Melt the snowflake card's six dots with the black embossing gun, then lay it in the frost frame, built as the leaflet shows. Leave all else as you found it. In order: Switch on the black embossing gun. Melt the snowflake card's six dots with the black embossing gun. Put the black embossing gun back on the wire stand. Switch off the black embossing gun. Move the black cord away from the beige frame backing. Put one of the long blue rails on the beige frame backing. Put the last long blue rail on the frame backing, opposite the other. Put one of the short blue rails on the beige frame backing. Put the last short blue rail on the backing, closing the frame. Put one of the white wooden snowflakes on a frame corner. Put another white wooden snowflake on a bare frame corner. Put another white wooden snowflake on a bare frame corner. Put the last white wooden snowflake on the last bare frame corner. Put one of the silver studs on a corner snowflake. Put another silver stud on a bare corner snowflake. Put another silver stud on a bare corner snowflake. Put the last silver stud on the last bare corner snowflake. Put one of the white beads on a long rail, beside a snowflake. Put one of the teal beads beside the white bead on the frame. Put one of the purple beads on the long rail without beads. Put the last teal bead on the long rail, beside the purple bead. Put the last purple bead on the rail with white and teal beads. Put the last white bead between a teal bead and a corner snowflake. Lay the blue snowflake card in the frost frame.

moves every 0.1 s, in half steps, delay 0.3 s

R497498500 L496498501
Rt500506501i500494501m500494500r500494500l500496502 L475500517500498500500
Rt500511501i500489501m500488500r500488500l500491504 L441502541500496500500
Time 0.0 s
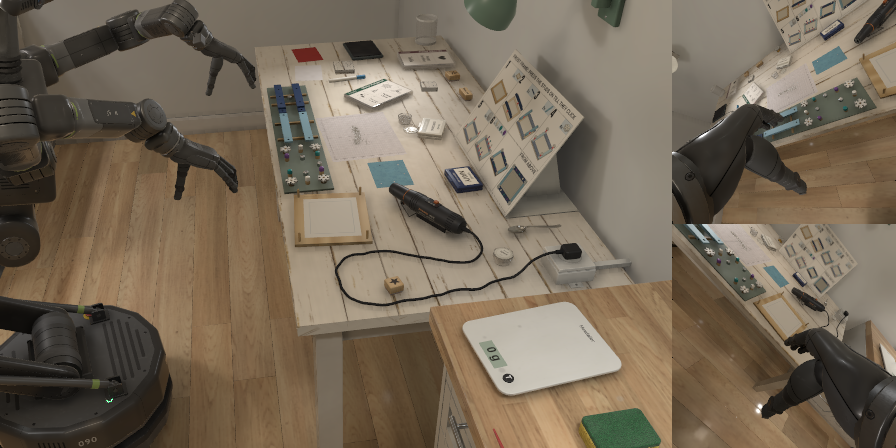C536 R421704564500600500591500541096t515488623i521606624m504606625r487607622l472604602e362625491 L424689664500600500409500459096t515512623i521394624m504394625r487393622l472396602e348666708

R497496503t500511501i500488501m500488500r500488500 L411504562
Rt500508500i500490500m500489500r500489500 L401504569500494500500
Rt500513501i500494501m500497500r500495500l501496502 L401506569500494500500
Rt500502500i500499500m500498500r500499500l501496502 L402506567500494500500e404510558
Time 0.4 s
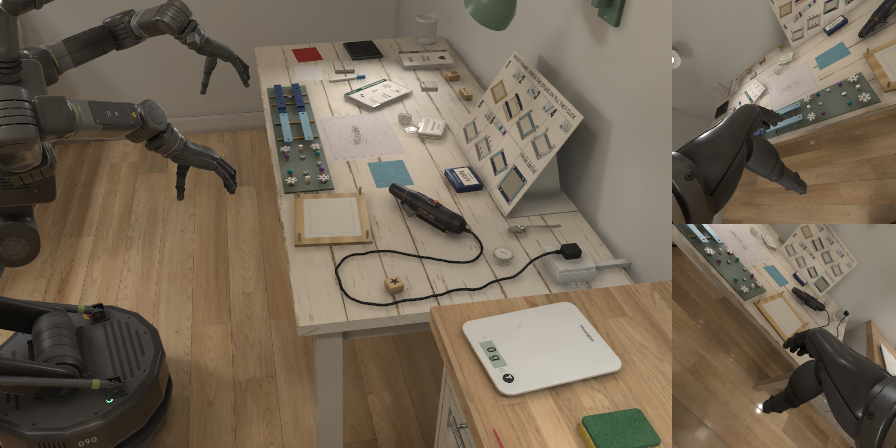C536 R421704563500600500591500541091t515494624i521599625m504601625r488601622l472600604e362625491 L419690667499600500409500458096t515512623i521394624m504394625r487393622l472396602e345667711

Rt500508500i500497500m500497500r500499500 L403506569500494500500e399510552
Rt501521498i500488499m500492499l500498501 L402504567e391506545
Rt500501500i500501500m500499500 L402506567500494503500
Rt500493500i500503500m500501500 L402506567500494503500
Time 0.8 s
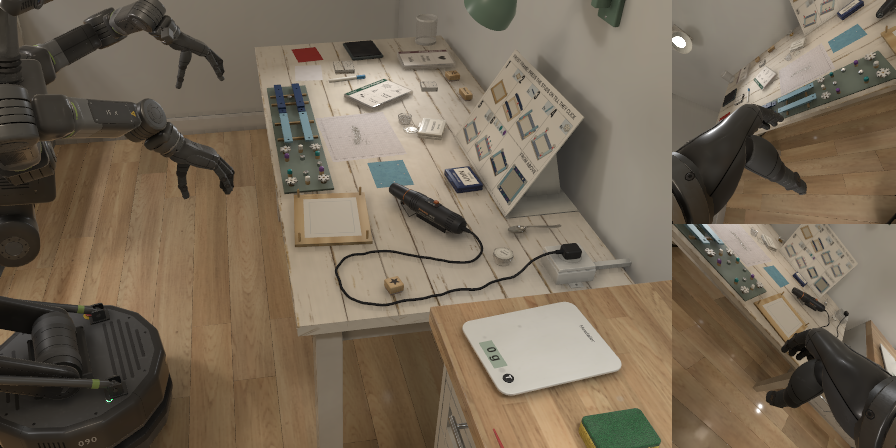C536 R421704564500600500591500541071t515505625i521590626m504592625r488591622l473593608e362625491 L398692682501600500411500454096t515512623i521394624m504394625r487393622l472396602e328671724

L402506567500494500500
L402506567500494500500
L404504566
L405506565500494503500
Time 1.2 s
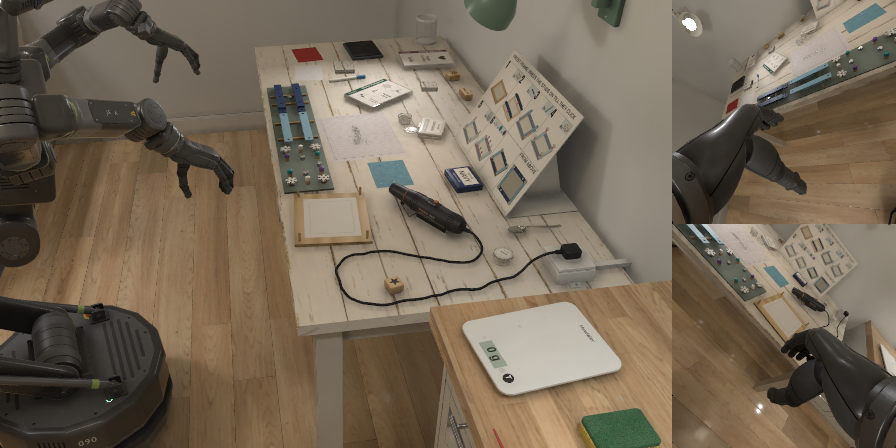C536 R421704564500600500591500541066t515508625i521589626m504589625r488590622l472592608e362625491 L379693695500600500413500451096t515512623i521394624m504394625r487393622l472396602e306672732

L405506568501494502500
L405506568500494500500
L404504566500494500500
L404506566500494500500
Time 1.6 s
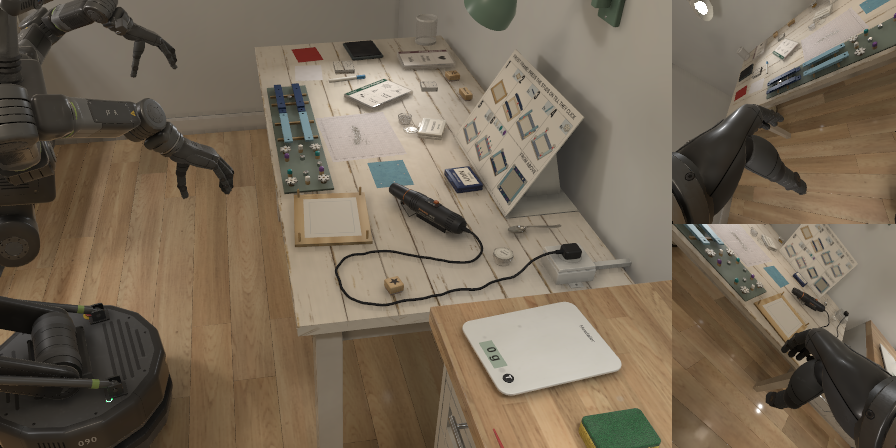C536 R421704564500600500591500541070t515505625i521589626m504589625r488590622l472592608e362625491 L360694708500600500415500447096t515512623i521394624m504394625r487393622l472396602e278674733

L427504551e406494447
L463502527e454502471
hold
L503500500
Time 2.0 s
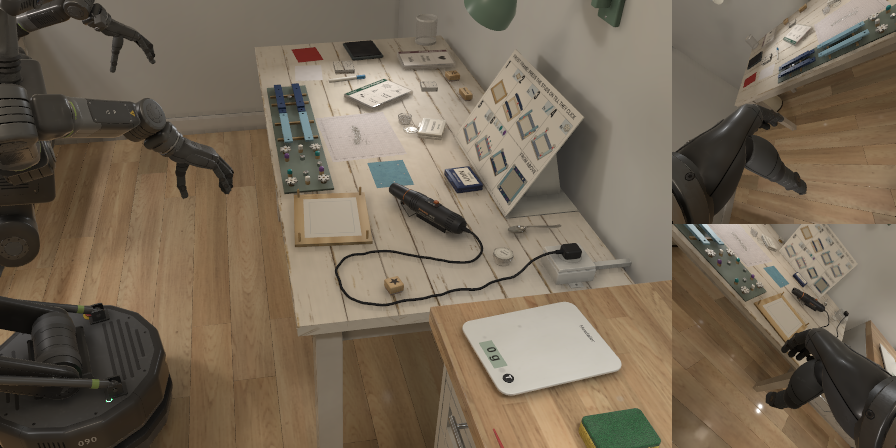C536 R421704564500600500591500541070t515505625i521589626m504589625r488590622l472592608e362625491 L342696721501600500417501444096t515512623i521394624m504394625r487393622l472396602e250672723

hold
hold
hold
L502498499
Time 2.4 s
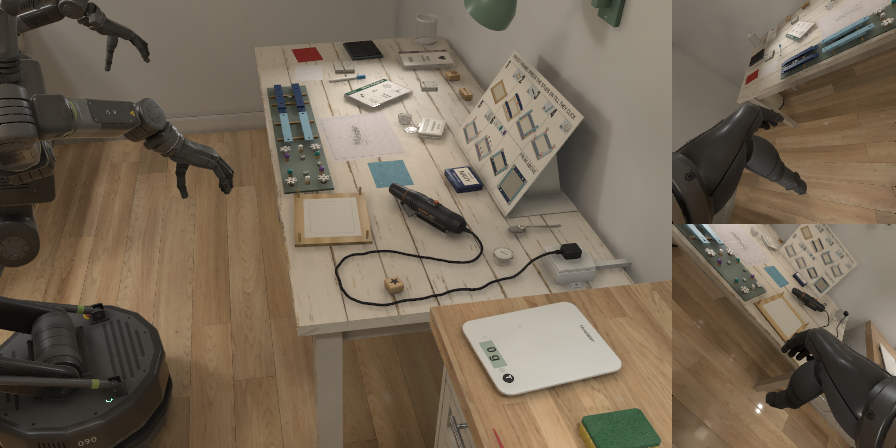C536 R421704564500600500591500541070t515505625i521589626m504589625r488590622l472592608e362625491 L339696722501600500417501444096t515512623i521394624m504394625r487393622l472396602e244672719

hold
hold
hold
R503498497
R510494494502502499500
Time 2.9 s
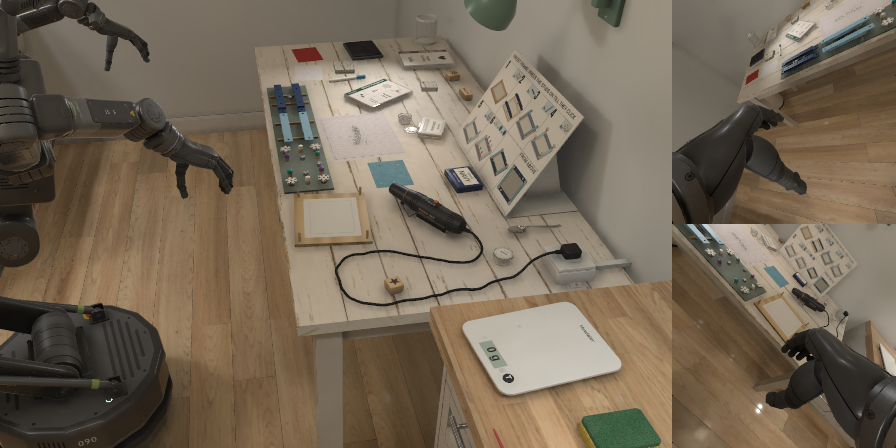C536 R421704564500600500591500541070t515505625i521589626m504589625r488590622l472592608e362625491 L339696722501600500417500444096t515512623i521394624m504394625r487393622l472396602e244672719

R522488486505504496500e497514484
R537482475508508493500e496528474
R551476464509510492500e494542466
R564474452511514491500e493554461
R572474442512514489500e493566458
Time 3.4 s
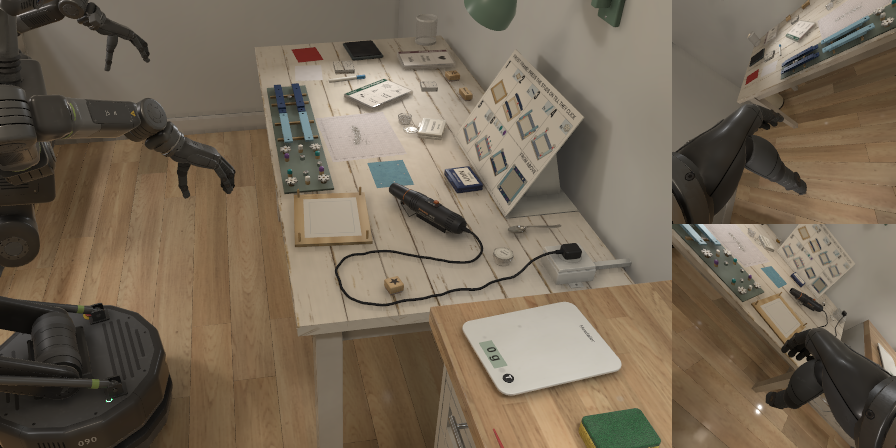C536 R423703563501600501592499540070t515505625i521589626m504589625r488590622l472592608e362626490 L339696722501600500417500444096t515512623i521394624m504394625r487393622l472396602e244672719

R579476433513516491500e497578454
R583484427515516492500e506590458
R584498426514516495500e514600464
R584514432513512497500e524608473 L500498500
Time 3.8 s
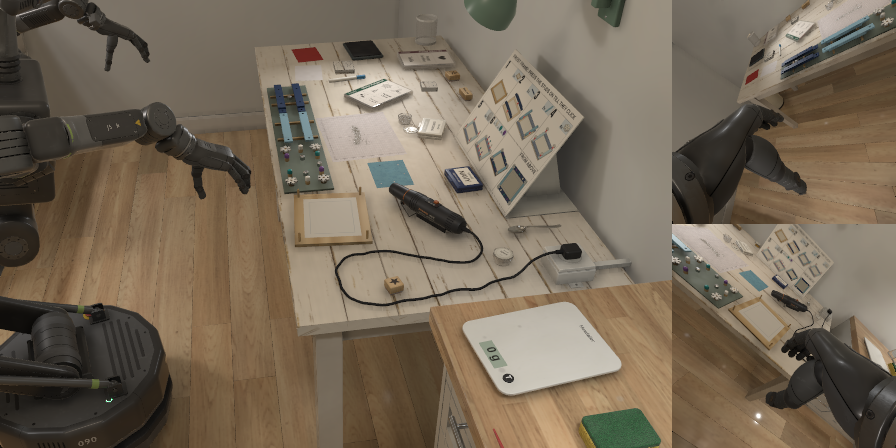C536 R434698555507599508594491532070t515505625i521589626m504589625r488590622l472592608e360635482 L339696722501600500417500444096t515512623i521394624m504394625r487393622l472396602e244672719

R585528442513508499500e538612485
R582538460511504504500e550608499
R581550480508498506500e564602513
R579556505505492506500e576596529
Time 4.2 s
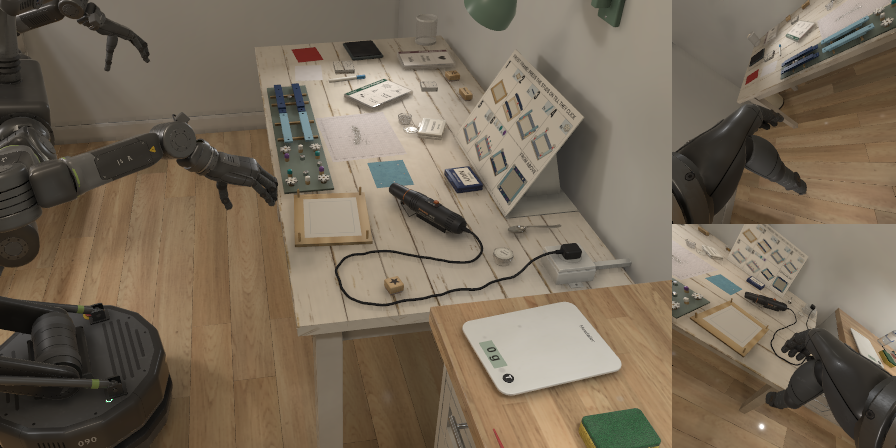C536 R450697541512598517597485521070t515505625i521589626m504589625r488590622l472592608e363654475 L339696722501600500417500444096t515512623i521394624m504394625r487393622l472396602e244672719

R577554531501486507500e582582545
R573548553498482507500e590564560
R569538570494478505500e590546570
R560526580490474504500e584530575
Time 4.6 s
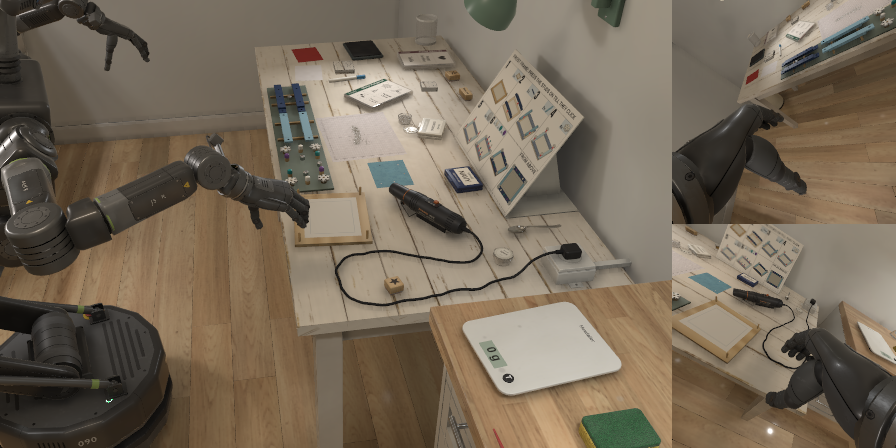C536 R464705536509597523597487520070t515505625i521589626m504589625r488590622l472592608e374675477 L339696722501600500417501444096t515512623i521394624m504394625r487393622l472396602e244672719

R554510589487472501500e581514580
R548498588486472499500e574498581
R541488583483474499500e566486581
R533480577482476497500e556474576
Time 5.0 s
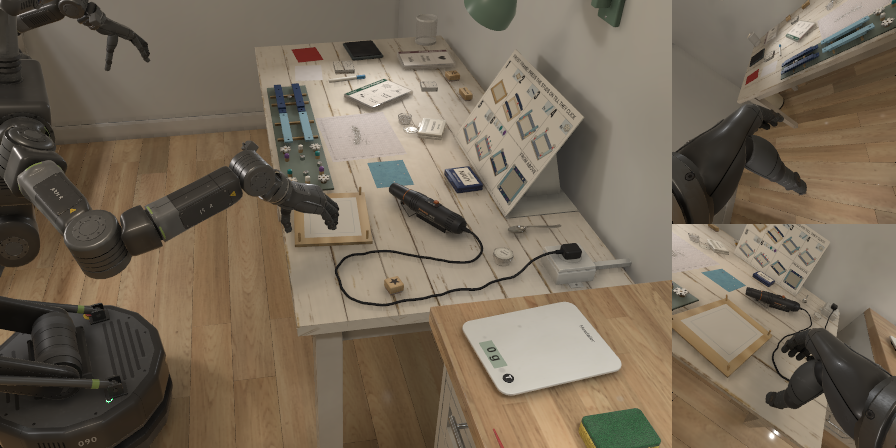C536 R479715548500598521593493535070t515504625i521589626m504589625r488590622l472592608e391685490 L339696722500600500417500444096t515512623i521394624m504394625r487393622l472396602e244672719

R527472567482480495500e545470567
R521470554486484493500e535472555
R516472542488486495500e525478547
R511478530490488495500e518480535
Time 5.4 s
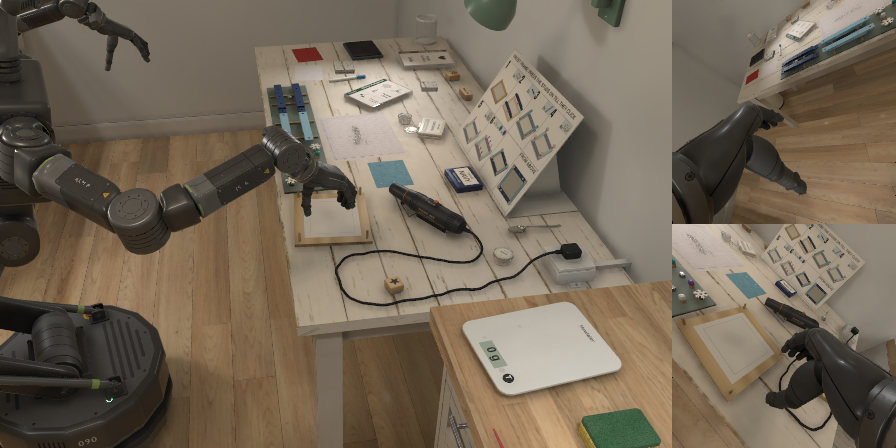C536 R488714565496599511585497552070t515505625i521589626m504589625r488590622l472592608e405683506 L339696722500600500417500444096t515512623i521394624m504394625r487393622l472396602e244672719

R506484519e510484520
R501490510497498497500
hold
hold
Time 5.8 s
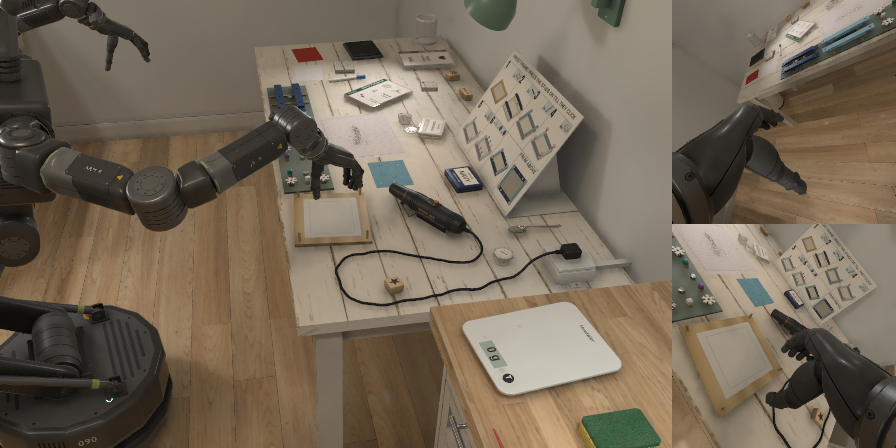C536 R492709573499600501579500561070t515504625i521589626m504589625r488590622l472592608e410678516 L339696723500600500417500444096t515512623i521394624m504394625r487393622l472396602e244672719

R499496498500500500500
hold
B501500500
R499498498 B507500500
B518500500
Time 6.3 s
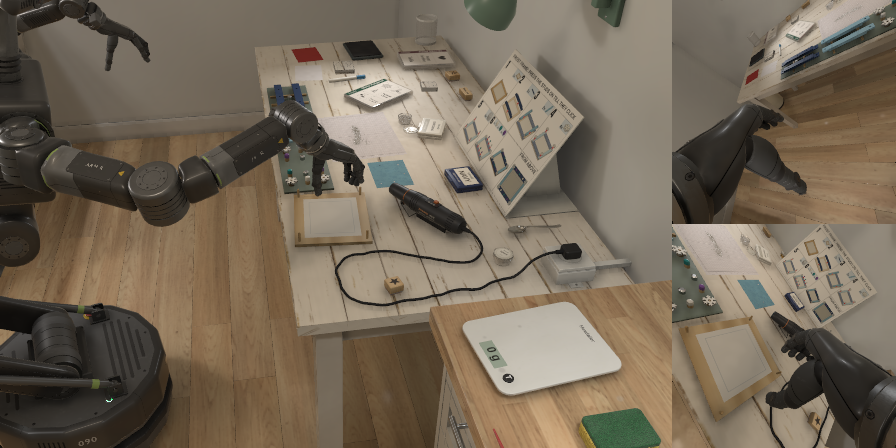C536 R492708575500600500579500562070t515504625i521589626m504589625r488590622l472592608e411677517 L339696722500600500417500444096t515512623i521394624m504394625r487393622l472396602e244672719

B531501500
B543501501
B553501501
B560501501
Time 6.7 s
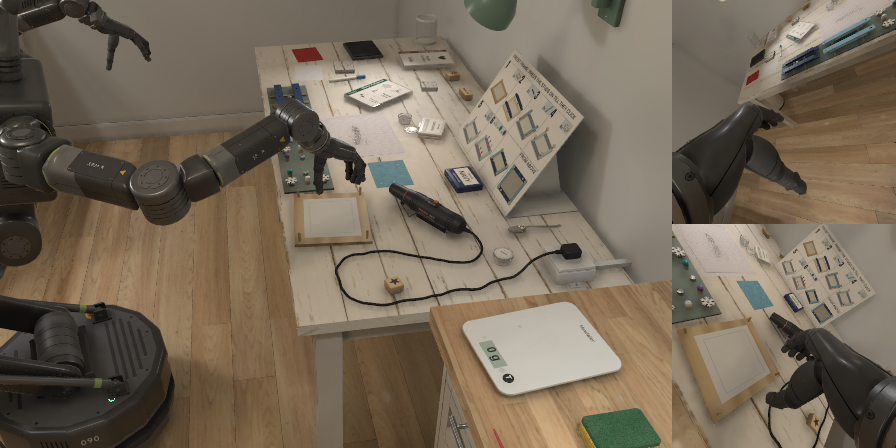C536 R494707576501600500579499562070t515504625i521589626m504589625r488590622l472592608e414677518 L341695723501600500417501444096t515512623i521394624m504394625r487393622l472396602e247672721

B563501500
B564501500
B561501501
B558501501
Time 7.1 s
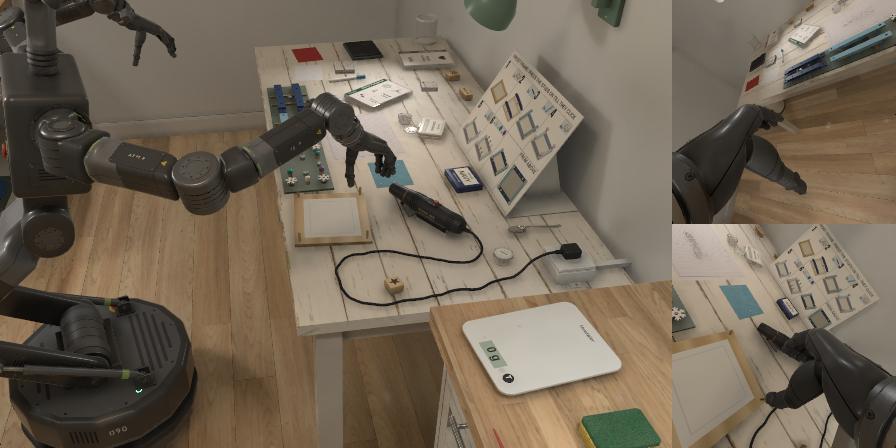C536 R513708585500600500578500562070t515504625i521589626m504589625r488590622l472592608e432677527 L360696733500600500417500444096t515512623i521394624m504394625r487393622l472396602e265672729

B550501501
B541501500
B529501500
L495496497 B516500500
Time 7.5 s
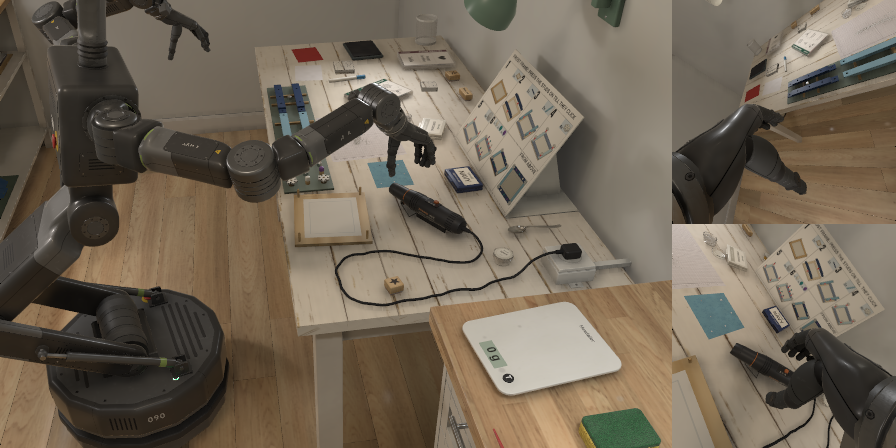C536 R537708597500600500578500562070t515504625i521589626m504589625r488590622l472592608e455677538 L383696744500600500417500444096t515512623i521394624m504394625r487393622l472396602e288672740

hold
hold
hold
hold
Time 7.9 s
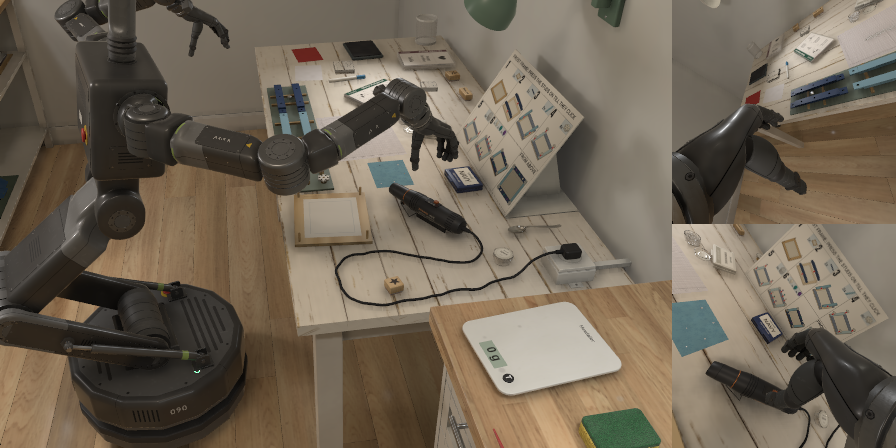C536 R549708602500600500578500562070t515504625i521589626m504589625r488590622l472592608e467677543 L395696749500600500417500444096t515512623i521394624m504394625r487393622l472396602e299672745

hold
hold
hold
hold
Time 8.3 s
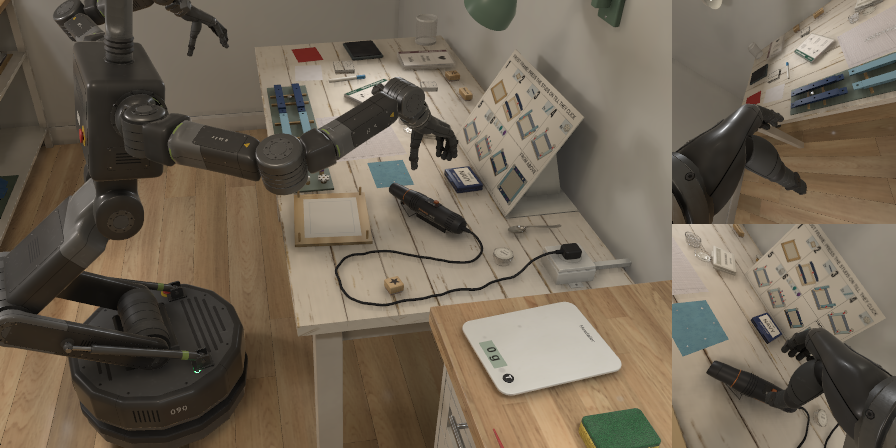C536 R548707602500600500578500562070t515504625i521589626m504589625r488590622l472592608e467677544 L394696749501600500417501444096t515512623i521394624m504394625r487393622l472396602e300672746

hold
hold
hold
R530500489500498500500
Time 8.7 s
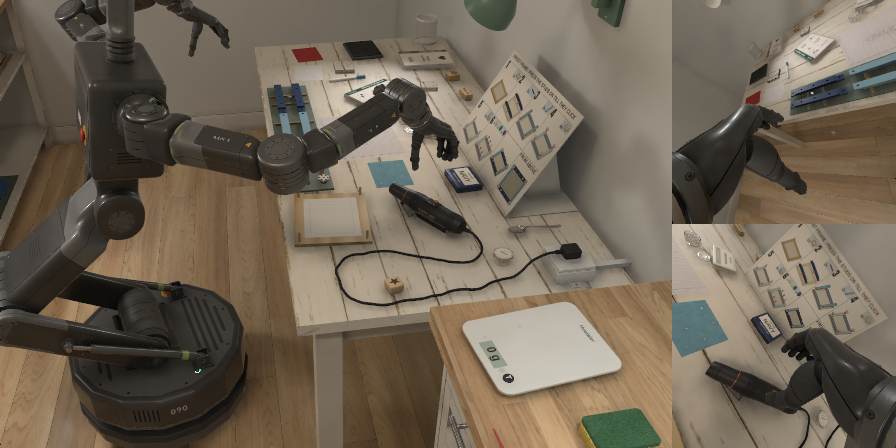C536 R548708602500600500578500562070t515504625i521589626m504589625r488590622l472592608e467677544 L395696749500600500417500444096t515512623i521394624m504394625r487393622l472396602e300672746

R561508478500494500500
R570530476
R557550480500496500500
R533542487
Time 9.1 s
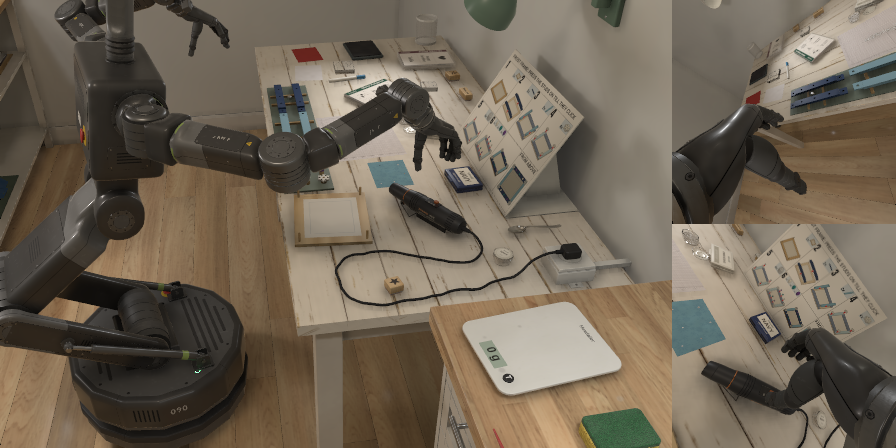C536 R552708601500600500578500563070t515504625i521589626m504589625r488590622l472592608e468677545 L395696749501600500417500444096t515512623i521394624m504394625r487393622l472396602e300672746

hold
hold
hold
hold
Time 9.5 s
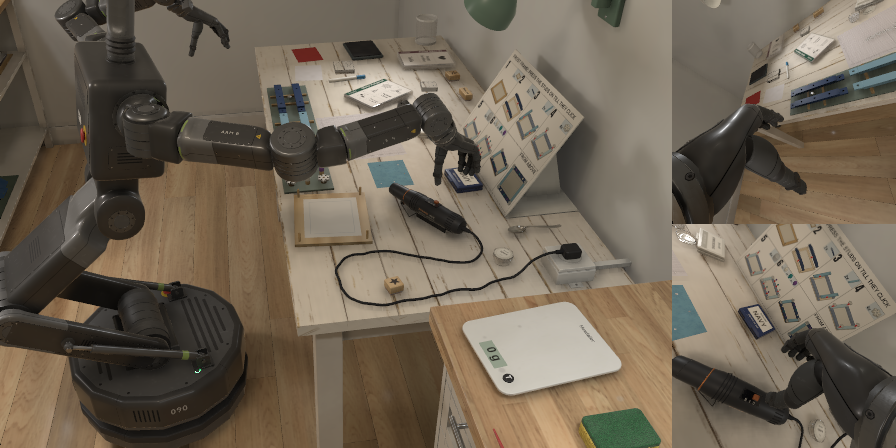C536 R562716598499600500576501565070t515504625i521589626m504589625r488590622l472592608e472678558 L395696749500600500417500444096t515512623i521394624m504394625r487393622l472396602e300672746

hold
R497530500500498500500
R496558501
R497564500
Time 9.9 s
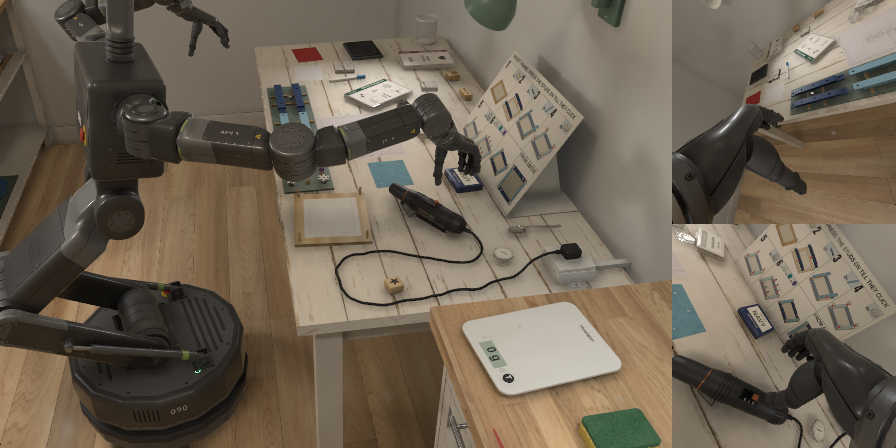C536 R561715598500600500576500565070t515504625i521589626m504589625r488590622l472592608e472678558 L395696749501600500417500444096t515512623i521394624m504394625r487393622l472396602e300672746

R500538500
R497516500502500499500
hold
hold
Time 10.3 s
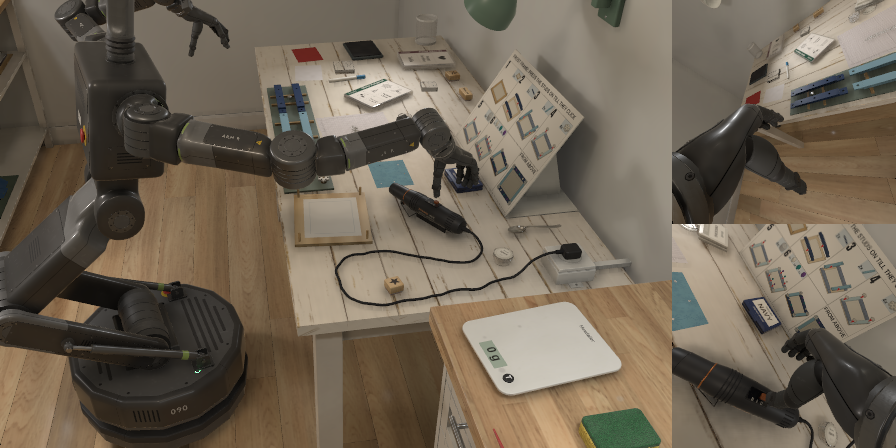C536 R561725598500600500576500565070t515504625i521589626m504589625r488590622l472592608e471682557 L395696749500600500417500444096t515512623i521394624m504394625r487393622l472396602e300672746

hold
R500498500
hold
hold
R499498498
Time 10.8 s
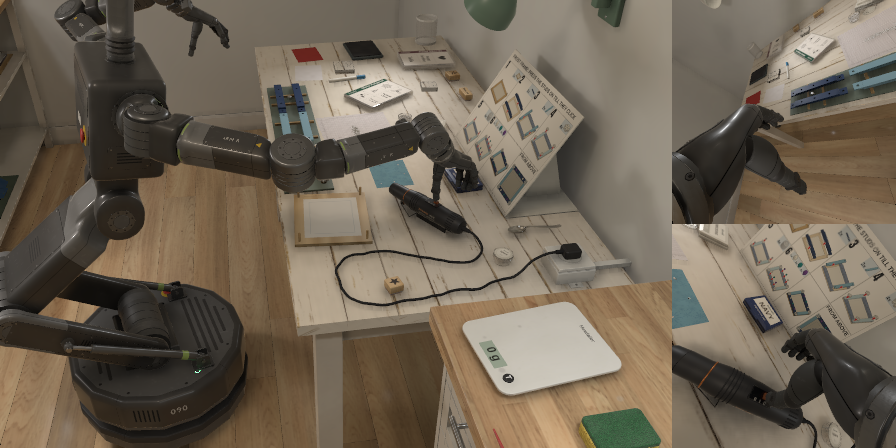C536 R561726598500600500576500565070t515504625i521589626m504589625r488590622l472592608e471684557 L395696749500600500417500444096t515512623i521394624m504394625r487393622l472396602e300672746

R499502498
R499506498
R499508498
R496506501
R493508504
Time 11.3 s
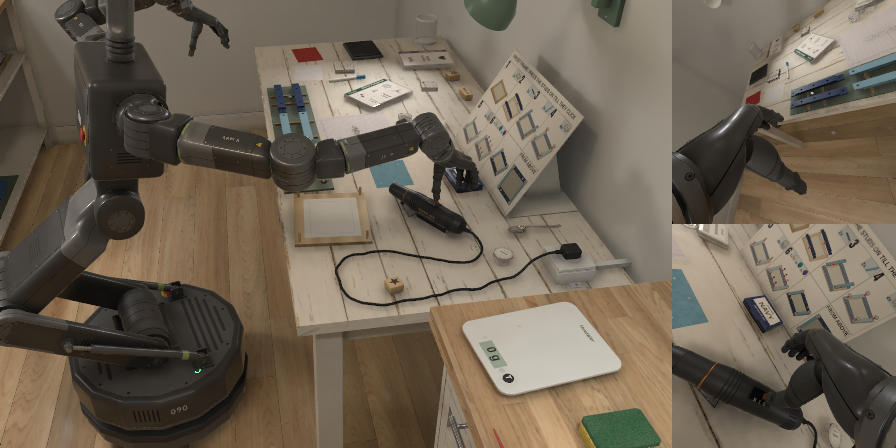C536 R561727598500600500576500565070t515504625i521589626m504589625r488590622l472592608e471684557 L395696749500600500417500444096t515512623i521394624m504394625r487393622l472396602e300672746

R491506505
R491506508
R491506508
R491506508t503501500
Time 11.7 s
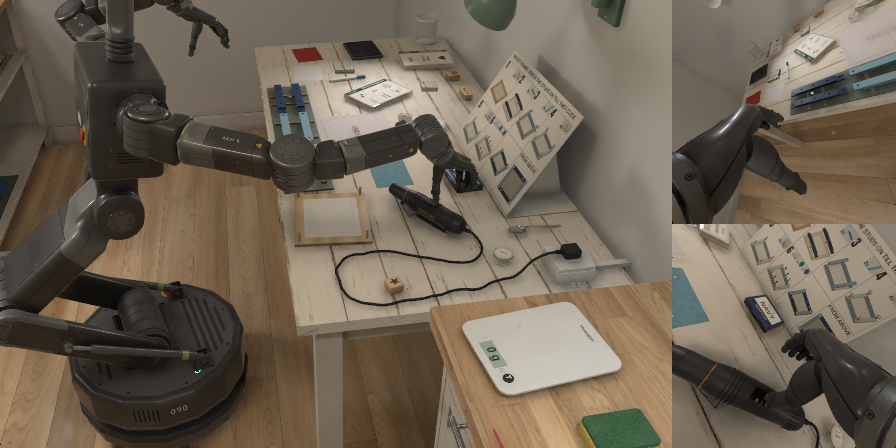C536 R561728599500600500576500565070t514504624i521589626m504589625r488590622l472592608e471684557 L395696749500600500417500444096t515512623i521394624m504394625r487393622l472396602e300672746

R491506505
R491506508t504501500
R491506505
R494506502
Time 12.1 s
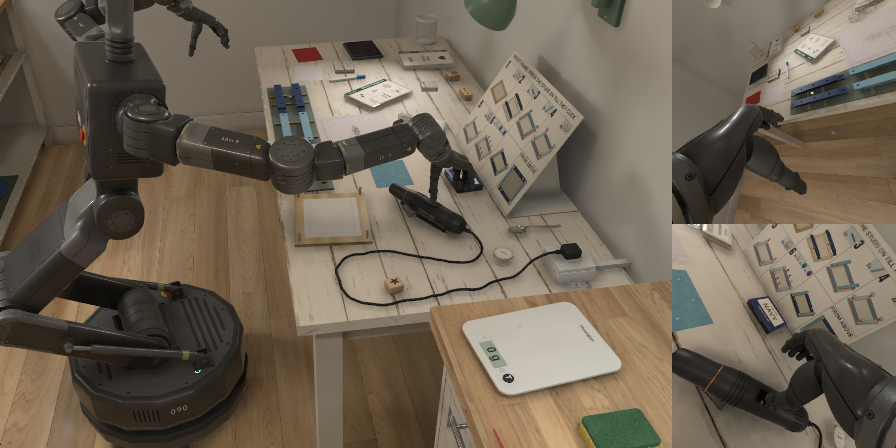C536 R559728600500600500576500565070t513504624i521589626m504589625r488590622l472592608e471685556 L395696749500600500417500444096t515512623i521394624m504394625r487393622l472396602e300672746

hold
Rt505501500
Rt505501501
R499496498500500500500t505498501i500503500m500503500r500502500l500502499
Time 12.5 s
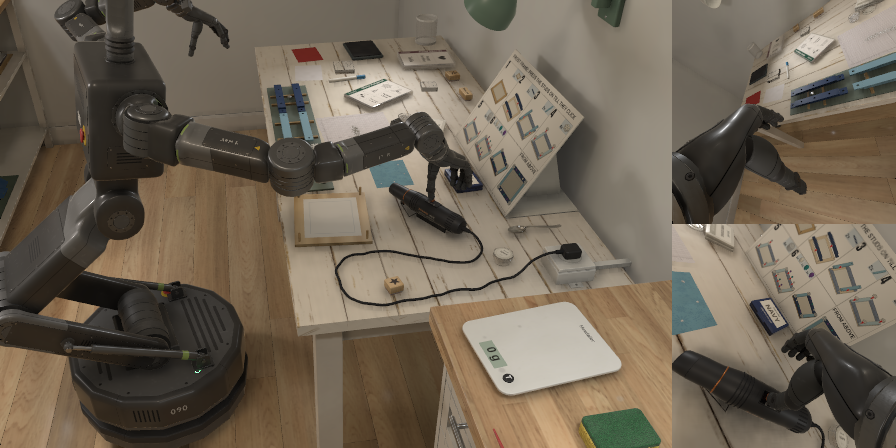C536 R558728601500600500576500565070t513504624i521589626m504589625r488590622l472592608e470685555 L395696749500600500417500444096t515512623i521394624m504394625r487393622l472396602e300672746

R500488500t506496501i500504500m500504500r500504500l500503499
R498480501502500499500t505495500l500503499
R495472497t501496500r500502500
R486470491t497499500
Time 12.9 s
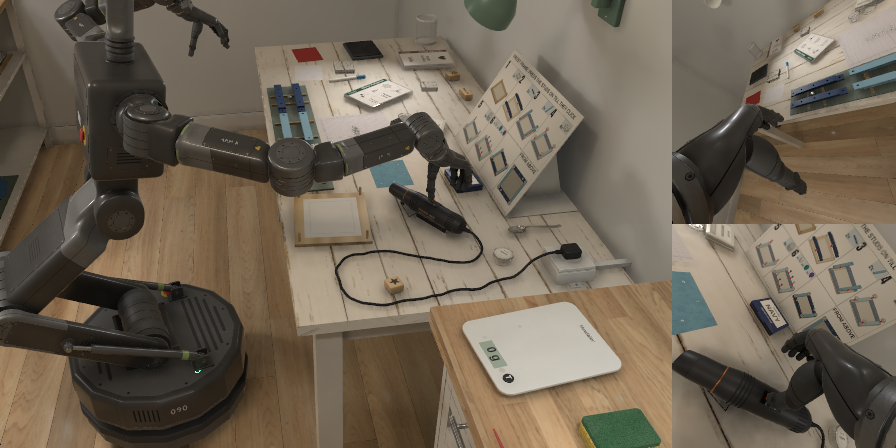C536 R558728601500600500575501566070t514504624i521590626m504590625r488591622l472592608e470685555 L395696749500600500417500444096t515512623i521394624m504394625r487393622l472396602e300672746

R469478477
R454494466t497501500
R456518465
R469538477
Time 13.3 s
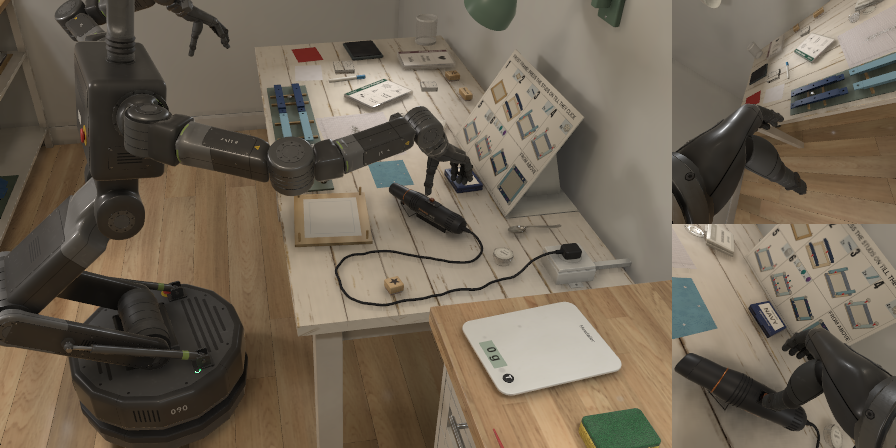C536 R557724601500600500575500566079t518499625i521593626m504593625r488594622l472595607e470684553 L395696749500600500417500444096t515512623i521394624m504394625r487393622l472396602e300672746

R486558491
R495566497
R499568498
R499558498
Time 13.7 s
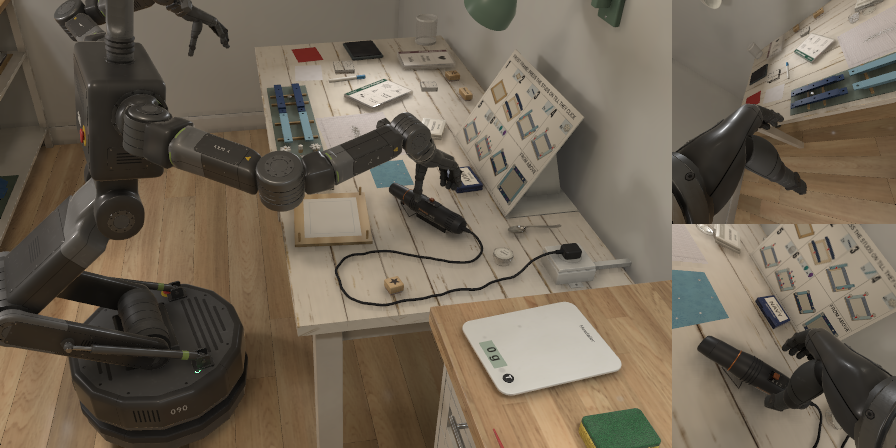C536 R550726595501600500576499566078t515500625i521593626m504593625r488594622l472595607e465686542 L395696749501600500417501444096t515512623i521394624m504394625r487393622l472396602e300672746

R498536501
hold
hold
R499498498
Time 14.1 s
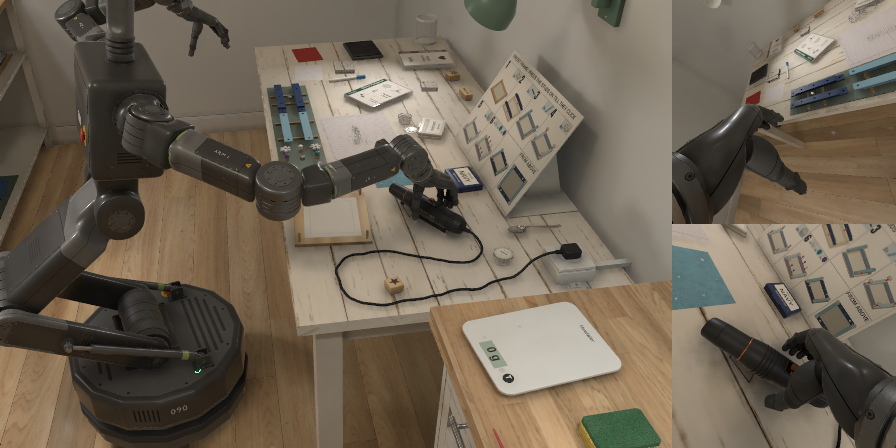C536 R550739595500600500575500566078t515500625i521593626m504593625r488594622l472595607e464692541 L395696749500600500417500444096t515512623i521394624m504394625r487393622l472396602e300672746

hold
Rt500504500i500497500m500495500r500495500l500496502
hold
Rt500504500i500497500m500495500
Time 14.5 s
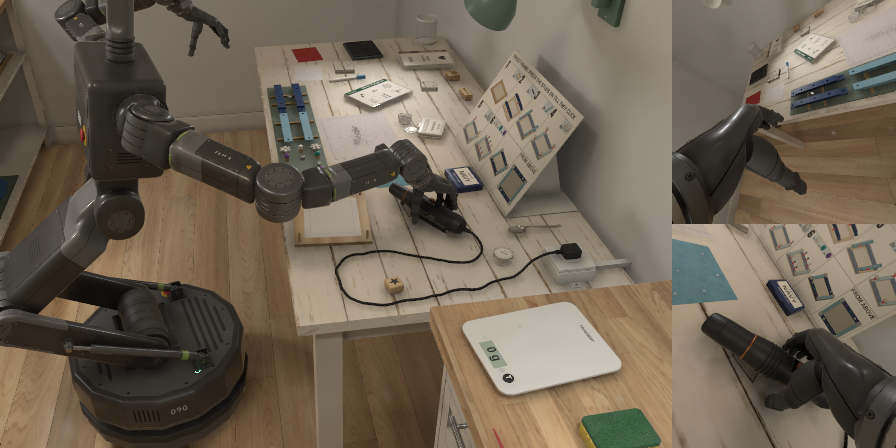C536 R550741595500600500575500566078t515500625i521593626m504593625r488594622l472595607e464692542 L395696749500600500417500444096t515512623i521394624m504394625r487393622l472396602e300672746

Rt500504500i500497500m500495500r500495500l500495501
Rt500504500i500497500m500495500r500495500l500494501
Ri500497500m500495500r500495500l500494500
Rt500504500i500496500m500495500r500495500l500496500
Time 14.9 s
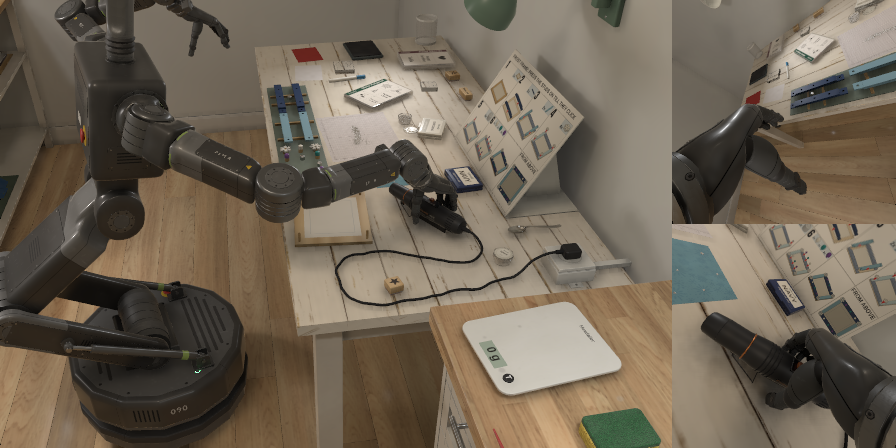C536 R550741595500600500576500566071t515504625i521590626m504588625r488589622l472591609e464692542 L395696749500600500417500444096t515512623i521394624m504394625r487393622l472396602e300672746

Rt500504500m500495500r500495500l500496500
Ri500496500m500495500r500495500l500495500
Rt500504500i500496500m500495500r500495500
Rt500504500i500496500m500495500r500495500l500496500
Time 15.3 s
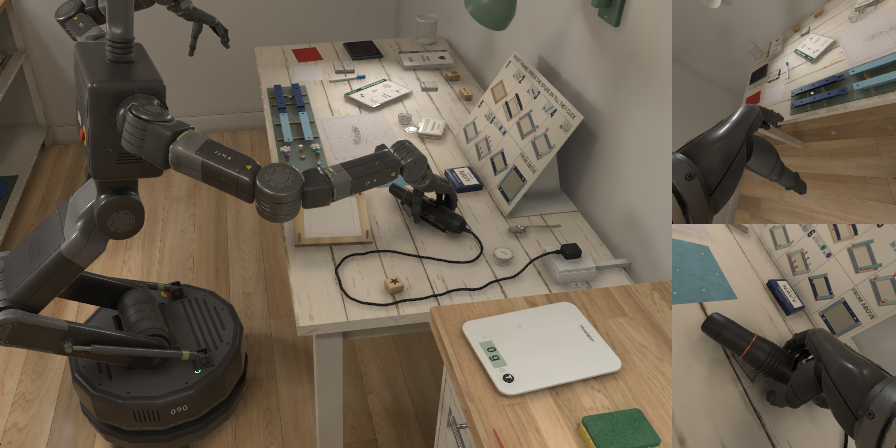C536 R550741595500600500575500566062t515508625i521586626m504583625r488584622l472584609e464692542 L395696749500600500417500444096t515512623i521394624m504394625r487393622l472396602e300672746

Rt500504500i500496500m500495500r500495500l500495500
Rt500504500i500495500m500495500r500495500
Rt500504500i500495500m500495500r500495500l500496500
Rt500505500i500495500m500495500r500495500l500495500
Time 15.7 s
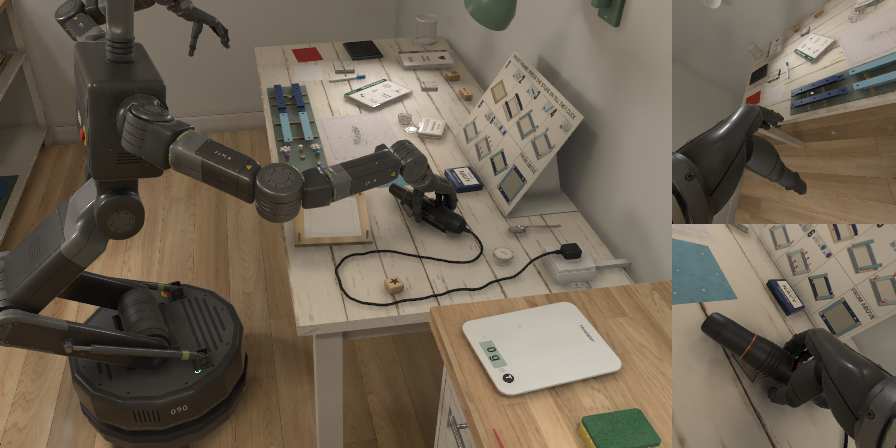C536 R550741595500600500575500566052t515512625i521582626m504576625r488577622l472578609e464692542 L395696749500600500417500444096t515512623i521394624m504394625r487393622l472396602e300672746

Rt500505500i500494500m500495500r500495500l500495500
Rt500505500i500494500m500495500r500495500l501500500
Rt500505500i500494500m500495500r500495500
Rt500500499i500494500m500499500r500499500l500502500
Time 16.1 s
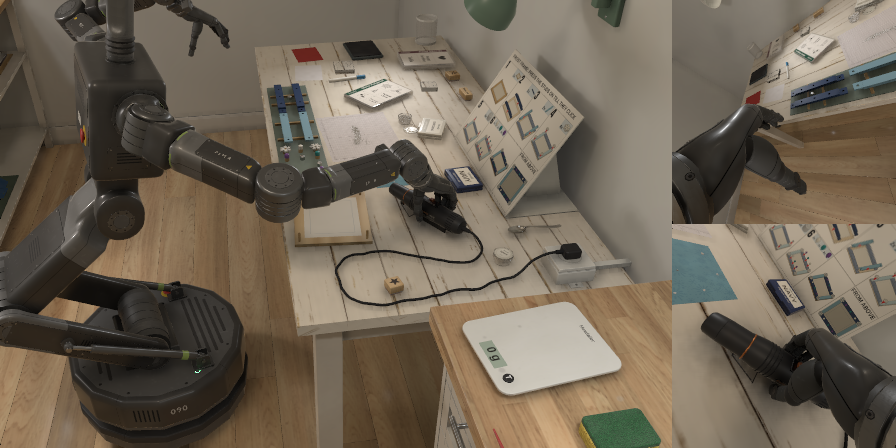C536 R550741595500600500575500566041t515517625i521576626m504570625r488571622l472573609e464692542 L395696749500600500417500444096t515512623i521394624m504394625r487393622l472396602e300672746

Ri500494500
Ri500493500m500501500
Rt500503500i500498500m500499500r500499499
Rt501520496i500491497m500495498r500497499l500499500
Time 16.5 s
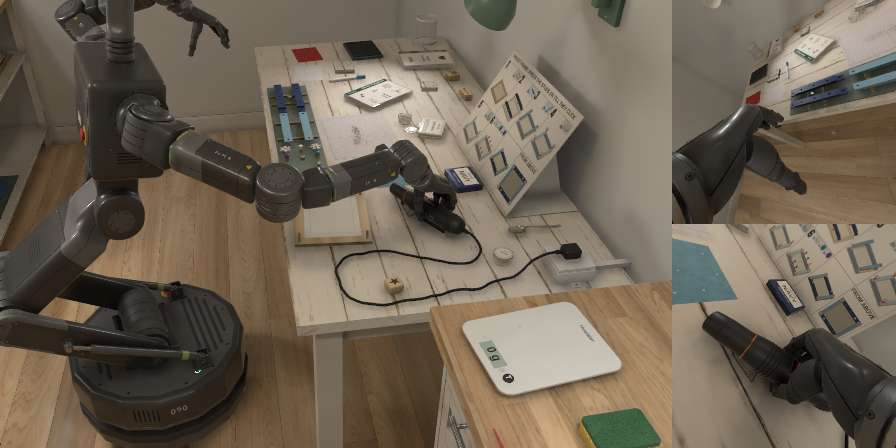C536 R550741595500600500575500566033t515519625i521568626m504566626r488567622l473573609e464692542 L395696749500600500417500444096t515512623i521394624m504394625r487393622l472396602e300672746

Rt503537488i499483493m500490496r500495499l500498500
Rt505546481i499476490m500487495r500494498
Rt504543482r501493498l501497500
Ri499474490m501486495r501493498
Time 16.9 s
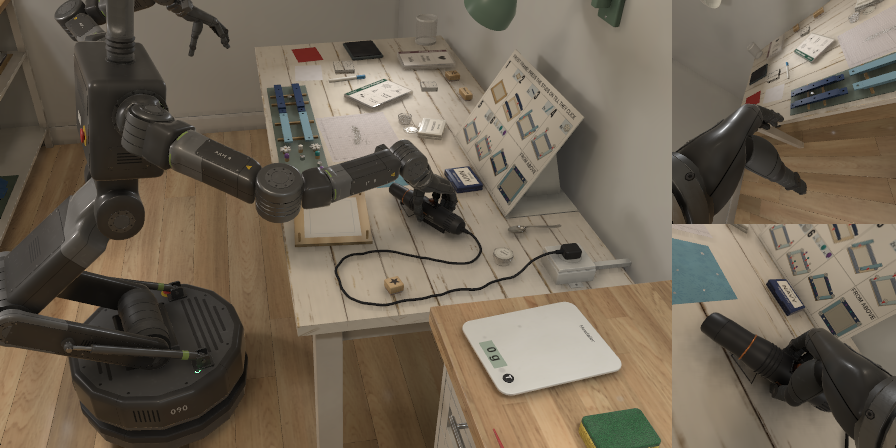C536 R550741595500600500575500566031t515520624i521565626m504566625r488567621l472573609e464692542 L395696749500600500417500444096t515512623i521394624m504394625r487393622l472396602e300672746

Rl500497500
Ri500474489
hold
Ri504473489l500497499
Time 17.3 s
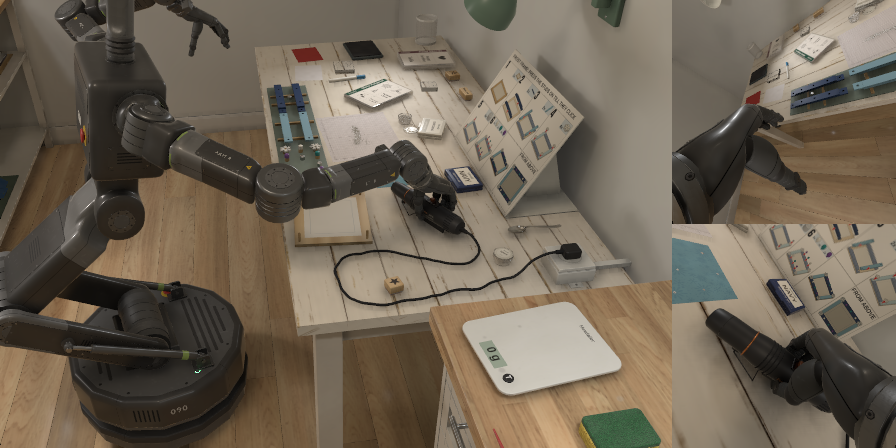C536 R550741595500600500575500566027t516524623i520566625m503565625r488566621l473571609e464693542 L395696749500600500417500444096t515512623i521394624m504394625r487393622l472396602e300672746

hold
hold
R499492498
R497490500t501541482i504472489l500498500
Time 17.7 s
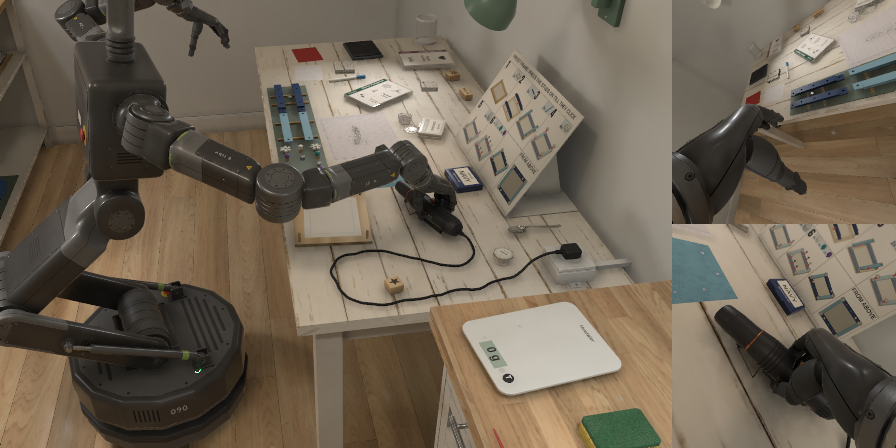C536 R550741595500600500575500566026t517524623i515566625m503565625r488565621l472568609e464693542 L395696749500600500417500444096t515512623i521394624m504394625r487393622l472396602e300672746

Re499490496
R497494500
Rt500541482i500474489
hold
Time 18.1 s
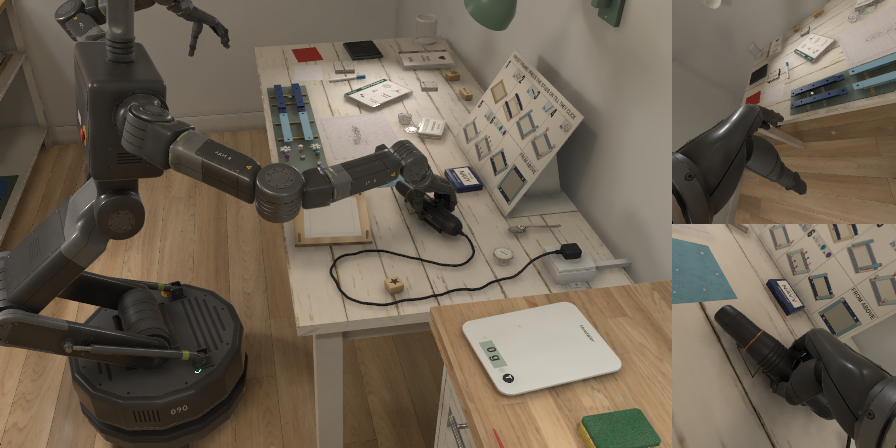C536 R550741595500600500575500566026t517524623i517566625m504565625r488565621l472567609e464692541 L395696749500600500417500444096t515512623i521394624m504394625r487393622l472396602e300672746

hold
R497480500
R497458500
R496440501499502498500
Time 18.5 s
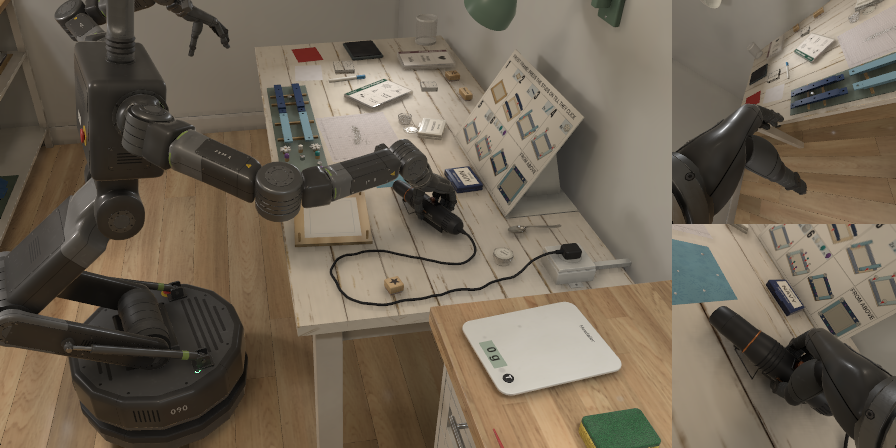C536 R550741595500600500575500566027t517524623i521566625m504565625r488565621l473568609e464691541 L395696749500600500417500444096t515512623i521394624m504394625r487393622l472396602e300672746

R490436504495504497500
R482438510486510496500
R473444515478516493500
R469448522472520493500
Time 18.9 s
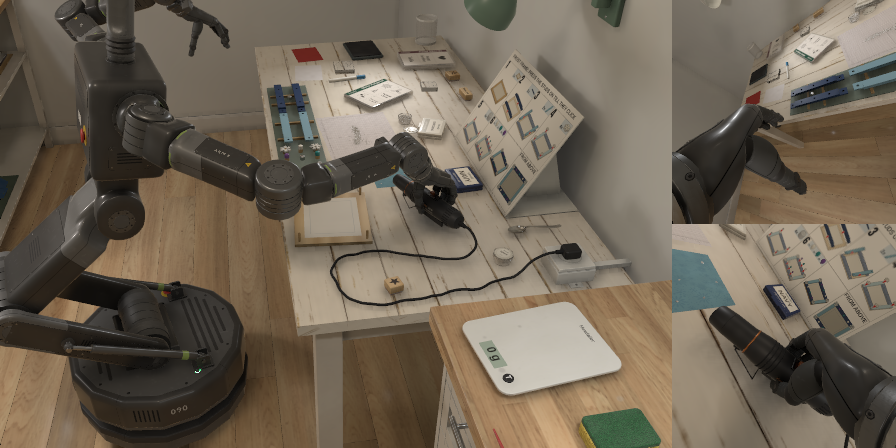C536 R549735595500600500576500565027t517524623i521566625m504565625r488565621l473568609e464689540 L395696749500600500417500444096t515512623i521394624m504394625r487393622l472396602e300672746

R464448523471522491500
R463450525471524491500
R461454526470524490500t499541482m500487494r500494498
R463460525470524490500
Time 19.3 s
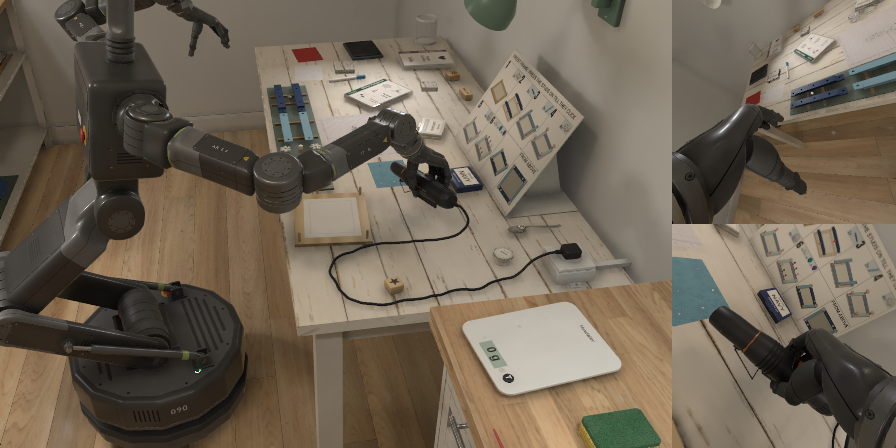C536 R545725597504599487582504558027t517524623i521566625m504565625r488565621l473568609e465684539 L395696749500600500417500444096t515512623i521394624m504394625r487393622l472396602e300672746

R464470523468524491500e517476541
R465478520469524492500e520478547
R467482521469524492500e519482552
R469486519471524491500e519488558
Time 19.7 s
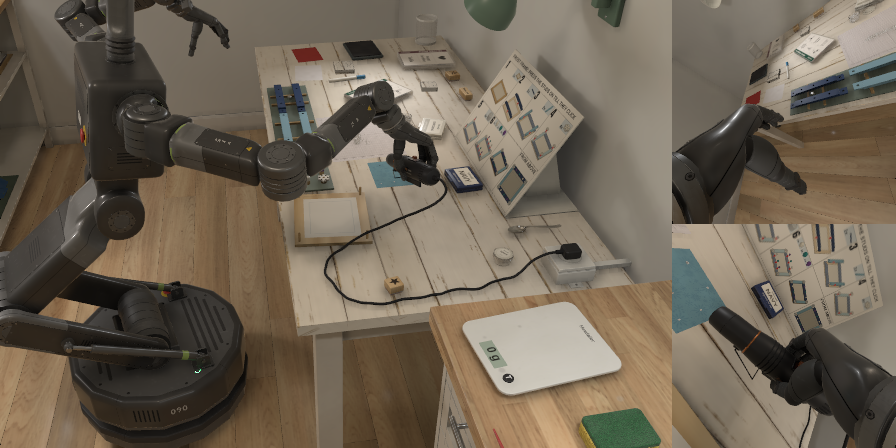C536 R539716601507594467590508543027t516524623i521566625m504565625r488565621l473568609e467680544 L395696749500600500417500444096t515512623i521394624m504394625r487393622l472396602e300672746

R469488522470524490500e516490561
R467490521470522490500e516492563
R466494522469522492500e514494568
R467496521469524492500
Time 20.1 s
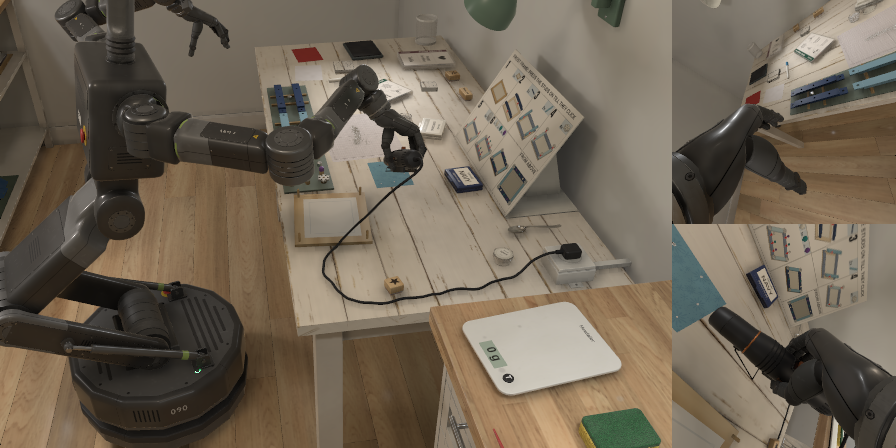C536 R533713604506586450596510528027t516523623i521566625m504565625r488565621l473568609e471676553 L395696749500600500417500444096t515512623i521394624m504394625r487393622l472396602e300672746

R467496521471524491500e510490571
R466496522471524491500e505458573
R467494521471522491500t498541483i499475490l499497500e499426581
R477492513478518493500e494430566
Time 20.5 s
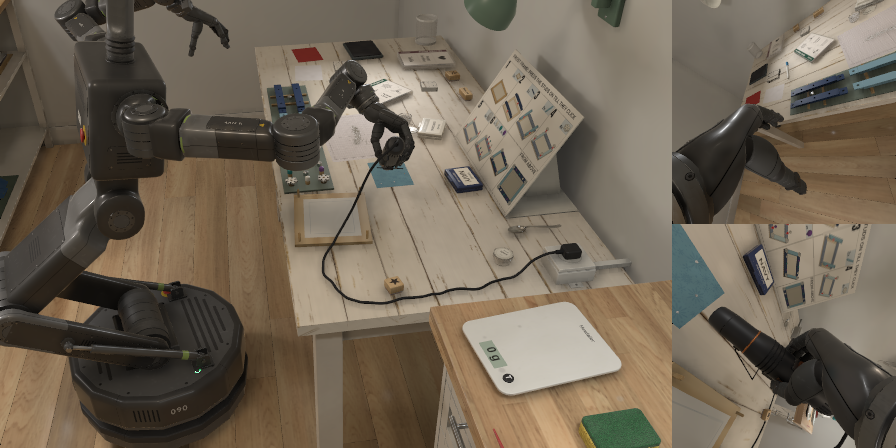C536 R526711608501572431599506508027t516523623i521566625m504564625r488565621l473568609e473675565 L395696749500600500417500444096t515512623i521394624m504394625r487393622l472396602e300672746

R490492504489510496500e494464532
Re498490510
hold
hold
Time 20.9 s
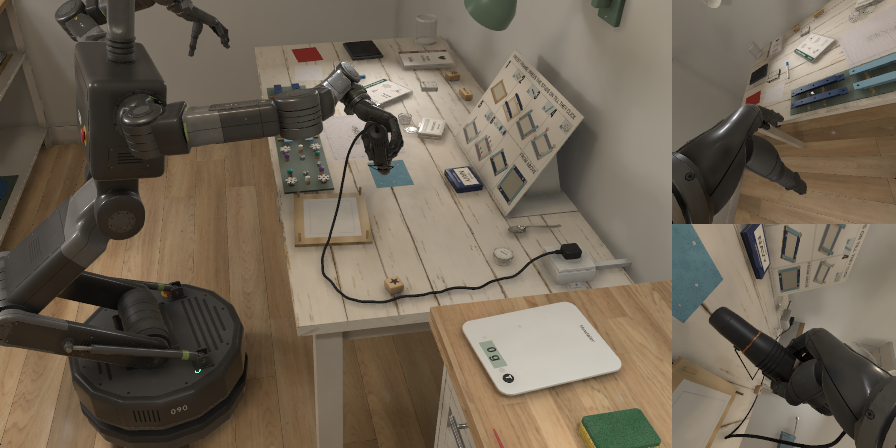C536 R520710612495558419600500493027t516523624i520566625m504565625r488565621l472568609e473665579 L395696749500600500417500444096t515512623i521394624m504394625r487393622l472396602e300672746

hold
hold
R497498497
R497500497
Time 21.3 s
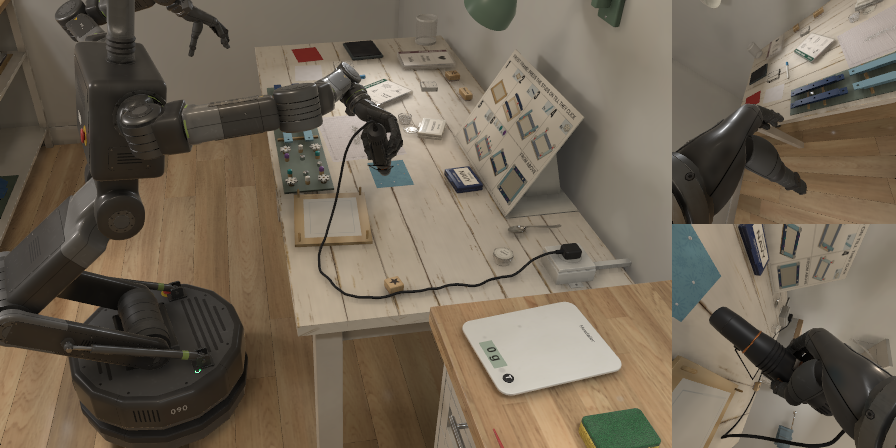C536 R520710611493557418600500492027t516523624i520566625m504565625r488565621l472568609e473664581 L395696749500600500417500444096t515512623i521394624m504394625r487393622l472396602e300672746

hold
hold
hold
R489520496e498496501
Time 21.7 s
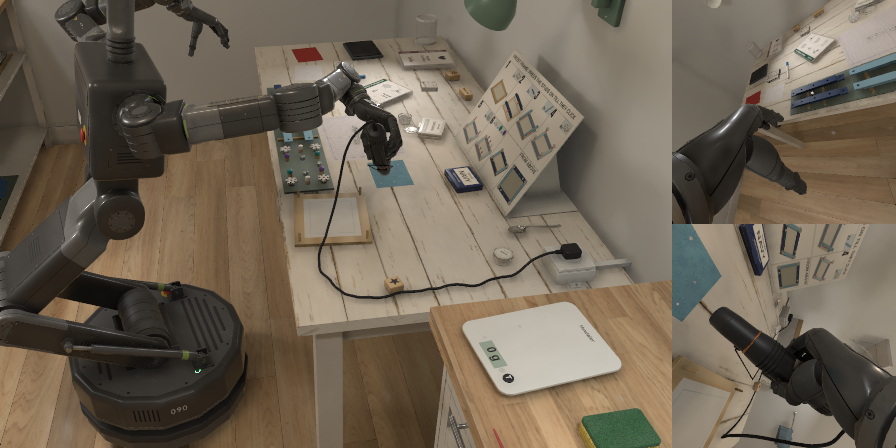C536 R520710611493557418600500492027t516523624i520566625m504565625r488565621l472568609e473664580 L395696749501600500417500444096t515512623i521394624m504394625r487393622l472396602e300672746

R483540496e498494507
R485534495e498492507
hold
R499498498
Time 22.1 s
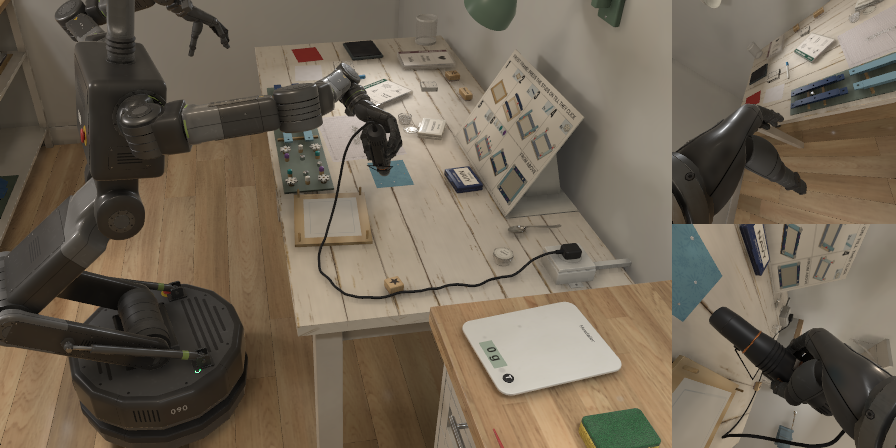C536 R519712611493557418600500492027t516523623i520566625m504565625r488565621l472568609e473664581 L395696749500600500417500444096t515512623i521394624m504394625r487393622l472396602e300672746

Rt498541483i500474490l499496500
R499498498
hold
Ri502473489l500495499
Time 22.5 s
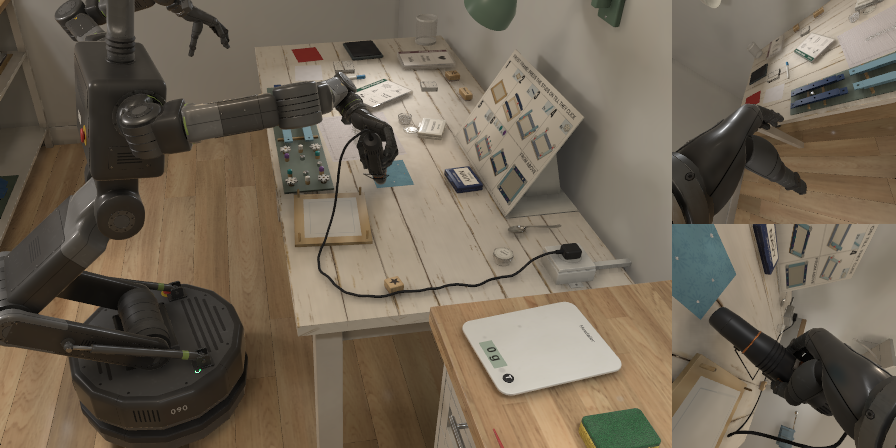C536 R517717611493557418600500492027t516523623i520566625m504565625r488565621l472568609e473663581 L395696749500600500417500444096t515512623i521394624m504394625r487393622l472396602e300672746

hold
Rt498541483i500474490
Ri495478492
hold
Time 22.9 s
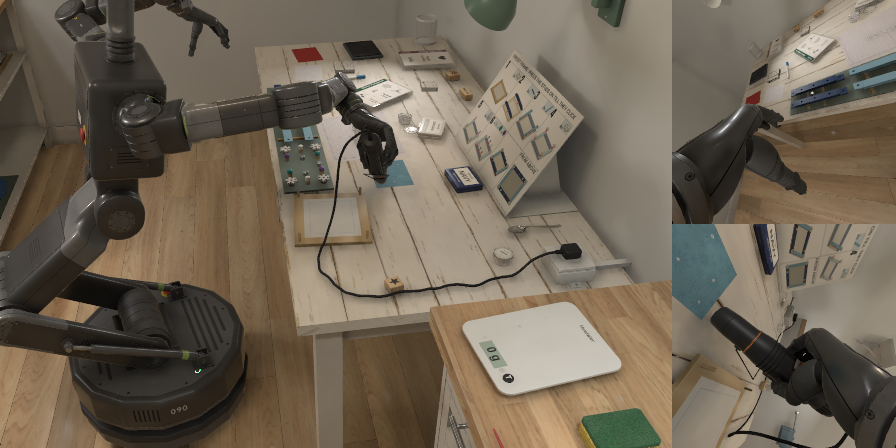C536 R517717611493557418600500492027t515523624i520566625m503565625r487565621l471568610e473663581 L395696749500600500417500444096t515512623i521394624m504394625r487393622l472396602e300672746

Ri498476490
hold
hold
Rt501542482m501488495
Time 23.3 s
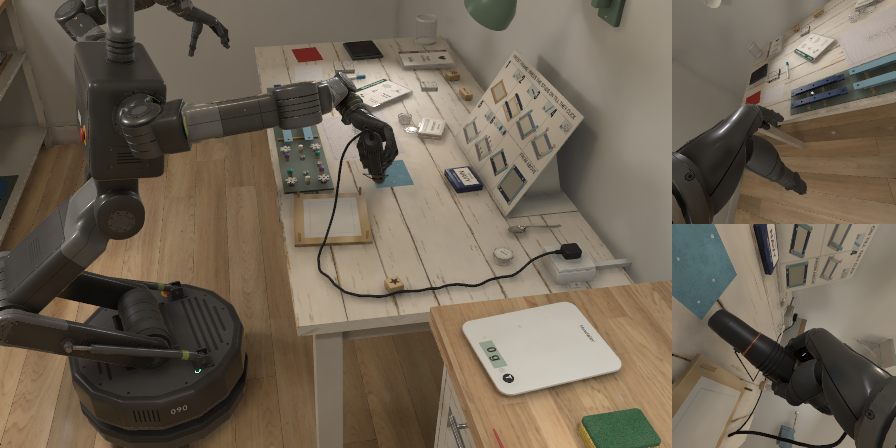C536 R517717611493557418600500492027t514523624i523565626m503564625r487565621l471568609e473663581 L395696749500600500417500444096t515512623i521394624m504394625r487393622l472396602e300672746

hold
hold
hold
hold
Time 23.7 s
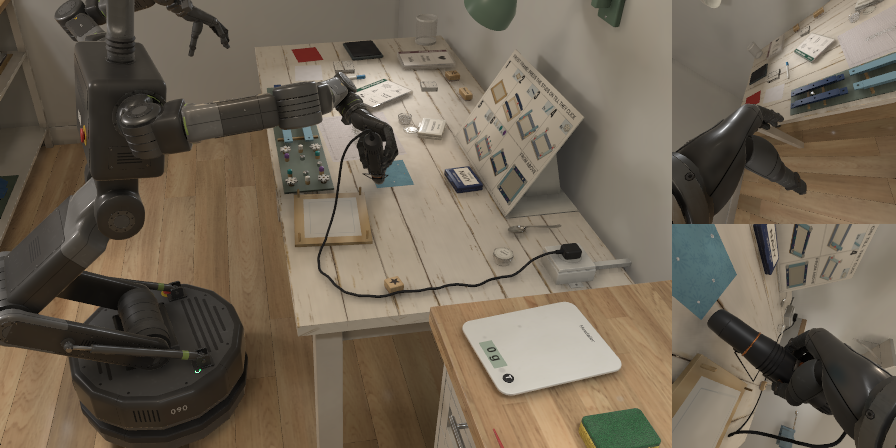C536 R517717611493557418600500492027t514523624i523565625m503564625r487565621l471568609e473663581 L395696749500600500417500444096t515512623i521394624m504394625r487393622l472396602e300672746

Rl502495499
hold
hold
Rt502542483l501496499
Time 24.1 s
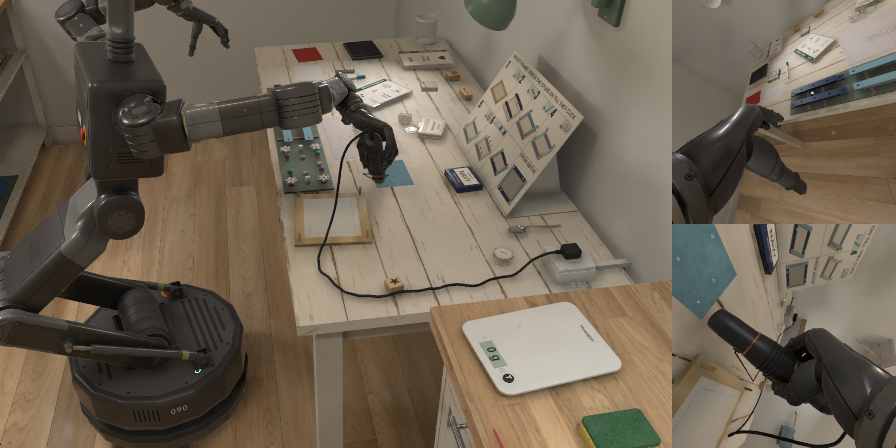C536 R517717611493557418600500492027t514523624i523565625m504564625r487565621l471568609e473663581 L395696749500600500417500444096t515512623i521394624m504394625r487393622l472396602e300672746

hold
hold
hold
hold
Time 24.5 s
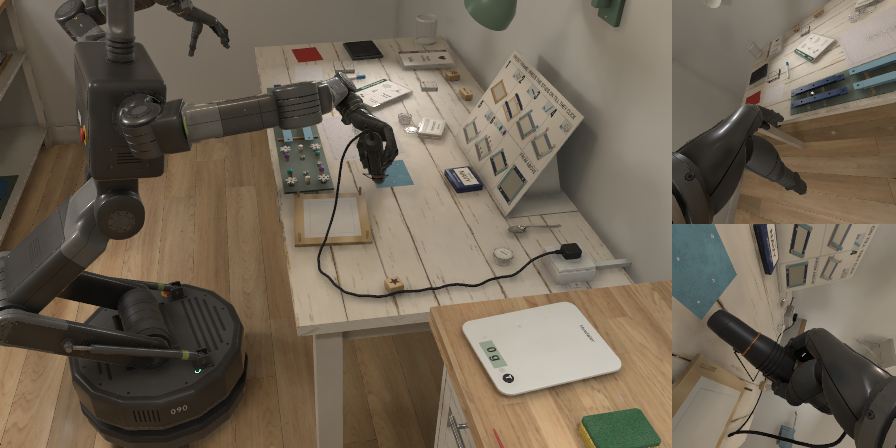C536 R517717611493557418600500492027t514523624i523565625m504564625r487565621l472568609e473663581 L395696749500600500417500444096t515512623i521394624m504394625r487393622l472396602e300672746

hold
hold
hold
hold
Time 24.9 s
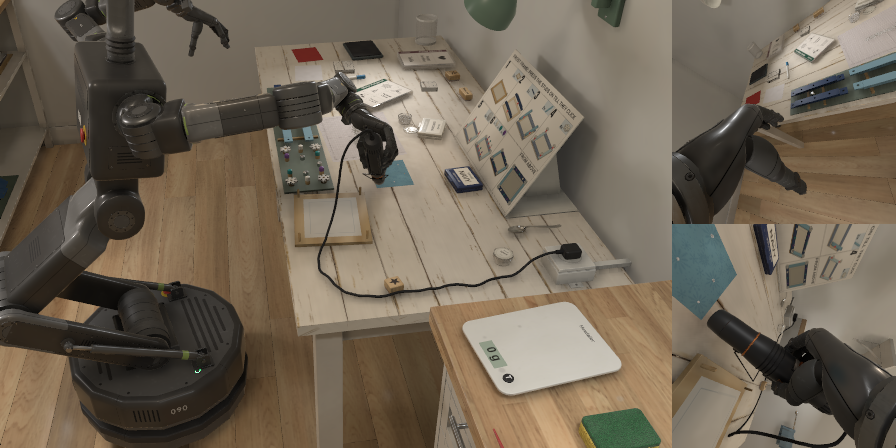C536 R517717611493557418600500492027t514523624i523565625m504564625r487565621l472568609e473663581 L395696749500600500417500444096t515512623i521394624m504394625r487393622l472396602e300672746

hold
Rt503542483i497475490l501497500
hold
hold
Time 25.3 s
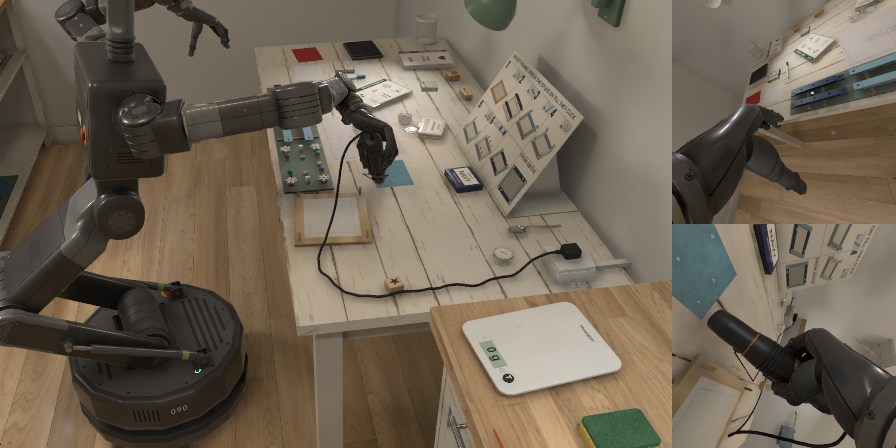C536 R517717611493557418600500492027t514523624i523565625m504564625r487565621l472568609e473663581 L395696749500600500417500444096t515512623i521394624m504394625r487393622l472396602e300672746

hold
hold
hold
hold
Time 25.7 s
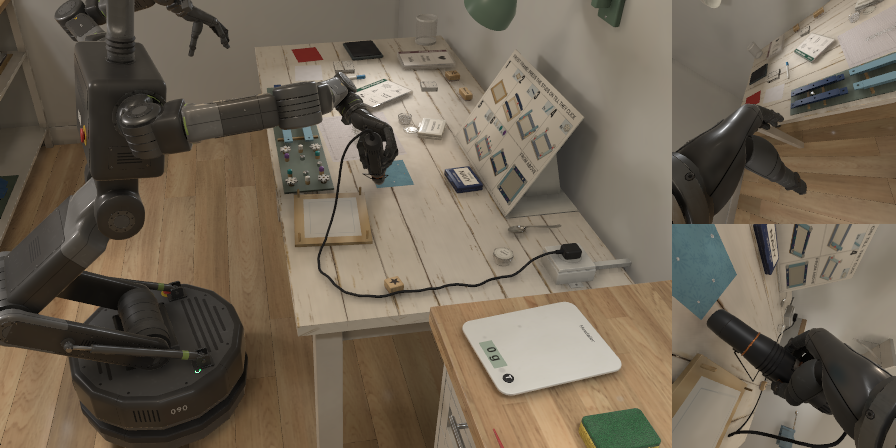C536 R517717611493557418600500492027t515523624i524565626m504564625r487565621l473568609e473663581 L395696749500600500417500444096t515512623i521394624m504394625r487393622l472396602e300672746

hold
hold
Rt504542482i496474489
hold
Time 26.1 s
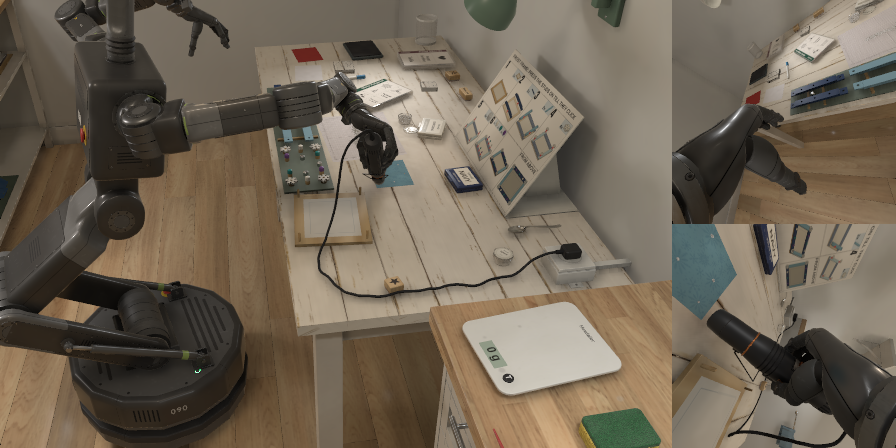C536 R517717611493557418600500492027t515523624i524565626m504564625r487565621l473568609e473663581 L395696749500600500417500444096t515512623i521394624m504394625r487393622l472396602e300672746

hold
hold
hold
hold
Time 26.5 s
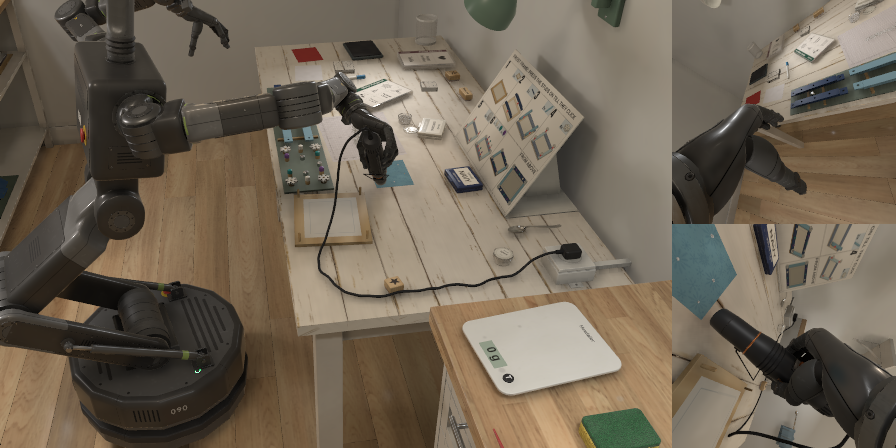C536 R517717611493557418600500492027t515523624i520566625m504564625r487565621l472568609e473663581 L395696749500600500417500444096t515512623i521394624m504394625r487393622l472396602e300672746

Rt502541483l500498500
hold
hold
Rl500497500
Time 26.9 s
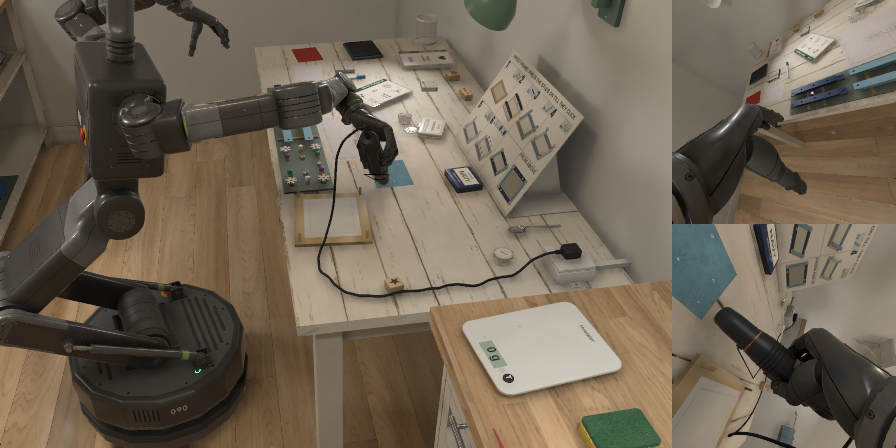C536 R517717611493557418600500492026t516524623i517566625m503564625r487564621l473566609e473663581 L395696749500600500417500444096t515512623i521394624m504394625r487393622l472396602e300672746

hold
hold
Rl500497499
hold
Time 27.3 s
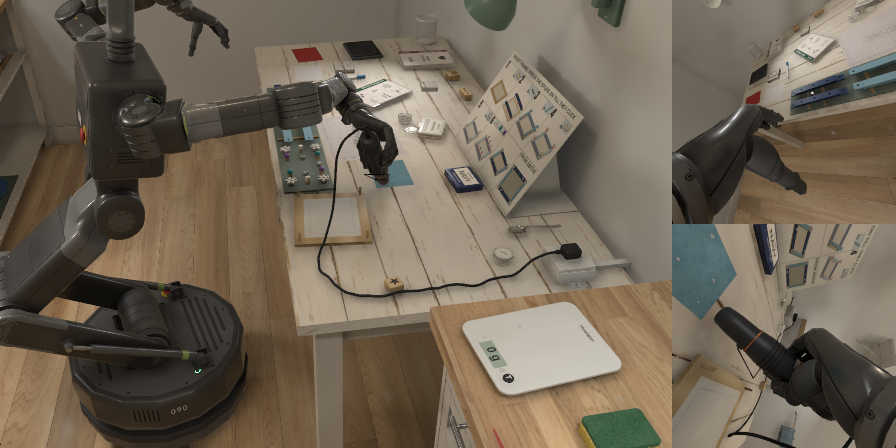C536 R517717611493557418600500492026t516523623i517566625m503564625r487564621l472566609e473663581 L395696749500600500417500444096t515512623i521394624m504394625r487393622l472396602e300672746

hold
hold
Rt501541483
hold
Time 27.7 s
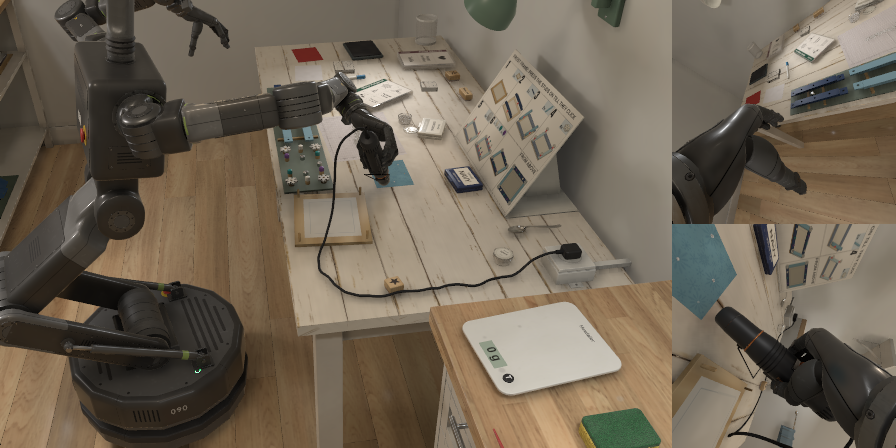C536 R517717611493557418600500492026t516523623i517566625m503564625r487563621l471565609e473663581 L395696749500600500417500444096t515512623i521394624m504394625r487393622l472396602e300672746

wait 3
Rt500541483i503473489
hold
hold
Rt500541483i505472488
hold
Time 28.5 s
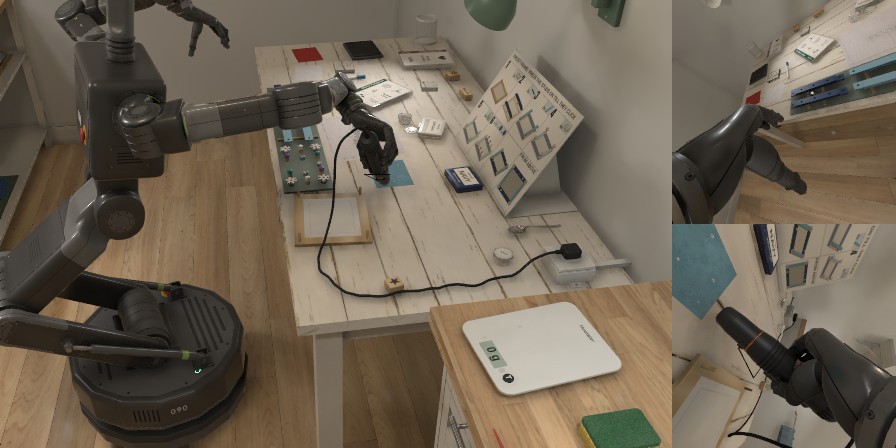C536 R517717611493557418600500492026t515523623i515566625m503564625r487563621l471564609e473663581 L395696749500600500417500444096t515512623i521394624m504394625r487393622l472396602e300672746

R508496506
R525498523502500499500i500474489l499497500e495492537
R533498532e494494551
R523496523e494494532
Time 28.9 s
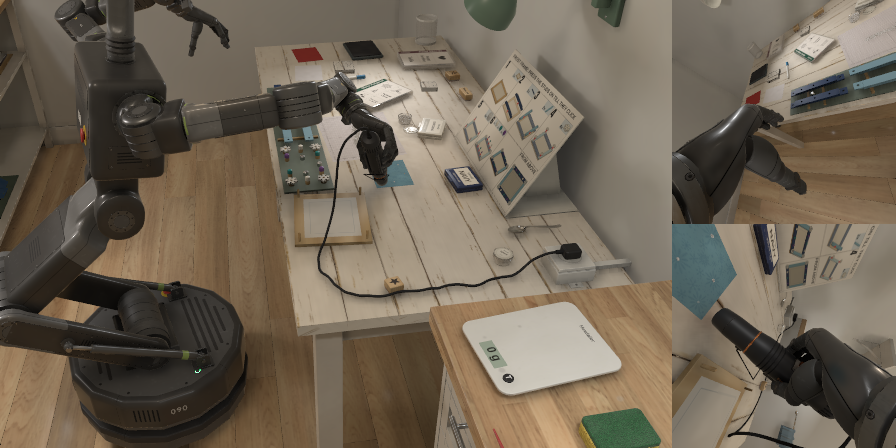C536 R517717611493557418600500492027t515523623i520565625m504564625r488564621l472566609e473663581 L395696749500600500417500444096t515512623i521394624m504394625r487393622l472396602e300672746

Ri502473489l500495499
hold
hold
Rt500541483i504472488r500496499
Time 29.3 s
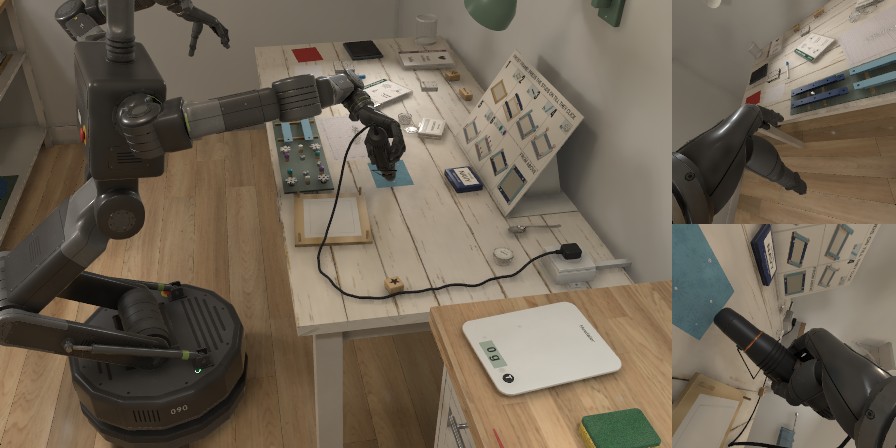C536 R522717616493557418600500492027t515523623i517566625m504564625r487564621l471565609e472662588 L395696750500600500417500444096t515512623i521394624m504394625r487393622l472396602e300672746

hold
Ri501473489
Ri494480493m501489496l500495499
hold
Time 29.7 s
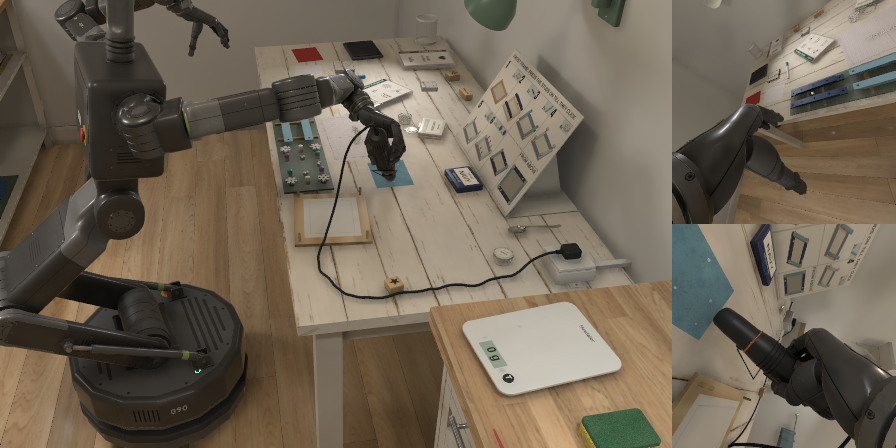C536 R522717616494558419600500492027t515523624i523565625m504564625r487564621l471566609e472662588 L395696749500600500417500444096t515512623i521394624m504394625r487393622l472396602e300672746

Ri498476491
hold
hold
hold
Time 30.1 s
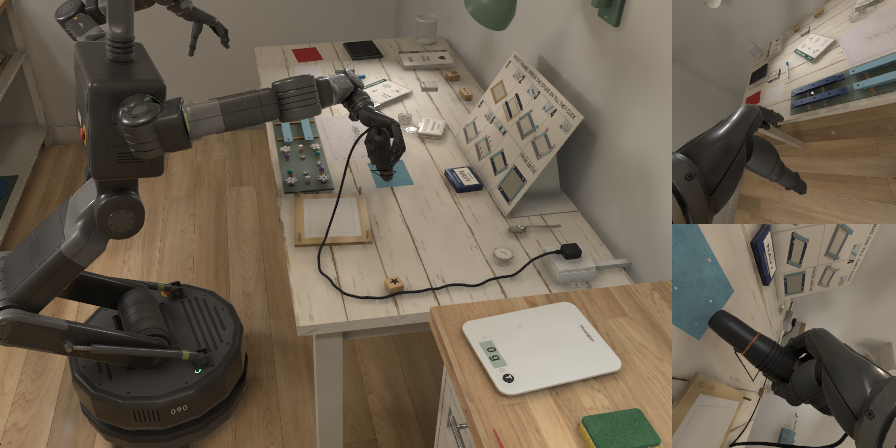C536 R522717616494558419600500492027t514523624i524565626m504564625r487564621l471567609e472662588 L395696749500600500417500444096t515512623i521394624m504394625r487393622l472396602e300672746

hold
Rt502542483i498475489r501495498l503495499
hold
hold
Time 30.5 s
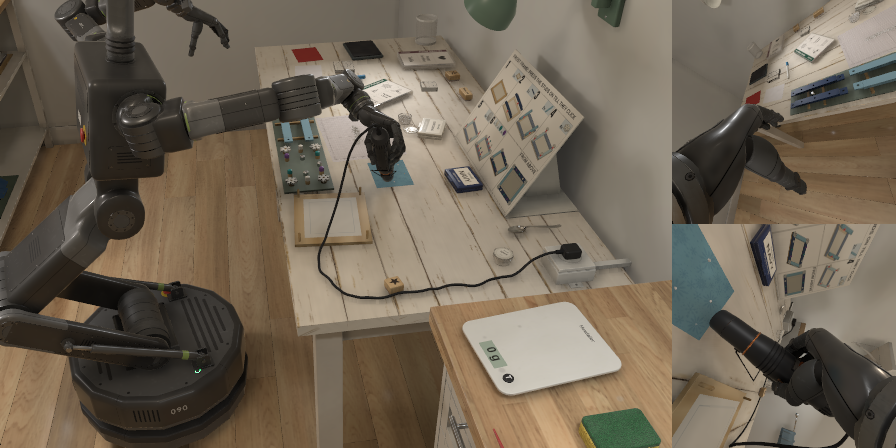C536 R522717616494558419600500492027t514523623i522566626m504564625r487564621l470566609e472662588 L395696749500600500417500444096t515512623i521394624m504394625r487393622l472396602e300672746

Ri502474489l502497499
hold
hold
hold
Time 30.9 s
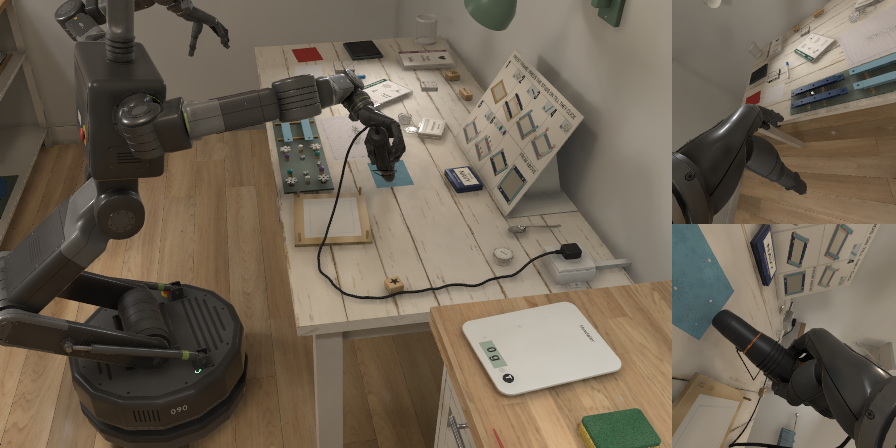C536 R522717616494558419600500492027t514523623i517565625m504564625r487563621l471566609e472662588 L395696749500600500417500444096t515512623i521394624m504394625r487393622l472396602e300672746

hold
hold
hold
hold
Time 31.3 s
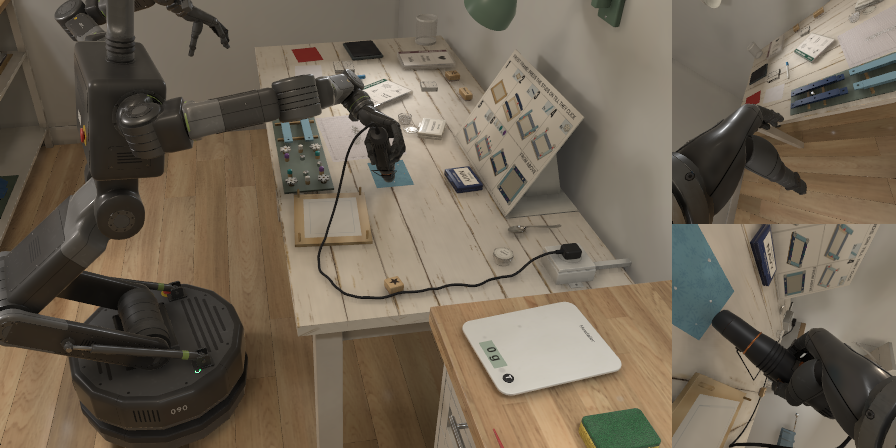C536 R522717616494558419600500492027t514523623i517565625m504564625r487563621l471566609e472662588 L395696749500600500417500444096t515512623i521394624m504394625r487393622l472396602e300672746

hold
hold
hold
hold
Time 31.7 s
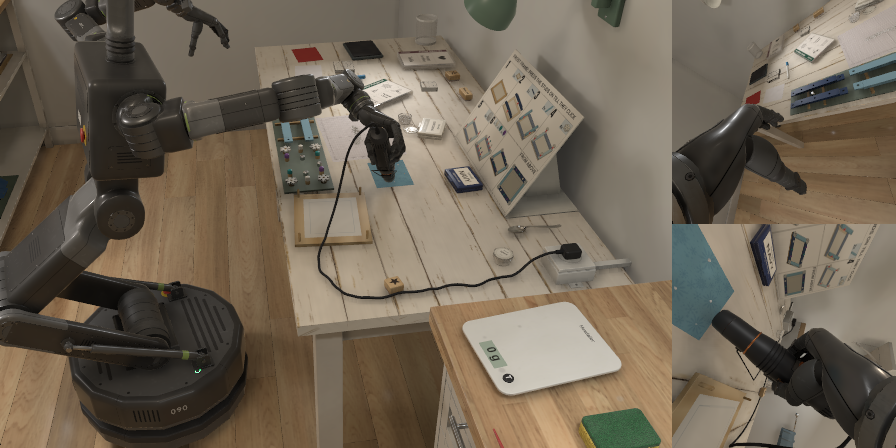C536 R522717616494558419600500492027t514523623i517565625m504564625r487563621l471566609e472662588 L395696749500600500417500444096t515512623i521394624m504394625r487393622l472396602e300672746

hold
hold
hold
hold
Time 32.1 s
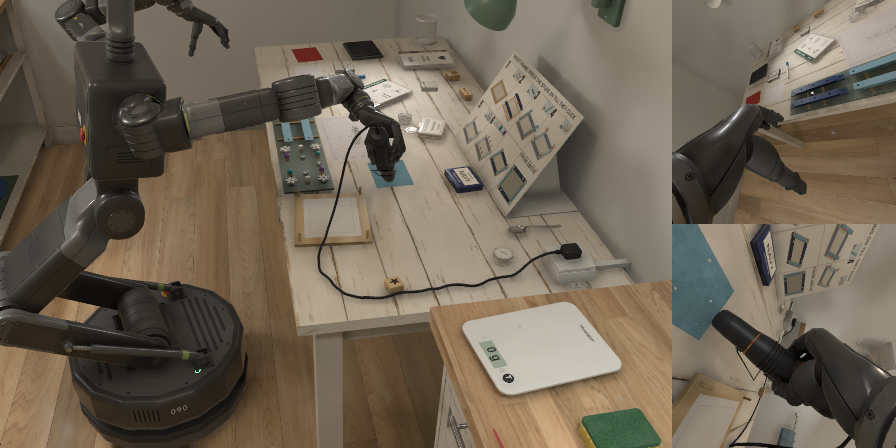C536 R522717616494558419600500492027t514523623i517565625m504564625r487563621l471566609e472662588 L395696749500600500417500444096t515512623i521394624m504394625r487393622l472396602e300672746

hold
hold
hold
hold
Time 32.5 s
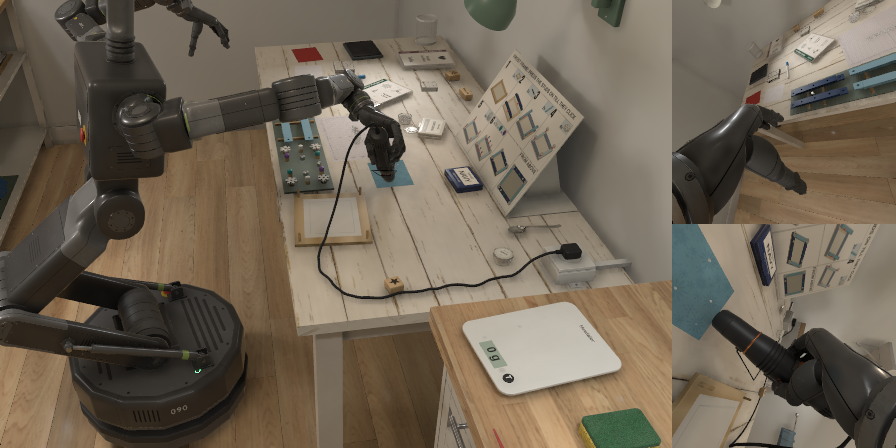C536 R522717616494558419600500492027t514523623i517565625m504564625r487563621l471566609e472662588 L395696749500600500417500444096t515512623i521394624m504394625r487393622l472396602e300672746

Ri503473489m500488495r500496499l502498500
hold
hold
hold
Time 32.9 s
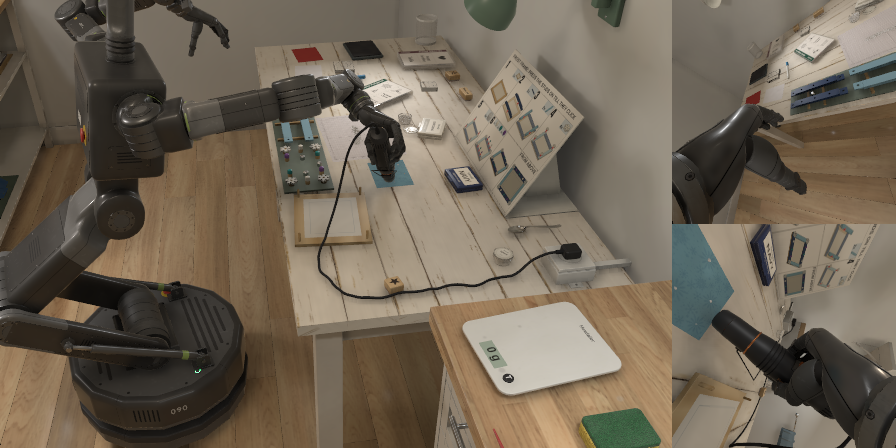C536 R522717616494558419600500492027t514523623i517565625m504564625r487563621l471566609e472662588 L395696749500600500417500444096t515512623i521394624m504394625r487393622l472396602e300672746

hold
hold
hold
hold
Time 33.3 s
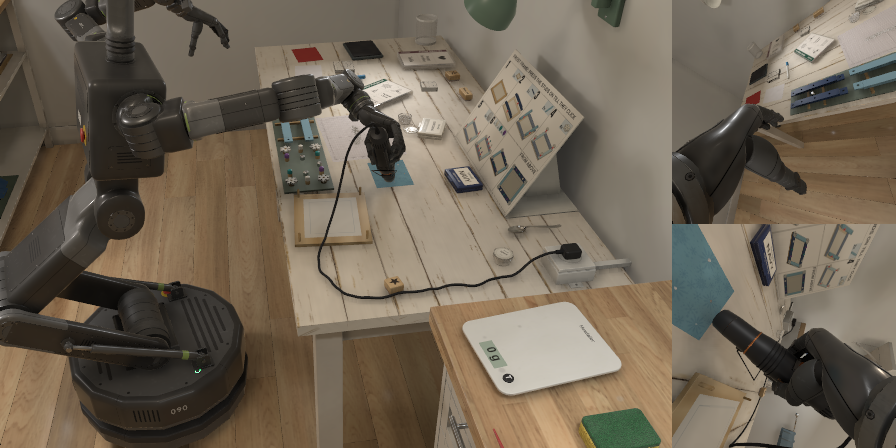C536 R522717616494558419600500492027t514523623i517565625m503564625r487563621l471566609e472662588 L395696749500600500417500444096t515512623i521394624m504394625r487393622l472396602e300672746

hold
Rl500498500
hold
hold
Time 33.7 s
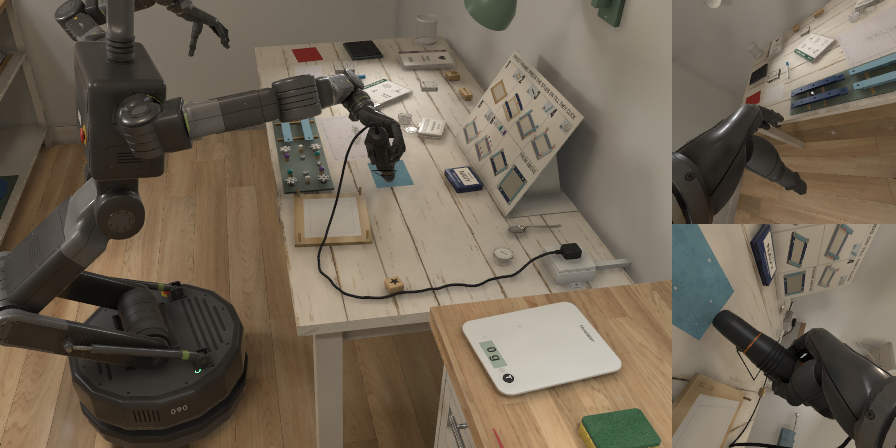C536 R522717616494558419600500492027t514523623i517565625m503564625r487563621l471566609e472662588 L395696749500600500417500444096t515512623i521394624m504394625r487393622l472396602e300672746

Rl501496499
hold
hold
hold
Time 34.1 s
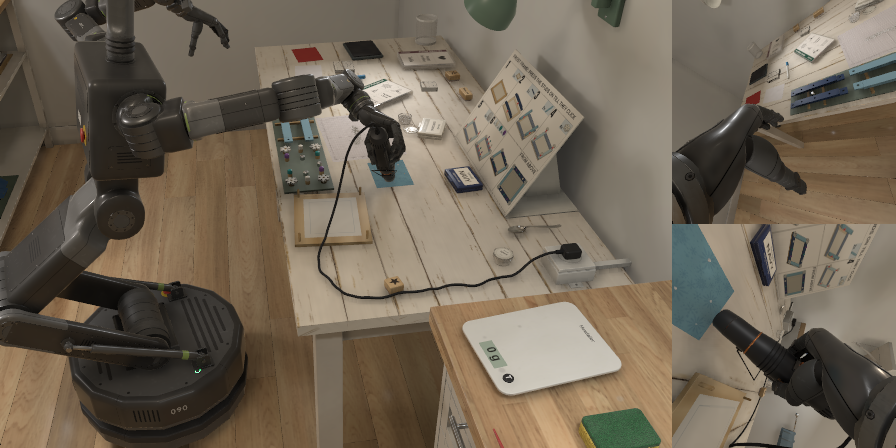C536 R522717616494558419600500492027t514523623i517565625m503564625r487563621l470566609e472662588 L395696749500600500417500444096t515512623i521394624m504394625r487393622l472396602e300672746

hold
hold
hold
hold
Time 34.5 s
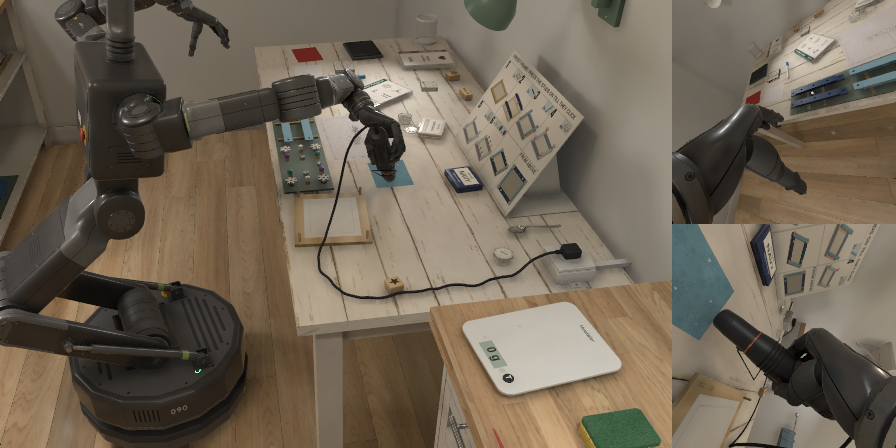C536 R522717616494558419600500492027t514523623i517565625m503564625r487563621l470565609e472662588 L395696749500600500417500444096t515512623i521394624m504394625r487393622l472396602e300672746

hold
hold
hold
hold
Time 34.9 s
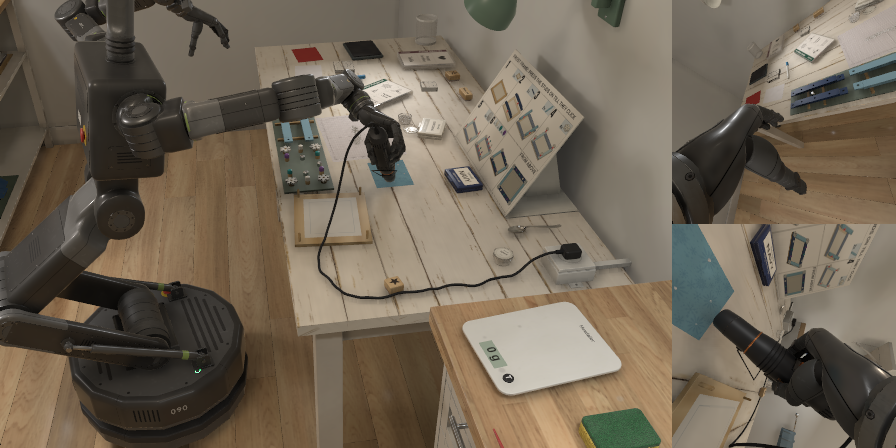C536 R522717616494558419600500492027t514523623i517565625m503564625r487563621l470565609e472662588 L395696749500600500417500444096t515512623i521394624m504394625r487393622l472396602e300672746

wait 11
R489496515
R478496533
R473496545498500501500
R476496542
R484496527
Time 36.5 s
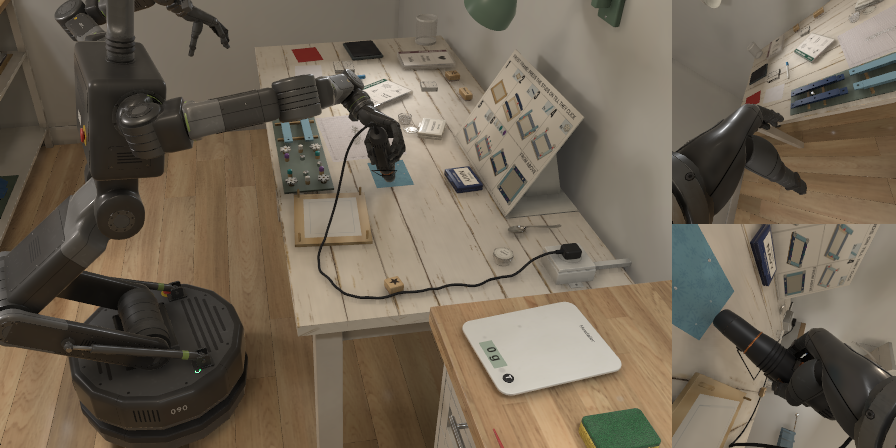C536 R522717616494558419600500492027t514523623i517565625m503564625r487563621l470565609e472662589 L395696749500600500417500444096t515512623i521394624m504394625r487393622l472396602e300672746

hold
L499496496
hold
hold
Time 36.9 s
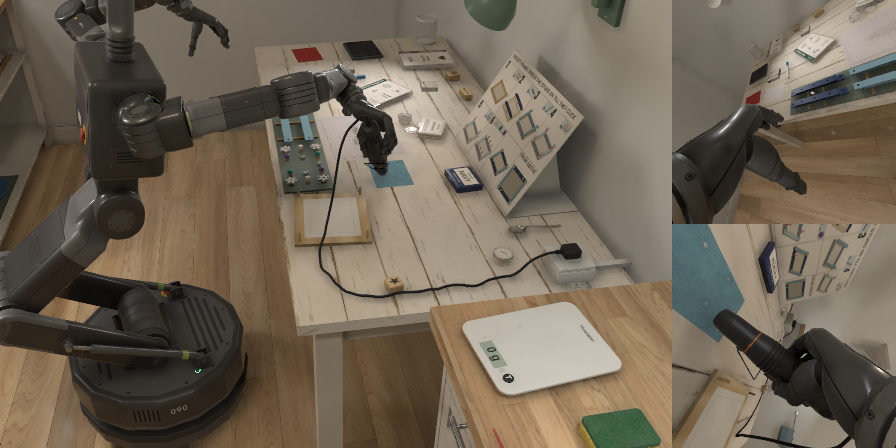C536 R518717625493557418600500492027t514523623i517565625m503564625r487563621l470565609e471663596 L395696750500600500417500444096t515512623i521394624m504394625r487393622l472396602e300672746

hold
Rt503541484r500497499l503497499
hold
hold
hold
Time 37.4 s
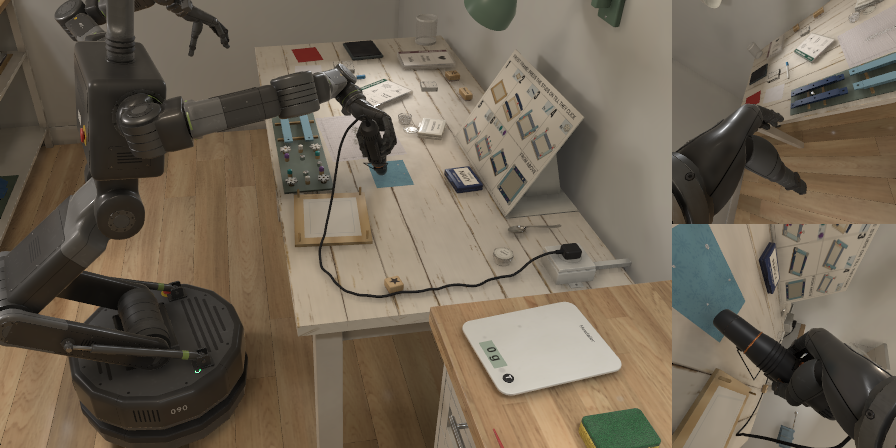C536 R517717625493557418600500492027t514523623i517565625m503564625r487563621l470565609e471663596 L395696749500600500417500444096t515512623i521394624m504394625r487393622l472396602e300672746

Rl501498500
hold
hold
hold
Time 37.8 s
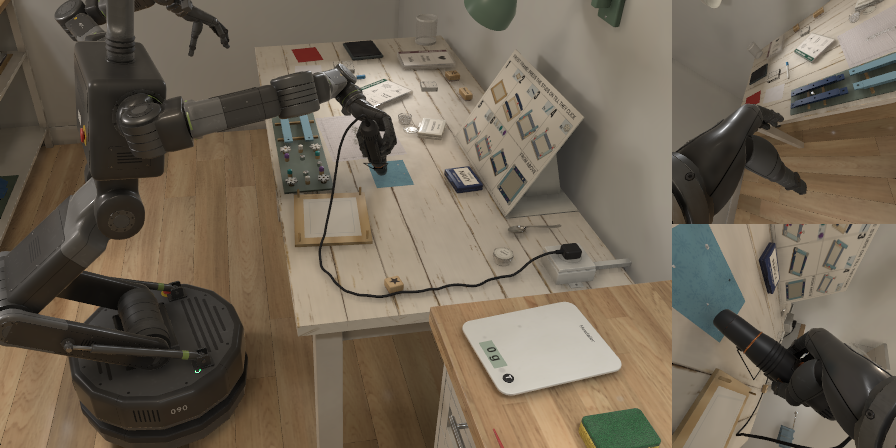C536 R517717625493557418600500492027t514523624i517565625m503564625r486563621l471565608e471663596 L395696749500600500417500444096t515512623i521394624m504394625r487393622l472396602e300672746

hold
hold
hold
hold
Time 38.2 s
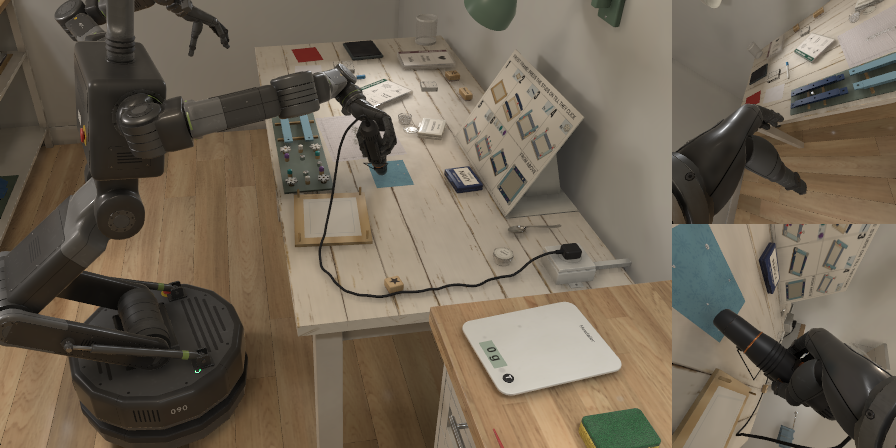C536 R517717625493557418600500492027t514523624i517565625m503564625r486563621l471565609e471663596 L395696749500600500417500444096t515512623i521394624m504394625r487393622l472396602e300672746

hold
hold
hold
hold
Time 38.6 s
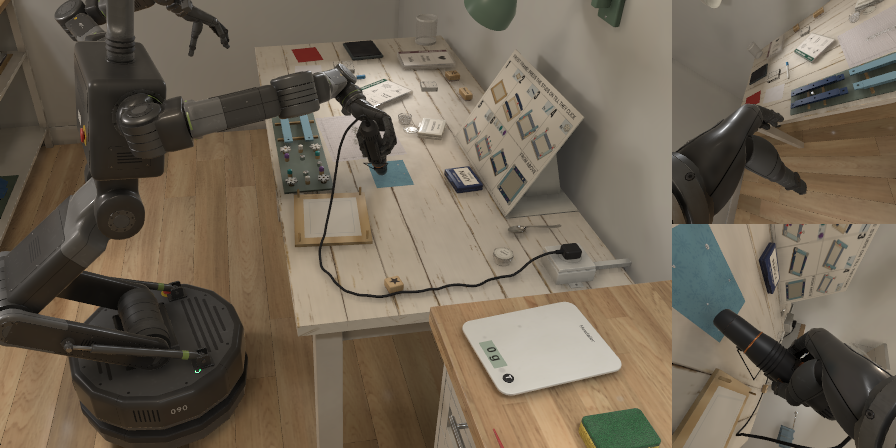C536 R517717625493557418600500492027t514523624i517565625m503564625r486563621l471565609e471663596 L395696749500600500417500444096t515512623i521394624m504394625r487393622l472396602e300672746

hold
hold
hold
hold
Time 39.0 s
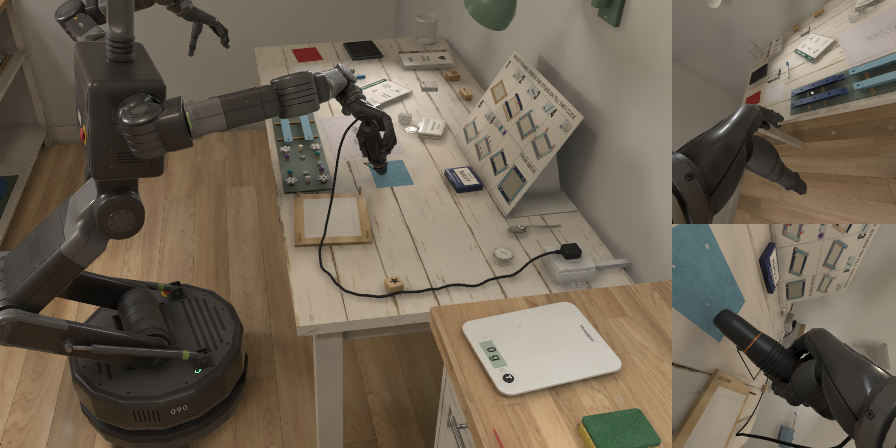C536 R517717625493557418600500492027t514523624i517565625m503564625r486563621l471565609e471663596 L395696749500600500417500444096t515512623i521394624m504394625r487393622l472396602e300672746

hold
hold
hold
hold
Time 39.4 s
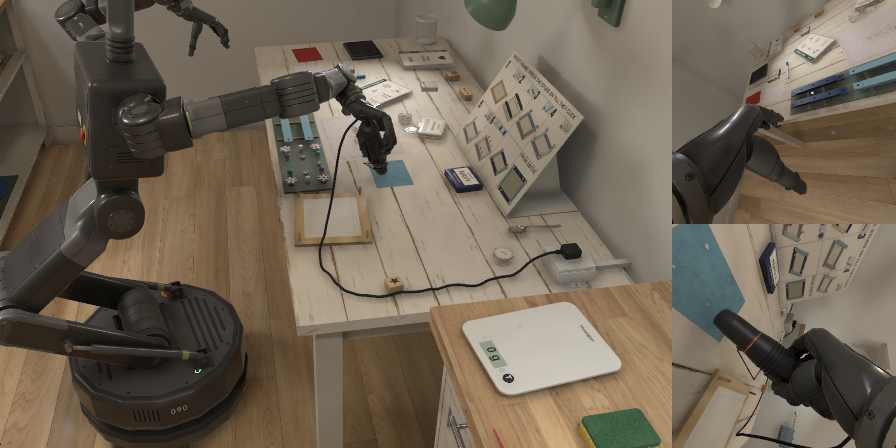C536 R517717625493557418600500492027t514523624i517565625m503564625r486563621l471565609e471663596 L395696749500600500417500444096t515512623i521394624m504394625r487393622l472396602e300672746

hold
hold
hold
hold
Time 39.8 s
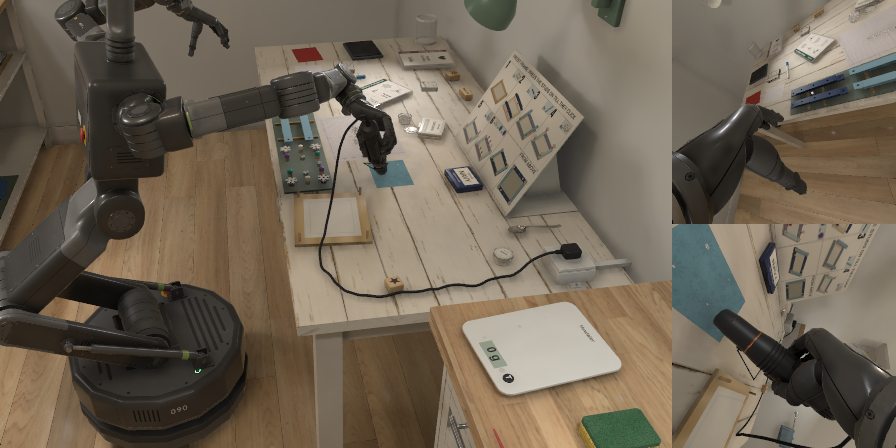C536 R517717625493557418600500492027t514523624i517565625m503564625r486563621l471565609e471663596 L395696749500600500417500444096t515512623i521394624m504394625r487393622l472396602e300672746

hold
hold
hold
hold
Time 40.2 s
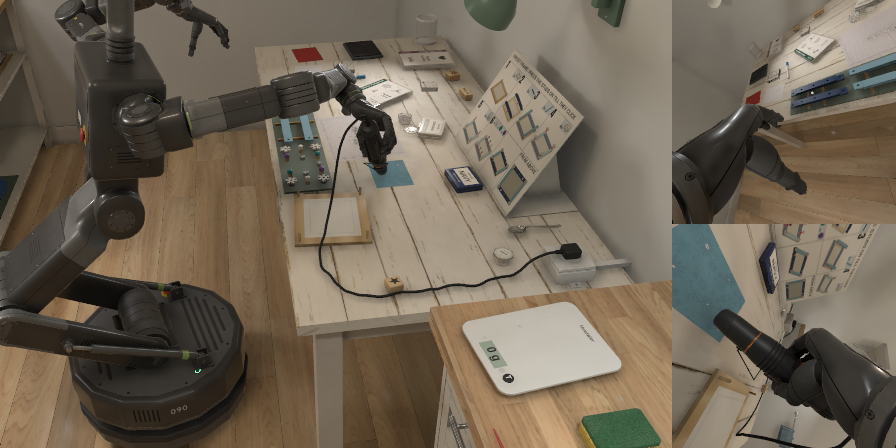C536 R517717625493557418600500492027t514523624i517565625m503564625r486563621l471565609e471663596 L395696749500600500417500444096t515512623i521394624m504394625r487393622l472396602e300672746

hold
hold
hold
hold
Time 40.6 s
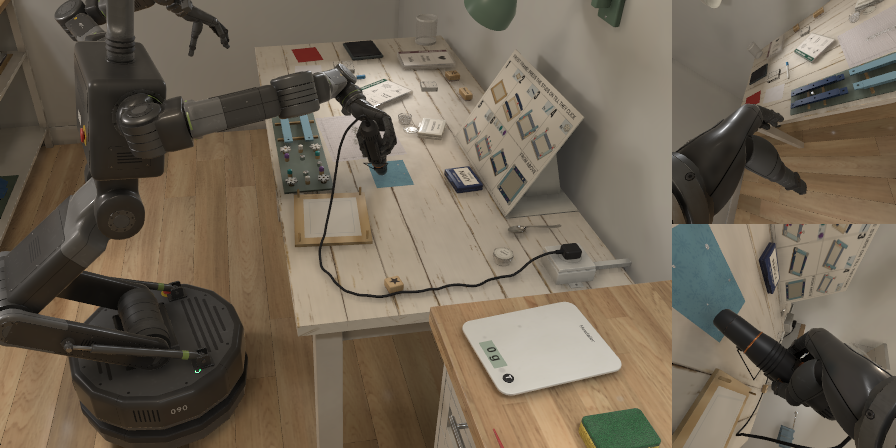C536 R517717625493557418600500492027t514523624i517565625m503564625r486563621l471565609e471663596 L395696749500600500417500444096t515512623i521394624m504394625r487393622l472396602e300672746

hold
hold
hold
hold
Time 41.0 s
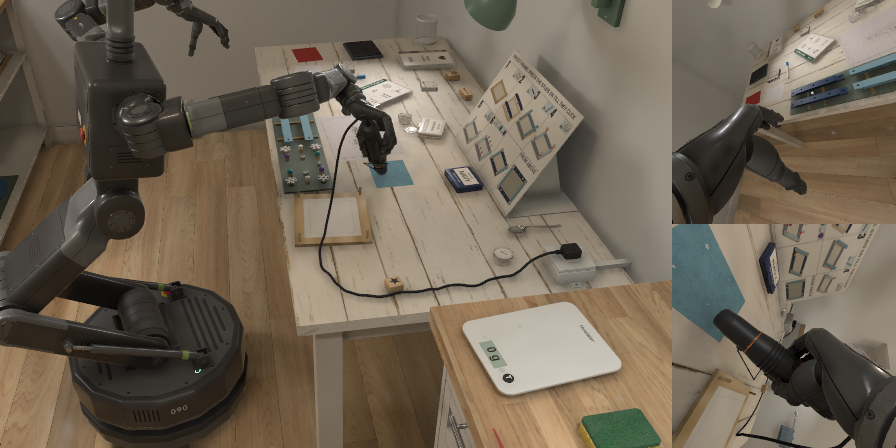C536 R517717625493557418600500492027t514523624i517565625m503564625r486563621l471565609e471663596 L395696749500600500417500444096t515512623i521394624m504394625r487393622l472396602e300672746

hold
hold
hold
hold
Rr501496499l500497499
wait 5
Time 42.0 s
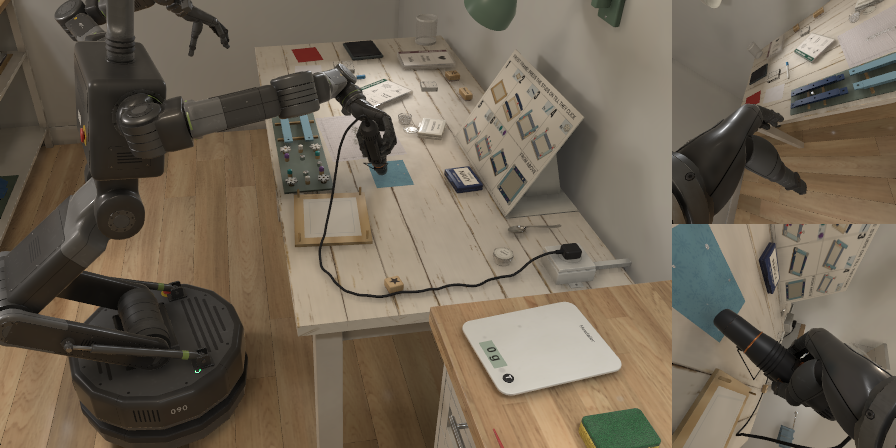C536 R517717625493557418600500492027t514523624i517565625m503564625r486562621l470565609e471663596 L395696749500600500417500444096t515512623i521394624m504394625r487393622l472396602e300672746

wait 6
R525496502
R552496505
R570496507
R566496509t502541484l502497500
R544494504
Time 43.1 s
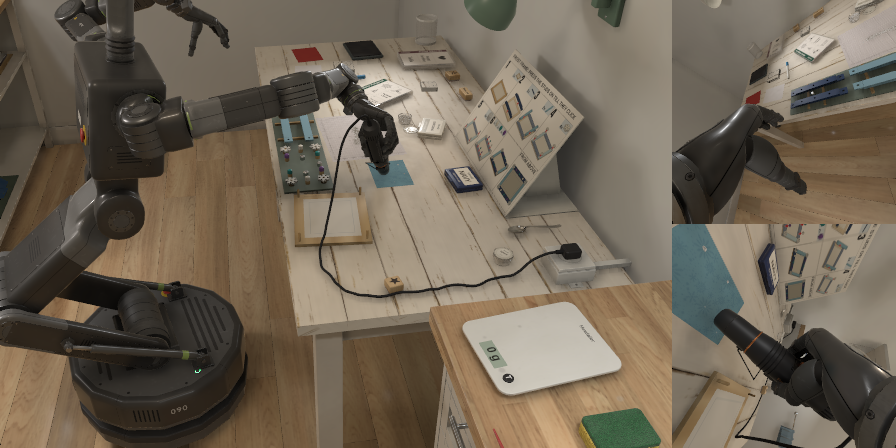C536 R520716625493557418600500492027t514523624i516565625m503564625r487562621l470565608e471664596 L395696749501600500417500444096t515512623i521394624m504394625r487393622l472396602e300672746

hold
hold
R497496497502498499500
hold
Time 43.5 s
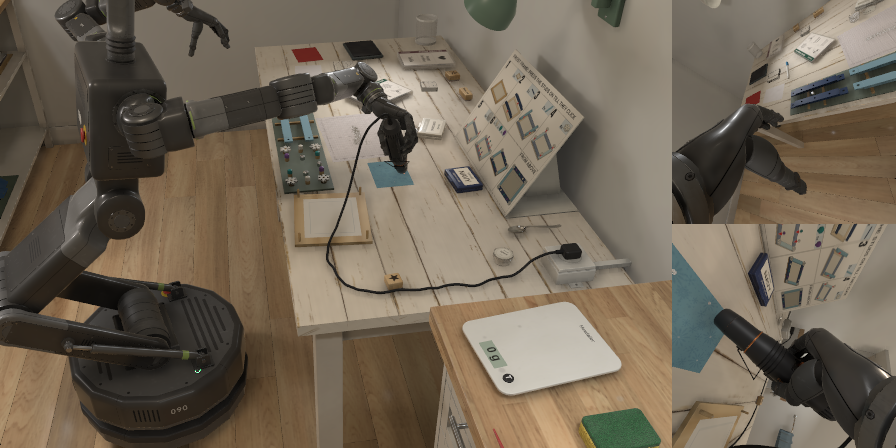C536 R531717627493557418600501491027t514523624i516565625m503564625r487562621l471565609e469668604 L395696749500600500417500444096t515512623i521394624m504394625r487393622l472396602e300672746

hold
hold
hold
R499496498
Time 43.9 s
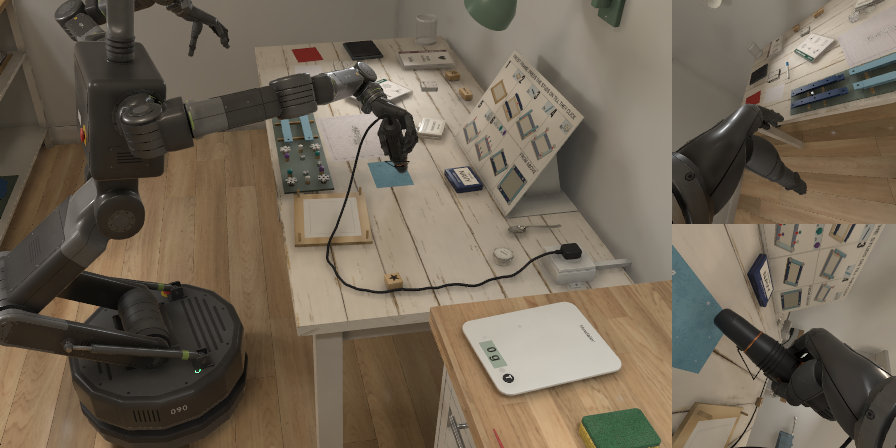C536 R531716626494557418600500492027t514523624i516565625m503564625r487562621l471565609e469667603 L395696749500600500417500444096t515512623i521394624m504394625r487393622l472396602e299672746

hold
hold
hold
hold
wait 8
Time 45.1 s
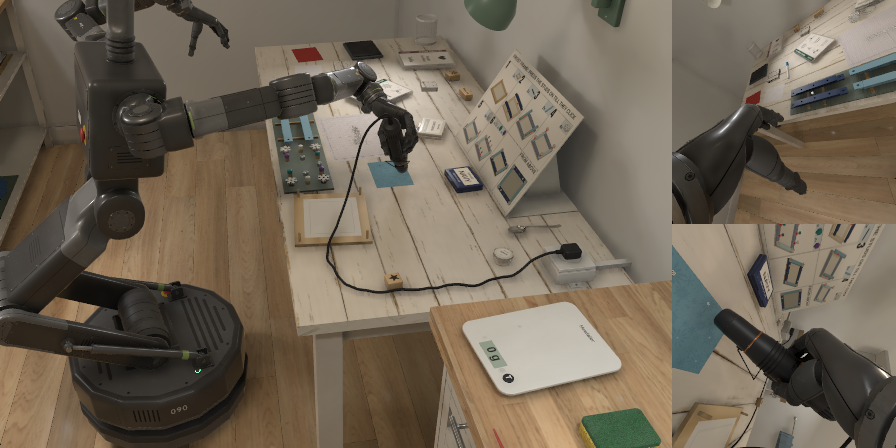C536 R531716627494557418600500493027t514523624i516565625m503564625r487562621l471565609e469667603 L395696749500600500417500444096t515512623i521394624m504394625r487393622l472396602e300672746

hold
hold
hold
hold
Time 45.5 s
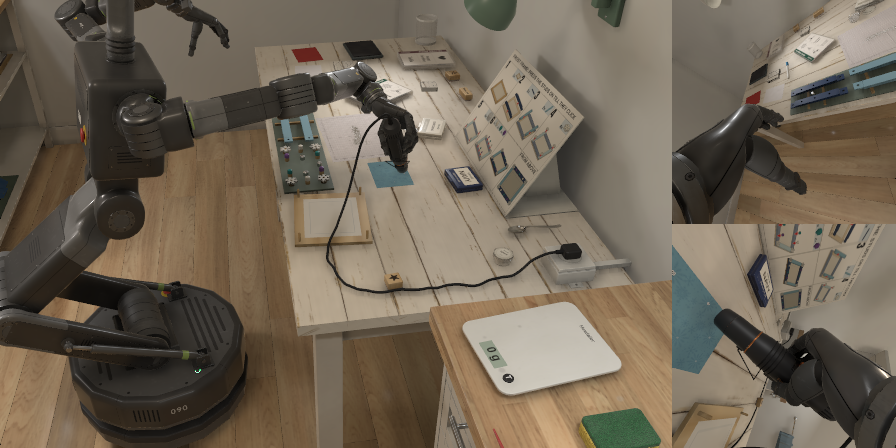C536 R531716627494557418600500493027t514523624i516565625m503564625r487562621l471565609e469667603 L395696749500600500417500444096t515512623i521394624m504394625r487393622l472396602e300672746

hold
hold
hold
hold
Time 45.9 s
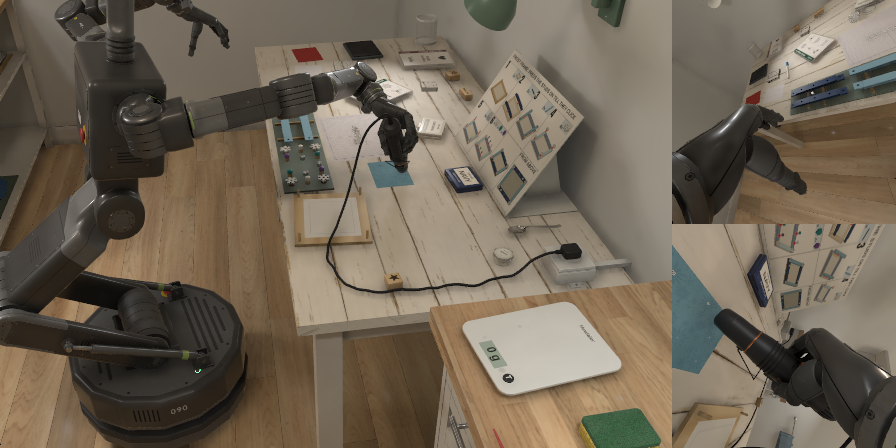C536 R531716627494557418600500493027t514523624i516565625m503564625r487562621l471565609e469667603 L395696749500600500417500444096t515512623i521394624m504394625r487393622l472396602e300672746

hold
hold
hold
hold
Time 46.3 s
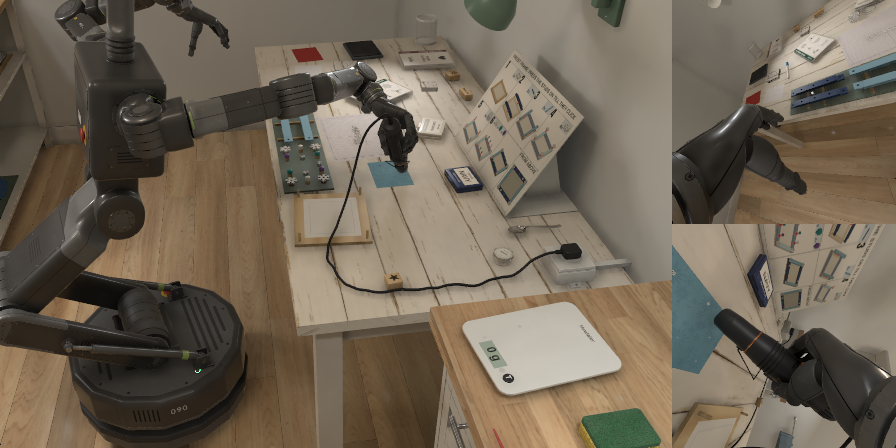C536 R531716627494557418600500493027t514523624i516565625m503564625r487562621l471565609e469667603 L395696749500600500417500444096t515512623i521394624m504394625r487393622l472396602e300672746

hold
hold
hold
hold
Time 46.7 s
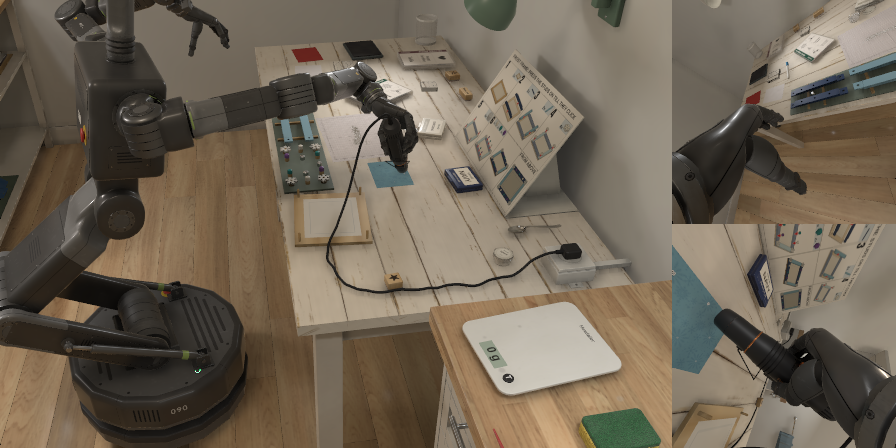C536 R531716627494557418600500493027t514523624i516565625m503564625r487562621l471565609e469667603 L395696749500600500417500444096t515512623i521394624m504394625r487393622l472396602e300672746

hold
hold
hold
hold
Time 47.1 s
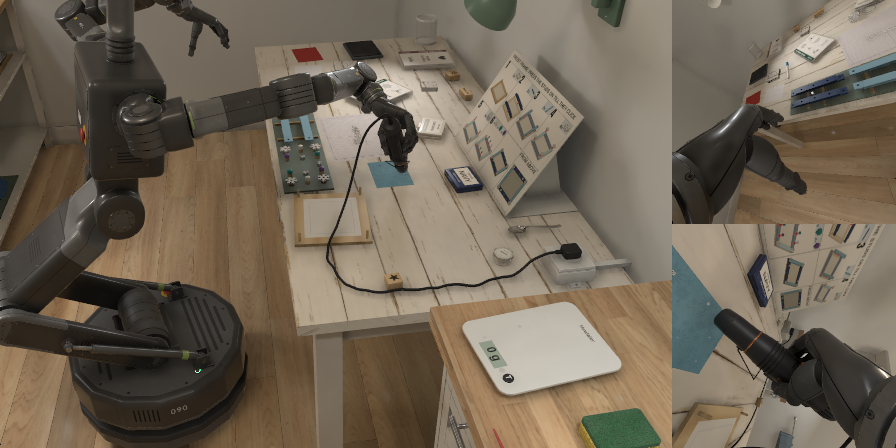C536 R531716627494557418600500493027t514523624i516565625m503564625r487562621l471565609e469667603 L395696749500600500417500444096t515512623i521394624m504394625r487393622l472396602e300672746

hold
hold
hold
hold
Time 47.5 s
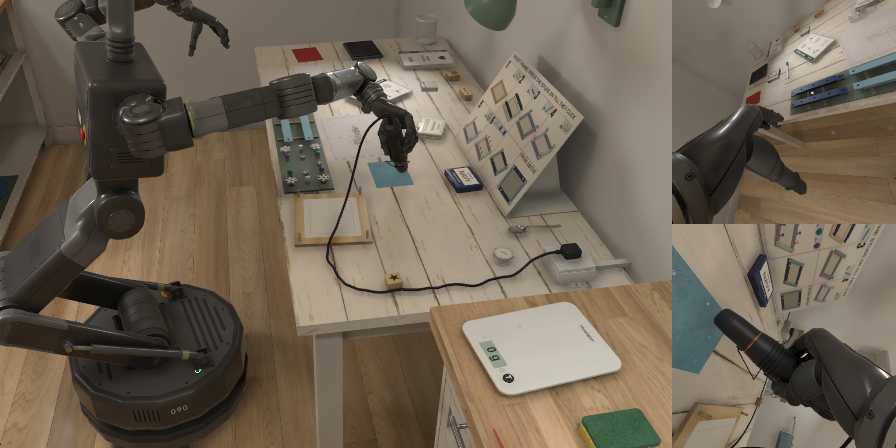C536 R531716627494557418600500493027t514523624i516565625m503564625r487562621l471565609e469667603 L395696749500600500417500444096t515512623i521394624m504394625r487393622l472396602e300672746

hold
hold
hold
hold
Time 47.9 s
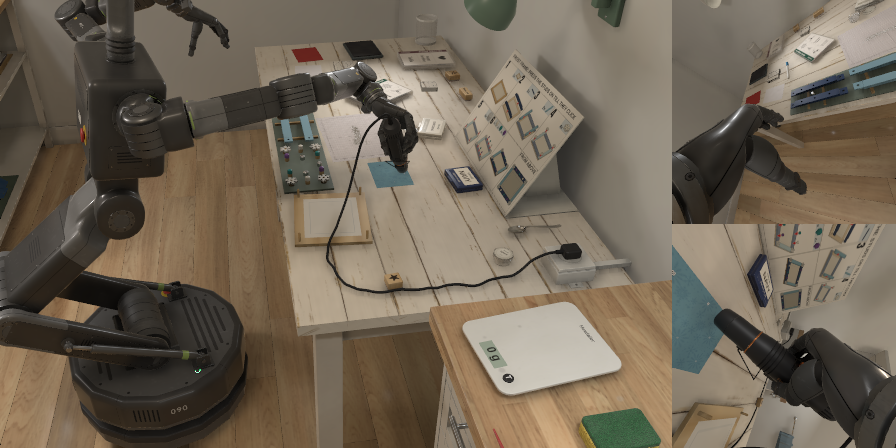C536 R531716627494557418600500493027t514523624i516565625m503564625r487562621l471565609e469667603 L395696749500600500417500444096t515512623i521394624m504394625r487393622l472396602e300672746

hold
hold
hold
hold
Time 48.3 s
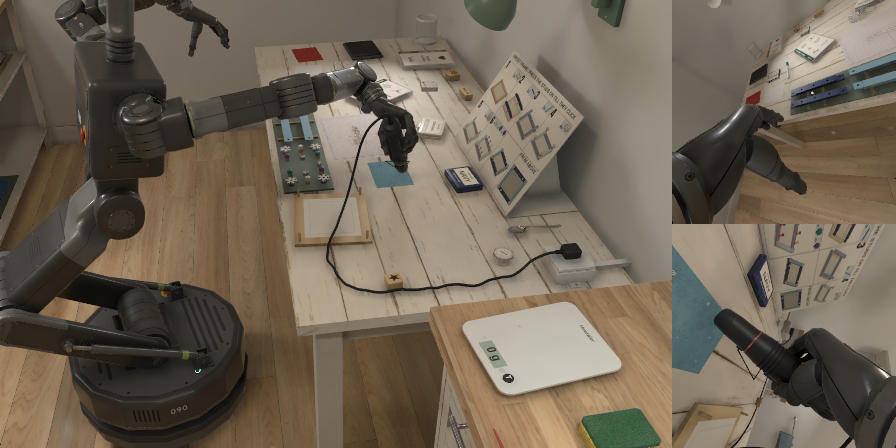C536 R531716627494557418600500493027t514523624i516565625m503564625r487562621l471565609e469667603 L395696749500600500417500444096t515512623i521394624m504394625r487393622l472396602e300672746

hold
hold
hold
hold
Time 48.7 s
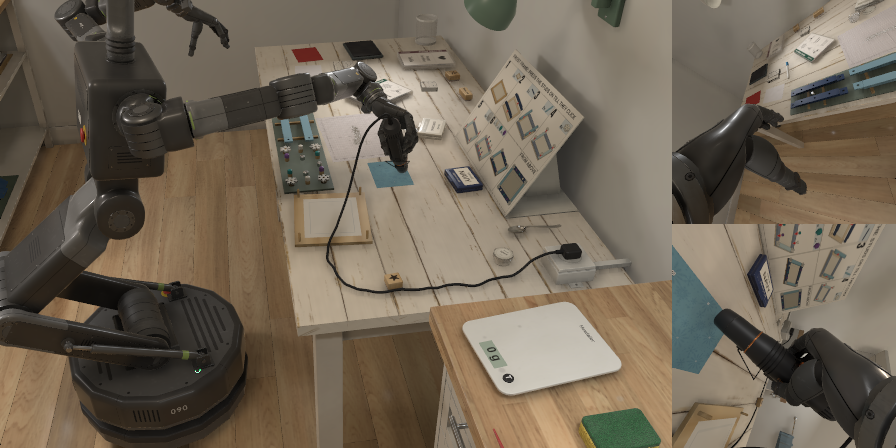C536 R531716627494557418600500493027t514523624i516565625m503564625r487562621l471565609e469667603 L395696749500600500417500444096t515512623i521394624m504394625r487393622l472396602e300672746

Rt501542483m501489495r500496499
hold
hold
hold
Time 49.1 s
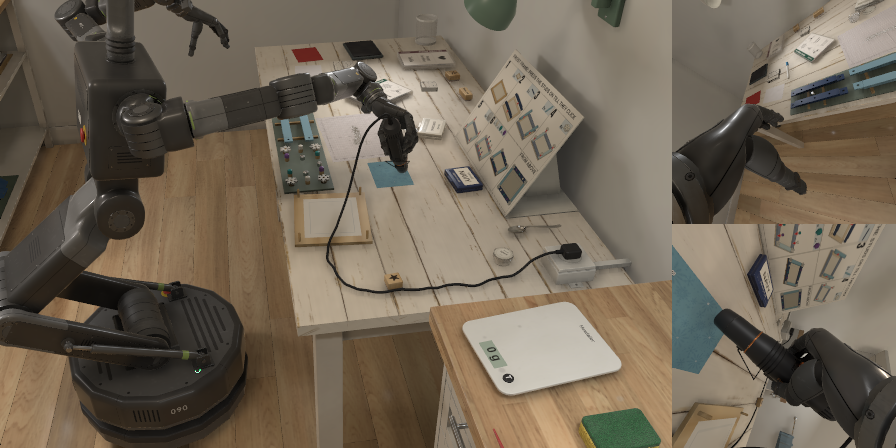C536 R531716627494557418600500493027t514523624i516565625m503564625r487562621l471565609e469667603 L395696749500600500417500444096t515512623i521394624m504394625r487393622l472396602e300672746

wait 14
R492498521500502500500e490502530
R486498544e478508551
R481498560r501495498l501497499e473516566
R482498556e472518562
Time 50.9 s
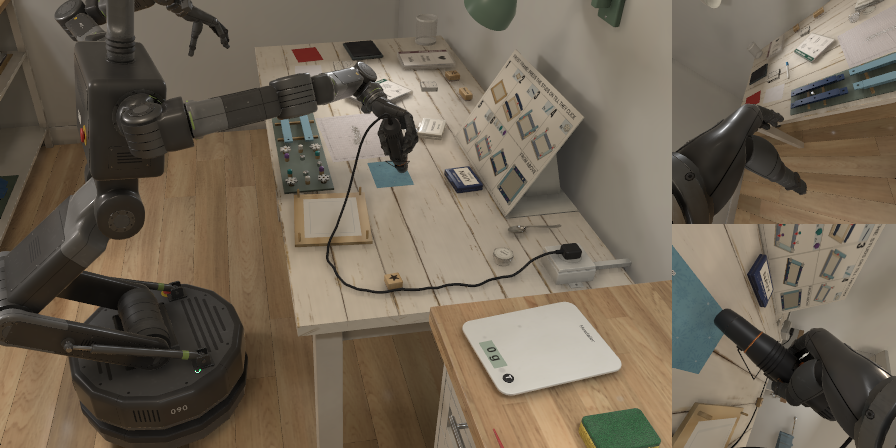C536 R531716627494557418600500492027t514523624i516565625m503564625r486562622l470565609e469667603 L395696749500600500417500444096t515512623i521394624m504394625r487393622l472396602e300672746

R486498536
hold
hold
hold
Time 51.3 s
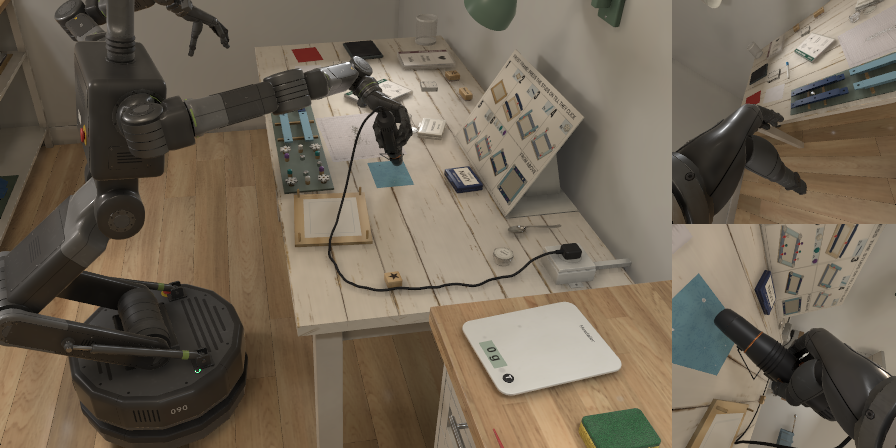C536 R528717638493557418600500492027t514523624i516565625m503564625r486562621l470564609e465670613 L395696750500600500417500443096t515512623i521394624m504394625r487393622l472396602e300672746

hold
hold
hold
hold
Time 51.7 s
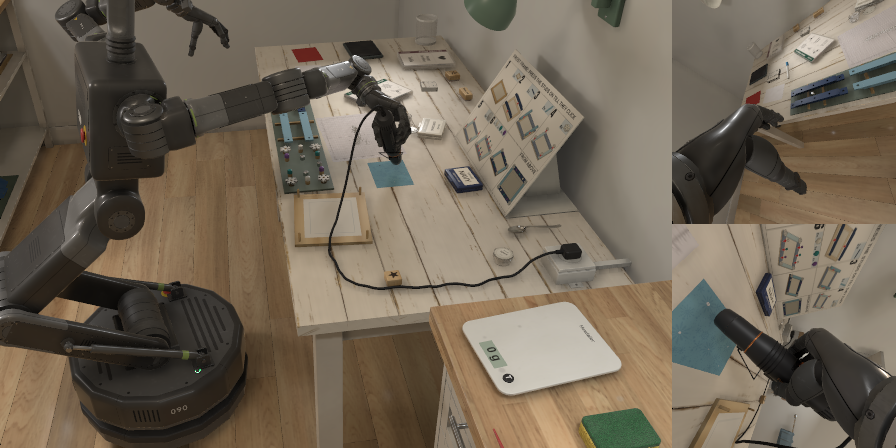C536 R528717638493557418600500492027t514523624i516565625m503564625r486562621l470564609e464670616 L395696749500600500417500444096t515512623i521394624m504394625r487393622l472396602e300672746

hold
hold
hold
hold
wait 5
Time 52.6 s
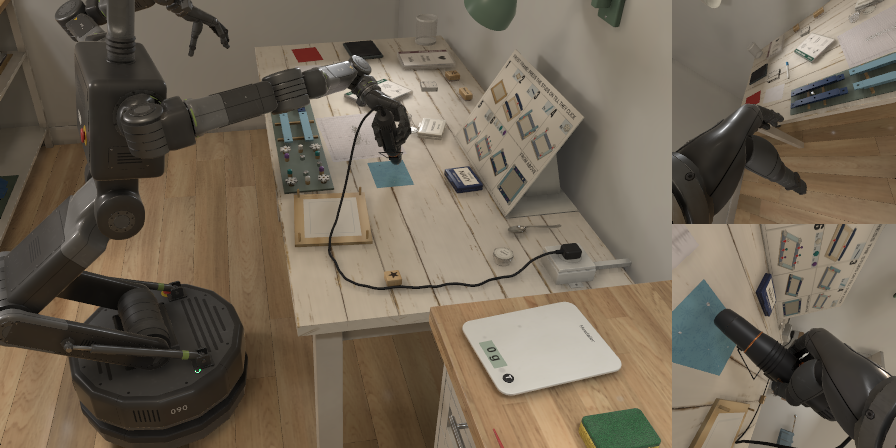C536 R528717638493557418600500492027t514523624i516565625m503564625r486562621l470564609e464670616 L395696749500600500417500444096t515512623i521394624m504394625r487393622l472396602e300672746

hold
hold
hold
hold
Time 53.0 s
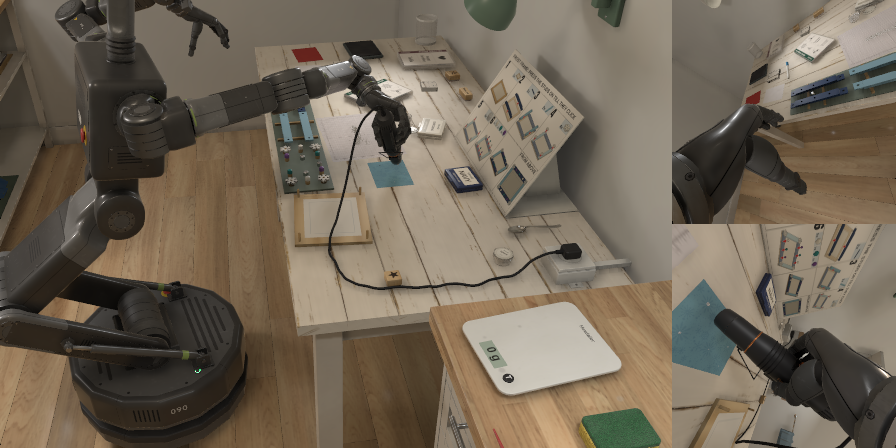C536 R528717638493557418600500492027t514523624i516565625m503564625r486562621l470564609e464670616 L395696749500600500417500444096t515512623i521394624m504394625r487393622l472396602e300672746

hold
hold
hold
hold
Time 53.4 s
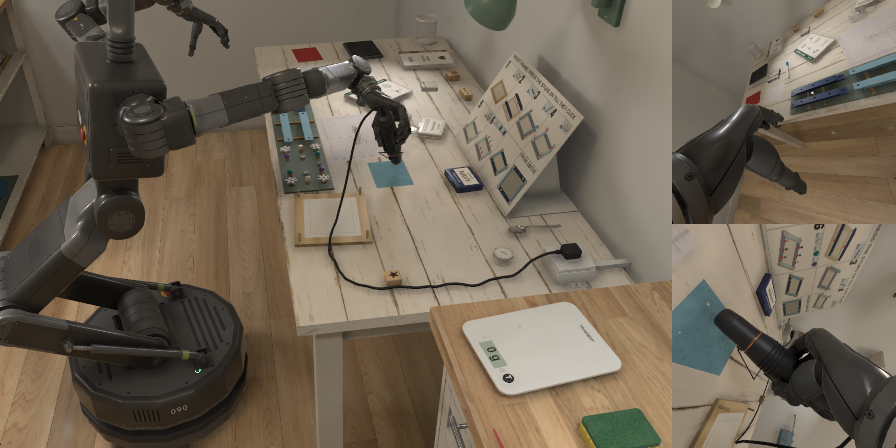C536 R528717638493557418600500492027t514523624i516565625m503564625r486562621l470564609e464670616 L395696749500600500417500444096t515512623i521394624m504394625r487393622l472396602e300672746

hold
hold
hold
hold
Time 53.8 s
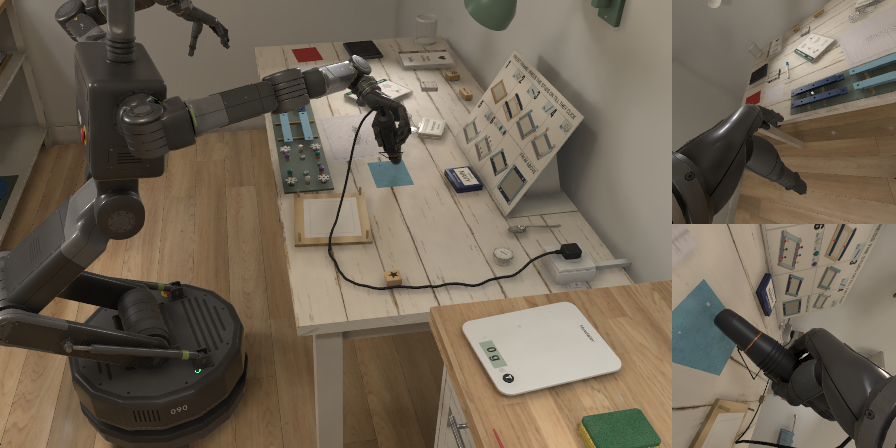C536 R528717638493557418600500492027t514523624i516565625m503564625r486562621l470564609e464670616 L395696749500600500417500444096t515512623i521394624m504394625r487393622l472396602e300672746

hold
hold
hold
hold
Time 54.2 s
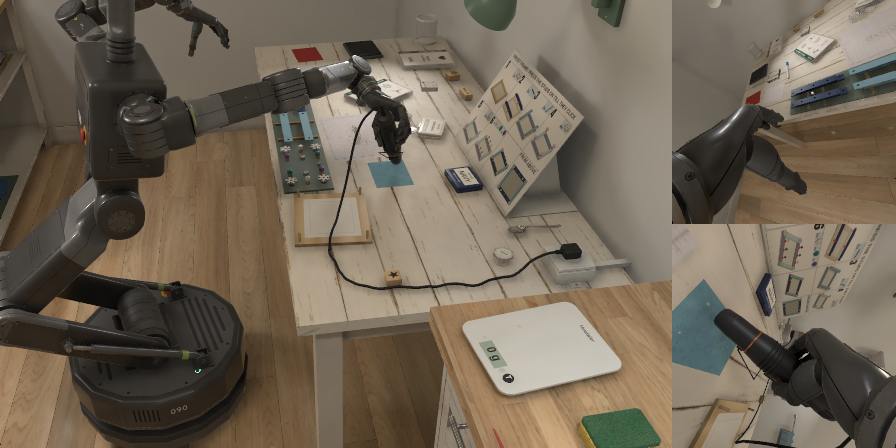C536 R528717638493557418600500492027t514523624i516565625m503564625r486562621l470564609e464670616 L395696749500600500417500444096t515512623i521394624m504394625r487393622l472396602e300672746

hold
hold
hold
hold
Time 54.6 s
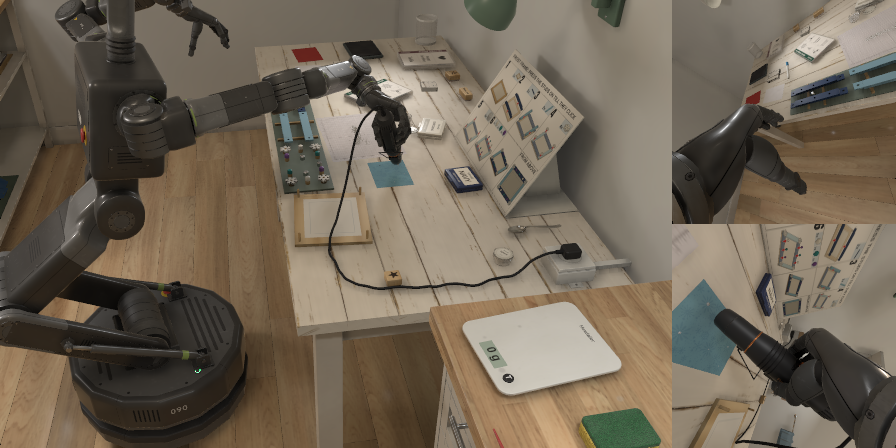C536 R528717638493557418600500492027t514523624i516565625m503564625r486562621l470564609e464670616 L395696749500600500417500444096t515512623i521394624m504394625r487393622l472396602e300672746

hold
hold
hold
hold
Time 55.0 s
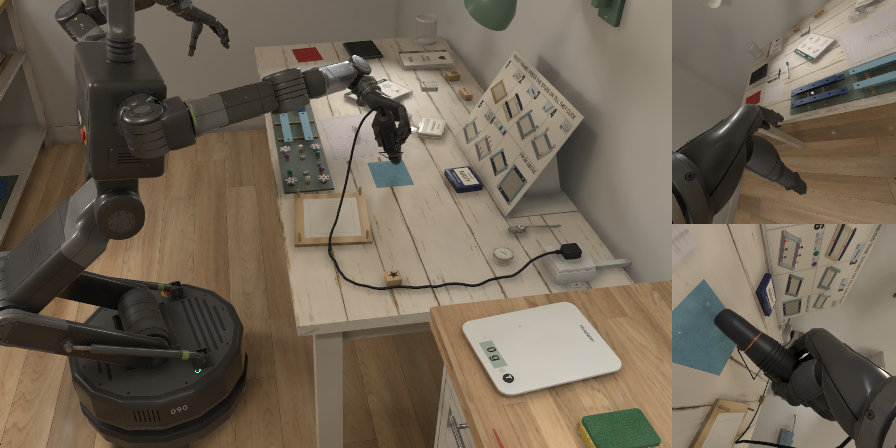C536 R528717638493557418600500492027t514523624i516565625m503564625r486562621l470564609e464670616 L395696749500600500417500444096t515512623i521394624m504394625r487393622l472396602e300672746

hold
hold
hold
hold
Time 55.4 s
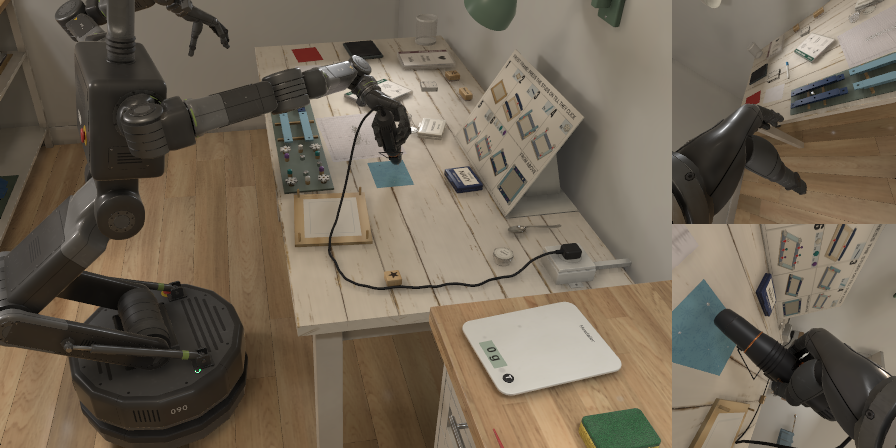C536 R528717638493557418600500492027t514523624i516565625m503564625r486562621l470564609e464670616 L395696749500600500417500444096t515512623i521394624m504394625r487393622l472396602e300672746

hold
hold
hold
hold
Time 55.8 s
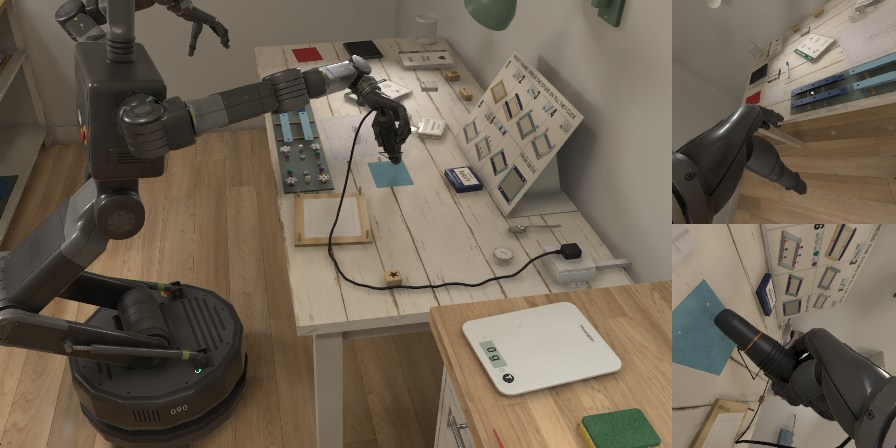C536 R528717638493557418600500492027t514523624i516565625m503564625r486562621l470564609e464670616 L395696749500600500417500444096t515512623i521394624m504394625r487393622l472396602e300672746

hold
hold
hold
hold
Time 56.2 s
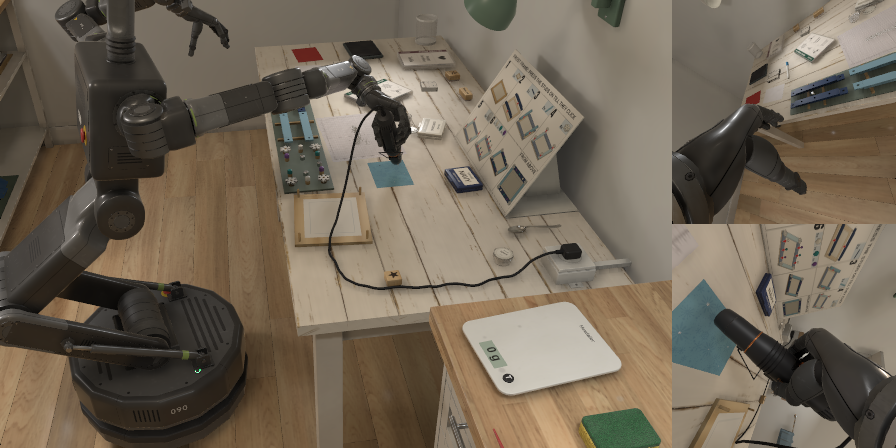C536 R528717638493557418600500492027t514523624i516565625m503564625r486562621l470564609e464670616 L395696749500600500417500444096t515512623i521394624m504394625r487393622l472396602e300672746

hold
hold
hold
hold
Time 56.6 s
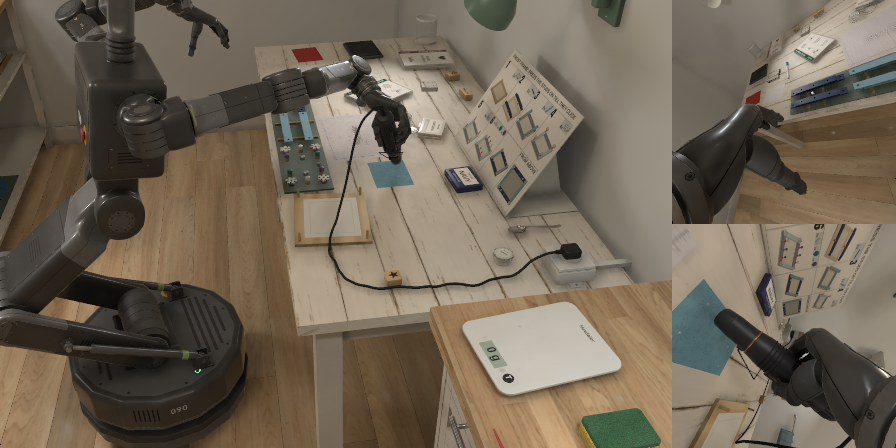C536 R528717638493557418600500492027t514523624i516565625m503564625r486562621l470564609e464670616 L395696749500600500417500444096t515512623i521394624m504394625r487393622l472396602e300672746

hold
hold
hold
hold
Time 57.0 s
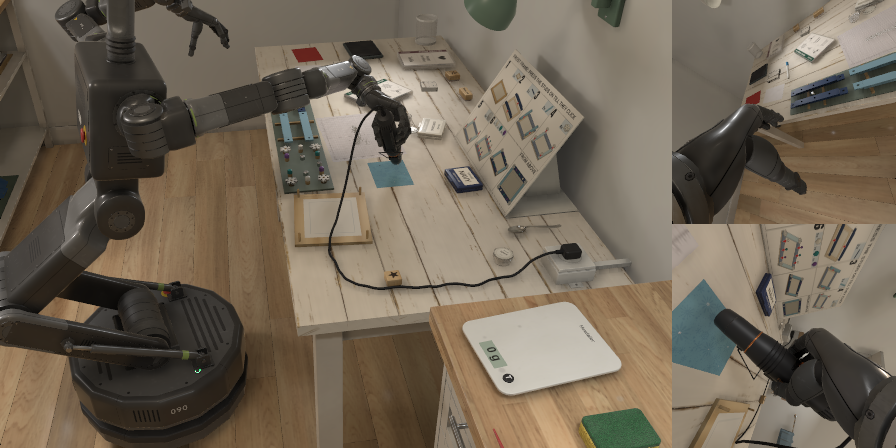C536 R528717638493557418600500492027t514523624i516565625m503564625r486562621l470564609e464670616 L395696749500600500417500444096t515512623i521394624m504394625r487393622l472396602e300672746

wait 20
R475498496
R449498494
R432496493
R434494491
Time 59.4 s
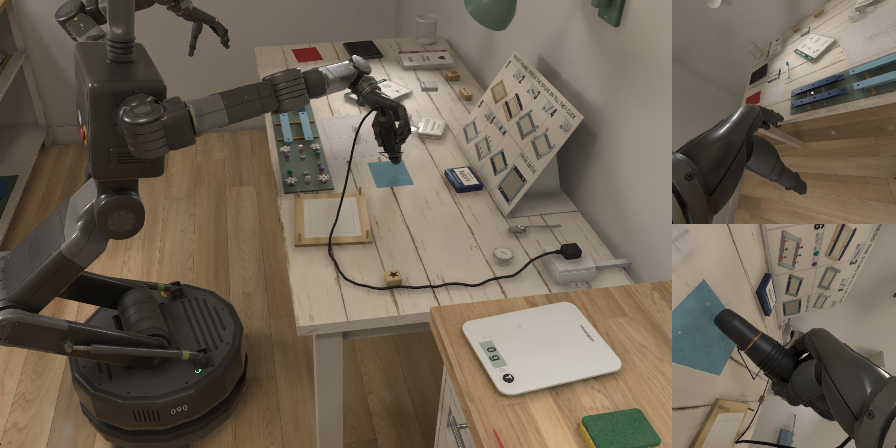C536 R528717638493557418600500492027t514523624i516565625m503564625r486562621l470564609e464670616 L395696749500600500417500444096t515512623i521394624m504394625r487393622l472396602e300672746

R455496494
hold
R496498498
hold
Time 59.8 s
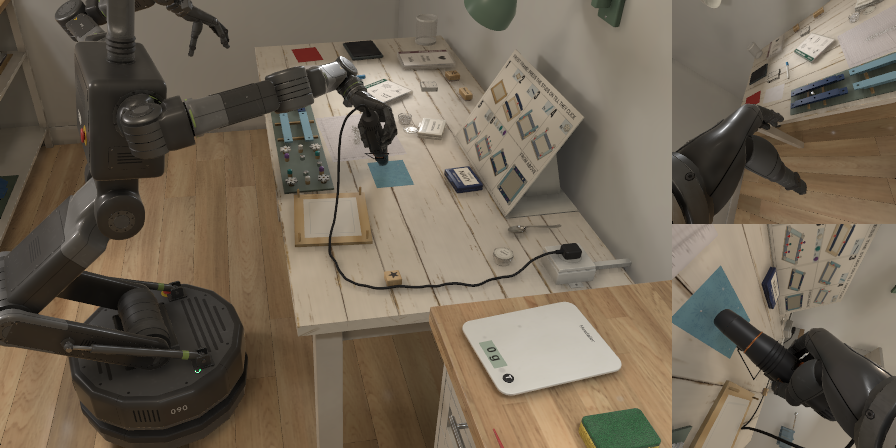C536 R517717637494557418600500492027t514523624i516565625m503564625r486562621l470564609e467666608 L395696749500600500417500444096t515512623i521394624m504394625r487393622l472396602e300672746

hold
hold
hold
hold
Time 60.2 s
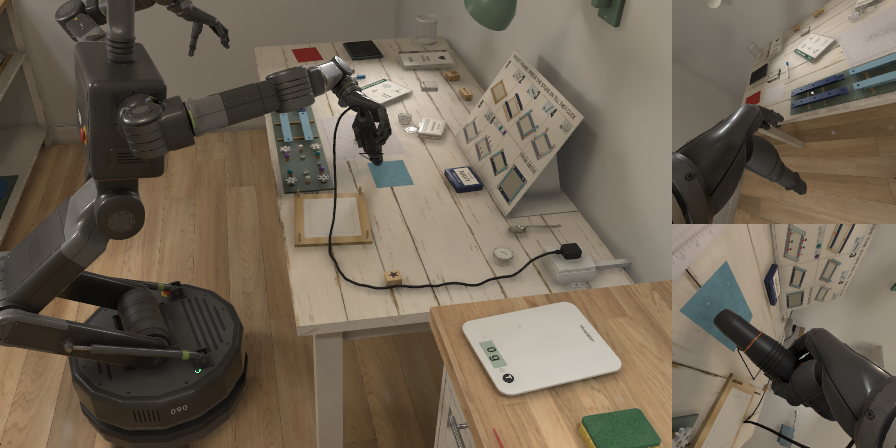C536 R515717637493557418600500492027t514523624i516565625m503564625r486562621l470564609e467666608 L395696749500600500417500444096t515512623i521394624m504394625r487393622l472396602e300672746

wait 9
Rt500542483m501490496
hold
hold
hold
hold
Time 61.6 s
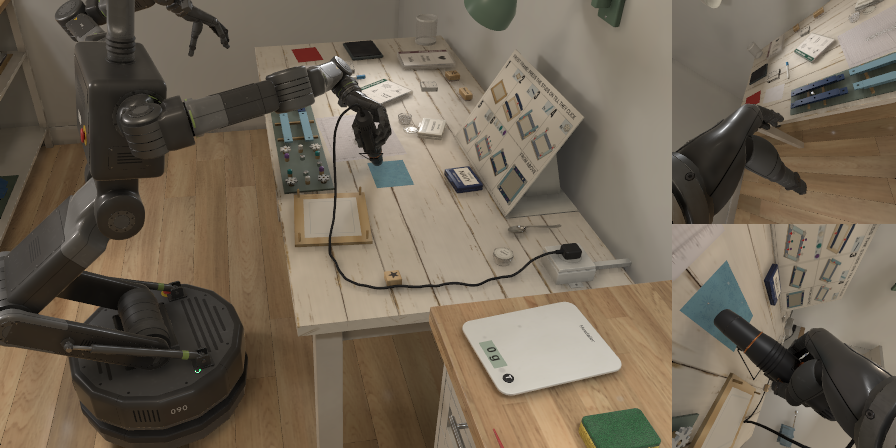C536 R515717637493557418600500492027t514523624i516565625m503564625r486562621l470565609e467666608 L395696749500600500417500444096t515512623i521394624m504394625r487393622l472396602e300672746

hold
hold
hold
hold
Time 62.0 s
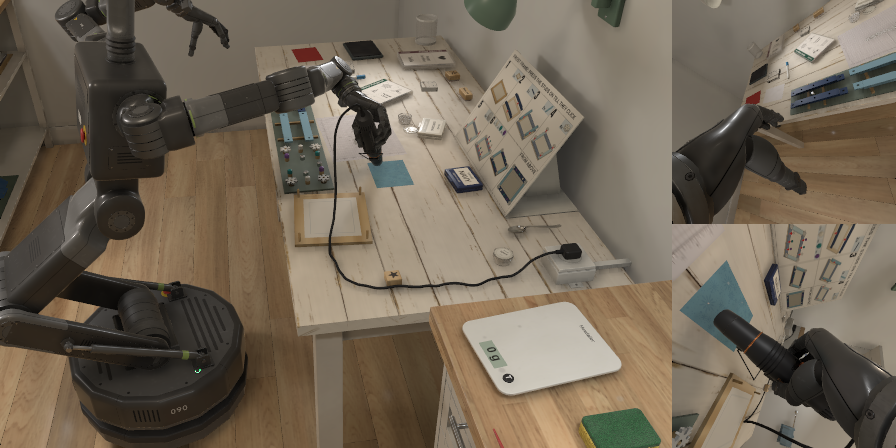C536 R515717637493557418600500492027t514523623i516565625m503564625r486562621l470565609e467666608 L395696749500600500417500444096t515512623i521394624m504394625r487393622l472396602e300672746

hold
hold
hold
hold
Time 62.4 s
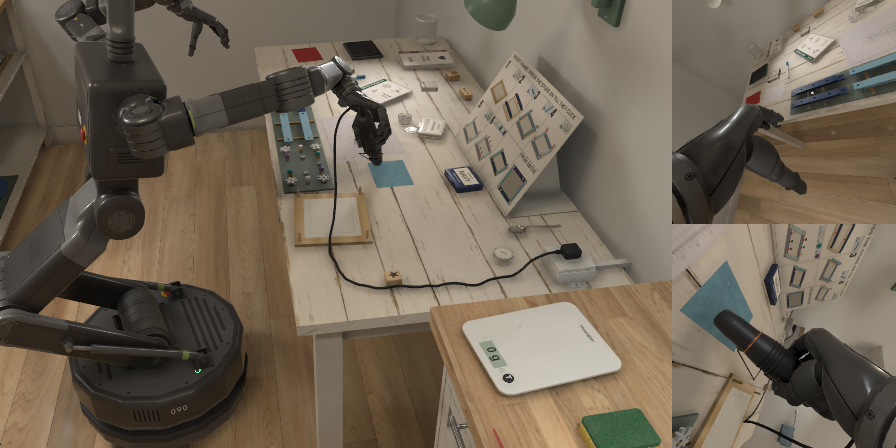C536 R515717637493557418600500492027t514523623i516565625m503564625r486562621l470565609e467666608 L395696749500600500417500444096t515512623i521394624m504394625r487393622l472396602e300672746

hold
hold
hold
hold
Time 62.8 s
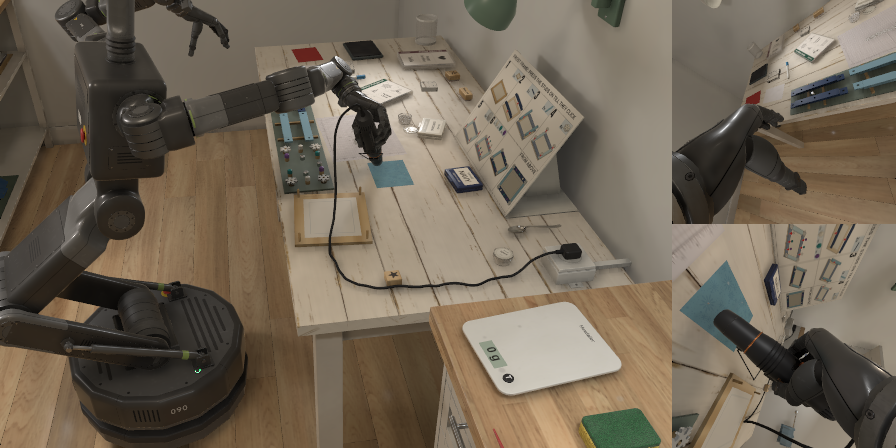C536 R515717637493557418600500492027t514523623i516565625m503564625r486562621l470565609e467666608 L395696749500600500417500444096t515512623i521394624m504394625r487393622l472396602e300672746

hold
hold
hold
hold
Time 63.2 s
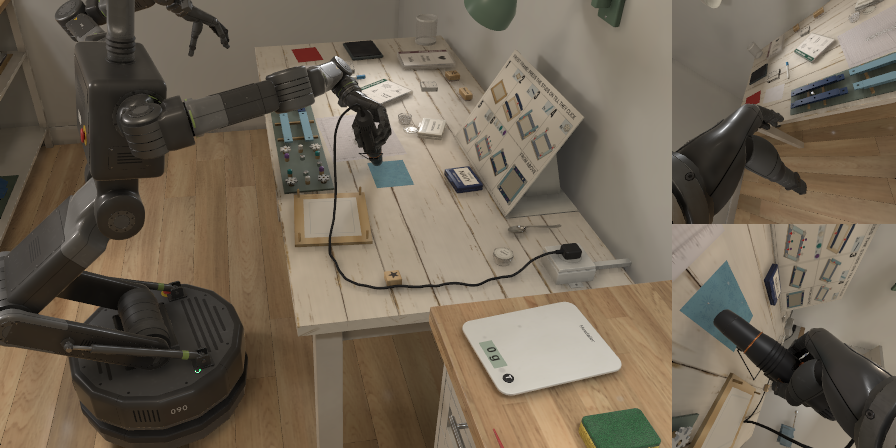C536 R515717637493557418600500492027t514523623i516565625m503564625r486562621l470565609e467666608 L395696749500600500417500444096t515512623i521394624m504394625r487393622l472396602e300672746

hold
hold
hold
hold
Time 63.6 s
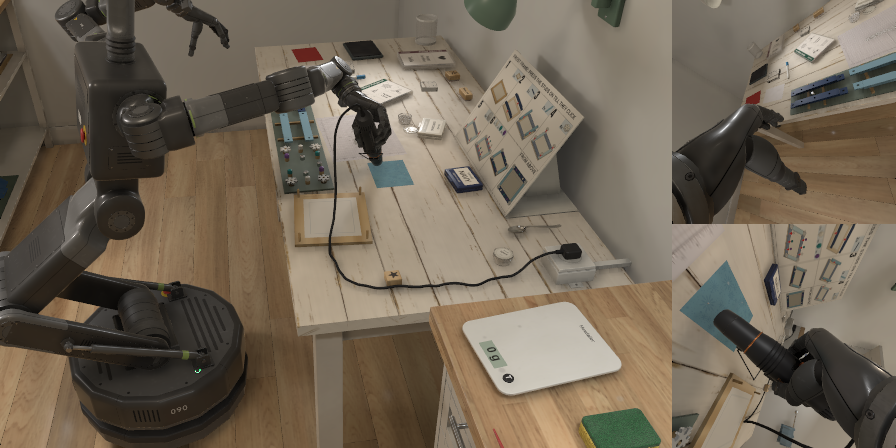C536 R515717637493557418600500492027t514523623i516565625m503564625r486562621l470565609e467666608 L395696749500600500417500444096t515512623i521394624m504394625r487393622l472396602e300672746

hold
hold
hold
hold
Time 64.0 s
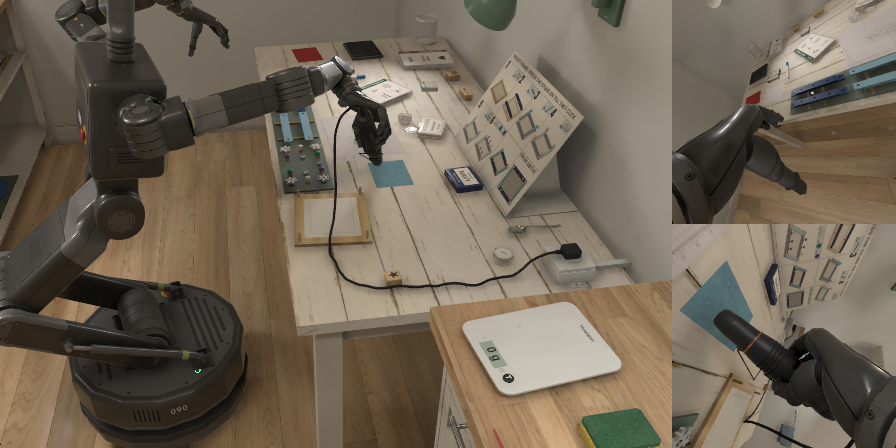C536 R515717637493557418600500492027t514523623i516565625m503564625r486562621l470565609e467666608 L395696749500600500417500444096t515512623i521394624m504394625r487393622l472396602e300672746

hold
hold
hold
hold
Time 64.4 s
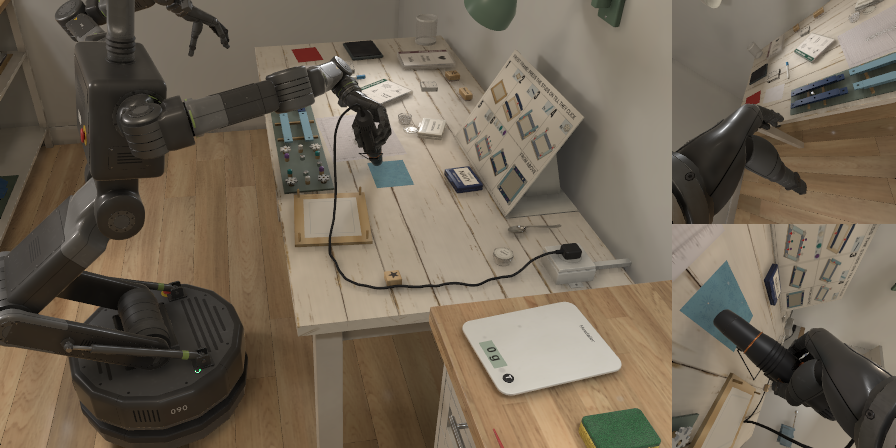C536 R515717637493557418600500492027t514523623i516565625m503564625r486562621l470565609e467666608 L395696749500600500417500444096t515512623i521394624m504394625r487393622l472396602e300672746

hold
hold
hold
hold
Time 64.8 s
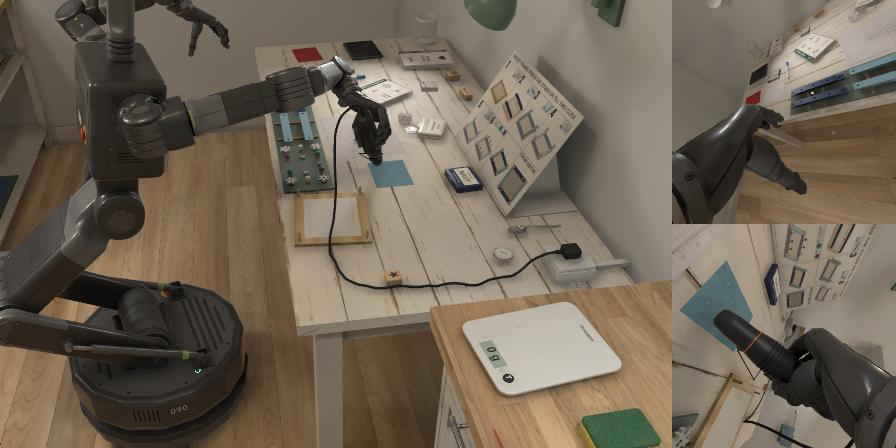C536 R515717637493557418600500492027t514523623i516565625m503564625r486562621l470565609e467666608 L395696749500600500417500444096t515512623i521394624m504394625r487393622l472396602e300672746

hold
hold
hold
hold
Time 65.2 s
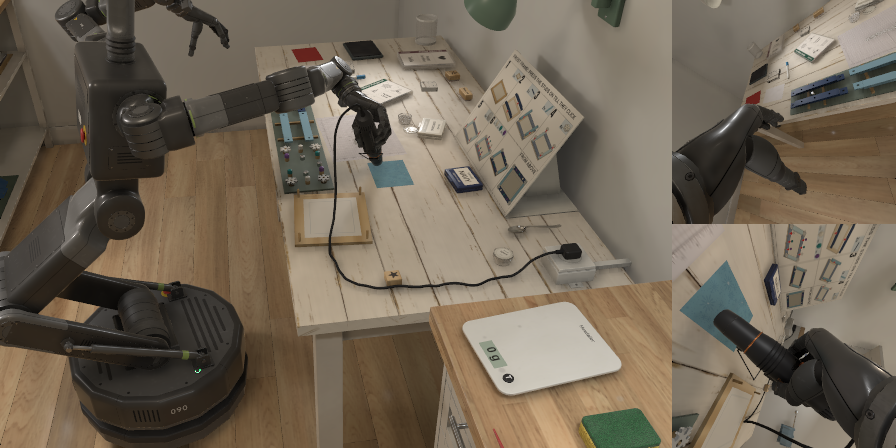C536 R515717637493557418600500492027t514523623i516565625m503564625r486562621l470565609e467666608 L395696749500600500417500444096t515512623i521394624m504394625r487393622l472396602e300672746

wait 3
R514474477507496502500
R533454453514490504500
R557448423522482507500e524452391
R567466409528478510500e520460374
R573476401529476512500e514474371
R576480401529476512500e504488368
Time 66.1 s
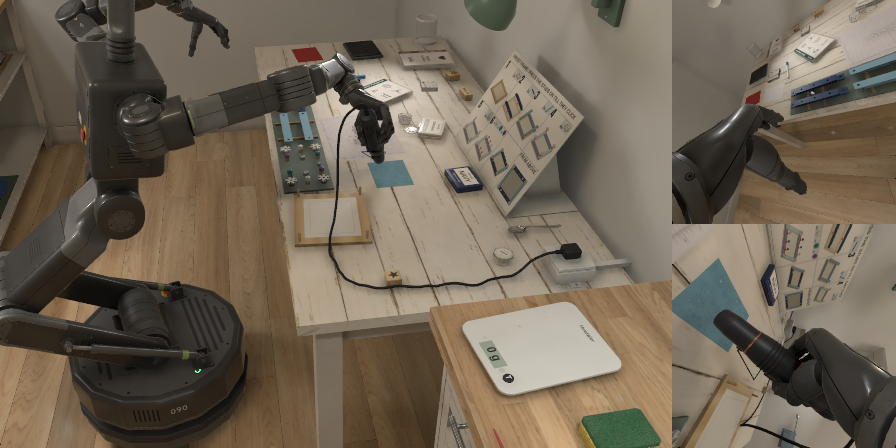C536 R518713634495560420600501495027t514523623i516565625m503564625r486562621l470565609e469662602 L395696750500600500417500444096t515512623i521394624m504394625r487393622l472396602e300672746

R576478401528474510500e498494379
R576482401529476509500e489502384
R570488407530476510500e488510401
R563496418530476510500e486516417
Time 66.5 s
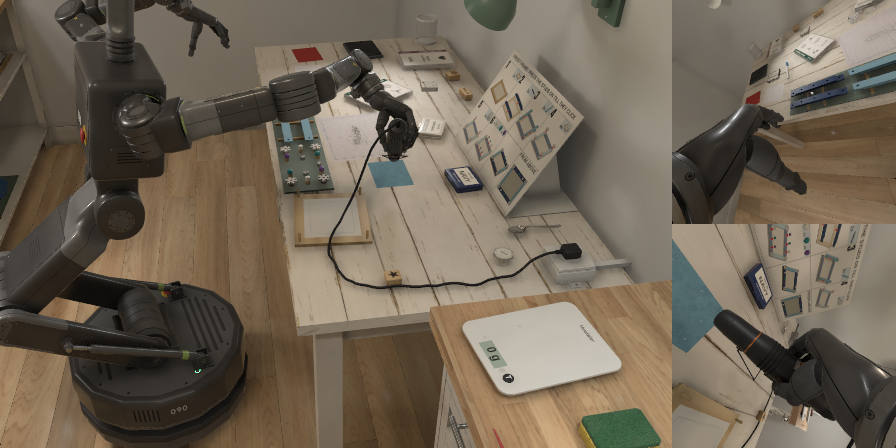C536 R532709617501573432599509511027t513523623i516565625m503564625r486562621l470565609e472657577 L395696749501600500417500444096t515512623i521394624m504394625r487393622l472396602e300672746

R544512440529474512500
R525520465530474510500
R508530482530472510500
R502536487532474512500
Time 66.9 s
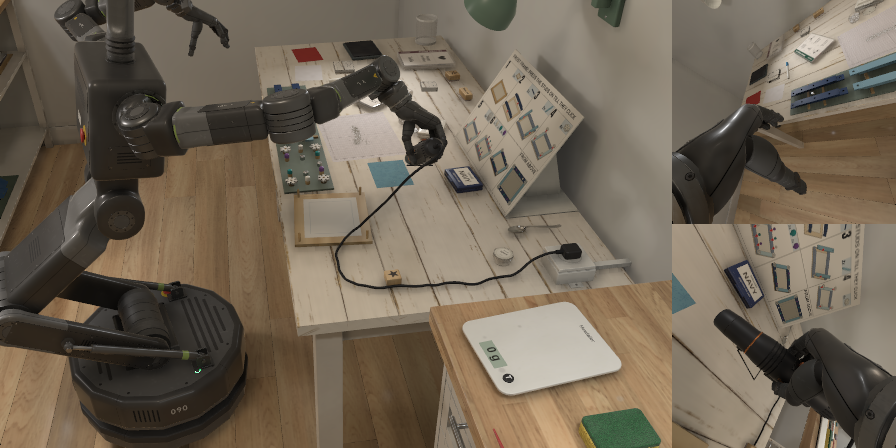C536 R546707599505586448595512530027t513523623i516565625m503564625r486562621l470565609e470658557 L395696749501600500417500444096t515512623i521394624m504394625r487393622l472396602e299672746

R499544493532474512500
R499546496532474512500
R497548497530472510500
R496548498532472512500
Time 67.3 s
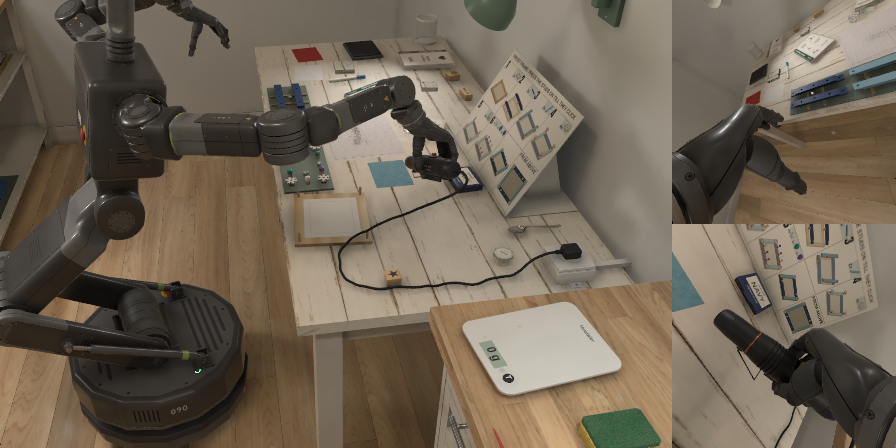C536 R550714595506594468587511549027t513523623i516565625m503564625r486562621l470565609e468664547 L395696749500600500417500444096t515512623i521394624m504394625r487393622l472396602e300672746

R497550497532474512500
R497550497529476512500
R499550498524480509500
R497548500515486505500
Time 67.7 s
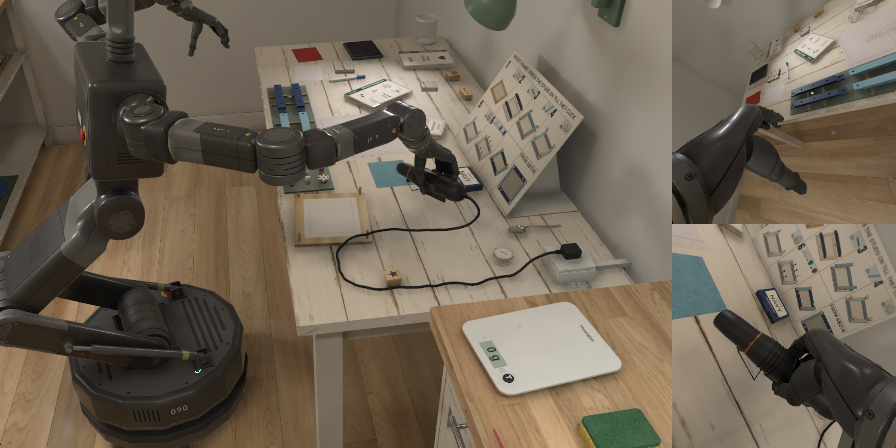C536 R550724595502599489575506566027t513523623i516565625m503564625r486562621l470565609e466672542 L395696749500600500417500444096t515512623i521394624m504394625r487393622l472396602e300672746

R498546501
R497544500
R497526500e502508506
Re503500503
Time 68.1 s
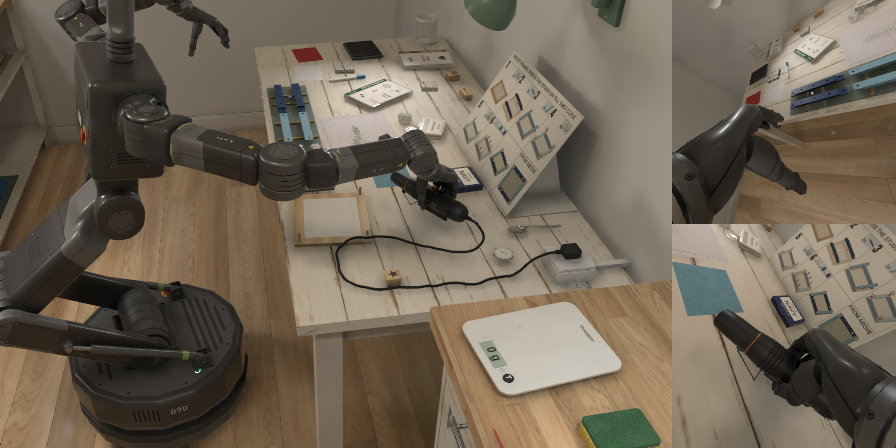C536 R549734596496600505565499576027t513523623i516565625m503564625r486562621l470565609e467681543 L395696749500600500417500444096t515512623i521394624m504394625r487393622l472396602e300672746

hold
R497496500
hold
R499498498
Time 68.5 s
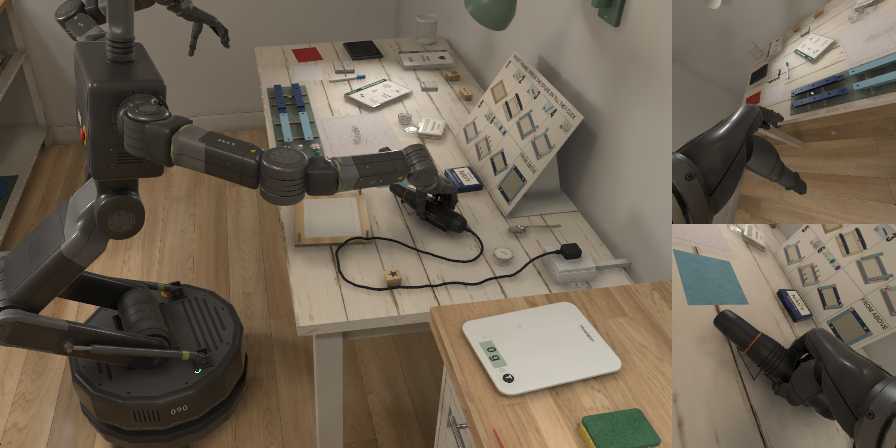C536 R549741596495600506565498576027t513523623i516565625m503564625r486562621l470565609e467684544 L395696749501600500417500444096t515512623i521394624m504394625r487393622l472396602e299672746

R499500498
R497504500
R498504501
R498504501
R499496498l500497500
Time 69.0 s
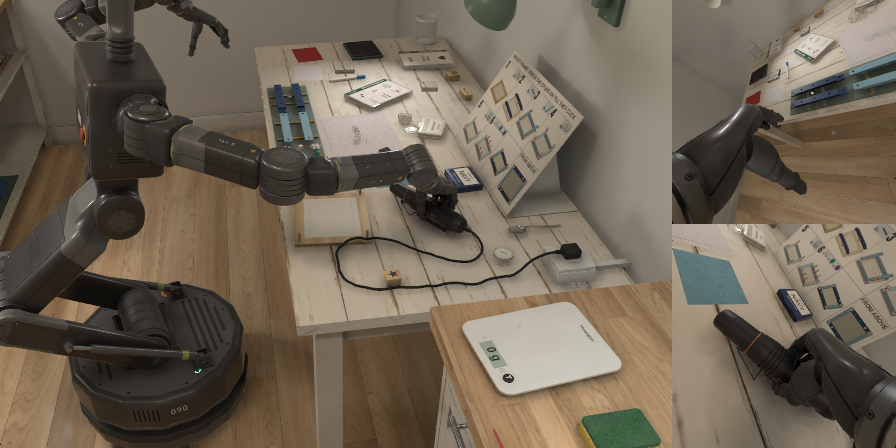C536 R549741596495600506565498576027t513523623i516565625m503564625r486562621l470565609e467684544 L395696749500600500417500444096t515512623i521394624m504394625r487393622l472396602e300672746

hold
hold
hold
R497496500l501496499
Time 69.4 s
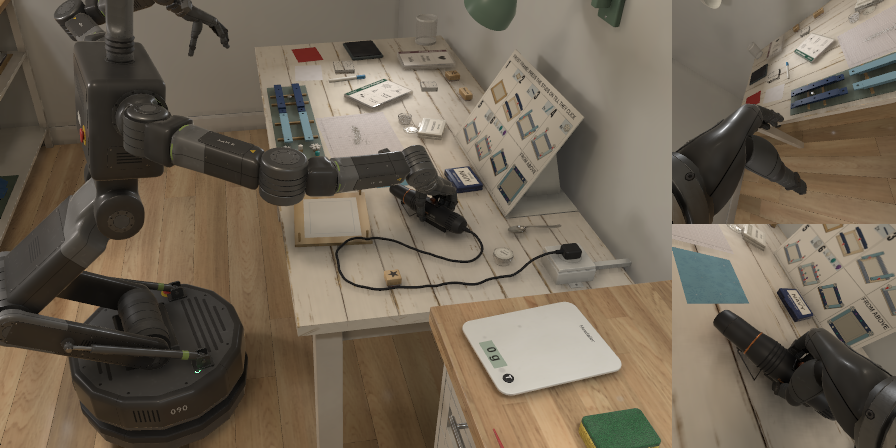C536 R549742596496600506565498576027t513523623i516565625m503564625r486562621l470565609e467684544 L395696749501600500417500444096t515512623i521394624m504394625r487393622l472396602e300672746

hold
R497498500t500531490i504478492m501493497r501497499l501497500
Rt500509499i502494499m500498500r500499500l500499500
Rt500499500i499501500m500501500r500501500l500501500
Rt500499500i498502500m500501500r500501500l499501500
Rt500500499i499502500m500502500r500502500l500502500
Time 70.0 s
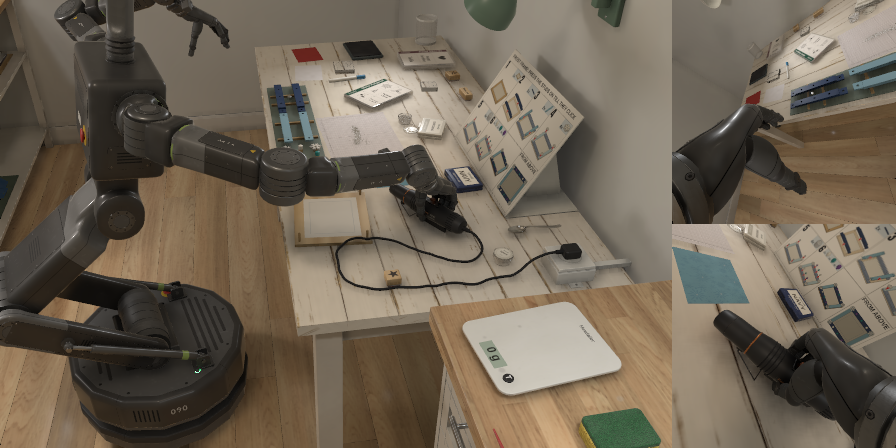C536 R549742596496600506565498576027t513523623i517565625m503564625r486562621l469565609e467684544 L395696749500600500417500444096t515512623i521394624m504394625r487393622l472396602e300672746

Rt500499500i499502500m500503500r500503500l500503500
Rt500496500i499506500m500509500r500508500l500508500
Rt501490500i501512500m500513500r500515500l499515500
Rt501487500i503516500m501517500r501515500l500519500
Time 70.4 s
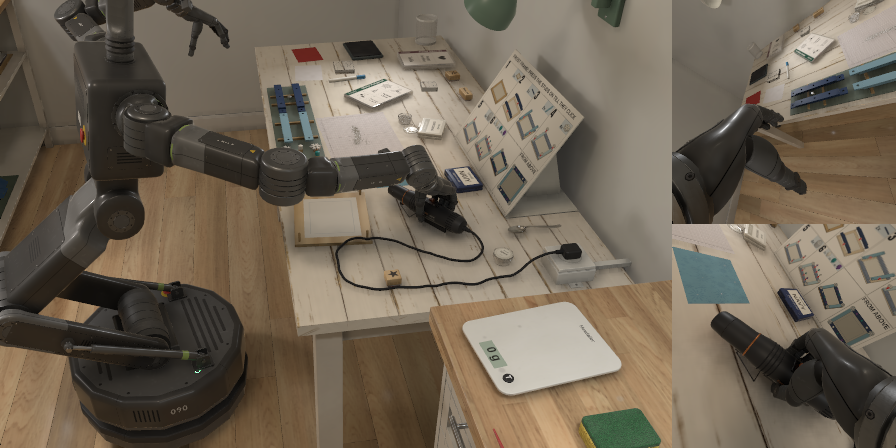C536 R549742596496600506565498576032t513519624i517568625m503566625r486564622l469566609e467684544 L395696749500600500417500444096t515512623i521394624m504394625r487393622l472396602e300672746

Rt501487500i504516500m501516500r501518500l501514500
Rt501493501l503507500
Ri502505500l504501500
Rl502502499
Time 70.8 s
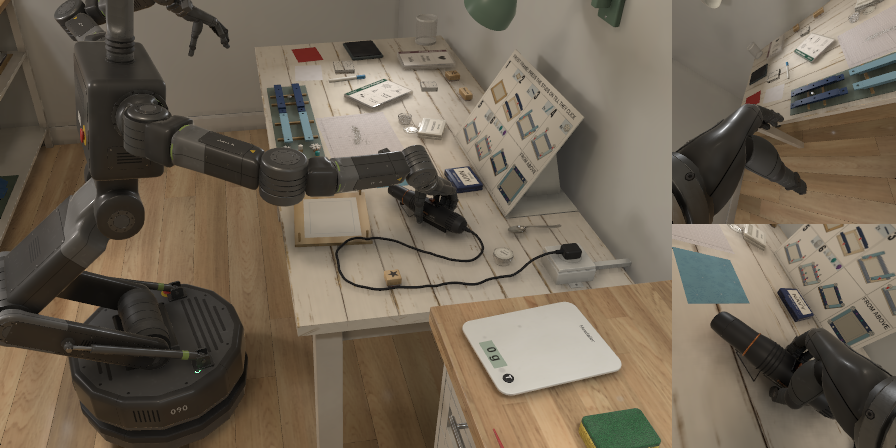C536 R549742596495600506565498576053t514511624i517579625m503579625r486578622l469582610e467684544 L395696749500600500417500444096t515512623i521394624m504394625r487393622l472396602e300672746

Rl501503499
R499490498
R499466498
R499440498
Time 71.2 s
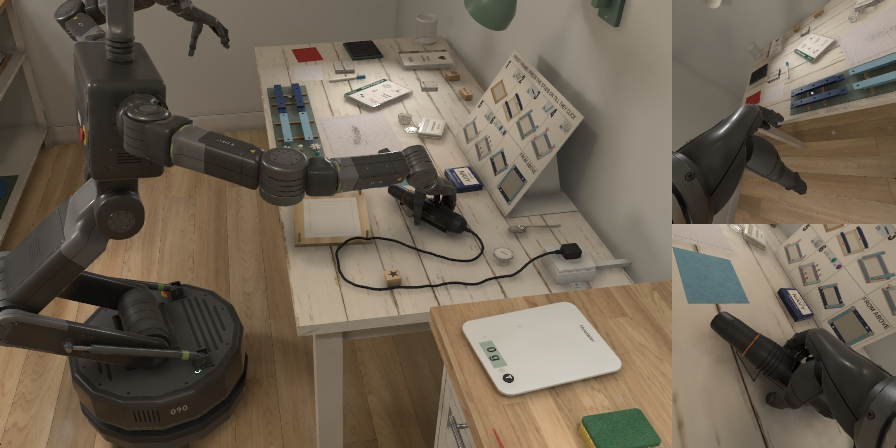C536 R549742596495600506565499576070t515504625i521589625m504589625r487589622l473589609e467684544 L395696749500600500417500444096t515512623i521394624m504394625r487393622l472396602e300672746

R500426500
R503428500
R511438506499506498500
R525454513495512497500
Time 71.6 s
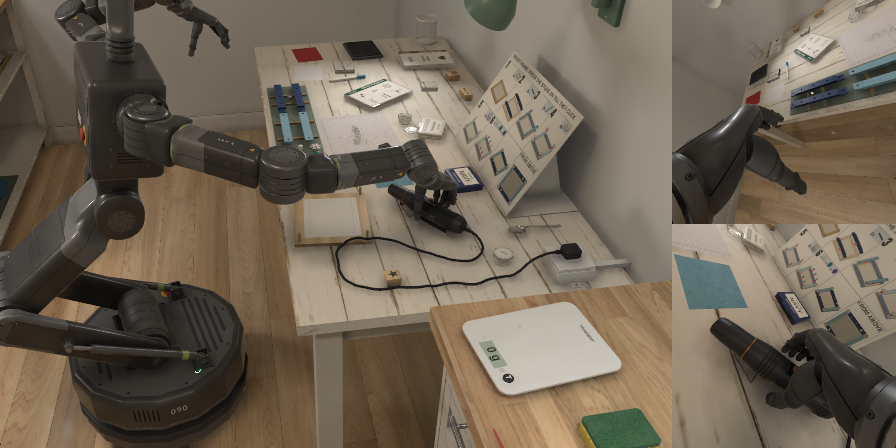C536 R549736596495600506565498576070t515504625i521589626m504589625r487589622l473592608e467682544 L395696749500600500417500444096t515512623i521394624m504394625r487393622l472396602e300672746

R542474524490522495500
R549488529489526494500
R534496521493518495500
hold
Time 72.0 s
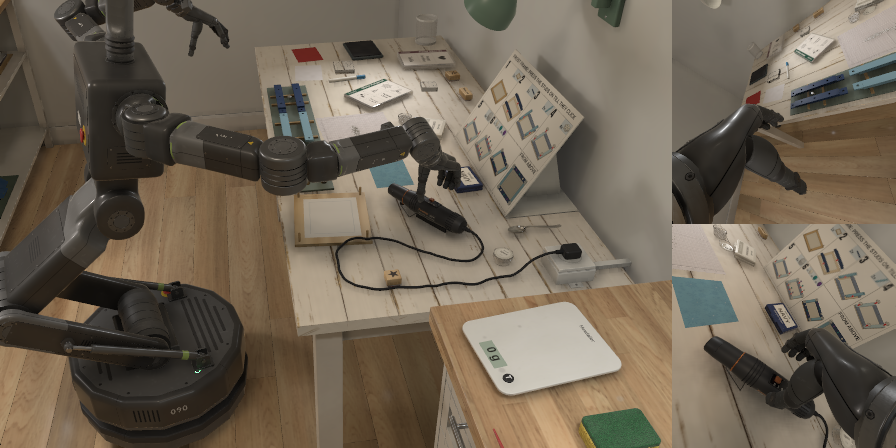C536 R552725597497600505568499574070t515504625i521589626m504589625r487589622l473592608e468677545 L395696749500600500417500444096t515512623i521394624m504394625r487393622l472396602e300672746

R502498499
hold
hold
R497506500
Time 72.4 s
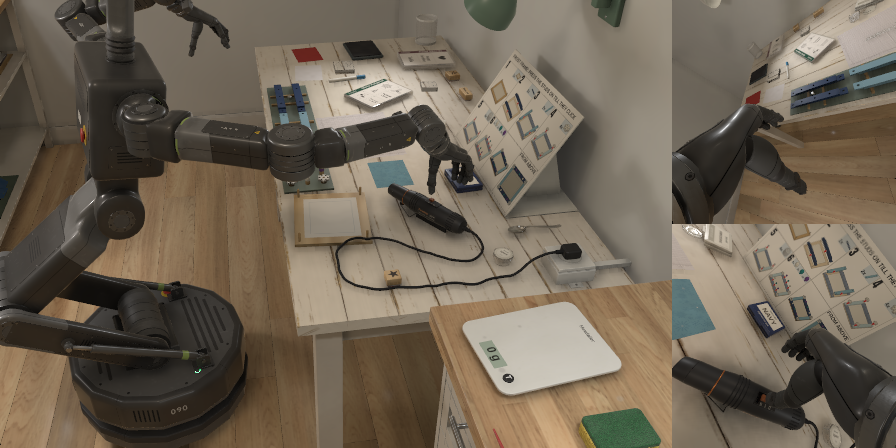C536 R559724601499600500576501565070t515504625i521589626m504589625r487589622l473592608e471676554 L395696749500600500417500444096t515512623i521394624m504394625r487393622l472396602e300672746

R496516501499496498500e499502498
R494518500499494498500e499504498
Re500502500
R499500498
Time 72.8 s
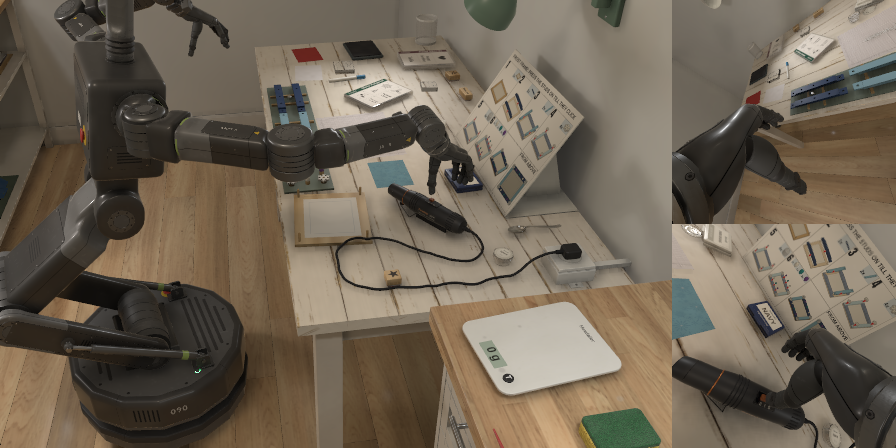C536 R559724601500600500576500565070t515504625i521589626m504589625r487589622l473592608e471676554 L395696749500600500417500444096t515512623i521394624m504394625r487393622l472396602e300672746

hold
hold
hold
hold
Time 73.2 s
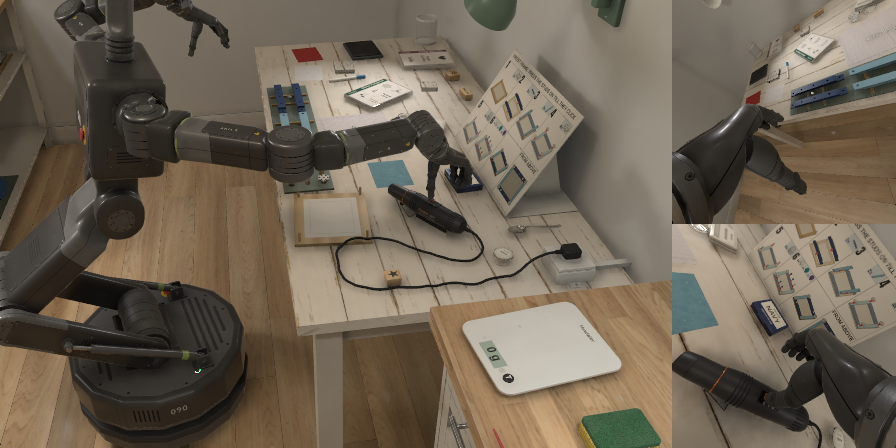C536 R558727601500600500574500567070t515504625i521589626m504589625r487589622l473592608e470676553 L395696749500600500417500444096t515512623i521394624m504394625r487393622l472396602e299672746

R499500498
R499502498
R499506498
R499506498
R500506497
R503508495
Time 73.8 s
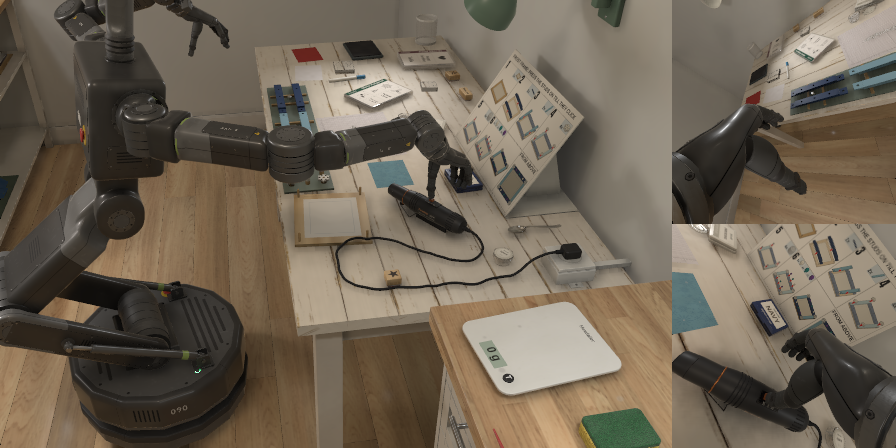C536 R558727601500600500574500567070t515504625i521589626m504589625r487589622l473592608e470676553 L395696749500600500417500444096t515512623i521394624m504394625r487393622l472396602e299672746

R505508490
R506506489t499501499
R508506488
R508508488
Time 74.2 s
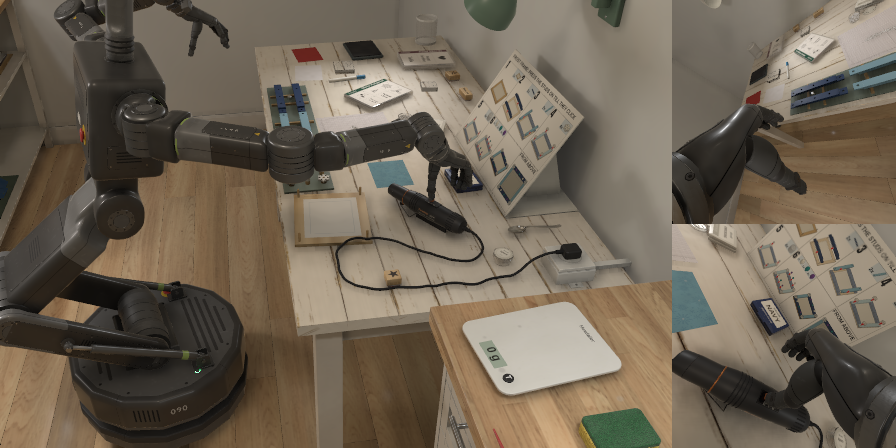C536 R559728601500600500574500567071t516504625i521589626m504589625r487589622l473592608e471677554 L395696749501600500417500444096t515512623i521394624m504394625r487393622l472396602e299672746

R506506489
R506506489
R505506490t498501501
Rt499501501
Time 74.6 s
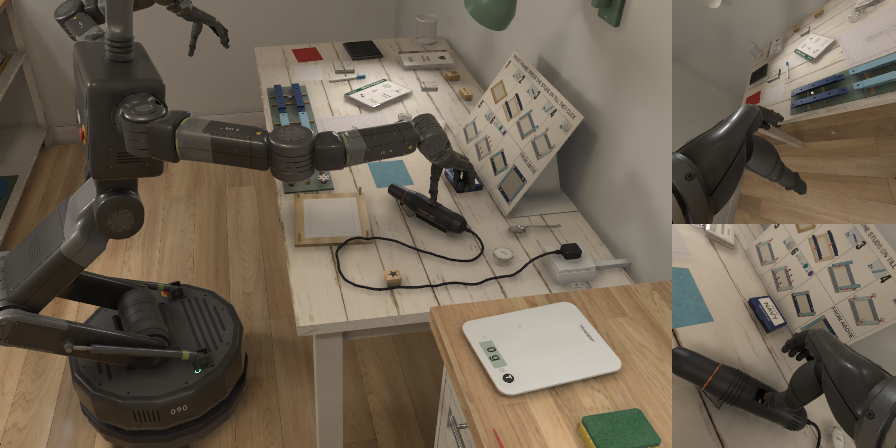C536 R560728599500600499574500567071t516503624i521589626m504589625r487589622l473592608e471677556 L395696749500600500417500444096t515512623i521394624m504394625r487393622l472396602e300672746

Rt498502501
hold
hold
R500482497
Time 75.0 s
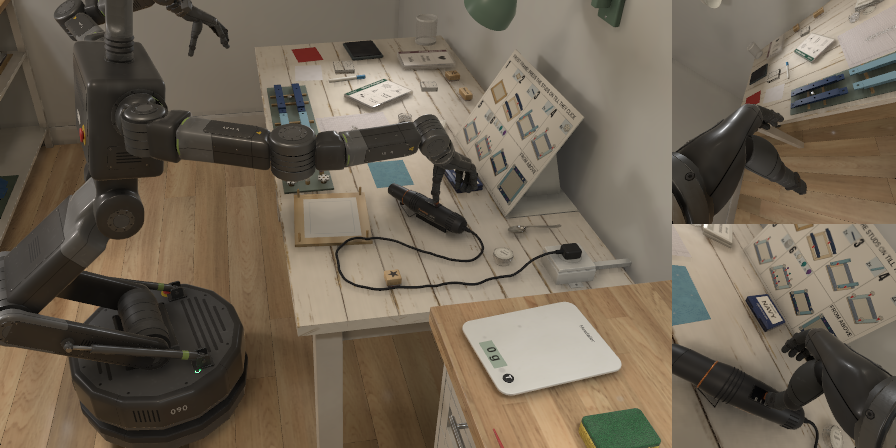C536 R561728598500600500574500567070t516504624i521589626m504589625r487589622l473592608e471678557 L394696749501600500417500444096t515512623i521394624m504394625r487393622l472396602e300672746

R498464494
R485454486502502499500
R466460474502504499500t501499500
R439474455502508499500
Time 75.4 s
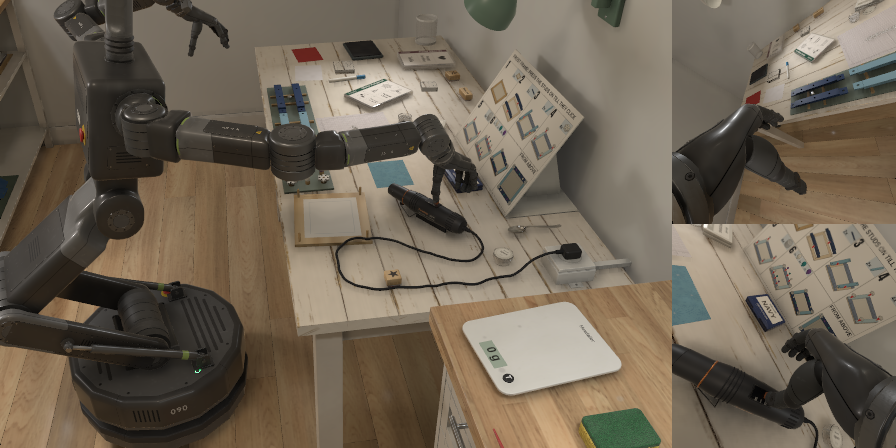C536 R561727598500600499574501567069t515505625i521589626m504589625r487589622l473592608e471677557 L395696749500600500417500444096t515512623i521394624m504394625r487393622l472396602e300672746

R419488441503510500500
R407498433501512502500e432492376
R404500433501512502500e426492389
R404500436501512502500e420496400
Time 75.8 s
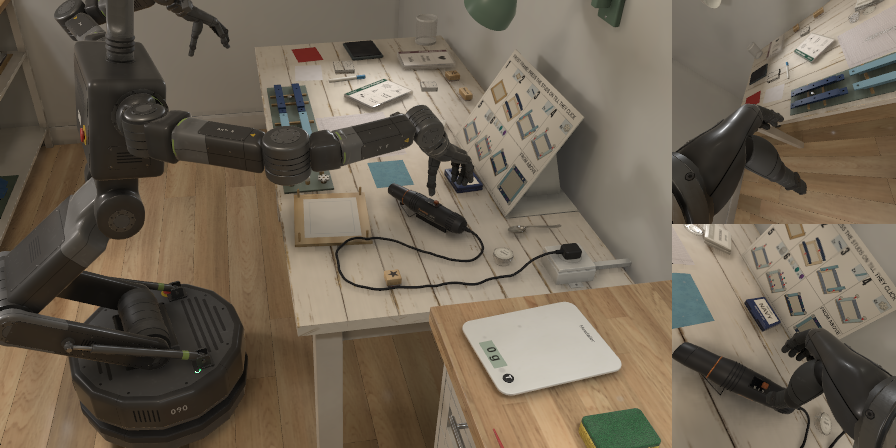C536 R556720594501600500576500565069t515505625i521589626m504589625r487589622l473592608e468674545 L395696749500600500417500444096t515512623i521394624m504394625r487393622l472396602e299672745

R402498434501512502500
R405498434501512502500
R405502431500512503500
R407506433500512503500
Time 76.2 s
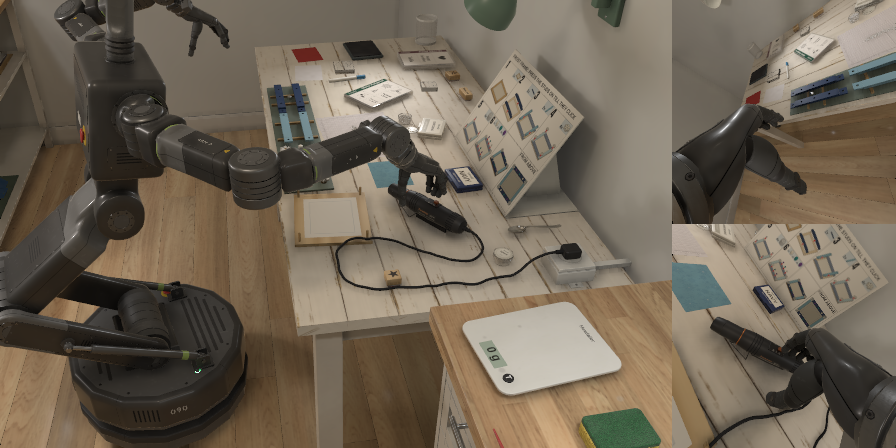C536 R538720581501600500581499558070t515505625i521589626m504589625r487589622l473592608e454673522 L395696749500600500417500444096t515512623i521394624m504394625r487393622l472396602e300672746

R408514434500512503500
R411524437500512500500
R412532436500512500500e401508454
R413536438501512502500e402512464
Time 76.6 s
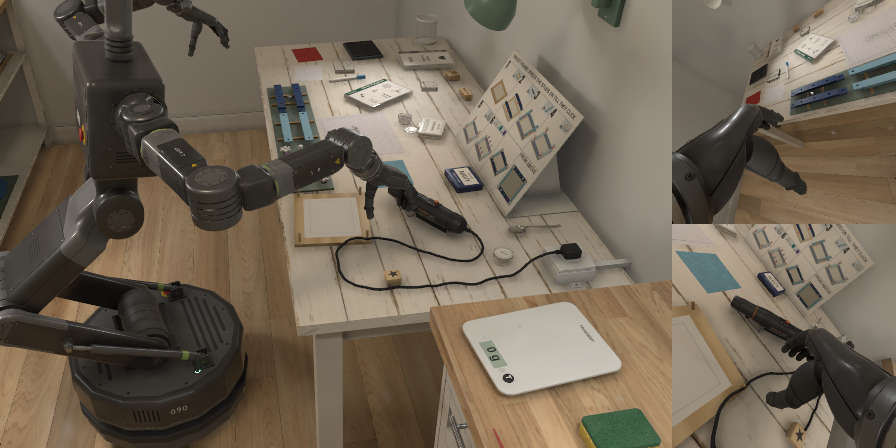C536 R519721567501600500586499551070t515505625i521589626m504589625r487589622l473592608e436674507 L395696749500600500417500444096t515512623i521394624m504394625r487393622l472396602e299671746

R420536442500512503500
R446524462
R477512486
hold
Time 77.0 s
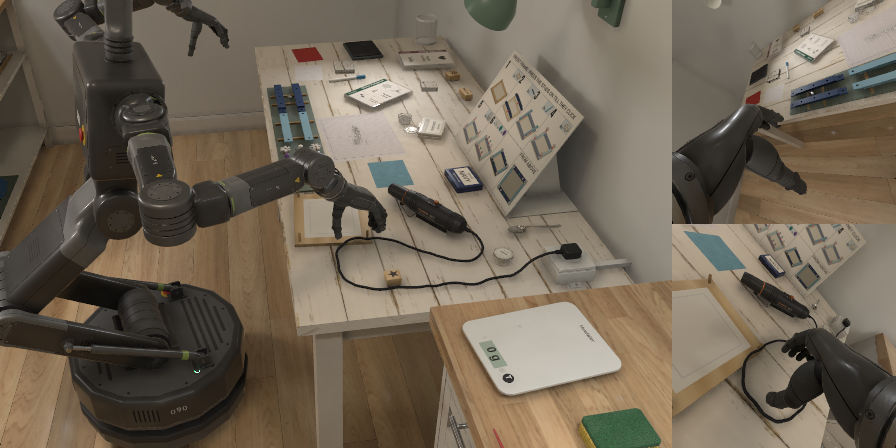C536 R502726555501600501590499544070t515505625i521589626m504589625r487589622l473592608e417675498 L394696749501600500417500444096t515512623i521394624m504394625r487393622l472396602e300672746

hold
hold
R500498500
R500500500t500501500i500498500m500497500r500497500l500497501
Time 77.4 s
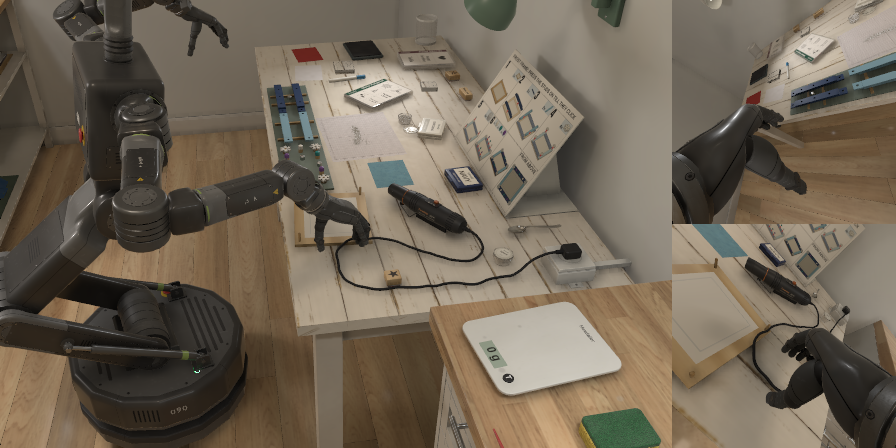C536 R495730550501600500591499541070t515505625i521589626m504589625r487589622l473592608e409676496 L394695749501600500417501444096t515512623i521394624m504394625r487393622l472396602e299672746

R500506500t500507500i500492500m500492500r500492500l500492501
R498514501t500510500i500489500m500488500r500488500l500489501
R498520501t500510500i500489500m500488500r500488500l500489500
R497522503t500510500i500488500m500488500r500488500l500490500
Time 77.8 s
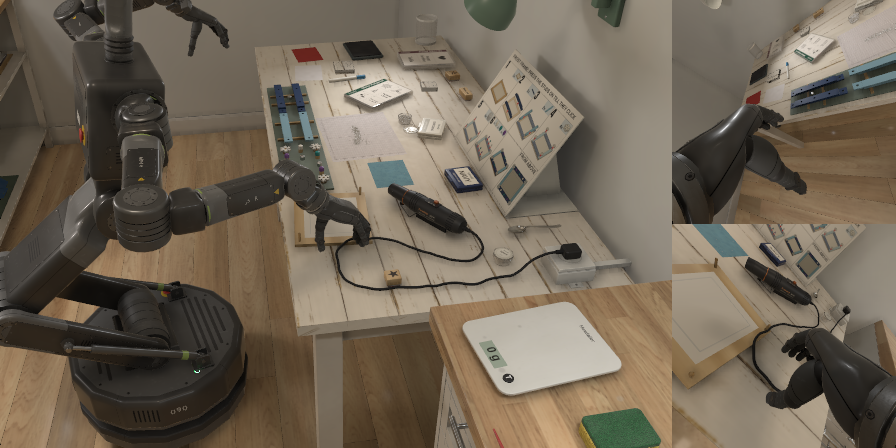C536 R495730550500600500591500541069t515505625i521589626m504589625r487589622l473591608e409676496 L394695749501600500417501444096t515512623i521394624m504394625r487393622l472396602e300672746

R498522501t500509500i500488500m500488500r500488500l500490500
R500520503t500510500i500489500m500490500r500495500l500489500
R500518503t500511500i500494500m500495500r500495500l500496500
R500520503t500504499i500497499r500497500l500496500
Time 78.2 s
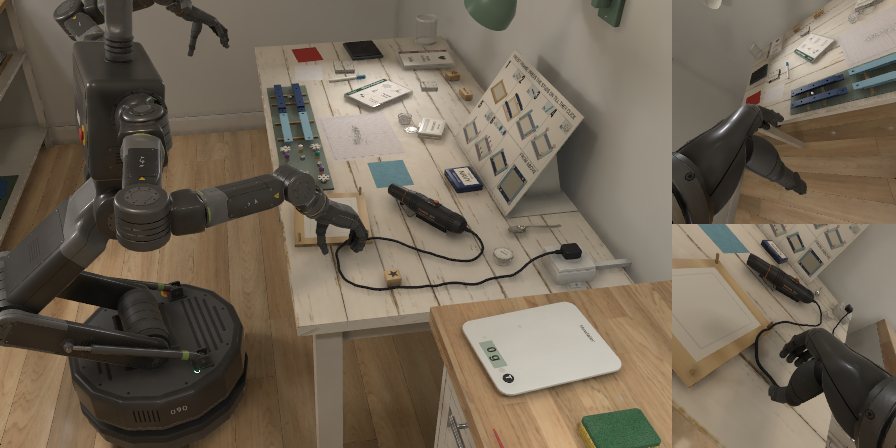C536 R495733550500600500591500541045t515516625i521576626m504575625r487575622l473577609e409675496 L394696749501600500417501444096t515512623i521394624m504394625r487393622l472396602e300672746

R500520500t501518495i500489497m500494498
R500520500t500503499i500498500m500499500r500498500
R500520500t501515496i500493498m500496499
R500518500t499494502i500505501m500502501
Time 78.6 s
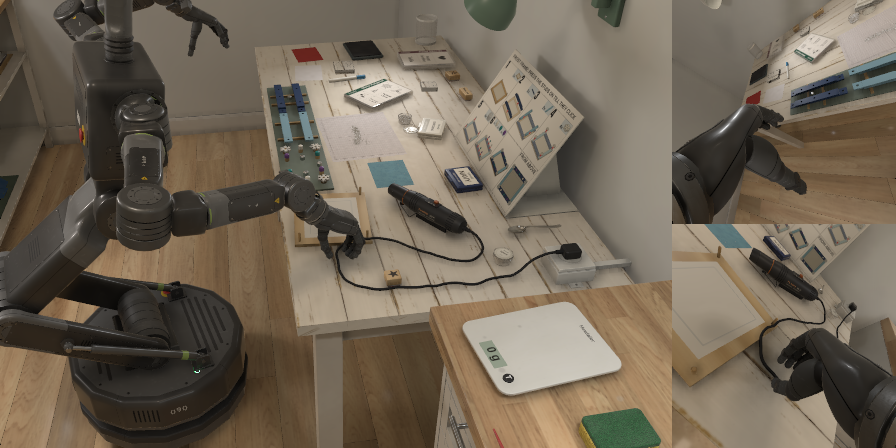C536 R494737551500600500591500541023t515527625i521565625m504566625r487567622l473569610e409675496 L394696749501600500417501444096t515512623i521394624m504394625r487393622l472396602e299672746

R500512500
R501504502
Rt500496501
hold
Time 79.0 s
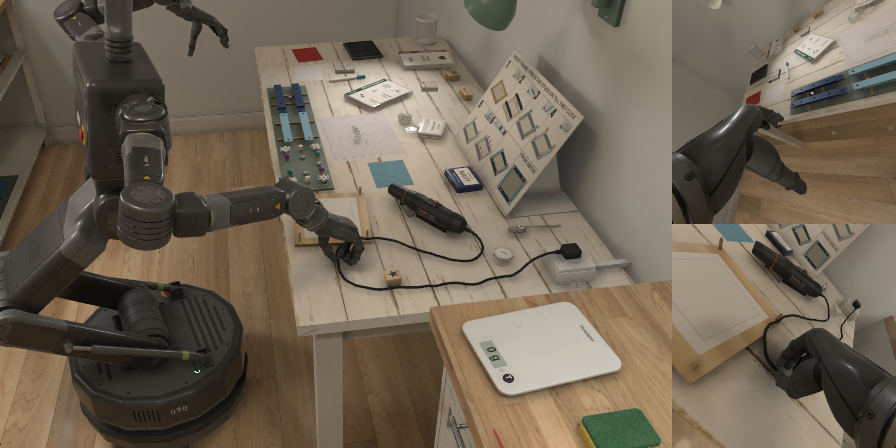C536 R494741550500600500591500541008t516538622i521559624m504562625r487565622l473567610e410675496 L394696749501600500417501444096t515512623i521394624m504394625r487393622l472396602e299672746

hold
hold
hold
R503500503
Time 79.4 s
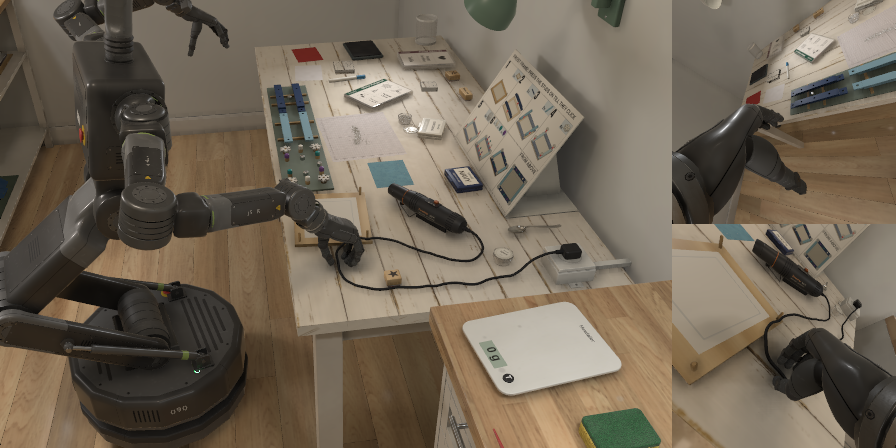C536 R494742551500600500591500541019t515530624i521564625m504564625r487565622l473567610e410675496 L394696749501600500417501444096t515512623i521394624m504394625r487393622l472396602e299672746

hold
hold
hold
Rt500503500i500499500m500497500r500497500l500497500
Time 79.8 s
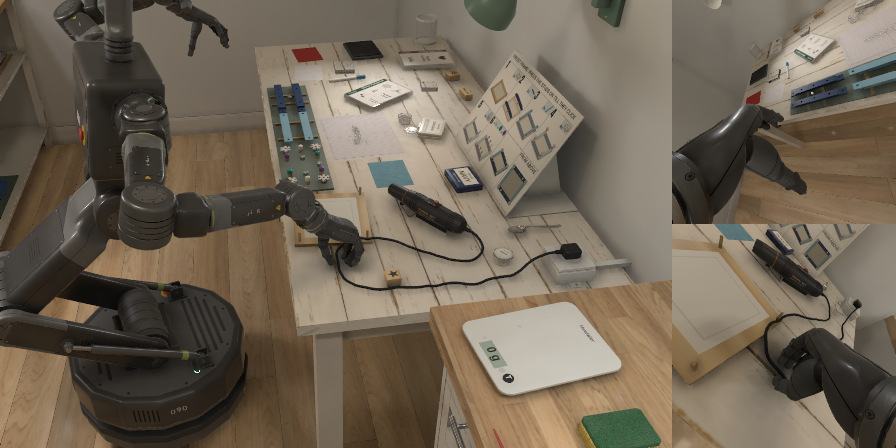C536 R494742551500600500591500541020t515529624i521564625m504564625r487565622l473567610e411675496 L394695749501600500417501444096t515512623i521394624m504394625r487393622l472396602e300672746

Rt500505500i500497500m500495500r500495500l500494500
Rr500494500
Rt500504500i500497500m500495500r500494500l500494500
Rt500504500i500497500m500495500r500494500l500494500
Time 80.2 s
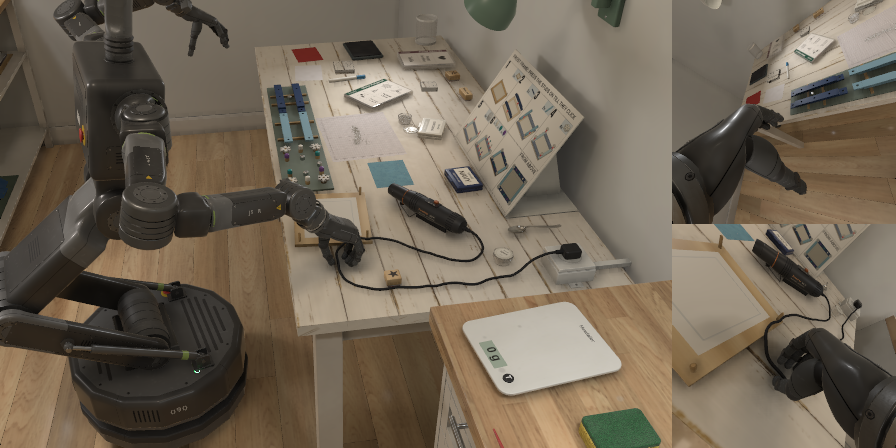C536 R495742551500600500591500541019t515530624i521564625m504564625r487564622l473566610e411675496 L394696749501600500417501444096t515512623i521394624m504394625r487393622l472396602e300672746

Rt500504500i500497500m500495500r500494500l500494500
Rt500504500i500496500m500495500r500494500l500494499
Rt500505500i500496500m500495500r500494500l500494499
Rt500505500i500496500m500495500r500494500l500494500
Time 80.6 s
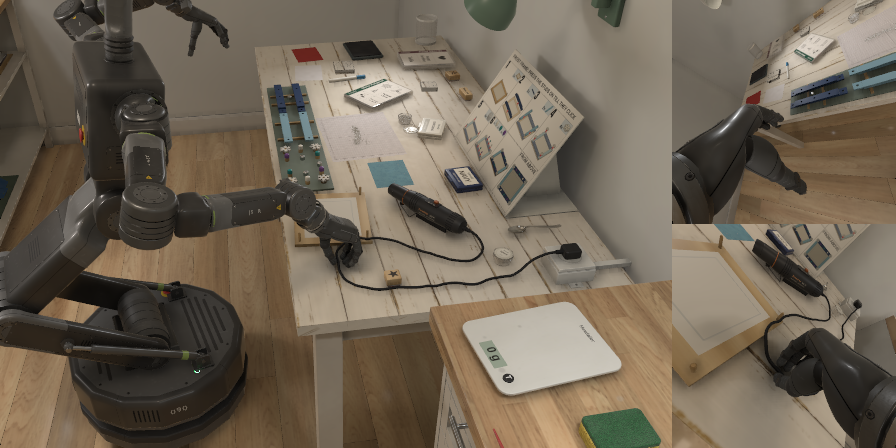C536 R495742551500600500591500541009t515535624i521560625m504557625r487557622l473559610e411675496 L394696749501600500417501444096t515512623i521394624m504394625r487393622l472396602e300672746

Rt500506500i500495500m500494500
Rt500508499i500494500m500494499
Rt500504499i500493500
R502502499i500492498m501496498
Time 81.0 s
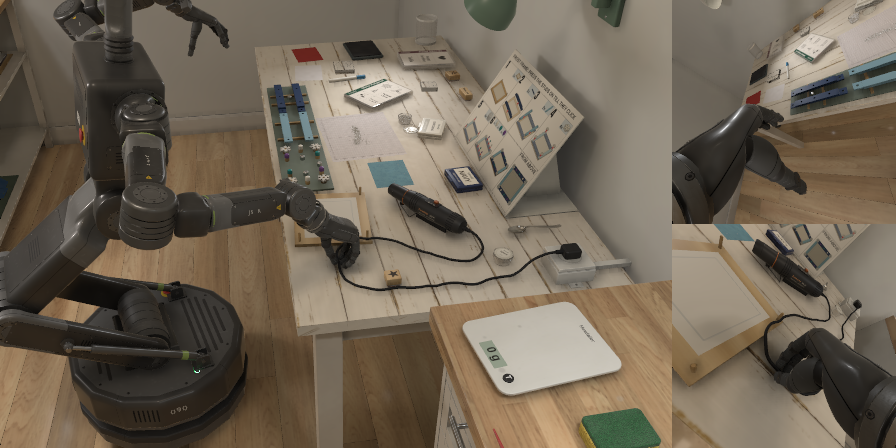C536 R495742551500600500591500541003t515537625i521557626m504553626r487550622l473551609e411675496 L394696749501600500417501444096t515512623i521394624m504394625r487393622l472396602e299672746

Rt501507498i500494498m501496498
Rt501515496i500493498m501495498
Rt502521493i499490496m501493497
Rt502525491i499488495m501492496
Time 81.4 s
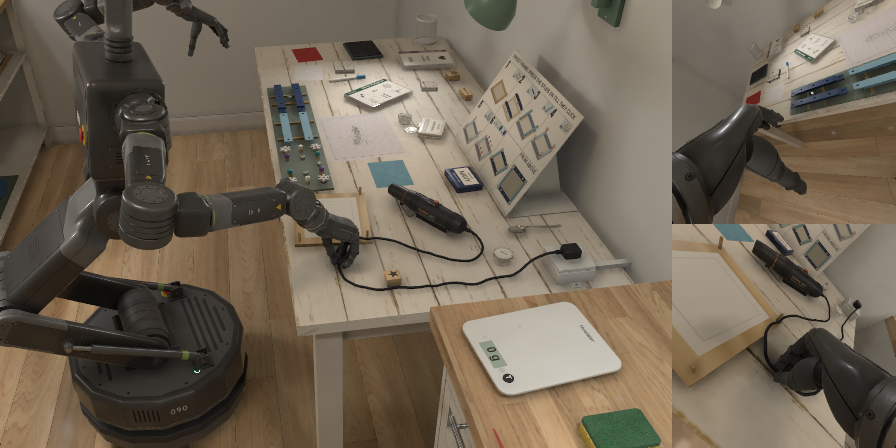C536 R495742551500600500591499541001t515536626i521554627m503551627r487547622l473549610e411675496 L394696749501600500417501444096t515512623i521394624m504394625r487393622l472396602e299672746

Rt502525491
hold
hold
R499484487
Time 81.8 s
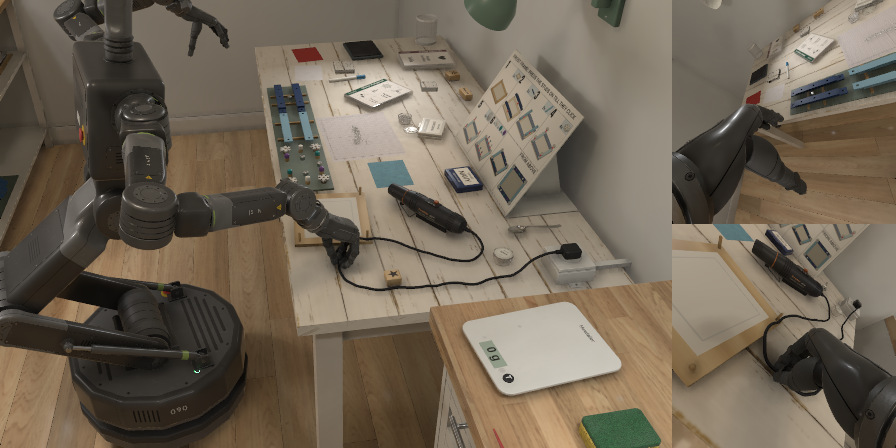C536 R495742551500600500591500541000t515537626i522554626m504550627r487547622l473549610e411675496 L394696749501600500417501444096t515512623i521394624m504394625r487393622l472396602e300672746

R499468469500502503500i498487495
R504468438e464504492
R507486417e465506493
R508510418
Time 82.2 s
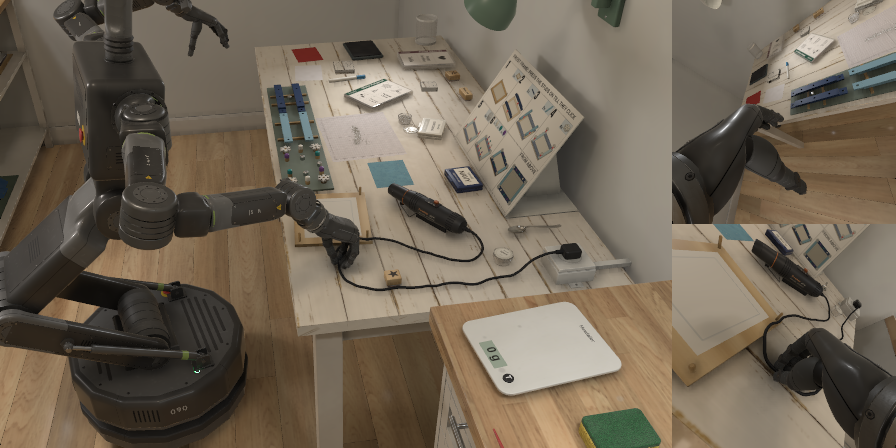C536 R495741550500600500591500541000t515537626i522554626m504550627r487547622l473549610e410675496 L394696749501600500417501444096t515512623i521394624m504394625r487393622l472396602e300672746

R507524438
R502522469
R501510489499500498500
hold
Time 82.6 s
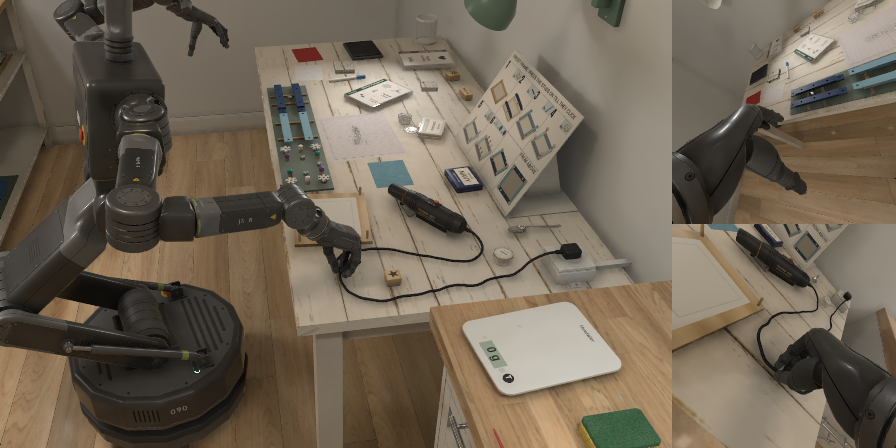C536 R496738536499600500592501540000t515537626i522554626m504550627r487547622l473549610e404676495 L394695749501600500417501444096t515512623i521394624m504394625r487393622l472396602e300672746

hold
R501500502
Rt501521492i499489496m500494496r500501500l499502500 L518512503500506500500t500495501i500505501m500506500r500506500l500504502
Rt501509496i499498498m500503498r500508500l498508501 L551534503500516500500t500489501i500511501m500511500r500511500l500508504
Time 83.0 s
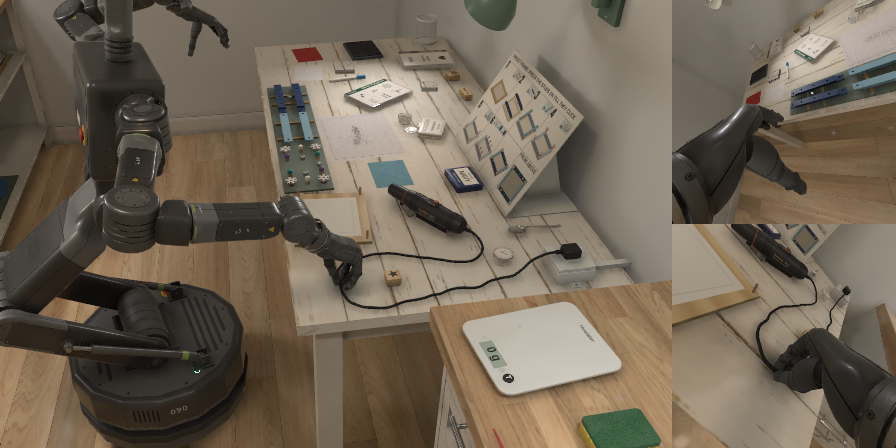C536 R496741532500600500591500541000t515537626i522554626m504550627r487547622l473549610e404675495 L394695749501600500417501444096t515512623i521394624m504394625r487393622l472396602e300672746

R501498502t500495498i499511500m500511498r499516500l498515501 L579554505500524500500t500489501i500512501m500512500r500512500l500508504
Rt500489499i499512499m500515499r500517500l500516500 L589560507500528500500t500488500i500512500m500512500r500512500
Rt500487499i499512499m500515499r501511500 L589560507500528500500t500488500i500511500m500512500r500512500l501506503
R501496502t500491500i500505499m500508500r501507500l501506499 L589560507500528500500t500488500i500511500m500512500r500512500l501509503
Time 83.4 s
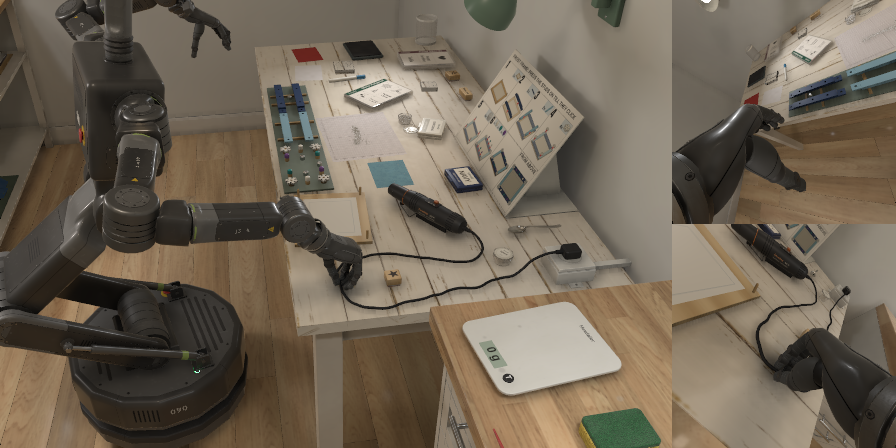C536 R496741532500600500591500541001t515537626i522555626m504552626r487549622l472551610e404675495 L398698749501600500415501447092t515507624i521400625m504399625r488399622l472400604e302672747

Rt500497500m500502500l501504499 L589560504500528500500t500487500i500511500m500512500r500512500l500514502
Rr500502500 L590560506502528499500t500489500i500512500m500512500r500512500l500515501
R498488501t500501500l500501500 L587558506502528499500t500496500i500502500m500501500r500505500l500508500
R498470501 L586558507502528499500t501482497i500509499m500505499r500504500l500505500
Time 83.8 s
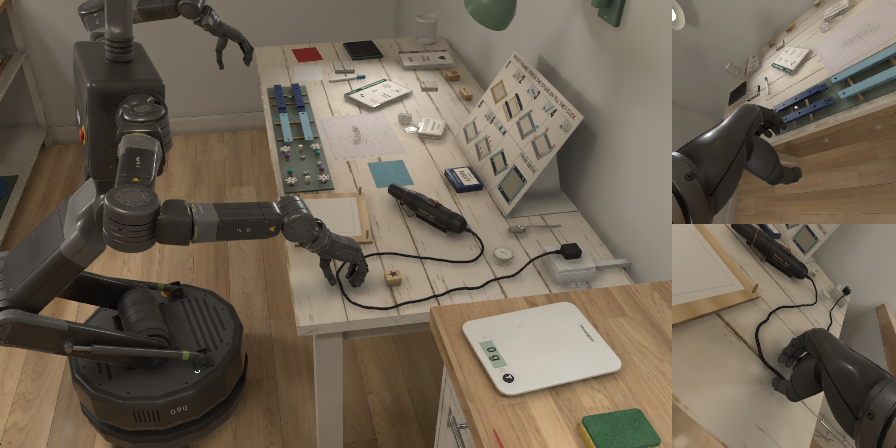C536 R496741532500600500591500541026t515527624i521567625m504568625r488566622l472567610e404675495 L415710750500600500407500464062t515492624i521415626m504415625r488414622l473408608e316674754

R498452501 L587556506500528500500t500499500i500502500m500503500r500502500
R500444503 L589558507499528498500t500499500m500501500e586526507
R495430510 L573546505500522497500t501487497i500509498m500506499e569518503
R490410522500502500500 L538524504t500502500i500499500m500501500
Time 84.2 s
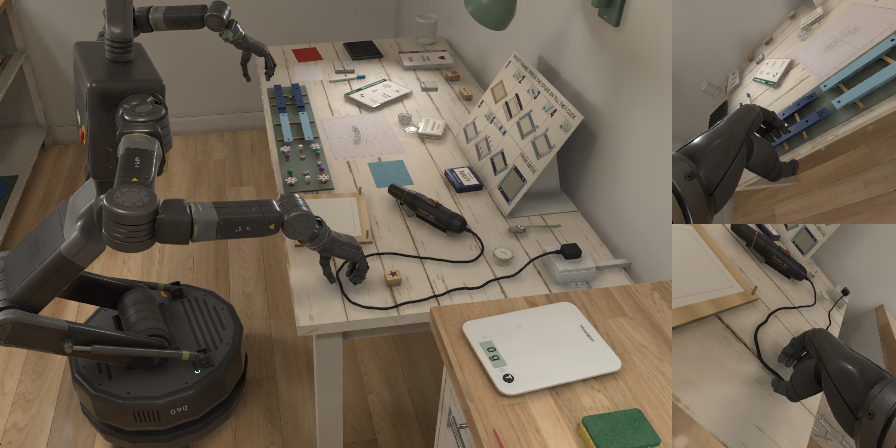C536 R496739532500600500591500541026t515527624i521567625m504567625r488568622l473569609e403675495 L432721751499600500402500482043t515481624i521424625m504422625r488424622l473422609e331679758

R482390531500504500500e497506500 L511504501502504499500i500498500
R479384537500506500500
R476394545500506500500
R472410559500508503500
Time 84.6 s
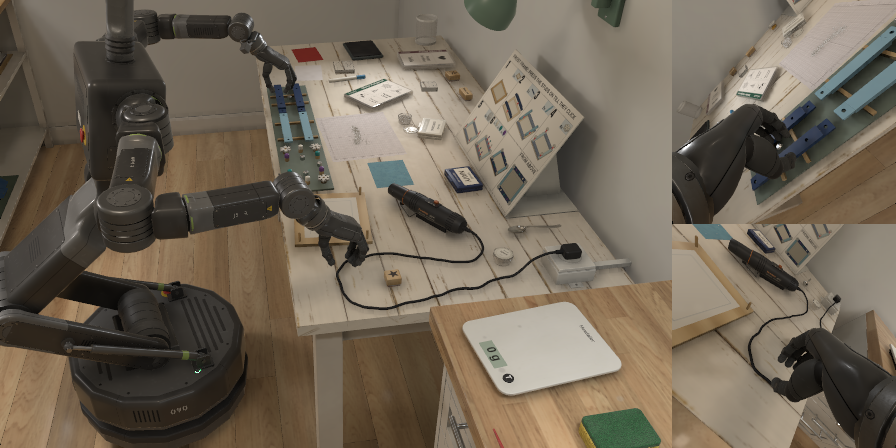C536 R495726534500600500592500540025t515527624i521567625m504567625r488568622l473569609e401675495 L446731752500600500400500497025t516470623i521432624m504428625r488426622l472424609e344683759

R462432576500510503500 L498498501
R456450592500512500500
R448462601500512500500e545500509
R446466606500512500500
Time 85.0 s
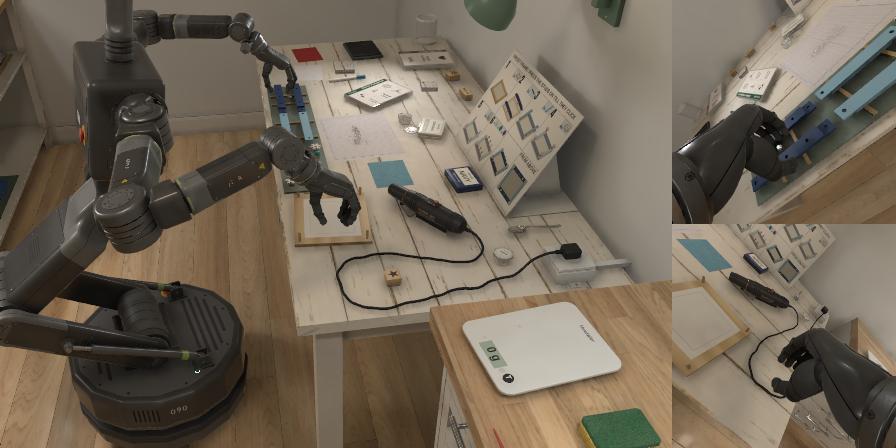C536 R491705543500600500593500536025t515527624i521567625m504567625r488568622l473569609e403675495 L446730752500600500400500497038t515480624i521427625m504427625r488426622l472424609e344683759

R456474584500512500500
R477488544
R492496512
hold
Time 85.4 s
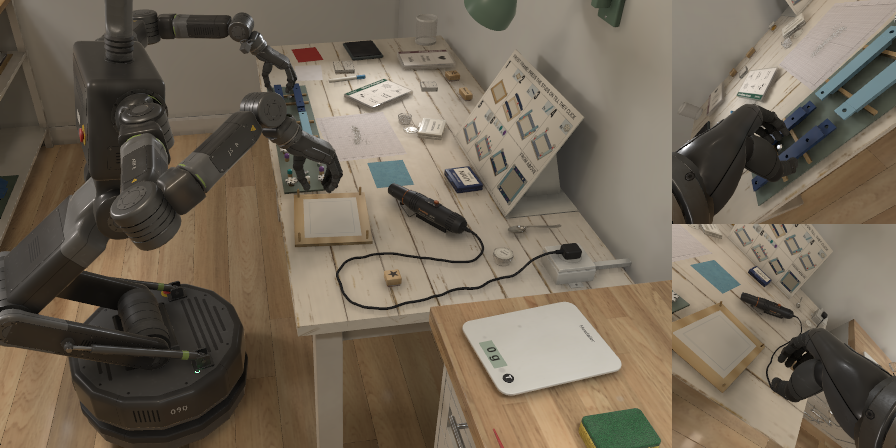C536 R483698559500600500596500529025t515527624i521567625m504567625r488568622l473569609e412675497 L446730752500600500400500497038t515480624i521427625m504427625r488426622l472424609e344682759

hold
hold
hold
R498498501
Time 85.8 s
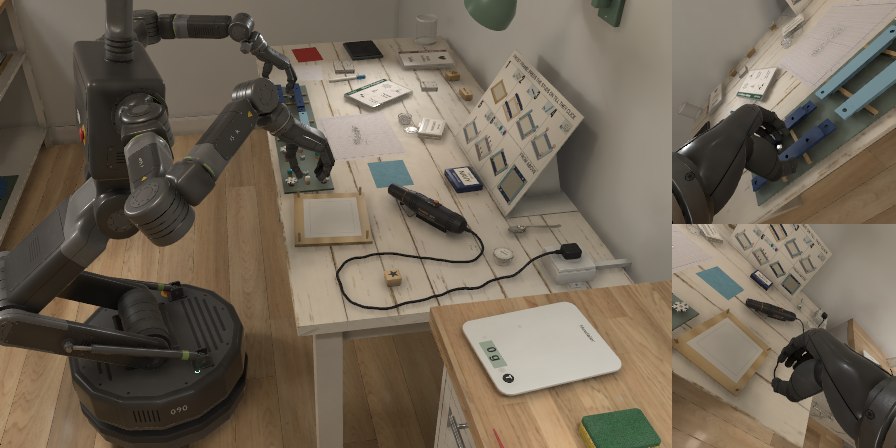C536 R478695567500600499597500525025t515527624i521567625m504567625r488568622l473569609e416674498 L446730752500600500400500497038t515480624i521427625m504427625r488426622l472424609e344682759

L498498501
hold
hold
L497518500
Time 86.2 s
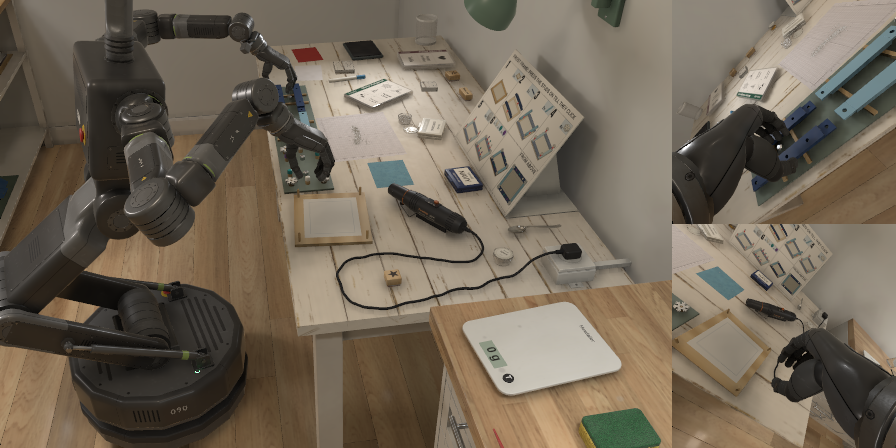C536 R478695567500600500597500525025t515527624i521567625m504567625r488568622l473569609e416674498 L446730752500600500400500497038t515480624i521427625m504427625r488426622l472424609e344682759

L497536500
L497546500
L498538501
L499524498
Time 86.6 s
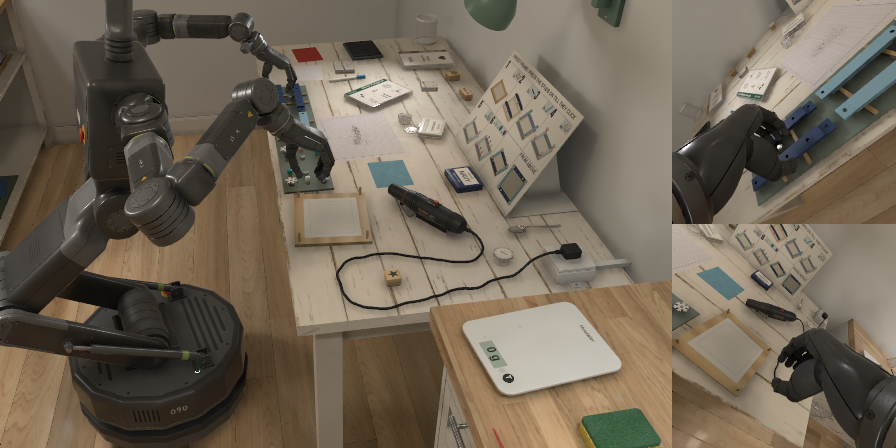C536 R478695567500600500597500525025t515527624i521567625m504567625r488568622l473569609e416674498 L446731753500600500400500497038t515480624i521427625m504427625r488426622l472424609e344683759

hold
hold
L498498501
hold
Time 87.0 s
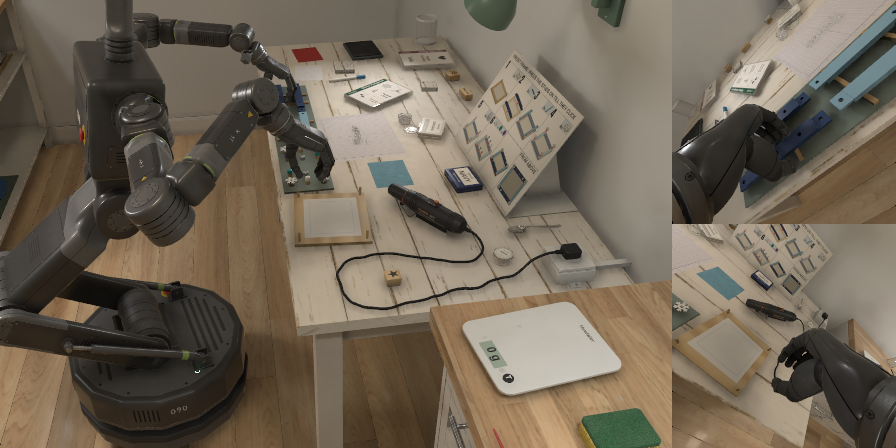C536 R478695567500600500597500525025t515527624i521567625m504567625r488568622l473569609e416674498 L446739753500600500400500497038t515480624i521427625m504427625r488426622l472424609e344685759

Lt500495500i500505500m500505500r500506500l500505500
Lt500490500i500511500m500511500r500511500l500511500
Lt500489500i500511500m500512500r500512500l500511500
Lt500490500i500511500m500510500r500505500l500511500
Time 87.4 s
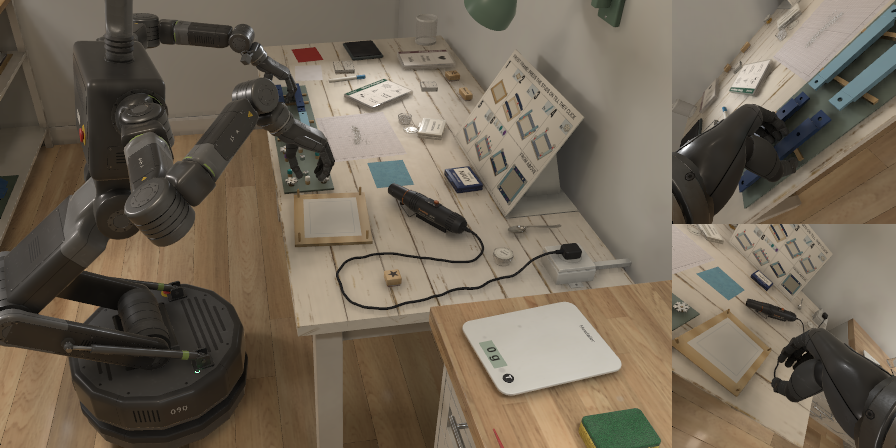C536 R478695567500600500597500525025t515527624i521567625m504567625r488568622l473569609e416674498 L446739753500600500400500497038t515480624i521427625m504427625r488426622l472424609e344685759

Lt500500501i500501500m500501500r500506500l500506500
Lt500494498i500503499m500501499
Lt501485495i500507497m500503498
Lt502478492i499510496m500505497r500503499
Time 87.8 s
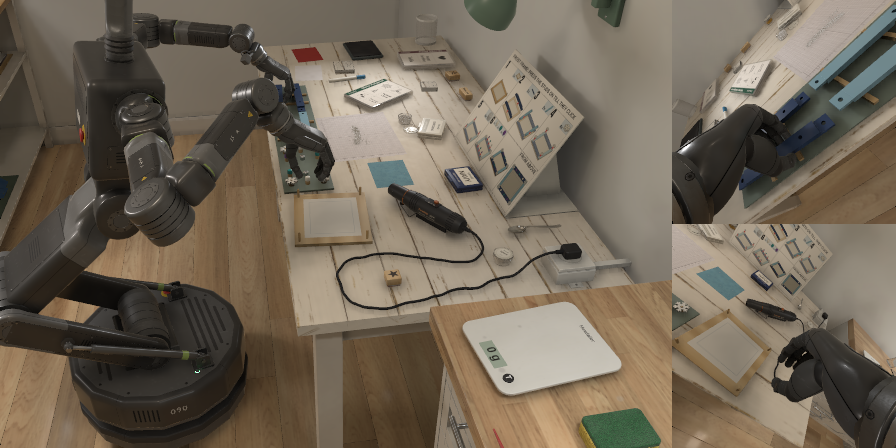C536 R478695567500600500597500525025t515527624i521567625m504567625r488568622l473569609e416674498 L446739753500600500400500497021t515472625i521436626m504437626r488437622l472436609e344685759

Lt501480493r500504499
Lt501479493i499513496m500507498l500502500
Lt500480494
Li500514496r501504498
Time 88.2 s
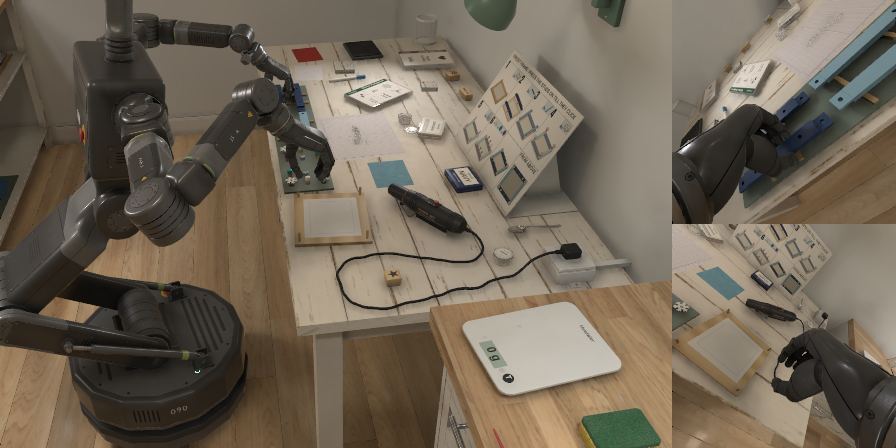C536 R478695567500600500597500525025t515527624i521567625m504567625r488568622l473569609e416674498 L446739753500600500400500497020t516471624i521436625m504437625r487439622l472439609e344685759

hold
Lt500479493
Li500509498m501505498r500503499
hold
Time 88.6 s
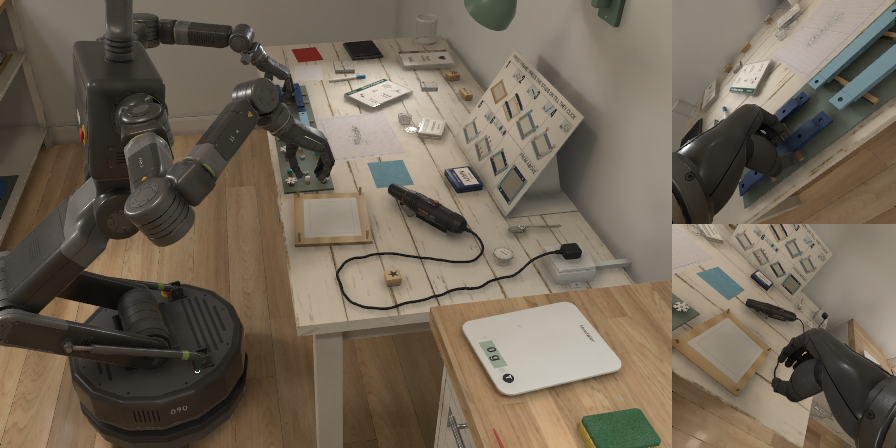C536 R478695567500600500597500525025t515527624i521567625m504567625r488568622l473569609e416674498 L446739753500600500400500497019t516471624i520436625m503438625r487440622l472441609e344685759

hold
hold
hold
hold
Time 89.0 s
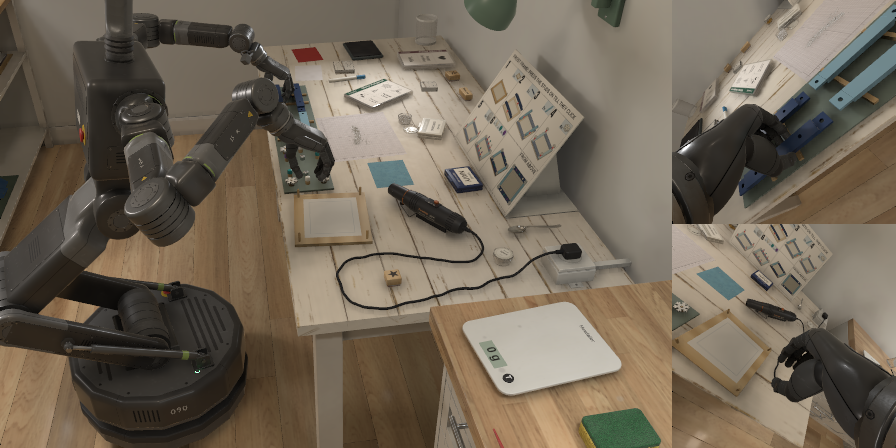C536 R478695567500600500597500525025t515527624i521567625m504567625r488568622l473569609e416674498 L446739753500600500400500497019t516471624i521436626m504438625r487441622l472441609e344685759

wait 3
L500486500
L500472497
L503454492
L507444481500498500500
R497498500 L521440455499496498500
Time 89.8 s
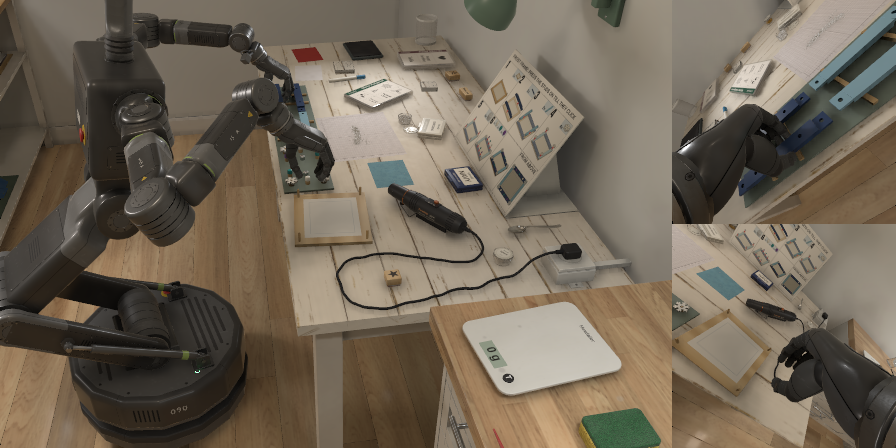C536 R478695567500600500597500525025t515527624i521567625m504567625r488568622l473569609e416674498 L446738753500600500400500497019t516471624i521436626m504438625r487440622l472441609e344685759

L533444428500494500500
L541462408500492500500
L546478401500492500500e570498495
L546494398500492500500
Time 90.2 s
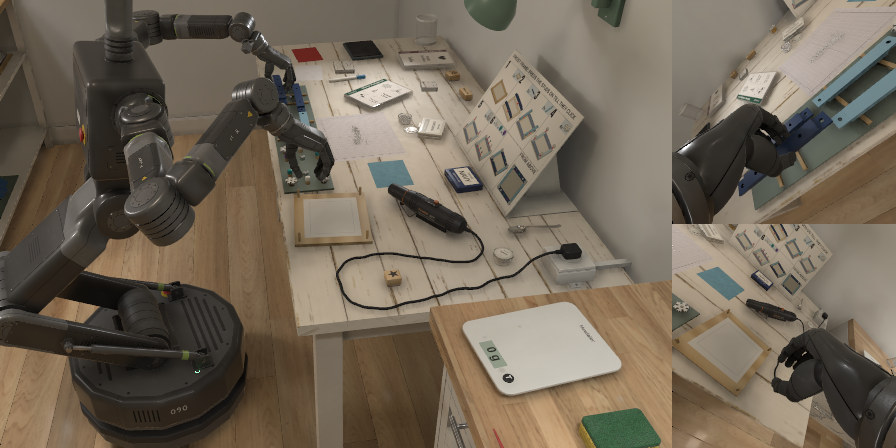C536 R478695567500600500597500525025t515527624i521567625m504567625r488568622l473569609e416674498 L448728747500600499400500495019t516471624i521436626m504438625r487440622l472441609e346683759

L546496398500492500500
L545498397500492500500
L546498398500492500500
L546498398499492498500
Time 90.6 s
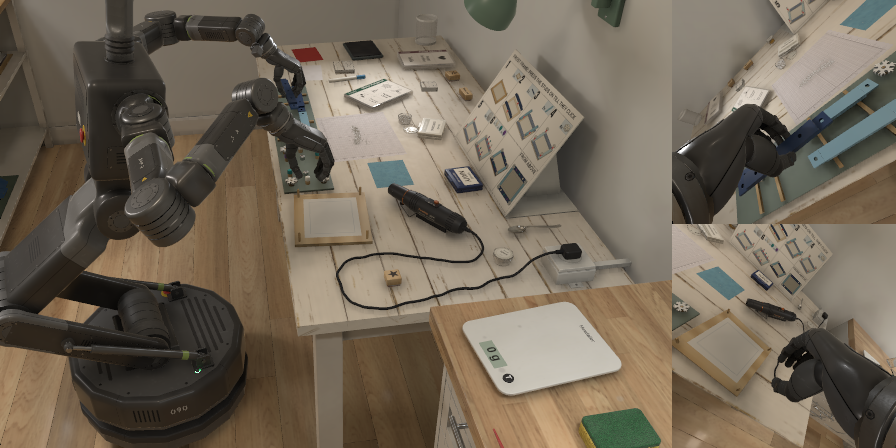C536 R478695567500600500597500525025t515527624i521567625m504567625r488568622l473569609e416674498 L456724730500600500400500490019t516471624i521436626m504438625r487440622l472441609e359683758

L546498398500492497500e595502457
L545498397502492499500e594498449
L546496398500492500500e595498441
L545496397499492498500e591504434
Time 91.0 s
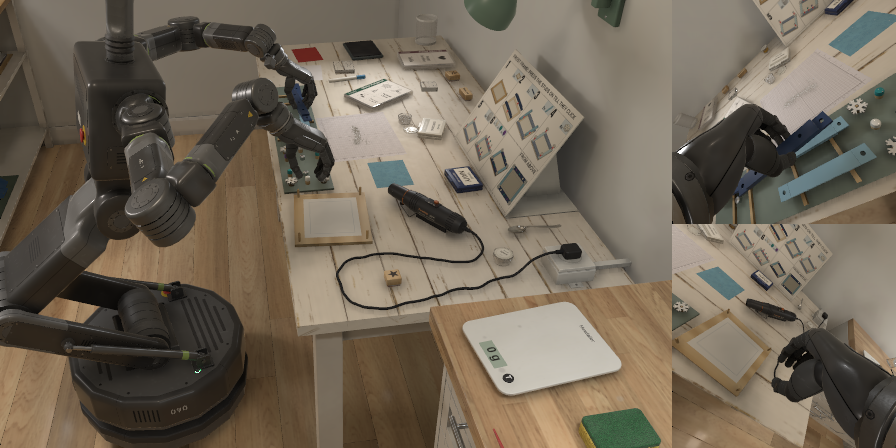C536 R478695567500600500597500525025t515527624i521567625m504567625r488568622l473569609e416674498 L467724708500600499401500484019t516471624i521436626m504438625r487440622l472441609e377685753

L545498399499490498500e587502429
L543498398500492500500e583498422
L543496404500492500500e576496420
L528496435e549496444
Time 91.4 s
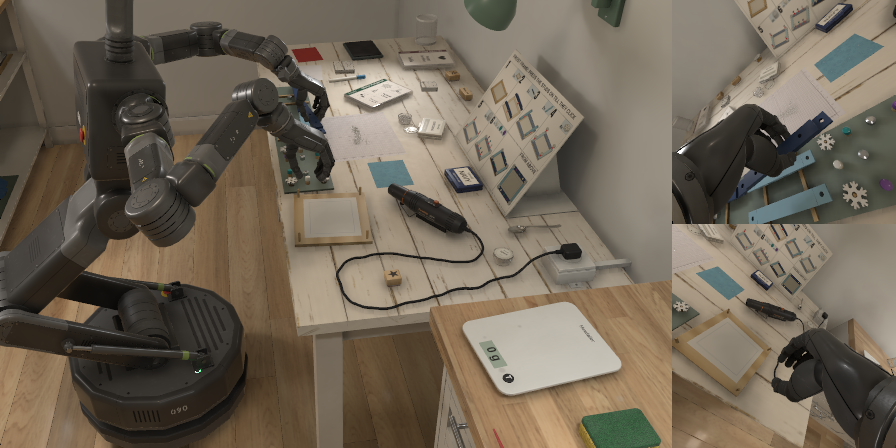C536 R478695567500600500597500525025t515527624i521567625m504567625r488568622l473569609e416674498 L476724688500600500402500479019t516471624i521436626m504438625r487440622l472441609e396685742

hold
L497498500
hold
hold
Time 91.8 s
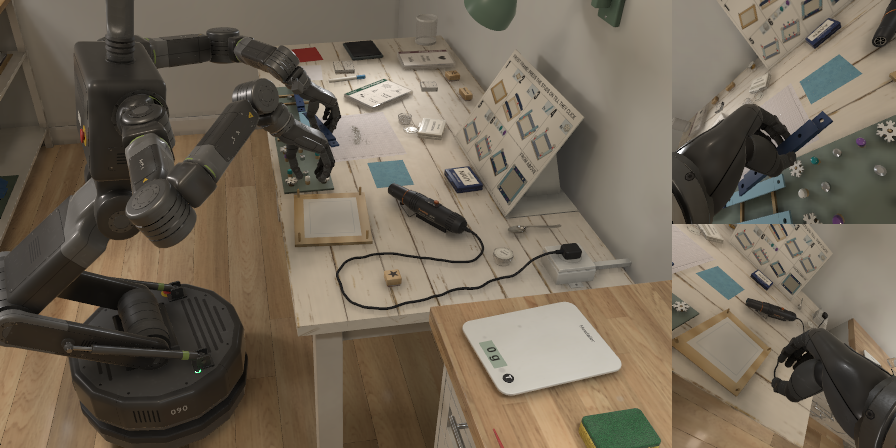C536 R479696567500600500597500525025t515527624i521567625m504567625r488568622l473569609e416674498 L484724672500600500403500474019t516471624i521436626m504438625r487440622l472441609e410685728

hold
B500499499
B501493491
B503482476
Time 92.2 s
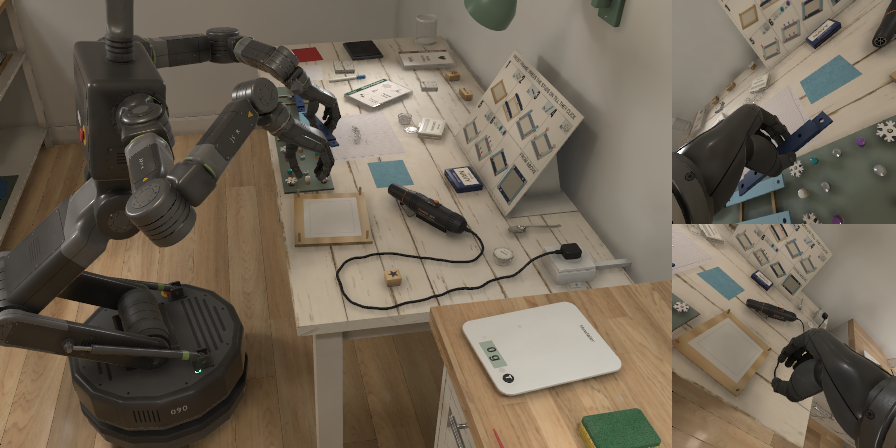C536 R478695567500600500597500525025t515527624i521567625m504567625r488568622l473569609e416674498 L484724672500600500403500474019t516471624i521436626m504438625r487440622l472441609e410685728

B505468458
R503502492501500502500 B506456443
B507449434
B507446430
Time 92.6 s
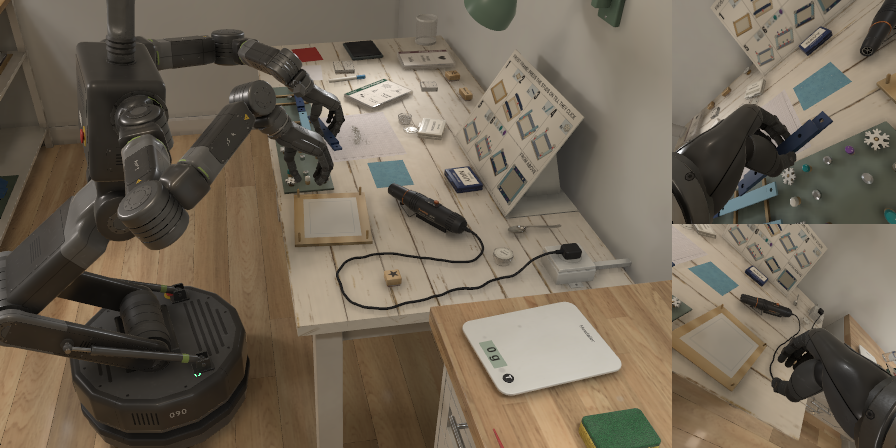C536 R478695559500600499598500521025t515527624i521567625m504567625r488568622l473569609e414674494 L488724664501600499402500478019t516471624i521436626m504438625r487440622l472441609e414685723

B507448432
B506454439
B505464452
B503476468
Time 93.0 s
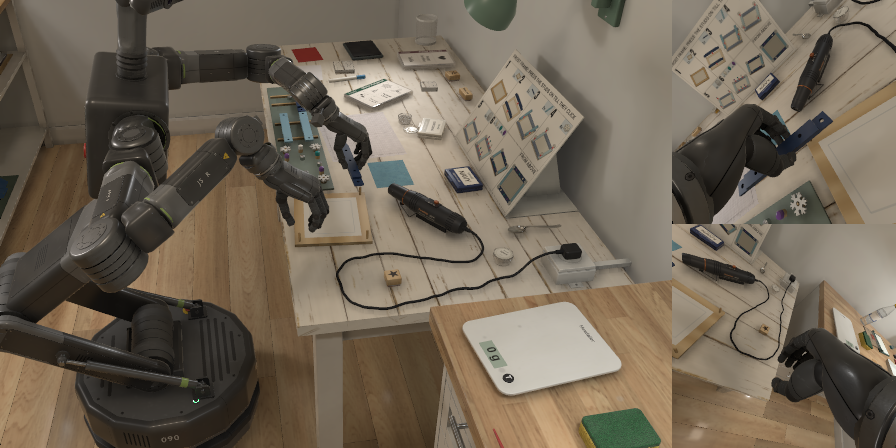C536 R476696517499600500600501502025t515527624i521567625m504567625r488568622l473569609e401674468 L505724618500600500400500497019t516471624i521436626m504438625r487440622l472441609e442685694

R497494508 B501489486
hold
hold
hold
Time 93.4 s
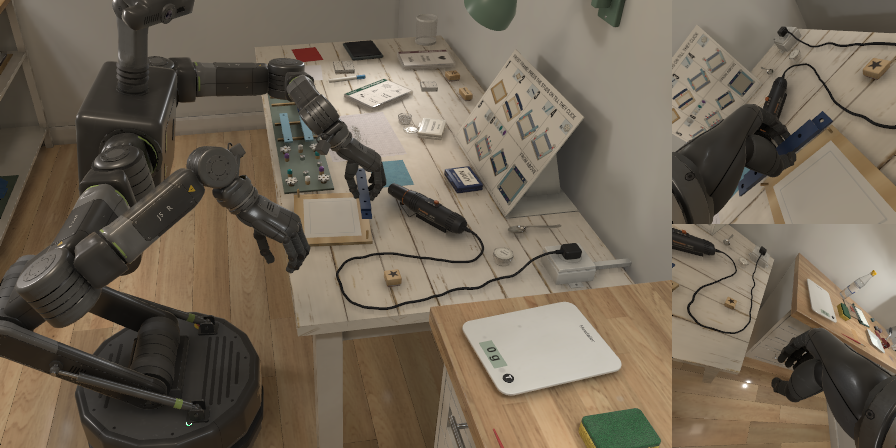C536 R469696491499600500599501490025t515527624i521567625m504567625r488568622l473569609e387674450 L510724588500600500400500509019t516471624i521436626m504438625r487440622l472441609e459685668

hold
hold
hold
hold
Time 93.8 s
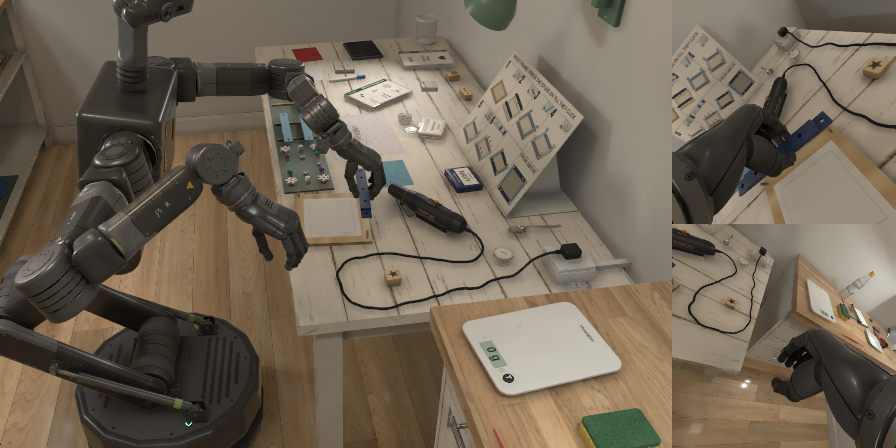C536 R468695493499600500599501490025t515527624i521567625m504567625r488568622l473569609e387674449 L510724589500600500400500509019t516471624i521436626m504438625r487440622l472441609e460685667

hold
hold
hold
L500522503500498500500
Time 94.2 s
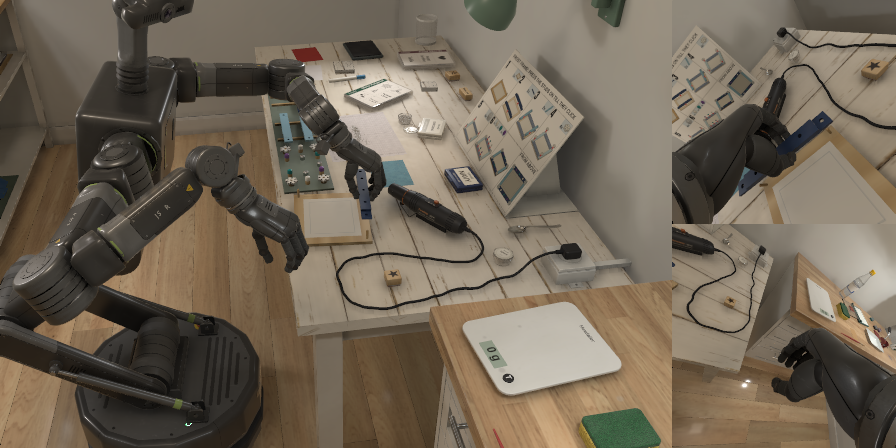C536 R468695492499600500599501490025t515527624i521567625m504567625r488568622l473569609e386674449 L510724589500600500400500509019t516471624i521436626m504438625r487440622l472441609e460685667

L501546504
L500552506500498500500
L500534503
L498514501
hold
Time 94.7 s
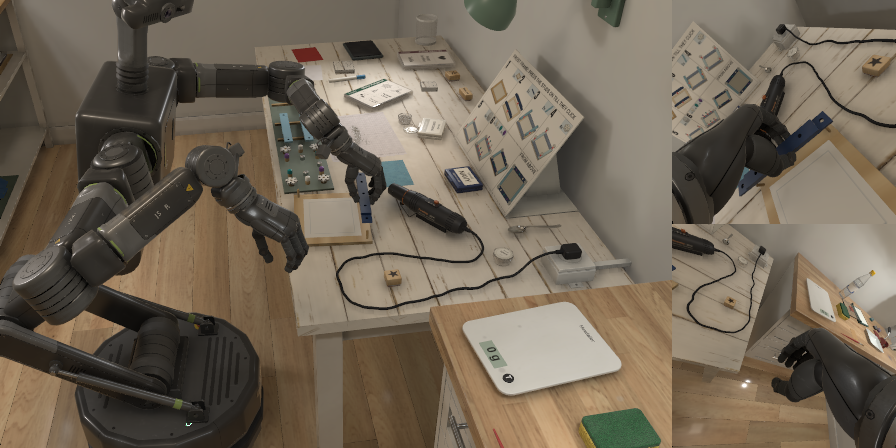C536 R468695492499600500599501490025t515527624i521567625m504567625r488568622l473569609e386674449 L510728589500600500400500509019t516471624i521436626m504438625r487440622l472441609e459687667

hold
hold
hold
L498498504
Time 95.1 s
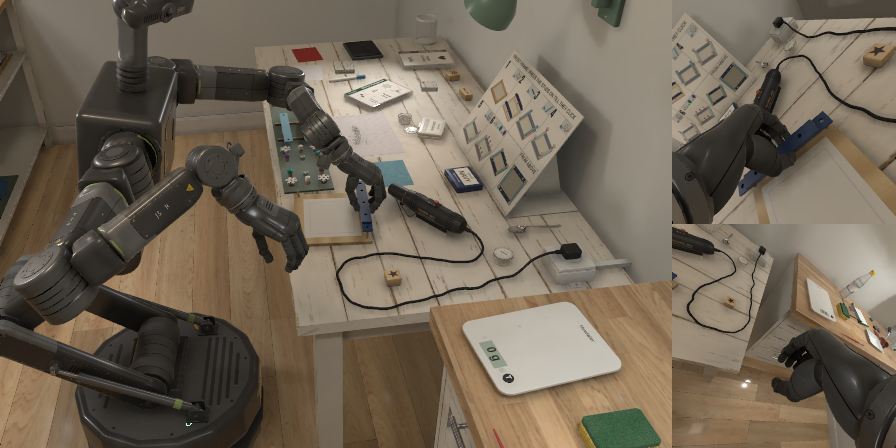C536 R468695492499600500599501490025t515527624i521567625m504567625r488568622l473569609e386674449 L510733589500600500400500508019t516471624i521436626m504438625r487440622l472441609e459690667

L498498504500498500500
L500502503
L498504501
L498508501
L498506501
L498508501
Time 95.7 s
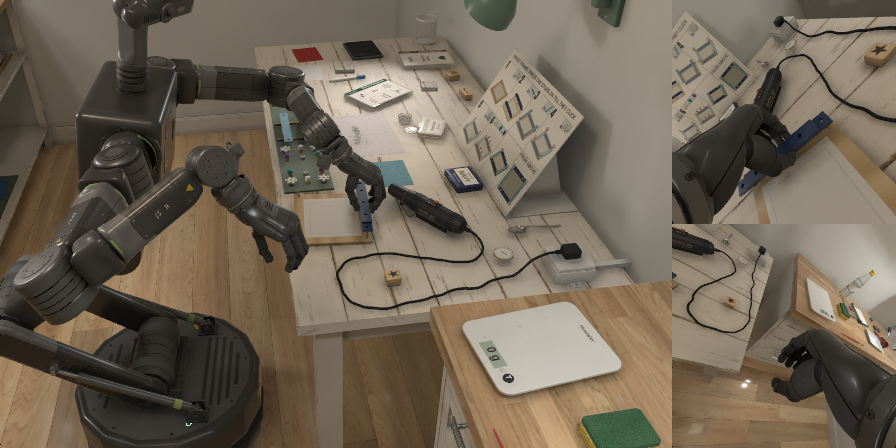C536 R468695492499600500599501490025t515527624i521567625m504567625r488568622l473569609e386674449 L510733590500600500400500507019t516471624i521436626m504438625r487440622l472441609e459690667

L498506501
L498508501
L500508503
L500510503
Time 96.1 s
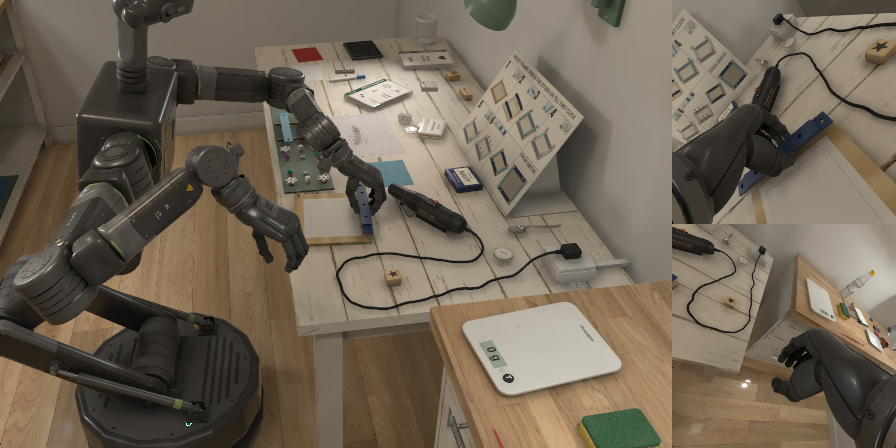C536 R469695492499600500599501490025t515527624i521567625m504567625r488568622l473569609e386674449 L510735590500600500400500507019t516471624i521436626m504438625r487440622l472441609e459691667

L498510501
L500510500
L500510500
L498508501
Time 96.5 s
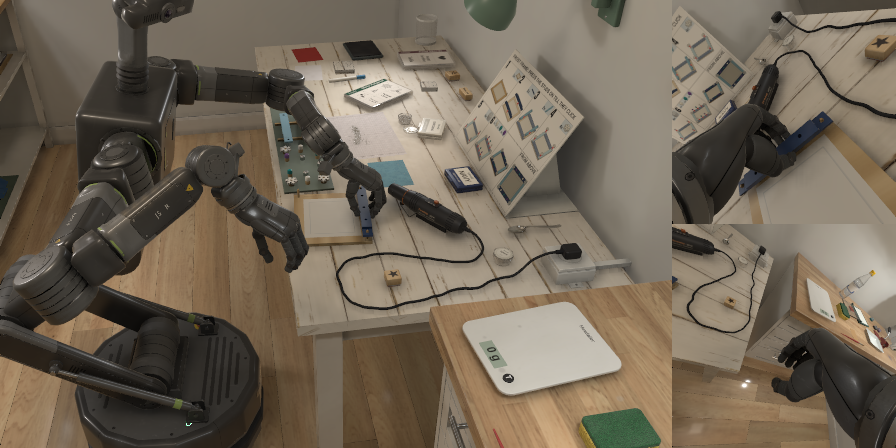C536 R468695492499600500599501490025t515527624i521567625m504567625r488568622l473569609e386674449 L510737590500600500400500507019t516471624i521436626m504438625r487440622l472441609e458692667

hold
L500500503
hold
hold
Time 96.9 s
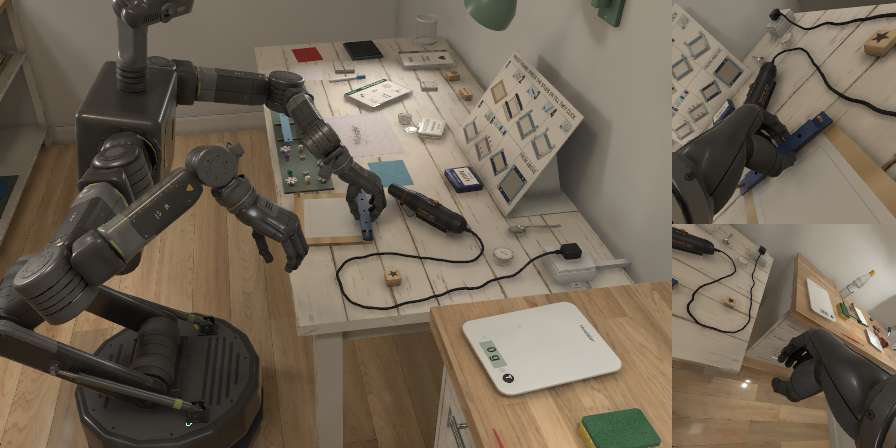C536 R468695492499600500599501490025t515527624i521567625m504567625r488568622l473569609e386674449 L511740589500600500400500507019t516471624i521436626m504438625r487440622l472441609e458694666

L498498501t500486496i500506498m500504498r500502499
Lt500497500i500502500m500501500r500501500
Lt500501500i500499500m500499500r500499500l500499500
Lt500501500i500498500m500498500r500498500l500498500
Lt500501500i500498500m500498500r500497500l500497500
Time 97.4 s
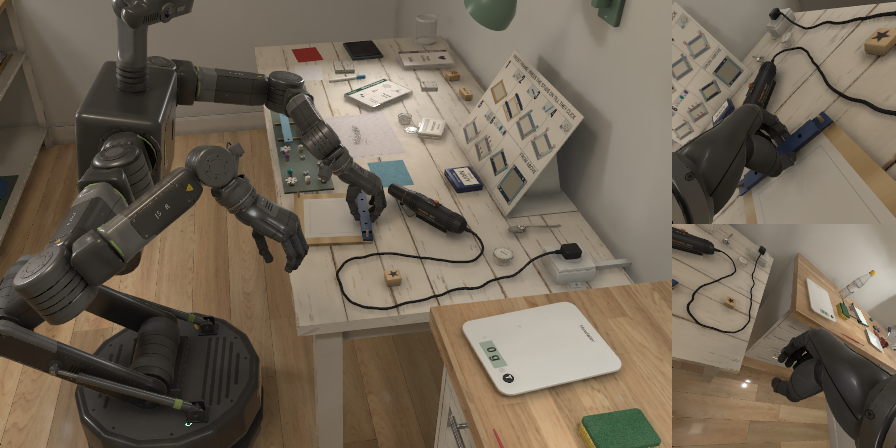C536 R468695492499600500599501490025t515527624i521567625m504567625r488568622l473569609e386674449 L511740589500600500400500507019t516471624i521436626m504438625r487440622l472441609e458694666

Lt500502500i500497500m500497500r500497500l500497500
Lt499506500i500493500m500492500r500491500l500492500
Lt499508500i500493500m500491500r500489500l500487500
Lt499505500l500488500
hold
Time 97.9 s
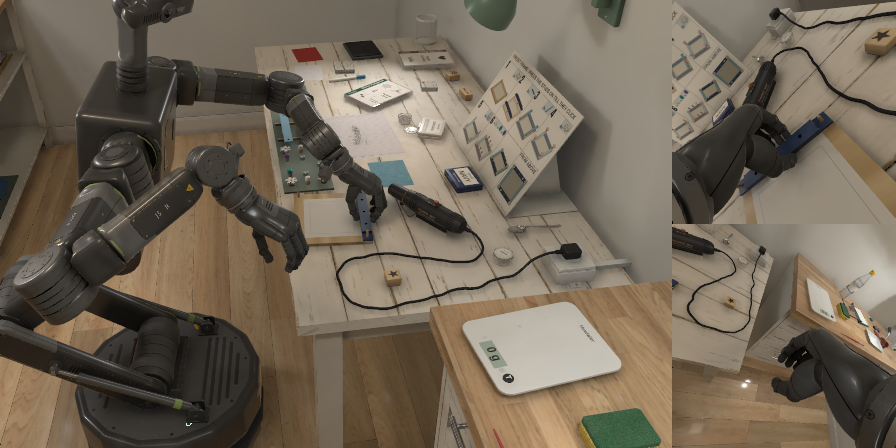C536 R469695492499600500599501490025t515527624i521567625m504567625r488568622l473569609e386674449 L511740589500600500400500507024t516474625i521433626m504435626r487437622l472438609e458694666

hold
hold
Lr501500500
L498496501
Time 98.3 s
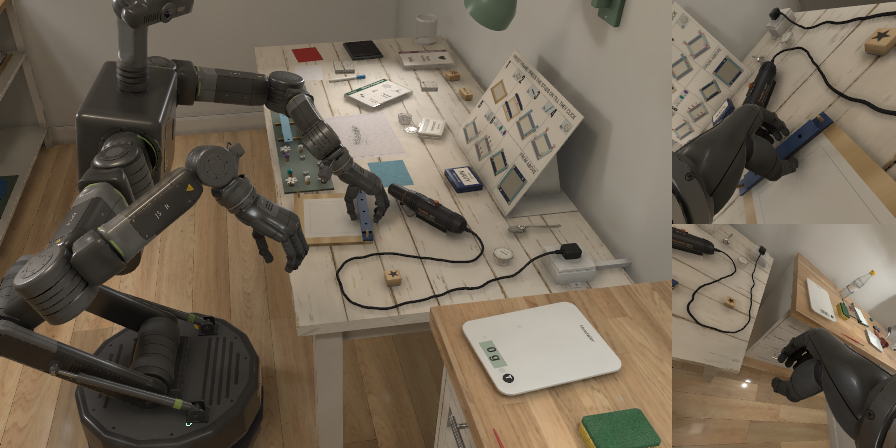C536 R469695492499600500599501490025t515527624i521567625m504567625r488568622l473569609e386674449 L511740589500600500400500507039t515480625i521426626m504426626r487426622l472425609e458694666

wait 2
L498496501
hold
L497488503e501488502
L498468504e504478505
L498446515e503468513
L497432542
L497428575
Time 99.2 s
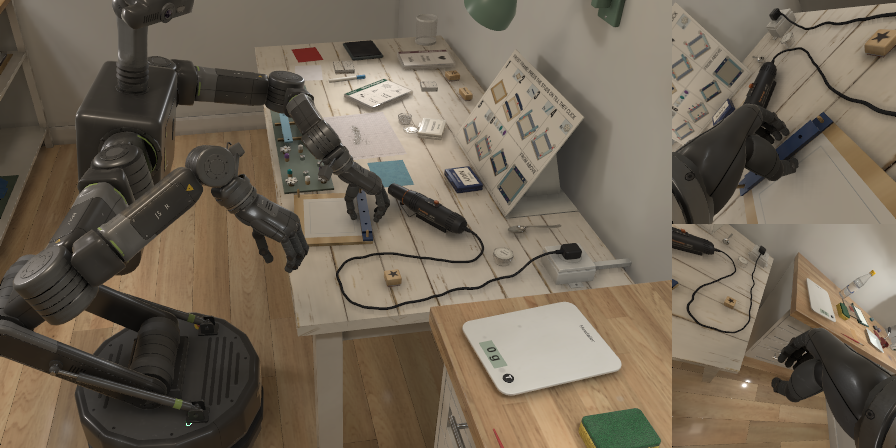C536 R469695492499600500599501490025t515527624i521567625m504567625r488568622l473569609e386674449 L511739589500600500400500507039t515480625i521426626m504426626r488426622l472424609e458693666

L496446602
L495468613
L496488620e449490593
L495496622e440490590
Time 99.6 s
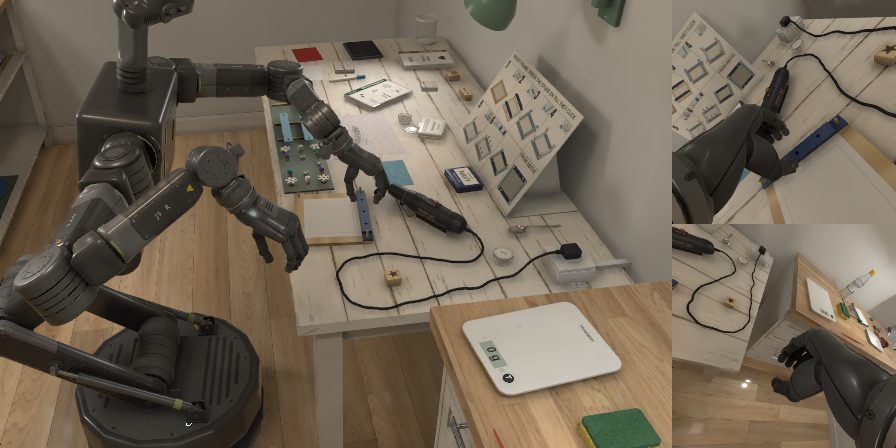C536 R469695492499600500599501490025t515527624i521567625m504567625r488568622l473569609e386674449 L510728596500600500400500507039t515480625i521426626m504426626r488426622l472424609e457687673

L495498624e435492586
L495498624e431496579
L495500624e429496573
L496498626e426494567
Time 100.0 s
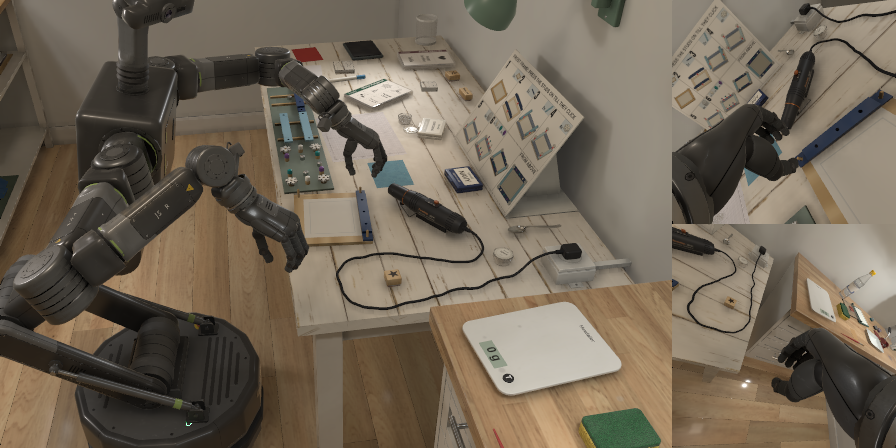C536 R469695492499600500599501490025t515527624i521567625m504567625r488568622l473569609e386674449 L510724619500600500400500507039t515480625i521426626m504426626r488426622l472424609e447685691

L496498626e427492559
L495500624500498500500e429492552
L495498624e430490545
L495500624
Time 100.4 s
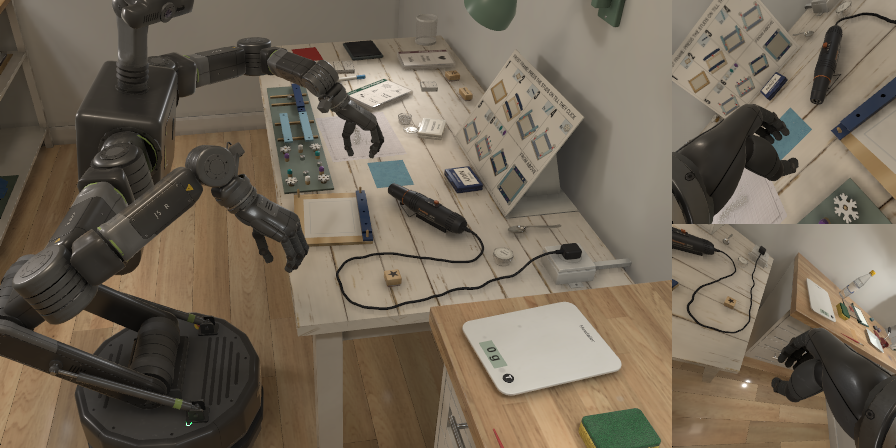C536 R469695492499600500599501490025t515527624i521567625m504567625r488568622l473569609e386674449 L509724643500600500400500507039t515480625i521426626m504426626r488426622l472424609e433684706

L496498623
L496500623
L496498623
L495498624
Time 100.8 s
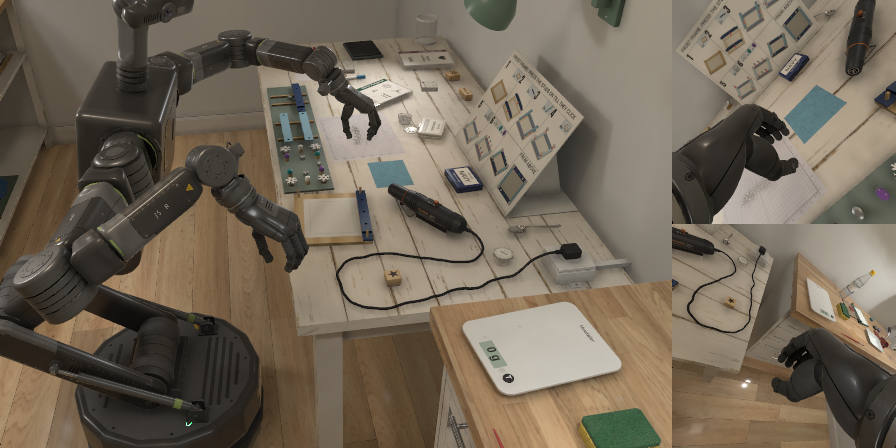C536 R468695492499600500599501490025t515527624i521567625m504567625r488568622l473569609e386674449 L508724667500600499400500507039t515480625i521426626m504426626r488426622l472424609e419682715

L495498622
L496498623
L496500623e480488507
L496500623e490492504
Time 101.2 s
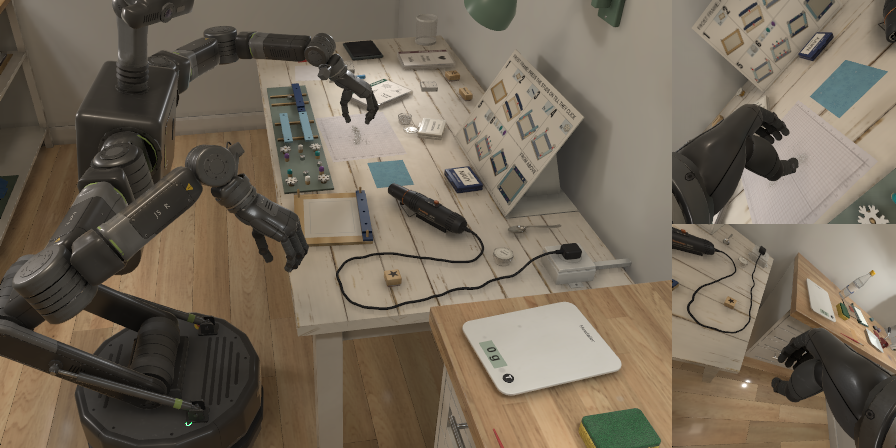C536 R468695492499600500599501490025t515527624i521567625m504567625r488568622l473569609e386674449 L507724691500600499400500507039t515480625i521426626m504426626r488426622l472424609e409681719

L495498622e498496501
L494498609
L497498566
hold
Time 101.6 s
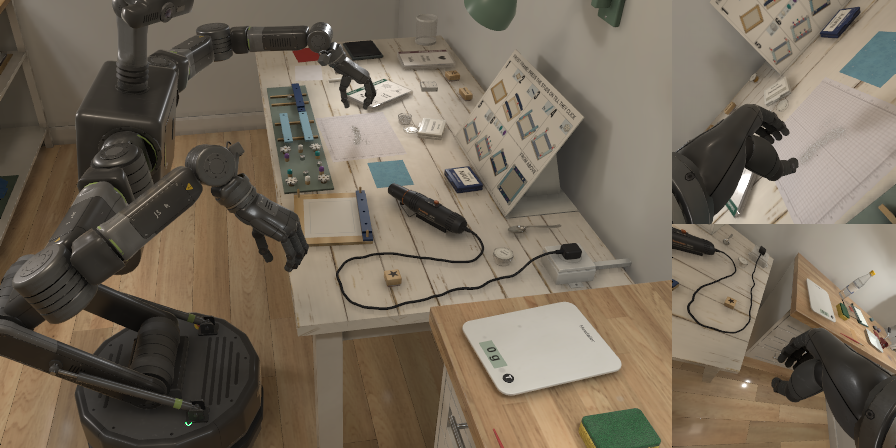C536 R468695492499600500599501490025t515527624i521567625m504567625r488568622l473569609e386674449 L507724715500600499400501507039t515480625i521426626m504426626r488426622l472424609e405680721

L500498500
L499496498503498500500
hold
hold
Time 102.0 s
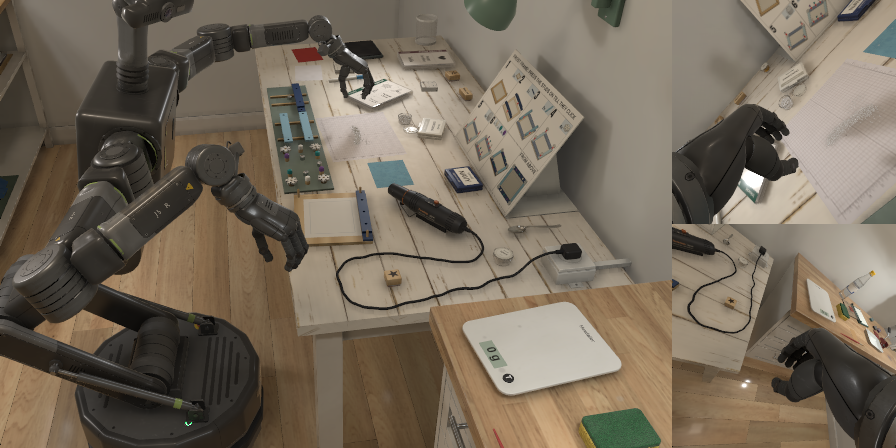C536 R468695493499600500599501490025t515527624i521567625m504567625r488568622l473569609e386674449 L506724730500600499400501507039t515480625i521426626m504426626r488426622l472424609e406680720

hold
B496504502
B485511507
B472521514
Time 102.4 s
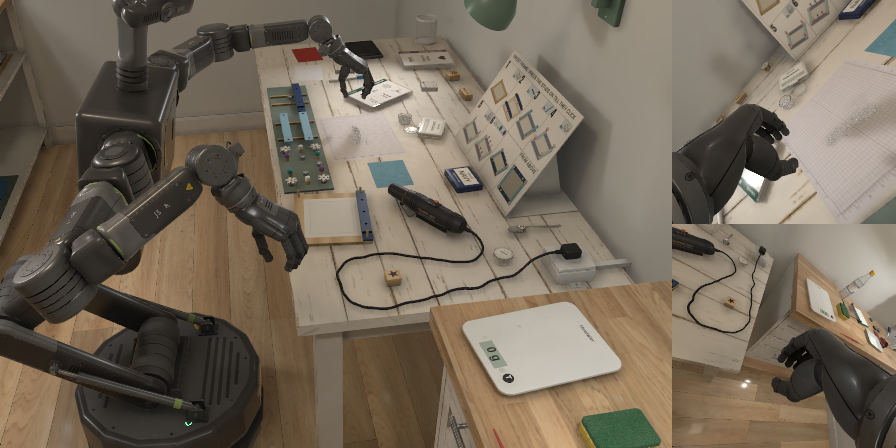C536 R468695492499600500599501490025t515527624i521567625m504567625r488568622l473569609e386674449 L506724730500600500400500506039t515480625i521426626m504426626r488426622l472424609e406680721

B461529519
B455534522
B455535522
B460531519
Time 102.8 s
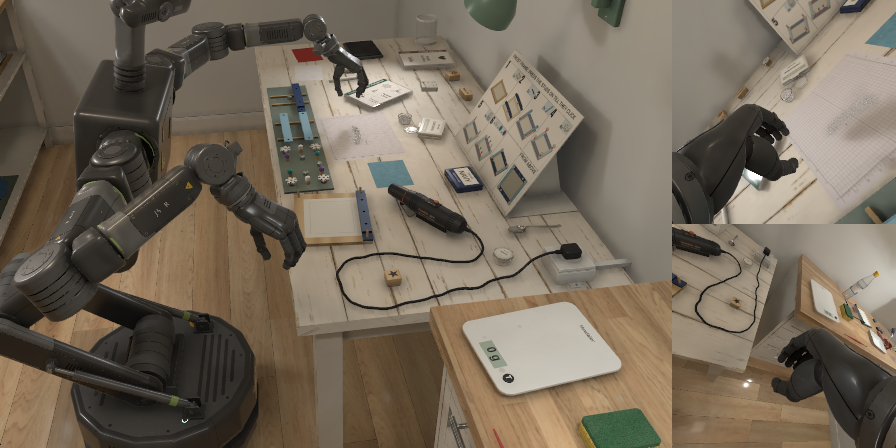C536 R466696497499600500600501492025t515527624i521567625m504567625r488568622l473569609e383674453 L499724735500600501400500504039t515480625i521426626m504426626r488426622l472424609e397680725

B469524515
B482514509
hold
hold
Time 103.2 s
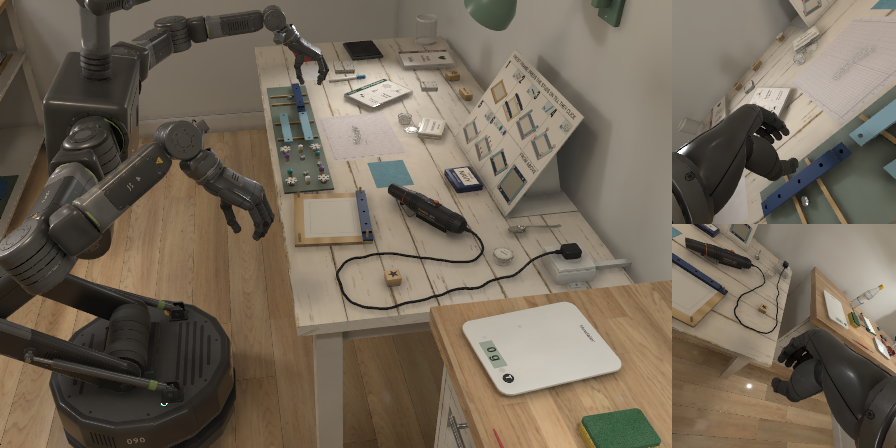C536 R450695517500600499600500498025t515527624i521567625m504567625r488568622l473569609e372674466 L468724756501600500400501498039t515480625i521426626m504426626r488426622l472424609e370680738

hold
hold
hold
hold
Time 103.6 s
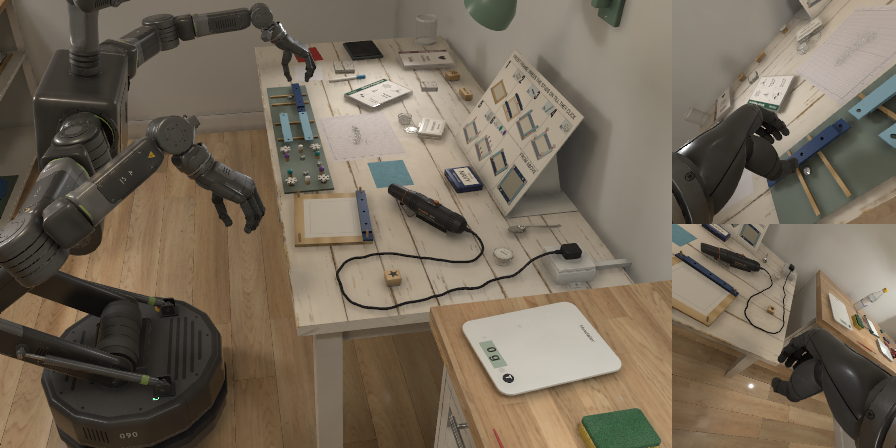C536 R447695520499600500600501499025t515527624i521567625m504567625r488568622l473569609e369674469 L462724760500600500400500496039t515480625i521426626m504426626r488426622l472424609e363680742

hold
hold
L499528493
L498556489
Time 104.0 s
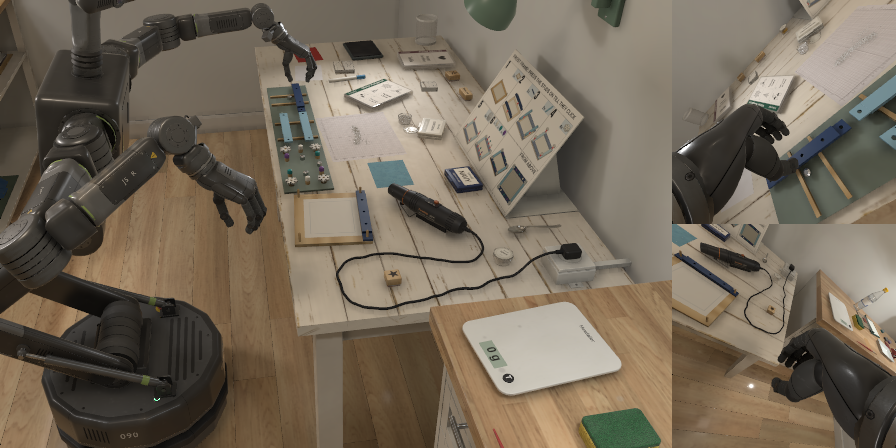C536 R447695521499600500600501499025t515527624i521567625m504567625r488568622l473569609e369674469 L462724760500600500400500496039t515480625i521426626m504426626r488426622l472424609e363680742

L496564490
L498546494
L499536498
L499530498
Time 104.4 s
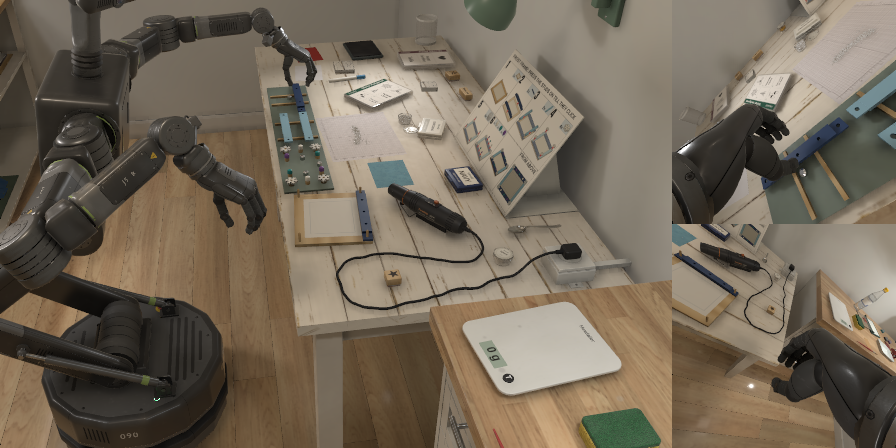C536 R447695520499600500600501499025t515527624i521567625m504567625r488568622l473569609e369674469 L462729759500600500400500496039t515480625i521426626m504426626r488426622l472424609e362681742

L500520500
hold
hold
hold
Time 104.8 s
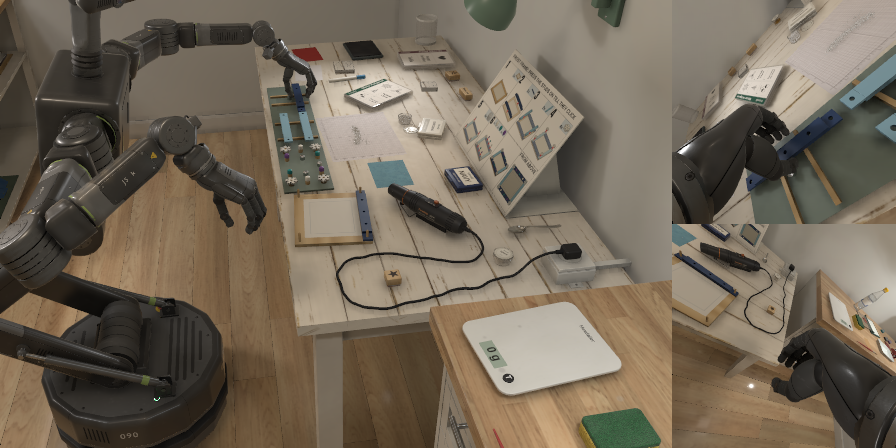C536 R447695521499600500600501499025t515527624i521567625m504567625r488568622l473569609e369674469 L461738759500600500400500496039t515480625i521426626m504426626r488426622l472424609e362684741

hold
hold
L499496498
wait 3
L499498498t500496500i500506500m500504500r500503500l501502500
Lt500491500i500511500m500509500r500509500l501508500
Lt500487500i500514500m500513500r500513500l500511500
Lt500488500i500509499m500512500r500512500l500511500
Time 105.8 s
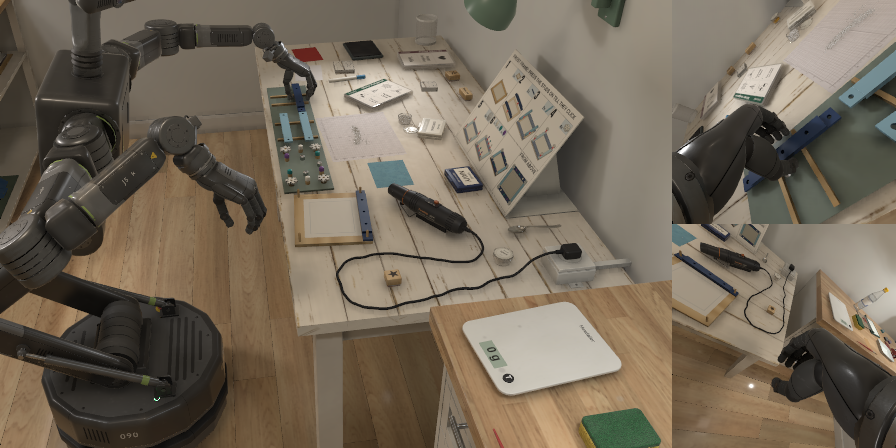C536 R447695520499600500600501499025t515527624i521567625m504567625r488568622l473569609e369674469 L461739758500600500400500496039t515480625i521426626m504426626r488426622l472424609e362684741

Lt500500499i500504499m500506500r500506499l500505500
Lt500495498i500508498m500501499r500506499l500507500
Lt501485495i499511497m500502498r500502499l500506500
Lt502476493i499513496m500503498r500502499
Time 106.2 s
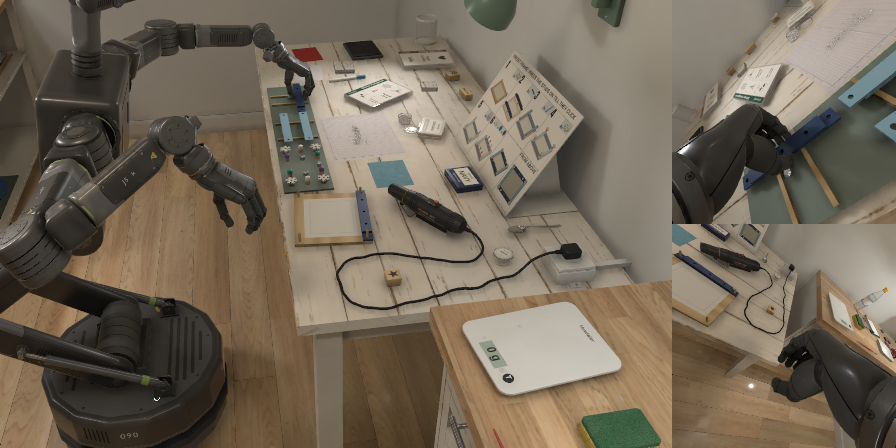C536 R447695520499600500600501499025t515527624i521567625m504567625r488568622l473569609e369674469 L461739758500600500400500496021t515472625i521436627m504438626r488438622l472435610e362684741

Lt502475492i499513496m500503498r500502499
Lt502475492i499514495m500504498l500501500
Lt502476492
hold
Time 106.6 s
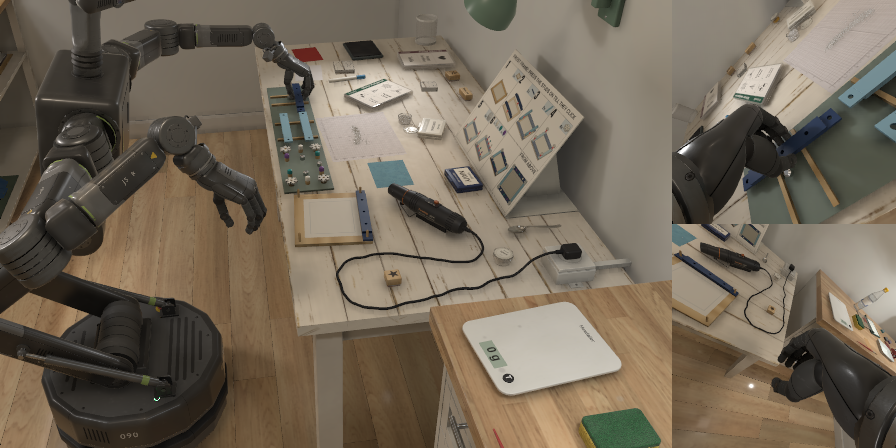C536 R447695521499600500600501499025t515527624i521567625m504567625r488568622l473569609e369674469 L461739758500600500400500496019t515473625i521438626m504439625r488441622l472442610e362684741

Li500515495
hold
Li500509497l500499500
hold
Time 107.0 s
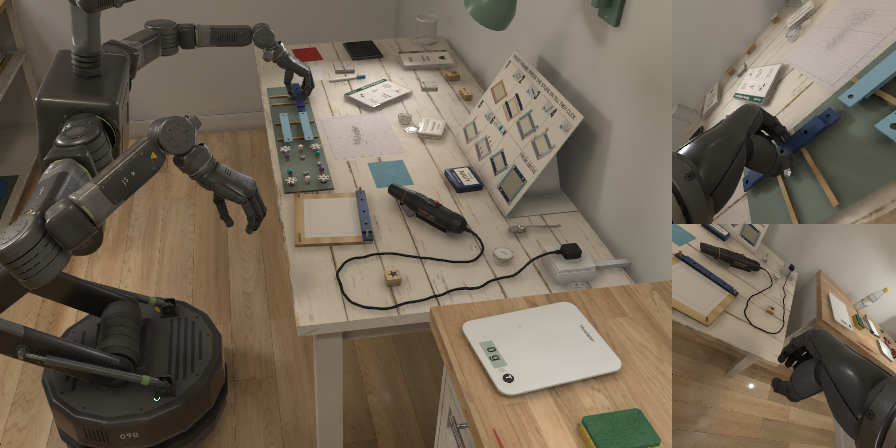C536 R447695521499600500600501499025t515527624i521567625m504567625r488568622l473569609e369674469 L461739758500600500400500496019t515472624i520438626m504439625r487441622l472443610e362684741

Lt502477493i499510497
Lt501479493m501505498
Li500512497
Li500510497
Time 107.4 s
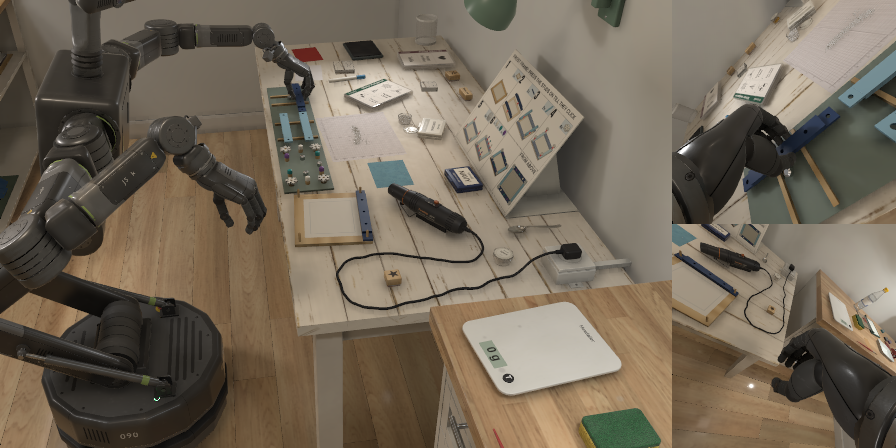C536 R447695521499600500600501499025t515527624i521567625m504567625r488568622l473569609e369674469 L461739758500600500400500496019t516471624i521436626m504438625r487441622l472442610e362684741

hold
hold
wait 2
L500484500
L500468497
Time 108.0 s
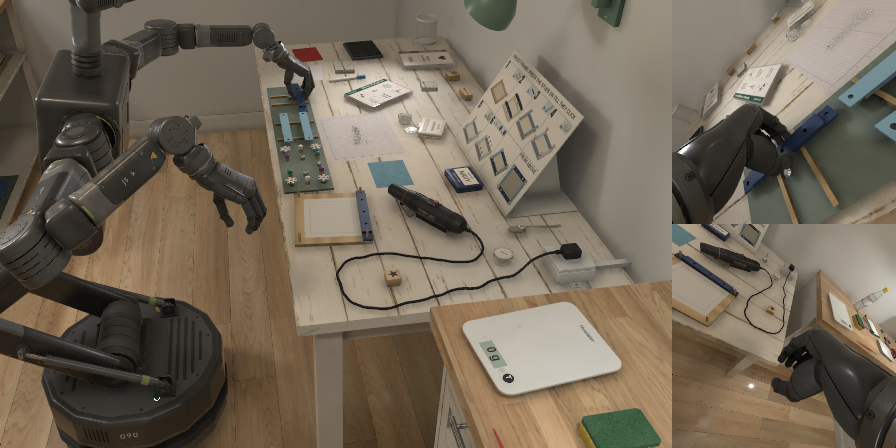C536 R447695520499600500600501499025t515527624i521567625m504567625r488568622l473569609e369674469 L461739758500600500400500496019t516470624i521435626m504438625r487441622l472442610e362684741

L501448486
L501438467
L503438436500502500500
L503448409
L504468390498504501500
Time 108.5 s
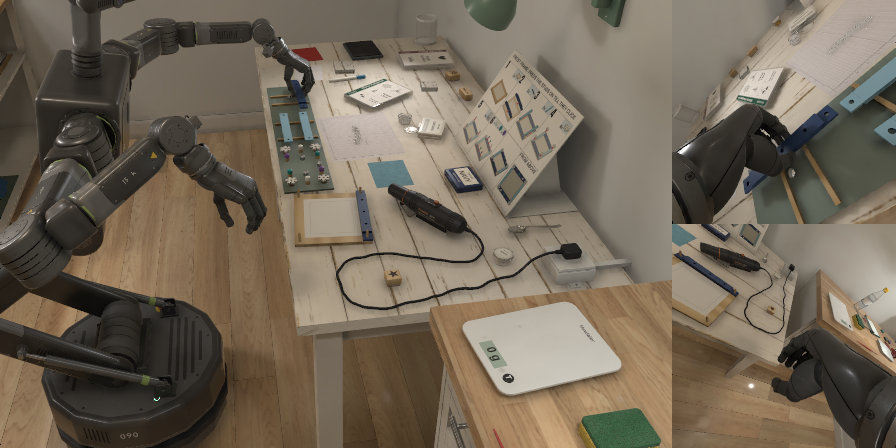C536 R447695521499600500600501499025t515527624i521567625m504567625r488568622l473569609e369674469 L462734757500600500400500496019t516470624i521435626m504438625r487441622l472442610e362683742

L505486384e507494499
L505498378e511496498
L505500376500502500500e519496497
L505500376500504500500e533504492
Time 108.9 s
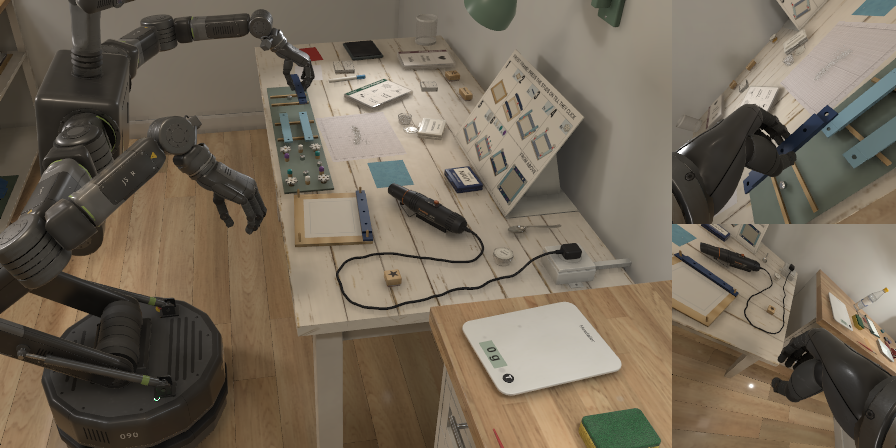C536 R447695520499600500600501499025t515527624i521567625m504567625r488568622l473569609e369674469 L462724742500600500400500497019t516470624i521435626m504438625r487441622l472442610e361681742

L505500378
L505498378
L504502377498502501500
L505500378500504500500
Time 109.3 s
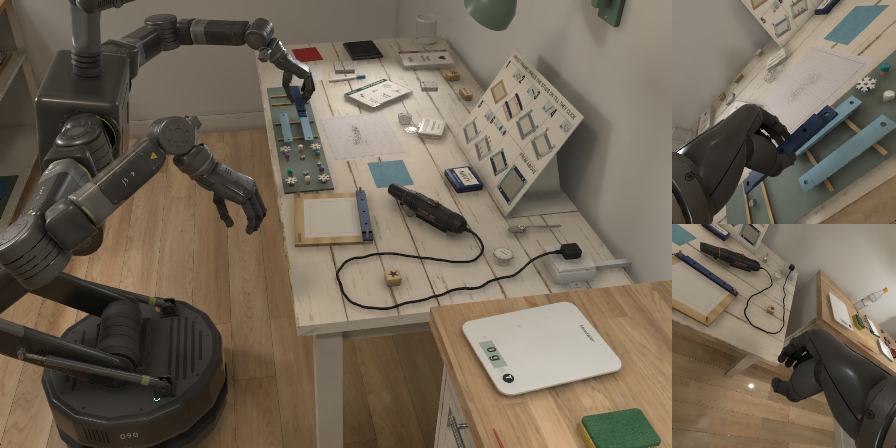C536 R447695520499600500600501499025t515527624i521567625m504567625r488568622l473569609e369674469 L464724718500600500400500499019t516470624i521435626m504438625r487441622l472442610e365680741

L505500378500504500500e565508474
L505500378e571506469
L504500380498502501500e576506462
L504500380500504500500
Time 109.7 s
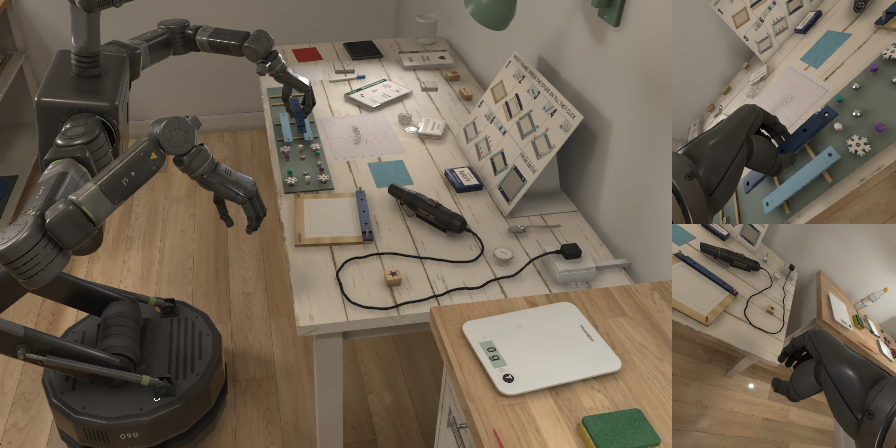C536 R447695520499600500600501499025t515527624i521567625m504567625r488568622l473569609e369674469 L465725694500600500400500501019t516470624i521435626m504438625r487441622l472442610e375683738

L504498377499504498500
L505500378
L505500378500502500500
L504500380500502500500e579504423
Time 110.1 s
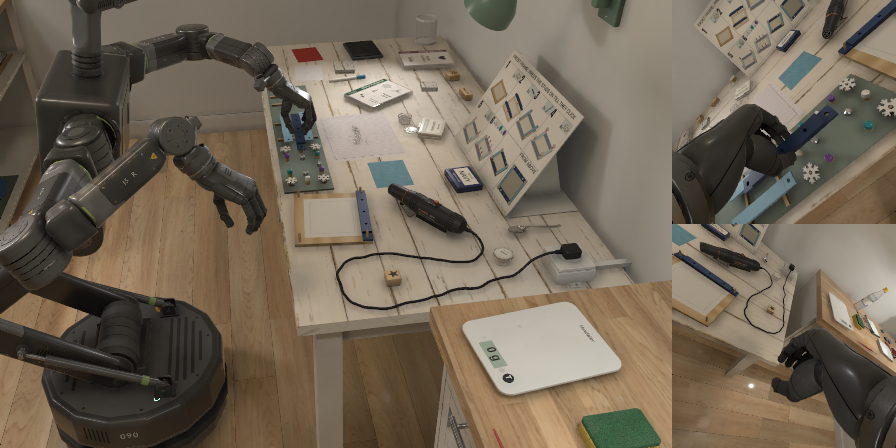C536 R447695520499600500600501499025t515527624i521567625m504567625r488568622l473569609e369674469 L466725671499600500400499503019t516470624i521435626m504438625r487441622l472442610e389684731

L504500380500504500500e575500418
L504500380e571500411
L504500380e566502405
L504498380499502498500e559500400
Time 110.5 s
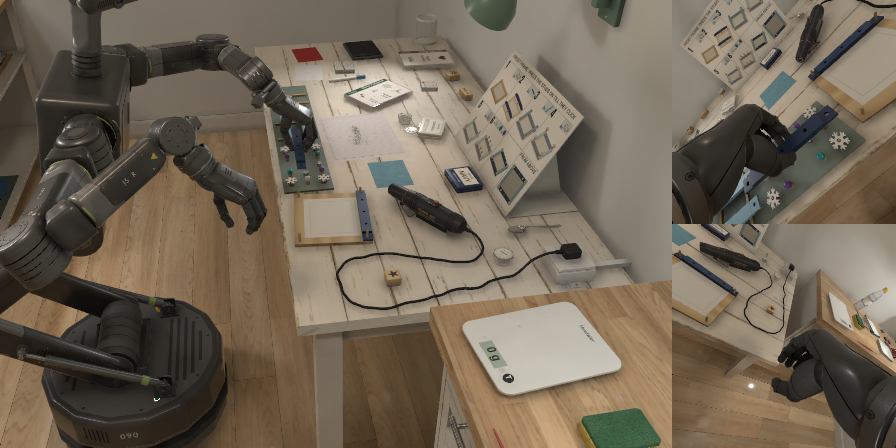C536 R447695520499600500600501499025t515527624i521567625m504567625r488568622l473569609e369674469 L468726647500600500400500504019t516470624i521435626m504438625r487441622l472442610e405687718

L502498378e552500396
L502500378499504498500e545500391
L504498380
L504498380500504500500
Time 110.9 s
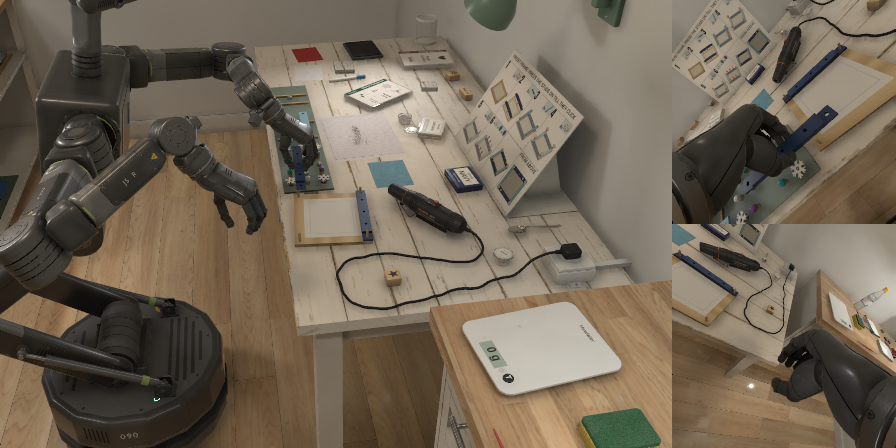C536 R447695520499600500600501499025t515527624i521567625m504567625r488568622l473569609e369674469 L469726623500600500400500506019t516470624i521435626m504438625r487441622l472442610e418687700

L502498387
L502498426
L501498470
hold
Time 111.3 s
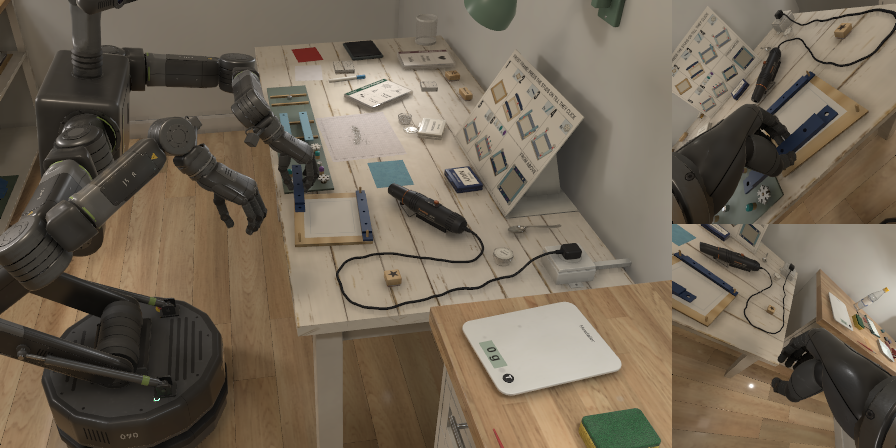C536 R447695520499600500600501499025t515527624i521567625m504567625r488568622l473569609e369674469 L470726599500600500400500508019t516470624i521435626m504438625r487441622l472442610e426687678

hold
hold
hold
L496514501499502498500
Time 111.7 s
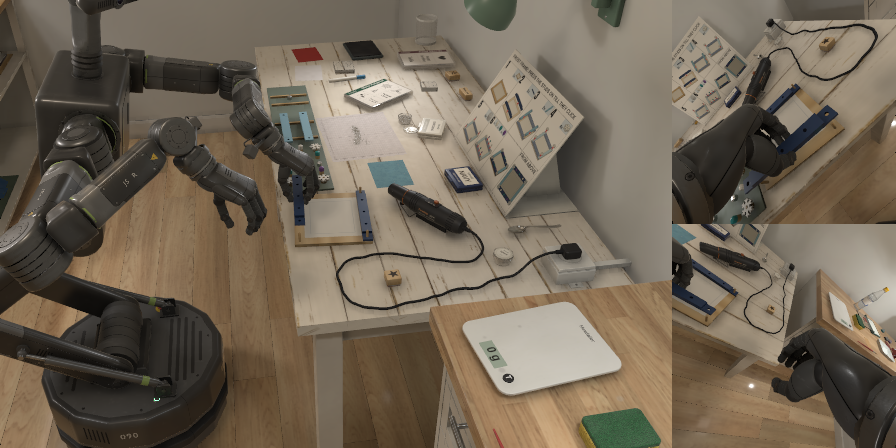C536 R447695520499600500600501499025t515527624i521567625m504567625r488568622l473569609e370674469 L471726589500600500400500508019t516470624i521435626m504438625r487441622l472442610e428687669

L494530502500506500500
L495536504e497514505
L498524504500502500500
L498510501
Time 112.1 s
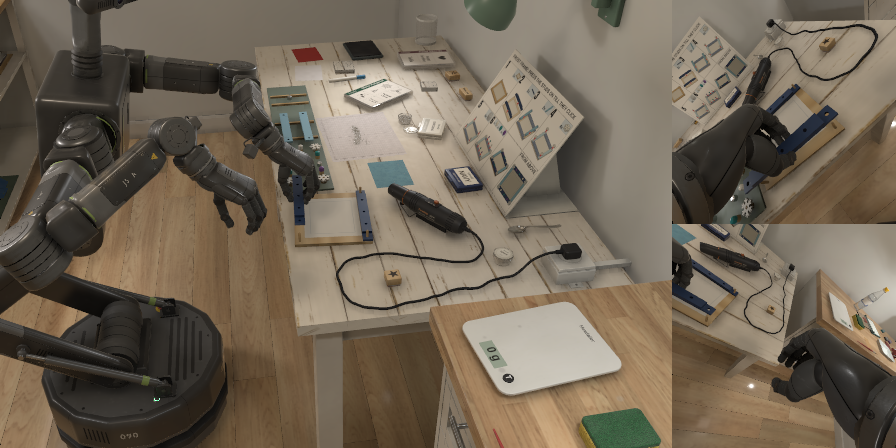C536 R447695520499600500600501499025t515527624i521567625m504567625r488568622l473569609e369674469 L471727589500600500400500509019t516470624i521435626m504438625r487441622l472442610e427687669

hold
L497498500
hold
hold
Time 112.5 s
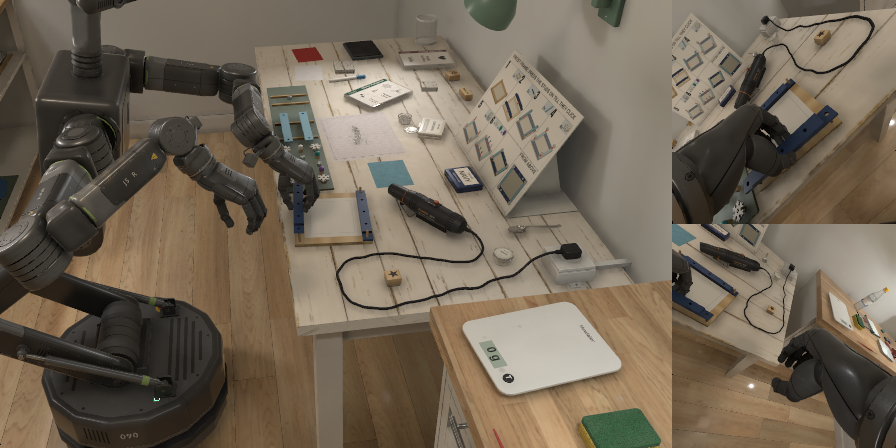C536 R447695520499600500600501499025t515527624i521567625m504567625r488568622l473569609e369674469 L470733590500600500401500511019t516470624i521435626m504438625r487441622l472442610e427690670

hold
hold
L498498504
hold
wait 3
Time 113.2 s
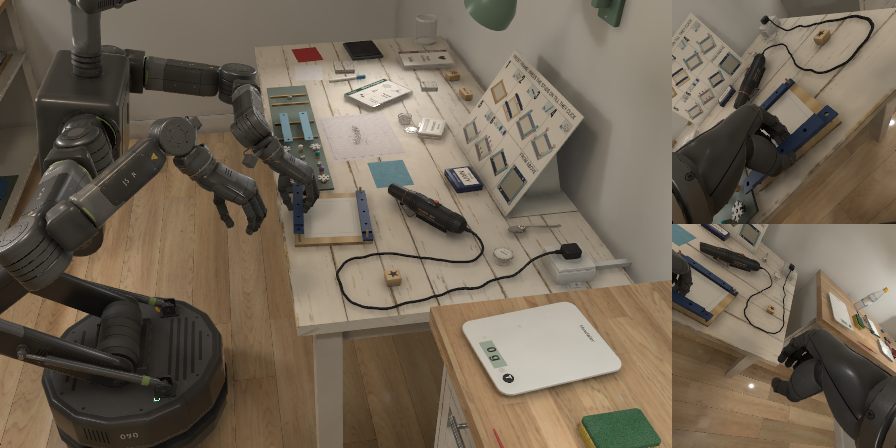C536 R447695520499600500600501499025t515527624i521567625m504567625r488568622l473569609e369674469 L470733590500600500401500511019t516470624i521435626m504438625r487441622l472442610e427690670

hold
L497500500
L497504500
L498506501
L498508501
L497508503
L497508503
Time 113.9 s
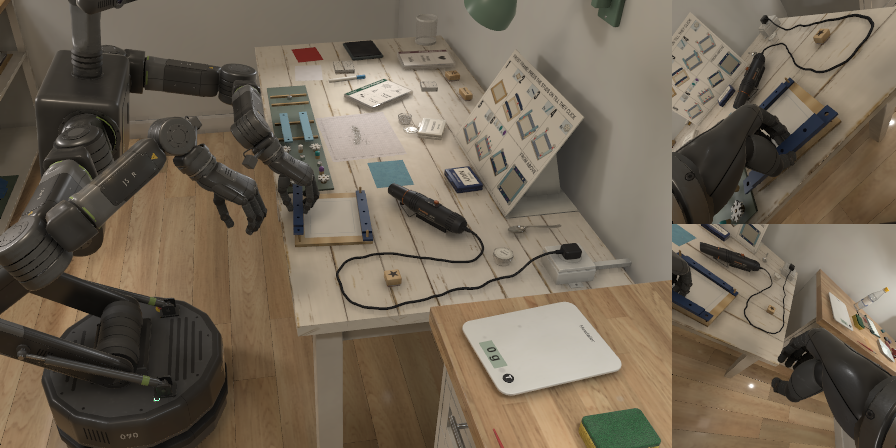C536 R447695520499600500600501499025t515527624i521567625m504567625r488568622l473569609e369674469 L470734590500600500401500511019t516470624i521435626m504438625r487441622l472442610e427690670

L497506503
L496508501
L496508501
L496510501
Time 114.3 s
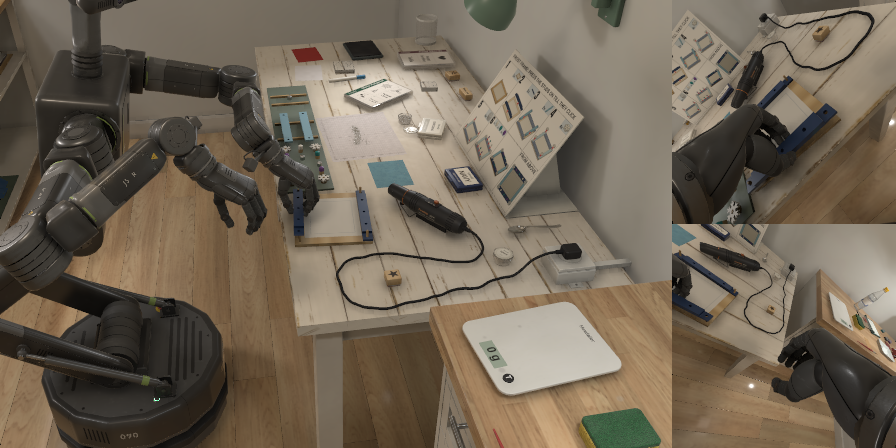C536 R447695520499600500600501499025t515527624i521567625m504567625r488568622l473569609e369674469 L470736590500600500401500511019t516470624i521435627m504437626r487441622l472442610e427691670

L494512500
L494514500
L497512500
hold
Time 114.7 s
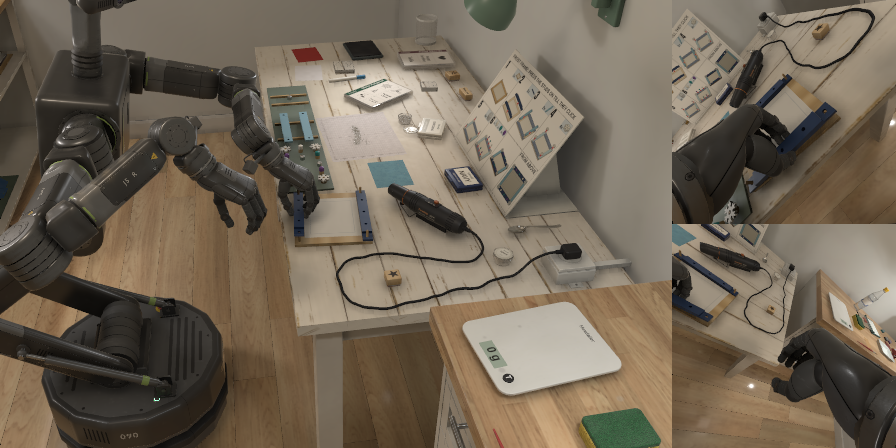C536 R447695520499600500600501499025t515527624i521567625m504567625r488568622l473569609e369674469 L470738590500600500401500511019t517469624i521435627m504437626r487441622l472442610e426692671

hold
hold
Lt500488497i500507499m500504499r500502499
Lt500498500i500501500m500501500r500501500
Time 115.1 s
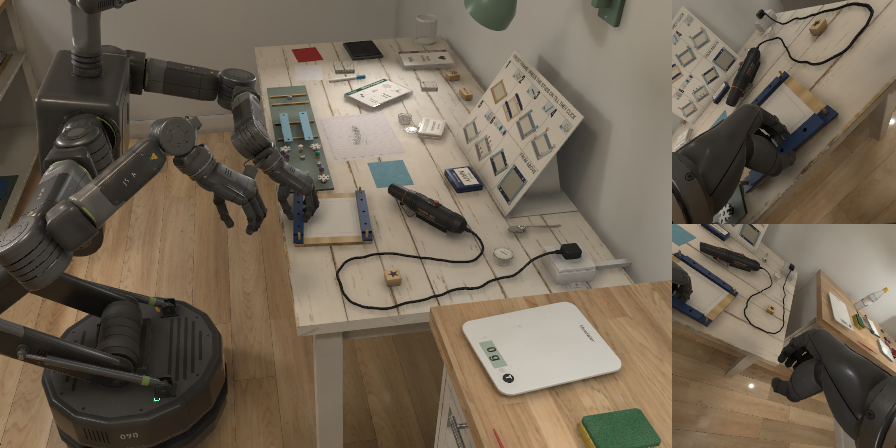C536 R447695520499600500600501499025t515527624i521567625m504567625r488568622l473569609e369674469 L470740590500600500401500511019t517469624i521435627m504437626r487440622l472442610e426694670

Lt500501500i500499500m500499500r500499500l500499500
Lt500501500i500499500m500498500r500498500l500498500
Lt500502499i500498499r500498500l500497500
Lt500502500i500498500m500497500r500497500l500497500
Lt499507500i500492499m500493500r500490500l500490500
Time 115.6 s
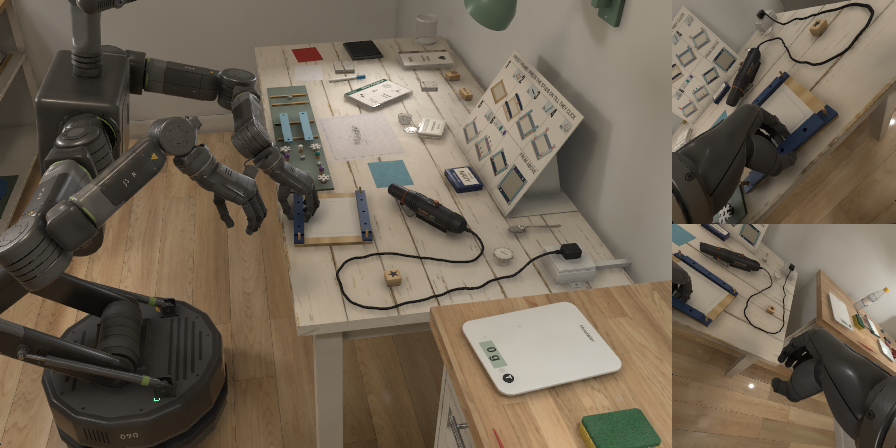C536 R447695520499600500600501499025t515527624i521567625m504567625r488568622l473569609e369674469 L470740590500600500401500511022t517471624i521433627m504436626r487439622l472442610e426694670

Lt499507500i500491498m500492499r500489500l499486500
Lt499506500l499487500
Li500499499l501492499
Li500502500
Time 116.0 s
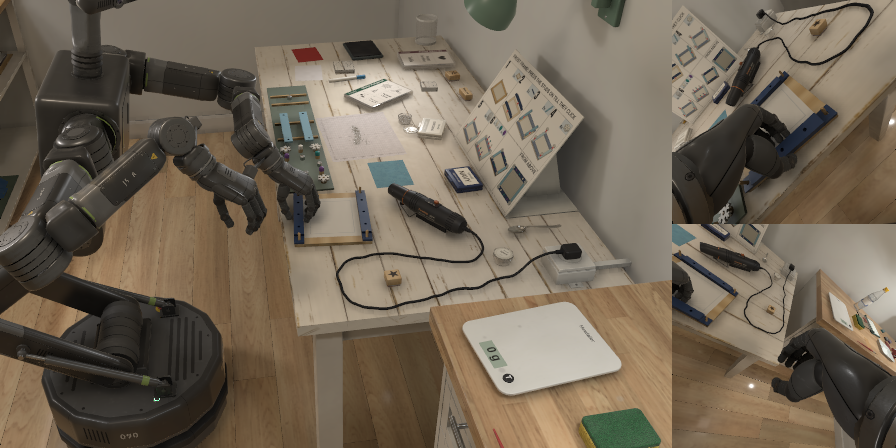C536 R447695520499600500600501499025t515527624i521567625m504567625r488568622l473569609e369674469 L470740590500600500401500511031t516475624i521428626m504430626r487432622l472434610e426694670

Li500503501
L498496501
hold
hold
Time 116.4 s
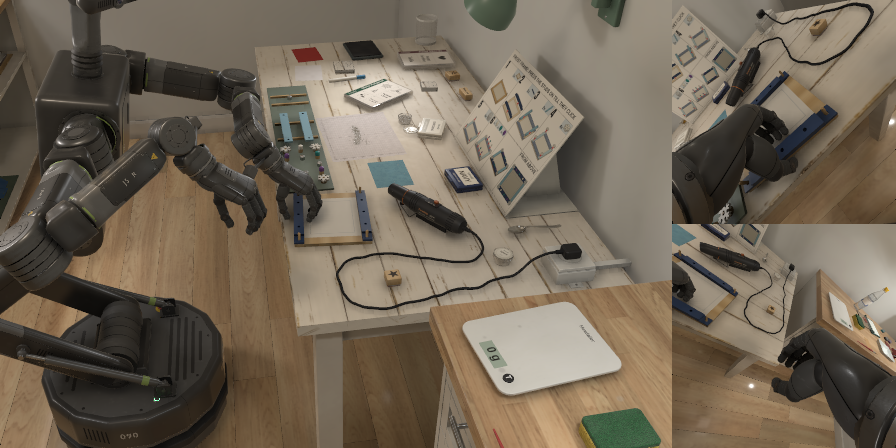C536 R447695520499600500600501499025t515527624i521567625m504567625r488568622l473569609e369674469 L470740590500600500401500511039t515480624i521425625m504426625r487426622l473424609e426694670

L498496501
L497488503
L497468503
L496448514
L495432539500498500500e502462533
L490434567e496462559
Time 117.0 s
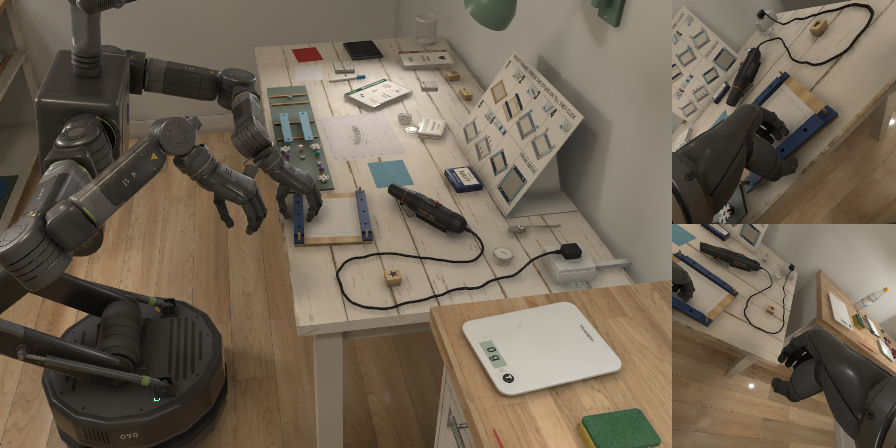C536 R447695520499600500600501499025t515527624i521567625m504567625r488568622l473569609e369674469 L470739590500600500401500511038t515480624i521426626m504426625r487426622l473424609e426693670

L486448590500496500500e489472579
L483468602e480488589
L484484610500496500500e471496594
L486492611500496500500e461500595
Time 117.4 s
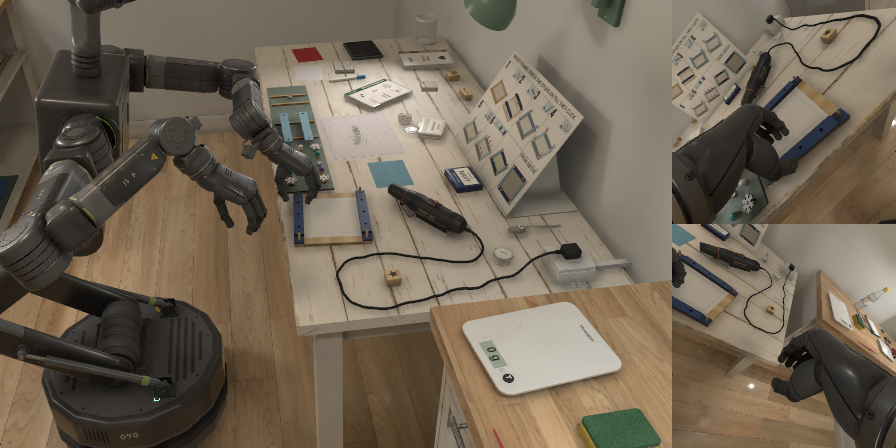C536 R447695520499600500600501499025t515527624i521567625m504567625r488568622l473569609e369674469 L469728596500600500401500510038t515480624i521426626m504426625r487426622l473424609e426687676

L483498614500496500500e453502598
L483500614501496502500e447500594
L484500615501496502500e440500592
L486498614500496500500e433498588
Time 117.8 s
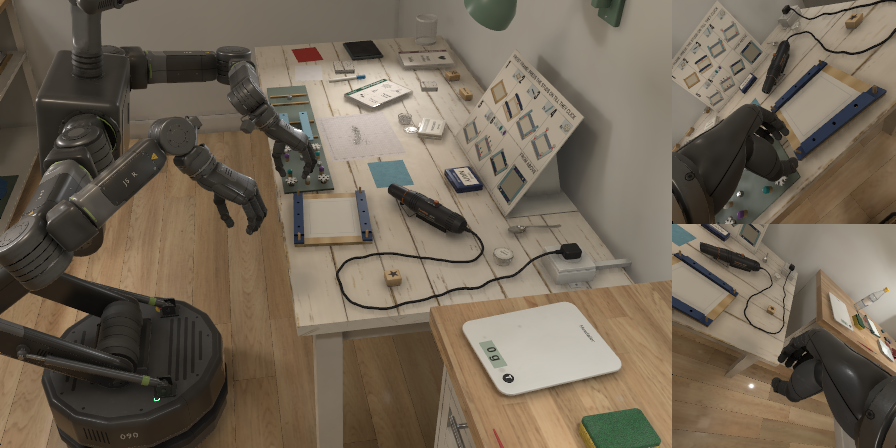C536 R447695520499600500600501499025t515527624i521567625m504567625r488568622l473569609e369674469 L466724614500600500400500508038t515480624i521426626m504426625r487426622l473424609e421686695

L484498615500496500500e428496585
L483500614500496500500e423494579
L483500614500496500500
L483498614500496500500
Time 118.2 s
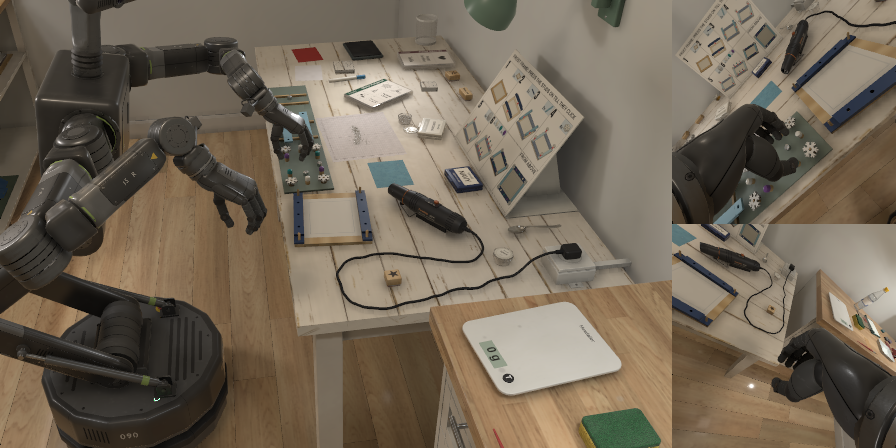C536 R447695520499600500600501499025t515527624i521567625m504567625r488568622l473569609e369674469 L463724639500600500400500505038t515480624i521426626m504426625r487426622l473424609e409686714

L483500614501496502500
L482500616501496502500
L484498615500496500500
L483500614500496500500
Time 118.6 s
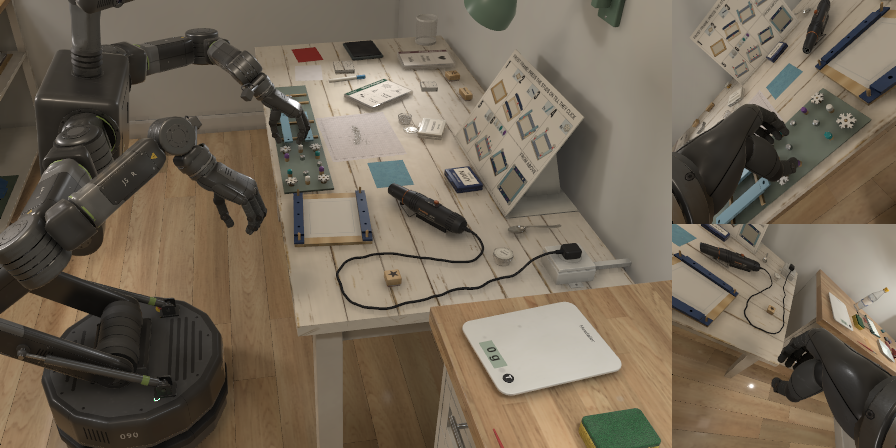C536 R447695520499600500600501499025t515527624i521567625m504567625r488568622l473569609e369674469 L460724660501600500400501502038t515480624i521426626m504426625r487426622l473424609e393685728

L484504610500496500500
L485514607500496500500e423484525
L486532605500496500500e429486519
L488538590500496500500
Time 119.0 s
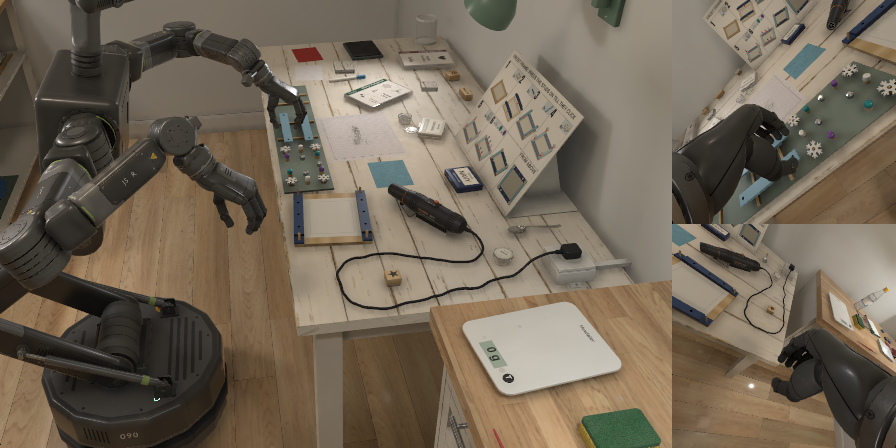C536 R447695520499600500600501499025t515527624i521567625m504567625r488568622l473569609e369674469 L457724683500600500400500500038t515480624i521426626m504426625r487426622l473424609e375684738

L492528552
hold
hold
hold
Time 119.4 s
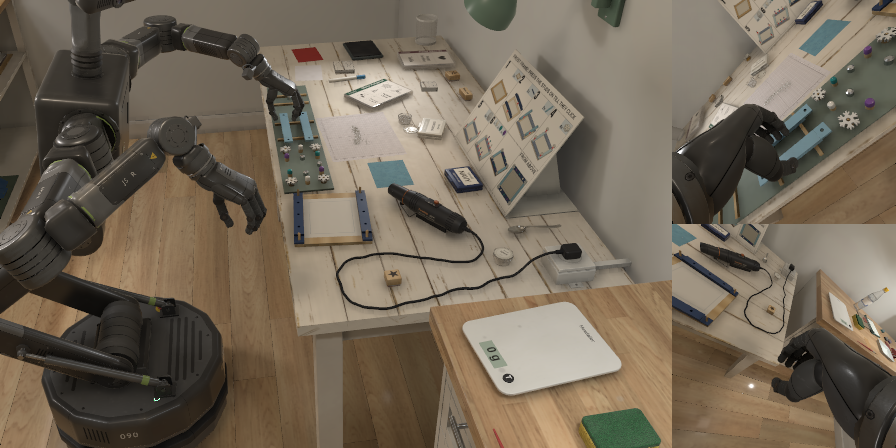C536 R447695520499600500600501499025t515527624i521567625m504567625r488568622l473569609e369674469 L454730703500600500400500497038t515480624i521426626m504426625r487426622l473424609e361681742

hold
hold
L500500497
hold
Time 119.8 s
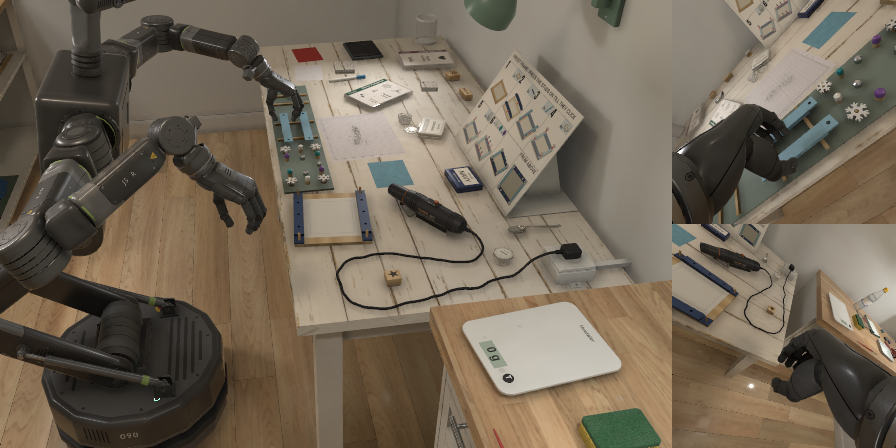C536 R447695520499600500600501499025t515527624i521567625m504567625r488568622l473569609e369674469 L454731705500600500400500497038t515480624i521426626m504426625r487426622l473424609e360681742

hold
hold
L501516502
L504532502
L503542500
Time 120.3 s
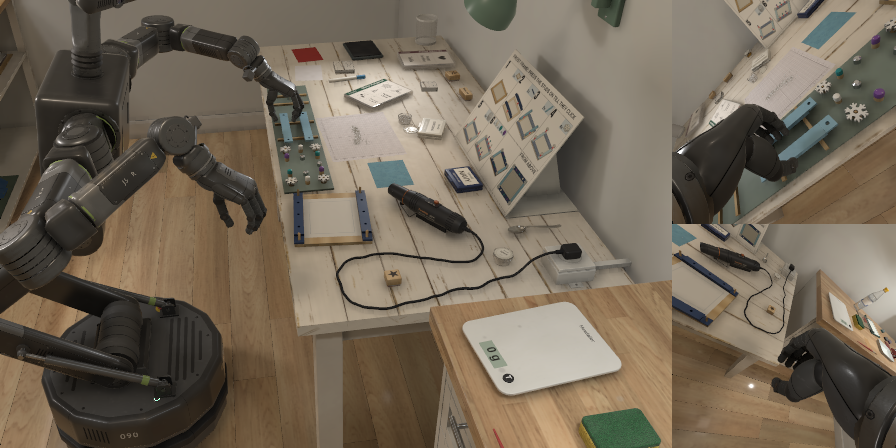C536 R447695520499600500600501499025t515527624i521567625m504567625r488568622l473569609e369674469 L454731704500600500400500497038t515480624i521426626m504426625r487426622l473424609e360681742

L502536499
L498522501
hold
L498498501
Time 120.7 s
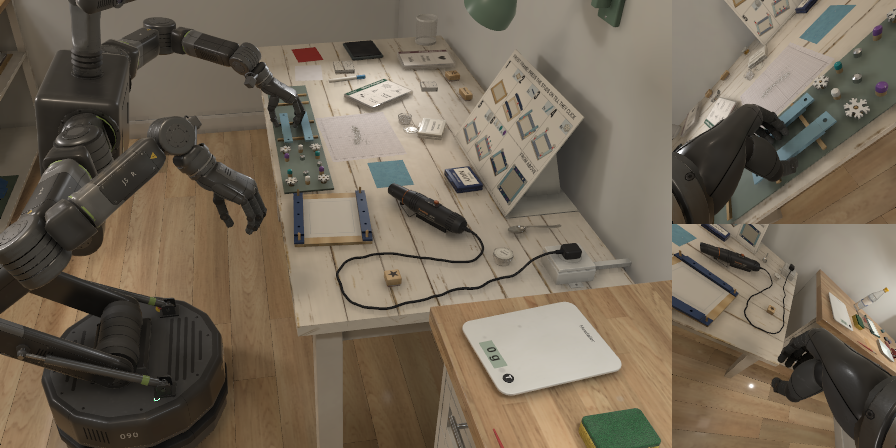C536 R447695520499600500600501499025t515527624i521567625m504567625r488568622l473569609e369674469 L454737704500600500400500497038t515480624i521426626m504426625r487426622l473424609e361683742

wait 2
Lt500495500i500506500m500505500r500506500l500507500
Lt500490500i500512500m500511500r500512500l500512500
Lt500489500i500513500m500512500r500513500l500512500
Lt500490500i500507499m500511500r501506500l500505500
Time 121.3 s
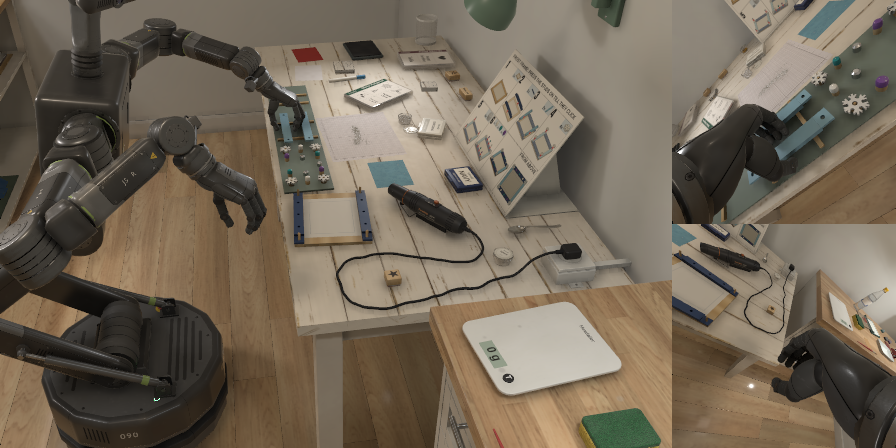C536 R447695520499600500600501499025t515527624i521567625m504567625r488568622l473569609e369674469 L454739704500600500400500497038t515480624i521426626m504426625r487426622l473424609e361684742

Lt500502500i500501499m500505500r501505500l500504500
Lt500496499i500506499m500500499r500505500l500506500
Lt501487496i500510498m500502498
L500500500t501478493i500512497m500503498
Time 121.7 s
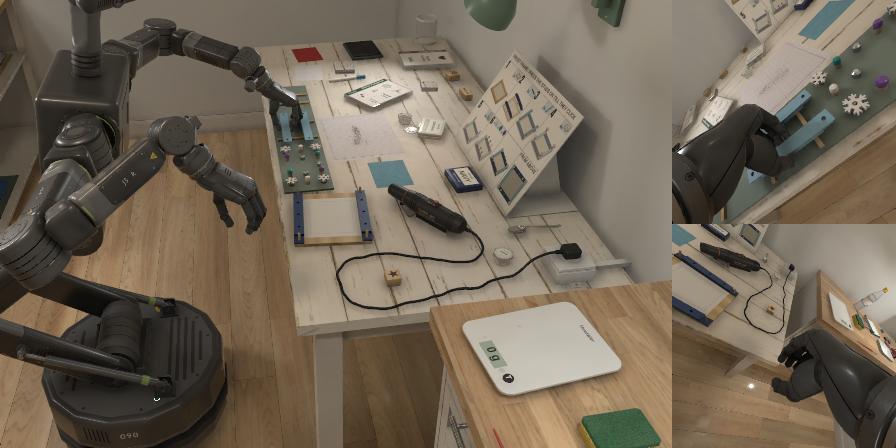C536 R447695520499600500600501499025t515527624i521567625m504567625r488568622l473569609e369674469 L454739704500600500400500497021t515472625i521436626m504437626r487439622l473436609e361684742

Lt502476492i499512496m500505498r501504498
Li499513496r501505498l500501500
Lt501478493
Lr500504498
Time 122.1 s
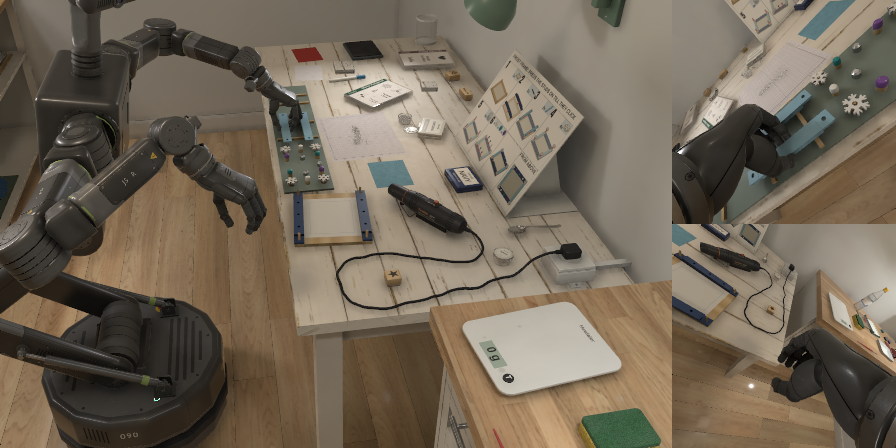C536 R447695520499600500600501499025t515527624i521567625m504567625r488568622l473569609e369674469 L454739704500600500400500497020t516473624i521438626m504438625r487441623l472441609e361684742

hold
hold
hold
L498500501
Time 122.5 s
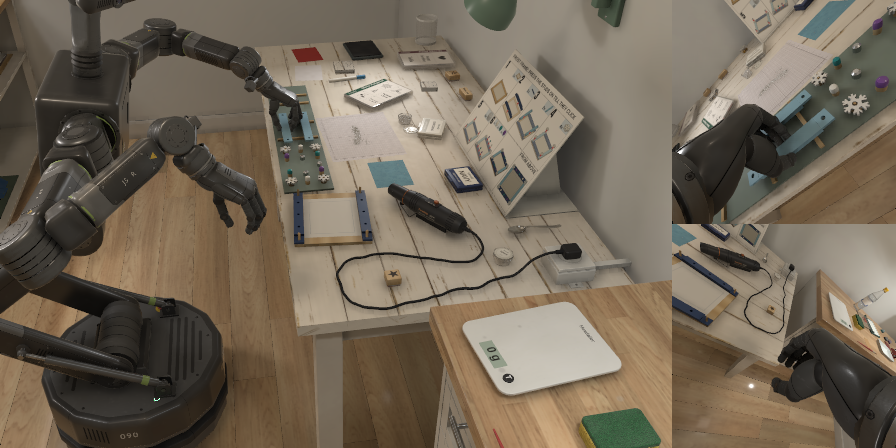C536 R447695520499600500600501499025t515527624i521567625m504567625r488568622l473569609e369674469 L454739704500600500400500497019t516472624i521437626m504439625r487442622l472442609e361684742

hold
hold
Li500509498l500501500
hold
Li500510497
hold
hold
Li499508498
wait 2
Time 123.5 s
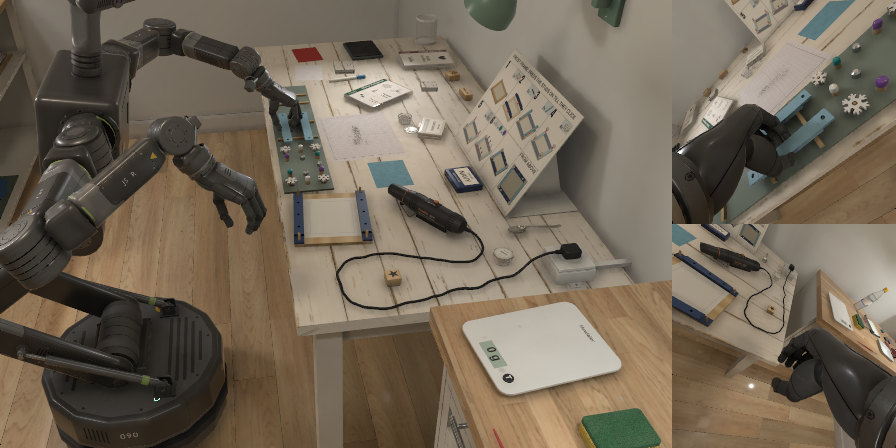C536 R447695520499600500600501499025t515527624i521567625m504567625r488568622l473569609e369674469 L454739704500600500400500497019t516472624i521437626m504439625r487441622l472443609e361684742

hold
L501488502
L500474500
L503456495500494500500
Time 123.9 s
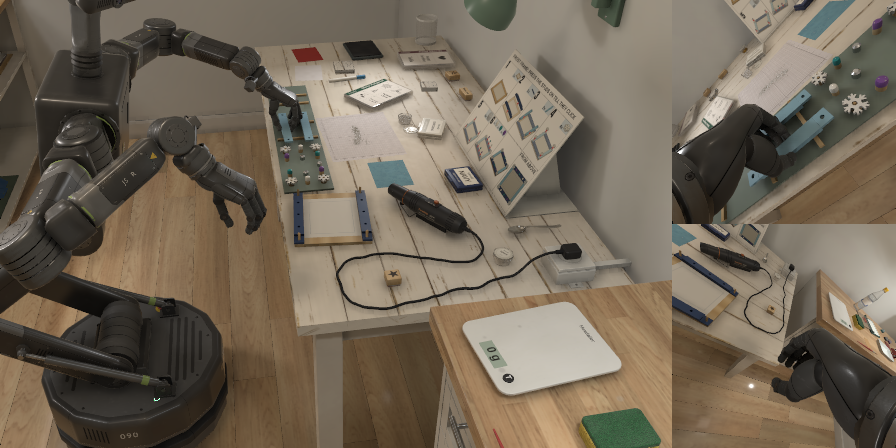C536 R447695520499600500600501499025t515527624i521567625m504567625r488568622l473569609e369674469 L454739704500600500400500497019t516471624i520436627m504438625r487441622l472443609e361684742

L507448486500488500500
L516446470500478500500
L523454456500468500500
L528464447500462500500
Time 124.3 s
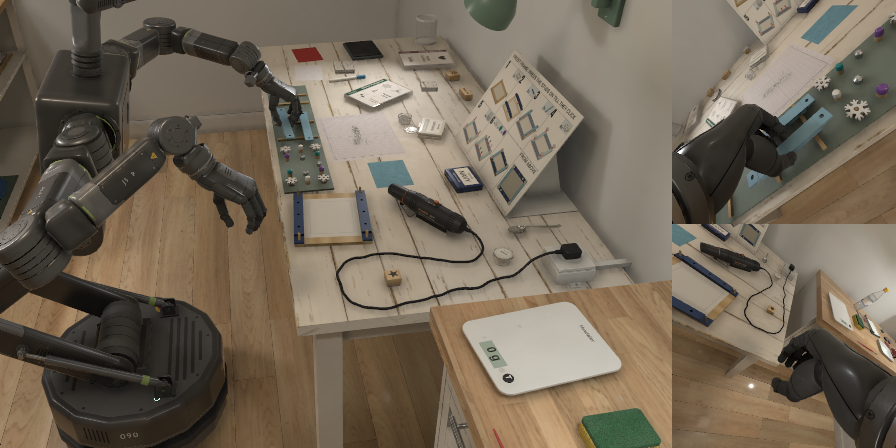C536 R447695520499600500600501499025t515527624i521567625m504567625r488568622l473569609e369674469 L455734704500600500400500494019t517471624i520436627m504438625r487441622l472443609e361683742

L528474447500460500500
L526484448500460500500e584502466
L526492448500460500500
L526496448500460500500
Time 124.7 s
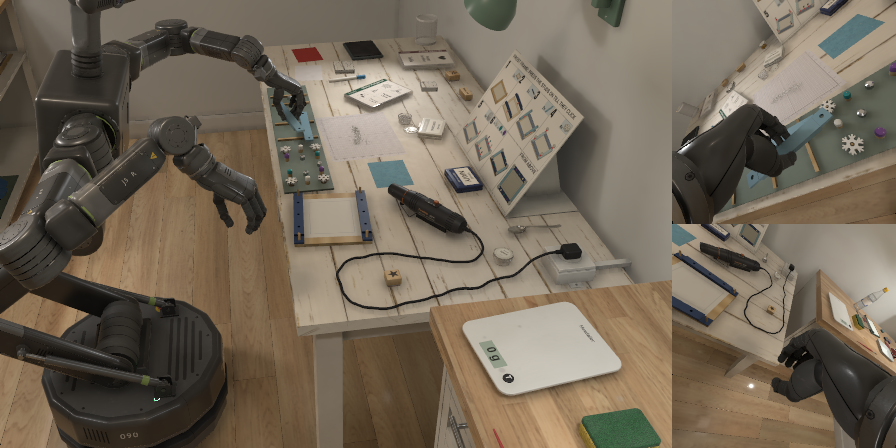C536 R447695520499600500600501499025t515527624i521567625m504567625r488568622l473569609e369674469 L459726696500600499404500473019t517471624i520436627m504438625r487442622l472443609e371683739

L526498448500460500500
L525498449500460500500
L526498448500460500500
L526498448501460502500
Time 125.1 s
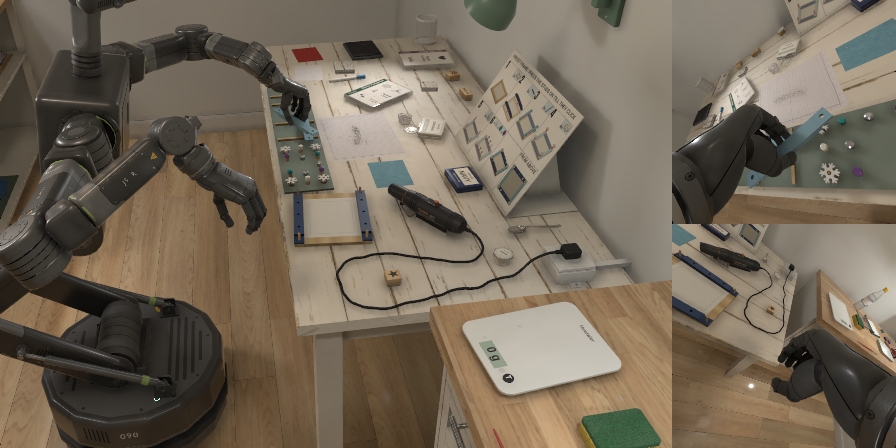C536 R447695520499600500600501499025t515527624i521567625m504567625r488568622l473569609e369674469 L464724686500600499414500448019t517471624i520436627m504438625r487442622l472443609e387684732

L526500448501460502500e571490432
L523500448500460500500e565476432
L525498449502460499500e560470432
L525498449502460499500e556474427
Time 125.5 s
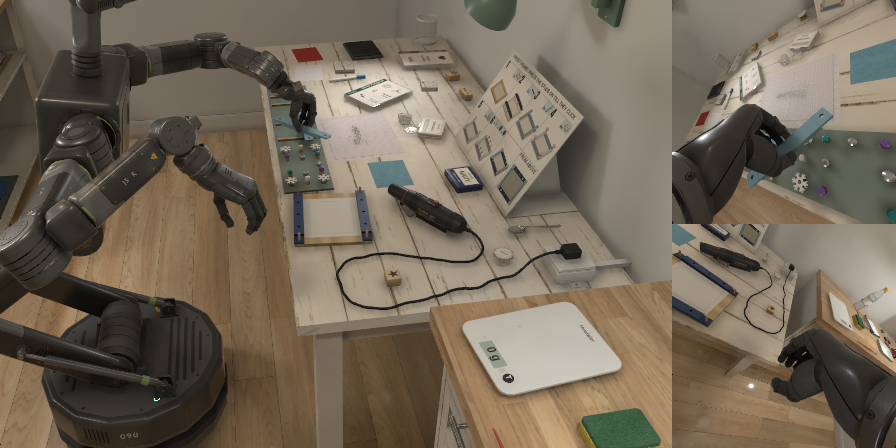C536 R447695520499600500600501499025t515527624i521567625m504567625r488568622l473569609e369674469 L469724677500600500429499430019t517470624i520436627m504438625r487442622l472443609e402686721

L525498449500460500500e552472425
L525496449500460500500e546472422
L525496449500460500500e542474418
L525496449500460500500e538480413
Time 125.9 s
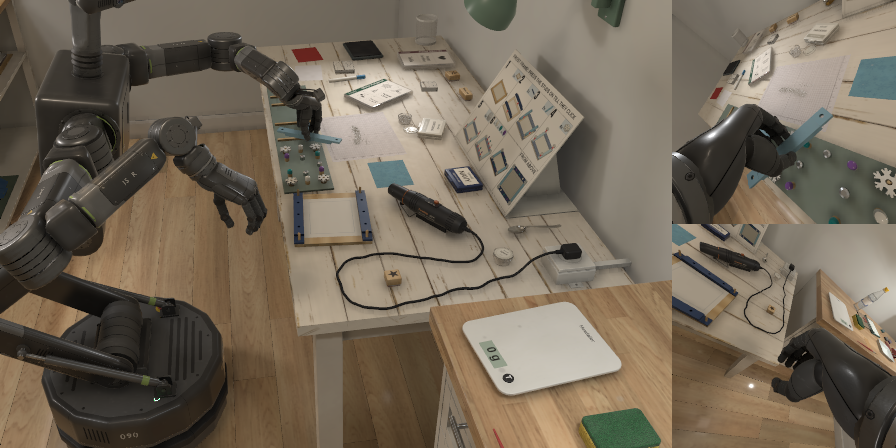C536 R447695520499600500600501499025t515527624i521567625m504567625r488568622l473569609e369674469 L475725665500600500454500411019t517470624i520436627m504438625r487442622l472443609e415681707

L525498449500460500500e533480413
L525500449500460500500e530478407
L523498450499462498500e523478408
L515496468499476498500e513486438
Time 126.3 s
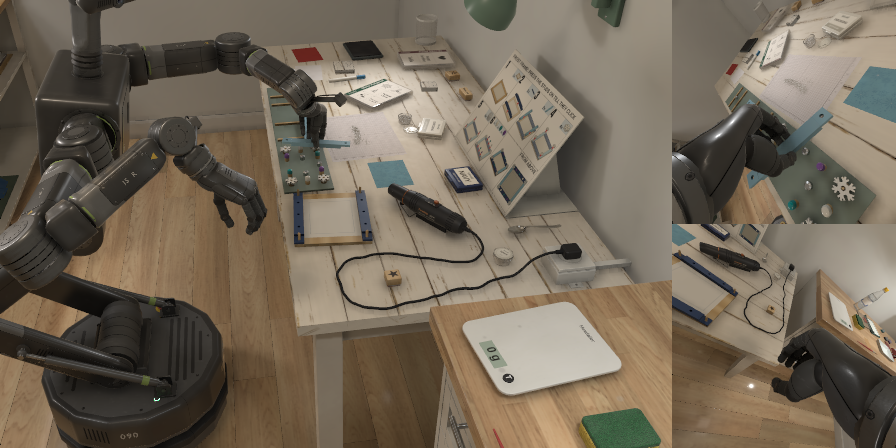C536 R447695520499600500600501499025t515527624i521567625m504567625r488568622l473569609e369674469 L480724655499600500480500402019t517470624i520436627m504438625r487442622l472443609e423677691

hold
hold
hold
hold
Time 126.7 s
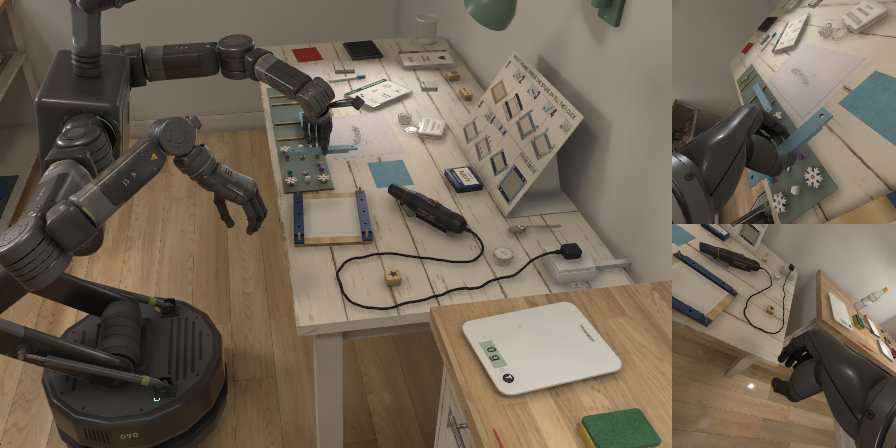C536 R447695520499600500600501499025t515527624i521567625m504567625r488568622l473569609e369674469 L485724647500600500501500400019t517470624i520436627m504438625r487442622l472443609e428673675

hold
L497498500
L496496501
hold
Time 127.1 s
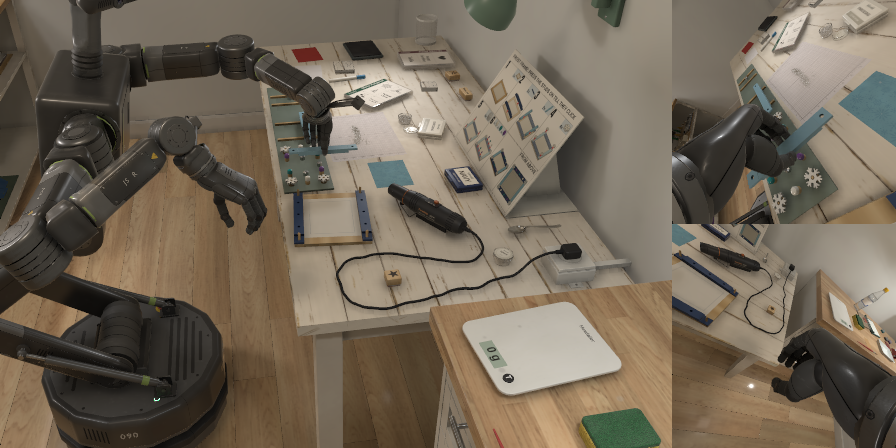C536 R447695520499600500600501499025t515527624i521567625m504567625r488568622l473569609e369674469 L485724647500600500501500400019t517470624i520436627m504438625r487442622l472443609e428673675

hold
hold
B500499499
B500491493
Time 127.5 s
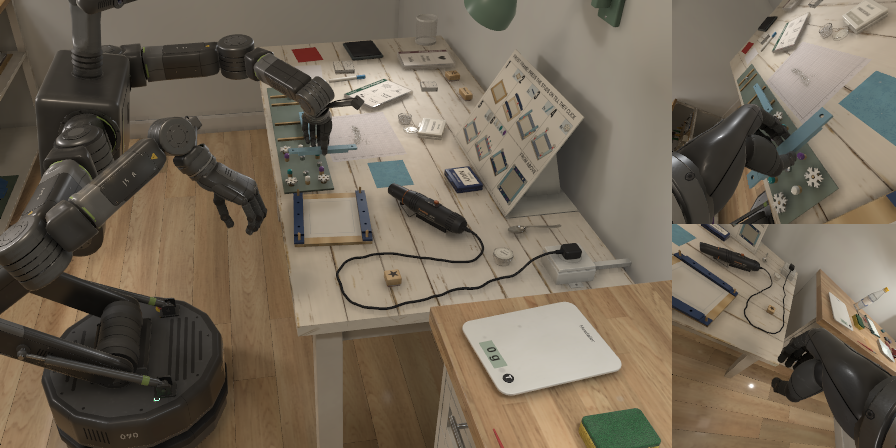C536 R447695520499600500600501499025t515527624i521567625m504567625r488568622l473569609e369674469 L484724647500600500501500400019t517470624i520436627m504438625r487442622l472443609e428673675

B499478482
B498467472
L498496489503500500500 B498463469
B499468474
B500482486
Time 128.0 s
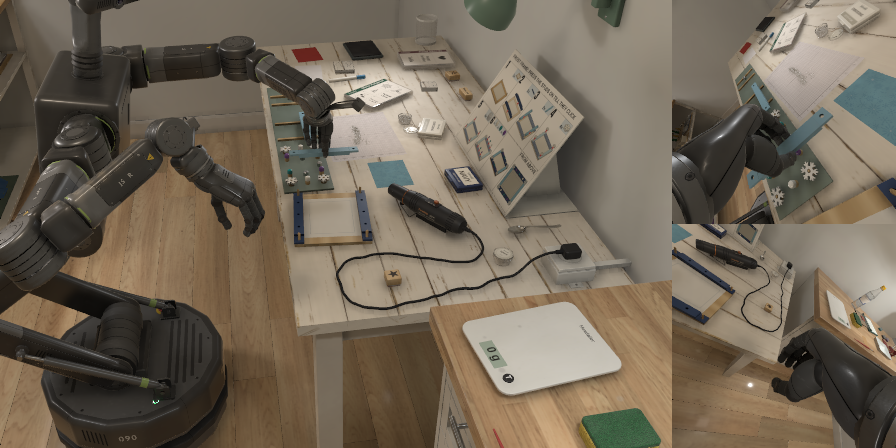C536 R446695516499600499600501497025t515527624i521567625m504567625r488568622l473569609e367674465 L486724642500600499498499400019t517470624i520435627m504438625r487442622l472443609e430673670

hold
hold
hold
hold
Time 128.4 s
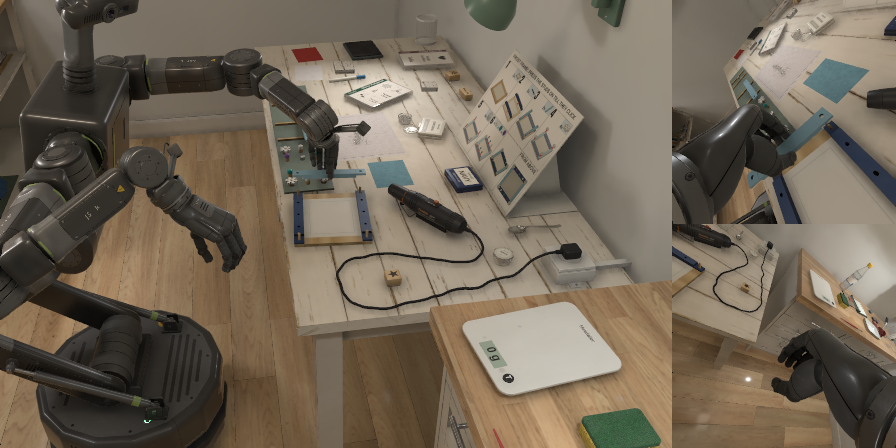C536 R440696492499600501599501490025t515527624i521567625m504567625r488568622l473569609e358674451 L489724615500600501491501400019t517470624i520436627m504438625r487442622l472443609e436673650

hold
hold
hold
hold
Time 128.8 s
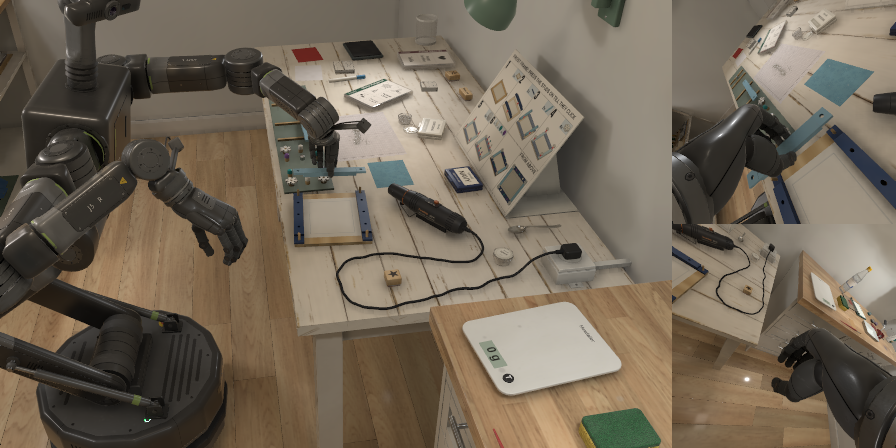C536 R441695496499600500600501490025t515527624i521567625m504567625r488568622l473569609e359674452 L489724619500600500492500400019t517470624i520435627m504438625r487442622l472443609e435673651

L495528504500504497500e500500503
R497498500 L494554502500506494500e500502506
L493558504500506494500e500502506
L495538504e500502500
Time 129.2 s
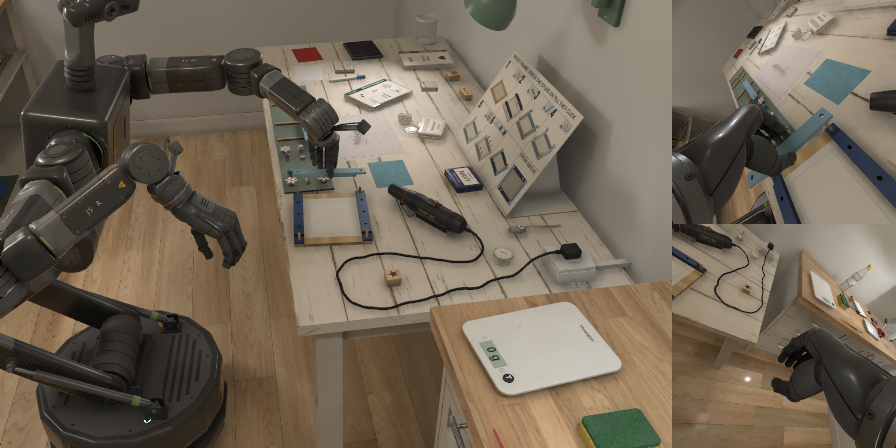C536 R441695495499600500600501490025t515527624i521567625m504567625r488568622l473569609e359674452 L489724618500600500491500400019t517470624i520435627m504438625r487442622l472443609e435673651

L497516503e500500497
hold
hold
hold
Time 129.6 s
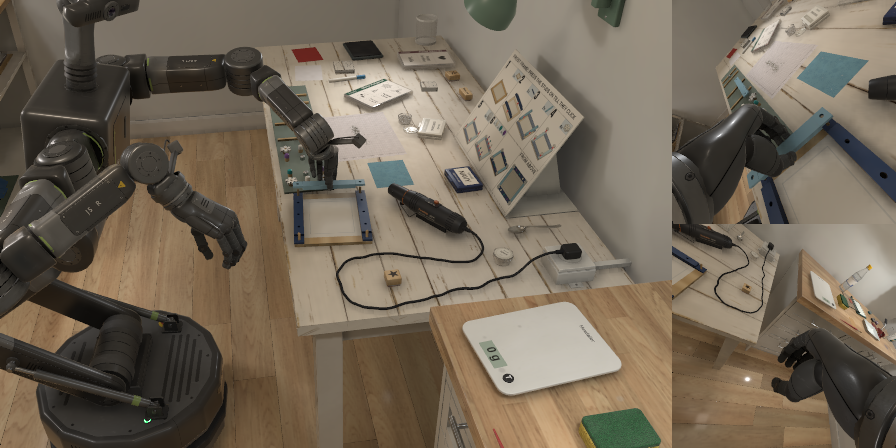C536 R441695495499600500600501490025t515527624i521567625m504567625r488568622l473569609e358674452 L489733618503600501488501401019t517470624i520435627m504438625r487442622l472443609e435673652

hold
L500498500
L500500500500502500500
L500502500
L498504501
L498504501
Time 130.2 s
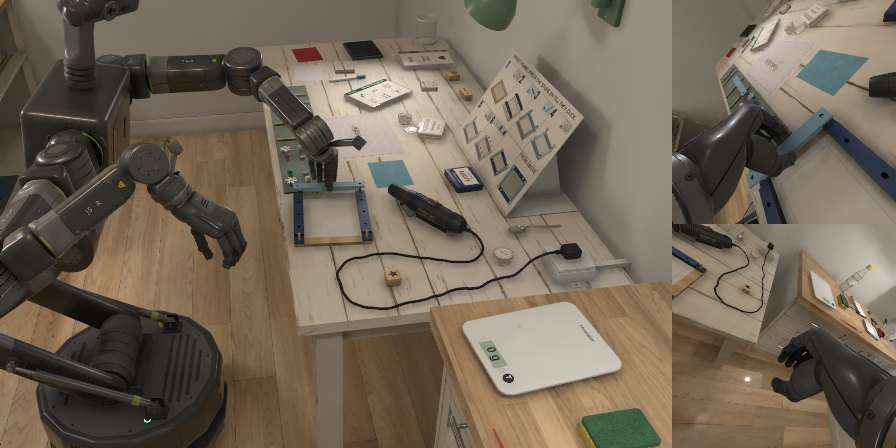C536 R440695495499600500600501490025t515527624i521567625m504567625r488568622l473569609e358674452 L489735618503600501488501401019t517470624i520435627m504438625r487442622l472443609e435673652

L497506503
L497508503
L498510504
L498512504
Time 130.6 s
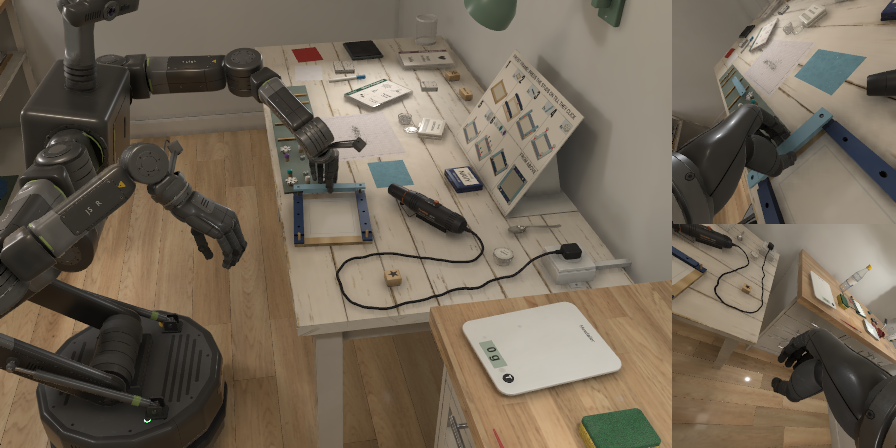C536 R441695495499600500600501490025t515527624i521567625m504567625r488568622l473569609e358674452 L489735618503600501487501401019t517470624i520435627m504438625r487442622l472443609e435674652

L498510504
L497512503
L498508504
hold
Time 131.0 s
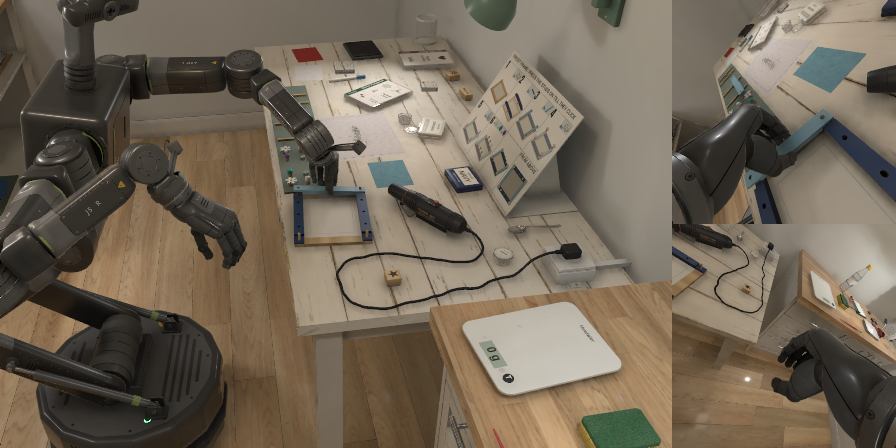C536 R441695495499600500600501490025t515527624i521567625m504567625r488568622l473569609e358674452 L489738618502600501487501401019t517471624i520436627m504438625r487442621l472443609e435675652

L498500504
hold
hold
Lt500487497i500506499m500503499r500502499
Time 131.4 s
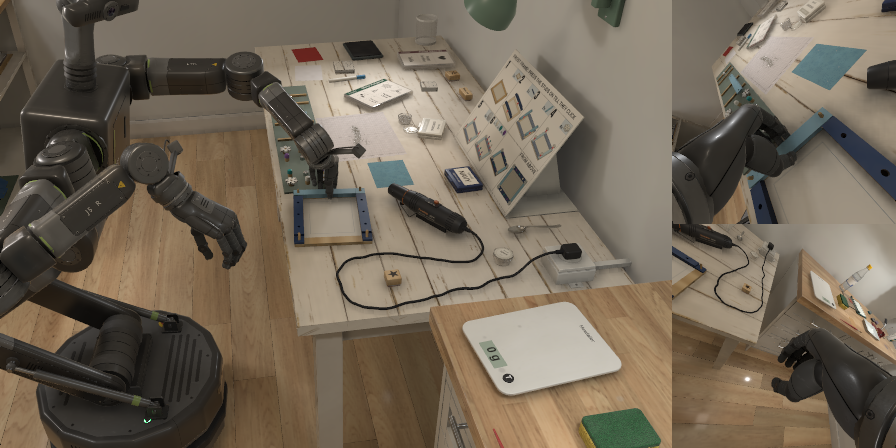C536 R440695495499600500600501490025t515527624i521567625m504567625r488568622l473569609e358674452 L489740618503600501487501401019t517471624i520436627m504438625r487442622l472443609e435676652

Lt500498500i500501500m500501500r500501500
Lt500501500i500499500m500499500r500499500l500499500
Lt500501500i500498500m500498500r500498500l500498500
Lt500501500i500497500m500497500r500497500l500497500
Lt500501500i500497500m500497500r500497500l500497500
Lt499506499i500491499m500493500r500490500l499490500
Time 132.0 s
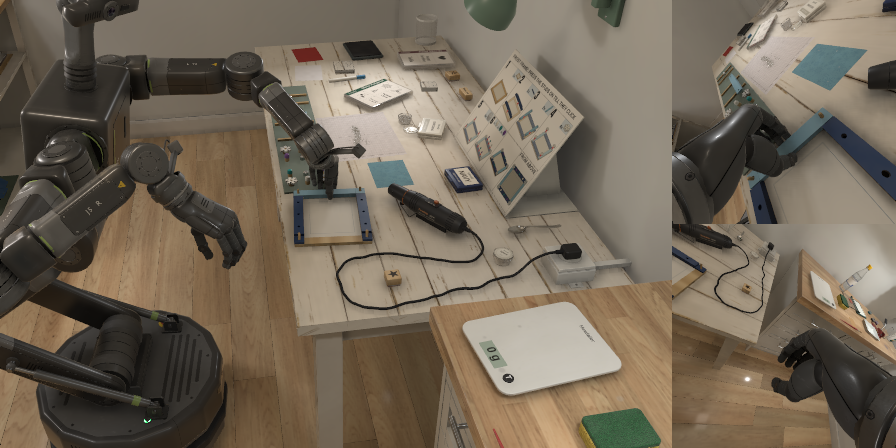C536 R441695495499600500600501490025t515527624i521567625m504567625r488568622l473569609e358674452 L489740618503600501487501401021t517473625i520435627m504438625r487442622l472443609e435676652

Lt498509499m500492500r501489500l498485501
Lt498507500i500495499r501489500l500489501
Lt499502500m500496500l501492500
Lt499498500i501501499
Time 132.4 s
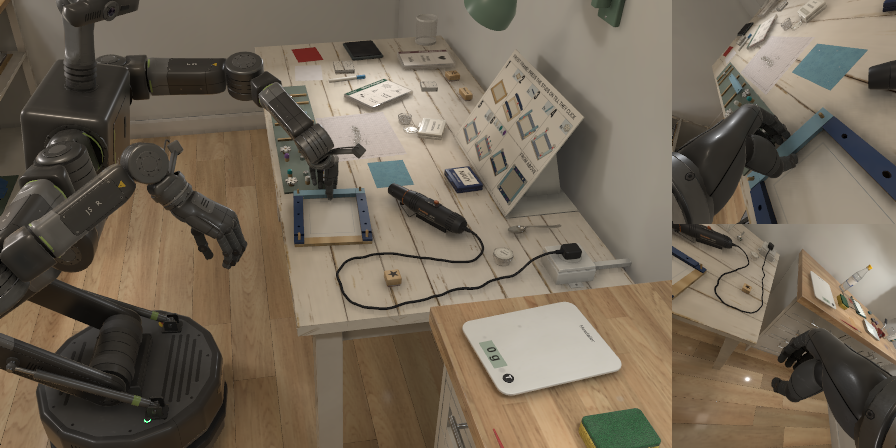C536 R441695495499600500600501490025t515527624i521567625m504567625r488568622l473569609e358674452 L489740618502600501487501401028t517475625i520431627m504434625r487437622l472438609e435676652

Lt500498500
Ll500499500
hold
L498496501
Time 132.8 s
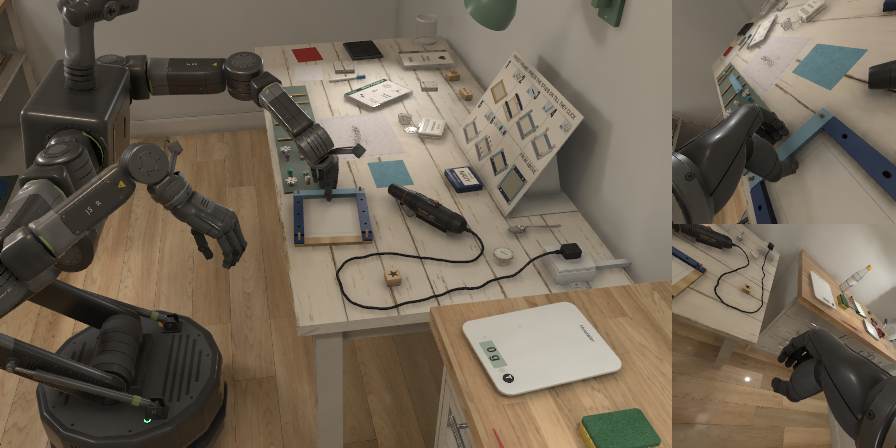C536 R441695495499600500600501490025t515527624i521567625m504567625r488568622l473569609e358674452 L489740618502600501487501401039t515480624i521426625m504427625r488426622l472425609e435676652

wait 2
L498496501
L498488501
L497466503
L495446515500504500500
L489430545500518500500
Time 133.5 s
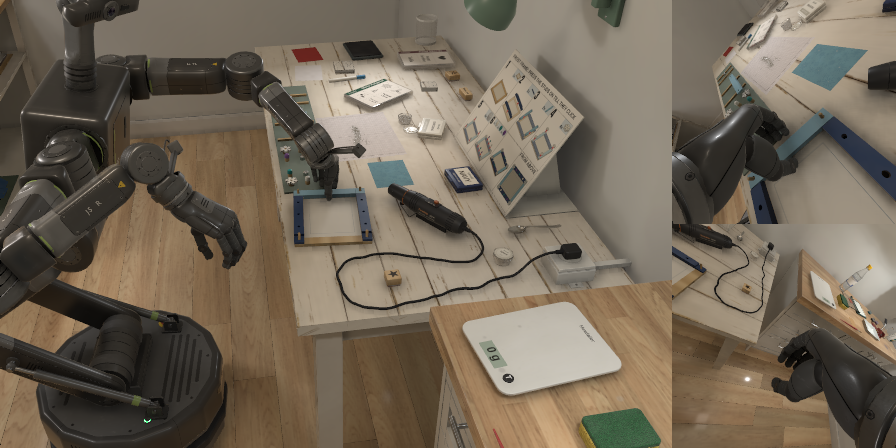C536 R441695495499600500600501490025t515527624i521567625m504567625r488568622l473569609e358674452 L489739618502600501487501401038t515480624i521427625m504427625r488426622l472424609e435676652

L484432573500532500500e480440595
L480448589500540500500e469430607
L478470594501540502500e460446607
L477488592500540503500e455468603
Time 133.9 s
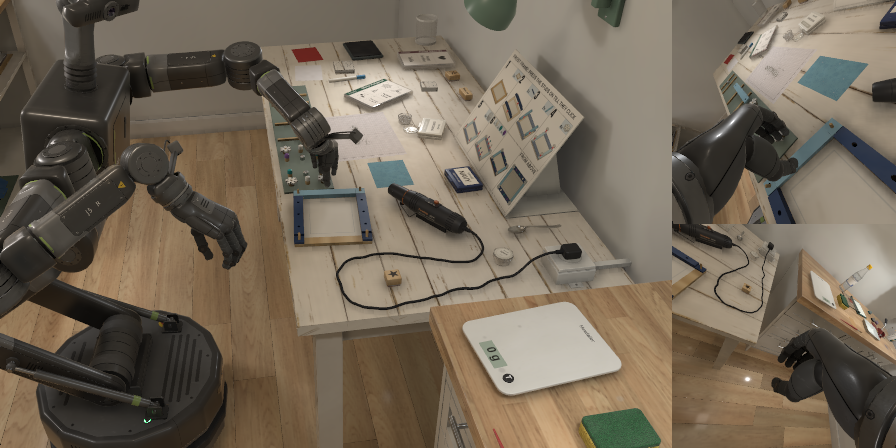C536 R441696495499600500600501490025t515527624i521567625m504567625r488568622l473569609e358674452 L488729623503600501480501402038t515480624i521427625m504427625r488426622l472425609e435671657

L479496591500542503500
L478498594500542500500
L477498595500542500500
L477496595500542500500
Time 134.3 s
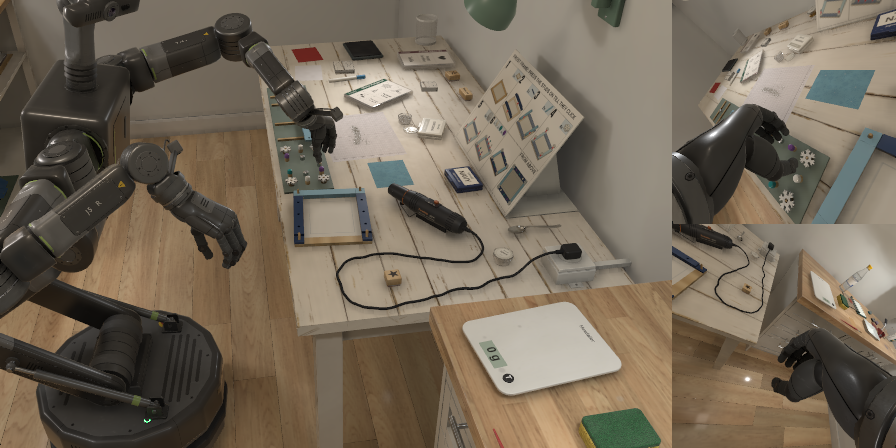C536 R440695495499600500600501490025t515527624i521567625m504567625r488568622l473569609e358674452 L484724641502600500454501411038t515480624i521427625m504427625r488426622l472425609e427661678

L478498594501542502500
L478500594501542502500
L478498594500540500500
L478498594500542500500
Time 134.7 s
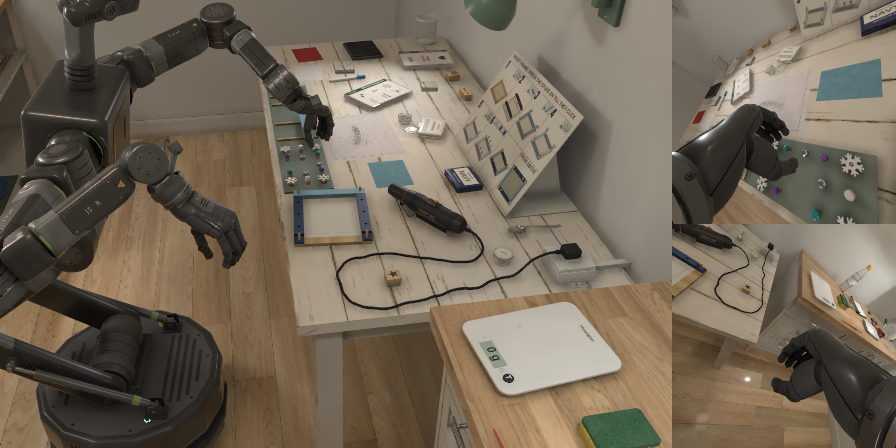C536 R440695495499600500600501490025t515527624i521567625m504567625r488568622l473569609e358674452 L480724659502600500431501428038t515480624i521427625m504427625r488426622l472425609e414660699

L477498592500542500500
L478498594500542500500
L478500594500542500500
L480504592501542502500e417514533
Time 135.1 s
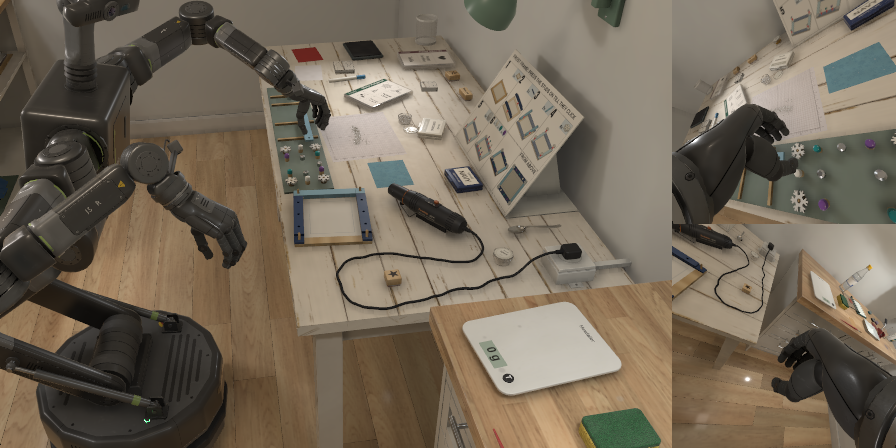C536 R440695495499600500600501490025t515527624i521567625m504567625r488568622l473569609e358674452 L476724676501600500413501450038t515480624i521427625m504427625r488426622l472425609e396664714

L479514591501542502500e428514524
L478530594501542502500
L480538584500536500500
L487528552502522499500
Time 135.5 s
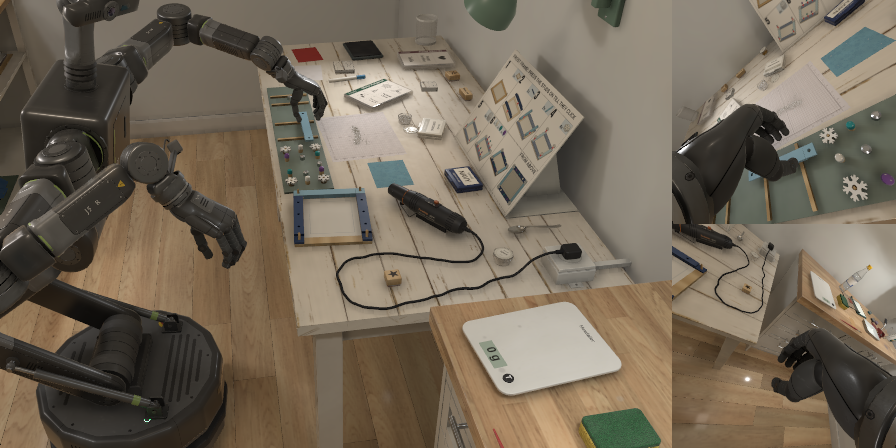C536 R440695495499600500600501490025t515527624i521567625m504567625r488568622l473569609e358674452 L472725694500600500403500477038t515480624i521427625m504427625r488426622l472425609e378668723

L496508517
hold
hold
hold
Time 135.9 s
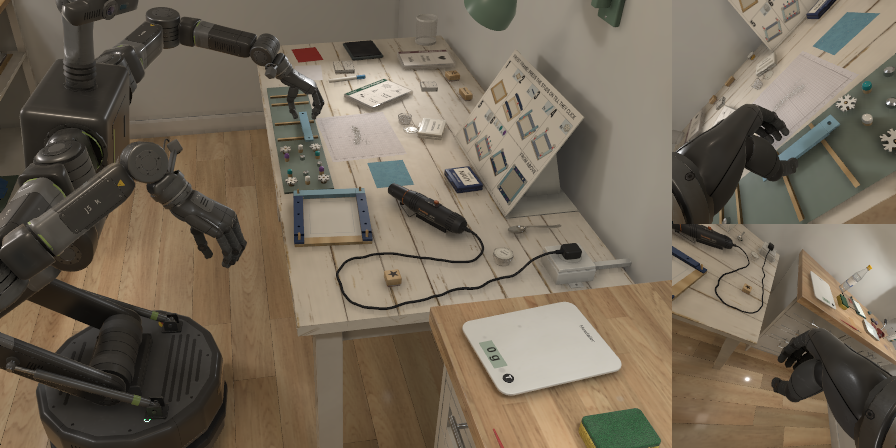C536 R440695495499600500600501490025t515527624i521567625m504567625r488568622l473569609e358674452 L469731708501600500400501496038t515480624i521427625m504427625r488426622l472425609e369671725

hold
hold
L500500497
hold
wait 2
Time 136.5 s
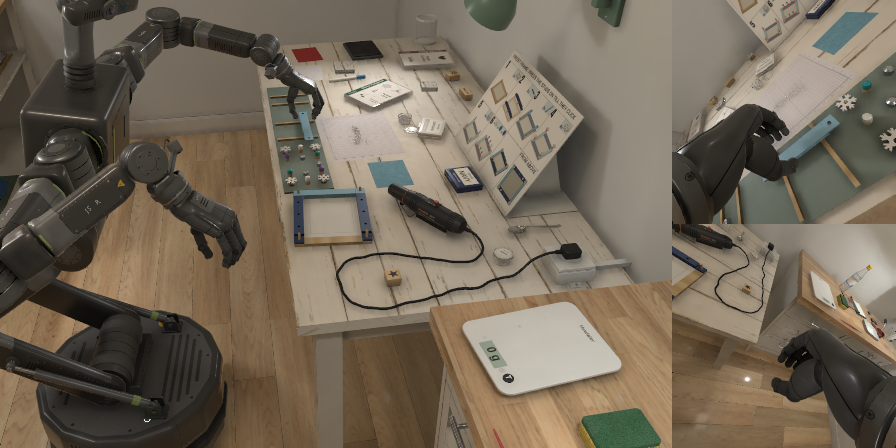C536 R440695495499600500600501490025t515527624i521567625m504567625r488568622l473569609e358674452 L469731707501600500400501496038t515480624i521427625m504427625r488426622l472425609e369671725

L502516499498500501500
L503534497
L503544497
L502536499
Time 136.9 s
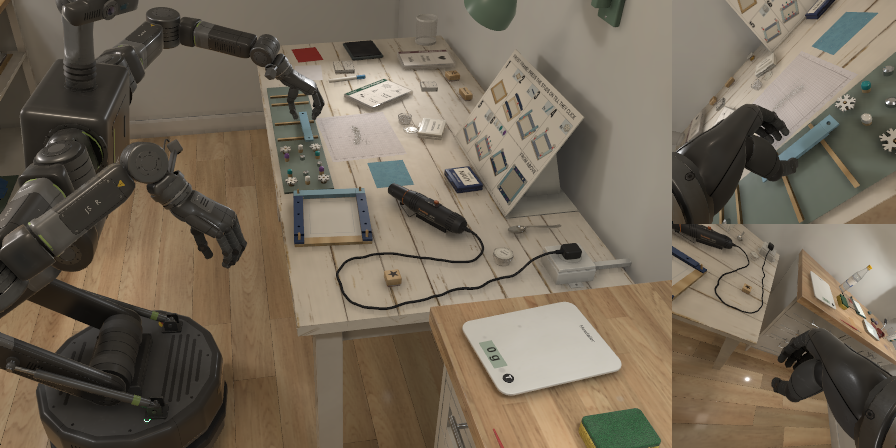C536 R440695495499600500600501490025t515527624i521567625m504567625r488568622l473569609e358674452 L469731707501600500400501496038t515480624i521427625m504427625r488426622l472425609e369671725

L500522500
hold
hold
hold
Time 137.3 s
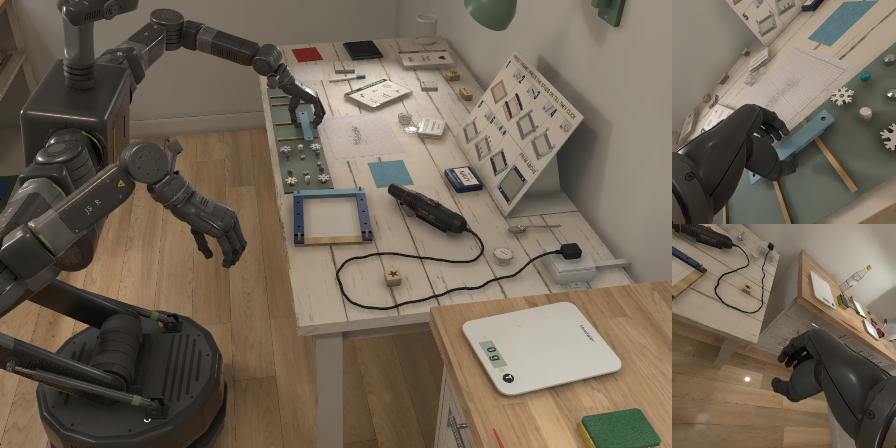C536 R440695495499600500600501490025t515527624i521567625m504567625r488568622l473569609e358674452 L469739707500600499400500497038t515480624i521427625m504427625r488426622l472425609e371672725

hold
hold
hold
L500496500
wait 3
Lt500497500i500502500m500502500r500503500l500502500
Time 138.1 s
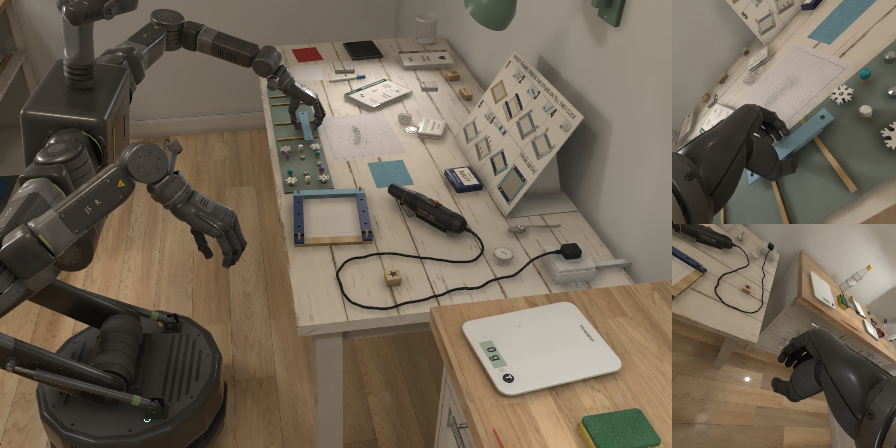C536 R440695495499600500600501490025t515527624i521567625m504567625r488568622l473569609e358674452 L469739707500600500400500496038t515480624i521427625m504427625r488426622l472425609e371672725

Lt500492500i500507500m500508500r500508500l500508500
Lt500488500i500511500m500511500r500512500l500512500
Lt500489500i500511500m500511500r500512500l501512500
Lt500499500i500501500m501500500r500505500l501504500
Lt501492497i499503498m501499499l500501500
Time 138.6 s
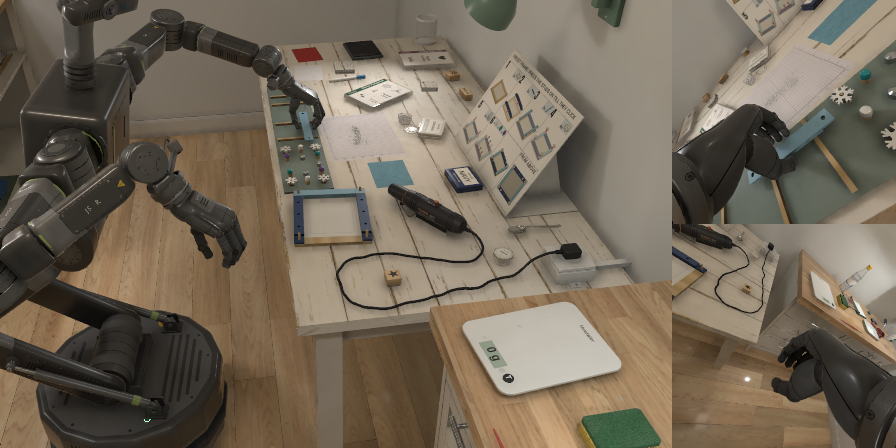C536 R440695495499600500600501490025t515527624i521567625m504567625r488568622l473569609e358674452 L469739707500600500400500496029t515475624i521431625m504431625r488431622l472429610e371672725

Lt501484494i499506497m501501498
Lt502480493i499509497m500504498
Lt501483494i500511497r500504499
Li500512497m500506499r500505498
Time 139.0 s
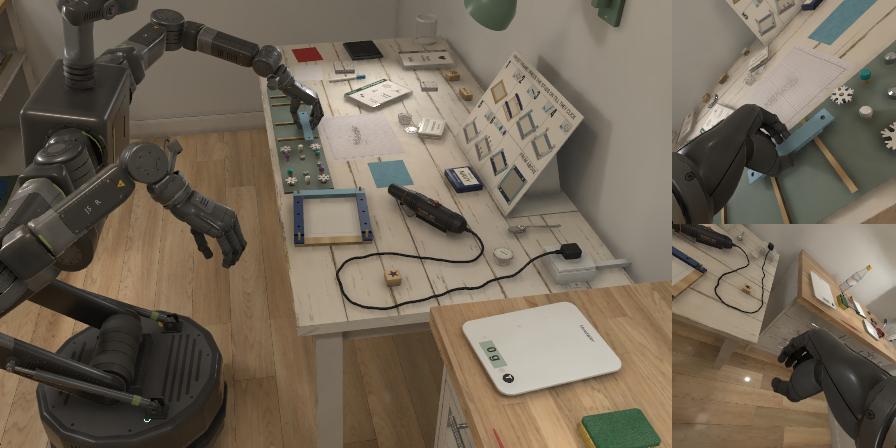C536 R440695495499600500600501490025t515527624i521567625m504567625r488568622l473569609e358674452 L469739707500600500400500496021t516471624i521434625m504435625r488438622l472437610e371672725

hold
Lm500505499
Lt500483495r501503499
hold
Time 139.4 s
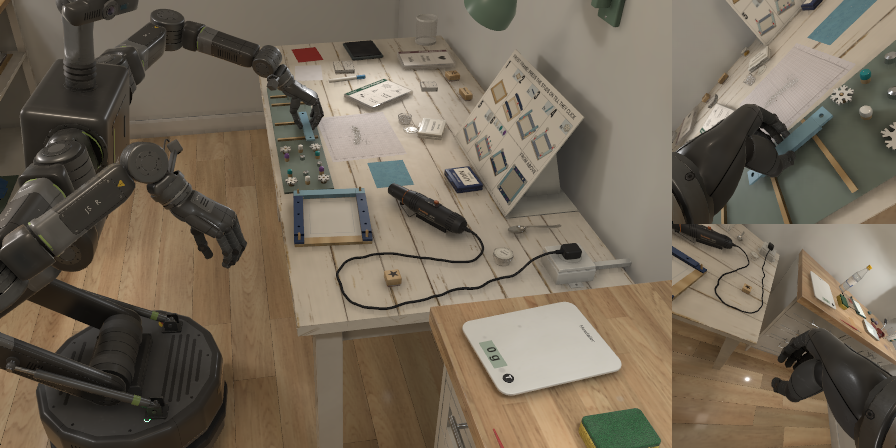C536 R440695495499600500600501490025t515527624i521567625m504567625r488568622l473569609e358674452 L469739707500600500400500496019t516469623i521434625m504436625r487439622l472437610e371672725

Li500509497
Lt501482494
hold
Li499509498
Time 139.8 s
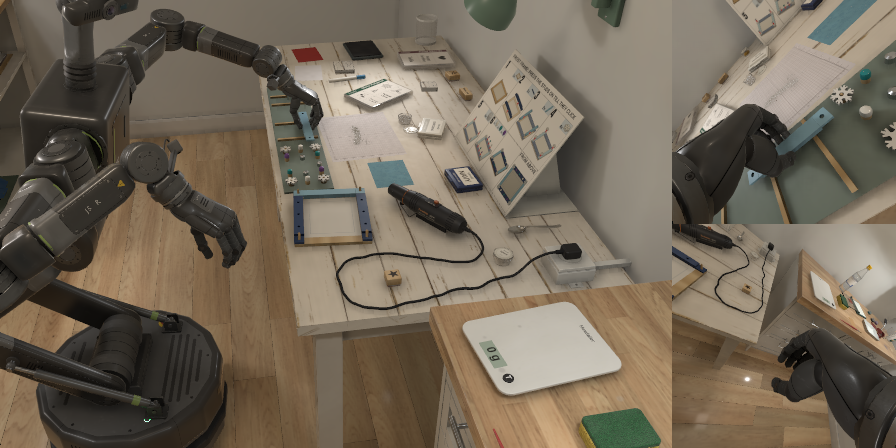C536 R440695495499600500600501490025t515527624i521567625m504567625r488568622l473569609e358674452 L469739707500600500400500496019t516470624i521435625m504437625r488439621l472437610e371672725

hold
hold
hold
hold
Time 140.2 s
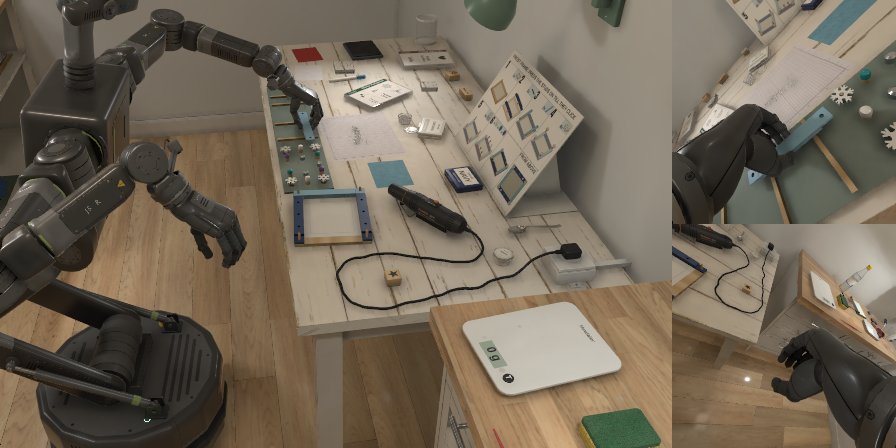C536 R440695495499600500600501490025t515527624i521567625m504567625r488568622l473569609e358674452 L469739707500600500400500496019t516469624i521434625m504436625r488439621l472437610e371672725

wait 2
L498486501
L499470498
L501450489500494500500
L502442472500488500500
L509440444500476500500e526478493
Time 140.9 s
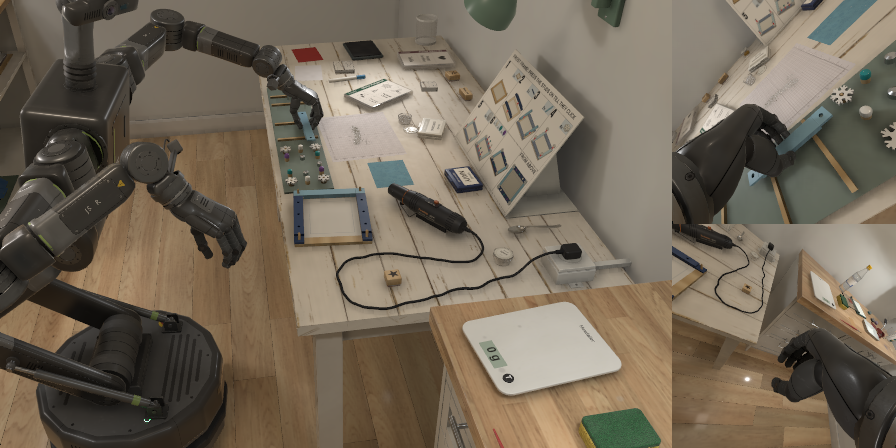C536 R440695495499600500600501490025t515527624i521567625m504567625r488568622l473569609e358674452 L469738707500600500400500496019t516469624i521434625m504436625r488439621l472437610e371672725

L512448420501466502500e545472487
L516464409501460502500e561470481
L515482407500458500500e573476474
L514494410500458500500e582478466
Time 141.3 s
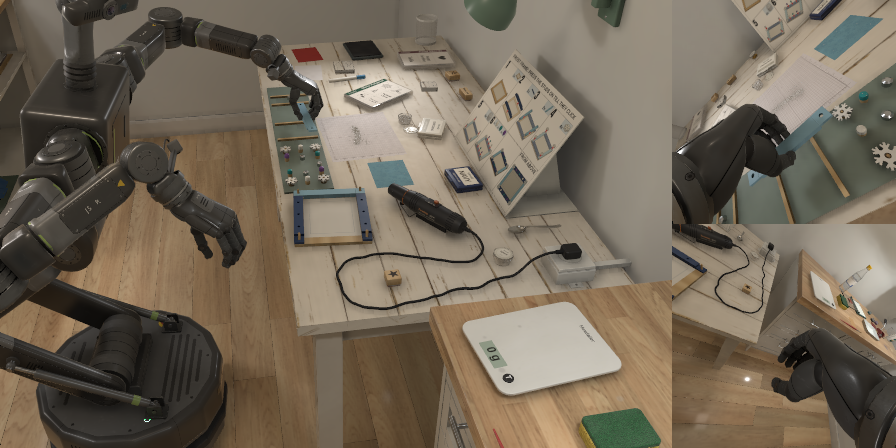C536 R440695495499600500600501490025t515527624i521567625m504567625r488568622l473569609e358674452 L470728702500600499401500488019t516469624i521434625m504436625r488439621l472437610e372670725

L515498407500458500500e588476458
L515500407500458500500
L515498407500460500500
L512500407500460500500
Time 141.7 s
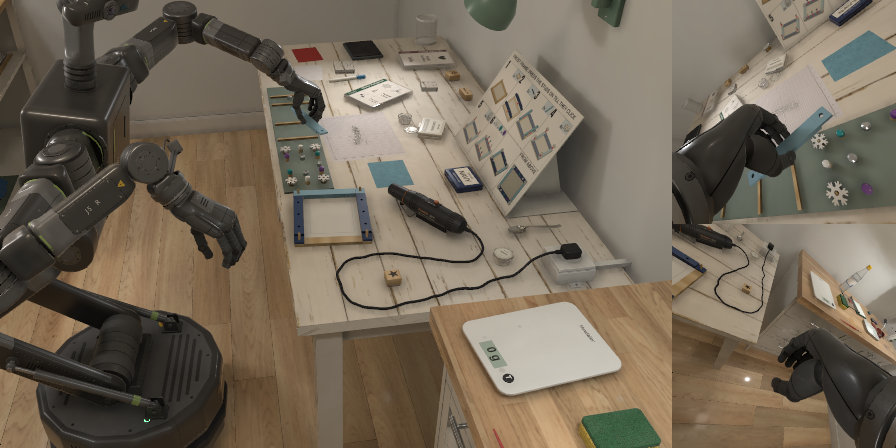C536 R440695495499600500600501490025t515527624i521567625m504567625r488568622l473569609e358674452 L473724687500600500406500465019t516469623i521434625m504436625r488439621l472437610e385665720

L515498407500458500500e593484421
L513500409500458500500e588488415
L513498409500458500500e583490406
L512496407500458500500
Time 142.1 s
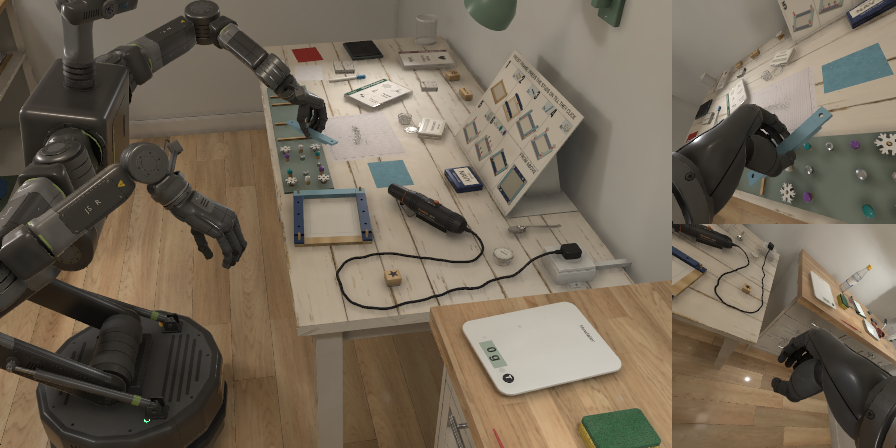C536 R440695495499600500600501490025t515527624i521567625m504567625r488568622l473569609e358673452 L476724666500600500421500438019t516469623i521434625m504436625r488439621l472437610e403662709

L513498409500460500500
L513500412500460500500
L514500410500460500500e551498391
L513498412500460500500e543488382
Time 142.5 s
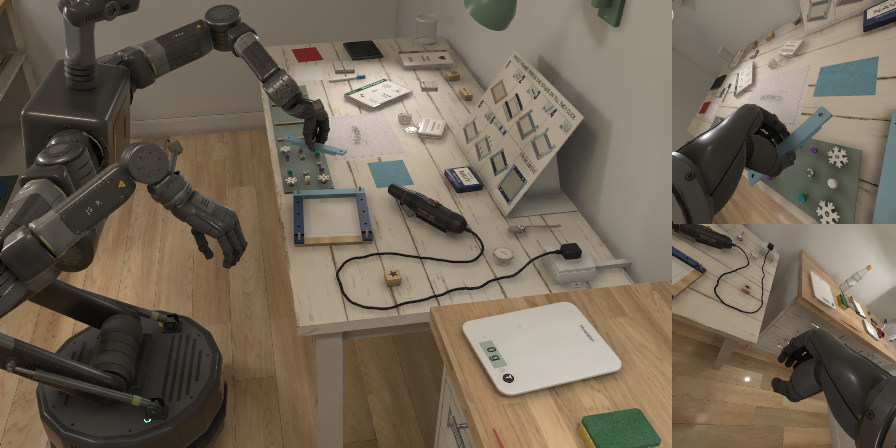C536 R441695495499600500600501490025t515527624i521567625m504567625r488568622l473569609e358674452 L479724648500600500442500418019t516469623i521434625m504436625r488439621l472437610e420660691

L513496412499460498500e534494385
L512496410499458498500e527510383
L511500416500462500500
L506498444500474500500
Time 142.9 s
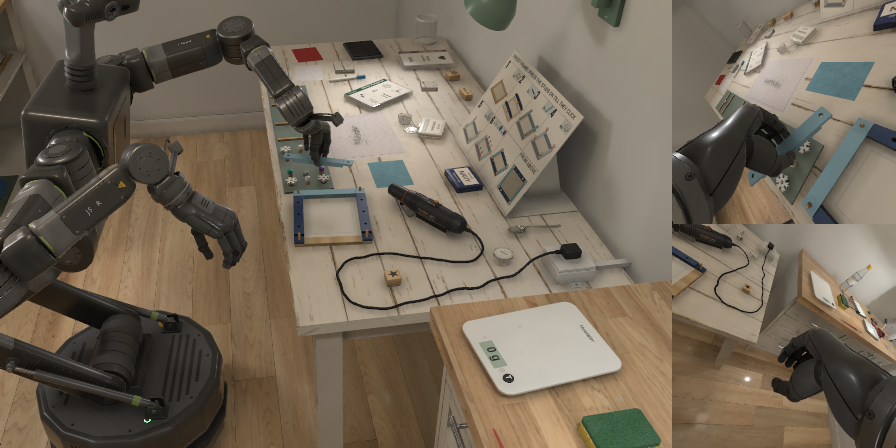C536 R441696495499600500600501490025t515527624i521567625m504567625r488568622l473569609e358674452 L482724630499600501466500406019t516469623i521434625m504436625r488439621l472437610e430660670

hold
hold
hold
hold
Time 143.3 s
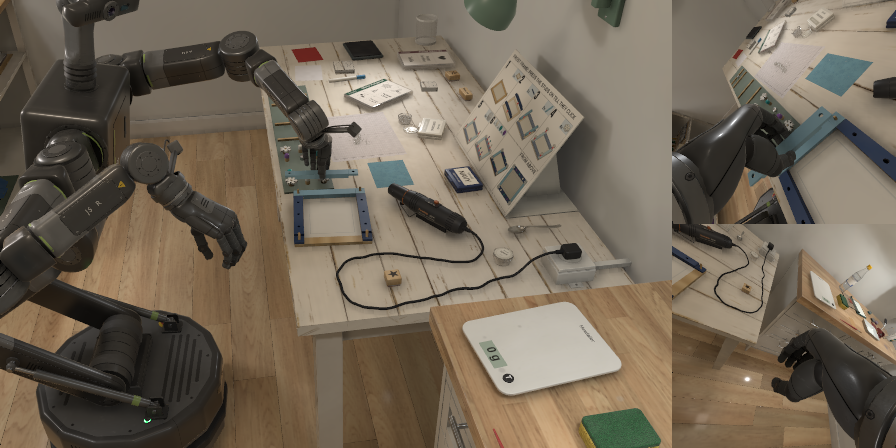C536 R441696495499600500600501490025t515527624i521567625m504567625r488568622l473569609e358674452 L485724614499600501490501400019t516469623i521434625m504436625r488439621l472437610e435663649

hold
B500499500
B501493500
B502482500
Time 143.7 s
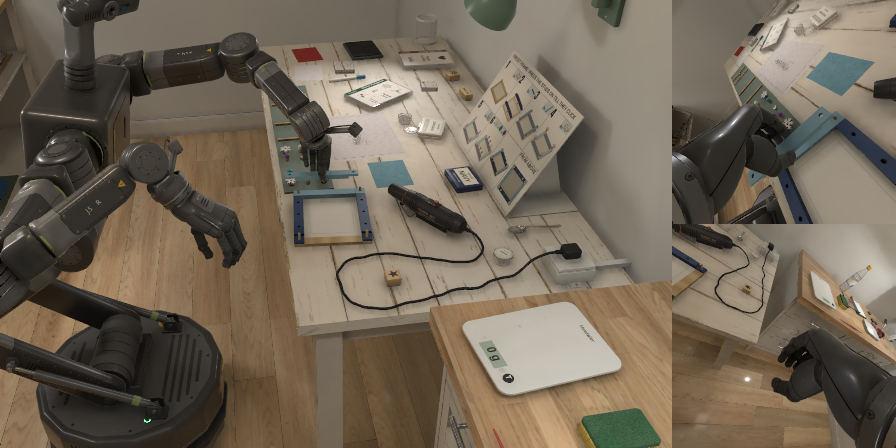C536 R440695495499600500600501490025t515527624i521567625m504567625r488568622l473569609e358674452 L485724614500600500492500400019t516469623i521434625m504436625r488439621l472437610e435663649

B503468500
L499498493 B504457500
B505449500
B505444500
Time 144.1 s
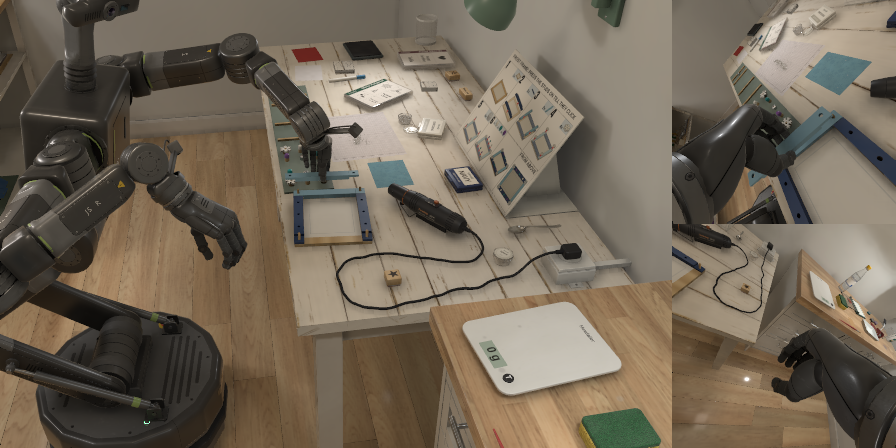C536 R441695493499600499600501490025t515527624i521567625m504567625r488568622l473569609e359674449 L485724612500600500491500400019t516469623i521434625m504436625r488439621l472437610e435663646

B505443501
B505446501
B505452500
B504463500
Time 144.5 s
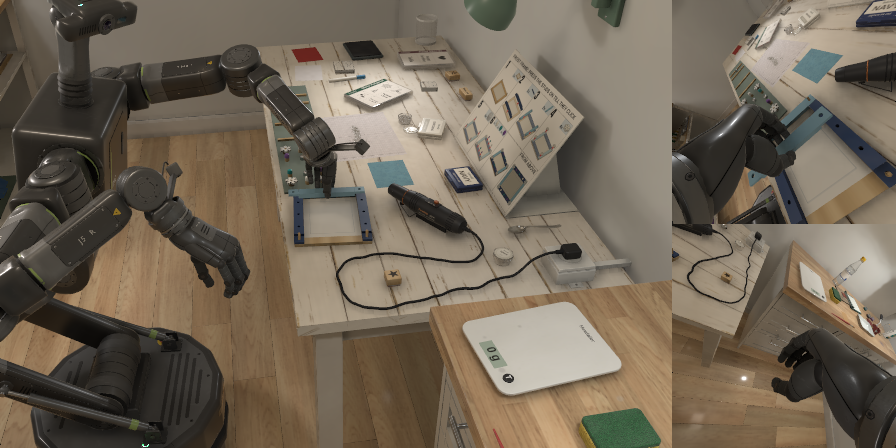C536 R445696472499600500600501490025t515527624i521567625m504567625r488568622l473569609e362674429 L489724591500600500491500400019t516469623i521434625m504436625r488439621l472437610e439663626

B503475500
B501489500
hold
hold
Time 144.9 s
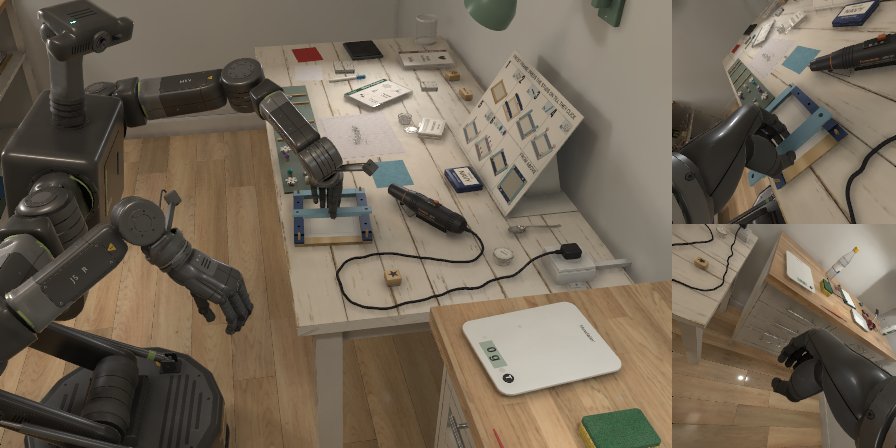C536 R448696452499600500600501490025t515527624i521567625m504567625r488568622l473569609e366674409 L492724571500600501491501400019t516469623i521434625m504436625r488439621l472437610e442663607

hold
hold
hold
hold
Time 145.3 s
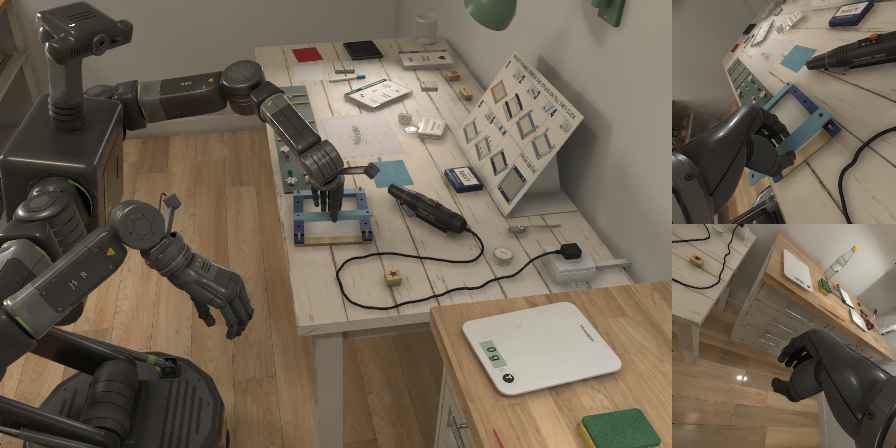C536 R448695451499600500600500491025t515527624i521567625m504567625r488568622l473569609e367674407 L492724570500600500491500400019t516469623i521434625m504436625r488439621l472437610e442663605

hold
hold
hold
hold
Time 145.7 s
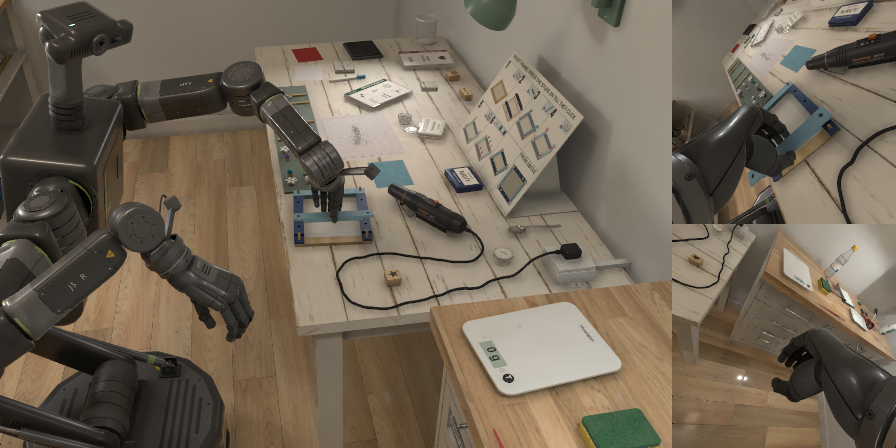C536 R449696450499600500600501490025t515527624i521567625m504567625r488568622l473569609e366674407 L493724569500600500491500400019t516469623i521434625m504436625r488439621l472437610e442663604

L497528503500502500500
L497554505500504500500
L495560507
L498536504
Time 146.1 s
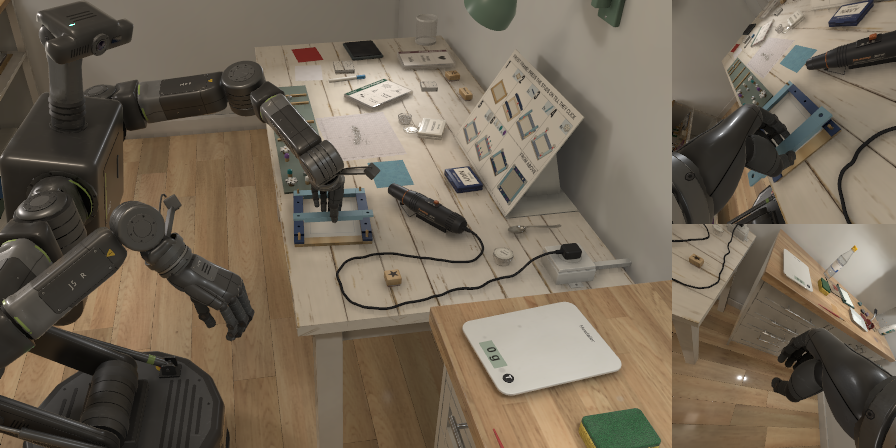C536 R448695450499600500600501490025t515527624i521567625m504567625r488568622l473569609e366674407 L493724569500600500491500400019t516469623i521434625m504436625r488439621l472437610e442663605

L497516503
hold
hold
L498498501
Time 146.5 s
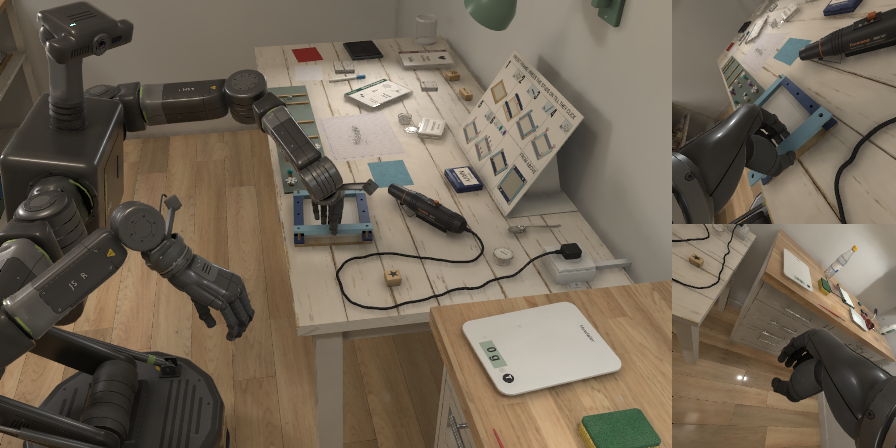C536 R449695450499600500600501490025t515527624i521567625m504567625r488568622l473569609e366674407 L492734570499600500490500401019t516469623i521434625m504436625r488439621l472437610e443668605

hold
hold
hold
L497498503
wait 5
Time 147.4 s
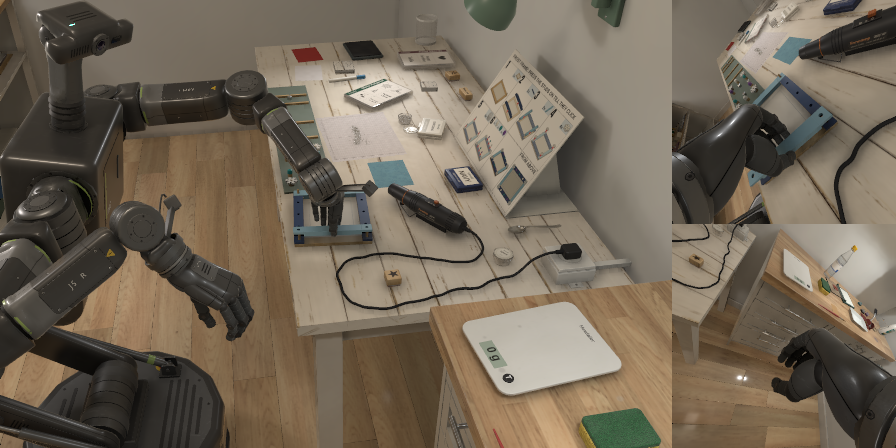C536 R448695450499600500600501490025t515527624i521567625m504567625r488568622l473569609e366674407 L492735570499600500490500401019t516469623i521434625m504436625r488439621l472437610e443669605

L498500501
L500502503
L498504501500502500500
L498504501
L498506501
L498506501
L499508498
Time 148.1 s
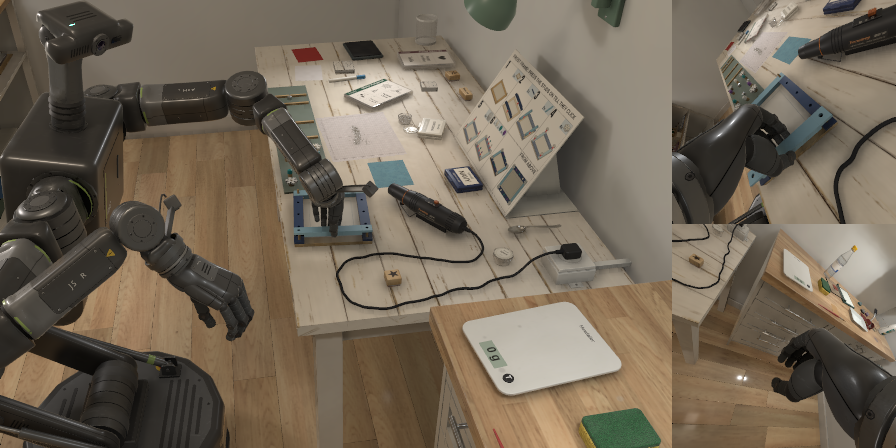C536 R448695450499600500600501490025t515527624i521567625m504567625r488568622l473569609e366674407 L492735570499600500489500401019t516469623i521434625m504436625r488439621l472437610e443669605

L499508498
L497510500
L497510500
L497512500
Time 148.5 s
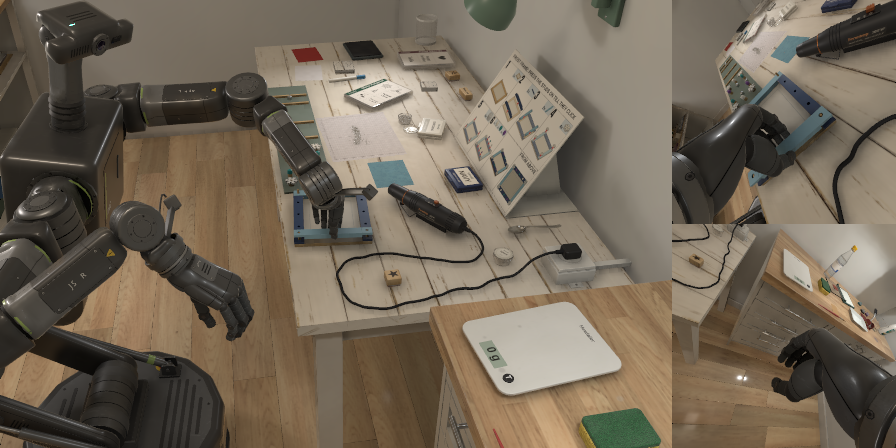C536 R448695450499600500600501490025t515527624i521567625m504567625r488568622l473569609e366674407 L492737570499600501489500401019t516469623i521434625m504436625r488439621l472437610e443670605

hold
hold
hold
L498500501t500485496i500508498m500504499
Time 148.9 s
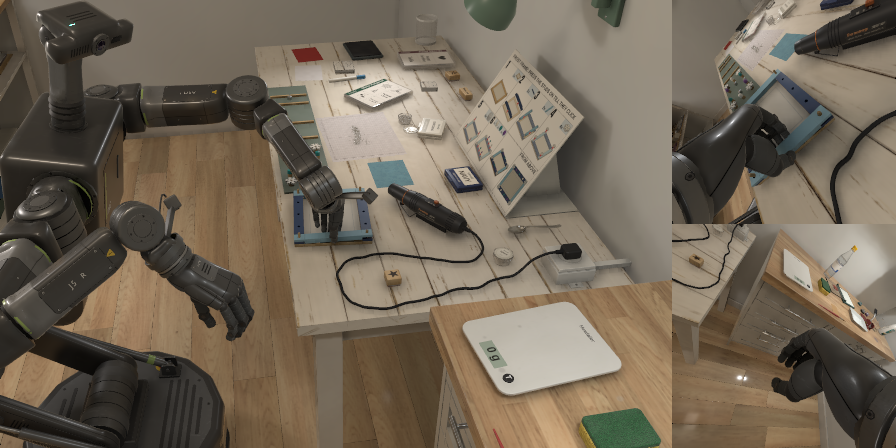C536 R448695450499600500600501490025t515527624i521567625m504567625r488568622l473569609e366674407 L492739570499600501489501401019t516469623i521434625m504436625r488439621l472437610e443672604

Lt500494498i500504499m500502499r500501500
Lt500501500i500499500m500499500r500499500
Lt500501500i500499500l500499500
L498498501t500502500i500498500m500498500r500498500l500497500
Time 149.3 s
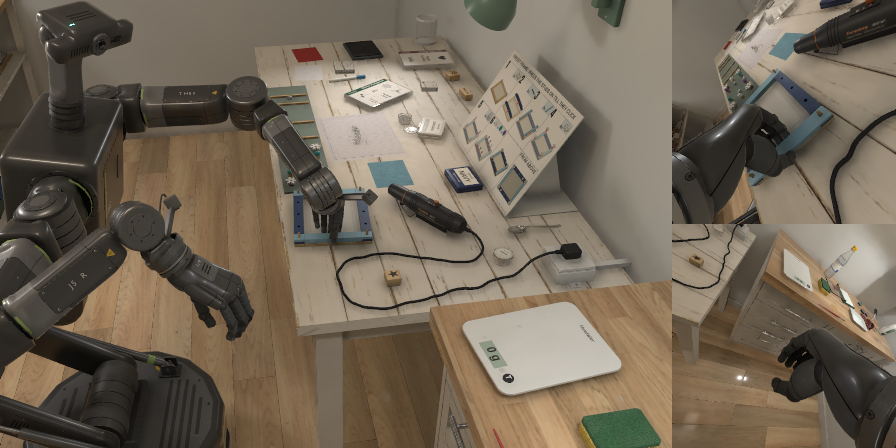C536 R448695450499600500600501490025t515527624i521567625m504567625r488568622l473569609e366674407 L492740570499600501489501401019t516469624i521433625m504436625r488439621l472437610e443672604

Lt500502500i500498500m500498500r500498500l500496500
Lt500505500i500496500m500495500r500495500l500494500
Lt499507501i500493500m500493500r500490500l500489500
Lt499507501i500494500l500491500
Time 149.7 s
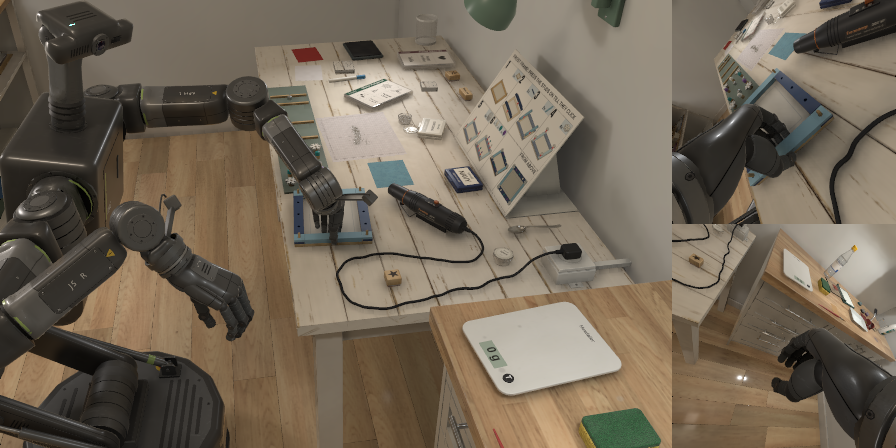C536 R448695450499600500600501490025t515527624i521567625m504567625r488568622l473569609e366674407 L492740570499600501489501401023t516471624i521431626m504434625r488437621l472435610e443672604

Li500498500r500494500
Li500501500
Li500502500
hold
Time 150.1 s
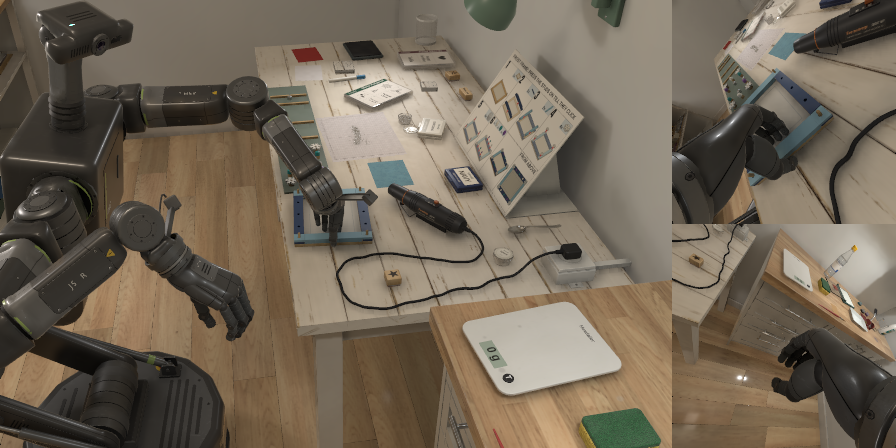C536 R448695450499600500600501490025t515527624i521567625m504567625r488568622l473569609e366674407 L492740570499600501489500401037t515478624i521425626m504427625r488428621l472424610e443672604

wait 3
L497496500
hold
L498494501
L498480501
L497460503e498472501
L497446503
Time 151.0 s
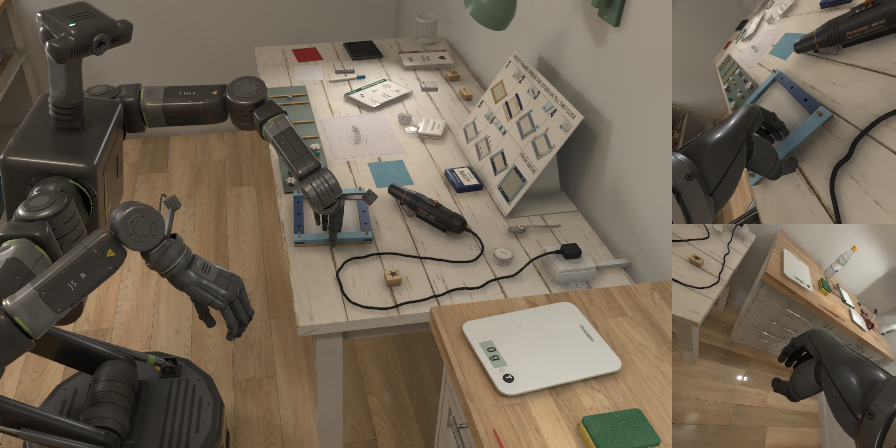C536 R448695450499600500600501490025t515527624i521567625m504567625r488568622l473569609e366674407 L492740570499600501489500401038t515479625i521427626m504427625r488427621l472424610e443672604

L497444503
L498460501
L498480501
hold
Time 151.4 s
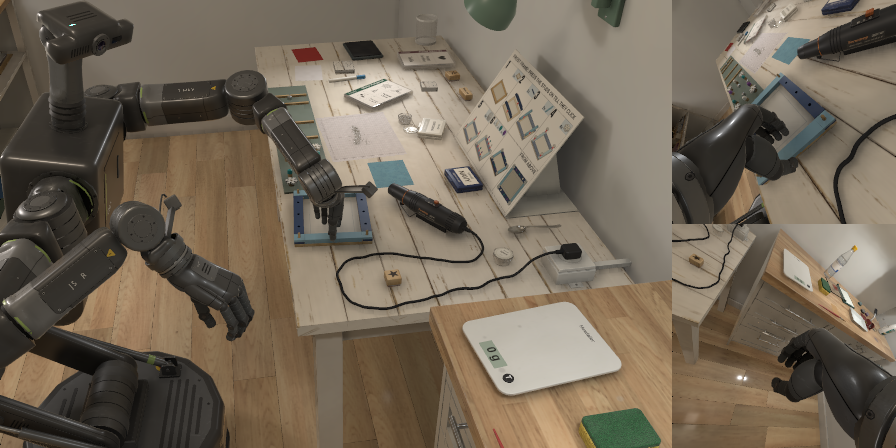C536 R449695450499600500600501490025t515527624i521567625m504567625r488568622l473569609e366674407 L492734570500600501489501401038t515479625i521427626m504427625r488427621l472424610e443668605

hold
Lt500501500i501499500
Lt500506501i500493501m500508496r500503499l501501500
Lt500517501i498481501m501522482r500517490l502511498
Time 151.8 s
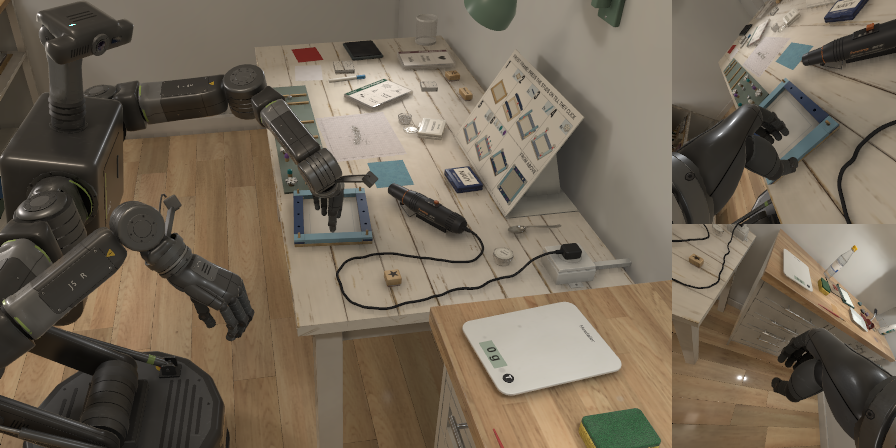C536 R449695450499600500600501490025t515527624i521567625m504567625r488568622l473569609e366674407 L492729570499600500489500401038t515479625i521427626m504427625r488427621l472424610e443665605

Lt500526499i495473499m502529462r501531471l505528486
Lt500526497i495476497m502519461r502530455l507536464
Lt500518497m501507469r502516460l505525456
Lm501502488r500502476l501508468
Lm500501494r500499490l500500486
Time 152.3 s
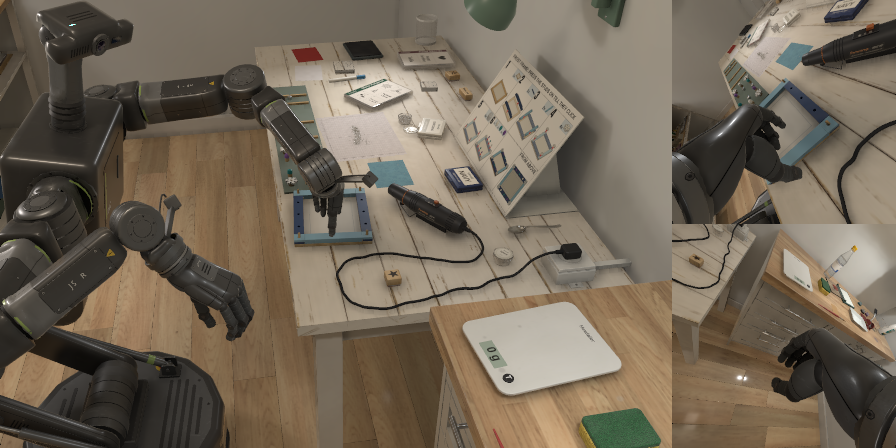C536 R448695450499600500600501490025t515527624i521567625m504567625r488568622l473569609e366674407 L492729570499600501489500401056t515499625i518403626m505453597r489452602l476445602e443665605

Lm500501497r500499496
L498490504t500489502i499510502r501500497l501500496
L498474513t500484501i499515501
L495464534499504498500t500484498i500516497
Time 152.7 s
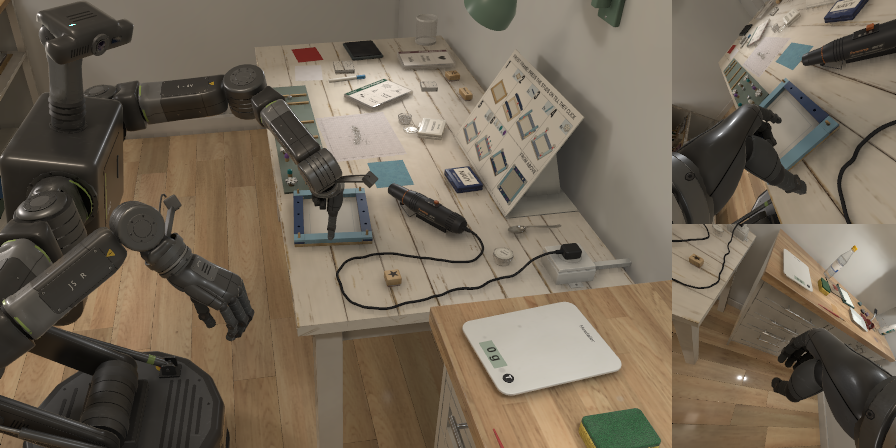C536 R448695450499600500600501490025t515527624i521567625m504567625r488568622l473569609e366674407 L492729570499600501489500401071t515512623i516395624m506457577r489460569l478461563e443665605

L490472570499512498500t500488492i500511492e487470573
L486488603500518500500t501488484i501511484e475456596
L484496618500520500500t501490486i501511486e468458603
L484498618500520500500t501489490i501510491e461470604
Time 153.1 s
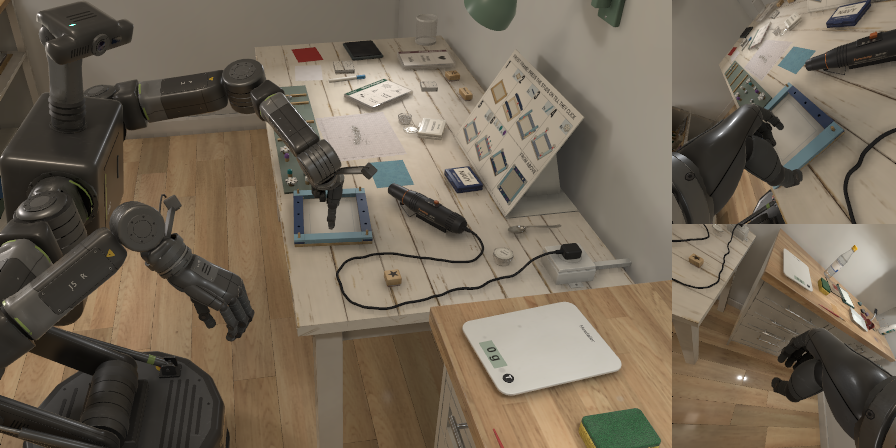C536 R449696450499600500600501490025t515527624i521567625m504567625r488568622l473569609e366674407 L492725574500600500487500401046t515496623i515412623m506457575r490460566l479461559e442663608

L484498618500520500500t499497498i500501500m500500499r500500499e455486606
L484498618500520500500t499501500i500502499r499500500e448492604
L485498617500520500500t500498499e441492600
L484502615500520500500t501495498i501506497r500500499e439504594
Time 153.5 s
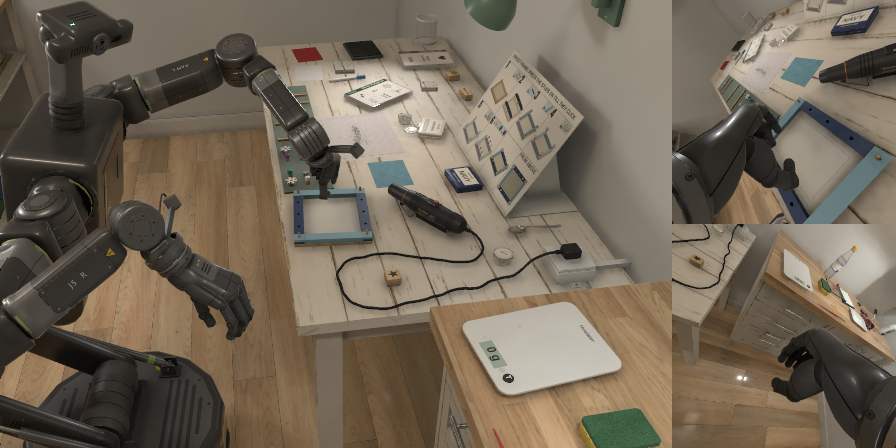C536 R448695450499600500600501490025t515527624i521567625m504567625r488568622l473569609e366674407 L489724596500600500474500403026t516482608i516425608m506457575r490460566l479461559e436656628

L484510612500520500500t500501499i500501500m500500501r501500500e434520592
L485526607500518500500t500499499e437528582
L487548597500516500500e446530563
L489556576500512500500i500499500r499500500e460526543
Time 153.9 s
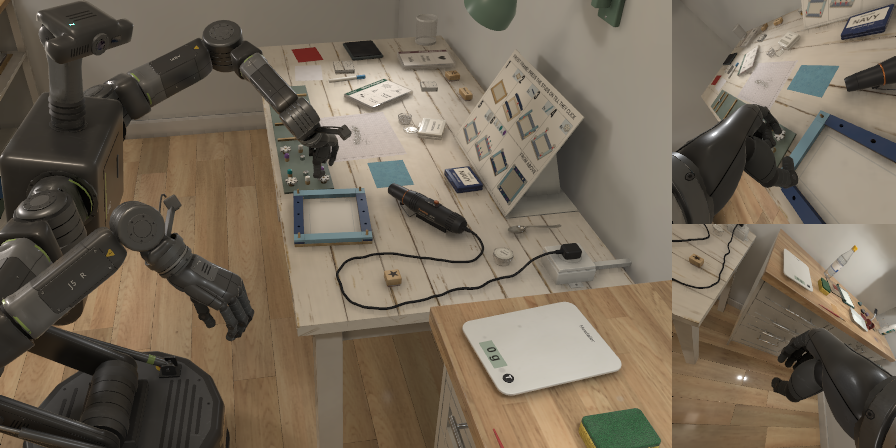C536 R448695450499600500600501490025t515527624i521567625m504567625r488568622l473569609e366674407 L487724615500600500462500407024t516481607i517427607m506457574r490460566l479461559e425655648

L493536543e476514524
Le491510511
hold
hold
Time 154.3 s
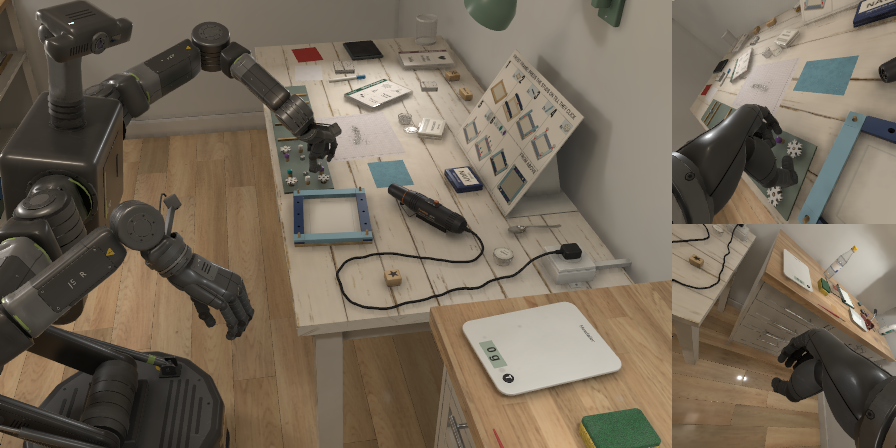C536 R448695450499600500600501490025t515527624i521567625m504567625r488568622l473569609e366674407 L484733635500600500452500412023t516480606i516427608m506457575r490460566l479461559e414660661

hold
L498498501
L498506501500502500500
L500524500
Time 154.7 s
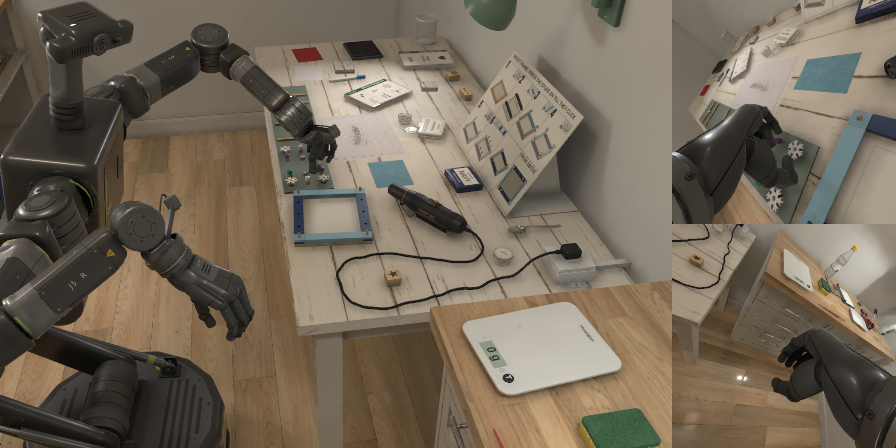C536 R449695450499600500600501490025t515527624i521567625m504567625r488568622l473569609e366674407 L484734636500600500452500412023t516480606i516426608m506457575r490460566l479461559e413662662

L500540500500502500500
L500544500
L500534500
L498518501
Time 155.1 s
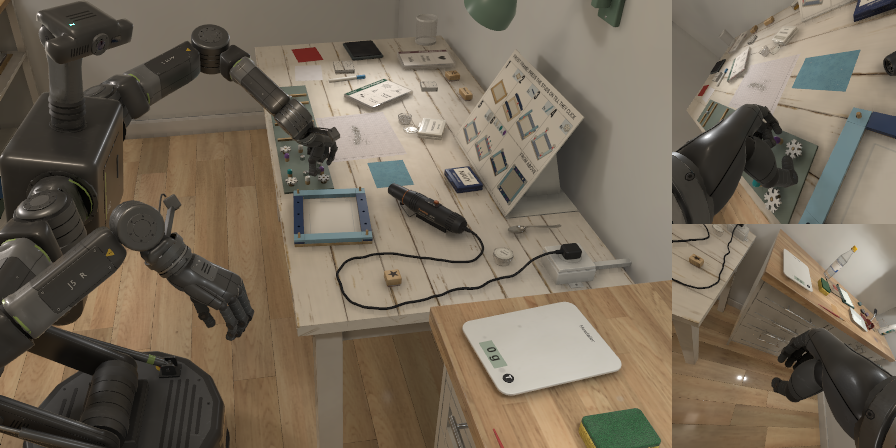C536 R448695450499600500600501490025t515527624i521567625m504567625r488568622l473569609e366674407 L484737636500600500451500413023t516480606i517426608m506457575r490460566l479461559e413663662

Le502498499
L497498500
hold
hold
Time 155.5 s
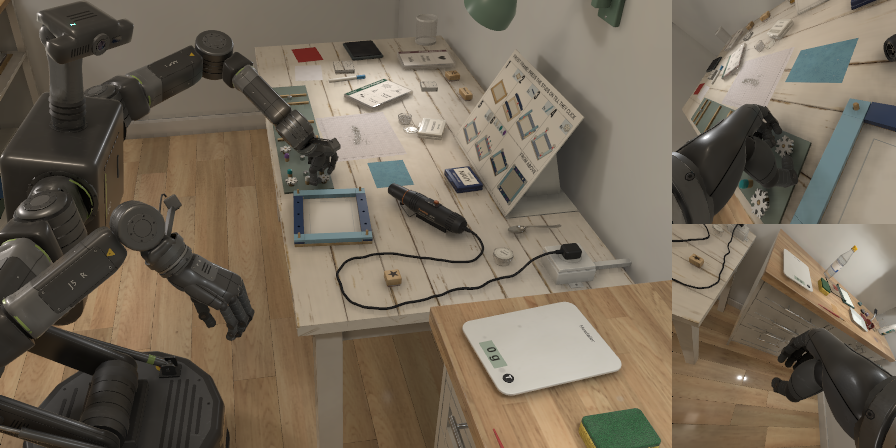C536 R449695450499600500600501490025t515527624i521567625m504567625r488568622l473569609e366674407 L484743636500600500451500413023t516480606i517426608m506457575r490460566l479461559e415666662

hold
L498498501t501497500i501505500
Lt501491500i501510500
Lt501489500i501512500
Lt501490500i501505500
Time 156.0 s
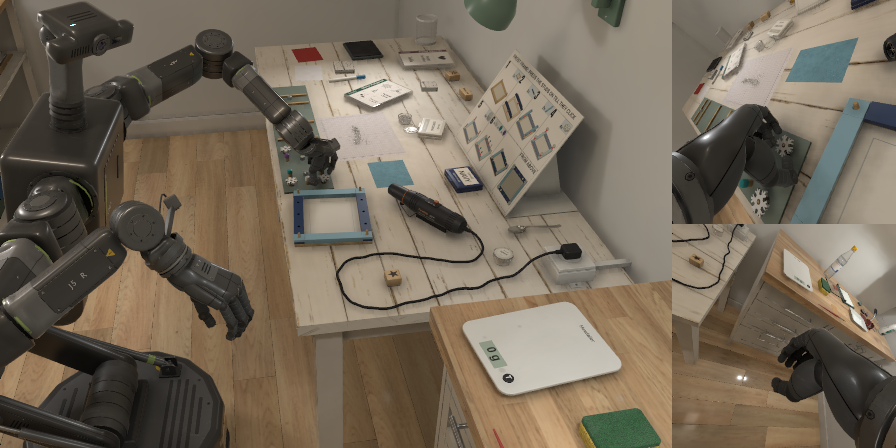C536 R448695450499600500600501490025t515527624i521567625m504567625r488568622l473569609e366674407 L484743636500600500451500413023t516480606i517426608m506457575r490460566l479461559e415665661

Lt500499500i500501499
Lt500503499i501503498m500500499r500500499
Lt500501498i501506497m500500497r500500497l500500498
Lt500499498i501506498
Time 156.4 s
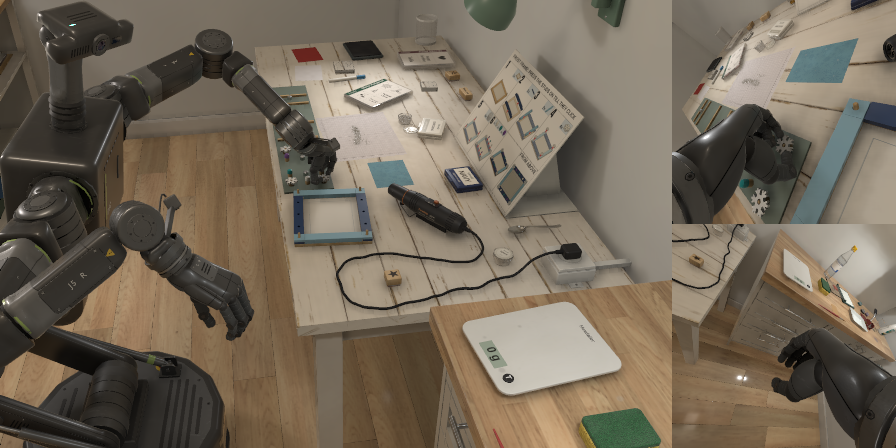C536 R448695450499600500600501490025t515527624i521567625m504567625r488568622l473569609e366674407 L484742635500600500451500413012t517472607i518434609m506457575r490460566l479461559e415665661

Lt501495498i501506498m500500497r500500497l501500497
Lm500500497r500500497
Lm500500497l501499497
Lm500500497r500500497
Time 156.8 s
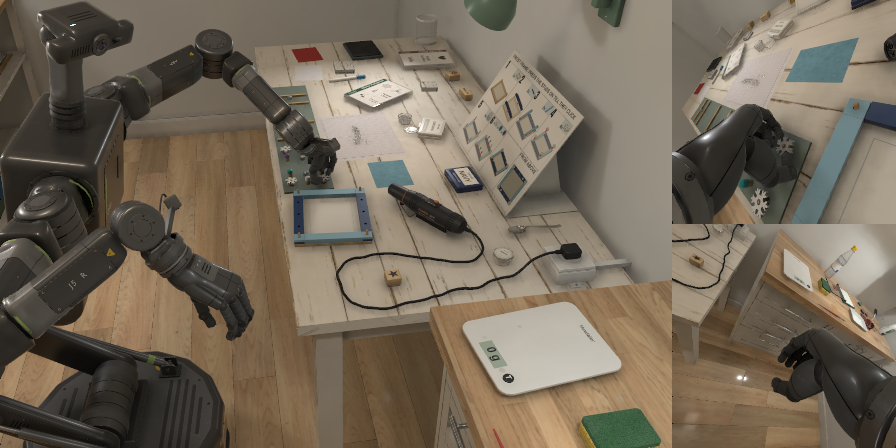C536 R448695450499600500600501490025t515527624i521567625m504567625r488568622l473569609e366674407 L484743636500600500451500413013t517474606i518436607m506457572r490460563l479461557e415665661

Lt499497498m500500497l500500498
Lm500500497r500499497l500500498
L498496501
L498490501m500500497r500499498l500499498
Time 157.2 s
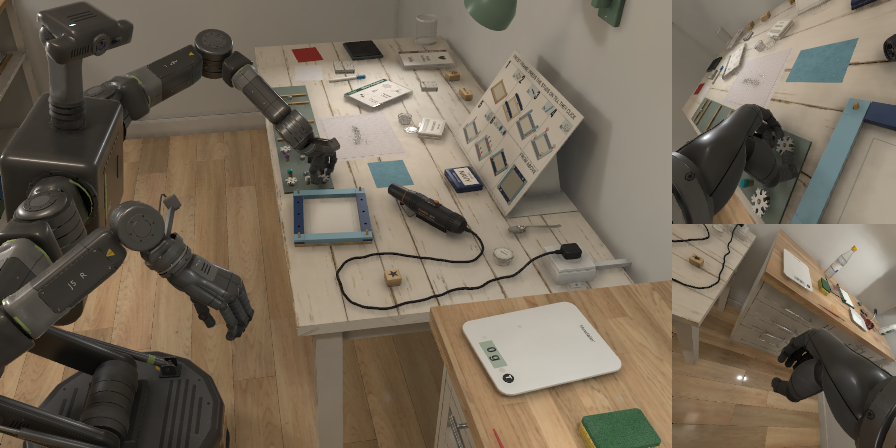C536 R448695450499600500600501490025t515527624i521567625m504567625r488568622l473569609e366674407 L484743636500600500451500413012t518473607i518435608m506457568r490460560l479460554e415665661

L498480501
L498474501
L491468492500498500500m500499499r500499499l500499499
L480462480500496500500
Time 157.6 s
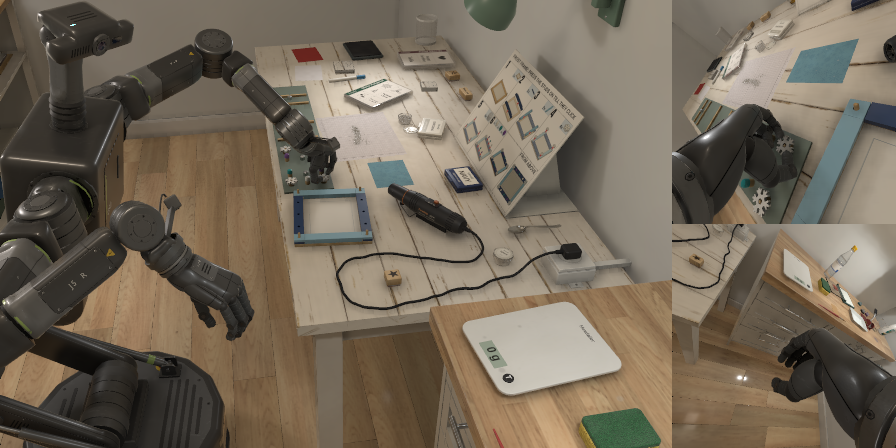C536 R448695450499600500600501490025t515527624i521567625m504567625r488568622l473569609e366674407 L484742636500600500451500413012t518473607i518435608m506457565r490459558l479460552e415665662

L462466456500490500500e506476489
L442474437500486500500m500499499r499499499
L430480420500482500500
L429484422501482502500
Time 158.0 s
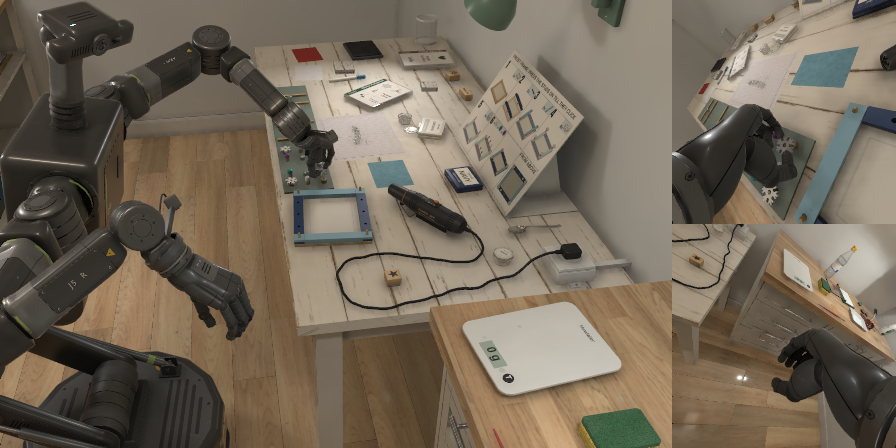C536 R448695450499600500600501490025t515527624i521567625m504567625r488568622l473569609e366674407 L482735633500600500452500412013t518473607i518435608m506456563r490459557l478459551e414663662

L448488444501486502500
L475494474
hold
hold
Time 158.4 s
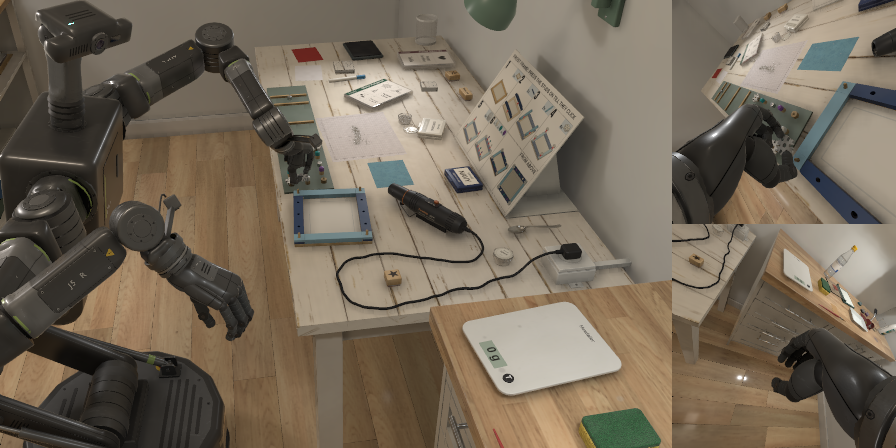C536 R448695450499600500600501490025t515527624i521567625m504567625r488568622l473569609e366674407 L469732618500600501462501407013t518473607i518435608m506455563r490458556l478459551e418660658

hold
hold
L498514501
L500530500
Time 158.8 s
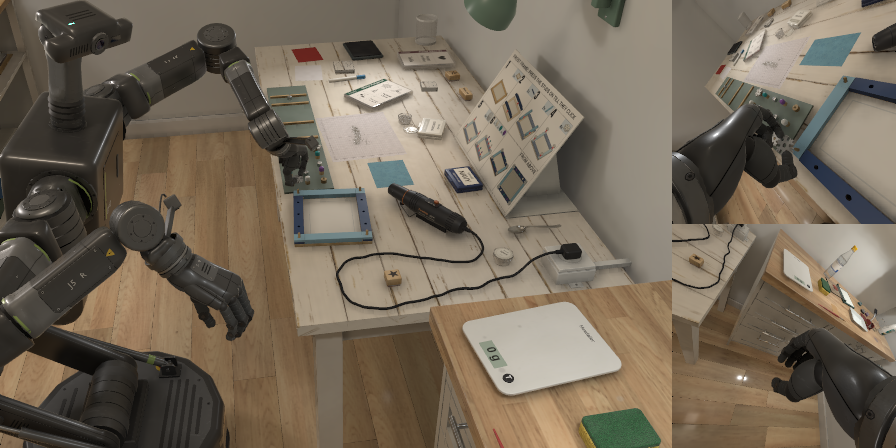C536 R448695450499600500600501490025t515527624i521567625m504567625r488568622l473569609e366674407 L468731617500600501464501407013t518473607i518435608m506455563r490458556l478459551e419660656

L498534501
L498526501e508508493
L498512501
hold
hold
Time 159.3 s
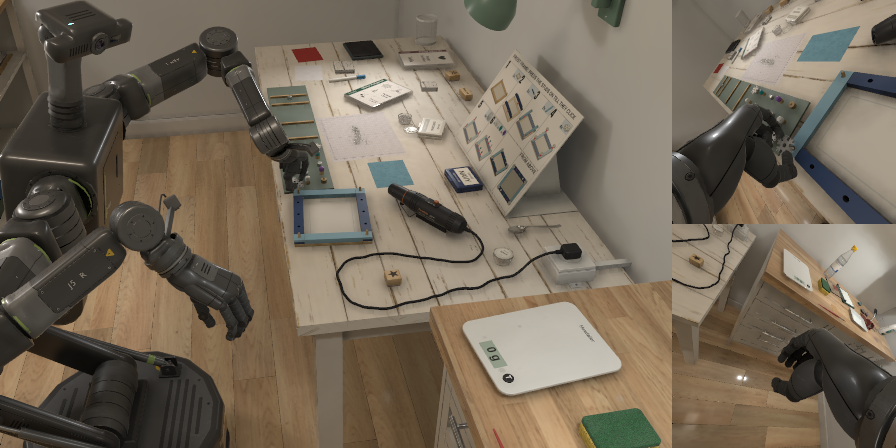C536 R448695450499600500600501490025t515527624i521567625m504567625r488568622l473569609e366674407 L468736617500600501464501407013t518473607i518435608m506455563r490458556l478459551e420662656

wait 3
L498500501
L498504501
L498508501
L498510501
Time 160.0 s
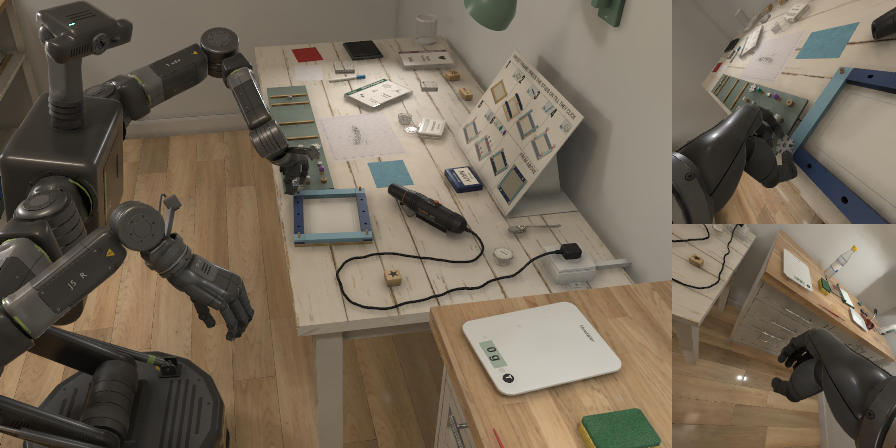C536 R448695450499600500600501490025t515527624i521567625m504567625r488568622l473569609e366674407 L468738617500600501464501407013t518473607i518435608m506455563r490458556l478459551e421662655

L498510501
L498510501
L498508501
L498506501
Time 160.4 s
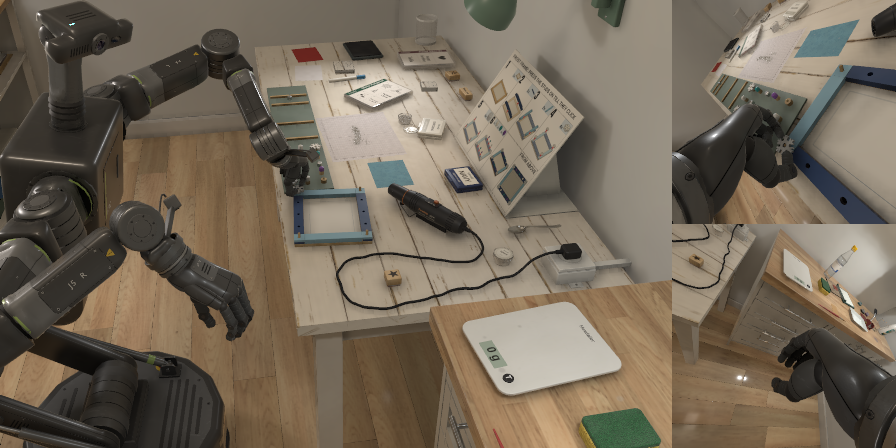C536 R448695450499600500600501490025t515527624i521567625m504567625r488568622l473569609e366674407 L468739617500600501464501407013t518473607i518435608m506455563r490458556l478459551e421663655

hold
hold
hold
Lt499498499i500503499
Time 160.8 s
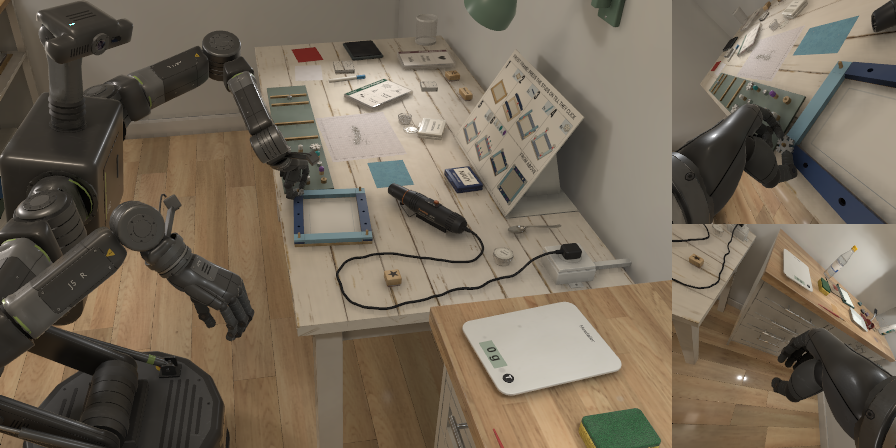C536 R448695450499600500600501490025t515527624i521567625m504567625r488568622l473569609e366674407 L468741617500600501464501407013t518473607i518435608m506455563r490458556l478459551e421664655

L498498501t500500499i500501500
Lt500501500i500499500
Lt500502500i500498500
Lt500503500i500497500
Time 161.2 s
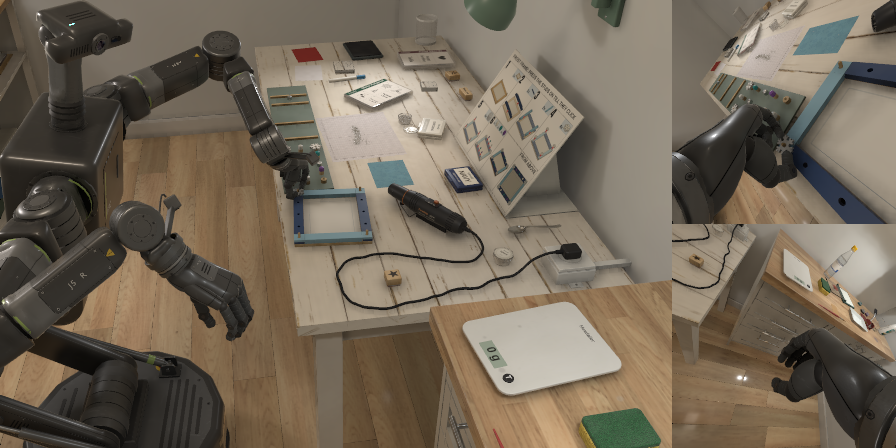C536 R448695450499600500600501490025t515527624i521567625m504567625r488568622l473569609e366674407 L468741617500600501464501407013t518473607i518435608m506455563r490458556l478459551e421664655

Lt499505500i499494500m500501503r500501502l500501501
Lt499505500i499493500m500501507r501503503l501503503
Li499495499m500502508r500501506l501502505
Lm500501507l501501503
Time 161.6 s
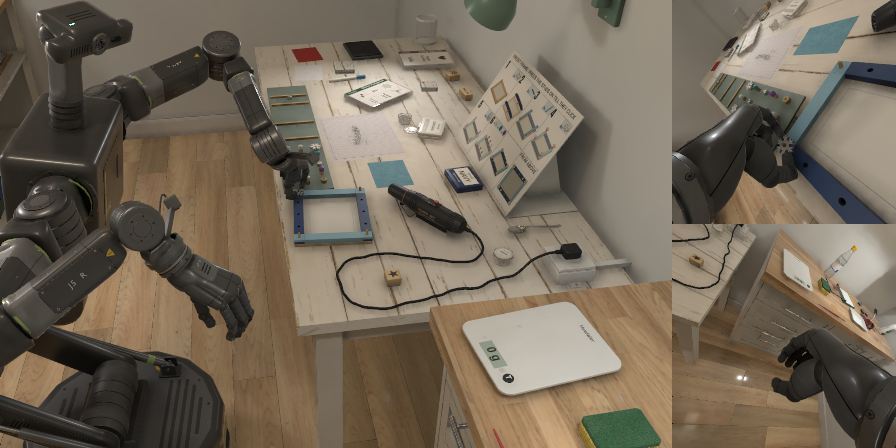C536 R448695450499600500600501490025t515527624i521567625m504567625r488568622l473569609e366674407 L468741617500600501464501407017t518476607i518433608m506455563r490458556l478459551e421664655

Lm500500505r500500503l500500502
Lr500500502l500500502
L498496501r500500502
Lm500500501r500500502
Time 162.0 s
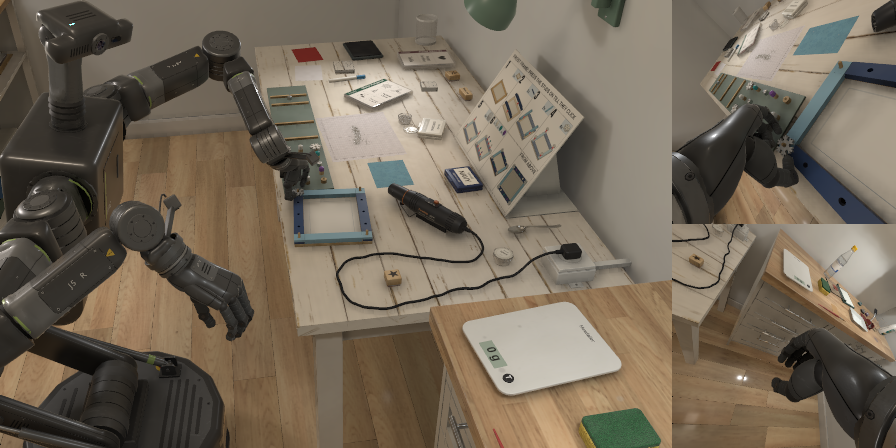C536 R448695450499600500600501490025t515527624i521567625m504567625r488568622l473569609e366674407 L468741617500600501464501407023t517480607i517427607m506457571r490460562l479461555e421664655

Lr500500502l501500502
L497486503r500500502
L498464504r500500502
L495442518l500500501
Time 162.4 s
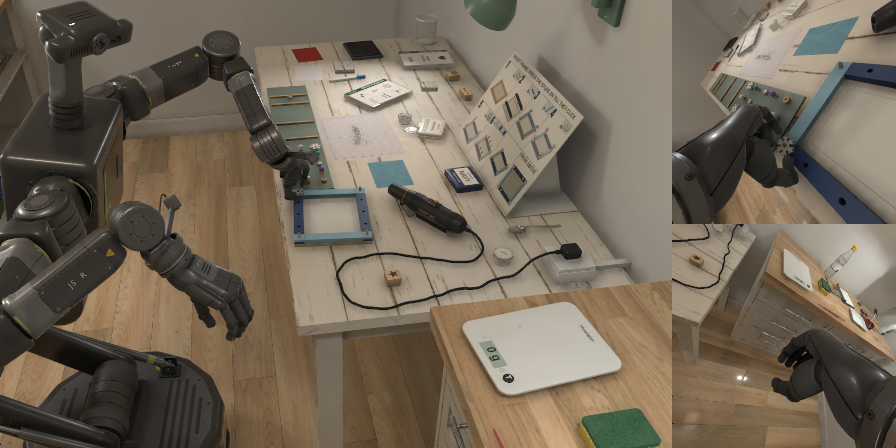C536 R448695450499600500600501490025t515527624i521567625m504567625r488568622l473569609e366674407 L468741617500600501464501407023t517480607i517427607m506457574r490460564l478461557e421664655

L490428543e455466537
L484430570e434468552
L480446589e422482560
L478468602500498500500e415500561
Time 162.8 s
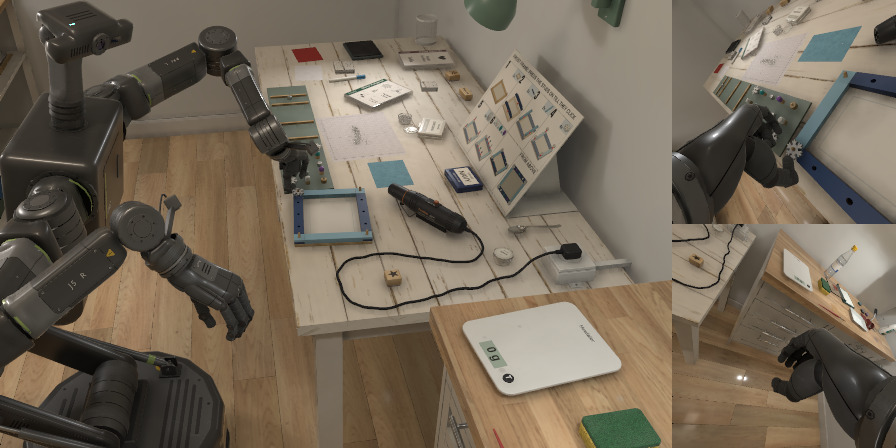C536 R449695450499600500600501490025t515527624i521567625m504567625r488568622l473569609e366674407 L467733618500600501464501407023t517480607i517427607m506457574r490460566l479461559e419662657

L479486612e410514561
L477492616e407518555
L474500616e408526546
L474506613e411530541
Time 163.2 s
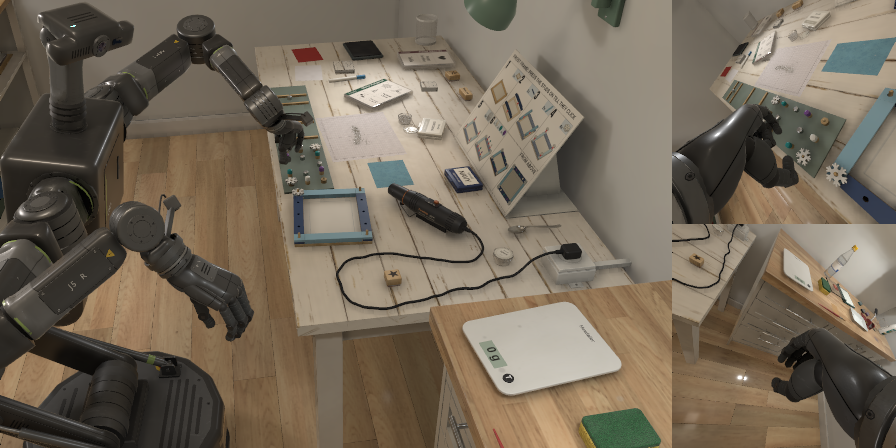C536 R448695450499600500600501490025t515527624i521567625m504567625r488568622l473569609e366675407 L464724636500600500464500407023t517480607i517427607m506457574r490460566l479461559e405658667

L479512609
L481532602
L481554594500498500500
L486556569
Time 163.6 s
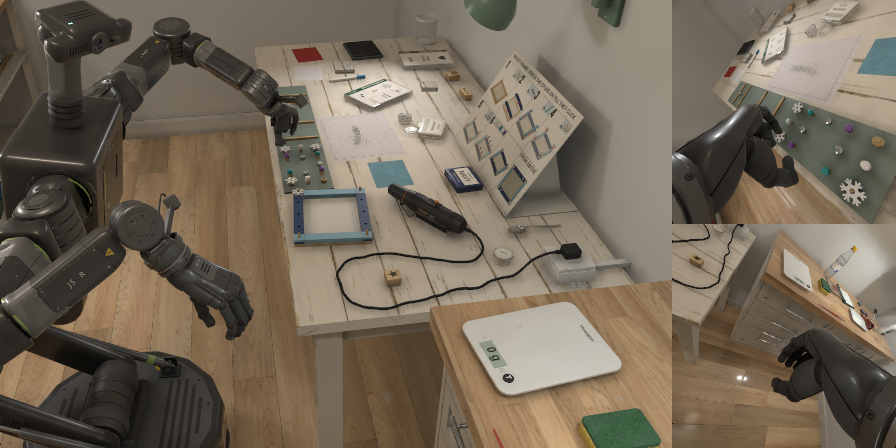C536 R448695450499600500600501490025t515527624i521567625m504567625r488568622l473569609e366674407 L459725658500600500464500407023t517480607i517427607m506457574r490460566l479461559e387663677

L493532535
hold
hold
hold
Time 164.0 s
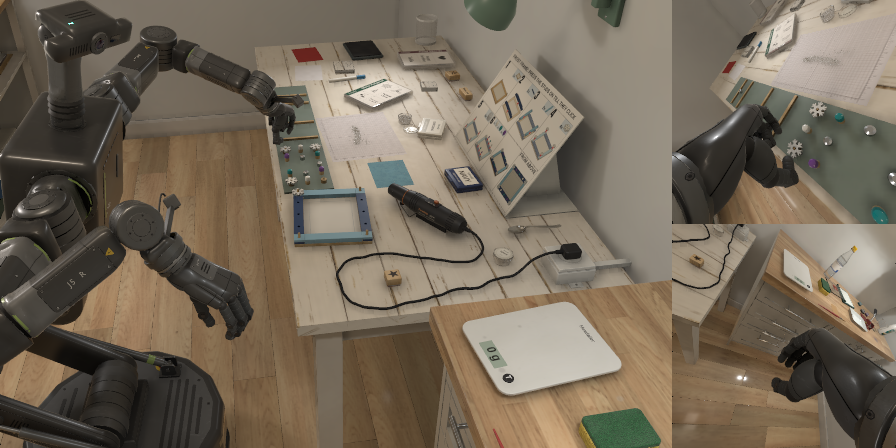C536 R448695451499600500600501490025t515527624i521567625m504567625r488568622l473569609e366674407 L456734674500600499465499406023t517480607i517427607m506457574r490460566l479461559e376669681

hold
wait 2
L502498499
hold
hold
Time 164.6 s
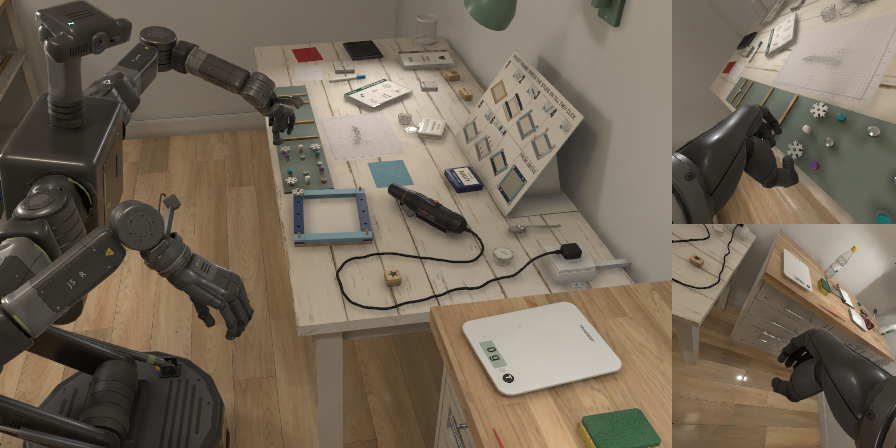C536 R448695450499600500600501490025t515527624i521567625m504567625r488568622l473569609e366674407 L456734675500600500465500406023t517480607i517427607m506457574r490460566l479461559e375669681

hold
L499518498
L499536498500502500500
L497546500
L500538500
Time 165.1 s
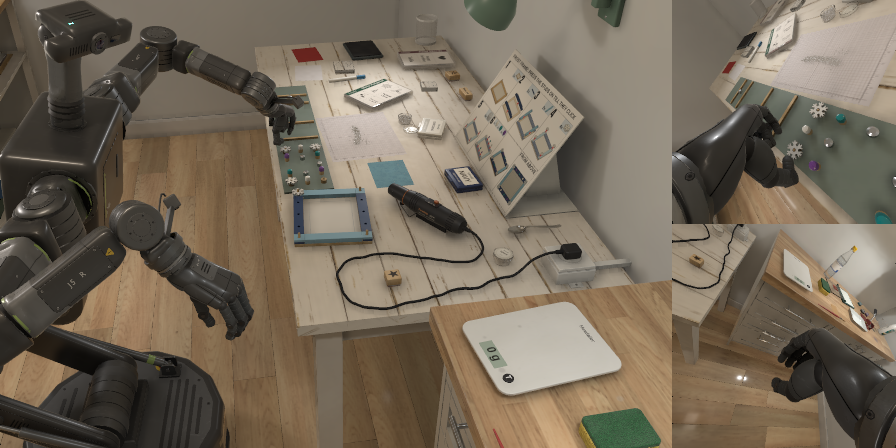C536 R448695450499600500600501490025t515527624i521567625m504567625r488568622l473569609e366674407 L456734674500600500465500406023t517480607i517427607m506457574r490460566l479461559e375669681

L499522498
hold
hold
hold
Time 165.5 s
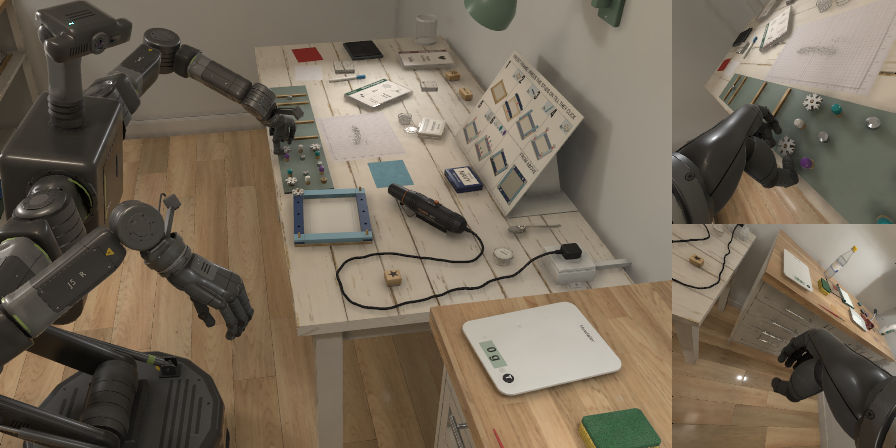C536 R448695451499600500600501490025t515527624i521567625m504567625r488568622l473569609e366674407 L456742674500600500465500406023t517480607i517427607m506457574r490460566l479461559e377671680

L500500500t500494500i500505500
Lt501488500i501511501
Lt501488500i501512501
Li501505500
Lt500502499i501502498
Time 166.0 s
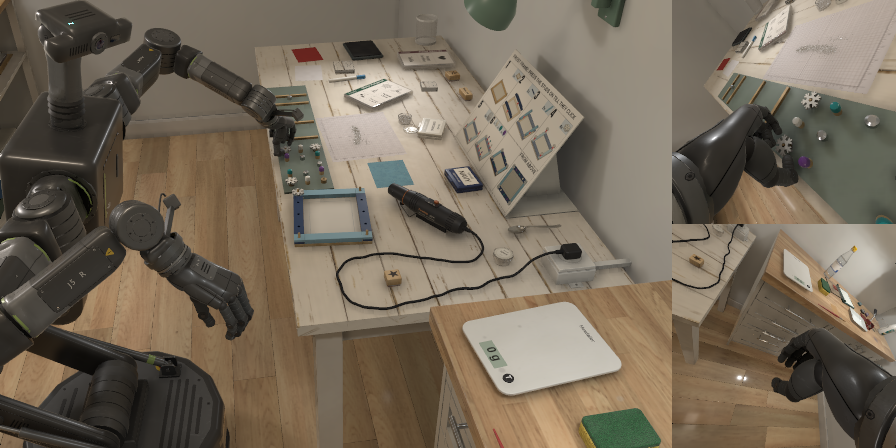C536 R448695450499600500600501490025t515527624i521567625m504567625r488568622l473569609e366674407 L456743674500600500465500406019t517477607i517429607m506457574r490460566l479461559e377671680

Lt500502498i501504497m500500498r500500498l500500499
Lt500500497i501506496m500500497r500500497l501500497
Lt500500499i500503499m500500497
Lt500496499i500505499m500500497r500500497l501499497
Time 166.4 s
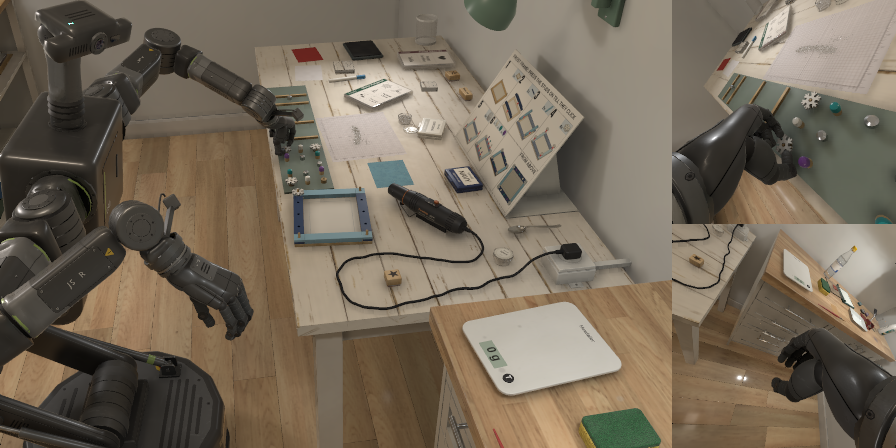C536 R448695450499600500600501490025t515527624i521567625m504567625r488568622l473569609e366674407 L456743674500600500465500406013t517473607i518434608m506457574r490460566l479461559e377671680

Lm500500497r500500497l501500498
Lt500495498i501506498m500500497l500500498
Li501507498m500500497r500500497l500500498
Lt500496498m500500497l500500498
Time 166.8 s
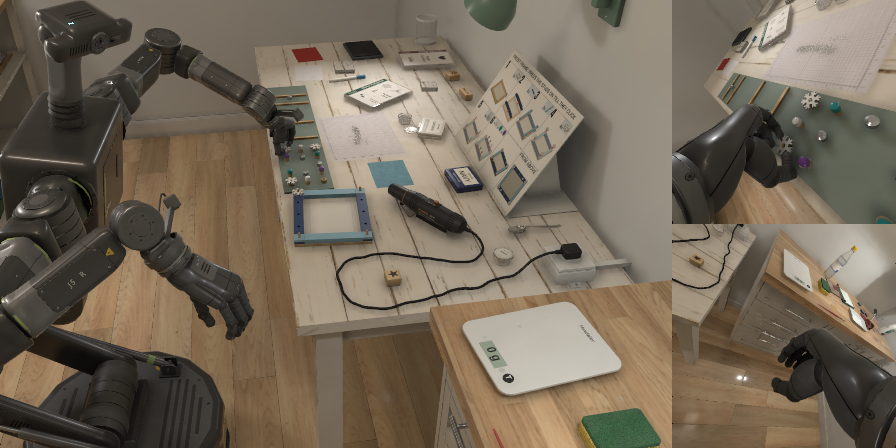C536 R448695450499600500600501490025t515527624i521567625m504567625r488568622l473569609e366674407 L456743674500600500465500406013t517474606i517435608m506457570r490460562l479461556e377671680

L498498501m500500497r500499497l500499498
L498494501
L500486500i501507497m500499498r500499498l500499499
L500474500
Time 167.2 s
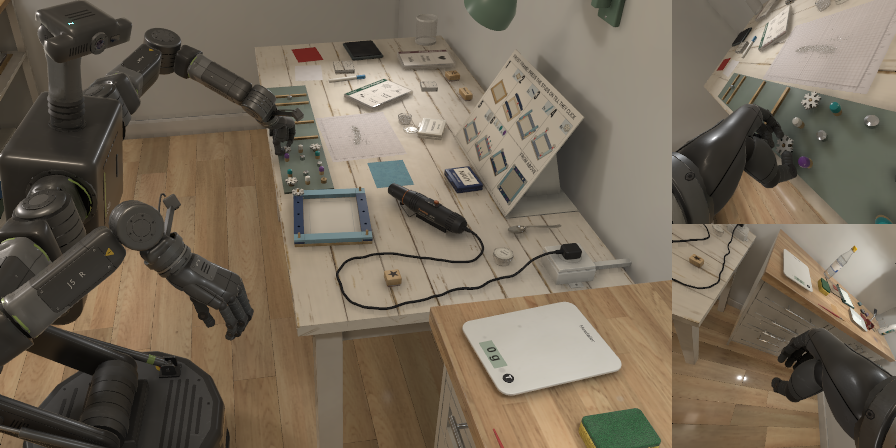C536 R448695450499600500600501490025t515527624i521567625m504567625r488568622l473569609e366674407 L456743674500600500465500407012t517473607i517435608m506457566r490460559l479461553e377671680

L503462497
L514444485500508500500m500499498r500499499l500499499
L529430469500516500500
L546428452500526500500
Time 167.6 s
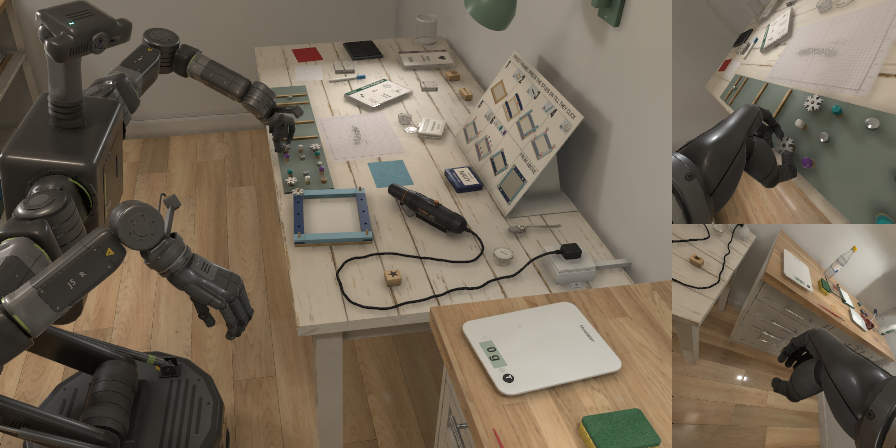C536 R448695451499600500600501490025t515527624i521567625m504567625r488568622l473569609e366674407 L456740674500600500465500407013t518473607i517435609m506456564r490459557l478460552e376671680

L558442439500532500500r499499499
L566464429500538500500
L570484425500542500500
L572496424500544500500e564480476
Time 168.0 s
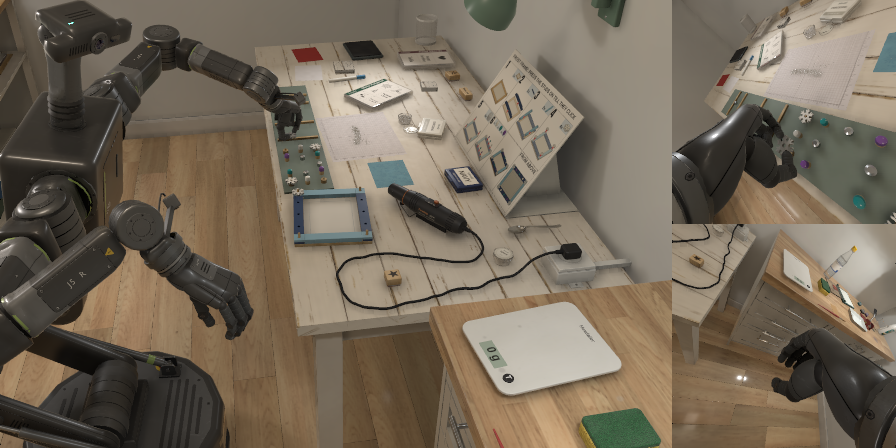C536 R448695450499600500600501490025t515527624i521567625m504567625r488568622l473569609e366674407 L462727668500600500454500411013t518473607i517435609m506455562r490458557l478459551e378668680

L572498424500542500500e560478474
L573498423500542500500
L573496423499542498500
L572498424499542498500
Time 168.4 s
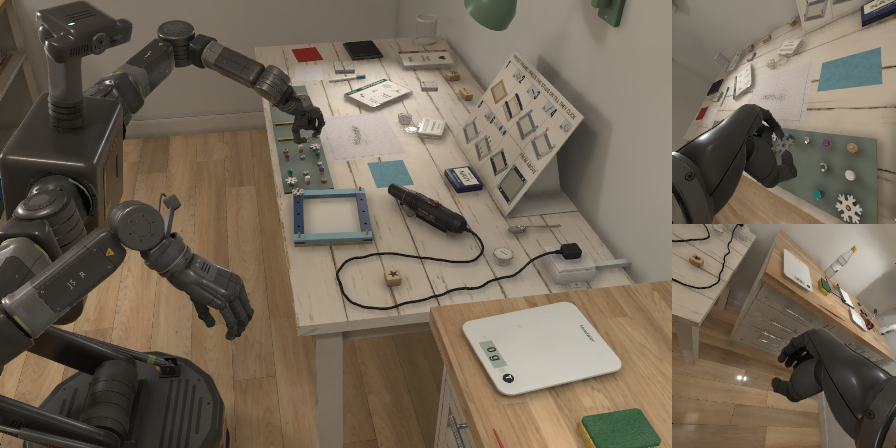C536 R448695450499600500600501490025t515527624i521567625m504567625r488568622l473569609e366674407 L474724655500600500433500425013t518473607i517435609m506455562r490458556l478459551e390664676

L570500425499542498500
L569504427502542499500e556492461
L569512427500542500500
L569528427499542498500
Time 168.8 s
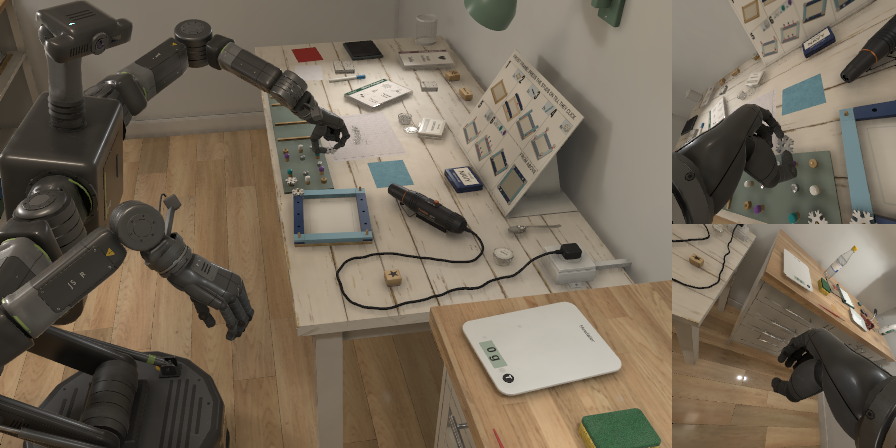C536 R448695450499600500600501490025t515527624i521567625m504567625r488568622l473569609e366674407 L489724640499600500415500447013t518473607i517435609m506455562r490458556l478459551e402662670

L564546430499538498500
L541538456500524497500
hold
hold
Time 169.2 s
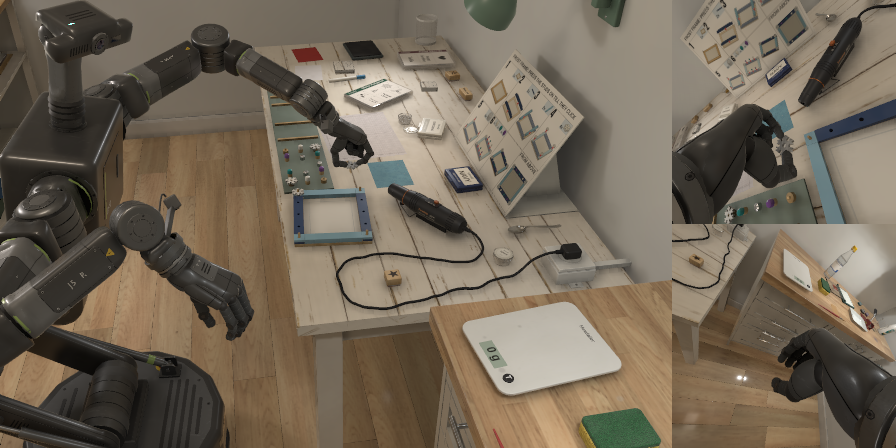C536 R448695450499600500600501490025t515527624i521567625m504567625r488568622l473569609e366674407 L504728623499600500403499477013t518473607i517435609m506455562r490458556l478459551e414662661

hold
hold
L498500501
hold
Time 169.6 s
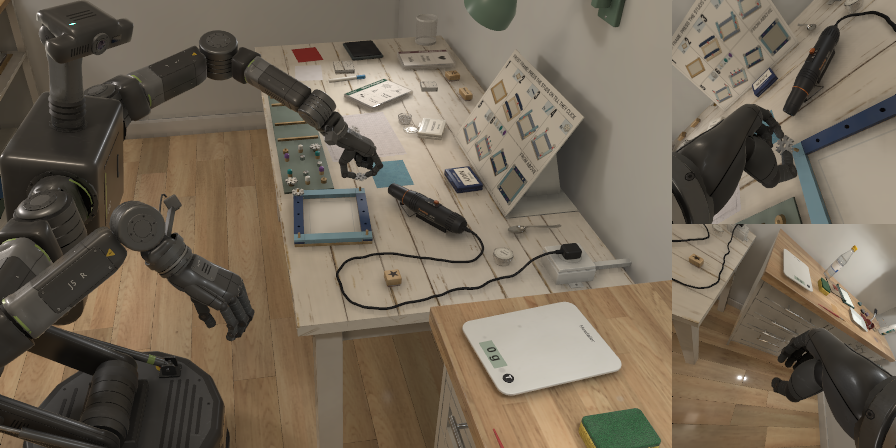C536 R448695450499600500600501490025t515527624i521567625m504567625r488568622l473569609e366674407 L508731620500600500401500484013t518473607i517435609m506455562r490458556l478459551e419665658

L497500503
hold
hold
hold
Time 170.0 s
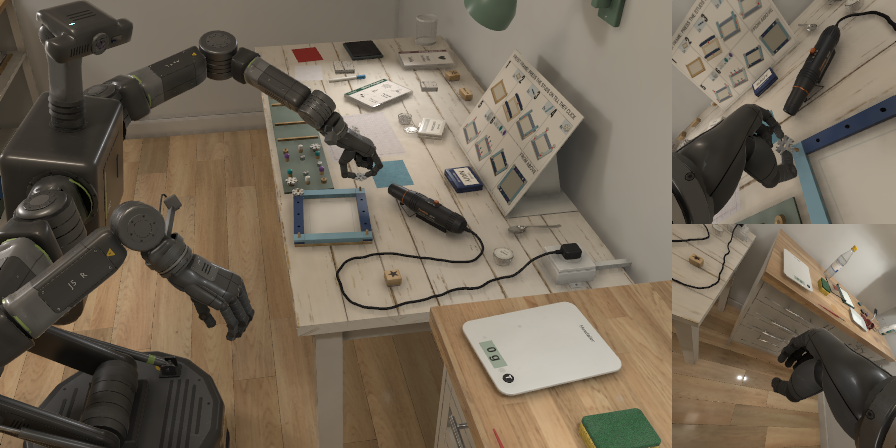C536 R449695450499600500600501490025t515527624i521567625m504567625r488568622l473569609e366674407 L508732620500600500401500484013t518473607i517435609m506455562r490458556l478459551e419665658

L497514500
L497526497
L499532498
L500522500
L498512501
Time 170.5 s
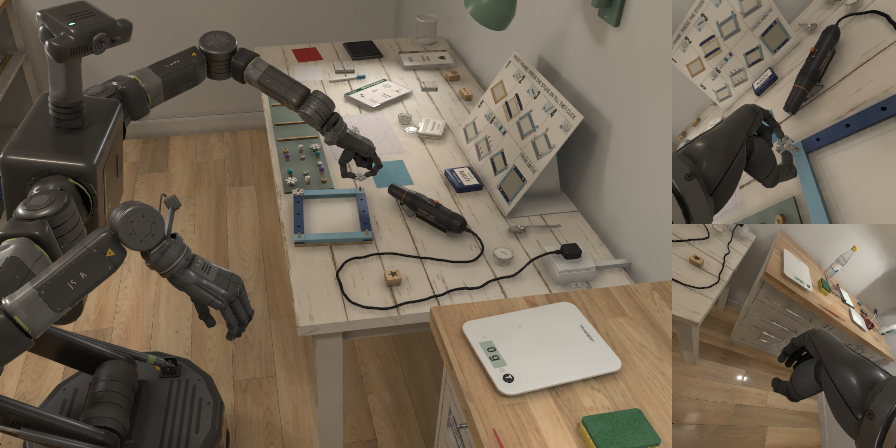C536 R448695450499600500600501490025t515527624i521567625m504567625r488568622l473569609e366674407 L508732620501600500401501484013t518473607i517435609m506455562r490458556l478459551e419665658

hold
hold
hold
hold
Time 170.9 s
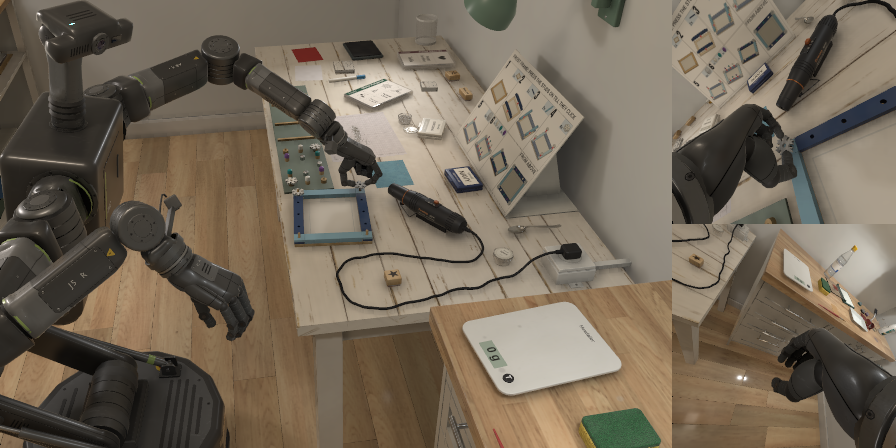C536 R449695450499600500600501490025t515527624i521567625m504567625r488568622l473569609e366674407 L508738619500600500401500484013t518473607i517435609m506455562r490458556l478459551e420668657

L498496501
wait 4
L498500501
L498504501
L498508501
L498508501
L498508501
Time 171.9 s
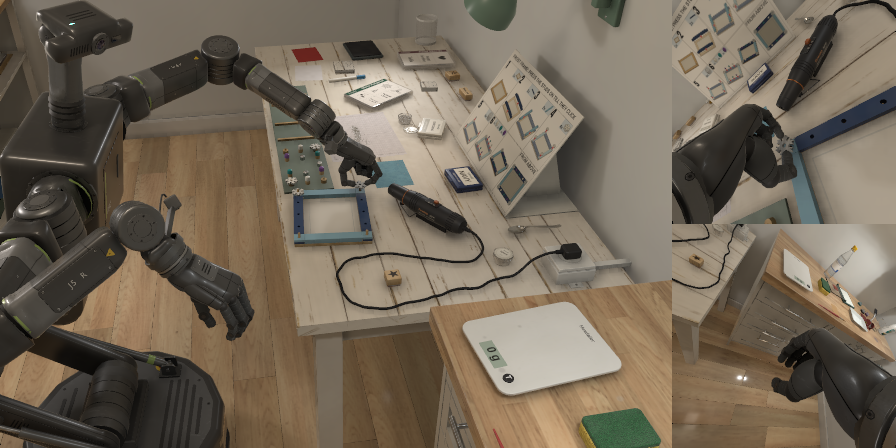C536 R449695450499600500600501490025t515527624i521567625m504567625r488568622l473569609e366674407 L508738619500600500401500484013t518473607i517435609m506455562r490458556l478459551e420668657

L498508501e503498497
L498508501
hold
hold
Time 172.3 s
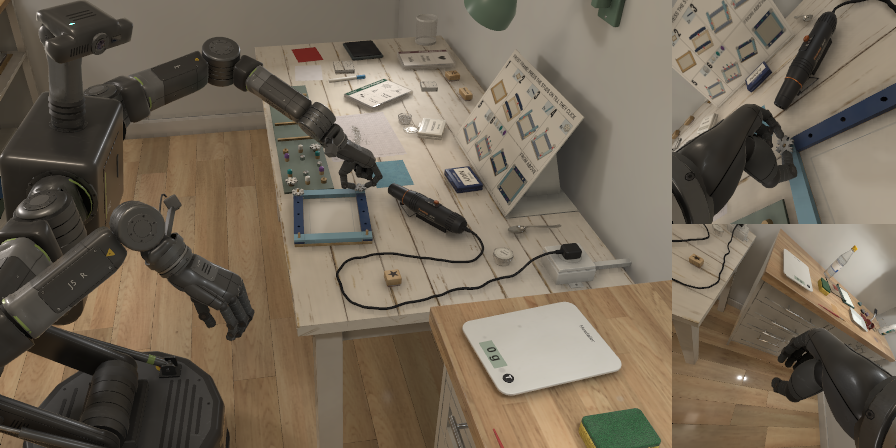C536 R449695450499600500600501490025t515527624i521567625m504567625r488568622l473569609e366674407 L508740619500600500401500484013t518473607i517435609m506455562r490458556l478459551e420669657

hold
Lt500498499i501504498
Lt500501500i500501500
Li500499500
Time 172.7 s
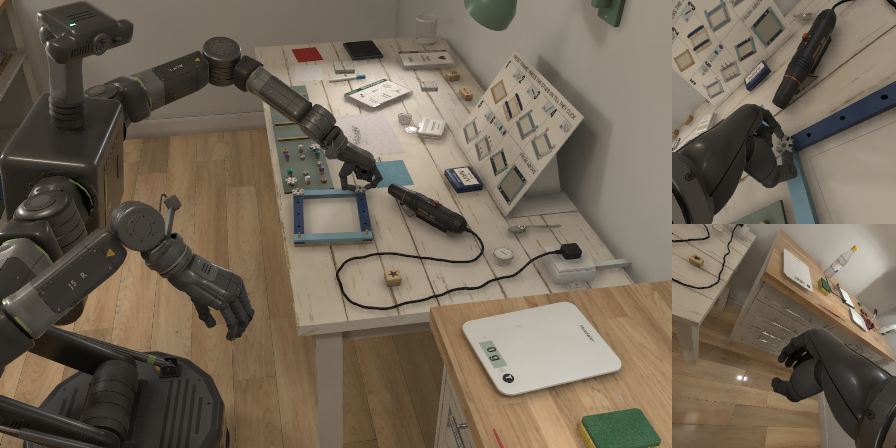C536 R449695450499600500600501490025t515527624i521567625m504567625r488568622l473569609e366674407 L508741619500600500401500484013t518473607i517435609m506455562r490458556l478459551e420668657

Lt500502500i500498500
Lt500503500i500497500
L497496500t499507500i499492499m500501505r500502503l500501503
Lt499505499m500501506r500502506
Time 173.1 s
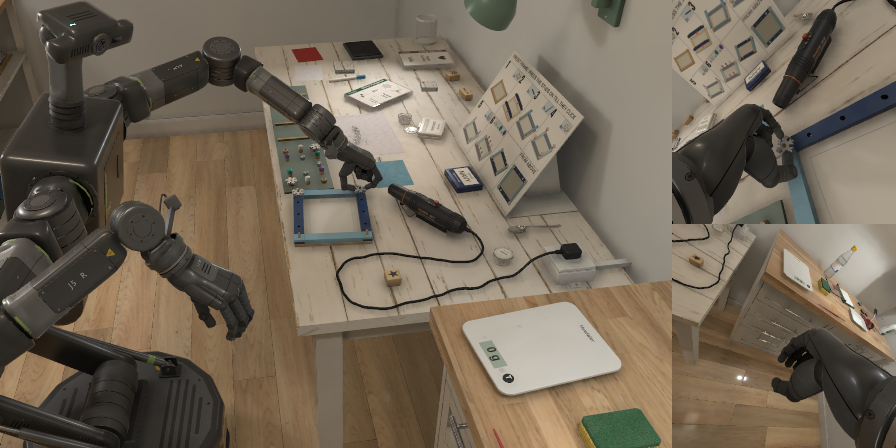C536 R449695450499600500600501490025t515527624i521567625m504567625r488568622l473569609e366674407 L508741619500600500401500484014t518474607i517435609m506455562r490458556l478459551e420668657

Lm500500506r500502506l501502506
Lm500500506r500500503
Lm500500505r500500502l500500503
Lm500501505r500500502l500500502
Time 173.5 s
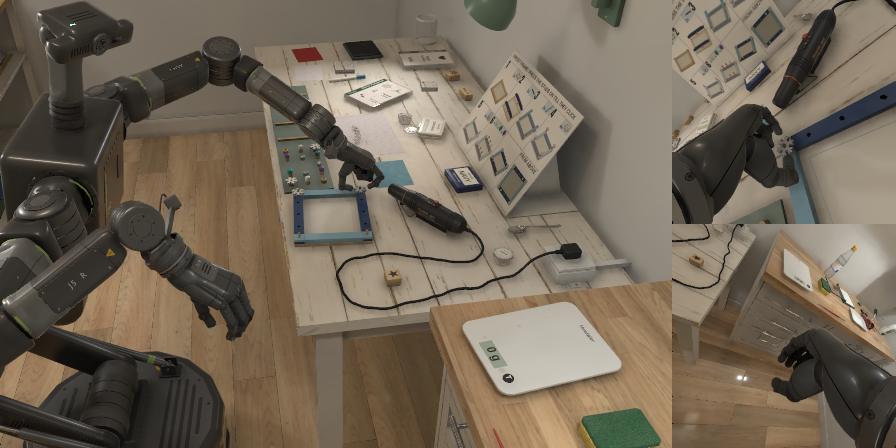C536 R448695450499600500600501490025t515527624i521567625m504567625r488568622l473569609e366674407 L508741619500600500401500484024t517480607i517427608m506456567r490460560l478460554e420668657

hold
Lr500500502
L498496501r500500502l501500501
L497484503
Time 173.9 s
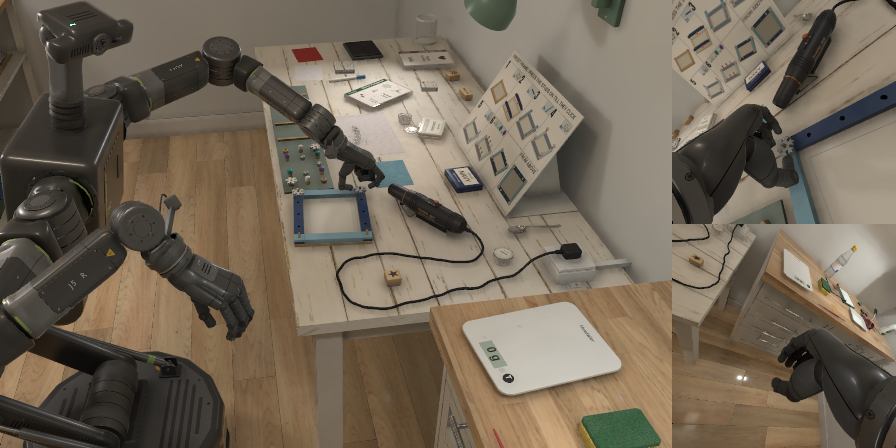C536 R449695450499600500600501490025t515527624i521567625m504567625r488568622l473569609e366674407 L508741619500600500401500484024t517480606i516427608m506456573r490460564l478461558e420668657

L497464503
L484444506500506500500
L462430512498518501500
L439432519500528500500
L426444522500536500500e424478556
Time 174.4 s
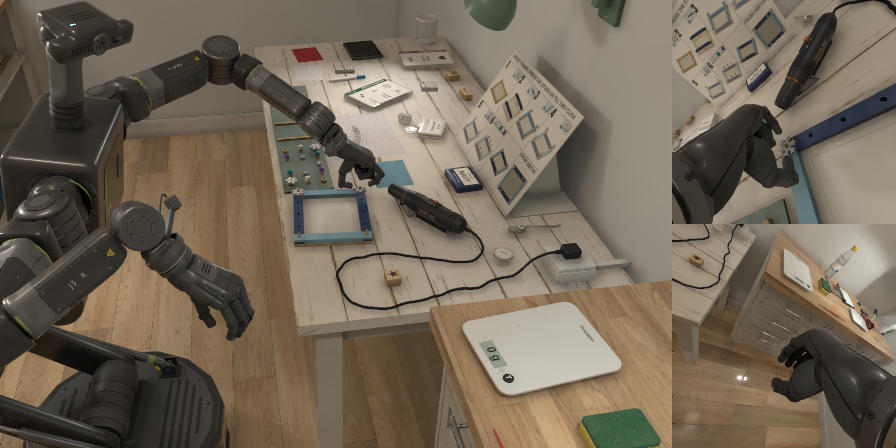C536 R449695450499600500600501490025t515527624i521567625m504567625r488568622l473569609e366674407 L508738620501600500401501484024t517480606i516427608m506457574r490460566l479461559e420667657

L420468525500538500500
L419484526498540501500
L418496524500540503500
L419498523498540501500
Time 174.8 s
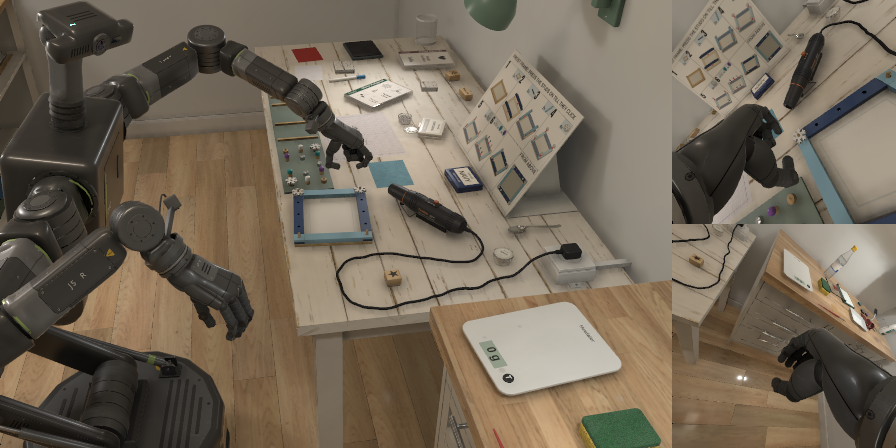C536 R448695450499600500600501490025t515527624i521567625m504567625r488568622l473569609e366674407 L498726622501600501400501500024t517480606i516427608m506457574r490460566l479461559e409663666

L419504523498538501500
L419514523498538501500
L419532523500538503500
L422554523501538502500
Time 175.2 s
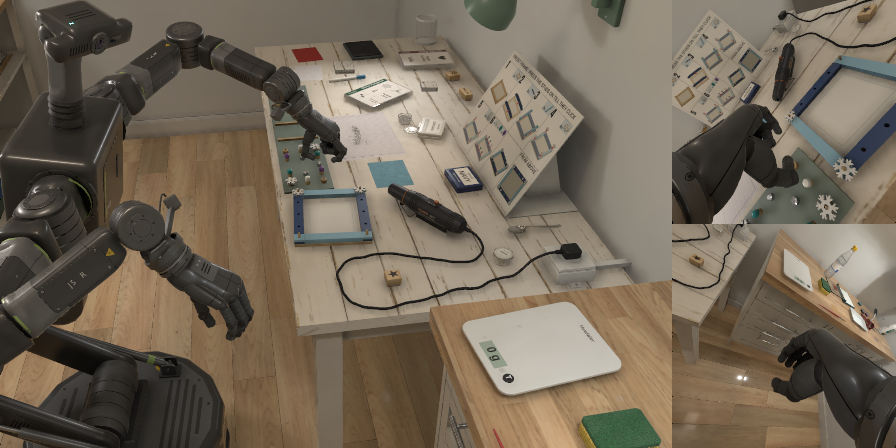C536 R448695450499600500600501490025t515527624i521567625m504567625r488568622l473569609e366674407 L483724627501600500403500526024t517480606i516427608m506457574r490460566l479461559e394665675

L438554520500530500500
L467532511500518500500
L490508504498506501500
hold
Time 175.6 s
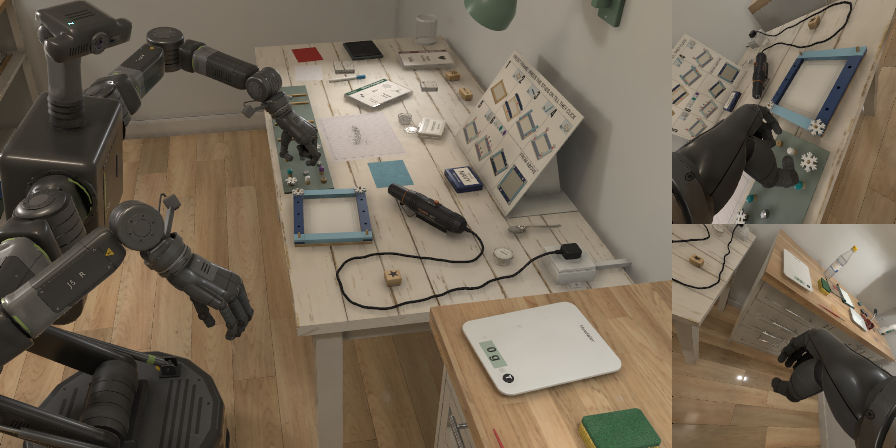C536 R448695450499600500600501490025t515527624i521567625m504567625r488568622l473569609e366674407 L469728630500600500412500547024t517480606i516427608m506457574r490460566l479461559e379670680

hold
hold
hold
hold
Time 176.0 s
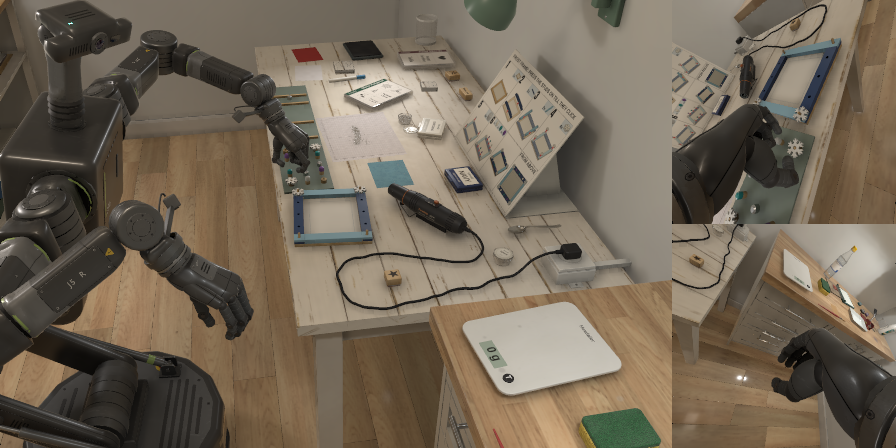C536 R448695450499600500600501490025t515527624i521567625m504567625r488568622l473569609e366674407 L463734632500600500417500556024t517480606i516427608m506457574r490460566l479461559e375672681

L500500500
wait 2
L500518497
L502538496502498499500
L502548496
L502540499e511502498
L500522500e507494499
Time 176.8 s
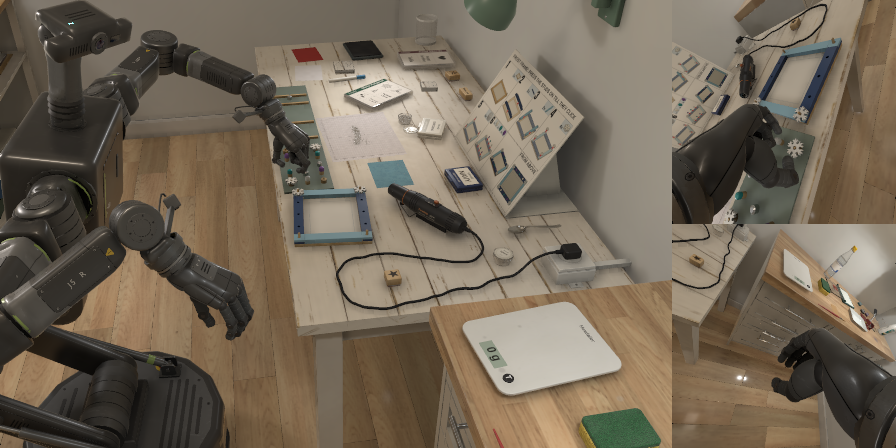C536 R448695450499600500600501490025t515527624i521567625m504567625r488568622l473569609e366674407 L463735632500600499417500556024t517480606i516427608m506457574r490460566l479461559e376672681

L500508500e504496499
hold
hold
hold
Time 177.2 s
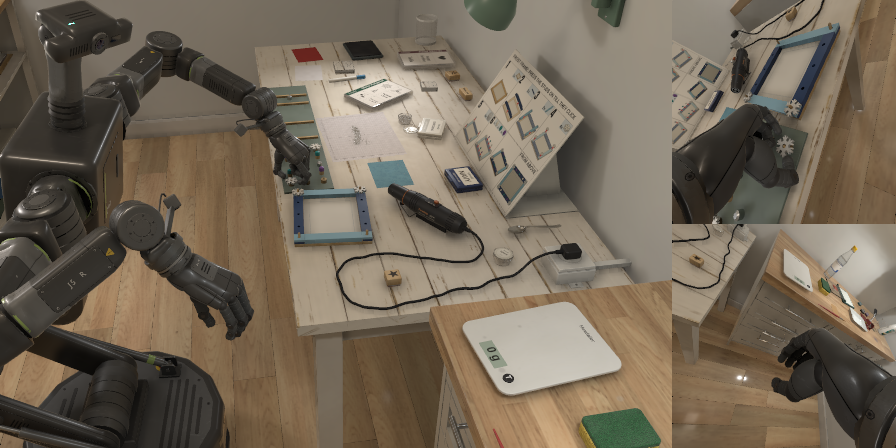C536 R448695450499600500600501490025t515527624i521567625m504567625r488568622l473569609e366674407 L463743632500600500416500555024t517480606i516427608m506457574r490460566l479461559e378672680

L498500501t500495500i501506500
L497500503t500490500i501511500
Lt501490500i502512500
L498498501t501491500i501505500
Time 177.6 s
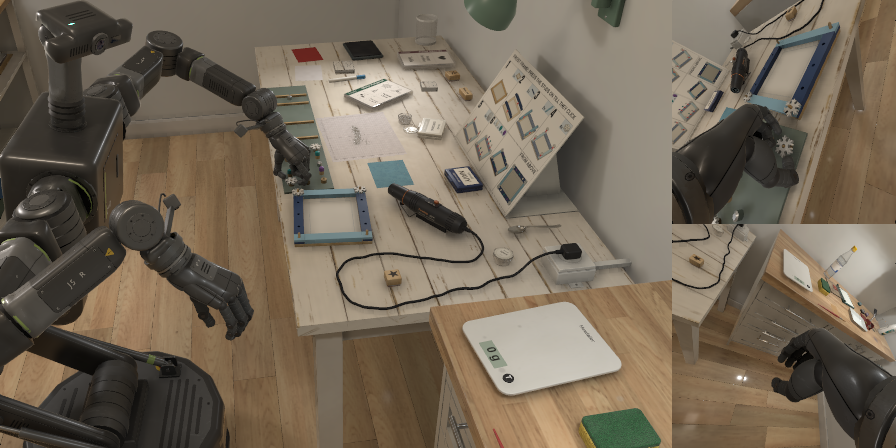C536 R448695450499600500600501490025t515527624i521567625m504567625r488568622l473569609e366674407 L464743632500600500416500555024t517480606i516427608m506457574r490460566l479461559e378672680

Lt500501500i500501499
Lt500502499i500503498m500500499r500500499l500500499
Lt500500498i501506497m500500497r500500497l500500497
Lt500500499i501503499
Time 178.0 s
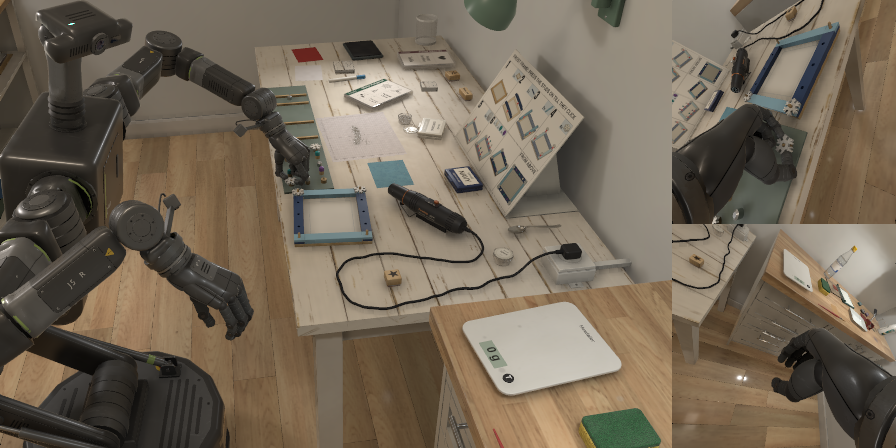C536 R448695450499600500600501490025t515527624i521567625m504567625r488568622l473569609e366674407 L463743632500600500416500555012t517473607i518434609m506457574r490460566l479461559e378672680

Lt500497499i501506498m500500497r500500497
Lt500496499m500500497r500500497l501499498
Li501507498m500500497l501499498
Lm500500497r500500497l501499498
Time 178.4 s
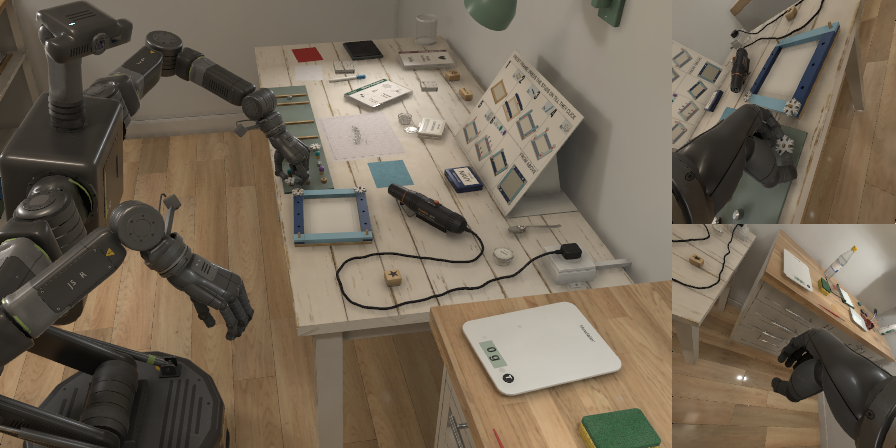C536 R448695450499600500600501490025t515527624i521567625m504567625r488568622l473569609e366674407 L463743632500600500416500555013t517474606i518436608m506457571r490460563l479461557e378672680

Lm500500497r500499497l500500498
Lm500500497l500500498
hold
L500498500m500500497r500499498l500499498
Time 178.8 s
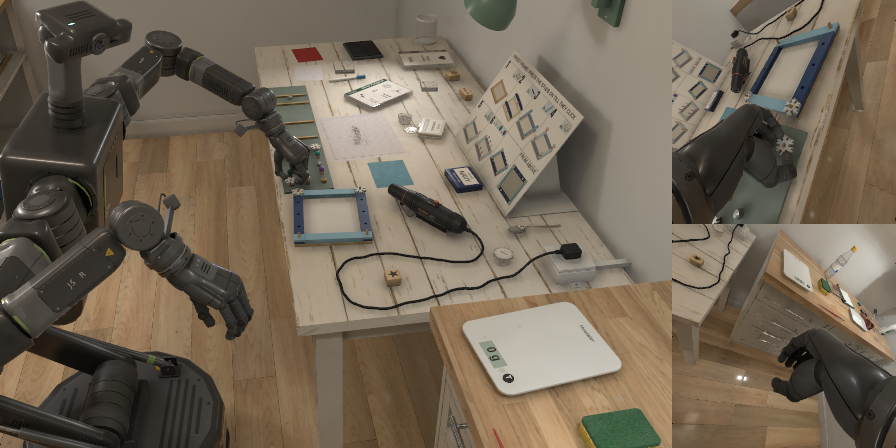C536 R448695450499600500600501490025t515527624i521567625m504567625r488568622l473569609e366674407 L463743632500600500416500555013t517473607i518435608m506457568r490460560l479460554e378672680

L500492500
L500484500
L500474500m500499499r500499499l500499499
L500462494500498500500
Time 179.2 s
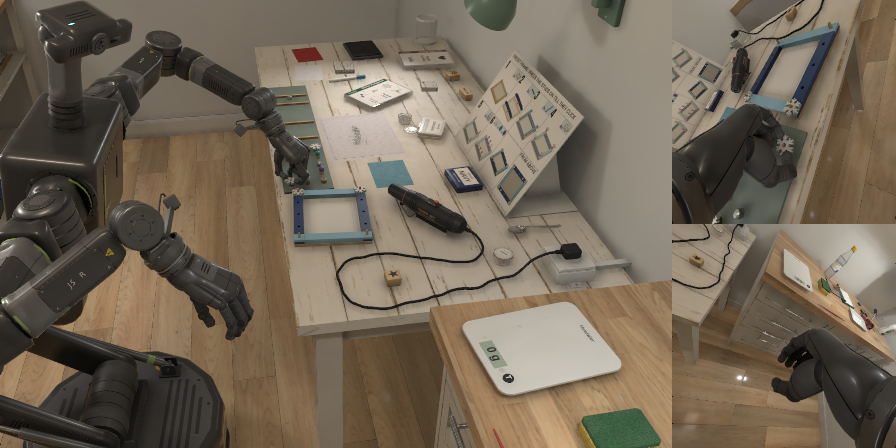C536 R448695450499600500600501490025t515527624i521567625m504567625r488568622l473569609e366674407 L463742632500600500416500555013t517473607i518435609m506456564r490459557l478459552e378672680

L503446482500494500500
L505434461500488500500
L508430440500480500500
L511444419500474500500
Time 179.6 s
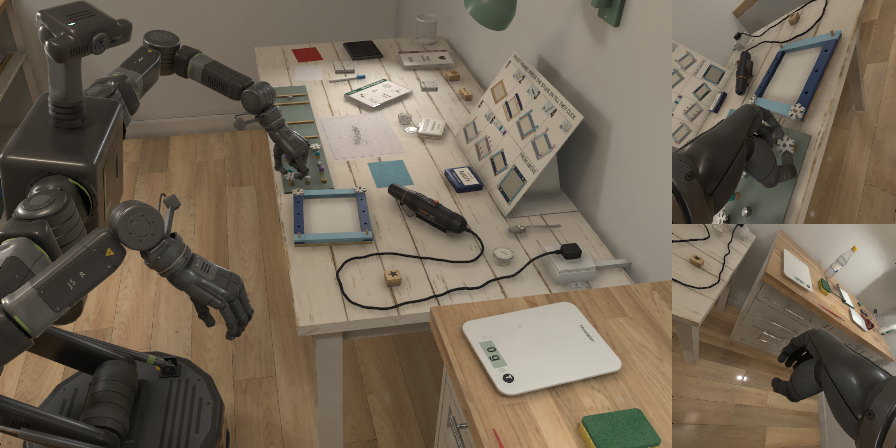C536 R448695450499600500600501490025t515527624i521567625m504567625r488568622l473569609e366674407 L463737631500600500416500554013t517473607i518435609m506456563r490458556l478458551e377672680

L513464403500468500500e572466476
L514484395500464500500
L514492389500462500500
L514498389497460500500
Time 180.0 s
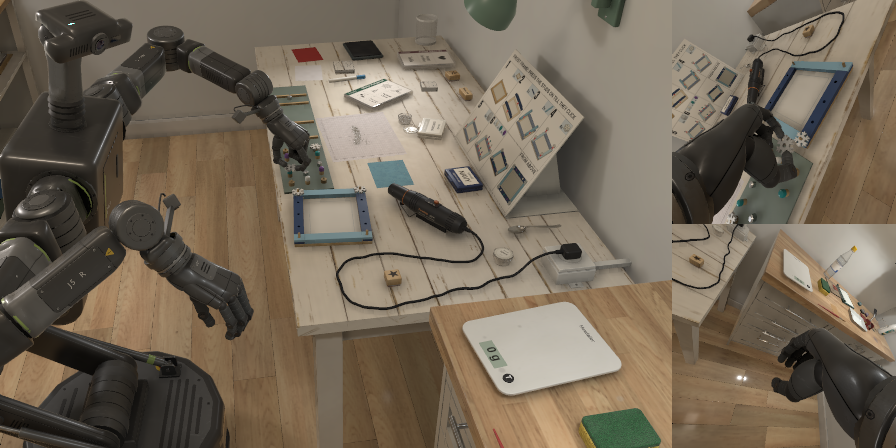C536 R448695450499600500600501490025t515527624i521567625m504567625r488568622l473569609e366674407 L465725619500600500409500542013t518473607i518435609m506456563r490458556l478458551e382668679

L514500389497460500500e618476423
L513502390499462498500e615474413
L513506393500462500500
L511520397500464500500
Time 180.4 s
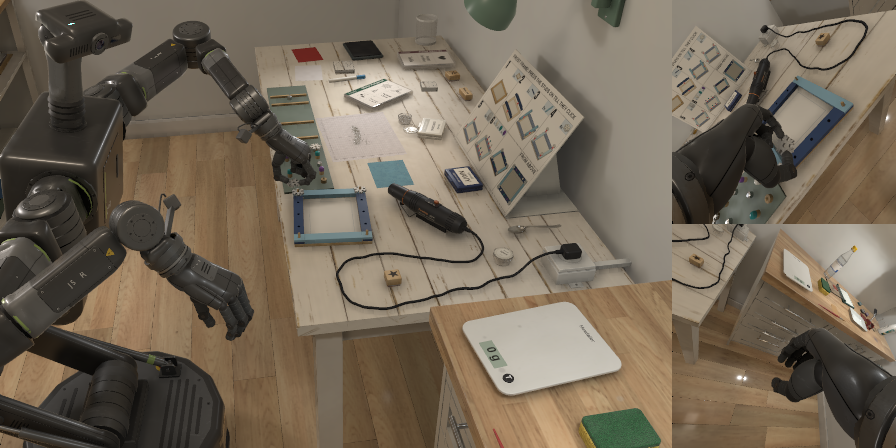C536 R448695450499600500600501490025t515527624i521567625m504567625r488568622l473569609e366674407 L468724597500600500402500518013t518473607i518435609m506456563r490458556l478458551e401663671

L511540403500466500500
L506542425499474498500
L504524459
hold
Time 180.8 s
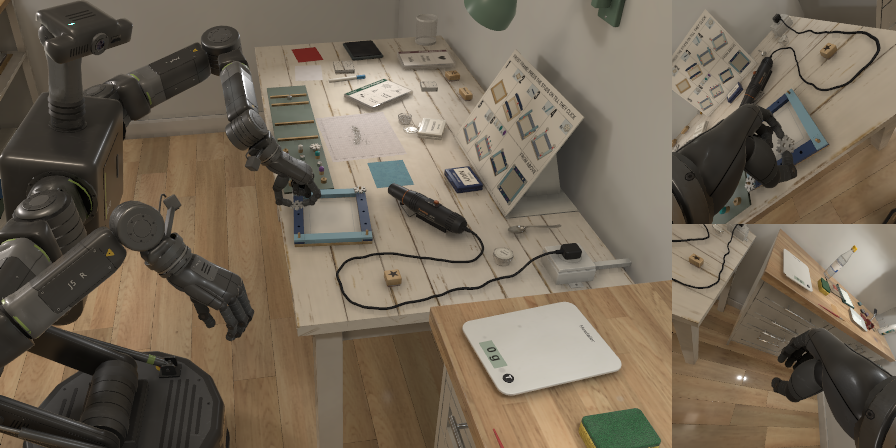C536 R448695450499600500600501490025t515527624i521567625m504567625r488568622l473569609e366674407 L471727577500600501400500493013t518473607i518435609m506456563r490458556l478458551e423660652

L498498504
Le500492497
hold
hold
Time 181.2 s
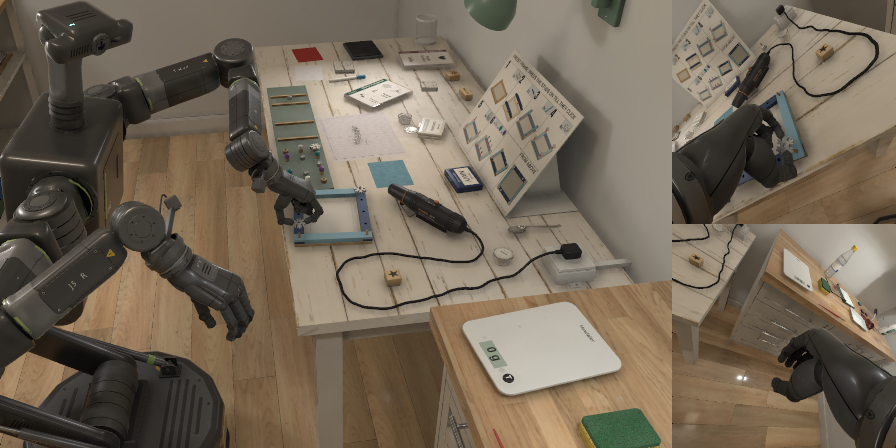C536 R448695450499600500600501490025t515527624i521567625m504567625r488568622l473569609e366674407 L472732569500600500401500484013t518473607i518435609m506456563r490458556l478458551e432663641

L497512503
L495526504
L495532504
L500522503
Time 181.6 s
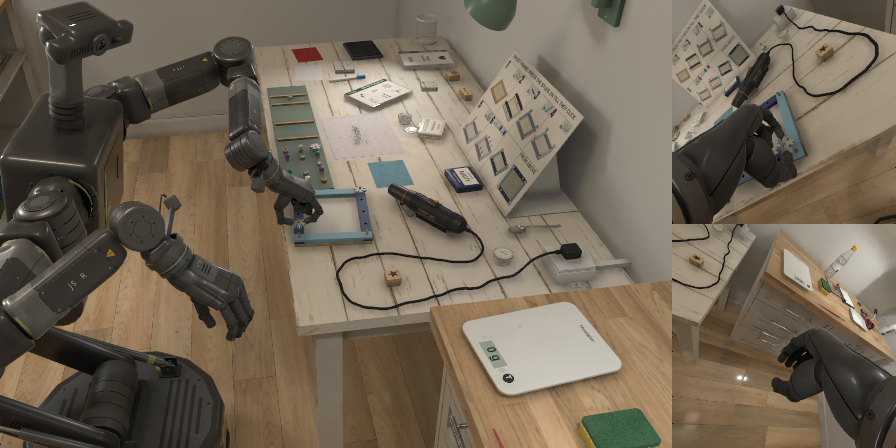C536 R448695450499600500600501490025t515527624i521567625m504567625r488568622l473569609e366674407 L472732569500600500401500484013t518473607i518435609m506456563r490458556l478458551e432662641

L500512500
L498504501
hold
hold
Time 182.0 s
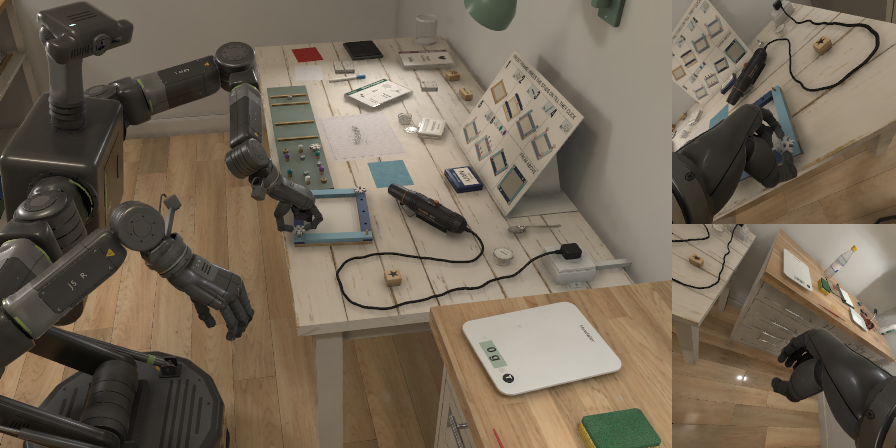C536 R448695450499600500600501490025t515527624i521567625m504567625r488568622l473569609e366674407 L472737570500600500401500484013t518473607i518435609m506456563r490458556l478458551e432666640

hold
hold
L497498503
hold
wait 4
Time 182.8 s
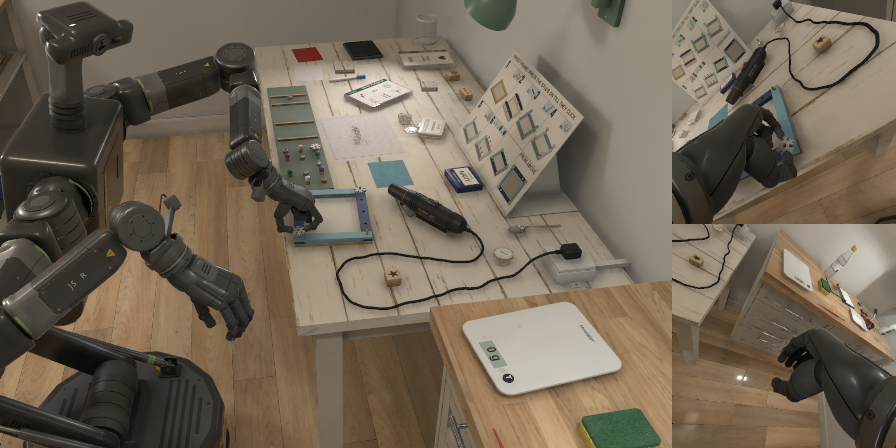C536 R448695450499600500600501490025t515527624i521567625m504567625r488568622l473569609e366674407 L472738570500600500401500484013t518473607i518435609m506456563r490458556l478458551e432666641

L498500501
L498504501
L498508501
L498508501
L498508501
L498508501
L498510501
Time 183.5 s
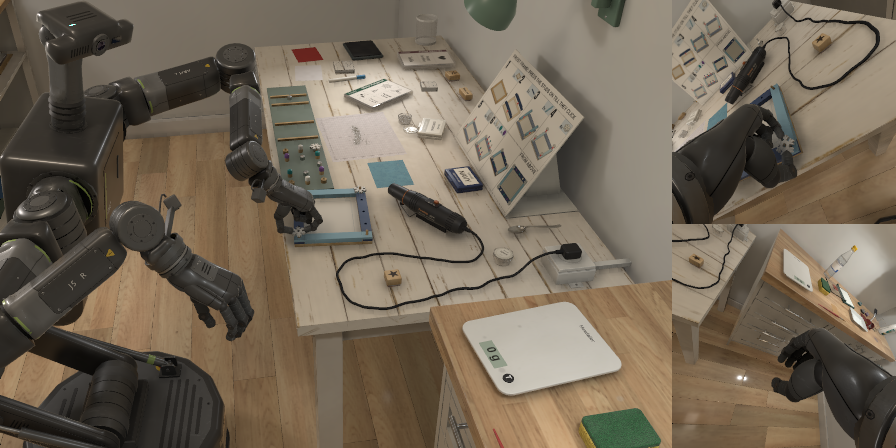C536 R448695450499600500600501490025t515527624i521567625m504567625r488568622l473569609e366674407 L472739570500600500401500484013t518473607i518435609m506456563r490458556l478458551e432667640

hold
hold
hold
Li501506497r500499500
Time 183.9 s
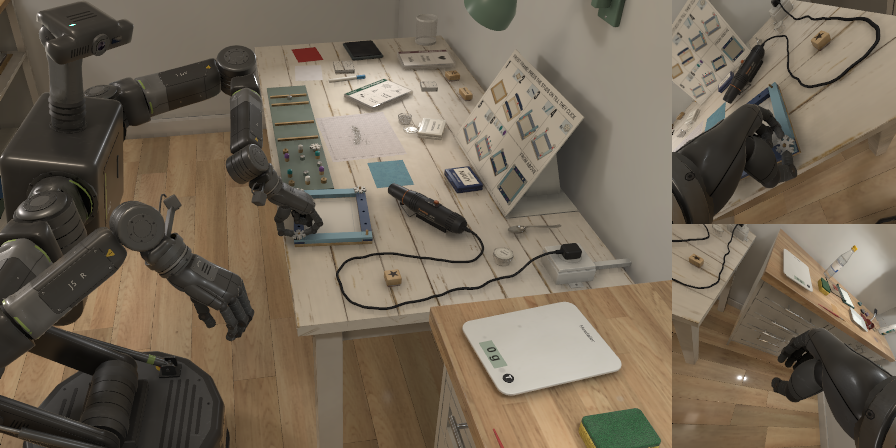C536 R448695450499600500600501490025t515527624i521567625m504567625r488568622l473569609e366674407 L472741570500600500401500484013t518473607i518435609m506456563r490458556l478458551e433668640

Lt500499499i500502499r500499500
Lt500501500i500499500r500501500
Lt500502500r500501500
Lt500503500i500498500
Lt500503500i500497500
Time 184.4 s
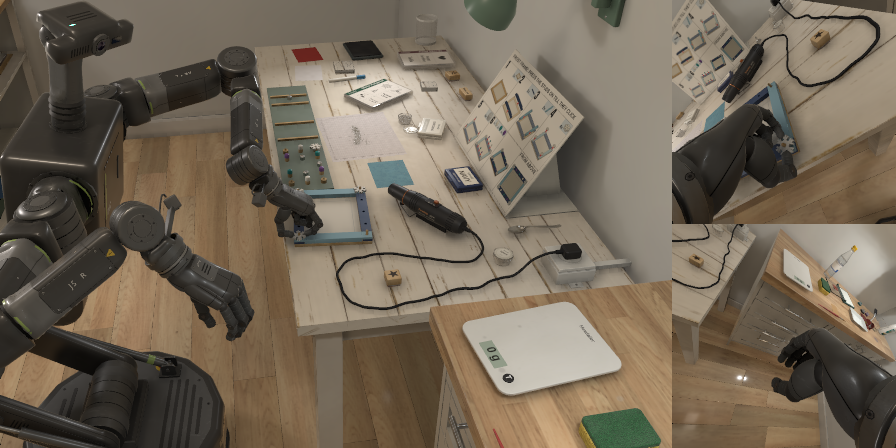C536 R448695450499600500600501490025t515527624i521567625m504567625r488568622l473569609e366674407 L472741570500600500401500484013t518473607i518435609m506456563r490457556l478458551e433668640

Lt499505500i499493500m500500502r500500501l500501501
Li499493499m500501506r500502503
Lm500502507r500501506l501502505
Lm500501507l501501503
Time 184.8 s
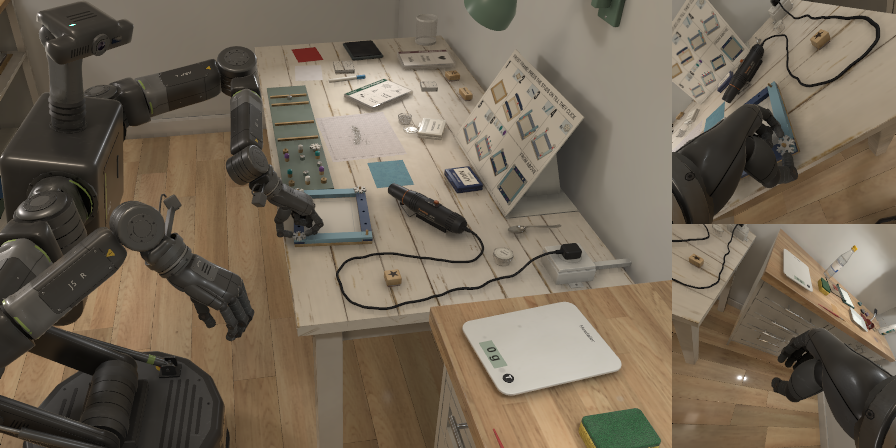C536 R448695450499600500600501490025t515527624i521567625m504567625r488568622l473569609e366674407 L472741570500600500401500484017t518476607i518433609m506456563r490458556l478458551e433668640

Lm500500505r500500503l501501506
L498496501t500500499m500499504r500500502l500501504
Lr500500502l500501504
hold
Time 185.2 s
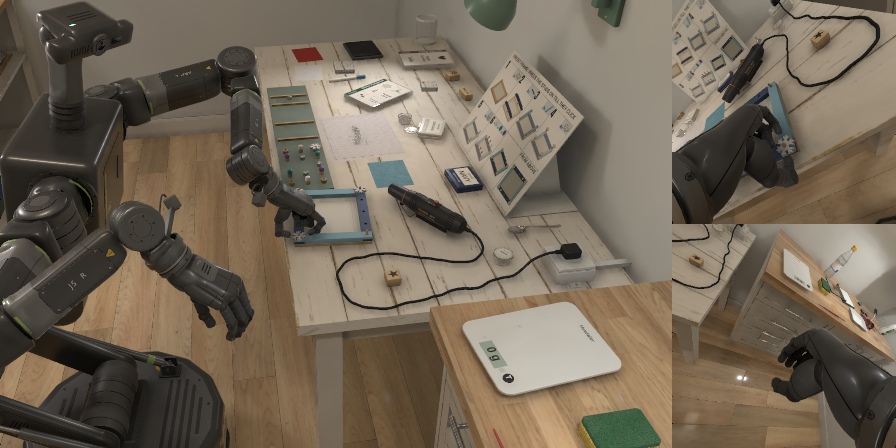C536 R448695450499600500600501490025t515527624i521567625m504567625r488568622l473569609e366674407 L472741570500600500401500484023t517480607i517426608m506457570r490459561l479460555e433668640

L497494503r500500502
L498474504r500500502
L498450510500498500500e491468508
L502430533500490500500e478456527
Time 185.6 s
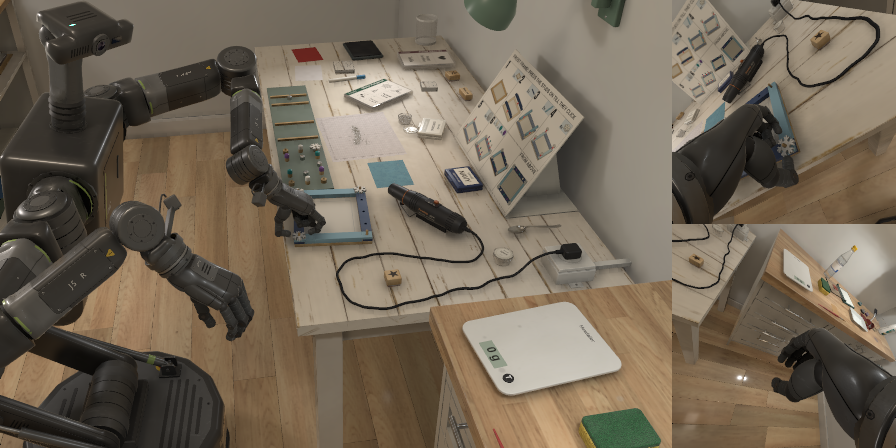C536 R448695450499600500600501490025t515527624i521567625m504567625r488568622l473569609e366674407 L472741570500600500401500484024t517480606i517426608m506456574r490459564l478461559e433668640

L502424560500482500500e466454540
L503438588500474500500e457470554
L503458604500470500500e451480559
L505480612498466501500e448494562
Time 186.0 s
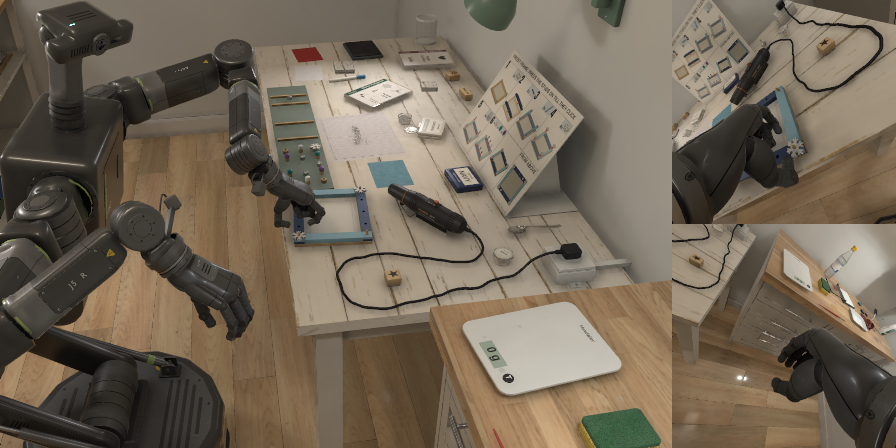C536 R449695450499600500600501490025t515527624i521567625m504567625r488568622l473569609e366674407 L472733572500600500402500482024t517480606i517426608m506456574r490459566l478461559e431663642

L505492618500464500500e447500557
L505500621501464502500
L505500624501464502500
L505498621500464500500
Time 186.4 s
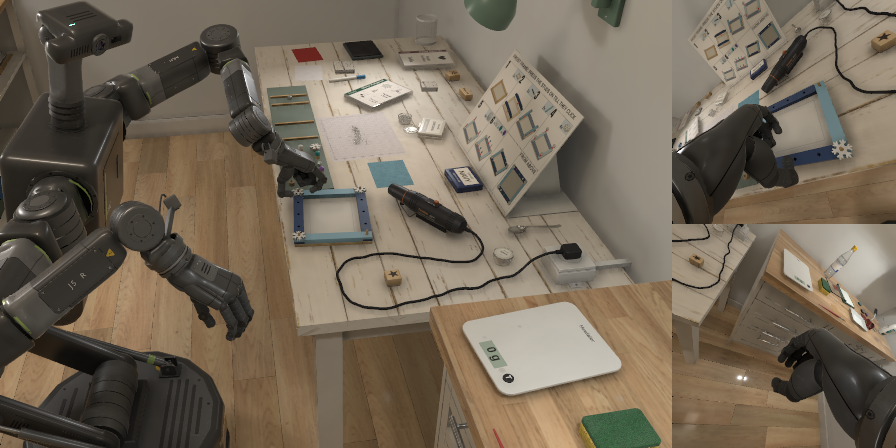C536 R448695450499600500600501490025t515527624i521567625m504567625r488568622l473569609e366674407 L473724590500600500407500464024t517480606i517426608m506456574r490459566l478461559e421659654

L505498621500464500500e445506543
L505498621502466499500
L506498622502464499500
L505500621502464499500
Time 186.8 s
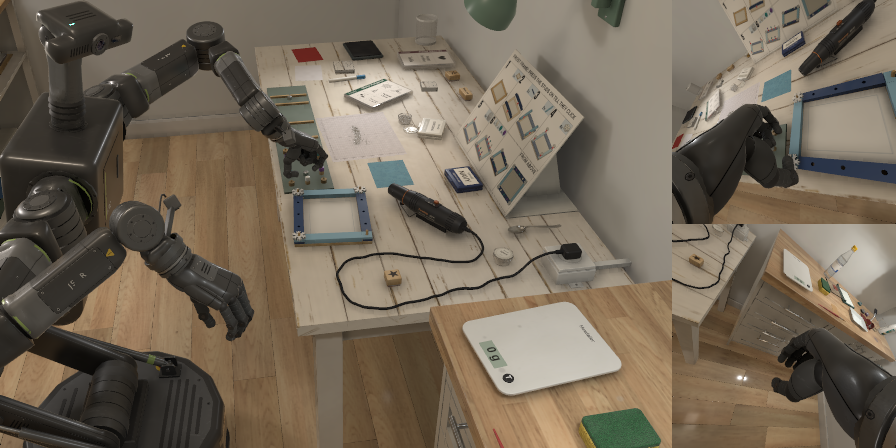C536 R448695450499600500600501490025t515527624i521567625m504567625r488568622l473569609e366674407 L474724614499600499419499442024t517480606i517426608m506456574r490459566l478461559e410661665

L505498621500464500500e463510522
L505498621501464502500e469506516
L505500621500464500500e472504514
L504506616502466499500
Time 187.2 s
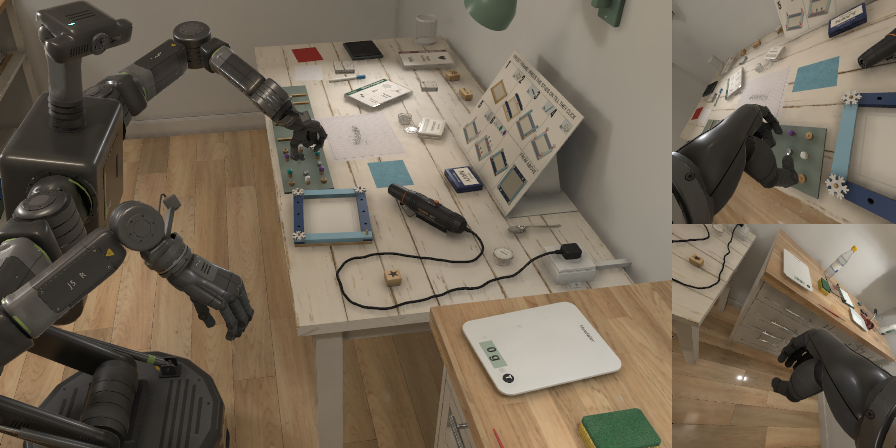C536 R448695450499600500600501490025t515527624i521567625m504567625r488568622l473569609e366674407 L475724637500600500435500424024t517480606i517426608m506456574r490459566l478461559e400663671

L503522609502466499500
L505542602501468502500
L504558590500474500500
L502546554502486499500
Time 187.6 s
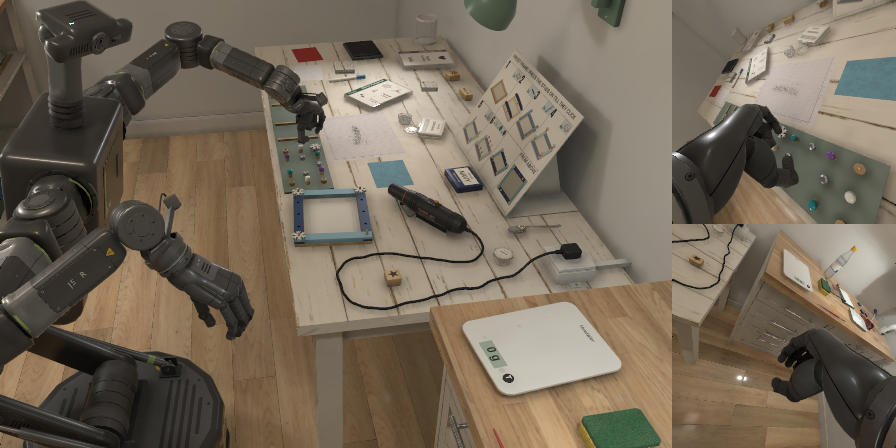C536 R448695450499600500600501490025t515527624i521567625m504567625r488568622l473569609e366674407 L476725661500600499454499411024t517480606i517426608m506456574r490459566l478461559e394665674

L499520523502494499500
hold
hold
hold
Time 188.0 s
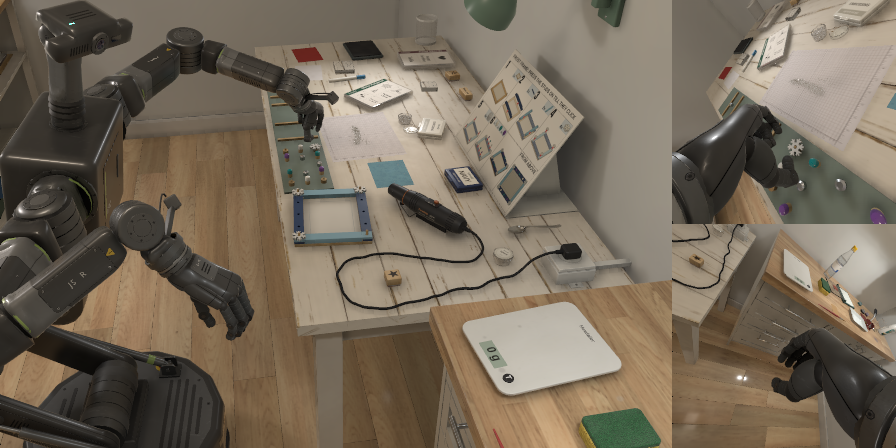C536 R448695451499600500600501490025t515527624i521567625m504567625r488568622l473569609e366674407 L476734678499600499471499404024t517480606i517426608m506456574r490459566l478461559e394669675

hold
L500498500
L502498499
hold
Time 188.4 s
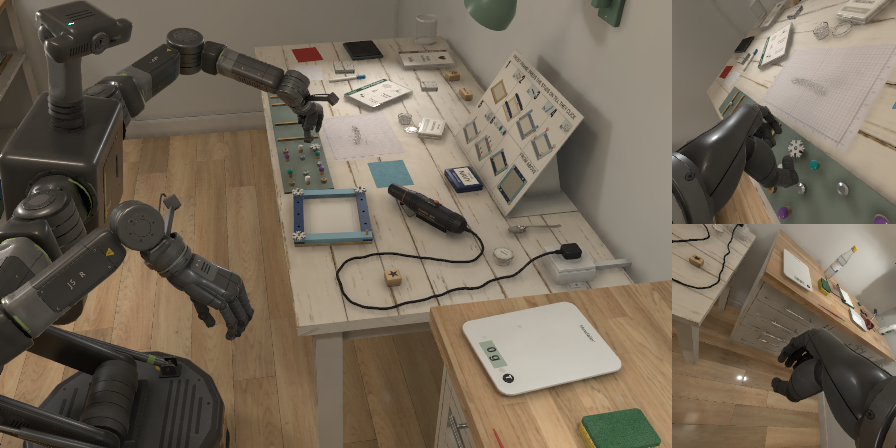C536 R448695450499600500600501490025t515527624i521567625m504567625r488568622l473569609e366674407 L476734678500600500471500404024t517480606i517426608m506456574r490459566l478461559e394669675

L500498497
hold
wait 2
L500506500500512500500t500501500i500499500
L501514502500522500500e487502506
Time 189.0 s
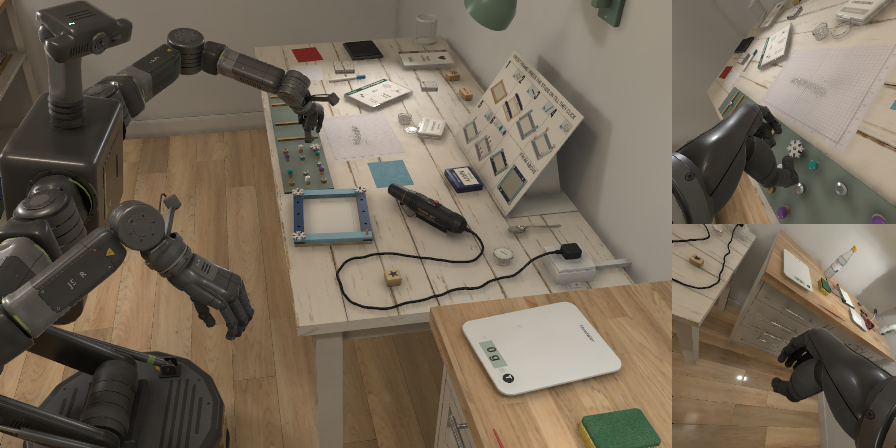C536 R448695450499600500600501490025t515527624i521567625m504567625r488568622l473569609e366674407 L477734678500600500471500404024t517480606i517426608m506456574r490459566l478461559e395669675

L500522503500522500500e487502506
L500526503502514499500
L500532500i499500500
L499534498500502500500
L500522500
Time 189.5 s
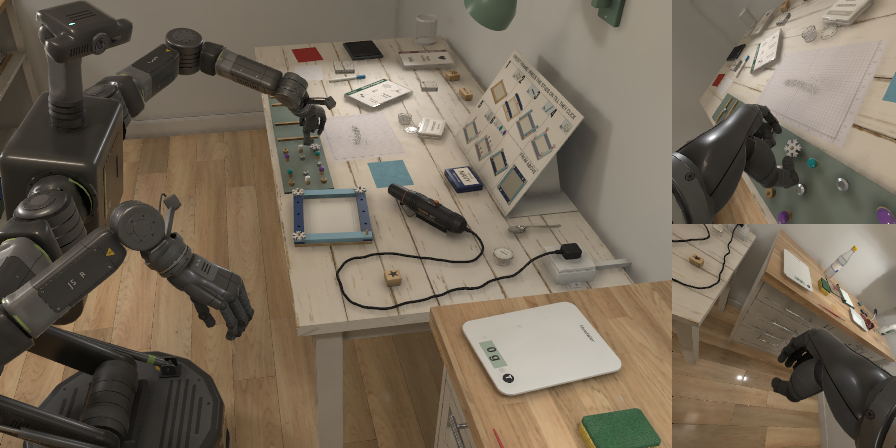C536 R448695450499600500600501490025t515527624i521567625m504567625r488568622l473569609e366674407 L477737678499600500461500408025t517481606i517425608m506456574r490459566l478461559e393669675

hold
hold
hold
Lt500495500i501506500
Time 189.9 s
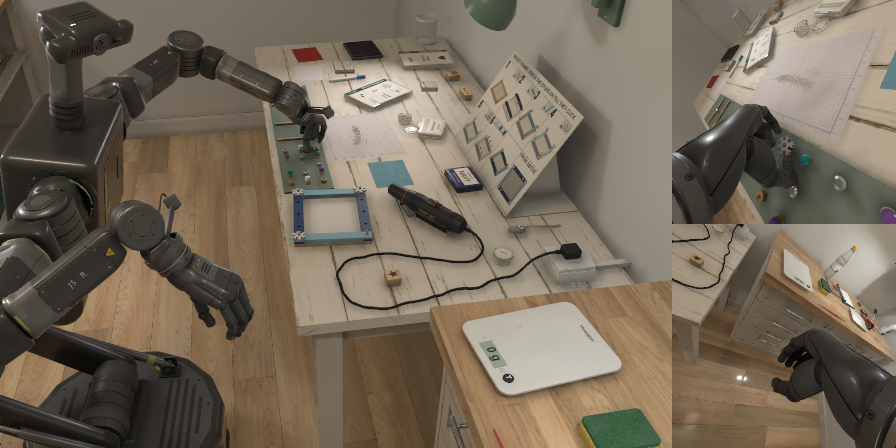C536 R448695450499600500600501490025t515527624i521567625m504567625r488568622l473569609e366674407 L477743678499600500459500409025t517481606i516425608m506456574r490459566l478461559e394671675

Lt501490500i502511500
Lt501489500i502512500
hold
Lt499500500i500501499
Lt499503499i500503498m500500499r500500499l500500499
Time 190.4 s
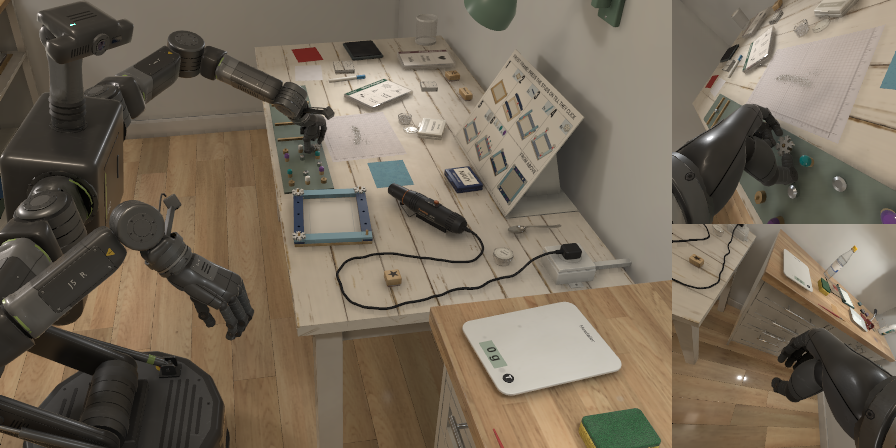C536 R448695450499600500600501490025t515527624i521567625m504567625r488568622l473569609e366674407 L477743678500600500459500409015t517475606i518433608m506456574r490459566l478461559e394671675

Lt499500498i500506497m500500497r500500497l501500497
hold
Lt501496499i501506498m500500497r500500497
Li501506498m500500497r500500497l501499498
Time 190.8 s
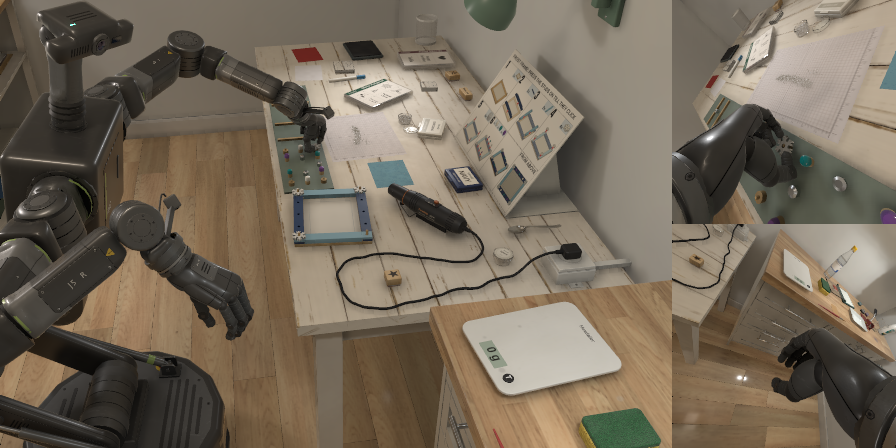C536 R448695450499600500600501490025t515527624i521567625m504567625r488568622l473569609e366674407 L477743678500600500459500409014t517475606i518435608m506456573r490459565l478461559e394671675

Lt500496499i501507498m500500497l501499498
Lm500500497r500500497l500500498
Lm500500497l500500498
Lm500500497r499500497l500500498
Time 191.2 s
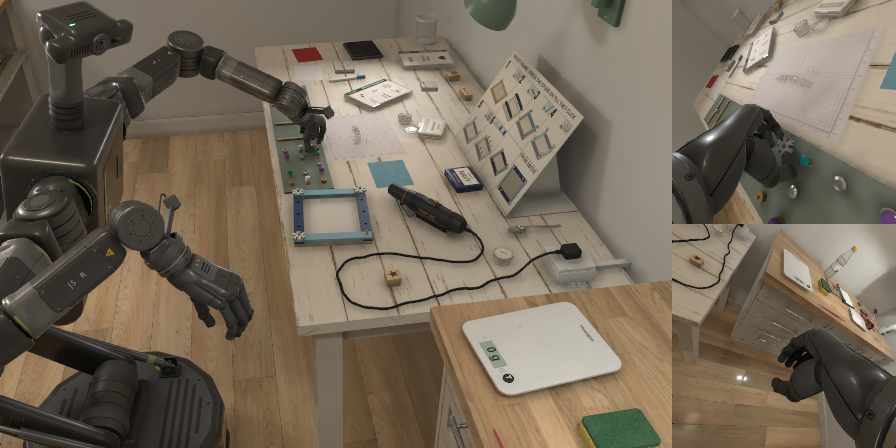C536 R448695450499600500600501490025t515527624i521567625m504567625r488568622l473569609e366674407 L477743678500600500459500409013t518474607i518436608m506456569r491459561l479460556e394671675

L498494501
L498488501m500500497r500499498l500499498
L500478500
L500468497
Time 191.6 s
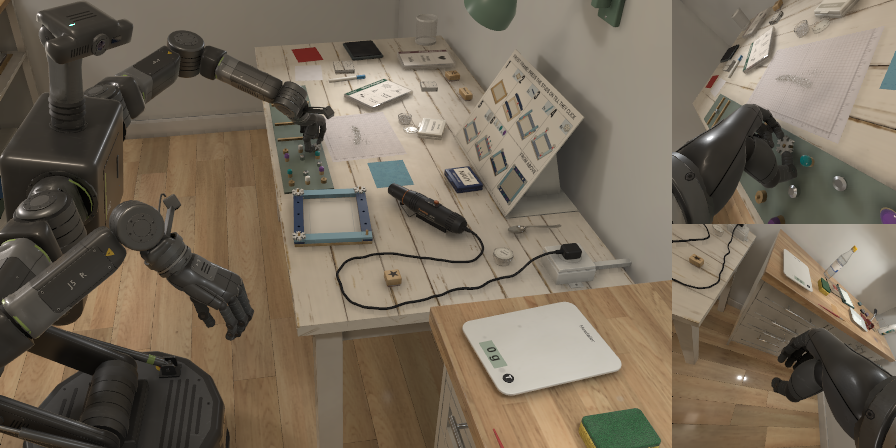C536 R448695450499600500600501490025t515527624i521567625m504567625r488568622l473569609e366674407 L477742678500600500459500409013t517474607i517435609m506456566r490460558l479460553e394671675

L502450485500502500500m500499499r499499499l500499499
L508436469
L516430446500504500500e518474490
L523438426500504500500r500499499e534468481
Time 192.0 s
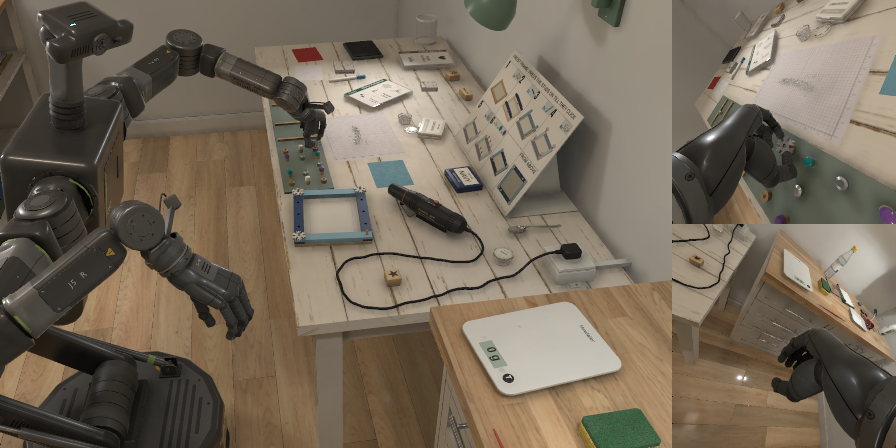C536 R448695450499600500600501490025t515527624i521567625m504567625r488568622l473569609e366674407 L477738678500600500459500409013t518474607i517436609m506456563r491459557l479459552e393670676

L529456408500506500500
L531476399500506500500
L533492392500506500500
L534498390500506500500e567488455
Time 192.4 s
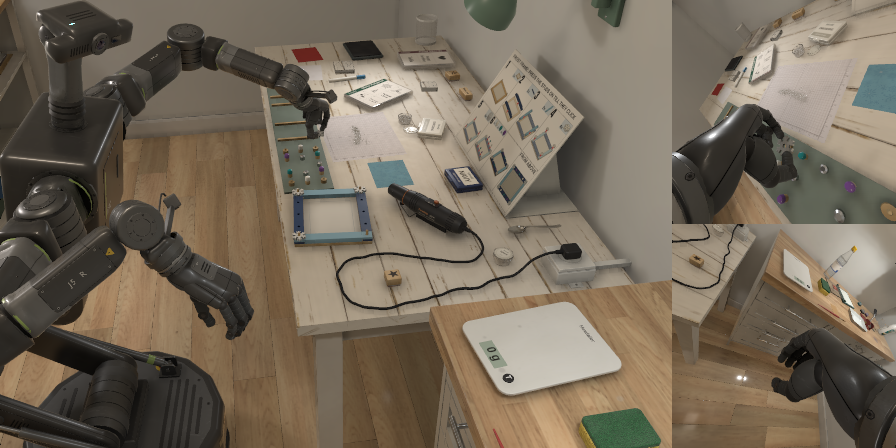C536 R448695450499600500600501490025t515527624i521567625m504567625r488568622l473569609e366674407 L481726667500600500456500410013t518474607i517436609m506455563r490458556l478458551e396666674

L534498390e569486448
L533498389499506498500e567488443
L531498390497506500500e565494440
L531498393497506500500e562498437
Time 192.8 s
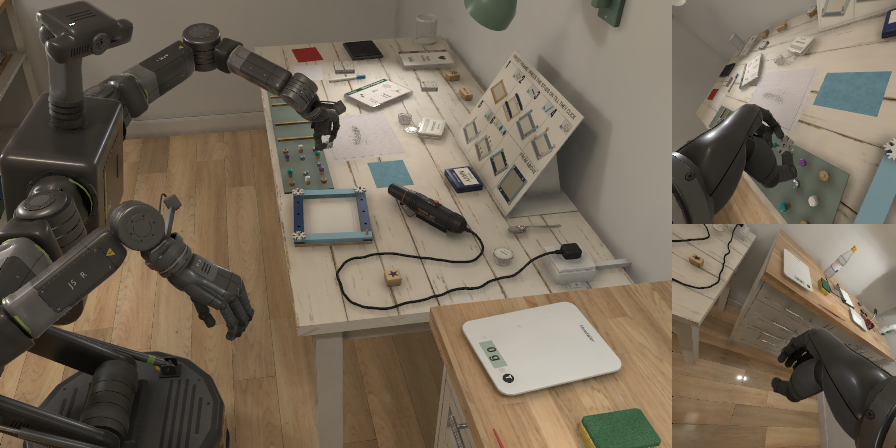C536 R448695450499600500600501490025t515527624i521567625m504567625r488568622l473569609e366674407 L487724646500600500453500412013t518474607i517436609m506455563r490457556l478458551e408663667

L533498392500506500500e561498430
L533498392500506500500e559498424
L533496392499506498500e558498417
L533498392499506498500
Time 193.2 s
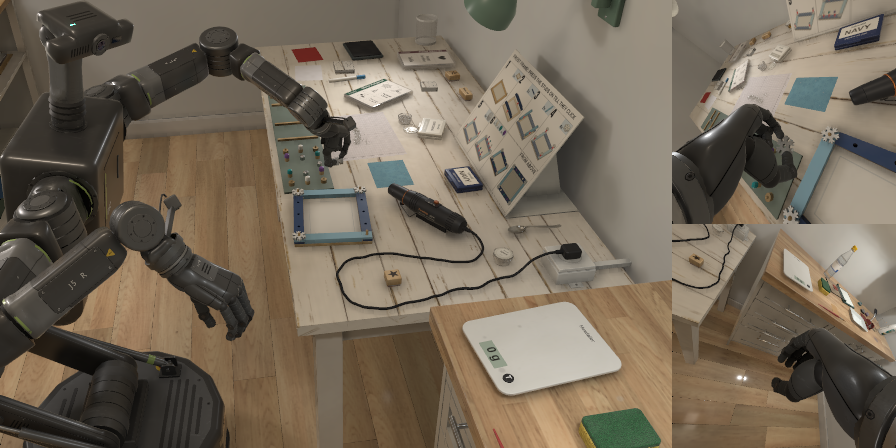C536 R448695450499600500600501490025t515527624i521567625m504567625r488568622l473569609e366674407 L494724624500600500450500414013t518474607i517436609m506455563r490457556l478458551e421661655

L533498392499506498500
L531498393500506500500t498497497r500499500
L531502393500506500500
L529510397500506500500e532514406
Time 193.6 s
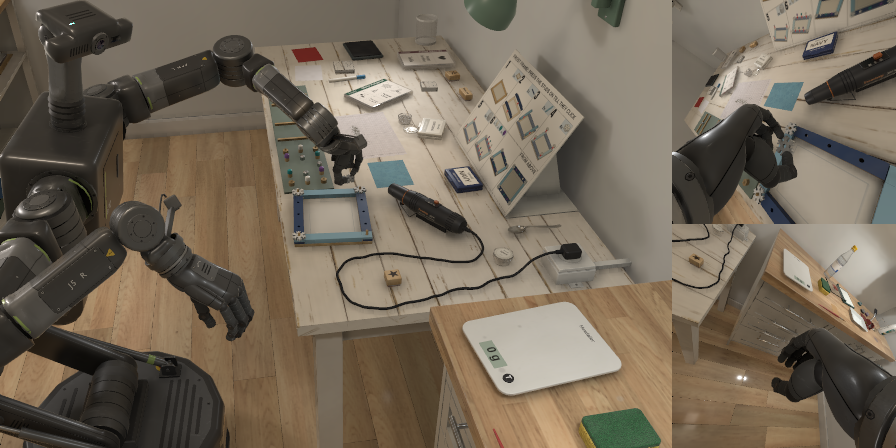C536 R448695450499600500600501490025t515527624i521567625m504567625r488568622l473569609e366674407 L501724603500600500446500416013t518474607i517436609m506455563r490457556l478458551e432661640

L529528403499506498500e528520404
L527542412499506498500
L516534443
L506514476
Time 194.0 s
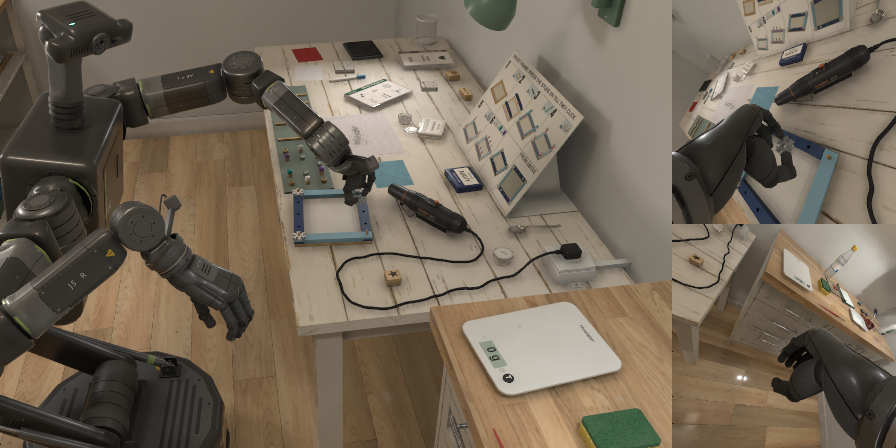C536 R448695450499600500600501490025t515527624i521567625m504567625r488568622l473569609e366674407 L508725582500600500443500418013t517473607i517435609m506455563r490457556l478458551e440664622

hold
hold
hold
hold
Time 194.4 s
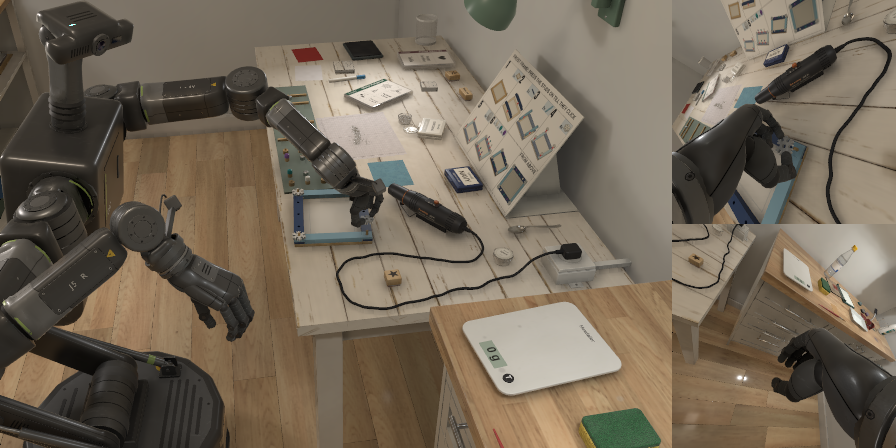C536 R449695450499600500600501490025t515527624i521567625m504567625r488568622l473569609e366674407 L511731572500600500441500419013t516473607i517435609m506455563r490457556l478458551e443668609

hold
L498498504
hold
hold
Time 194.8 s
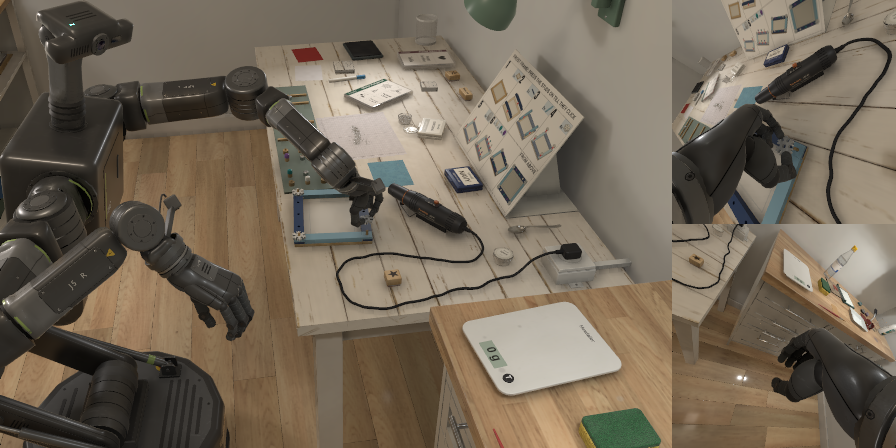C536 R449695450499600500600501490025t515527624i521567625m504567625r488568622l473569609e366674407 L511731572500600499441500419013t516473607i517435609m506455563r490457556l478458551e443668609

Lt499497498i502508496
hold
hold
L498514501
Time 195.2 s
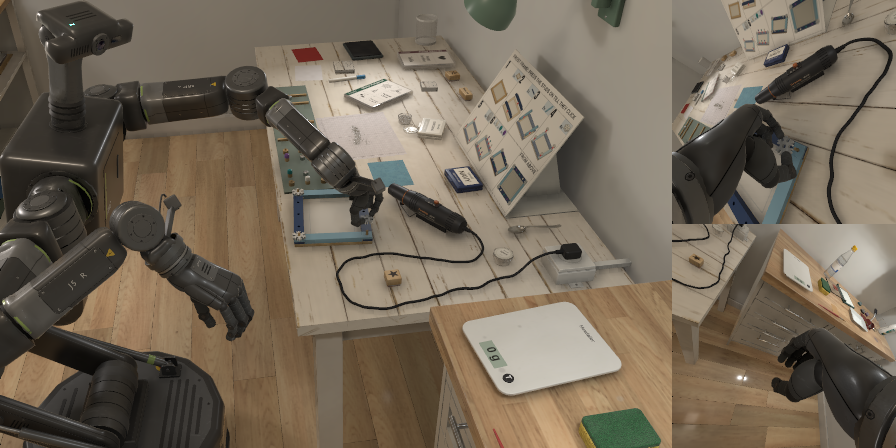C536 R448695450499600500600501490025t515527624i521567625m504567625r488568622l473569609e366674407 L511731572500600499441500419013t516473607i517435609m506455563r490457556l478458551e443668610

L498528501
L498534501
L500522503502500499500
L498512501
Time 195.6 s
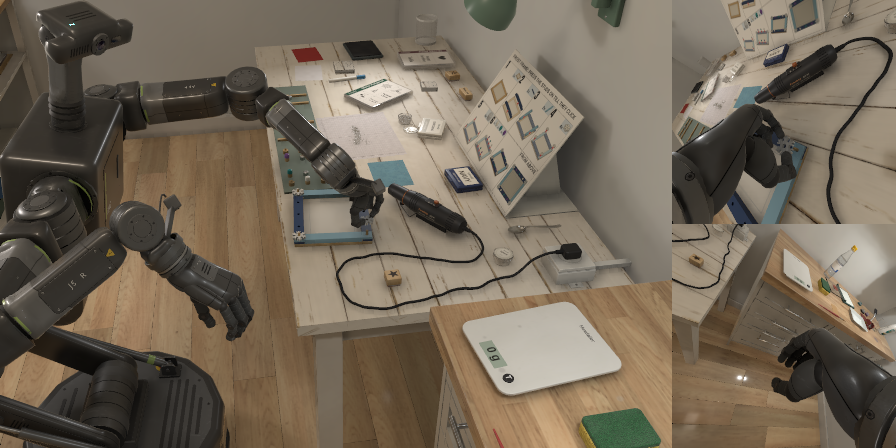C536 R448695450499600500600501490025t515527624i521567625m504567625r488568622l473569609e366674407 L511732572500600499441500419013t517473607i518435609m506455563r490457556l478458551e443669610

hold
hold
hold
hold
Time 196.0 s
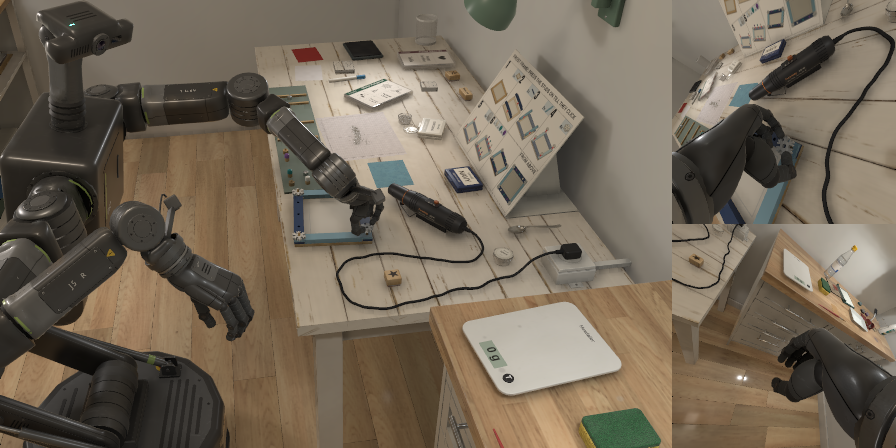C536 R449695450499600500600501490025t515527624i521567625m504567625r488568622l473569609e366674407 L511737572500600500441500419013t517473607i518435609m506455563r490457556l478458551e443672609

hold
L498500504
L498506504
L497510503
L498510501
L498510501
L498510501
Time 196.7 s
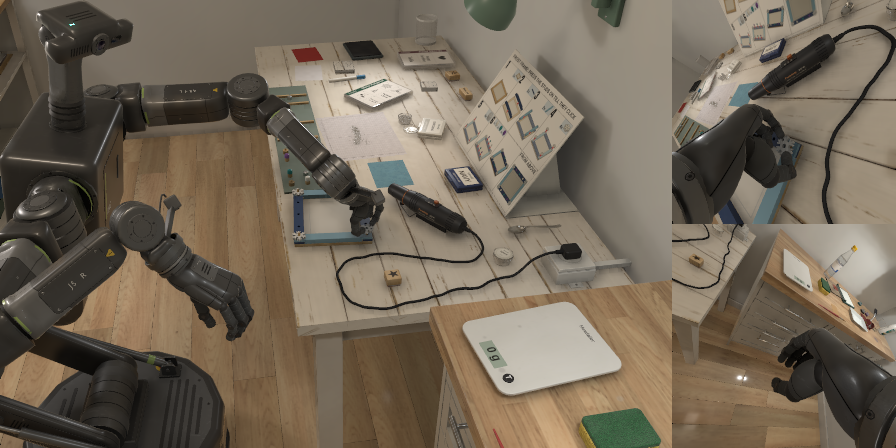C536 R448695450499600500600501490025t515527624i521567625m504567625r488568622l473569609e366674407 L511738572501600500441500419013t517473607i518435609m506455563r490457556l478458551e443672609

L498506501
hold
hold
Lt500498499i501506497
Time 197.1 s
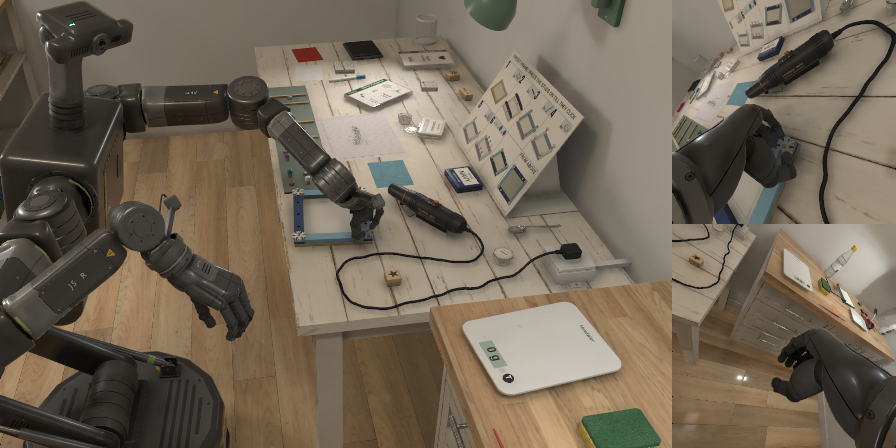C536 R448695450499600500600501490025t515527624i521567625m504567625r488568622l473569609e366674407 L511741572500600500441500419013t517473607i518435609m506455563r490457556l478458551e443674609

Lt500499499i500502499
Lt500501500i500499500
Lt500502500i500498500
Lt500503500i500498500
Lt499504500i499494500m500501503r500501502l500501501
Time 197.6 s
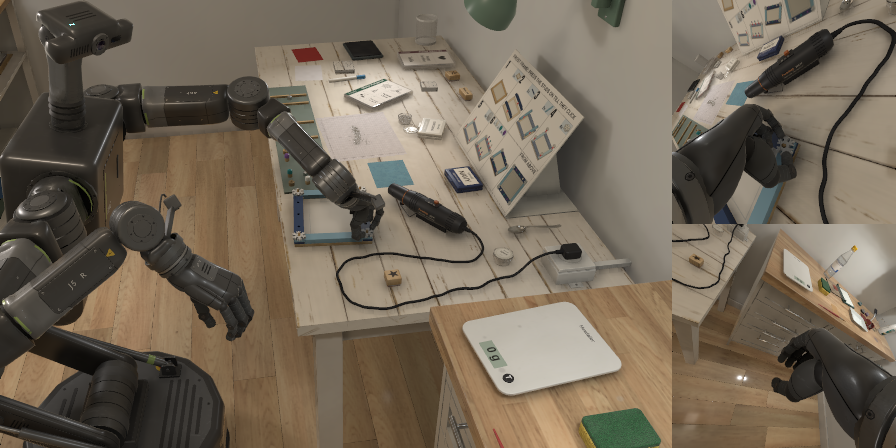C536 R448695450499600500600501490025t515527624i521567625m504567625r488568622l473569609e366674407 L511741572501600500441500419013t517473607i518435609m506455563r490457556l478458551e443674608

Lt500501499i499496499m500501507r500500504l501503503
Lm500501509r500501504l500502505
Lr500503504
Lm500500505r500503504l500500502
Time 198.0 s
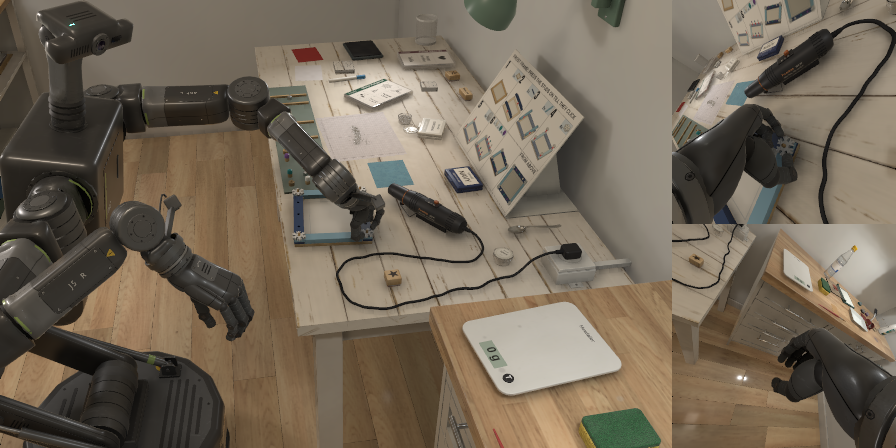C536 R448695450499600500600501490025t515527624i521567625m504567625r488568622l473569609e366674407 L511741572500600500441500419019t516477607i518431609m506456564r490457557l478459551e443674608

L497496503r500501504l500499503
Lr500500504
L498492501r500500502
L498474501r500500502l501500501
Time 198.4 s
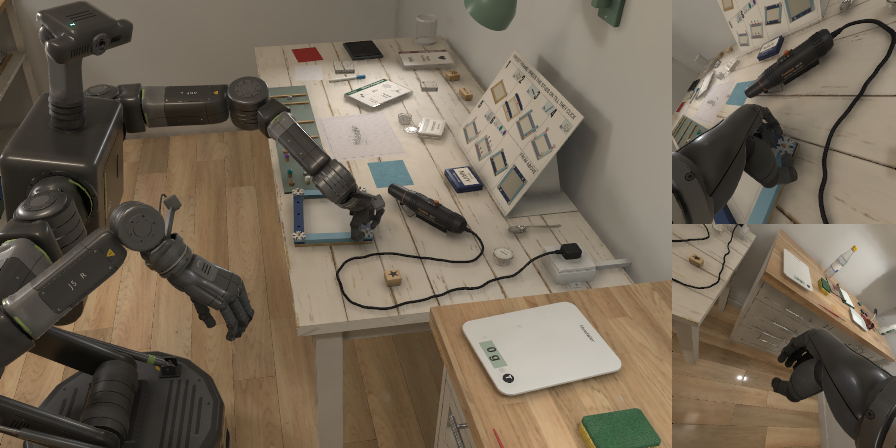C536 R448695450499600500600501490025t515527624i521567625m504567625r488568622l473569609e366674407 L511741572501600500441500419018t517476606i517430608m506457573r490460562l478461556e443674608

L495452507e498468510
L483432529e493450535
L471424552l500501501
L458436577
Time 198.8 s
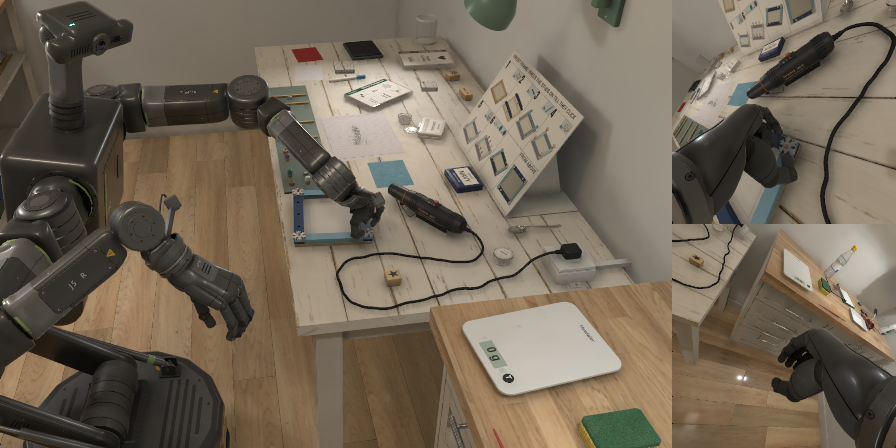C536 R449695450499600500600501490025t515527624i521567625m504567625r488568622l473569609e366674407 L511738573500600500441500419018t517476606i517430608m506457574r490460565l478460558e443673609

L452458590
L447480600
L445490601e455484601
L442496604e448488599
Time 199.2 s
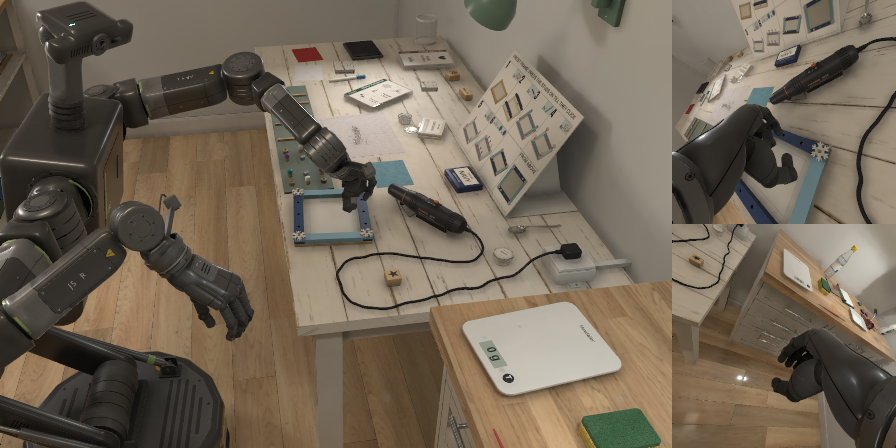C536 R448695450499600500600501490025t515527624i521567625m504567625r488568622l473569609e366674407 L505726583501600500441501419018t517476606i517430608m506457574r490460566l478461559e440664620

L441498605e441492597
L442498607e436496591
L444500605
L445498604
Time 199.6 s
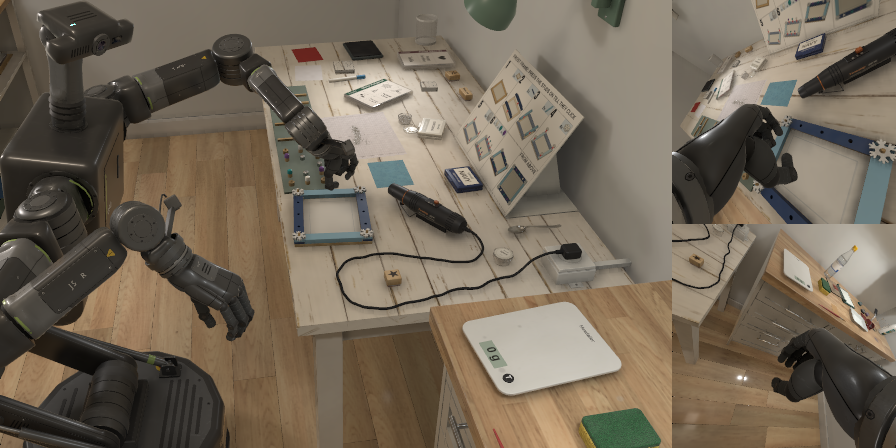C536 R449695450499600500600501490025t515527624i521567625m504567625r488568622l473569609e366674407 L495724603501600500441501419018t517476606i517430608m506457574r490460566l478461559e431661640

L441502605
L444510603
L447522597e420514560
L452546588
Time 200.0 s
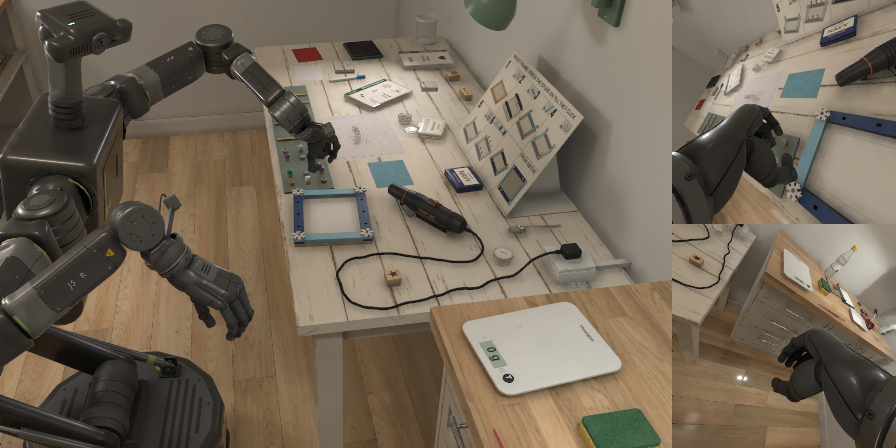C536 R448695450499600500600501490025t515527624i521567625m504567625r488568622l473569609e366674407 L484724623501600500441500419018t517476606i517430608m506457574r490460566l478461559e418661658

L460560572
L473550545
hold
L500500503500500500500
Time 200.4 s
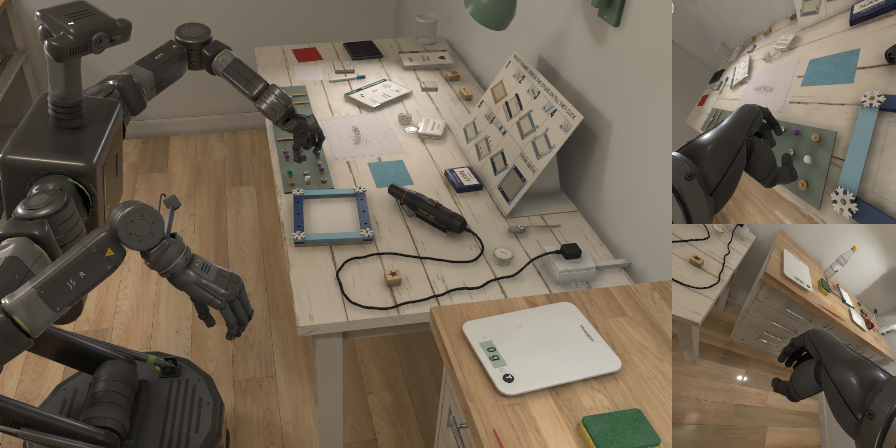C536 R448695450499600500600501490025t515527624i521567625m504567625r488568622l473569609e366674407 L473730641501600500441500419018t517476606i517430608m506457574r490460566l478461559e401664671

hold
L500498500
L500508500t501495500i500504500
L500526500501500502500t500498499i500502499r500500499
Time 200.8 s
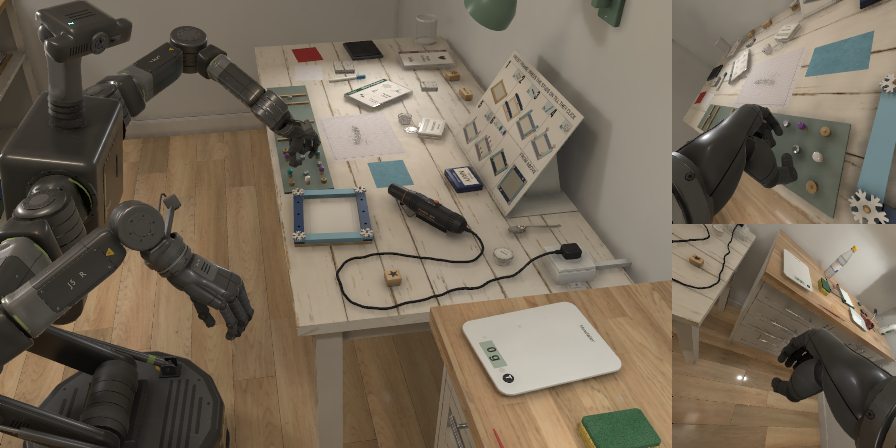C536 R448695450499600500600501490025t515527624i521567625m504567625r488568622l473569609e366674407 L471735645500600500441500419018t517476606i517430608m506457574r490460566l478461559e397667674

L500538500t500499500i500502500r499500500
L500540500r499500500
L500530500t500499500i500503500m500500499r500500499l501500499
Lt501497500i500502500m500500501r501500500l501500500
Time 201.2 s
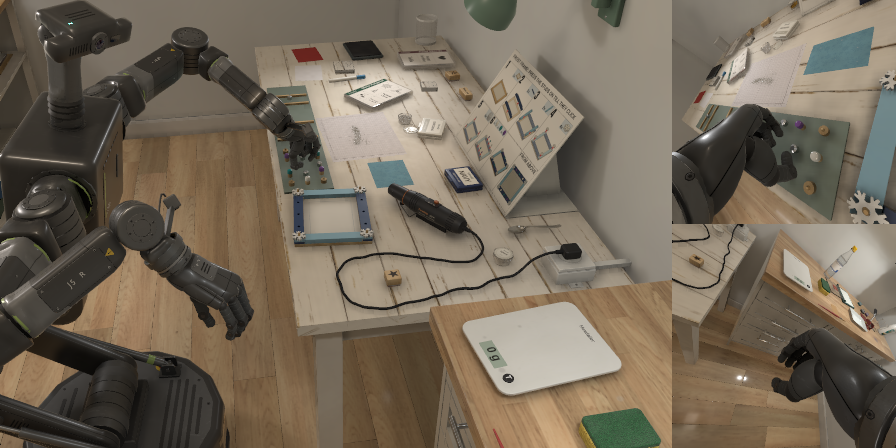C536 R448695450499600500600501490025t515527624i521567625m504567625r488568622l473569609e366674407 L471738645500600500441500419014t517474606i517432607m506457574r490460566l478461559e398668673

Lt500498499i500502499m500499500
L498498501t500499500i500500501m500500501r500500501l500500501
Li500502500
Lt500499501
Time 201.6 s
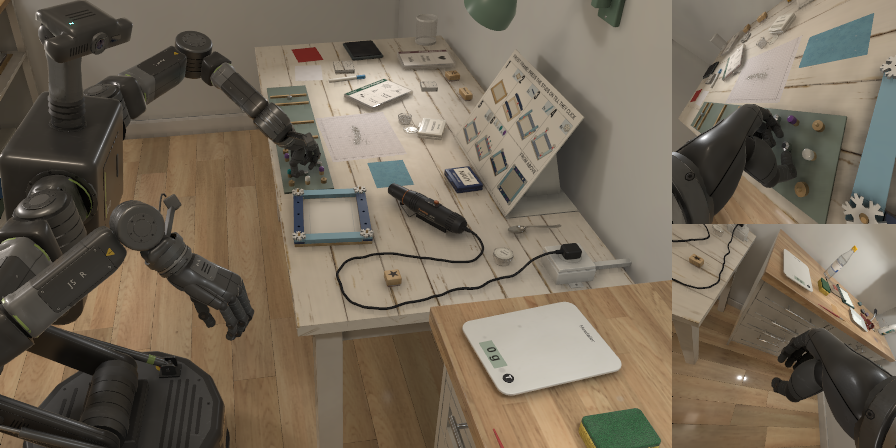C536 R448695450499600500600501490025t515527624i521567625m504567625r488568622l473569609e366674407 L472743645499600500441500419012t517473606i517434607m506457574r490460565l479461559e399670673

Lt501496501i501505500
Li501505500
Lt500496500i500505500
Li500505500
Lt500498500i501505500
Lt500498500i501505500
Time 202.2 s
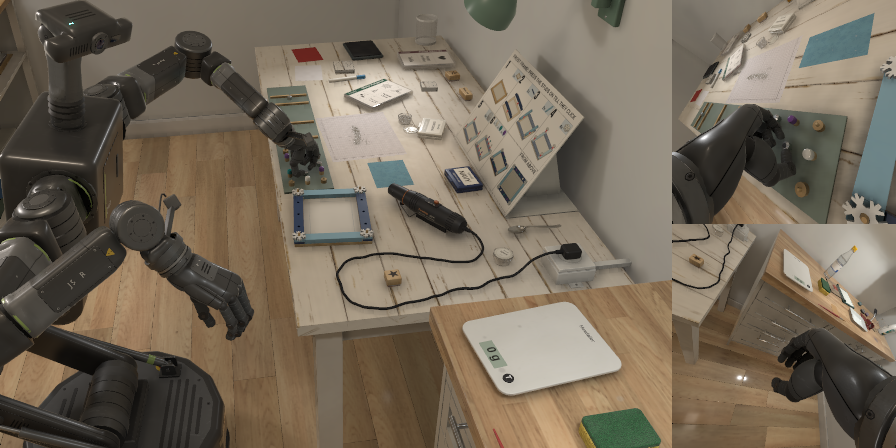C536 R448695450499600500600501490025t515527624i521567625m504567625r488568622l473569609e366674407 L471743645499600500441500419007t518469607i518438608m506457574r490460566l479461560e399670673

Li500503500
Lt500499498i500502498r500500499l500500499
Lt501496497i501504497m500500497r500500497l500500498
L498500501t501494496i501506496l501500497
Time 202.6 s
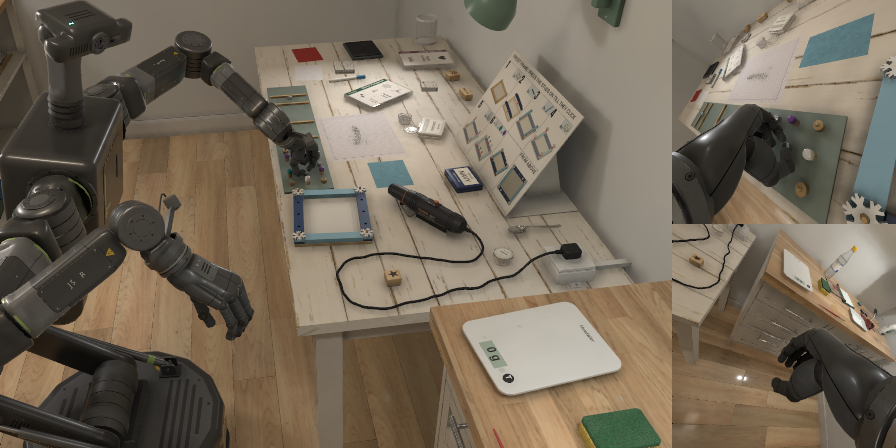C536 R448695450499600500600501490025t515527624i521567625m504567625r488568622l473569609e366674407 L472743645499600500441500419002t517467607i519443608m506457574r490460566l479461560e399670673

Li501506497m500500497r500500497
Lt500494497i501507497m500500497r500500497l501499497
Lm500500497r500500497
Lm500500497r500500497l500500498
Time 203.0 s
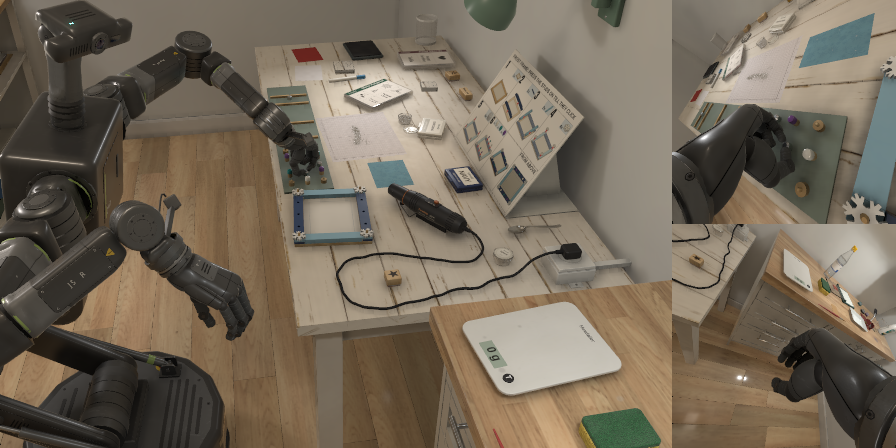C536 R448695450499600500600501490025t515527624i521567625m504567625r488568622l473569609e366674407 L471743645499600500441500419002t518467606i519443608m506457572r490460564l479461558e399670673

Li501507496m500500497r500500497l500500498
hold
Lm500500497r500499497l500499498
hold
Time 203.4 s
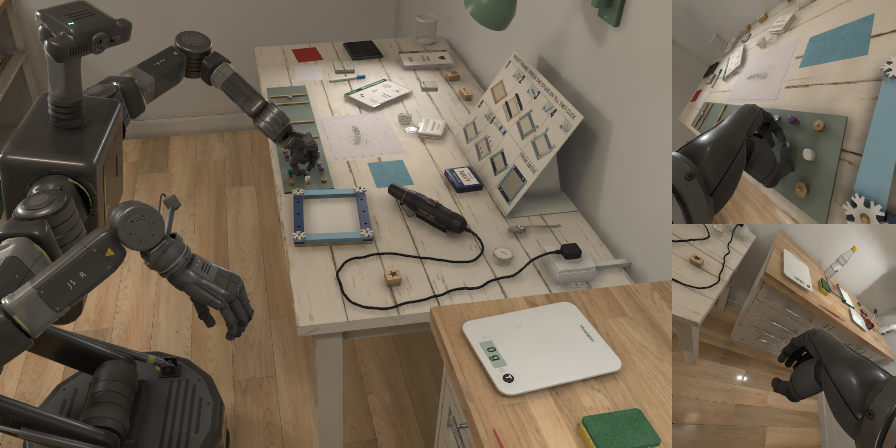C536 R448695450499600500600501490025t515527624i521567625m504567625r488568622l473569609e366674407 L471743645499600500441500419002t518467607i518443608m506457568r490460560l479460555e399670673

Lm500500497l500499498
hold
Lm500499498r499499499l500499499
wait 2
L498488501m500499500r500498499
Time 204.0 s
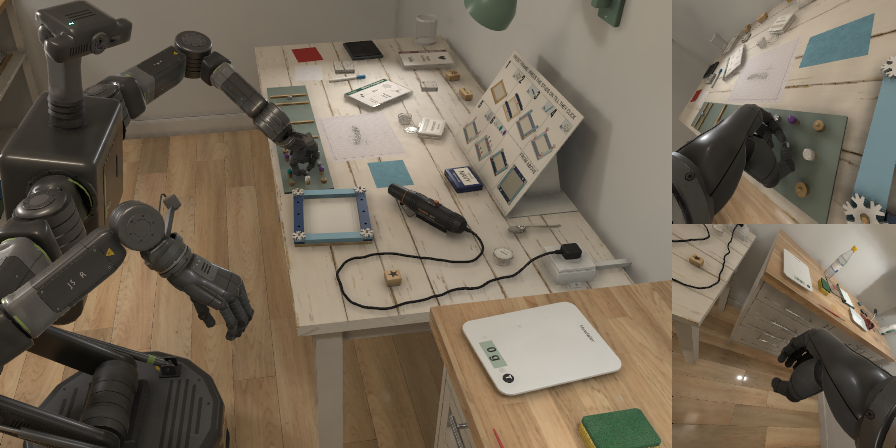C536 R448695450499600500600501490025t515527624i521567625m504567625r488568622l473569609e366674407 L471743645499600500441500419002t518467607i518443608m507456563r490459557l478459551e399670673

L497474500
L498454494e496478501
L497440484
L495430464
L492428443
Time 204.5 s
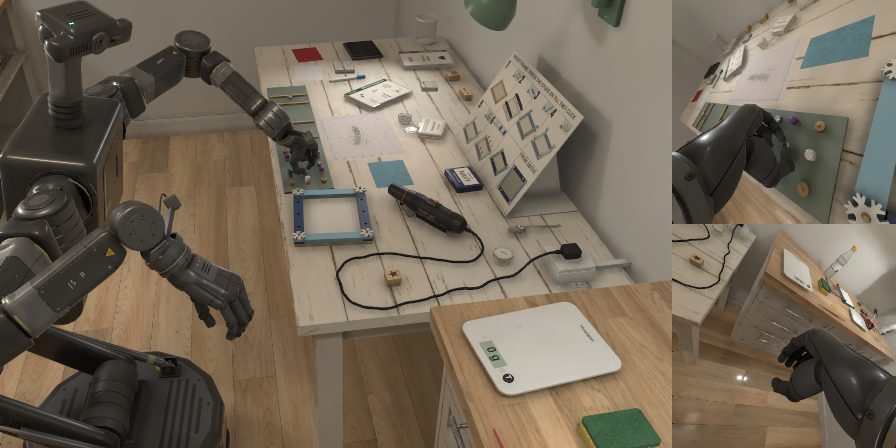C536 R448695450499600500600501490025t515527624i521567625m504567625r488568622l473569609e366674407 L471741645499600500441500419003t518467607i518443608m507455563r490457556l478458551e398670673

L488446420500500500500
L486470406e555476462
L485504398e564488457
L488526407e564496455
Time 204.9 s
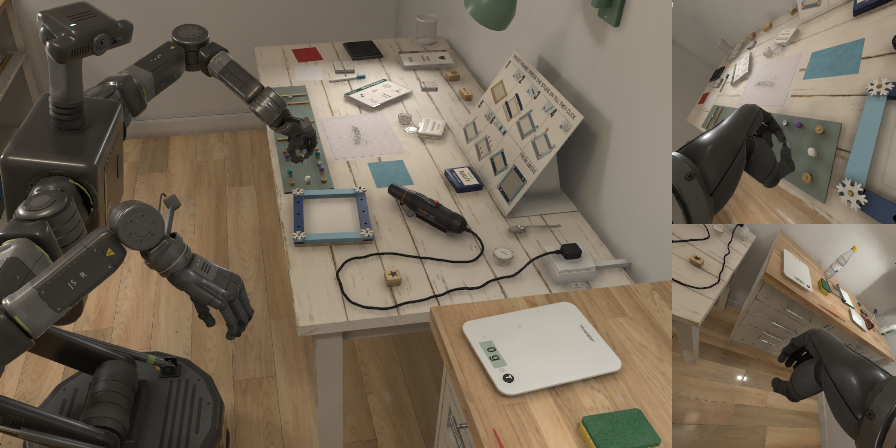C536 R448695450499600500600501490025t515527624i521567625m504567625r488568622l473569609e366674407 L471729639500600500441500419003t518467607i518443608m507455563r490457556l478458551e400665672

L491528441497498500500
L496514477
hold
hold
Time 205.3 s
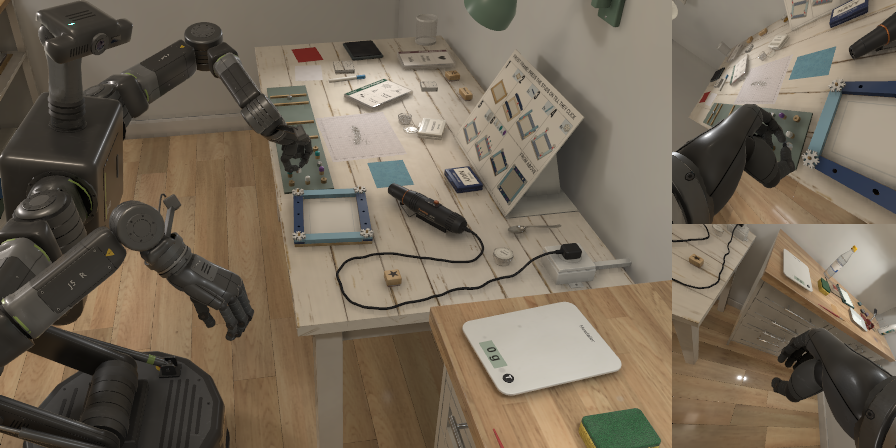C536 R448695450499600500600501490025t515527624i521567625m504567625r488568622l473569609e366674407 L468728620500600500441500419003t518467607i518443608m507455563r490457556l478458551e411662664

hold
L498514501
L498528504
L498534504
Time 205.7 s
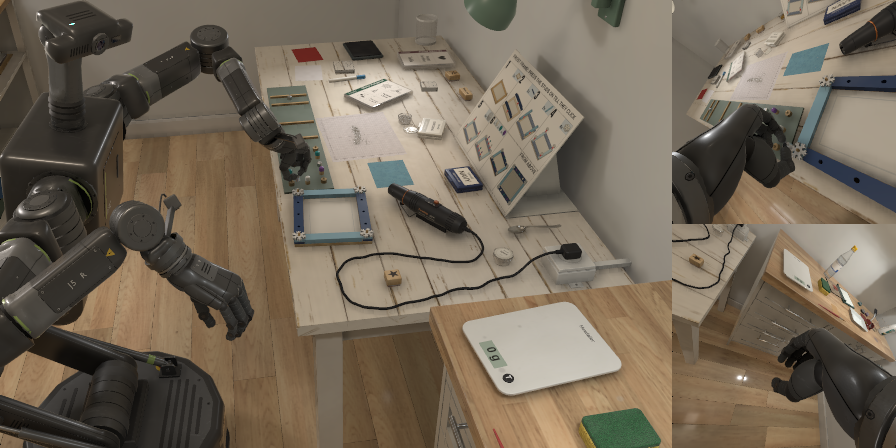C536 R448695450499600500600501490025t515527624i521567625m504567625r488568622l473569609e366674407 L468730617500600499442500418003t518467607i518443608m507455563r490457556l478458551e413663662

L500524503
L498512501
hold
hold
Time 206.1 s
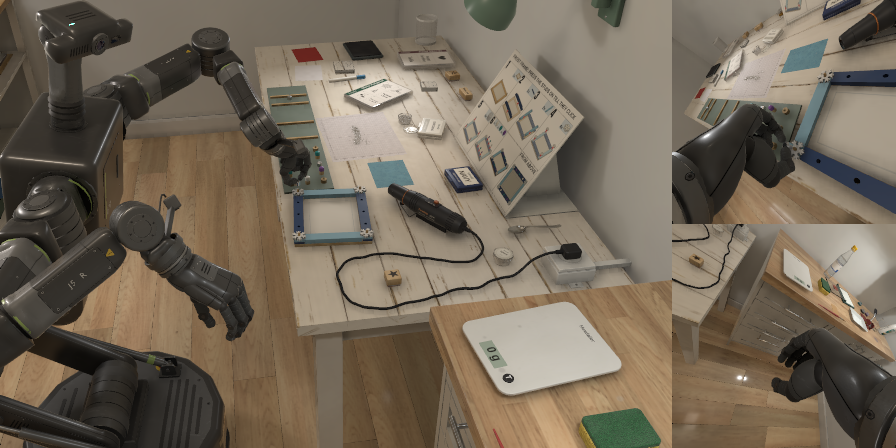C536 R448695450499600500600501490025t515527624i521567625m504567625r488568622l473569609e366674407 L468734617500600499442499418003t518467607i518443608m507455563r490457556l478458551e414665662

hold
L500500500
L499502498
L499504498
L498506501
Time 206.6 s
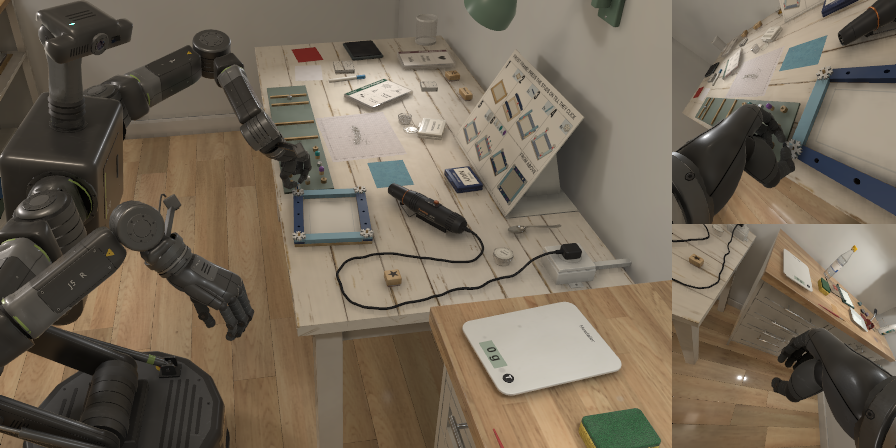C536 R448695450499600500600501490025t515527624i521567625m504567625r488568622l473569609e366674407 L468736617500600499442500419003t518467607i518443608m507455563r490457556l478458551e414666662

L498506501
L498508501
L498506501
hold
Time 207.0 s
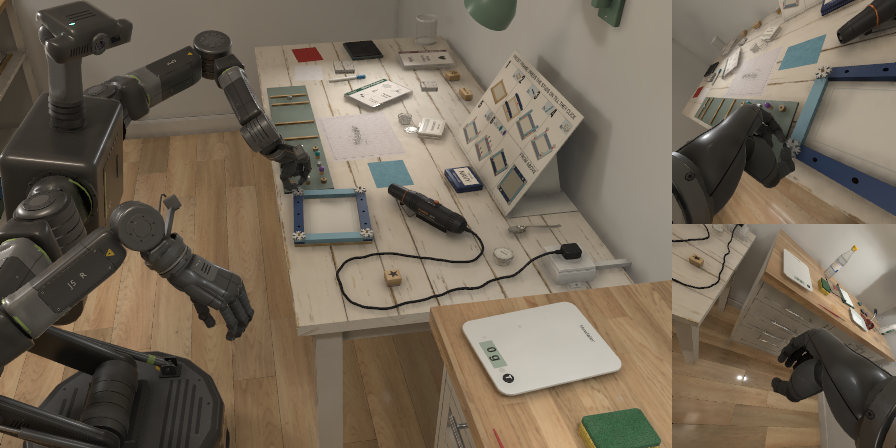C536 R448695450499600500600501490025t515527624i521567625m504567625r488568622l473569609e366674407 L468737617500600499442499419003t518467607i518443608m507455563r490457556l478458551e414666662

hold
L498502501t499490495i502511493m500500501r500500501
L498504501t500485492i503516490
L498508501t500485491
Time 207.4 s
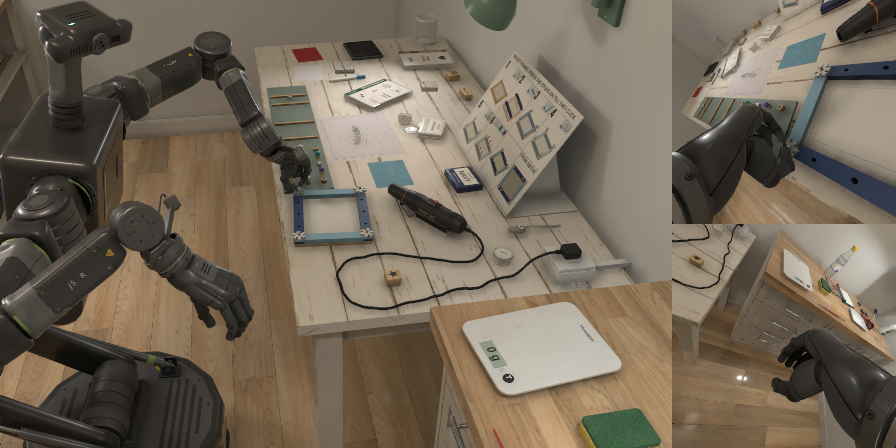C536 R448695450499600500600501490025t515527624i521567625m504567625r488568622l473569609e366674407 L468738617500600499442500419003t518467607i518443608m507455563r490457556l478458551e415667662

L498510501t501484491i504517489m500500499
L498512501r500500499
L498514501
L497516503
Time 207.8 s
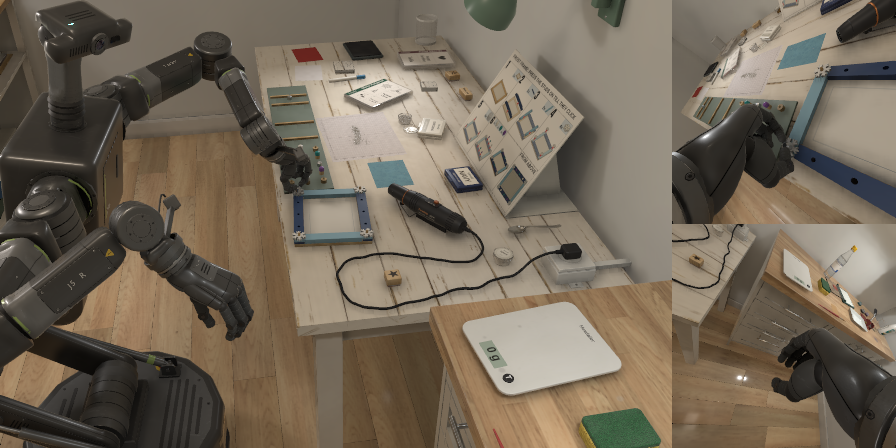C536 R448695450499600500600501490025t515527624i521567625m504567625r488568622l473569609e366674407 L468738617501600499442500418003t517466607i519443608m506455564r490457557l478458551e415667662

hold
hold
L497508503t502488494i503513493
L498500501t501496498i501505498
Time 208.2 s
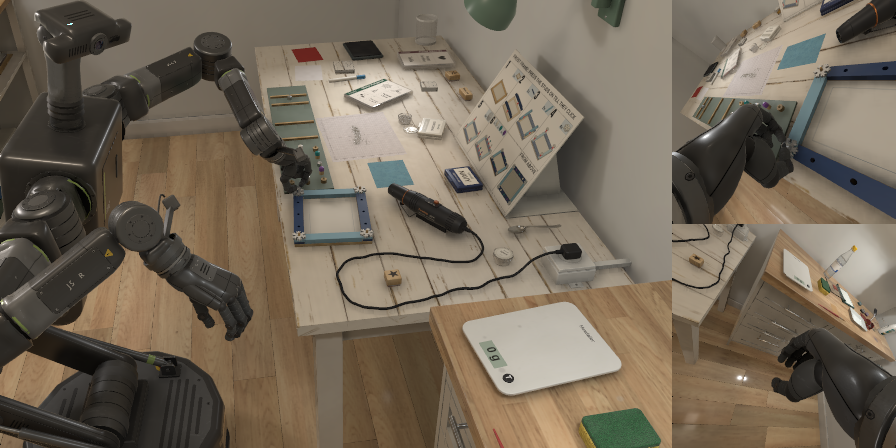C536 R448695450499600500600501490025t515527624i521567625m504567625r488568622l473569609e366674407 L468738617501600499442500419003t516466607i518443608m507455563r490457556l478458551e415667662

Lt500501500i500499500
L498500501t500502500
L498498501t500503500i500497500
Lt500504500i499496500m500500501r500500501
Lt500505500i499492500m500501505r500502504l500500503
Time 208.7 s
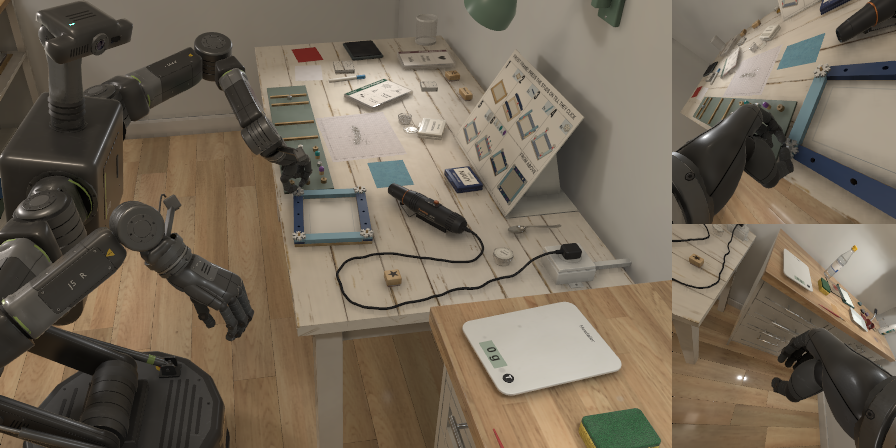C536 R448695450499600500600501490025t515527624i521567625m504567625r488568622l473569609e366674407 L468738617500600499442500419003t516467607i518443608m507455563r490457556l478458551e415667662

L498494501t501502500m500502507r500501503l500501503
L500478503m500502508r500502506l501502506e497484500
L501458507i500499500m500500506
L507444526m500500504r500500504l500500503
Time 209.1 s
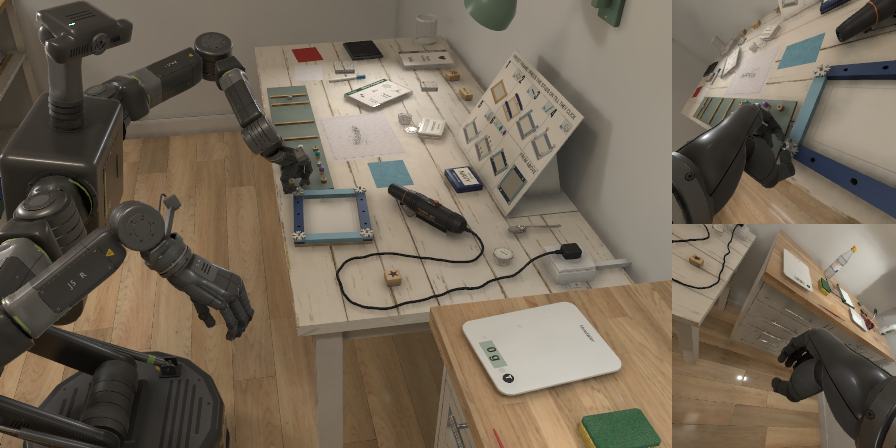C536 R448695450499600500600501490025t515527624i521567625m504567625r488568622l473569609e366674407 L468738617500600499442500419009t516471607i518438608m507455564r490458557l478459552e415667662

L512442548m500499503r500500502l500500502
L521450572501502502500r500500502l500500502
L526464587r500500502
L528482595r500500502e454498530
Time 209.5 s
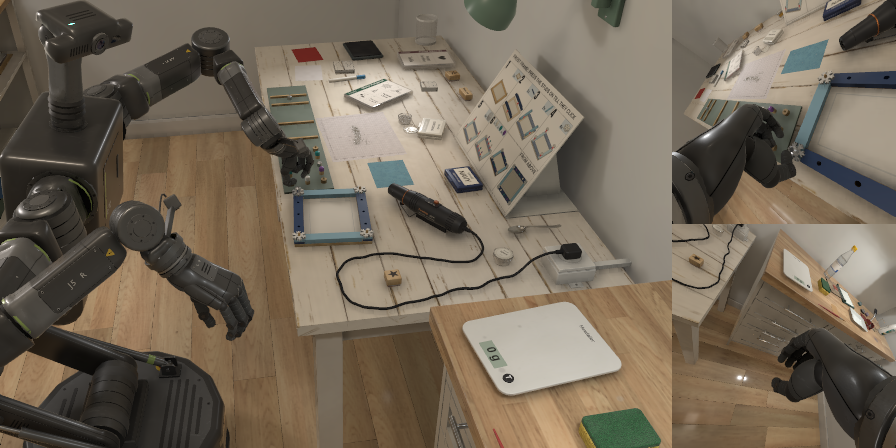C536 R448695450499600500600501490025t515527624i521567625m504567625r488568622l473569609e366674407 L469732618500600499442500419011t517472607i517434608m507457572r490459563l479460557e413664663

L530494598e459502526
L528510595e467512521
L527526588e476520515
L523548581e485522510
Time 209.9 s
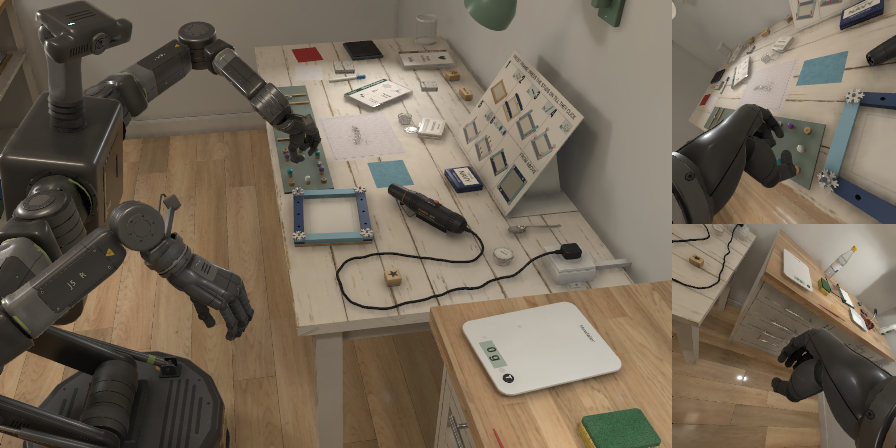C536 R448695450499600500600501490025t515527624i521567625m504567625r488568622l473569609e366674407 L473724634499600500441499419012t517472607i517434608m507456574r490459565l478460559e404662669

L519558571503500500500
L510546545
L505518517
hold
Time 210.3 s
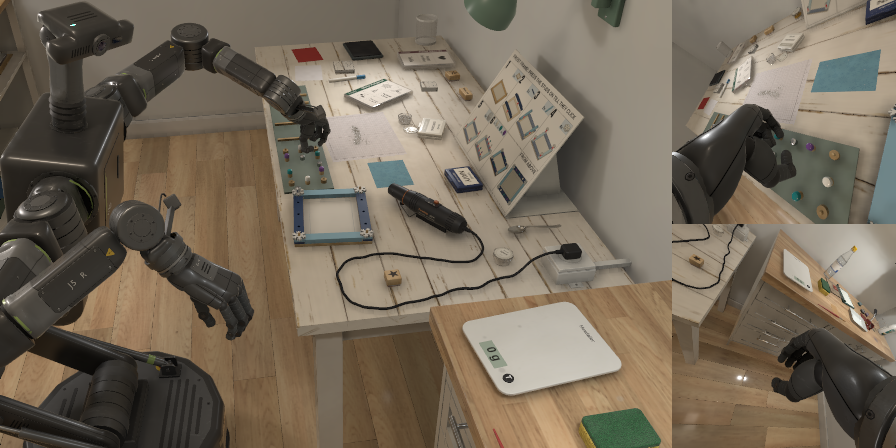C536 R448695450499600500600501490025t515527624i521567625m504567625r488568622l473569609e366674407 L478728649499600500441499419012t517472607i517434608m507456574r490459566l478460559e398665673

hold
hold
hold
hold
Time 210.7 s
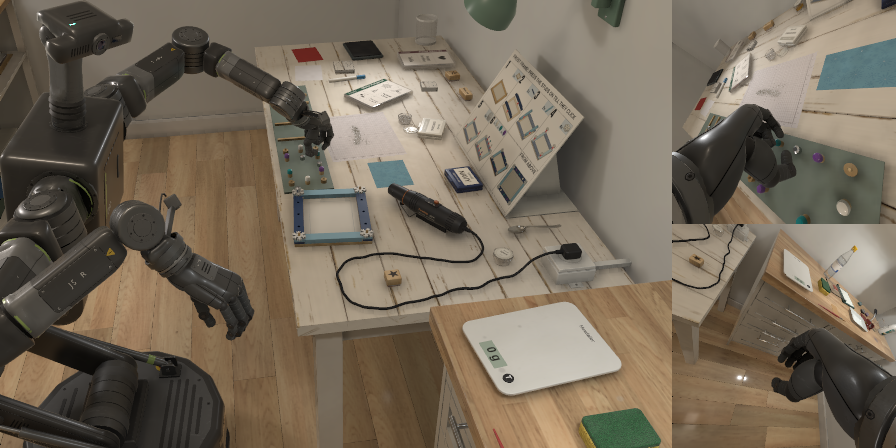C536 R448695450499600500600501490025t515527624i521567625m504567625r488568622l473569609e366674407 L480735657499600501441500419012t517472607i517434608m507456574r490459566l478460559e398667673

L499500498
hold
hold
L500498500
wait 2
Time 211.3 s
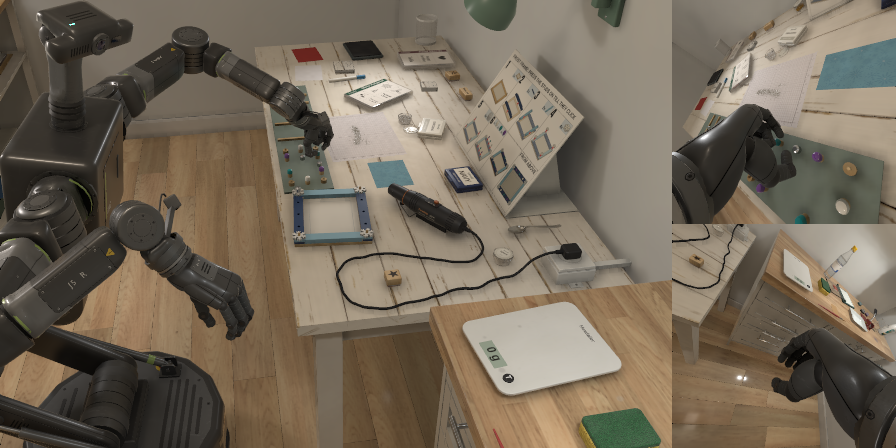C536 R448695450499600500600501490025t515527624i521567625m504567625r488568622l473569609e366674407 L480735657499600501441500419012t517472607i517434608m507456574r490459566l478460559e398667673

L498518501499500498500
L498534501497500497500
L497544503
L498536501
L498524501
hold
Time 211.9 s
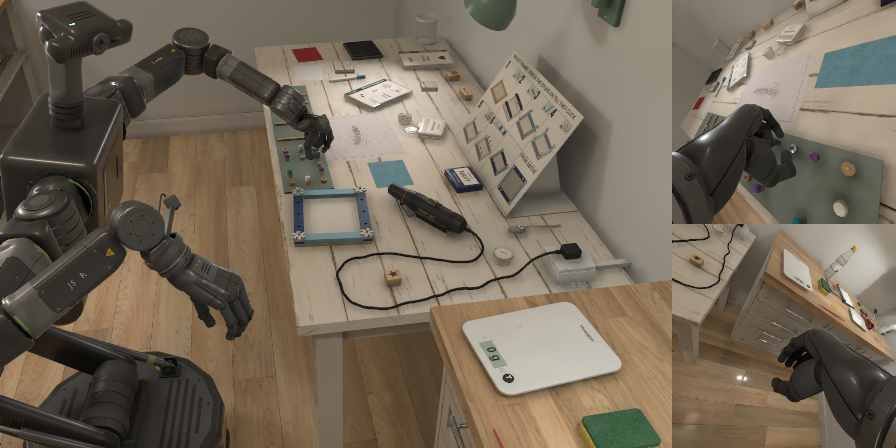C536 R448695450499600500600501490025t515527624i521567625m504567625r488568622l473569609e366674407 L480738657499600500441500419012t517472607i517434608m507456574r490459566l478460559e398669673

hold
hold
Lt501495500i501505500
hold
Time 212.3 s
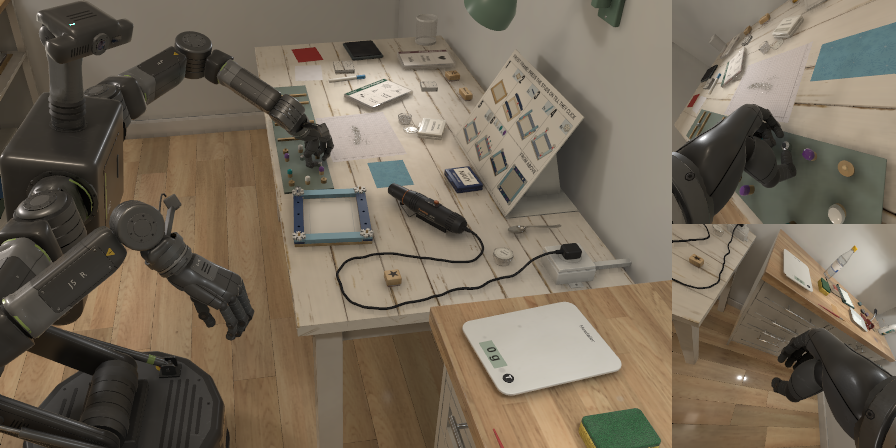C536 R448695450499600500600501490025t515527624i521567625m504567625r488568622l473569609e366674407 L480744657500600500441500419012t517472607i517434608m507456574r490459566l478460559e399671673

Lt500496500i500506500
Lt500498500i500506500
Li501506500
Lt500498500i501506500
Lt500501499i500502499
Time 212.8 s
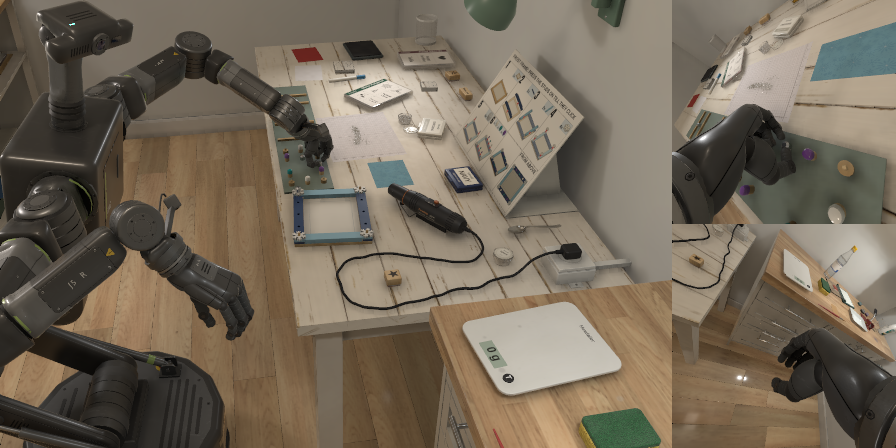C536 R448695450499600500600501490025t515527624i521567625m504567625r488568622l473569609e366674407 L480744657500600500441500419005t518467607i518439608m507456574r490459566l478460559e399671673

Lt500498497i500503497m500500499r500500499l501500499
Lt500497497m500500497r500500497l501500498
Lt501495498i501504498
Lt500495498i501506498m500500497r500500497l500500497
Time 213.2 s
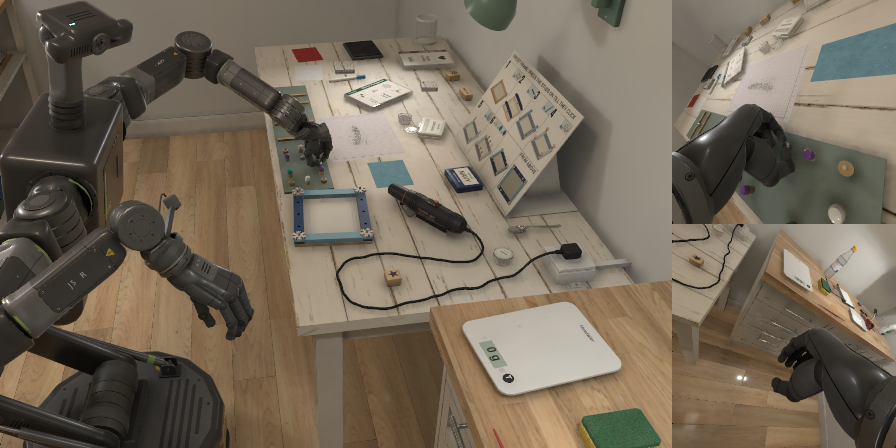C536 R448695450499600500600501490025t515527624i521567625m504567625r488568622l473569609e366674407 L480743657500600500441500419003t517467607i519443609m507456574r490459566l478460559e399671673

Li501507497m500500497r500500497
Lt500494497m500500497l500500498
L500498500m500500497r500500497l500499498
L500488500
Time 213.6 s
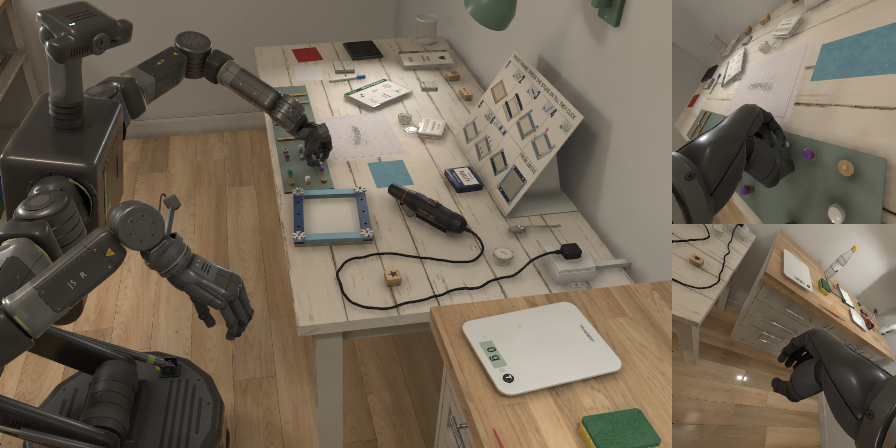C536 R448695450499600500600501490025t515527624i521567625m504567625r488568622l473569609e366674407 L480744657500600500441500419002t518467606i519443608m507456571r490459563l479460557e399671673

L500476500m500500497r500500497l500499498
L500458497
L505446490m500500497r500499497l500499498e499476498
L517432474
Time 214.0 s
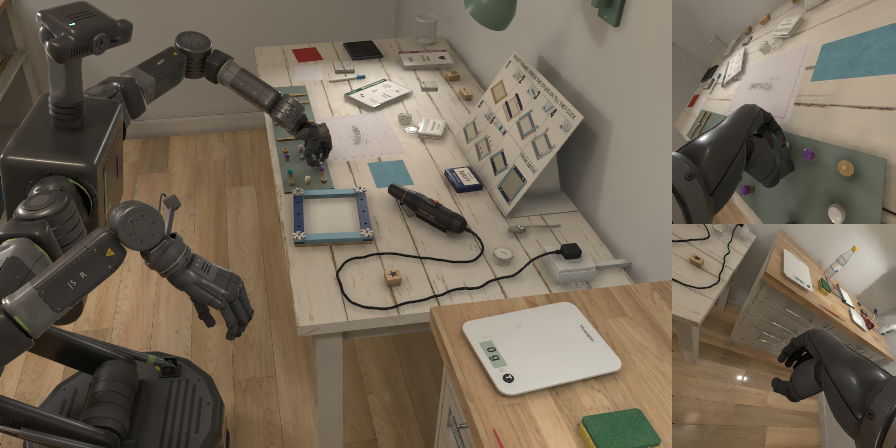C536 R448695450499600500600501490025t515527624i521567625m504567625r488568622l473569609e366674407 L480743657500600500441500419002t518467607i518443608m507456568r490459560l479460554e399670673

L533426455m500499498l500499498
L542438439m500499498r499499499
L550454430
L555476423e570480446
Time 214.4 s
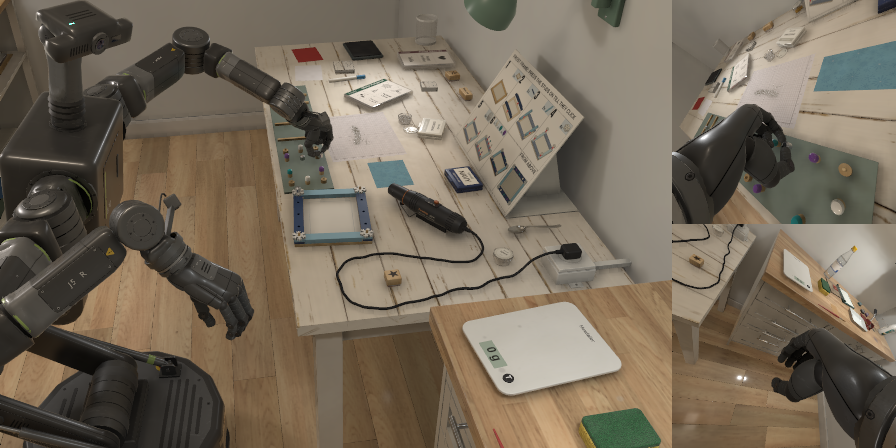C536 R448695451499600500600501490025t515527624i521567625m504567625r488568622l473569609e366674407 L482734655500600499441500419002t517467607i518443608m507456564r490459557l478458552e399667672

L558490417
L559502416
L558510417
L556524419
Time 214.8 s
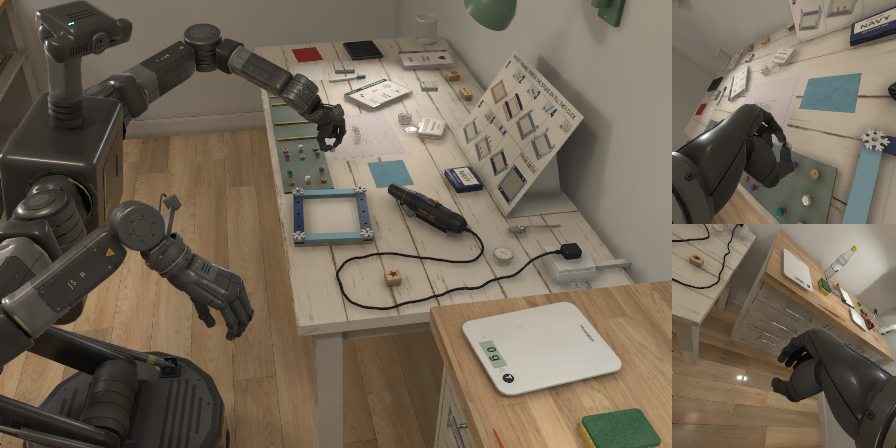C536 R448695450499600500600501490025t515527624i521567625m504567625r488568622l473569609e366674407 L491724642500600500441500419003t517467607i518443608m507455563r490458556l478458551e410663665

L550534427e560516429
L532526451
L513510481
hold
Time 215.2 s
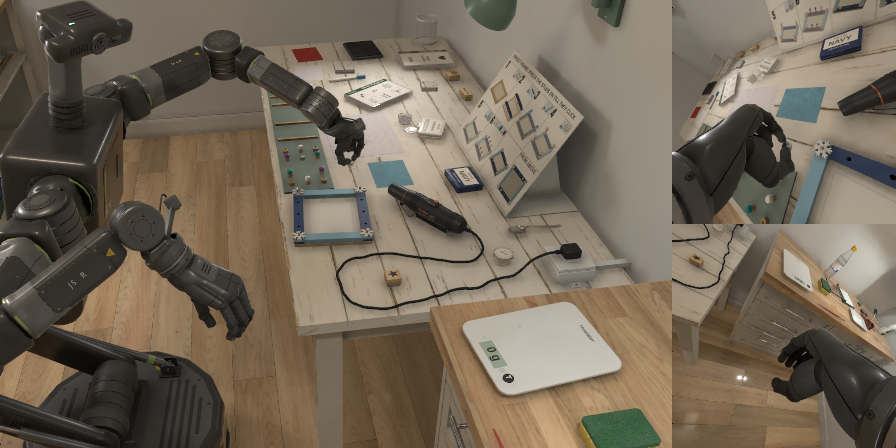C536 R449695450499600500600501490025t515527624i521567625m504567625r488568622l473569609e366674407 L503726626500600500441500419003t517467607i518443608m507455563r490458556l478458551e425663651

hold
hold
hold
L500514500
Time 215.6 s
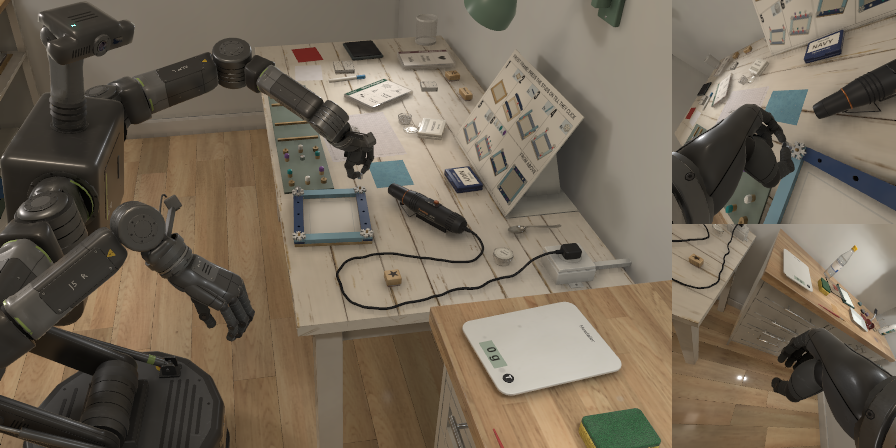C536 R449695450499600500600501490025t515527624i521567625m504567625r488568622l473569609e366674407 L508730620500600500441500419003t517467607i518443608m507455563r490458556l478458551e429665645

L500528503
L500532503
L500524503
L498512501
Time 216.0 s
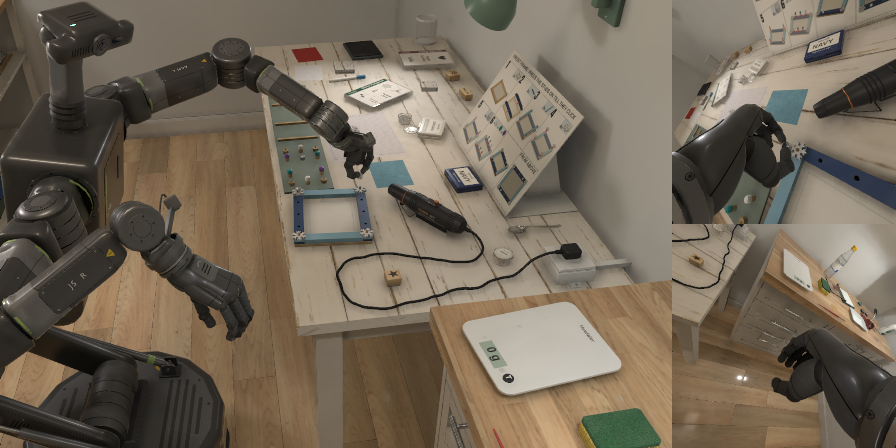C536 R448695450499600500600501490025t515527624i521567625m504567625r488568622l473569609e366674407 L508731620500600500441500419003t517467607i518443608m507455563r490458556l478458551e429665645

hold
hold
hold
hold
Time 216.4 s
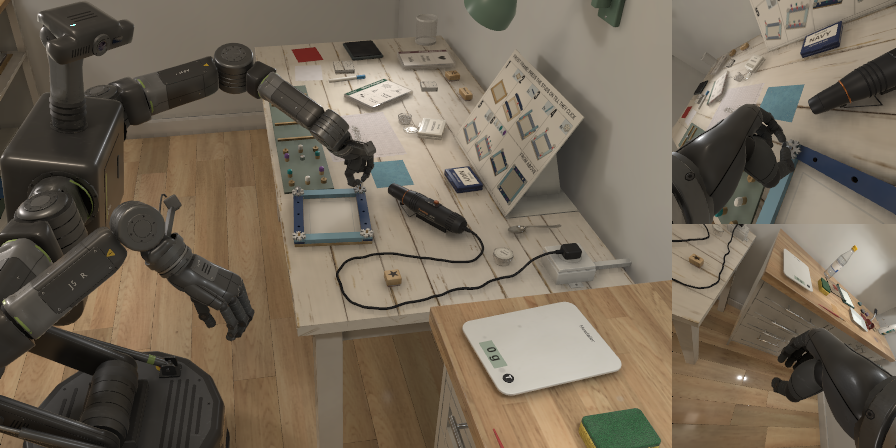C536 R449695450499600500600501490025t515527624i521567625m504567625r488568622l473569609e366674407 L508736620500600500441500419003t517467607i518443608m507455563r490458556l478458551e430668644

hold
L497498503
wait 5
L498500501
L498504501
L498506501
L498508501
L498506501
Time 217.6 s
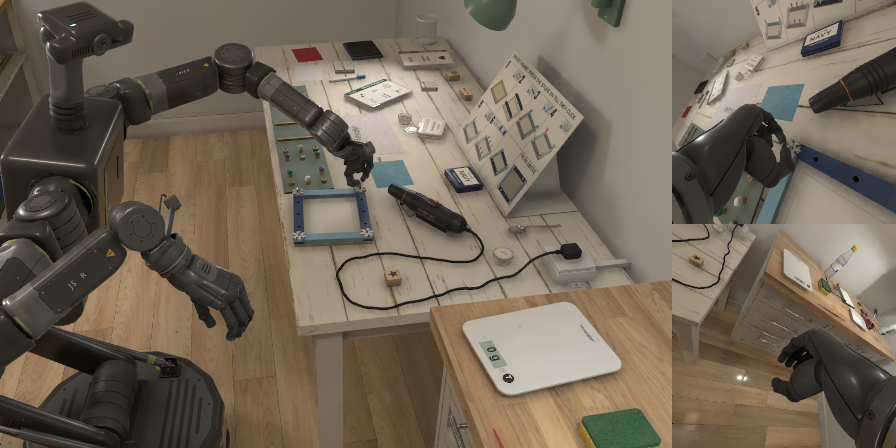C536 R448695450499600500600501490025t515527624i521567625m504567625r488568622l473569609e366674407 L508736620500600500441500419003t517467607i518443608m507455563r490458556l478458551e430668645

L498504501
hold
hold
L498500501t502490495i502511494m500500501r500499500l501500501
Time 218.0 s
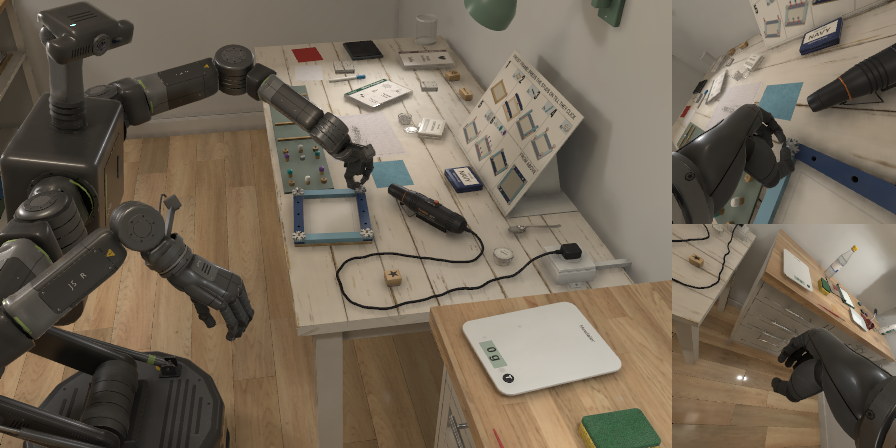C536 R448695450499600500600501490025t515527624i521567625m504567625r488568622l473569609e366674407 L508738620500600500441500419003t517467607i518443608m507455563r490458556l478458551e430669645

L498504501t502485491i503515490
L498506501
L498508501t502484491i503516490
L498512501m500500499l500500499
L498514501
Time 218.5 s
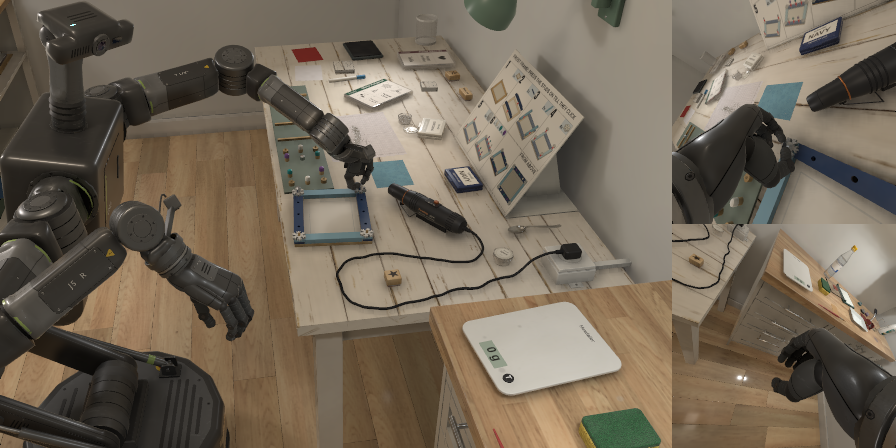C536 R448695450499600500600501490025t515527624i521567625m504567625r488568622l473569609e366674407 L508738620500600500441500419003t518467607i518443608m507455563r490457556l478458551e430669644

hold
L500514503
hold
hold
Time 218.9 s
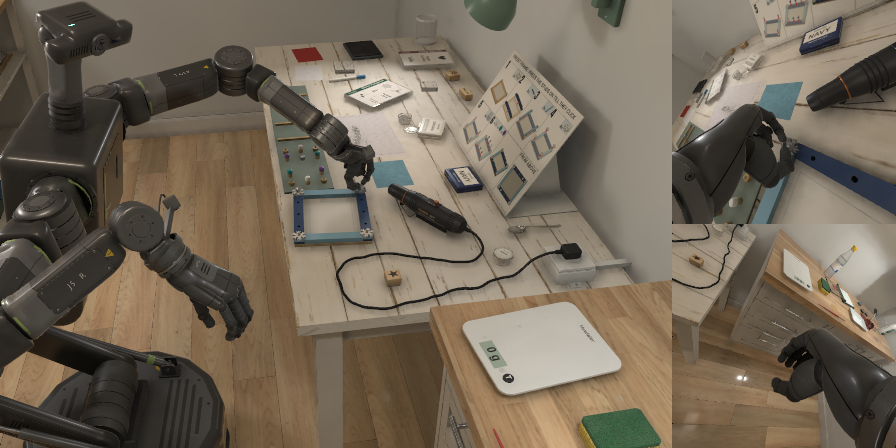C536 R448695450499600500600501490025t515527624i521567625m504567625r488568622l473569609e366674407 L508738620501600500441500419003t517466606i520443608m507455563r490457556l478458551e430670644

L500506503t502492496i501509495
L500500503t501500500i500501500
L500498503t500501500i500499500
Lt500502500i500498500
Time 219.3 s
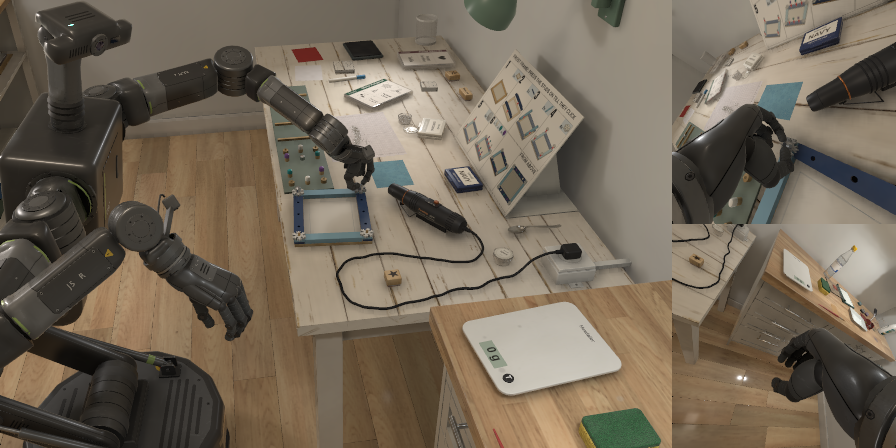C536 R448695450499600500600501490025t515527624i521567625m504567625r488568622l473569609e366674407 L508738620501600500441500419002t517466606i520443608m507455562r490457556l478458551e430670644

L498496501t500503500i500497500
L498496501t500503500i500496500
Lt500505500i499493500m500501504r500501502l500502503
L498492501t500502500i498494500m500502507r500502506l500501503
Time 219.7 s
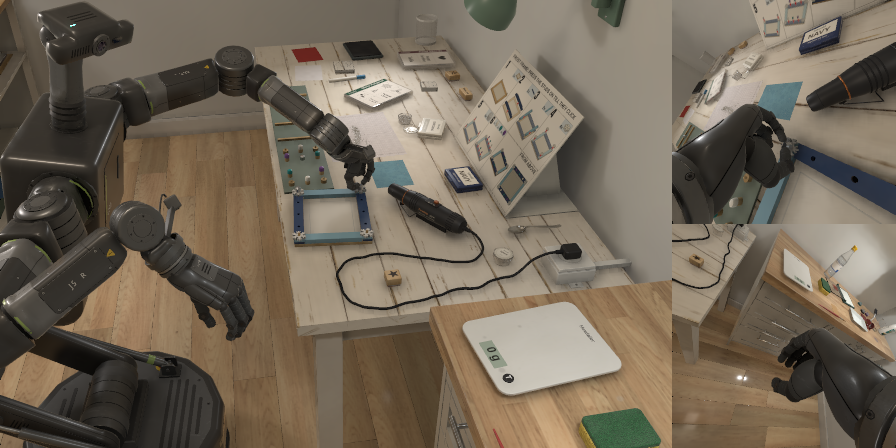C536 R449695450499600500600501490025t515527624i521567625m504567625r488568622l473569609e366674407 L508738620500600500441500419004t517467607i520442608m507455562r490457556l478458551e430670645

L497474503m500501508r500501505l501502506e497480500
L494454508i499499499m499500507r500501503l500500504
L477438528500502500500m499500505r500500502l500500503
L455436552500506500500r500500502l500500502
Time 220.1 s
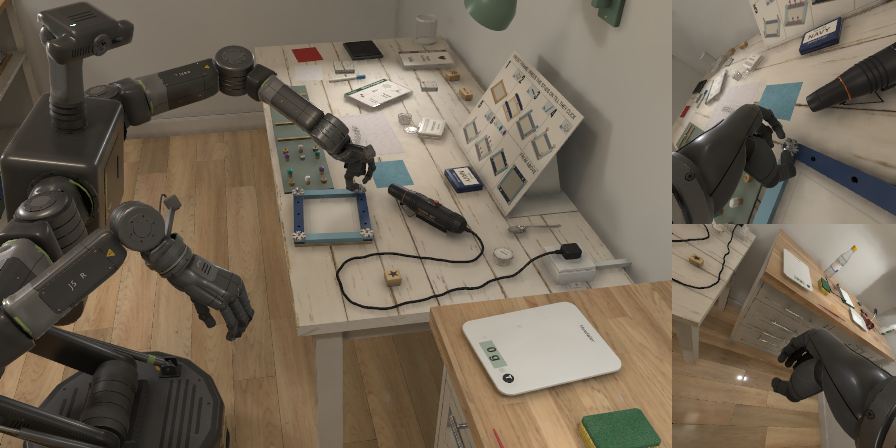C536 R448695450499600500600501490025t515527624i521567625m504567625r488568622l473569609e366674407 L508738620500600500441500419011t517472607i519436608m507456566r490458558l478459553e430669645

L439450573500508500500r500500502
L429468583500508500500r500500502
L426488586500510503500r500500502l501500501e414492578
L425494590500510503500
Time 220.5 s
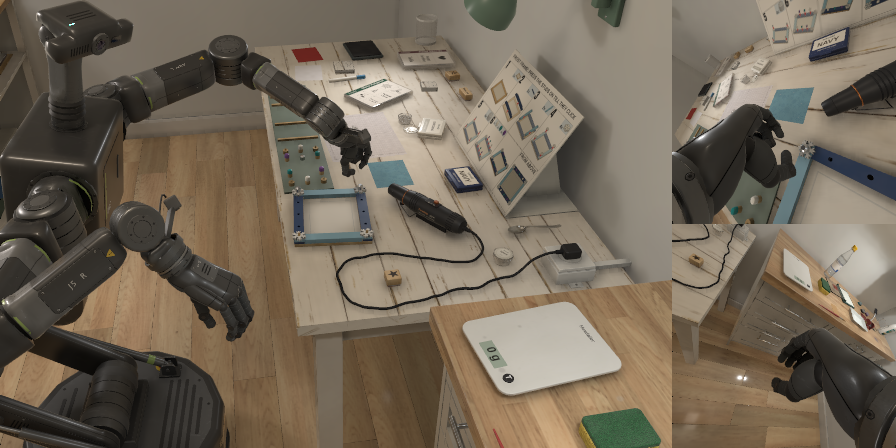C536 R449696450499600500600501490025t515527624i521567625m504567625r488568622l473569609e366674407 L505729623500600500441500419011t517472607i518435608m506457573r490459562l478460557e425664650

L423496591498510501500l500501501
L423500589500508500500r500501501l500501501
L425510587500508500500
L429522583501508502500
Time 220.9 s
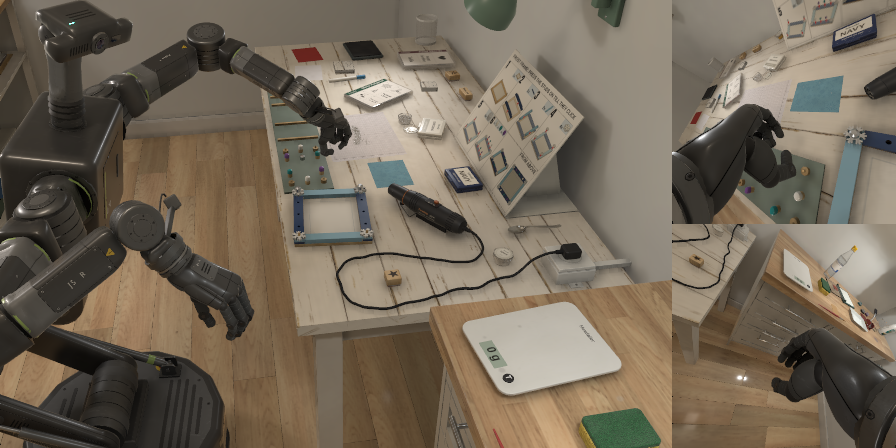C536 R448695450499600500600501490025t515527624i521567625m504567625r488568622l473569609e366674407 L490724641500600500435500424011t517472607i518434608m506457574r490459565l479460559e409662666

L436546575500508503500
L446562563498508501500
L465550539
hold
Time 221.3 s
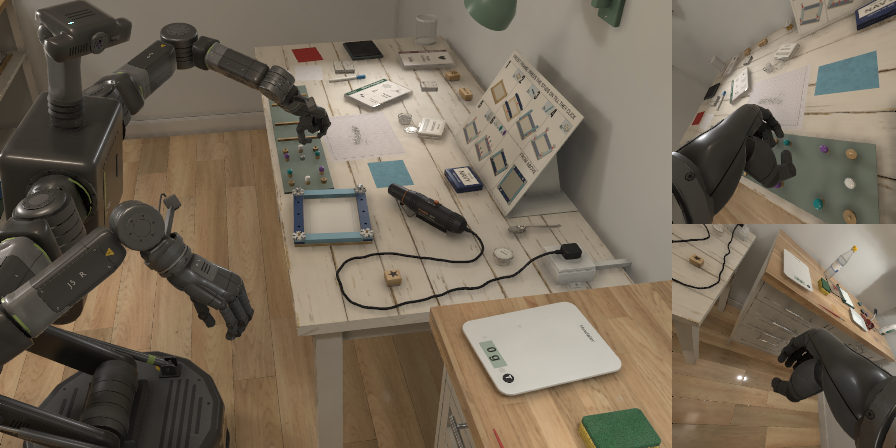C536 R448695450499600500600501490025t515527624i521567625m504567625r488568622l473569609e366674407 L476726658500600500431500428011t517472607i518434608m506457574r490460566l478461560e389666677

L498500501
hold
hold
hold
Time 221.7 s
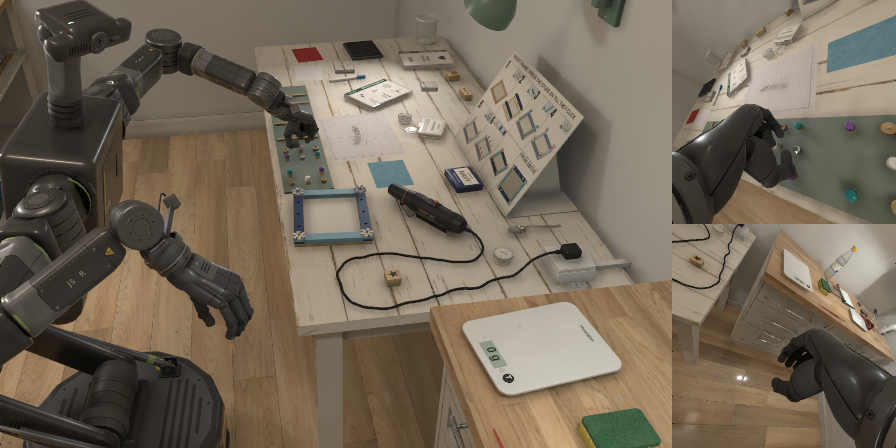C536 R448695451499600500600501490025t515527624i521567625m504567625r488568622l473569609e366674407 L468735666499600499428499431011t517472607i518434608m506457574r490460566l478461560e379671680

hold
L502498499
hold
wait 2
L499520498502500499500
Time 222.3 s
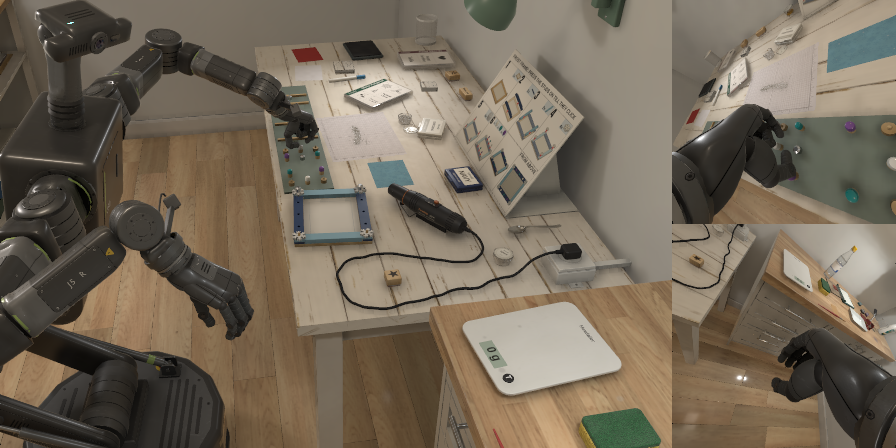C536 R448695450499600500600501490025t515527624i521567625m504567625r488568622l473569609e366674407 L468735666499600499428499430011t517472607i518434608m506457574r490460566l478461560e379671680

L499538498
L497548500
L500538500502500499500e507504499
L498524501e509500498
L500508500
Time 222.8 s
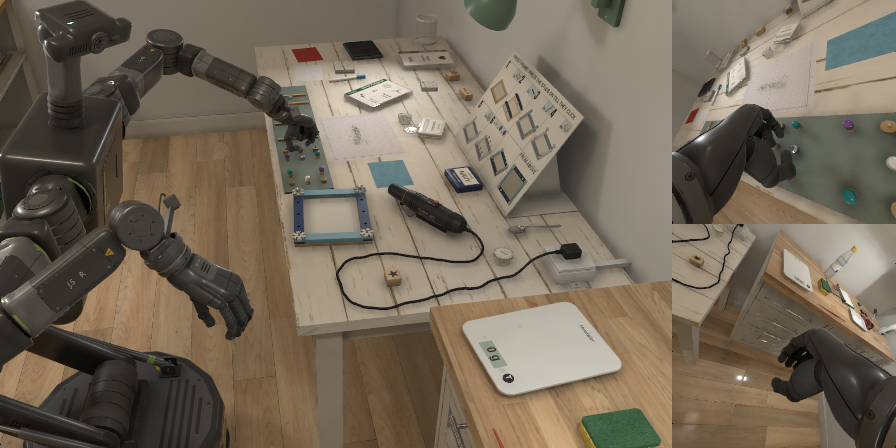C536 R448695450499600500600501490025t515527624i521567625m504567625r488568622l473569609e366674407 L468738666500600500428500430011t517472607i518434608m506457574r490460566l478461560e380671680

hold
hold
Lt501497500i500502500
Lt500495500i500505500
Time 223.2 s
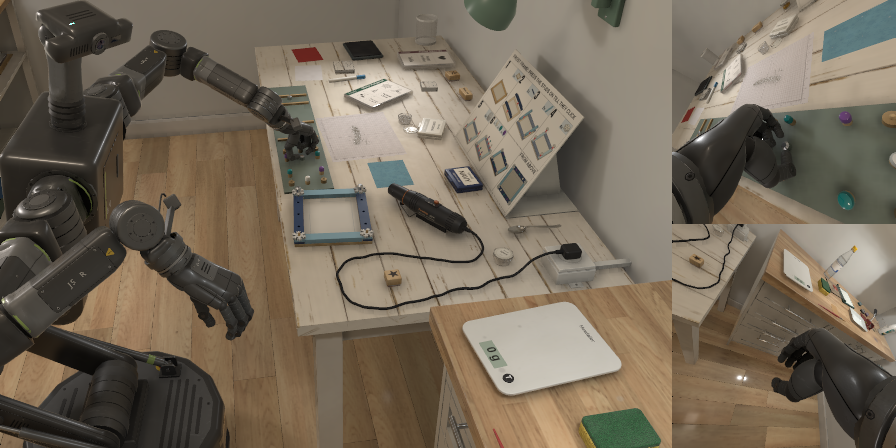C536 R448695450499600500600501490025t515527624i521567625m504567625r488568622l473569609e366674407 L468744666500600501428500430011t517472607i518434608m506457574r490460566l478461560e381672680

hold
Lt500497500i500505500
Li500505500
Li501505500
Lt500498500i500505500
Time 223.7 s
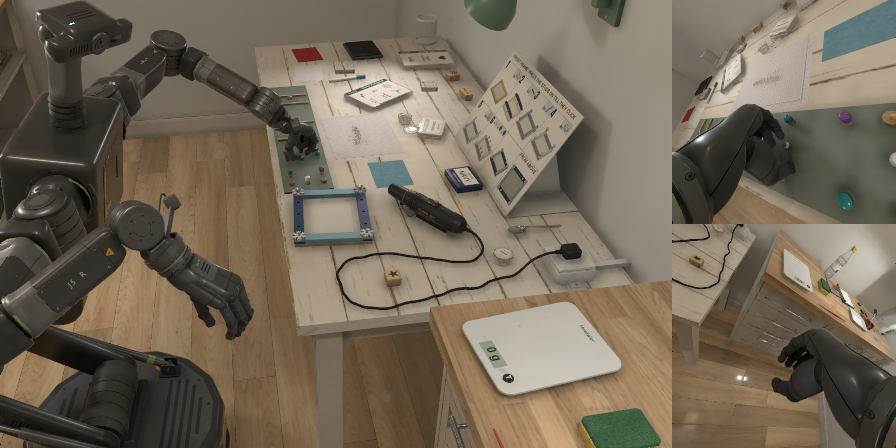C536 R448695450499600500600501490025t515527624i521567625m504567625r488568622l473569609e366674407 L468744666500600501428501430005t517468607i518438608m506457574r490460566l478461560e381672680

Lt500497500i500501500
Lt500499499i500502499
Lt501497497i501504497m500500498r500499498l501500498
Lm500500497r500500497
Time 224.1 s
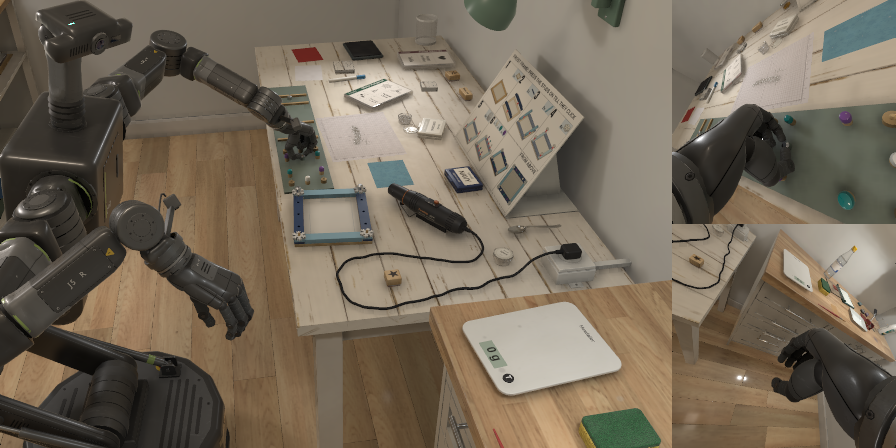C536 R448695450499600500600501490025t515527624i521567625m504567625r488568622l473569609e366674407 L468743666500600501428501430002t517466607i518442608m506457574r490460566l478461560e381672680

Lt501496498i501506498l501500497
Lt500495498i501506498m500500497r500500497
Li501505498m500500497r500500497l501500497
Lm500500497
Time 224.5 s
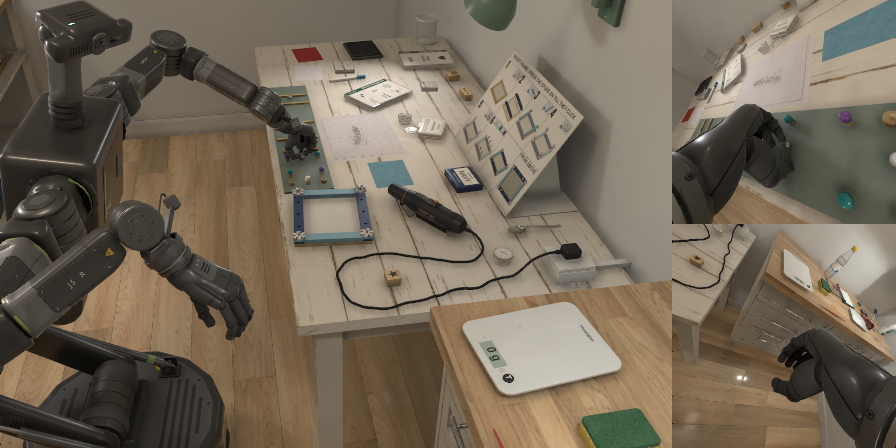C536 R448695450499600500600501490025t515527624i521567625m504567625r488568622l473569609e366674407 L468744666500600501428500430002t518466606i519442608m506457572r490459564l479461558e381672680

Lm500500497r500500497l500500498
L500492500t500497498i500503498m500500497r500499498l500499498
L500480500m500499498l500499499
L500462497m500499500r500498499
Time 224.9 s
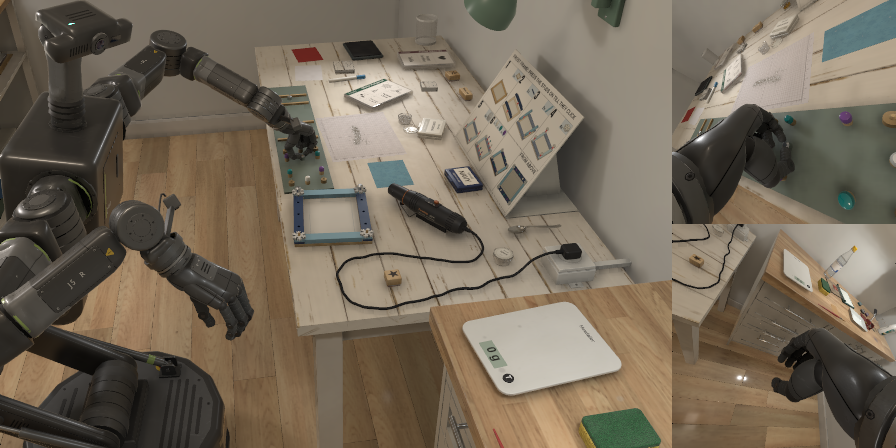C536 R448695450499600500600501490025t515527624i521567625m504567625r488568622l473569609e366674407 L468743666500600501428501430002t518466607i519443608m506457568r490460561l479461555e381672680

L501446489l500499500
L501432470500504500500
L501424446500506500500
L502434424500508500500e527474492
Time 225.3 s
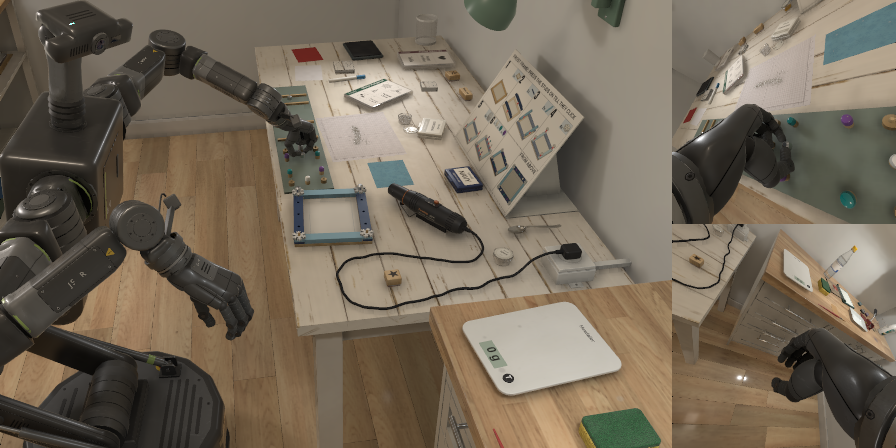C536 R448695450499600500600501490025t515527624i521567625m504567625r488568622l473569609e366674407 L468740666500600501428501430002t518466607i518443608m506456566r490459559l479460554e380671680

L503454407498510501500i501504498r500500501
L504474395498512501500t500496498i501505498
L504488390498512501500t500497499i501504499
L503498388500512500500
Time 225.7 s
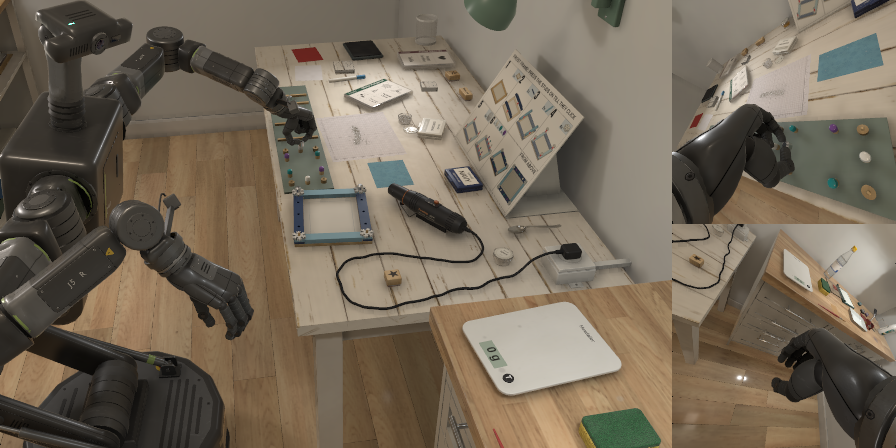C536 R448695451499600500600501490025t515527624i521567625m504567625r488568622l473569609e366674407 L468727657501600501426501433002t518466606i518443608m506456566r490458559l479459553e381668679

L503500385500512500500i500504498e575478464
L502500384500512500500t500496498r499500499e580476454
L503498385498512501500i501505497m500500499l500500499e580478449
L503500385498512501500i501504497r500500498e580488446
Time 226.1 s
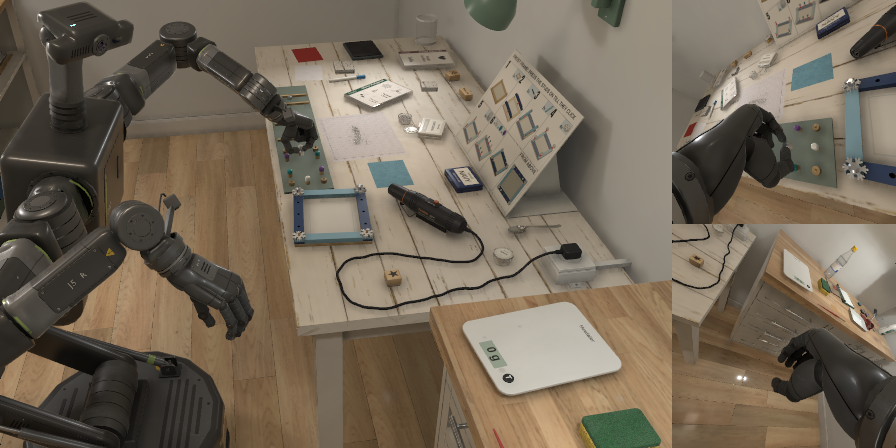C536 R448695450499600500600501490025t515527624i521567625m504567625r488568622l473569609e366674407 L469724636500600500421500439002t517466607i519443609m506456566r490458559l479459554e393665675

L503500388498512501500e578486440
L503498385499512498500m500500499
L503496385499512498500
L502500387498512501500t501495497i501505497m500500499r500499499l500499499
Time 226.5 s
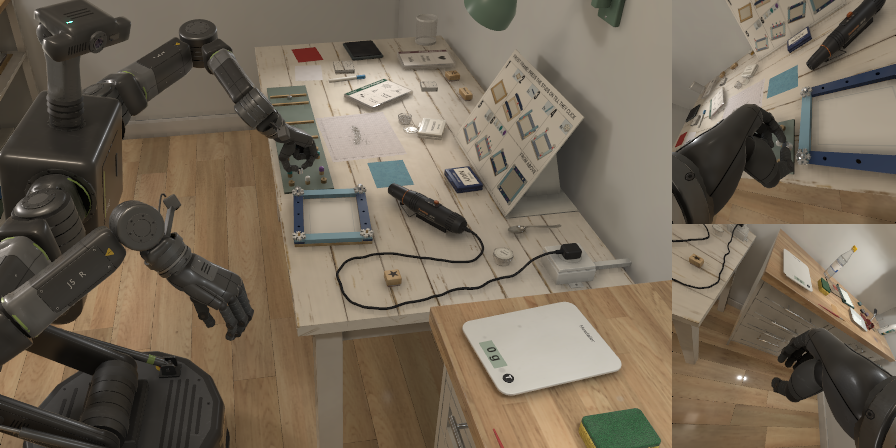C536 R448695450499600500600501490025t515527624i521567625m504567625r488568622l473569609e366673407 L470724614500600500416500445002t517467607i519443609m506456566r490458558l478459553e408661666

L501504392498512501500t501496498i501505498e563494421
L501514395497512500500t501495497i501505497e558498417
L502530397499512498500t500496498
L501534416i500504498
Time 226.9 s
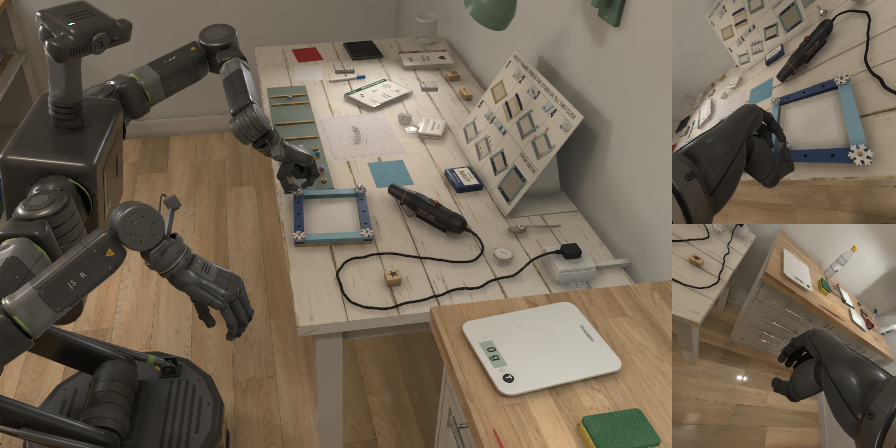C536 R448695450499600500600501490025t515527624i521567625m504567625r488568622l473569609e366674407 L471724591500600500412500452002t517467607i519443608m506456565r490458557l478459552e423659652

L499520456500504500500t500497498i500503498m500500501r500500501l501501501
Lr500501501
L498498504m500500502r500501502l501501502
hold
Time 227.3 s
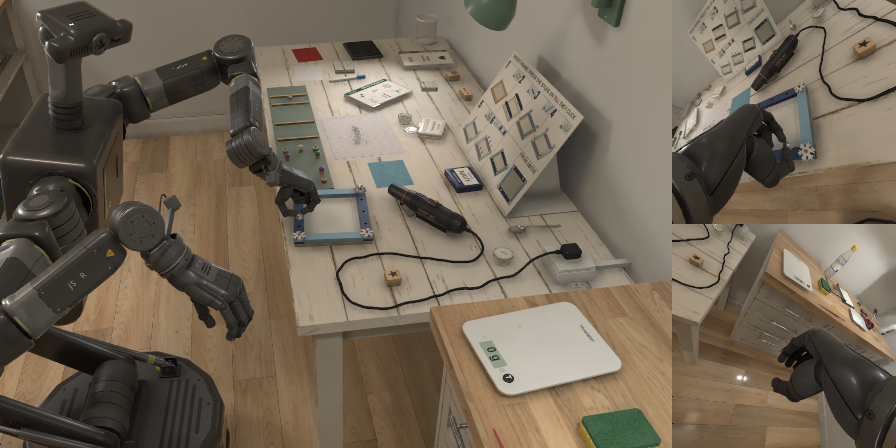C536 R448695450499600500600501490025t515527624i521567625m504567625r488568622l473569609e366674407 L472728573500600500409500458002t518467607i519443608m506456564r490457557l478458552e434661636

L498502501
L497514503
L495526504
L495530504
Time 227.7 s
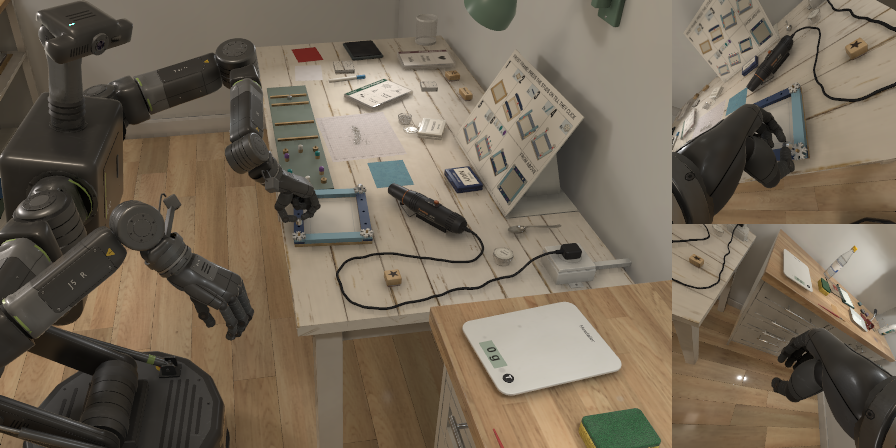C536 R448695450499600500600501490025t515527624i521567625m504567625r488568622l473569609e366674407 L472730570500600500409500459002t518466606i518443608m506456566r490458559l479459553e434661635

L497524503
L498512501
L498504501
hold
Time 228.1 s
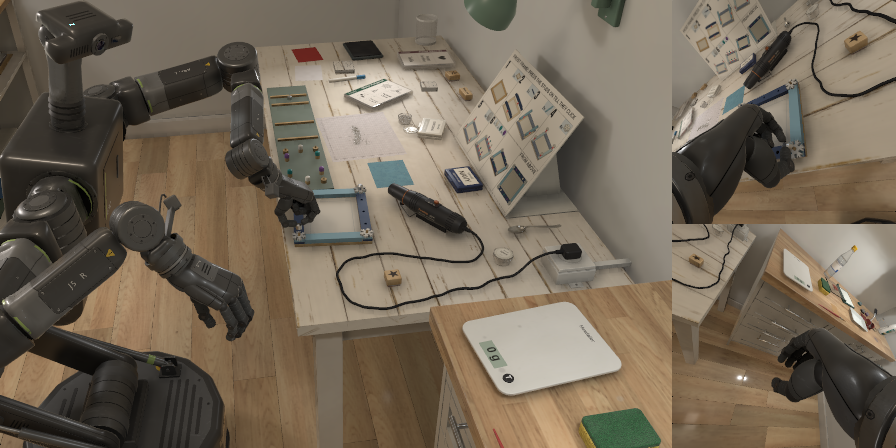C536 R448695450499600500600501490025t515527624i521567625m504567625r488568622l473569609e366674407 L472734570499600500409499459002t518466606i518443608m506456566r490458559l479459554e435664635

hold
hold
hold
hold
L497498503
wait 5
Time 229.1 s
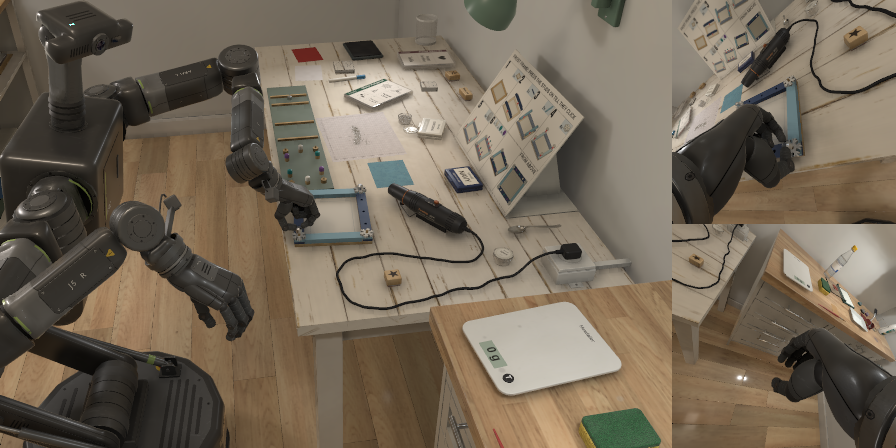C536 R448695450499600500600501490025t515527624i521567625m504567625r488568622l473569609e366674407 L471736570500600500409500459002t518466606i518443608m506456566r490458559l479459554e435665635

L498500501
L498504501
L498508501
L498508501
L498506501
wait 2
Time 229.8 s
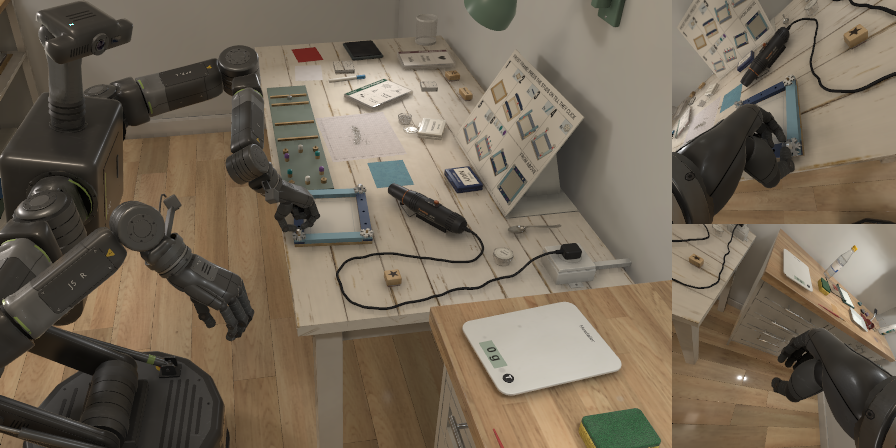C536 R448695450499600500600501490025t515527624i521567625m504567625r488568622l473569609e366674407 L471737570499600500409499459002t518466606i518443608m506456566r490458559l479459554e435666635

L498498501
hold
Lt500496499i501505498m500500501
L498502501t500494497i501507496m501500500
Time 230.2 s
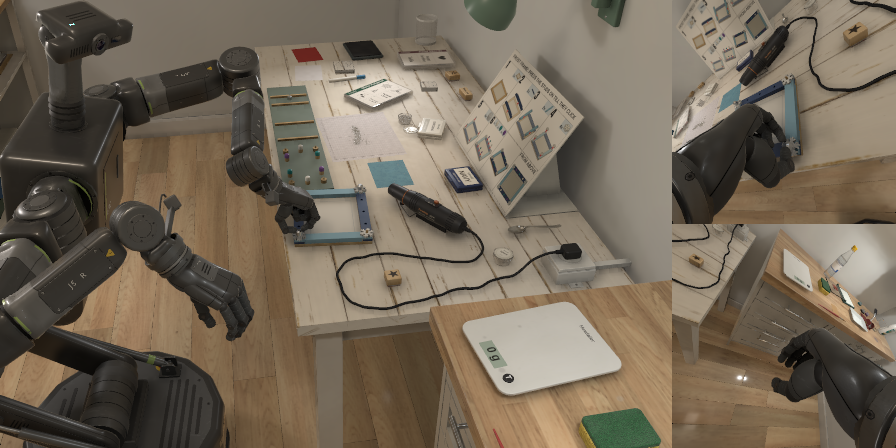C536 R448695450499600500600501490025t515527624i521567625m504567625r488568622l473569609e366674407 L471738570500600500409500459002t518466606i518443608m506456566r490458559l479459554e435667635

L498504501t500493497i501508496m500500498r499499498l500499499
L498506501l500499498e502498496
L498510501t501491496i502509495m500499498
L498512501t501489495i502511494m500499498r500499498
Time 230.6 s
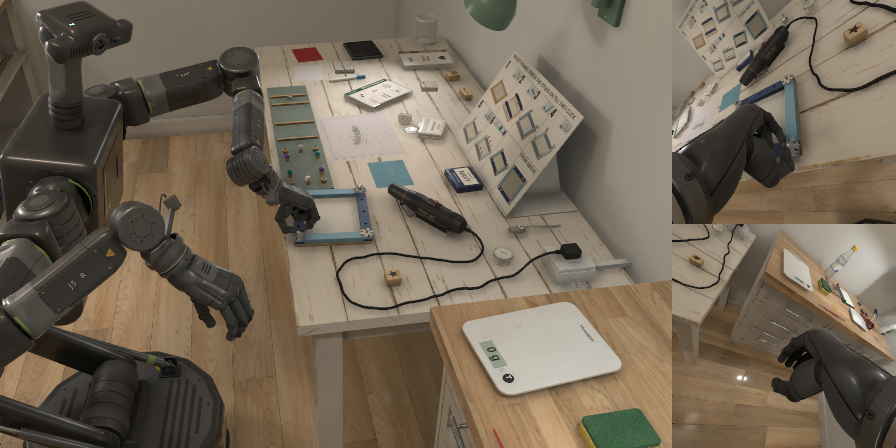C536 R448695450499600500600501490025t515527624i521567625m504567625r488568622l473569609e366674407 L472738570500600500409500459002t518466607i518443608m506456567r490458559l479459554e435667634

L497514503t501488494i502512493l500500499
Lt502486493i503513492
Lt502485492i503515491
Lt501484492
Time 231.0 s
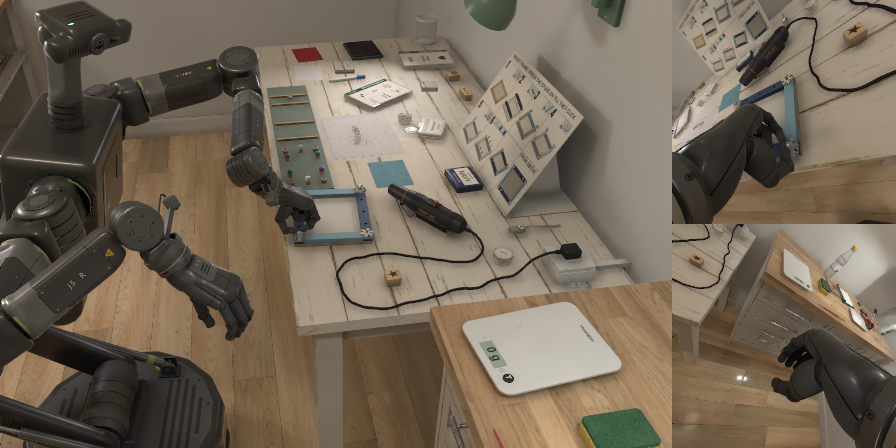C536 R448695450499600500600501490025t515527624i521567625m504567625r488568622l473569609e366674407 L472739570500600500409500459002t517466606i518443608m506455564r490457557l478458552e435666634

hold
hold
L498504501t501492496i502508496
L498498501t500500499i500501500
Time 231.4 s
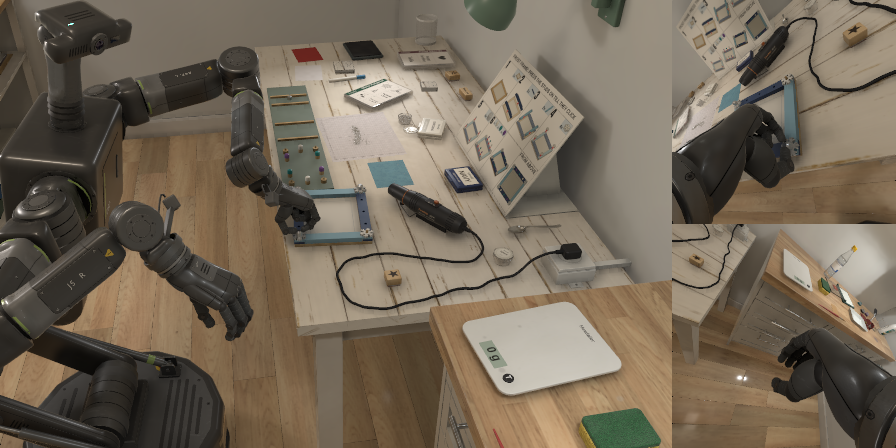C536 R448695450499600500600501490025t515527624i521567625m504567625r488568622l473569609e366674407 L472739570500600500409500459003t517466606i518443607m506455563r490457556l478458551e435666634

Lt500501500i500499500
L500496500t500502500i499498500
L497496500t500503500i499497500
Lt500504501i499496500
L498496501t500504500i499494500m500501504r500502503l501502502
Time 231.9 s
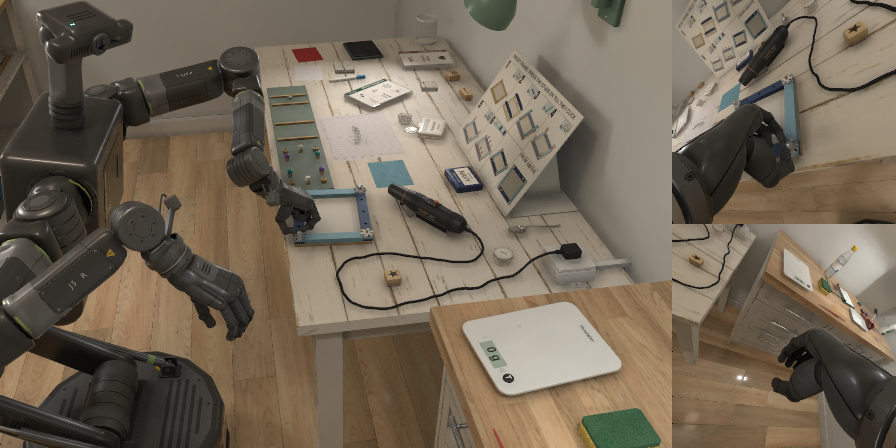C536 R449695450499600500600501490025t515527624i521567625m504567625r488568622l473569609e366674407 L472739570499600500409499459003t517467606i519443607m506455563r490457556l478458551e435666634

L500492503t500502500m500500506r500501503l501503503
L500476503m500500506r500502507l500502505
L502456506500502500500i500498500m500500506r500500504
L521440521500508500500i500499500m500501505r500501503l500500502e483464523
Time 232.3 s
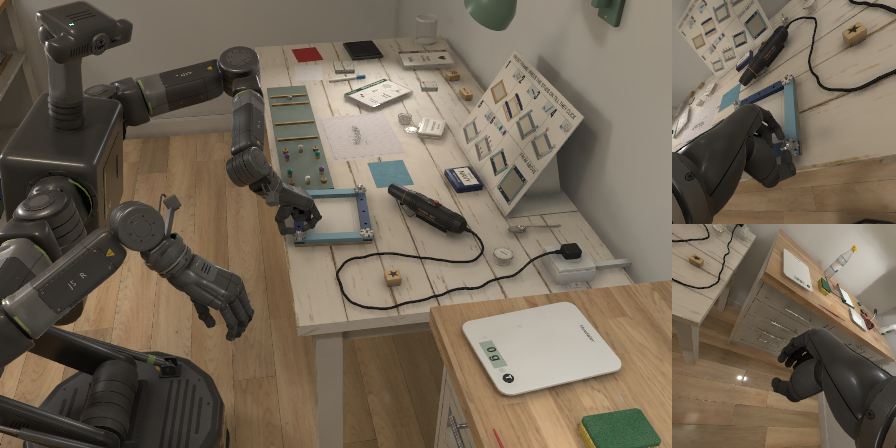C536 R448695450499600500600501490025t515527624i521567625m504567625r488568622l473569609e366674407 L472738570499600500409500459010t517471606i518437608m506456565r490458557l478460552e435666634

L541438538500516500500m500501504r500500502l501500502e472462544
L563448557500524500500r500500502e464472556
L572466564500528500500r500500502
L579482569500530500500m500500501r500500502l500500502
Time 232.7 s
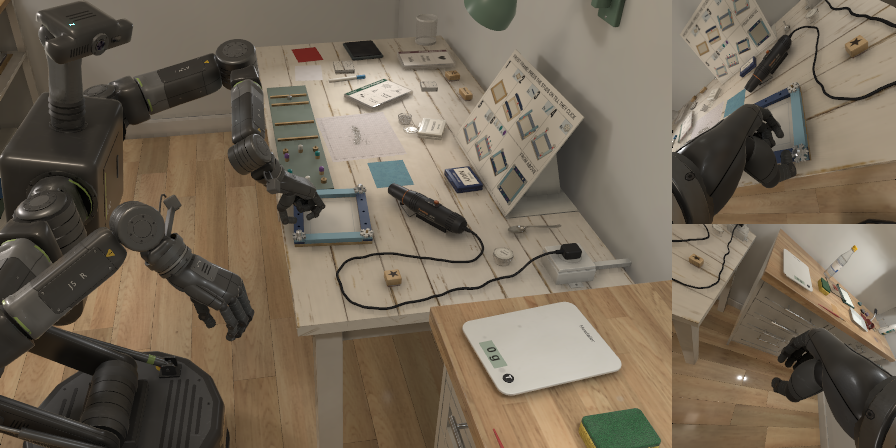C536 R448695450499600500600501490025t515527624i521567625m504567625r488568622l473569609e366674407 L474730572500600500408500462011t517472606i518434608m506456572r490459562l478461556e434662636

L582494569499532498500
L585498572499532498500r500501501
L584500575500532500500r500501501e483514526
L584500575500532500500e491508514
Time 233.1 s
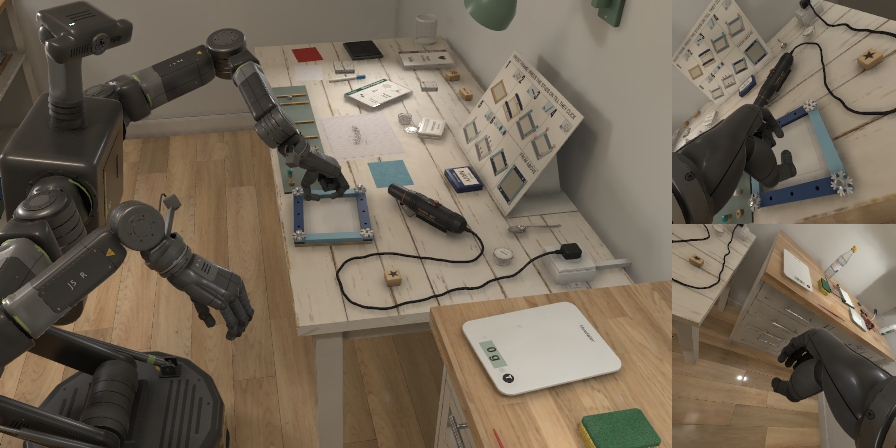C536 R448695450499600500600501490025t515527624i521567625m504567625r488568622l473569609e366674407 L489724584499600500402499480011t517472606i518434608m506457574r490459565l479461558e427659646

L583500573500532497500
L583498573500532497500
L576500569499530498500
L551500546499522498500
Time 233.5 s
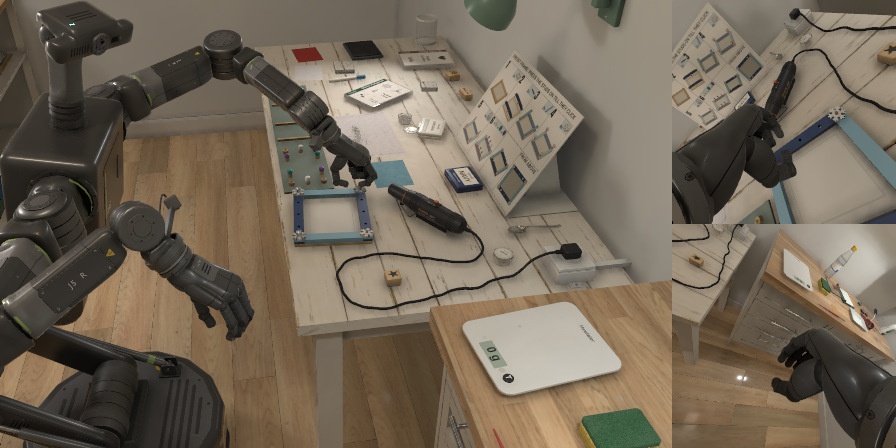C536 R448695450499600500600501490025t515527624i521567625m504567625r488568622l473569609e366674407 L505724598499600500400499502011t517472606i518434608m506457574r490460566l478461559e424662652

hold
hold
L497496500
L498498501
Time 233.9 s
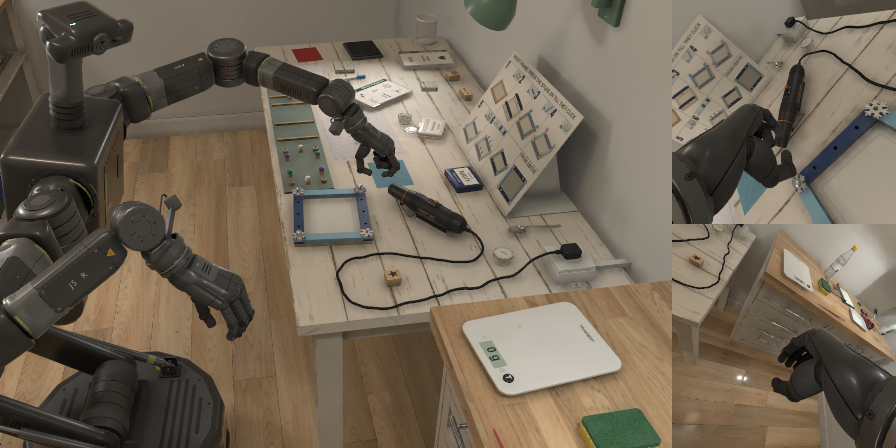C536 R449695450499600500600501490025t515527624i521567625m504567625r488568622l473569609e366674407 L518724609499600500402499519011t517472606i518434608m506457574r490460566l478461559e425667651

hold
B501502503
B504509512
B509520526
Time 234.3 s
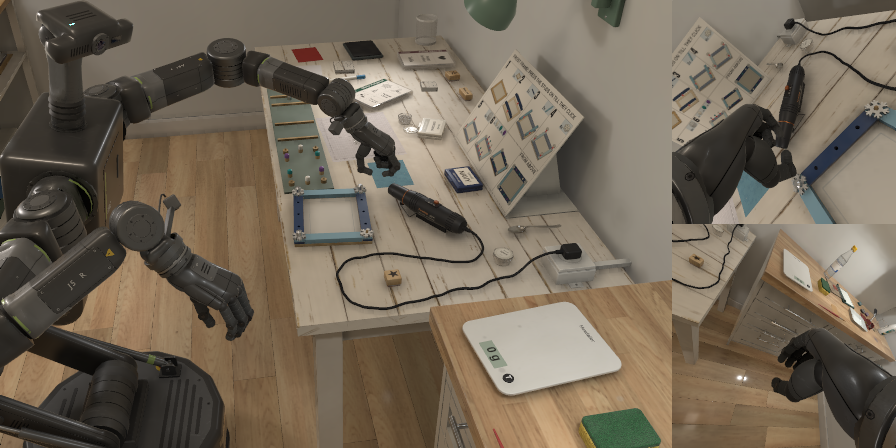C536 R448695450499600500600501490025t515527624i521567625m504567625r488568622l473569609e366674407 L518724609500600500402500519011t517472606i518434608m506457574r490460566l478461559e425667651

B513530540
B517540553
B519548563
L498498501500500500500 B521554571
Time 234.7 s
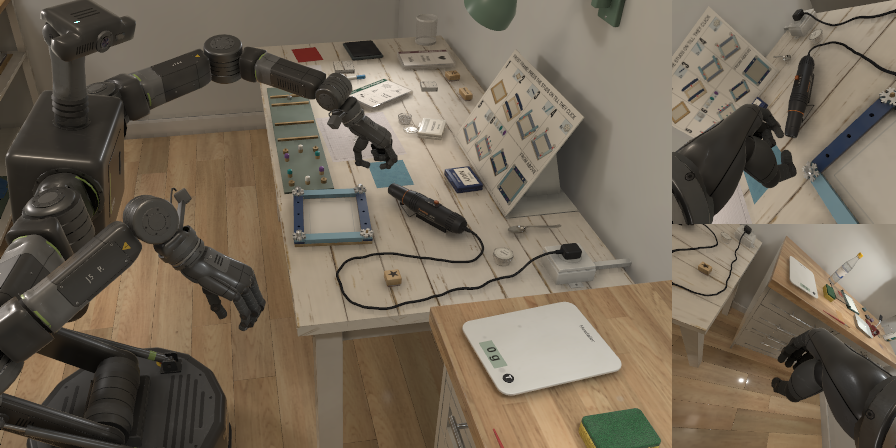C536 R454696459500600501600500495025t515527624i521567625m504567625r488568622l473569609e372674411 L516723621500600501401500514011t517472606i518434608m506457574r490460566l478461559e423667657

B522558576
B523560580
B523560580
B523558577
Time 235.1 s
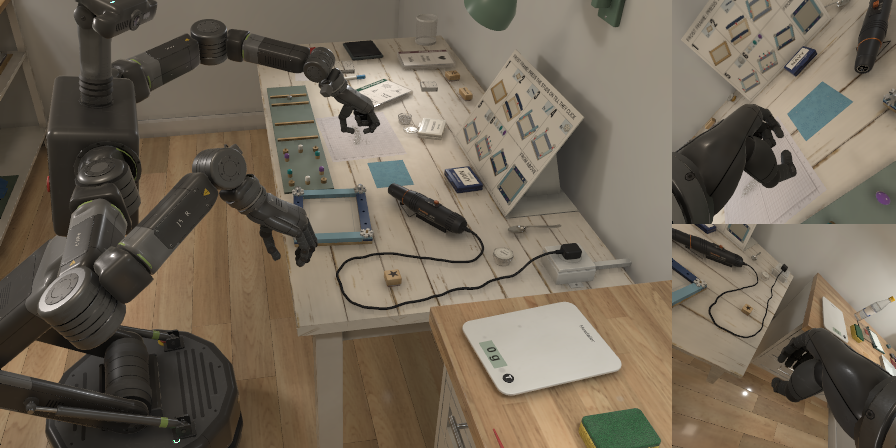C536 R474695502499600500599501514025t515527624i521567625m504567625r488568622l473569609e400674436 L505724672500600500400500496011t517472606i518434608m506457574r490460566l478461559e408667687

B522554571
B519548562
B515539551
B512530540
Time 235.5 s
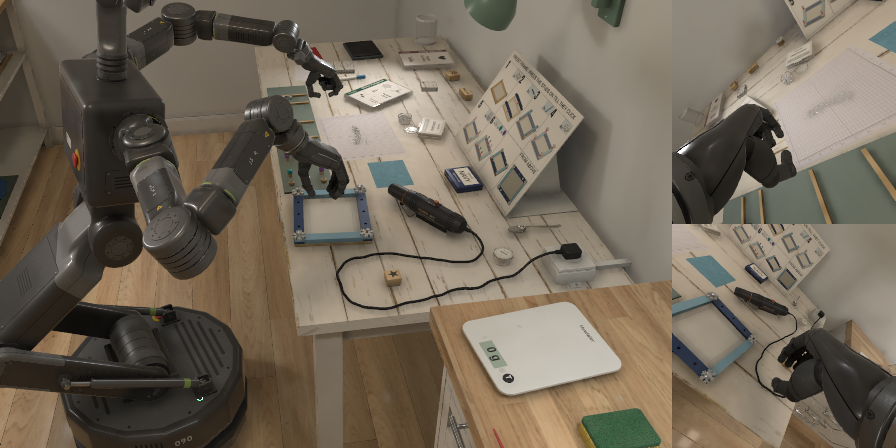C536 R486695549499600499594501533025t515527624i521567625m504567625r488568622l473569609e429674475 L483724723500600500403500476011t517472606i518434608m506457574r490460566l478461559e381667721

B509519527
B504509512
hold
hold
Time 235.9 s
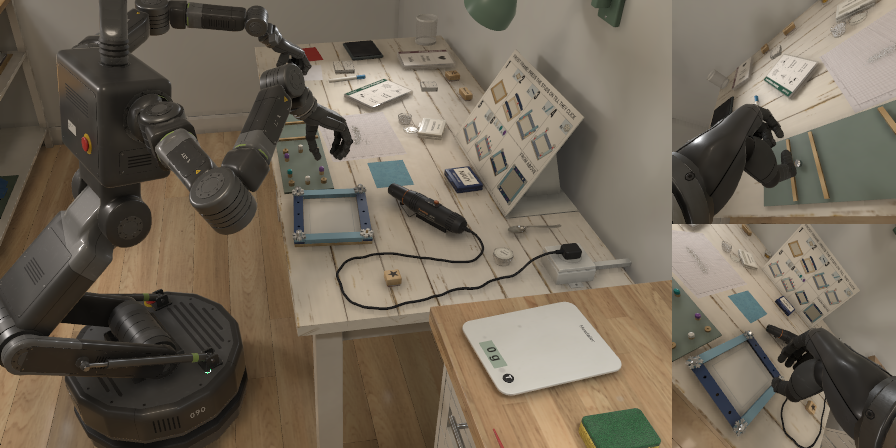C536 R487695590500600499588501548025t515527624i521567625m504567625r488568622l473569609e443674505 L456724761500600500408500461011t517472606i518434608m506457574r490460566l478461559e358667741

hold
hold
hold
hold
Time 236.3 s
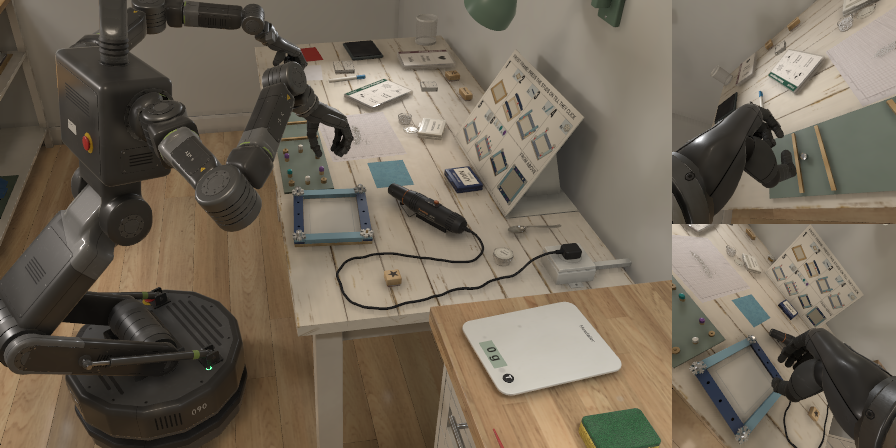C536 R488695591499600500587501549025t515527624i521567625m504567625r488568622l473569609e445674509 L455724762500600500408500460011t517472606i518434608m506457574r490460566l478461559e355667744

hold
hold
L494534502
L490568506
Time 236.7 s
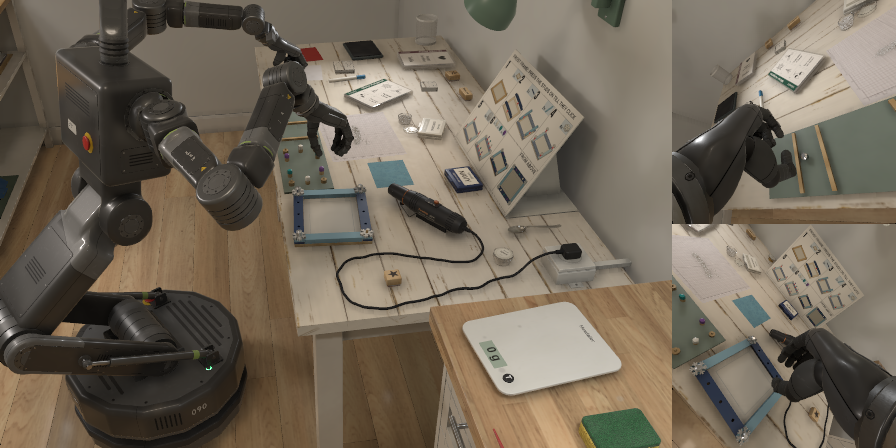C536 R488695592499600499587501549025t515527624i521567625m504567625r488568622l473569609e445674509 L455724762500600500409500460011t517472606i518434608m506457574r490460566l478461559e355667744

L487586506
L491566505
L493550501
L496540501e504514499
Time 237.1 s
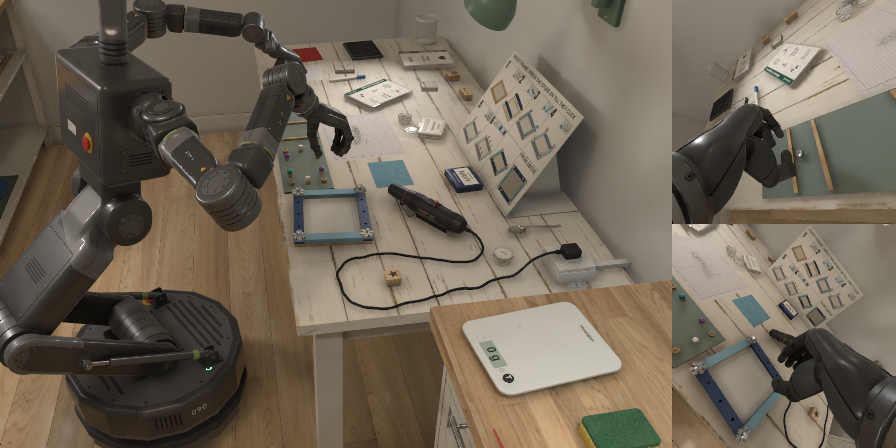C536 R488695592499600500587501549025t515527624i521567625m504567625r488568622l473569609e445674509 L454733763499600500409500460011t517472606i518434608m506457574r490460566l478461559e355670744

L497524500
hold
hold
hold
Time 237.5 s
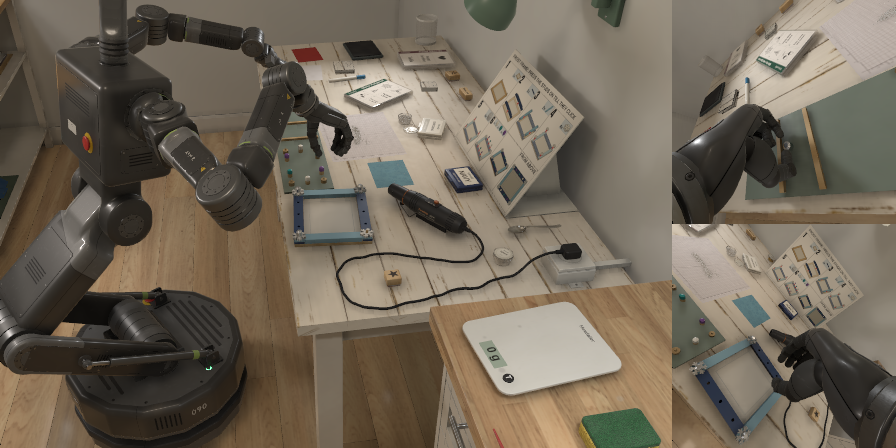C536 R488695592500600500587501549025t515527624i521567625m504567625r488568622l473569609e445674509 L453743763499600500409499460011t517472606i518434608m506457574r490460566l478461559e355675744

hold
Lt500495500i500505500
hold
L498498501
Li500505500
Lt500499500i501505500
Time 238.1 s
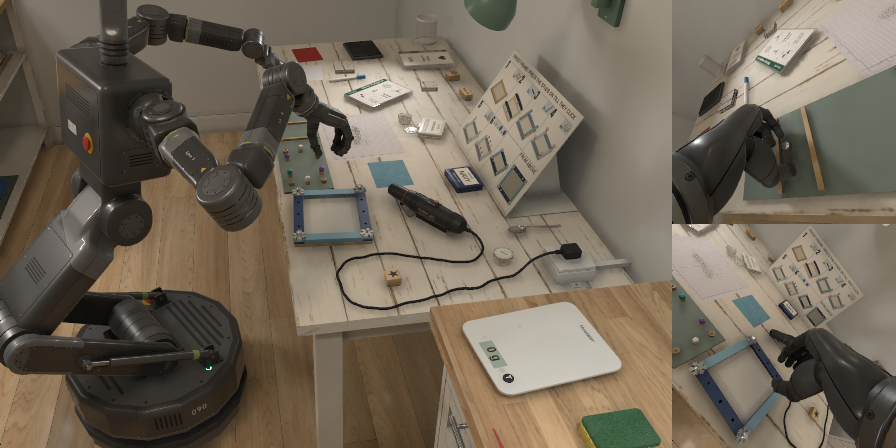C536 R488695592500600500587501549025t515527624i521567625m504567625r488568622l473569609e445674509 L453743763500600500409500460010t517471606i518435608m506457574r490460566l478461559e355675744

Lt500499500i501505500
L497498500t500498500i501505500
Lt500500499i500501499
Lt500497498i500503498m500500498r500500498l501500499
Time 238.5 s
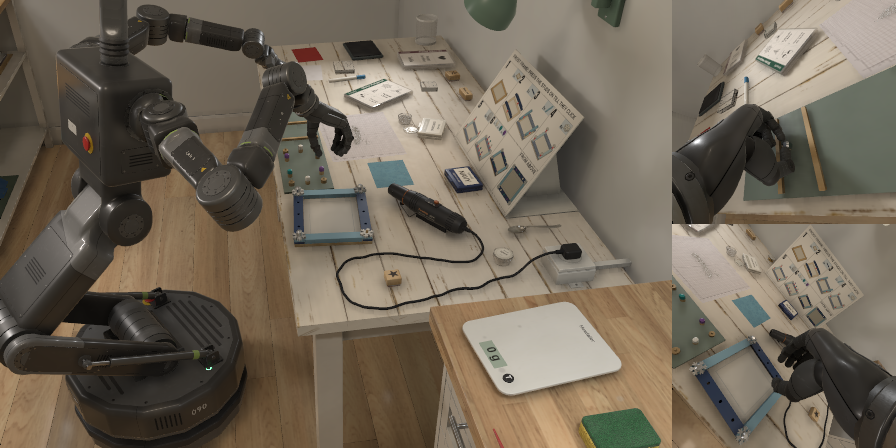C536 R488695592499600499587501549025t515527624i521567625m504567625r488568622l473569609e445674509 L453743764500600500409500460002t517466606i518441608m506457574r490460566l478461559e355675744

Lt501495496i501505496m500500497r500500497l501500497
Lt501494497m500500497
Lt501493497i501507497m500500497r500500497
Lm500500497r500500497l501499497
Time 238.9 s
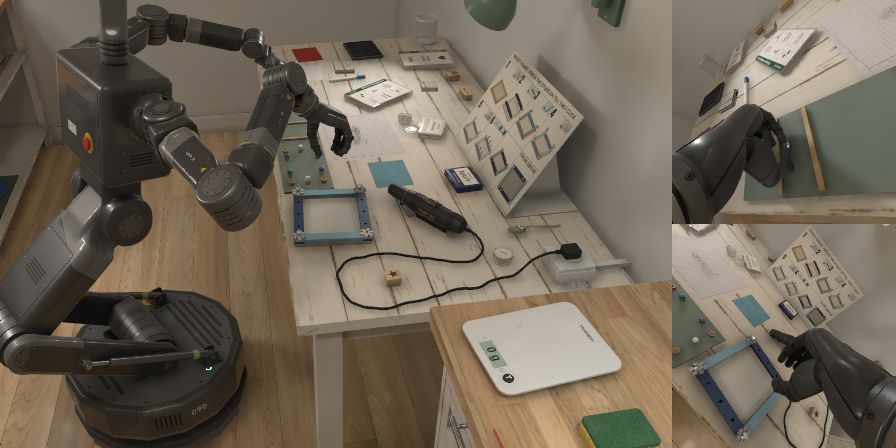C536 R488695592499600499587501549025t515527624i521567625m504567625r488568622l473569609e445674509 L453743763500600500409500460002t517467606i519443608m506457574r490460566l479461559e355675744

Lm500500497
Lm500500497r500500497
Lm500500497r500500497l500500498
hold
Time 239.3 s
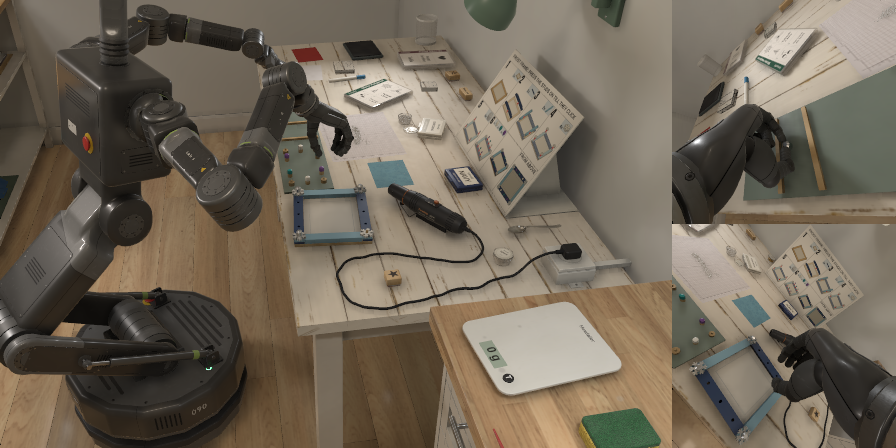C536 R488695592499600500587501549025t515527624i521567625m504567625r488568622l473569609e445674509 L453743764500600500409500460002t518466606i518443608m507456570r490460562l479461556e355675744

Lm500500497r500499498l500500498
hold
hold
L497490500m500499498r499499499l500499499
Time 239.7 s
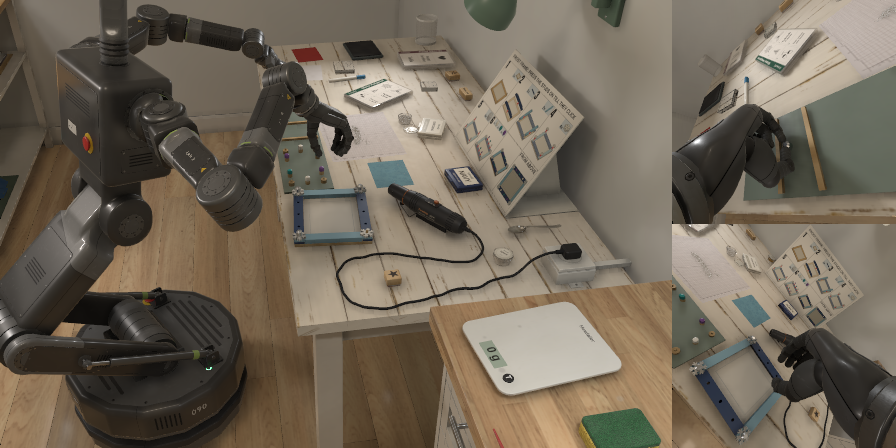C536 R488695592499600500587501549025t515527624i521567625m504567625r488568622l473569609e445674509 L453743764500600500409500460002t518466607i518443608m507456566r490460559l479460553e355675744

L497480500
L500464500
L505454496r500499499l500499500
L522444486499504498500
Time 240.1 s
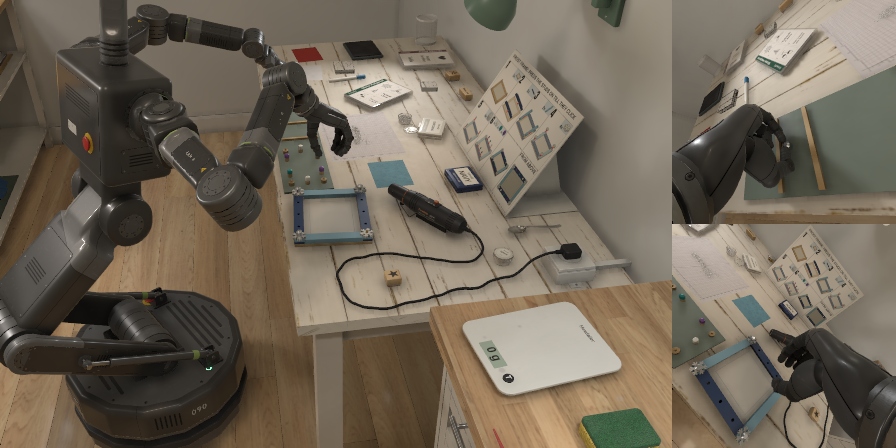C536 R488695592499600499587501549025t515527624i521567625m504567625r488568622l473569609e445674509 L453742763499600500409500460002t518466607i518443609m507456563r490459557l479460551e355675744

L541438474499510498500
L553436467500512500500
L556438467502512499500
L537458478e534480484
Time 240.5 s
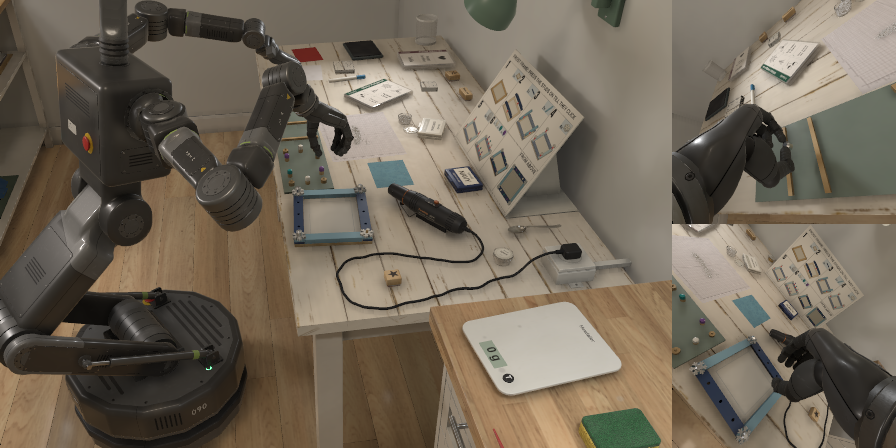C536 R488695592500600499587501549025t515527624i521567625m504567625r488568622l473569609e445674509 L456734762500600500408500461002t518466607i518443609m507455563r490458556l478459551e355672744

L515482490500504500500
hold
hold
hold
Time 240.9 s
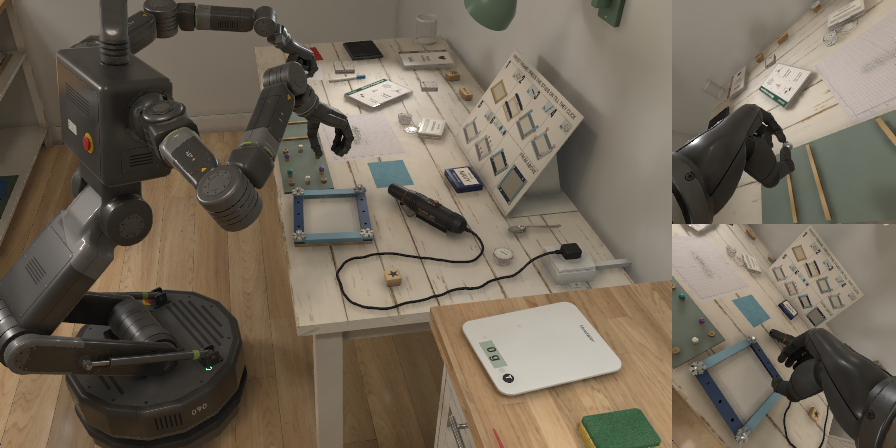C536 R488695592499600500587501549025t515527624i521567625m504567625r488568622l473569609e445674509 L465724757500600500406500467002t518466607i518443609m507455563r490458556l478458551e364669741

B499498497
L497496500 B495492489
B488483476
B481473463
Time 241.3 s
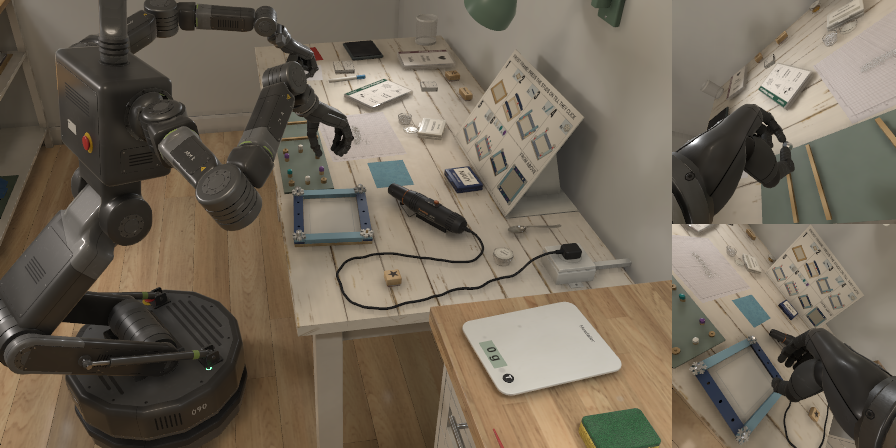C536 R488695592499600499587501549025t515527624i521567625m504567625r488568622l473569609e445674509 L465724757500600500405500468002t518466607i518443609m507455563r490458556l478458551e364668740

B475465450
B470458440
B465452431
B461448426
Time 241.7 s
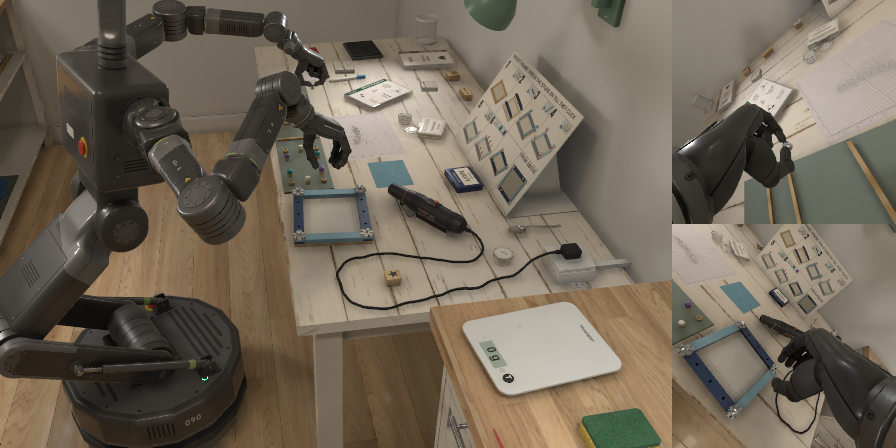C536 R486695573500600499591501542025t515527624i521567625m504567625r488568622l473569609e439674496 L476724739500600500403500475002t518466607i518443609m507455563r490458556l478458551e372668732

B458446421
B458445420
B458444418
B459446421
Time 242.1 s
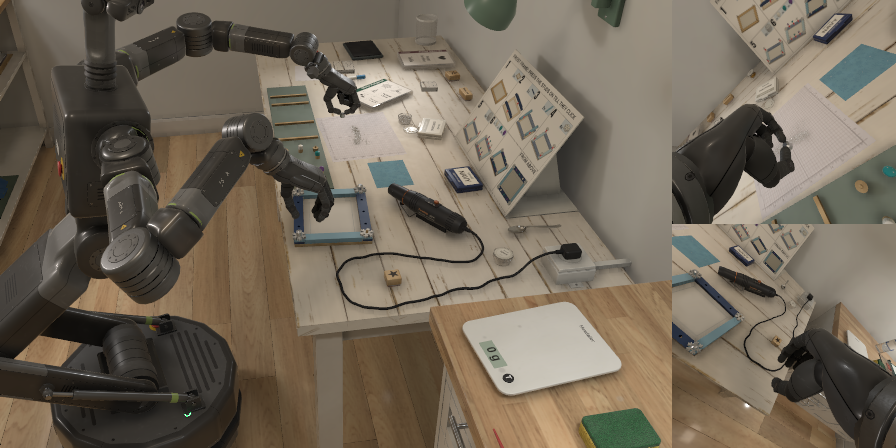C536 R476696522499600500597501523025t515527624i521567625m504567625r488568622l473569609e416674459 L499724687500600500400500495002t518466607i518443609m507455563r490458556l478458551e395668703

B462450426
B466454433
L498498507499500498500 B471460442
B476466452
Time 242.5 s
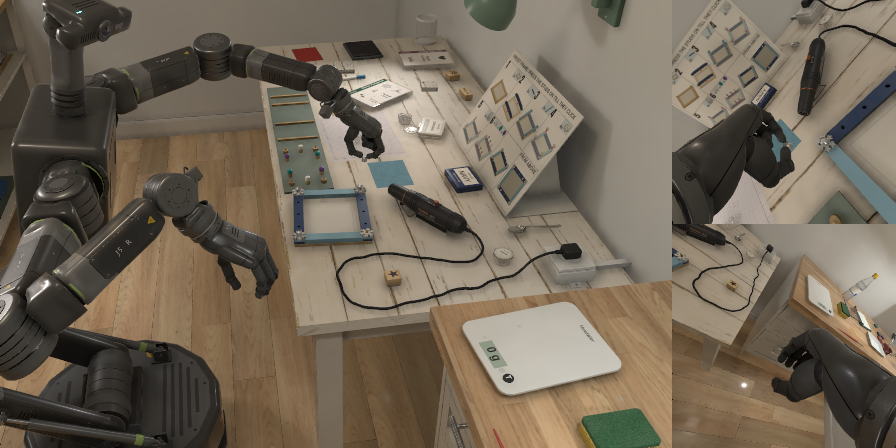C536 R452696468499600500600501500025t515527624i521567625m504567625r488568622l473569609e379674421 L512724624500600500402500517002t518466607i518443609m507455563r490458556l478458551e414668664

B482475465
B489484477
B495493490
hold
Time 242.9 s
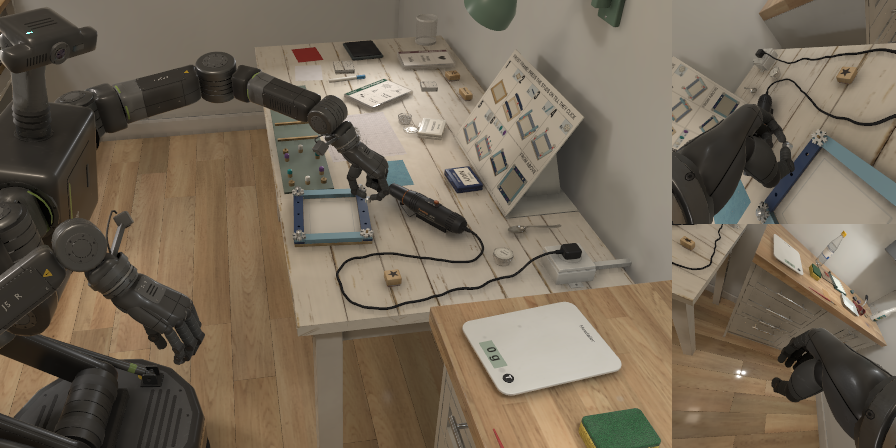C536 R429695435500600500599500485025t515527624i521567625m504567625r488568622l473569609e347674399 L512724580500600500406500533002t518466607i518443609m507455563r490458556l478458551e422668632

hold
L499498498
hold
hold
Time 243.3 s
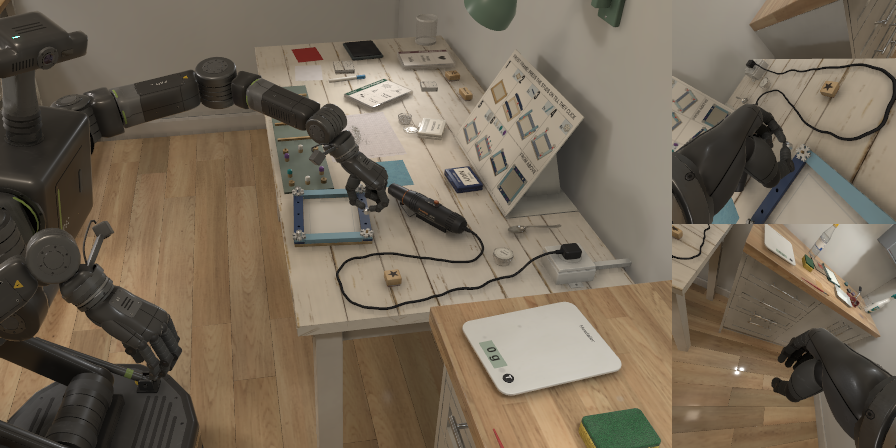C536 R424695431499600500598501482025t515527624i521567625m504567625r488568622l473569609e339674394 L512724572500600500406500535002t518466607i518443609m507455563r490458556l478458551e423668624

hold
hold
hold
L500532503
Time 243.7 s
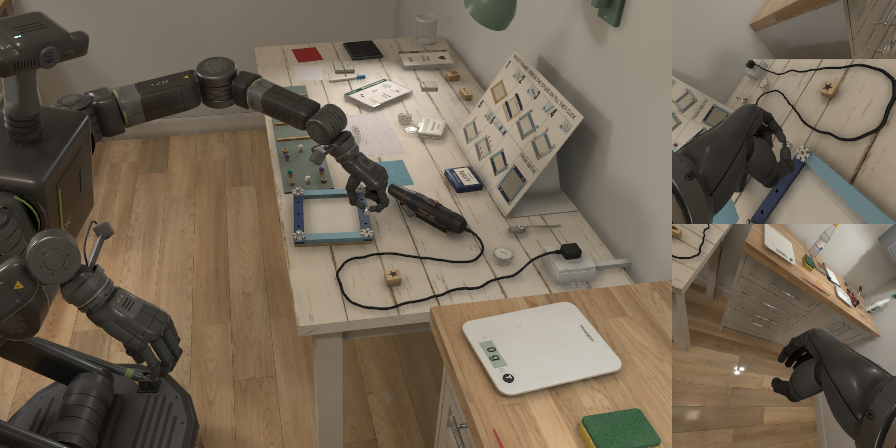C536 R424695430499600500598501482025t515527624i521567625m504567625r488568622l473569609e338674394 L512724572500600500406500535002t518466607i518443609m507455563r490458556l478458551e423668624

L500562506
L498568504
R498498501 L500542503t500494497i502507495r500499499
L498518501
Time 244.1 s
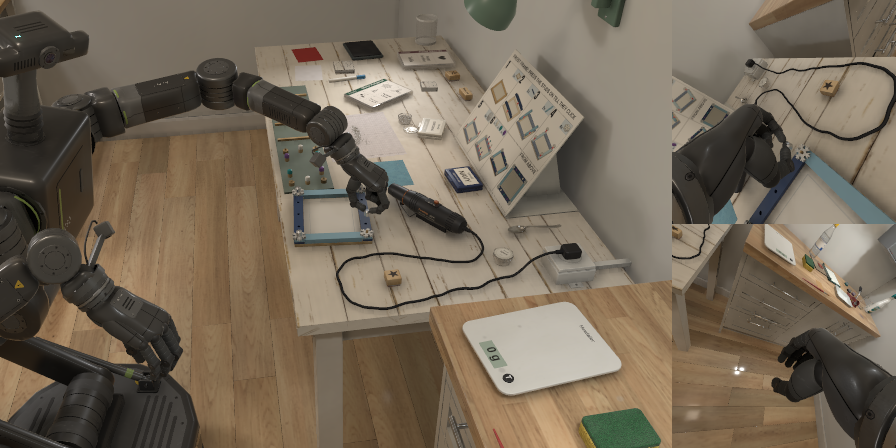C536 R424695430499600500598501482025t515527624i521567625m504567625r488568622l473569609e338674394 L512728572500600500406500535002t518466607i518443609m507455563r490458556l478458551e424669624

hold
hold
hold
hold
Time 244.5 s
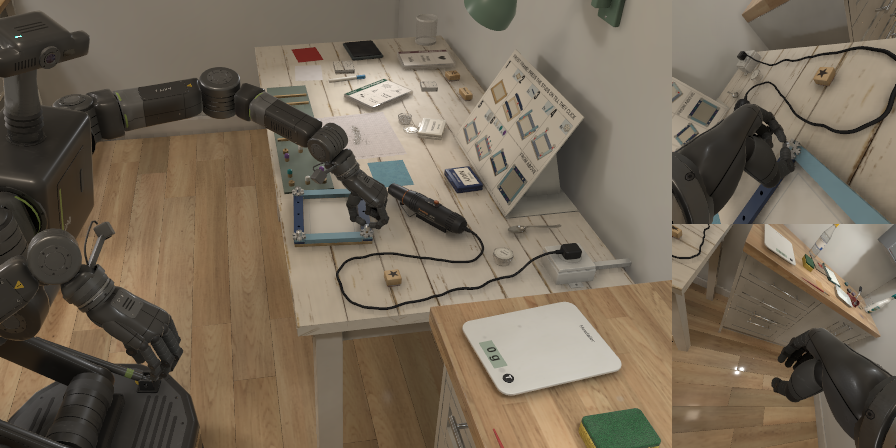C536 R424695430499600500598501482025t515527624i521567625m504567625r488568622l473569609e338674394 L512736572500600500406500535002t517467607i519443608m507455563r490457556l478458551e424674623

hold
L498498501
L498502501
L498506501
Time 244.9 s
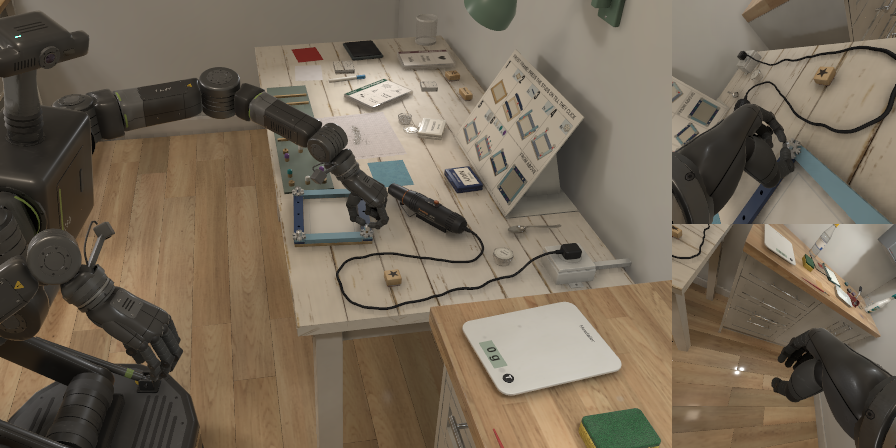C536 R424696430499600500598501482025t515527624i521567625m504567625r488568622l473569609e338674394 L512736572500600500406500535002t517467607i519443608m507455563r490457556l478458551e424674623

L498508501
L498506501
hold
L498500501
hold
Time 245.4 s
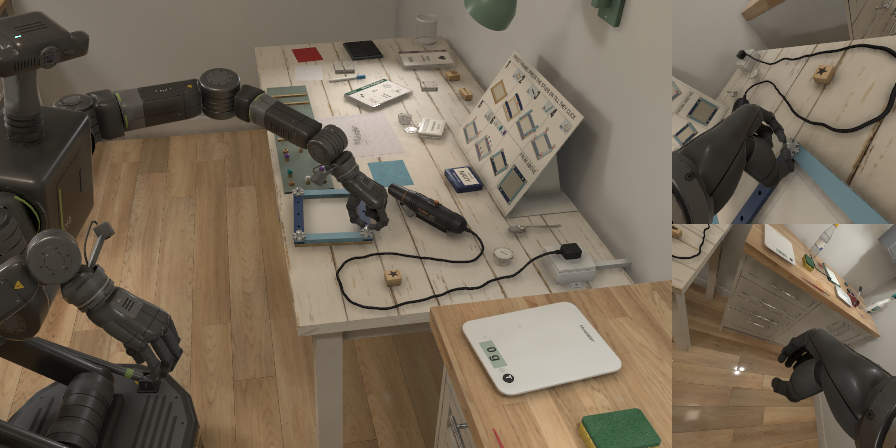C536 R424696430499600500598501482025t515527624i521567625m504567625r488568622l473569609e338674394 L512737572500600500406500535002t517467607i519443608m507455563r490457556l478458551e424675623

Lt501493496i500506497
hold
L498500501t502489494i501510495m500500501r500500501
L498502501t502484491i503514491
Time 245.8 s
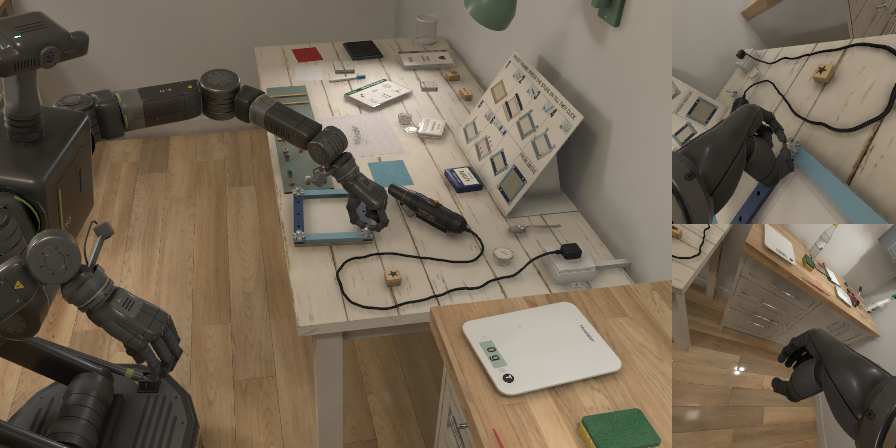C536 R424695430499600500598501482025t515527624i521567625m504567625r488568622l473569609e338674394 L512738572500600500406500535002t517467607i519443608m507455563r490457556l478458551e424675623

L498506501i503515491
L498508501t502483490i503516490r500500499
L498510501m500500499
L498514501t502483491
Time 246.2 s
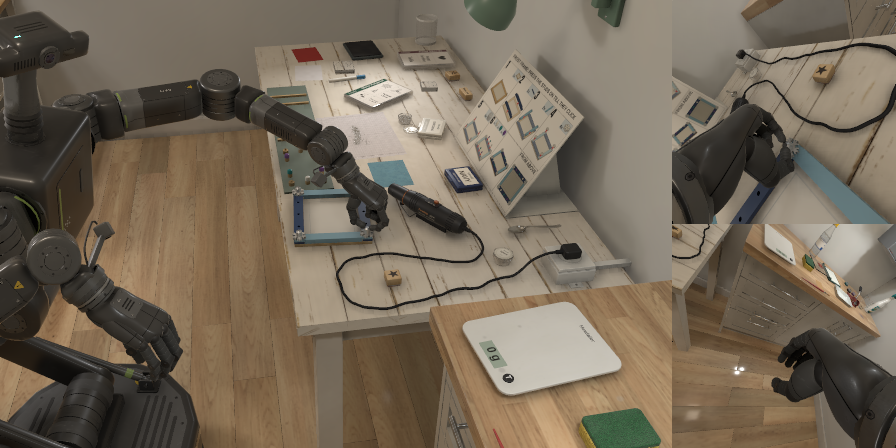C536 R424695430499600500598501482025t515527624i521567625m504567625r488568622l473569609e338674394 L512738572500600500406501535002t517466607i518443608m507455563r490457557l478458551e424675623

hold
hold
hold
L498506501t501491496i501509495
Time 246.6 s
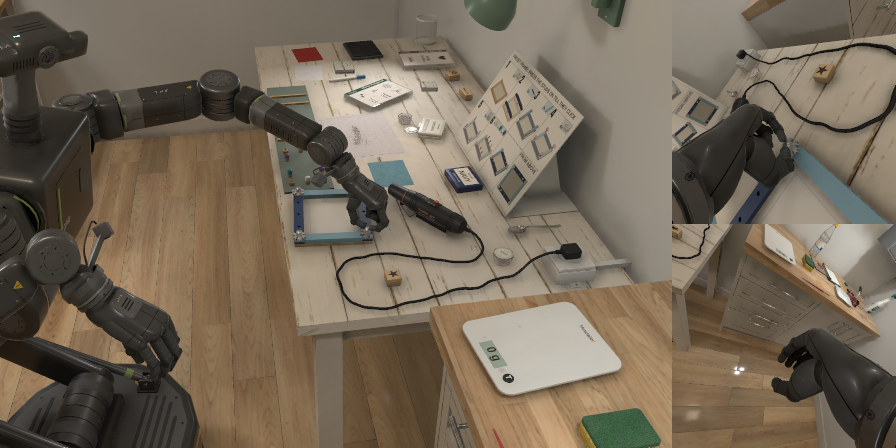C536 R424695430499600500598501482025t515527624i521567625m504567625r488568622l473569609e338674394 L512738572501600499406501535002t517466606i520443608m507455563r490457556l478458551e424676623

L498498501t500499500i500501500
Lt500501500i500499500
L498496501t500502500i500498500
Lt500503500i500497500
Lt500503500i500496500m500500501r500500501
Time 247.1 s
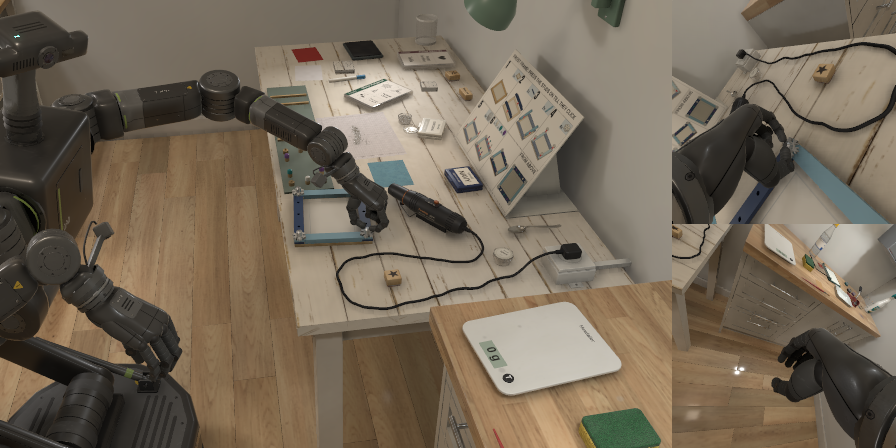C536 R424696430499600500598501482025t515527624i521567625m504567625r488568622l473569609e338674394 L512738573501600500406501535002t517466607i520443608m507455563r490457556l478458551e424676623

Lt500505501i499493500m500501505r500503503l500501504
L497492503t500502500i498494500m500501506r500502506l500501503
L497474503m500500506r500501504l501502506e498482501
L495454510i499499499m500500506r500500503e497470508
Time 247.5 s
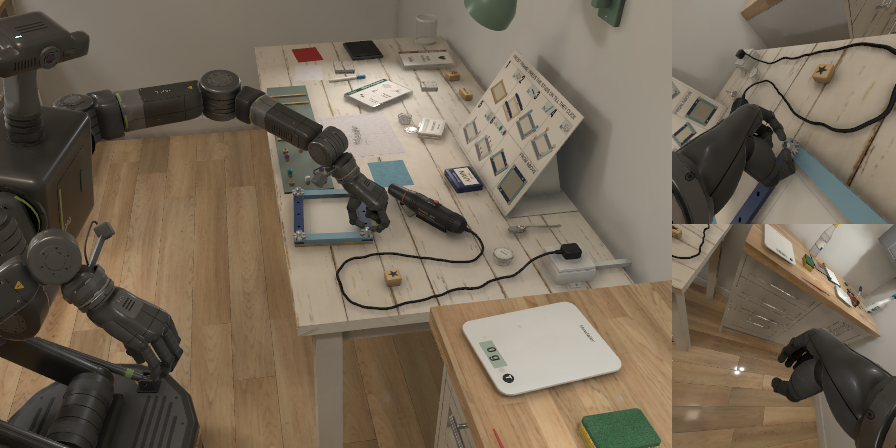C536 R424696430499600500598501482025t515527624i521567625m504567625r488568622l473569609e338674394 L512738572500600500406500535007t517469607i520440608m507455563r490457556l478458551e424676623

L482438531m500500505r500500502l500500503
L465438557500498500500m500500504r500500502l500500502
L452448579500496500500r500500502l500500502
L444468591r500500502
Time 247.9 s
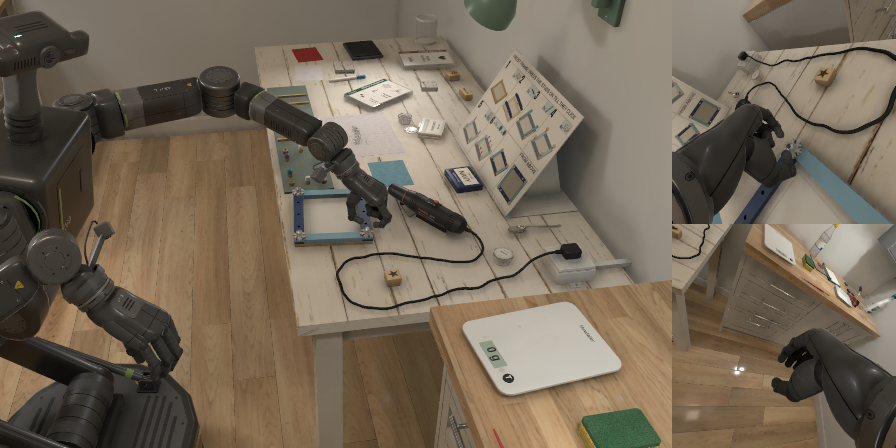C536 R424695430499600500598501482025t515527624i521567625m504567625r488568622l473569609e338674394 L512734573501600500406501535011t517472607i518434608m507456570r490459561l479461557e424673624

L441486597500496503500r500500502
L440494598r500500502e434498574
L440496598500496500500e430496569
L438498599500496500500e425500566
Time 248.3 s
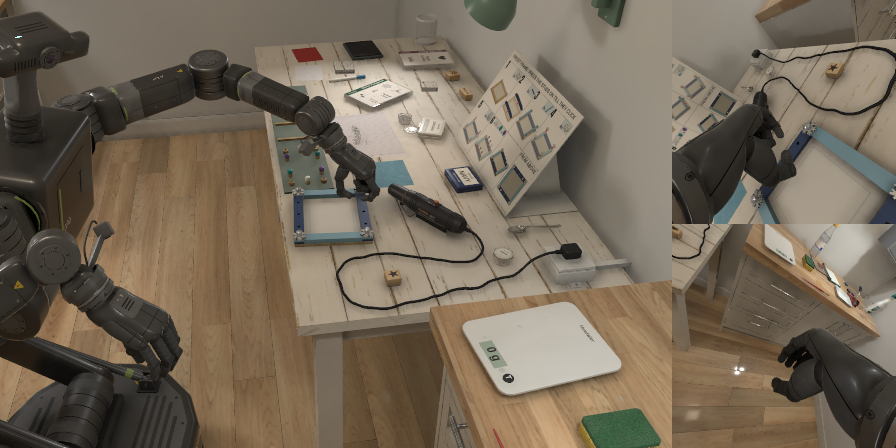C536 R424695430499600500598501482025t515527624i521567625m504567625r488568622l473569609e338674394 L504724586501600500406501534011t517471607i518434607m507456574r490460564l479461559e415668637

L438498599e421506561
L438500599500496503500e424510553
L441504597e422508547
L443516595501496502500
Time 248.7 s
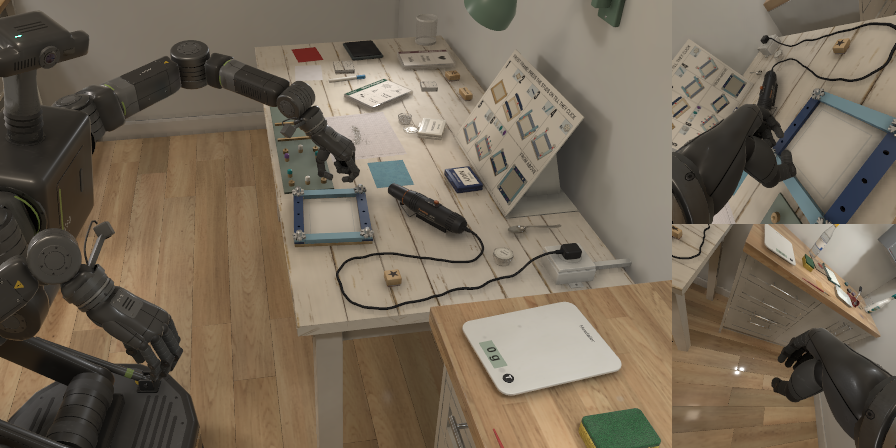C536 R424695430499600500598501482025t515527624i521567625m504567625r488568622l473569609e338674394 L492724605501600500405501531011t517471607i518434607m507456574r490460566l479461560e401668651

L446538587
L453552573501496502500
L468542549
hold
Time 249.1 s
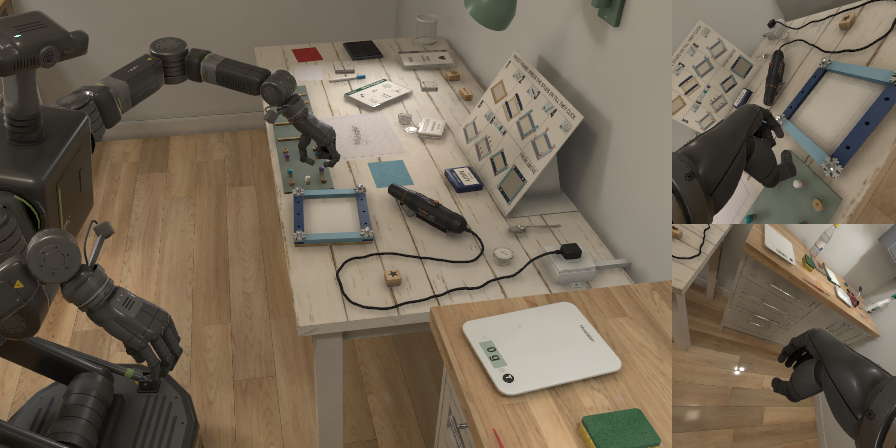C536 R424695430499600500598501482025t515527624i521567625m504567625r488568622l473569609e338674394 L481725624500600500404500529011t517471607i518434607m507456574r490460566l479461560e386670661

hold
hold
hold
hold
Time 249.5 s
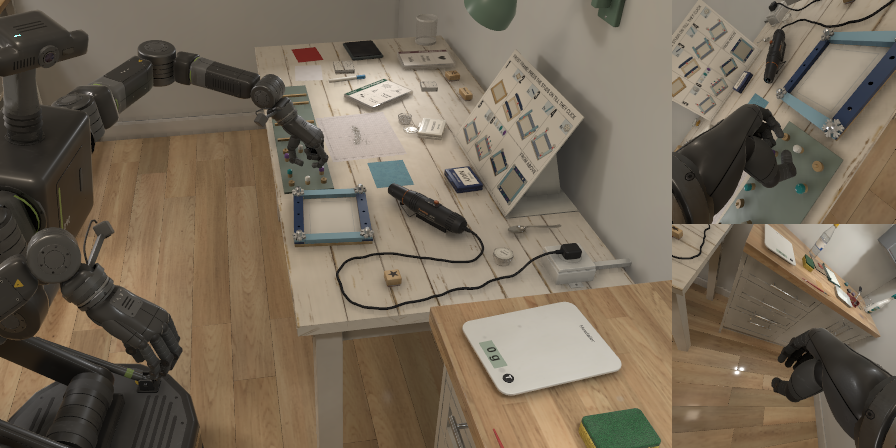C536 R424695431499600500598501482025t515527624i521567625m504567625r488568622l473569609e338674394 L474733634500600500404499527011t517471607i518434607m507456574r490460566l479461560e378673664

hold
L502500499
hold
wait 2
L497518500499500498500
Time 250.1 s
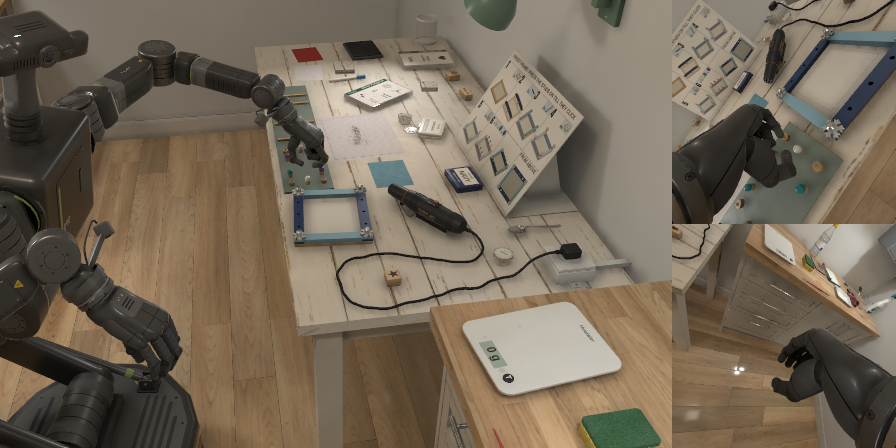C536 R424695431499600500598501482025t515527624i521567625m504567625r488568622l473569609e338674394 L474732634499600501404499527011t517471607i518434607m507456574r490460566l479461560e378672664

L496536498
L496546498
L499538498
L500524500
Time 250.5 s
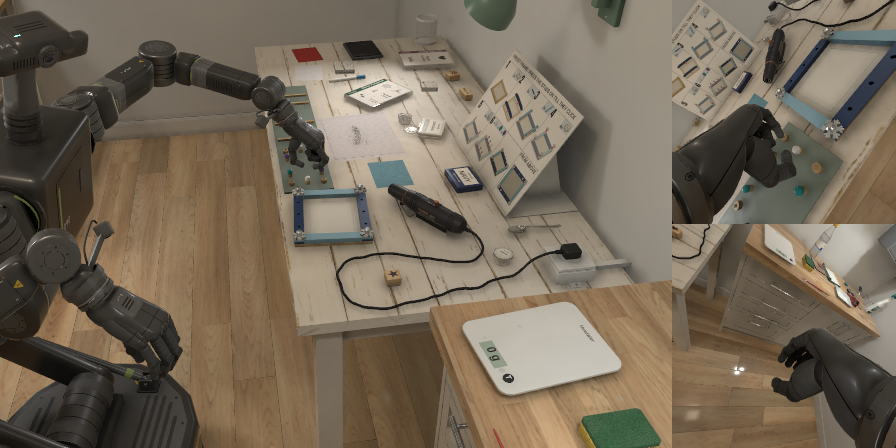C536 R424695430499600500598501482025t515527624i521567625m504567625r488568622l473569609e338674394 L474735634500600500404500527011t517471607i518434607m507456574r490460566l479461560e378673664

hold
hold
hold
Lt500495500i500505501
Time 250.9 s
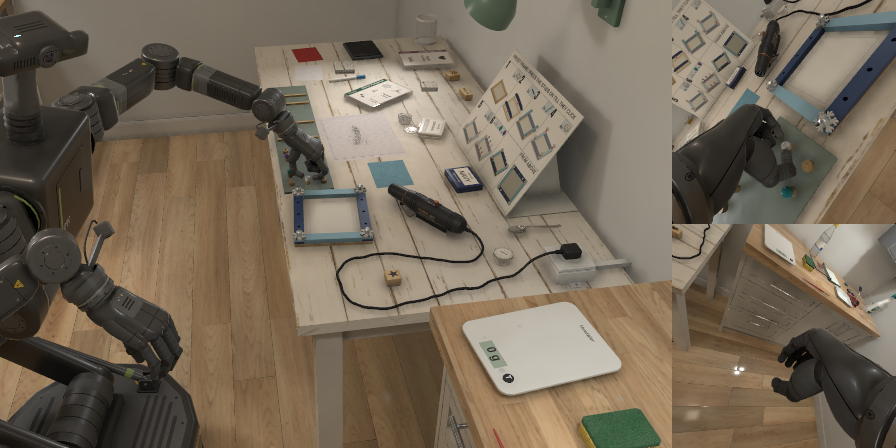C536 R424695431499600500598501482025t515527624i521567625m504567625r488568622l473569609e338674394 L474742634500600500404500527011t517471607i518434607m507456574r490460566l479461560e379675664

hold
Li500505500
Li501506500
Lt500499500i501506500
Lt500499500i501505500
Lt500501499i500501499
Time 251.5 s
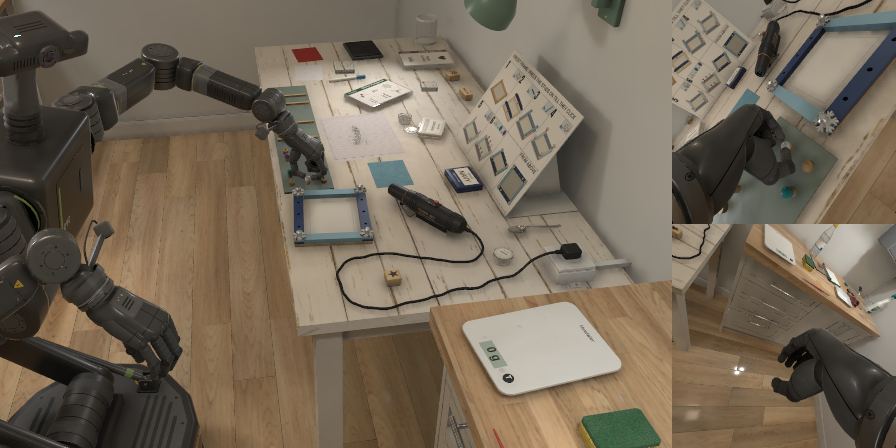C536 R424695431499600500598501482025t515527624i521567625m504567625r488568622l473569609e338674394 L474742634500600500404500527005t517467607i518439608m507456574r490460566l479461560e379675664

Lt500498498i500503498m500500499r500500499l500500499
Lt501495497i501505497m500500497r500500497l500500497
Lt501494497i501506497l501500497
Lm500500497r500500497
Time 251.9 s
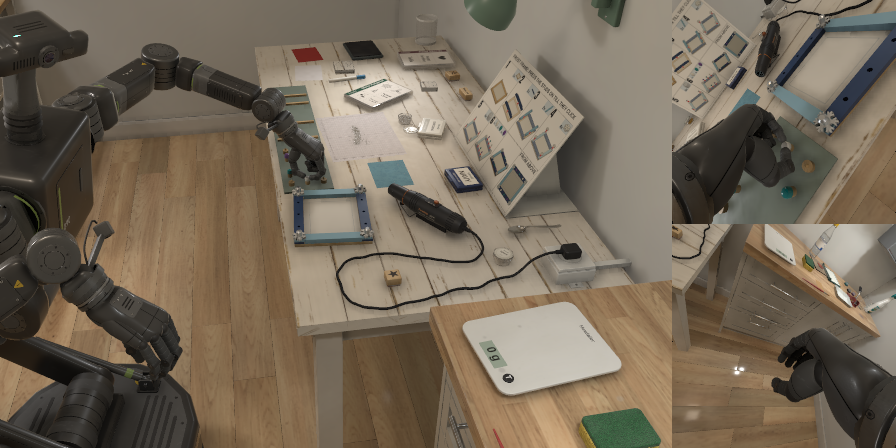C536 R424695430499600500598501482025t515527624i521567625m504567625r488568622l473569609e338674394 L474741634500600500404500527003t517467607i519443609m507456574r490460566l479461560e379675664

Li501506496m500500497r500500497l501499498
Lm500500497l500500498
Lm500500497r500500497l500500498
Lm500500497r500500497l500500498
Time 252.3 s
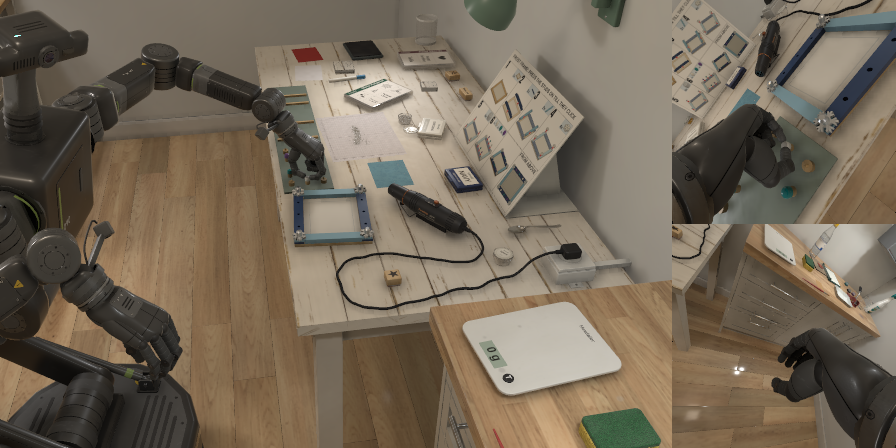C536 R424695430499600500598501482025t515527624i521567625m504567625r488568622l473569609e338674394 L474741634500600500404500527002t518467607i518443609m507456571r490460563l479461557e379675664

hold
L500492500m500500497r500499497l500499498
L500486500
L500480500
L499474498m500499498r499499499l500499499
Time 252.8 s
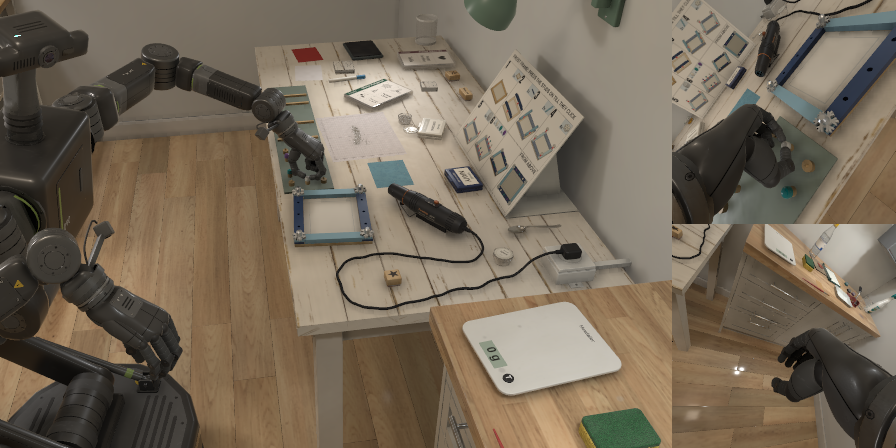C536 R424695430499600500598501482025t515527624i521567625m504567625r488568622l473569609e338674394 L474741634500600500404500527002t518467606i518443608m507456566r491460559l479460554e379675664

L496460490
L496444480
L491436460500496500500r500498499
L488438438500494500500e506480498
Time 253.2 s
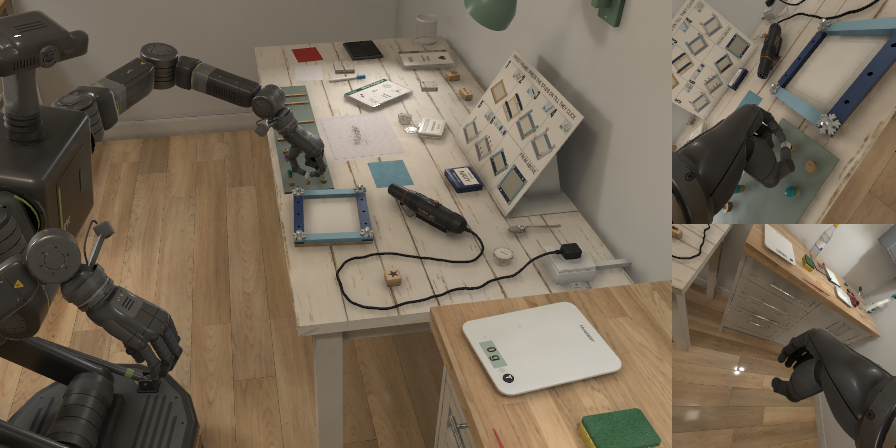C536 R424695431499600500598501482025t515527624i521567625m504567625r488568622l473569609e338674394 L474738634500600500404500527002t518467606i518443608m507456564r490459557l479459552e378674664

L484460418498492501500e517482493
L483486405498492501500e528488489
L482520404500492500500e535498485
L484540415500494500500e536504484
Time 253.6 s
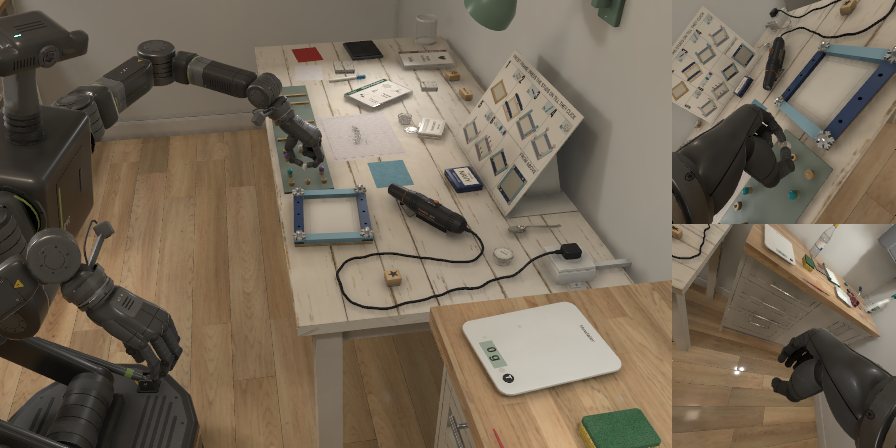C536 R424695431499600500598501482025t515527624i521567625m504567625r488568622l473569609e338674394 L473728627500600500403500525003t518467606i518443608m507455563r490457556l478458551e378672664

L489532448
L494516478
hold
hold
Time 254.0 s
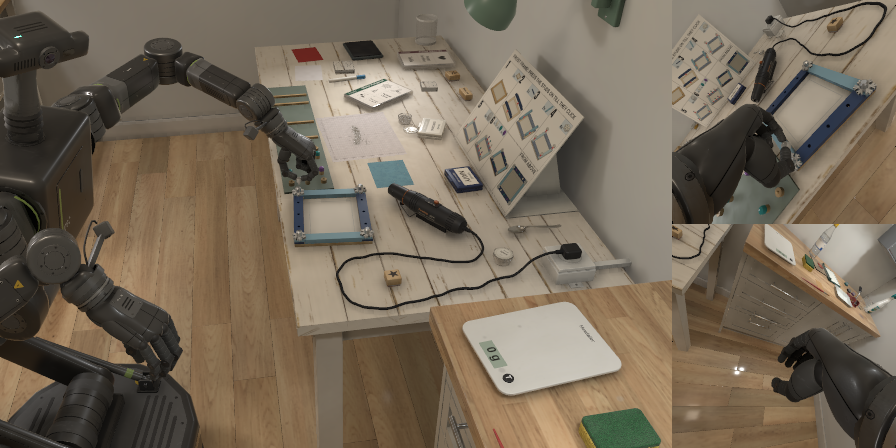C536 R424695430499600500598501482025t515527624i521567625m504567625r488568622l473569609e338674394 L470729609500600500402500520003t518467606i518443608m507455563r490457556l478458551e384670662

hold
L501512502
L501528502
L500534500
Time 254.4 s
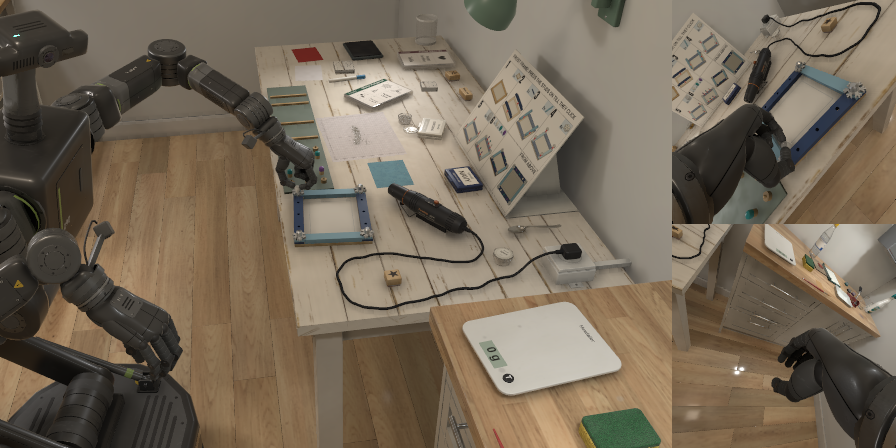C536 R424695430499600500598501482025t515527624i521567625m504567625r488568622l473569609e338674394 L469731606500600500402500520003t518467606i518443608m507455563r490457556l478458551e385671661

L498526501
L498512501
hold
hold
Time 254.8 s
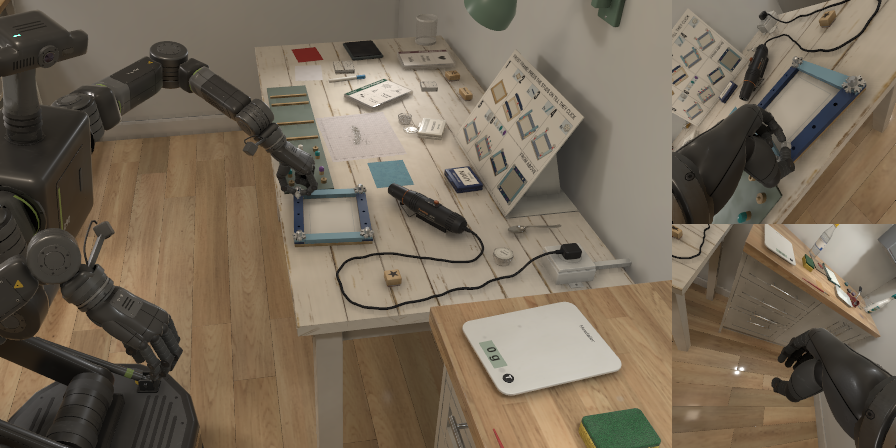C536 R424695430499600500598501482025t515527624i521567625m504567625r488568622l473569609e338674394 L469736606500600500402500520003t518467606i518443608m507455563r490457556l478458551e386672661

hold
L500500500500498500500
L500502500
L500506500
L498508501
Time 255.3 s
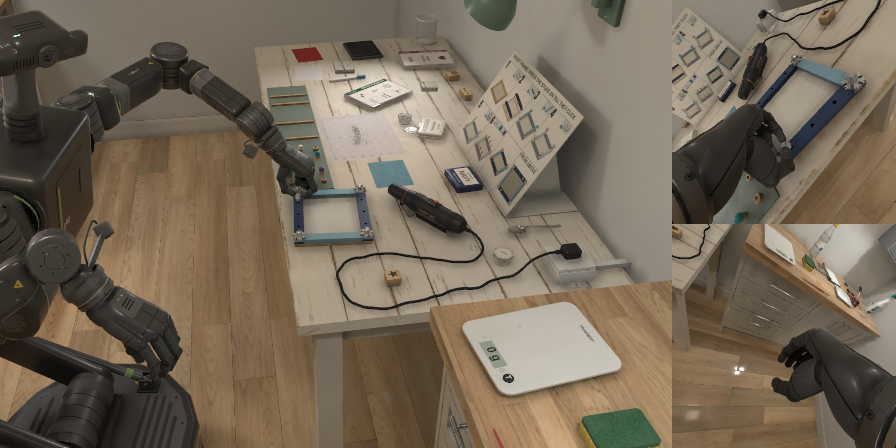C536 R424695430499600500598501482025t515527624i521567625m504567625r488568622l473569609e338674394 L469737606500600500402500520003t518467606i518443608m507455563r490457556l478458551e386673661

L498508501
L498508501
L500508500
L500508500
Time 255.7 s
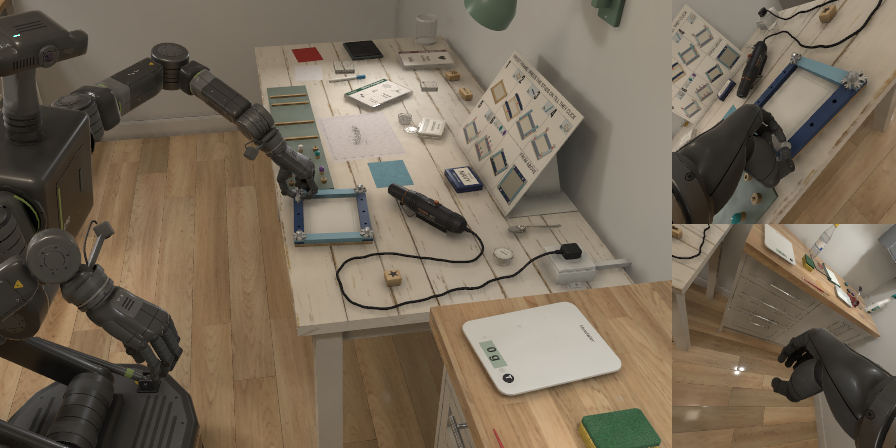C536 R424695430499600500598501482025t515527624i521567625m504567625r488568622l473569609e338674394 L469739606500600500402500519003t518467606i518443608m507455563r490457556l478458551e386673661

hold
hold
hold
Lt500498499i501503498
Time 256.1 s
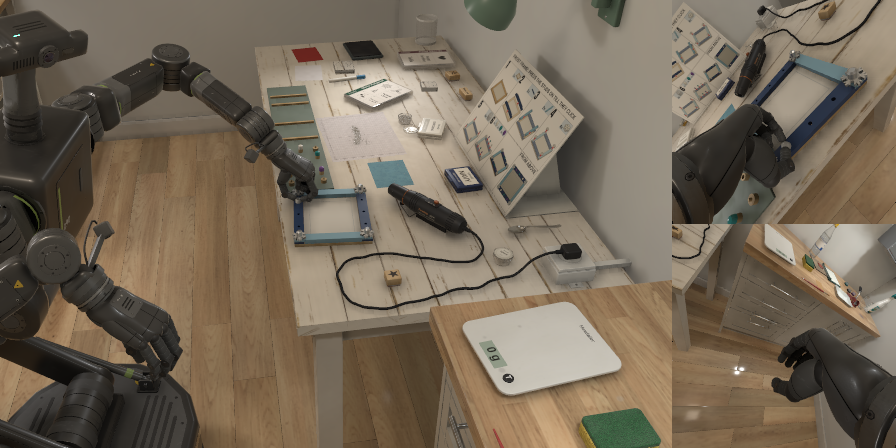C536 R424695430499600500598501482025t515527624i521567625m504567625r488568622l473569609e338674394 L470741606500600500402500519003t518467606i518443608m507455563r490457556l478458551e387674660

Lt500501500i500501500
Li500499500
Lt500502500i500498500
L498498501t500503500i499497500
Lt500504500i499495500m500500501r500501501l500500501
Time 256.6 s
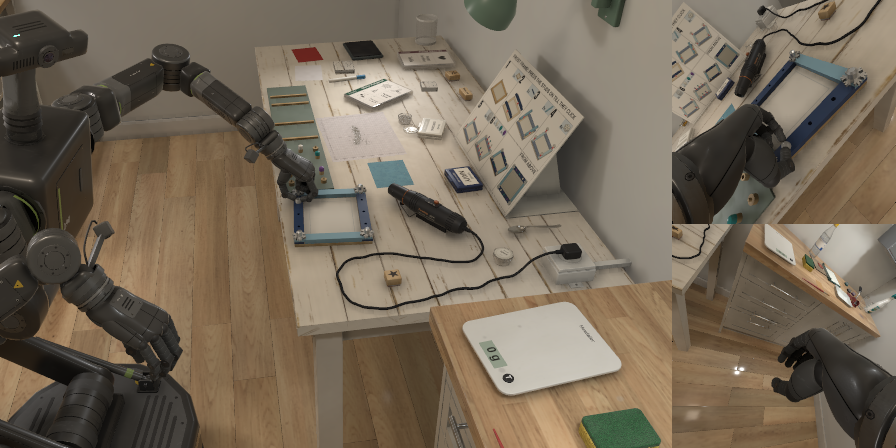C536 R424695430499600500598501482025t515527624i521567625m504567625r488568622l473569609e338674394 L470741606500600500402500519003t518467606i518443608m507455563r490457556l478458551e387674660

Lt500504500i499493500m500501505r500502504
Lt500502500m500501506r500501503l501502505
Lm500500506r500502506l500501503
Lm499500506r500501504
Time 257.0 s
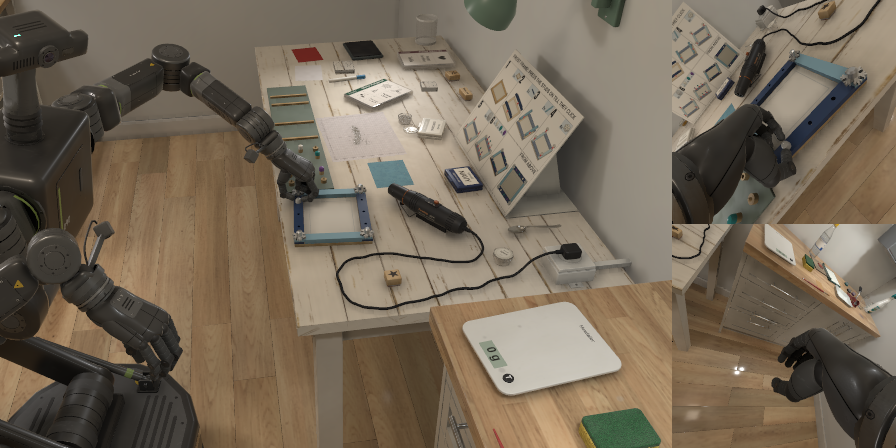C536 R424695430499600500598501482025t515527624i521567625m504567625r488568622l473569609e338674394 L469741606500600500402500519009t518471606i518439608m507455563r490457556l478458552e387674660

Lm499500505r500500504l501502503
Lr500500503l501502503
Lm500500502
Lr500500502l500500502
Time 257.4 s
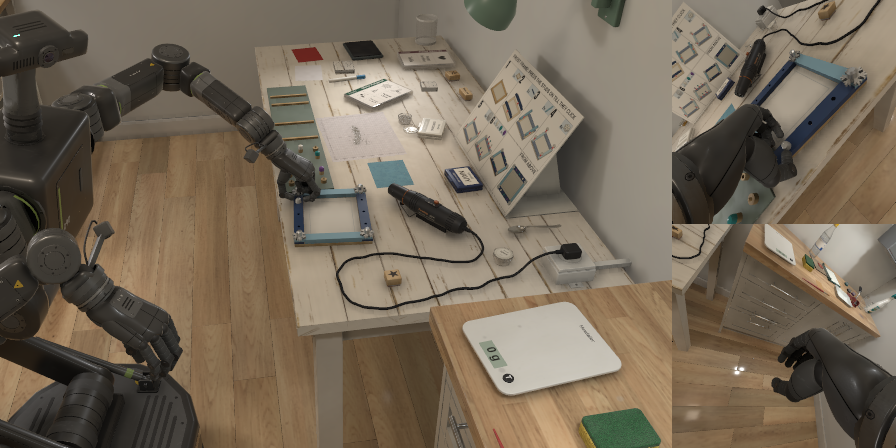C536 R424695430499600500598501482025t515527624i521567625m504567625r488568622l473569609e338674394 L469741606500600500402500519012t518472606i517434608m506456571r490459562l478460555e387674660

L498484501r500500501
L498464501
L496440517500502500500
L490430543500504500500
L485432571500504500500
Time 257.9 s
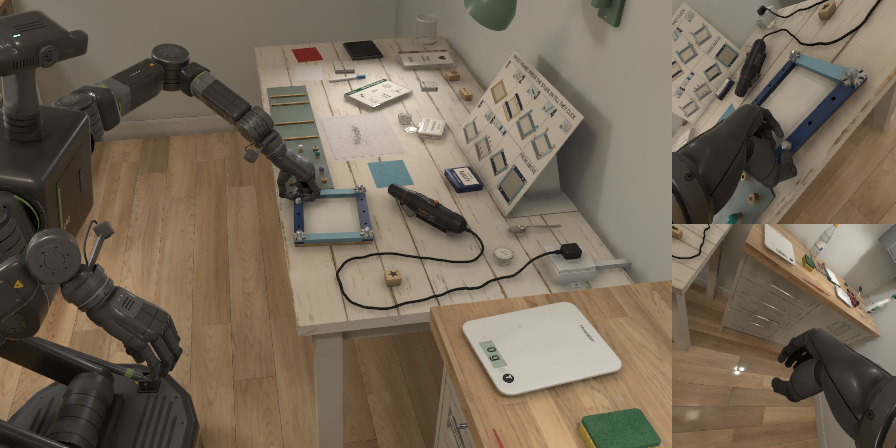C536 R424695430499600500598501482025t515527624i521567625m504567625r488568622l473569609e338674394 L469740606500600500402500519012t518472606i517434608m506456574r490459565l479462559e387674661

L480448592500506500500
L478474602500506500500
L479498606500508500500
L479524604500508500500
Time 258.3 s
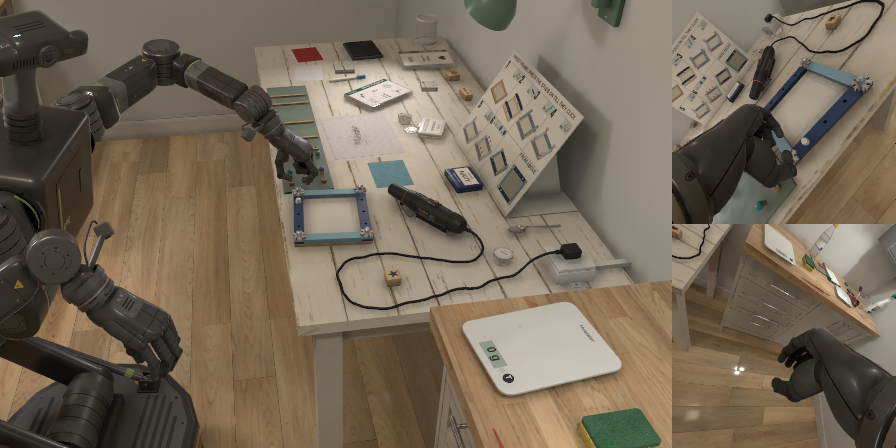C536 R424695430499600500598501482025t515527624i521567625m504567625r488568622l473569609e338674394 L468730611500600500402500521012t518472606i517434608m506456574r490459566l479461559e380671663

L481548597
L484550573502504499500
L492530539
hold
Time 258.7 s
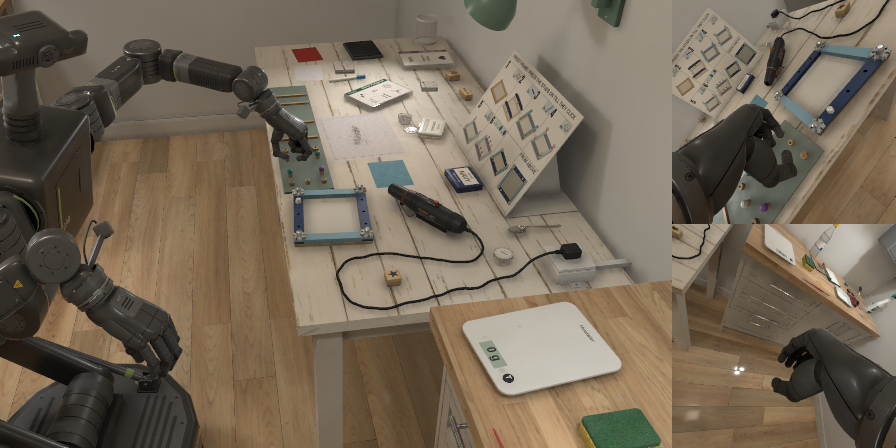C536 R424695431499600500598501482025t515527624i521567625m504567625r488568622l473569609e338674394 L464726633500600499403500526012t518472606i517434608m506456574r490459566l479461559e368673667

hold
hold
hold
hold
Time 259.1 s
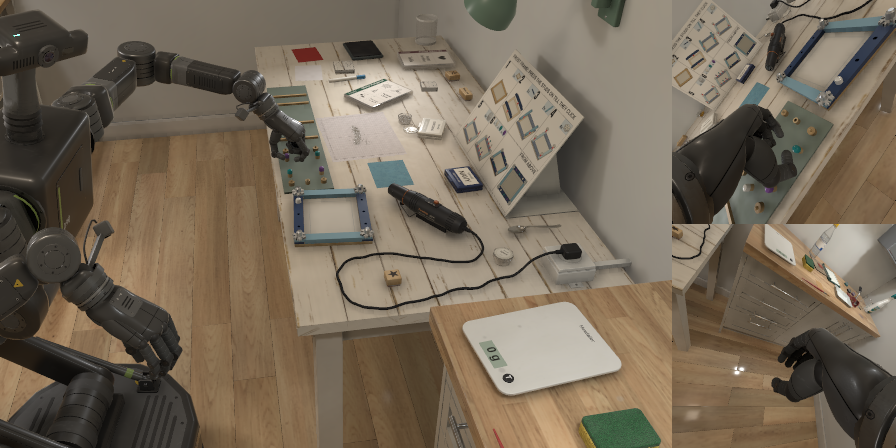C536 R424695431499600500598501482025t515527624i521567625m504567625r488568622l473569609e338674394 L462733643501600500404501527012t518472606i517434608m506456574r490459566l479461559e364674668

L500518500500500503500
L500536500
L500546500
L500538500
L500522500
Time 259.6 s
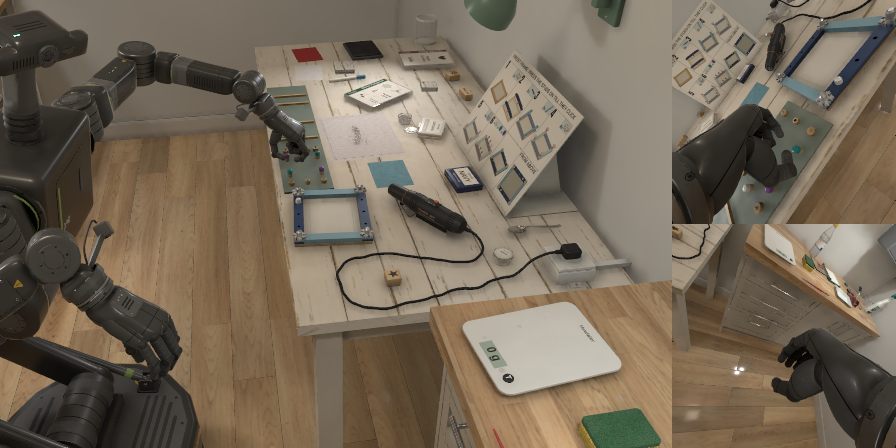C536 R424695431499600500598501482025t515527624i521567625m504567625r488568622l473569609e338674394 L462734643500600500404500527012t518472606i517434608m506456574r490459566l479461559e364674668

L500508500
hold
hold
Lt500495500i501506500
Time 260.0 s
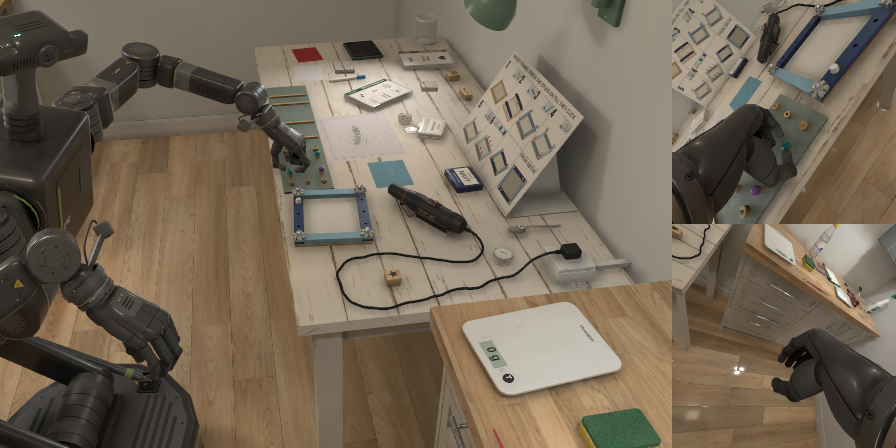C536 R424695431499600500598501482025t515527624i521567625m504567625r488568622l473569609e338674394 L462742643499600500404499527012t518472606i517434608m506456574r490459566l479461559e366675668

hold
hold
Li501506499
Li500506500
Lt499499500
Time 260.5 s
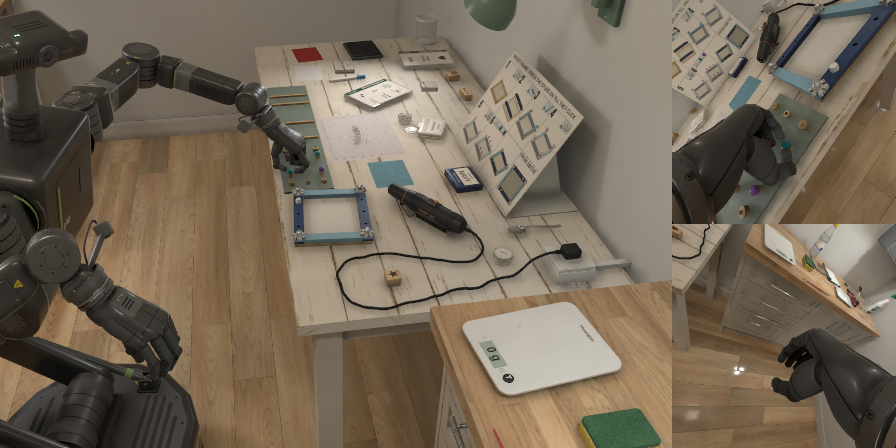C536 R424695431499600500598501482025t515527624i521567625m504567625r488568622l473569609e338674394 L462742643499600500404500527007t518469606i518438608m506456574r490459566l479461559e366675668

Lt500501500i500501500
Lt500498499i500502498m500500499
Lt501496498i501504497m500500497r500500497l500499498
Lt501494497i501505497l501500497
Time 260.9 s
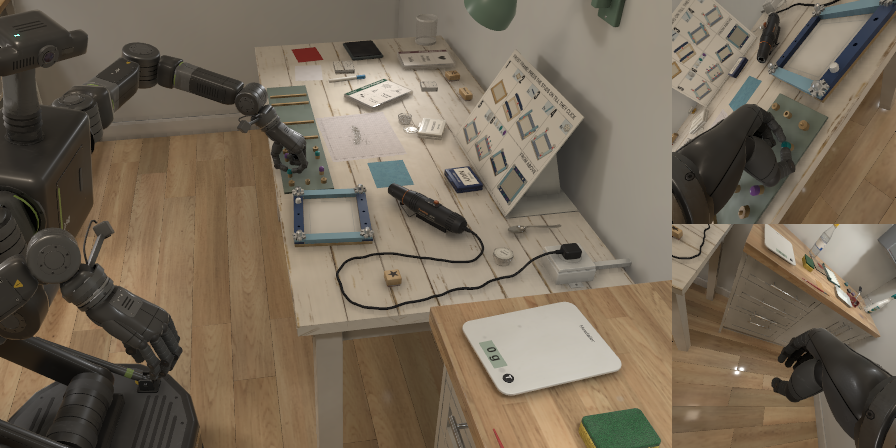C536 R424695431499600500598501482025t515527624i521567625m504567625r488568622l473569609e338674394 L462742643500600500404500527003t518467607i518443609m506456574r490459566l479461559e366675668

Lm500500497l501499497
Lt500494497i501507497m500500497r500500497l501499497
Lm500500497
Lm500500497r500500497l500500498
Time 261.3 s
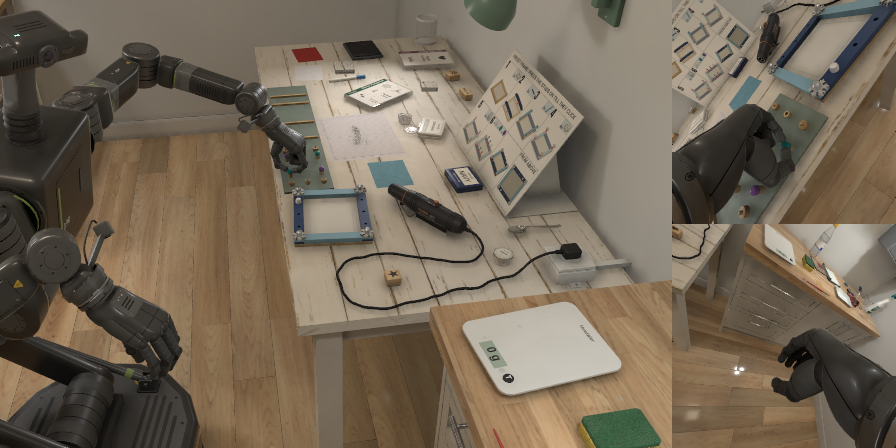C536 R424695431499600500598501482025t515527624i521567625m504567625r488568622l473569609e338674394 L462742643500600500404500527002t518467606i518443608m506456572r490459563l479461558e366675668

Lm500500497r500500497l500500498
hold
L500494500m500500497r500499497l500499498
L500488500
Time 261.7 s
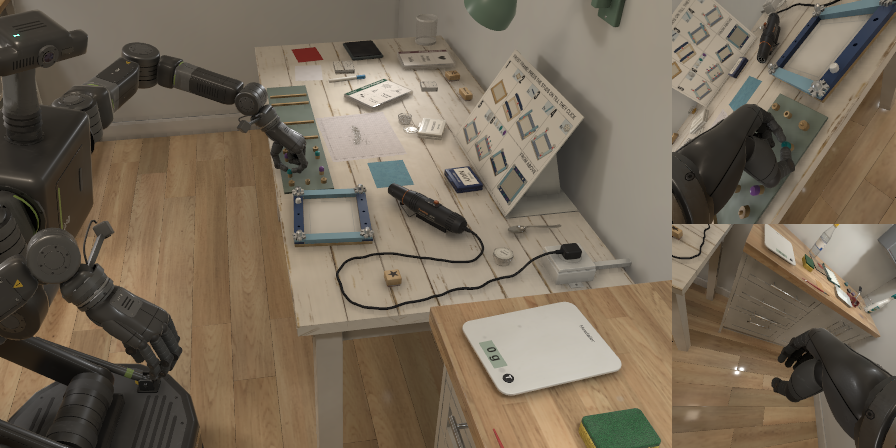C536 R424695431499600500598501482025t515527624i521567625m504567625r488568622l473569609e338674394 L462742643500600500404500527002t518467607i518443608m506456568r490459561l479460555e366675668

L500478500
L500472497i501507496m500499498r499499499l500499499
L501458489
L503444476
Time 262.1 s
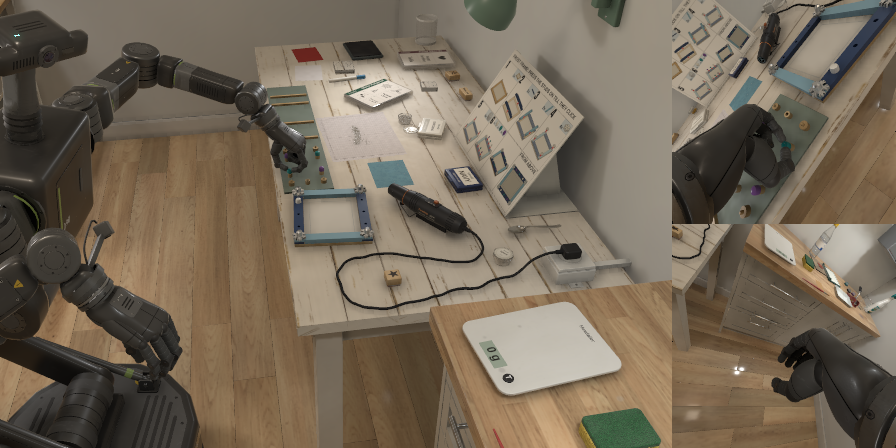C536 R424695431499600500598501482025t515527624i521567625m504567625r488568622l473569609e338674394 L462741643499600500404500527002t518467607i518443609m506456565r491459557l479459552e365675668

L509434452500498500500e513484499
L512438428500496500500e527482495
L516454412e540482491
L515476402500496500500
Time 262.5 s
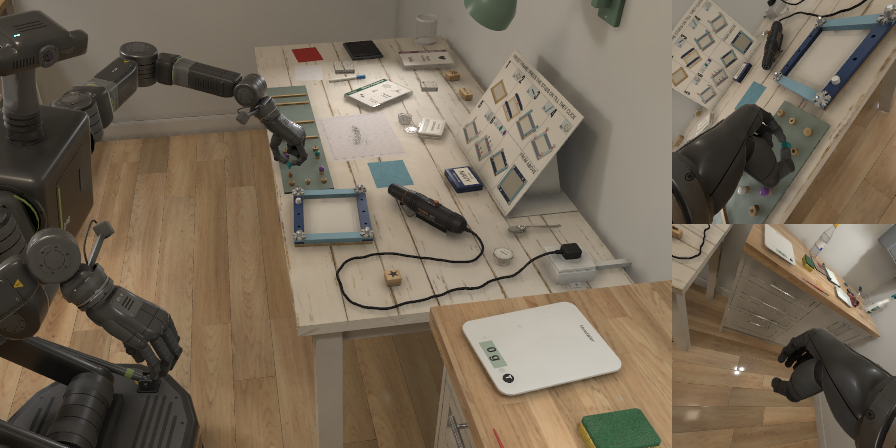C536 R424695431499600500598501482025t515527624i521567625m504567625r488568622l473569609e338674394 L462733641500600500404500527003t518467607i518443609m506455563r490458556l478458551e365674668

L518490396500496500500
L518496393500494500500
L517504395500494500500
L515514396
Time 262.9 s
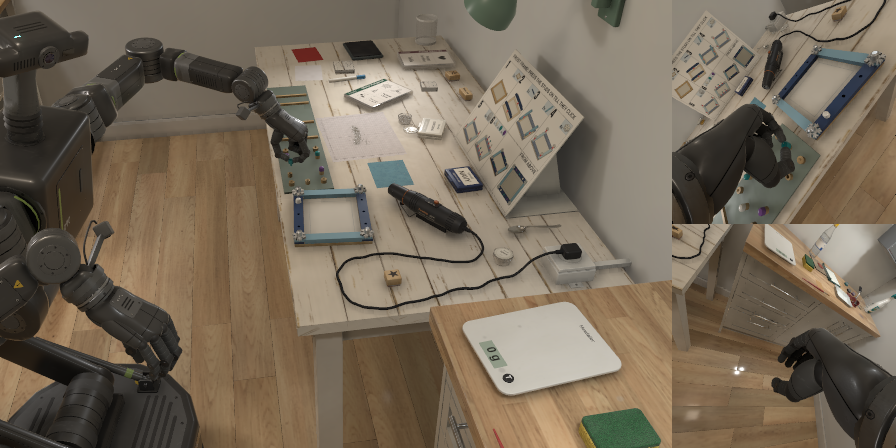C536 R424695430499600500598501482025t515527624i521567625m504567625r488568622l473569609e338674394 L465724625500600500403500525003t518467607i518443609m506455563r490458556l478458551e372671666

L515532402499496498500e572496464
L514544413499496498500e569500461
L508534445
L501518477
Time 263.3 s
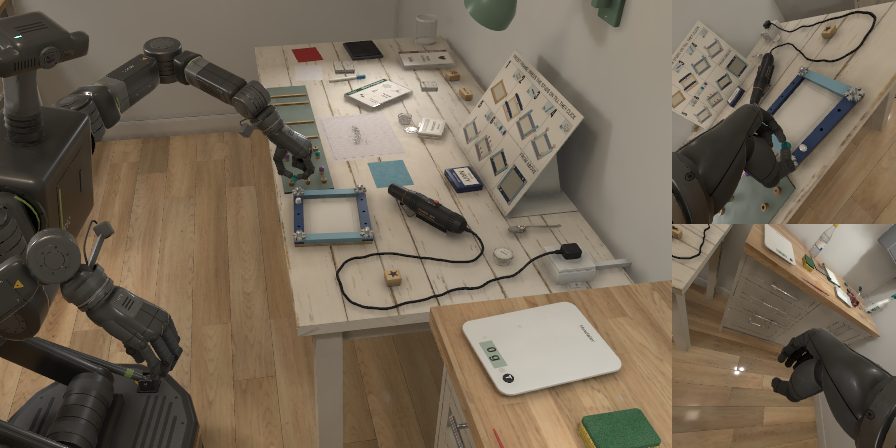C536 R424695430499600500598501482025t515527624i521567625m504567625r488568622l473569609e338674394 L468725605499600500402499522003t518467607i518443609m506455563r490458556l478458551e385670661

L499500498
hold
hold
hold
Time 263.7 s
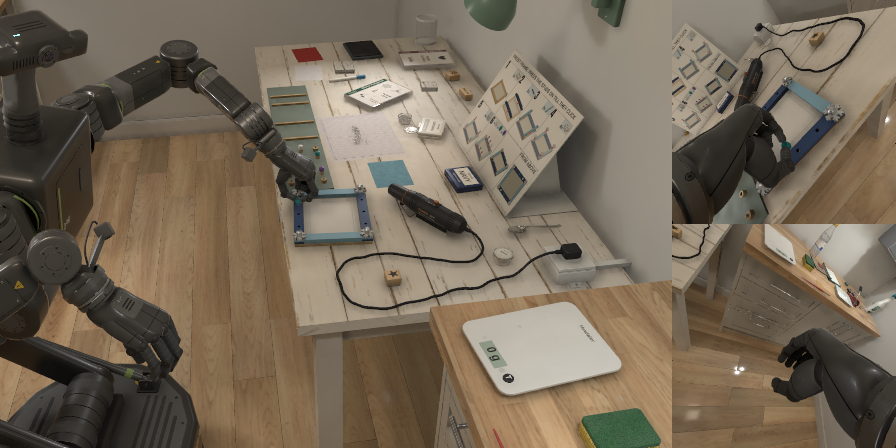C536 R424696430499600500598501482025t515527624i521567625m504567625r488568622l473569609e338673394 L470732593500600500402500520003t518467607i518443609m506455563r490458556l478458551e394670656

L500514503
L500528503
L498534504
L498524501
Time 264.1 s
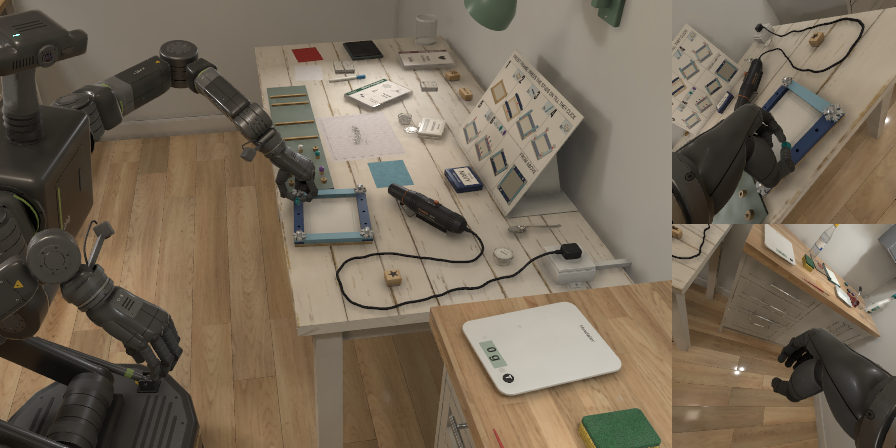C536 R424695430499600500598501482025t515527624i521567625m504567625r488568622l473569609e338673394 L470732593500600500402500520003t518467607i518443609m506455563r490458556l478458551e394670656

L498512501
hold
hold
hold
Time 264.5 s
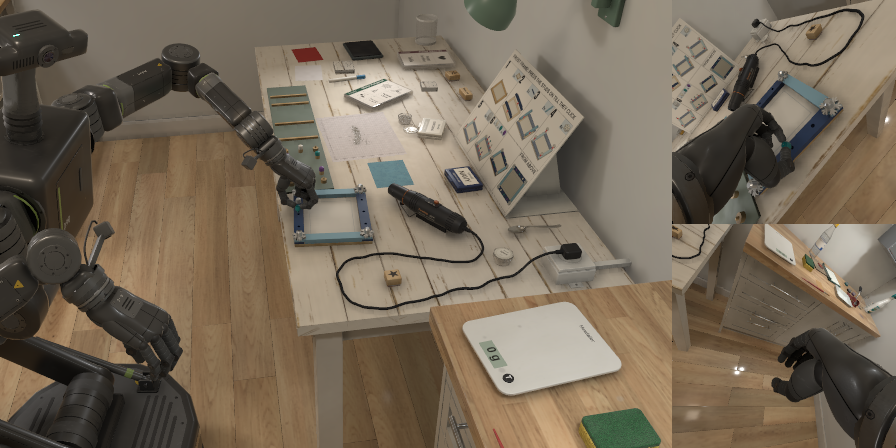C536 R424695430499600500598501482025t515527624i521567625m504567625r488568622l473569609e338673394 L470738593500600500402500520003t518467607i518443609m506455563r490458556l478458551e395672656

L498500501i502508495r500499499
L500502503
L500506503
L500506500
L499508498
L500508500
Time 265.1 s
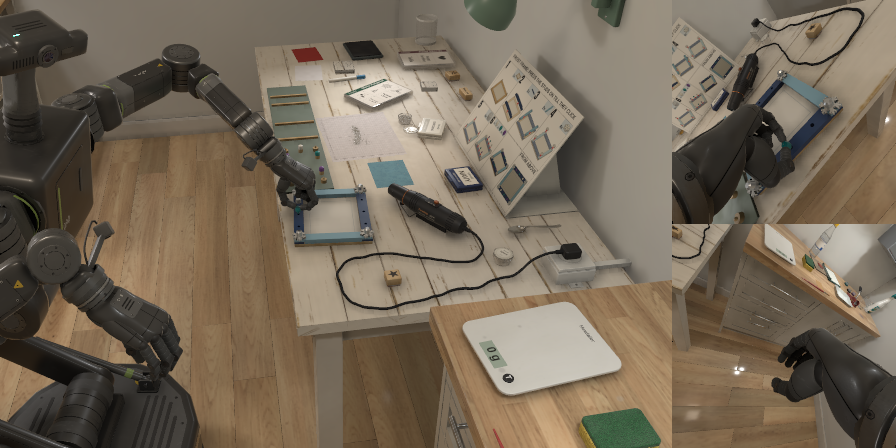C536 R424695430499600500598501482025t515527624i521567625m504567625r488568622l473569609e338673394 L470738593500600500402500520003t518467607i519443608m506455563r490457556l478458551e395672656

L498508501
L498506501
hold
hold
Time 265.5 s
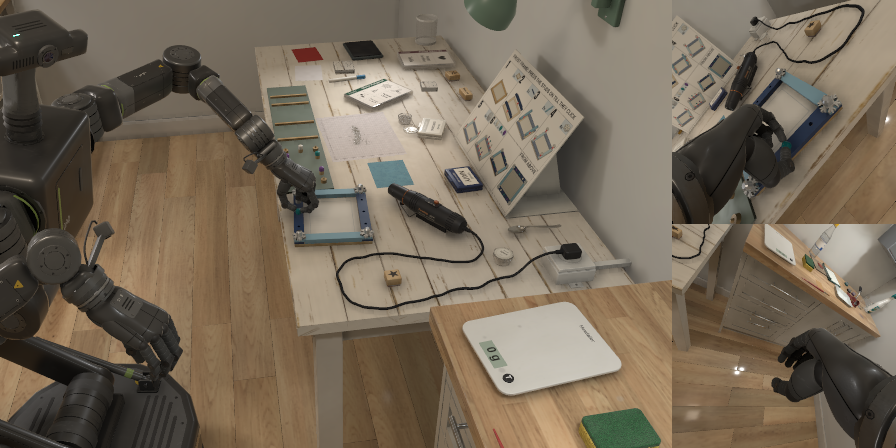C536 R424695430499600500598501482025t515527624i521567625m504567625r488568622l473569609e338673394 L470740593500600500402500520003t518467607i519443608m506455563r490457556l478458551e395673656

L498500501
hold
hold
Lt500497499i500504498
Lt500501500i500501500
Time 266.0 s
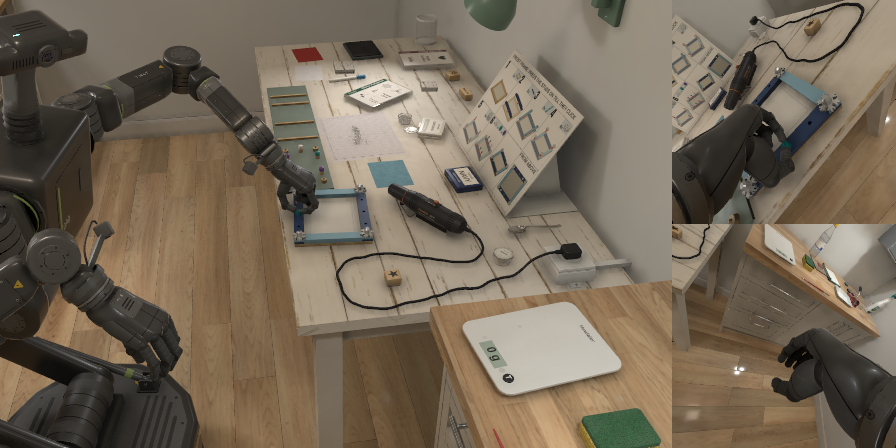C536 R424695430499600500598501482025t515527624i521567625m504567625r488568622l473569609e338673394 L470741593500600500402500520003t518467607i519443608m506455563r490457556l478458551e395673656

Li500499500
Lt500502500i500498500
Lt500503500i500497500
Lt500503500i500496500
Lt500505500i499493499m500501504r500501504l500502502
L500496500t500502500m500501506l501503503
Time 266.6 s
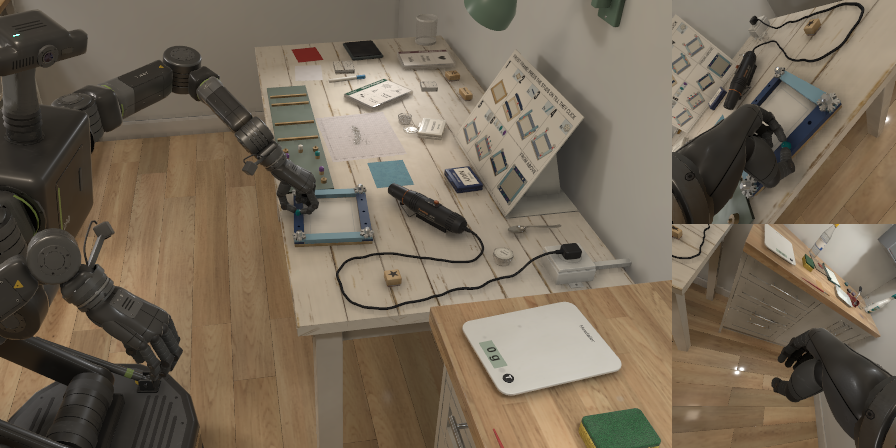C536 R424695430499600500598501482025t515527624i521567625m504567625r488568622l473569609e338673394 L470741593500600500402500520004t518468607i519442608m506455563r490457556l478458551e395674656

Lm500500506r500502507l500502505
Lm500500506
Lm500500505r500499503l500500502
Lm500501504r500500502l501500502
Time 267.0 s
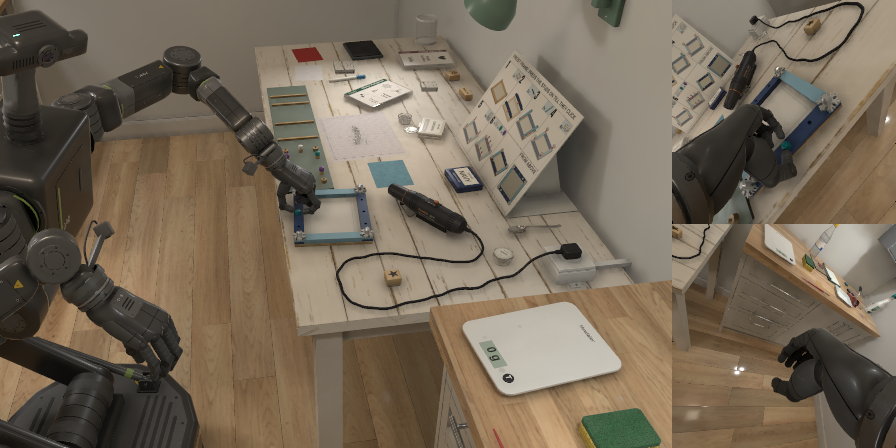C536 R424695430499600500598501482025t515527624i521567625m504567625r488568622l473569609e338673394 L470741593500600500402500520012t518473607i518436608m506456566r490458559l478460553e395674656

Lm500500503r500500502
hold
L498486501m500500501l500500502
L500466503r500501501
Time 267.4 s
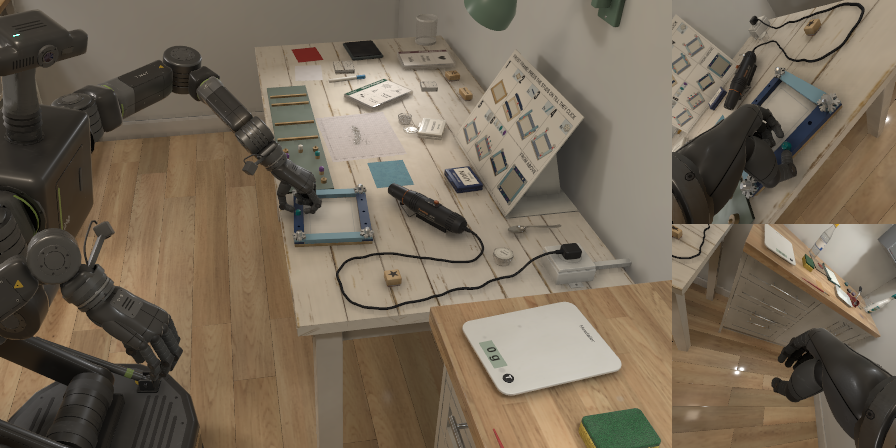C536 R424695430499600500598501482025t515527624i521567625m504567625r488568622l473569609e338673394 L470741593500600500402500520012t518472607i518434607m506456573r490459564l479461557e395673656

L502444514500498500500
L508432536
L513434560500496500500
L517446580500496500500e466484519
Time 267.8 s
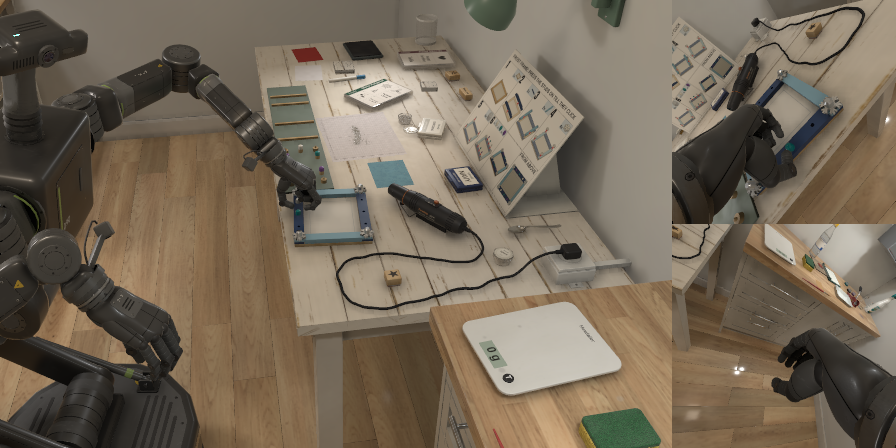C536 R424695430499600500598501482025t515527624i521567625m504567625r488568622l473569609e338673394 L471737593500600500402500520012t518472607i518434608m506456574r490460565l478461559e395673656

L520464592500494500500e463488519
L522482601
L524492604500494500500
L524500609501494502500
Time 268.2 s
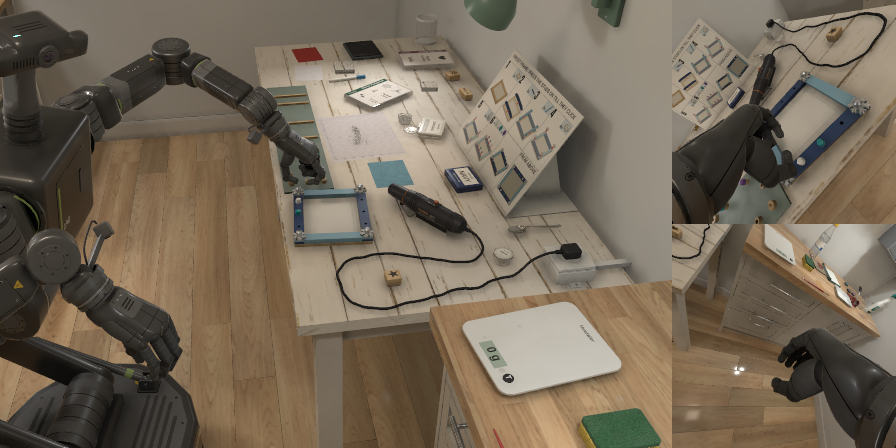C536 R424696430499600500598501482025t515527624i521567625m504567625r488568622l473569609e338674394 L473725605500600500401500517012t518472607i518434608m506456574r490460566l478461559e389669659

L526504605501494502500
L523510602502494499500
L519528595
L520546589500496500500
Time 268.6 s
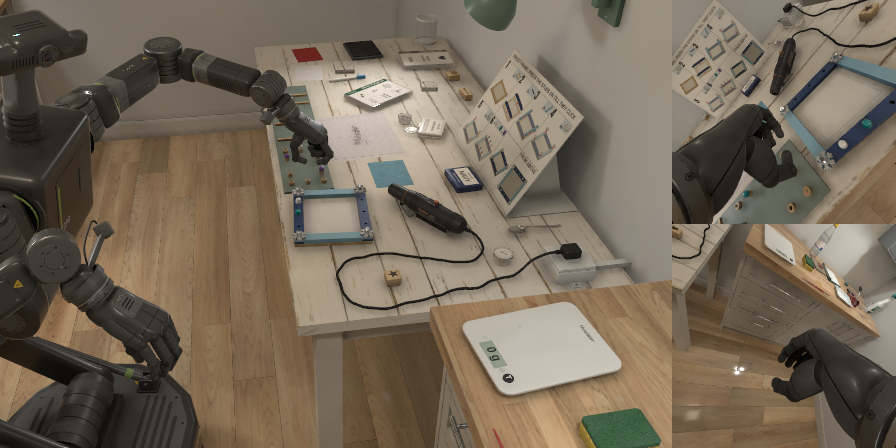C536 R424695430499600500598501482025t515527624i521567625m504567625r488568622l473569609e338673394 L478724626500600500401500513012t518472607i518434608m506456574r490460566l478461559e383669662

L514548568500496500500e509510498
L508528536e509502498
L502506509
hold
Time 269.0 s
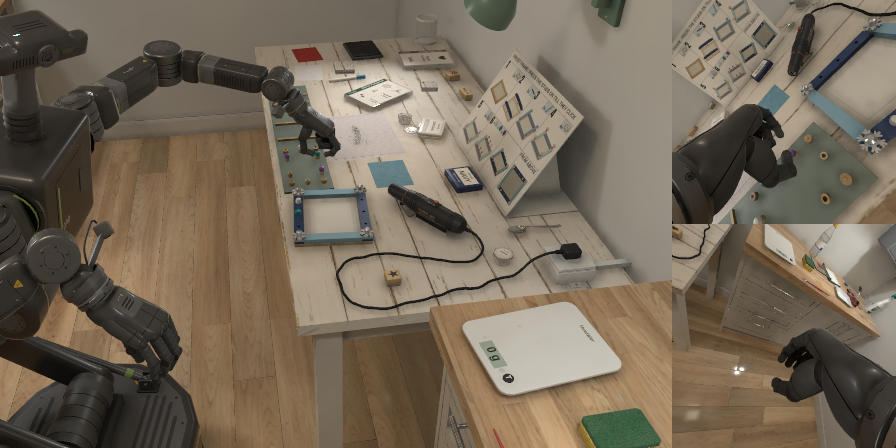C536 R424695431499600500598501482025t515527624i521567625m504567625r488568622l473569609e338673394 L482731644499600500401499511012t518472607i518434608m506456574r490460566l478461559e382672662

hold
hold
hold
L499518498
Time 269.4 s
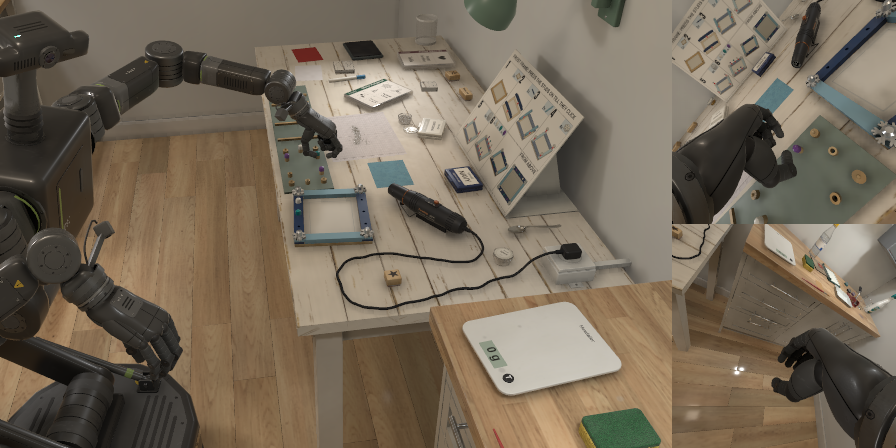C536 R424695430499600500598501482025t515527624i521567625m504567625r488568622l473569609e338674394 L483733647500600500400500510012t518472607i518434608m506456574r490460566l478461559e383672662

L500536497
L502546499
L502538499
L498522501
hold
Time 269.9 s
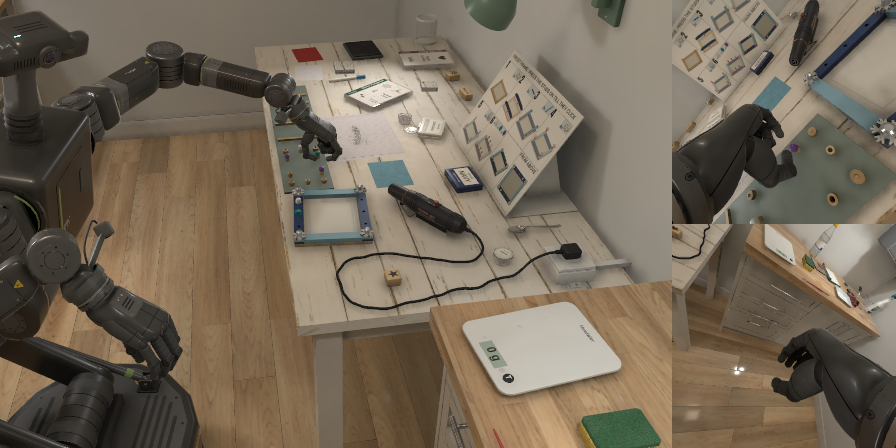C536 R424695430499600500598501482025t515527624i521567625m504567625r488568622l473569609e338674394 L483736646500600500400500510012t518472607i518434608m506456574r490460566l478461559e383673662

L498498501
hold
hold
Lt500495500i500505500
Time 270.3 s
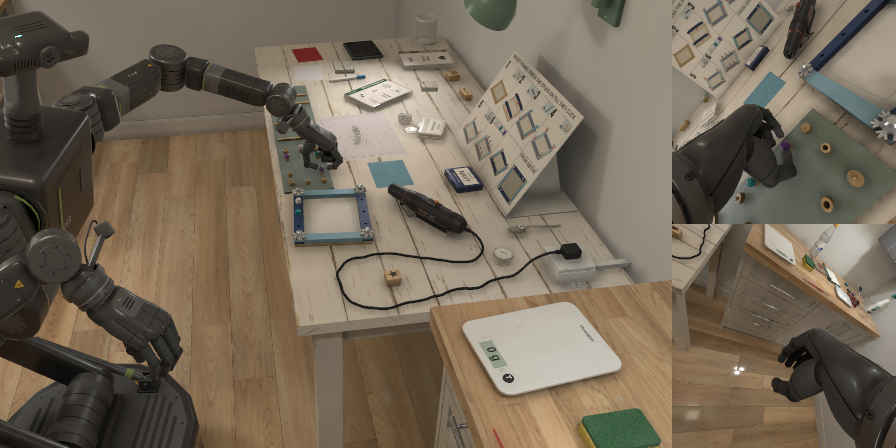C536 R424695431499600500598501482025t515527624i521567625m504567625r488568622l473569609e338674394 L483742646500600500400500510012t518472607i518434608m506456574r490460566l478461559e384675662

hold
hold
Lt500498500i501505500
Li501505500
Lt500498500
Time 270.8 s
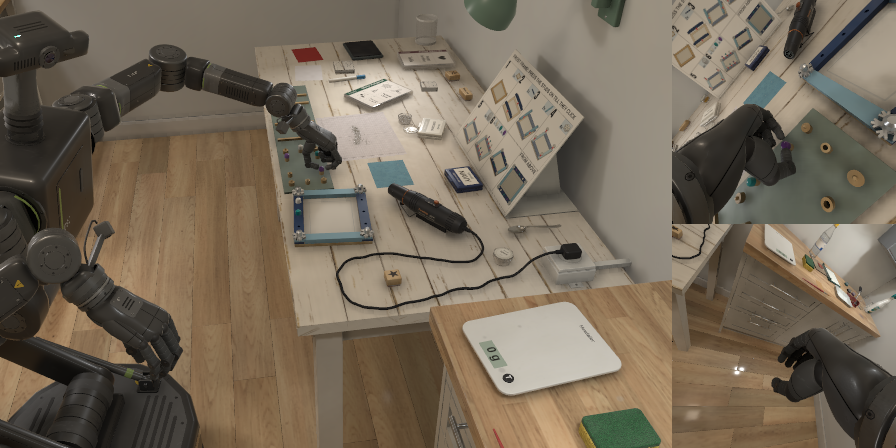C536 R424695431499600500598501482025t515527624i521567625m504567625r488568622l473569609e338674394 L483742646500600500400500510006t518468607i518438608m506457574r490460566l478461559e384675662

hold
Lt500499499i500501499m500500499
Lt500497497i500504497m500500497r500499498l501499498
Lt501495497i501506497r500500497
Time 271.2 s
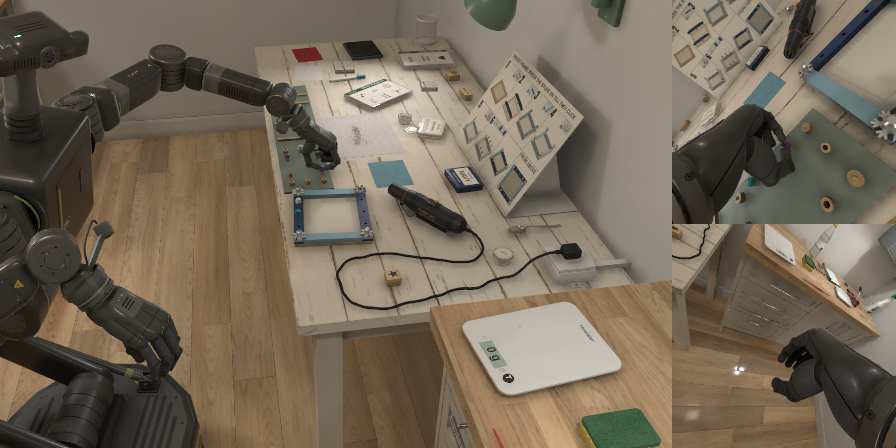C536 R424695431499600500598501482025t515527624i521567625m504567625r488568622l473569609e338674394 L483742646500600500400500510002t518467607i519442608m506457574r490460566l478461559e384675662

Lt501495497i501505497m500500497l501499497
Lt500494497i501507497m500500497r500500497
Lm500500497r500500497l500500498
Lt500494497m500500497l500500498
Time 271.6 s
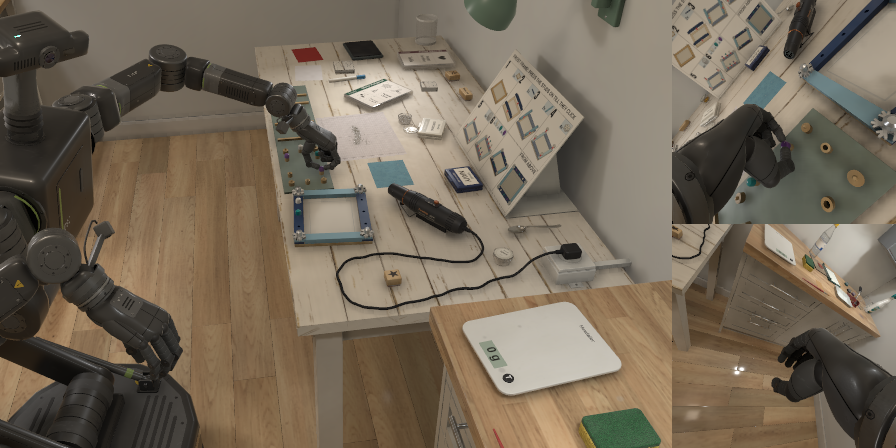C536 R424695431499600500598501482025t515527624i521567625m504567625r488568622l473569609e338674394 L483742646500600500400500510002t518467606i519442608m506456572r490460564l479460557e384675662

Lm500500497r500500497l500500498
hold
L500492500m500500497r500499497l500499498
L500484500
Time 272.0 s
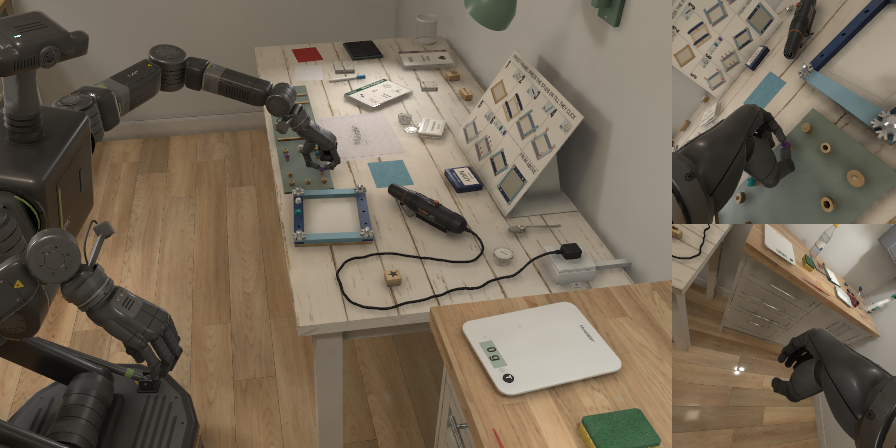C536 R424695430499600500598501482025t515527624i521567625m504567625r488568622l473569609e338674394 L483742646500600500400500510002t518466606i518443608m507456568r490460561l479460555e384675662

L500474500
L500466497m500499498r500499498l500499498
L508450485500498500500
L520436469500496500500
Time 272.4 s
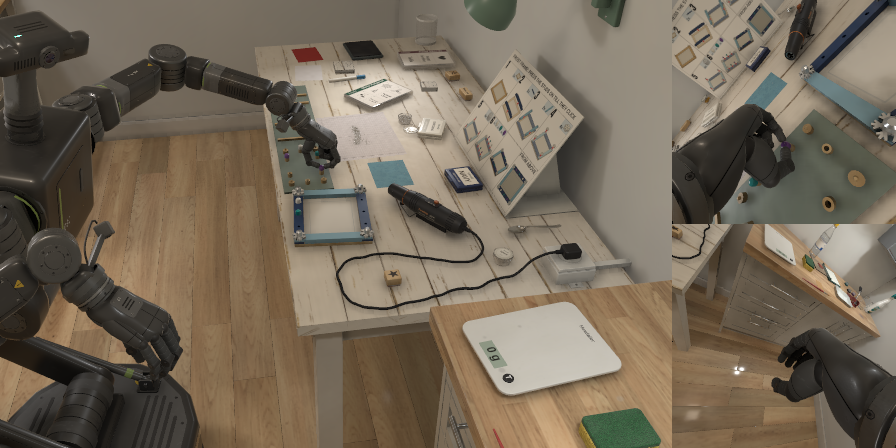C536 R424695431499600500598501482025t515527624i521567625m504567625r488568622l473569609e338674394 L483741646500600500400500510002t518466606i518443608m507456565r490459558l478459553e384674662

L535432446500494500500r499498499e537474481
L547440429500492500500e552470471
L556462416500490500500
L561484409500488500500
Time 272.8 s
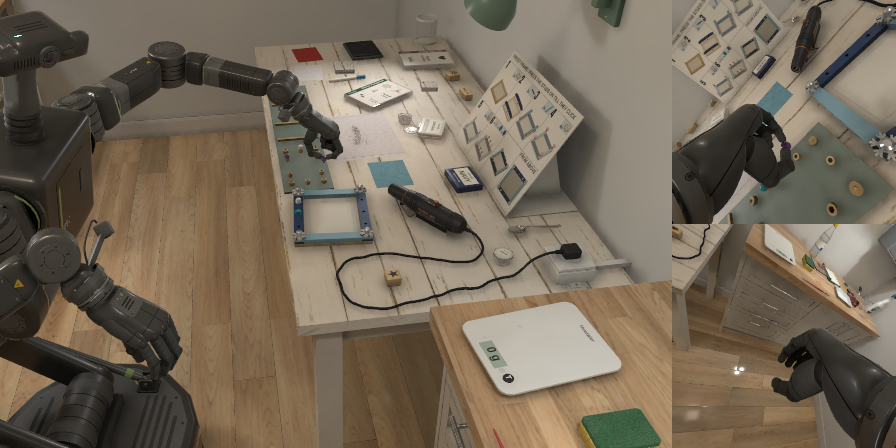C536 R424695431499600500598501482025t515527624i521567625m504567625r488568622l473569609e338674394 L486730643500600500400500508003t518466606i518443608m507455563r490458556l478458551e385672661

L564500406500488500500
L564510406500488500500
L560530413500488500500e574504433
L552544423500490497500e565510435
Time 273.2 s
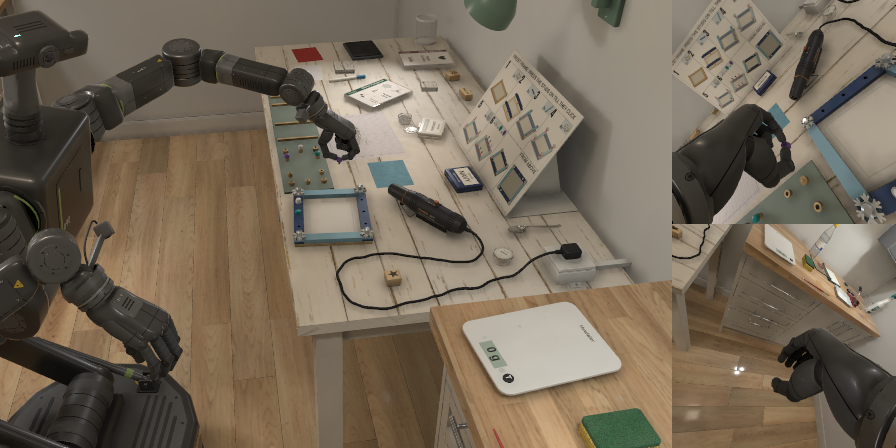C536 R424695430499600500598501482025t515527624i521567625m504567625r488568622l473569609e338674394 L497724626500600500400500501003t518466606i518443608m507455563r490457556l478458551e397668654

L532536451500494497500
L511514479
hold
hold
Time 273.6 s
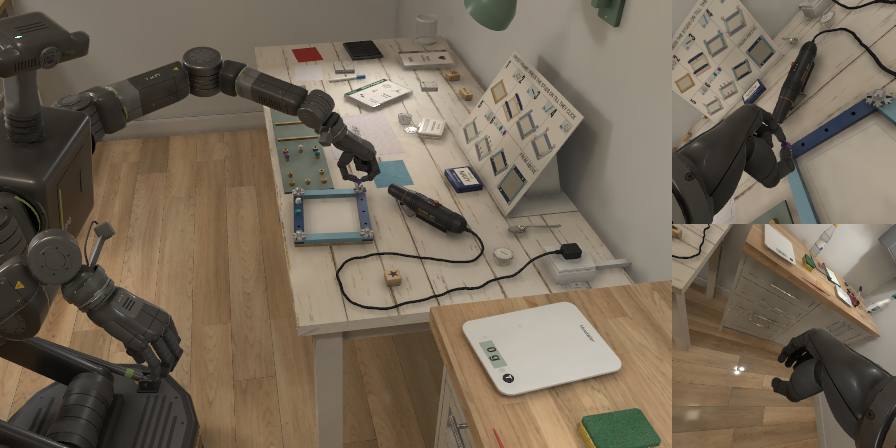C536 R424696430499600500598501482025t515527624i521567625m504567625r488568622l473569609e338674394 L508731610500600500400500494003t518466606i518443608m507455563r490457556l478458551e411669641

L498498501
L500506500
L500522500
L498530501
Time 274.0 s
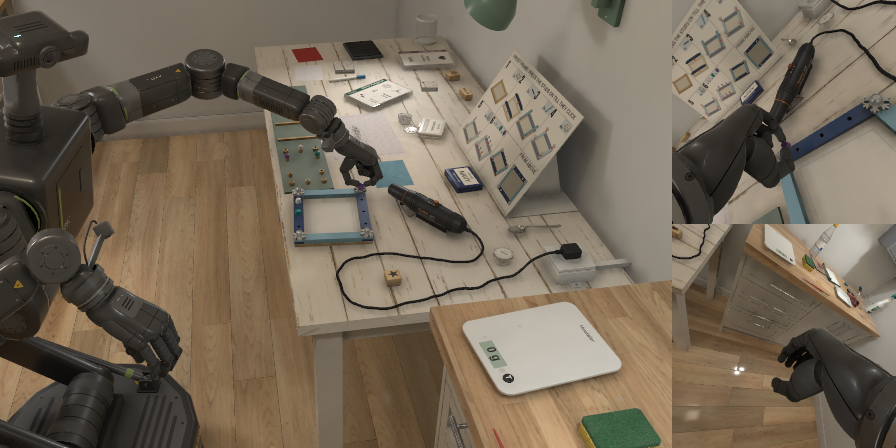C536 R424695430499600500598501482025t515527624i521567625m504567625r488568622l473569609e338674394 L509731609500600500400500493003t518466606i518443608m507455563r490457556l478458551e413669639

L497528503
L498516504
L498508501
hold
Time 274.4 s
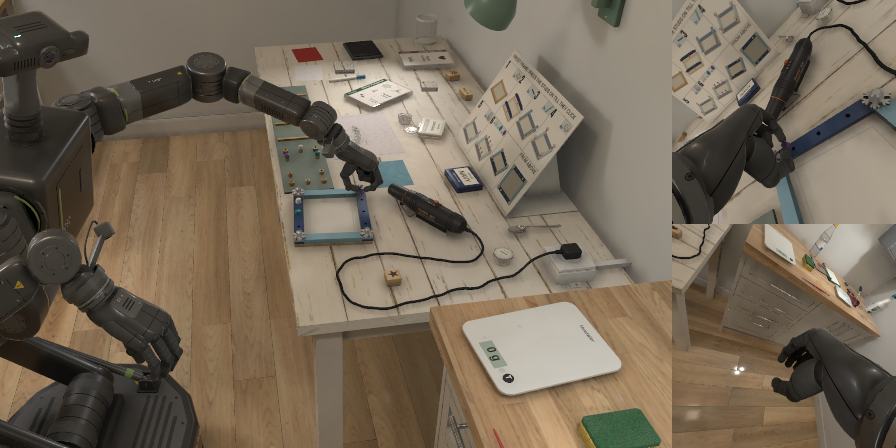C536 R424696430499600500598501482025t515527624i521567625m504567625r488568622l473569609e338674394 L509736609500600500400500493003t518466606i518443608m507455563r490457556l478458551e414671639

hold
hold
hold
hold
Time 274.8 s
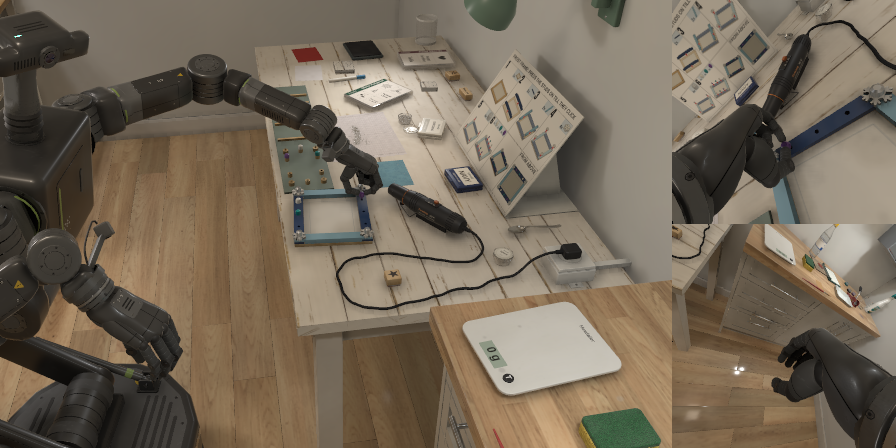C536 R424695430499600500598501482025t515527624i521567625m504567625r488568622l473569609e338674394 L509738609500600500400500493003t518466606i518443608m507455563r490457556l478458551e414673639

L497496503
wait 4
L498500501
L498502501
L498506501
L498506501t500494498i502508496
L498506501
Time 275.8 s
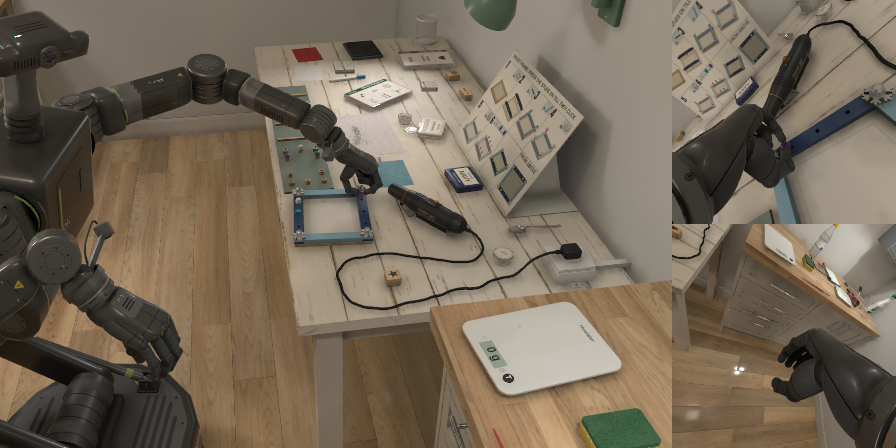C536 R424695430499600500598501482025t515527624i521567625m504567625r488568622l473569609e338674394 L509738609500600500400500493003t518466606i518443608m507455563r490457556l478458551e414672639

L498506501
L498508501
L497508500
hold
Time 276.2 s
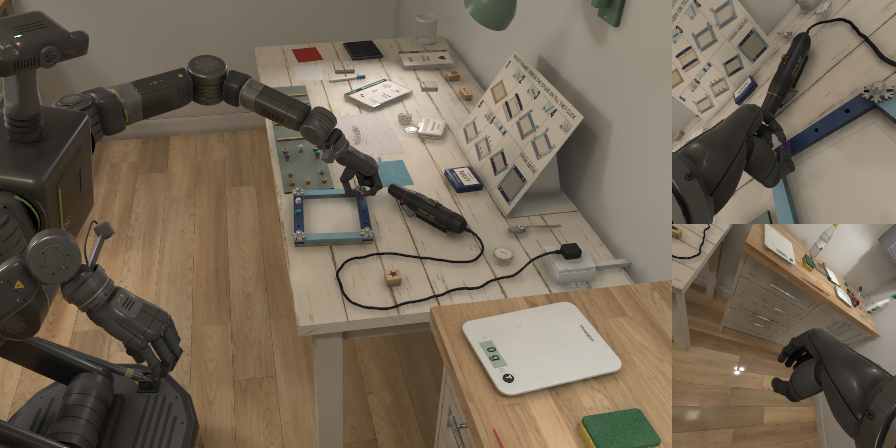C536 R424695430499600500598501482025t515527624i521567625m504567625r488568622l473569609e338674394 L509739609500600500400500493003t518467607i519443608m507455563r490457556l478458551e414673639

hold
L498500501
hold
hold
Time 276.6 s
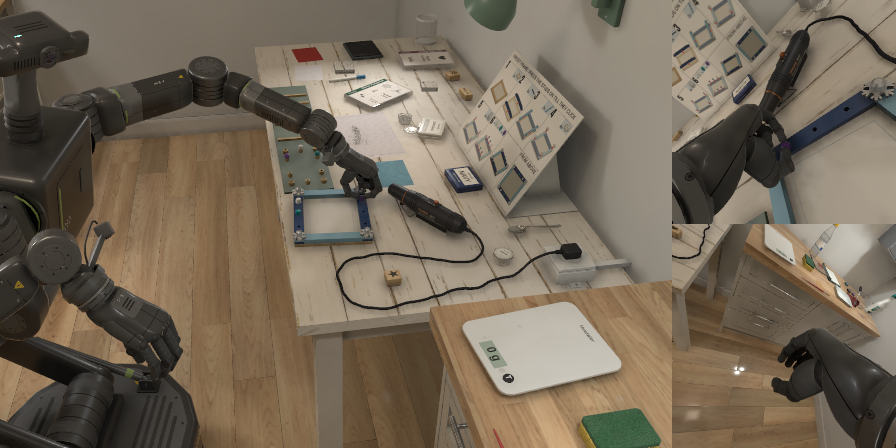C536 R424695430499600500598501482025t515527624i521567625m504567625r488568622l473569609e338674394 L509740609500600500400500493003t517467607i520443608m507455563r490457556l478458551e414674639

Lt500497498i500503498
Lt500500501i500501500
Lt500501500i500499500
Lt500502500i500498500
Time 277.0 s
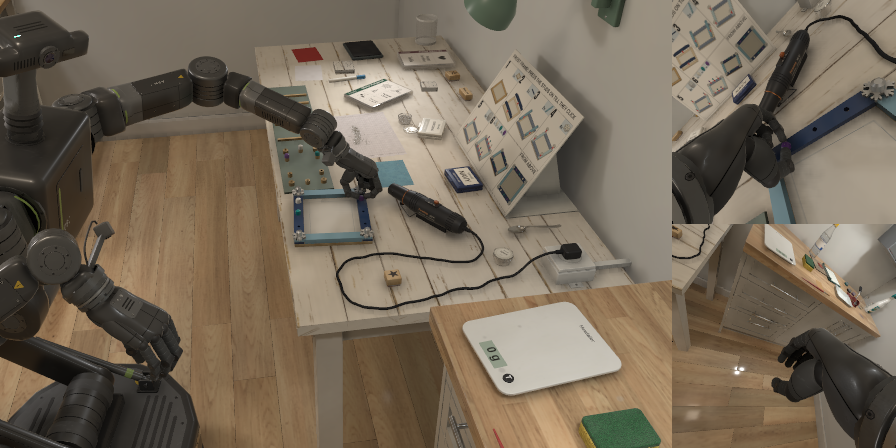C536 R424695430499600500598501482025t515527624i521567625m504567625r488568622l473569609e338674394 L509740609500600500400500493003t517467607i520443608m507455563r490457556l478458551e414674639

Lt500503500i500497500
Lt500504500i500497500
L498496501t500505500i499493500m500501504r500502504l500501503
Lt500502500m500500506
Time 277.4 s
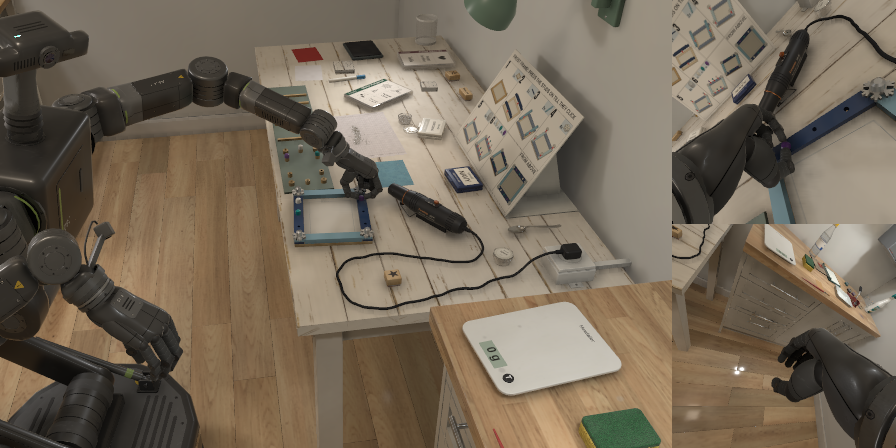C536 R424696430499600500598501482025t515527624i521567625m504567625r488568622l473569609e338674394 L509741609500600500400500493004t517468607i519442608m507455563r490457556l478458551e414674639

Li498495500m500500506r500502507l501502506
Lt500499499m500500506r500500504l500501503
Lm500501505r500500504l500500503
Ll500500502
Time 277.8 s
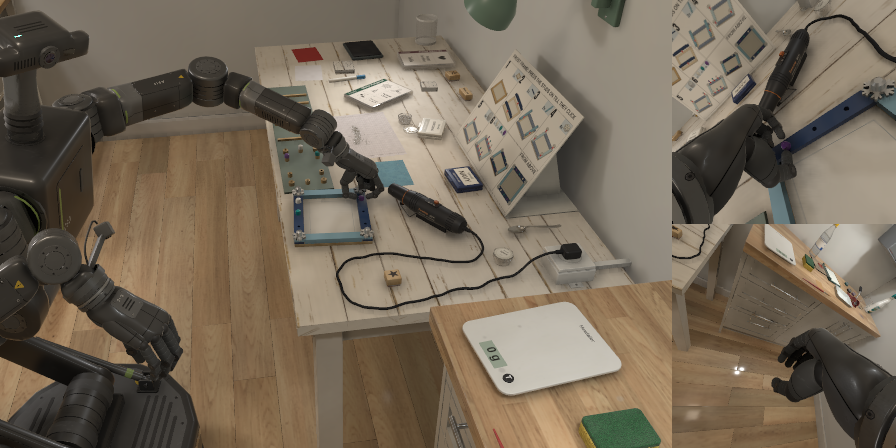C536 R424695430499600500598501482025t515527624i521567625m504567625r488568622l473569609e338674394 L509741609500600500400500493012t517473607i519436608m507456566r490458559l478459553e414674639

L498496501m500500502r500500502
Lr500500502
L498484501l501500501
L498466501r500501501
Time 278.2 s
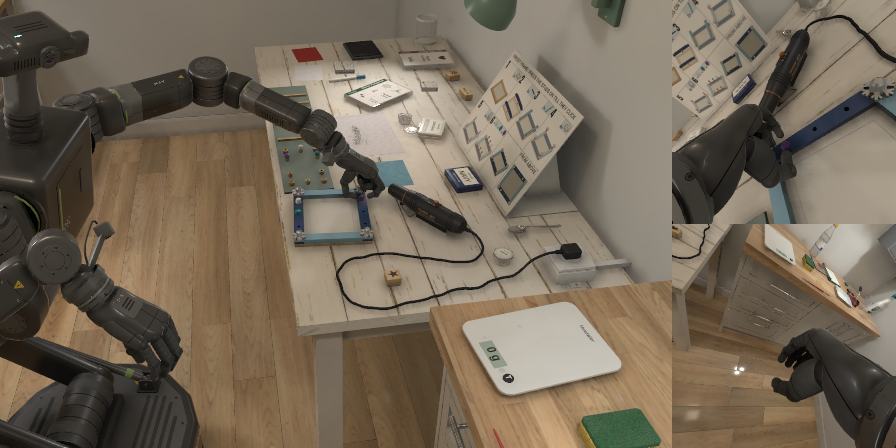C536 R424695430499600500598501482025t515527624i521567625m504567625r488568622l473569609e338674394 L509741609500600500400500493012t517472606i517434608m507457573r490459564l478460557e414674639

L492444512r500501501
L481432533l500501501e476466527
L469432556
L461446574
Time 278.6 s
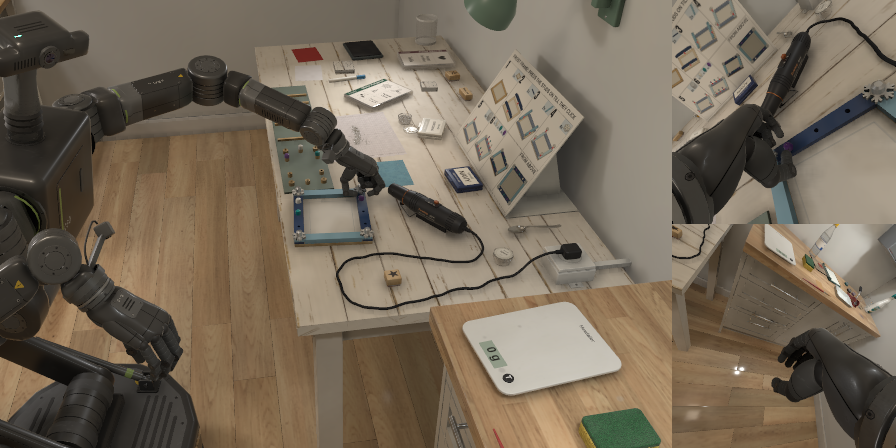C536 R424695430499600500598501482025t515527624i521567625m504567625r488568622l473569609e338674394 L509738609500600500400500493012t517472606i517434608m507456574r490459565l479460559e414673639

L456466586
L453482595
L450492597
L448498599501498502500e438502544
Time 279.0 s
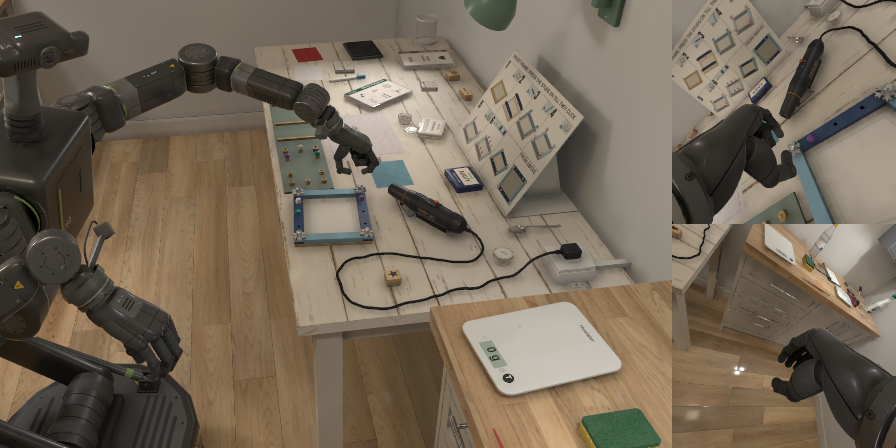C536 R424695430499600500598501482025t515527624i521567625m504567625r488568622l473569609e338674394 L504726618501600500400501493012t517472606i517434608m507456574r490460566l478461560e407668646

L450500597e442502537
L450498597e440502534
L448502596
L450510595
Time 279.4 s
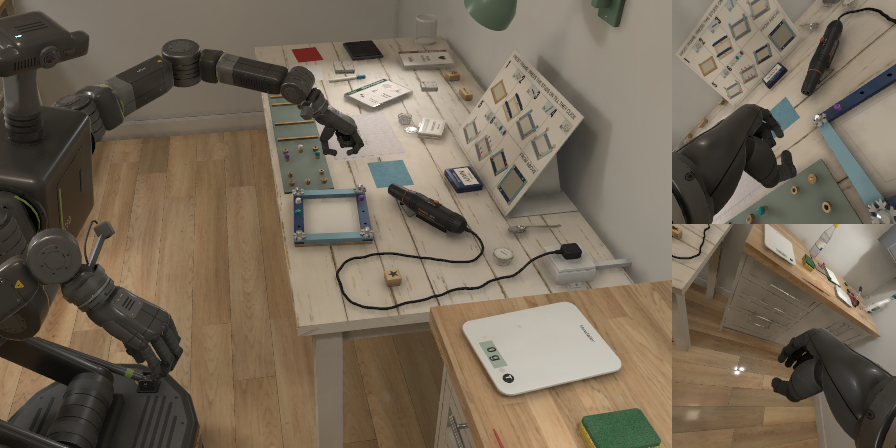C536 R424695430499600500598501482025t515527624i521567625m504567625r488568622l473569609e338674394 L495724637500600500400500493012t517472606i517434608m507456574r490460566l478461560e395668656

L453528589498500501500
L459546581
L468548560
L482528531
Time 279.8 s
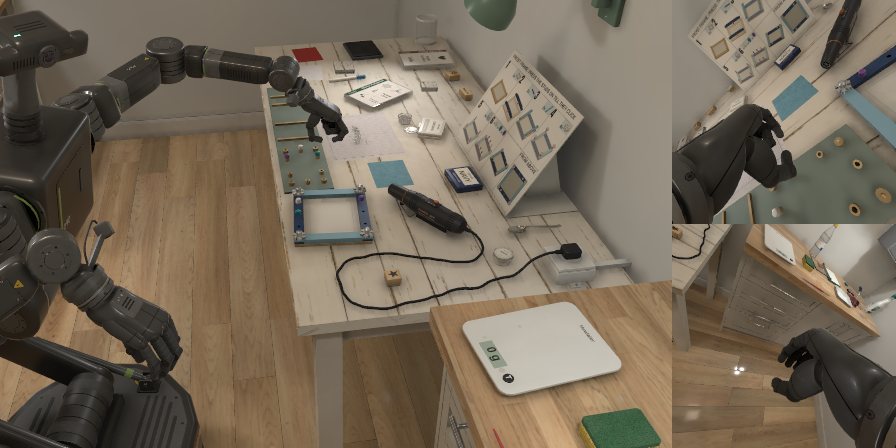C536 R424695431499600500598501482025t515527624i521567625m504567625r488568622l473569609e338674394 L485725655500600500400500492012t517472606i517434608m507456574r490460566l478461560e383670662

L495506510
hold
hold
hold
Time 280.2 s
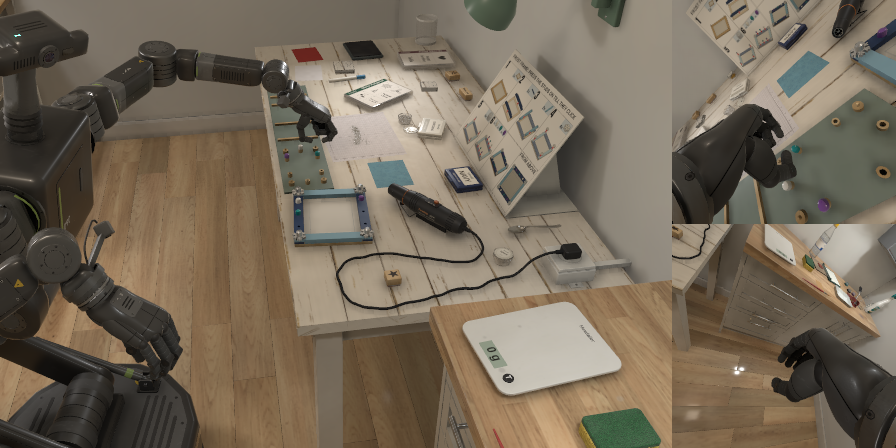C536 R424695431499600500598501482025t515527624i521567625m504567625r488568622l473569609e338674394 L479733668500600500400500492012t517472606i517434608m507456574r490460566l478461560e378673664

hold
L500498497
L502498496
hold
hold
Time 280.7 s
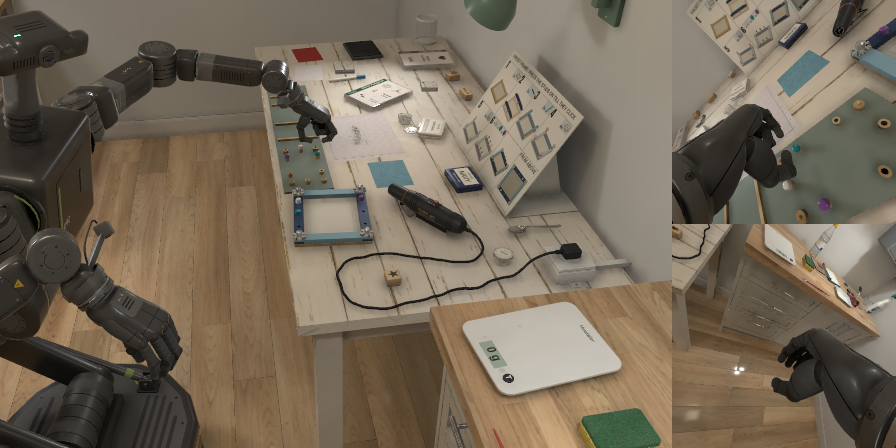C536 R424695431499600500598501482025t515527624i521567625m504567625r488568622l473569609e338674394 L479733668500600500400500492012t517472606i517434608m507456574r490460566l478461560e378673664

hold
L498518501
L498536501502500499500
L498544501
L500536500
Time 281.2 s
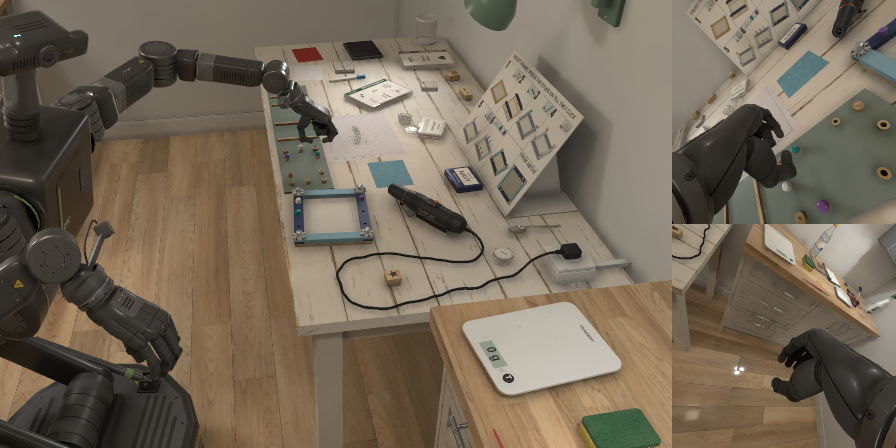C536 R424695431499600500598501482025t515527624i521567625m504567625r488568622l473569609e338674394 L479733667500600500400500492012t517472606i517434608m507456574r490460566l478461560e378673664

L500522500
hold
hold
hold
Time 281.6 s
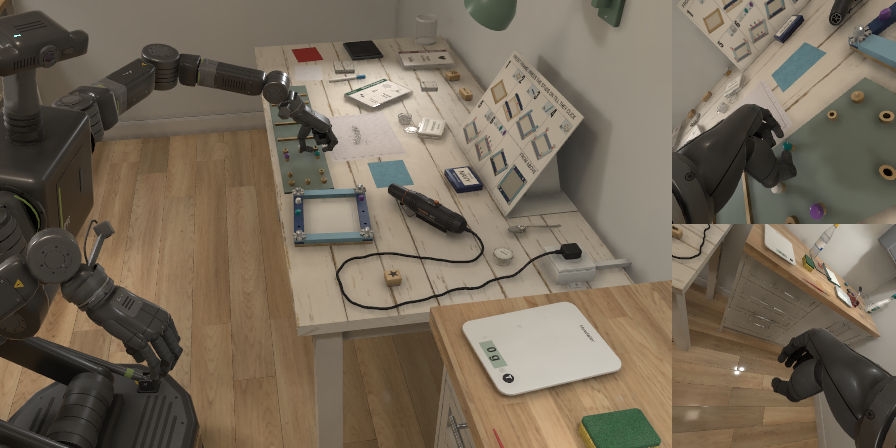C536 R424695431499600500598501482025t515527624i521567625m504567625r488568622l473569609e338674394 L479741668500600500400500492012t517472606i517434608m507456574r490460566l478461560e379675664

hold
Lt500497500i500503499
Lt501495500i501506500
hold
Lt500497500i501505500
Li501505500
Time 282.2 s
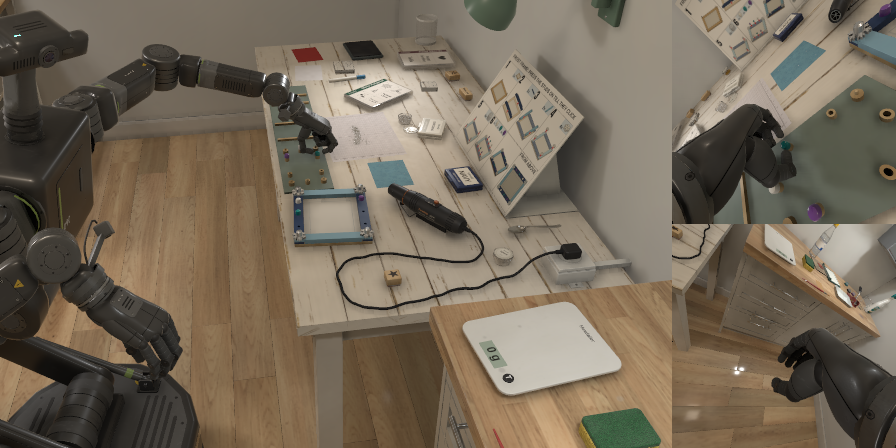C536 R424695431499600500598501482025t515527624i521567625m504567625r488568622l473569609e338674394 L479742668500600500400500492010t517471606i517435608m507456574r490460566l478461560e379675664

Lt499499500i500505500
Lt500498500i500505500
Lt500501499i500501499
Lt501498498i501503497m500500499r500500499l501500499
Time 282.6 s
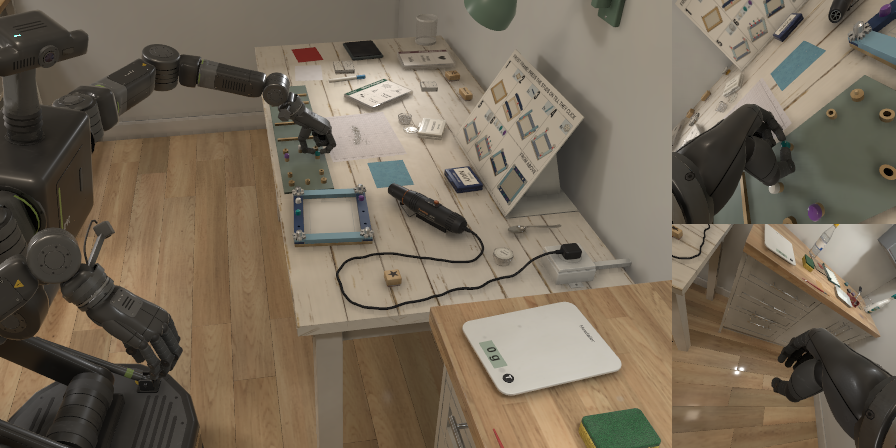C536 R424695431499600500598501482025t515527624i521567625m504567625r488568622l473569609e338674394 L479742668500600500400500492003t518467606i519442608m507456574r490460566l478461560e379675664

Lt501495497i501505496m500500497r500500497l501500497
hold
Lt500494498i501507497m500500497r500500497
L500498500m500500497r500500497l501499497
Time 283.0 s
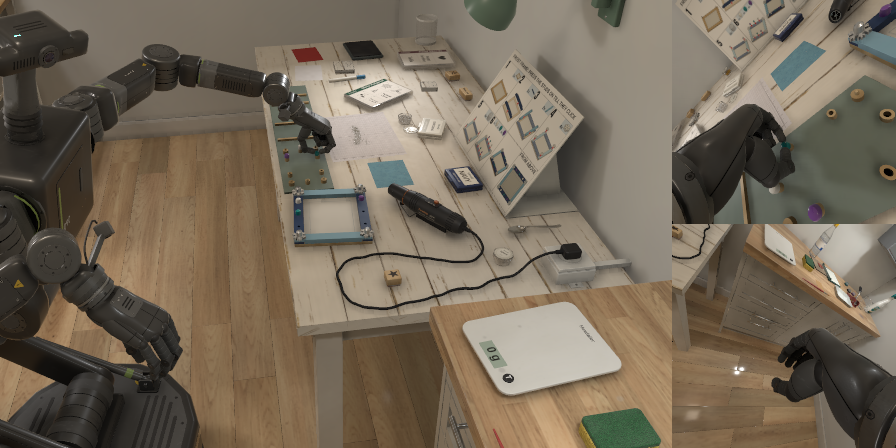C536 R424695431499600500598501482025t515527624i521567625m504567625r488568622l473569609e338674394 L479742668500600500400500492003t518467606i519443608m507456573r490460566l479461559e379675664

Lm500500497
Lm500500497r500500497
Lm500500497r500499497l500500498
L500496500
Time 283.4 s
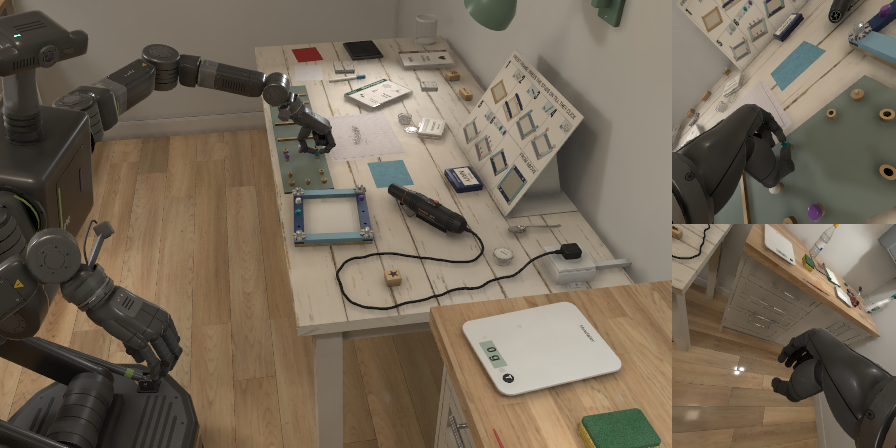C536 R424695431499600500598501482025t515527624i521567625m504567625r488568622l473569609e338674394 L479742668500600500400500492002t518467606i518443608m507456569r490460562l479461555e379675664

L500490500m500500497r500499497l500500498
L500480500
L499472498
L501458492m500499498r500499499l500499499
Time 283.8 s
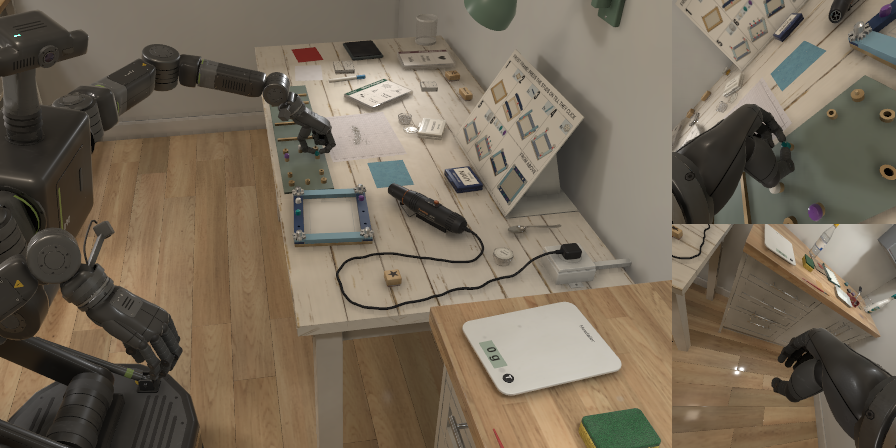C536 R424695431499600500598501482025t515527624i521567625m504567625r488568622l473569609e338674394 L479741668500600501400500492002t517467607i518443608m507456566r490459559l479460553e379675664

L507444478
L518432457e512476495
L528434432r499499499l500499499
L535450416
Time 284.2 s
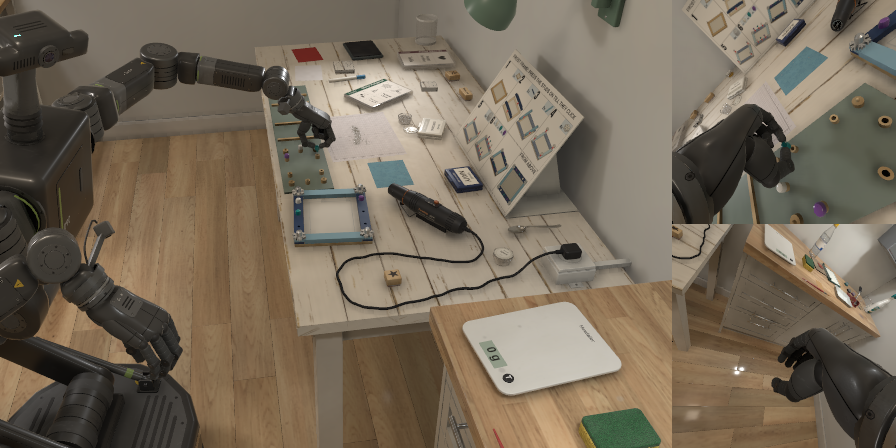C536 R424695431499600500598501482025t515527624i521567625m504567625r488568622l473569609e338674394 L479736667500600500400500492002t517467607i518443608m507456563r490459557l479460552e378674664

L542472402
L543488398
L545494394e559486467
L544496392e561484463
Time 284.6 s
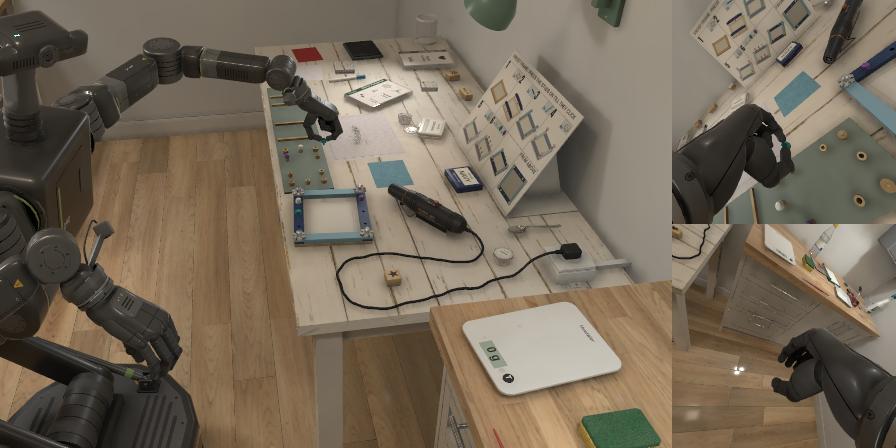C536 R424695430499600500598501482025t515527624i521567625m504567625r488568622l473569609e338674394 L485725654500600500400500492003t517467607i518443608m507455563r490458556l478458551e382670662

L544498392
L544498392
L545498394499500498500
L542500396e565494443
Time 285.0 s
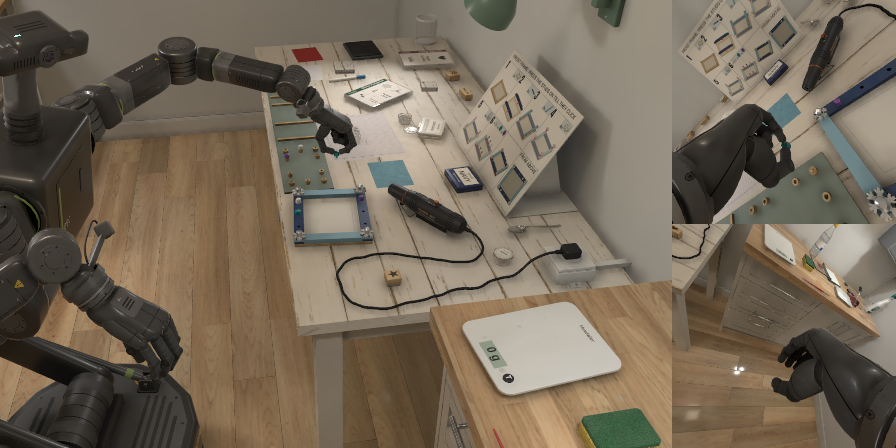C536 R424695431499600500598501482025t515527624i521567625m504567625r488568622l473569609e338674394 L494724633500600501400500492003t517467607i518443608m507455563r490458556l478458551e394668656

L542506399e561492439
L539520402
L539538405
L529544427
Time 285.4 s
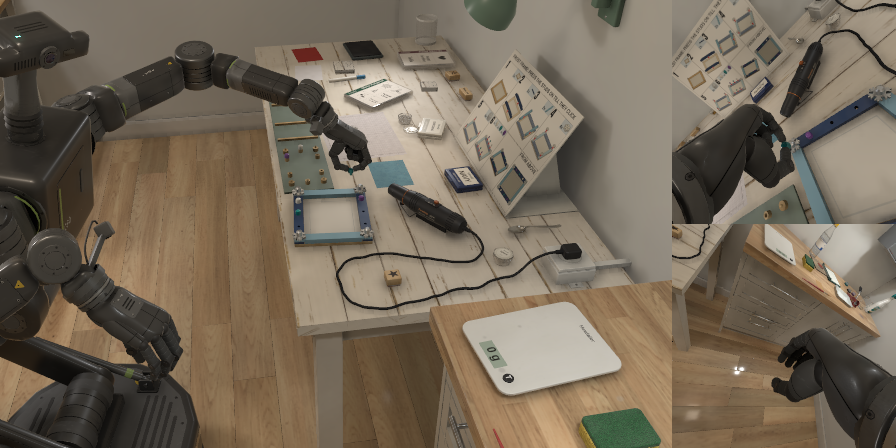C536 R424695430499600500598501482025t515527624i521567625m504567625r488568622l473569609e338674394 L503724613500600500400500492003t517467607i518443608m507455563r490458556l478458551e406667646

L515524463
L502504493499500498500
L497496503
R497496503
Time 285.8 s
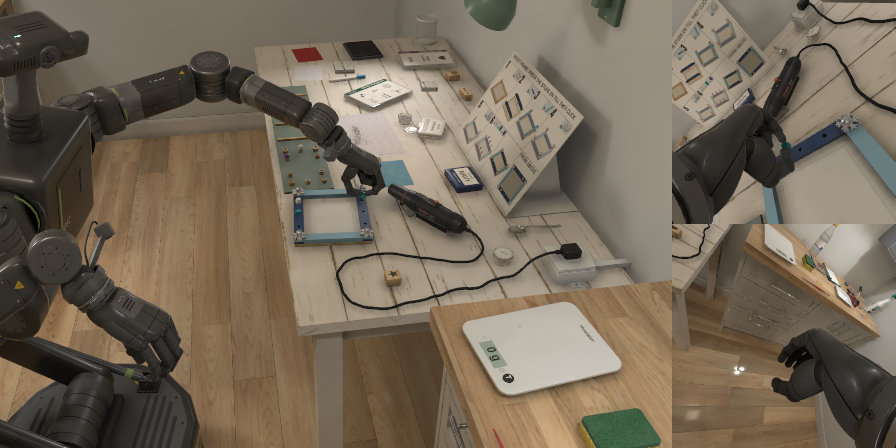C536 R425696430499600500598501482025t515527624i521567625m504567625r488568622l473569609e338674394 L510731596500600500400500492003t517467607i518443608m507455563r490458556l478458551e417669634

L498502501
L497516503
L494530502
L494534502
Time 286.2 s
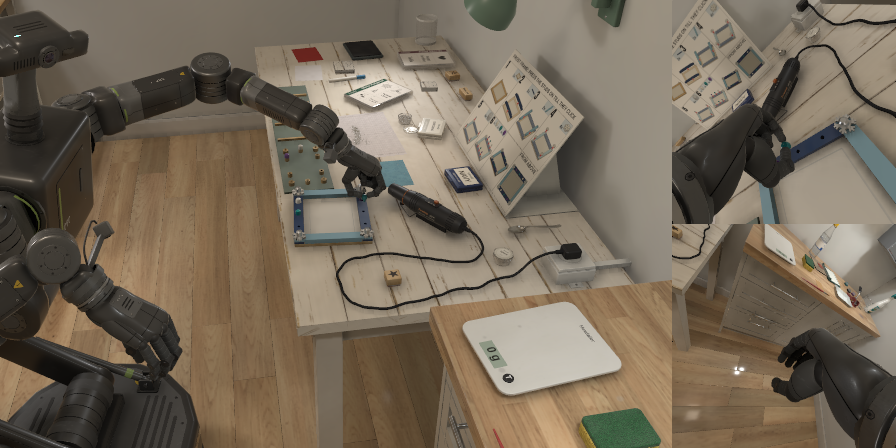C536 R424695430499600500598501482025t515527624i521567625m504567625r488568622l473569609e338674394 L510731596501600500400501492003t517467607i518443608m507455563r490458556l478458551e418669633

L497524503
L498512501
hold
hold
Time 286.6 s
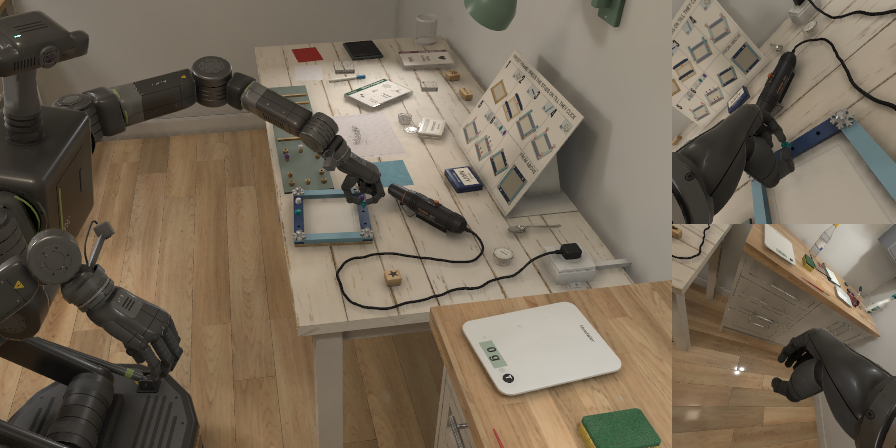C536 R424695430499600500598501482025t515527624i521567625m504567625r488568622l473569609e338674394 L510737596501600500400500493003t517467607i518443608m507455563r490458556l478458551e418672633

hold
hold
hold
L498496504
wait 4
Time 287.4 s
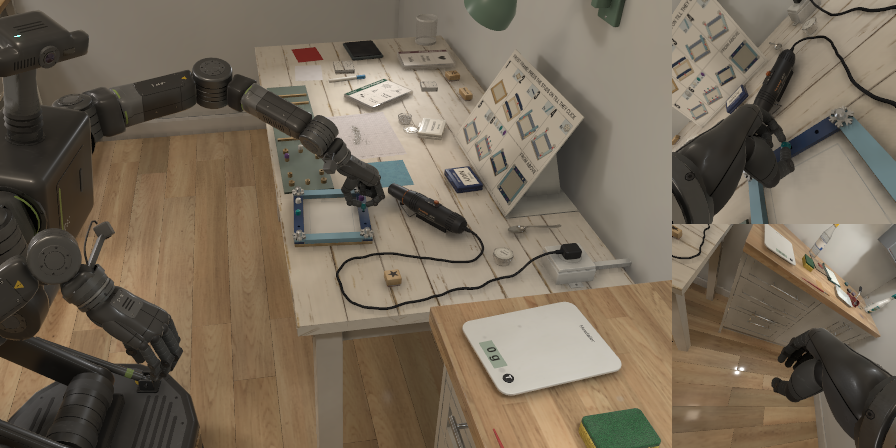C536 R424695430499600500598501482025t515527624i521567625m504567625r488568622l473569609e338674394 L510738596501600500400500492003t517467607i518443608m507455563r490458556l478458551e418673633

L498500501
L497502500
L497504500
L497506500
L498506501
L498508501
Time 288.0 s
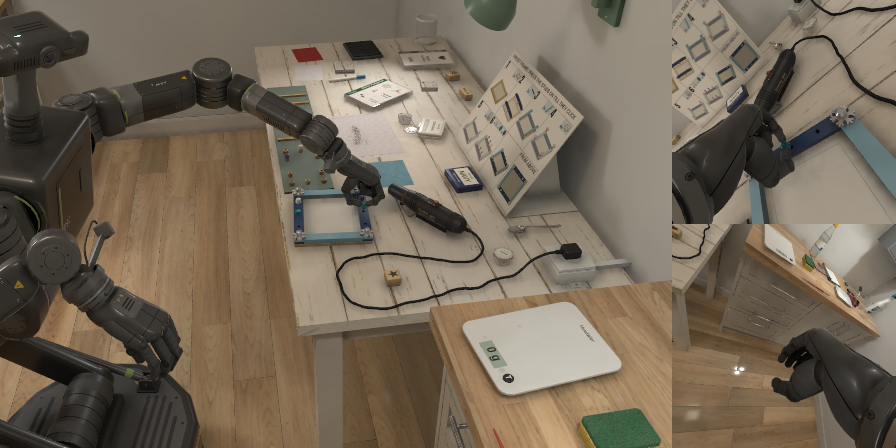C536 R424695430499600500598501482025t515527624i521567625m504567625r488568622l473569609e338674394 L510738596501600500400500492003t517467607i518443608m507455563r490458556l478458551e418673633

L498508501
L498508501
hold
hold
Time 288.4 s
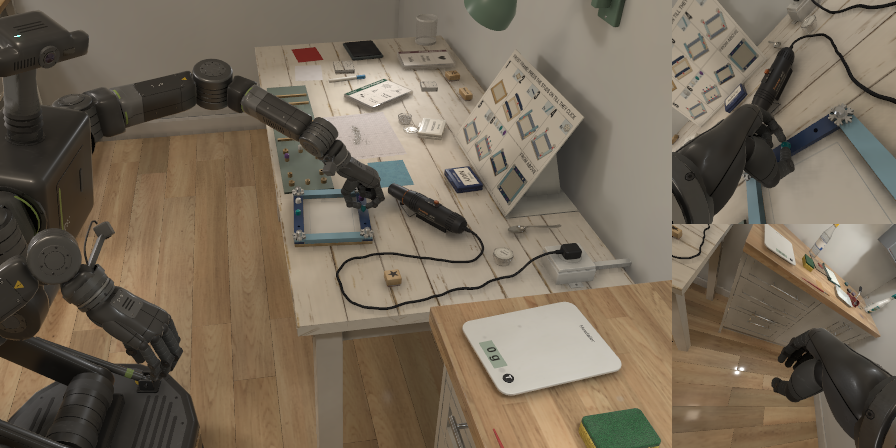C536 R424695430499600500598501482025t515527624i521567625m504567625r488568622l473569609e338674394 L510739596501600500400500492003t517467607i518443608m507455563r490458556l478458551e418673633

hold
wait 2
L498500501
hold
hold
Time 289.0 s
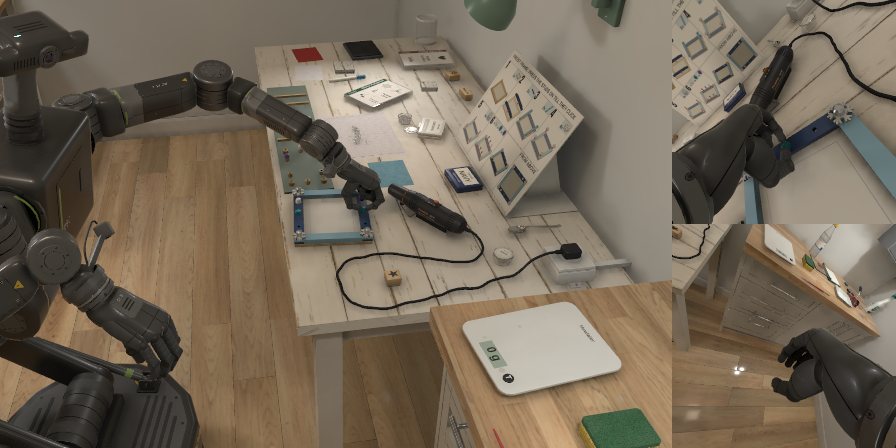C536 R424695430499600500598501482025t515527624i521567625m504567625r488568622l473569609e338674394 L510741596501600500400501492003t517467607i518443608m507455563r490458556l478458551e418674633

Lt500497498i501504498
Lt500500501i500501500
Lt500501500i500499500
Lt500502500i500498500
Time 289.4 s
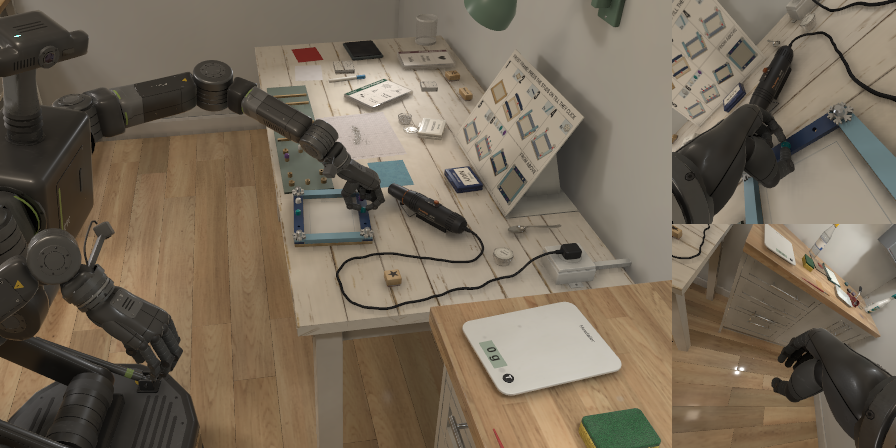C536 R424695430499600500598501482025t515527624i521567625m504567625r488568622l473569609e338674394 L510741596501600500400501492003t517467607i518443608m507455563r490458556l478458551e418674633

Lt500503501i500497500
Lt500504501i499496500
Lt500505500i499493500m500501504r500500503l500501503
Lt500502499i499494499m500501506r500501504
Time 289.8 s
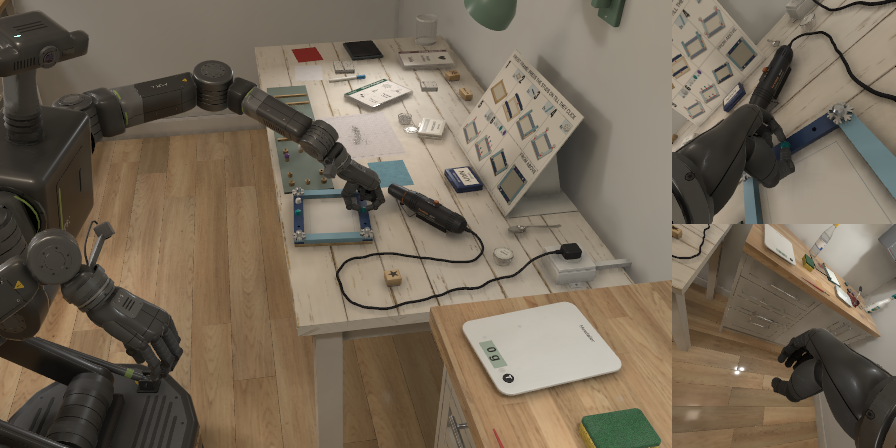C536 R424695430499600500598501482025t515527624i521567625m504567625r488568622l473569609e338674394 L510741596500600500400500492005t517468607i518441608m507455563r490458556l478458551e418674633

Lr500502507l501502506
Lm499500506l501501503
Lm499500506r500500504
Lr500500502l500500502
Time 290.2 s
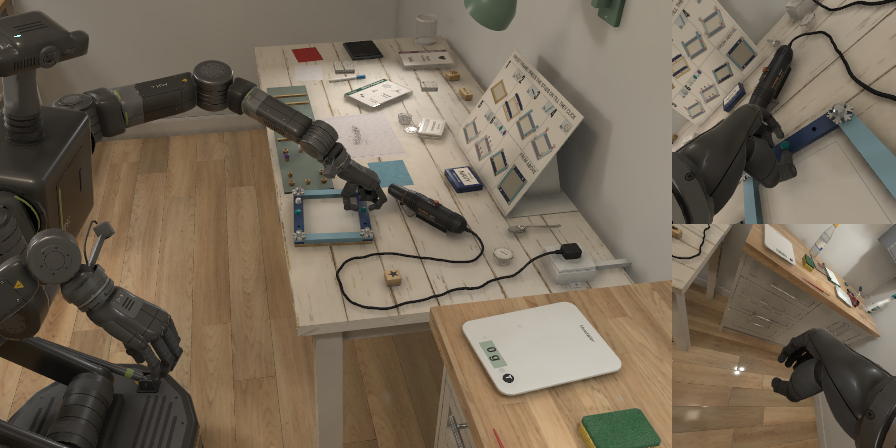C536 R424695430499600500598501482025t515527624i521567625m504567625r488568622l473569609e338674394 L510741596501600500400500492012t517472607i517435608m507456567r490458559l478459553e418674633

Li500501500r500500502
L498496501i500501500r500500502
L497484503l500500502e500486500
L497462503
L488440516m500500501l501500501
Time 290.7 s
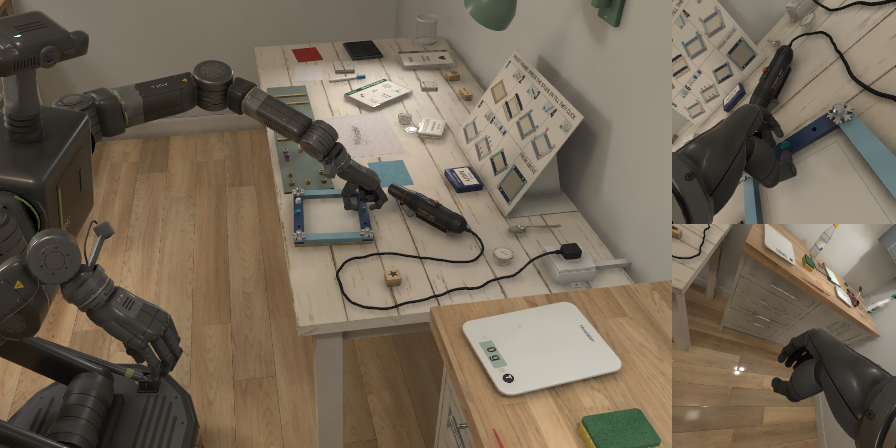C536 R424695430499600500598501482025t515527624i521567625m504567625r488568622l473569609e338674394 L510741596501600500400501492012t517472606i517434608m506456573r490460564l478460557e418674633

L472426538
L453430562
L441448578
L433470588e427484572
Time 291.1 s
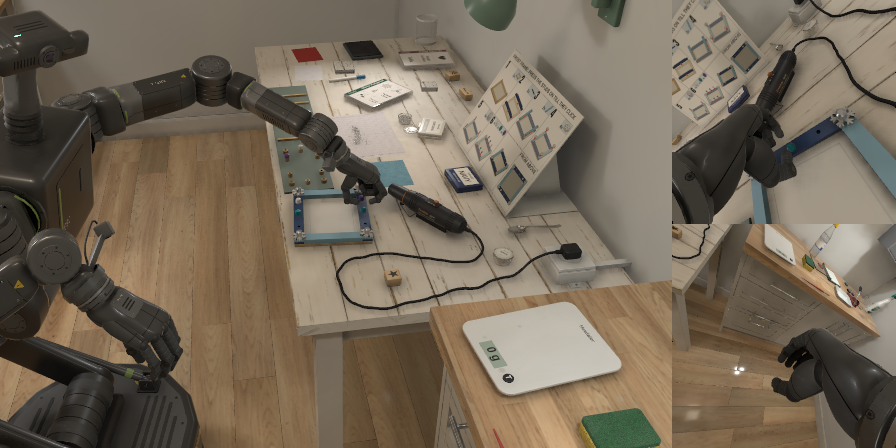C536 R424695430499600500598501482025t515527624i521567625m504567625r488568622l473569609e338674394 L509735597501600500400501493012t517472606i517434608m506457574r490459566l478460559e417671634

L430486596500500503500
L428496597
L427498596
L427498596
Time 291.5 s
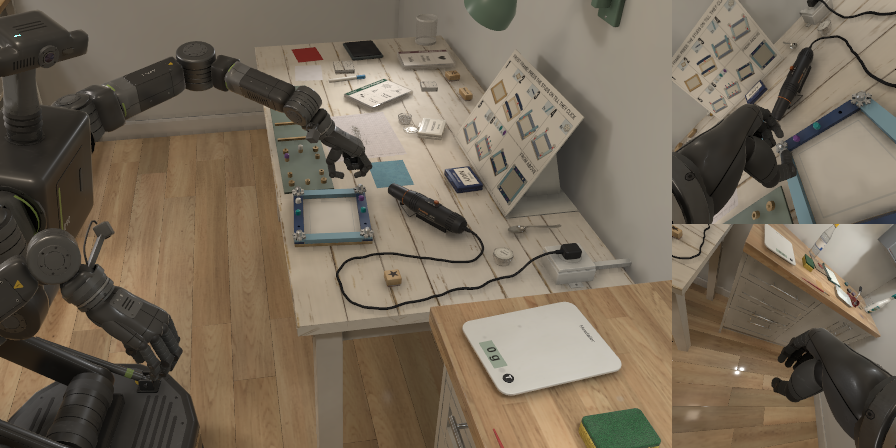C536 R424695430499600500598501482025t515527624i521567625m504567625r488568622l473569609e338674394 L499725610501600500400501492011t517472606i517434608m506457574r490459566l479460559e405666647

L426496597
L426498597
L427498596
L429502595
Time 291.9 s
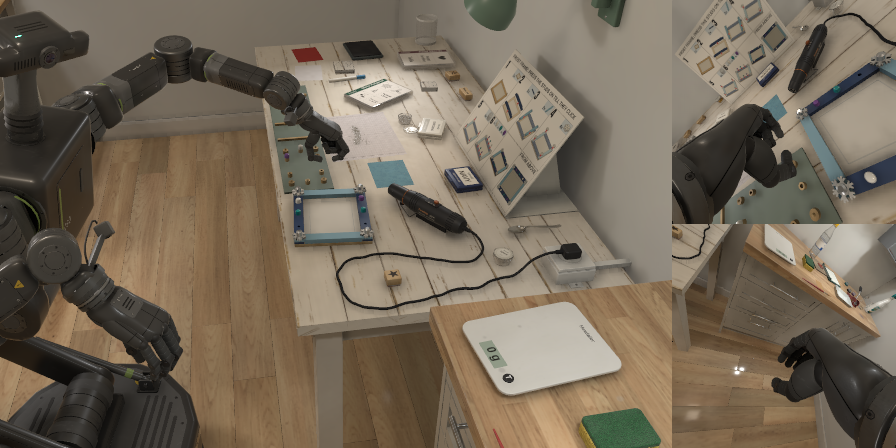C536 R424695430499600500598501482025t515527624i521567625m504567625r488568622l473569609e338674394 L485724629500600500400500492011t517472606i517434608m506457574r490459566l479460559e389668659

L430508593
L433526588
L438548581501502502500
L455550561
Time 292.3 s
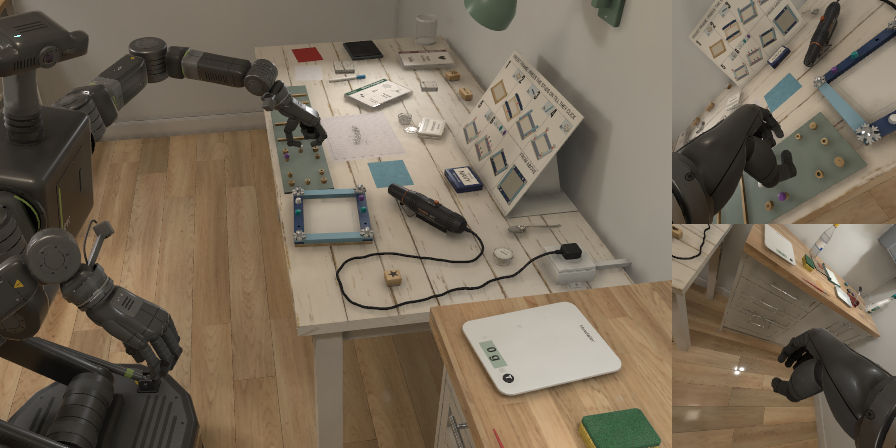C536 R424695431499600500598501482025t515527624i521567625m504567625r488568622l473569609e338674394 L471724648500600500400500492011t517472606i517434608m506457574r490459566l479460559e371671666

L475532532
hold
hold
hold
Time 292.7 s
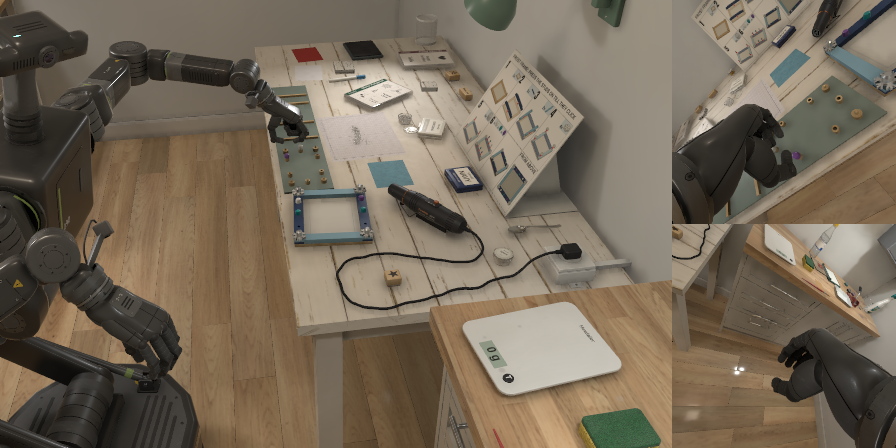C536 R424695431499600500598501482025t515527624i521567625m504567625r488568622l473569609e338674394 L459732663500600500400500493011t517472606i517434608m506457574r490459566l479460559e358675669

hold
hold
L502498499
L503498497
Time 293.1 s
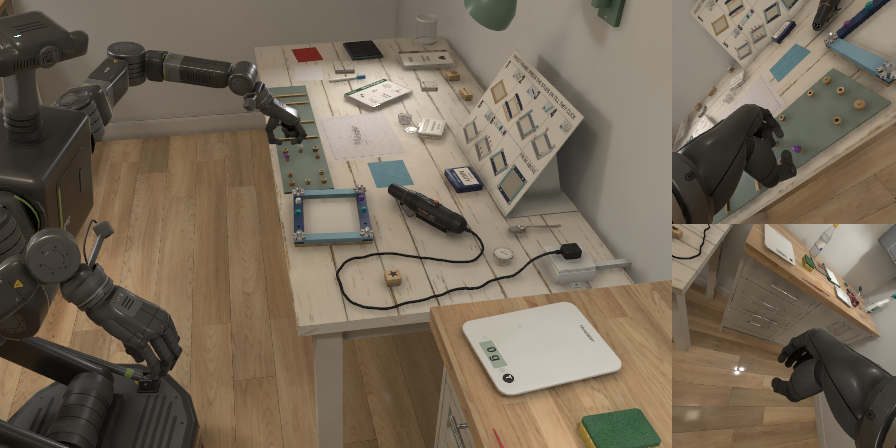C536 R424695431499600500598501482025t515527624i521567625m504567625r488568622l473569609e338674394 L458733664500600500400500493011t517472606i517434608m506457574r490459566l479460559e357675669

hold
L502498499
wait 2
L499518498
L499536498
L499546498
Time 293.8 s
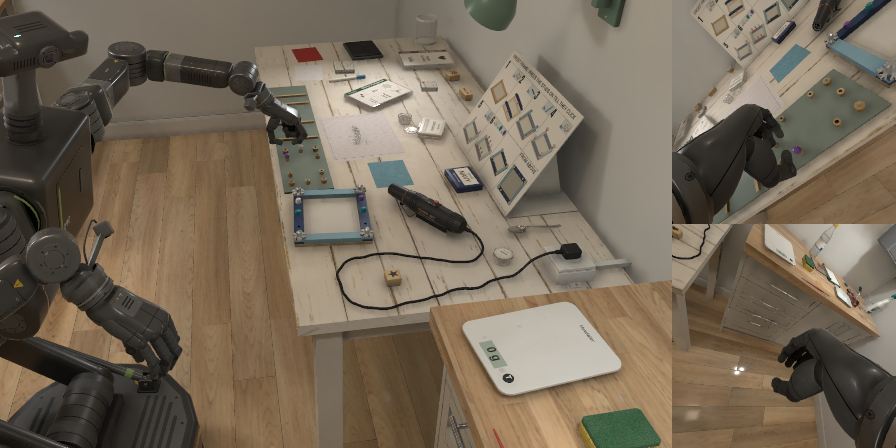C536 R424695431499600500598501482025t515527624i521567625m504567625r488568622l473569609e338674394 L458733664500600500400500493011t517472606i517434608m506457574r490459566l479460559e357675669

L499538498
L499524498
hold
hold
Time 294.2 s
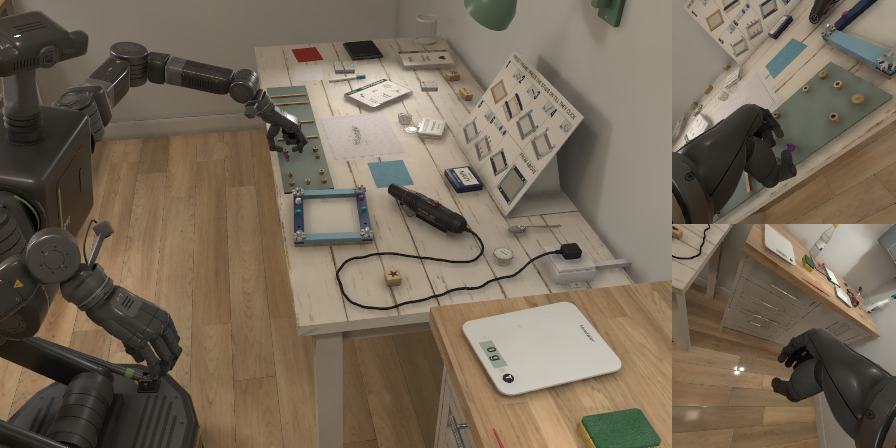C536 R424695431499600500598501482025t515527624i521567625m504567625r488568622l473569609e338674394 L458738664499600500400499493011t517472606i517434608m506457574r490459566l479460559e358675669

hold
Lt500495500i500505500
hold
Li501505500
Li501505500
Lt500499500i501505500
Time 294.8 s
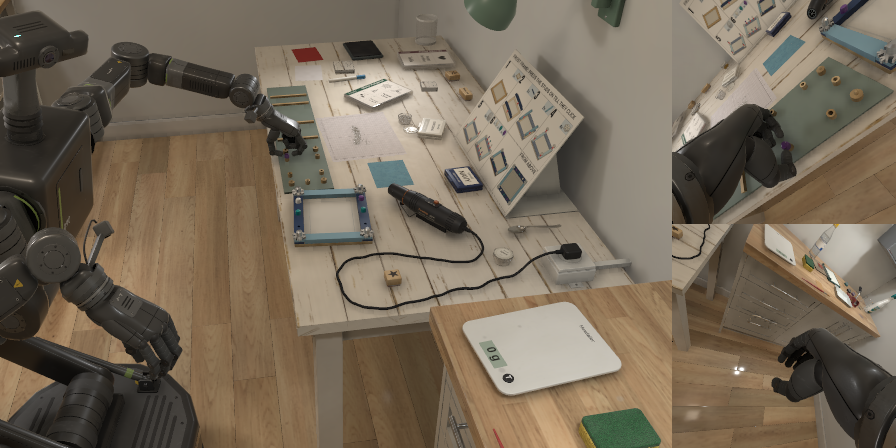C536 R424695431499600500598501482025t515527624i521567625m504567625r488568622l473569609e338674394 L458742664500600500400500493010t517471606i517435608m506457574r490459566l479460559e358675669

Lt500499500i500505500
Lt500498500i500505500
Lt500501499i500501499
Lt501498498i501503497m500500499r500500499
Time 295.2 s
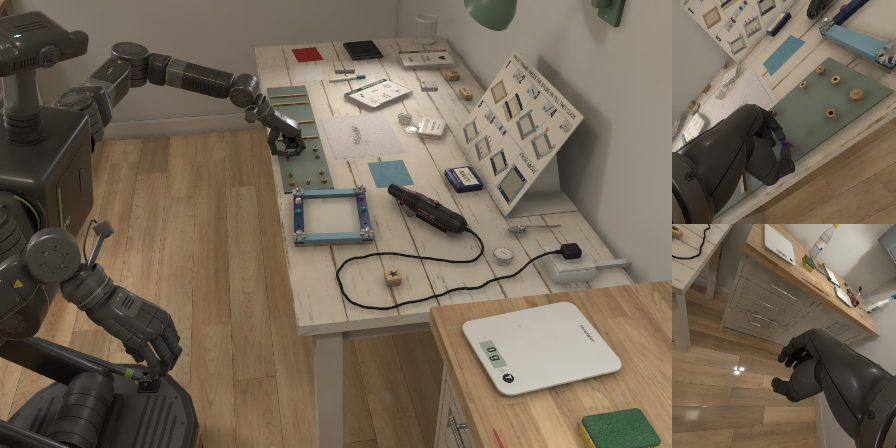C536 R424695431499600500598501482025t515527624i521567625m504567625r488568622l473569609e338674394 L458742664500600500400500493003t517467606i519441608m506457574r490459566l479460559e358675669

Lt501495497i501505496m500500497r500500497l500500497
Lt501494497
Lt500494497i501507497m500500497r500500497
Lm500500497r500500497l501499498
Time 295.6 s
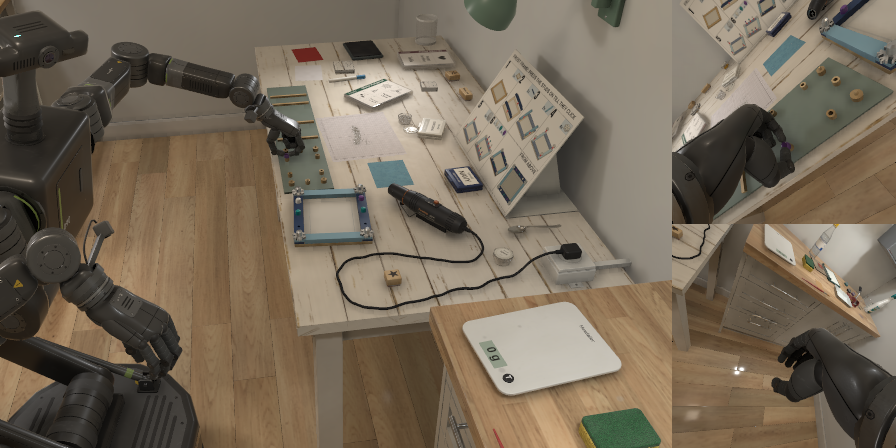C536 R424695431499600500598501482025t515527624i521567625m504567625r488568622l473569609e338674394 L458741664500600500400500493003t517467606i519443608m506457574r490459566l479460559e358675669

Lm500500497l501499498
Lm500500497r500500497l501499498
L500498500m500500497r500499497l500500498
L500492500
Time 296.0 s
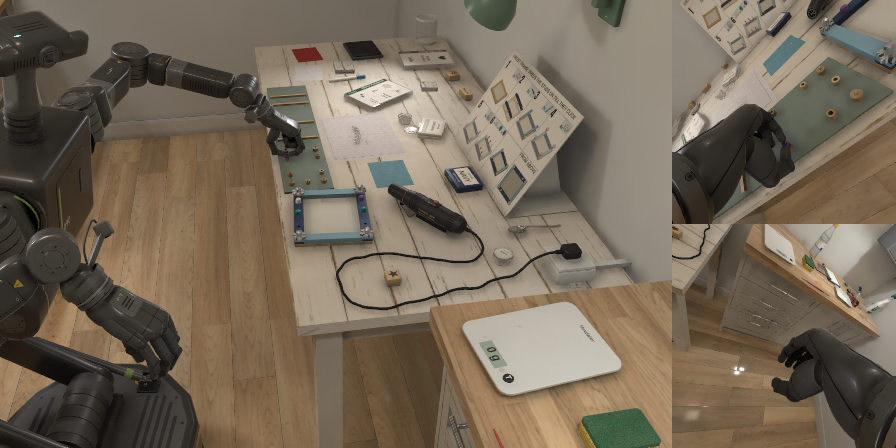C536 R424695431499600500598501482025t515527624i521567625m504567625r488568622l473569609e338674394 L458742664500600500400500493002t518466606i518443608m506456570r490459562l479460556e358675669

L500484500m500500497r500499497l500500498
L500472500
L502462496
L504446478m500499498r500499499l500499499
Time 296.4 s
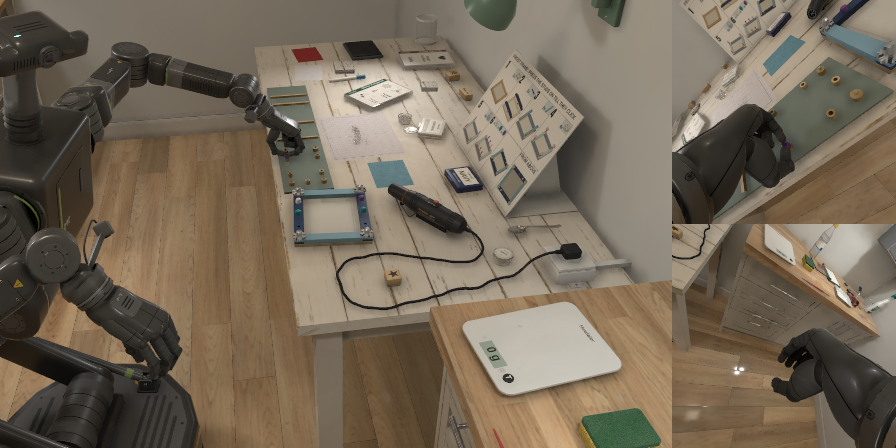C536 R424695431499600500598501482025t515527624i521567625m504567625r488568622l473569609e338674394 L458741664499600500400499493002t518466606i518443608m506456567r490459559l479459553e358675669

L507432454
L510432427
L515446407500498500500
L517468392e541488496
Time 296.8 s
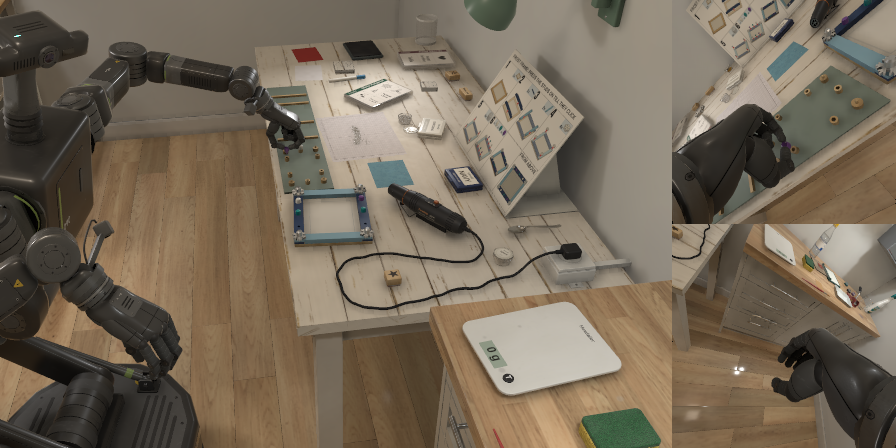C536 R424695431499600500598501482025t515527624i521567625m504567625r488568622l473569609e338674394 L458735663500600500400500493002t518466606i518443608m506456564r490458557l478459552e357675669

L519486382e551482495
L518496378e563478487
L519500377
L519498379
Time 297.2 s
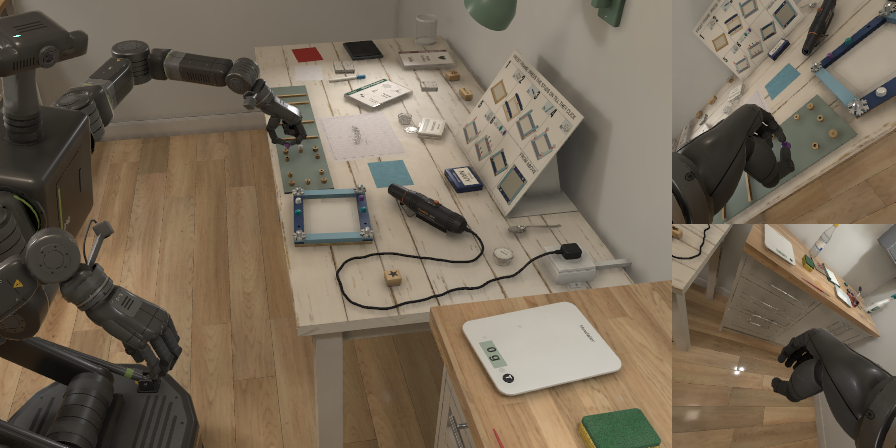C536 R424695431499600500598501482025t515527624i521567625m504567625r488568622l473569609e338674394 L461724646500600500400500492002t517466606i518443608m506455563r490458556l478458551e362673668

L519500379
L518498378499500498500
L518500378e589482456
L518502381e588482452
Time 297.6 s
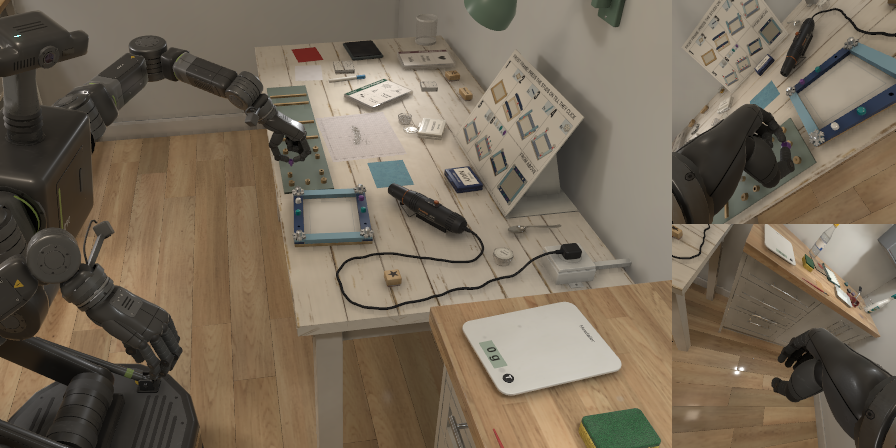C536 R424695430499600500598501482025t515527624i521567625m504567625r488568622l473569609e338674394 L465724623500600500400500492002t517466606i518443608m506455563r490458556l478458551e375670665

L519510385e589486443
L516532390e586500438
L515542402e576508438
L508540437
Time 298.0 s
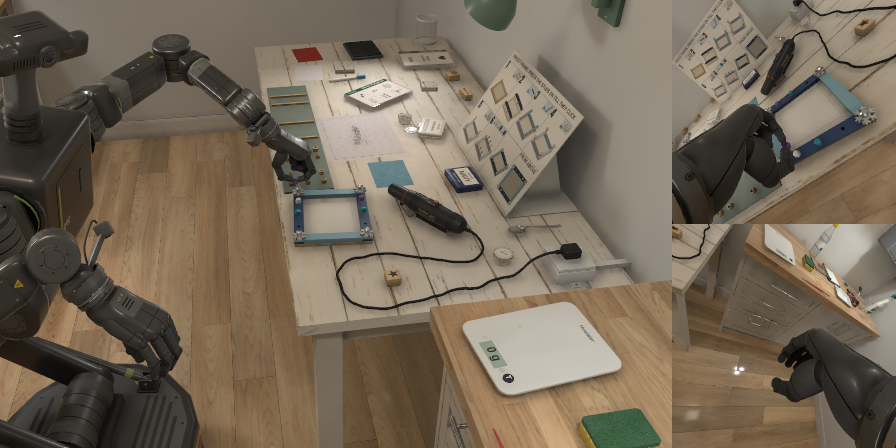C536 R424695430499600500598501482025t515527624i521567625m504567625r488568622l473569609e338674394 L469724599500600500400500492002t517466606i518443608m506455563r490458556l478458551e392666657

L503516473
L500500500499500498500
hold
L497498503
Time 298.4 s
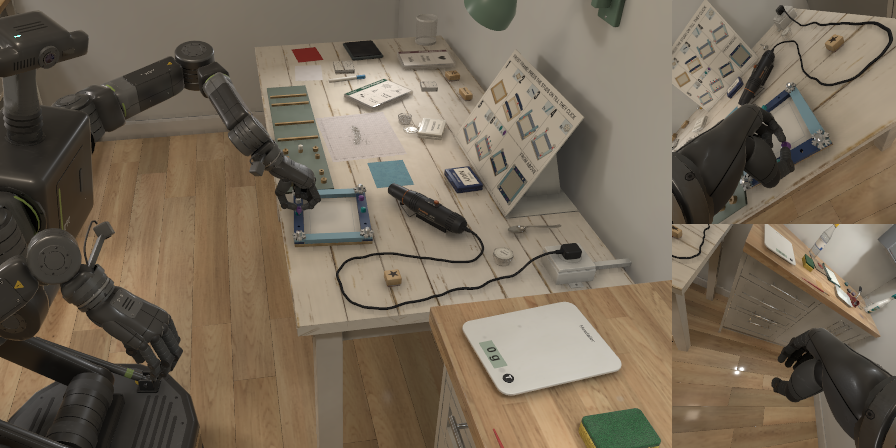C536 R424696430499600500598501482025t515527624i521567625m504567625r488568622l473569609e338674394 L472731580500600500400500492002t517466606i518443608m506455563r490458556l478458551e407667646

L495508504
L493524504
L491534505
L494530502
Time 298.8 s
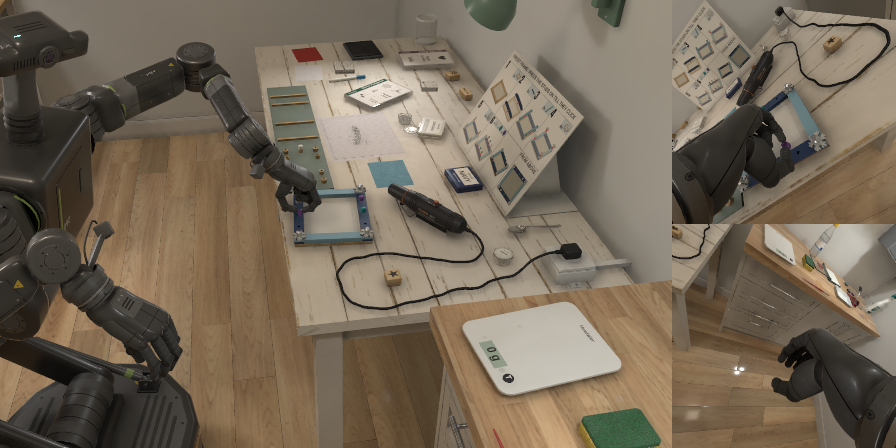C536 R424695430499600500598501482025t515527624i521567625m504567625r488568622l473569609e338674394 L472731580500600500400500492002t517466606i518443608m506455563r490458556l478458551e407667646

L497518503
hold
hold
hold
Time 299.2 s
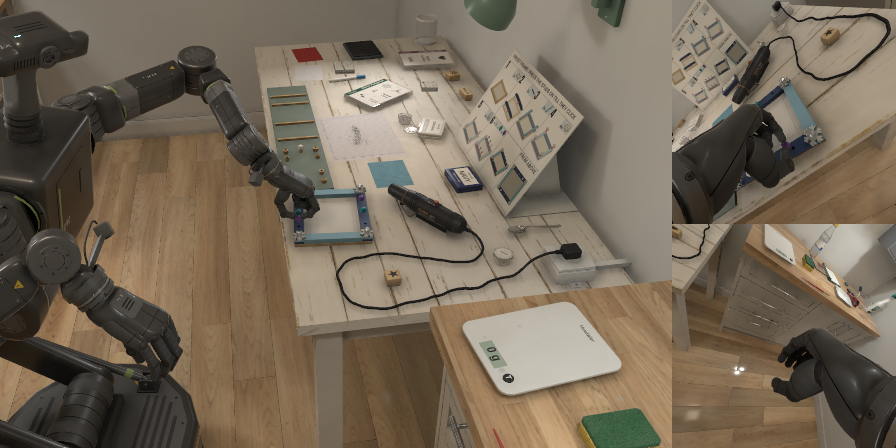C536 R424695430499600500598501482025t515527624i521567625m504567625r488568622l473569609e338674394 L471737580500600500400500492002t517466606i518443608m506455563r490458556l478458551e407670646

hold
hold
hold
L498498504
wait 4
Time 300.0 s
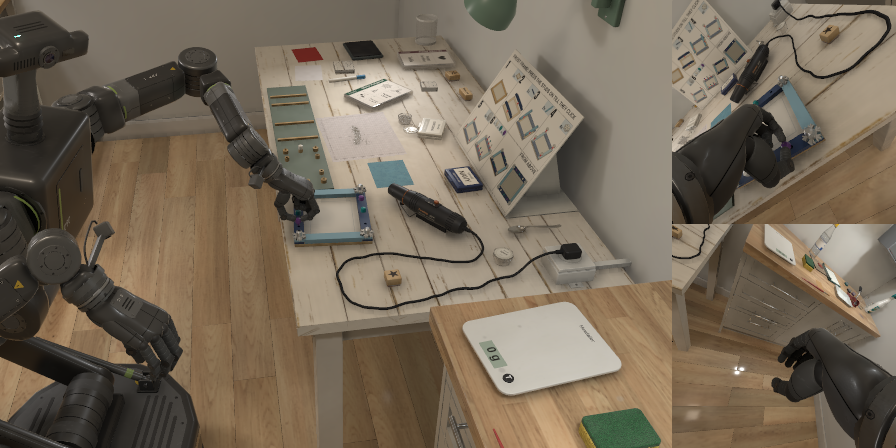C536 R424695430499600500598501482025t515527624i521567625m504567625r488568622l473569609e338674394 L471738581500600500400500492002t517466606i518443608m506455563r490458556l478458551e407671646

L499500498
hold
L500500497
L500500500
L500504500
L498506501
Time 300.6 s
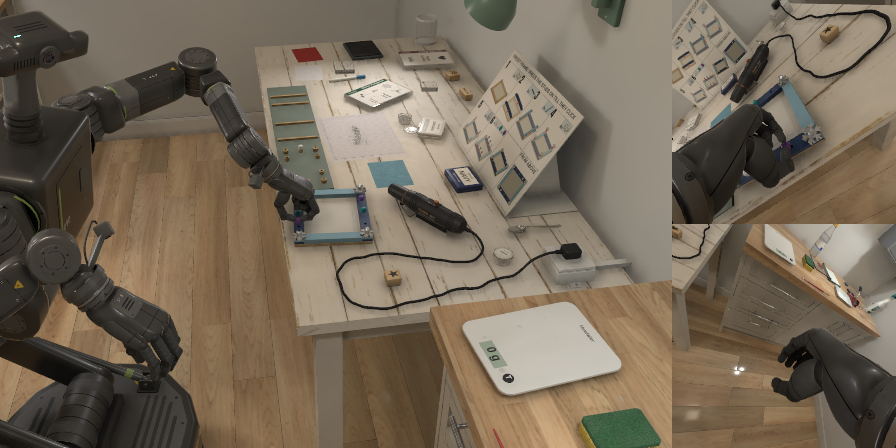C536 R424695430499600500598501482025t515527624i521567625m504567625r488568622l473569609e338674394 L471738580500600500400500492002t517466606i518443608m506455563r490458556l478458551e407671646

L498508501
L498508501
L498508501
L500506500
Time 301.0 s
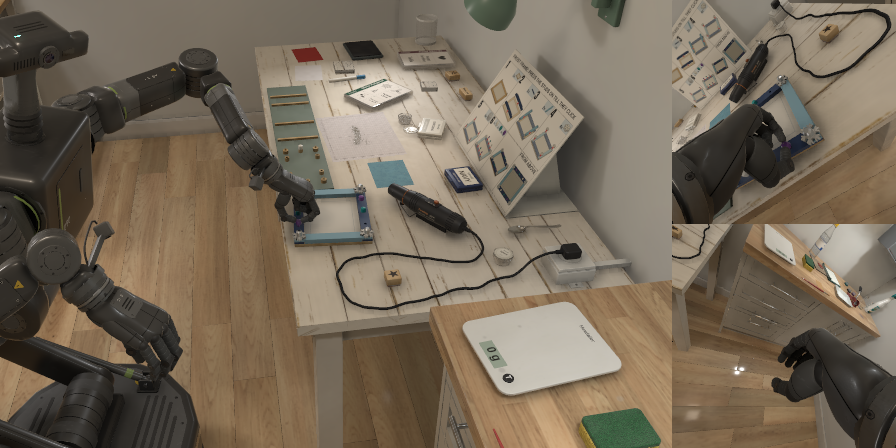C536 R424695430499600500598501482025t515527624i521567625m504567625r488568622l473569609e338674394 L471739580500600500400500492002t517466606i518443608m506455563r490458556l478458551e408671646

hold
L498500501t500495497i502508495r500499499
hold
hold
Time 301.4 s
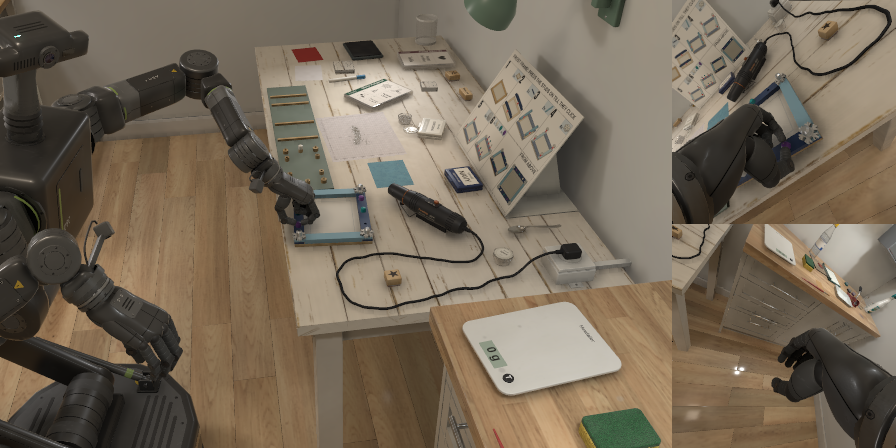C536 R424695430499600500598501482025t515527624i521567625m504567625r488568622l473569609e338674394 L471740580500600500400500492002t517466606i518443608m506455563r490458556l478458551e408672645

hold
hold
L497502500
hold
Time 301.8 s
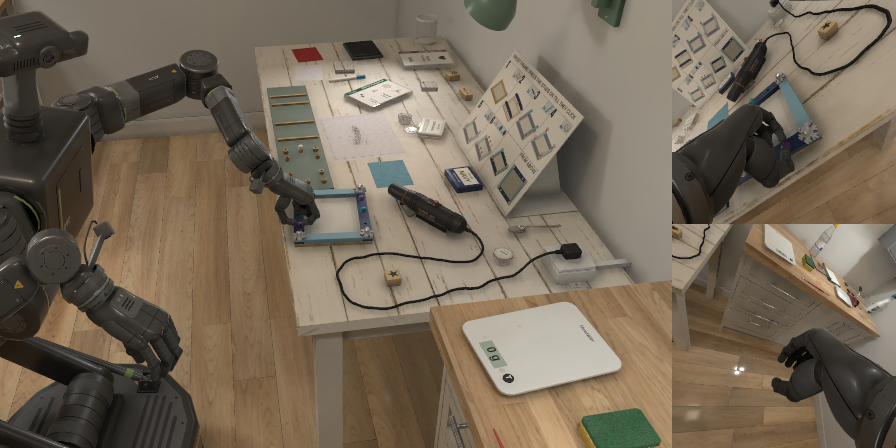C536 R424695430499600500598501482025t515527624i521567625m504567625r488568622l473569609e338674394 L471741580500600500400500492002t517466606i519443608m506455563r490457556l478458551e408672645

hold
L498498501
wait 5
Lt500497498i501505497
Lt500499500i500501500
Lt500501500i500499500
Lt500502500i500498500
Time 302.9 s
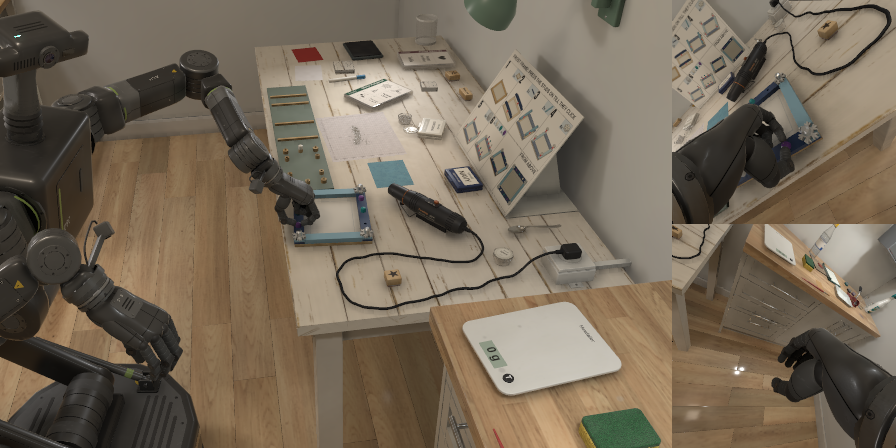C536 R424695430499600500598501482025t515527624i521567625m504567625r488568622l473569609e338674394 L471741580500600500400500492002t517466606i519443608m506455563r490457556l478458551e408672645

Lt500503501i500497500
Lt500504500i499495500m500500501r500501501l500500501
Lt500505500i499493499m500501505r500502504l501502503
Lt500502499i499495499m500500506l501502505
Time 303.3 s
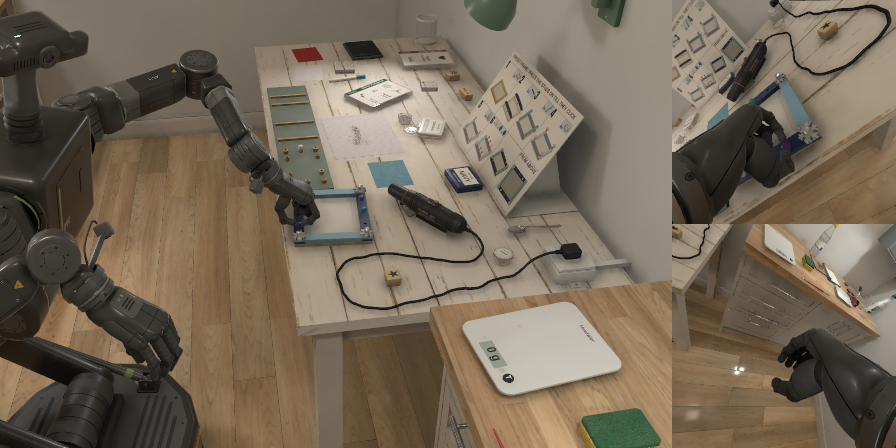C536 R424695430499600500598501482025t515527624i521567625m504567625r488568622l473569609e338674394 L471741580500600500400500492004t517467606i519442608m506455563r490457556l478458551e408672645

Lt500501500i499497500m500500506r500502506l500501503
Lm500500506r500500504l500501502
Lm500501505r500500502l500500502
Lr500500502
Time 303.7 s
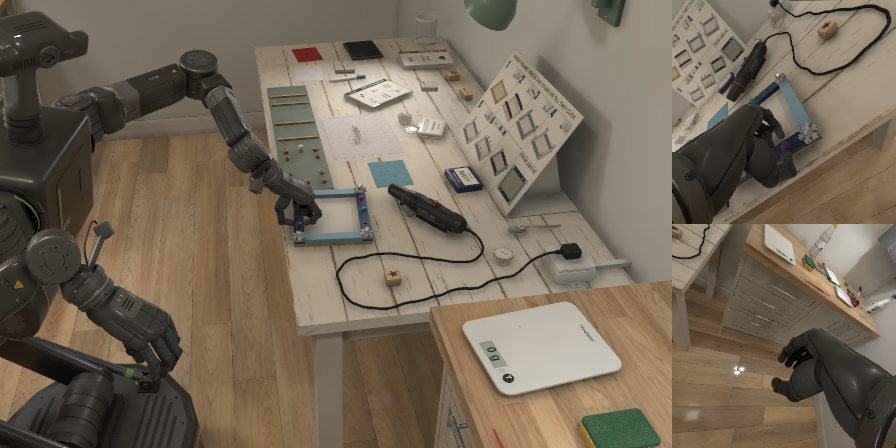C536 R424695430499600500598501482025t515527624i521567625m504567625r488568622l473569609e338674394 L471741580500600500400500492012t517472606i518435608m506456567r490459559l479460554e408672645

L498496501r500500502l500500502
Ll500500502
L498490501r500500502
L498470501
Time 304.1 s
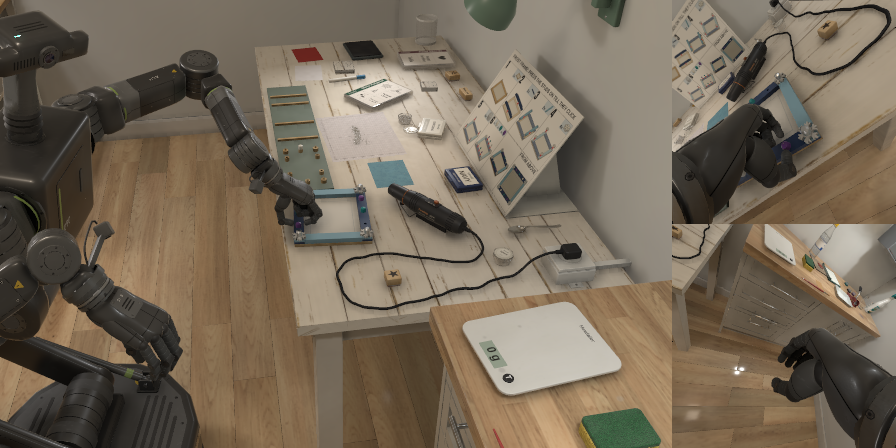C536 R424695430499600500598501482025t515527624i521567625m504567625r488568622l473569609e338674394 L471741580500600500400500492012t517472606i518434608m506457573r490459563l478460557e408672645

L499446511500498500500l501500501
L499428538500494500500
L496428568500490500500
L494444590500486500500e442478546
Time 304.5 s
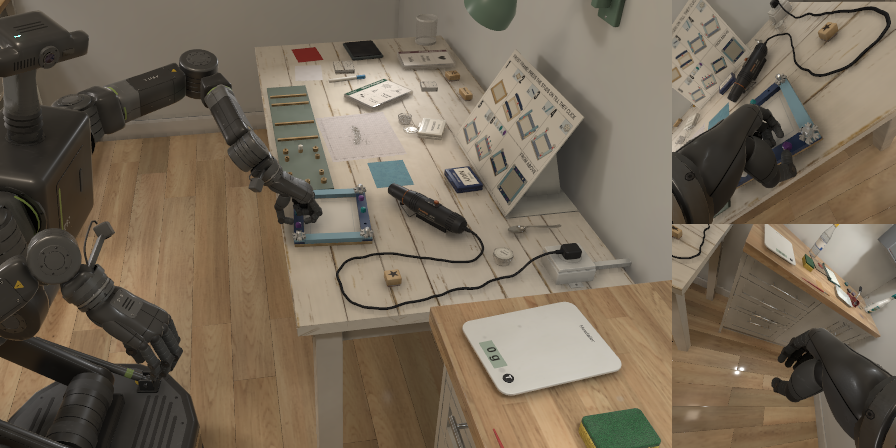C536 R424695430499600500598501482025t515527624i521567625m504567625r488568622l473569609e338674394 L471739580500600500400500492011t517472606i518434608m506457574r490459565l478460559e408672646

L493466604500484500500e438486544
L494484614500482500500
L495492619500482500500
L495498622500482500500
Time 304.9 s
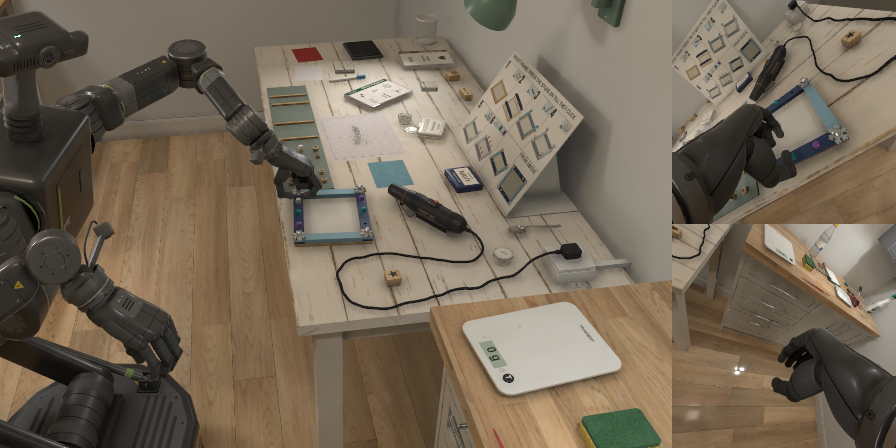C536 R424695430499600500598501482025t515527624i521567625m504567625r488568622l473569609e338674394 L470726591501600500401501487011t517472606i518434608m506457574r490459566l479461559e400667652

L495500622500482500500
L495500622501482502500
L495498622501482502500
L495498619500482500500
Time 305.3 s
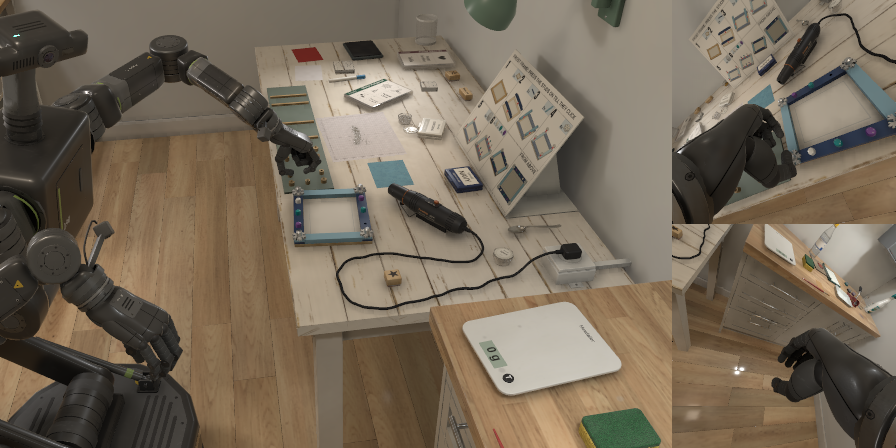C536 R424695430499600500598501482025t515527624i521567625m504567625r488568622l473569609e338674394 L469724613501600500403501475011t517472606i518434608m506457574r490459566l479461559e386668660

L495500619500480500500
L494500620500480500500
L495500619502482499500
L495506616502482499500
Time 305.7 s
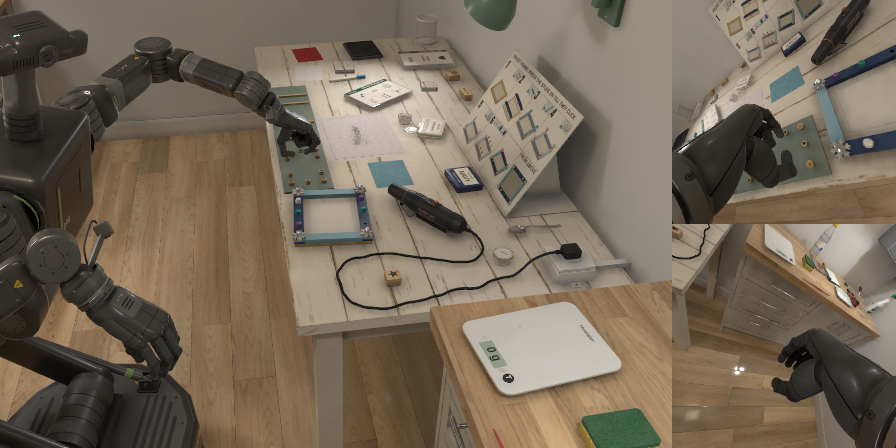C536 R424695430499600500598501482025t515527624i521567625m504567625r488568622l473569609e338674394 L468724637500600500407500463011t517472606i518434608m506457574r490459566l479461559e375671665

L496520610500482500500
L496542602500484500500e493500504
L497552585500486500500
L497536551
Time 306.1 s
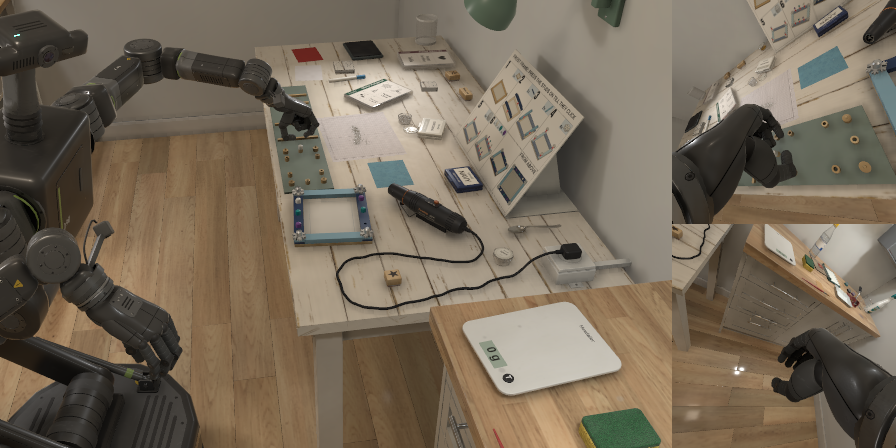C536 R424695431499600500598501482025t515527624i521567625m504567625r488568622l473569609e338674394 L467725660500600500412500452011t517472606i518434608m506457574r490459566l479461559e369672667

hold
hold
hold
hold
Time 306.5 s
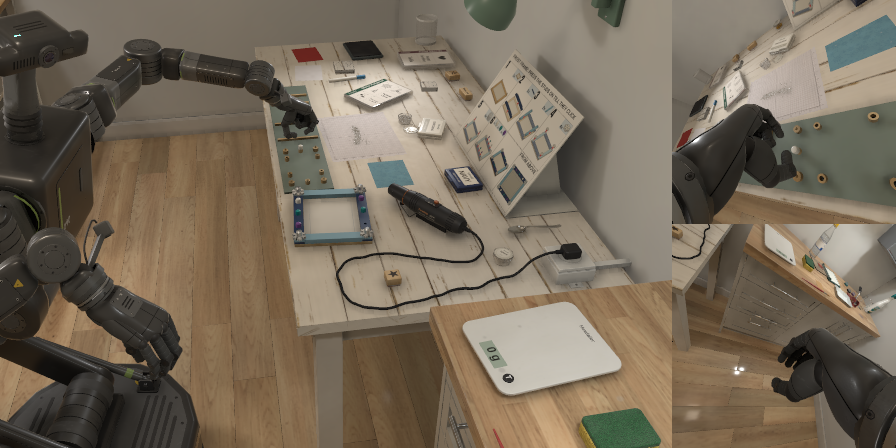C536 R424695431499600500598501482025t515527624i521567625m504567625r488568622l473569609e338674394 L467733676500600499417499444011t517472606i518434608m506457574r490459566l479461559e368673667

hold
L502498499
hold
hold
L502498499
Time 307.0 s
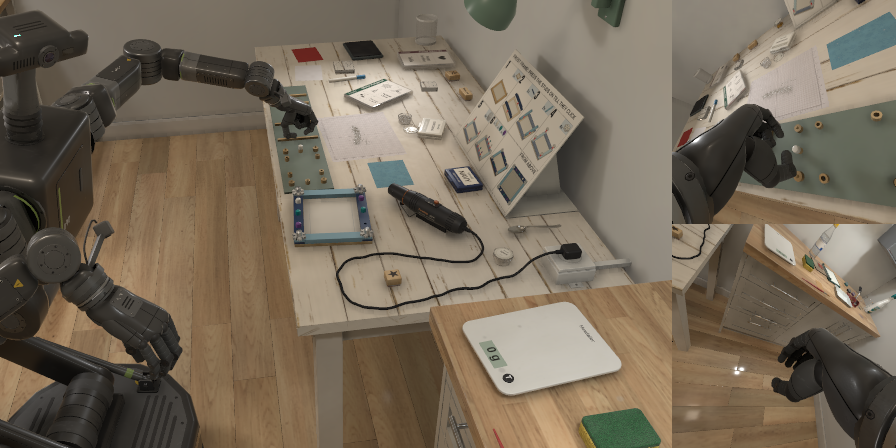C536 R424695431499600500598501482025t515527624i521567625m504567625r488568622l473569609e338674394 L467733677500600499417500444011t517472606i518434608m506457574r490459566l479461559e368673667

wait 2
L497518500
L497536500503500500500
L497546500
L499538498
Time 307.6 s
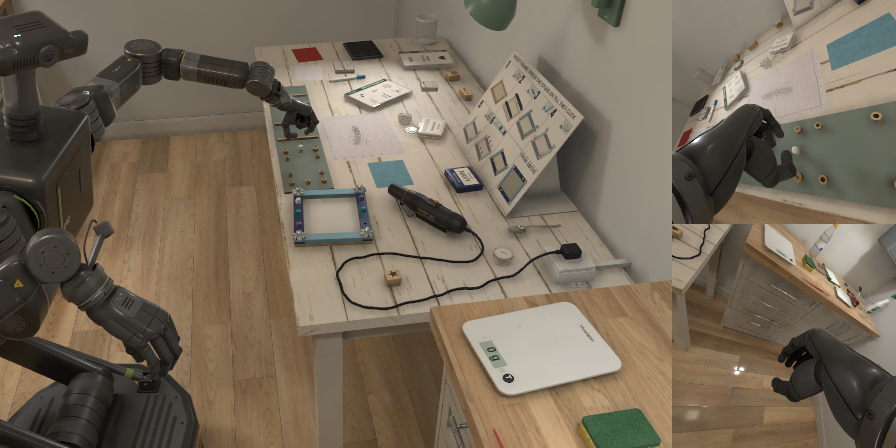C536 R424695431499600500598501482025t515527624i521567625m504567625r488568622l473569609e338674394 L467733676500600499417500444011t517472606i518434608m506457574r490459566l479461559e368673667

L500524500
L500508500
hold
hold
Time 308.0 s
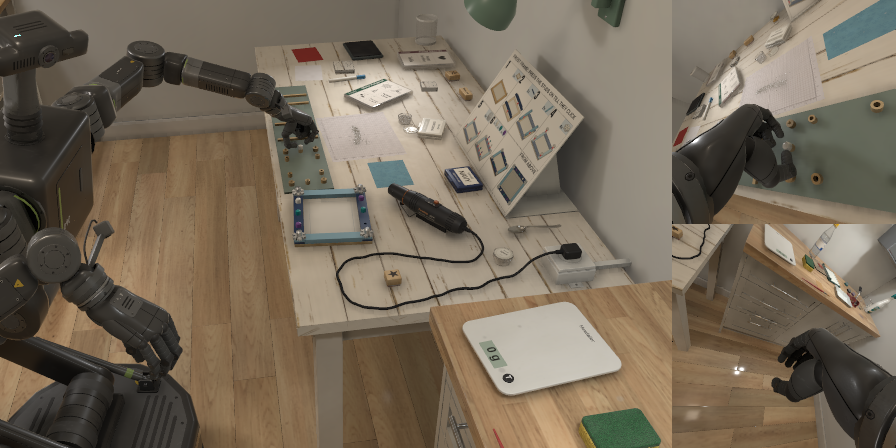C536 R424695431499600500598501482025t515527624i521567625m504567625r488568622l473569609e338674394 L466741676500600501417500444011t517472606i518434608m506457574r490459566l479461559e369674667

hold
Lt500497500i500503500
Lt500495500i500505500
Li500505500
Lt500497500i501506500
Li501506500
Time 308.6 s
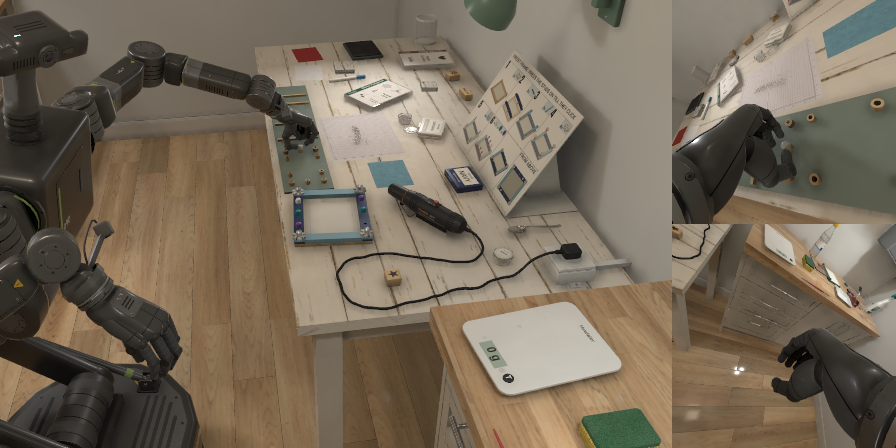C536 R424695431499600500598501482025t515527624i521567625m504567625r488568622l473569609e338674394 L467742676500600501417500444010t517471606i518435608m506457574r490459566l479461559e370674667

Lt500499500i501506500
Lt500498500i500506500
Lt500500499i500502498
Lt501497498i501503497m500500499r500500498l500500499
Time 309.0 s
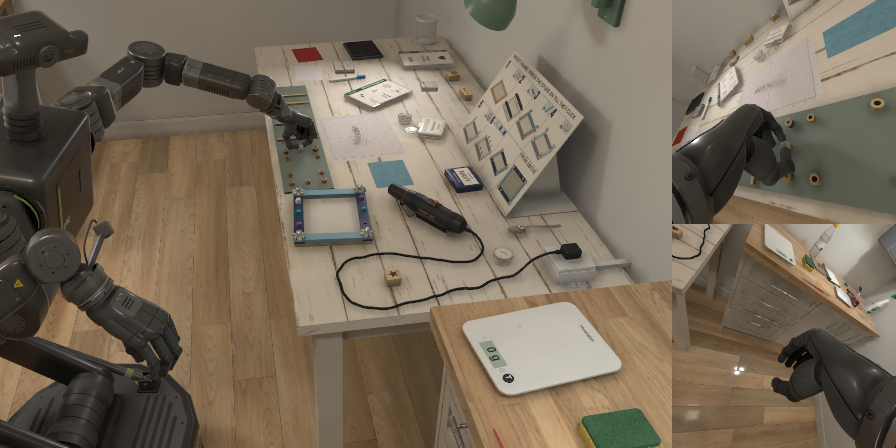C536 R424695431499600500598501482025t515527624i521567625m504567625r488568622l473569609e338674394 L467742676500600501417500444002t517467607i519442609m506457574r490459566l479461559e370674667

Lt501495496i501505495m500500497r500500497l500500497
hold
Lt500494497i501507497m500500497r500500497
Lm500500497r500500497l501499498
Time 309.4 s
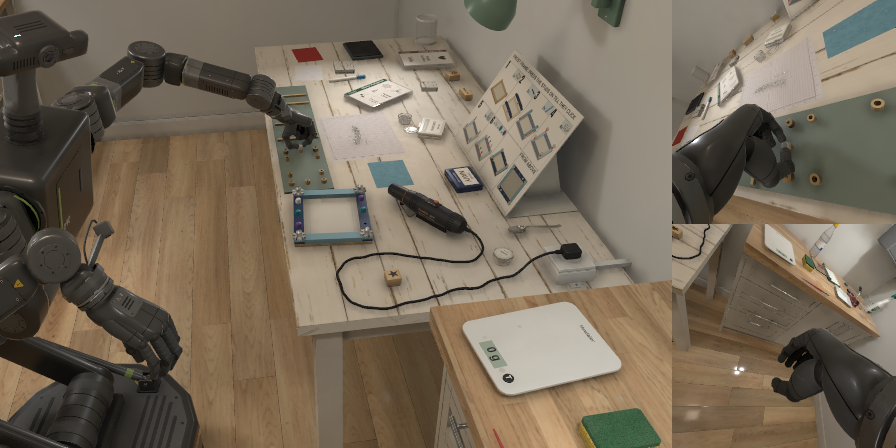C536 R424695431499600500598501482025t515527624i521567625m504567625r488568622l473569609e338674394 L467742677500600501417500444002t518467606i519443608m506457573r490459565l479461559e370674667

Lm500500497l501499498
Li502508496m500500497r500500497l500499498
hold
L499496498m500500497r499500497l500500498
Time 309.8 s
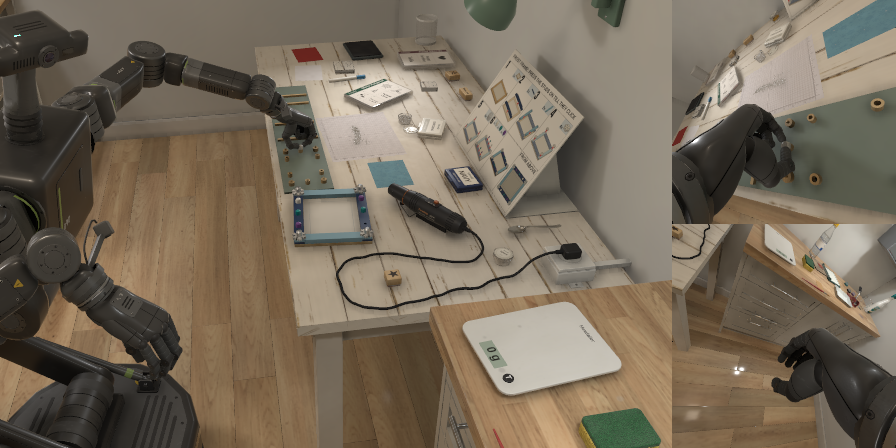C536 R424695431499600500598501482025t515527624i521567625m504567625r488568622l473569609e338674394 L467742676500600501417500444002t518466606i518443609m506457569r490459561l479460556e369674667

L499490498
L500480500m500500497r500499498l500499498
L500470500
L498458491500498500500
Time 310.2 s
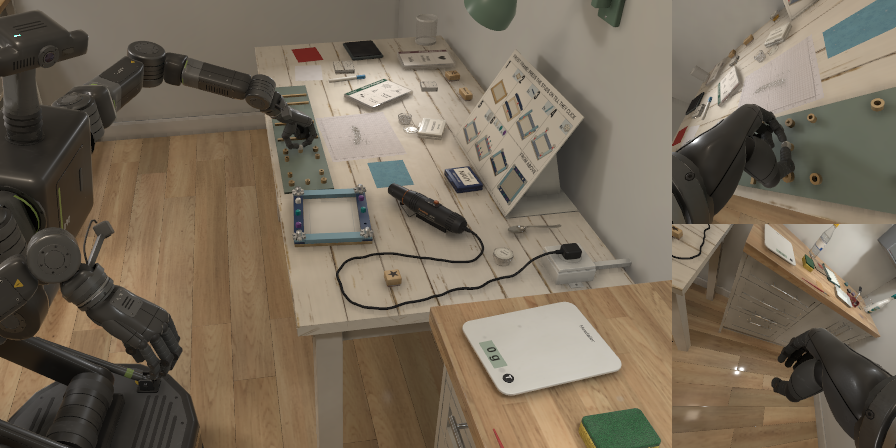C536 R424695431499600500598501482025t515527624i521567625m504567625r488568622l473569609e338674394 L466741677500600501417500444002t518466607i519443609m506457566r490460558l479459553e369674667

L496442474500494500500m500498499r499499499l500500499
L493434450500488500500
L490434429500482500500
L487450410500476500500
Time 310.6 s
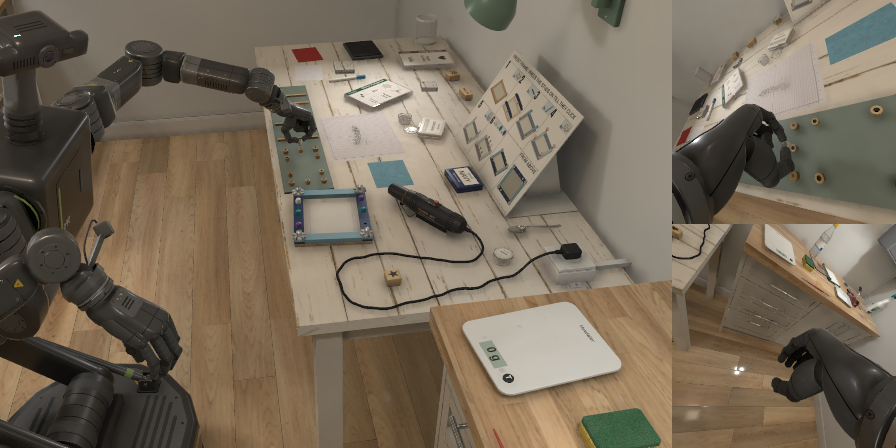C536 R424695431499600500598501482025t515527624i521567625m504567625r488568622l473569609e338674394 L466735676500600501418500443002t518466607i519443609m506457564r490459557l478458552e368674667

L486470396500472500500
L483488387498470501500e543484489
L483498384498470501500e556482482
L485498383498470501500e567478476
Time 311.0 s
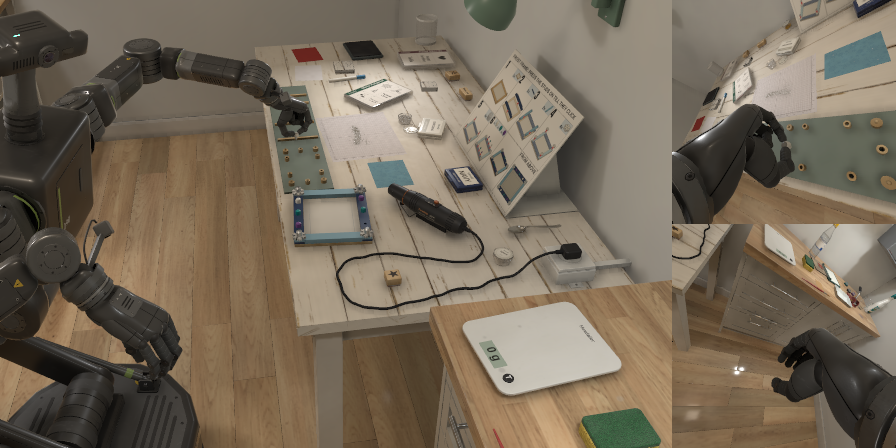C536 R424695431499600500598501482025t515527624i521567625m504567625r488568622l473569609e338674394 L464724661501600501426501433003t518466607i519443609m506455563r490458556l478459551e369672667

L483500384498470501500
L482500383498470501500
L482502383498470501500
L488500407498476501500
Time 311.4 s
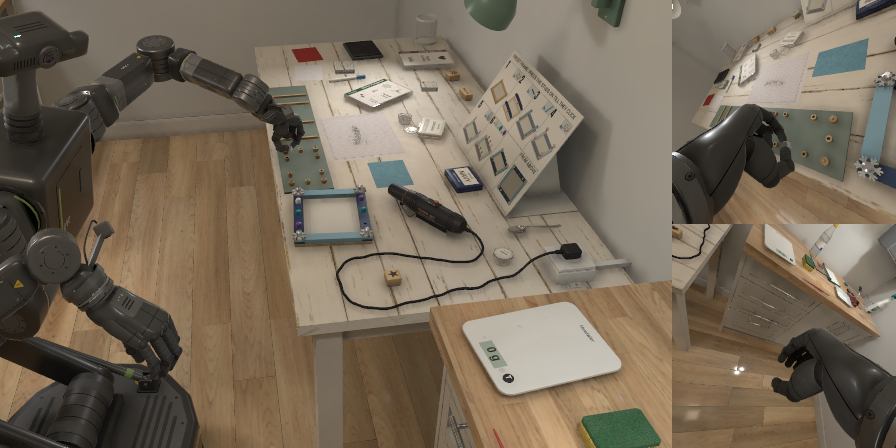C536 R424695430499600500598501482025t515527624i521567625m504567625r488568622l473569609e338674394 L461723639500600500441500420003t518466607i519443609m506455563r490458556l478459551e378669664

L493500450
hold
hold
L498500501500500500500
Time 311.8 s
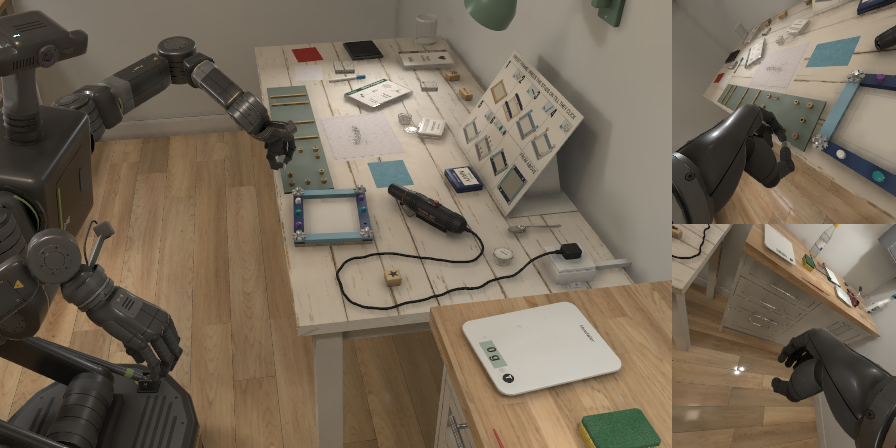C536 R424695430499600500598501482025t515527624i521567625m504567625r488568622l473569609e338673394 L459723619501600500456500410003t518466607i519443609m506455563r490458556l478459551e394667656

hold
hold
L498498501 B501500499
B509501490
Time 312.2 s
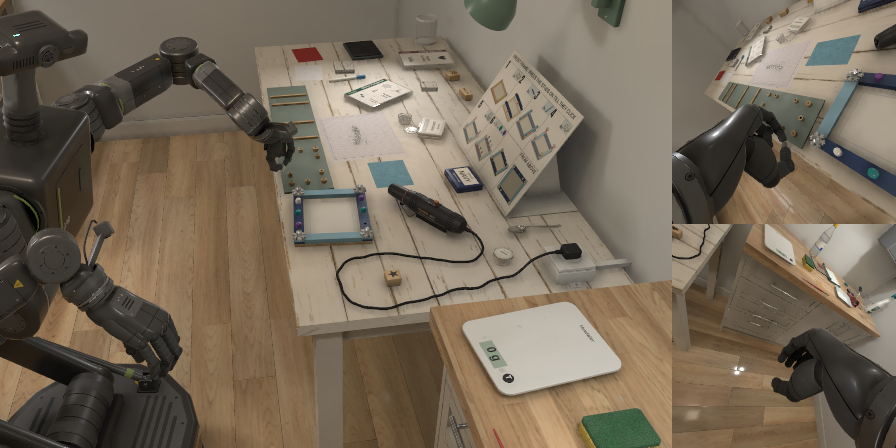C536 R424695430499600500598501482025t515527624i521567625m504567625r488568622l473569609e338673394 L458724619500600500457500410003t518466607i519443609m506455563r490458556l478459551e396667655

B523503473
B538504455
B549504442
B554504437
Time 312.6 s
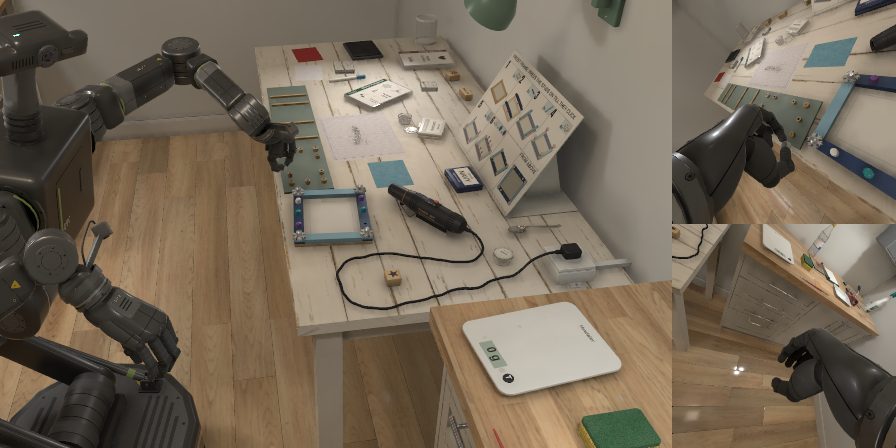C536 R424695430500600500598500481025t515527624i521567625m504567625r488568622l473569609e338673394 L459723618501600500456500410003t518466607i519443609m506455563r490458556l478459551e398667655

B553504438
B545504447
B531503462
B514501483
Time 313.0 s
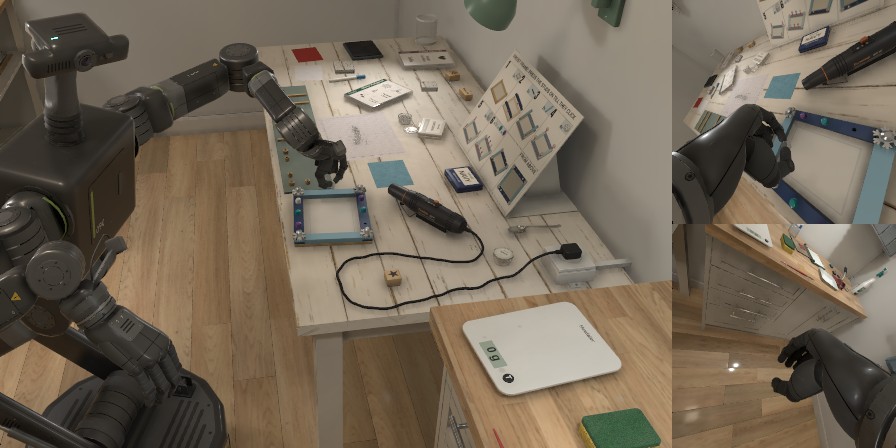C536 R427696417499600500594501465025t515527624i521567625m504567625r488568622l473569609e336673396 L495724596500600500441500419003t518466607i519443609m506455563r490458556l478459551e434667645

hold
hold
hold
hold
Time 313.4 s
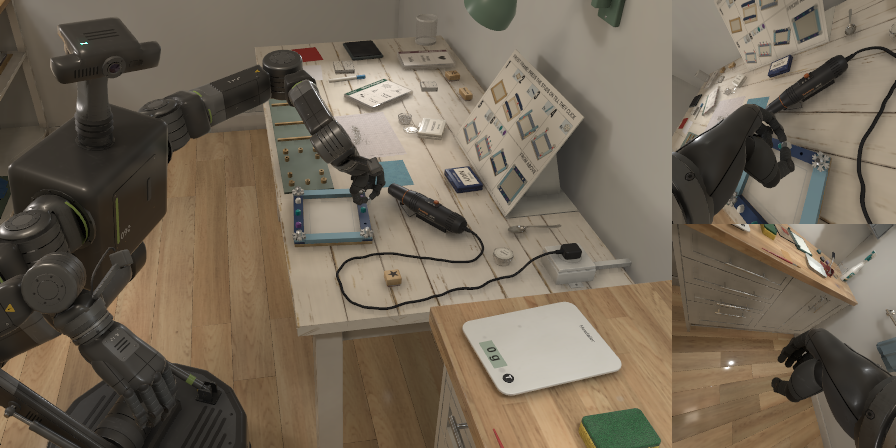C536 R428696410499600500590501456025t515527624i521567625m504567625r488568622l473569609e334674398 L511724582500600500434500425003t518466607i519443609m506455563r490458556l478459551e460667634

hold
hold
hold
hold
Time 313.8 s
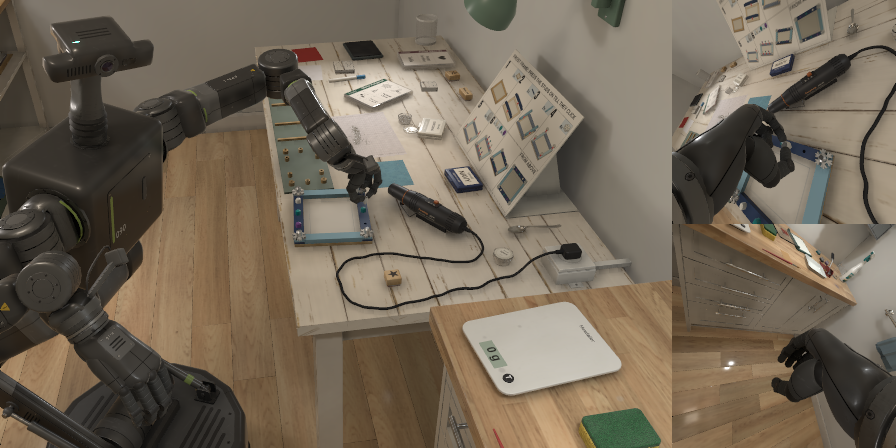C536 R427695410499600500590501456025t515527624i521567625m504567625r488568622l473569609e334673398 L510724582500600500434500425003t518466607i519443609m506455563r490458556l478459551e459667634

L498540504
L498576507
L498582507
L500550503
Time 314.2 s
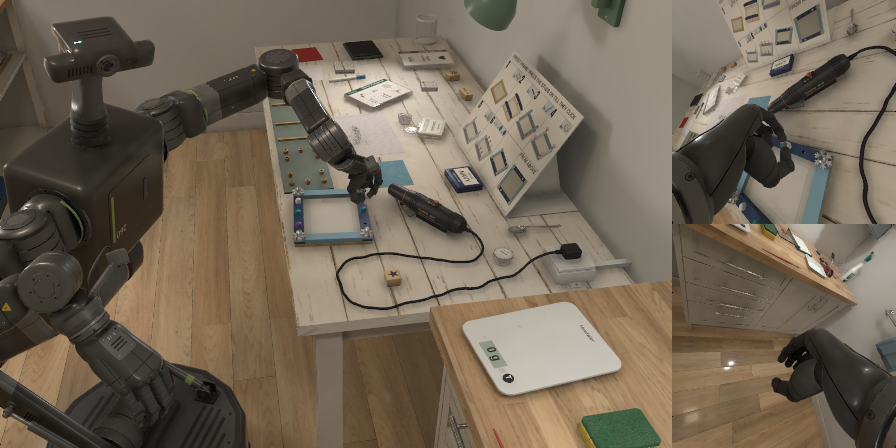C536 R427695410499600500590501456025t515527624i521567625m504567625r488568622l473569609e334673398 L510724582500600500434500425003t518466607i519443609m506455563r490458556l478459551e459667634

L498522501
hold
Lt501494497r500499499
hold
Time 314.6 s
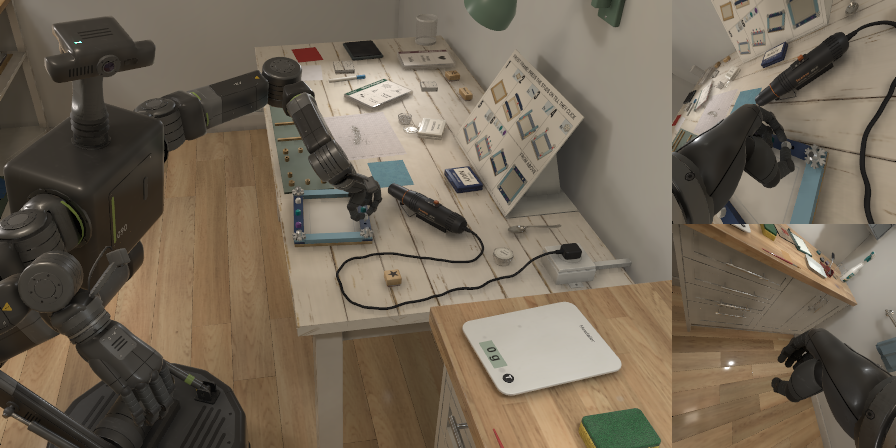C536 R427695410499600500590501456025t515527624i521567625m504567625r488568622l473569609e334673398 L510737583500600500434500425003t518466607i519443609m506455563r490458556l478459551e460672634

hold
hold
hold
hold
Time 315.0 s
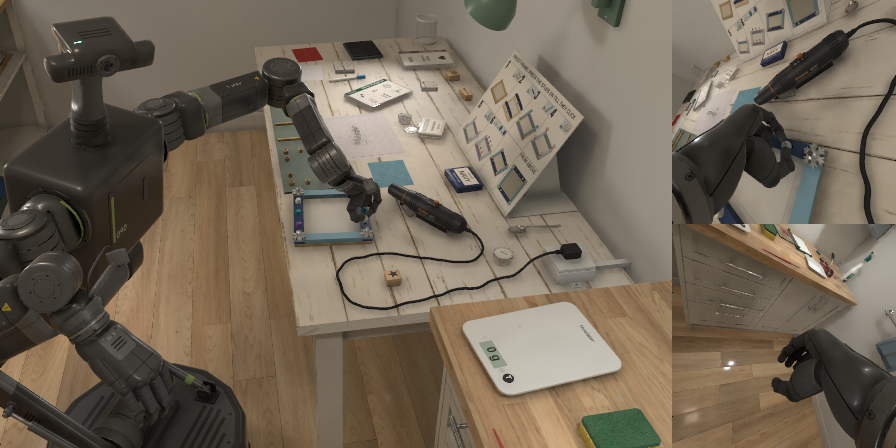C536 R427695410499600500590501456025t515527624i521567625m504567625r488568622l473569609e334673398 L510738583500600500434500425003t518467607i519443609m506455563r490457556l478459551e460673634

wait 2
L501500502
L501504502
L501506502
L498508501
L498508501
L498508501
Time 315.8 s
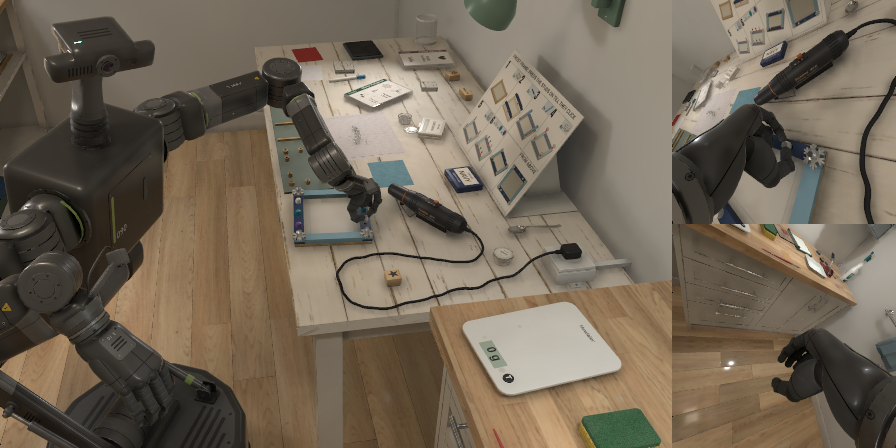C536 R427695410499600500590501456025t515527624i521567625m504567625r488568622l473569609e334673398 L510738583500600500434500425003t518467607i519443609m506455563r490457556l478459551e460673634

L500506500
L500506500
hold
hold
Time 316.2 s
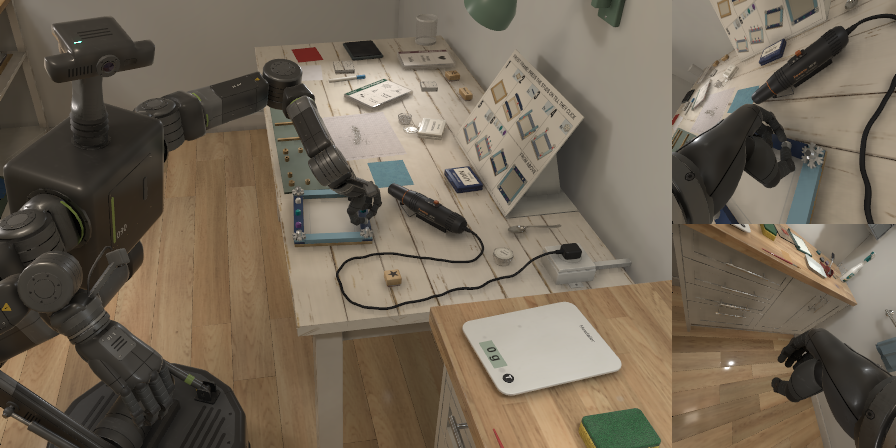C536 R427695410499600500590501456025t515527624i521567625m504567625r488568622l473569609e334673398 L510740583500600500434500425003t518467607i519443609m506455563r490457556l478459551e460674634

hold
hold
hold
hold
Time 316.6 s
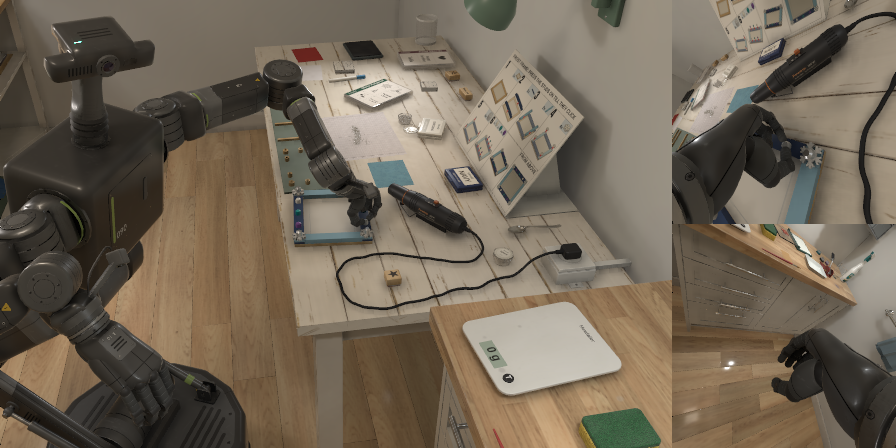C536 R427695410499600500590501456025t515527624i521567625m504567625r488568622l473569609e334673398 L510741583500600500434500425003t518467607i519443609m506455563r490457556l478459551e460674633

hold
Lt501497499i500504498
Lt499500500i500501500
Lt500501500i500499500
Lt500502500i500498500
Lt500503501i500497500
Lt500504500i500496500
Lt500505500i499493500m500501504r500501504l500501503
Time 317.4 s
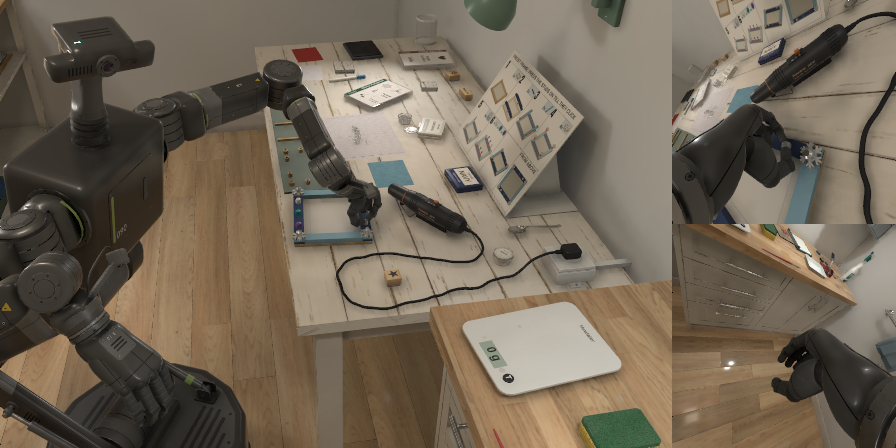C536 R427695410499600500590501456025t515527624i521567625m504567625r488568622l473569609e334673398 L510741583500600500434500425004t518467607i519442609m506455563r490457556l478459551e460674633

Lt500502499i499494499m500501506
Lm500500506r500502507l501502506
Li499499499m500500506r500501504
Lm500501505l500500503
Lm500501504r500500502l500500502
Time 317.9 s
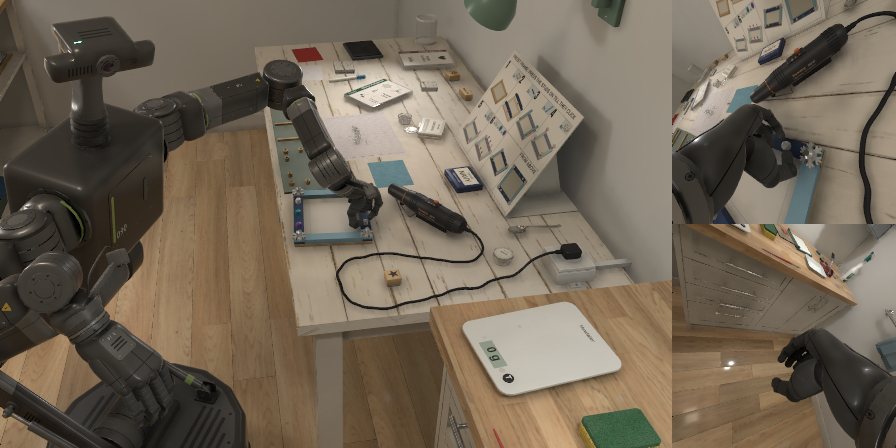C536 R427695410499600500590501456025t515527624i521567625m504567625r488568622l473569609e334673398 L510741583500600500434500425012t518473607i519435609m506456566r490458558l478459553e460674634

Lr500500502
L498496501m500500501r500500502
L498486501m500500501r500500502l501500501
L498466501l501500501e497482503
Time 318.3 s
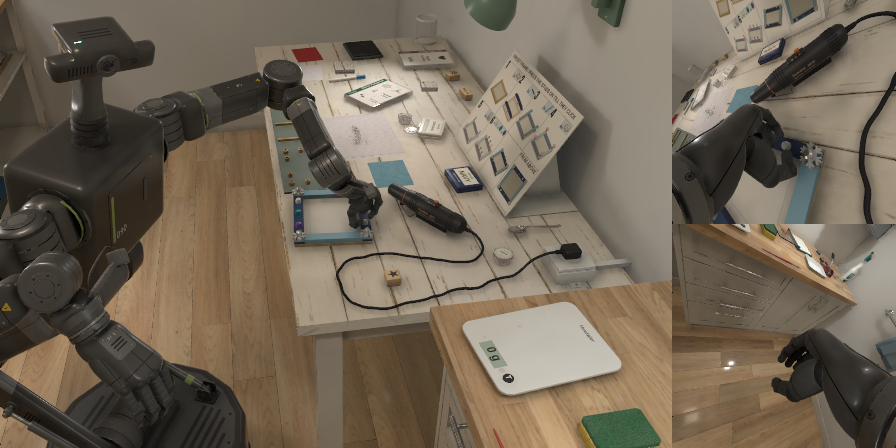C536 R427695410499600500590501456025t515527624i521567625m504567625r488568622l473569609e334673398 L510741583500600500434500425011t518472606i518434608m506457573r490459563l478460558e460674633

L498450501e495476504
L498442501e495474504
L498454501
L501474502
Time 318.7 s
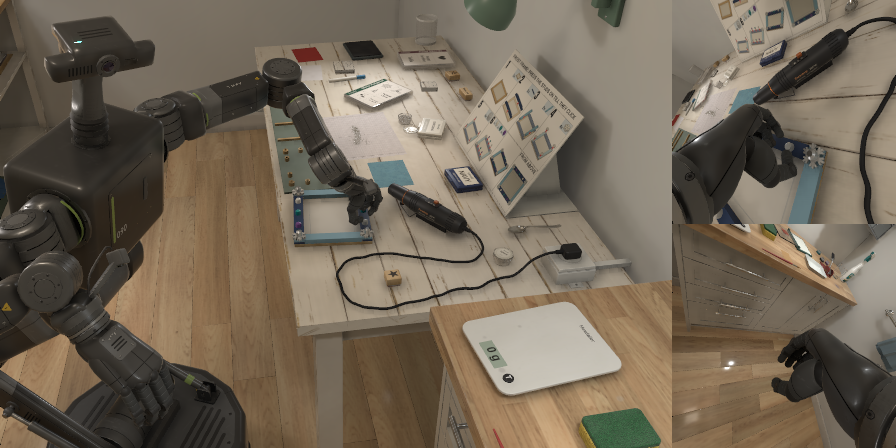C536 R427695410499600500590501456025t515527624i521567625m504567625r488568622l473569609e334673398 L510737583500600500434500425011t518472606i518434608m506457574r490460565l479461559e460673634

hold
hold
hold
Lt499500500
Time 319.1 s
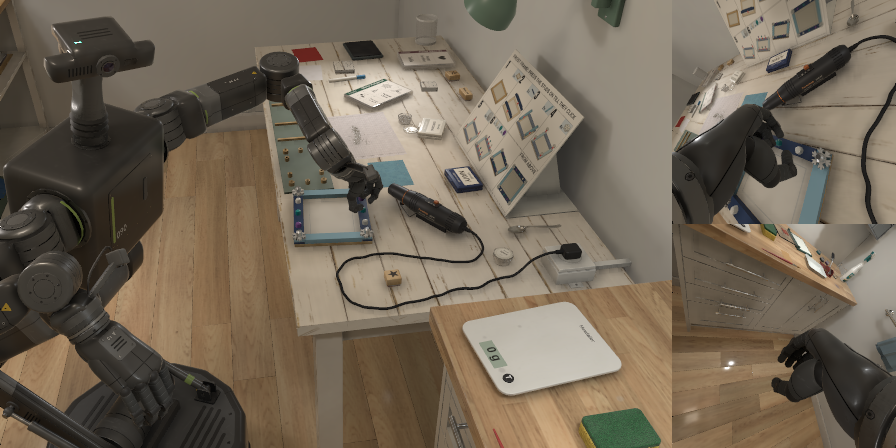C536 R427695410499600500590501456025t515527624i521567625m504567625r488568622l473569609e334673398 L510730583500600500434500425011t518472606i518434608m506457574r490459566l479461559e459669635

Lt499505506i499492505m500499505r500500502
Lt500523515i498472509m498488524r499499515l500501506
Lt500545512i501455507m497454540r498476542l499495528
Lt498554498i504449496m498423530r495435545l494461545
L498498501t495542488i505465491m500425509r499418525l490421524
Lt497522487i503480491r500438501l490423499
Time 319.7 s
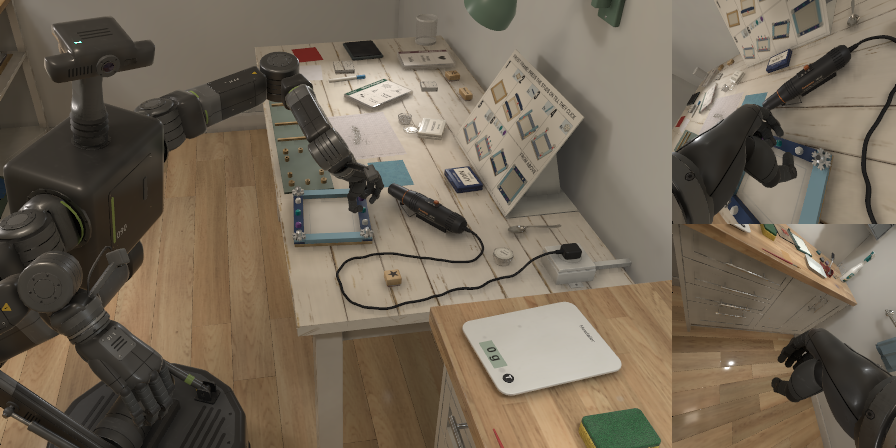C536 R427695410499600500590501456025t515527624i521567625m504567625r488568622l473569609e334673398 L510730583500600500434500425016t517474610i517430611m506456577r490460567l479461560e459669634

Lt500508492r502472492l497454482
Lt501503496r500486492l501487490
L500496500t501497502i501503502m500503502r500498501l503501501
L503478503t500496504i501506505m500505504r500501503l502502502
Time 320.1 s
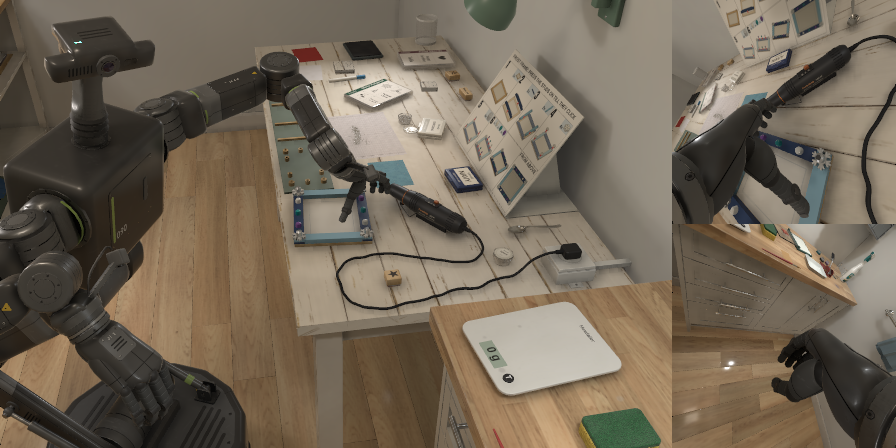C536 R427695410499600500590501456025t515527624i521567625m504567625r488568622l473569609e334673398 L510730583500600500434500425096t514534610i520374609m504374611r487383612l469392599e459669635

L507462508500496500500t500496504m500505504r500504504l502502503
L520464520499482496500t500495504i500504504m500504504r500504503
L534482529499468493500i500504504m500504504r500503502
L546494537498460491500t500497502m500504503
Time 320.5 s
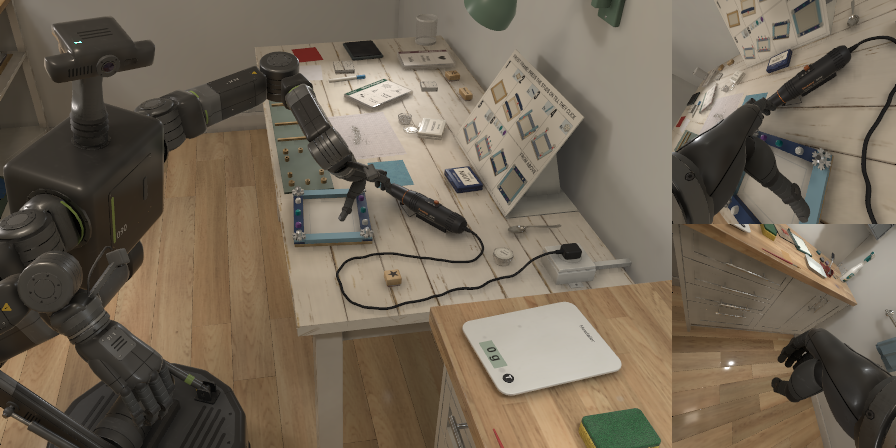C536 R427695410499600500590501456025t515527624i521567625m504567625r488568622l473569609e334673398 L510729583500600500434500425096t515533609i521373610m504373611r488374609l471382591e459669635

L550498539498460491500t500497502
L548500540498460491500t500499500i500503501
L547500538499460490500t500501500i500501500
L546498540499458490500t499500500e517496477
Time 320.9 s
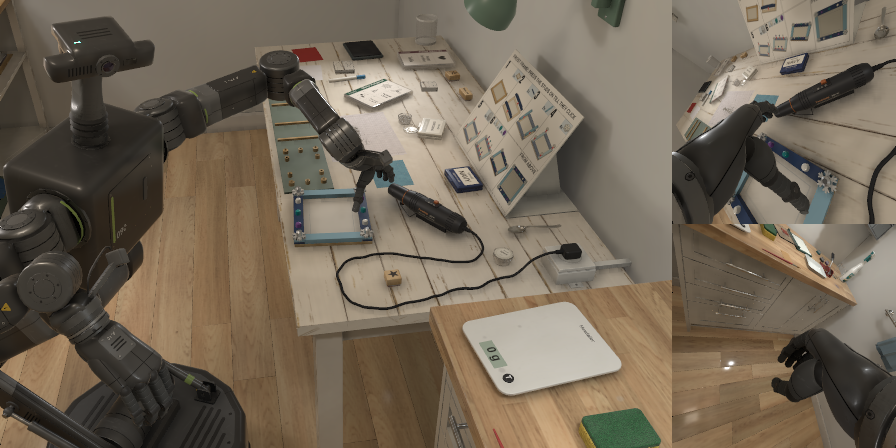C536 R427695410499600500590501456025t515527624i521567625m504567625r488568622l473569609e334673398 L516724588504600499448501414096t515529613i521379615m504378615r488378612l472384593e460668633

L547498538498458489500t500501500
L547498538496460490500t500499500
L544500535498462491500
L530498525500476494500
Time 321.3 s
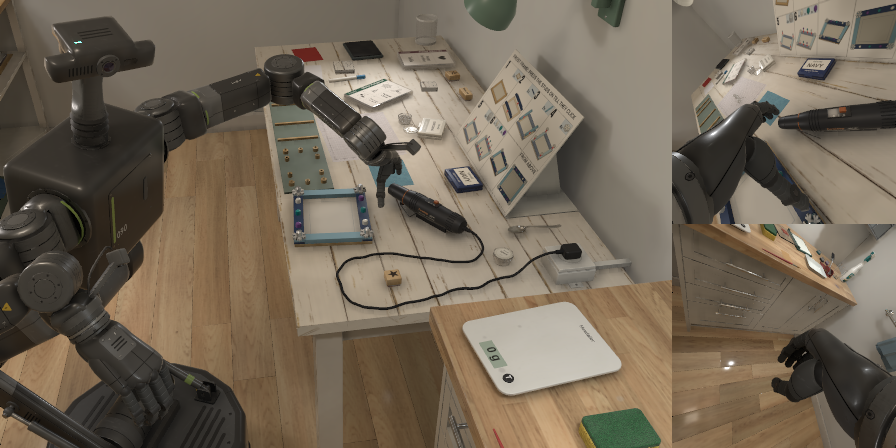C536 R427695410499600500590501456025t515527624i521567625m504567625r488568622l473569609e334673398 L526724596510600500474503404096t515528614i521381615m504379616r488378612l472384593e463669630

hold
L500496503500498497500t500501500
hold
L498498501500500500500
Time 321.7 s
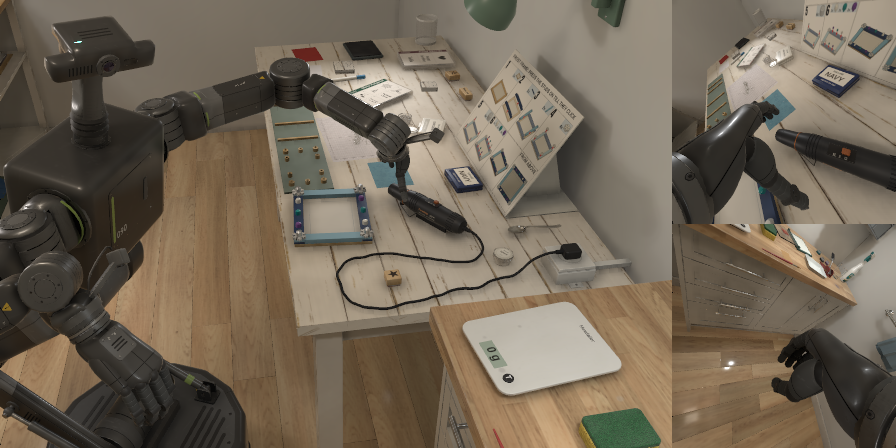C536 R427695410499600500590501456025t515527624i521567625m504567625r488568622l473569609e334673398 L535724602515599502498502400096t515526615i521380615m504379616r488378612l472384593e466669625

hold
hold
hold
B501504505
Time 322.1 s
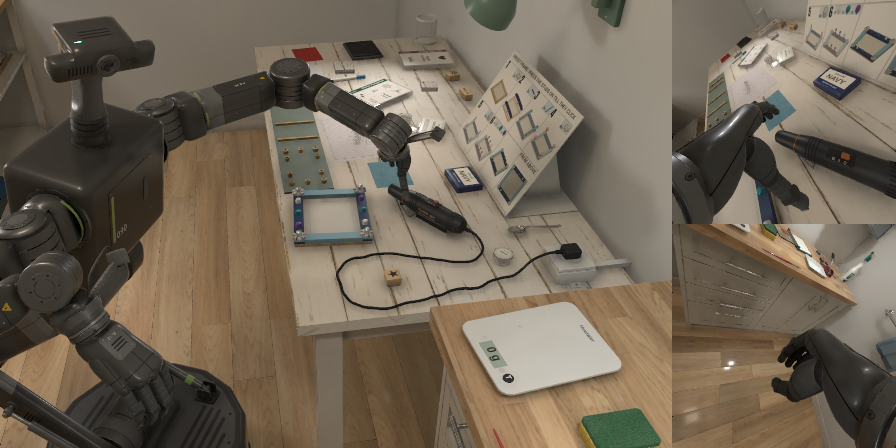C536 R427695410499600500590501456025t515527624i521567625m504567625r488568622l473569609e334673398 L535724603516599502499502400096t515527615i521380615m504379616r488378612l472384593e466669625

B505514519
L498500504 B510528538
B513539551
B514542555
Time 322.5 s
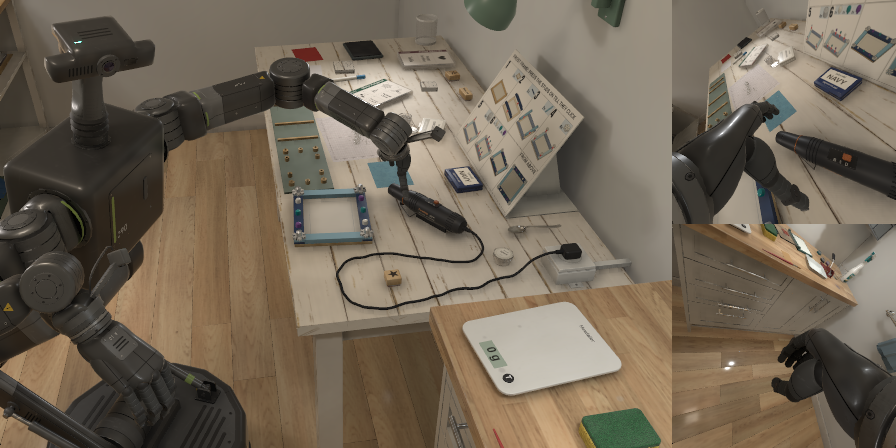C536 R428696411499600500590501457025t515527624i521567625m504567625r488568622l473569609e335673398 L534724604516599503500503400096t515527615i521380615m504379616r488378612l472384593e466669626

B512535546
B508522530
hold
hold
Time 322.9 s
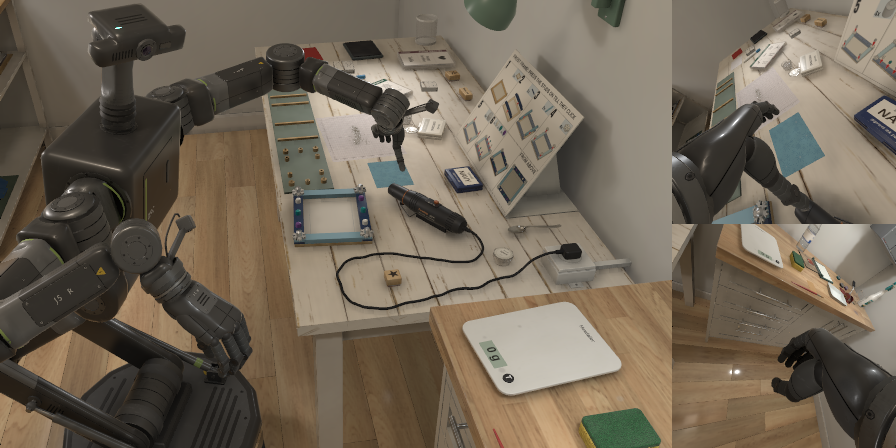C536 R454695436499600499596501471025t515527624i521567625m504567625r488568622l473569609e361673407 L532725642514599504514502401096t515527615i521380615m504379616r488378612l472384593e461670650

hold
hold
hold
hold
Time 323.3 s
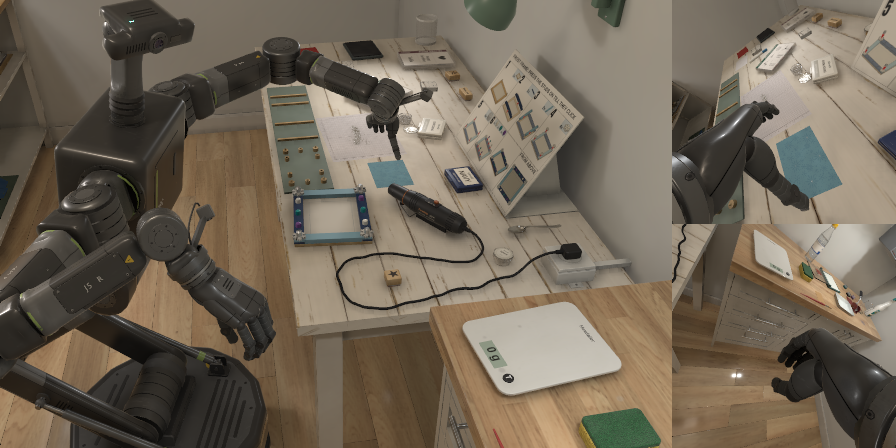C536 R458695440499600500596501473025t515527624i521567625m504567625r488568622l473569609e369673412 L529723649515599505517502401096t515527615i521380615m504379616r488378612l472384593e458669659

hold
hold
L497532497
L498568494
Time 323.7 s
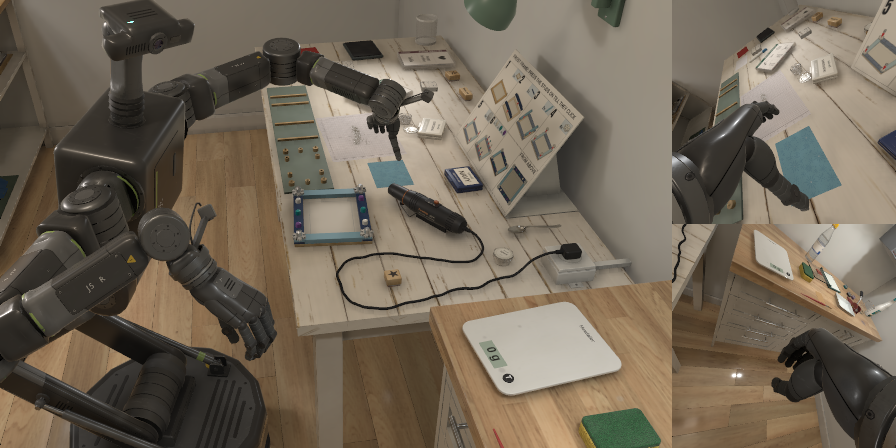C536 R459695441499600500596501473025t515527624i521567625m504567625r488568622l473569609e370673412 L530724650515599505517502401096t515527615i521380615m504379616r488378612l472384593e458669659

L498586494
L499568496
L499552498
L499540498
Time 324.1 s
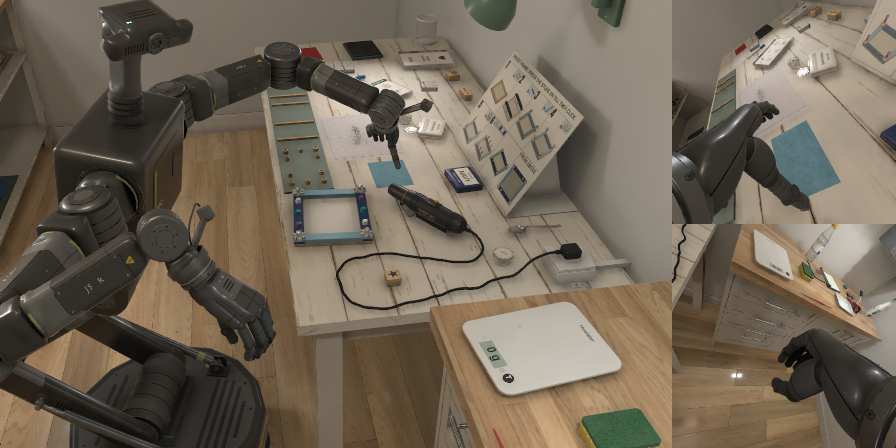C536 R459695440499600500596501473025t515527624i521567625m504567625r488568622l473569609e370673412 L529732649515599505517502401096t515527615i521380615m504379616r488378612l472384593e459672659

L498522501
hold
hold
hold
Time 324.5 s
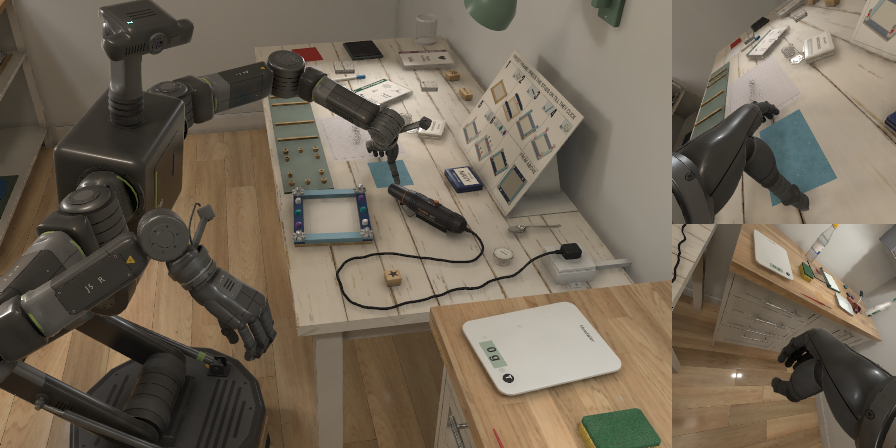C536 R459695440499600500596501473025t515527624i521567625m504567625r488568622l473569609e370673412 L530743648515599505517502401096t515527615i521380615m504379616r488378612l472384593e460677657

hold
hold
hold
hold
L497496500
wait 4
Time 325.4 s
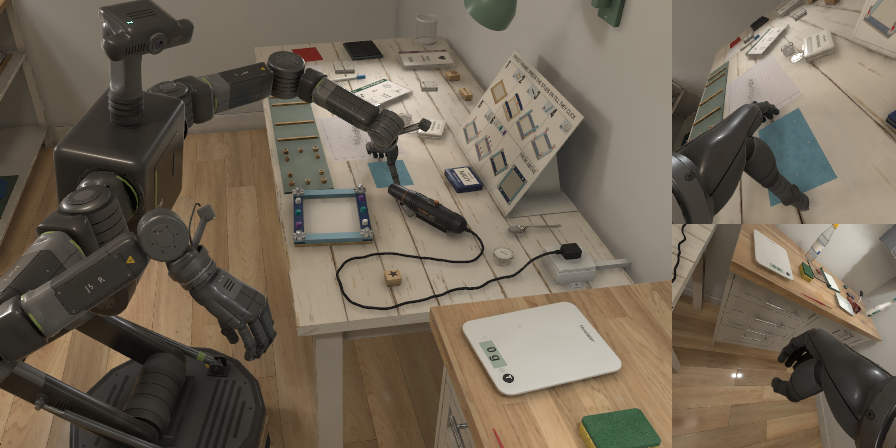C536 R459695440499600500596501473025t515527624i521567625m504567625r488568622l473569609e370673412 L529743648515599505517502401096t515527615i521380615m504379616r488378612l472384593e460678657

L500502500
L500504500e503496497
L498506501
L498504501
L498506501
L498506501
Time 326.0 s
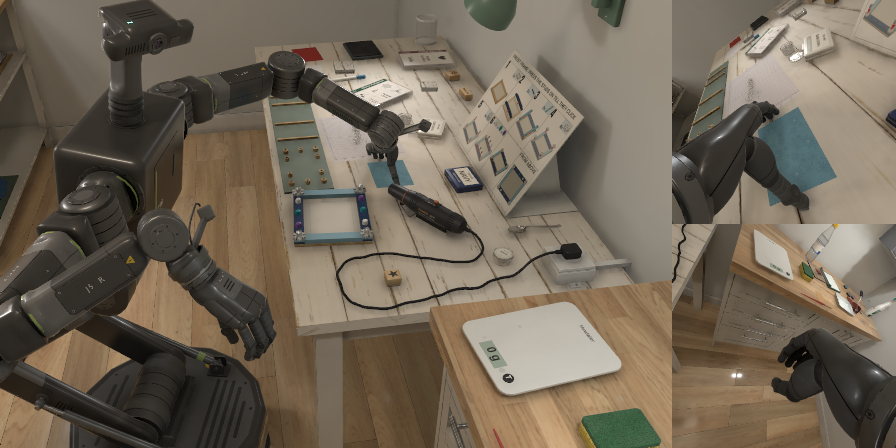C536 R459695440499600500596501473025t515527624i521567625m504567625r488568622l473569609e370673412 L530744648515599505517502401096t515527615i521380615m504379616r488378612l472384593e460678657

L498506501
L498498501
hold
Lm499500501
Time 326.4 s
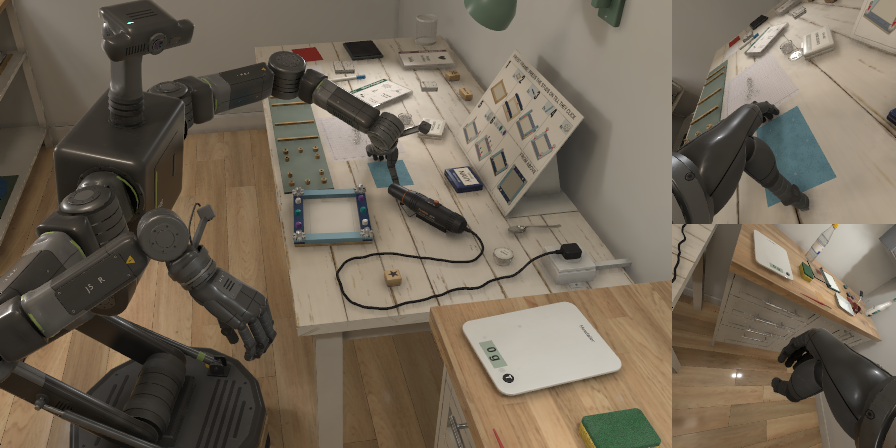C536 R459695440499600500596501473025t515527624i521567625m504567625r488568622l473569609e370674412 L530745648515599505517502401096t515527614i521380615m504379616r488378612l472384593e460678657

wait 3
L498504501
L498506501
hold
L498506501
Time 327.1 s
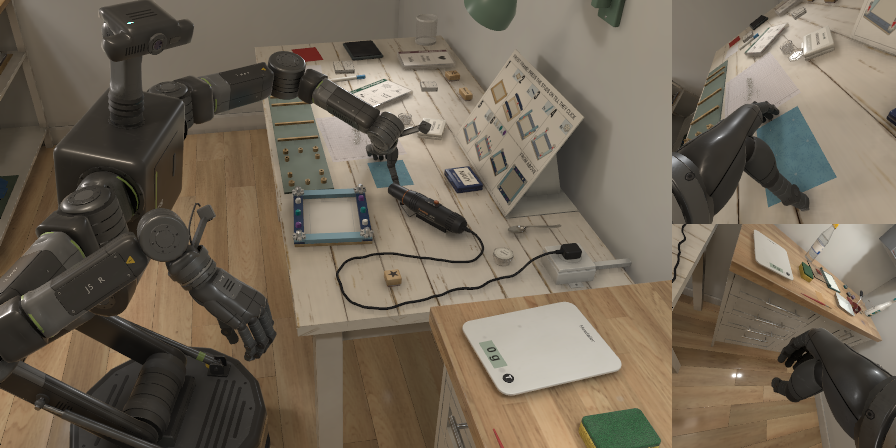C536 R459695440499600500596501473025t515527624i521567625m504567625r488568622l473569609e370674412 L530745648515599505517502401096t515527614i521380615m504379616r488378612l472384593e460678657

Lm500501500
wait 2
L498504501t499495503i500505504m500506505r500505504l500506505
Lt500488507i500511507m500512508r500511507l500511509
L498504501i500512508r500512508l500511508
L498506501t500489506i500513507m500516508r500513506l500509506
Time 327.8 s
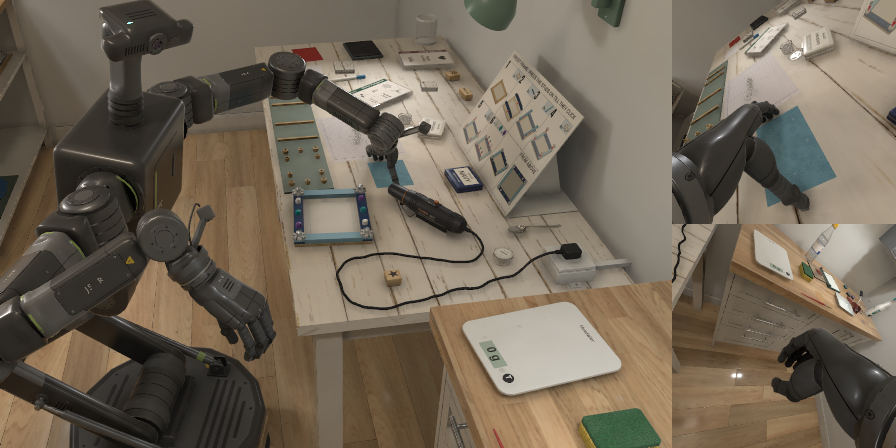C536 R459695440499600500596501473025t515527624i521567625m504567625r488568622l473569609e370674412 L530745648515599505517503401096t516527614i521380615m504378615r488378612l472384593e460678657

L498508501i500512504m500518506r500514504l500504503
L500510500t499491504i500506502m499517504r499513503
L499510498t499489504i500504500m499517503l500503501
L499510498i500501499l500502501
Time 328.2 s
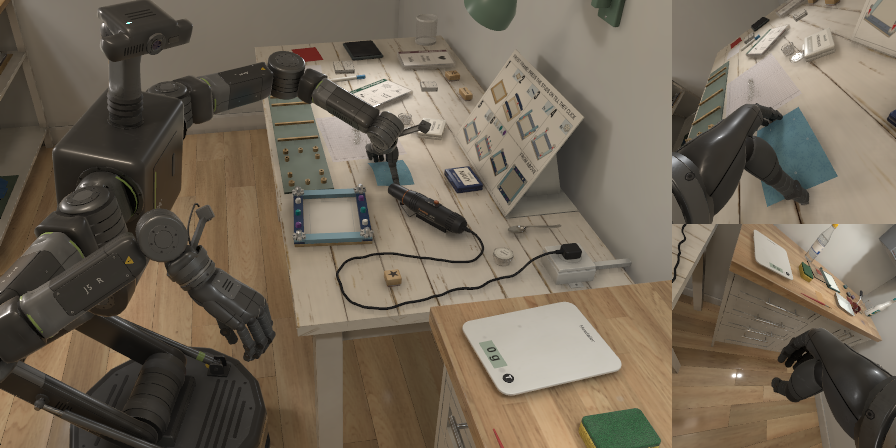C536 R459695440499600500596501473025t515527624i521567625m504567625r488568622l473569609e370673412 L529744648515599506517503402096t516521619i521391623m505382621r488387619l472396602e460678657

L499508498
Li500499499
L499508498i500498499r500502500
hold
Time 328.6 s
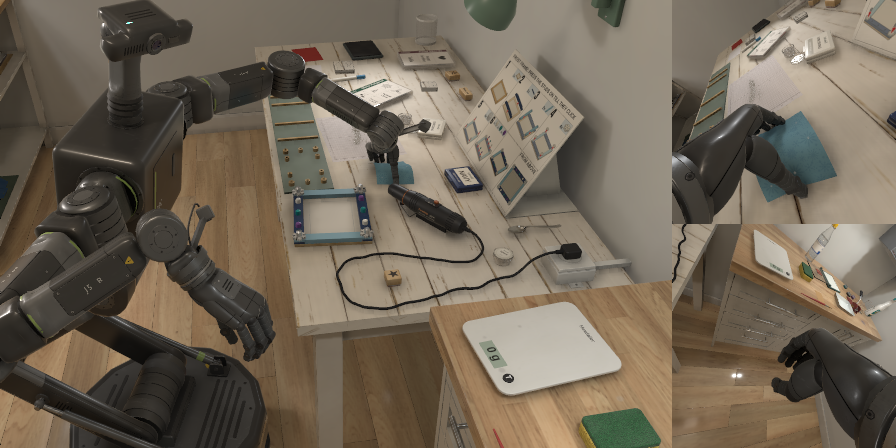C536 R459695440499600500596501473025t515527624i521567625m504567625r488568622l473569609e370674412 L529743649515599507517504402096t516515622i521402626m504392624r487397621l473402606e460678657

L497506500t500495502i500493498m500497500
Lt500493502i500494498m500504501r500502500l500499500
L497506500t500488503i500497500m500505502
Lt499487503i500502501m500507502
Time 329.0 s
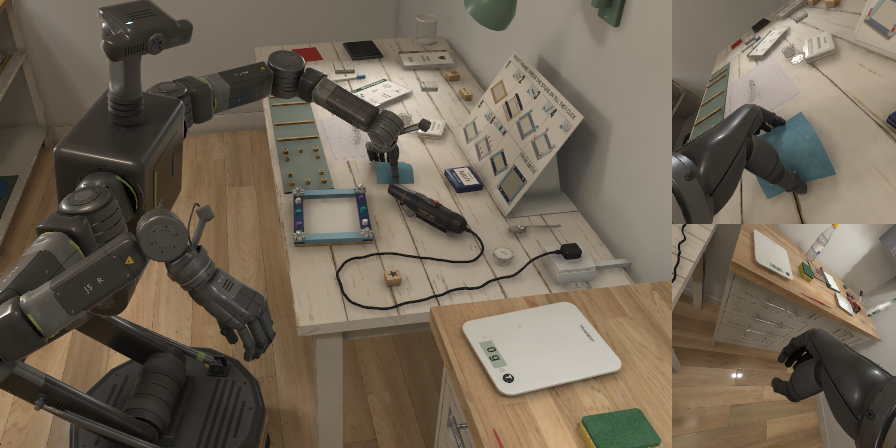C536 R459695440499600500596501473025t515527624i521567625m504567625r488568622l473569609e370674412 L529743648515599506517504402096t515512623i521403627m504394624r487400622l473402606e460677657

hold
L498504501
Lt499493501
L498504501
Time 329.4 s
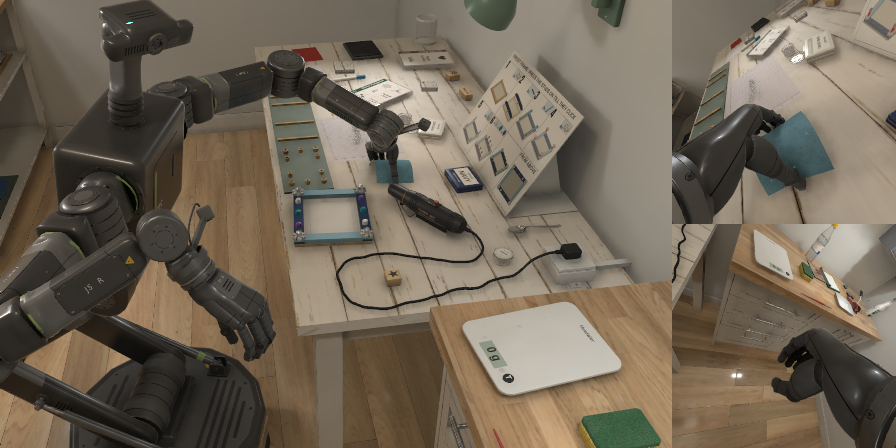C536 R459695440499600500596501473025t515527624i521567625m504567625r488568622l473569609e370674412 L529743648515599506517503401094t516506625i521399626m505394625r487401621l473402605e460677657

hold
Lr500501500
L498504501
L498502501
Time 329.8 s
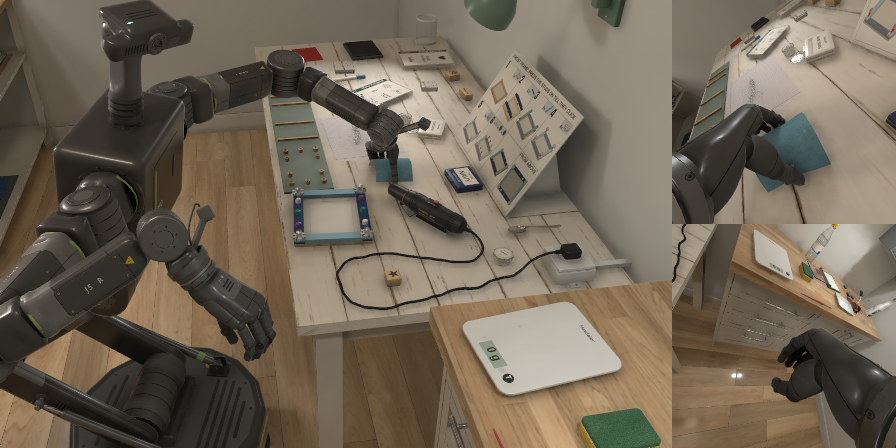C536 R459695440499600500596501473025t515527624i521567625m504567625r488568622l473569609e370674412 L529742648515599505517502401089t515502626i521400626m505397625r487401621l473402605e460677657

hold
Lr500501500l500501500
Lt500496500
hold
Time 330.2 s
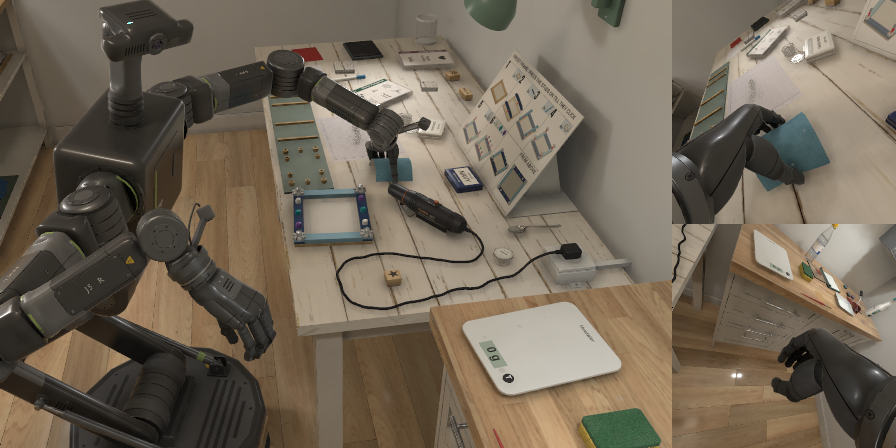C536 R459695440499600500596501473025t515527624i521567625m504567625r488568622l473569609e370674412 L529742648515599505517502401087t515501626i521400626m505398626r487402621l473402605e460677657

hold
Lt500496501i500502501m499503500r500501500l500500501
Lr500502500
L498502501
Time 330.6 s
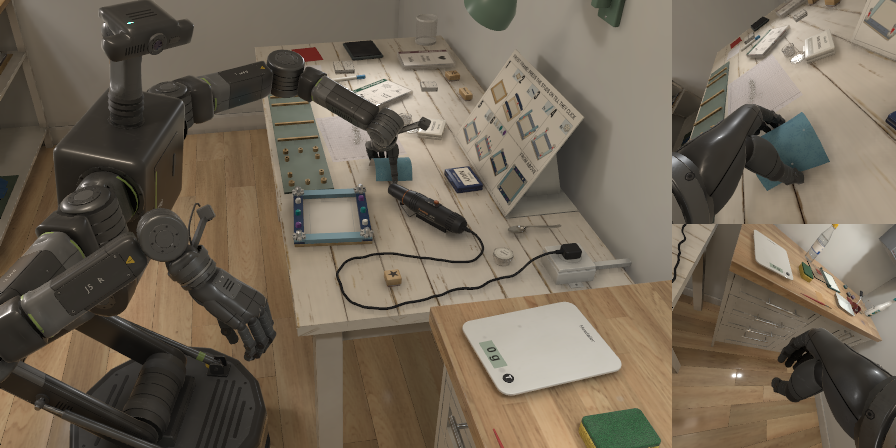C536 R459695440499600500596501473025t515527624i521567625m504567625r488568622l473569609e370674412 L529742648515599505517502401085t515500626i521401626m505399626r487402621l473403605e460677657

Lt500496500
hold
hold
hold
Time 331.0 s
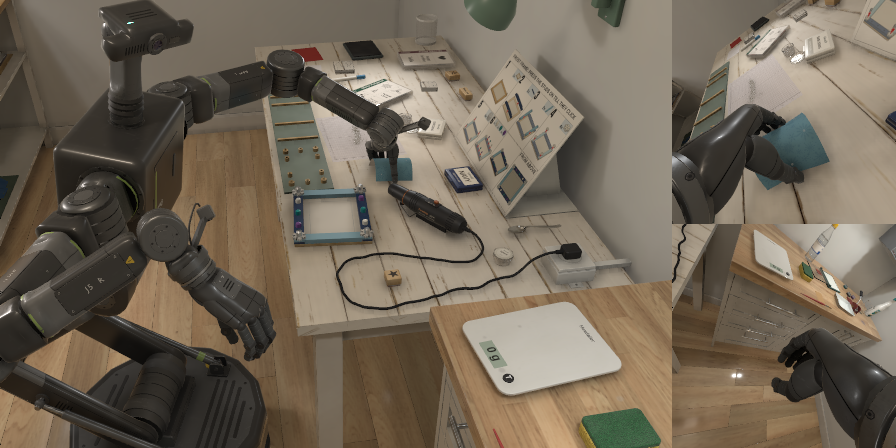C536 R459695440499600500596501473025t515527624i521567625m504567625r488568622l473569609e370674412 L529742648515599505517502401083t515499626i521403627m504400626r487403621l473403606e460677657

Li500498500r500504500l500501501
hold
hold
Li500498499l500499500
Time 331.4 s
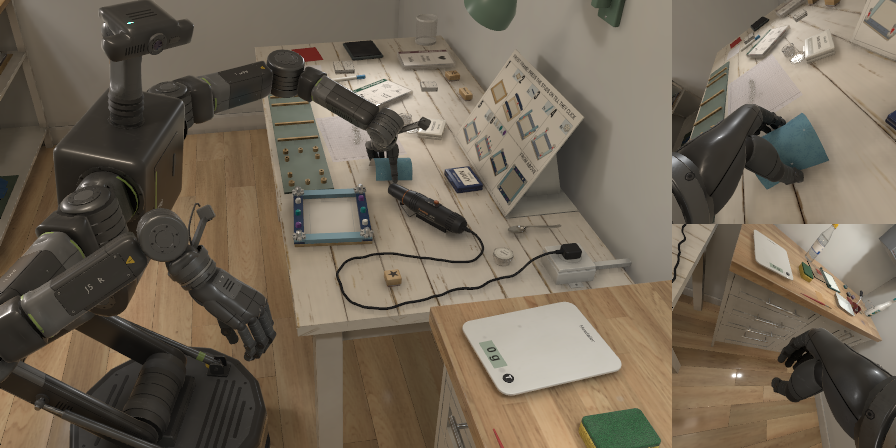C536 R459695440499600500596501473025t515527624i521567625m504567625r488568622l473569609e370674412 L529742648515599505517502401081t516498626i521403627m504401626r487403621l473403606e460677657

hold
hold
hold
hold
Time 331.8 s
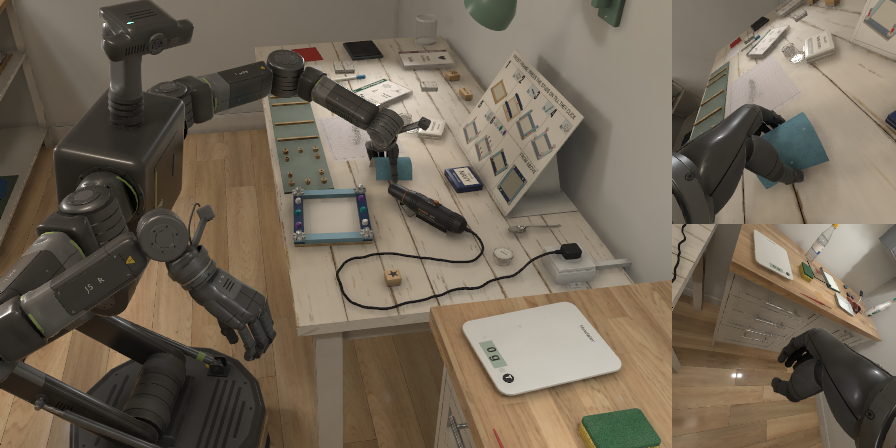C536 R459695440499600500596501473025t515527624i521567625m504567625r488568622l473569609e370674412 L529742648515599505517502401082t516498626i521401626m504401626r487407621l473405607e460677657

hold
Li500499499r500502500l500501501
hold
hold
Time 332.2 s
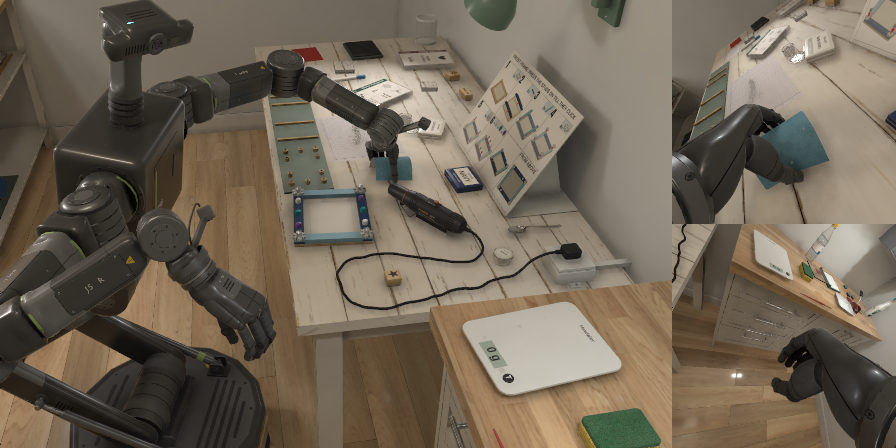C536 R459695440499600500596501473025t515527624i521567625m504567625r488568622l473569609e370674412 L529742648515599505517502401083t516498626i521400625m504401626r487407621l472403606e460677657

Li500503500l500499500
Li500504501
Li500504501
hold
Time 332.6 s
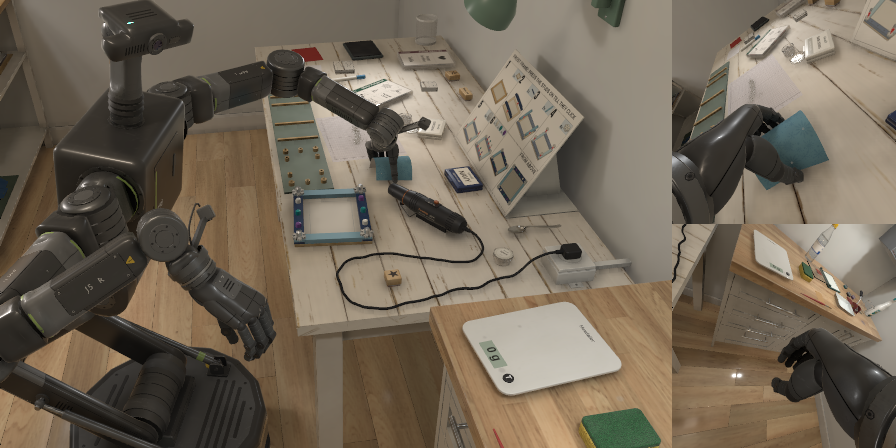C536 R459695440499600500596501473025t515527624i521567625m504567625r488568622l473569609e370674412 L529742648515599505517502401084t516498626i521399625m504401626r487408621l473406607e460677657

hold
hold
L498494501
L498488501
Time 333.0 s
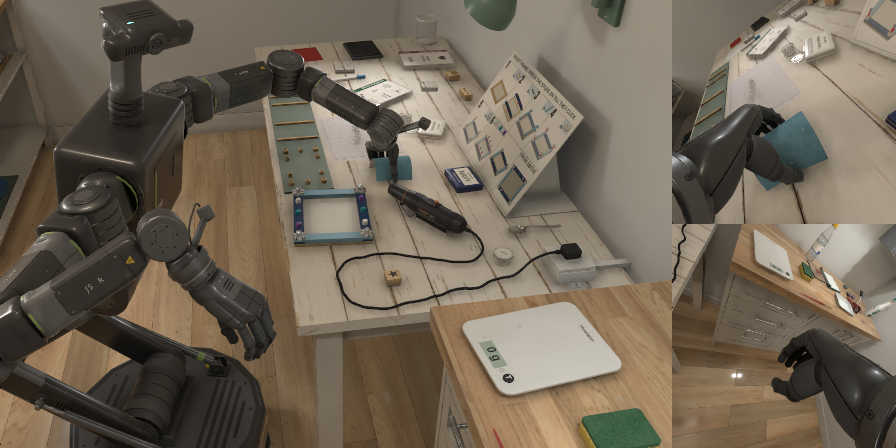C536 R459695440499600500596501473025t515527624i521567625m504567625r488568622l473569609e370674412 L529742648515599505517502401082t516498626i521403625m504401626r487408621l472404607e460677657

L500476503l500501500
L500466500
L498452491l500501501
L494444478l500501501
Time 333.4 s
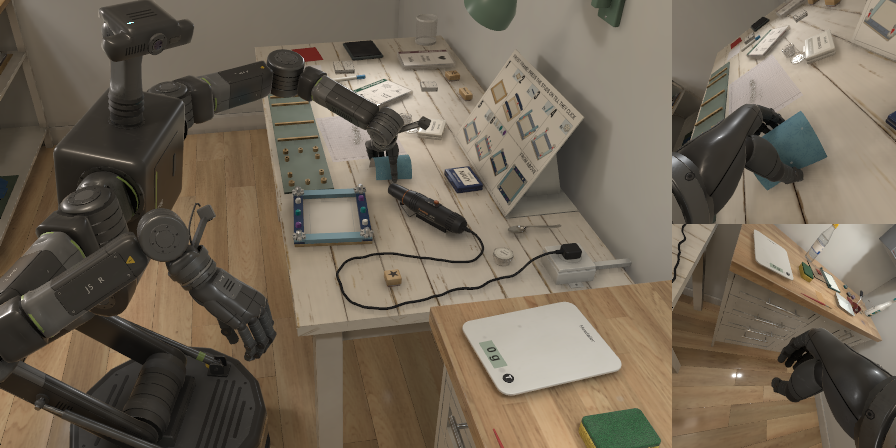C536 R459695440499600500596501473025t515527624i521567625m504567625r488568622l473569609e370674412 L529741648515599505517502401080t516497626i521403625m504401626r487408621l472404607e460677658

L491436457
L488432438
L487430424l500498499e519456473
L486434430500502500500e519442470
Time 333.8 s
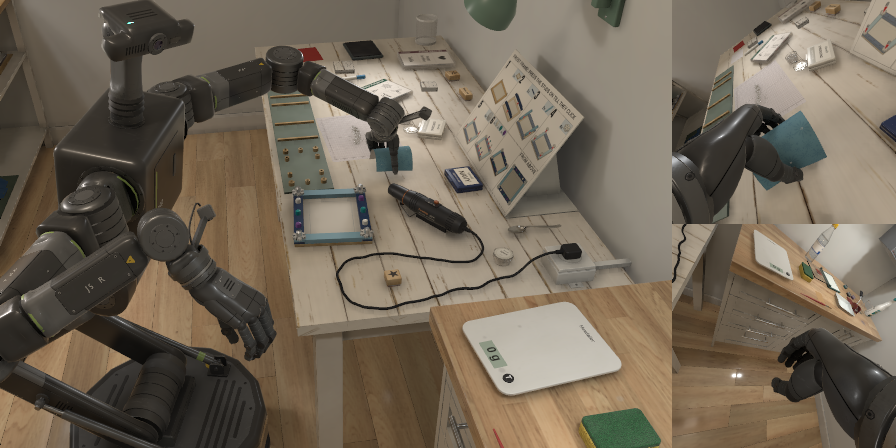C536 R459695440499600500596501473025t515527624i521567625m504567625r488568622l473569609e370674412 L529733646515599505517502401080t516497626i521403625m504401626r487408621l472405607e459674658

L490454453e513452478
hold
Ll500499499
hold
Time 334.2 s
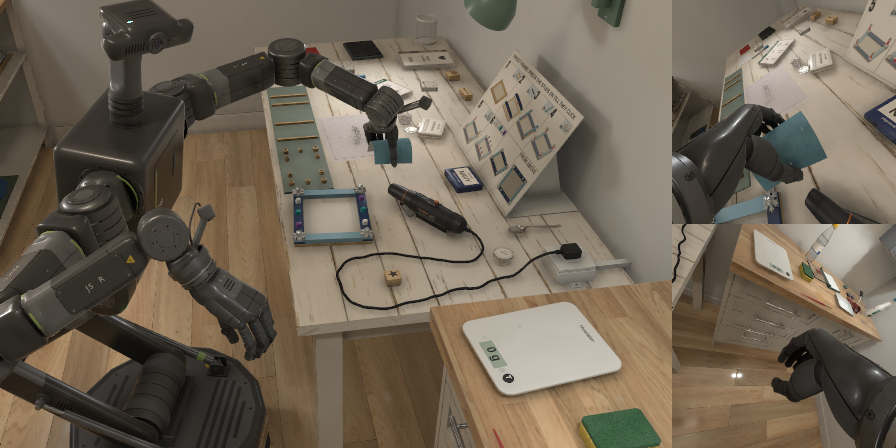C536 R459695440499600500596501473025t515527624i521567625m504567625r488568622l473569609e370673412 L527720633515599505516502401080t516497626i521403625m504401626r487408621l473406607e463666653

hold
L498498501l499499500
B499499500
B494495498
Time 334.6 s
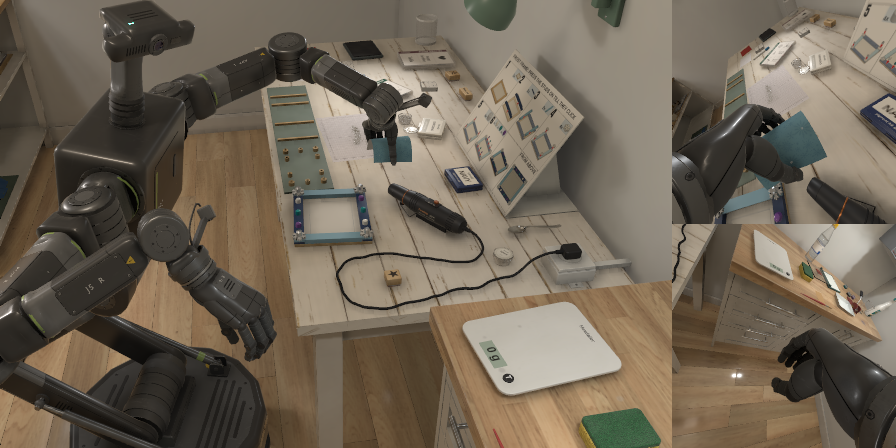C536 R459695440499600500596501473025t515527624i521567625m504567625r488568622l473569609e370674412 L527718631515599505516502401080t516497626i521403625m504401626r487408621l473407608e463664652

Ll500498499 B484488494
Ll500497499 B471479489
Ll500498499 B460471485
L490490495l500498499 B453465483
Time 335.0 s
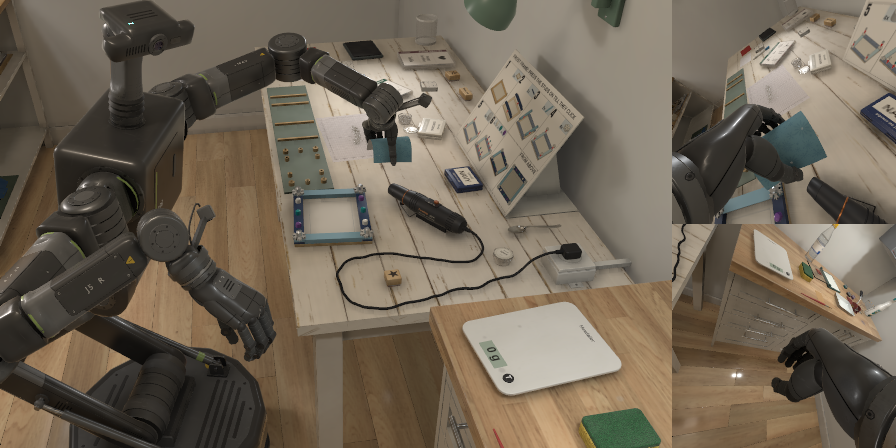C536 R458695440499600500596501473025t515527624i521567625m504567625r488568622l473569609e369674411 L526719630515599505516502401080t516497626i521403625m504401626r487408621l472407608e463664652

Ll500498499 B449463482
Ll500499499 B450464482
B454466483
B461471486
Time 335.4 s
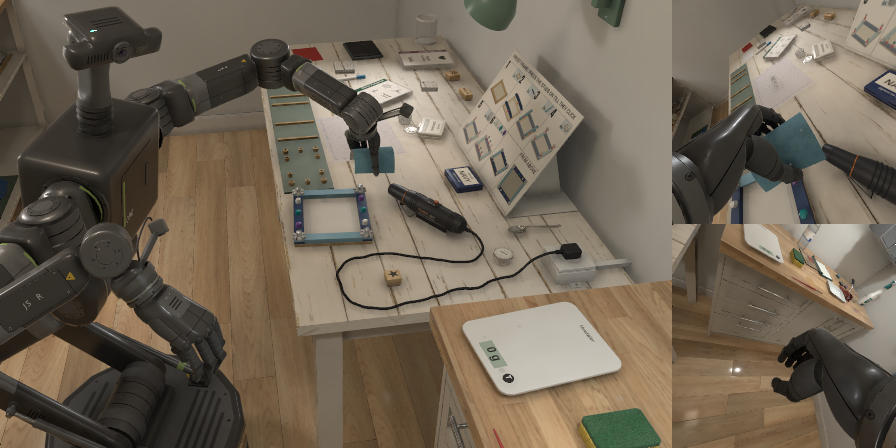C536 R441695430499600500595501470025t515527624i521567625m504567625r488568622l473569609e347674402 L516718618515599504513502401080t516497626i521403625m504401626r487408621l473406607e450664639

Ll499499500 B470478489
B482487493
hold
Ll500498499
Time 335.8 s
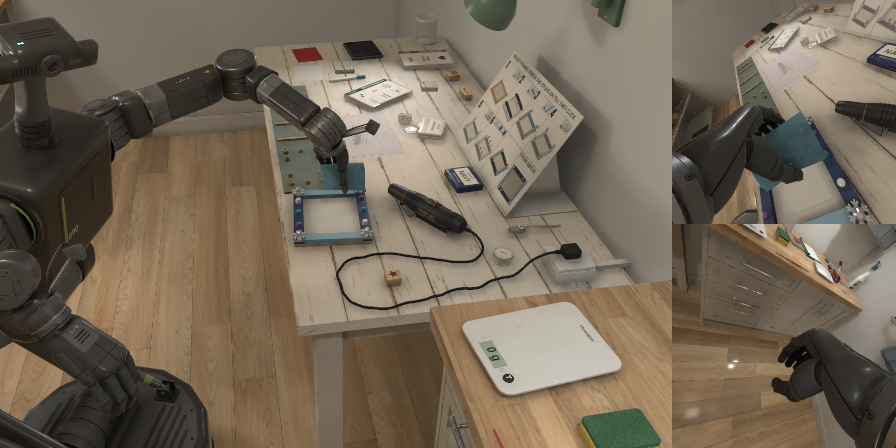C536 R411695412500600500594501465025t515527624i521567625m504567625r488568622l473569609e321674392 L495718596515599504507502400080t516497626i521403625m504401626r487408621l474409608e434664624

Ll500497499
Ll500498499
Ll500498499
Ll500498499
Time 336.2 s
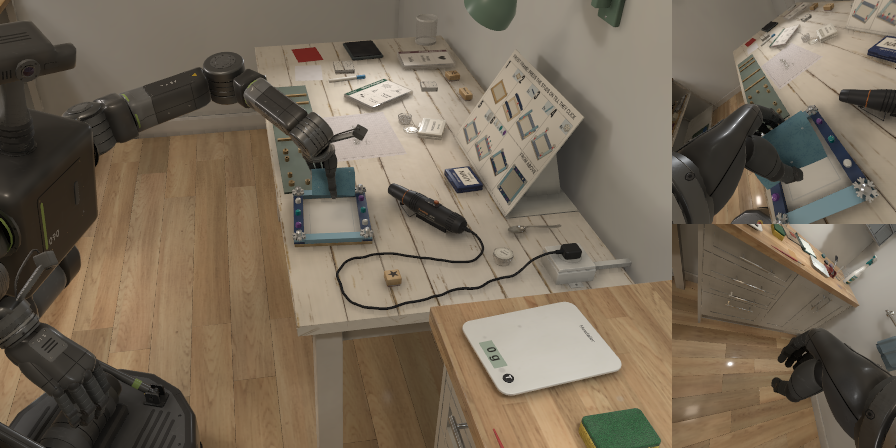C536 R405695410500600500593500464025t515527624i521567625m504567625r488568622l473569609e314674390 L491718593515599503506502400080t516497626i521403625m504401626r487408621l473408608e430664620

Ll500501500
hold
hold
Ll500501501
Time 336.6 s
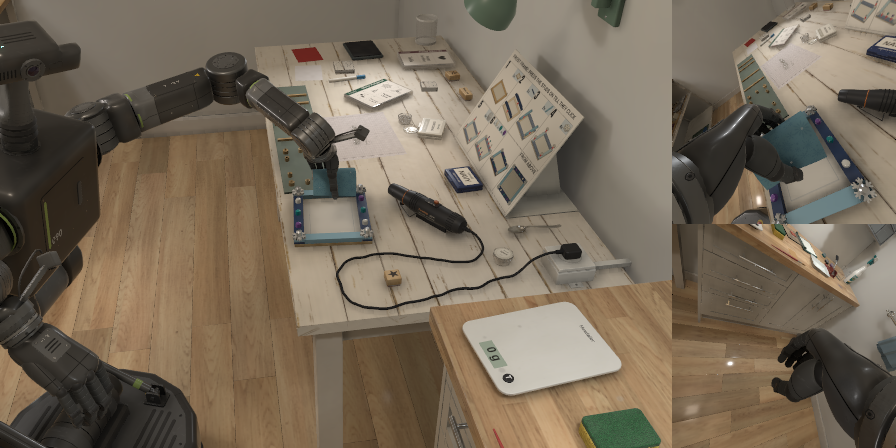C536 R405695409499600500593501464025t515527624i521567625m504567625r488568622l473569609e314674390 L491718592515599503506502400080t516497626i521403625m504401626r487408621l473406607e431664620

hold
L497512503e500498500
L494544508l500497499e500500500
L491572511500498500500l500497499e500514503
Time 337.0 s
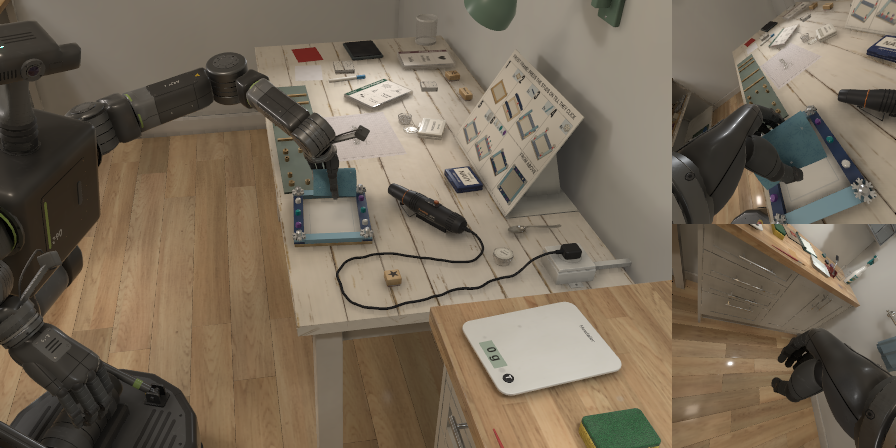C536 R405695409499600500593501464025t515527624i521567625m504567625r488568622l473569609e314674390 L492718592515599503506502400080t516497626i521403625m504401626r487408621l473407607e431664620

L489576512e500526506
L492564509e501530504
L495546504l500499500e500520503
L497534503e503514497
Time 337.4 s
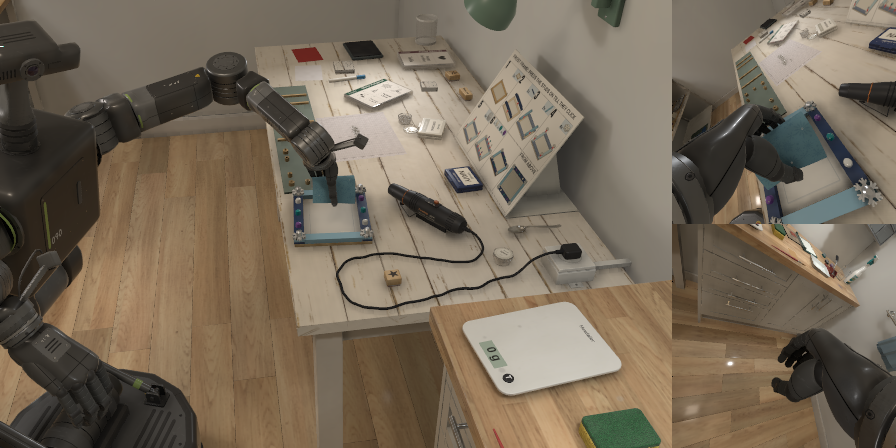C536 R405695409499600500593501464025t515527624i521567625m504567625r488568622l473569609e314674390 L491725593515599503507502400080t516497626i521403625m504401626r487408621l473405607e431664620

L498528501
L498524501
L498514501
hold
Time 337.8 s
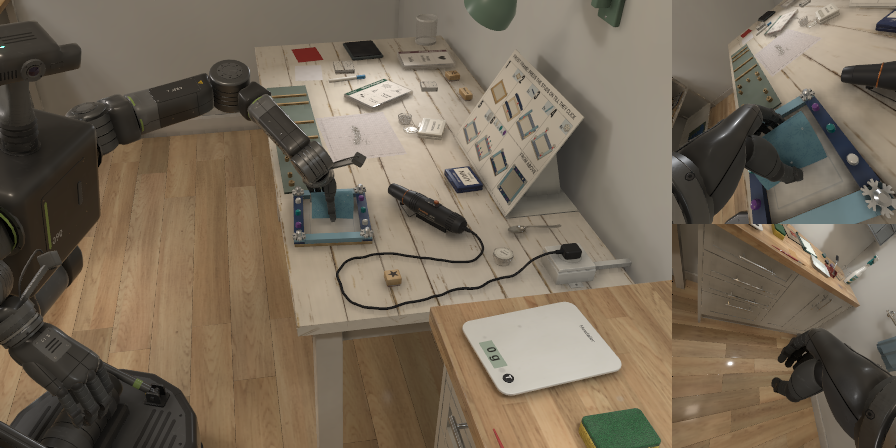C536 R405695409499600500593501464025t515527624i521567625m504567625r488568622l473569609e314674390 L490736594515599503507502400080t516497626i521403625m504401626r487408621l473405607e431669620

L498498501
hold
Lt499510499i500498500m500499500r500492500l499495498
Lt499518496i500492499m500493499r500489500l500492496
Lt500524492i500487496m500488497r500482498l499486492
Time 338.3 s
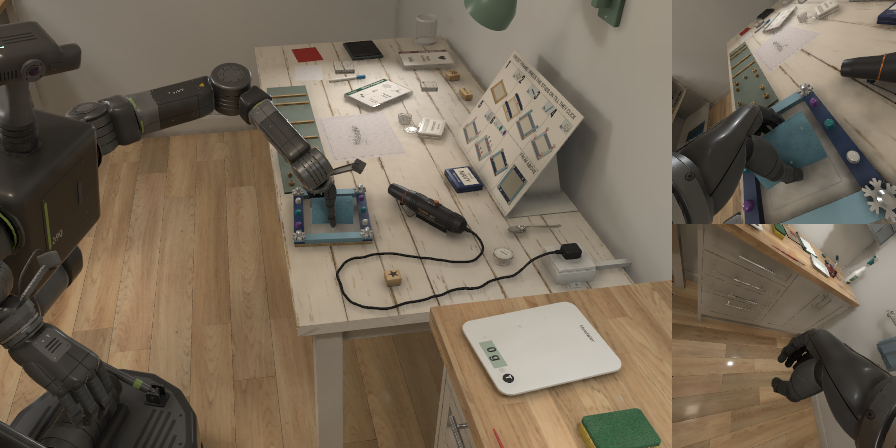C536 R405695409499600500593501464025t515527624i521567625m504567625r488568622l473569609e314674390 L490740594515599504507502400080t516497626i521403625m504401626r487408621l473405607e431671620

Lt500523490i500488495m500487496r500485496l500489493
Lt500511494i500493496
Lt500500499i500495497l500496497
Lt502494502i500496497
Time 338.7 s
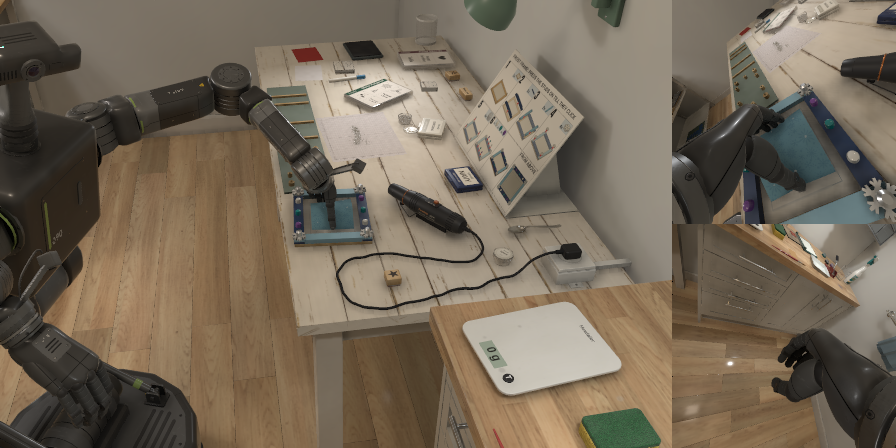C536 R405695409499600500593501464025t515527624i521567625m504567625r488568622l473569609e314674390 L490740594515599503507502400096t515513623i521394624m504395625r487396621l473398604e431671620

Lt502496502i500496497l499497498
L498496501t502498501i500496497l499497498
Lt499499500i500496497l499496497
Lt498499500i500496497
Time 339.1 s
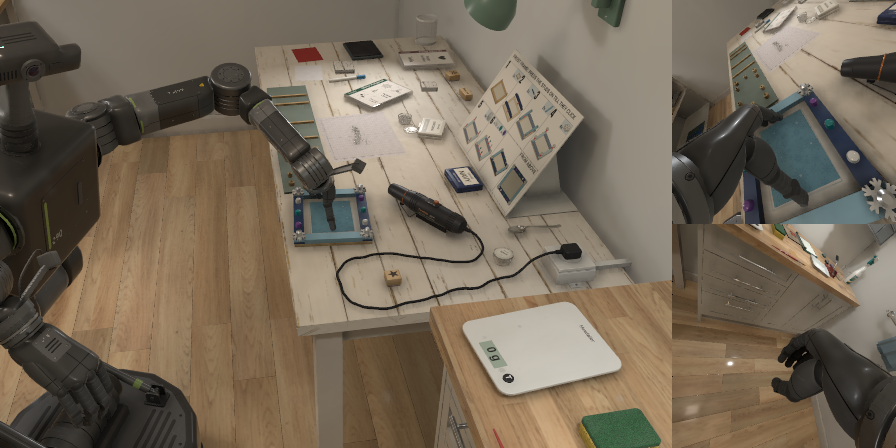C536 R405695409499600500593501464025t515527624i521567625m504567625r488568622l473569609e314674390 L490739594515599503507502400096t515522618i521391623m503387622r487386617l473393600e431671620

L498494501i500496497
L498490501i500496497
L498488501i500496497
L498488501
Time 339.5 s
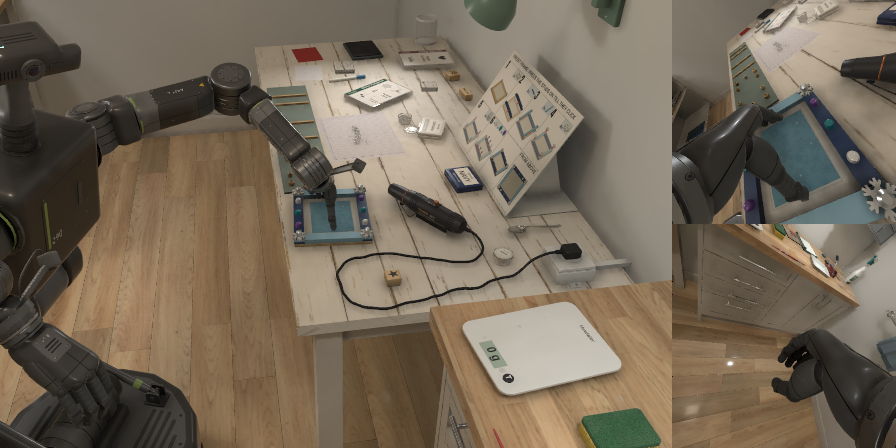C536 R405695409499600500593501464025t515527624i521567625m504567625r488568622l473569609e314674390 L490739594515599503507502400096t516519619i521391623m503387622r487386617l472391599e431671620

L498484501
L498478501
L498464501
L497450500
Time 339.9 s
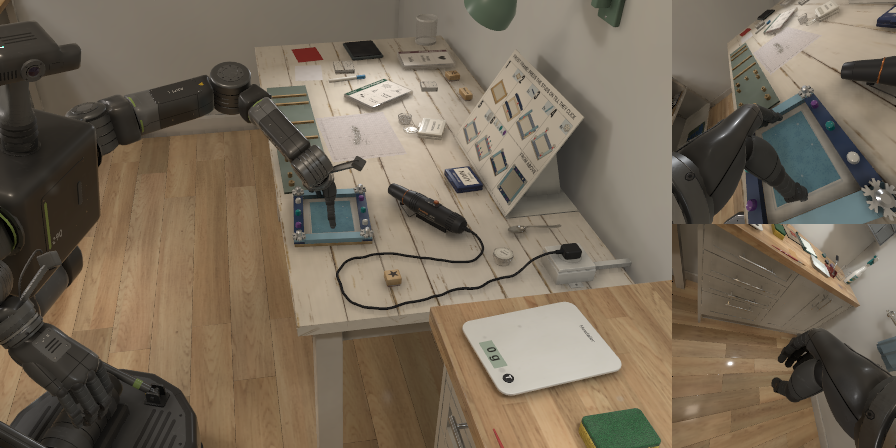C536 R405695409499600500593501464025t515527624i521567625m504567625r488568622l473569609e314674390 L490738594515599503507502400096t515519619i521391623m503387622r487386617l472391599e431670620

L492440497500504500500
L483440493500508500500e489468509
L470444490501518502500
L454448484503530503500
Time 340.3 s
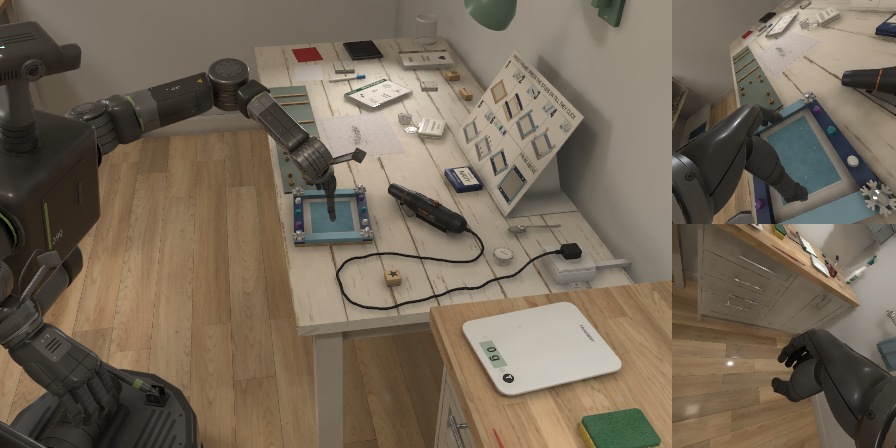C536 R405695409499600500593501464025t515527624i521567625m504567625r488568622l473569609e314674390 L490731594515599503507502400096t515519619i520391623m503387622r487386617l472390599e430668621

L445452479503538503500
L441450475501542504500e468460531
L439450473501542504500e470458526
L438452475502540506500e469466525
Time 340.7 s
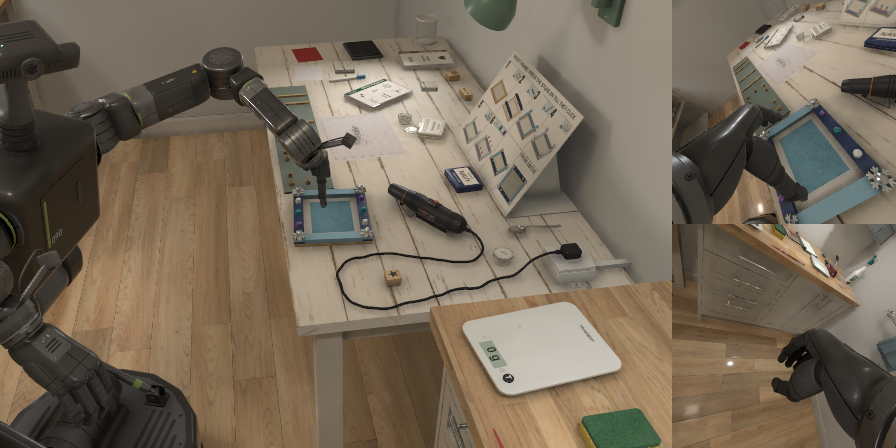C536 R405695409499600500593501464025t515527624i521567625m504567625r488568622l473569609e314673390 L485721592515599503496503400096t515519619i520391623m503387622r487386617l472390598e427662625

L438452475504540505500e469466522
L441454478504540505500e467464521
L457468484501528504500e477474513
hold
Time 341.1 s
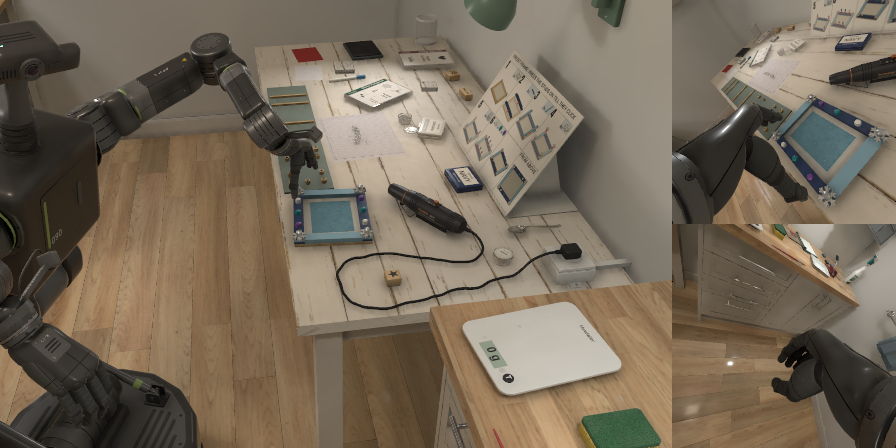C536 R405695409499600500593501464025t515527624i521567625m504567625r488568622l473569609e314674390 L473711587513599500468504405096t515519619i521391623m503387622r487386617l472390598e421655630

hold
hold
hold
hold
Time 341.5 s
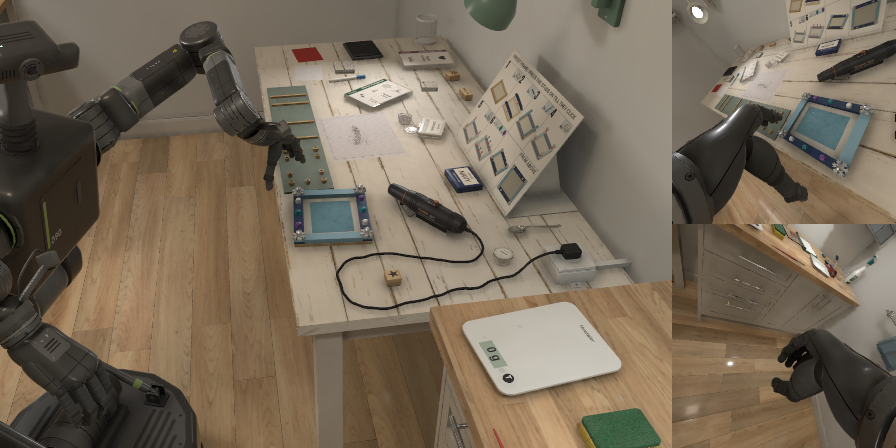C536 R405695409499600500593501464025t515527624i521567625m504567625r488568622l473569609e314674390 L464705583511599499450505413096t515519619i521391623m503387622r487386617l472390598e416650633

Ll500499499
hold
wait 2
Ll499497498
hold
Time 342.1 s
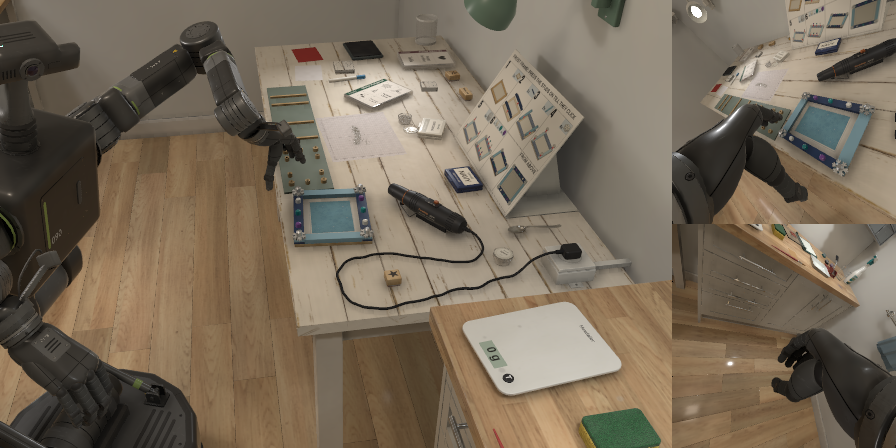C536 R405695409499600500593501464025t515527624i521567625m504567625r488568622l473569609e314674390 L465705583510599499451504413096t515519619i521391623m503387622r487386617l472391599e416650633

hold
Ll500500499
Ll500501500
hold
hold
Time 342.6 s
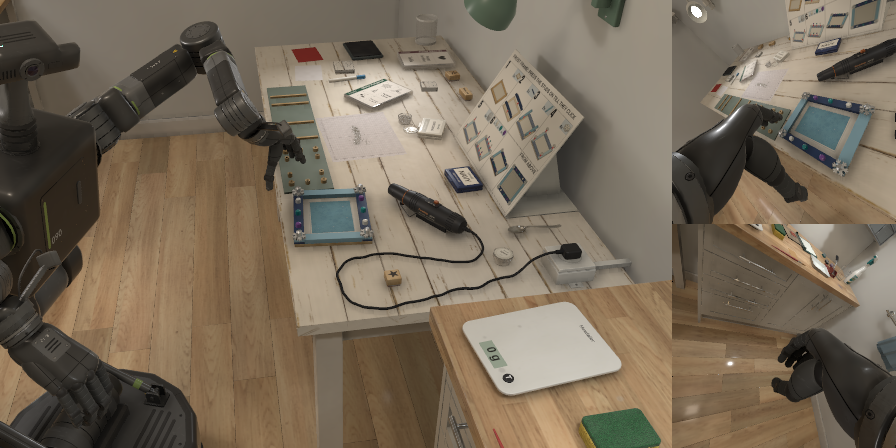C536 R405695409499600500593501464025t515527624i521567625m504567625r488568622l473569609e314674390 L465705583510599499451504413096t515519619i521391623m503387622r487386617l472389597e416650633

Ll500500501
hold
hold
hold
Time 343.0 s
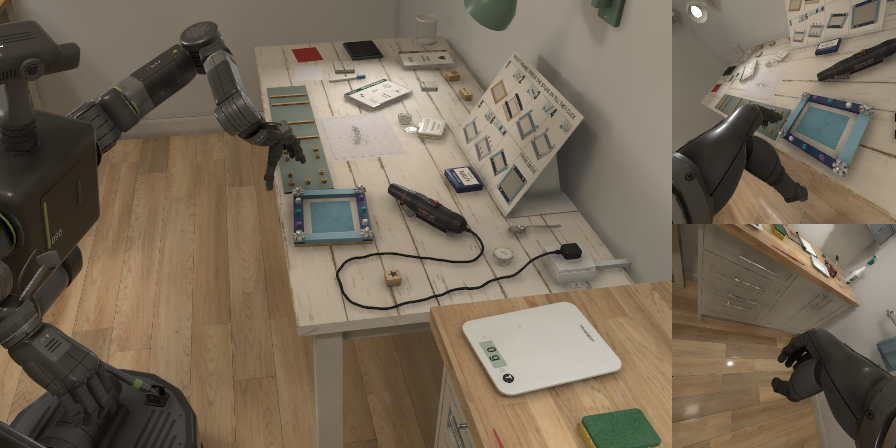C536 R405695409499600500593501464025t515527624i521567625m504567625r488568622l473569609e314674390 L465705583510599499451504413096t515519619i521391623m503387622r487386617l472390597e416650633

hold
Ll500499499
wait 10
Li501497498
Li501497498
Li500497498
done
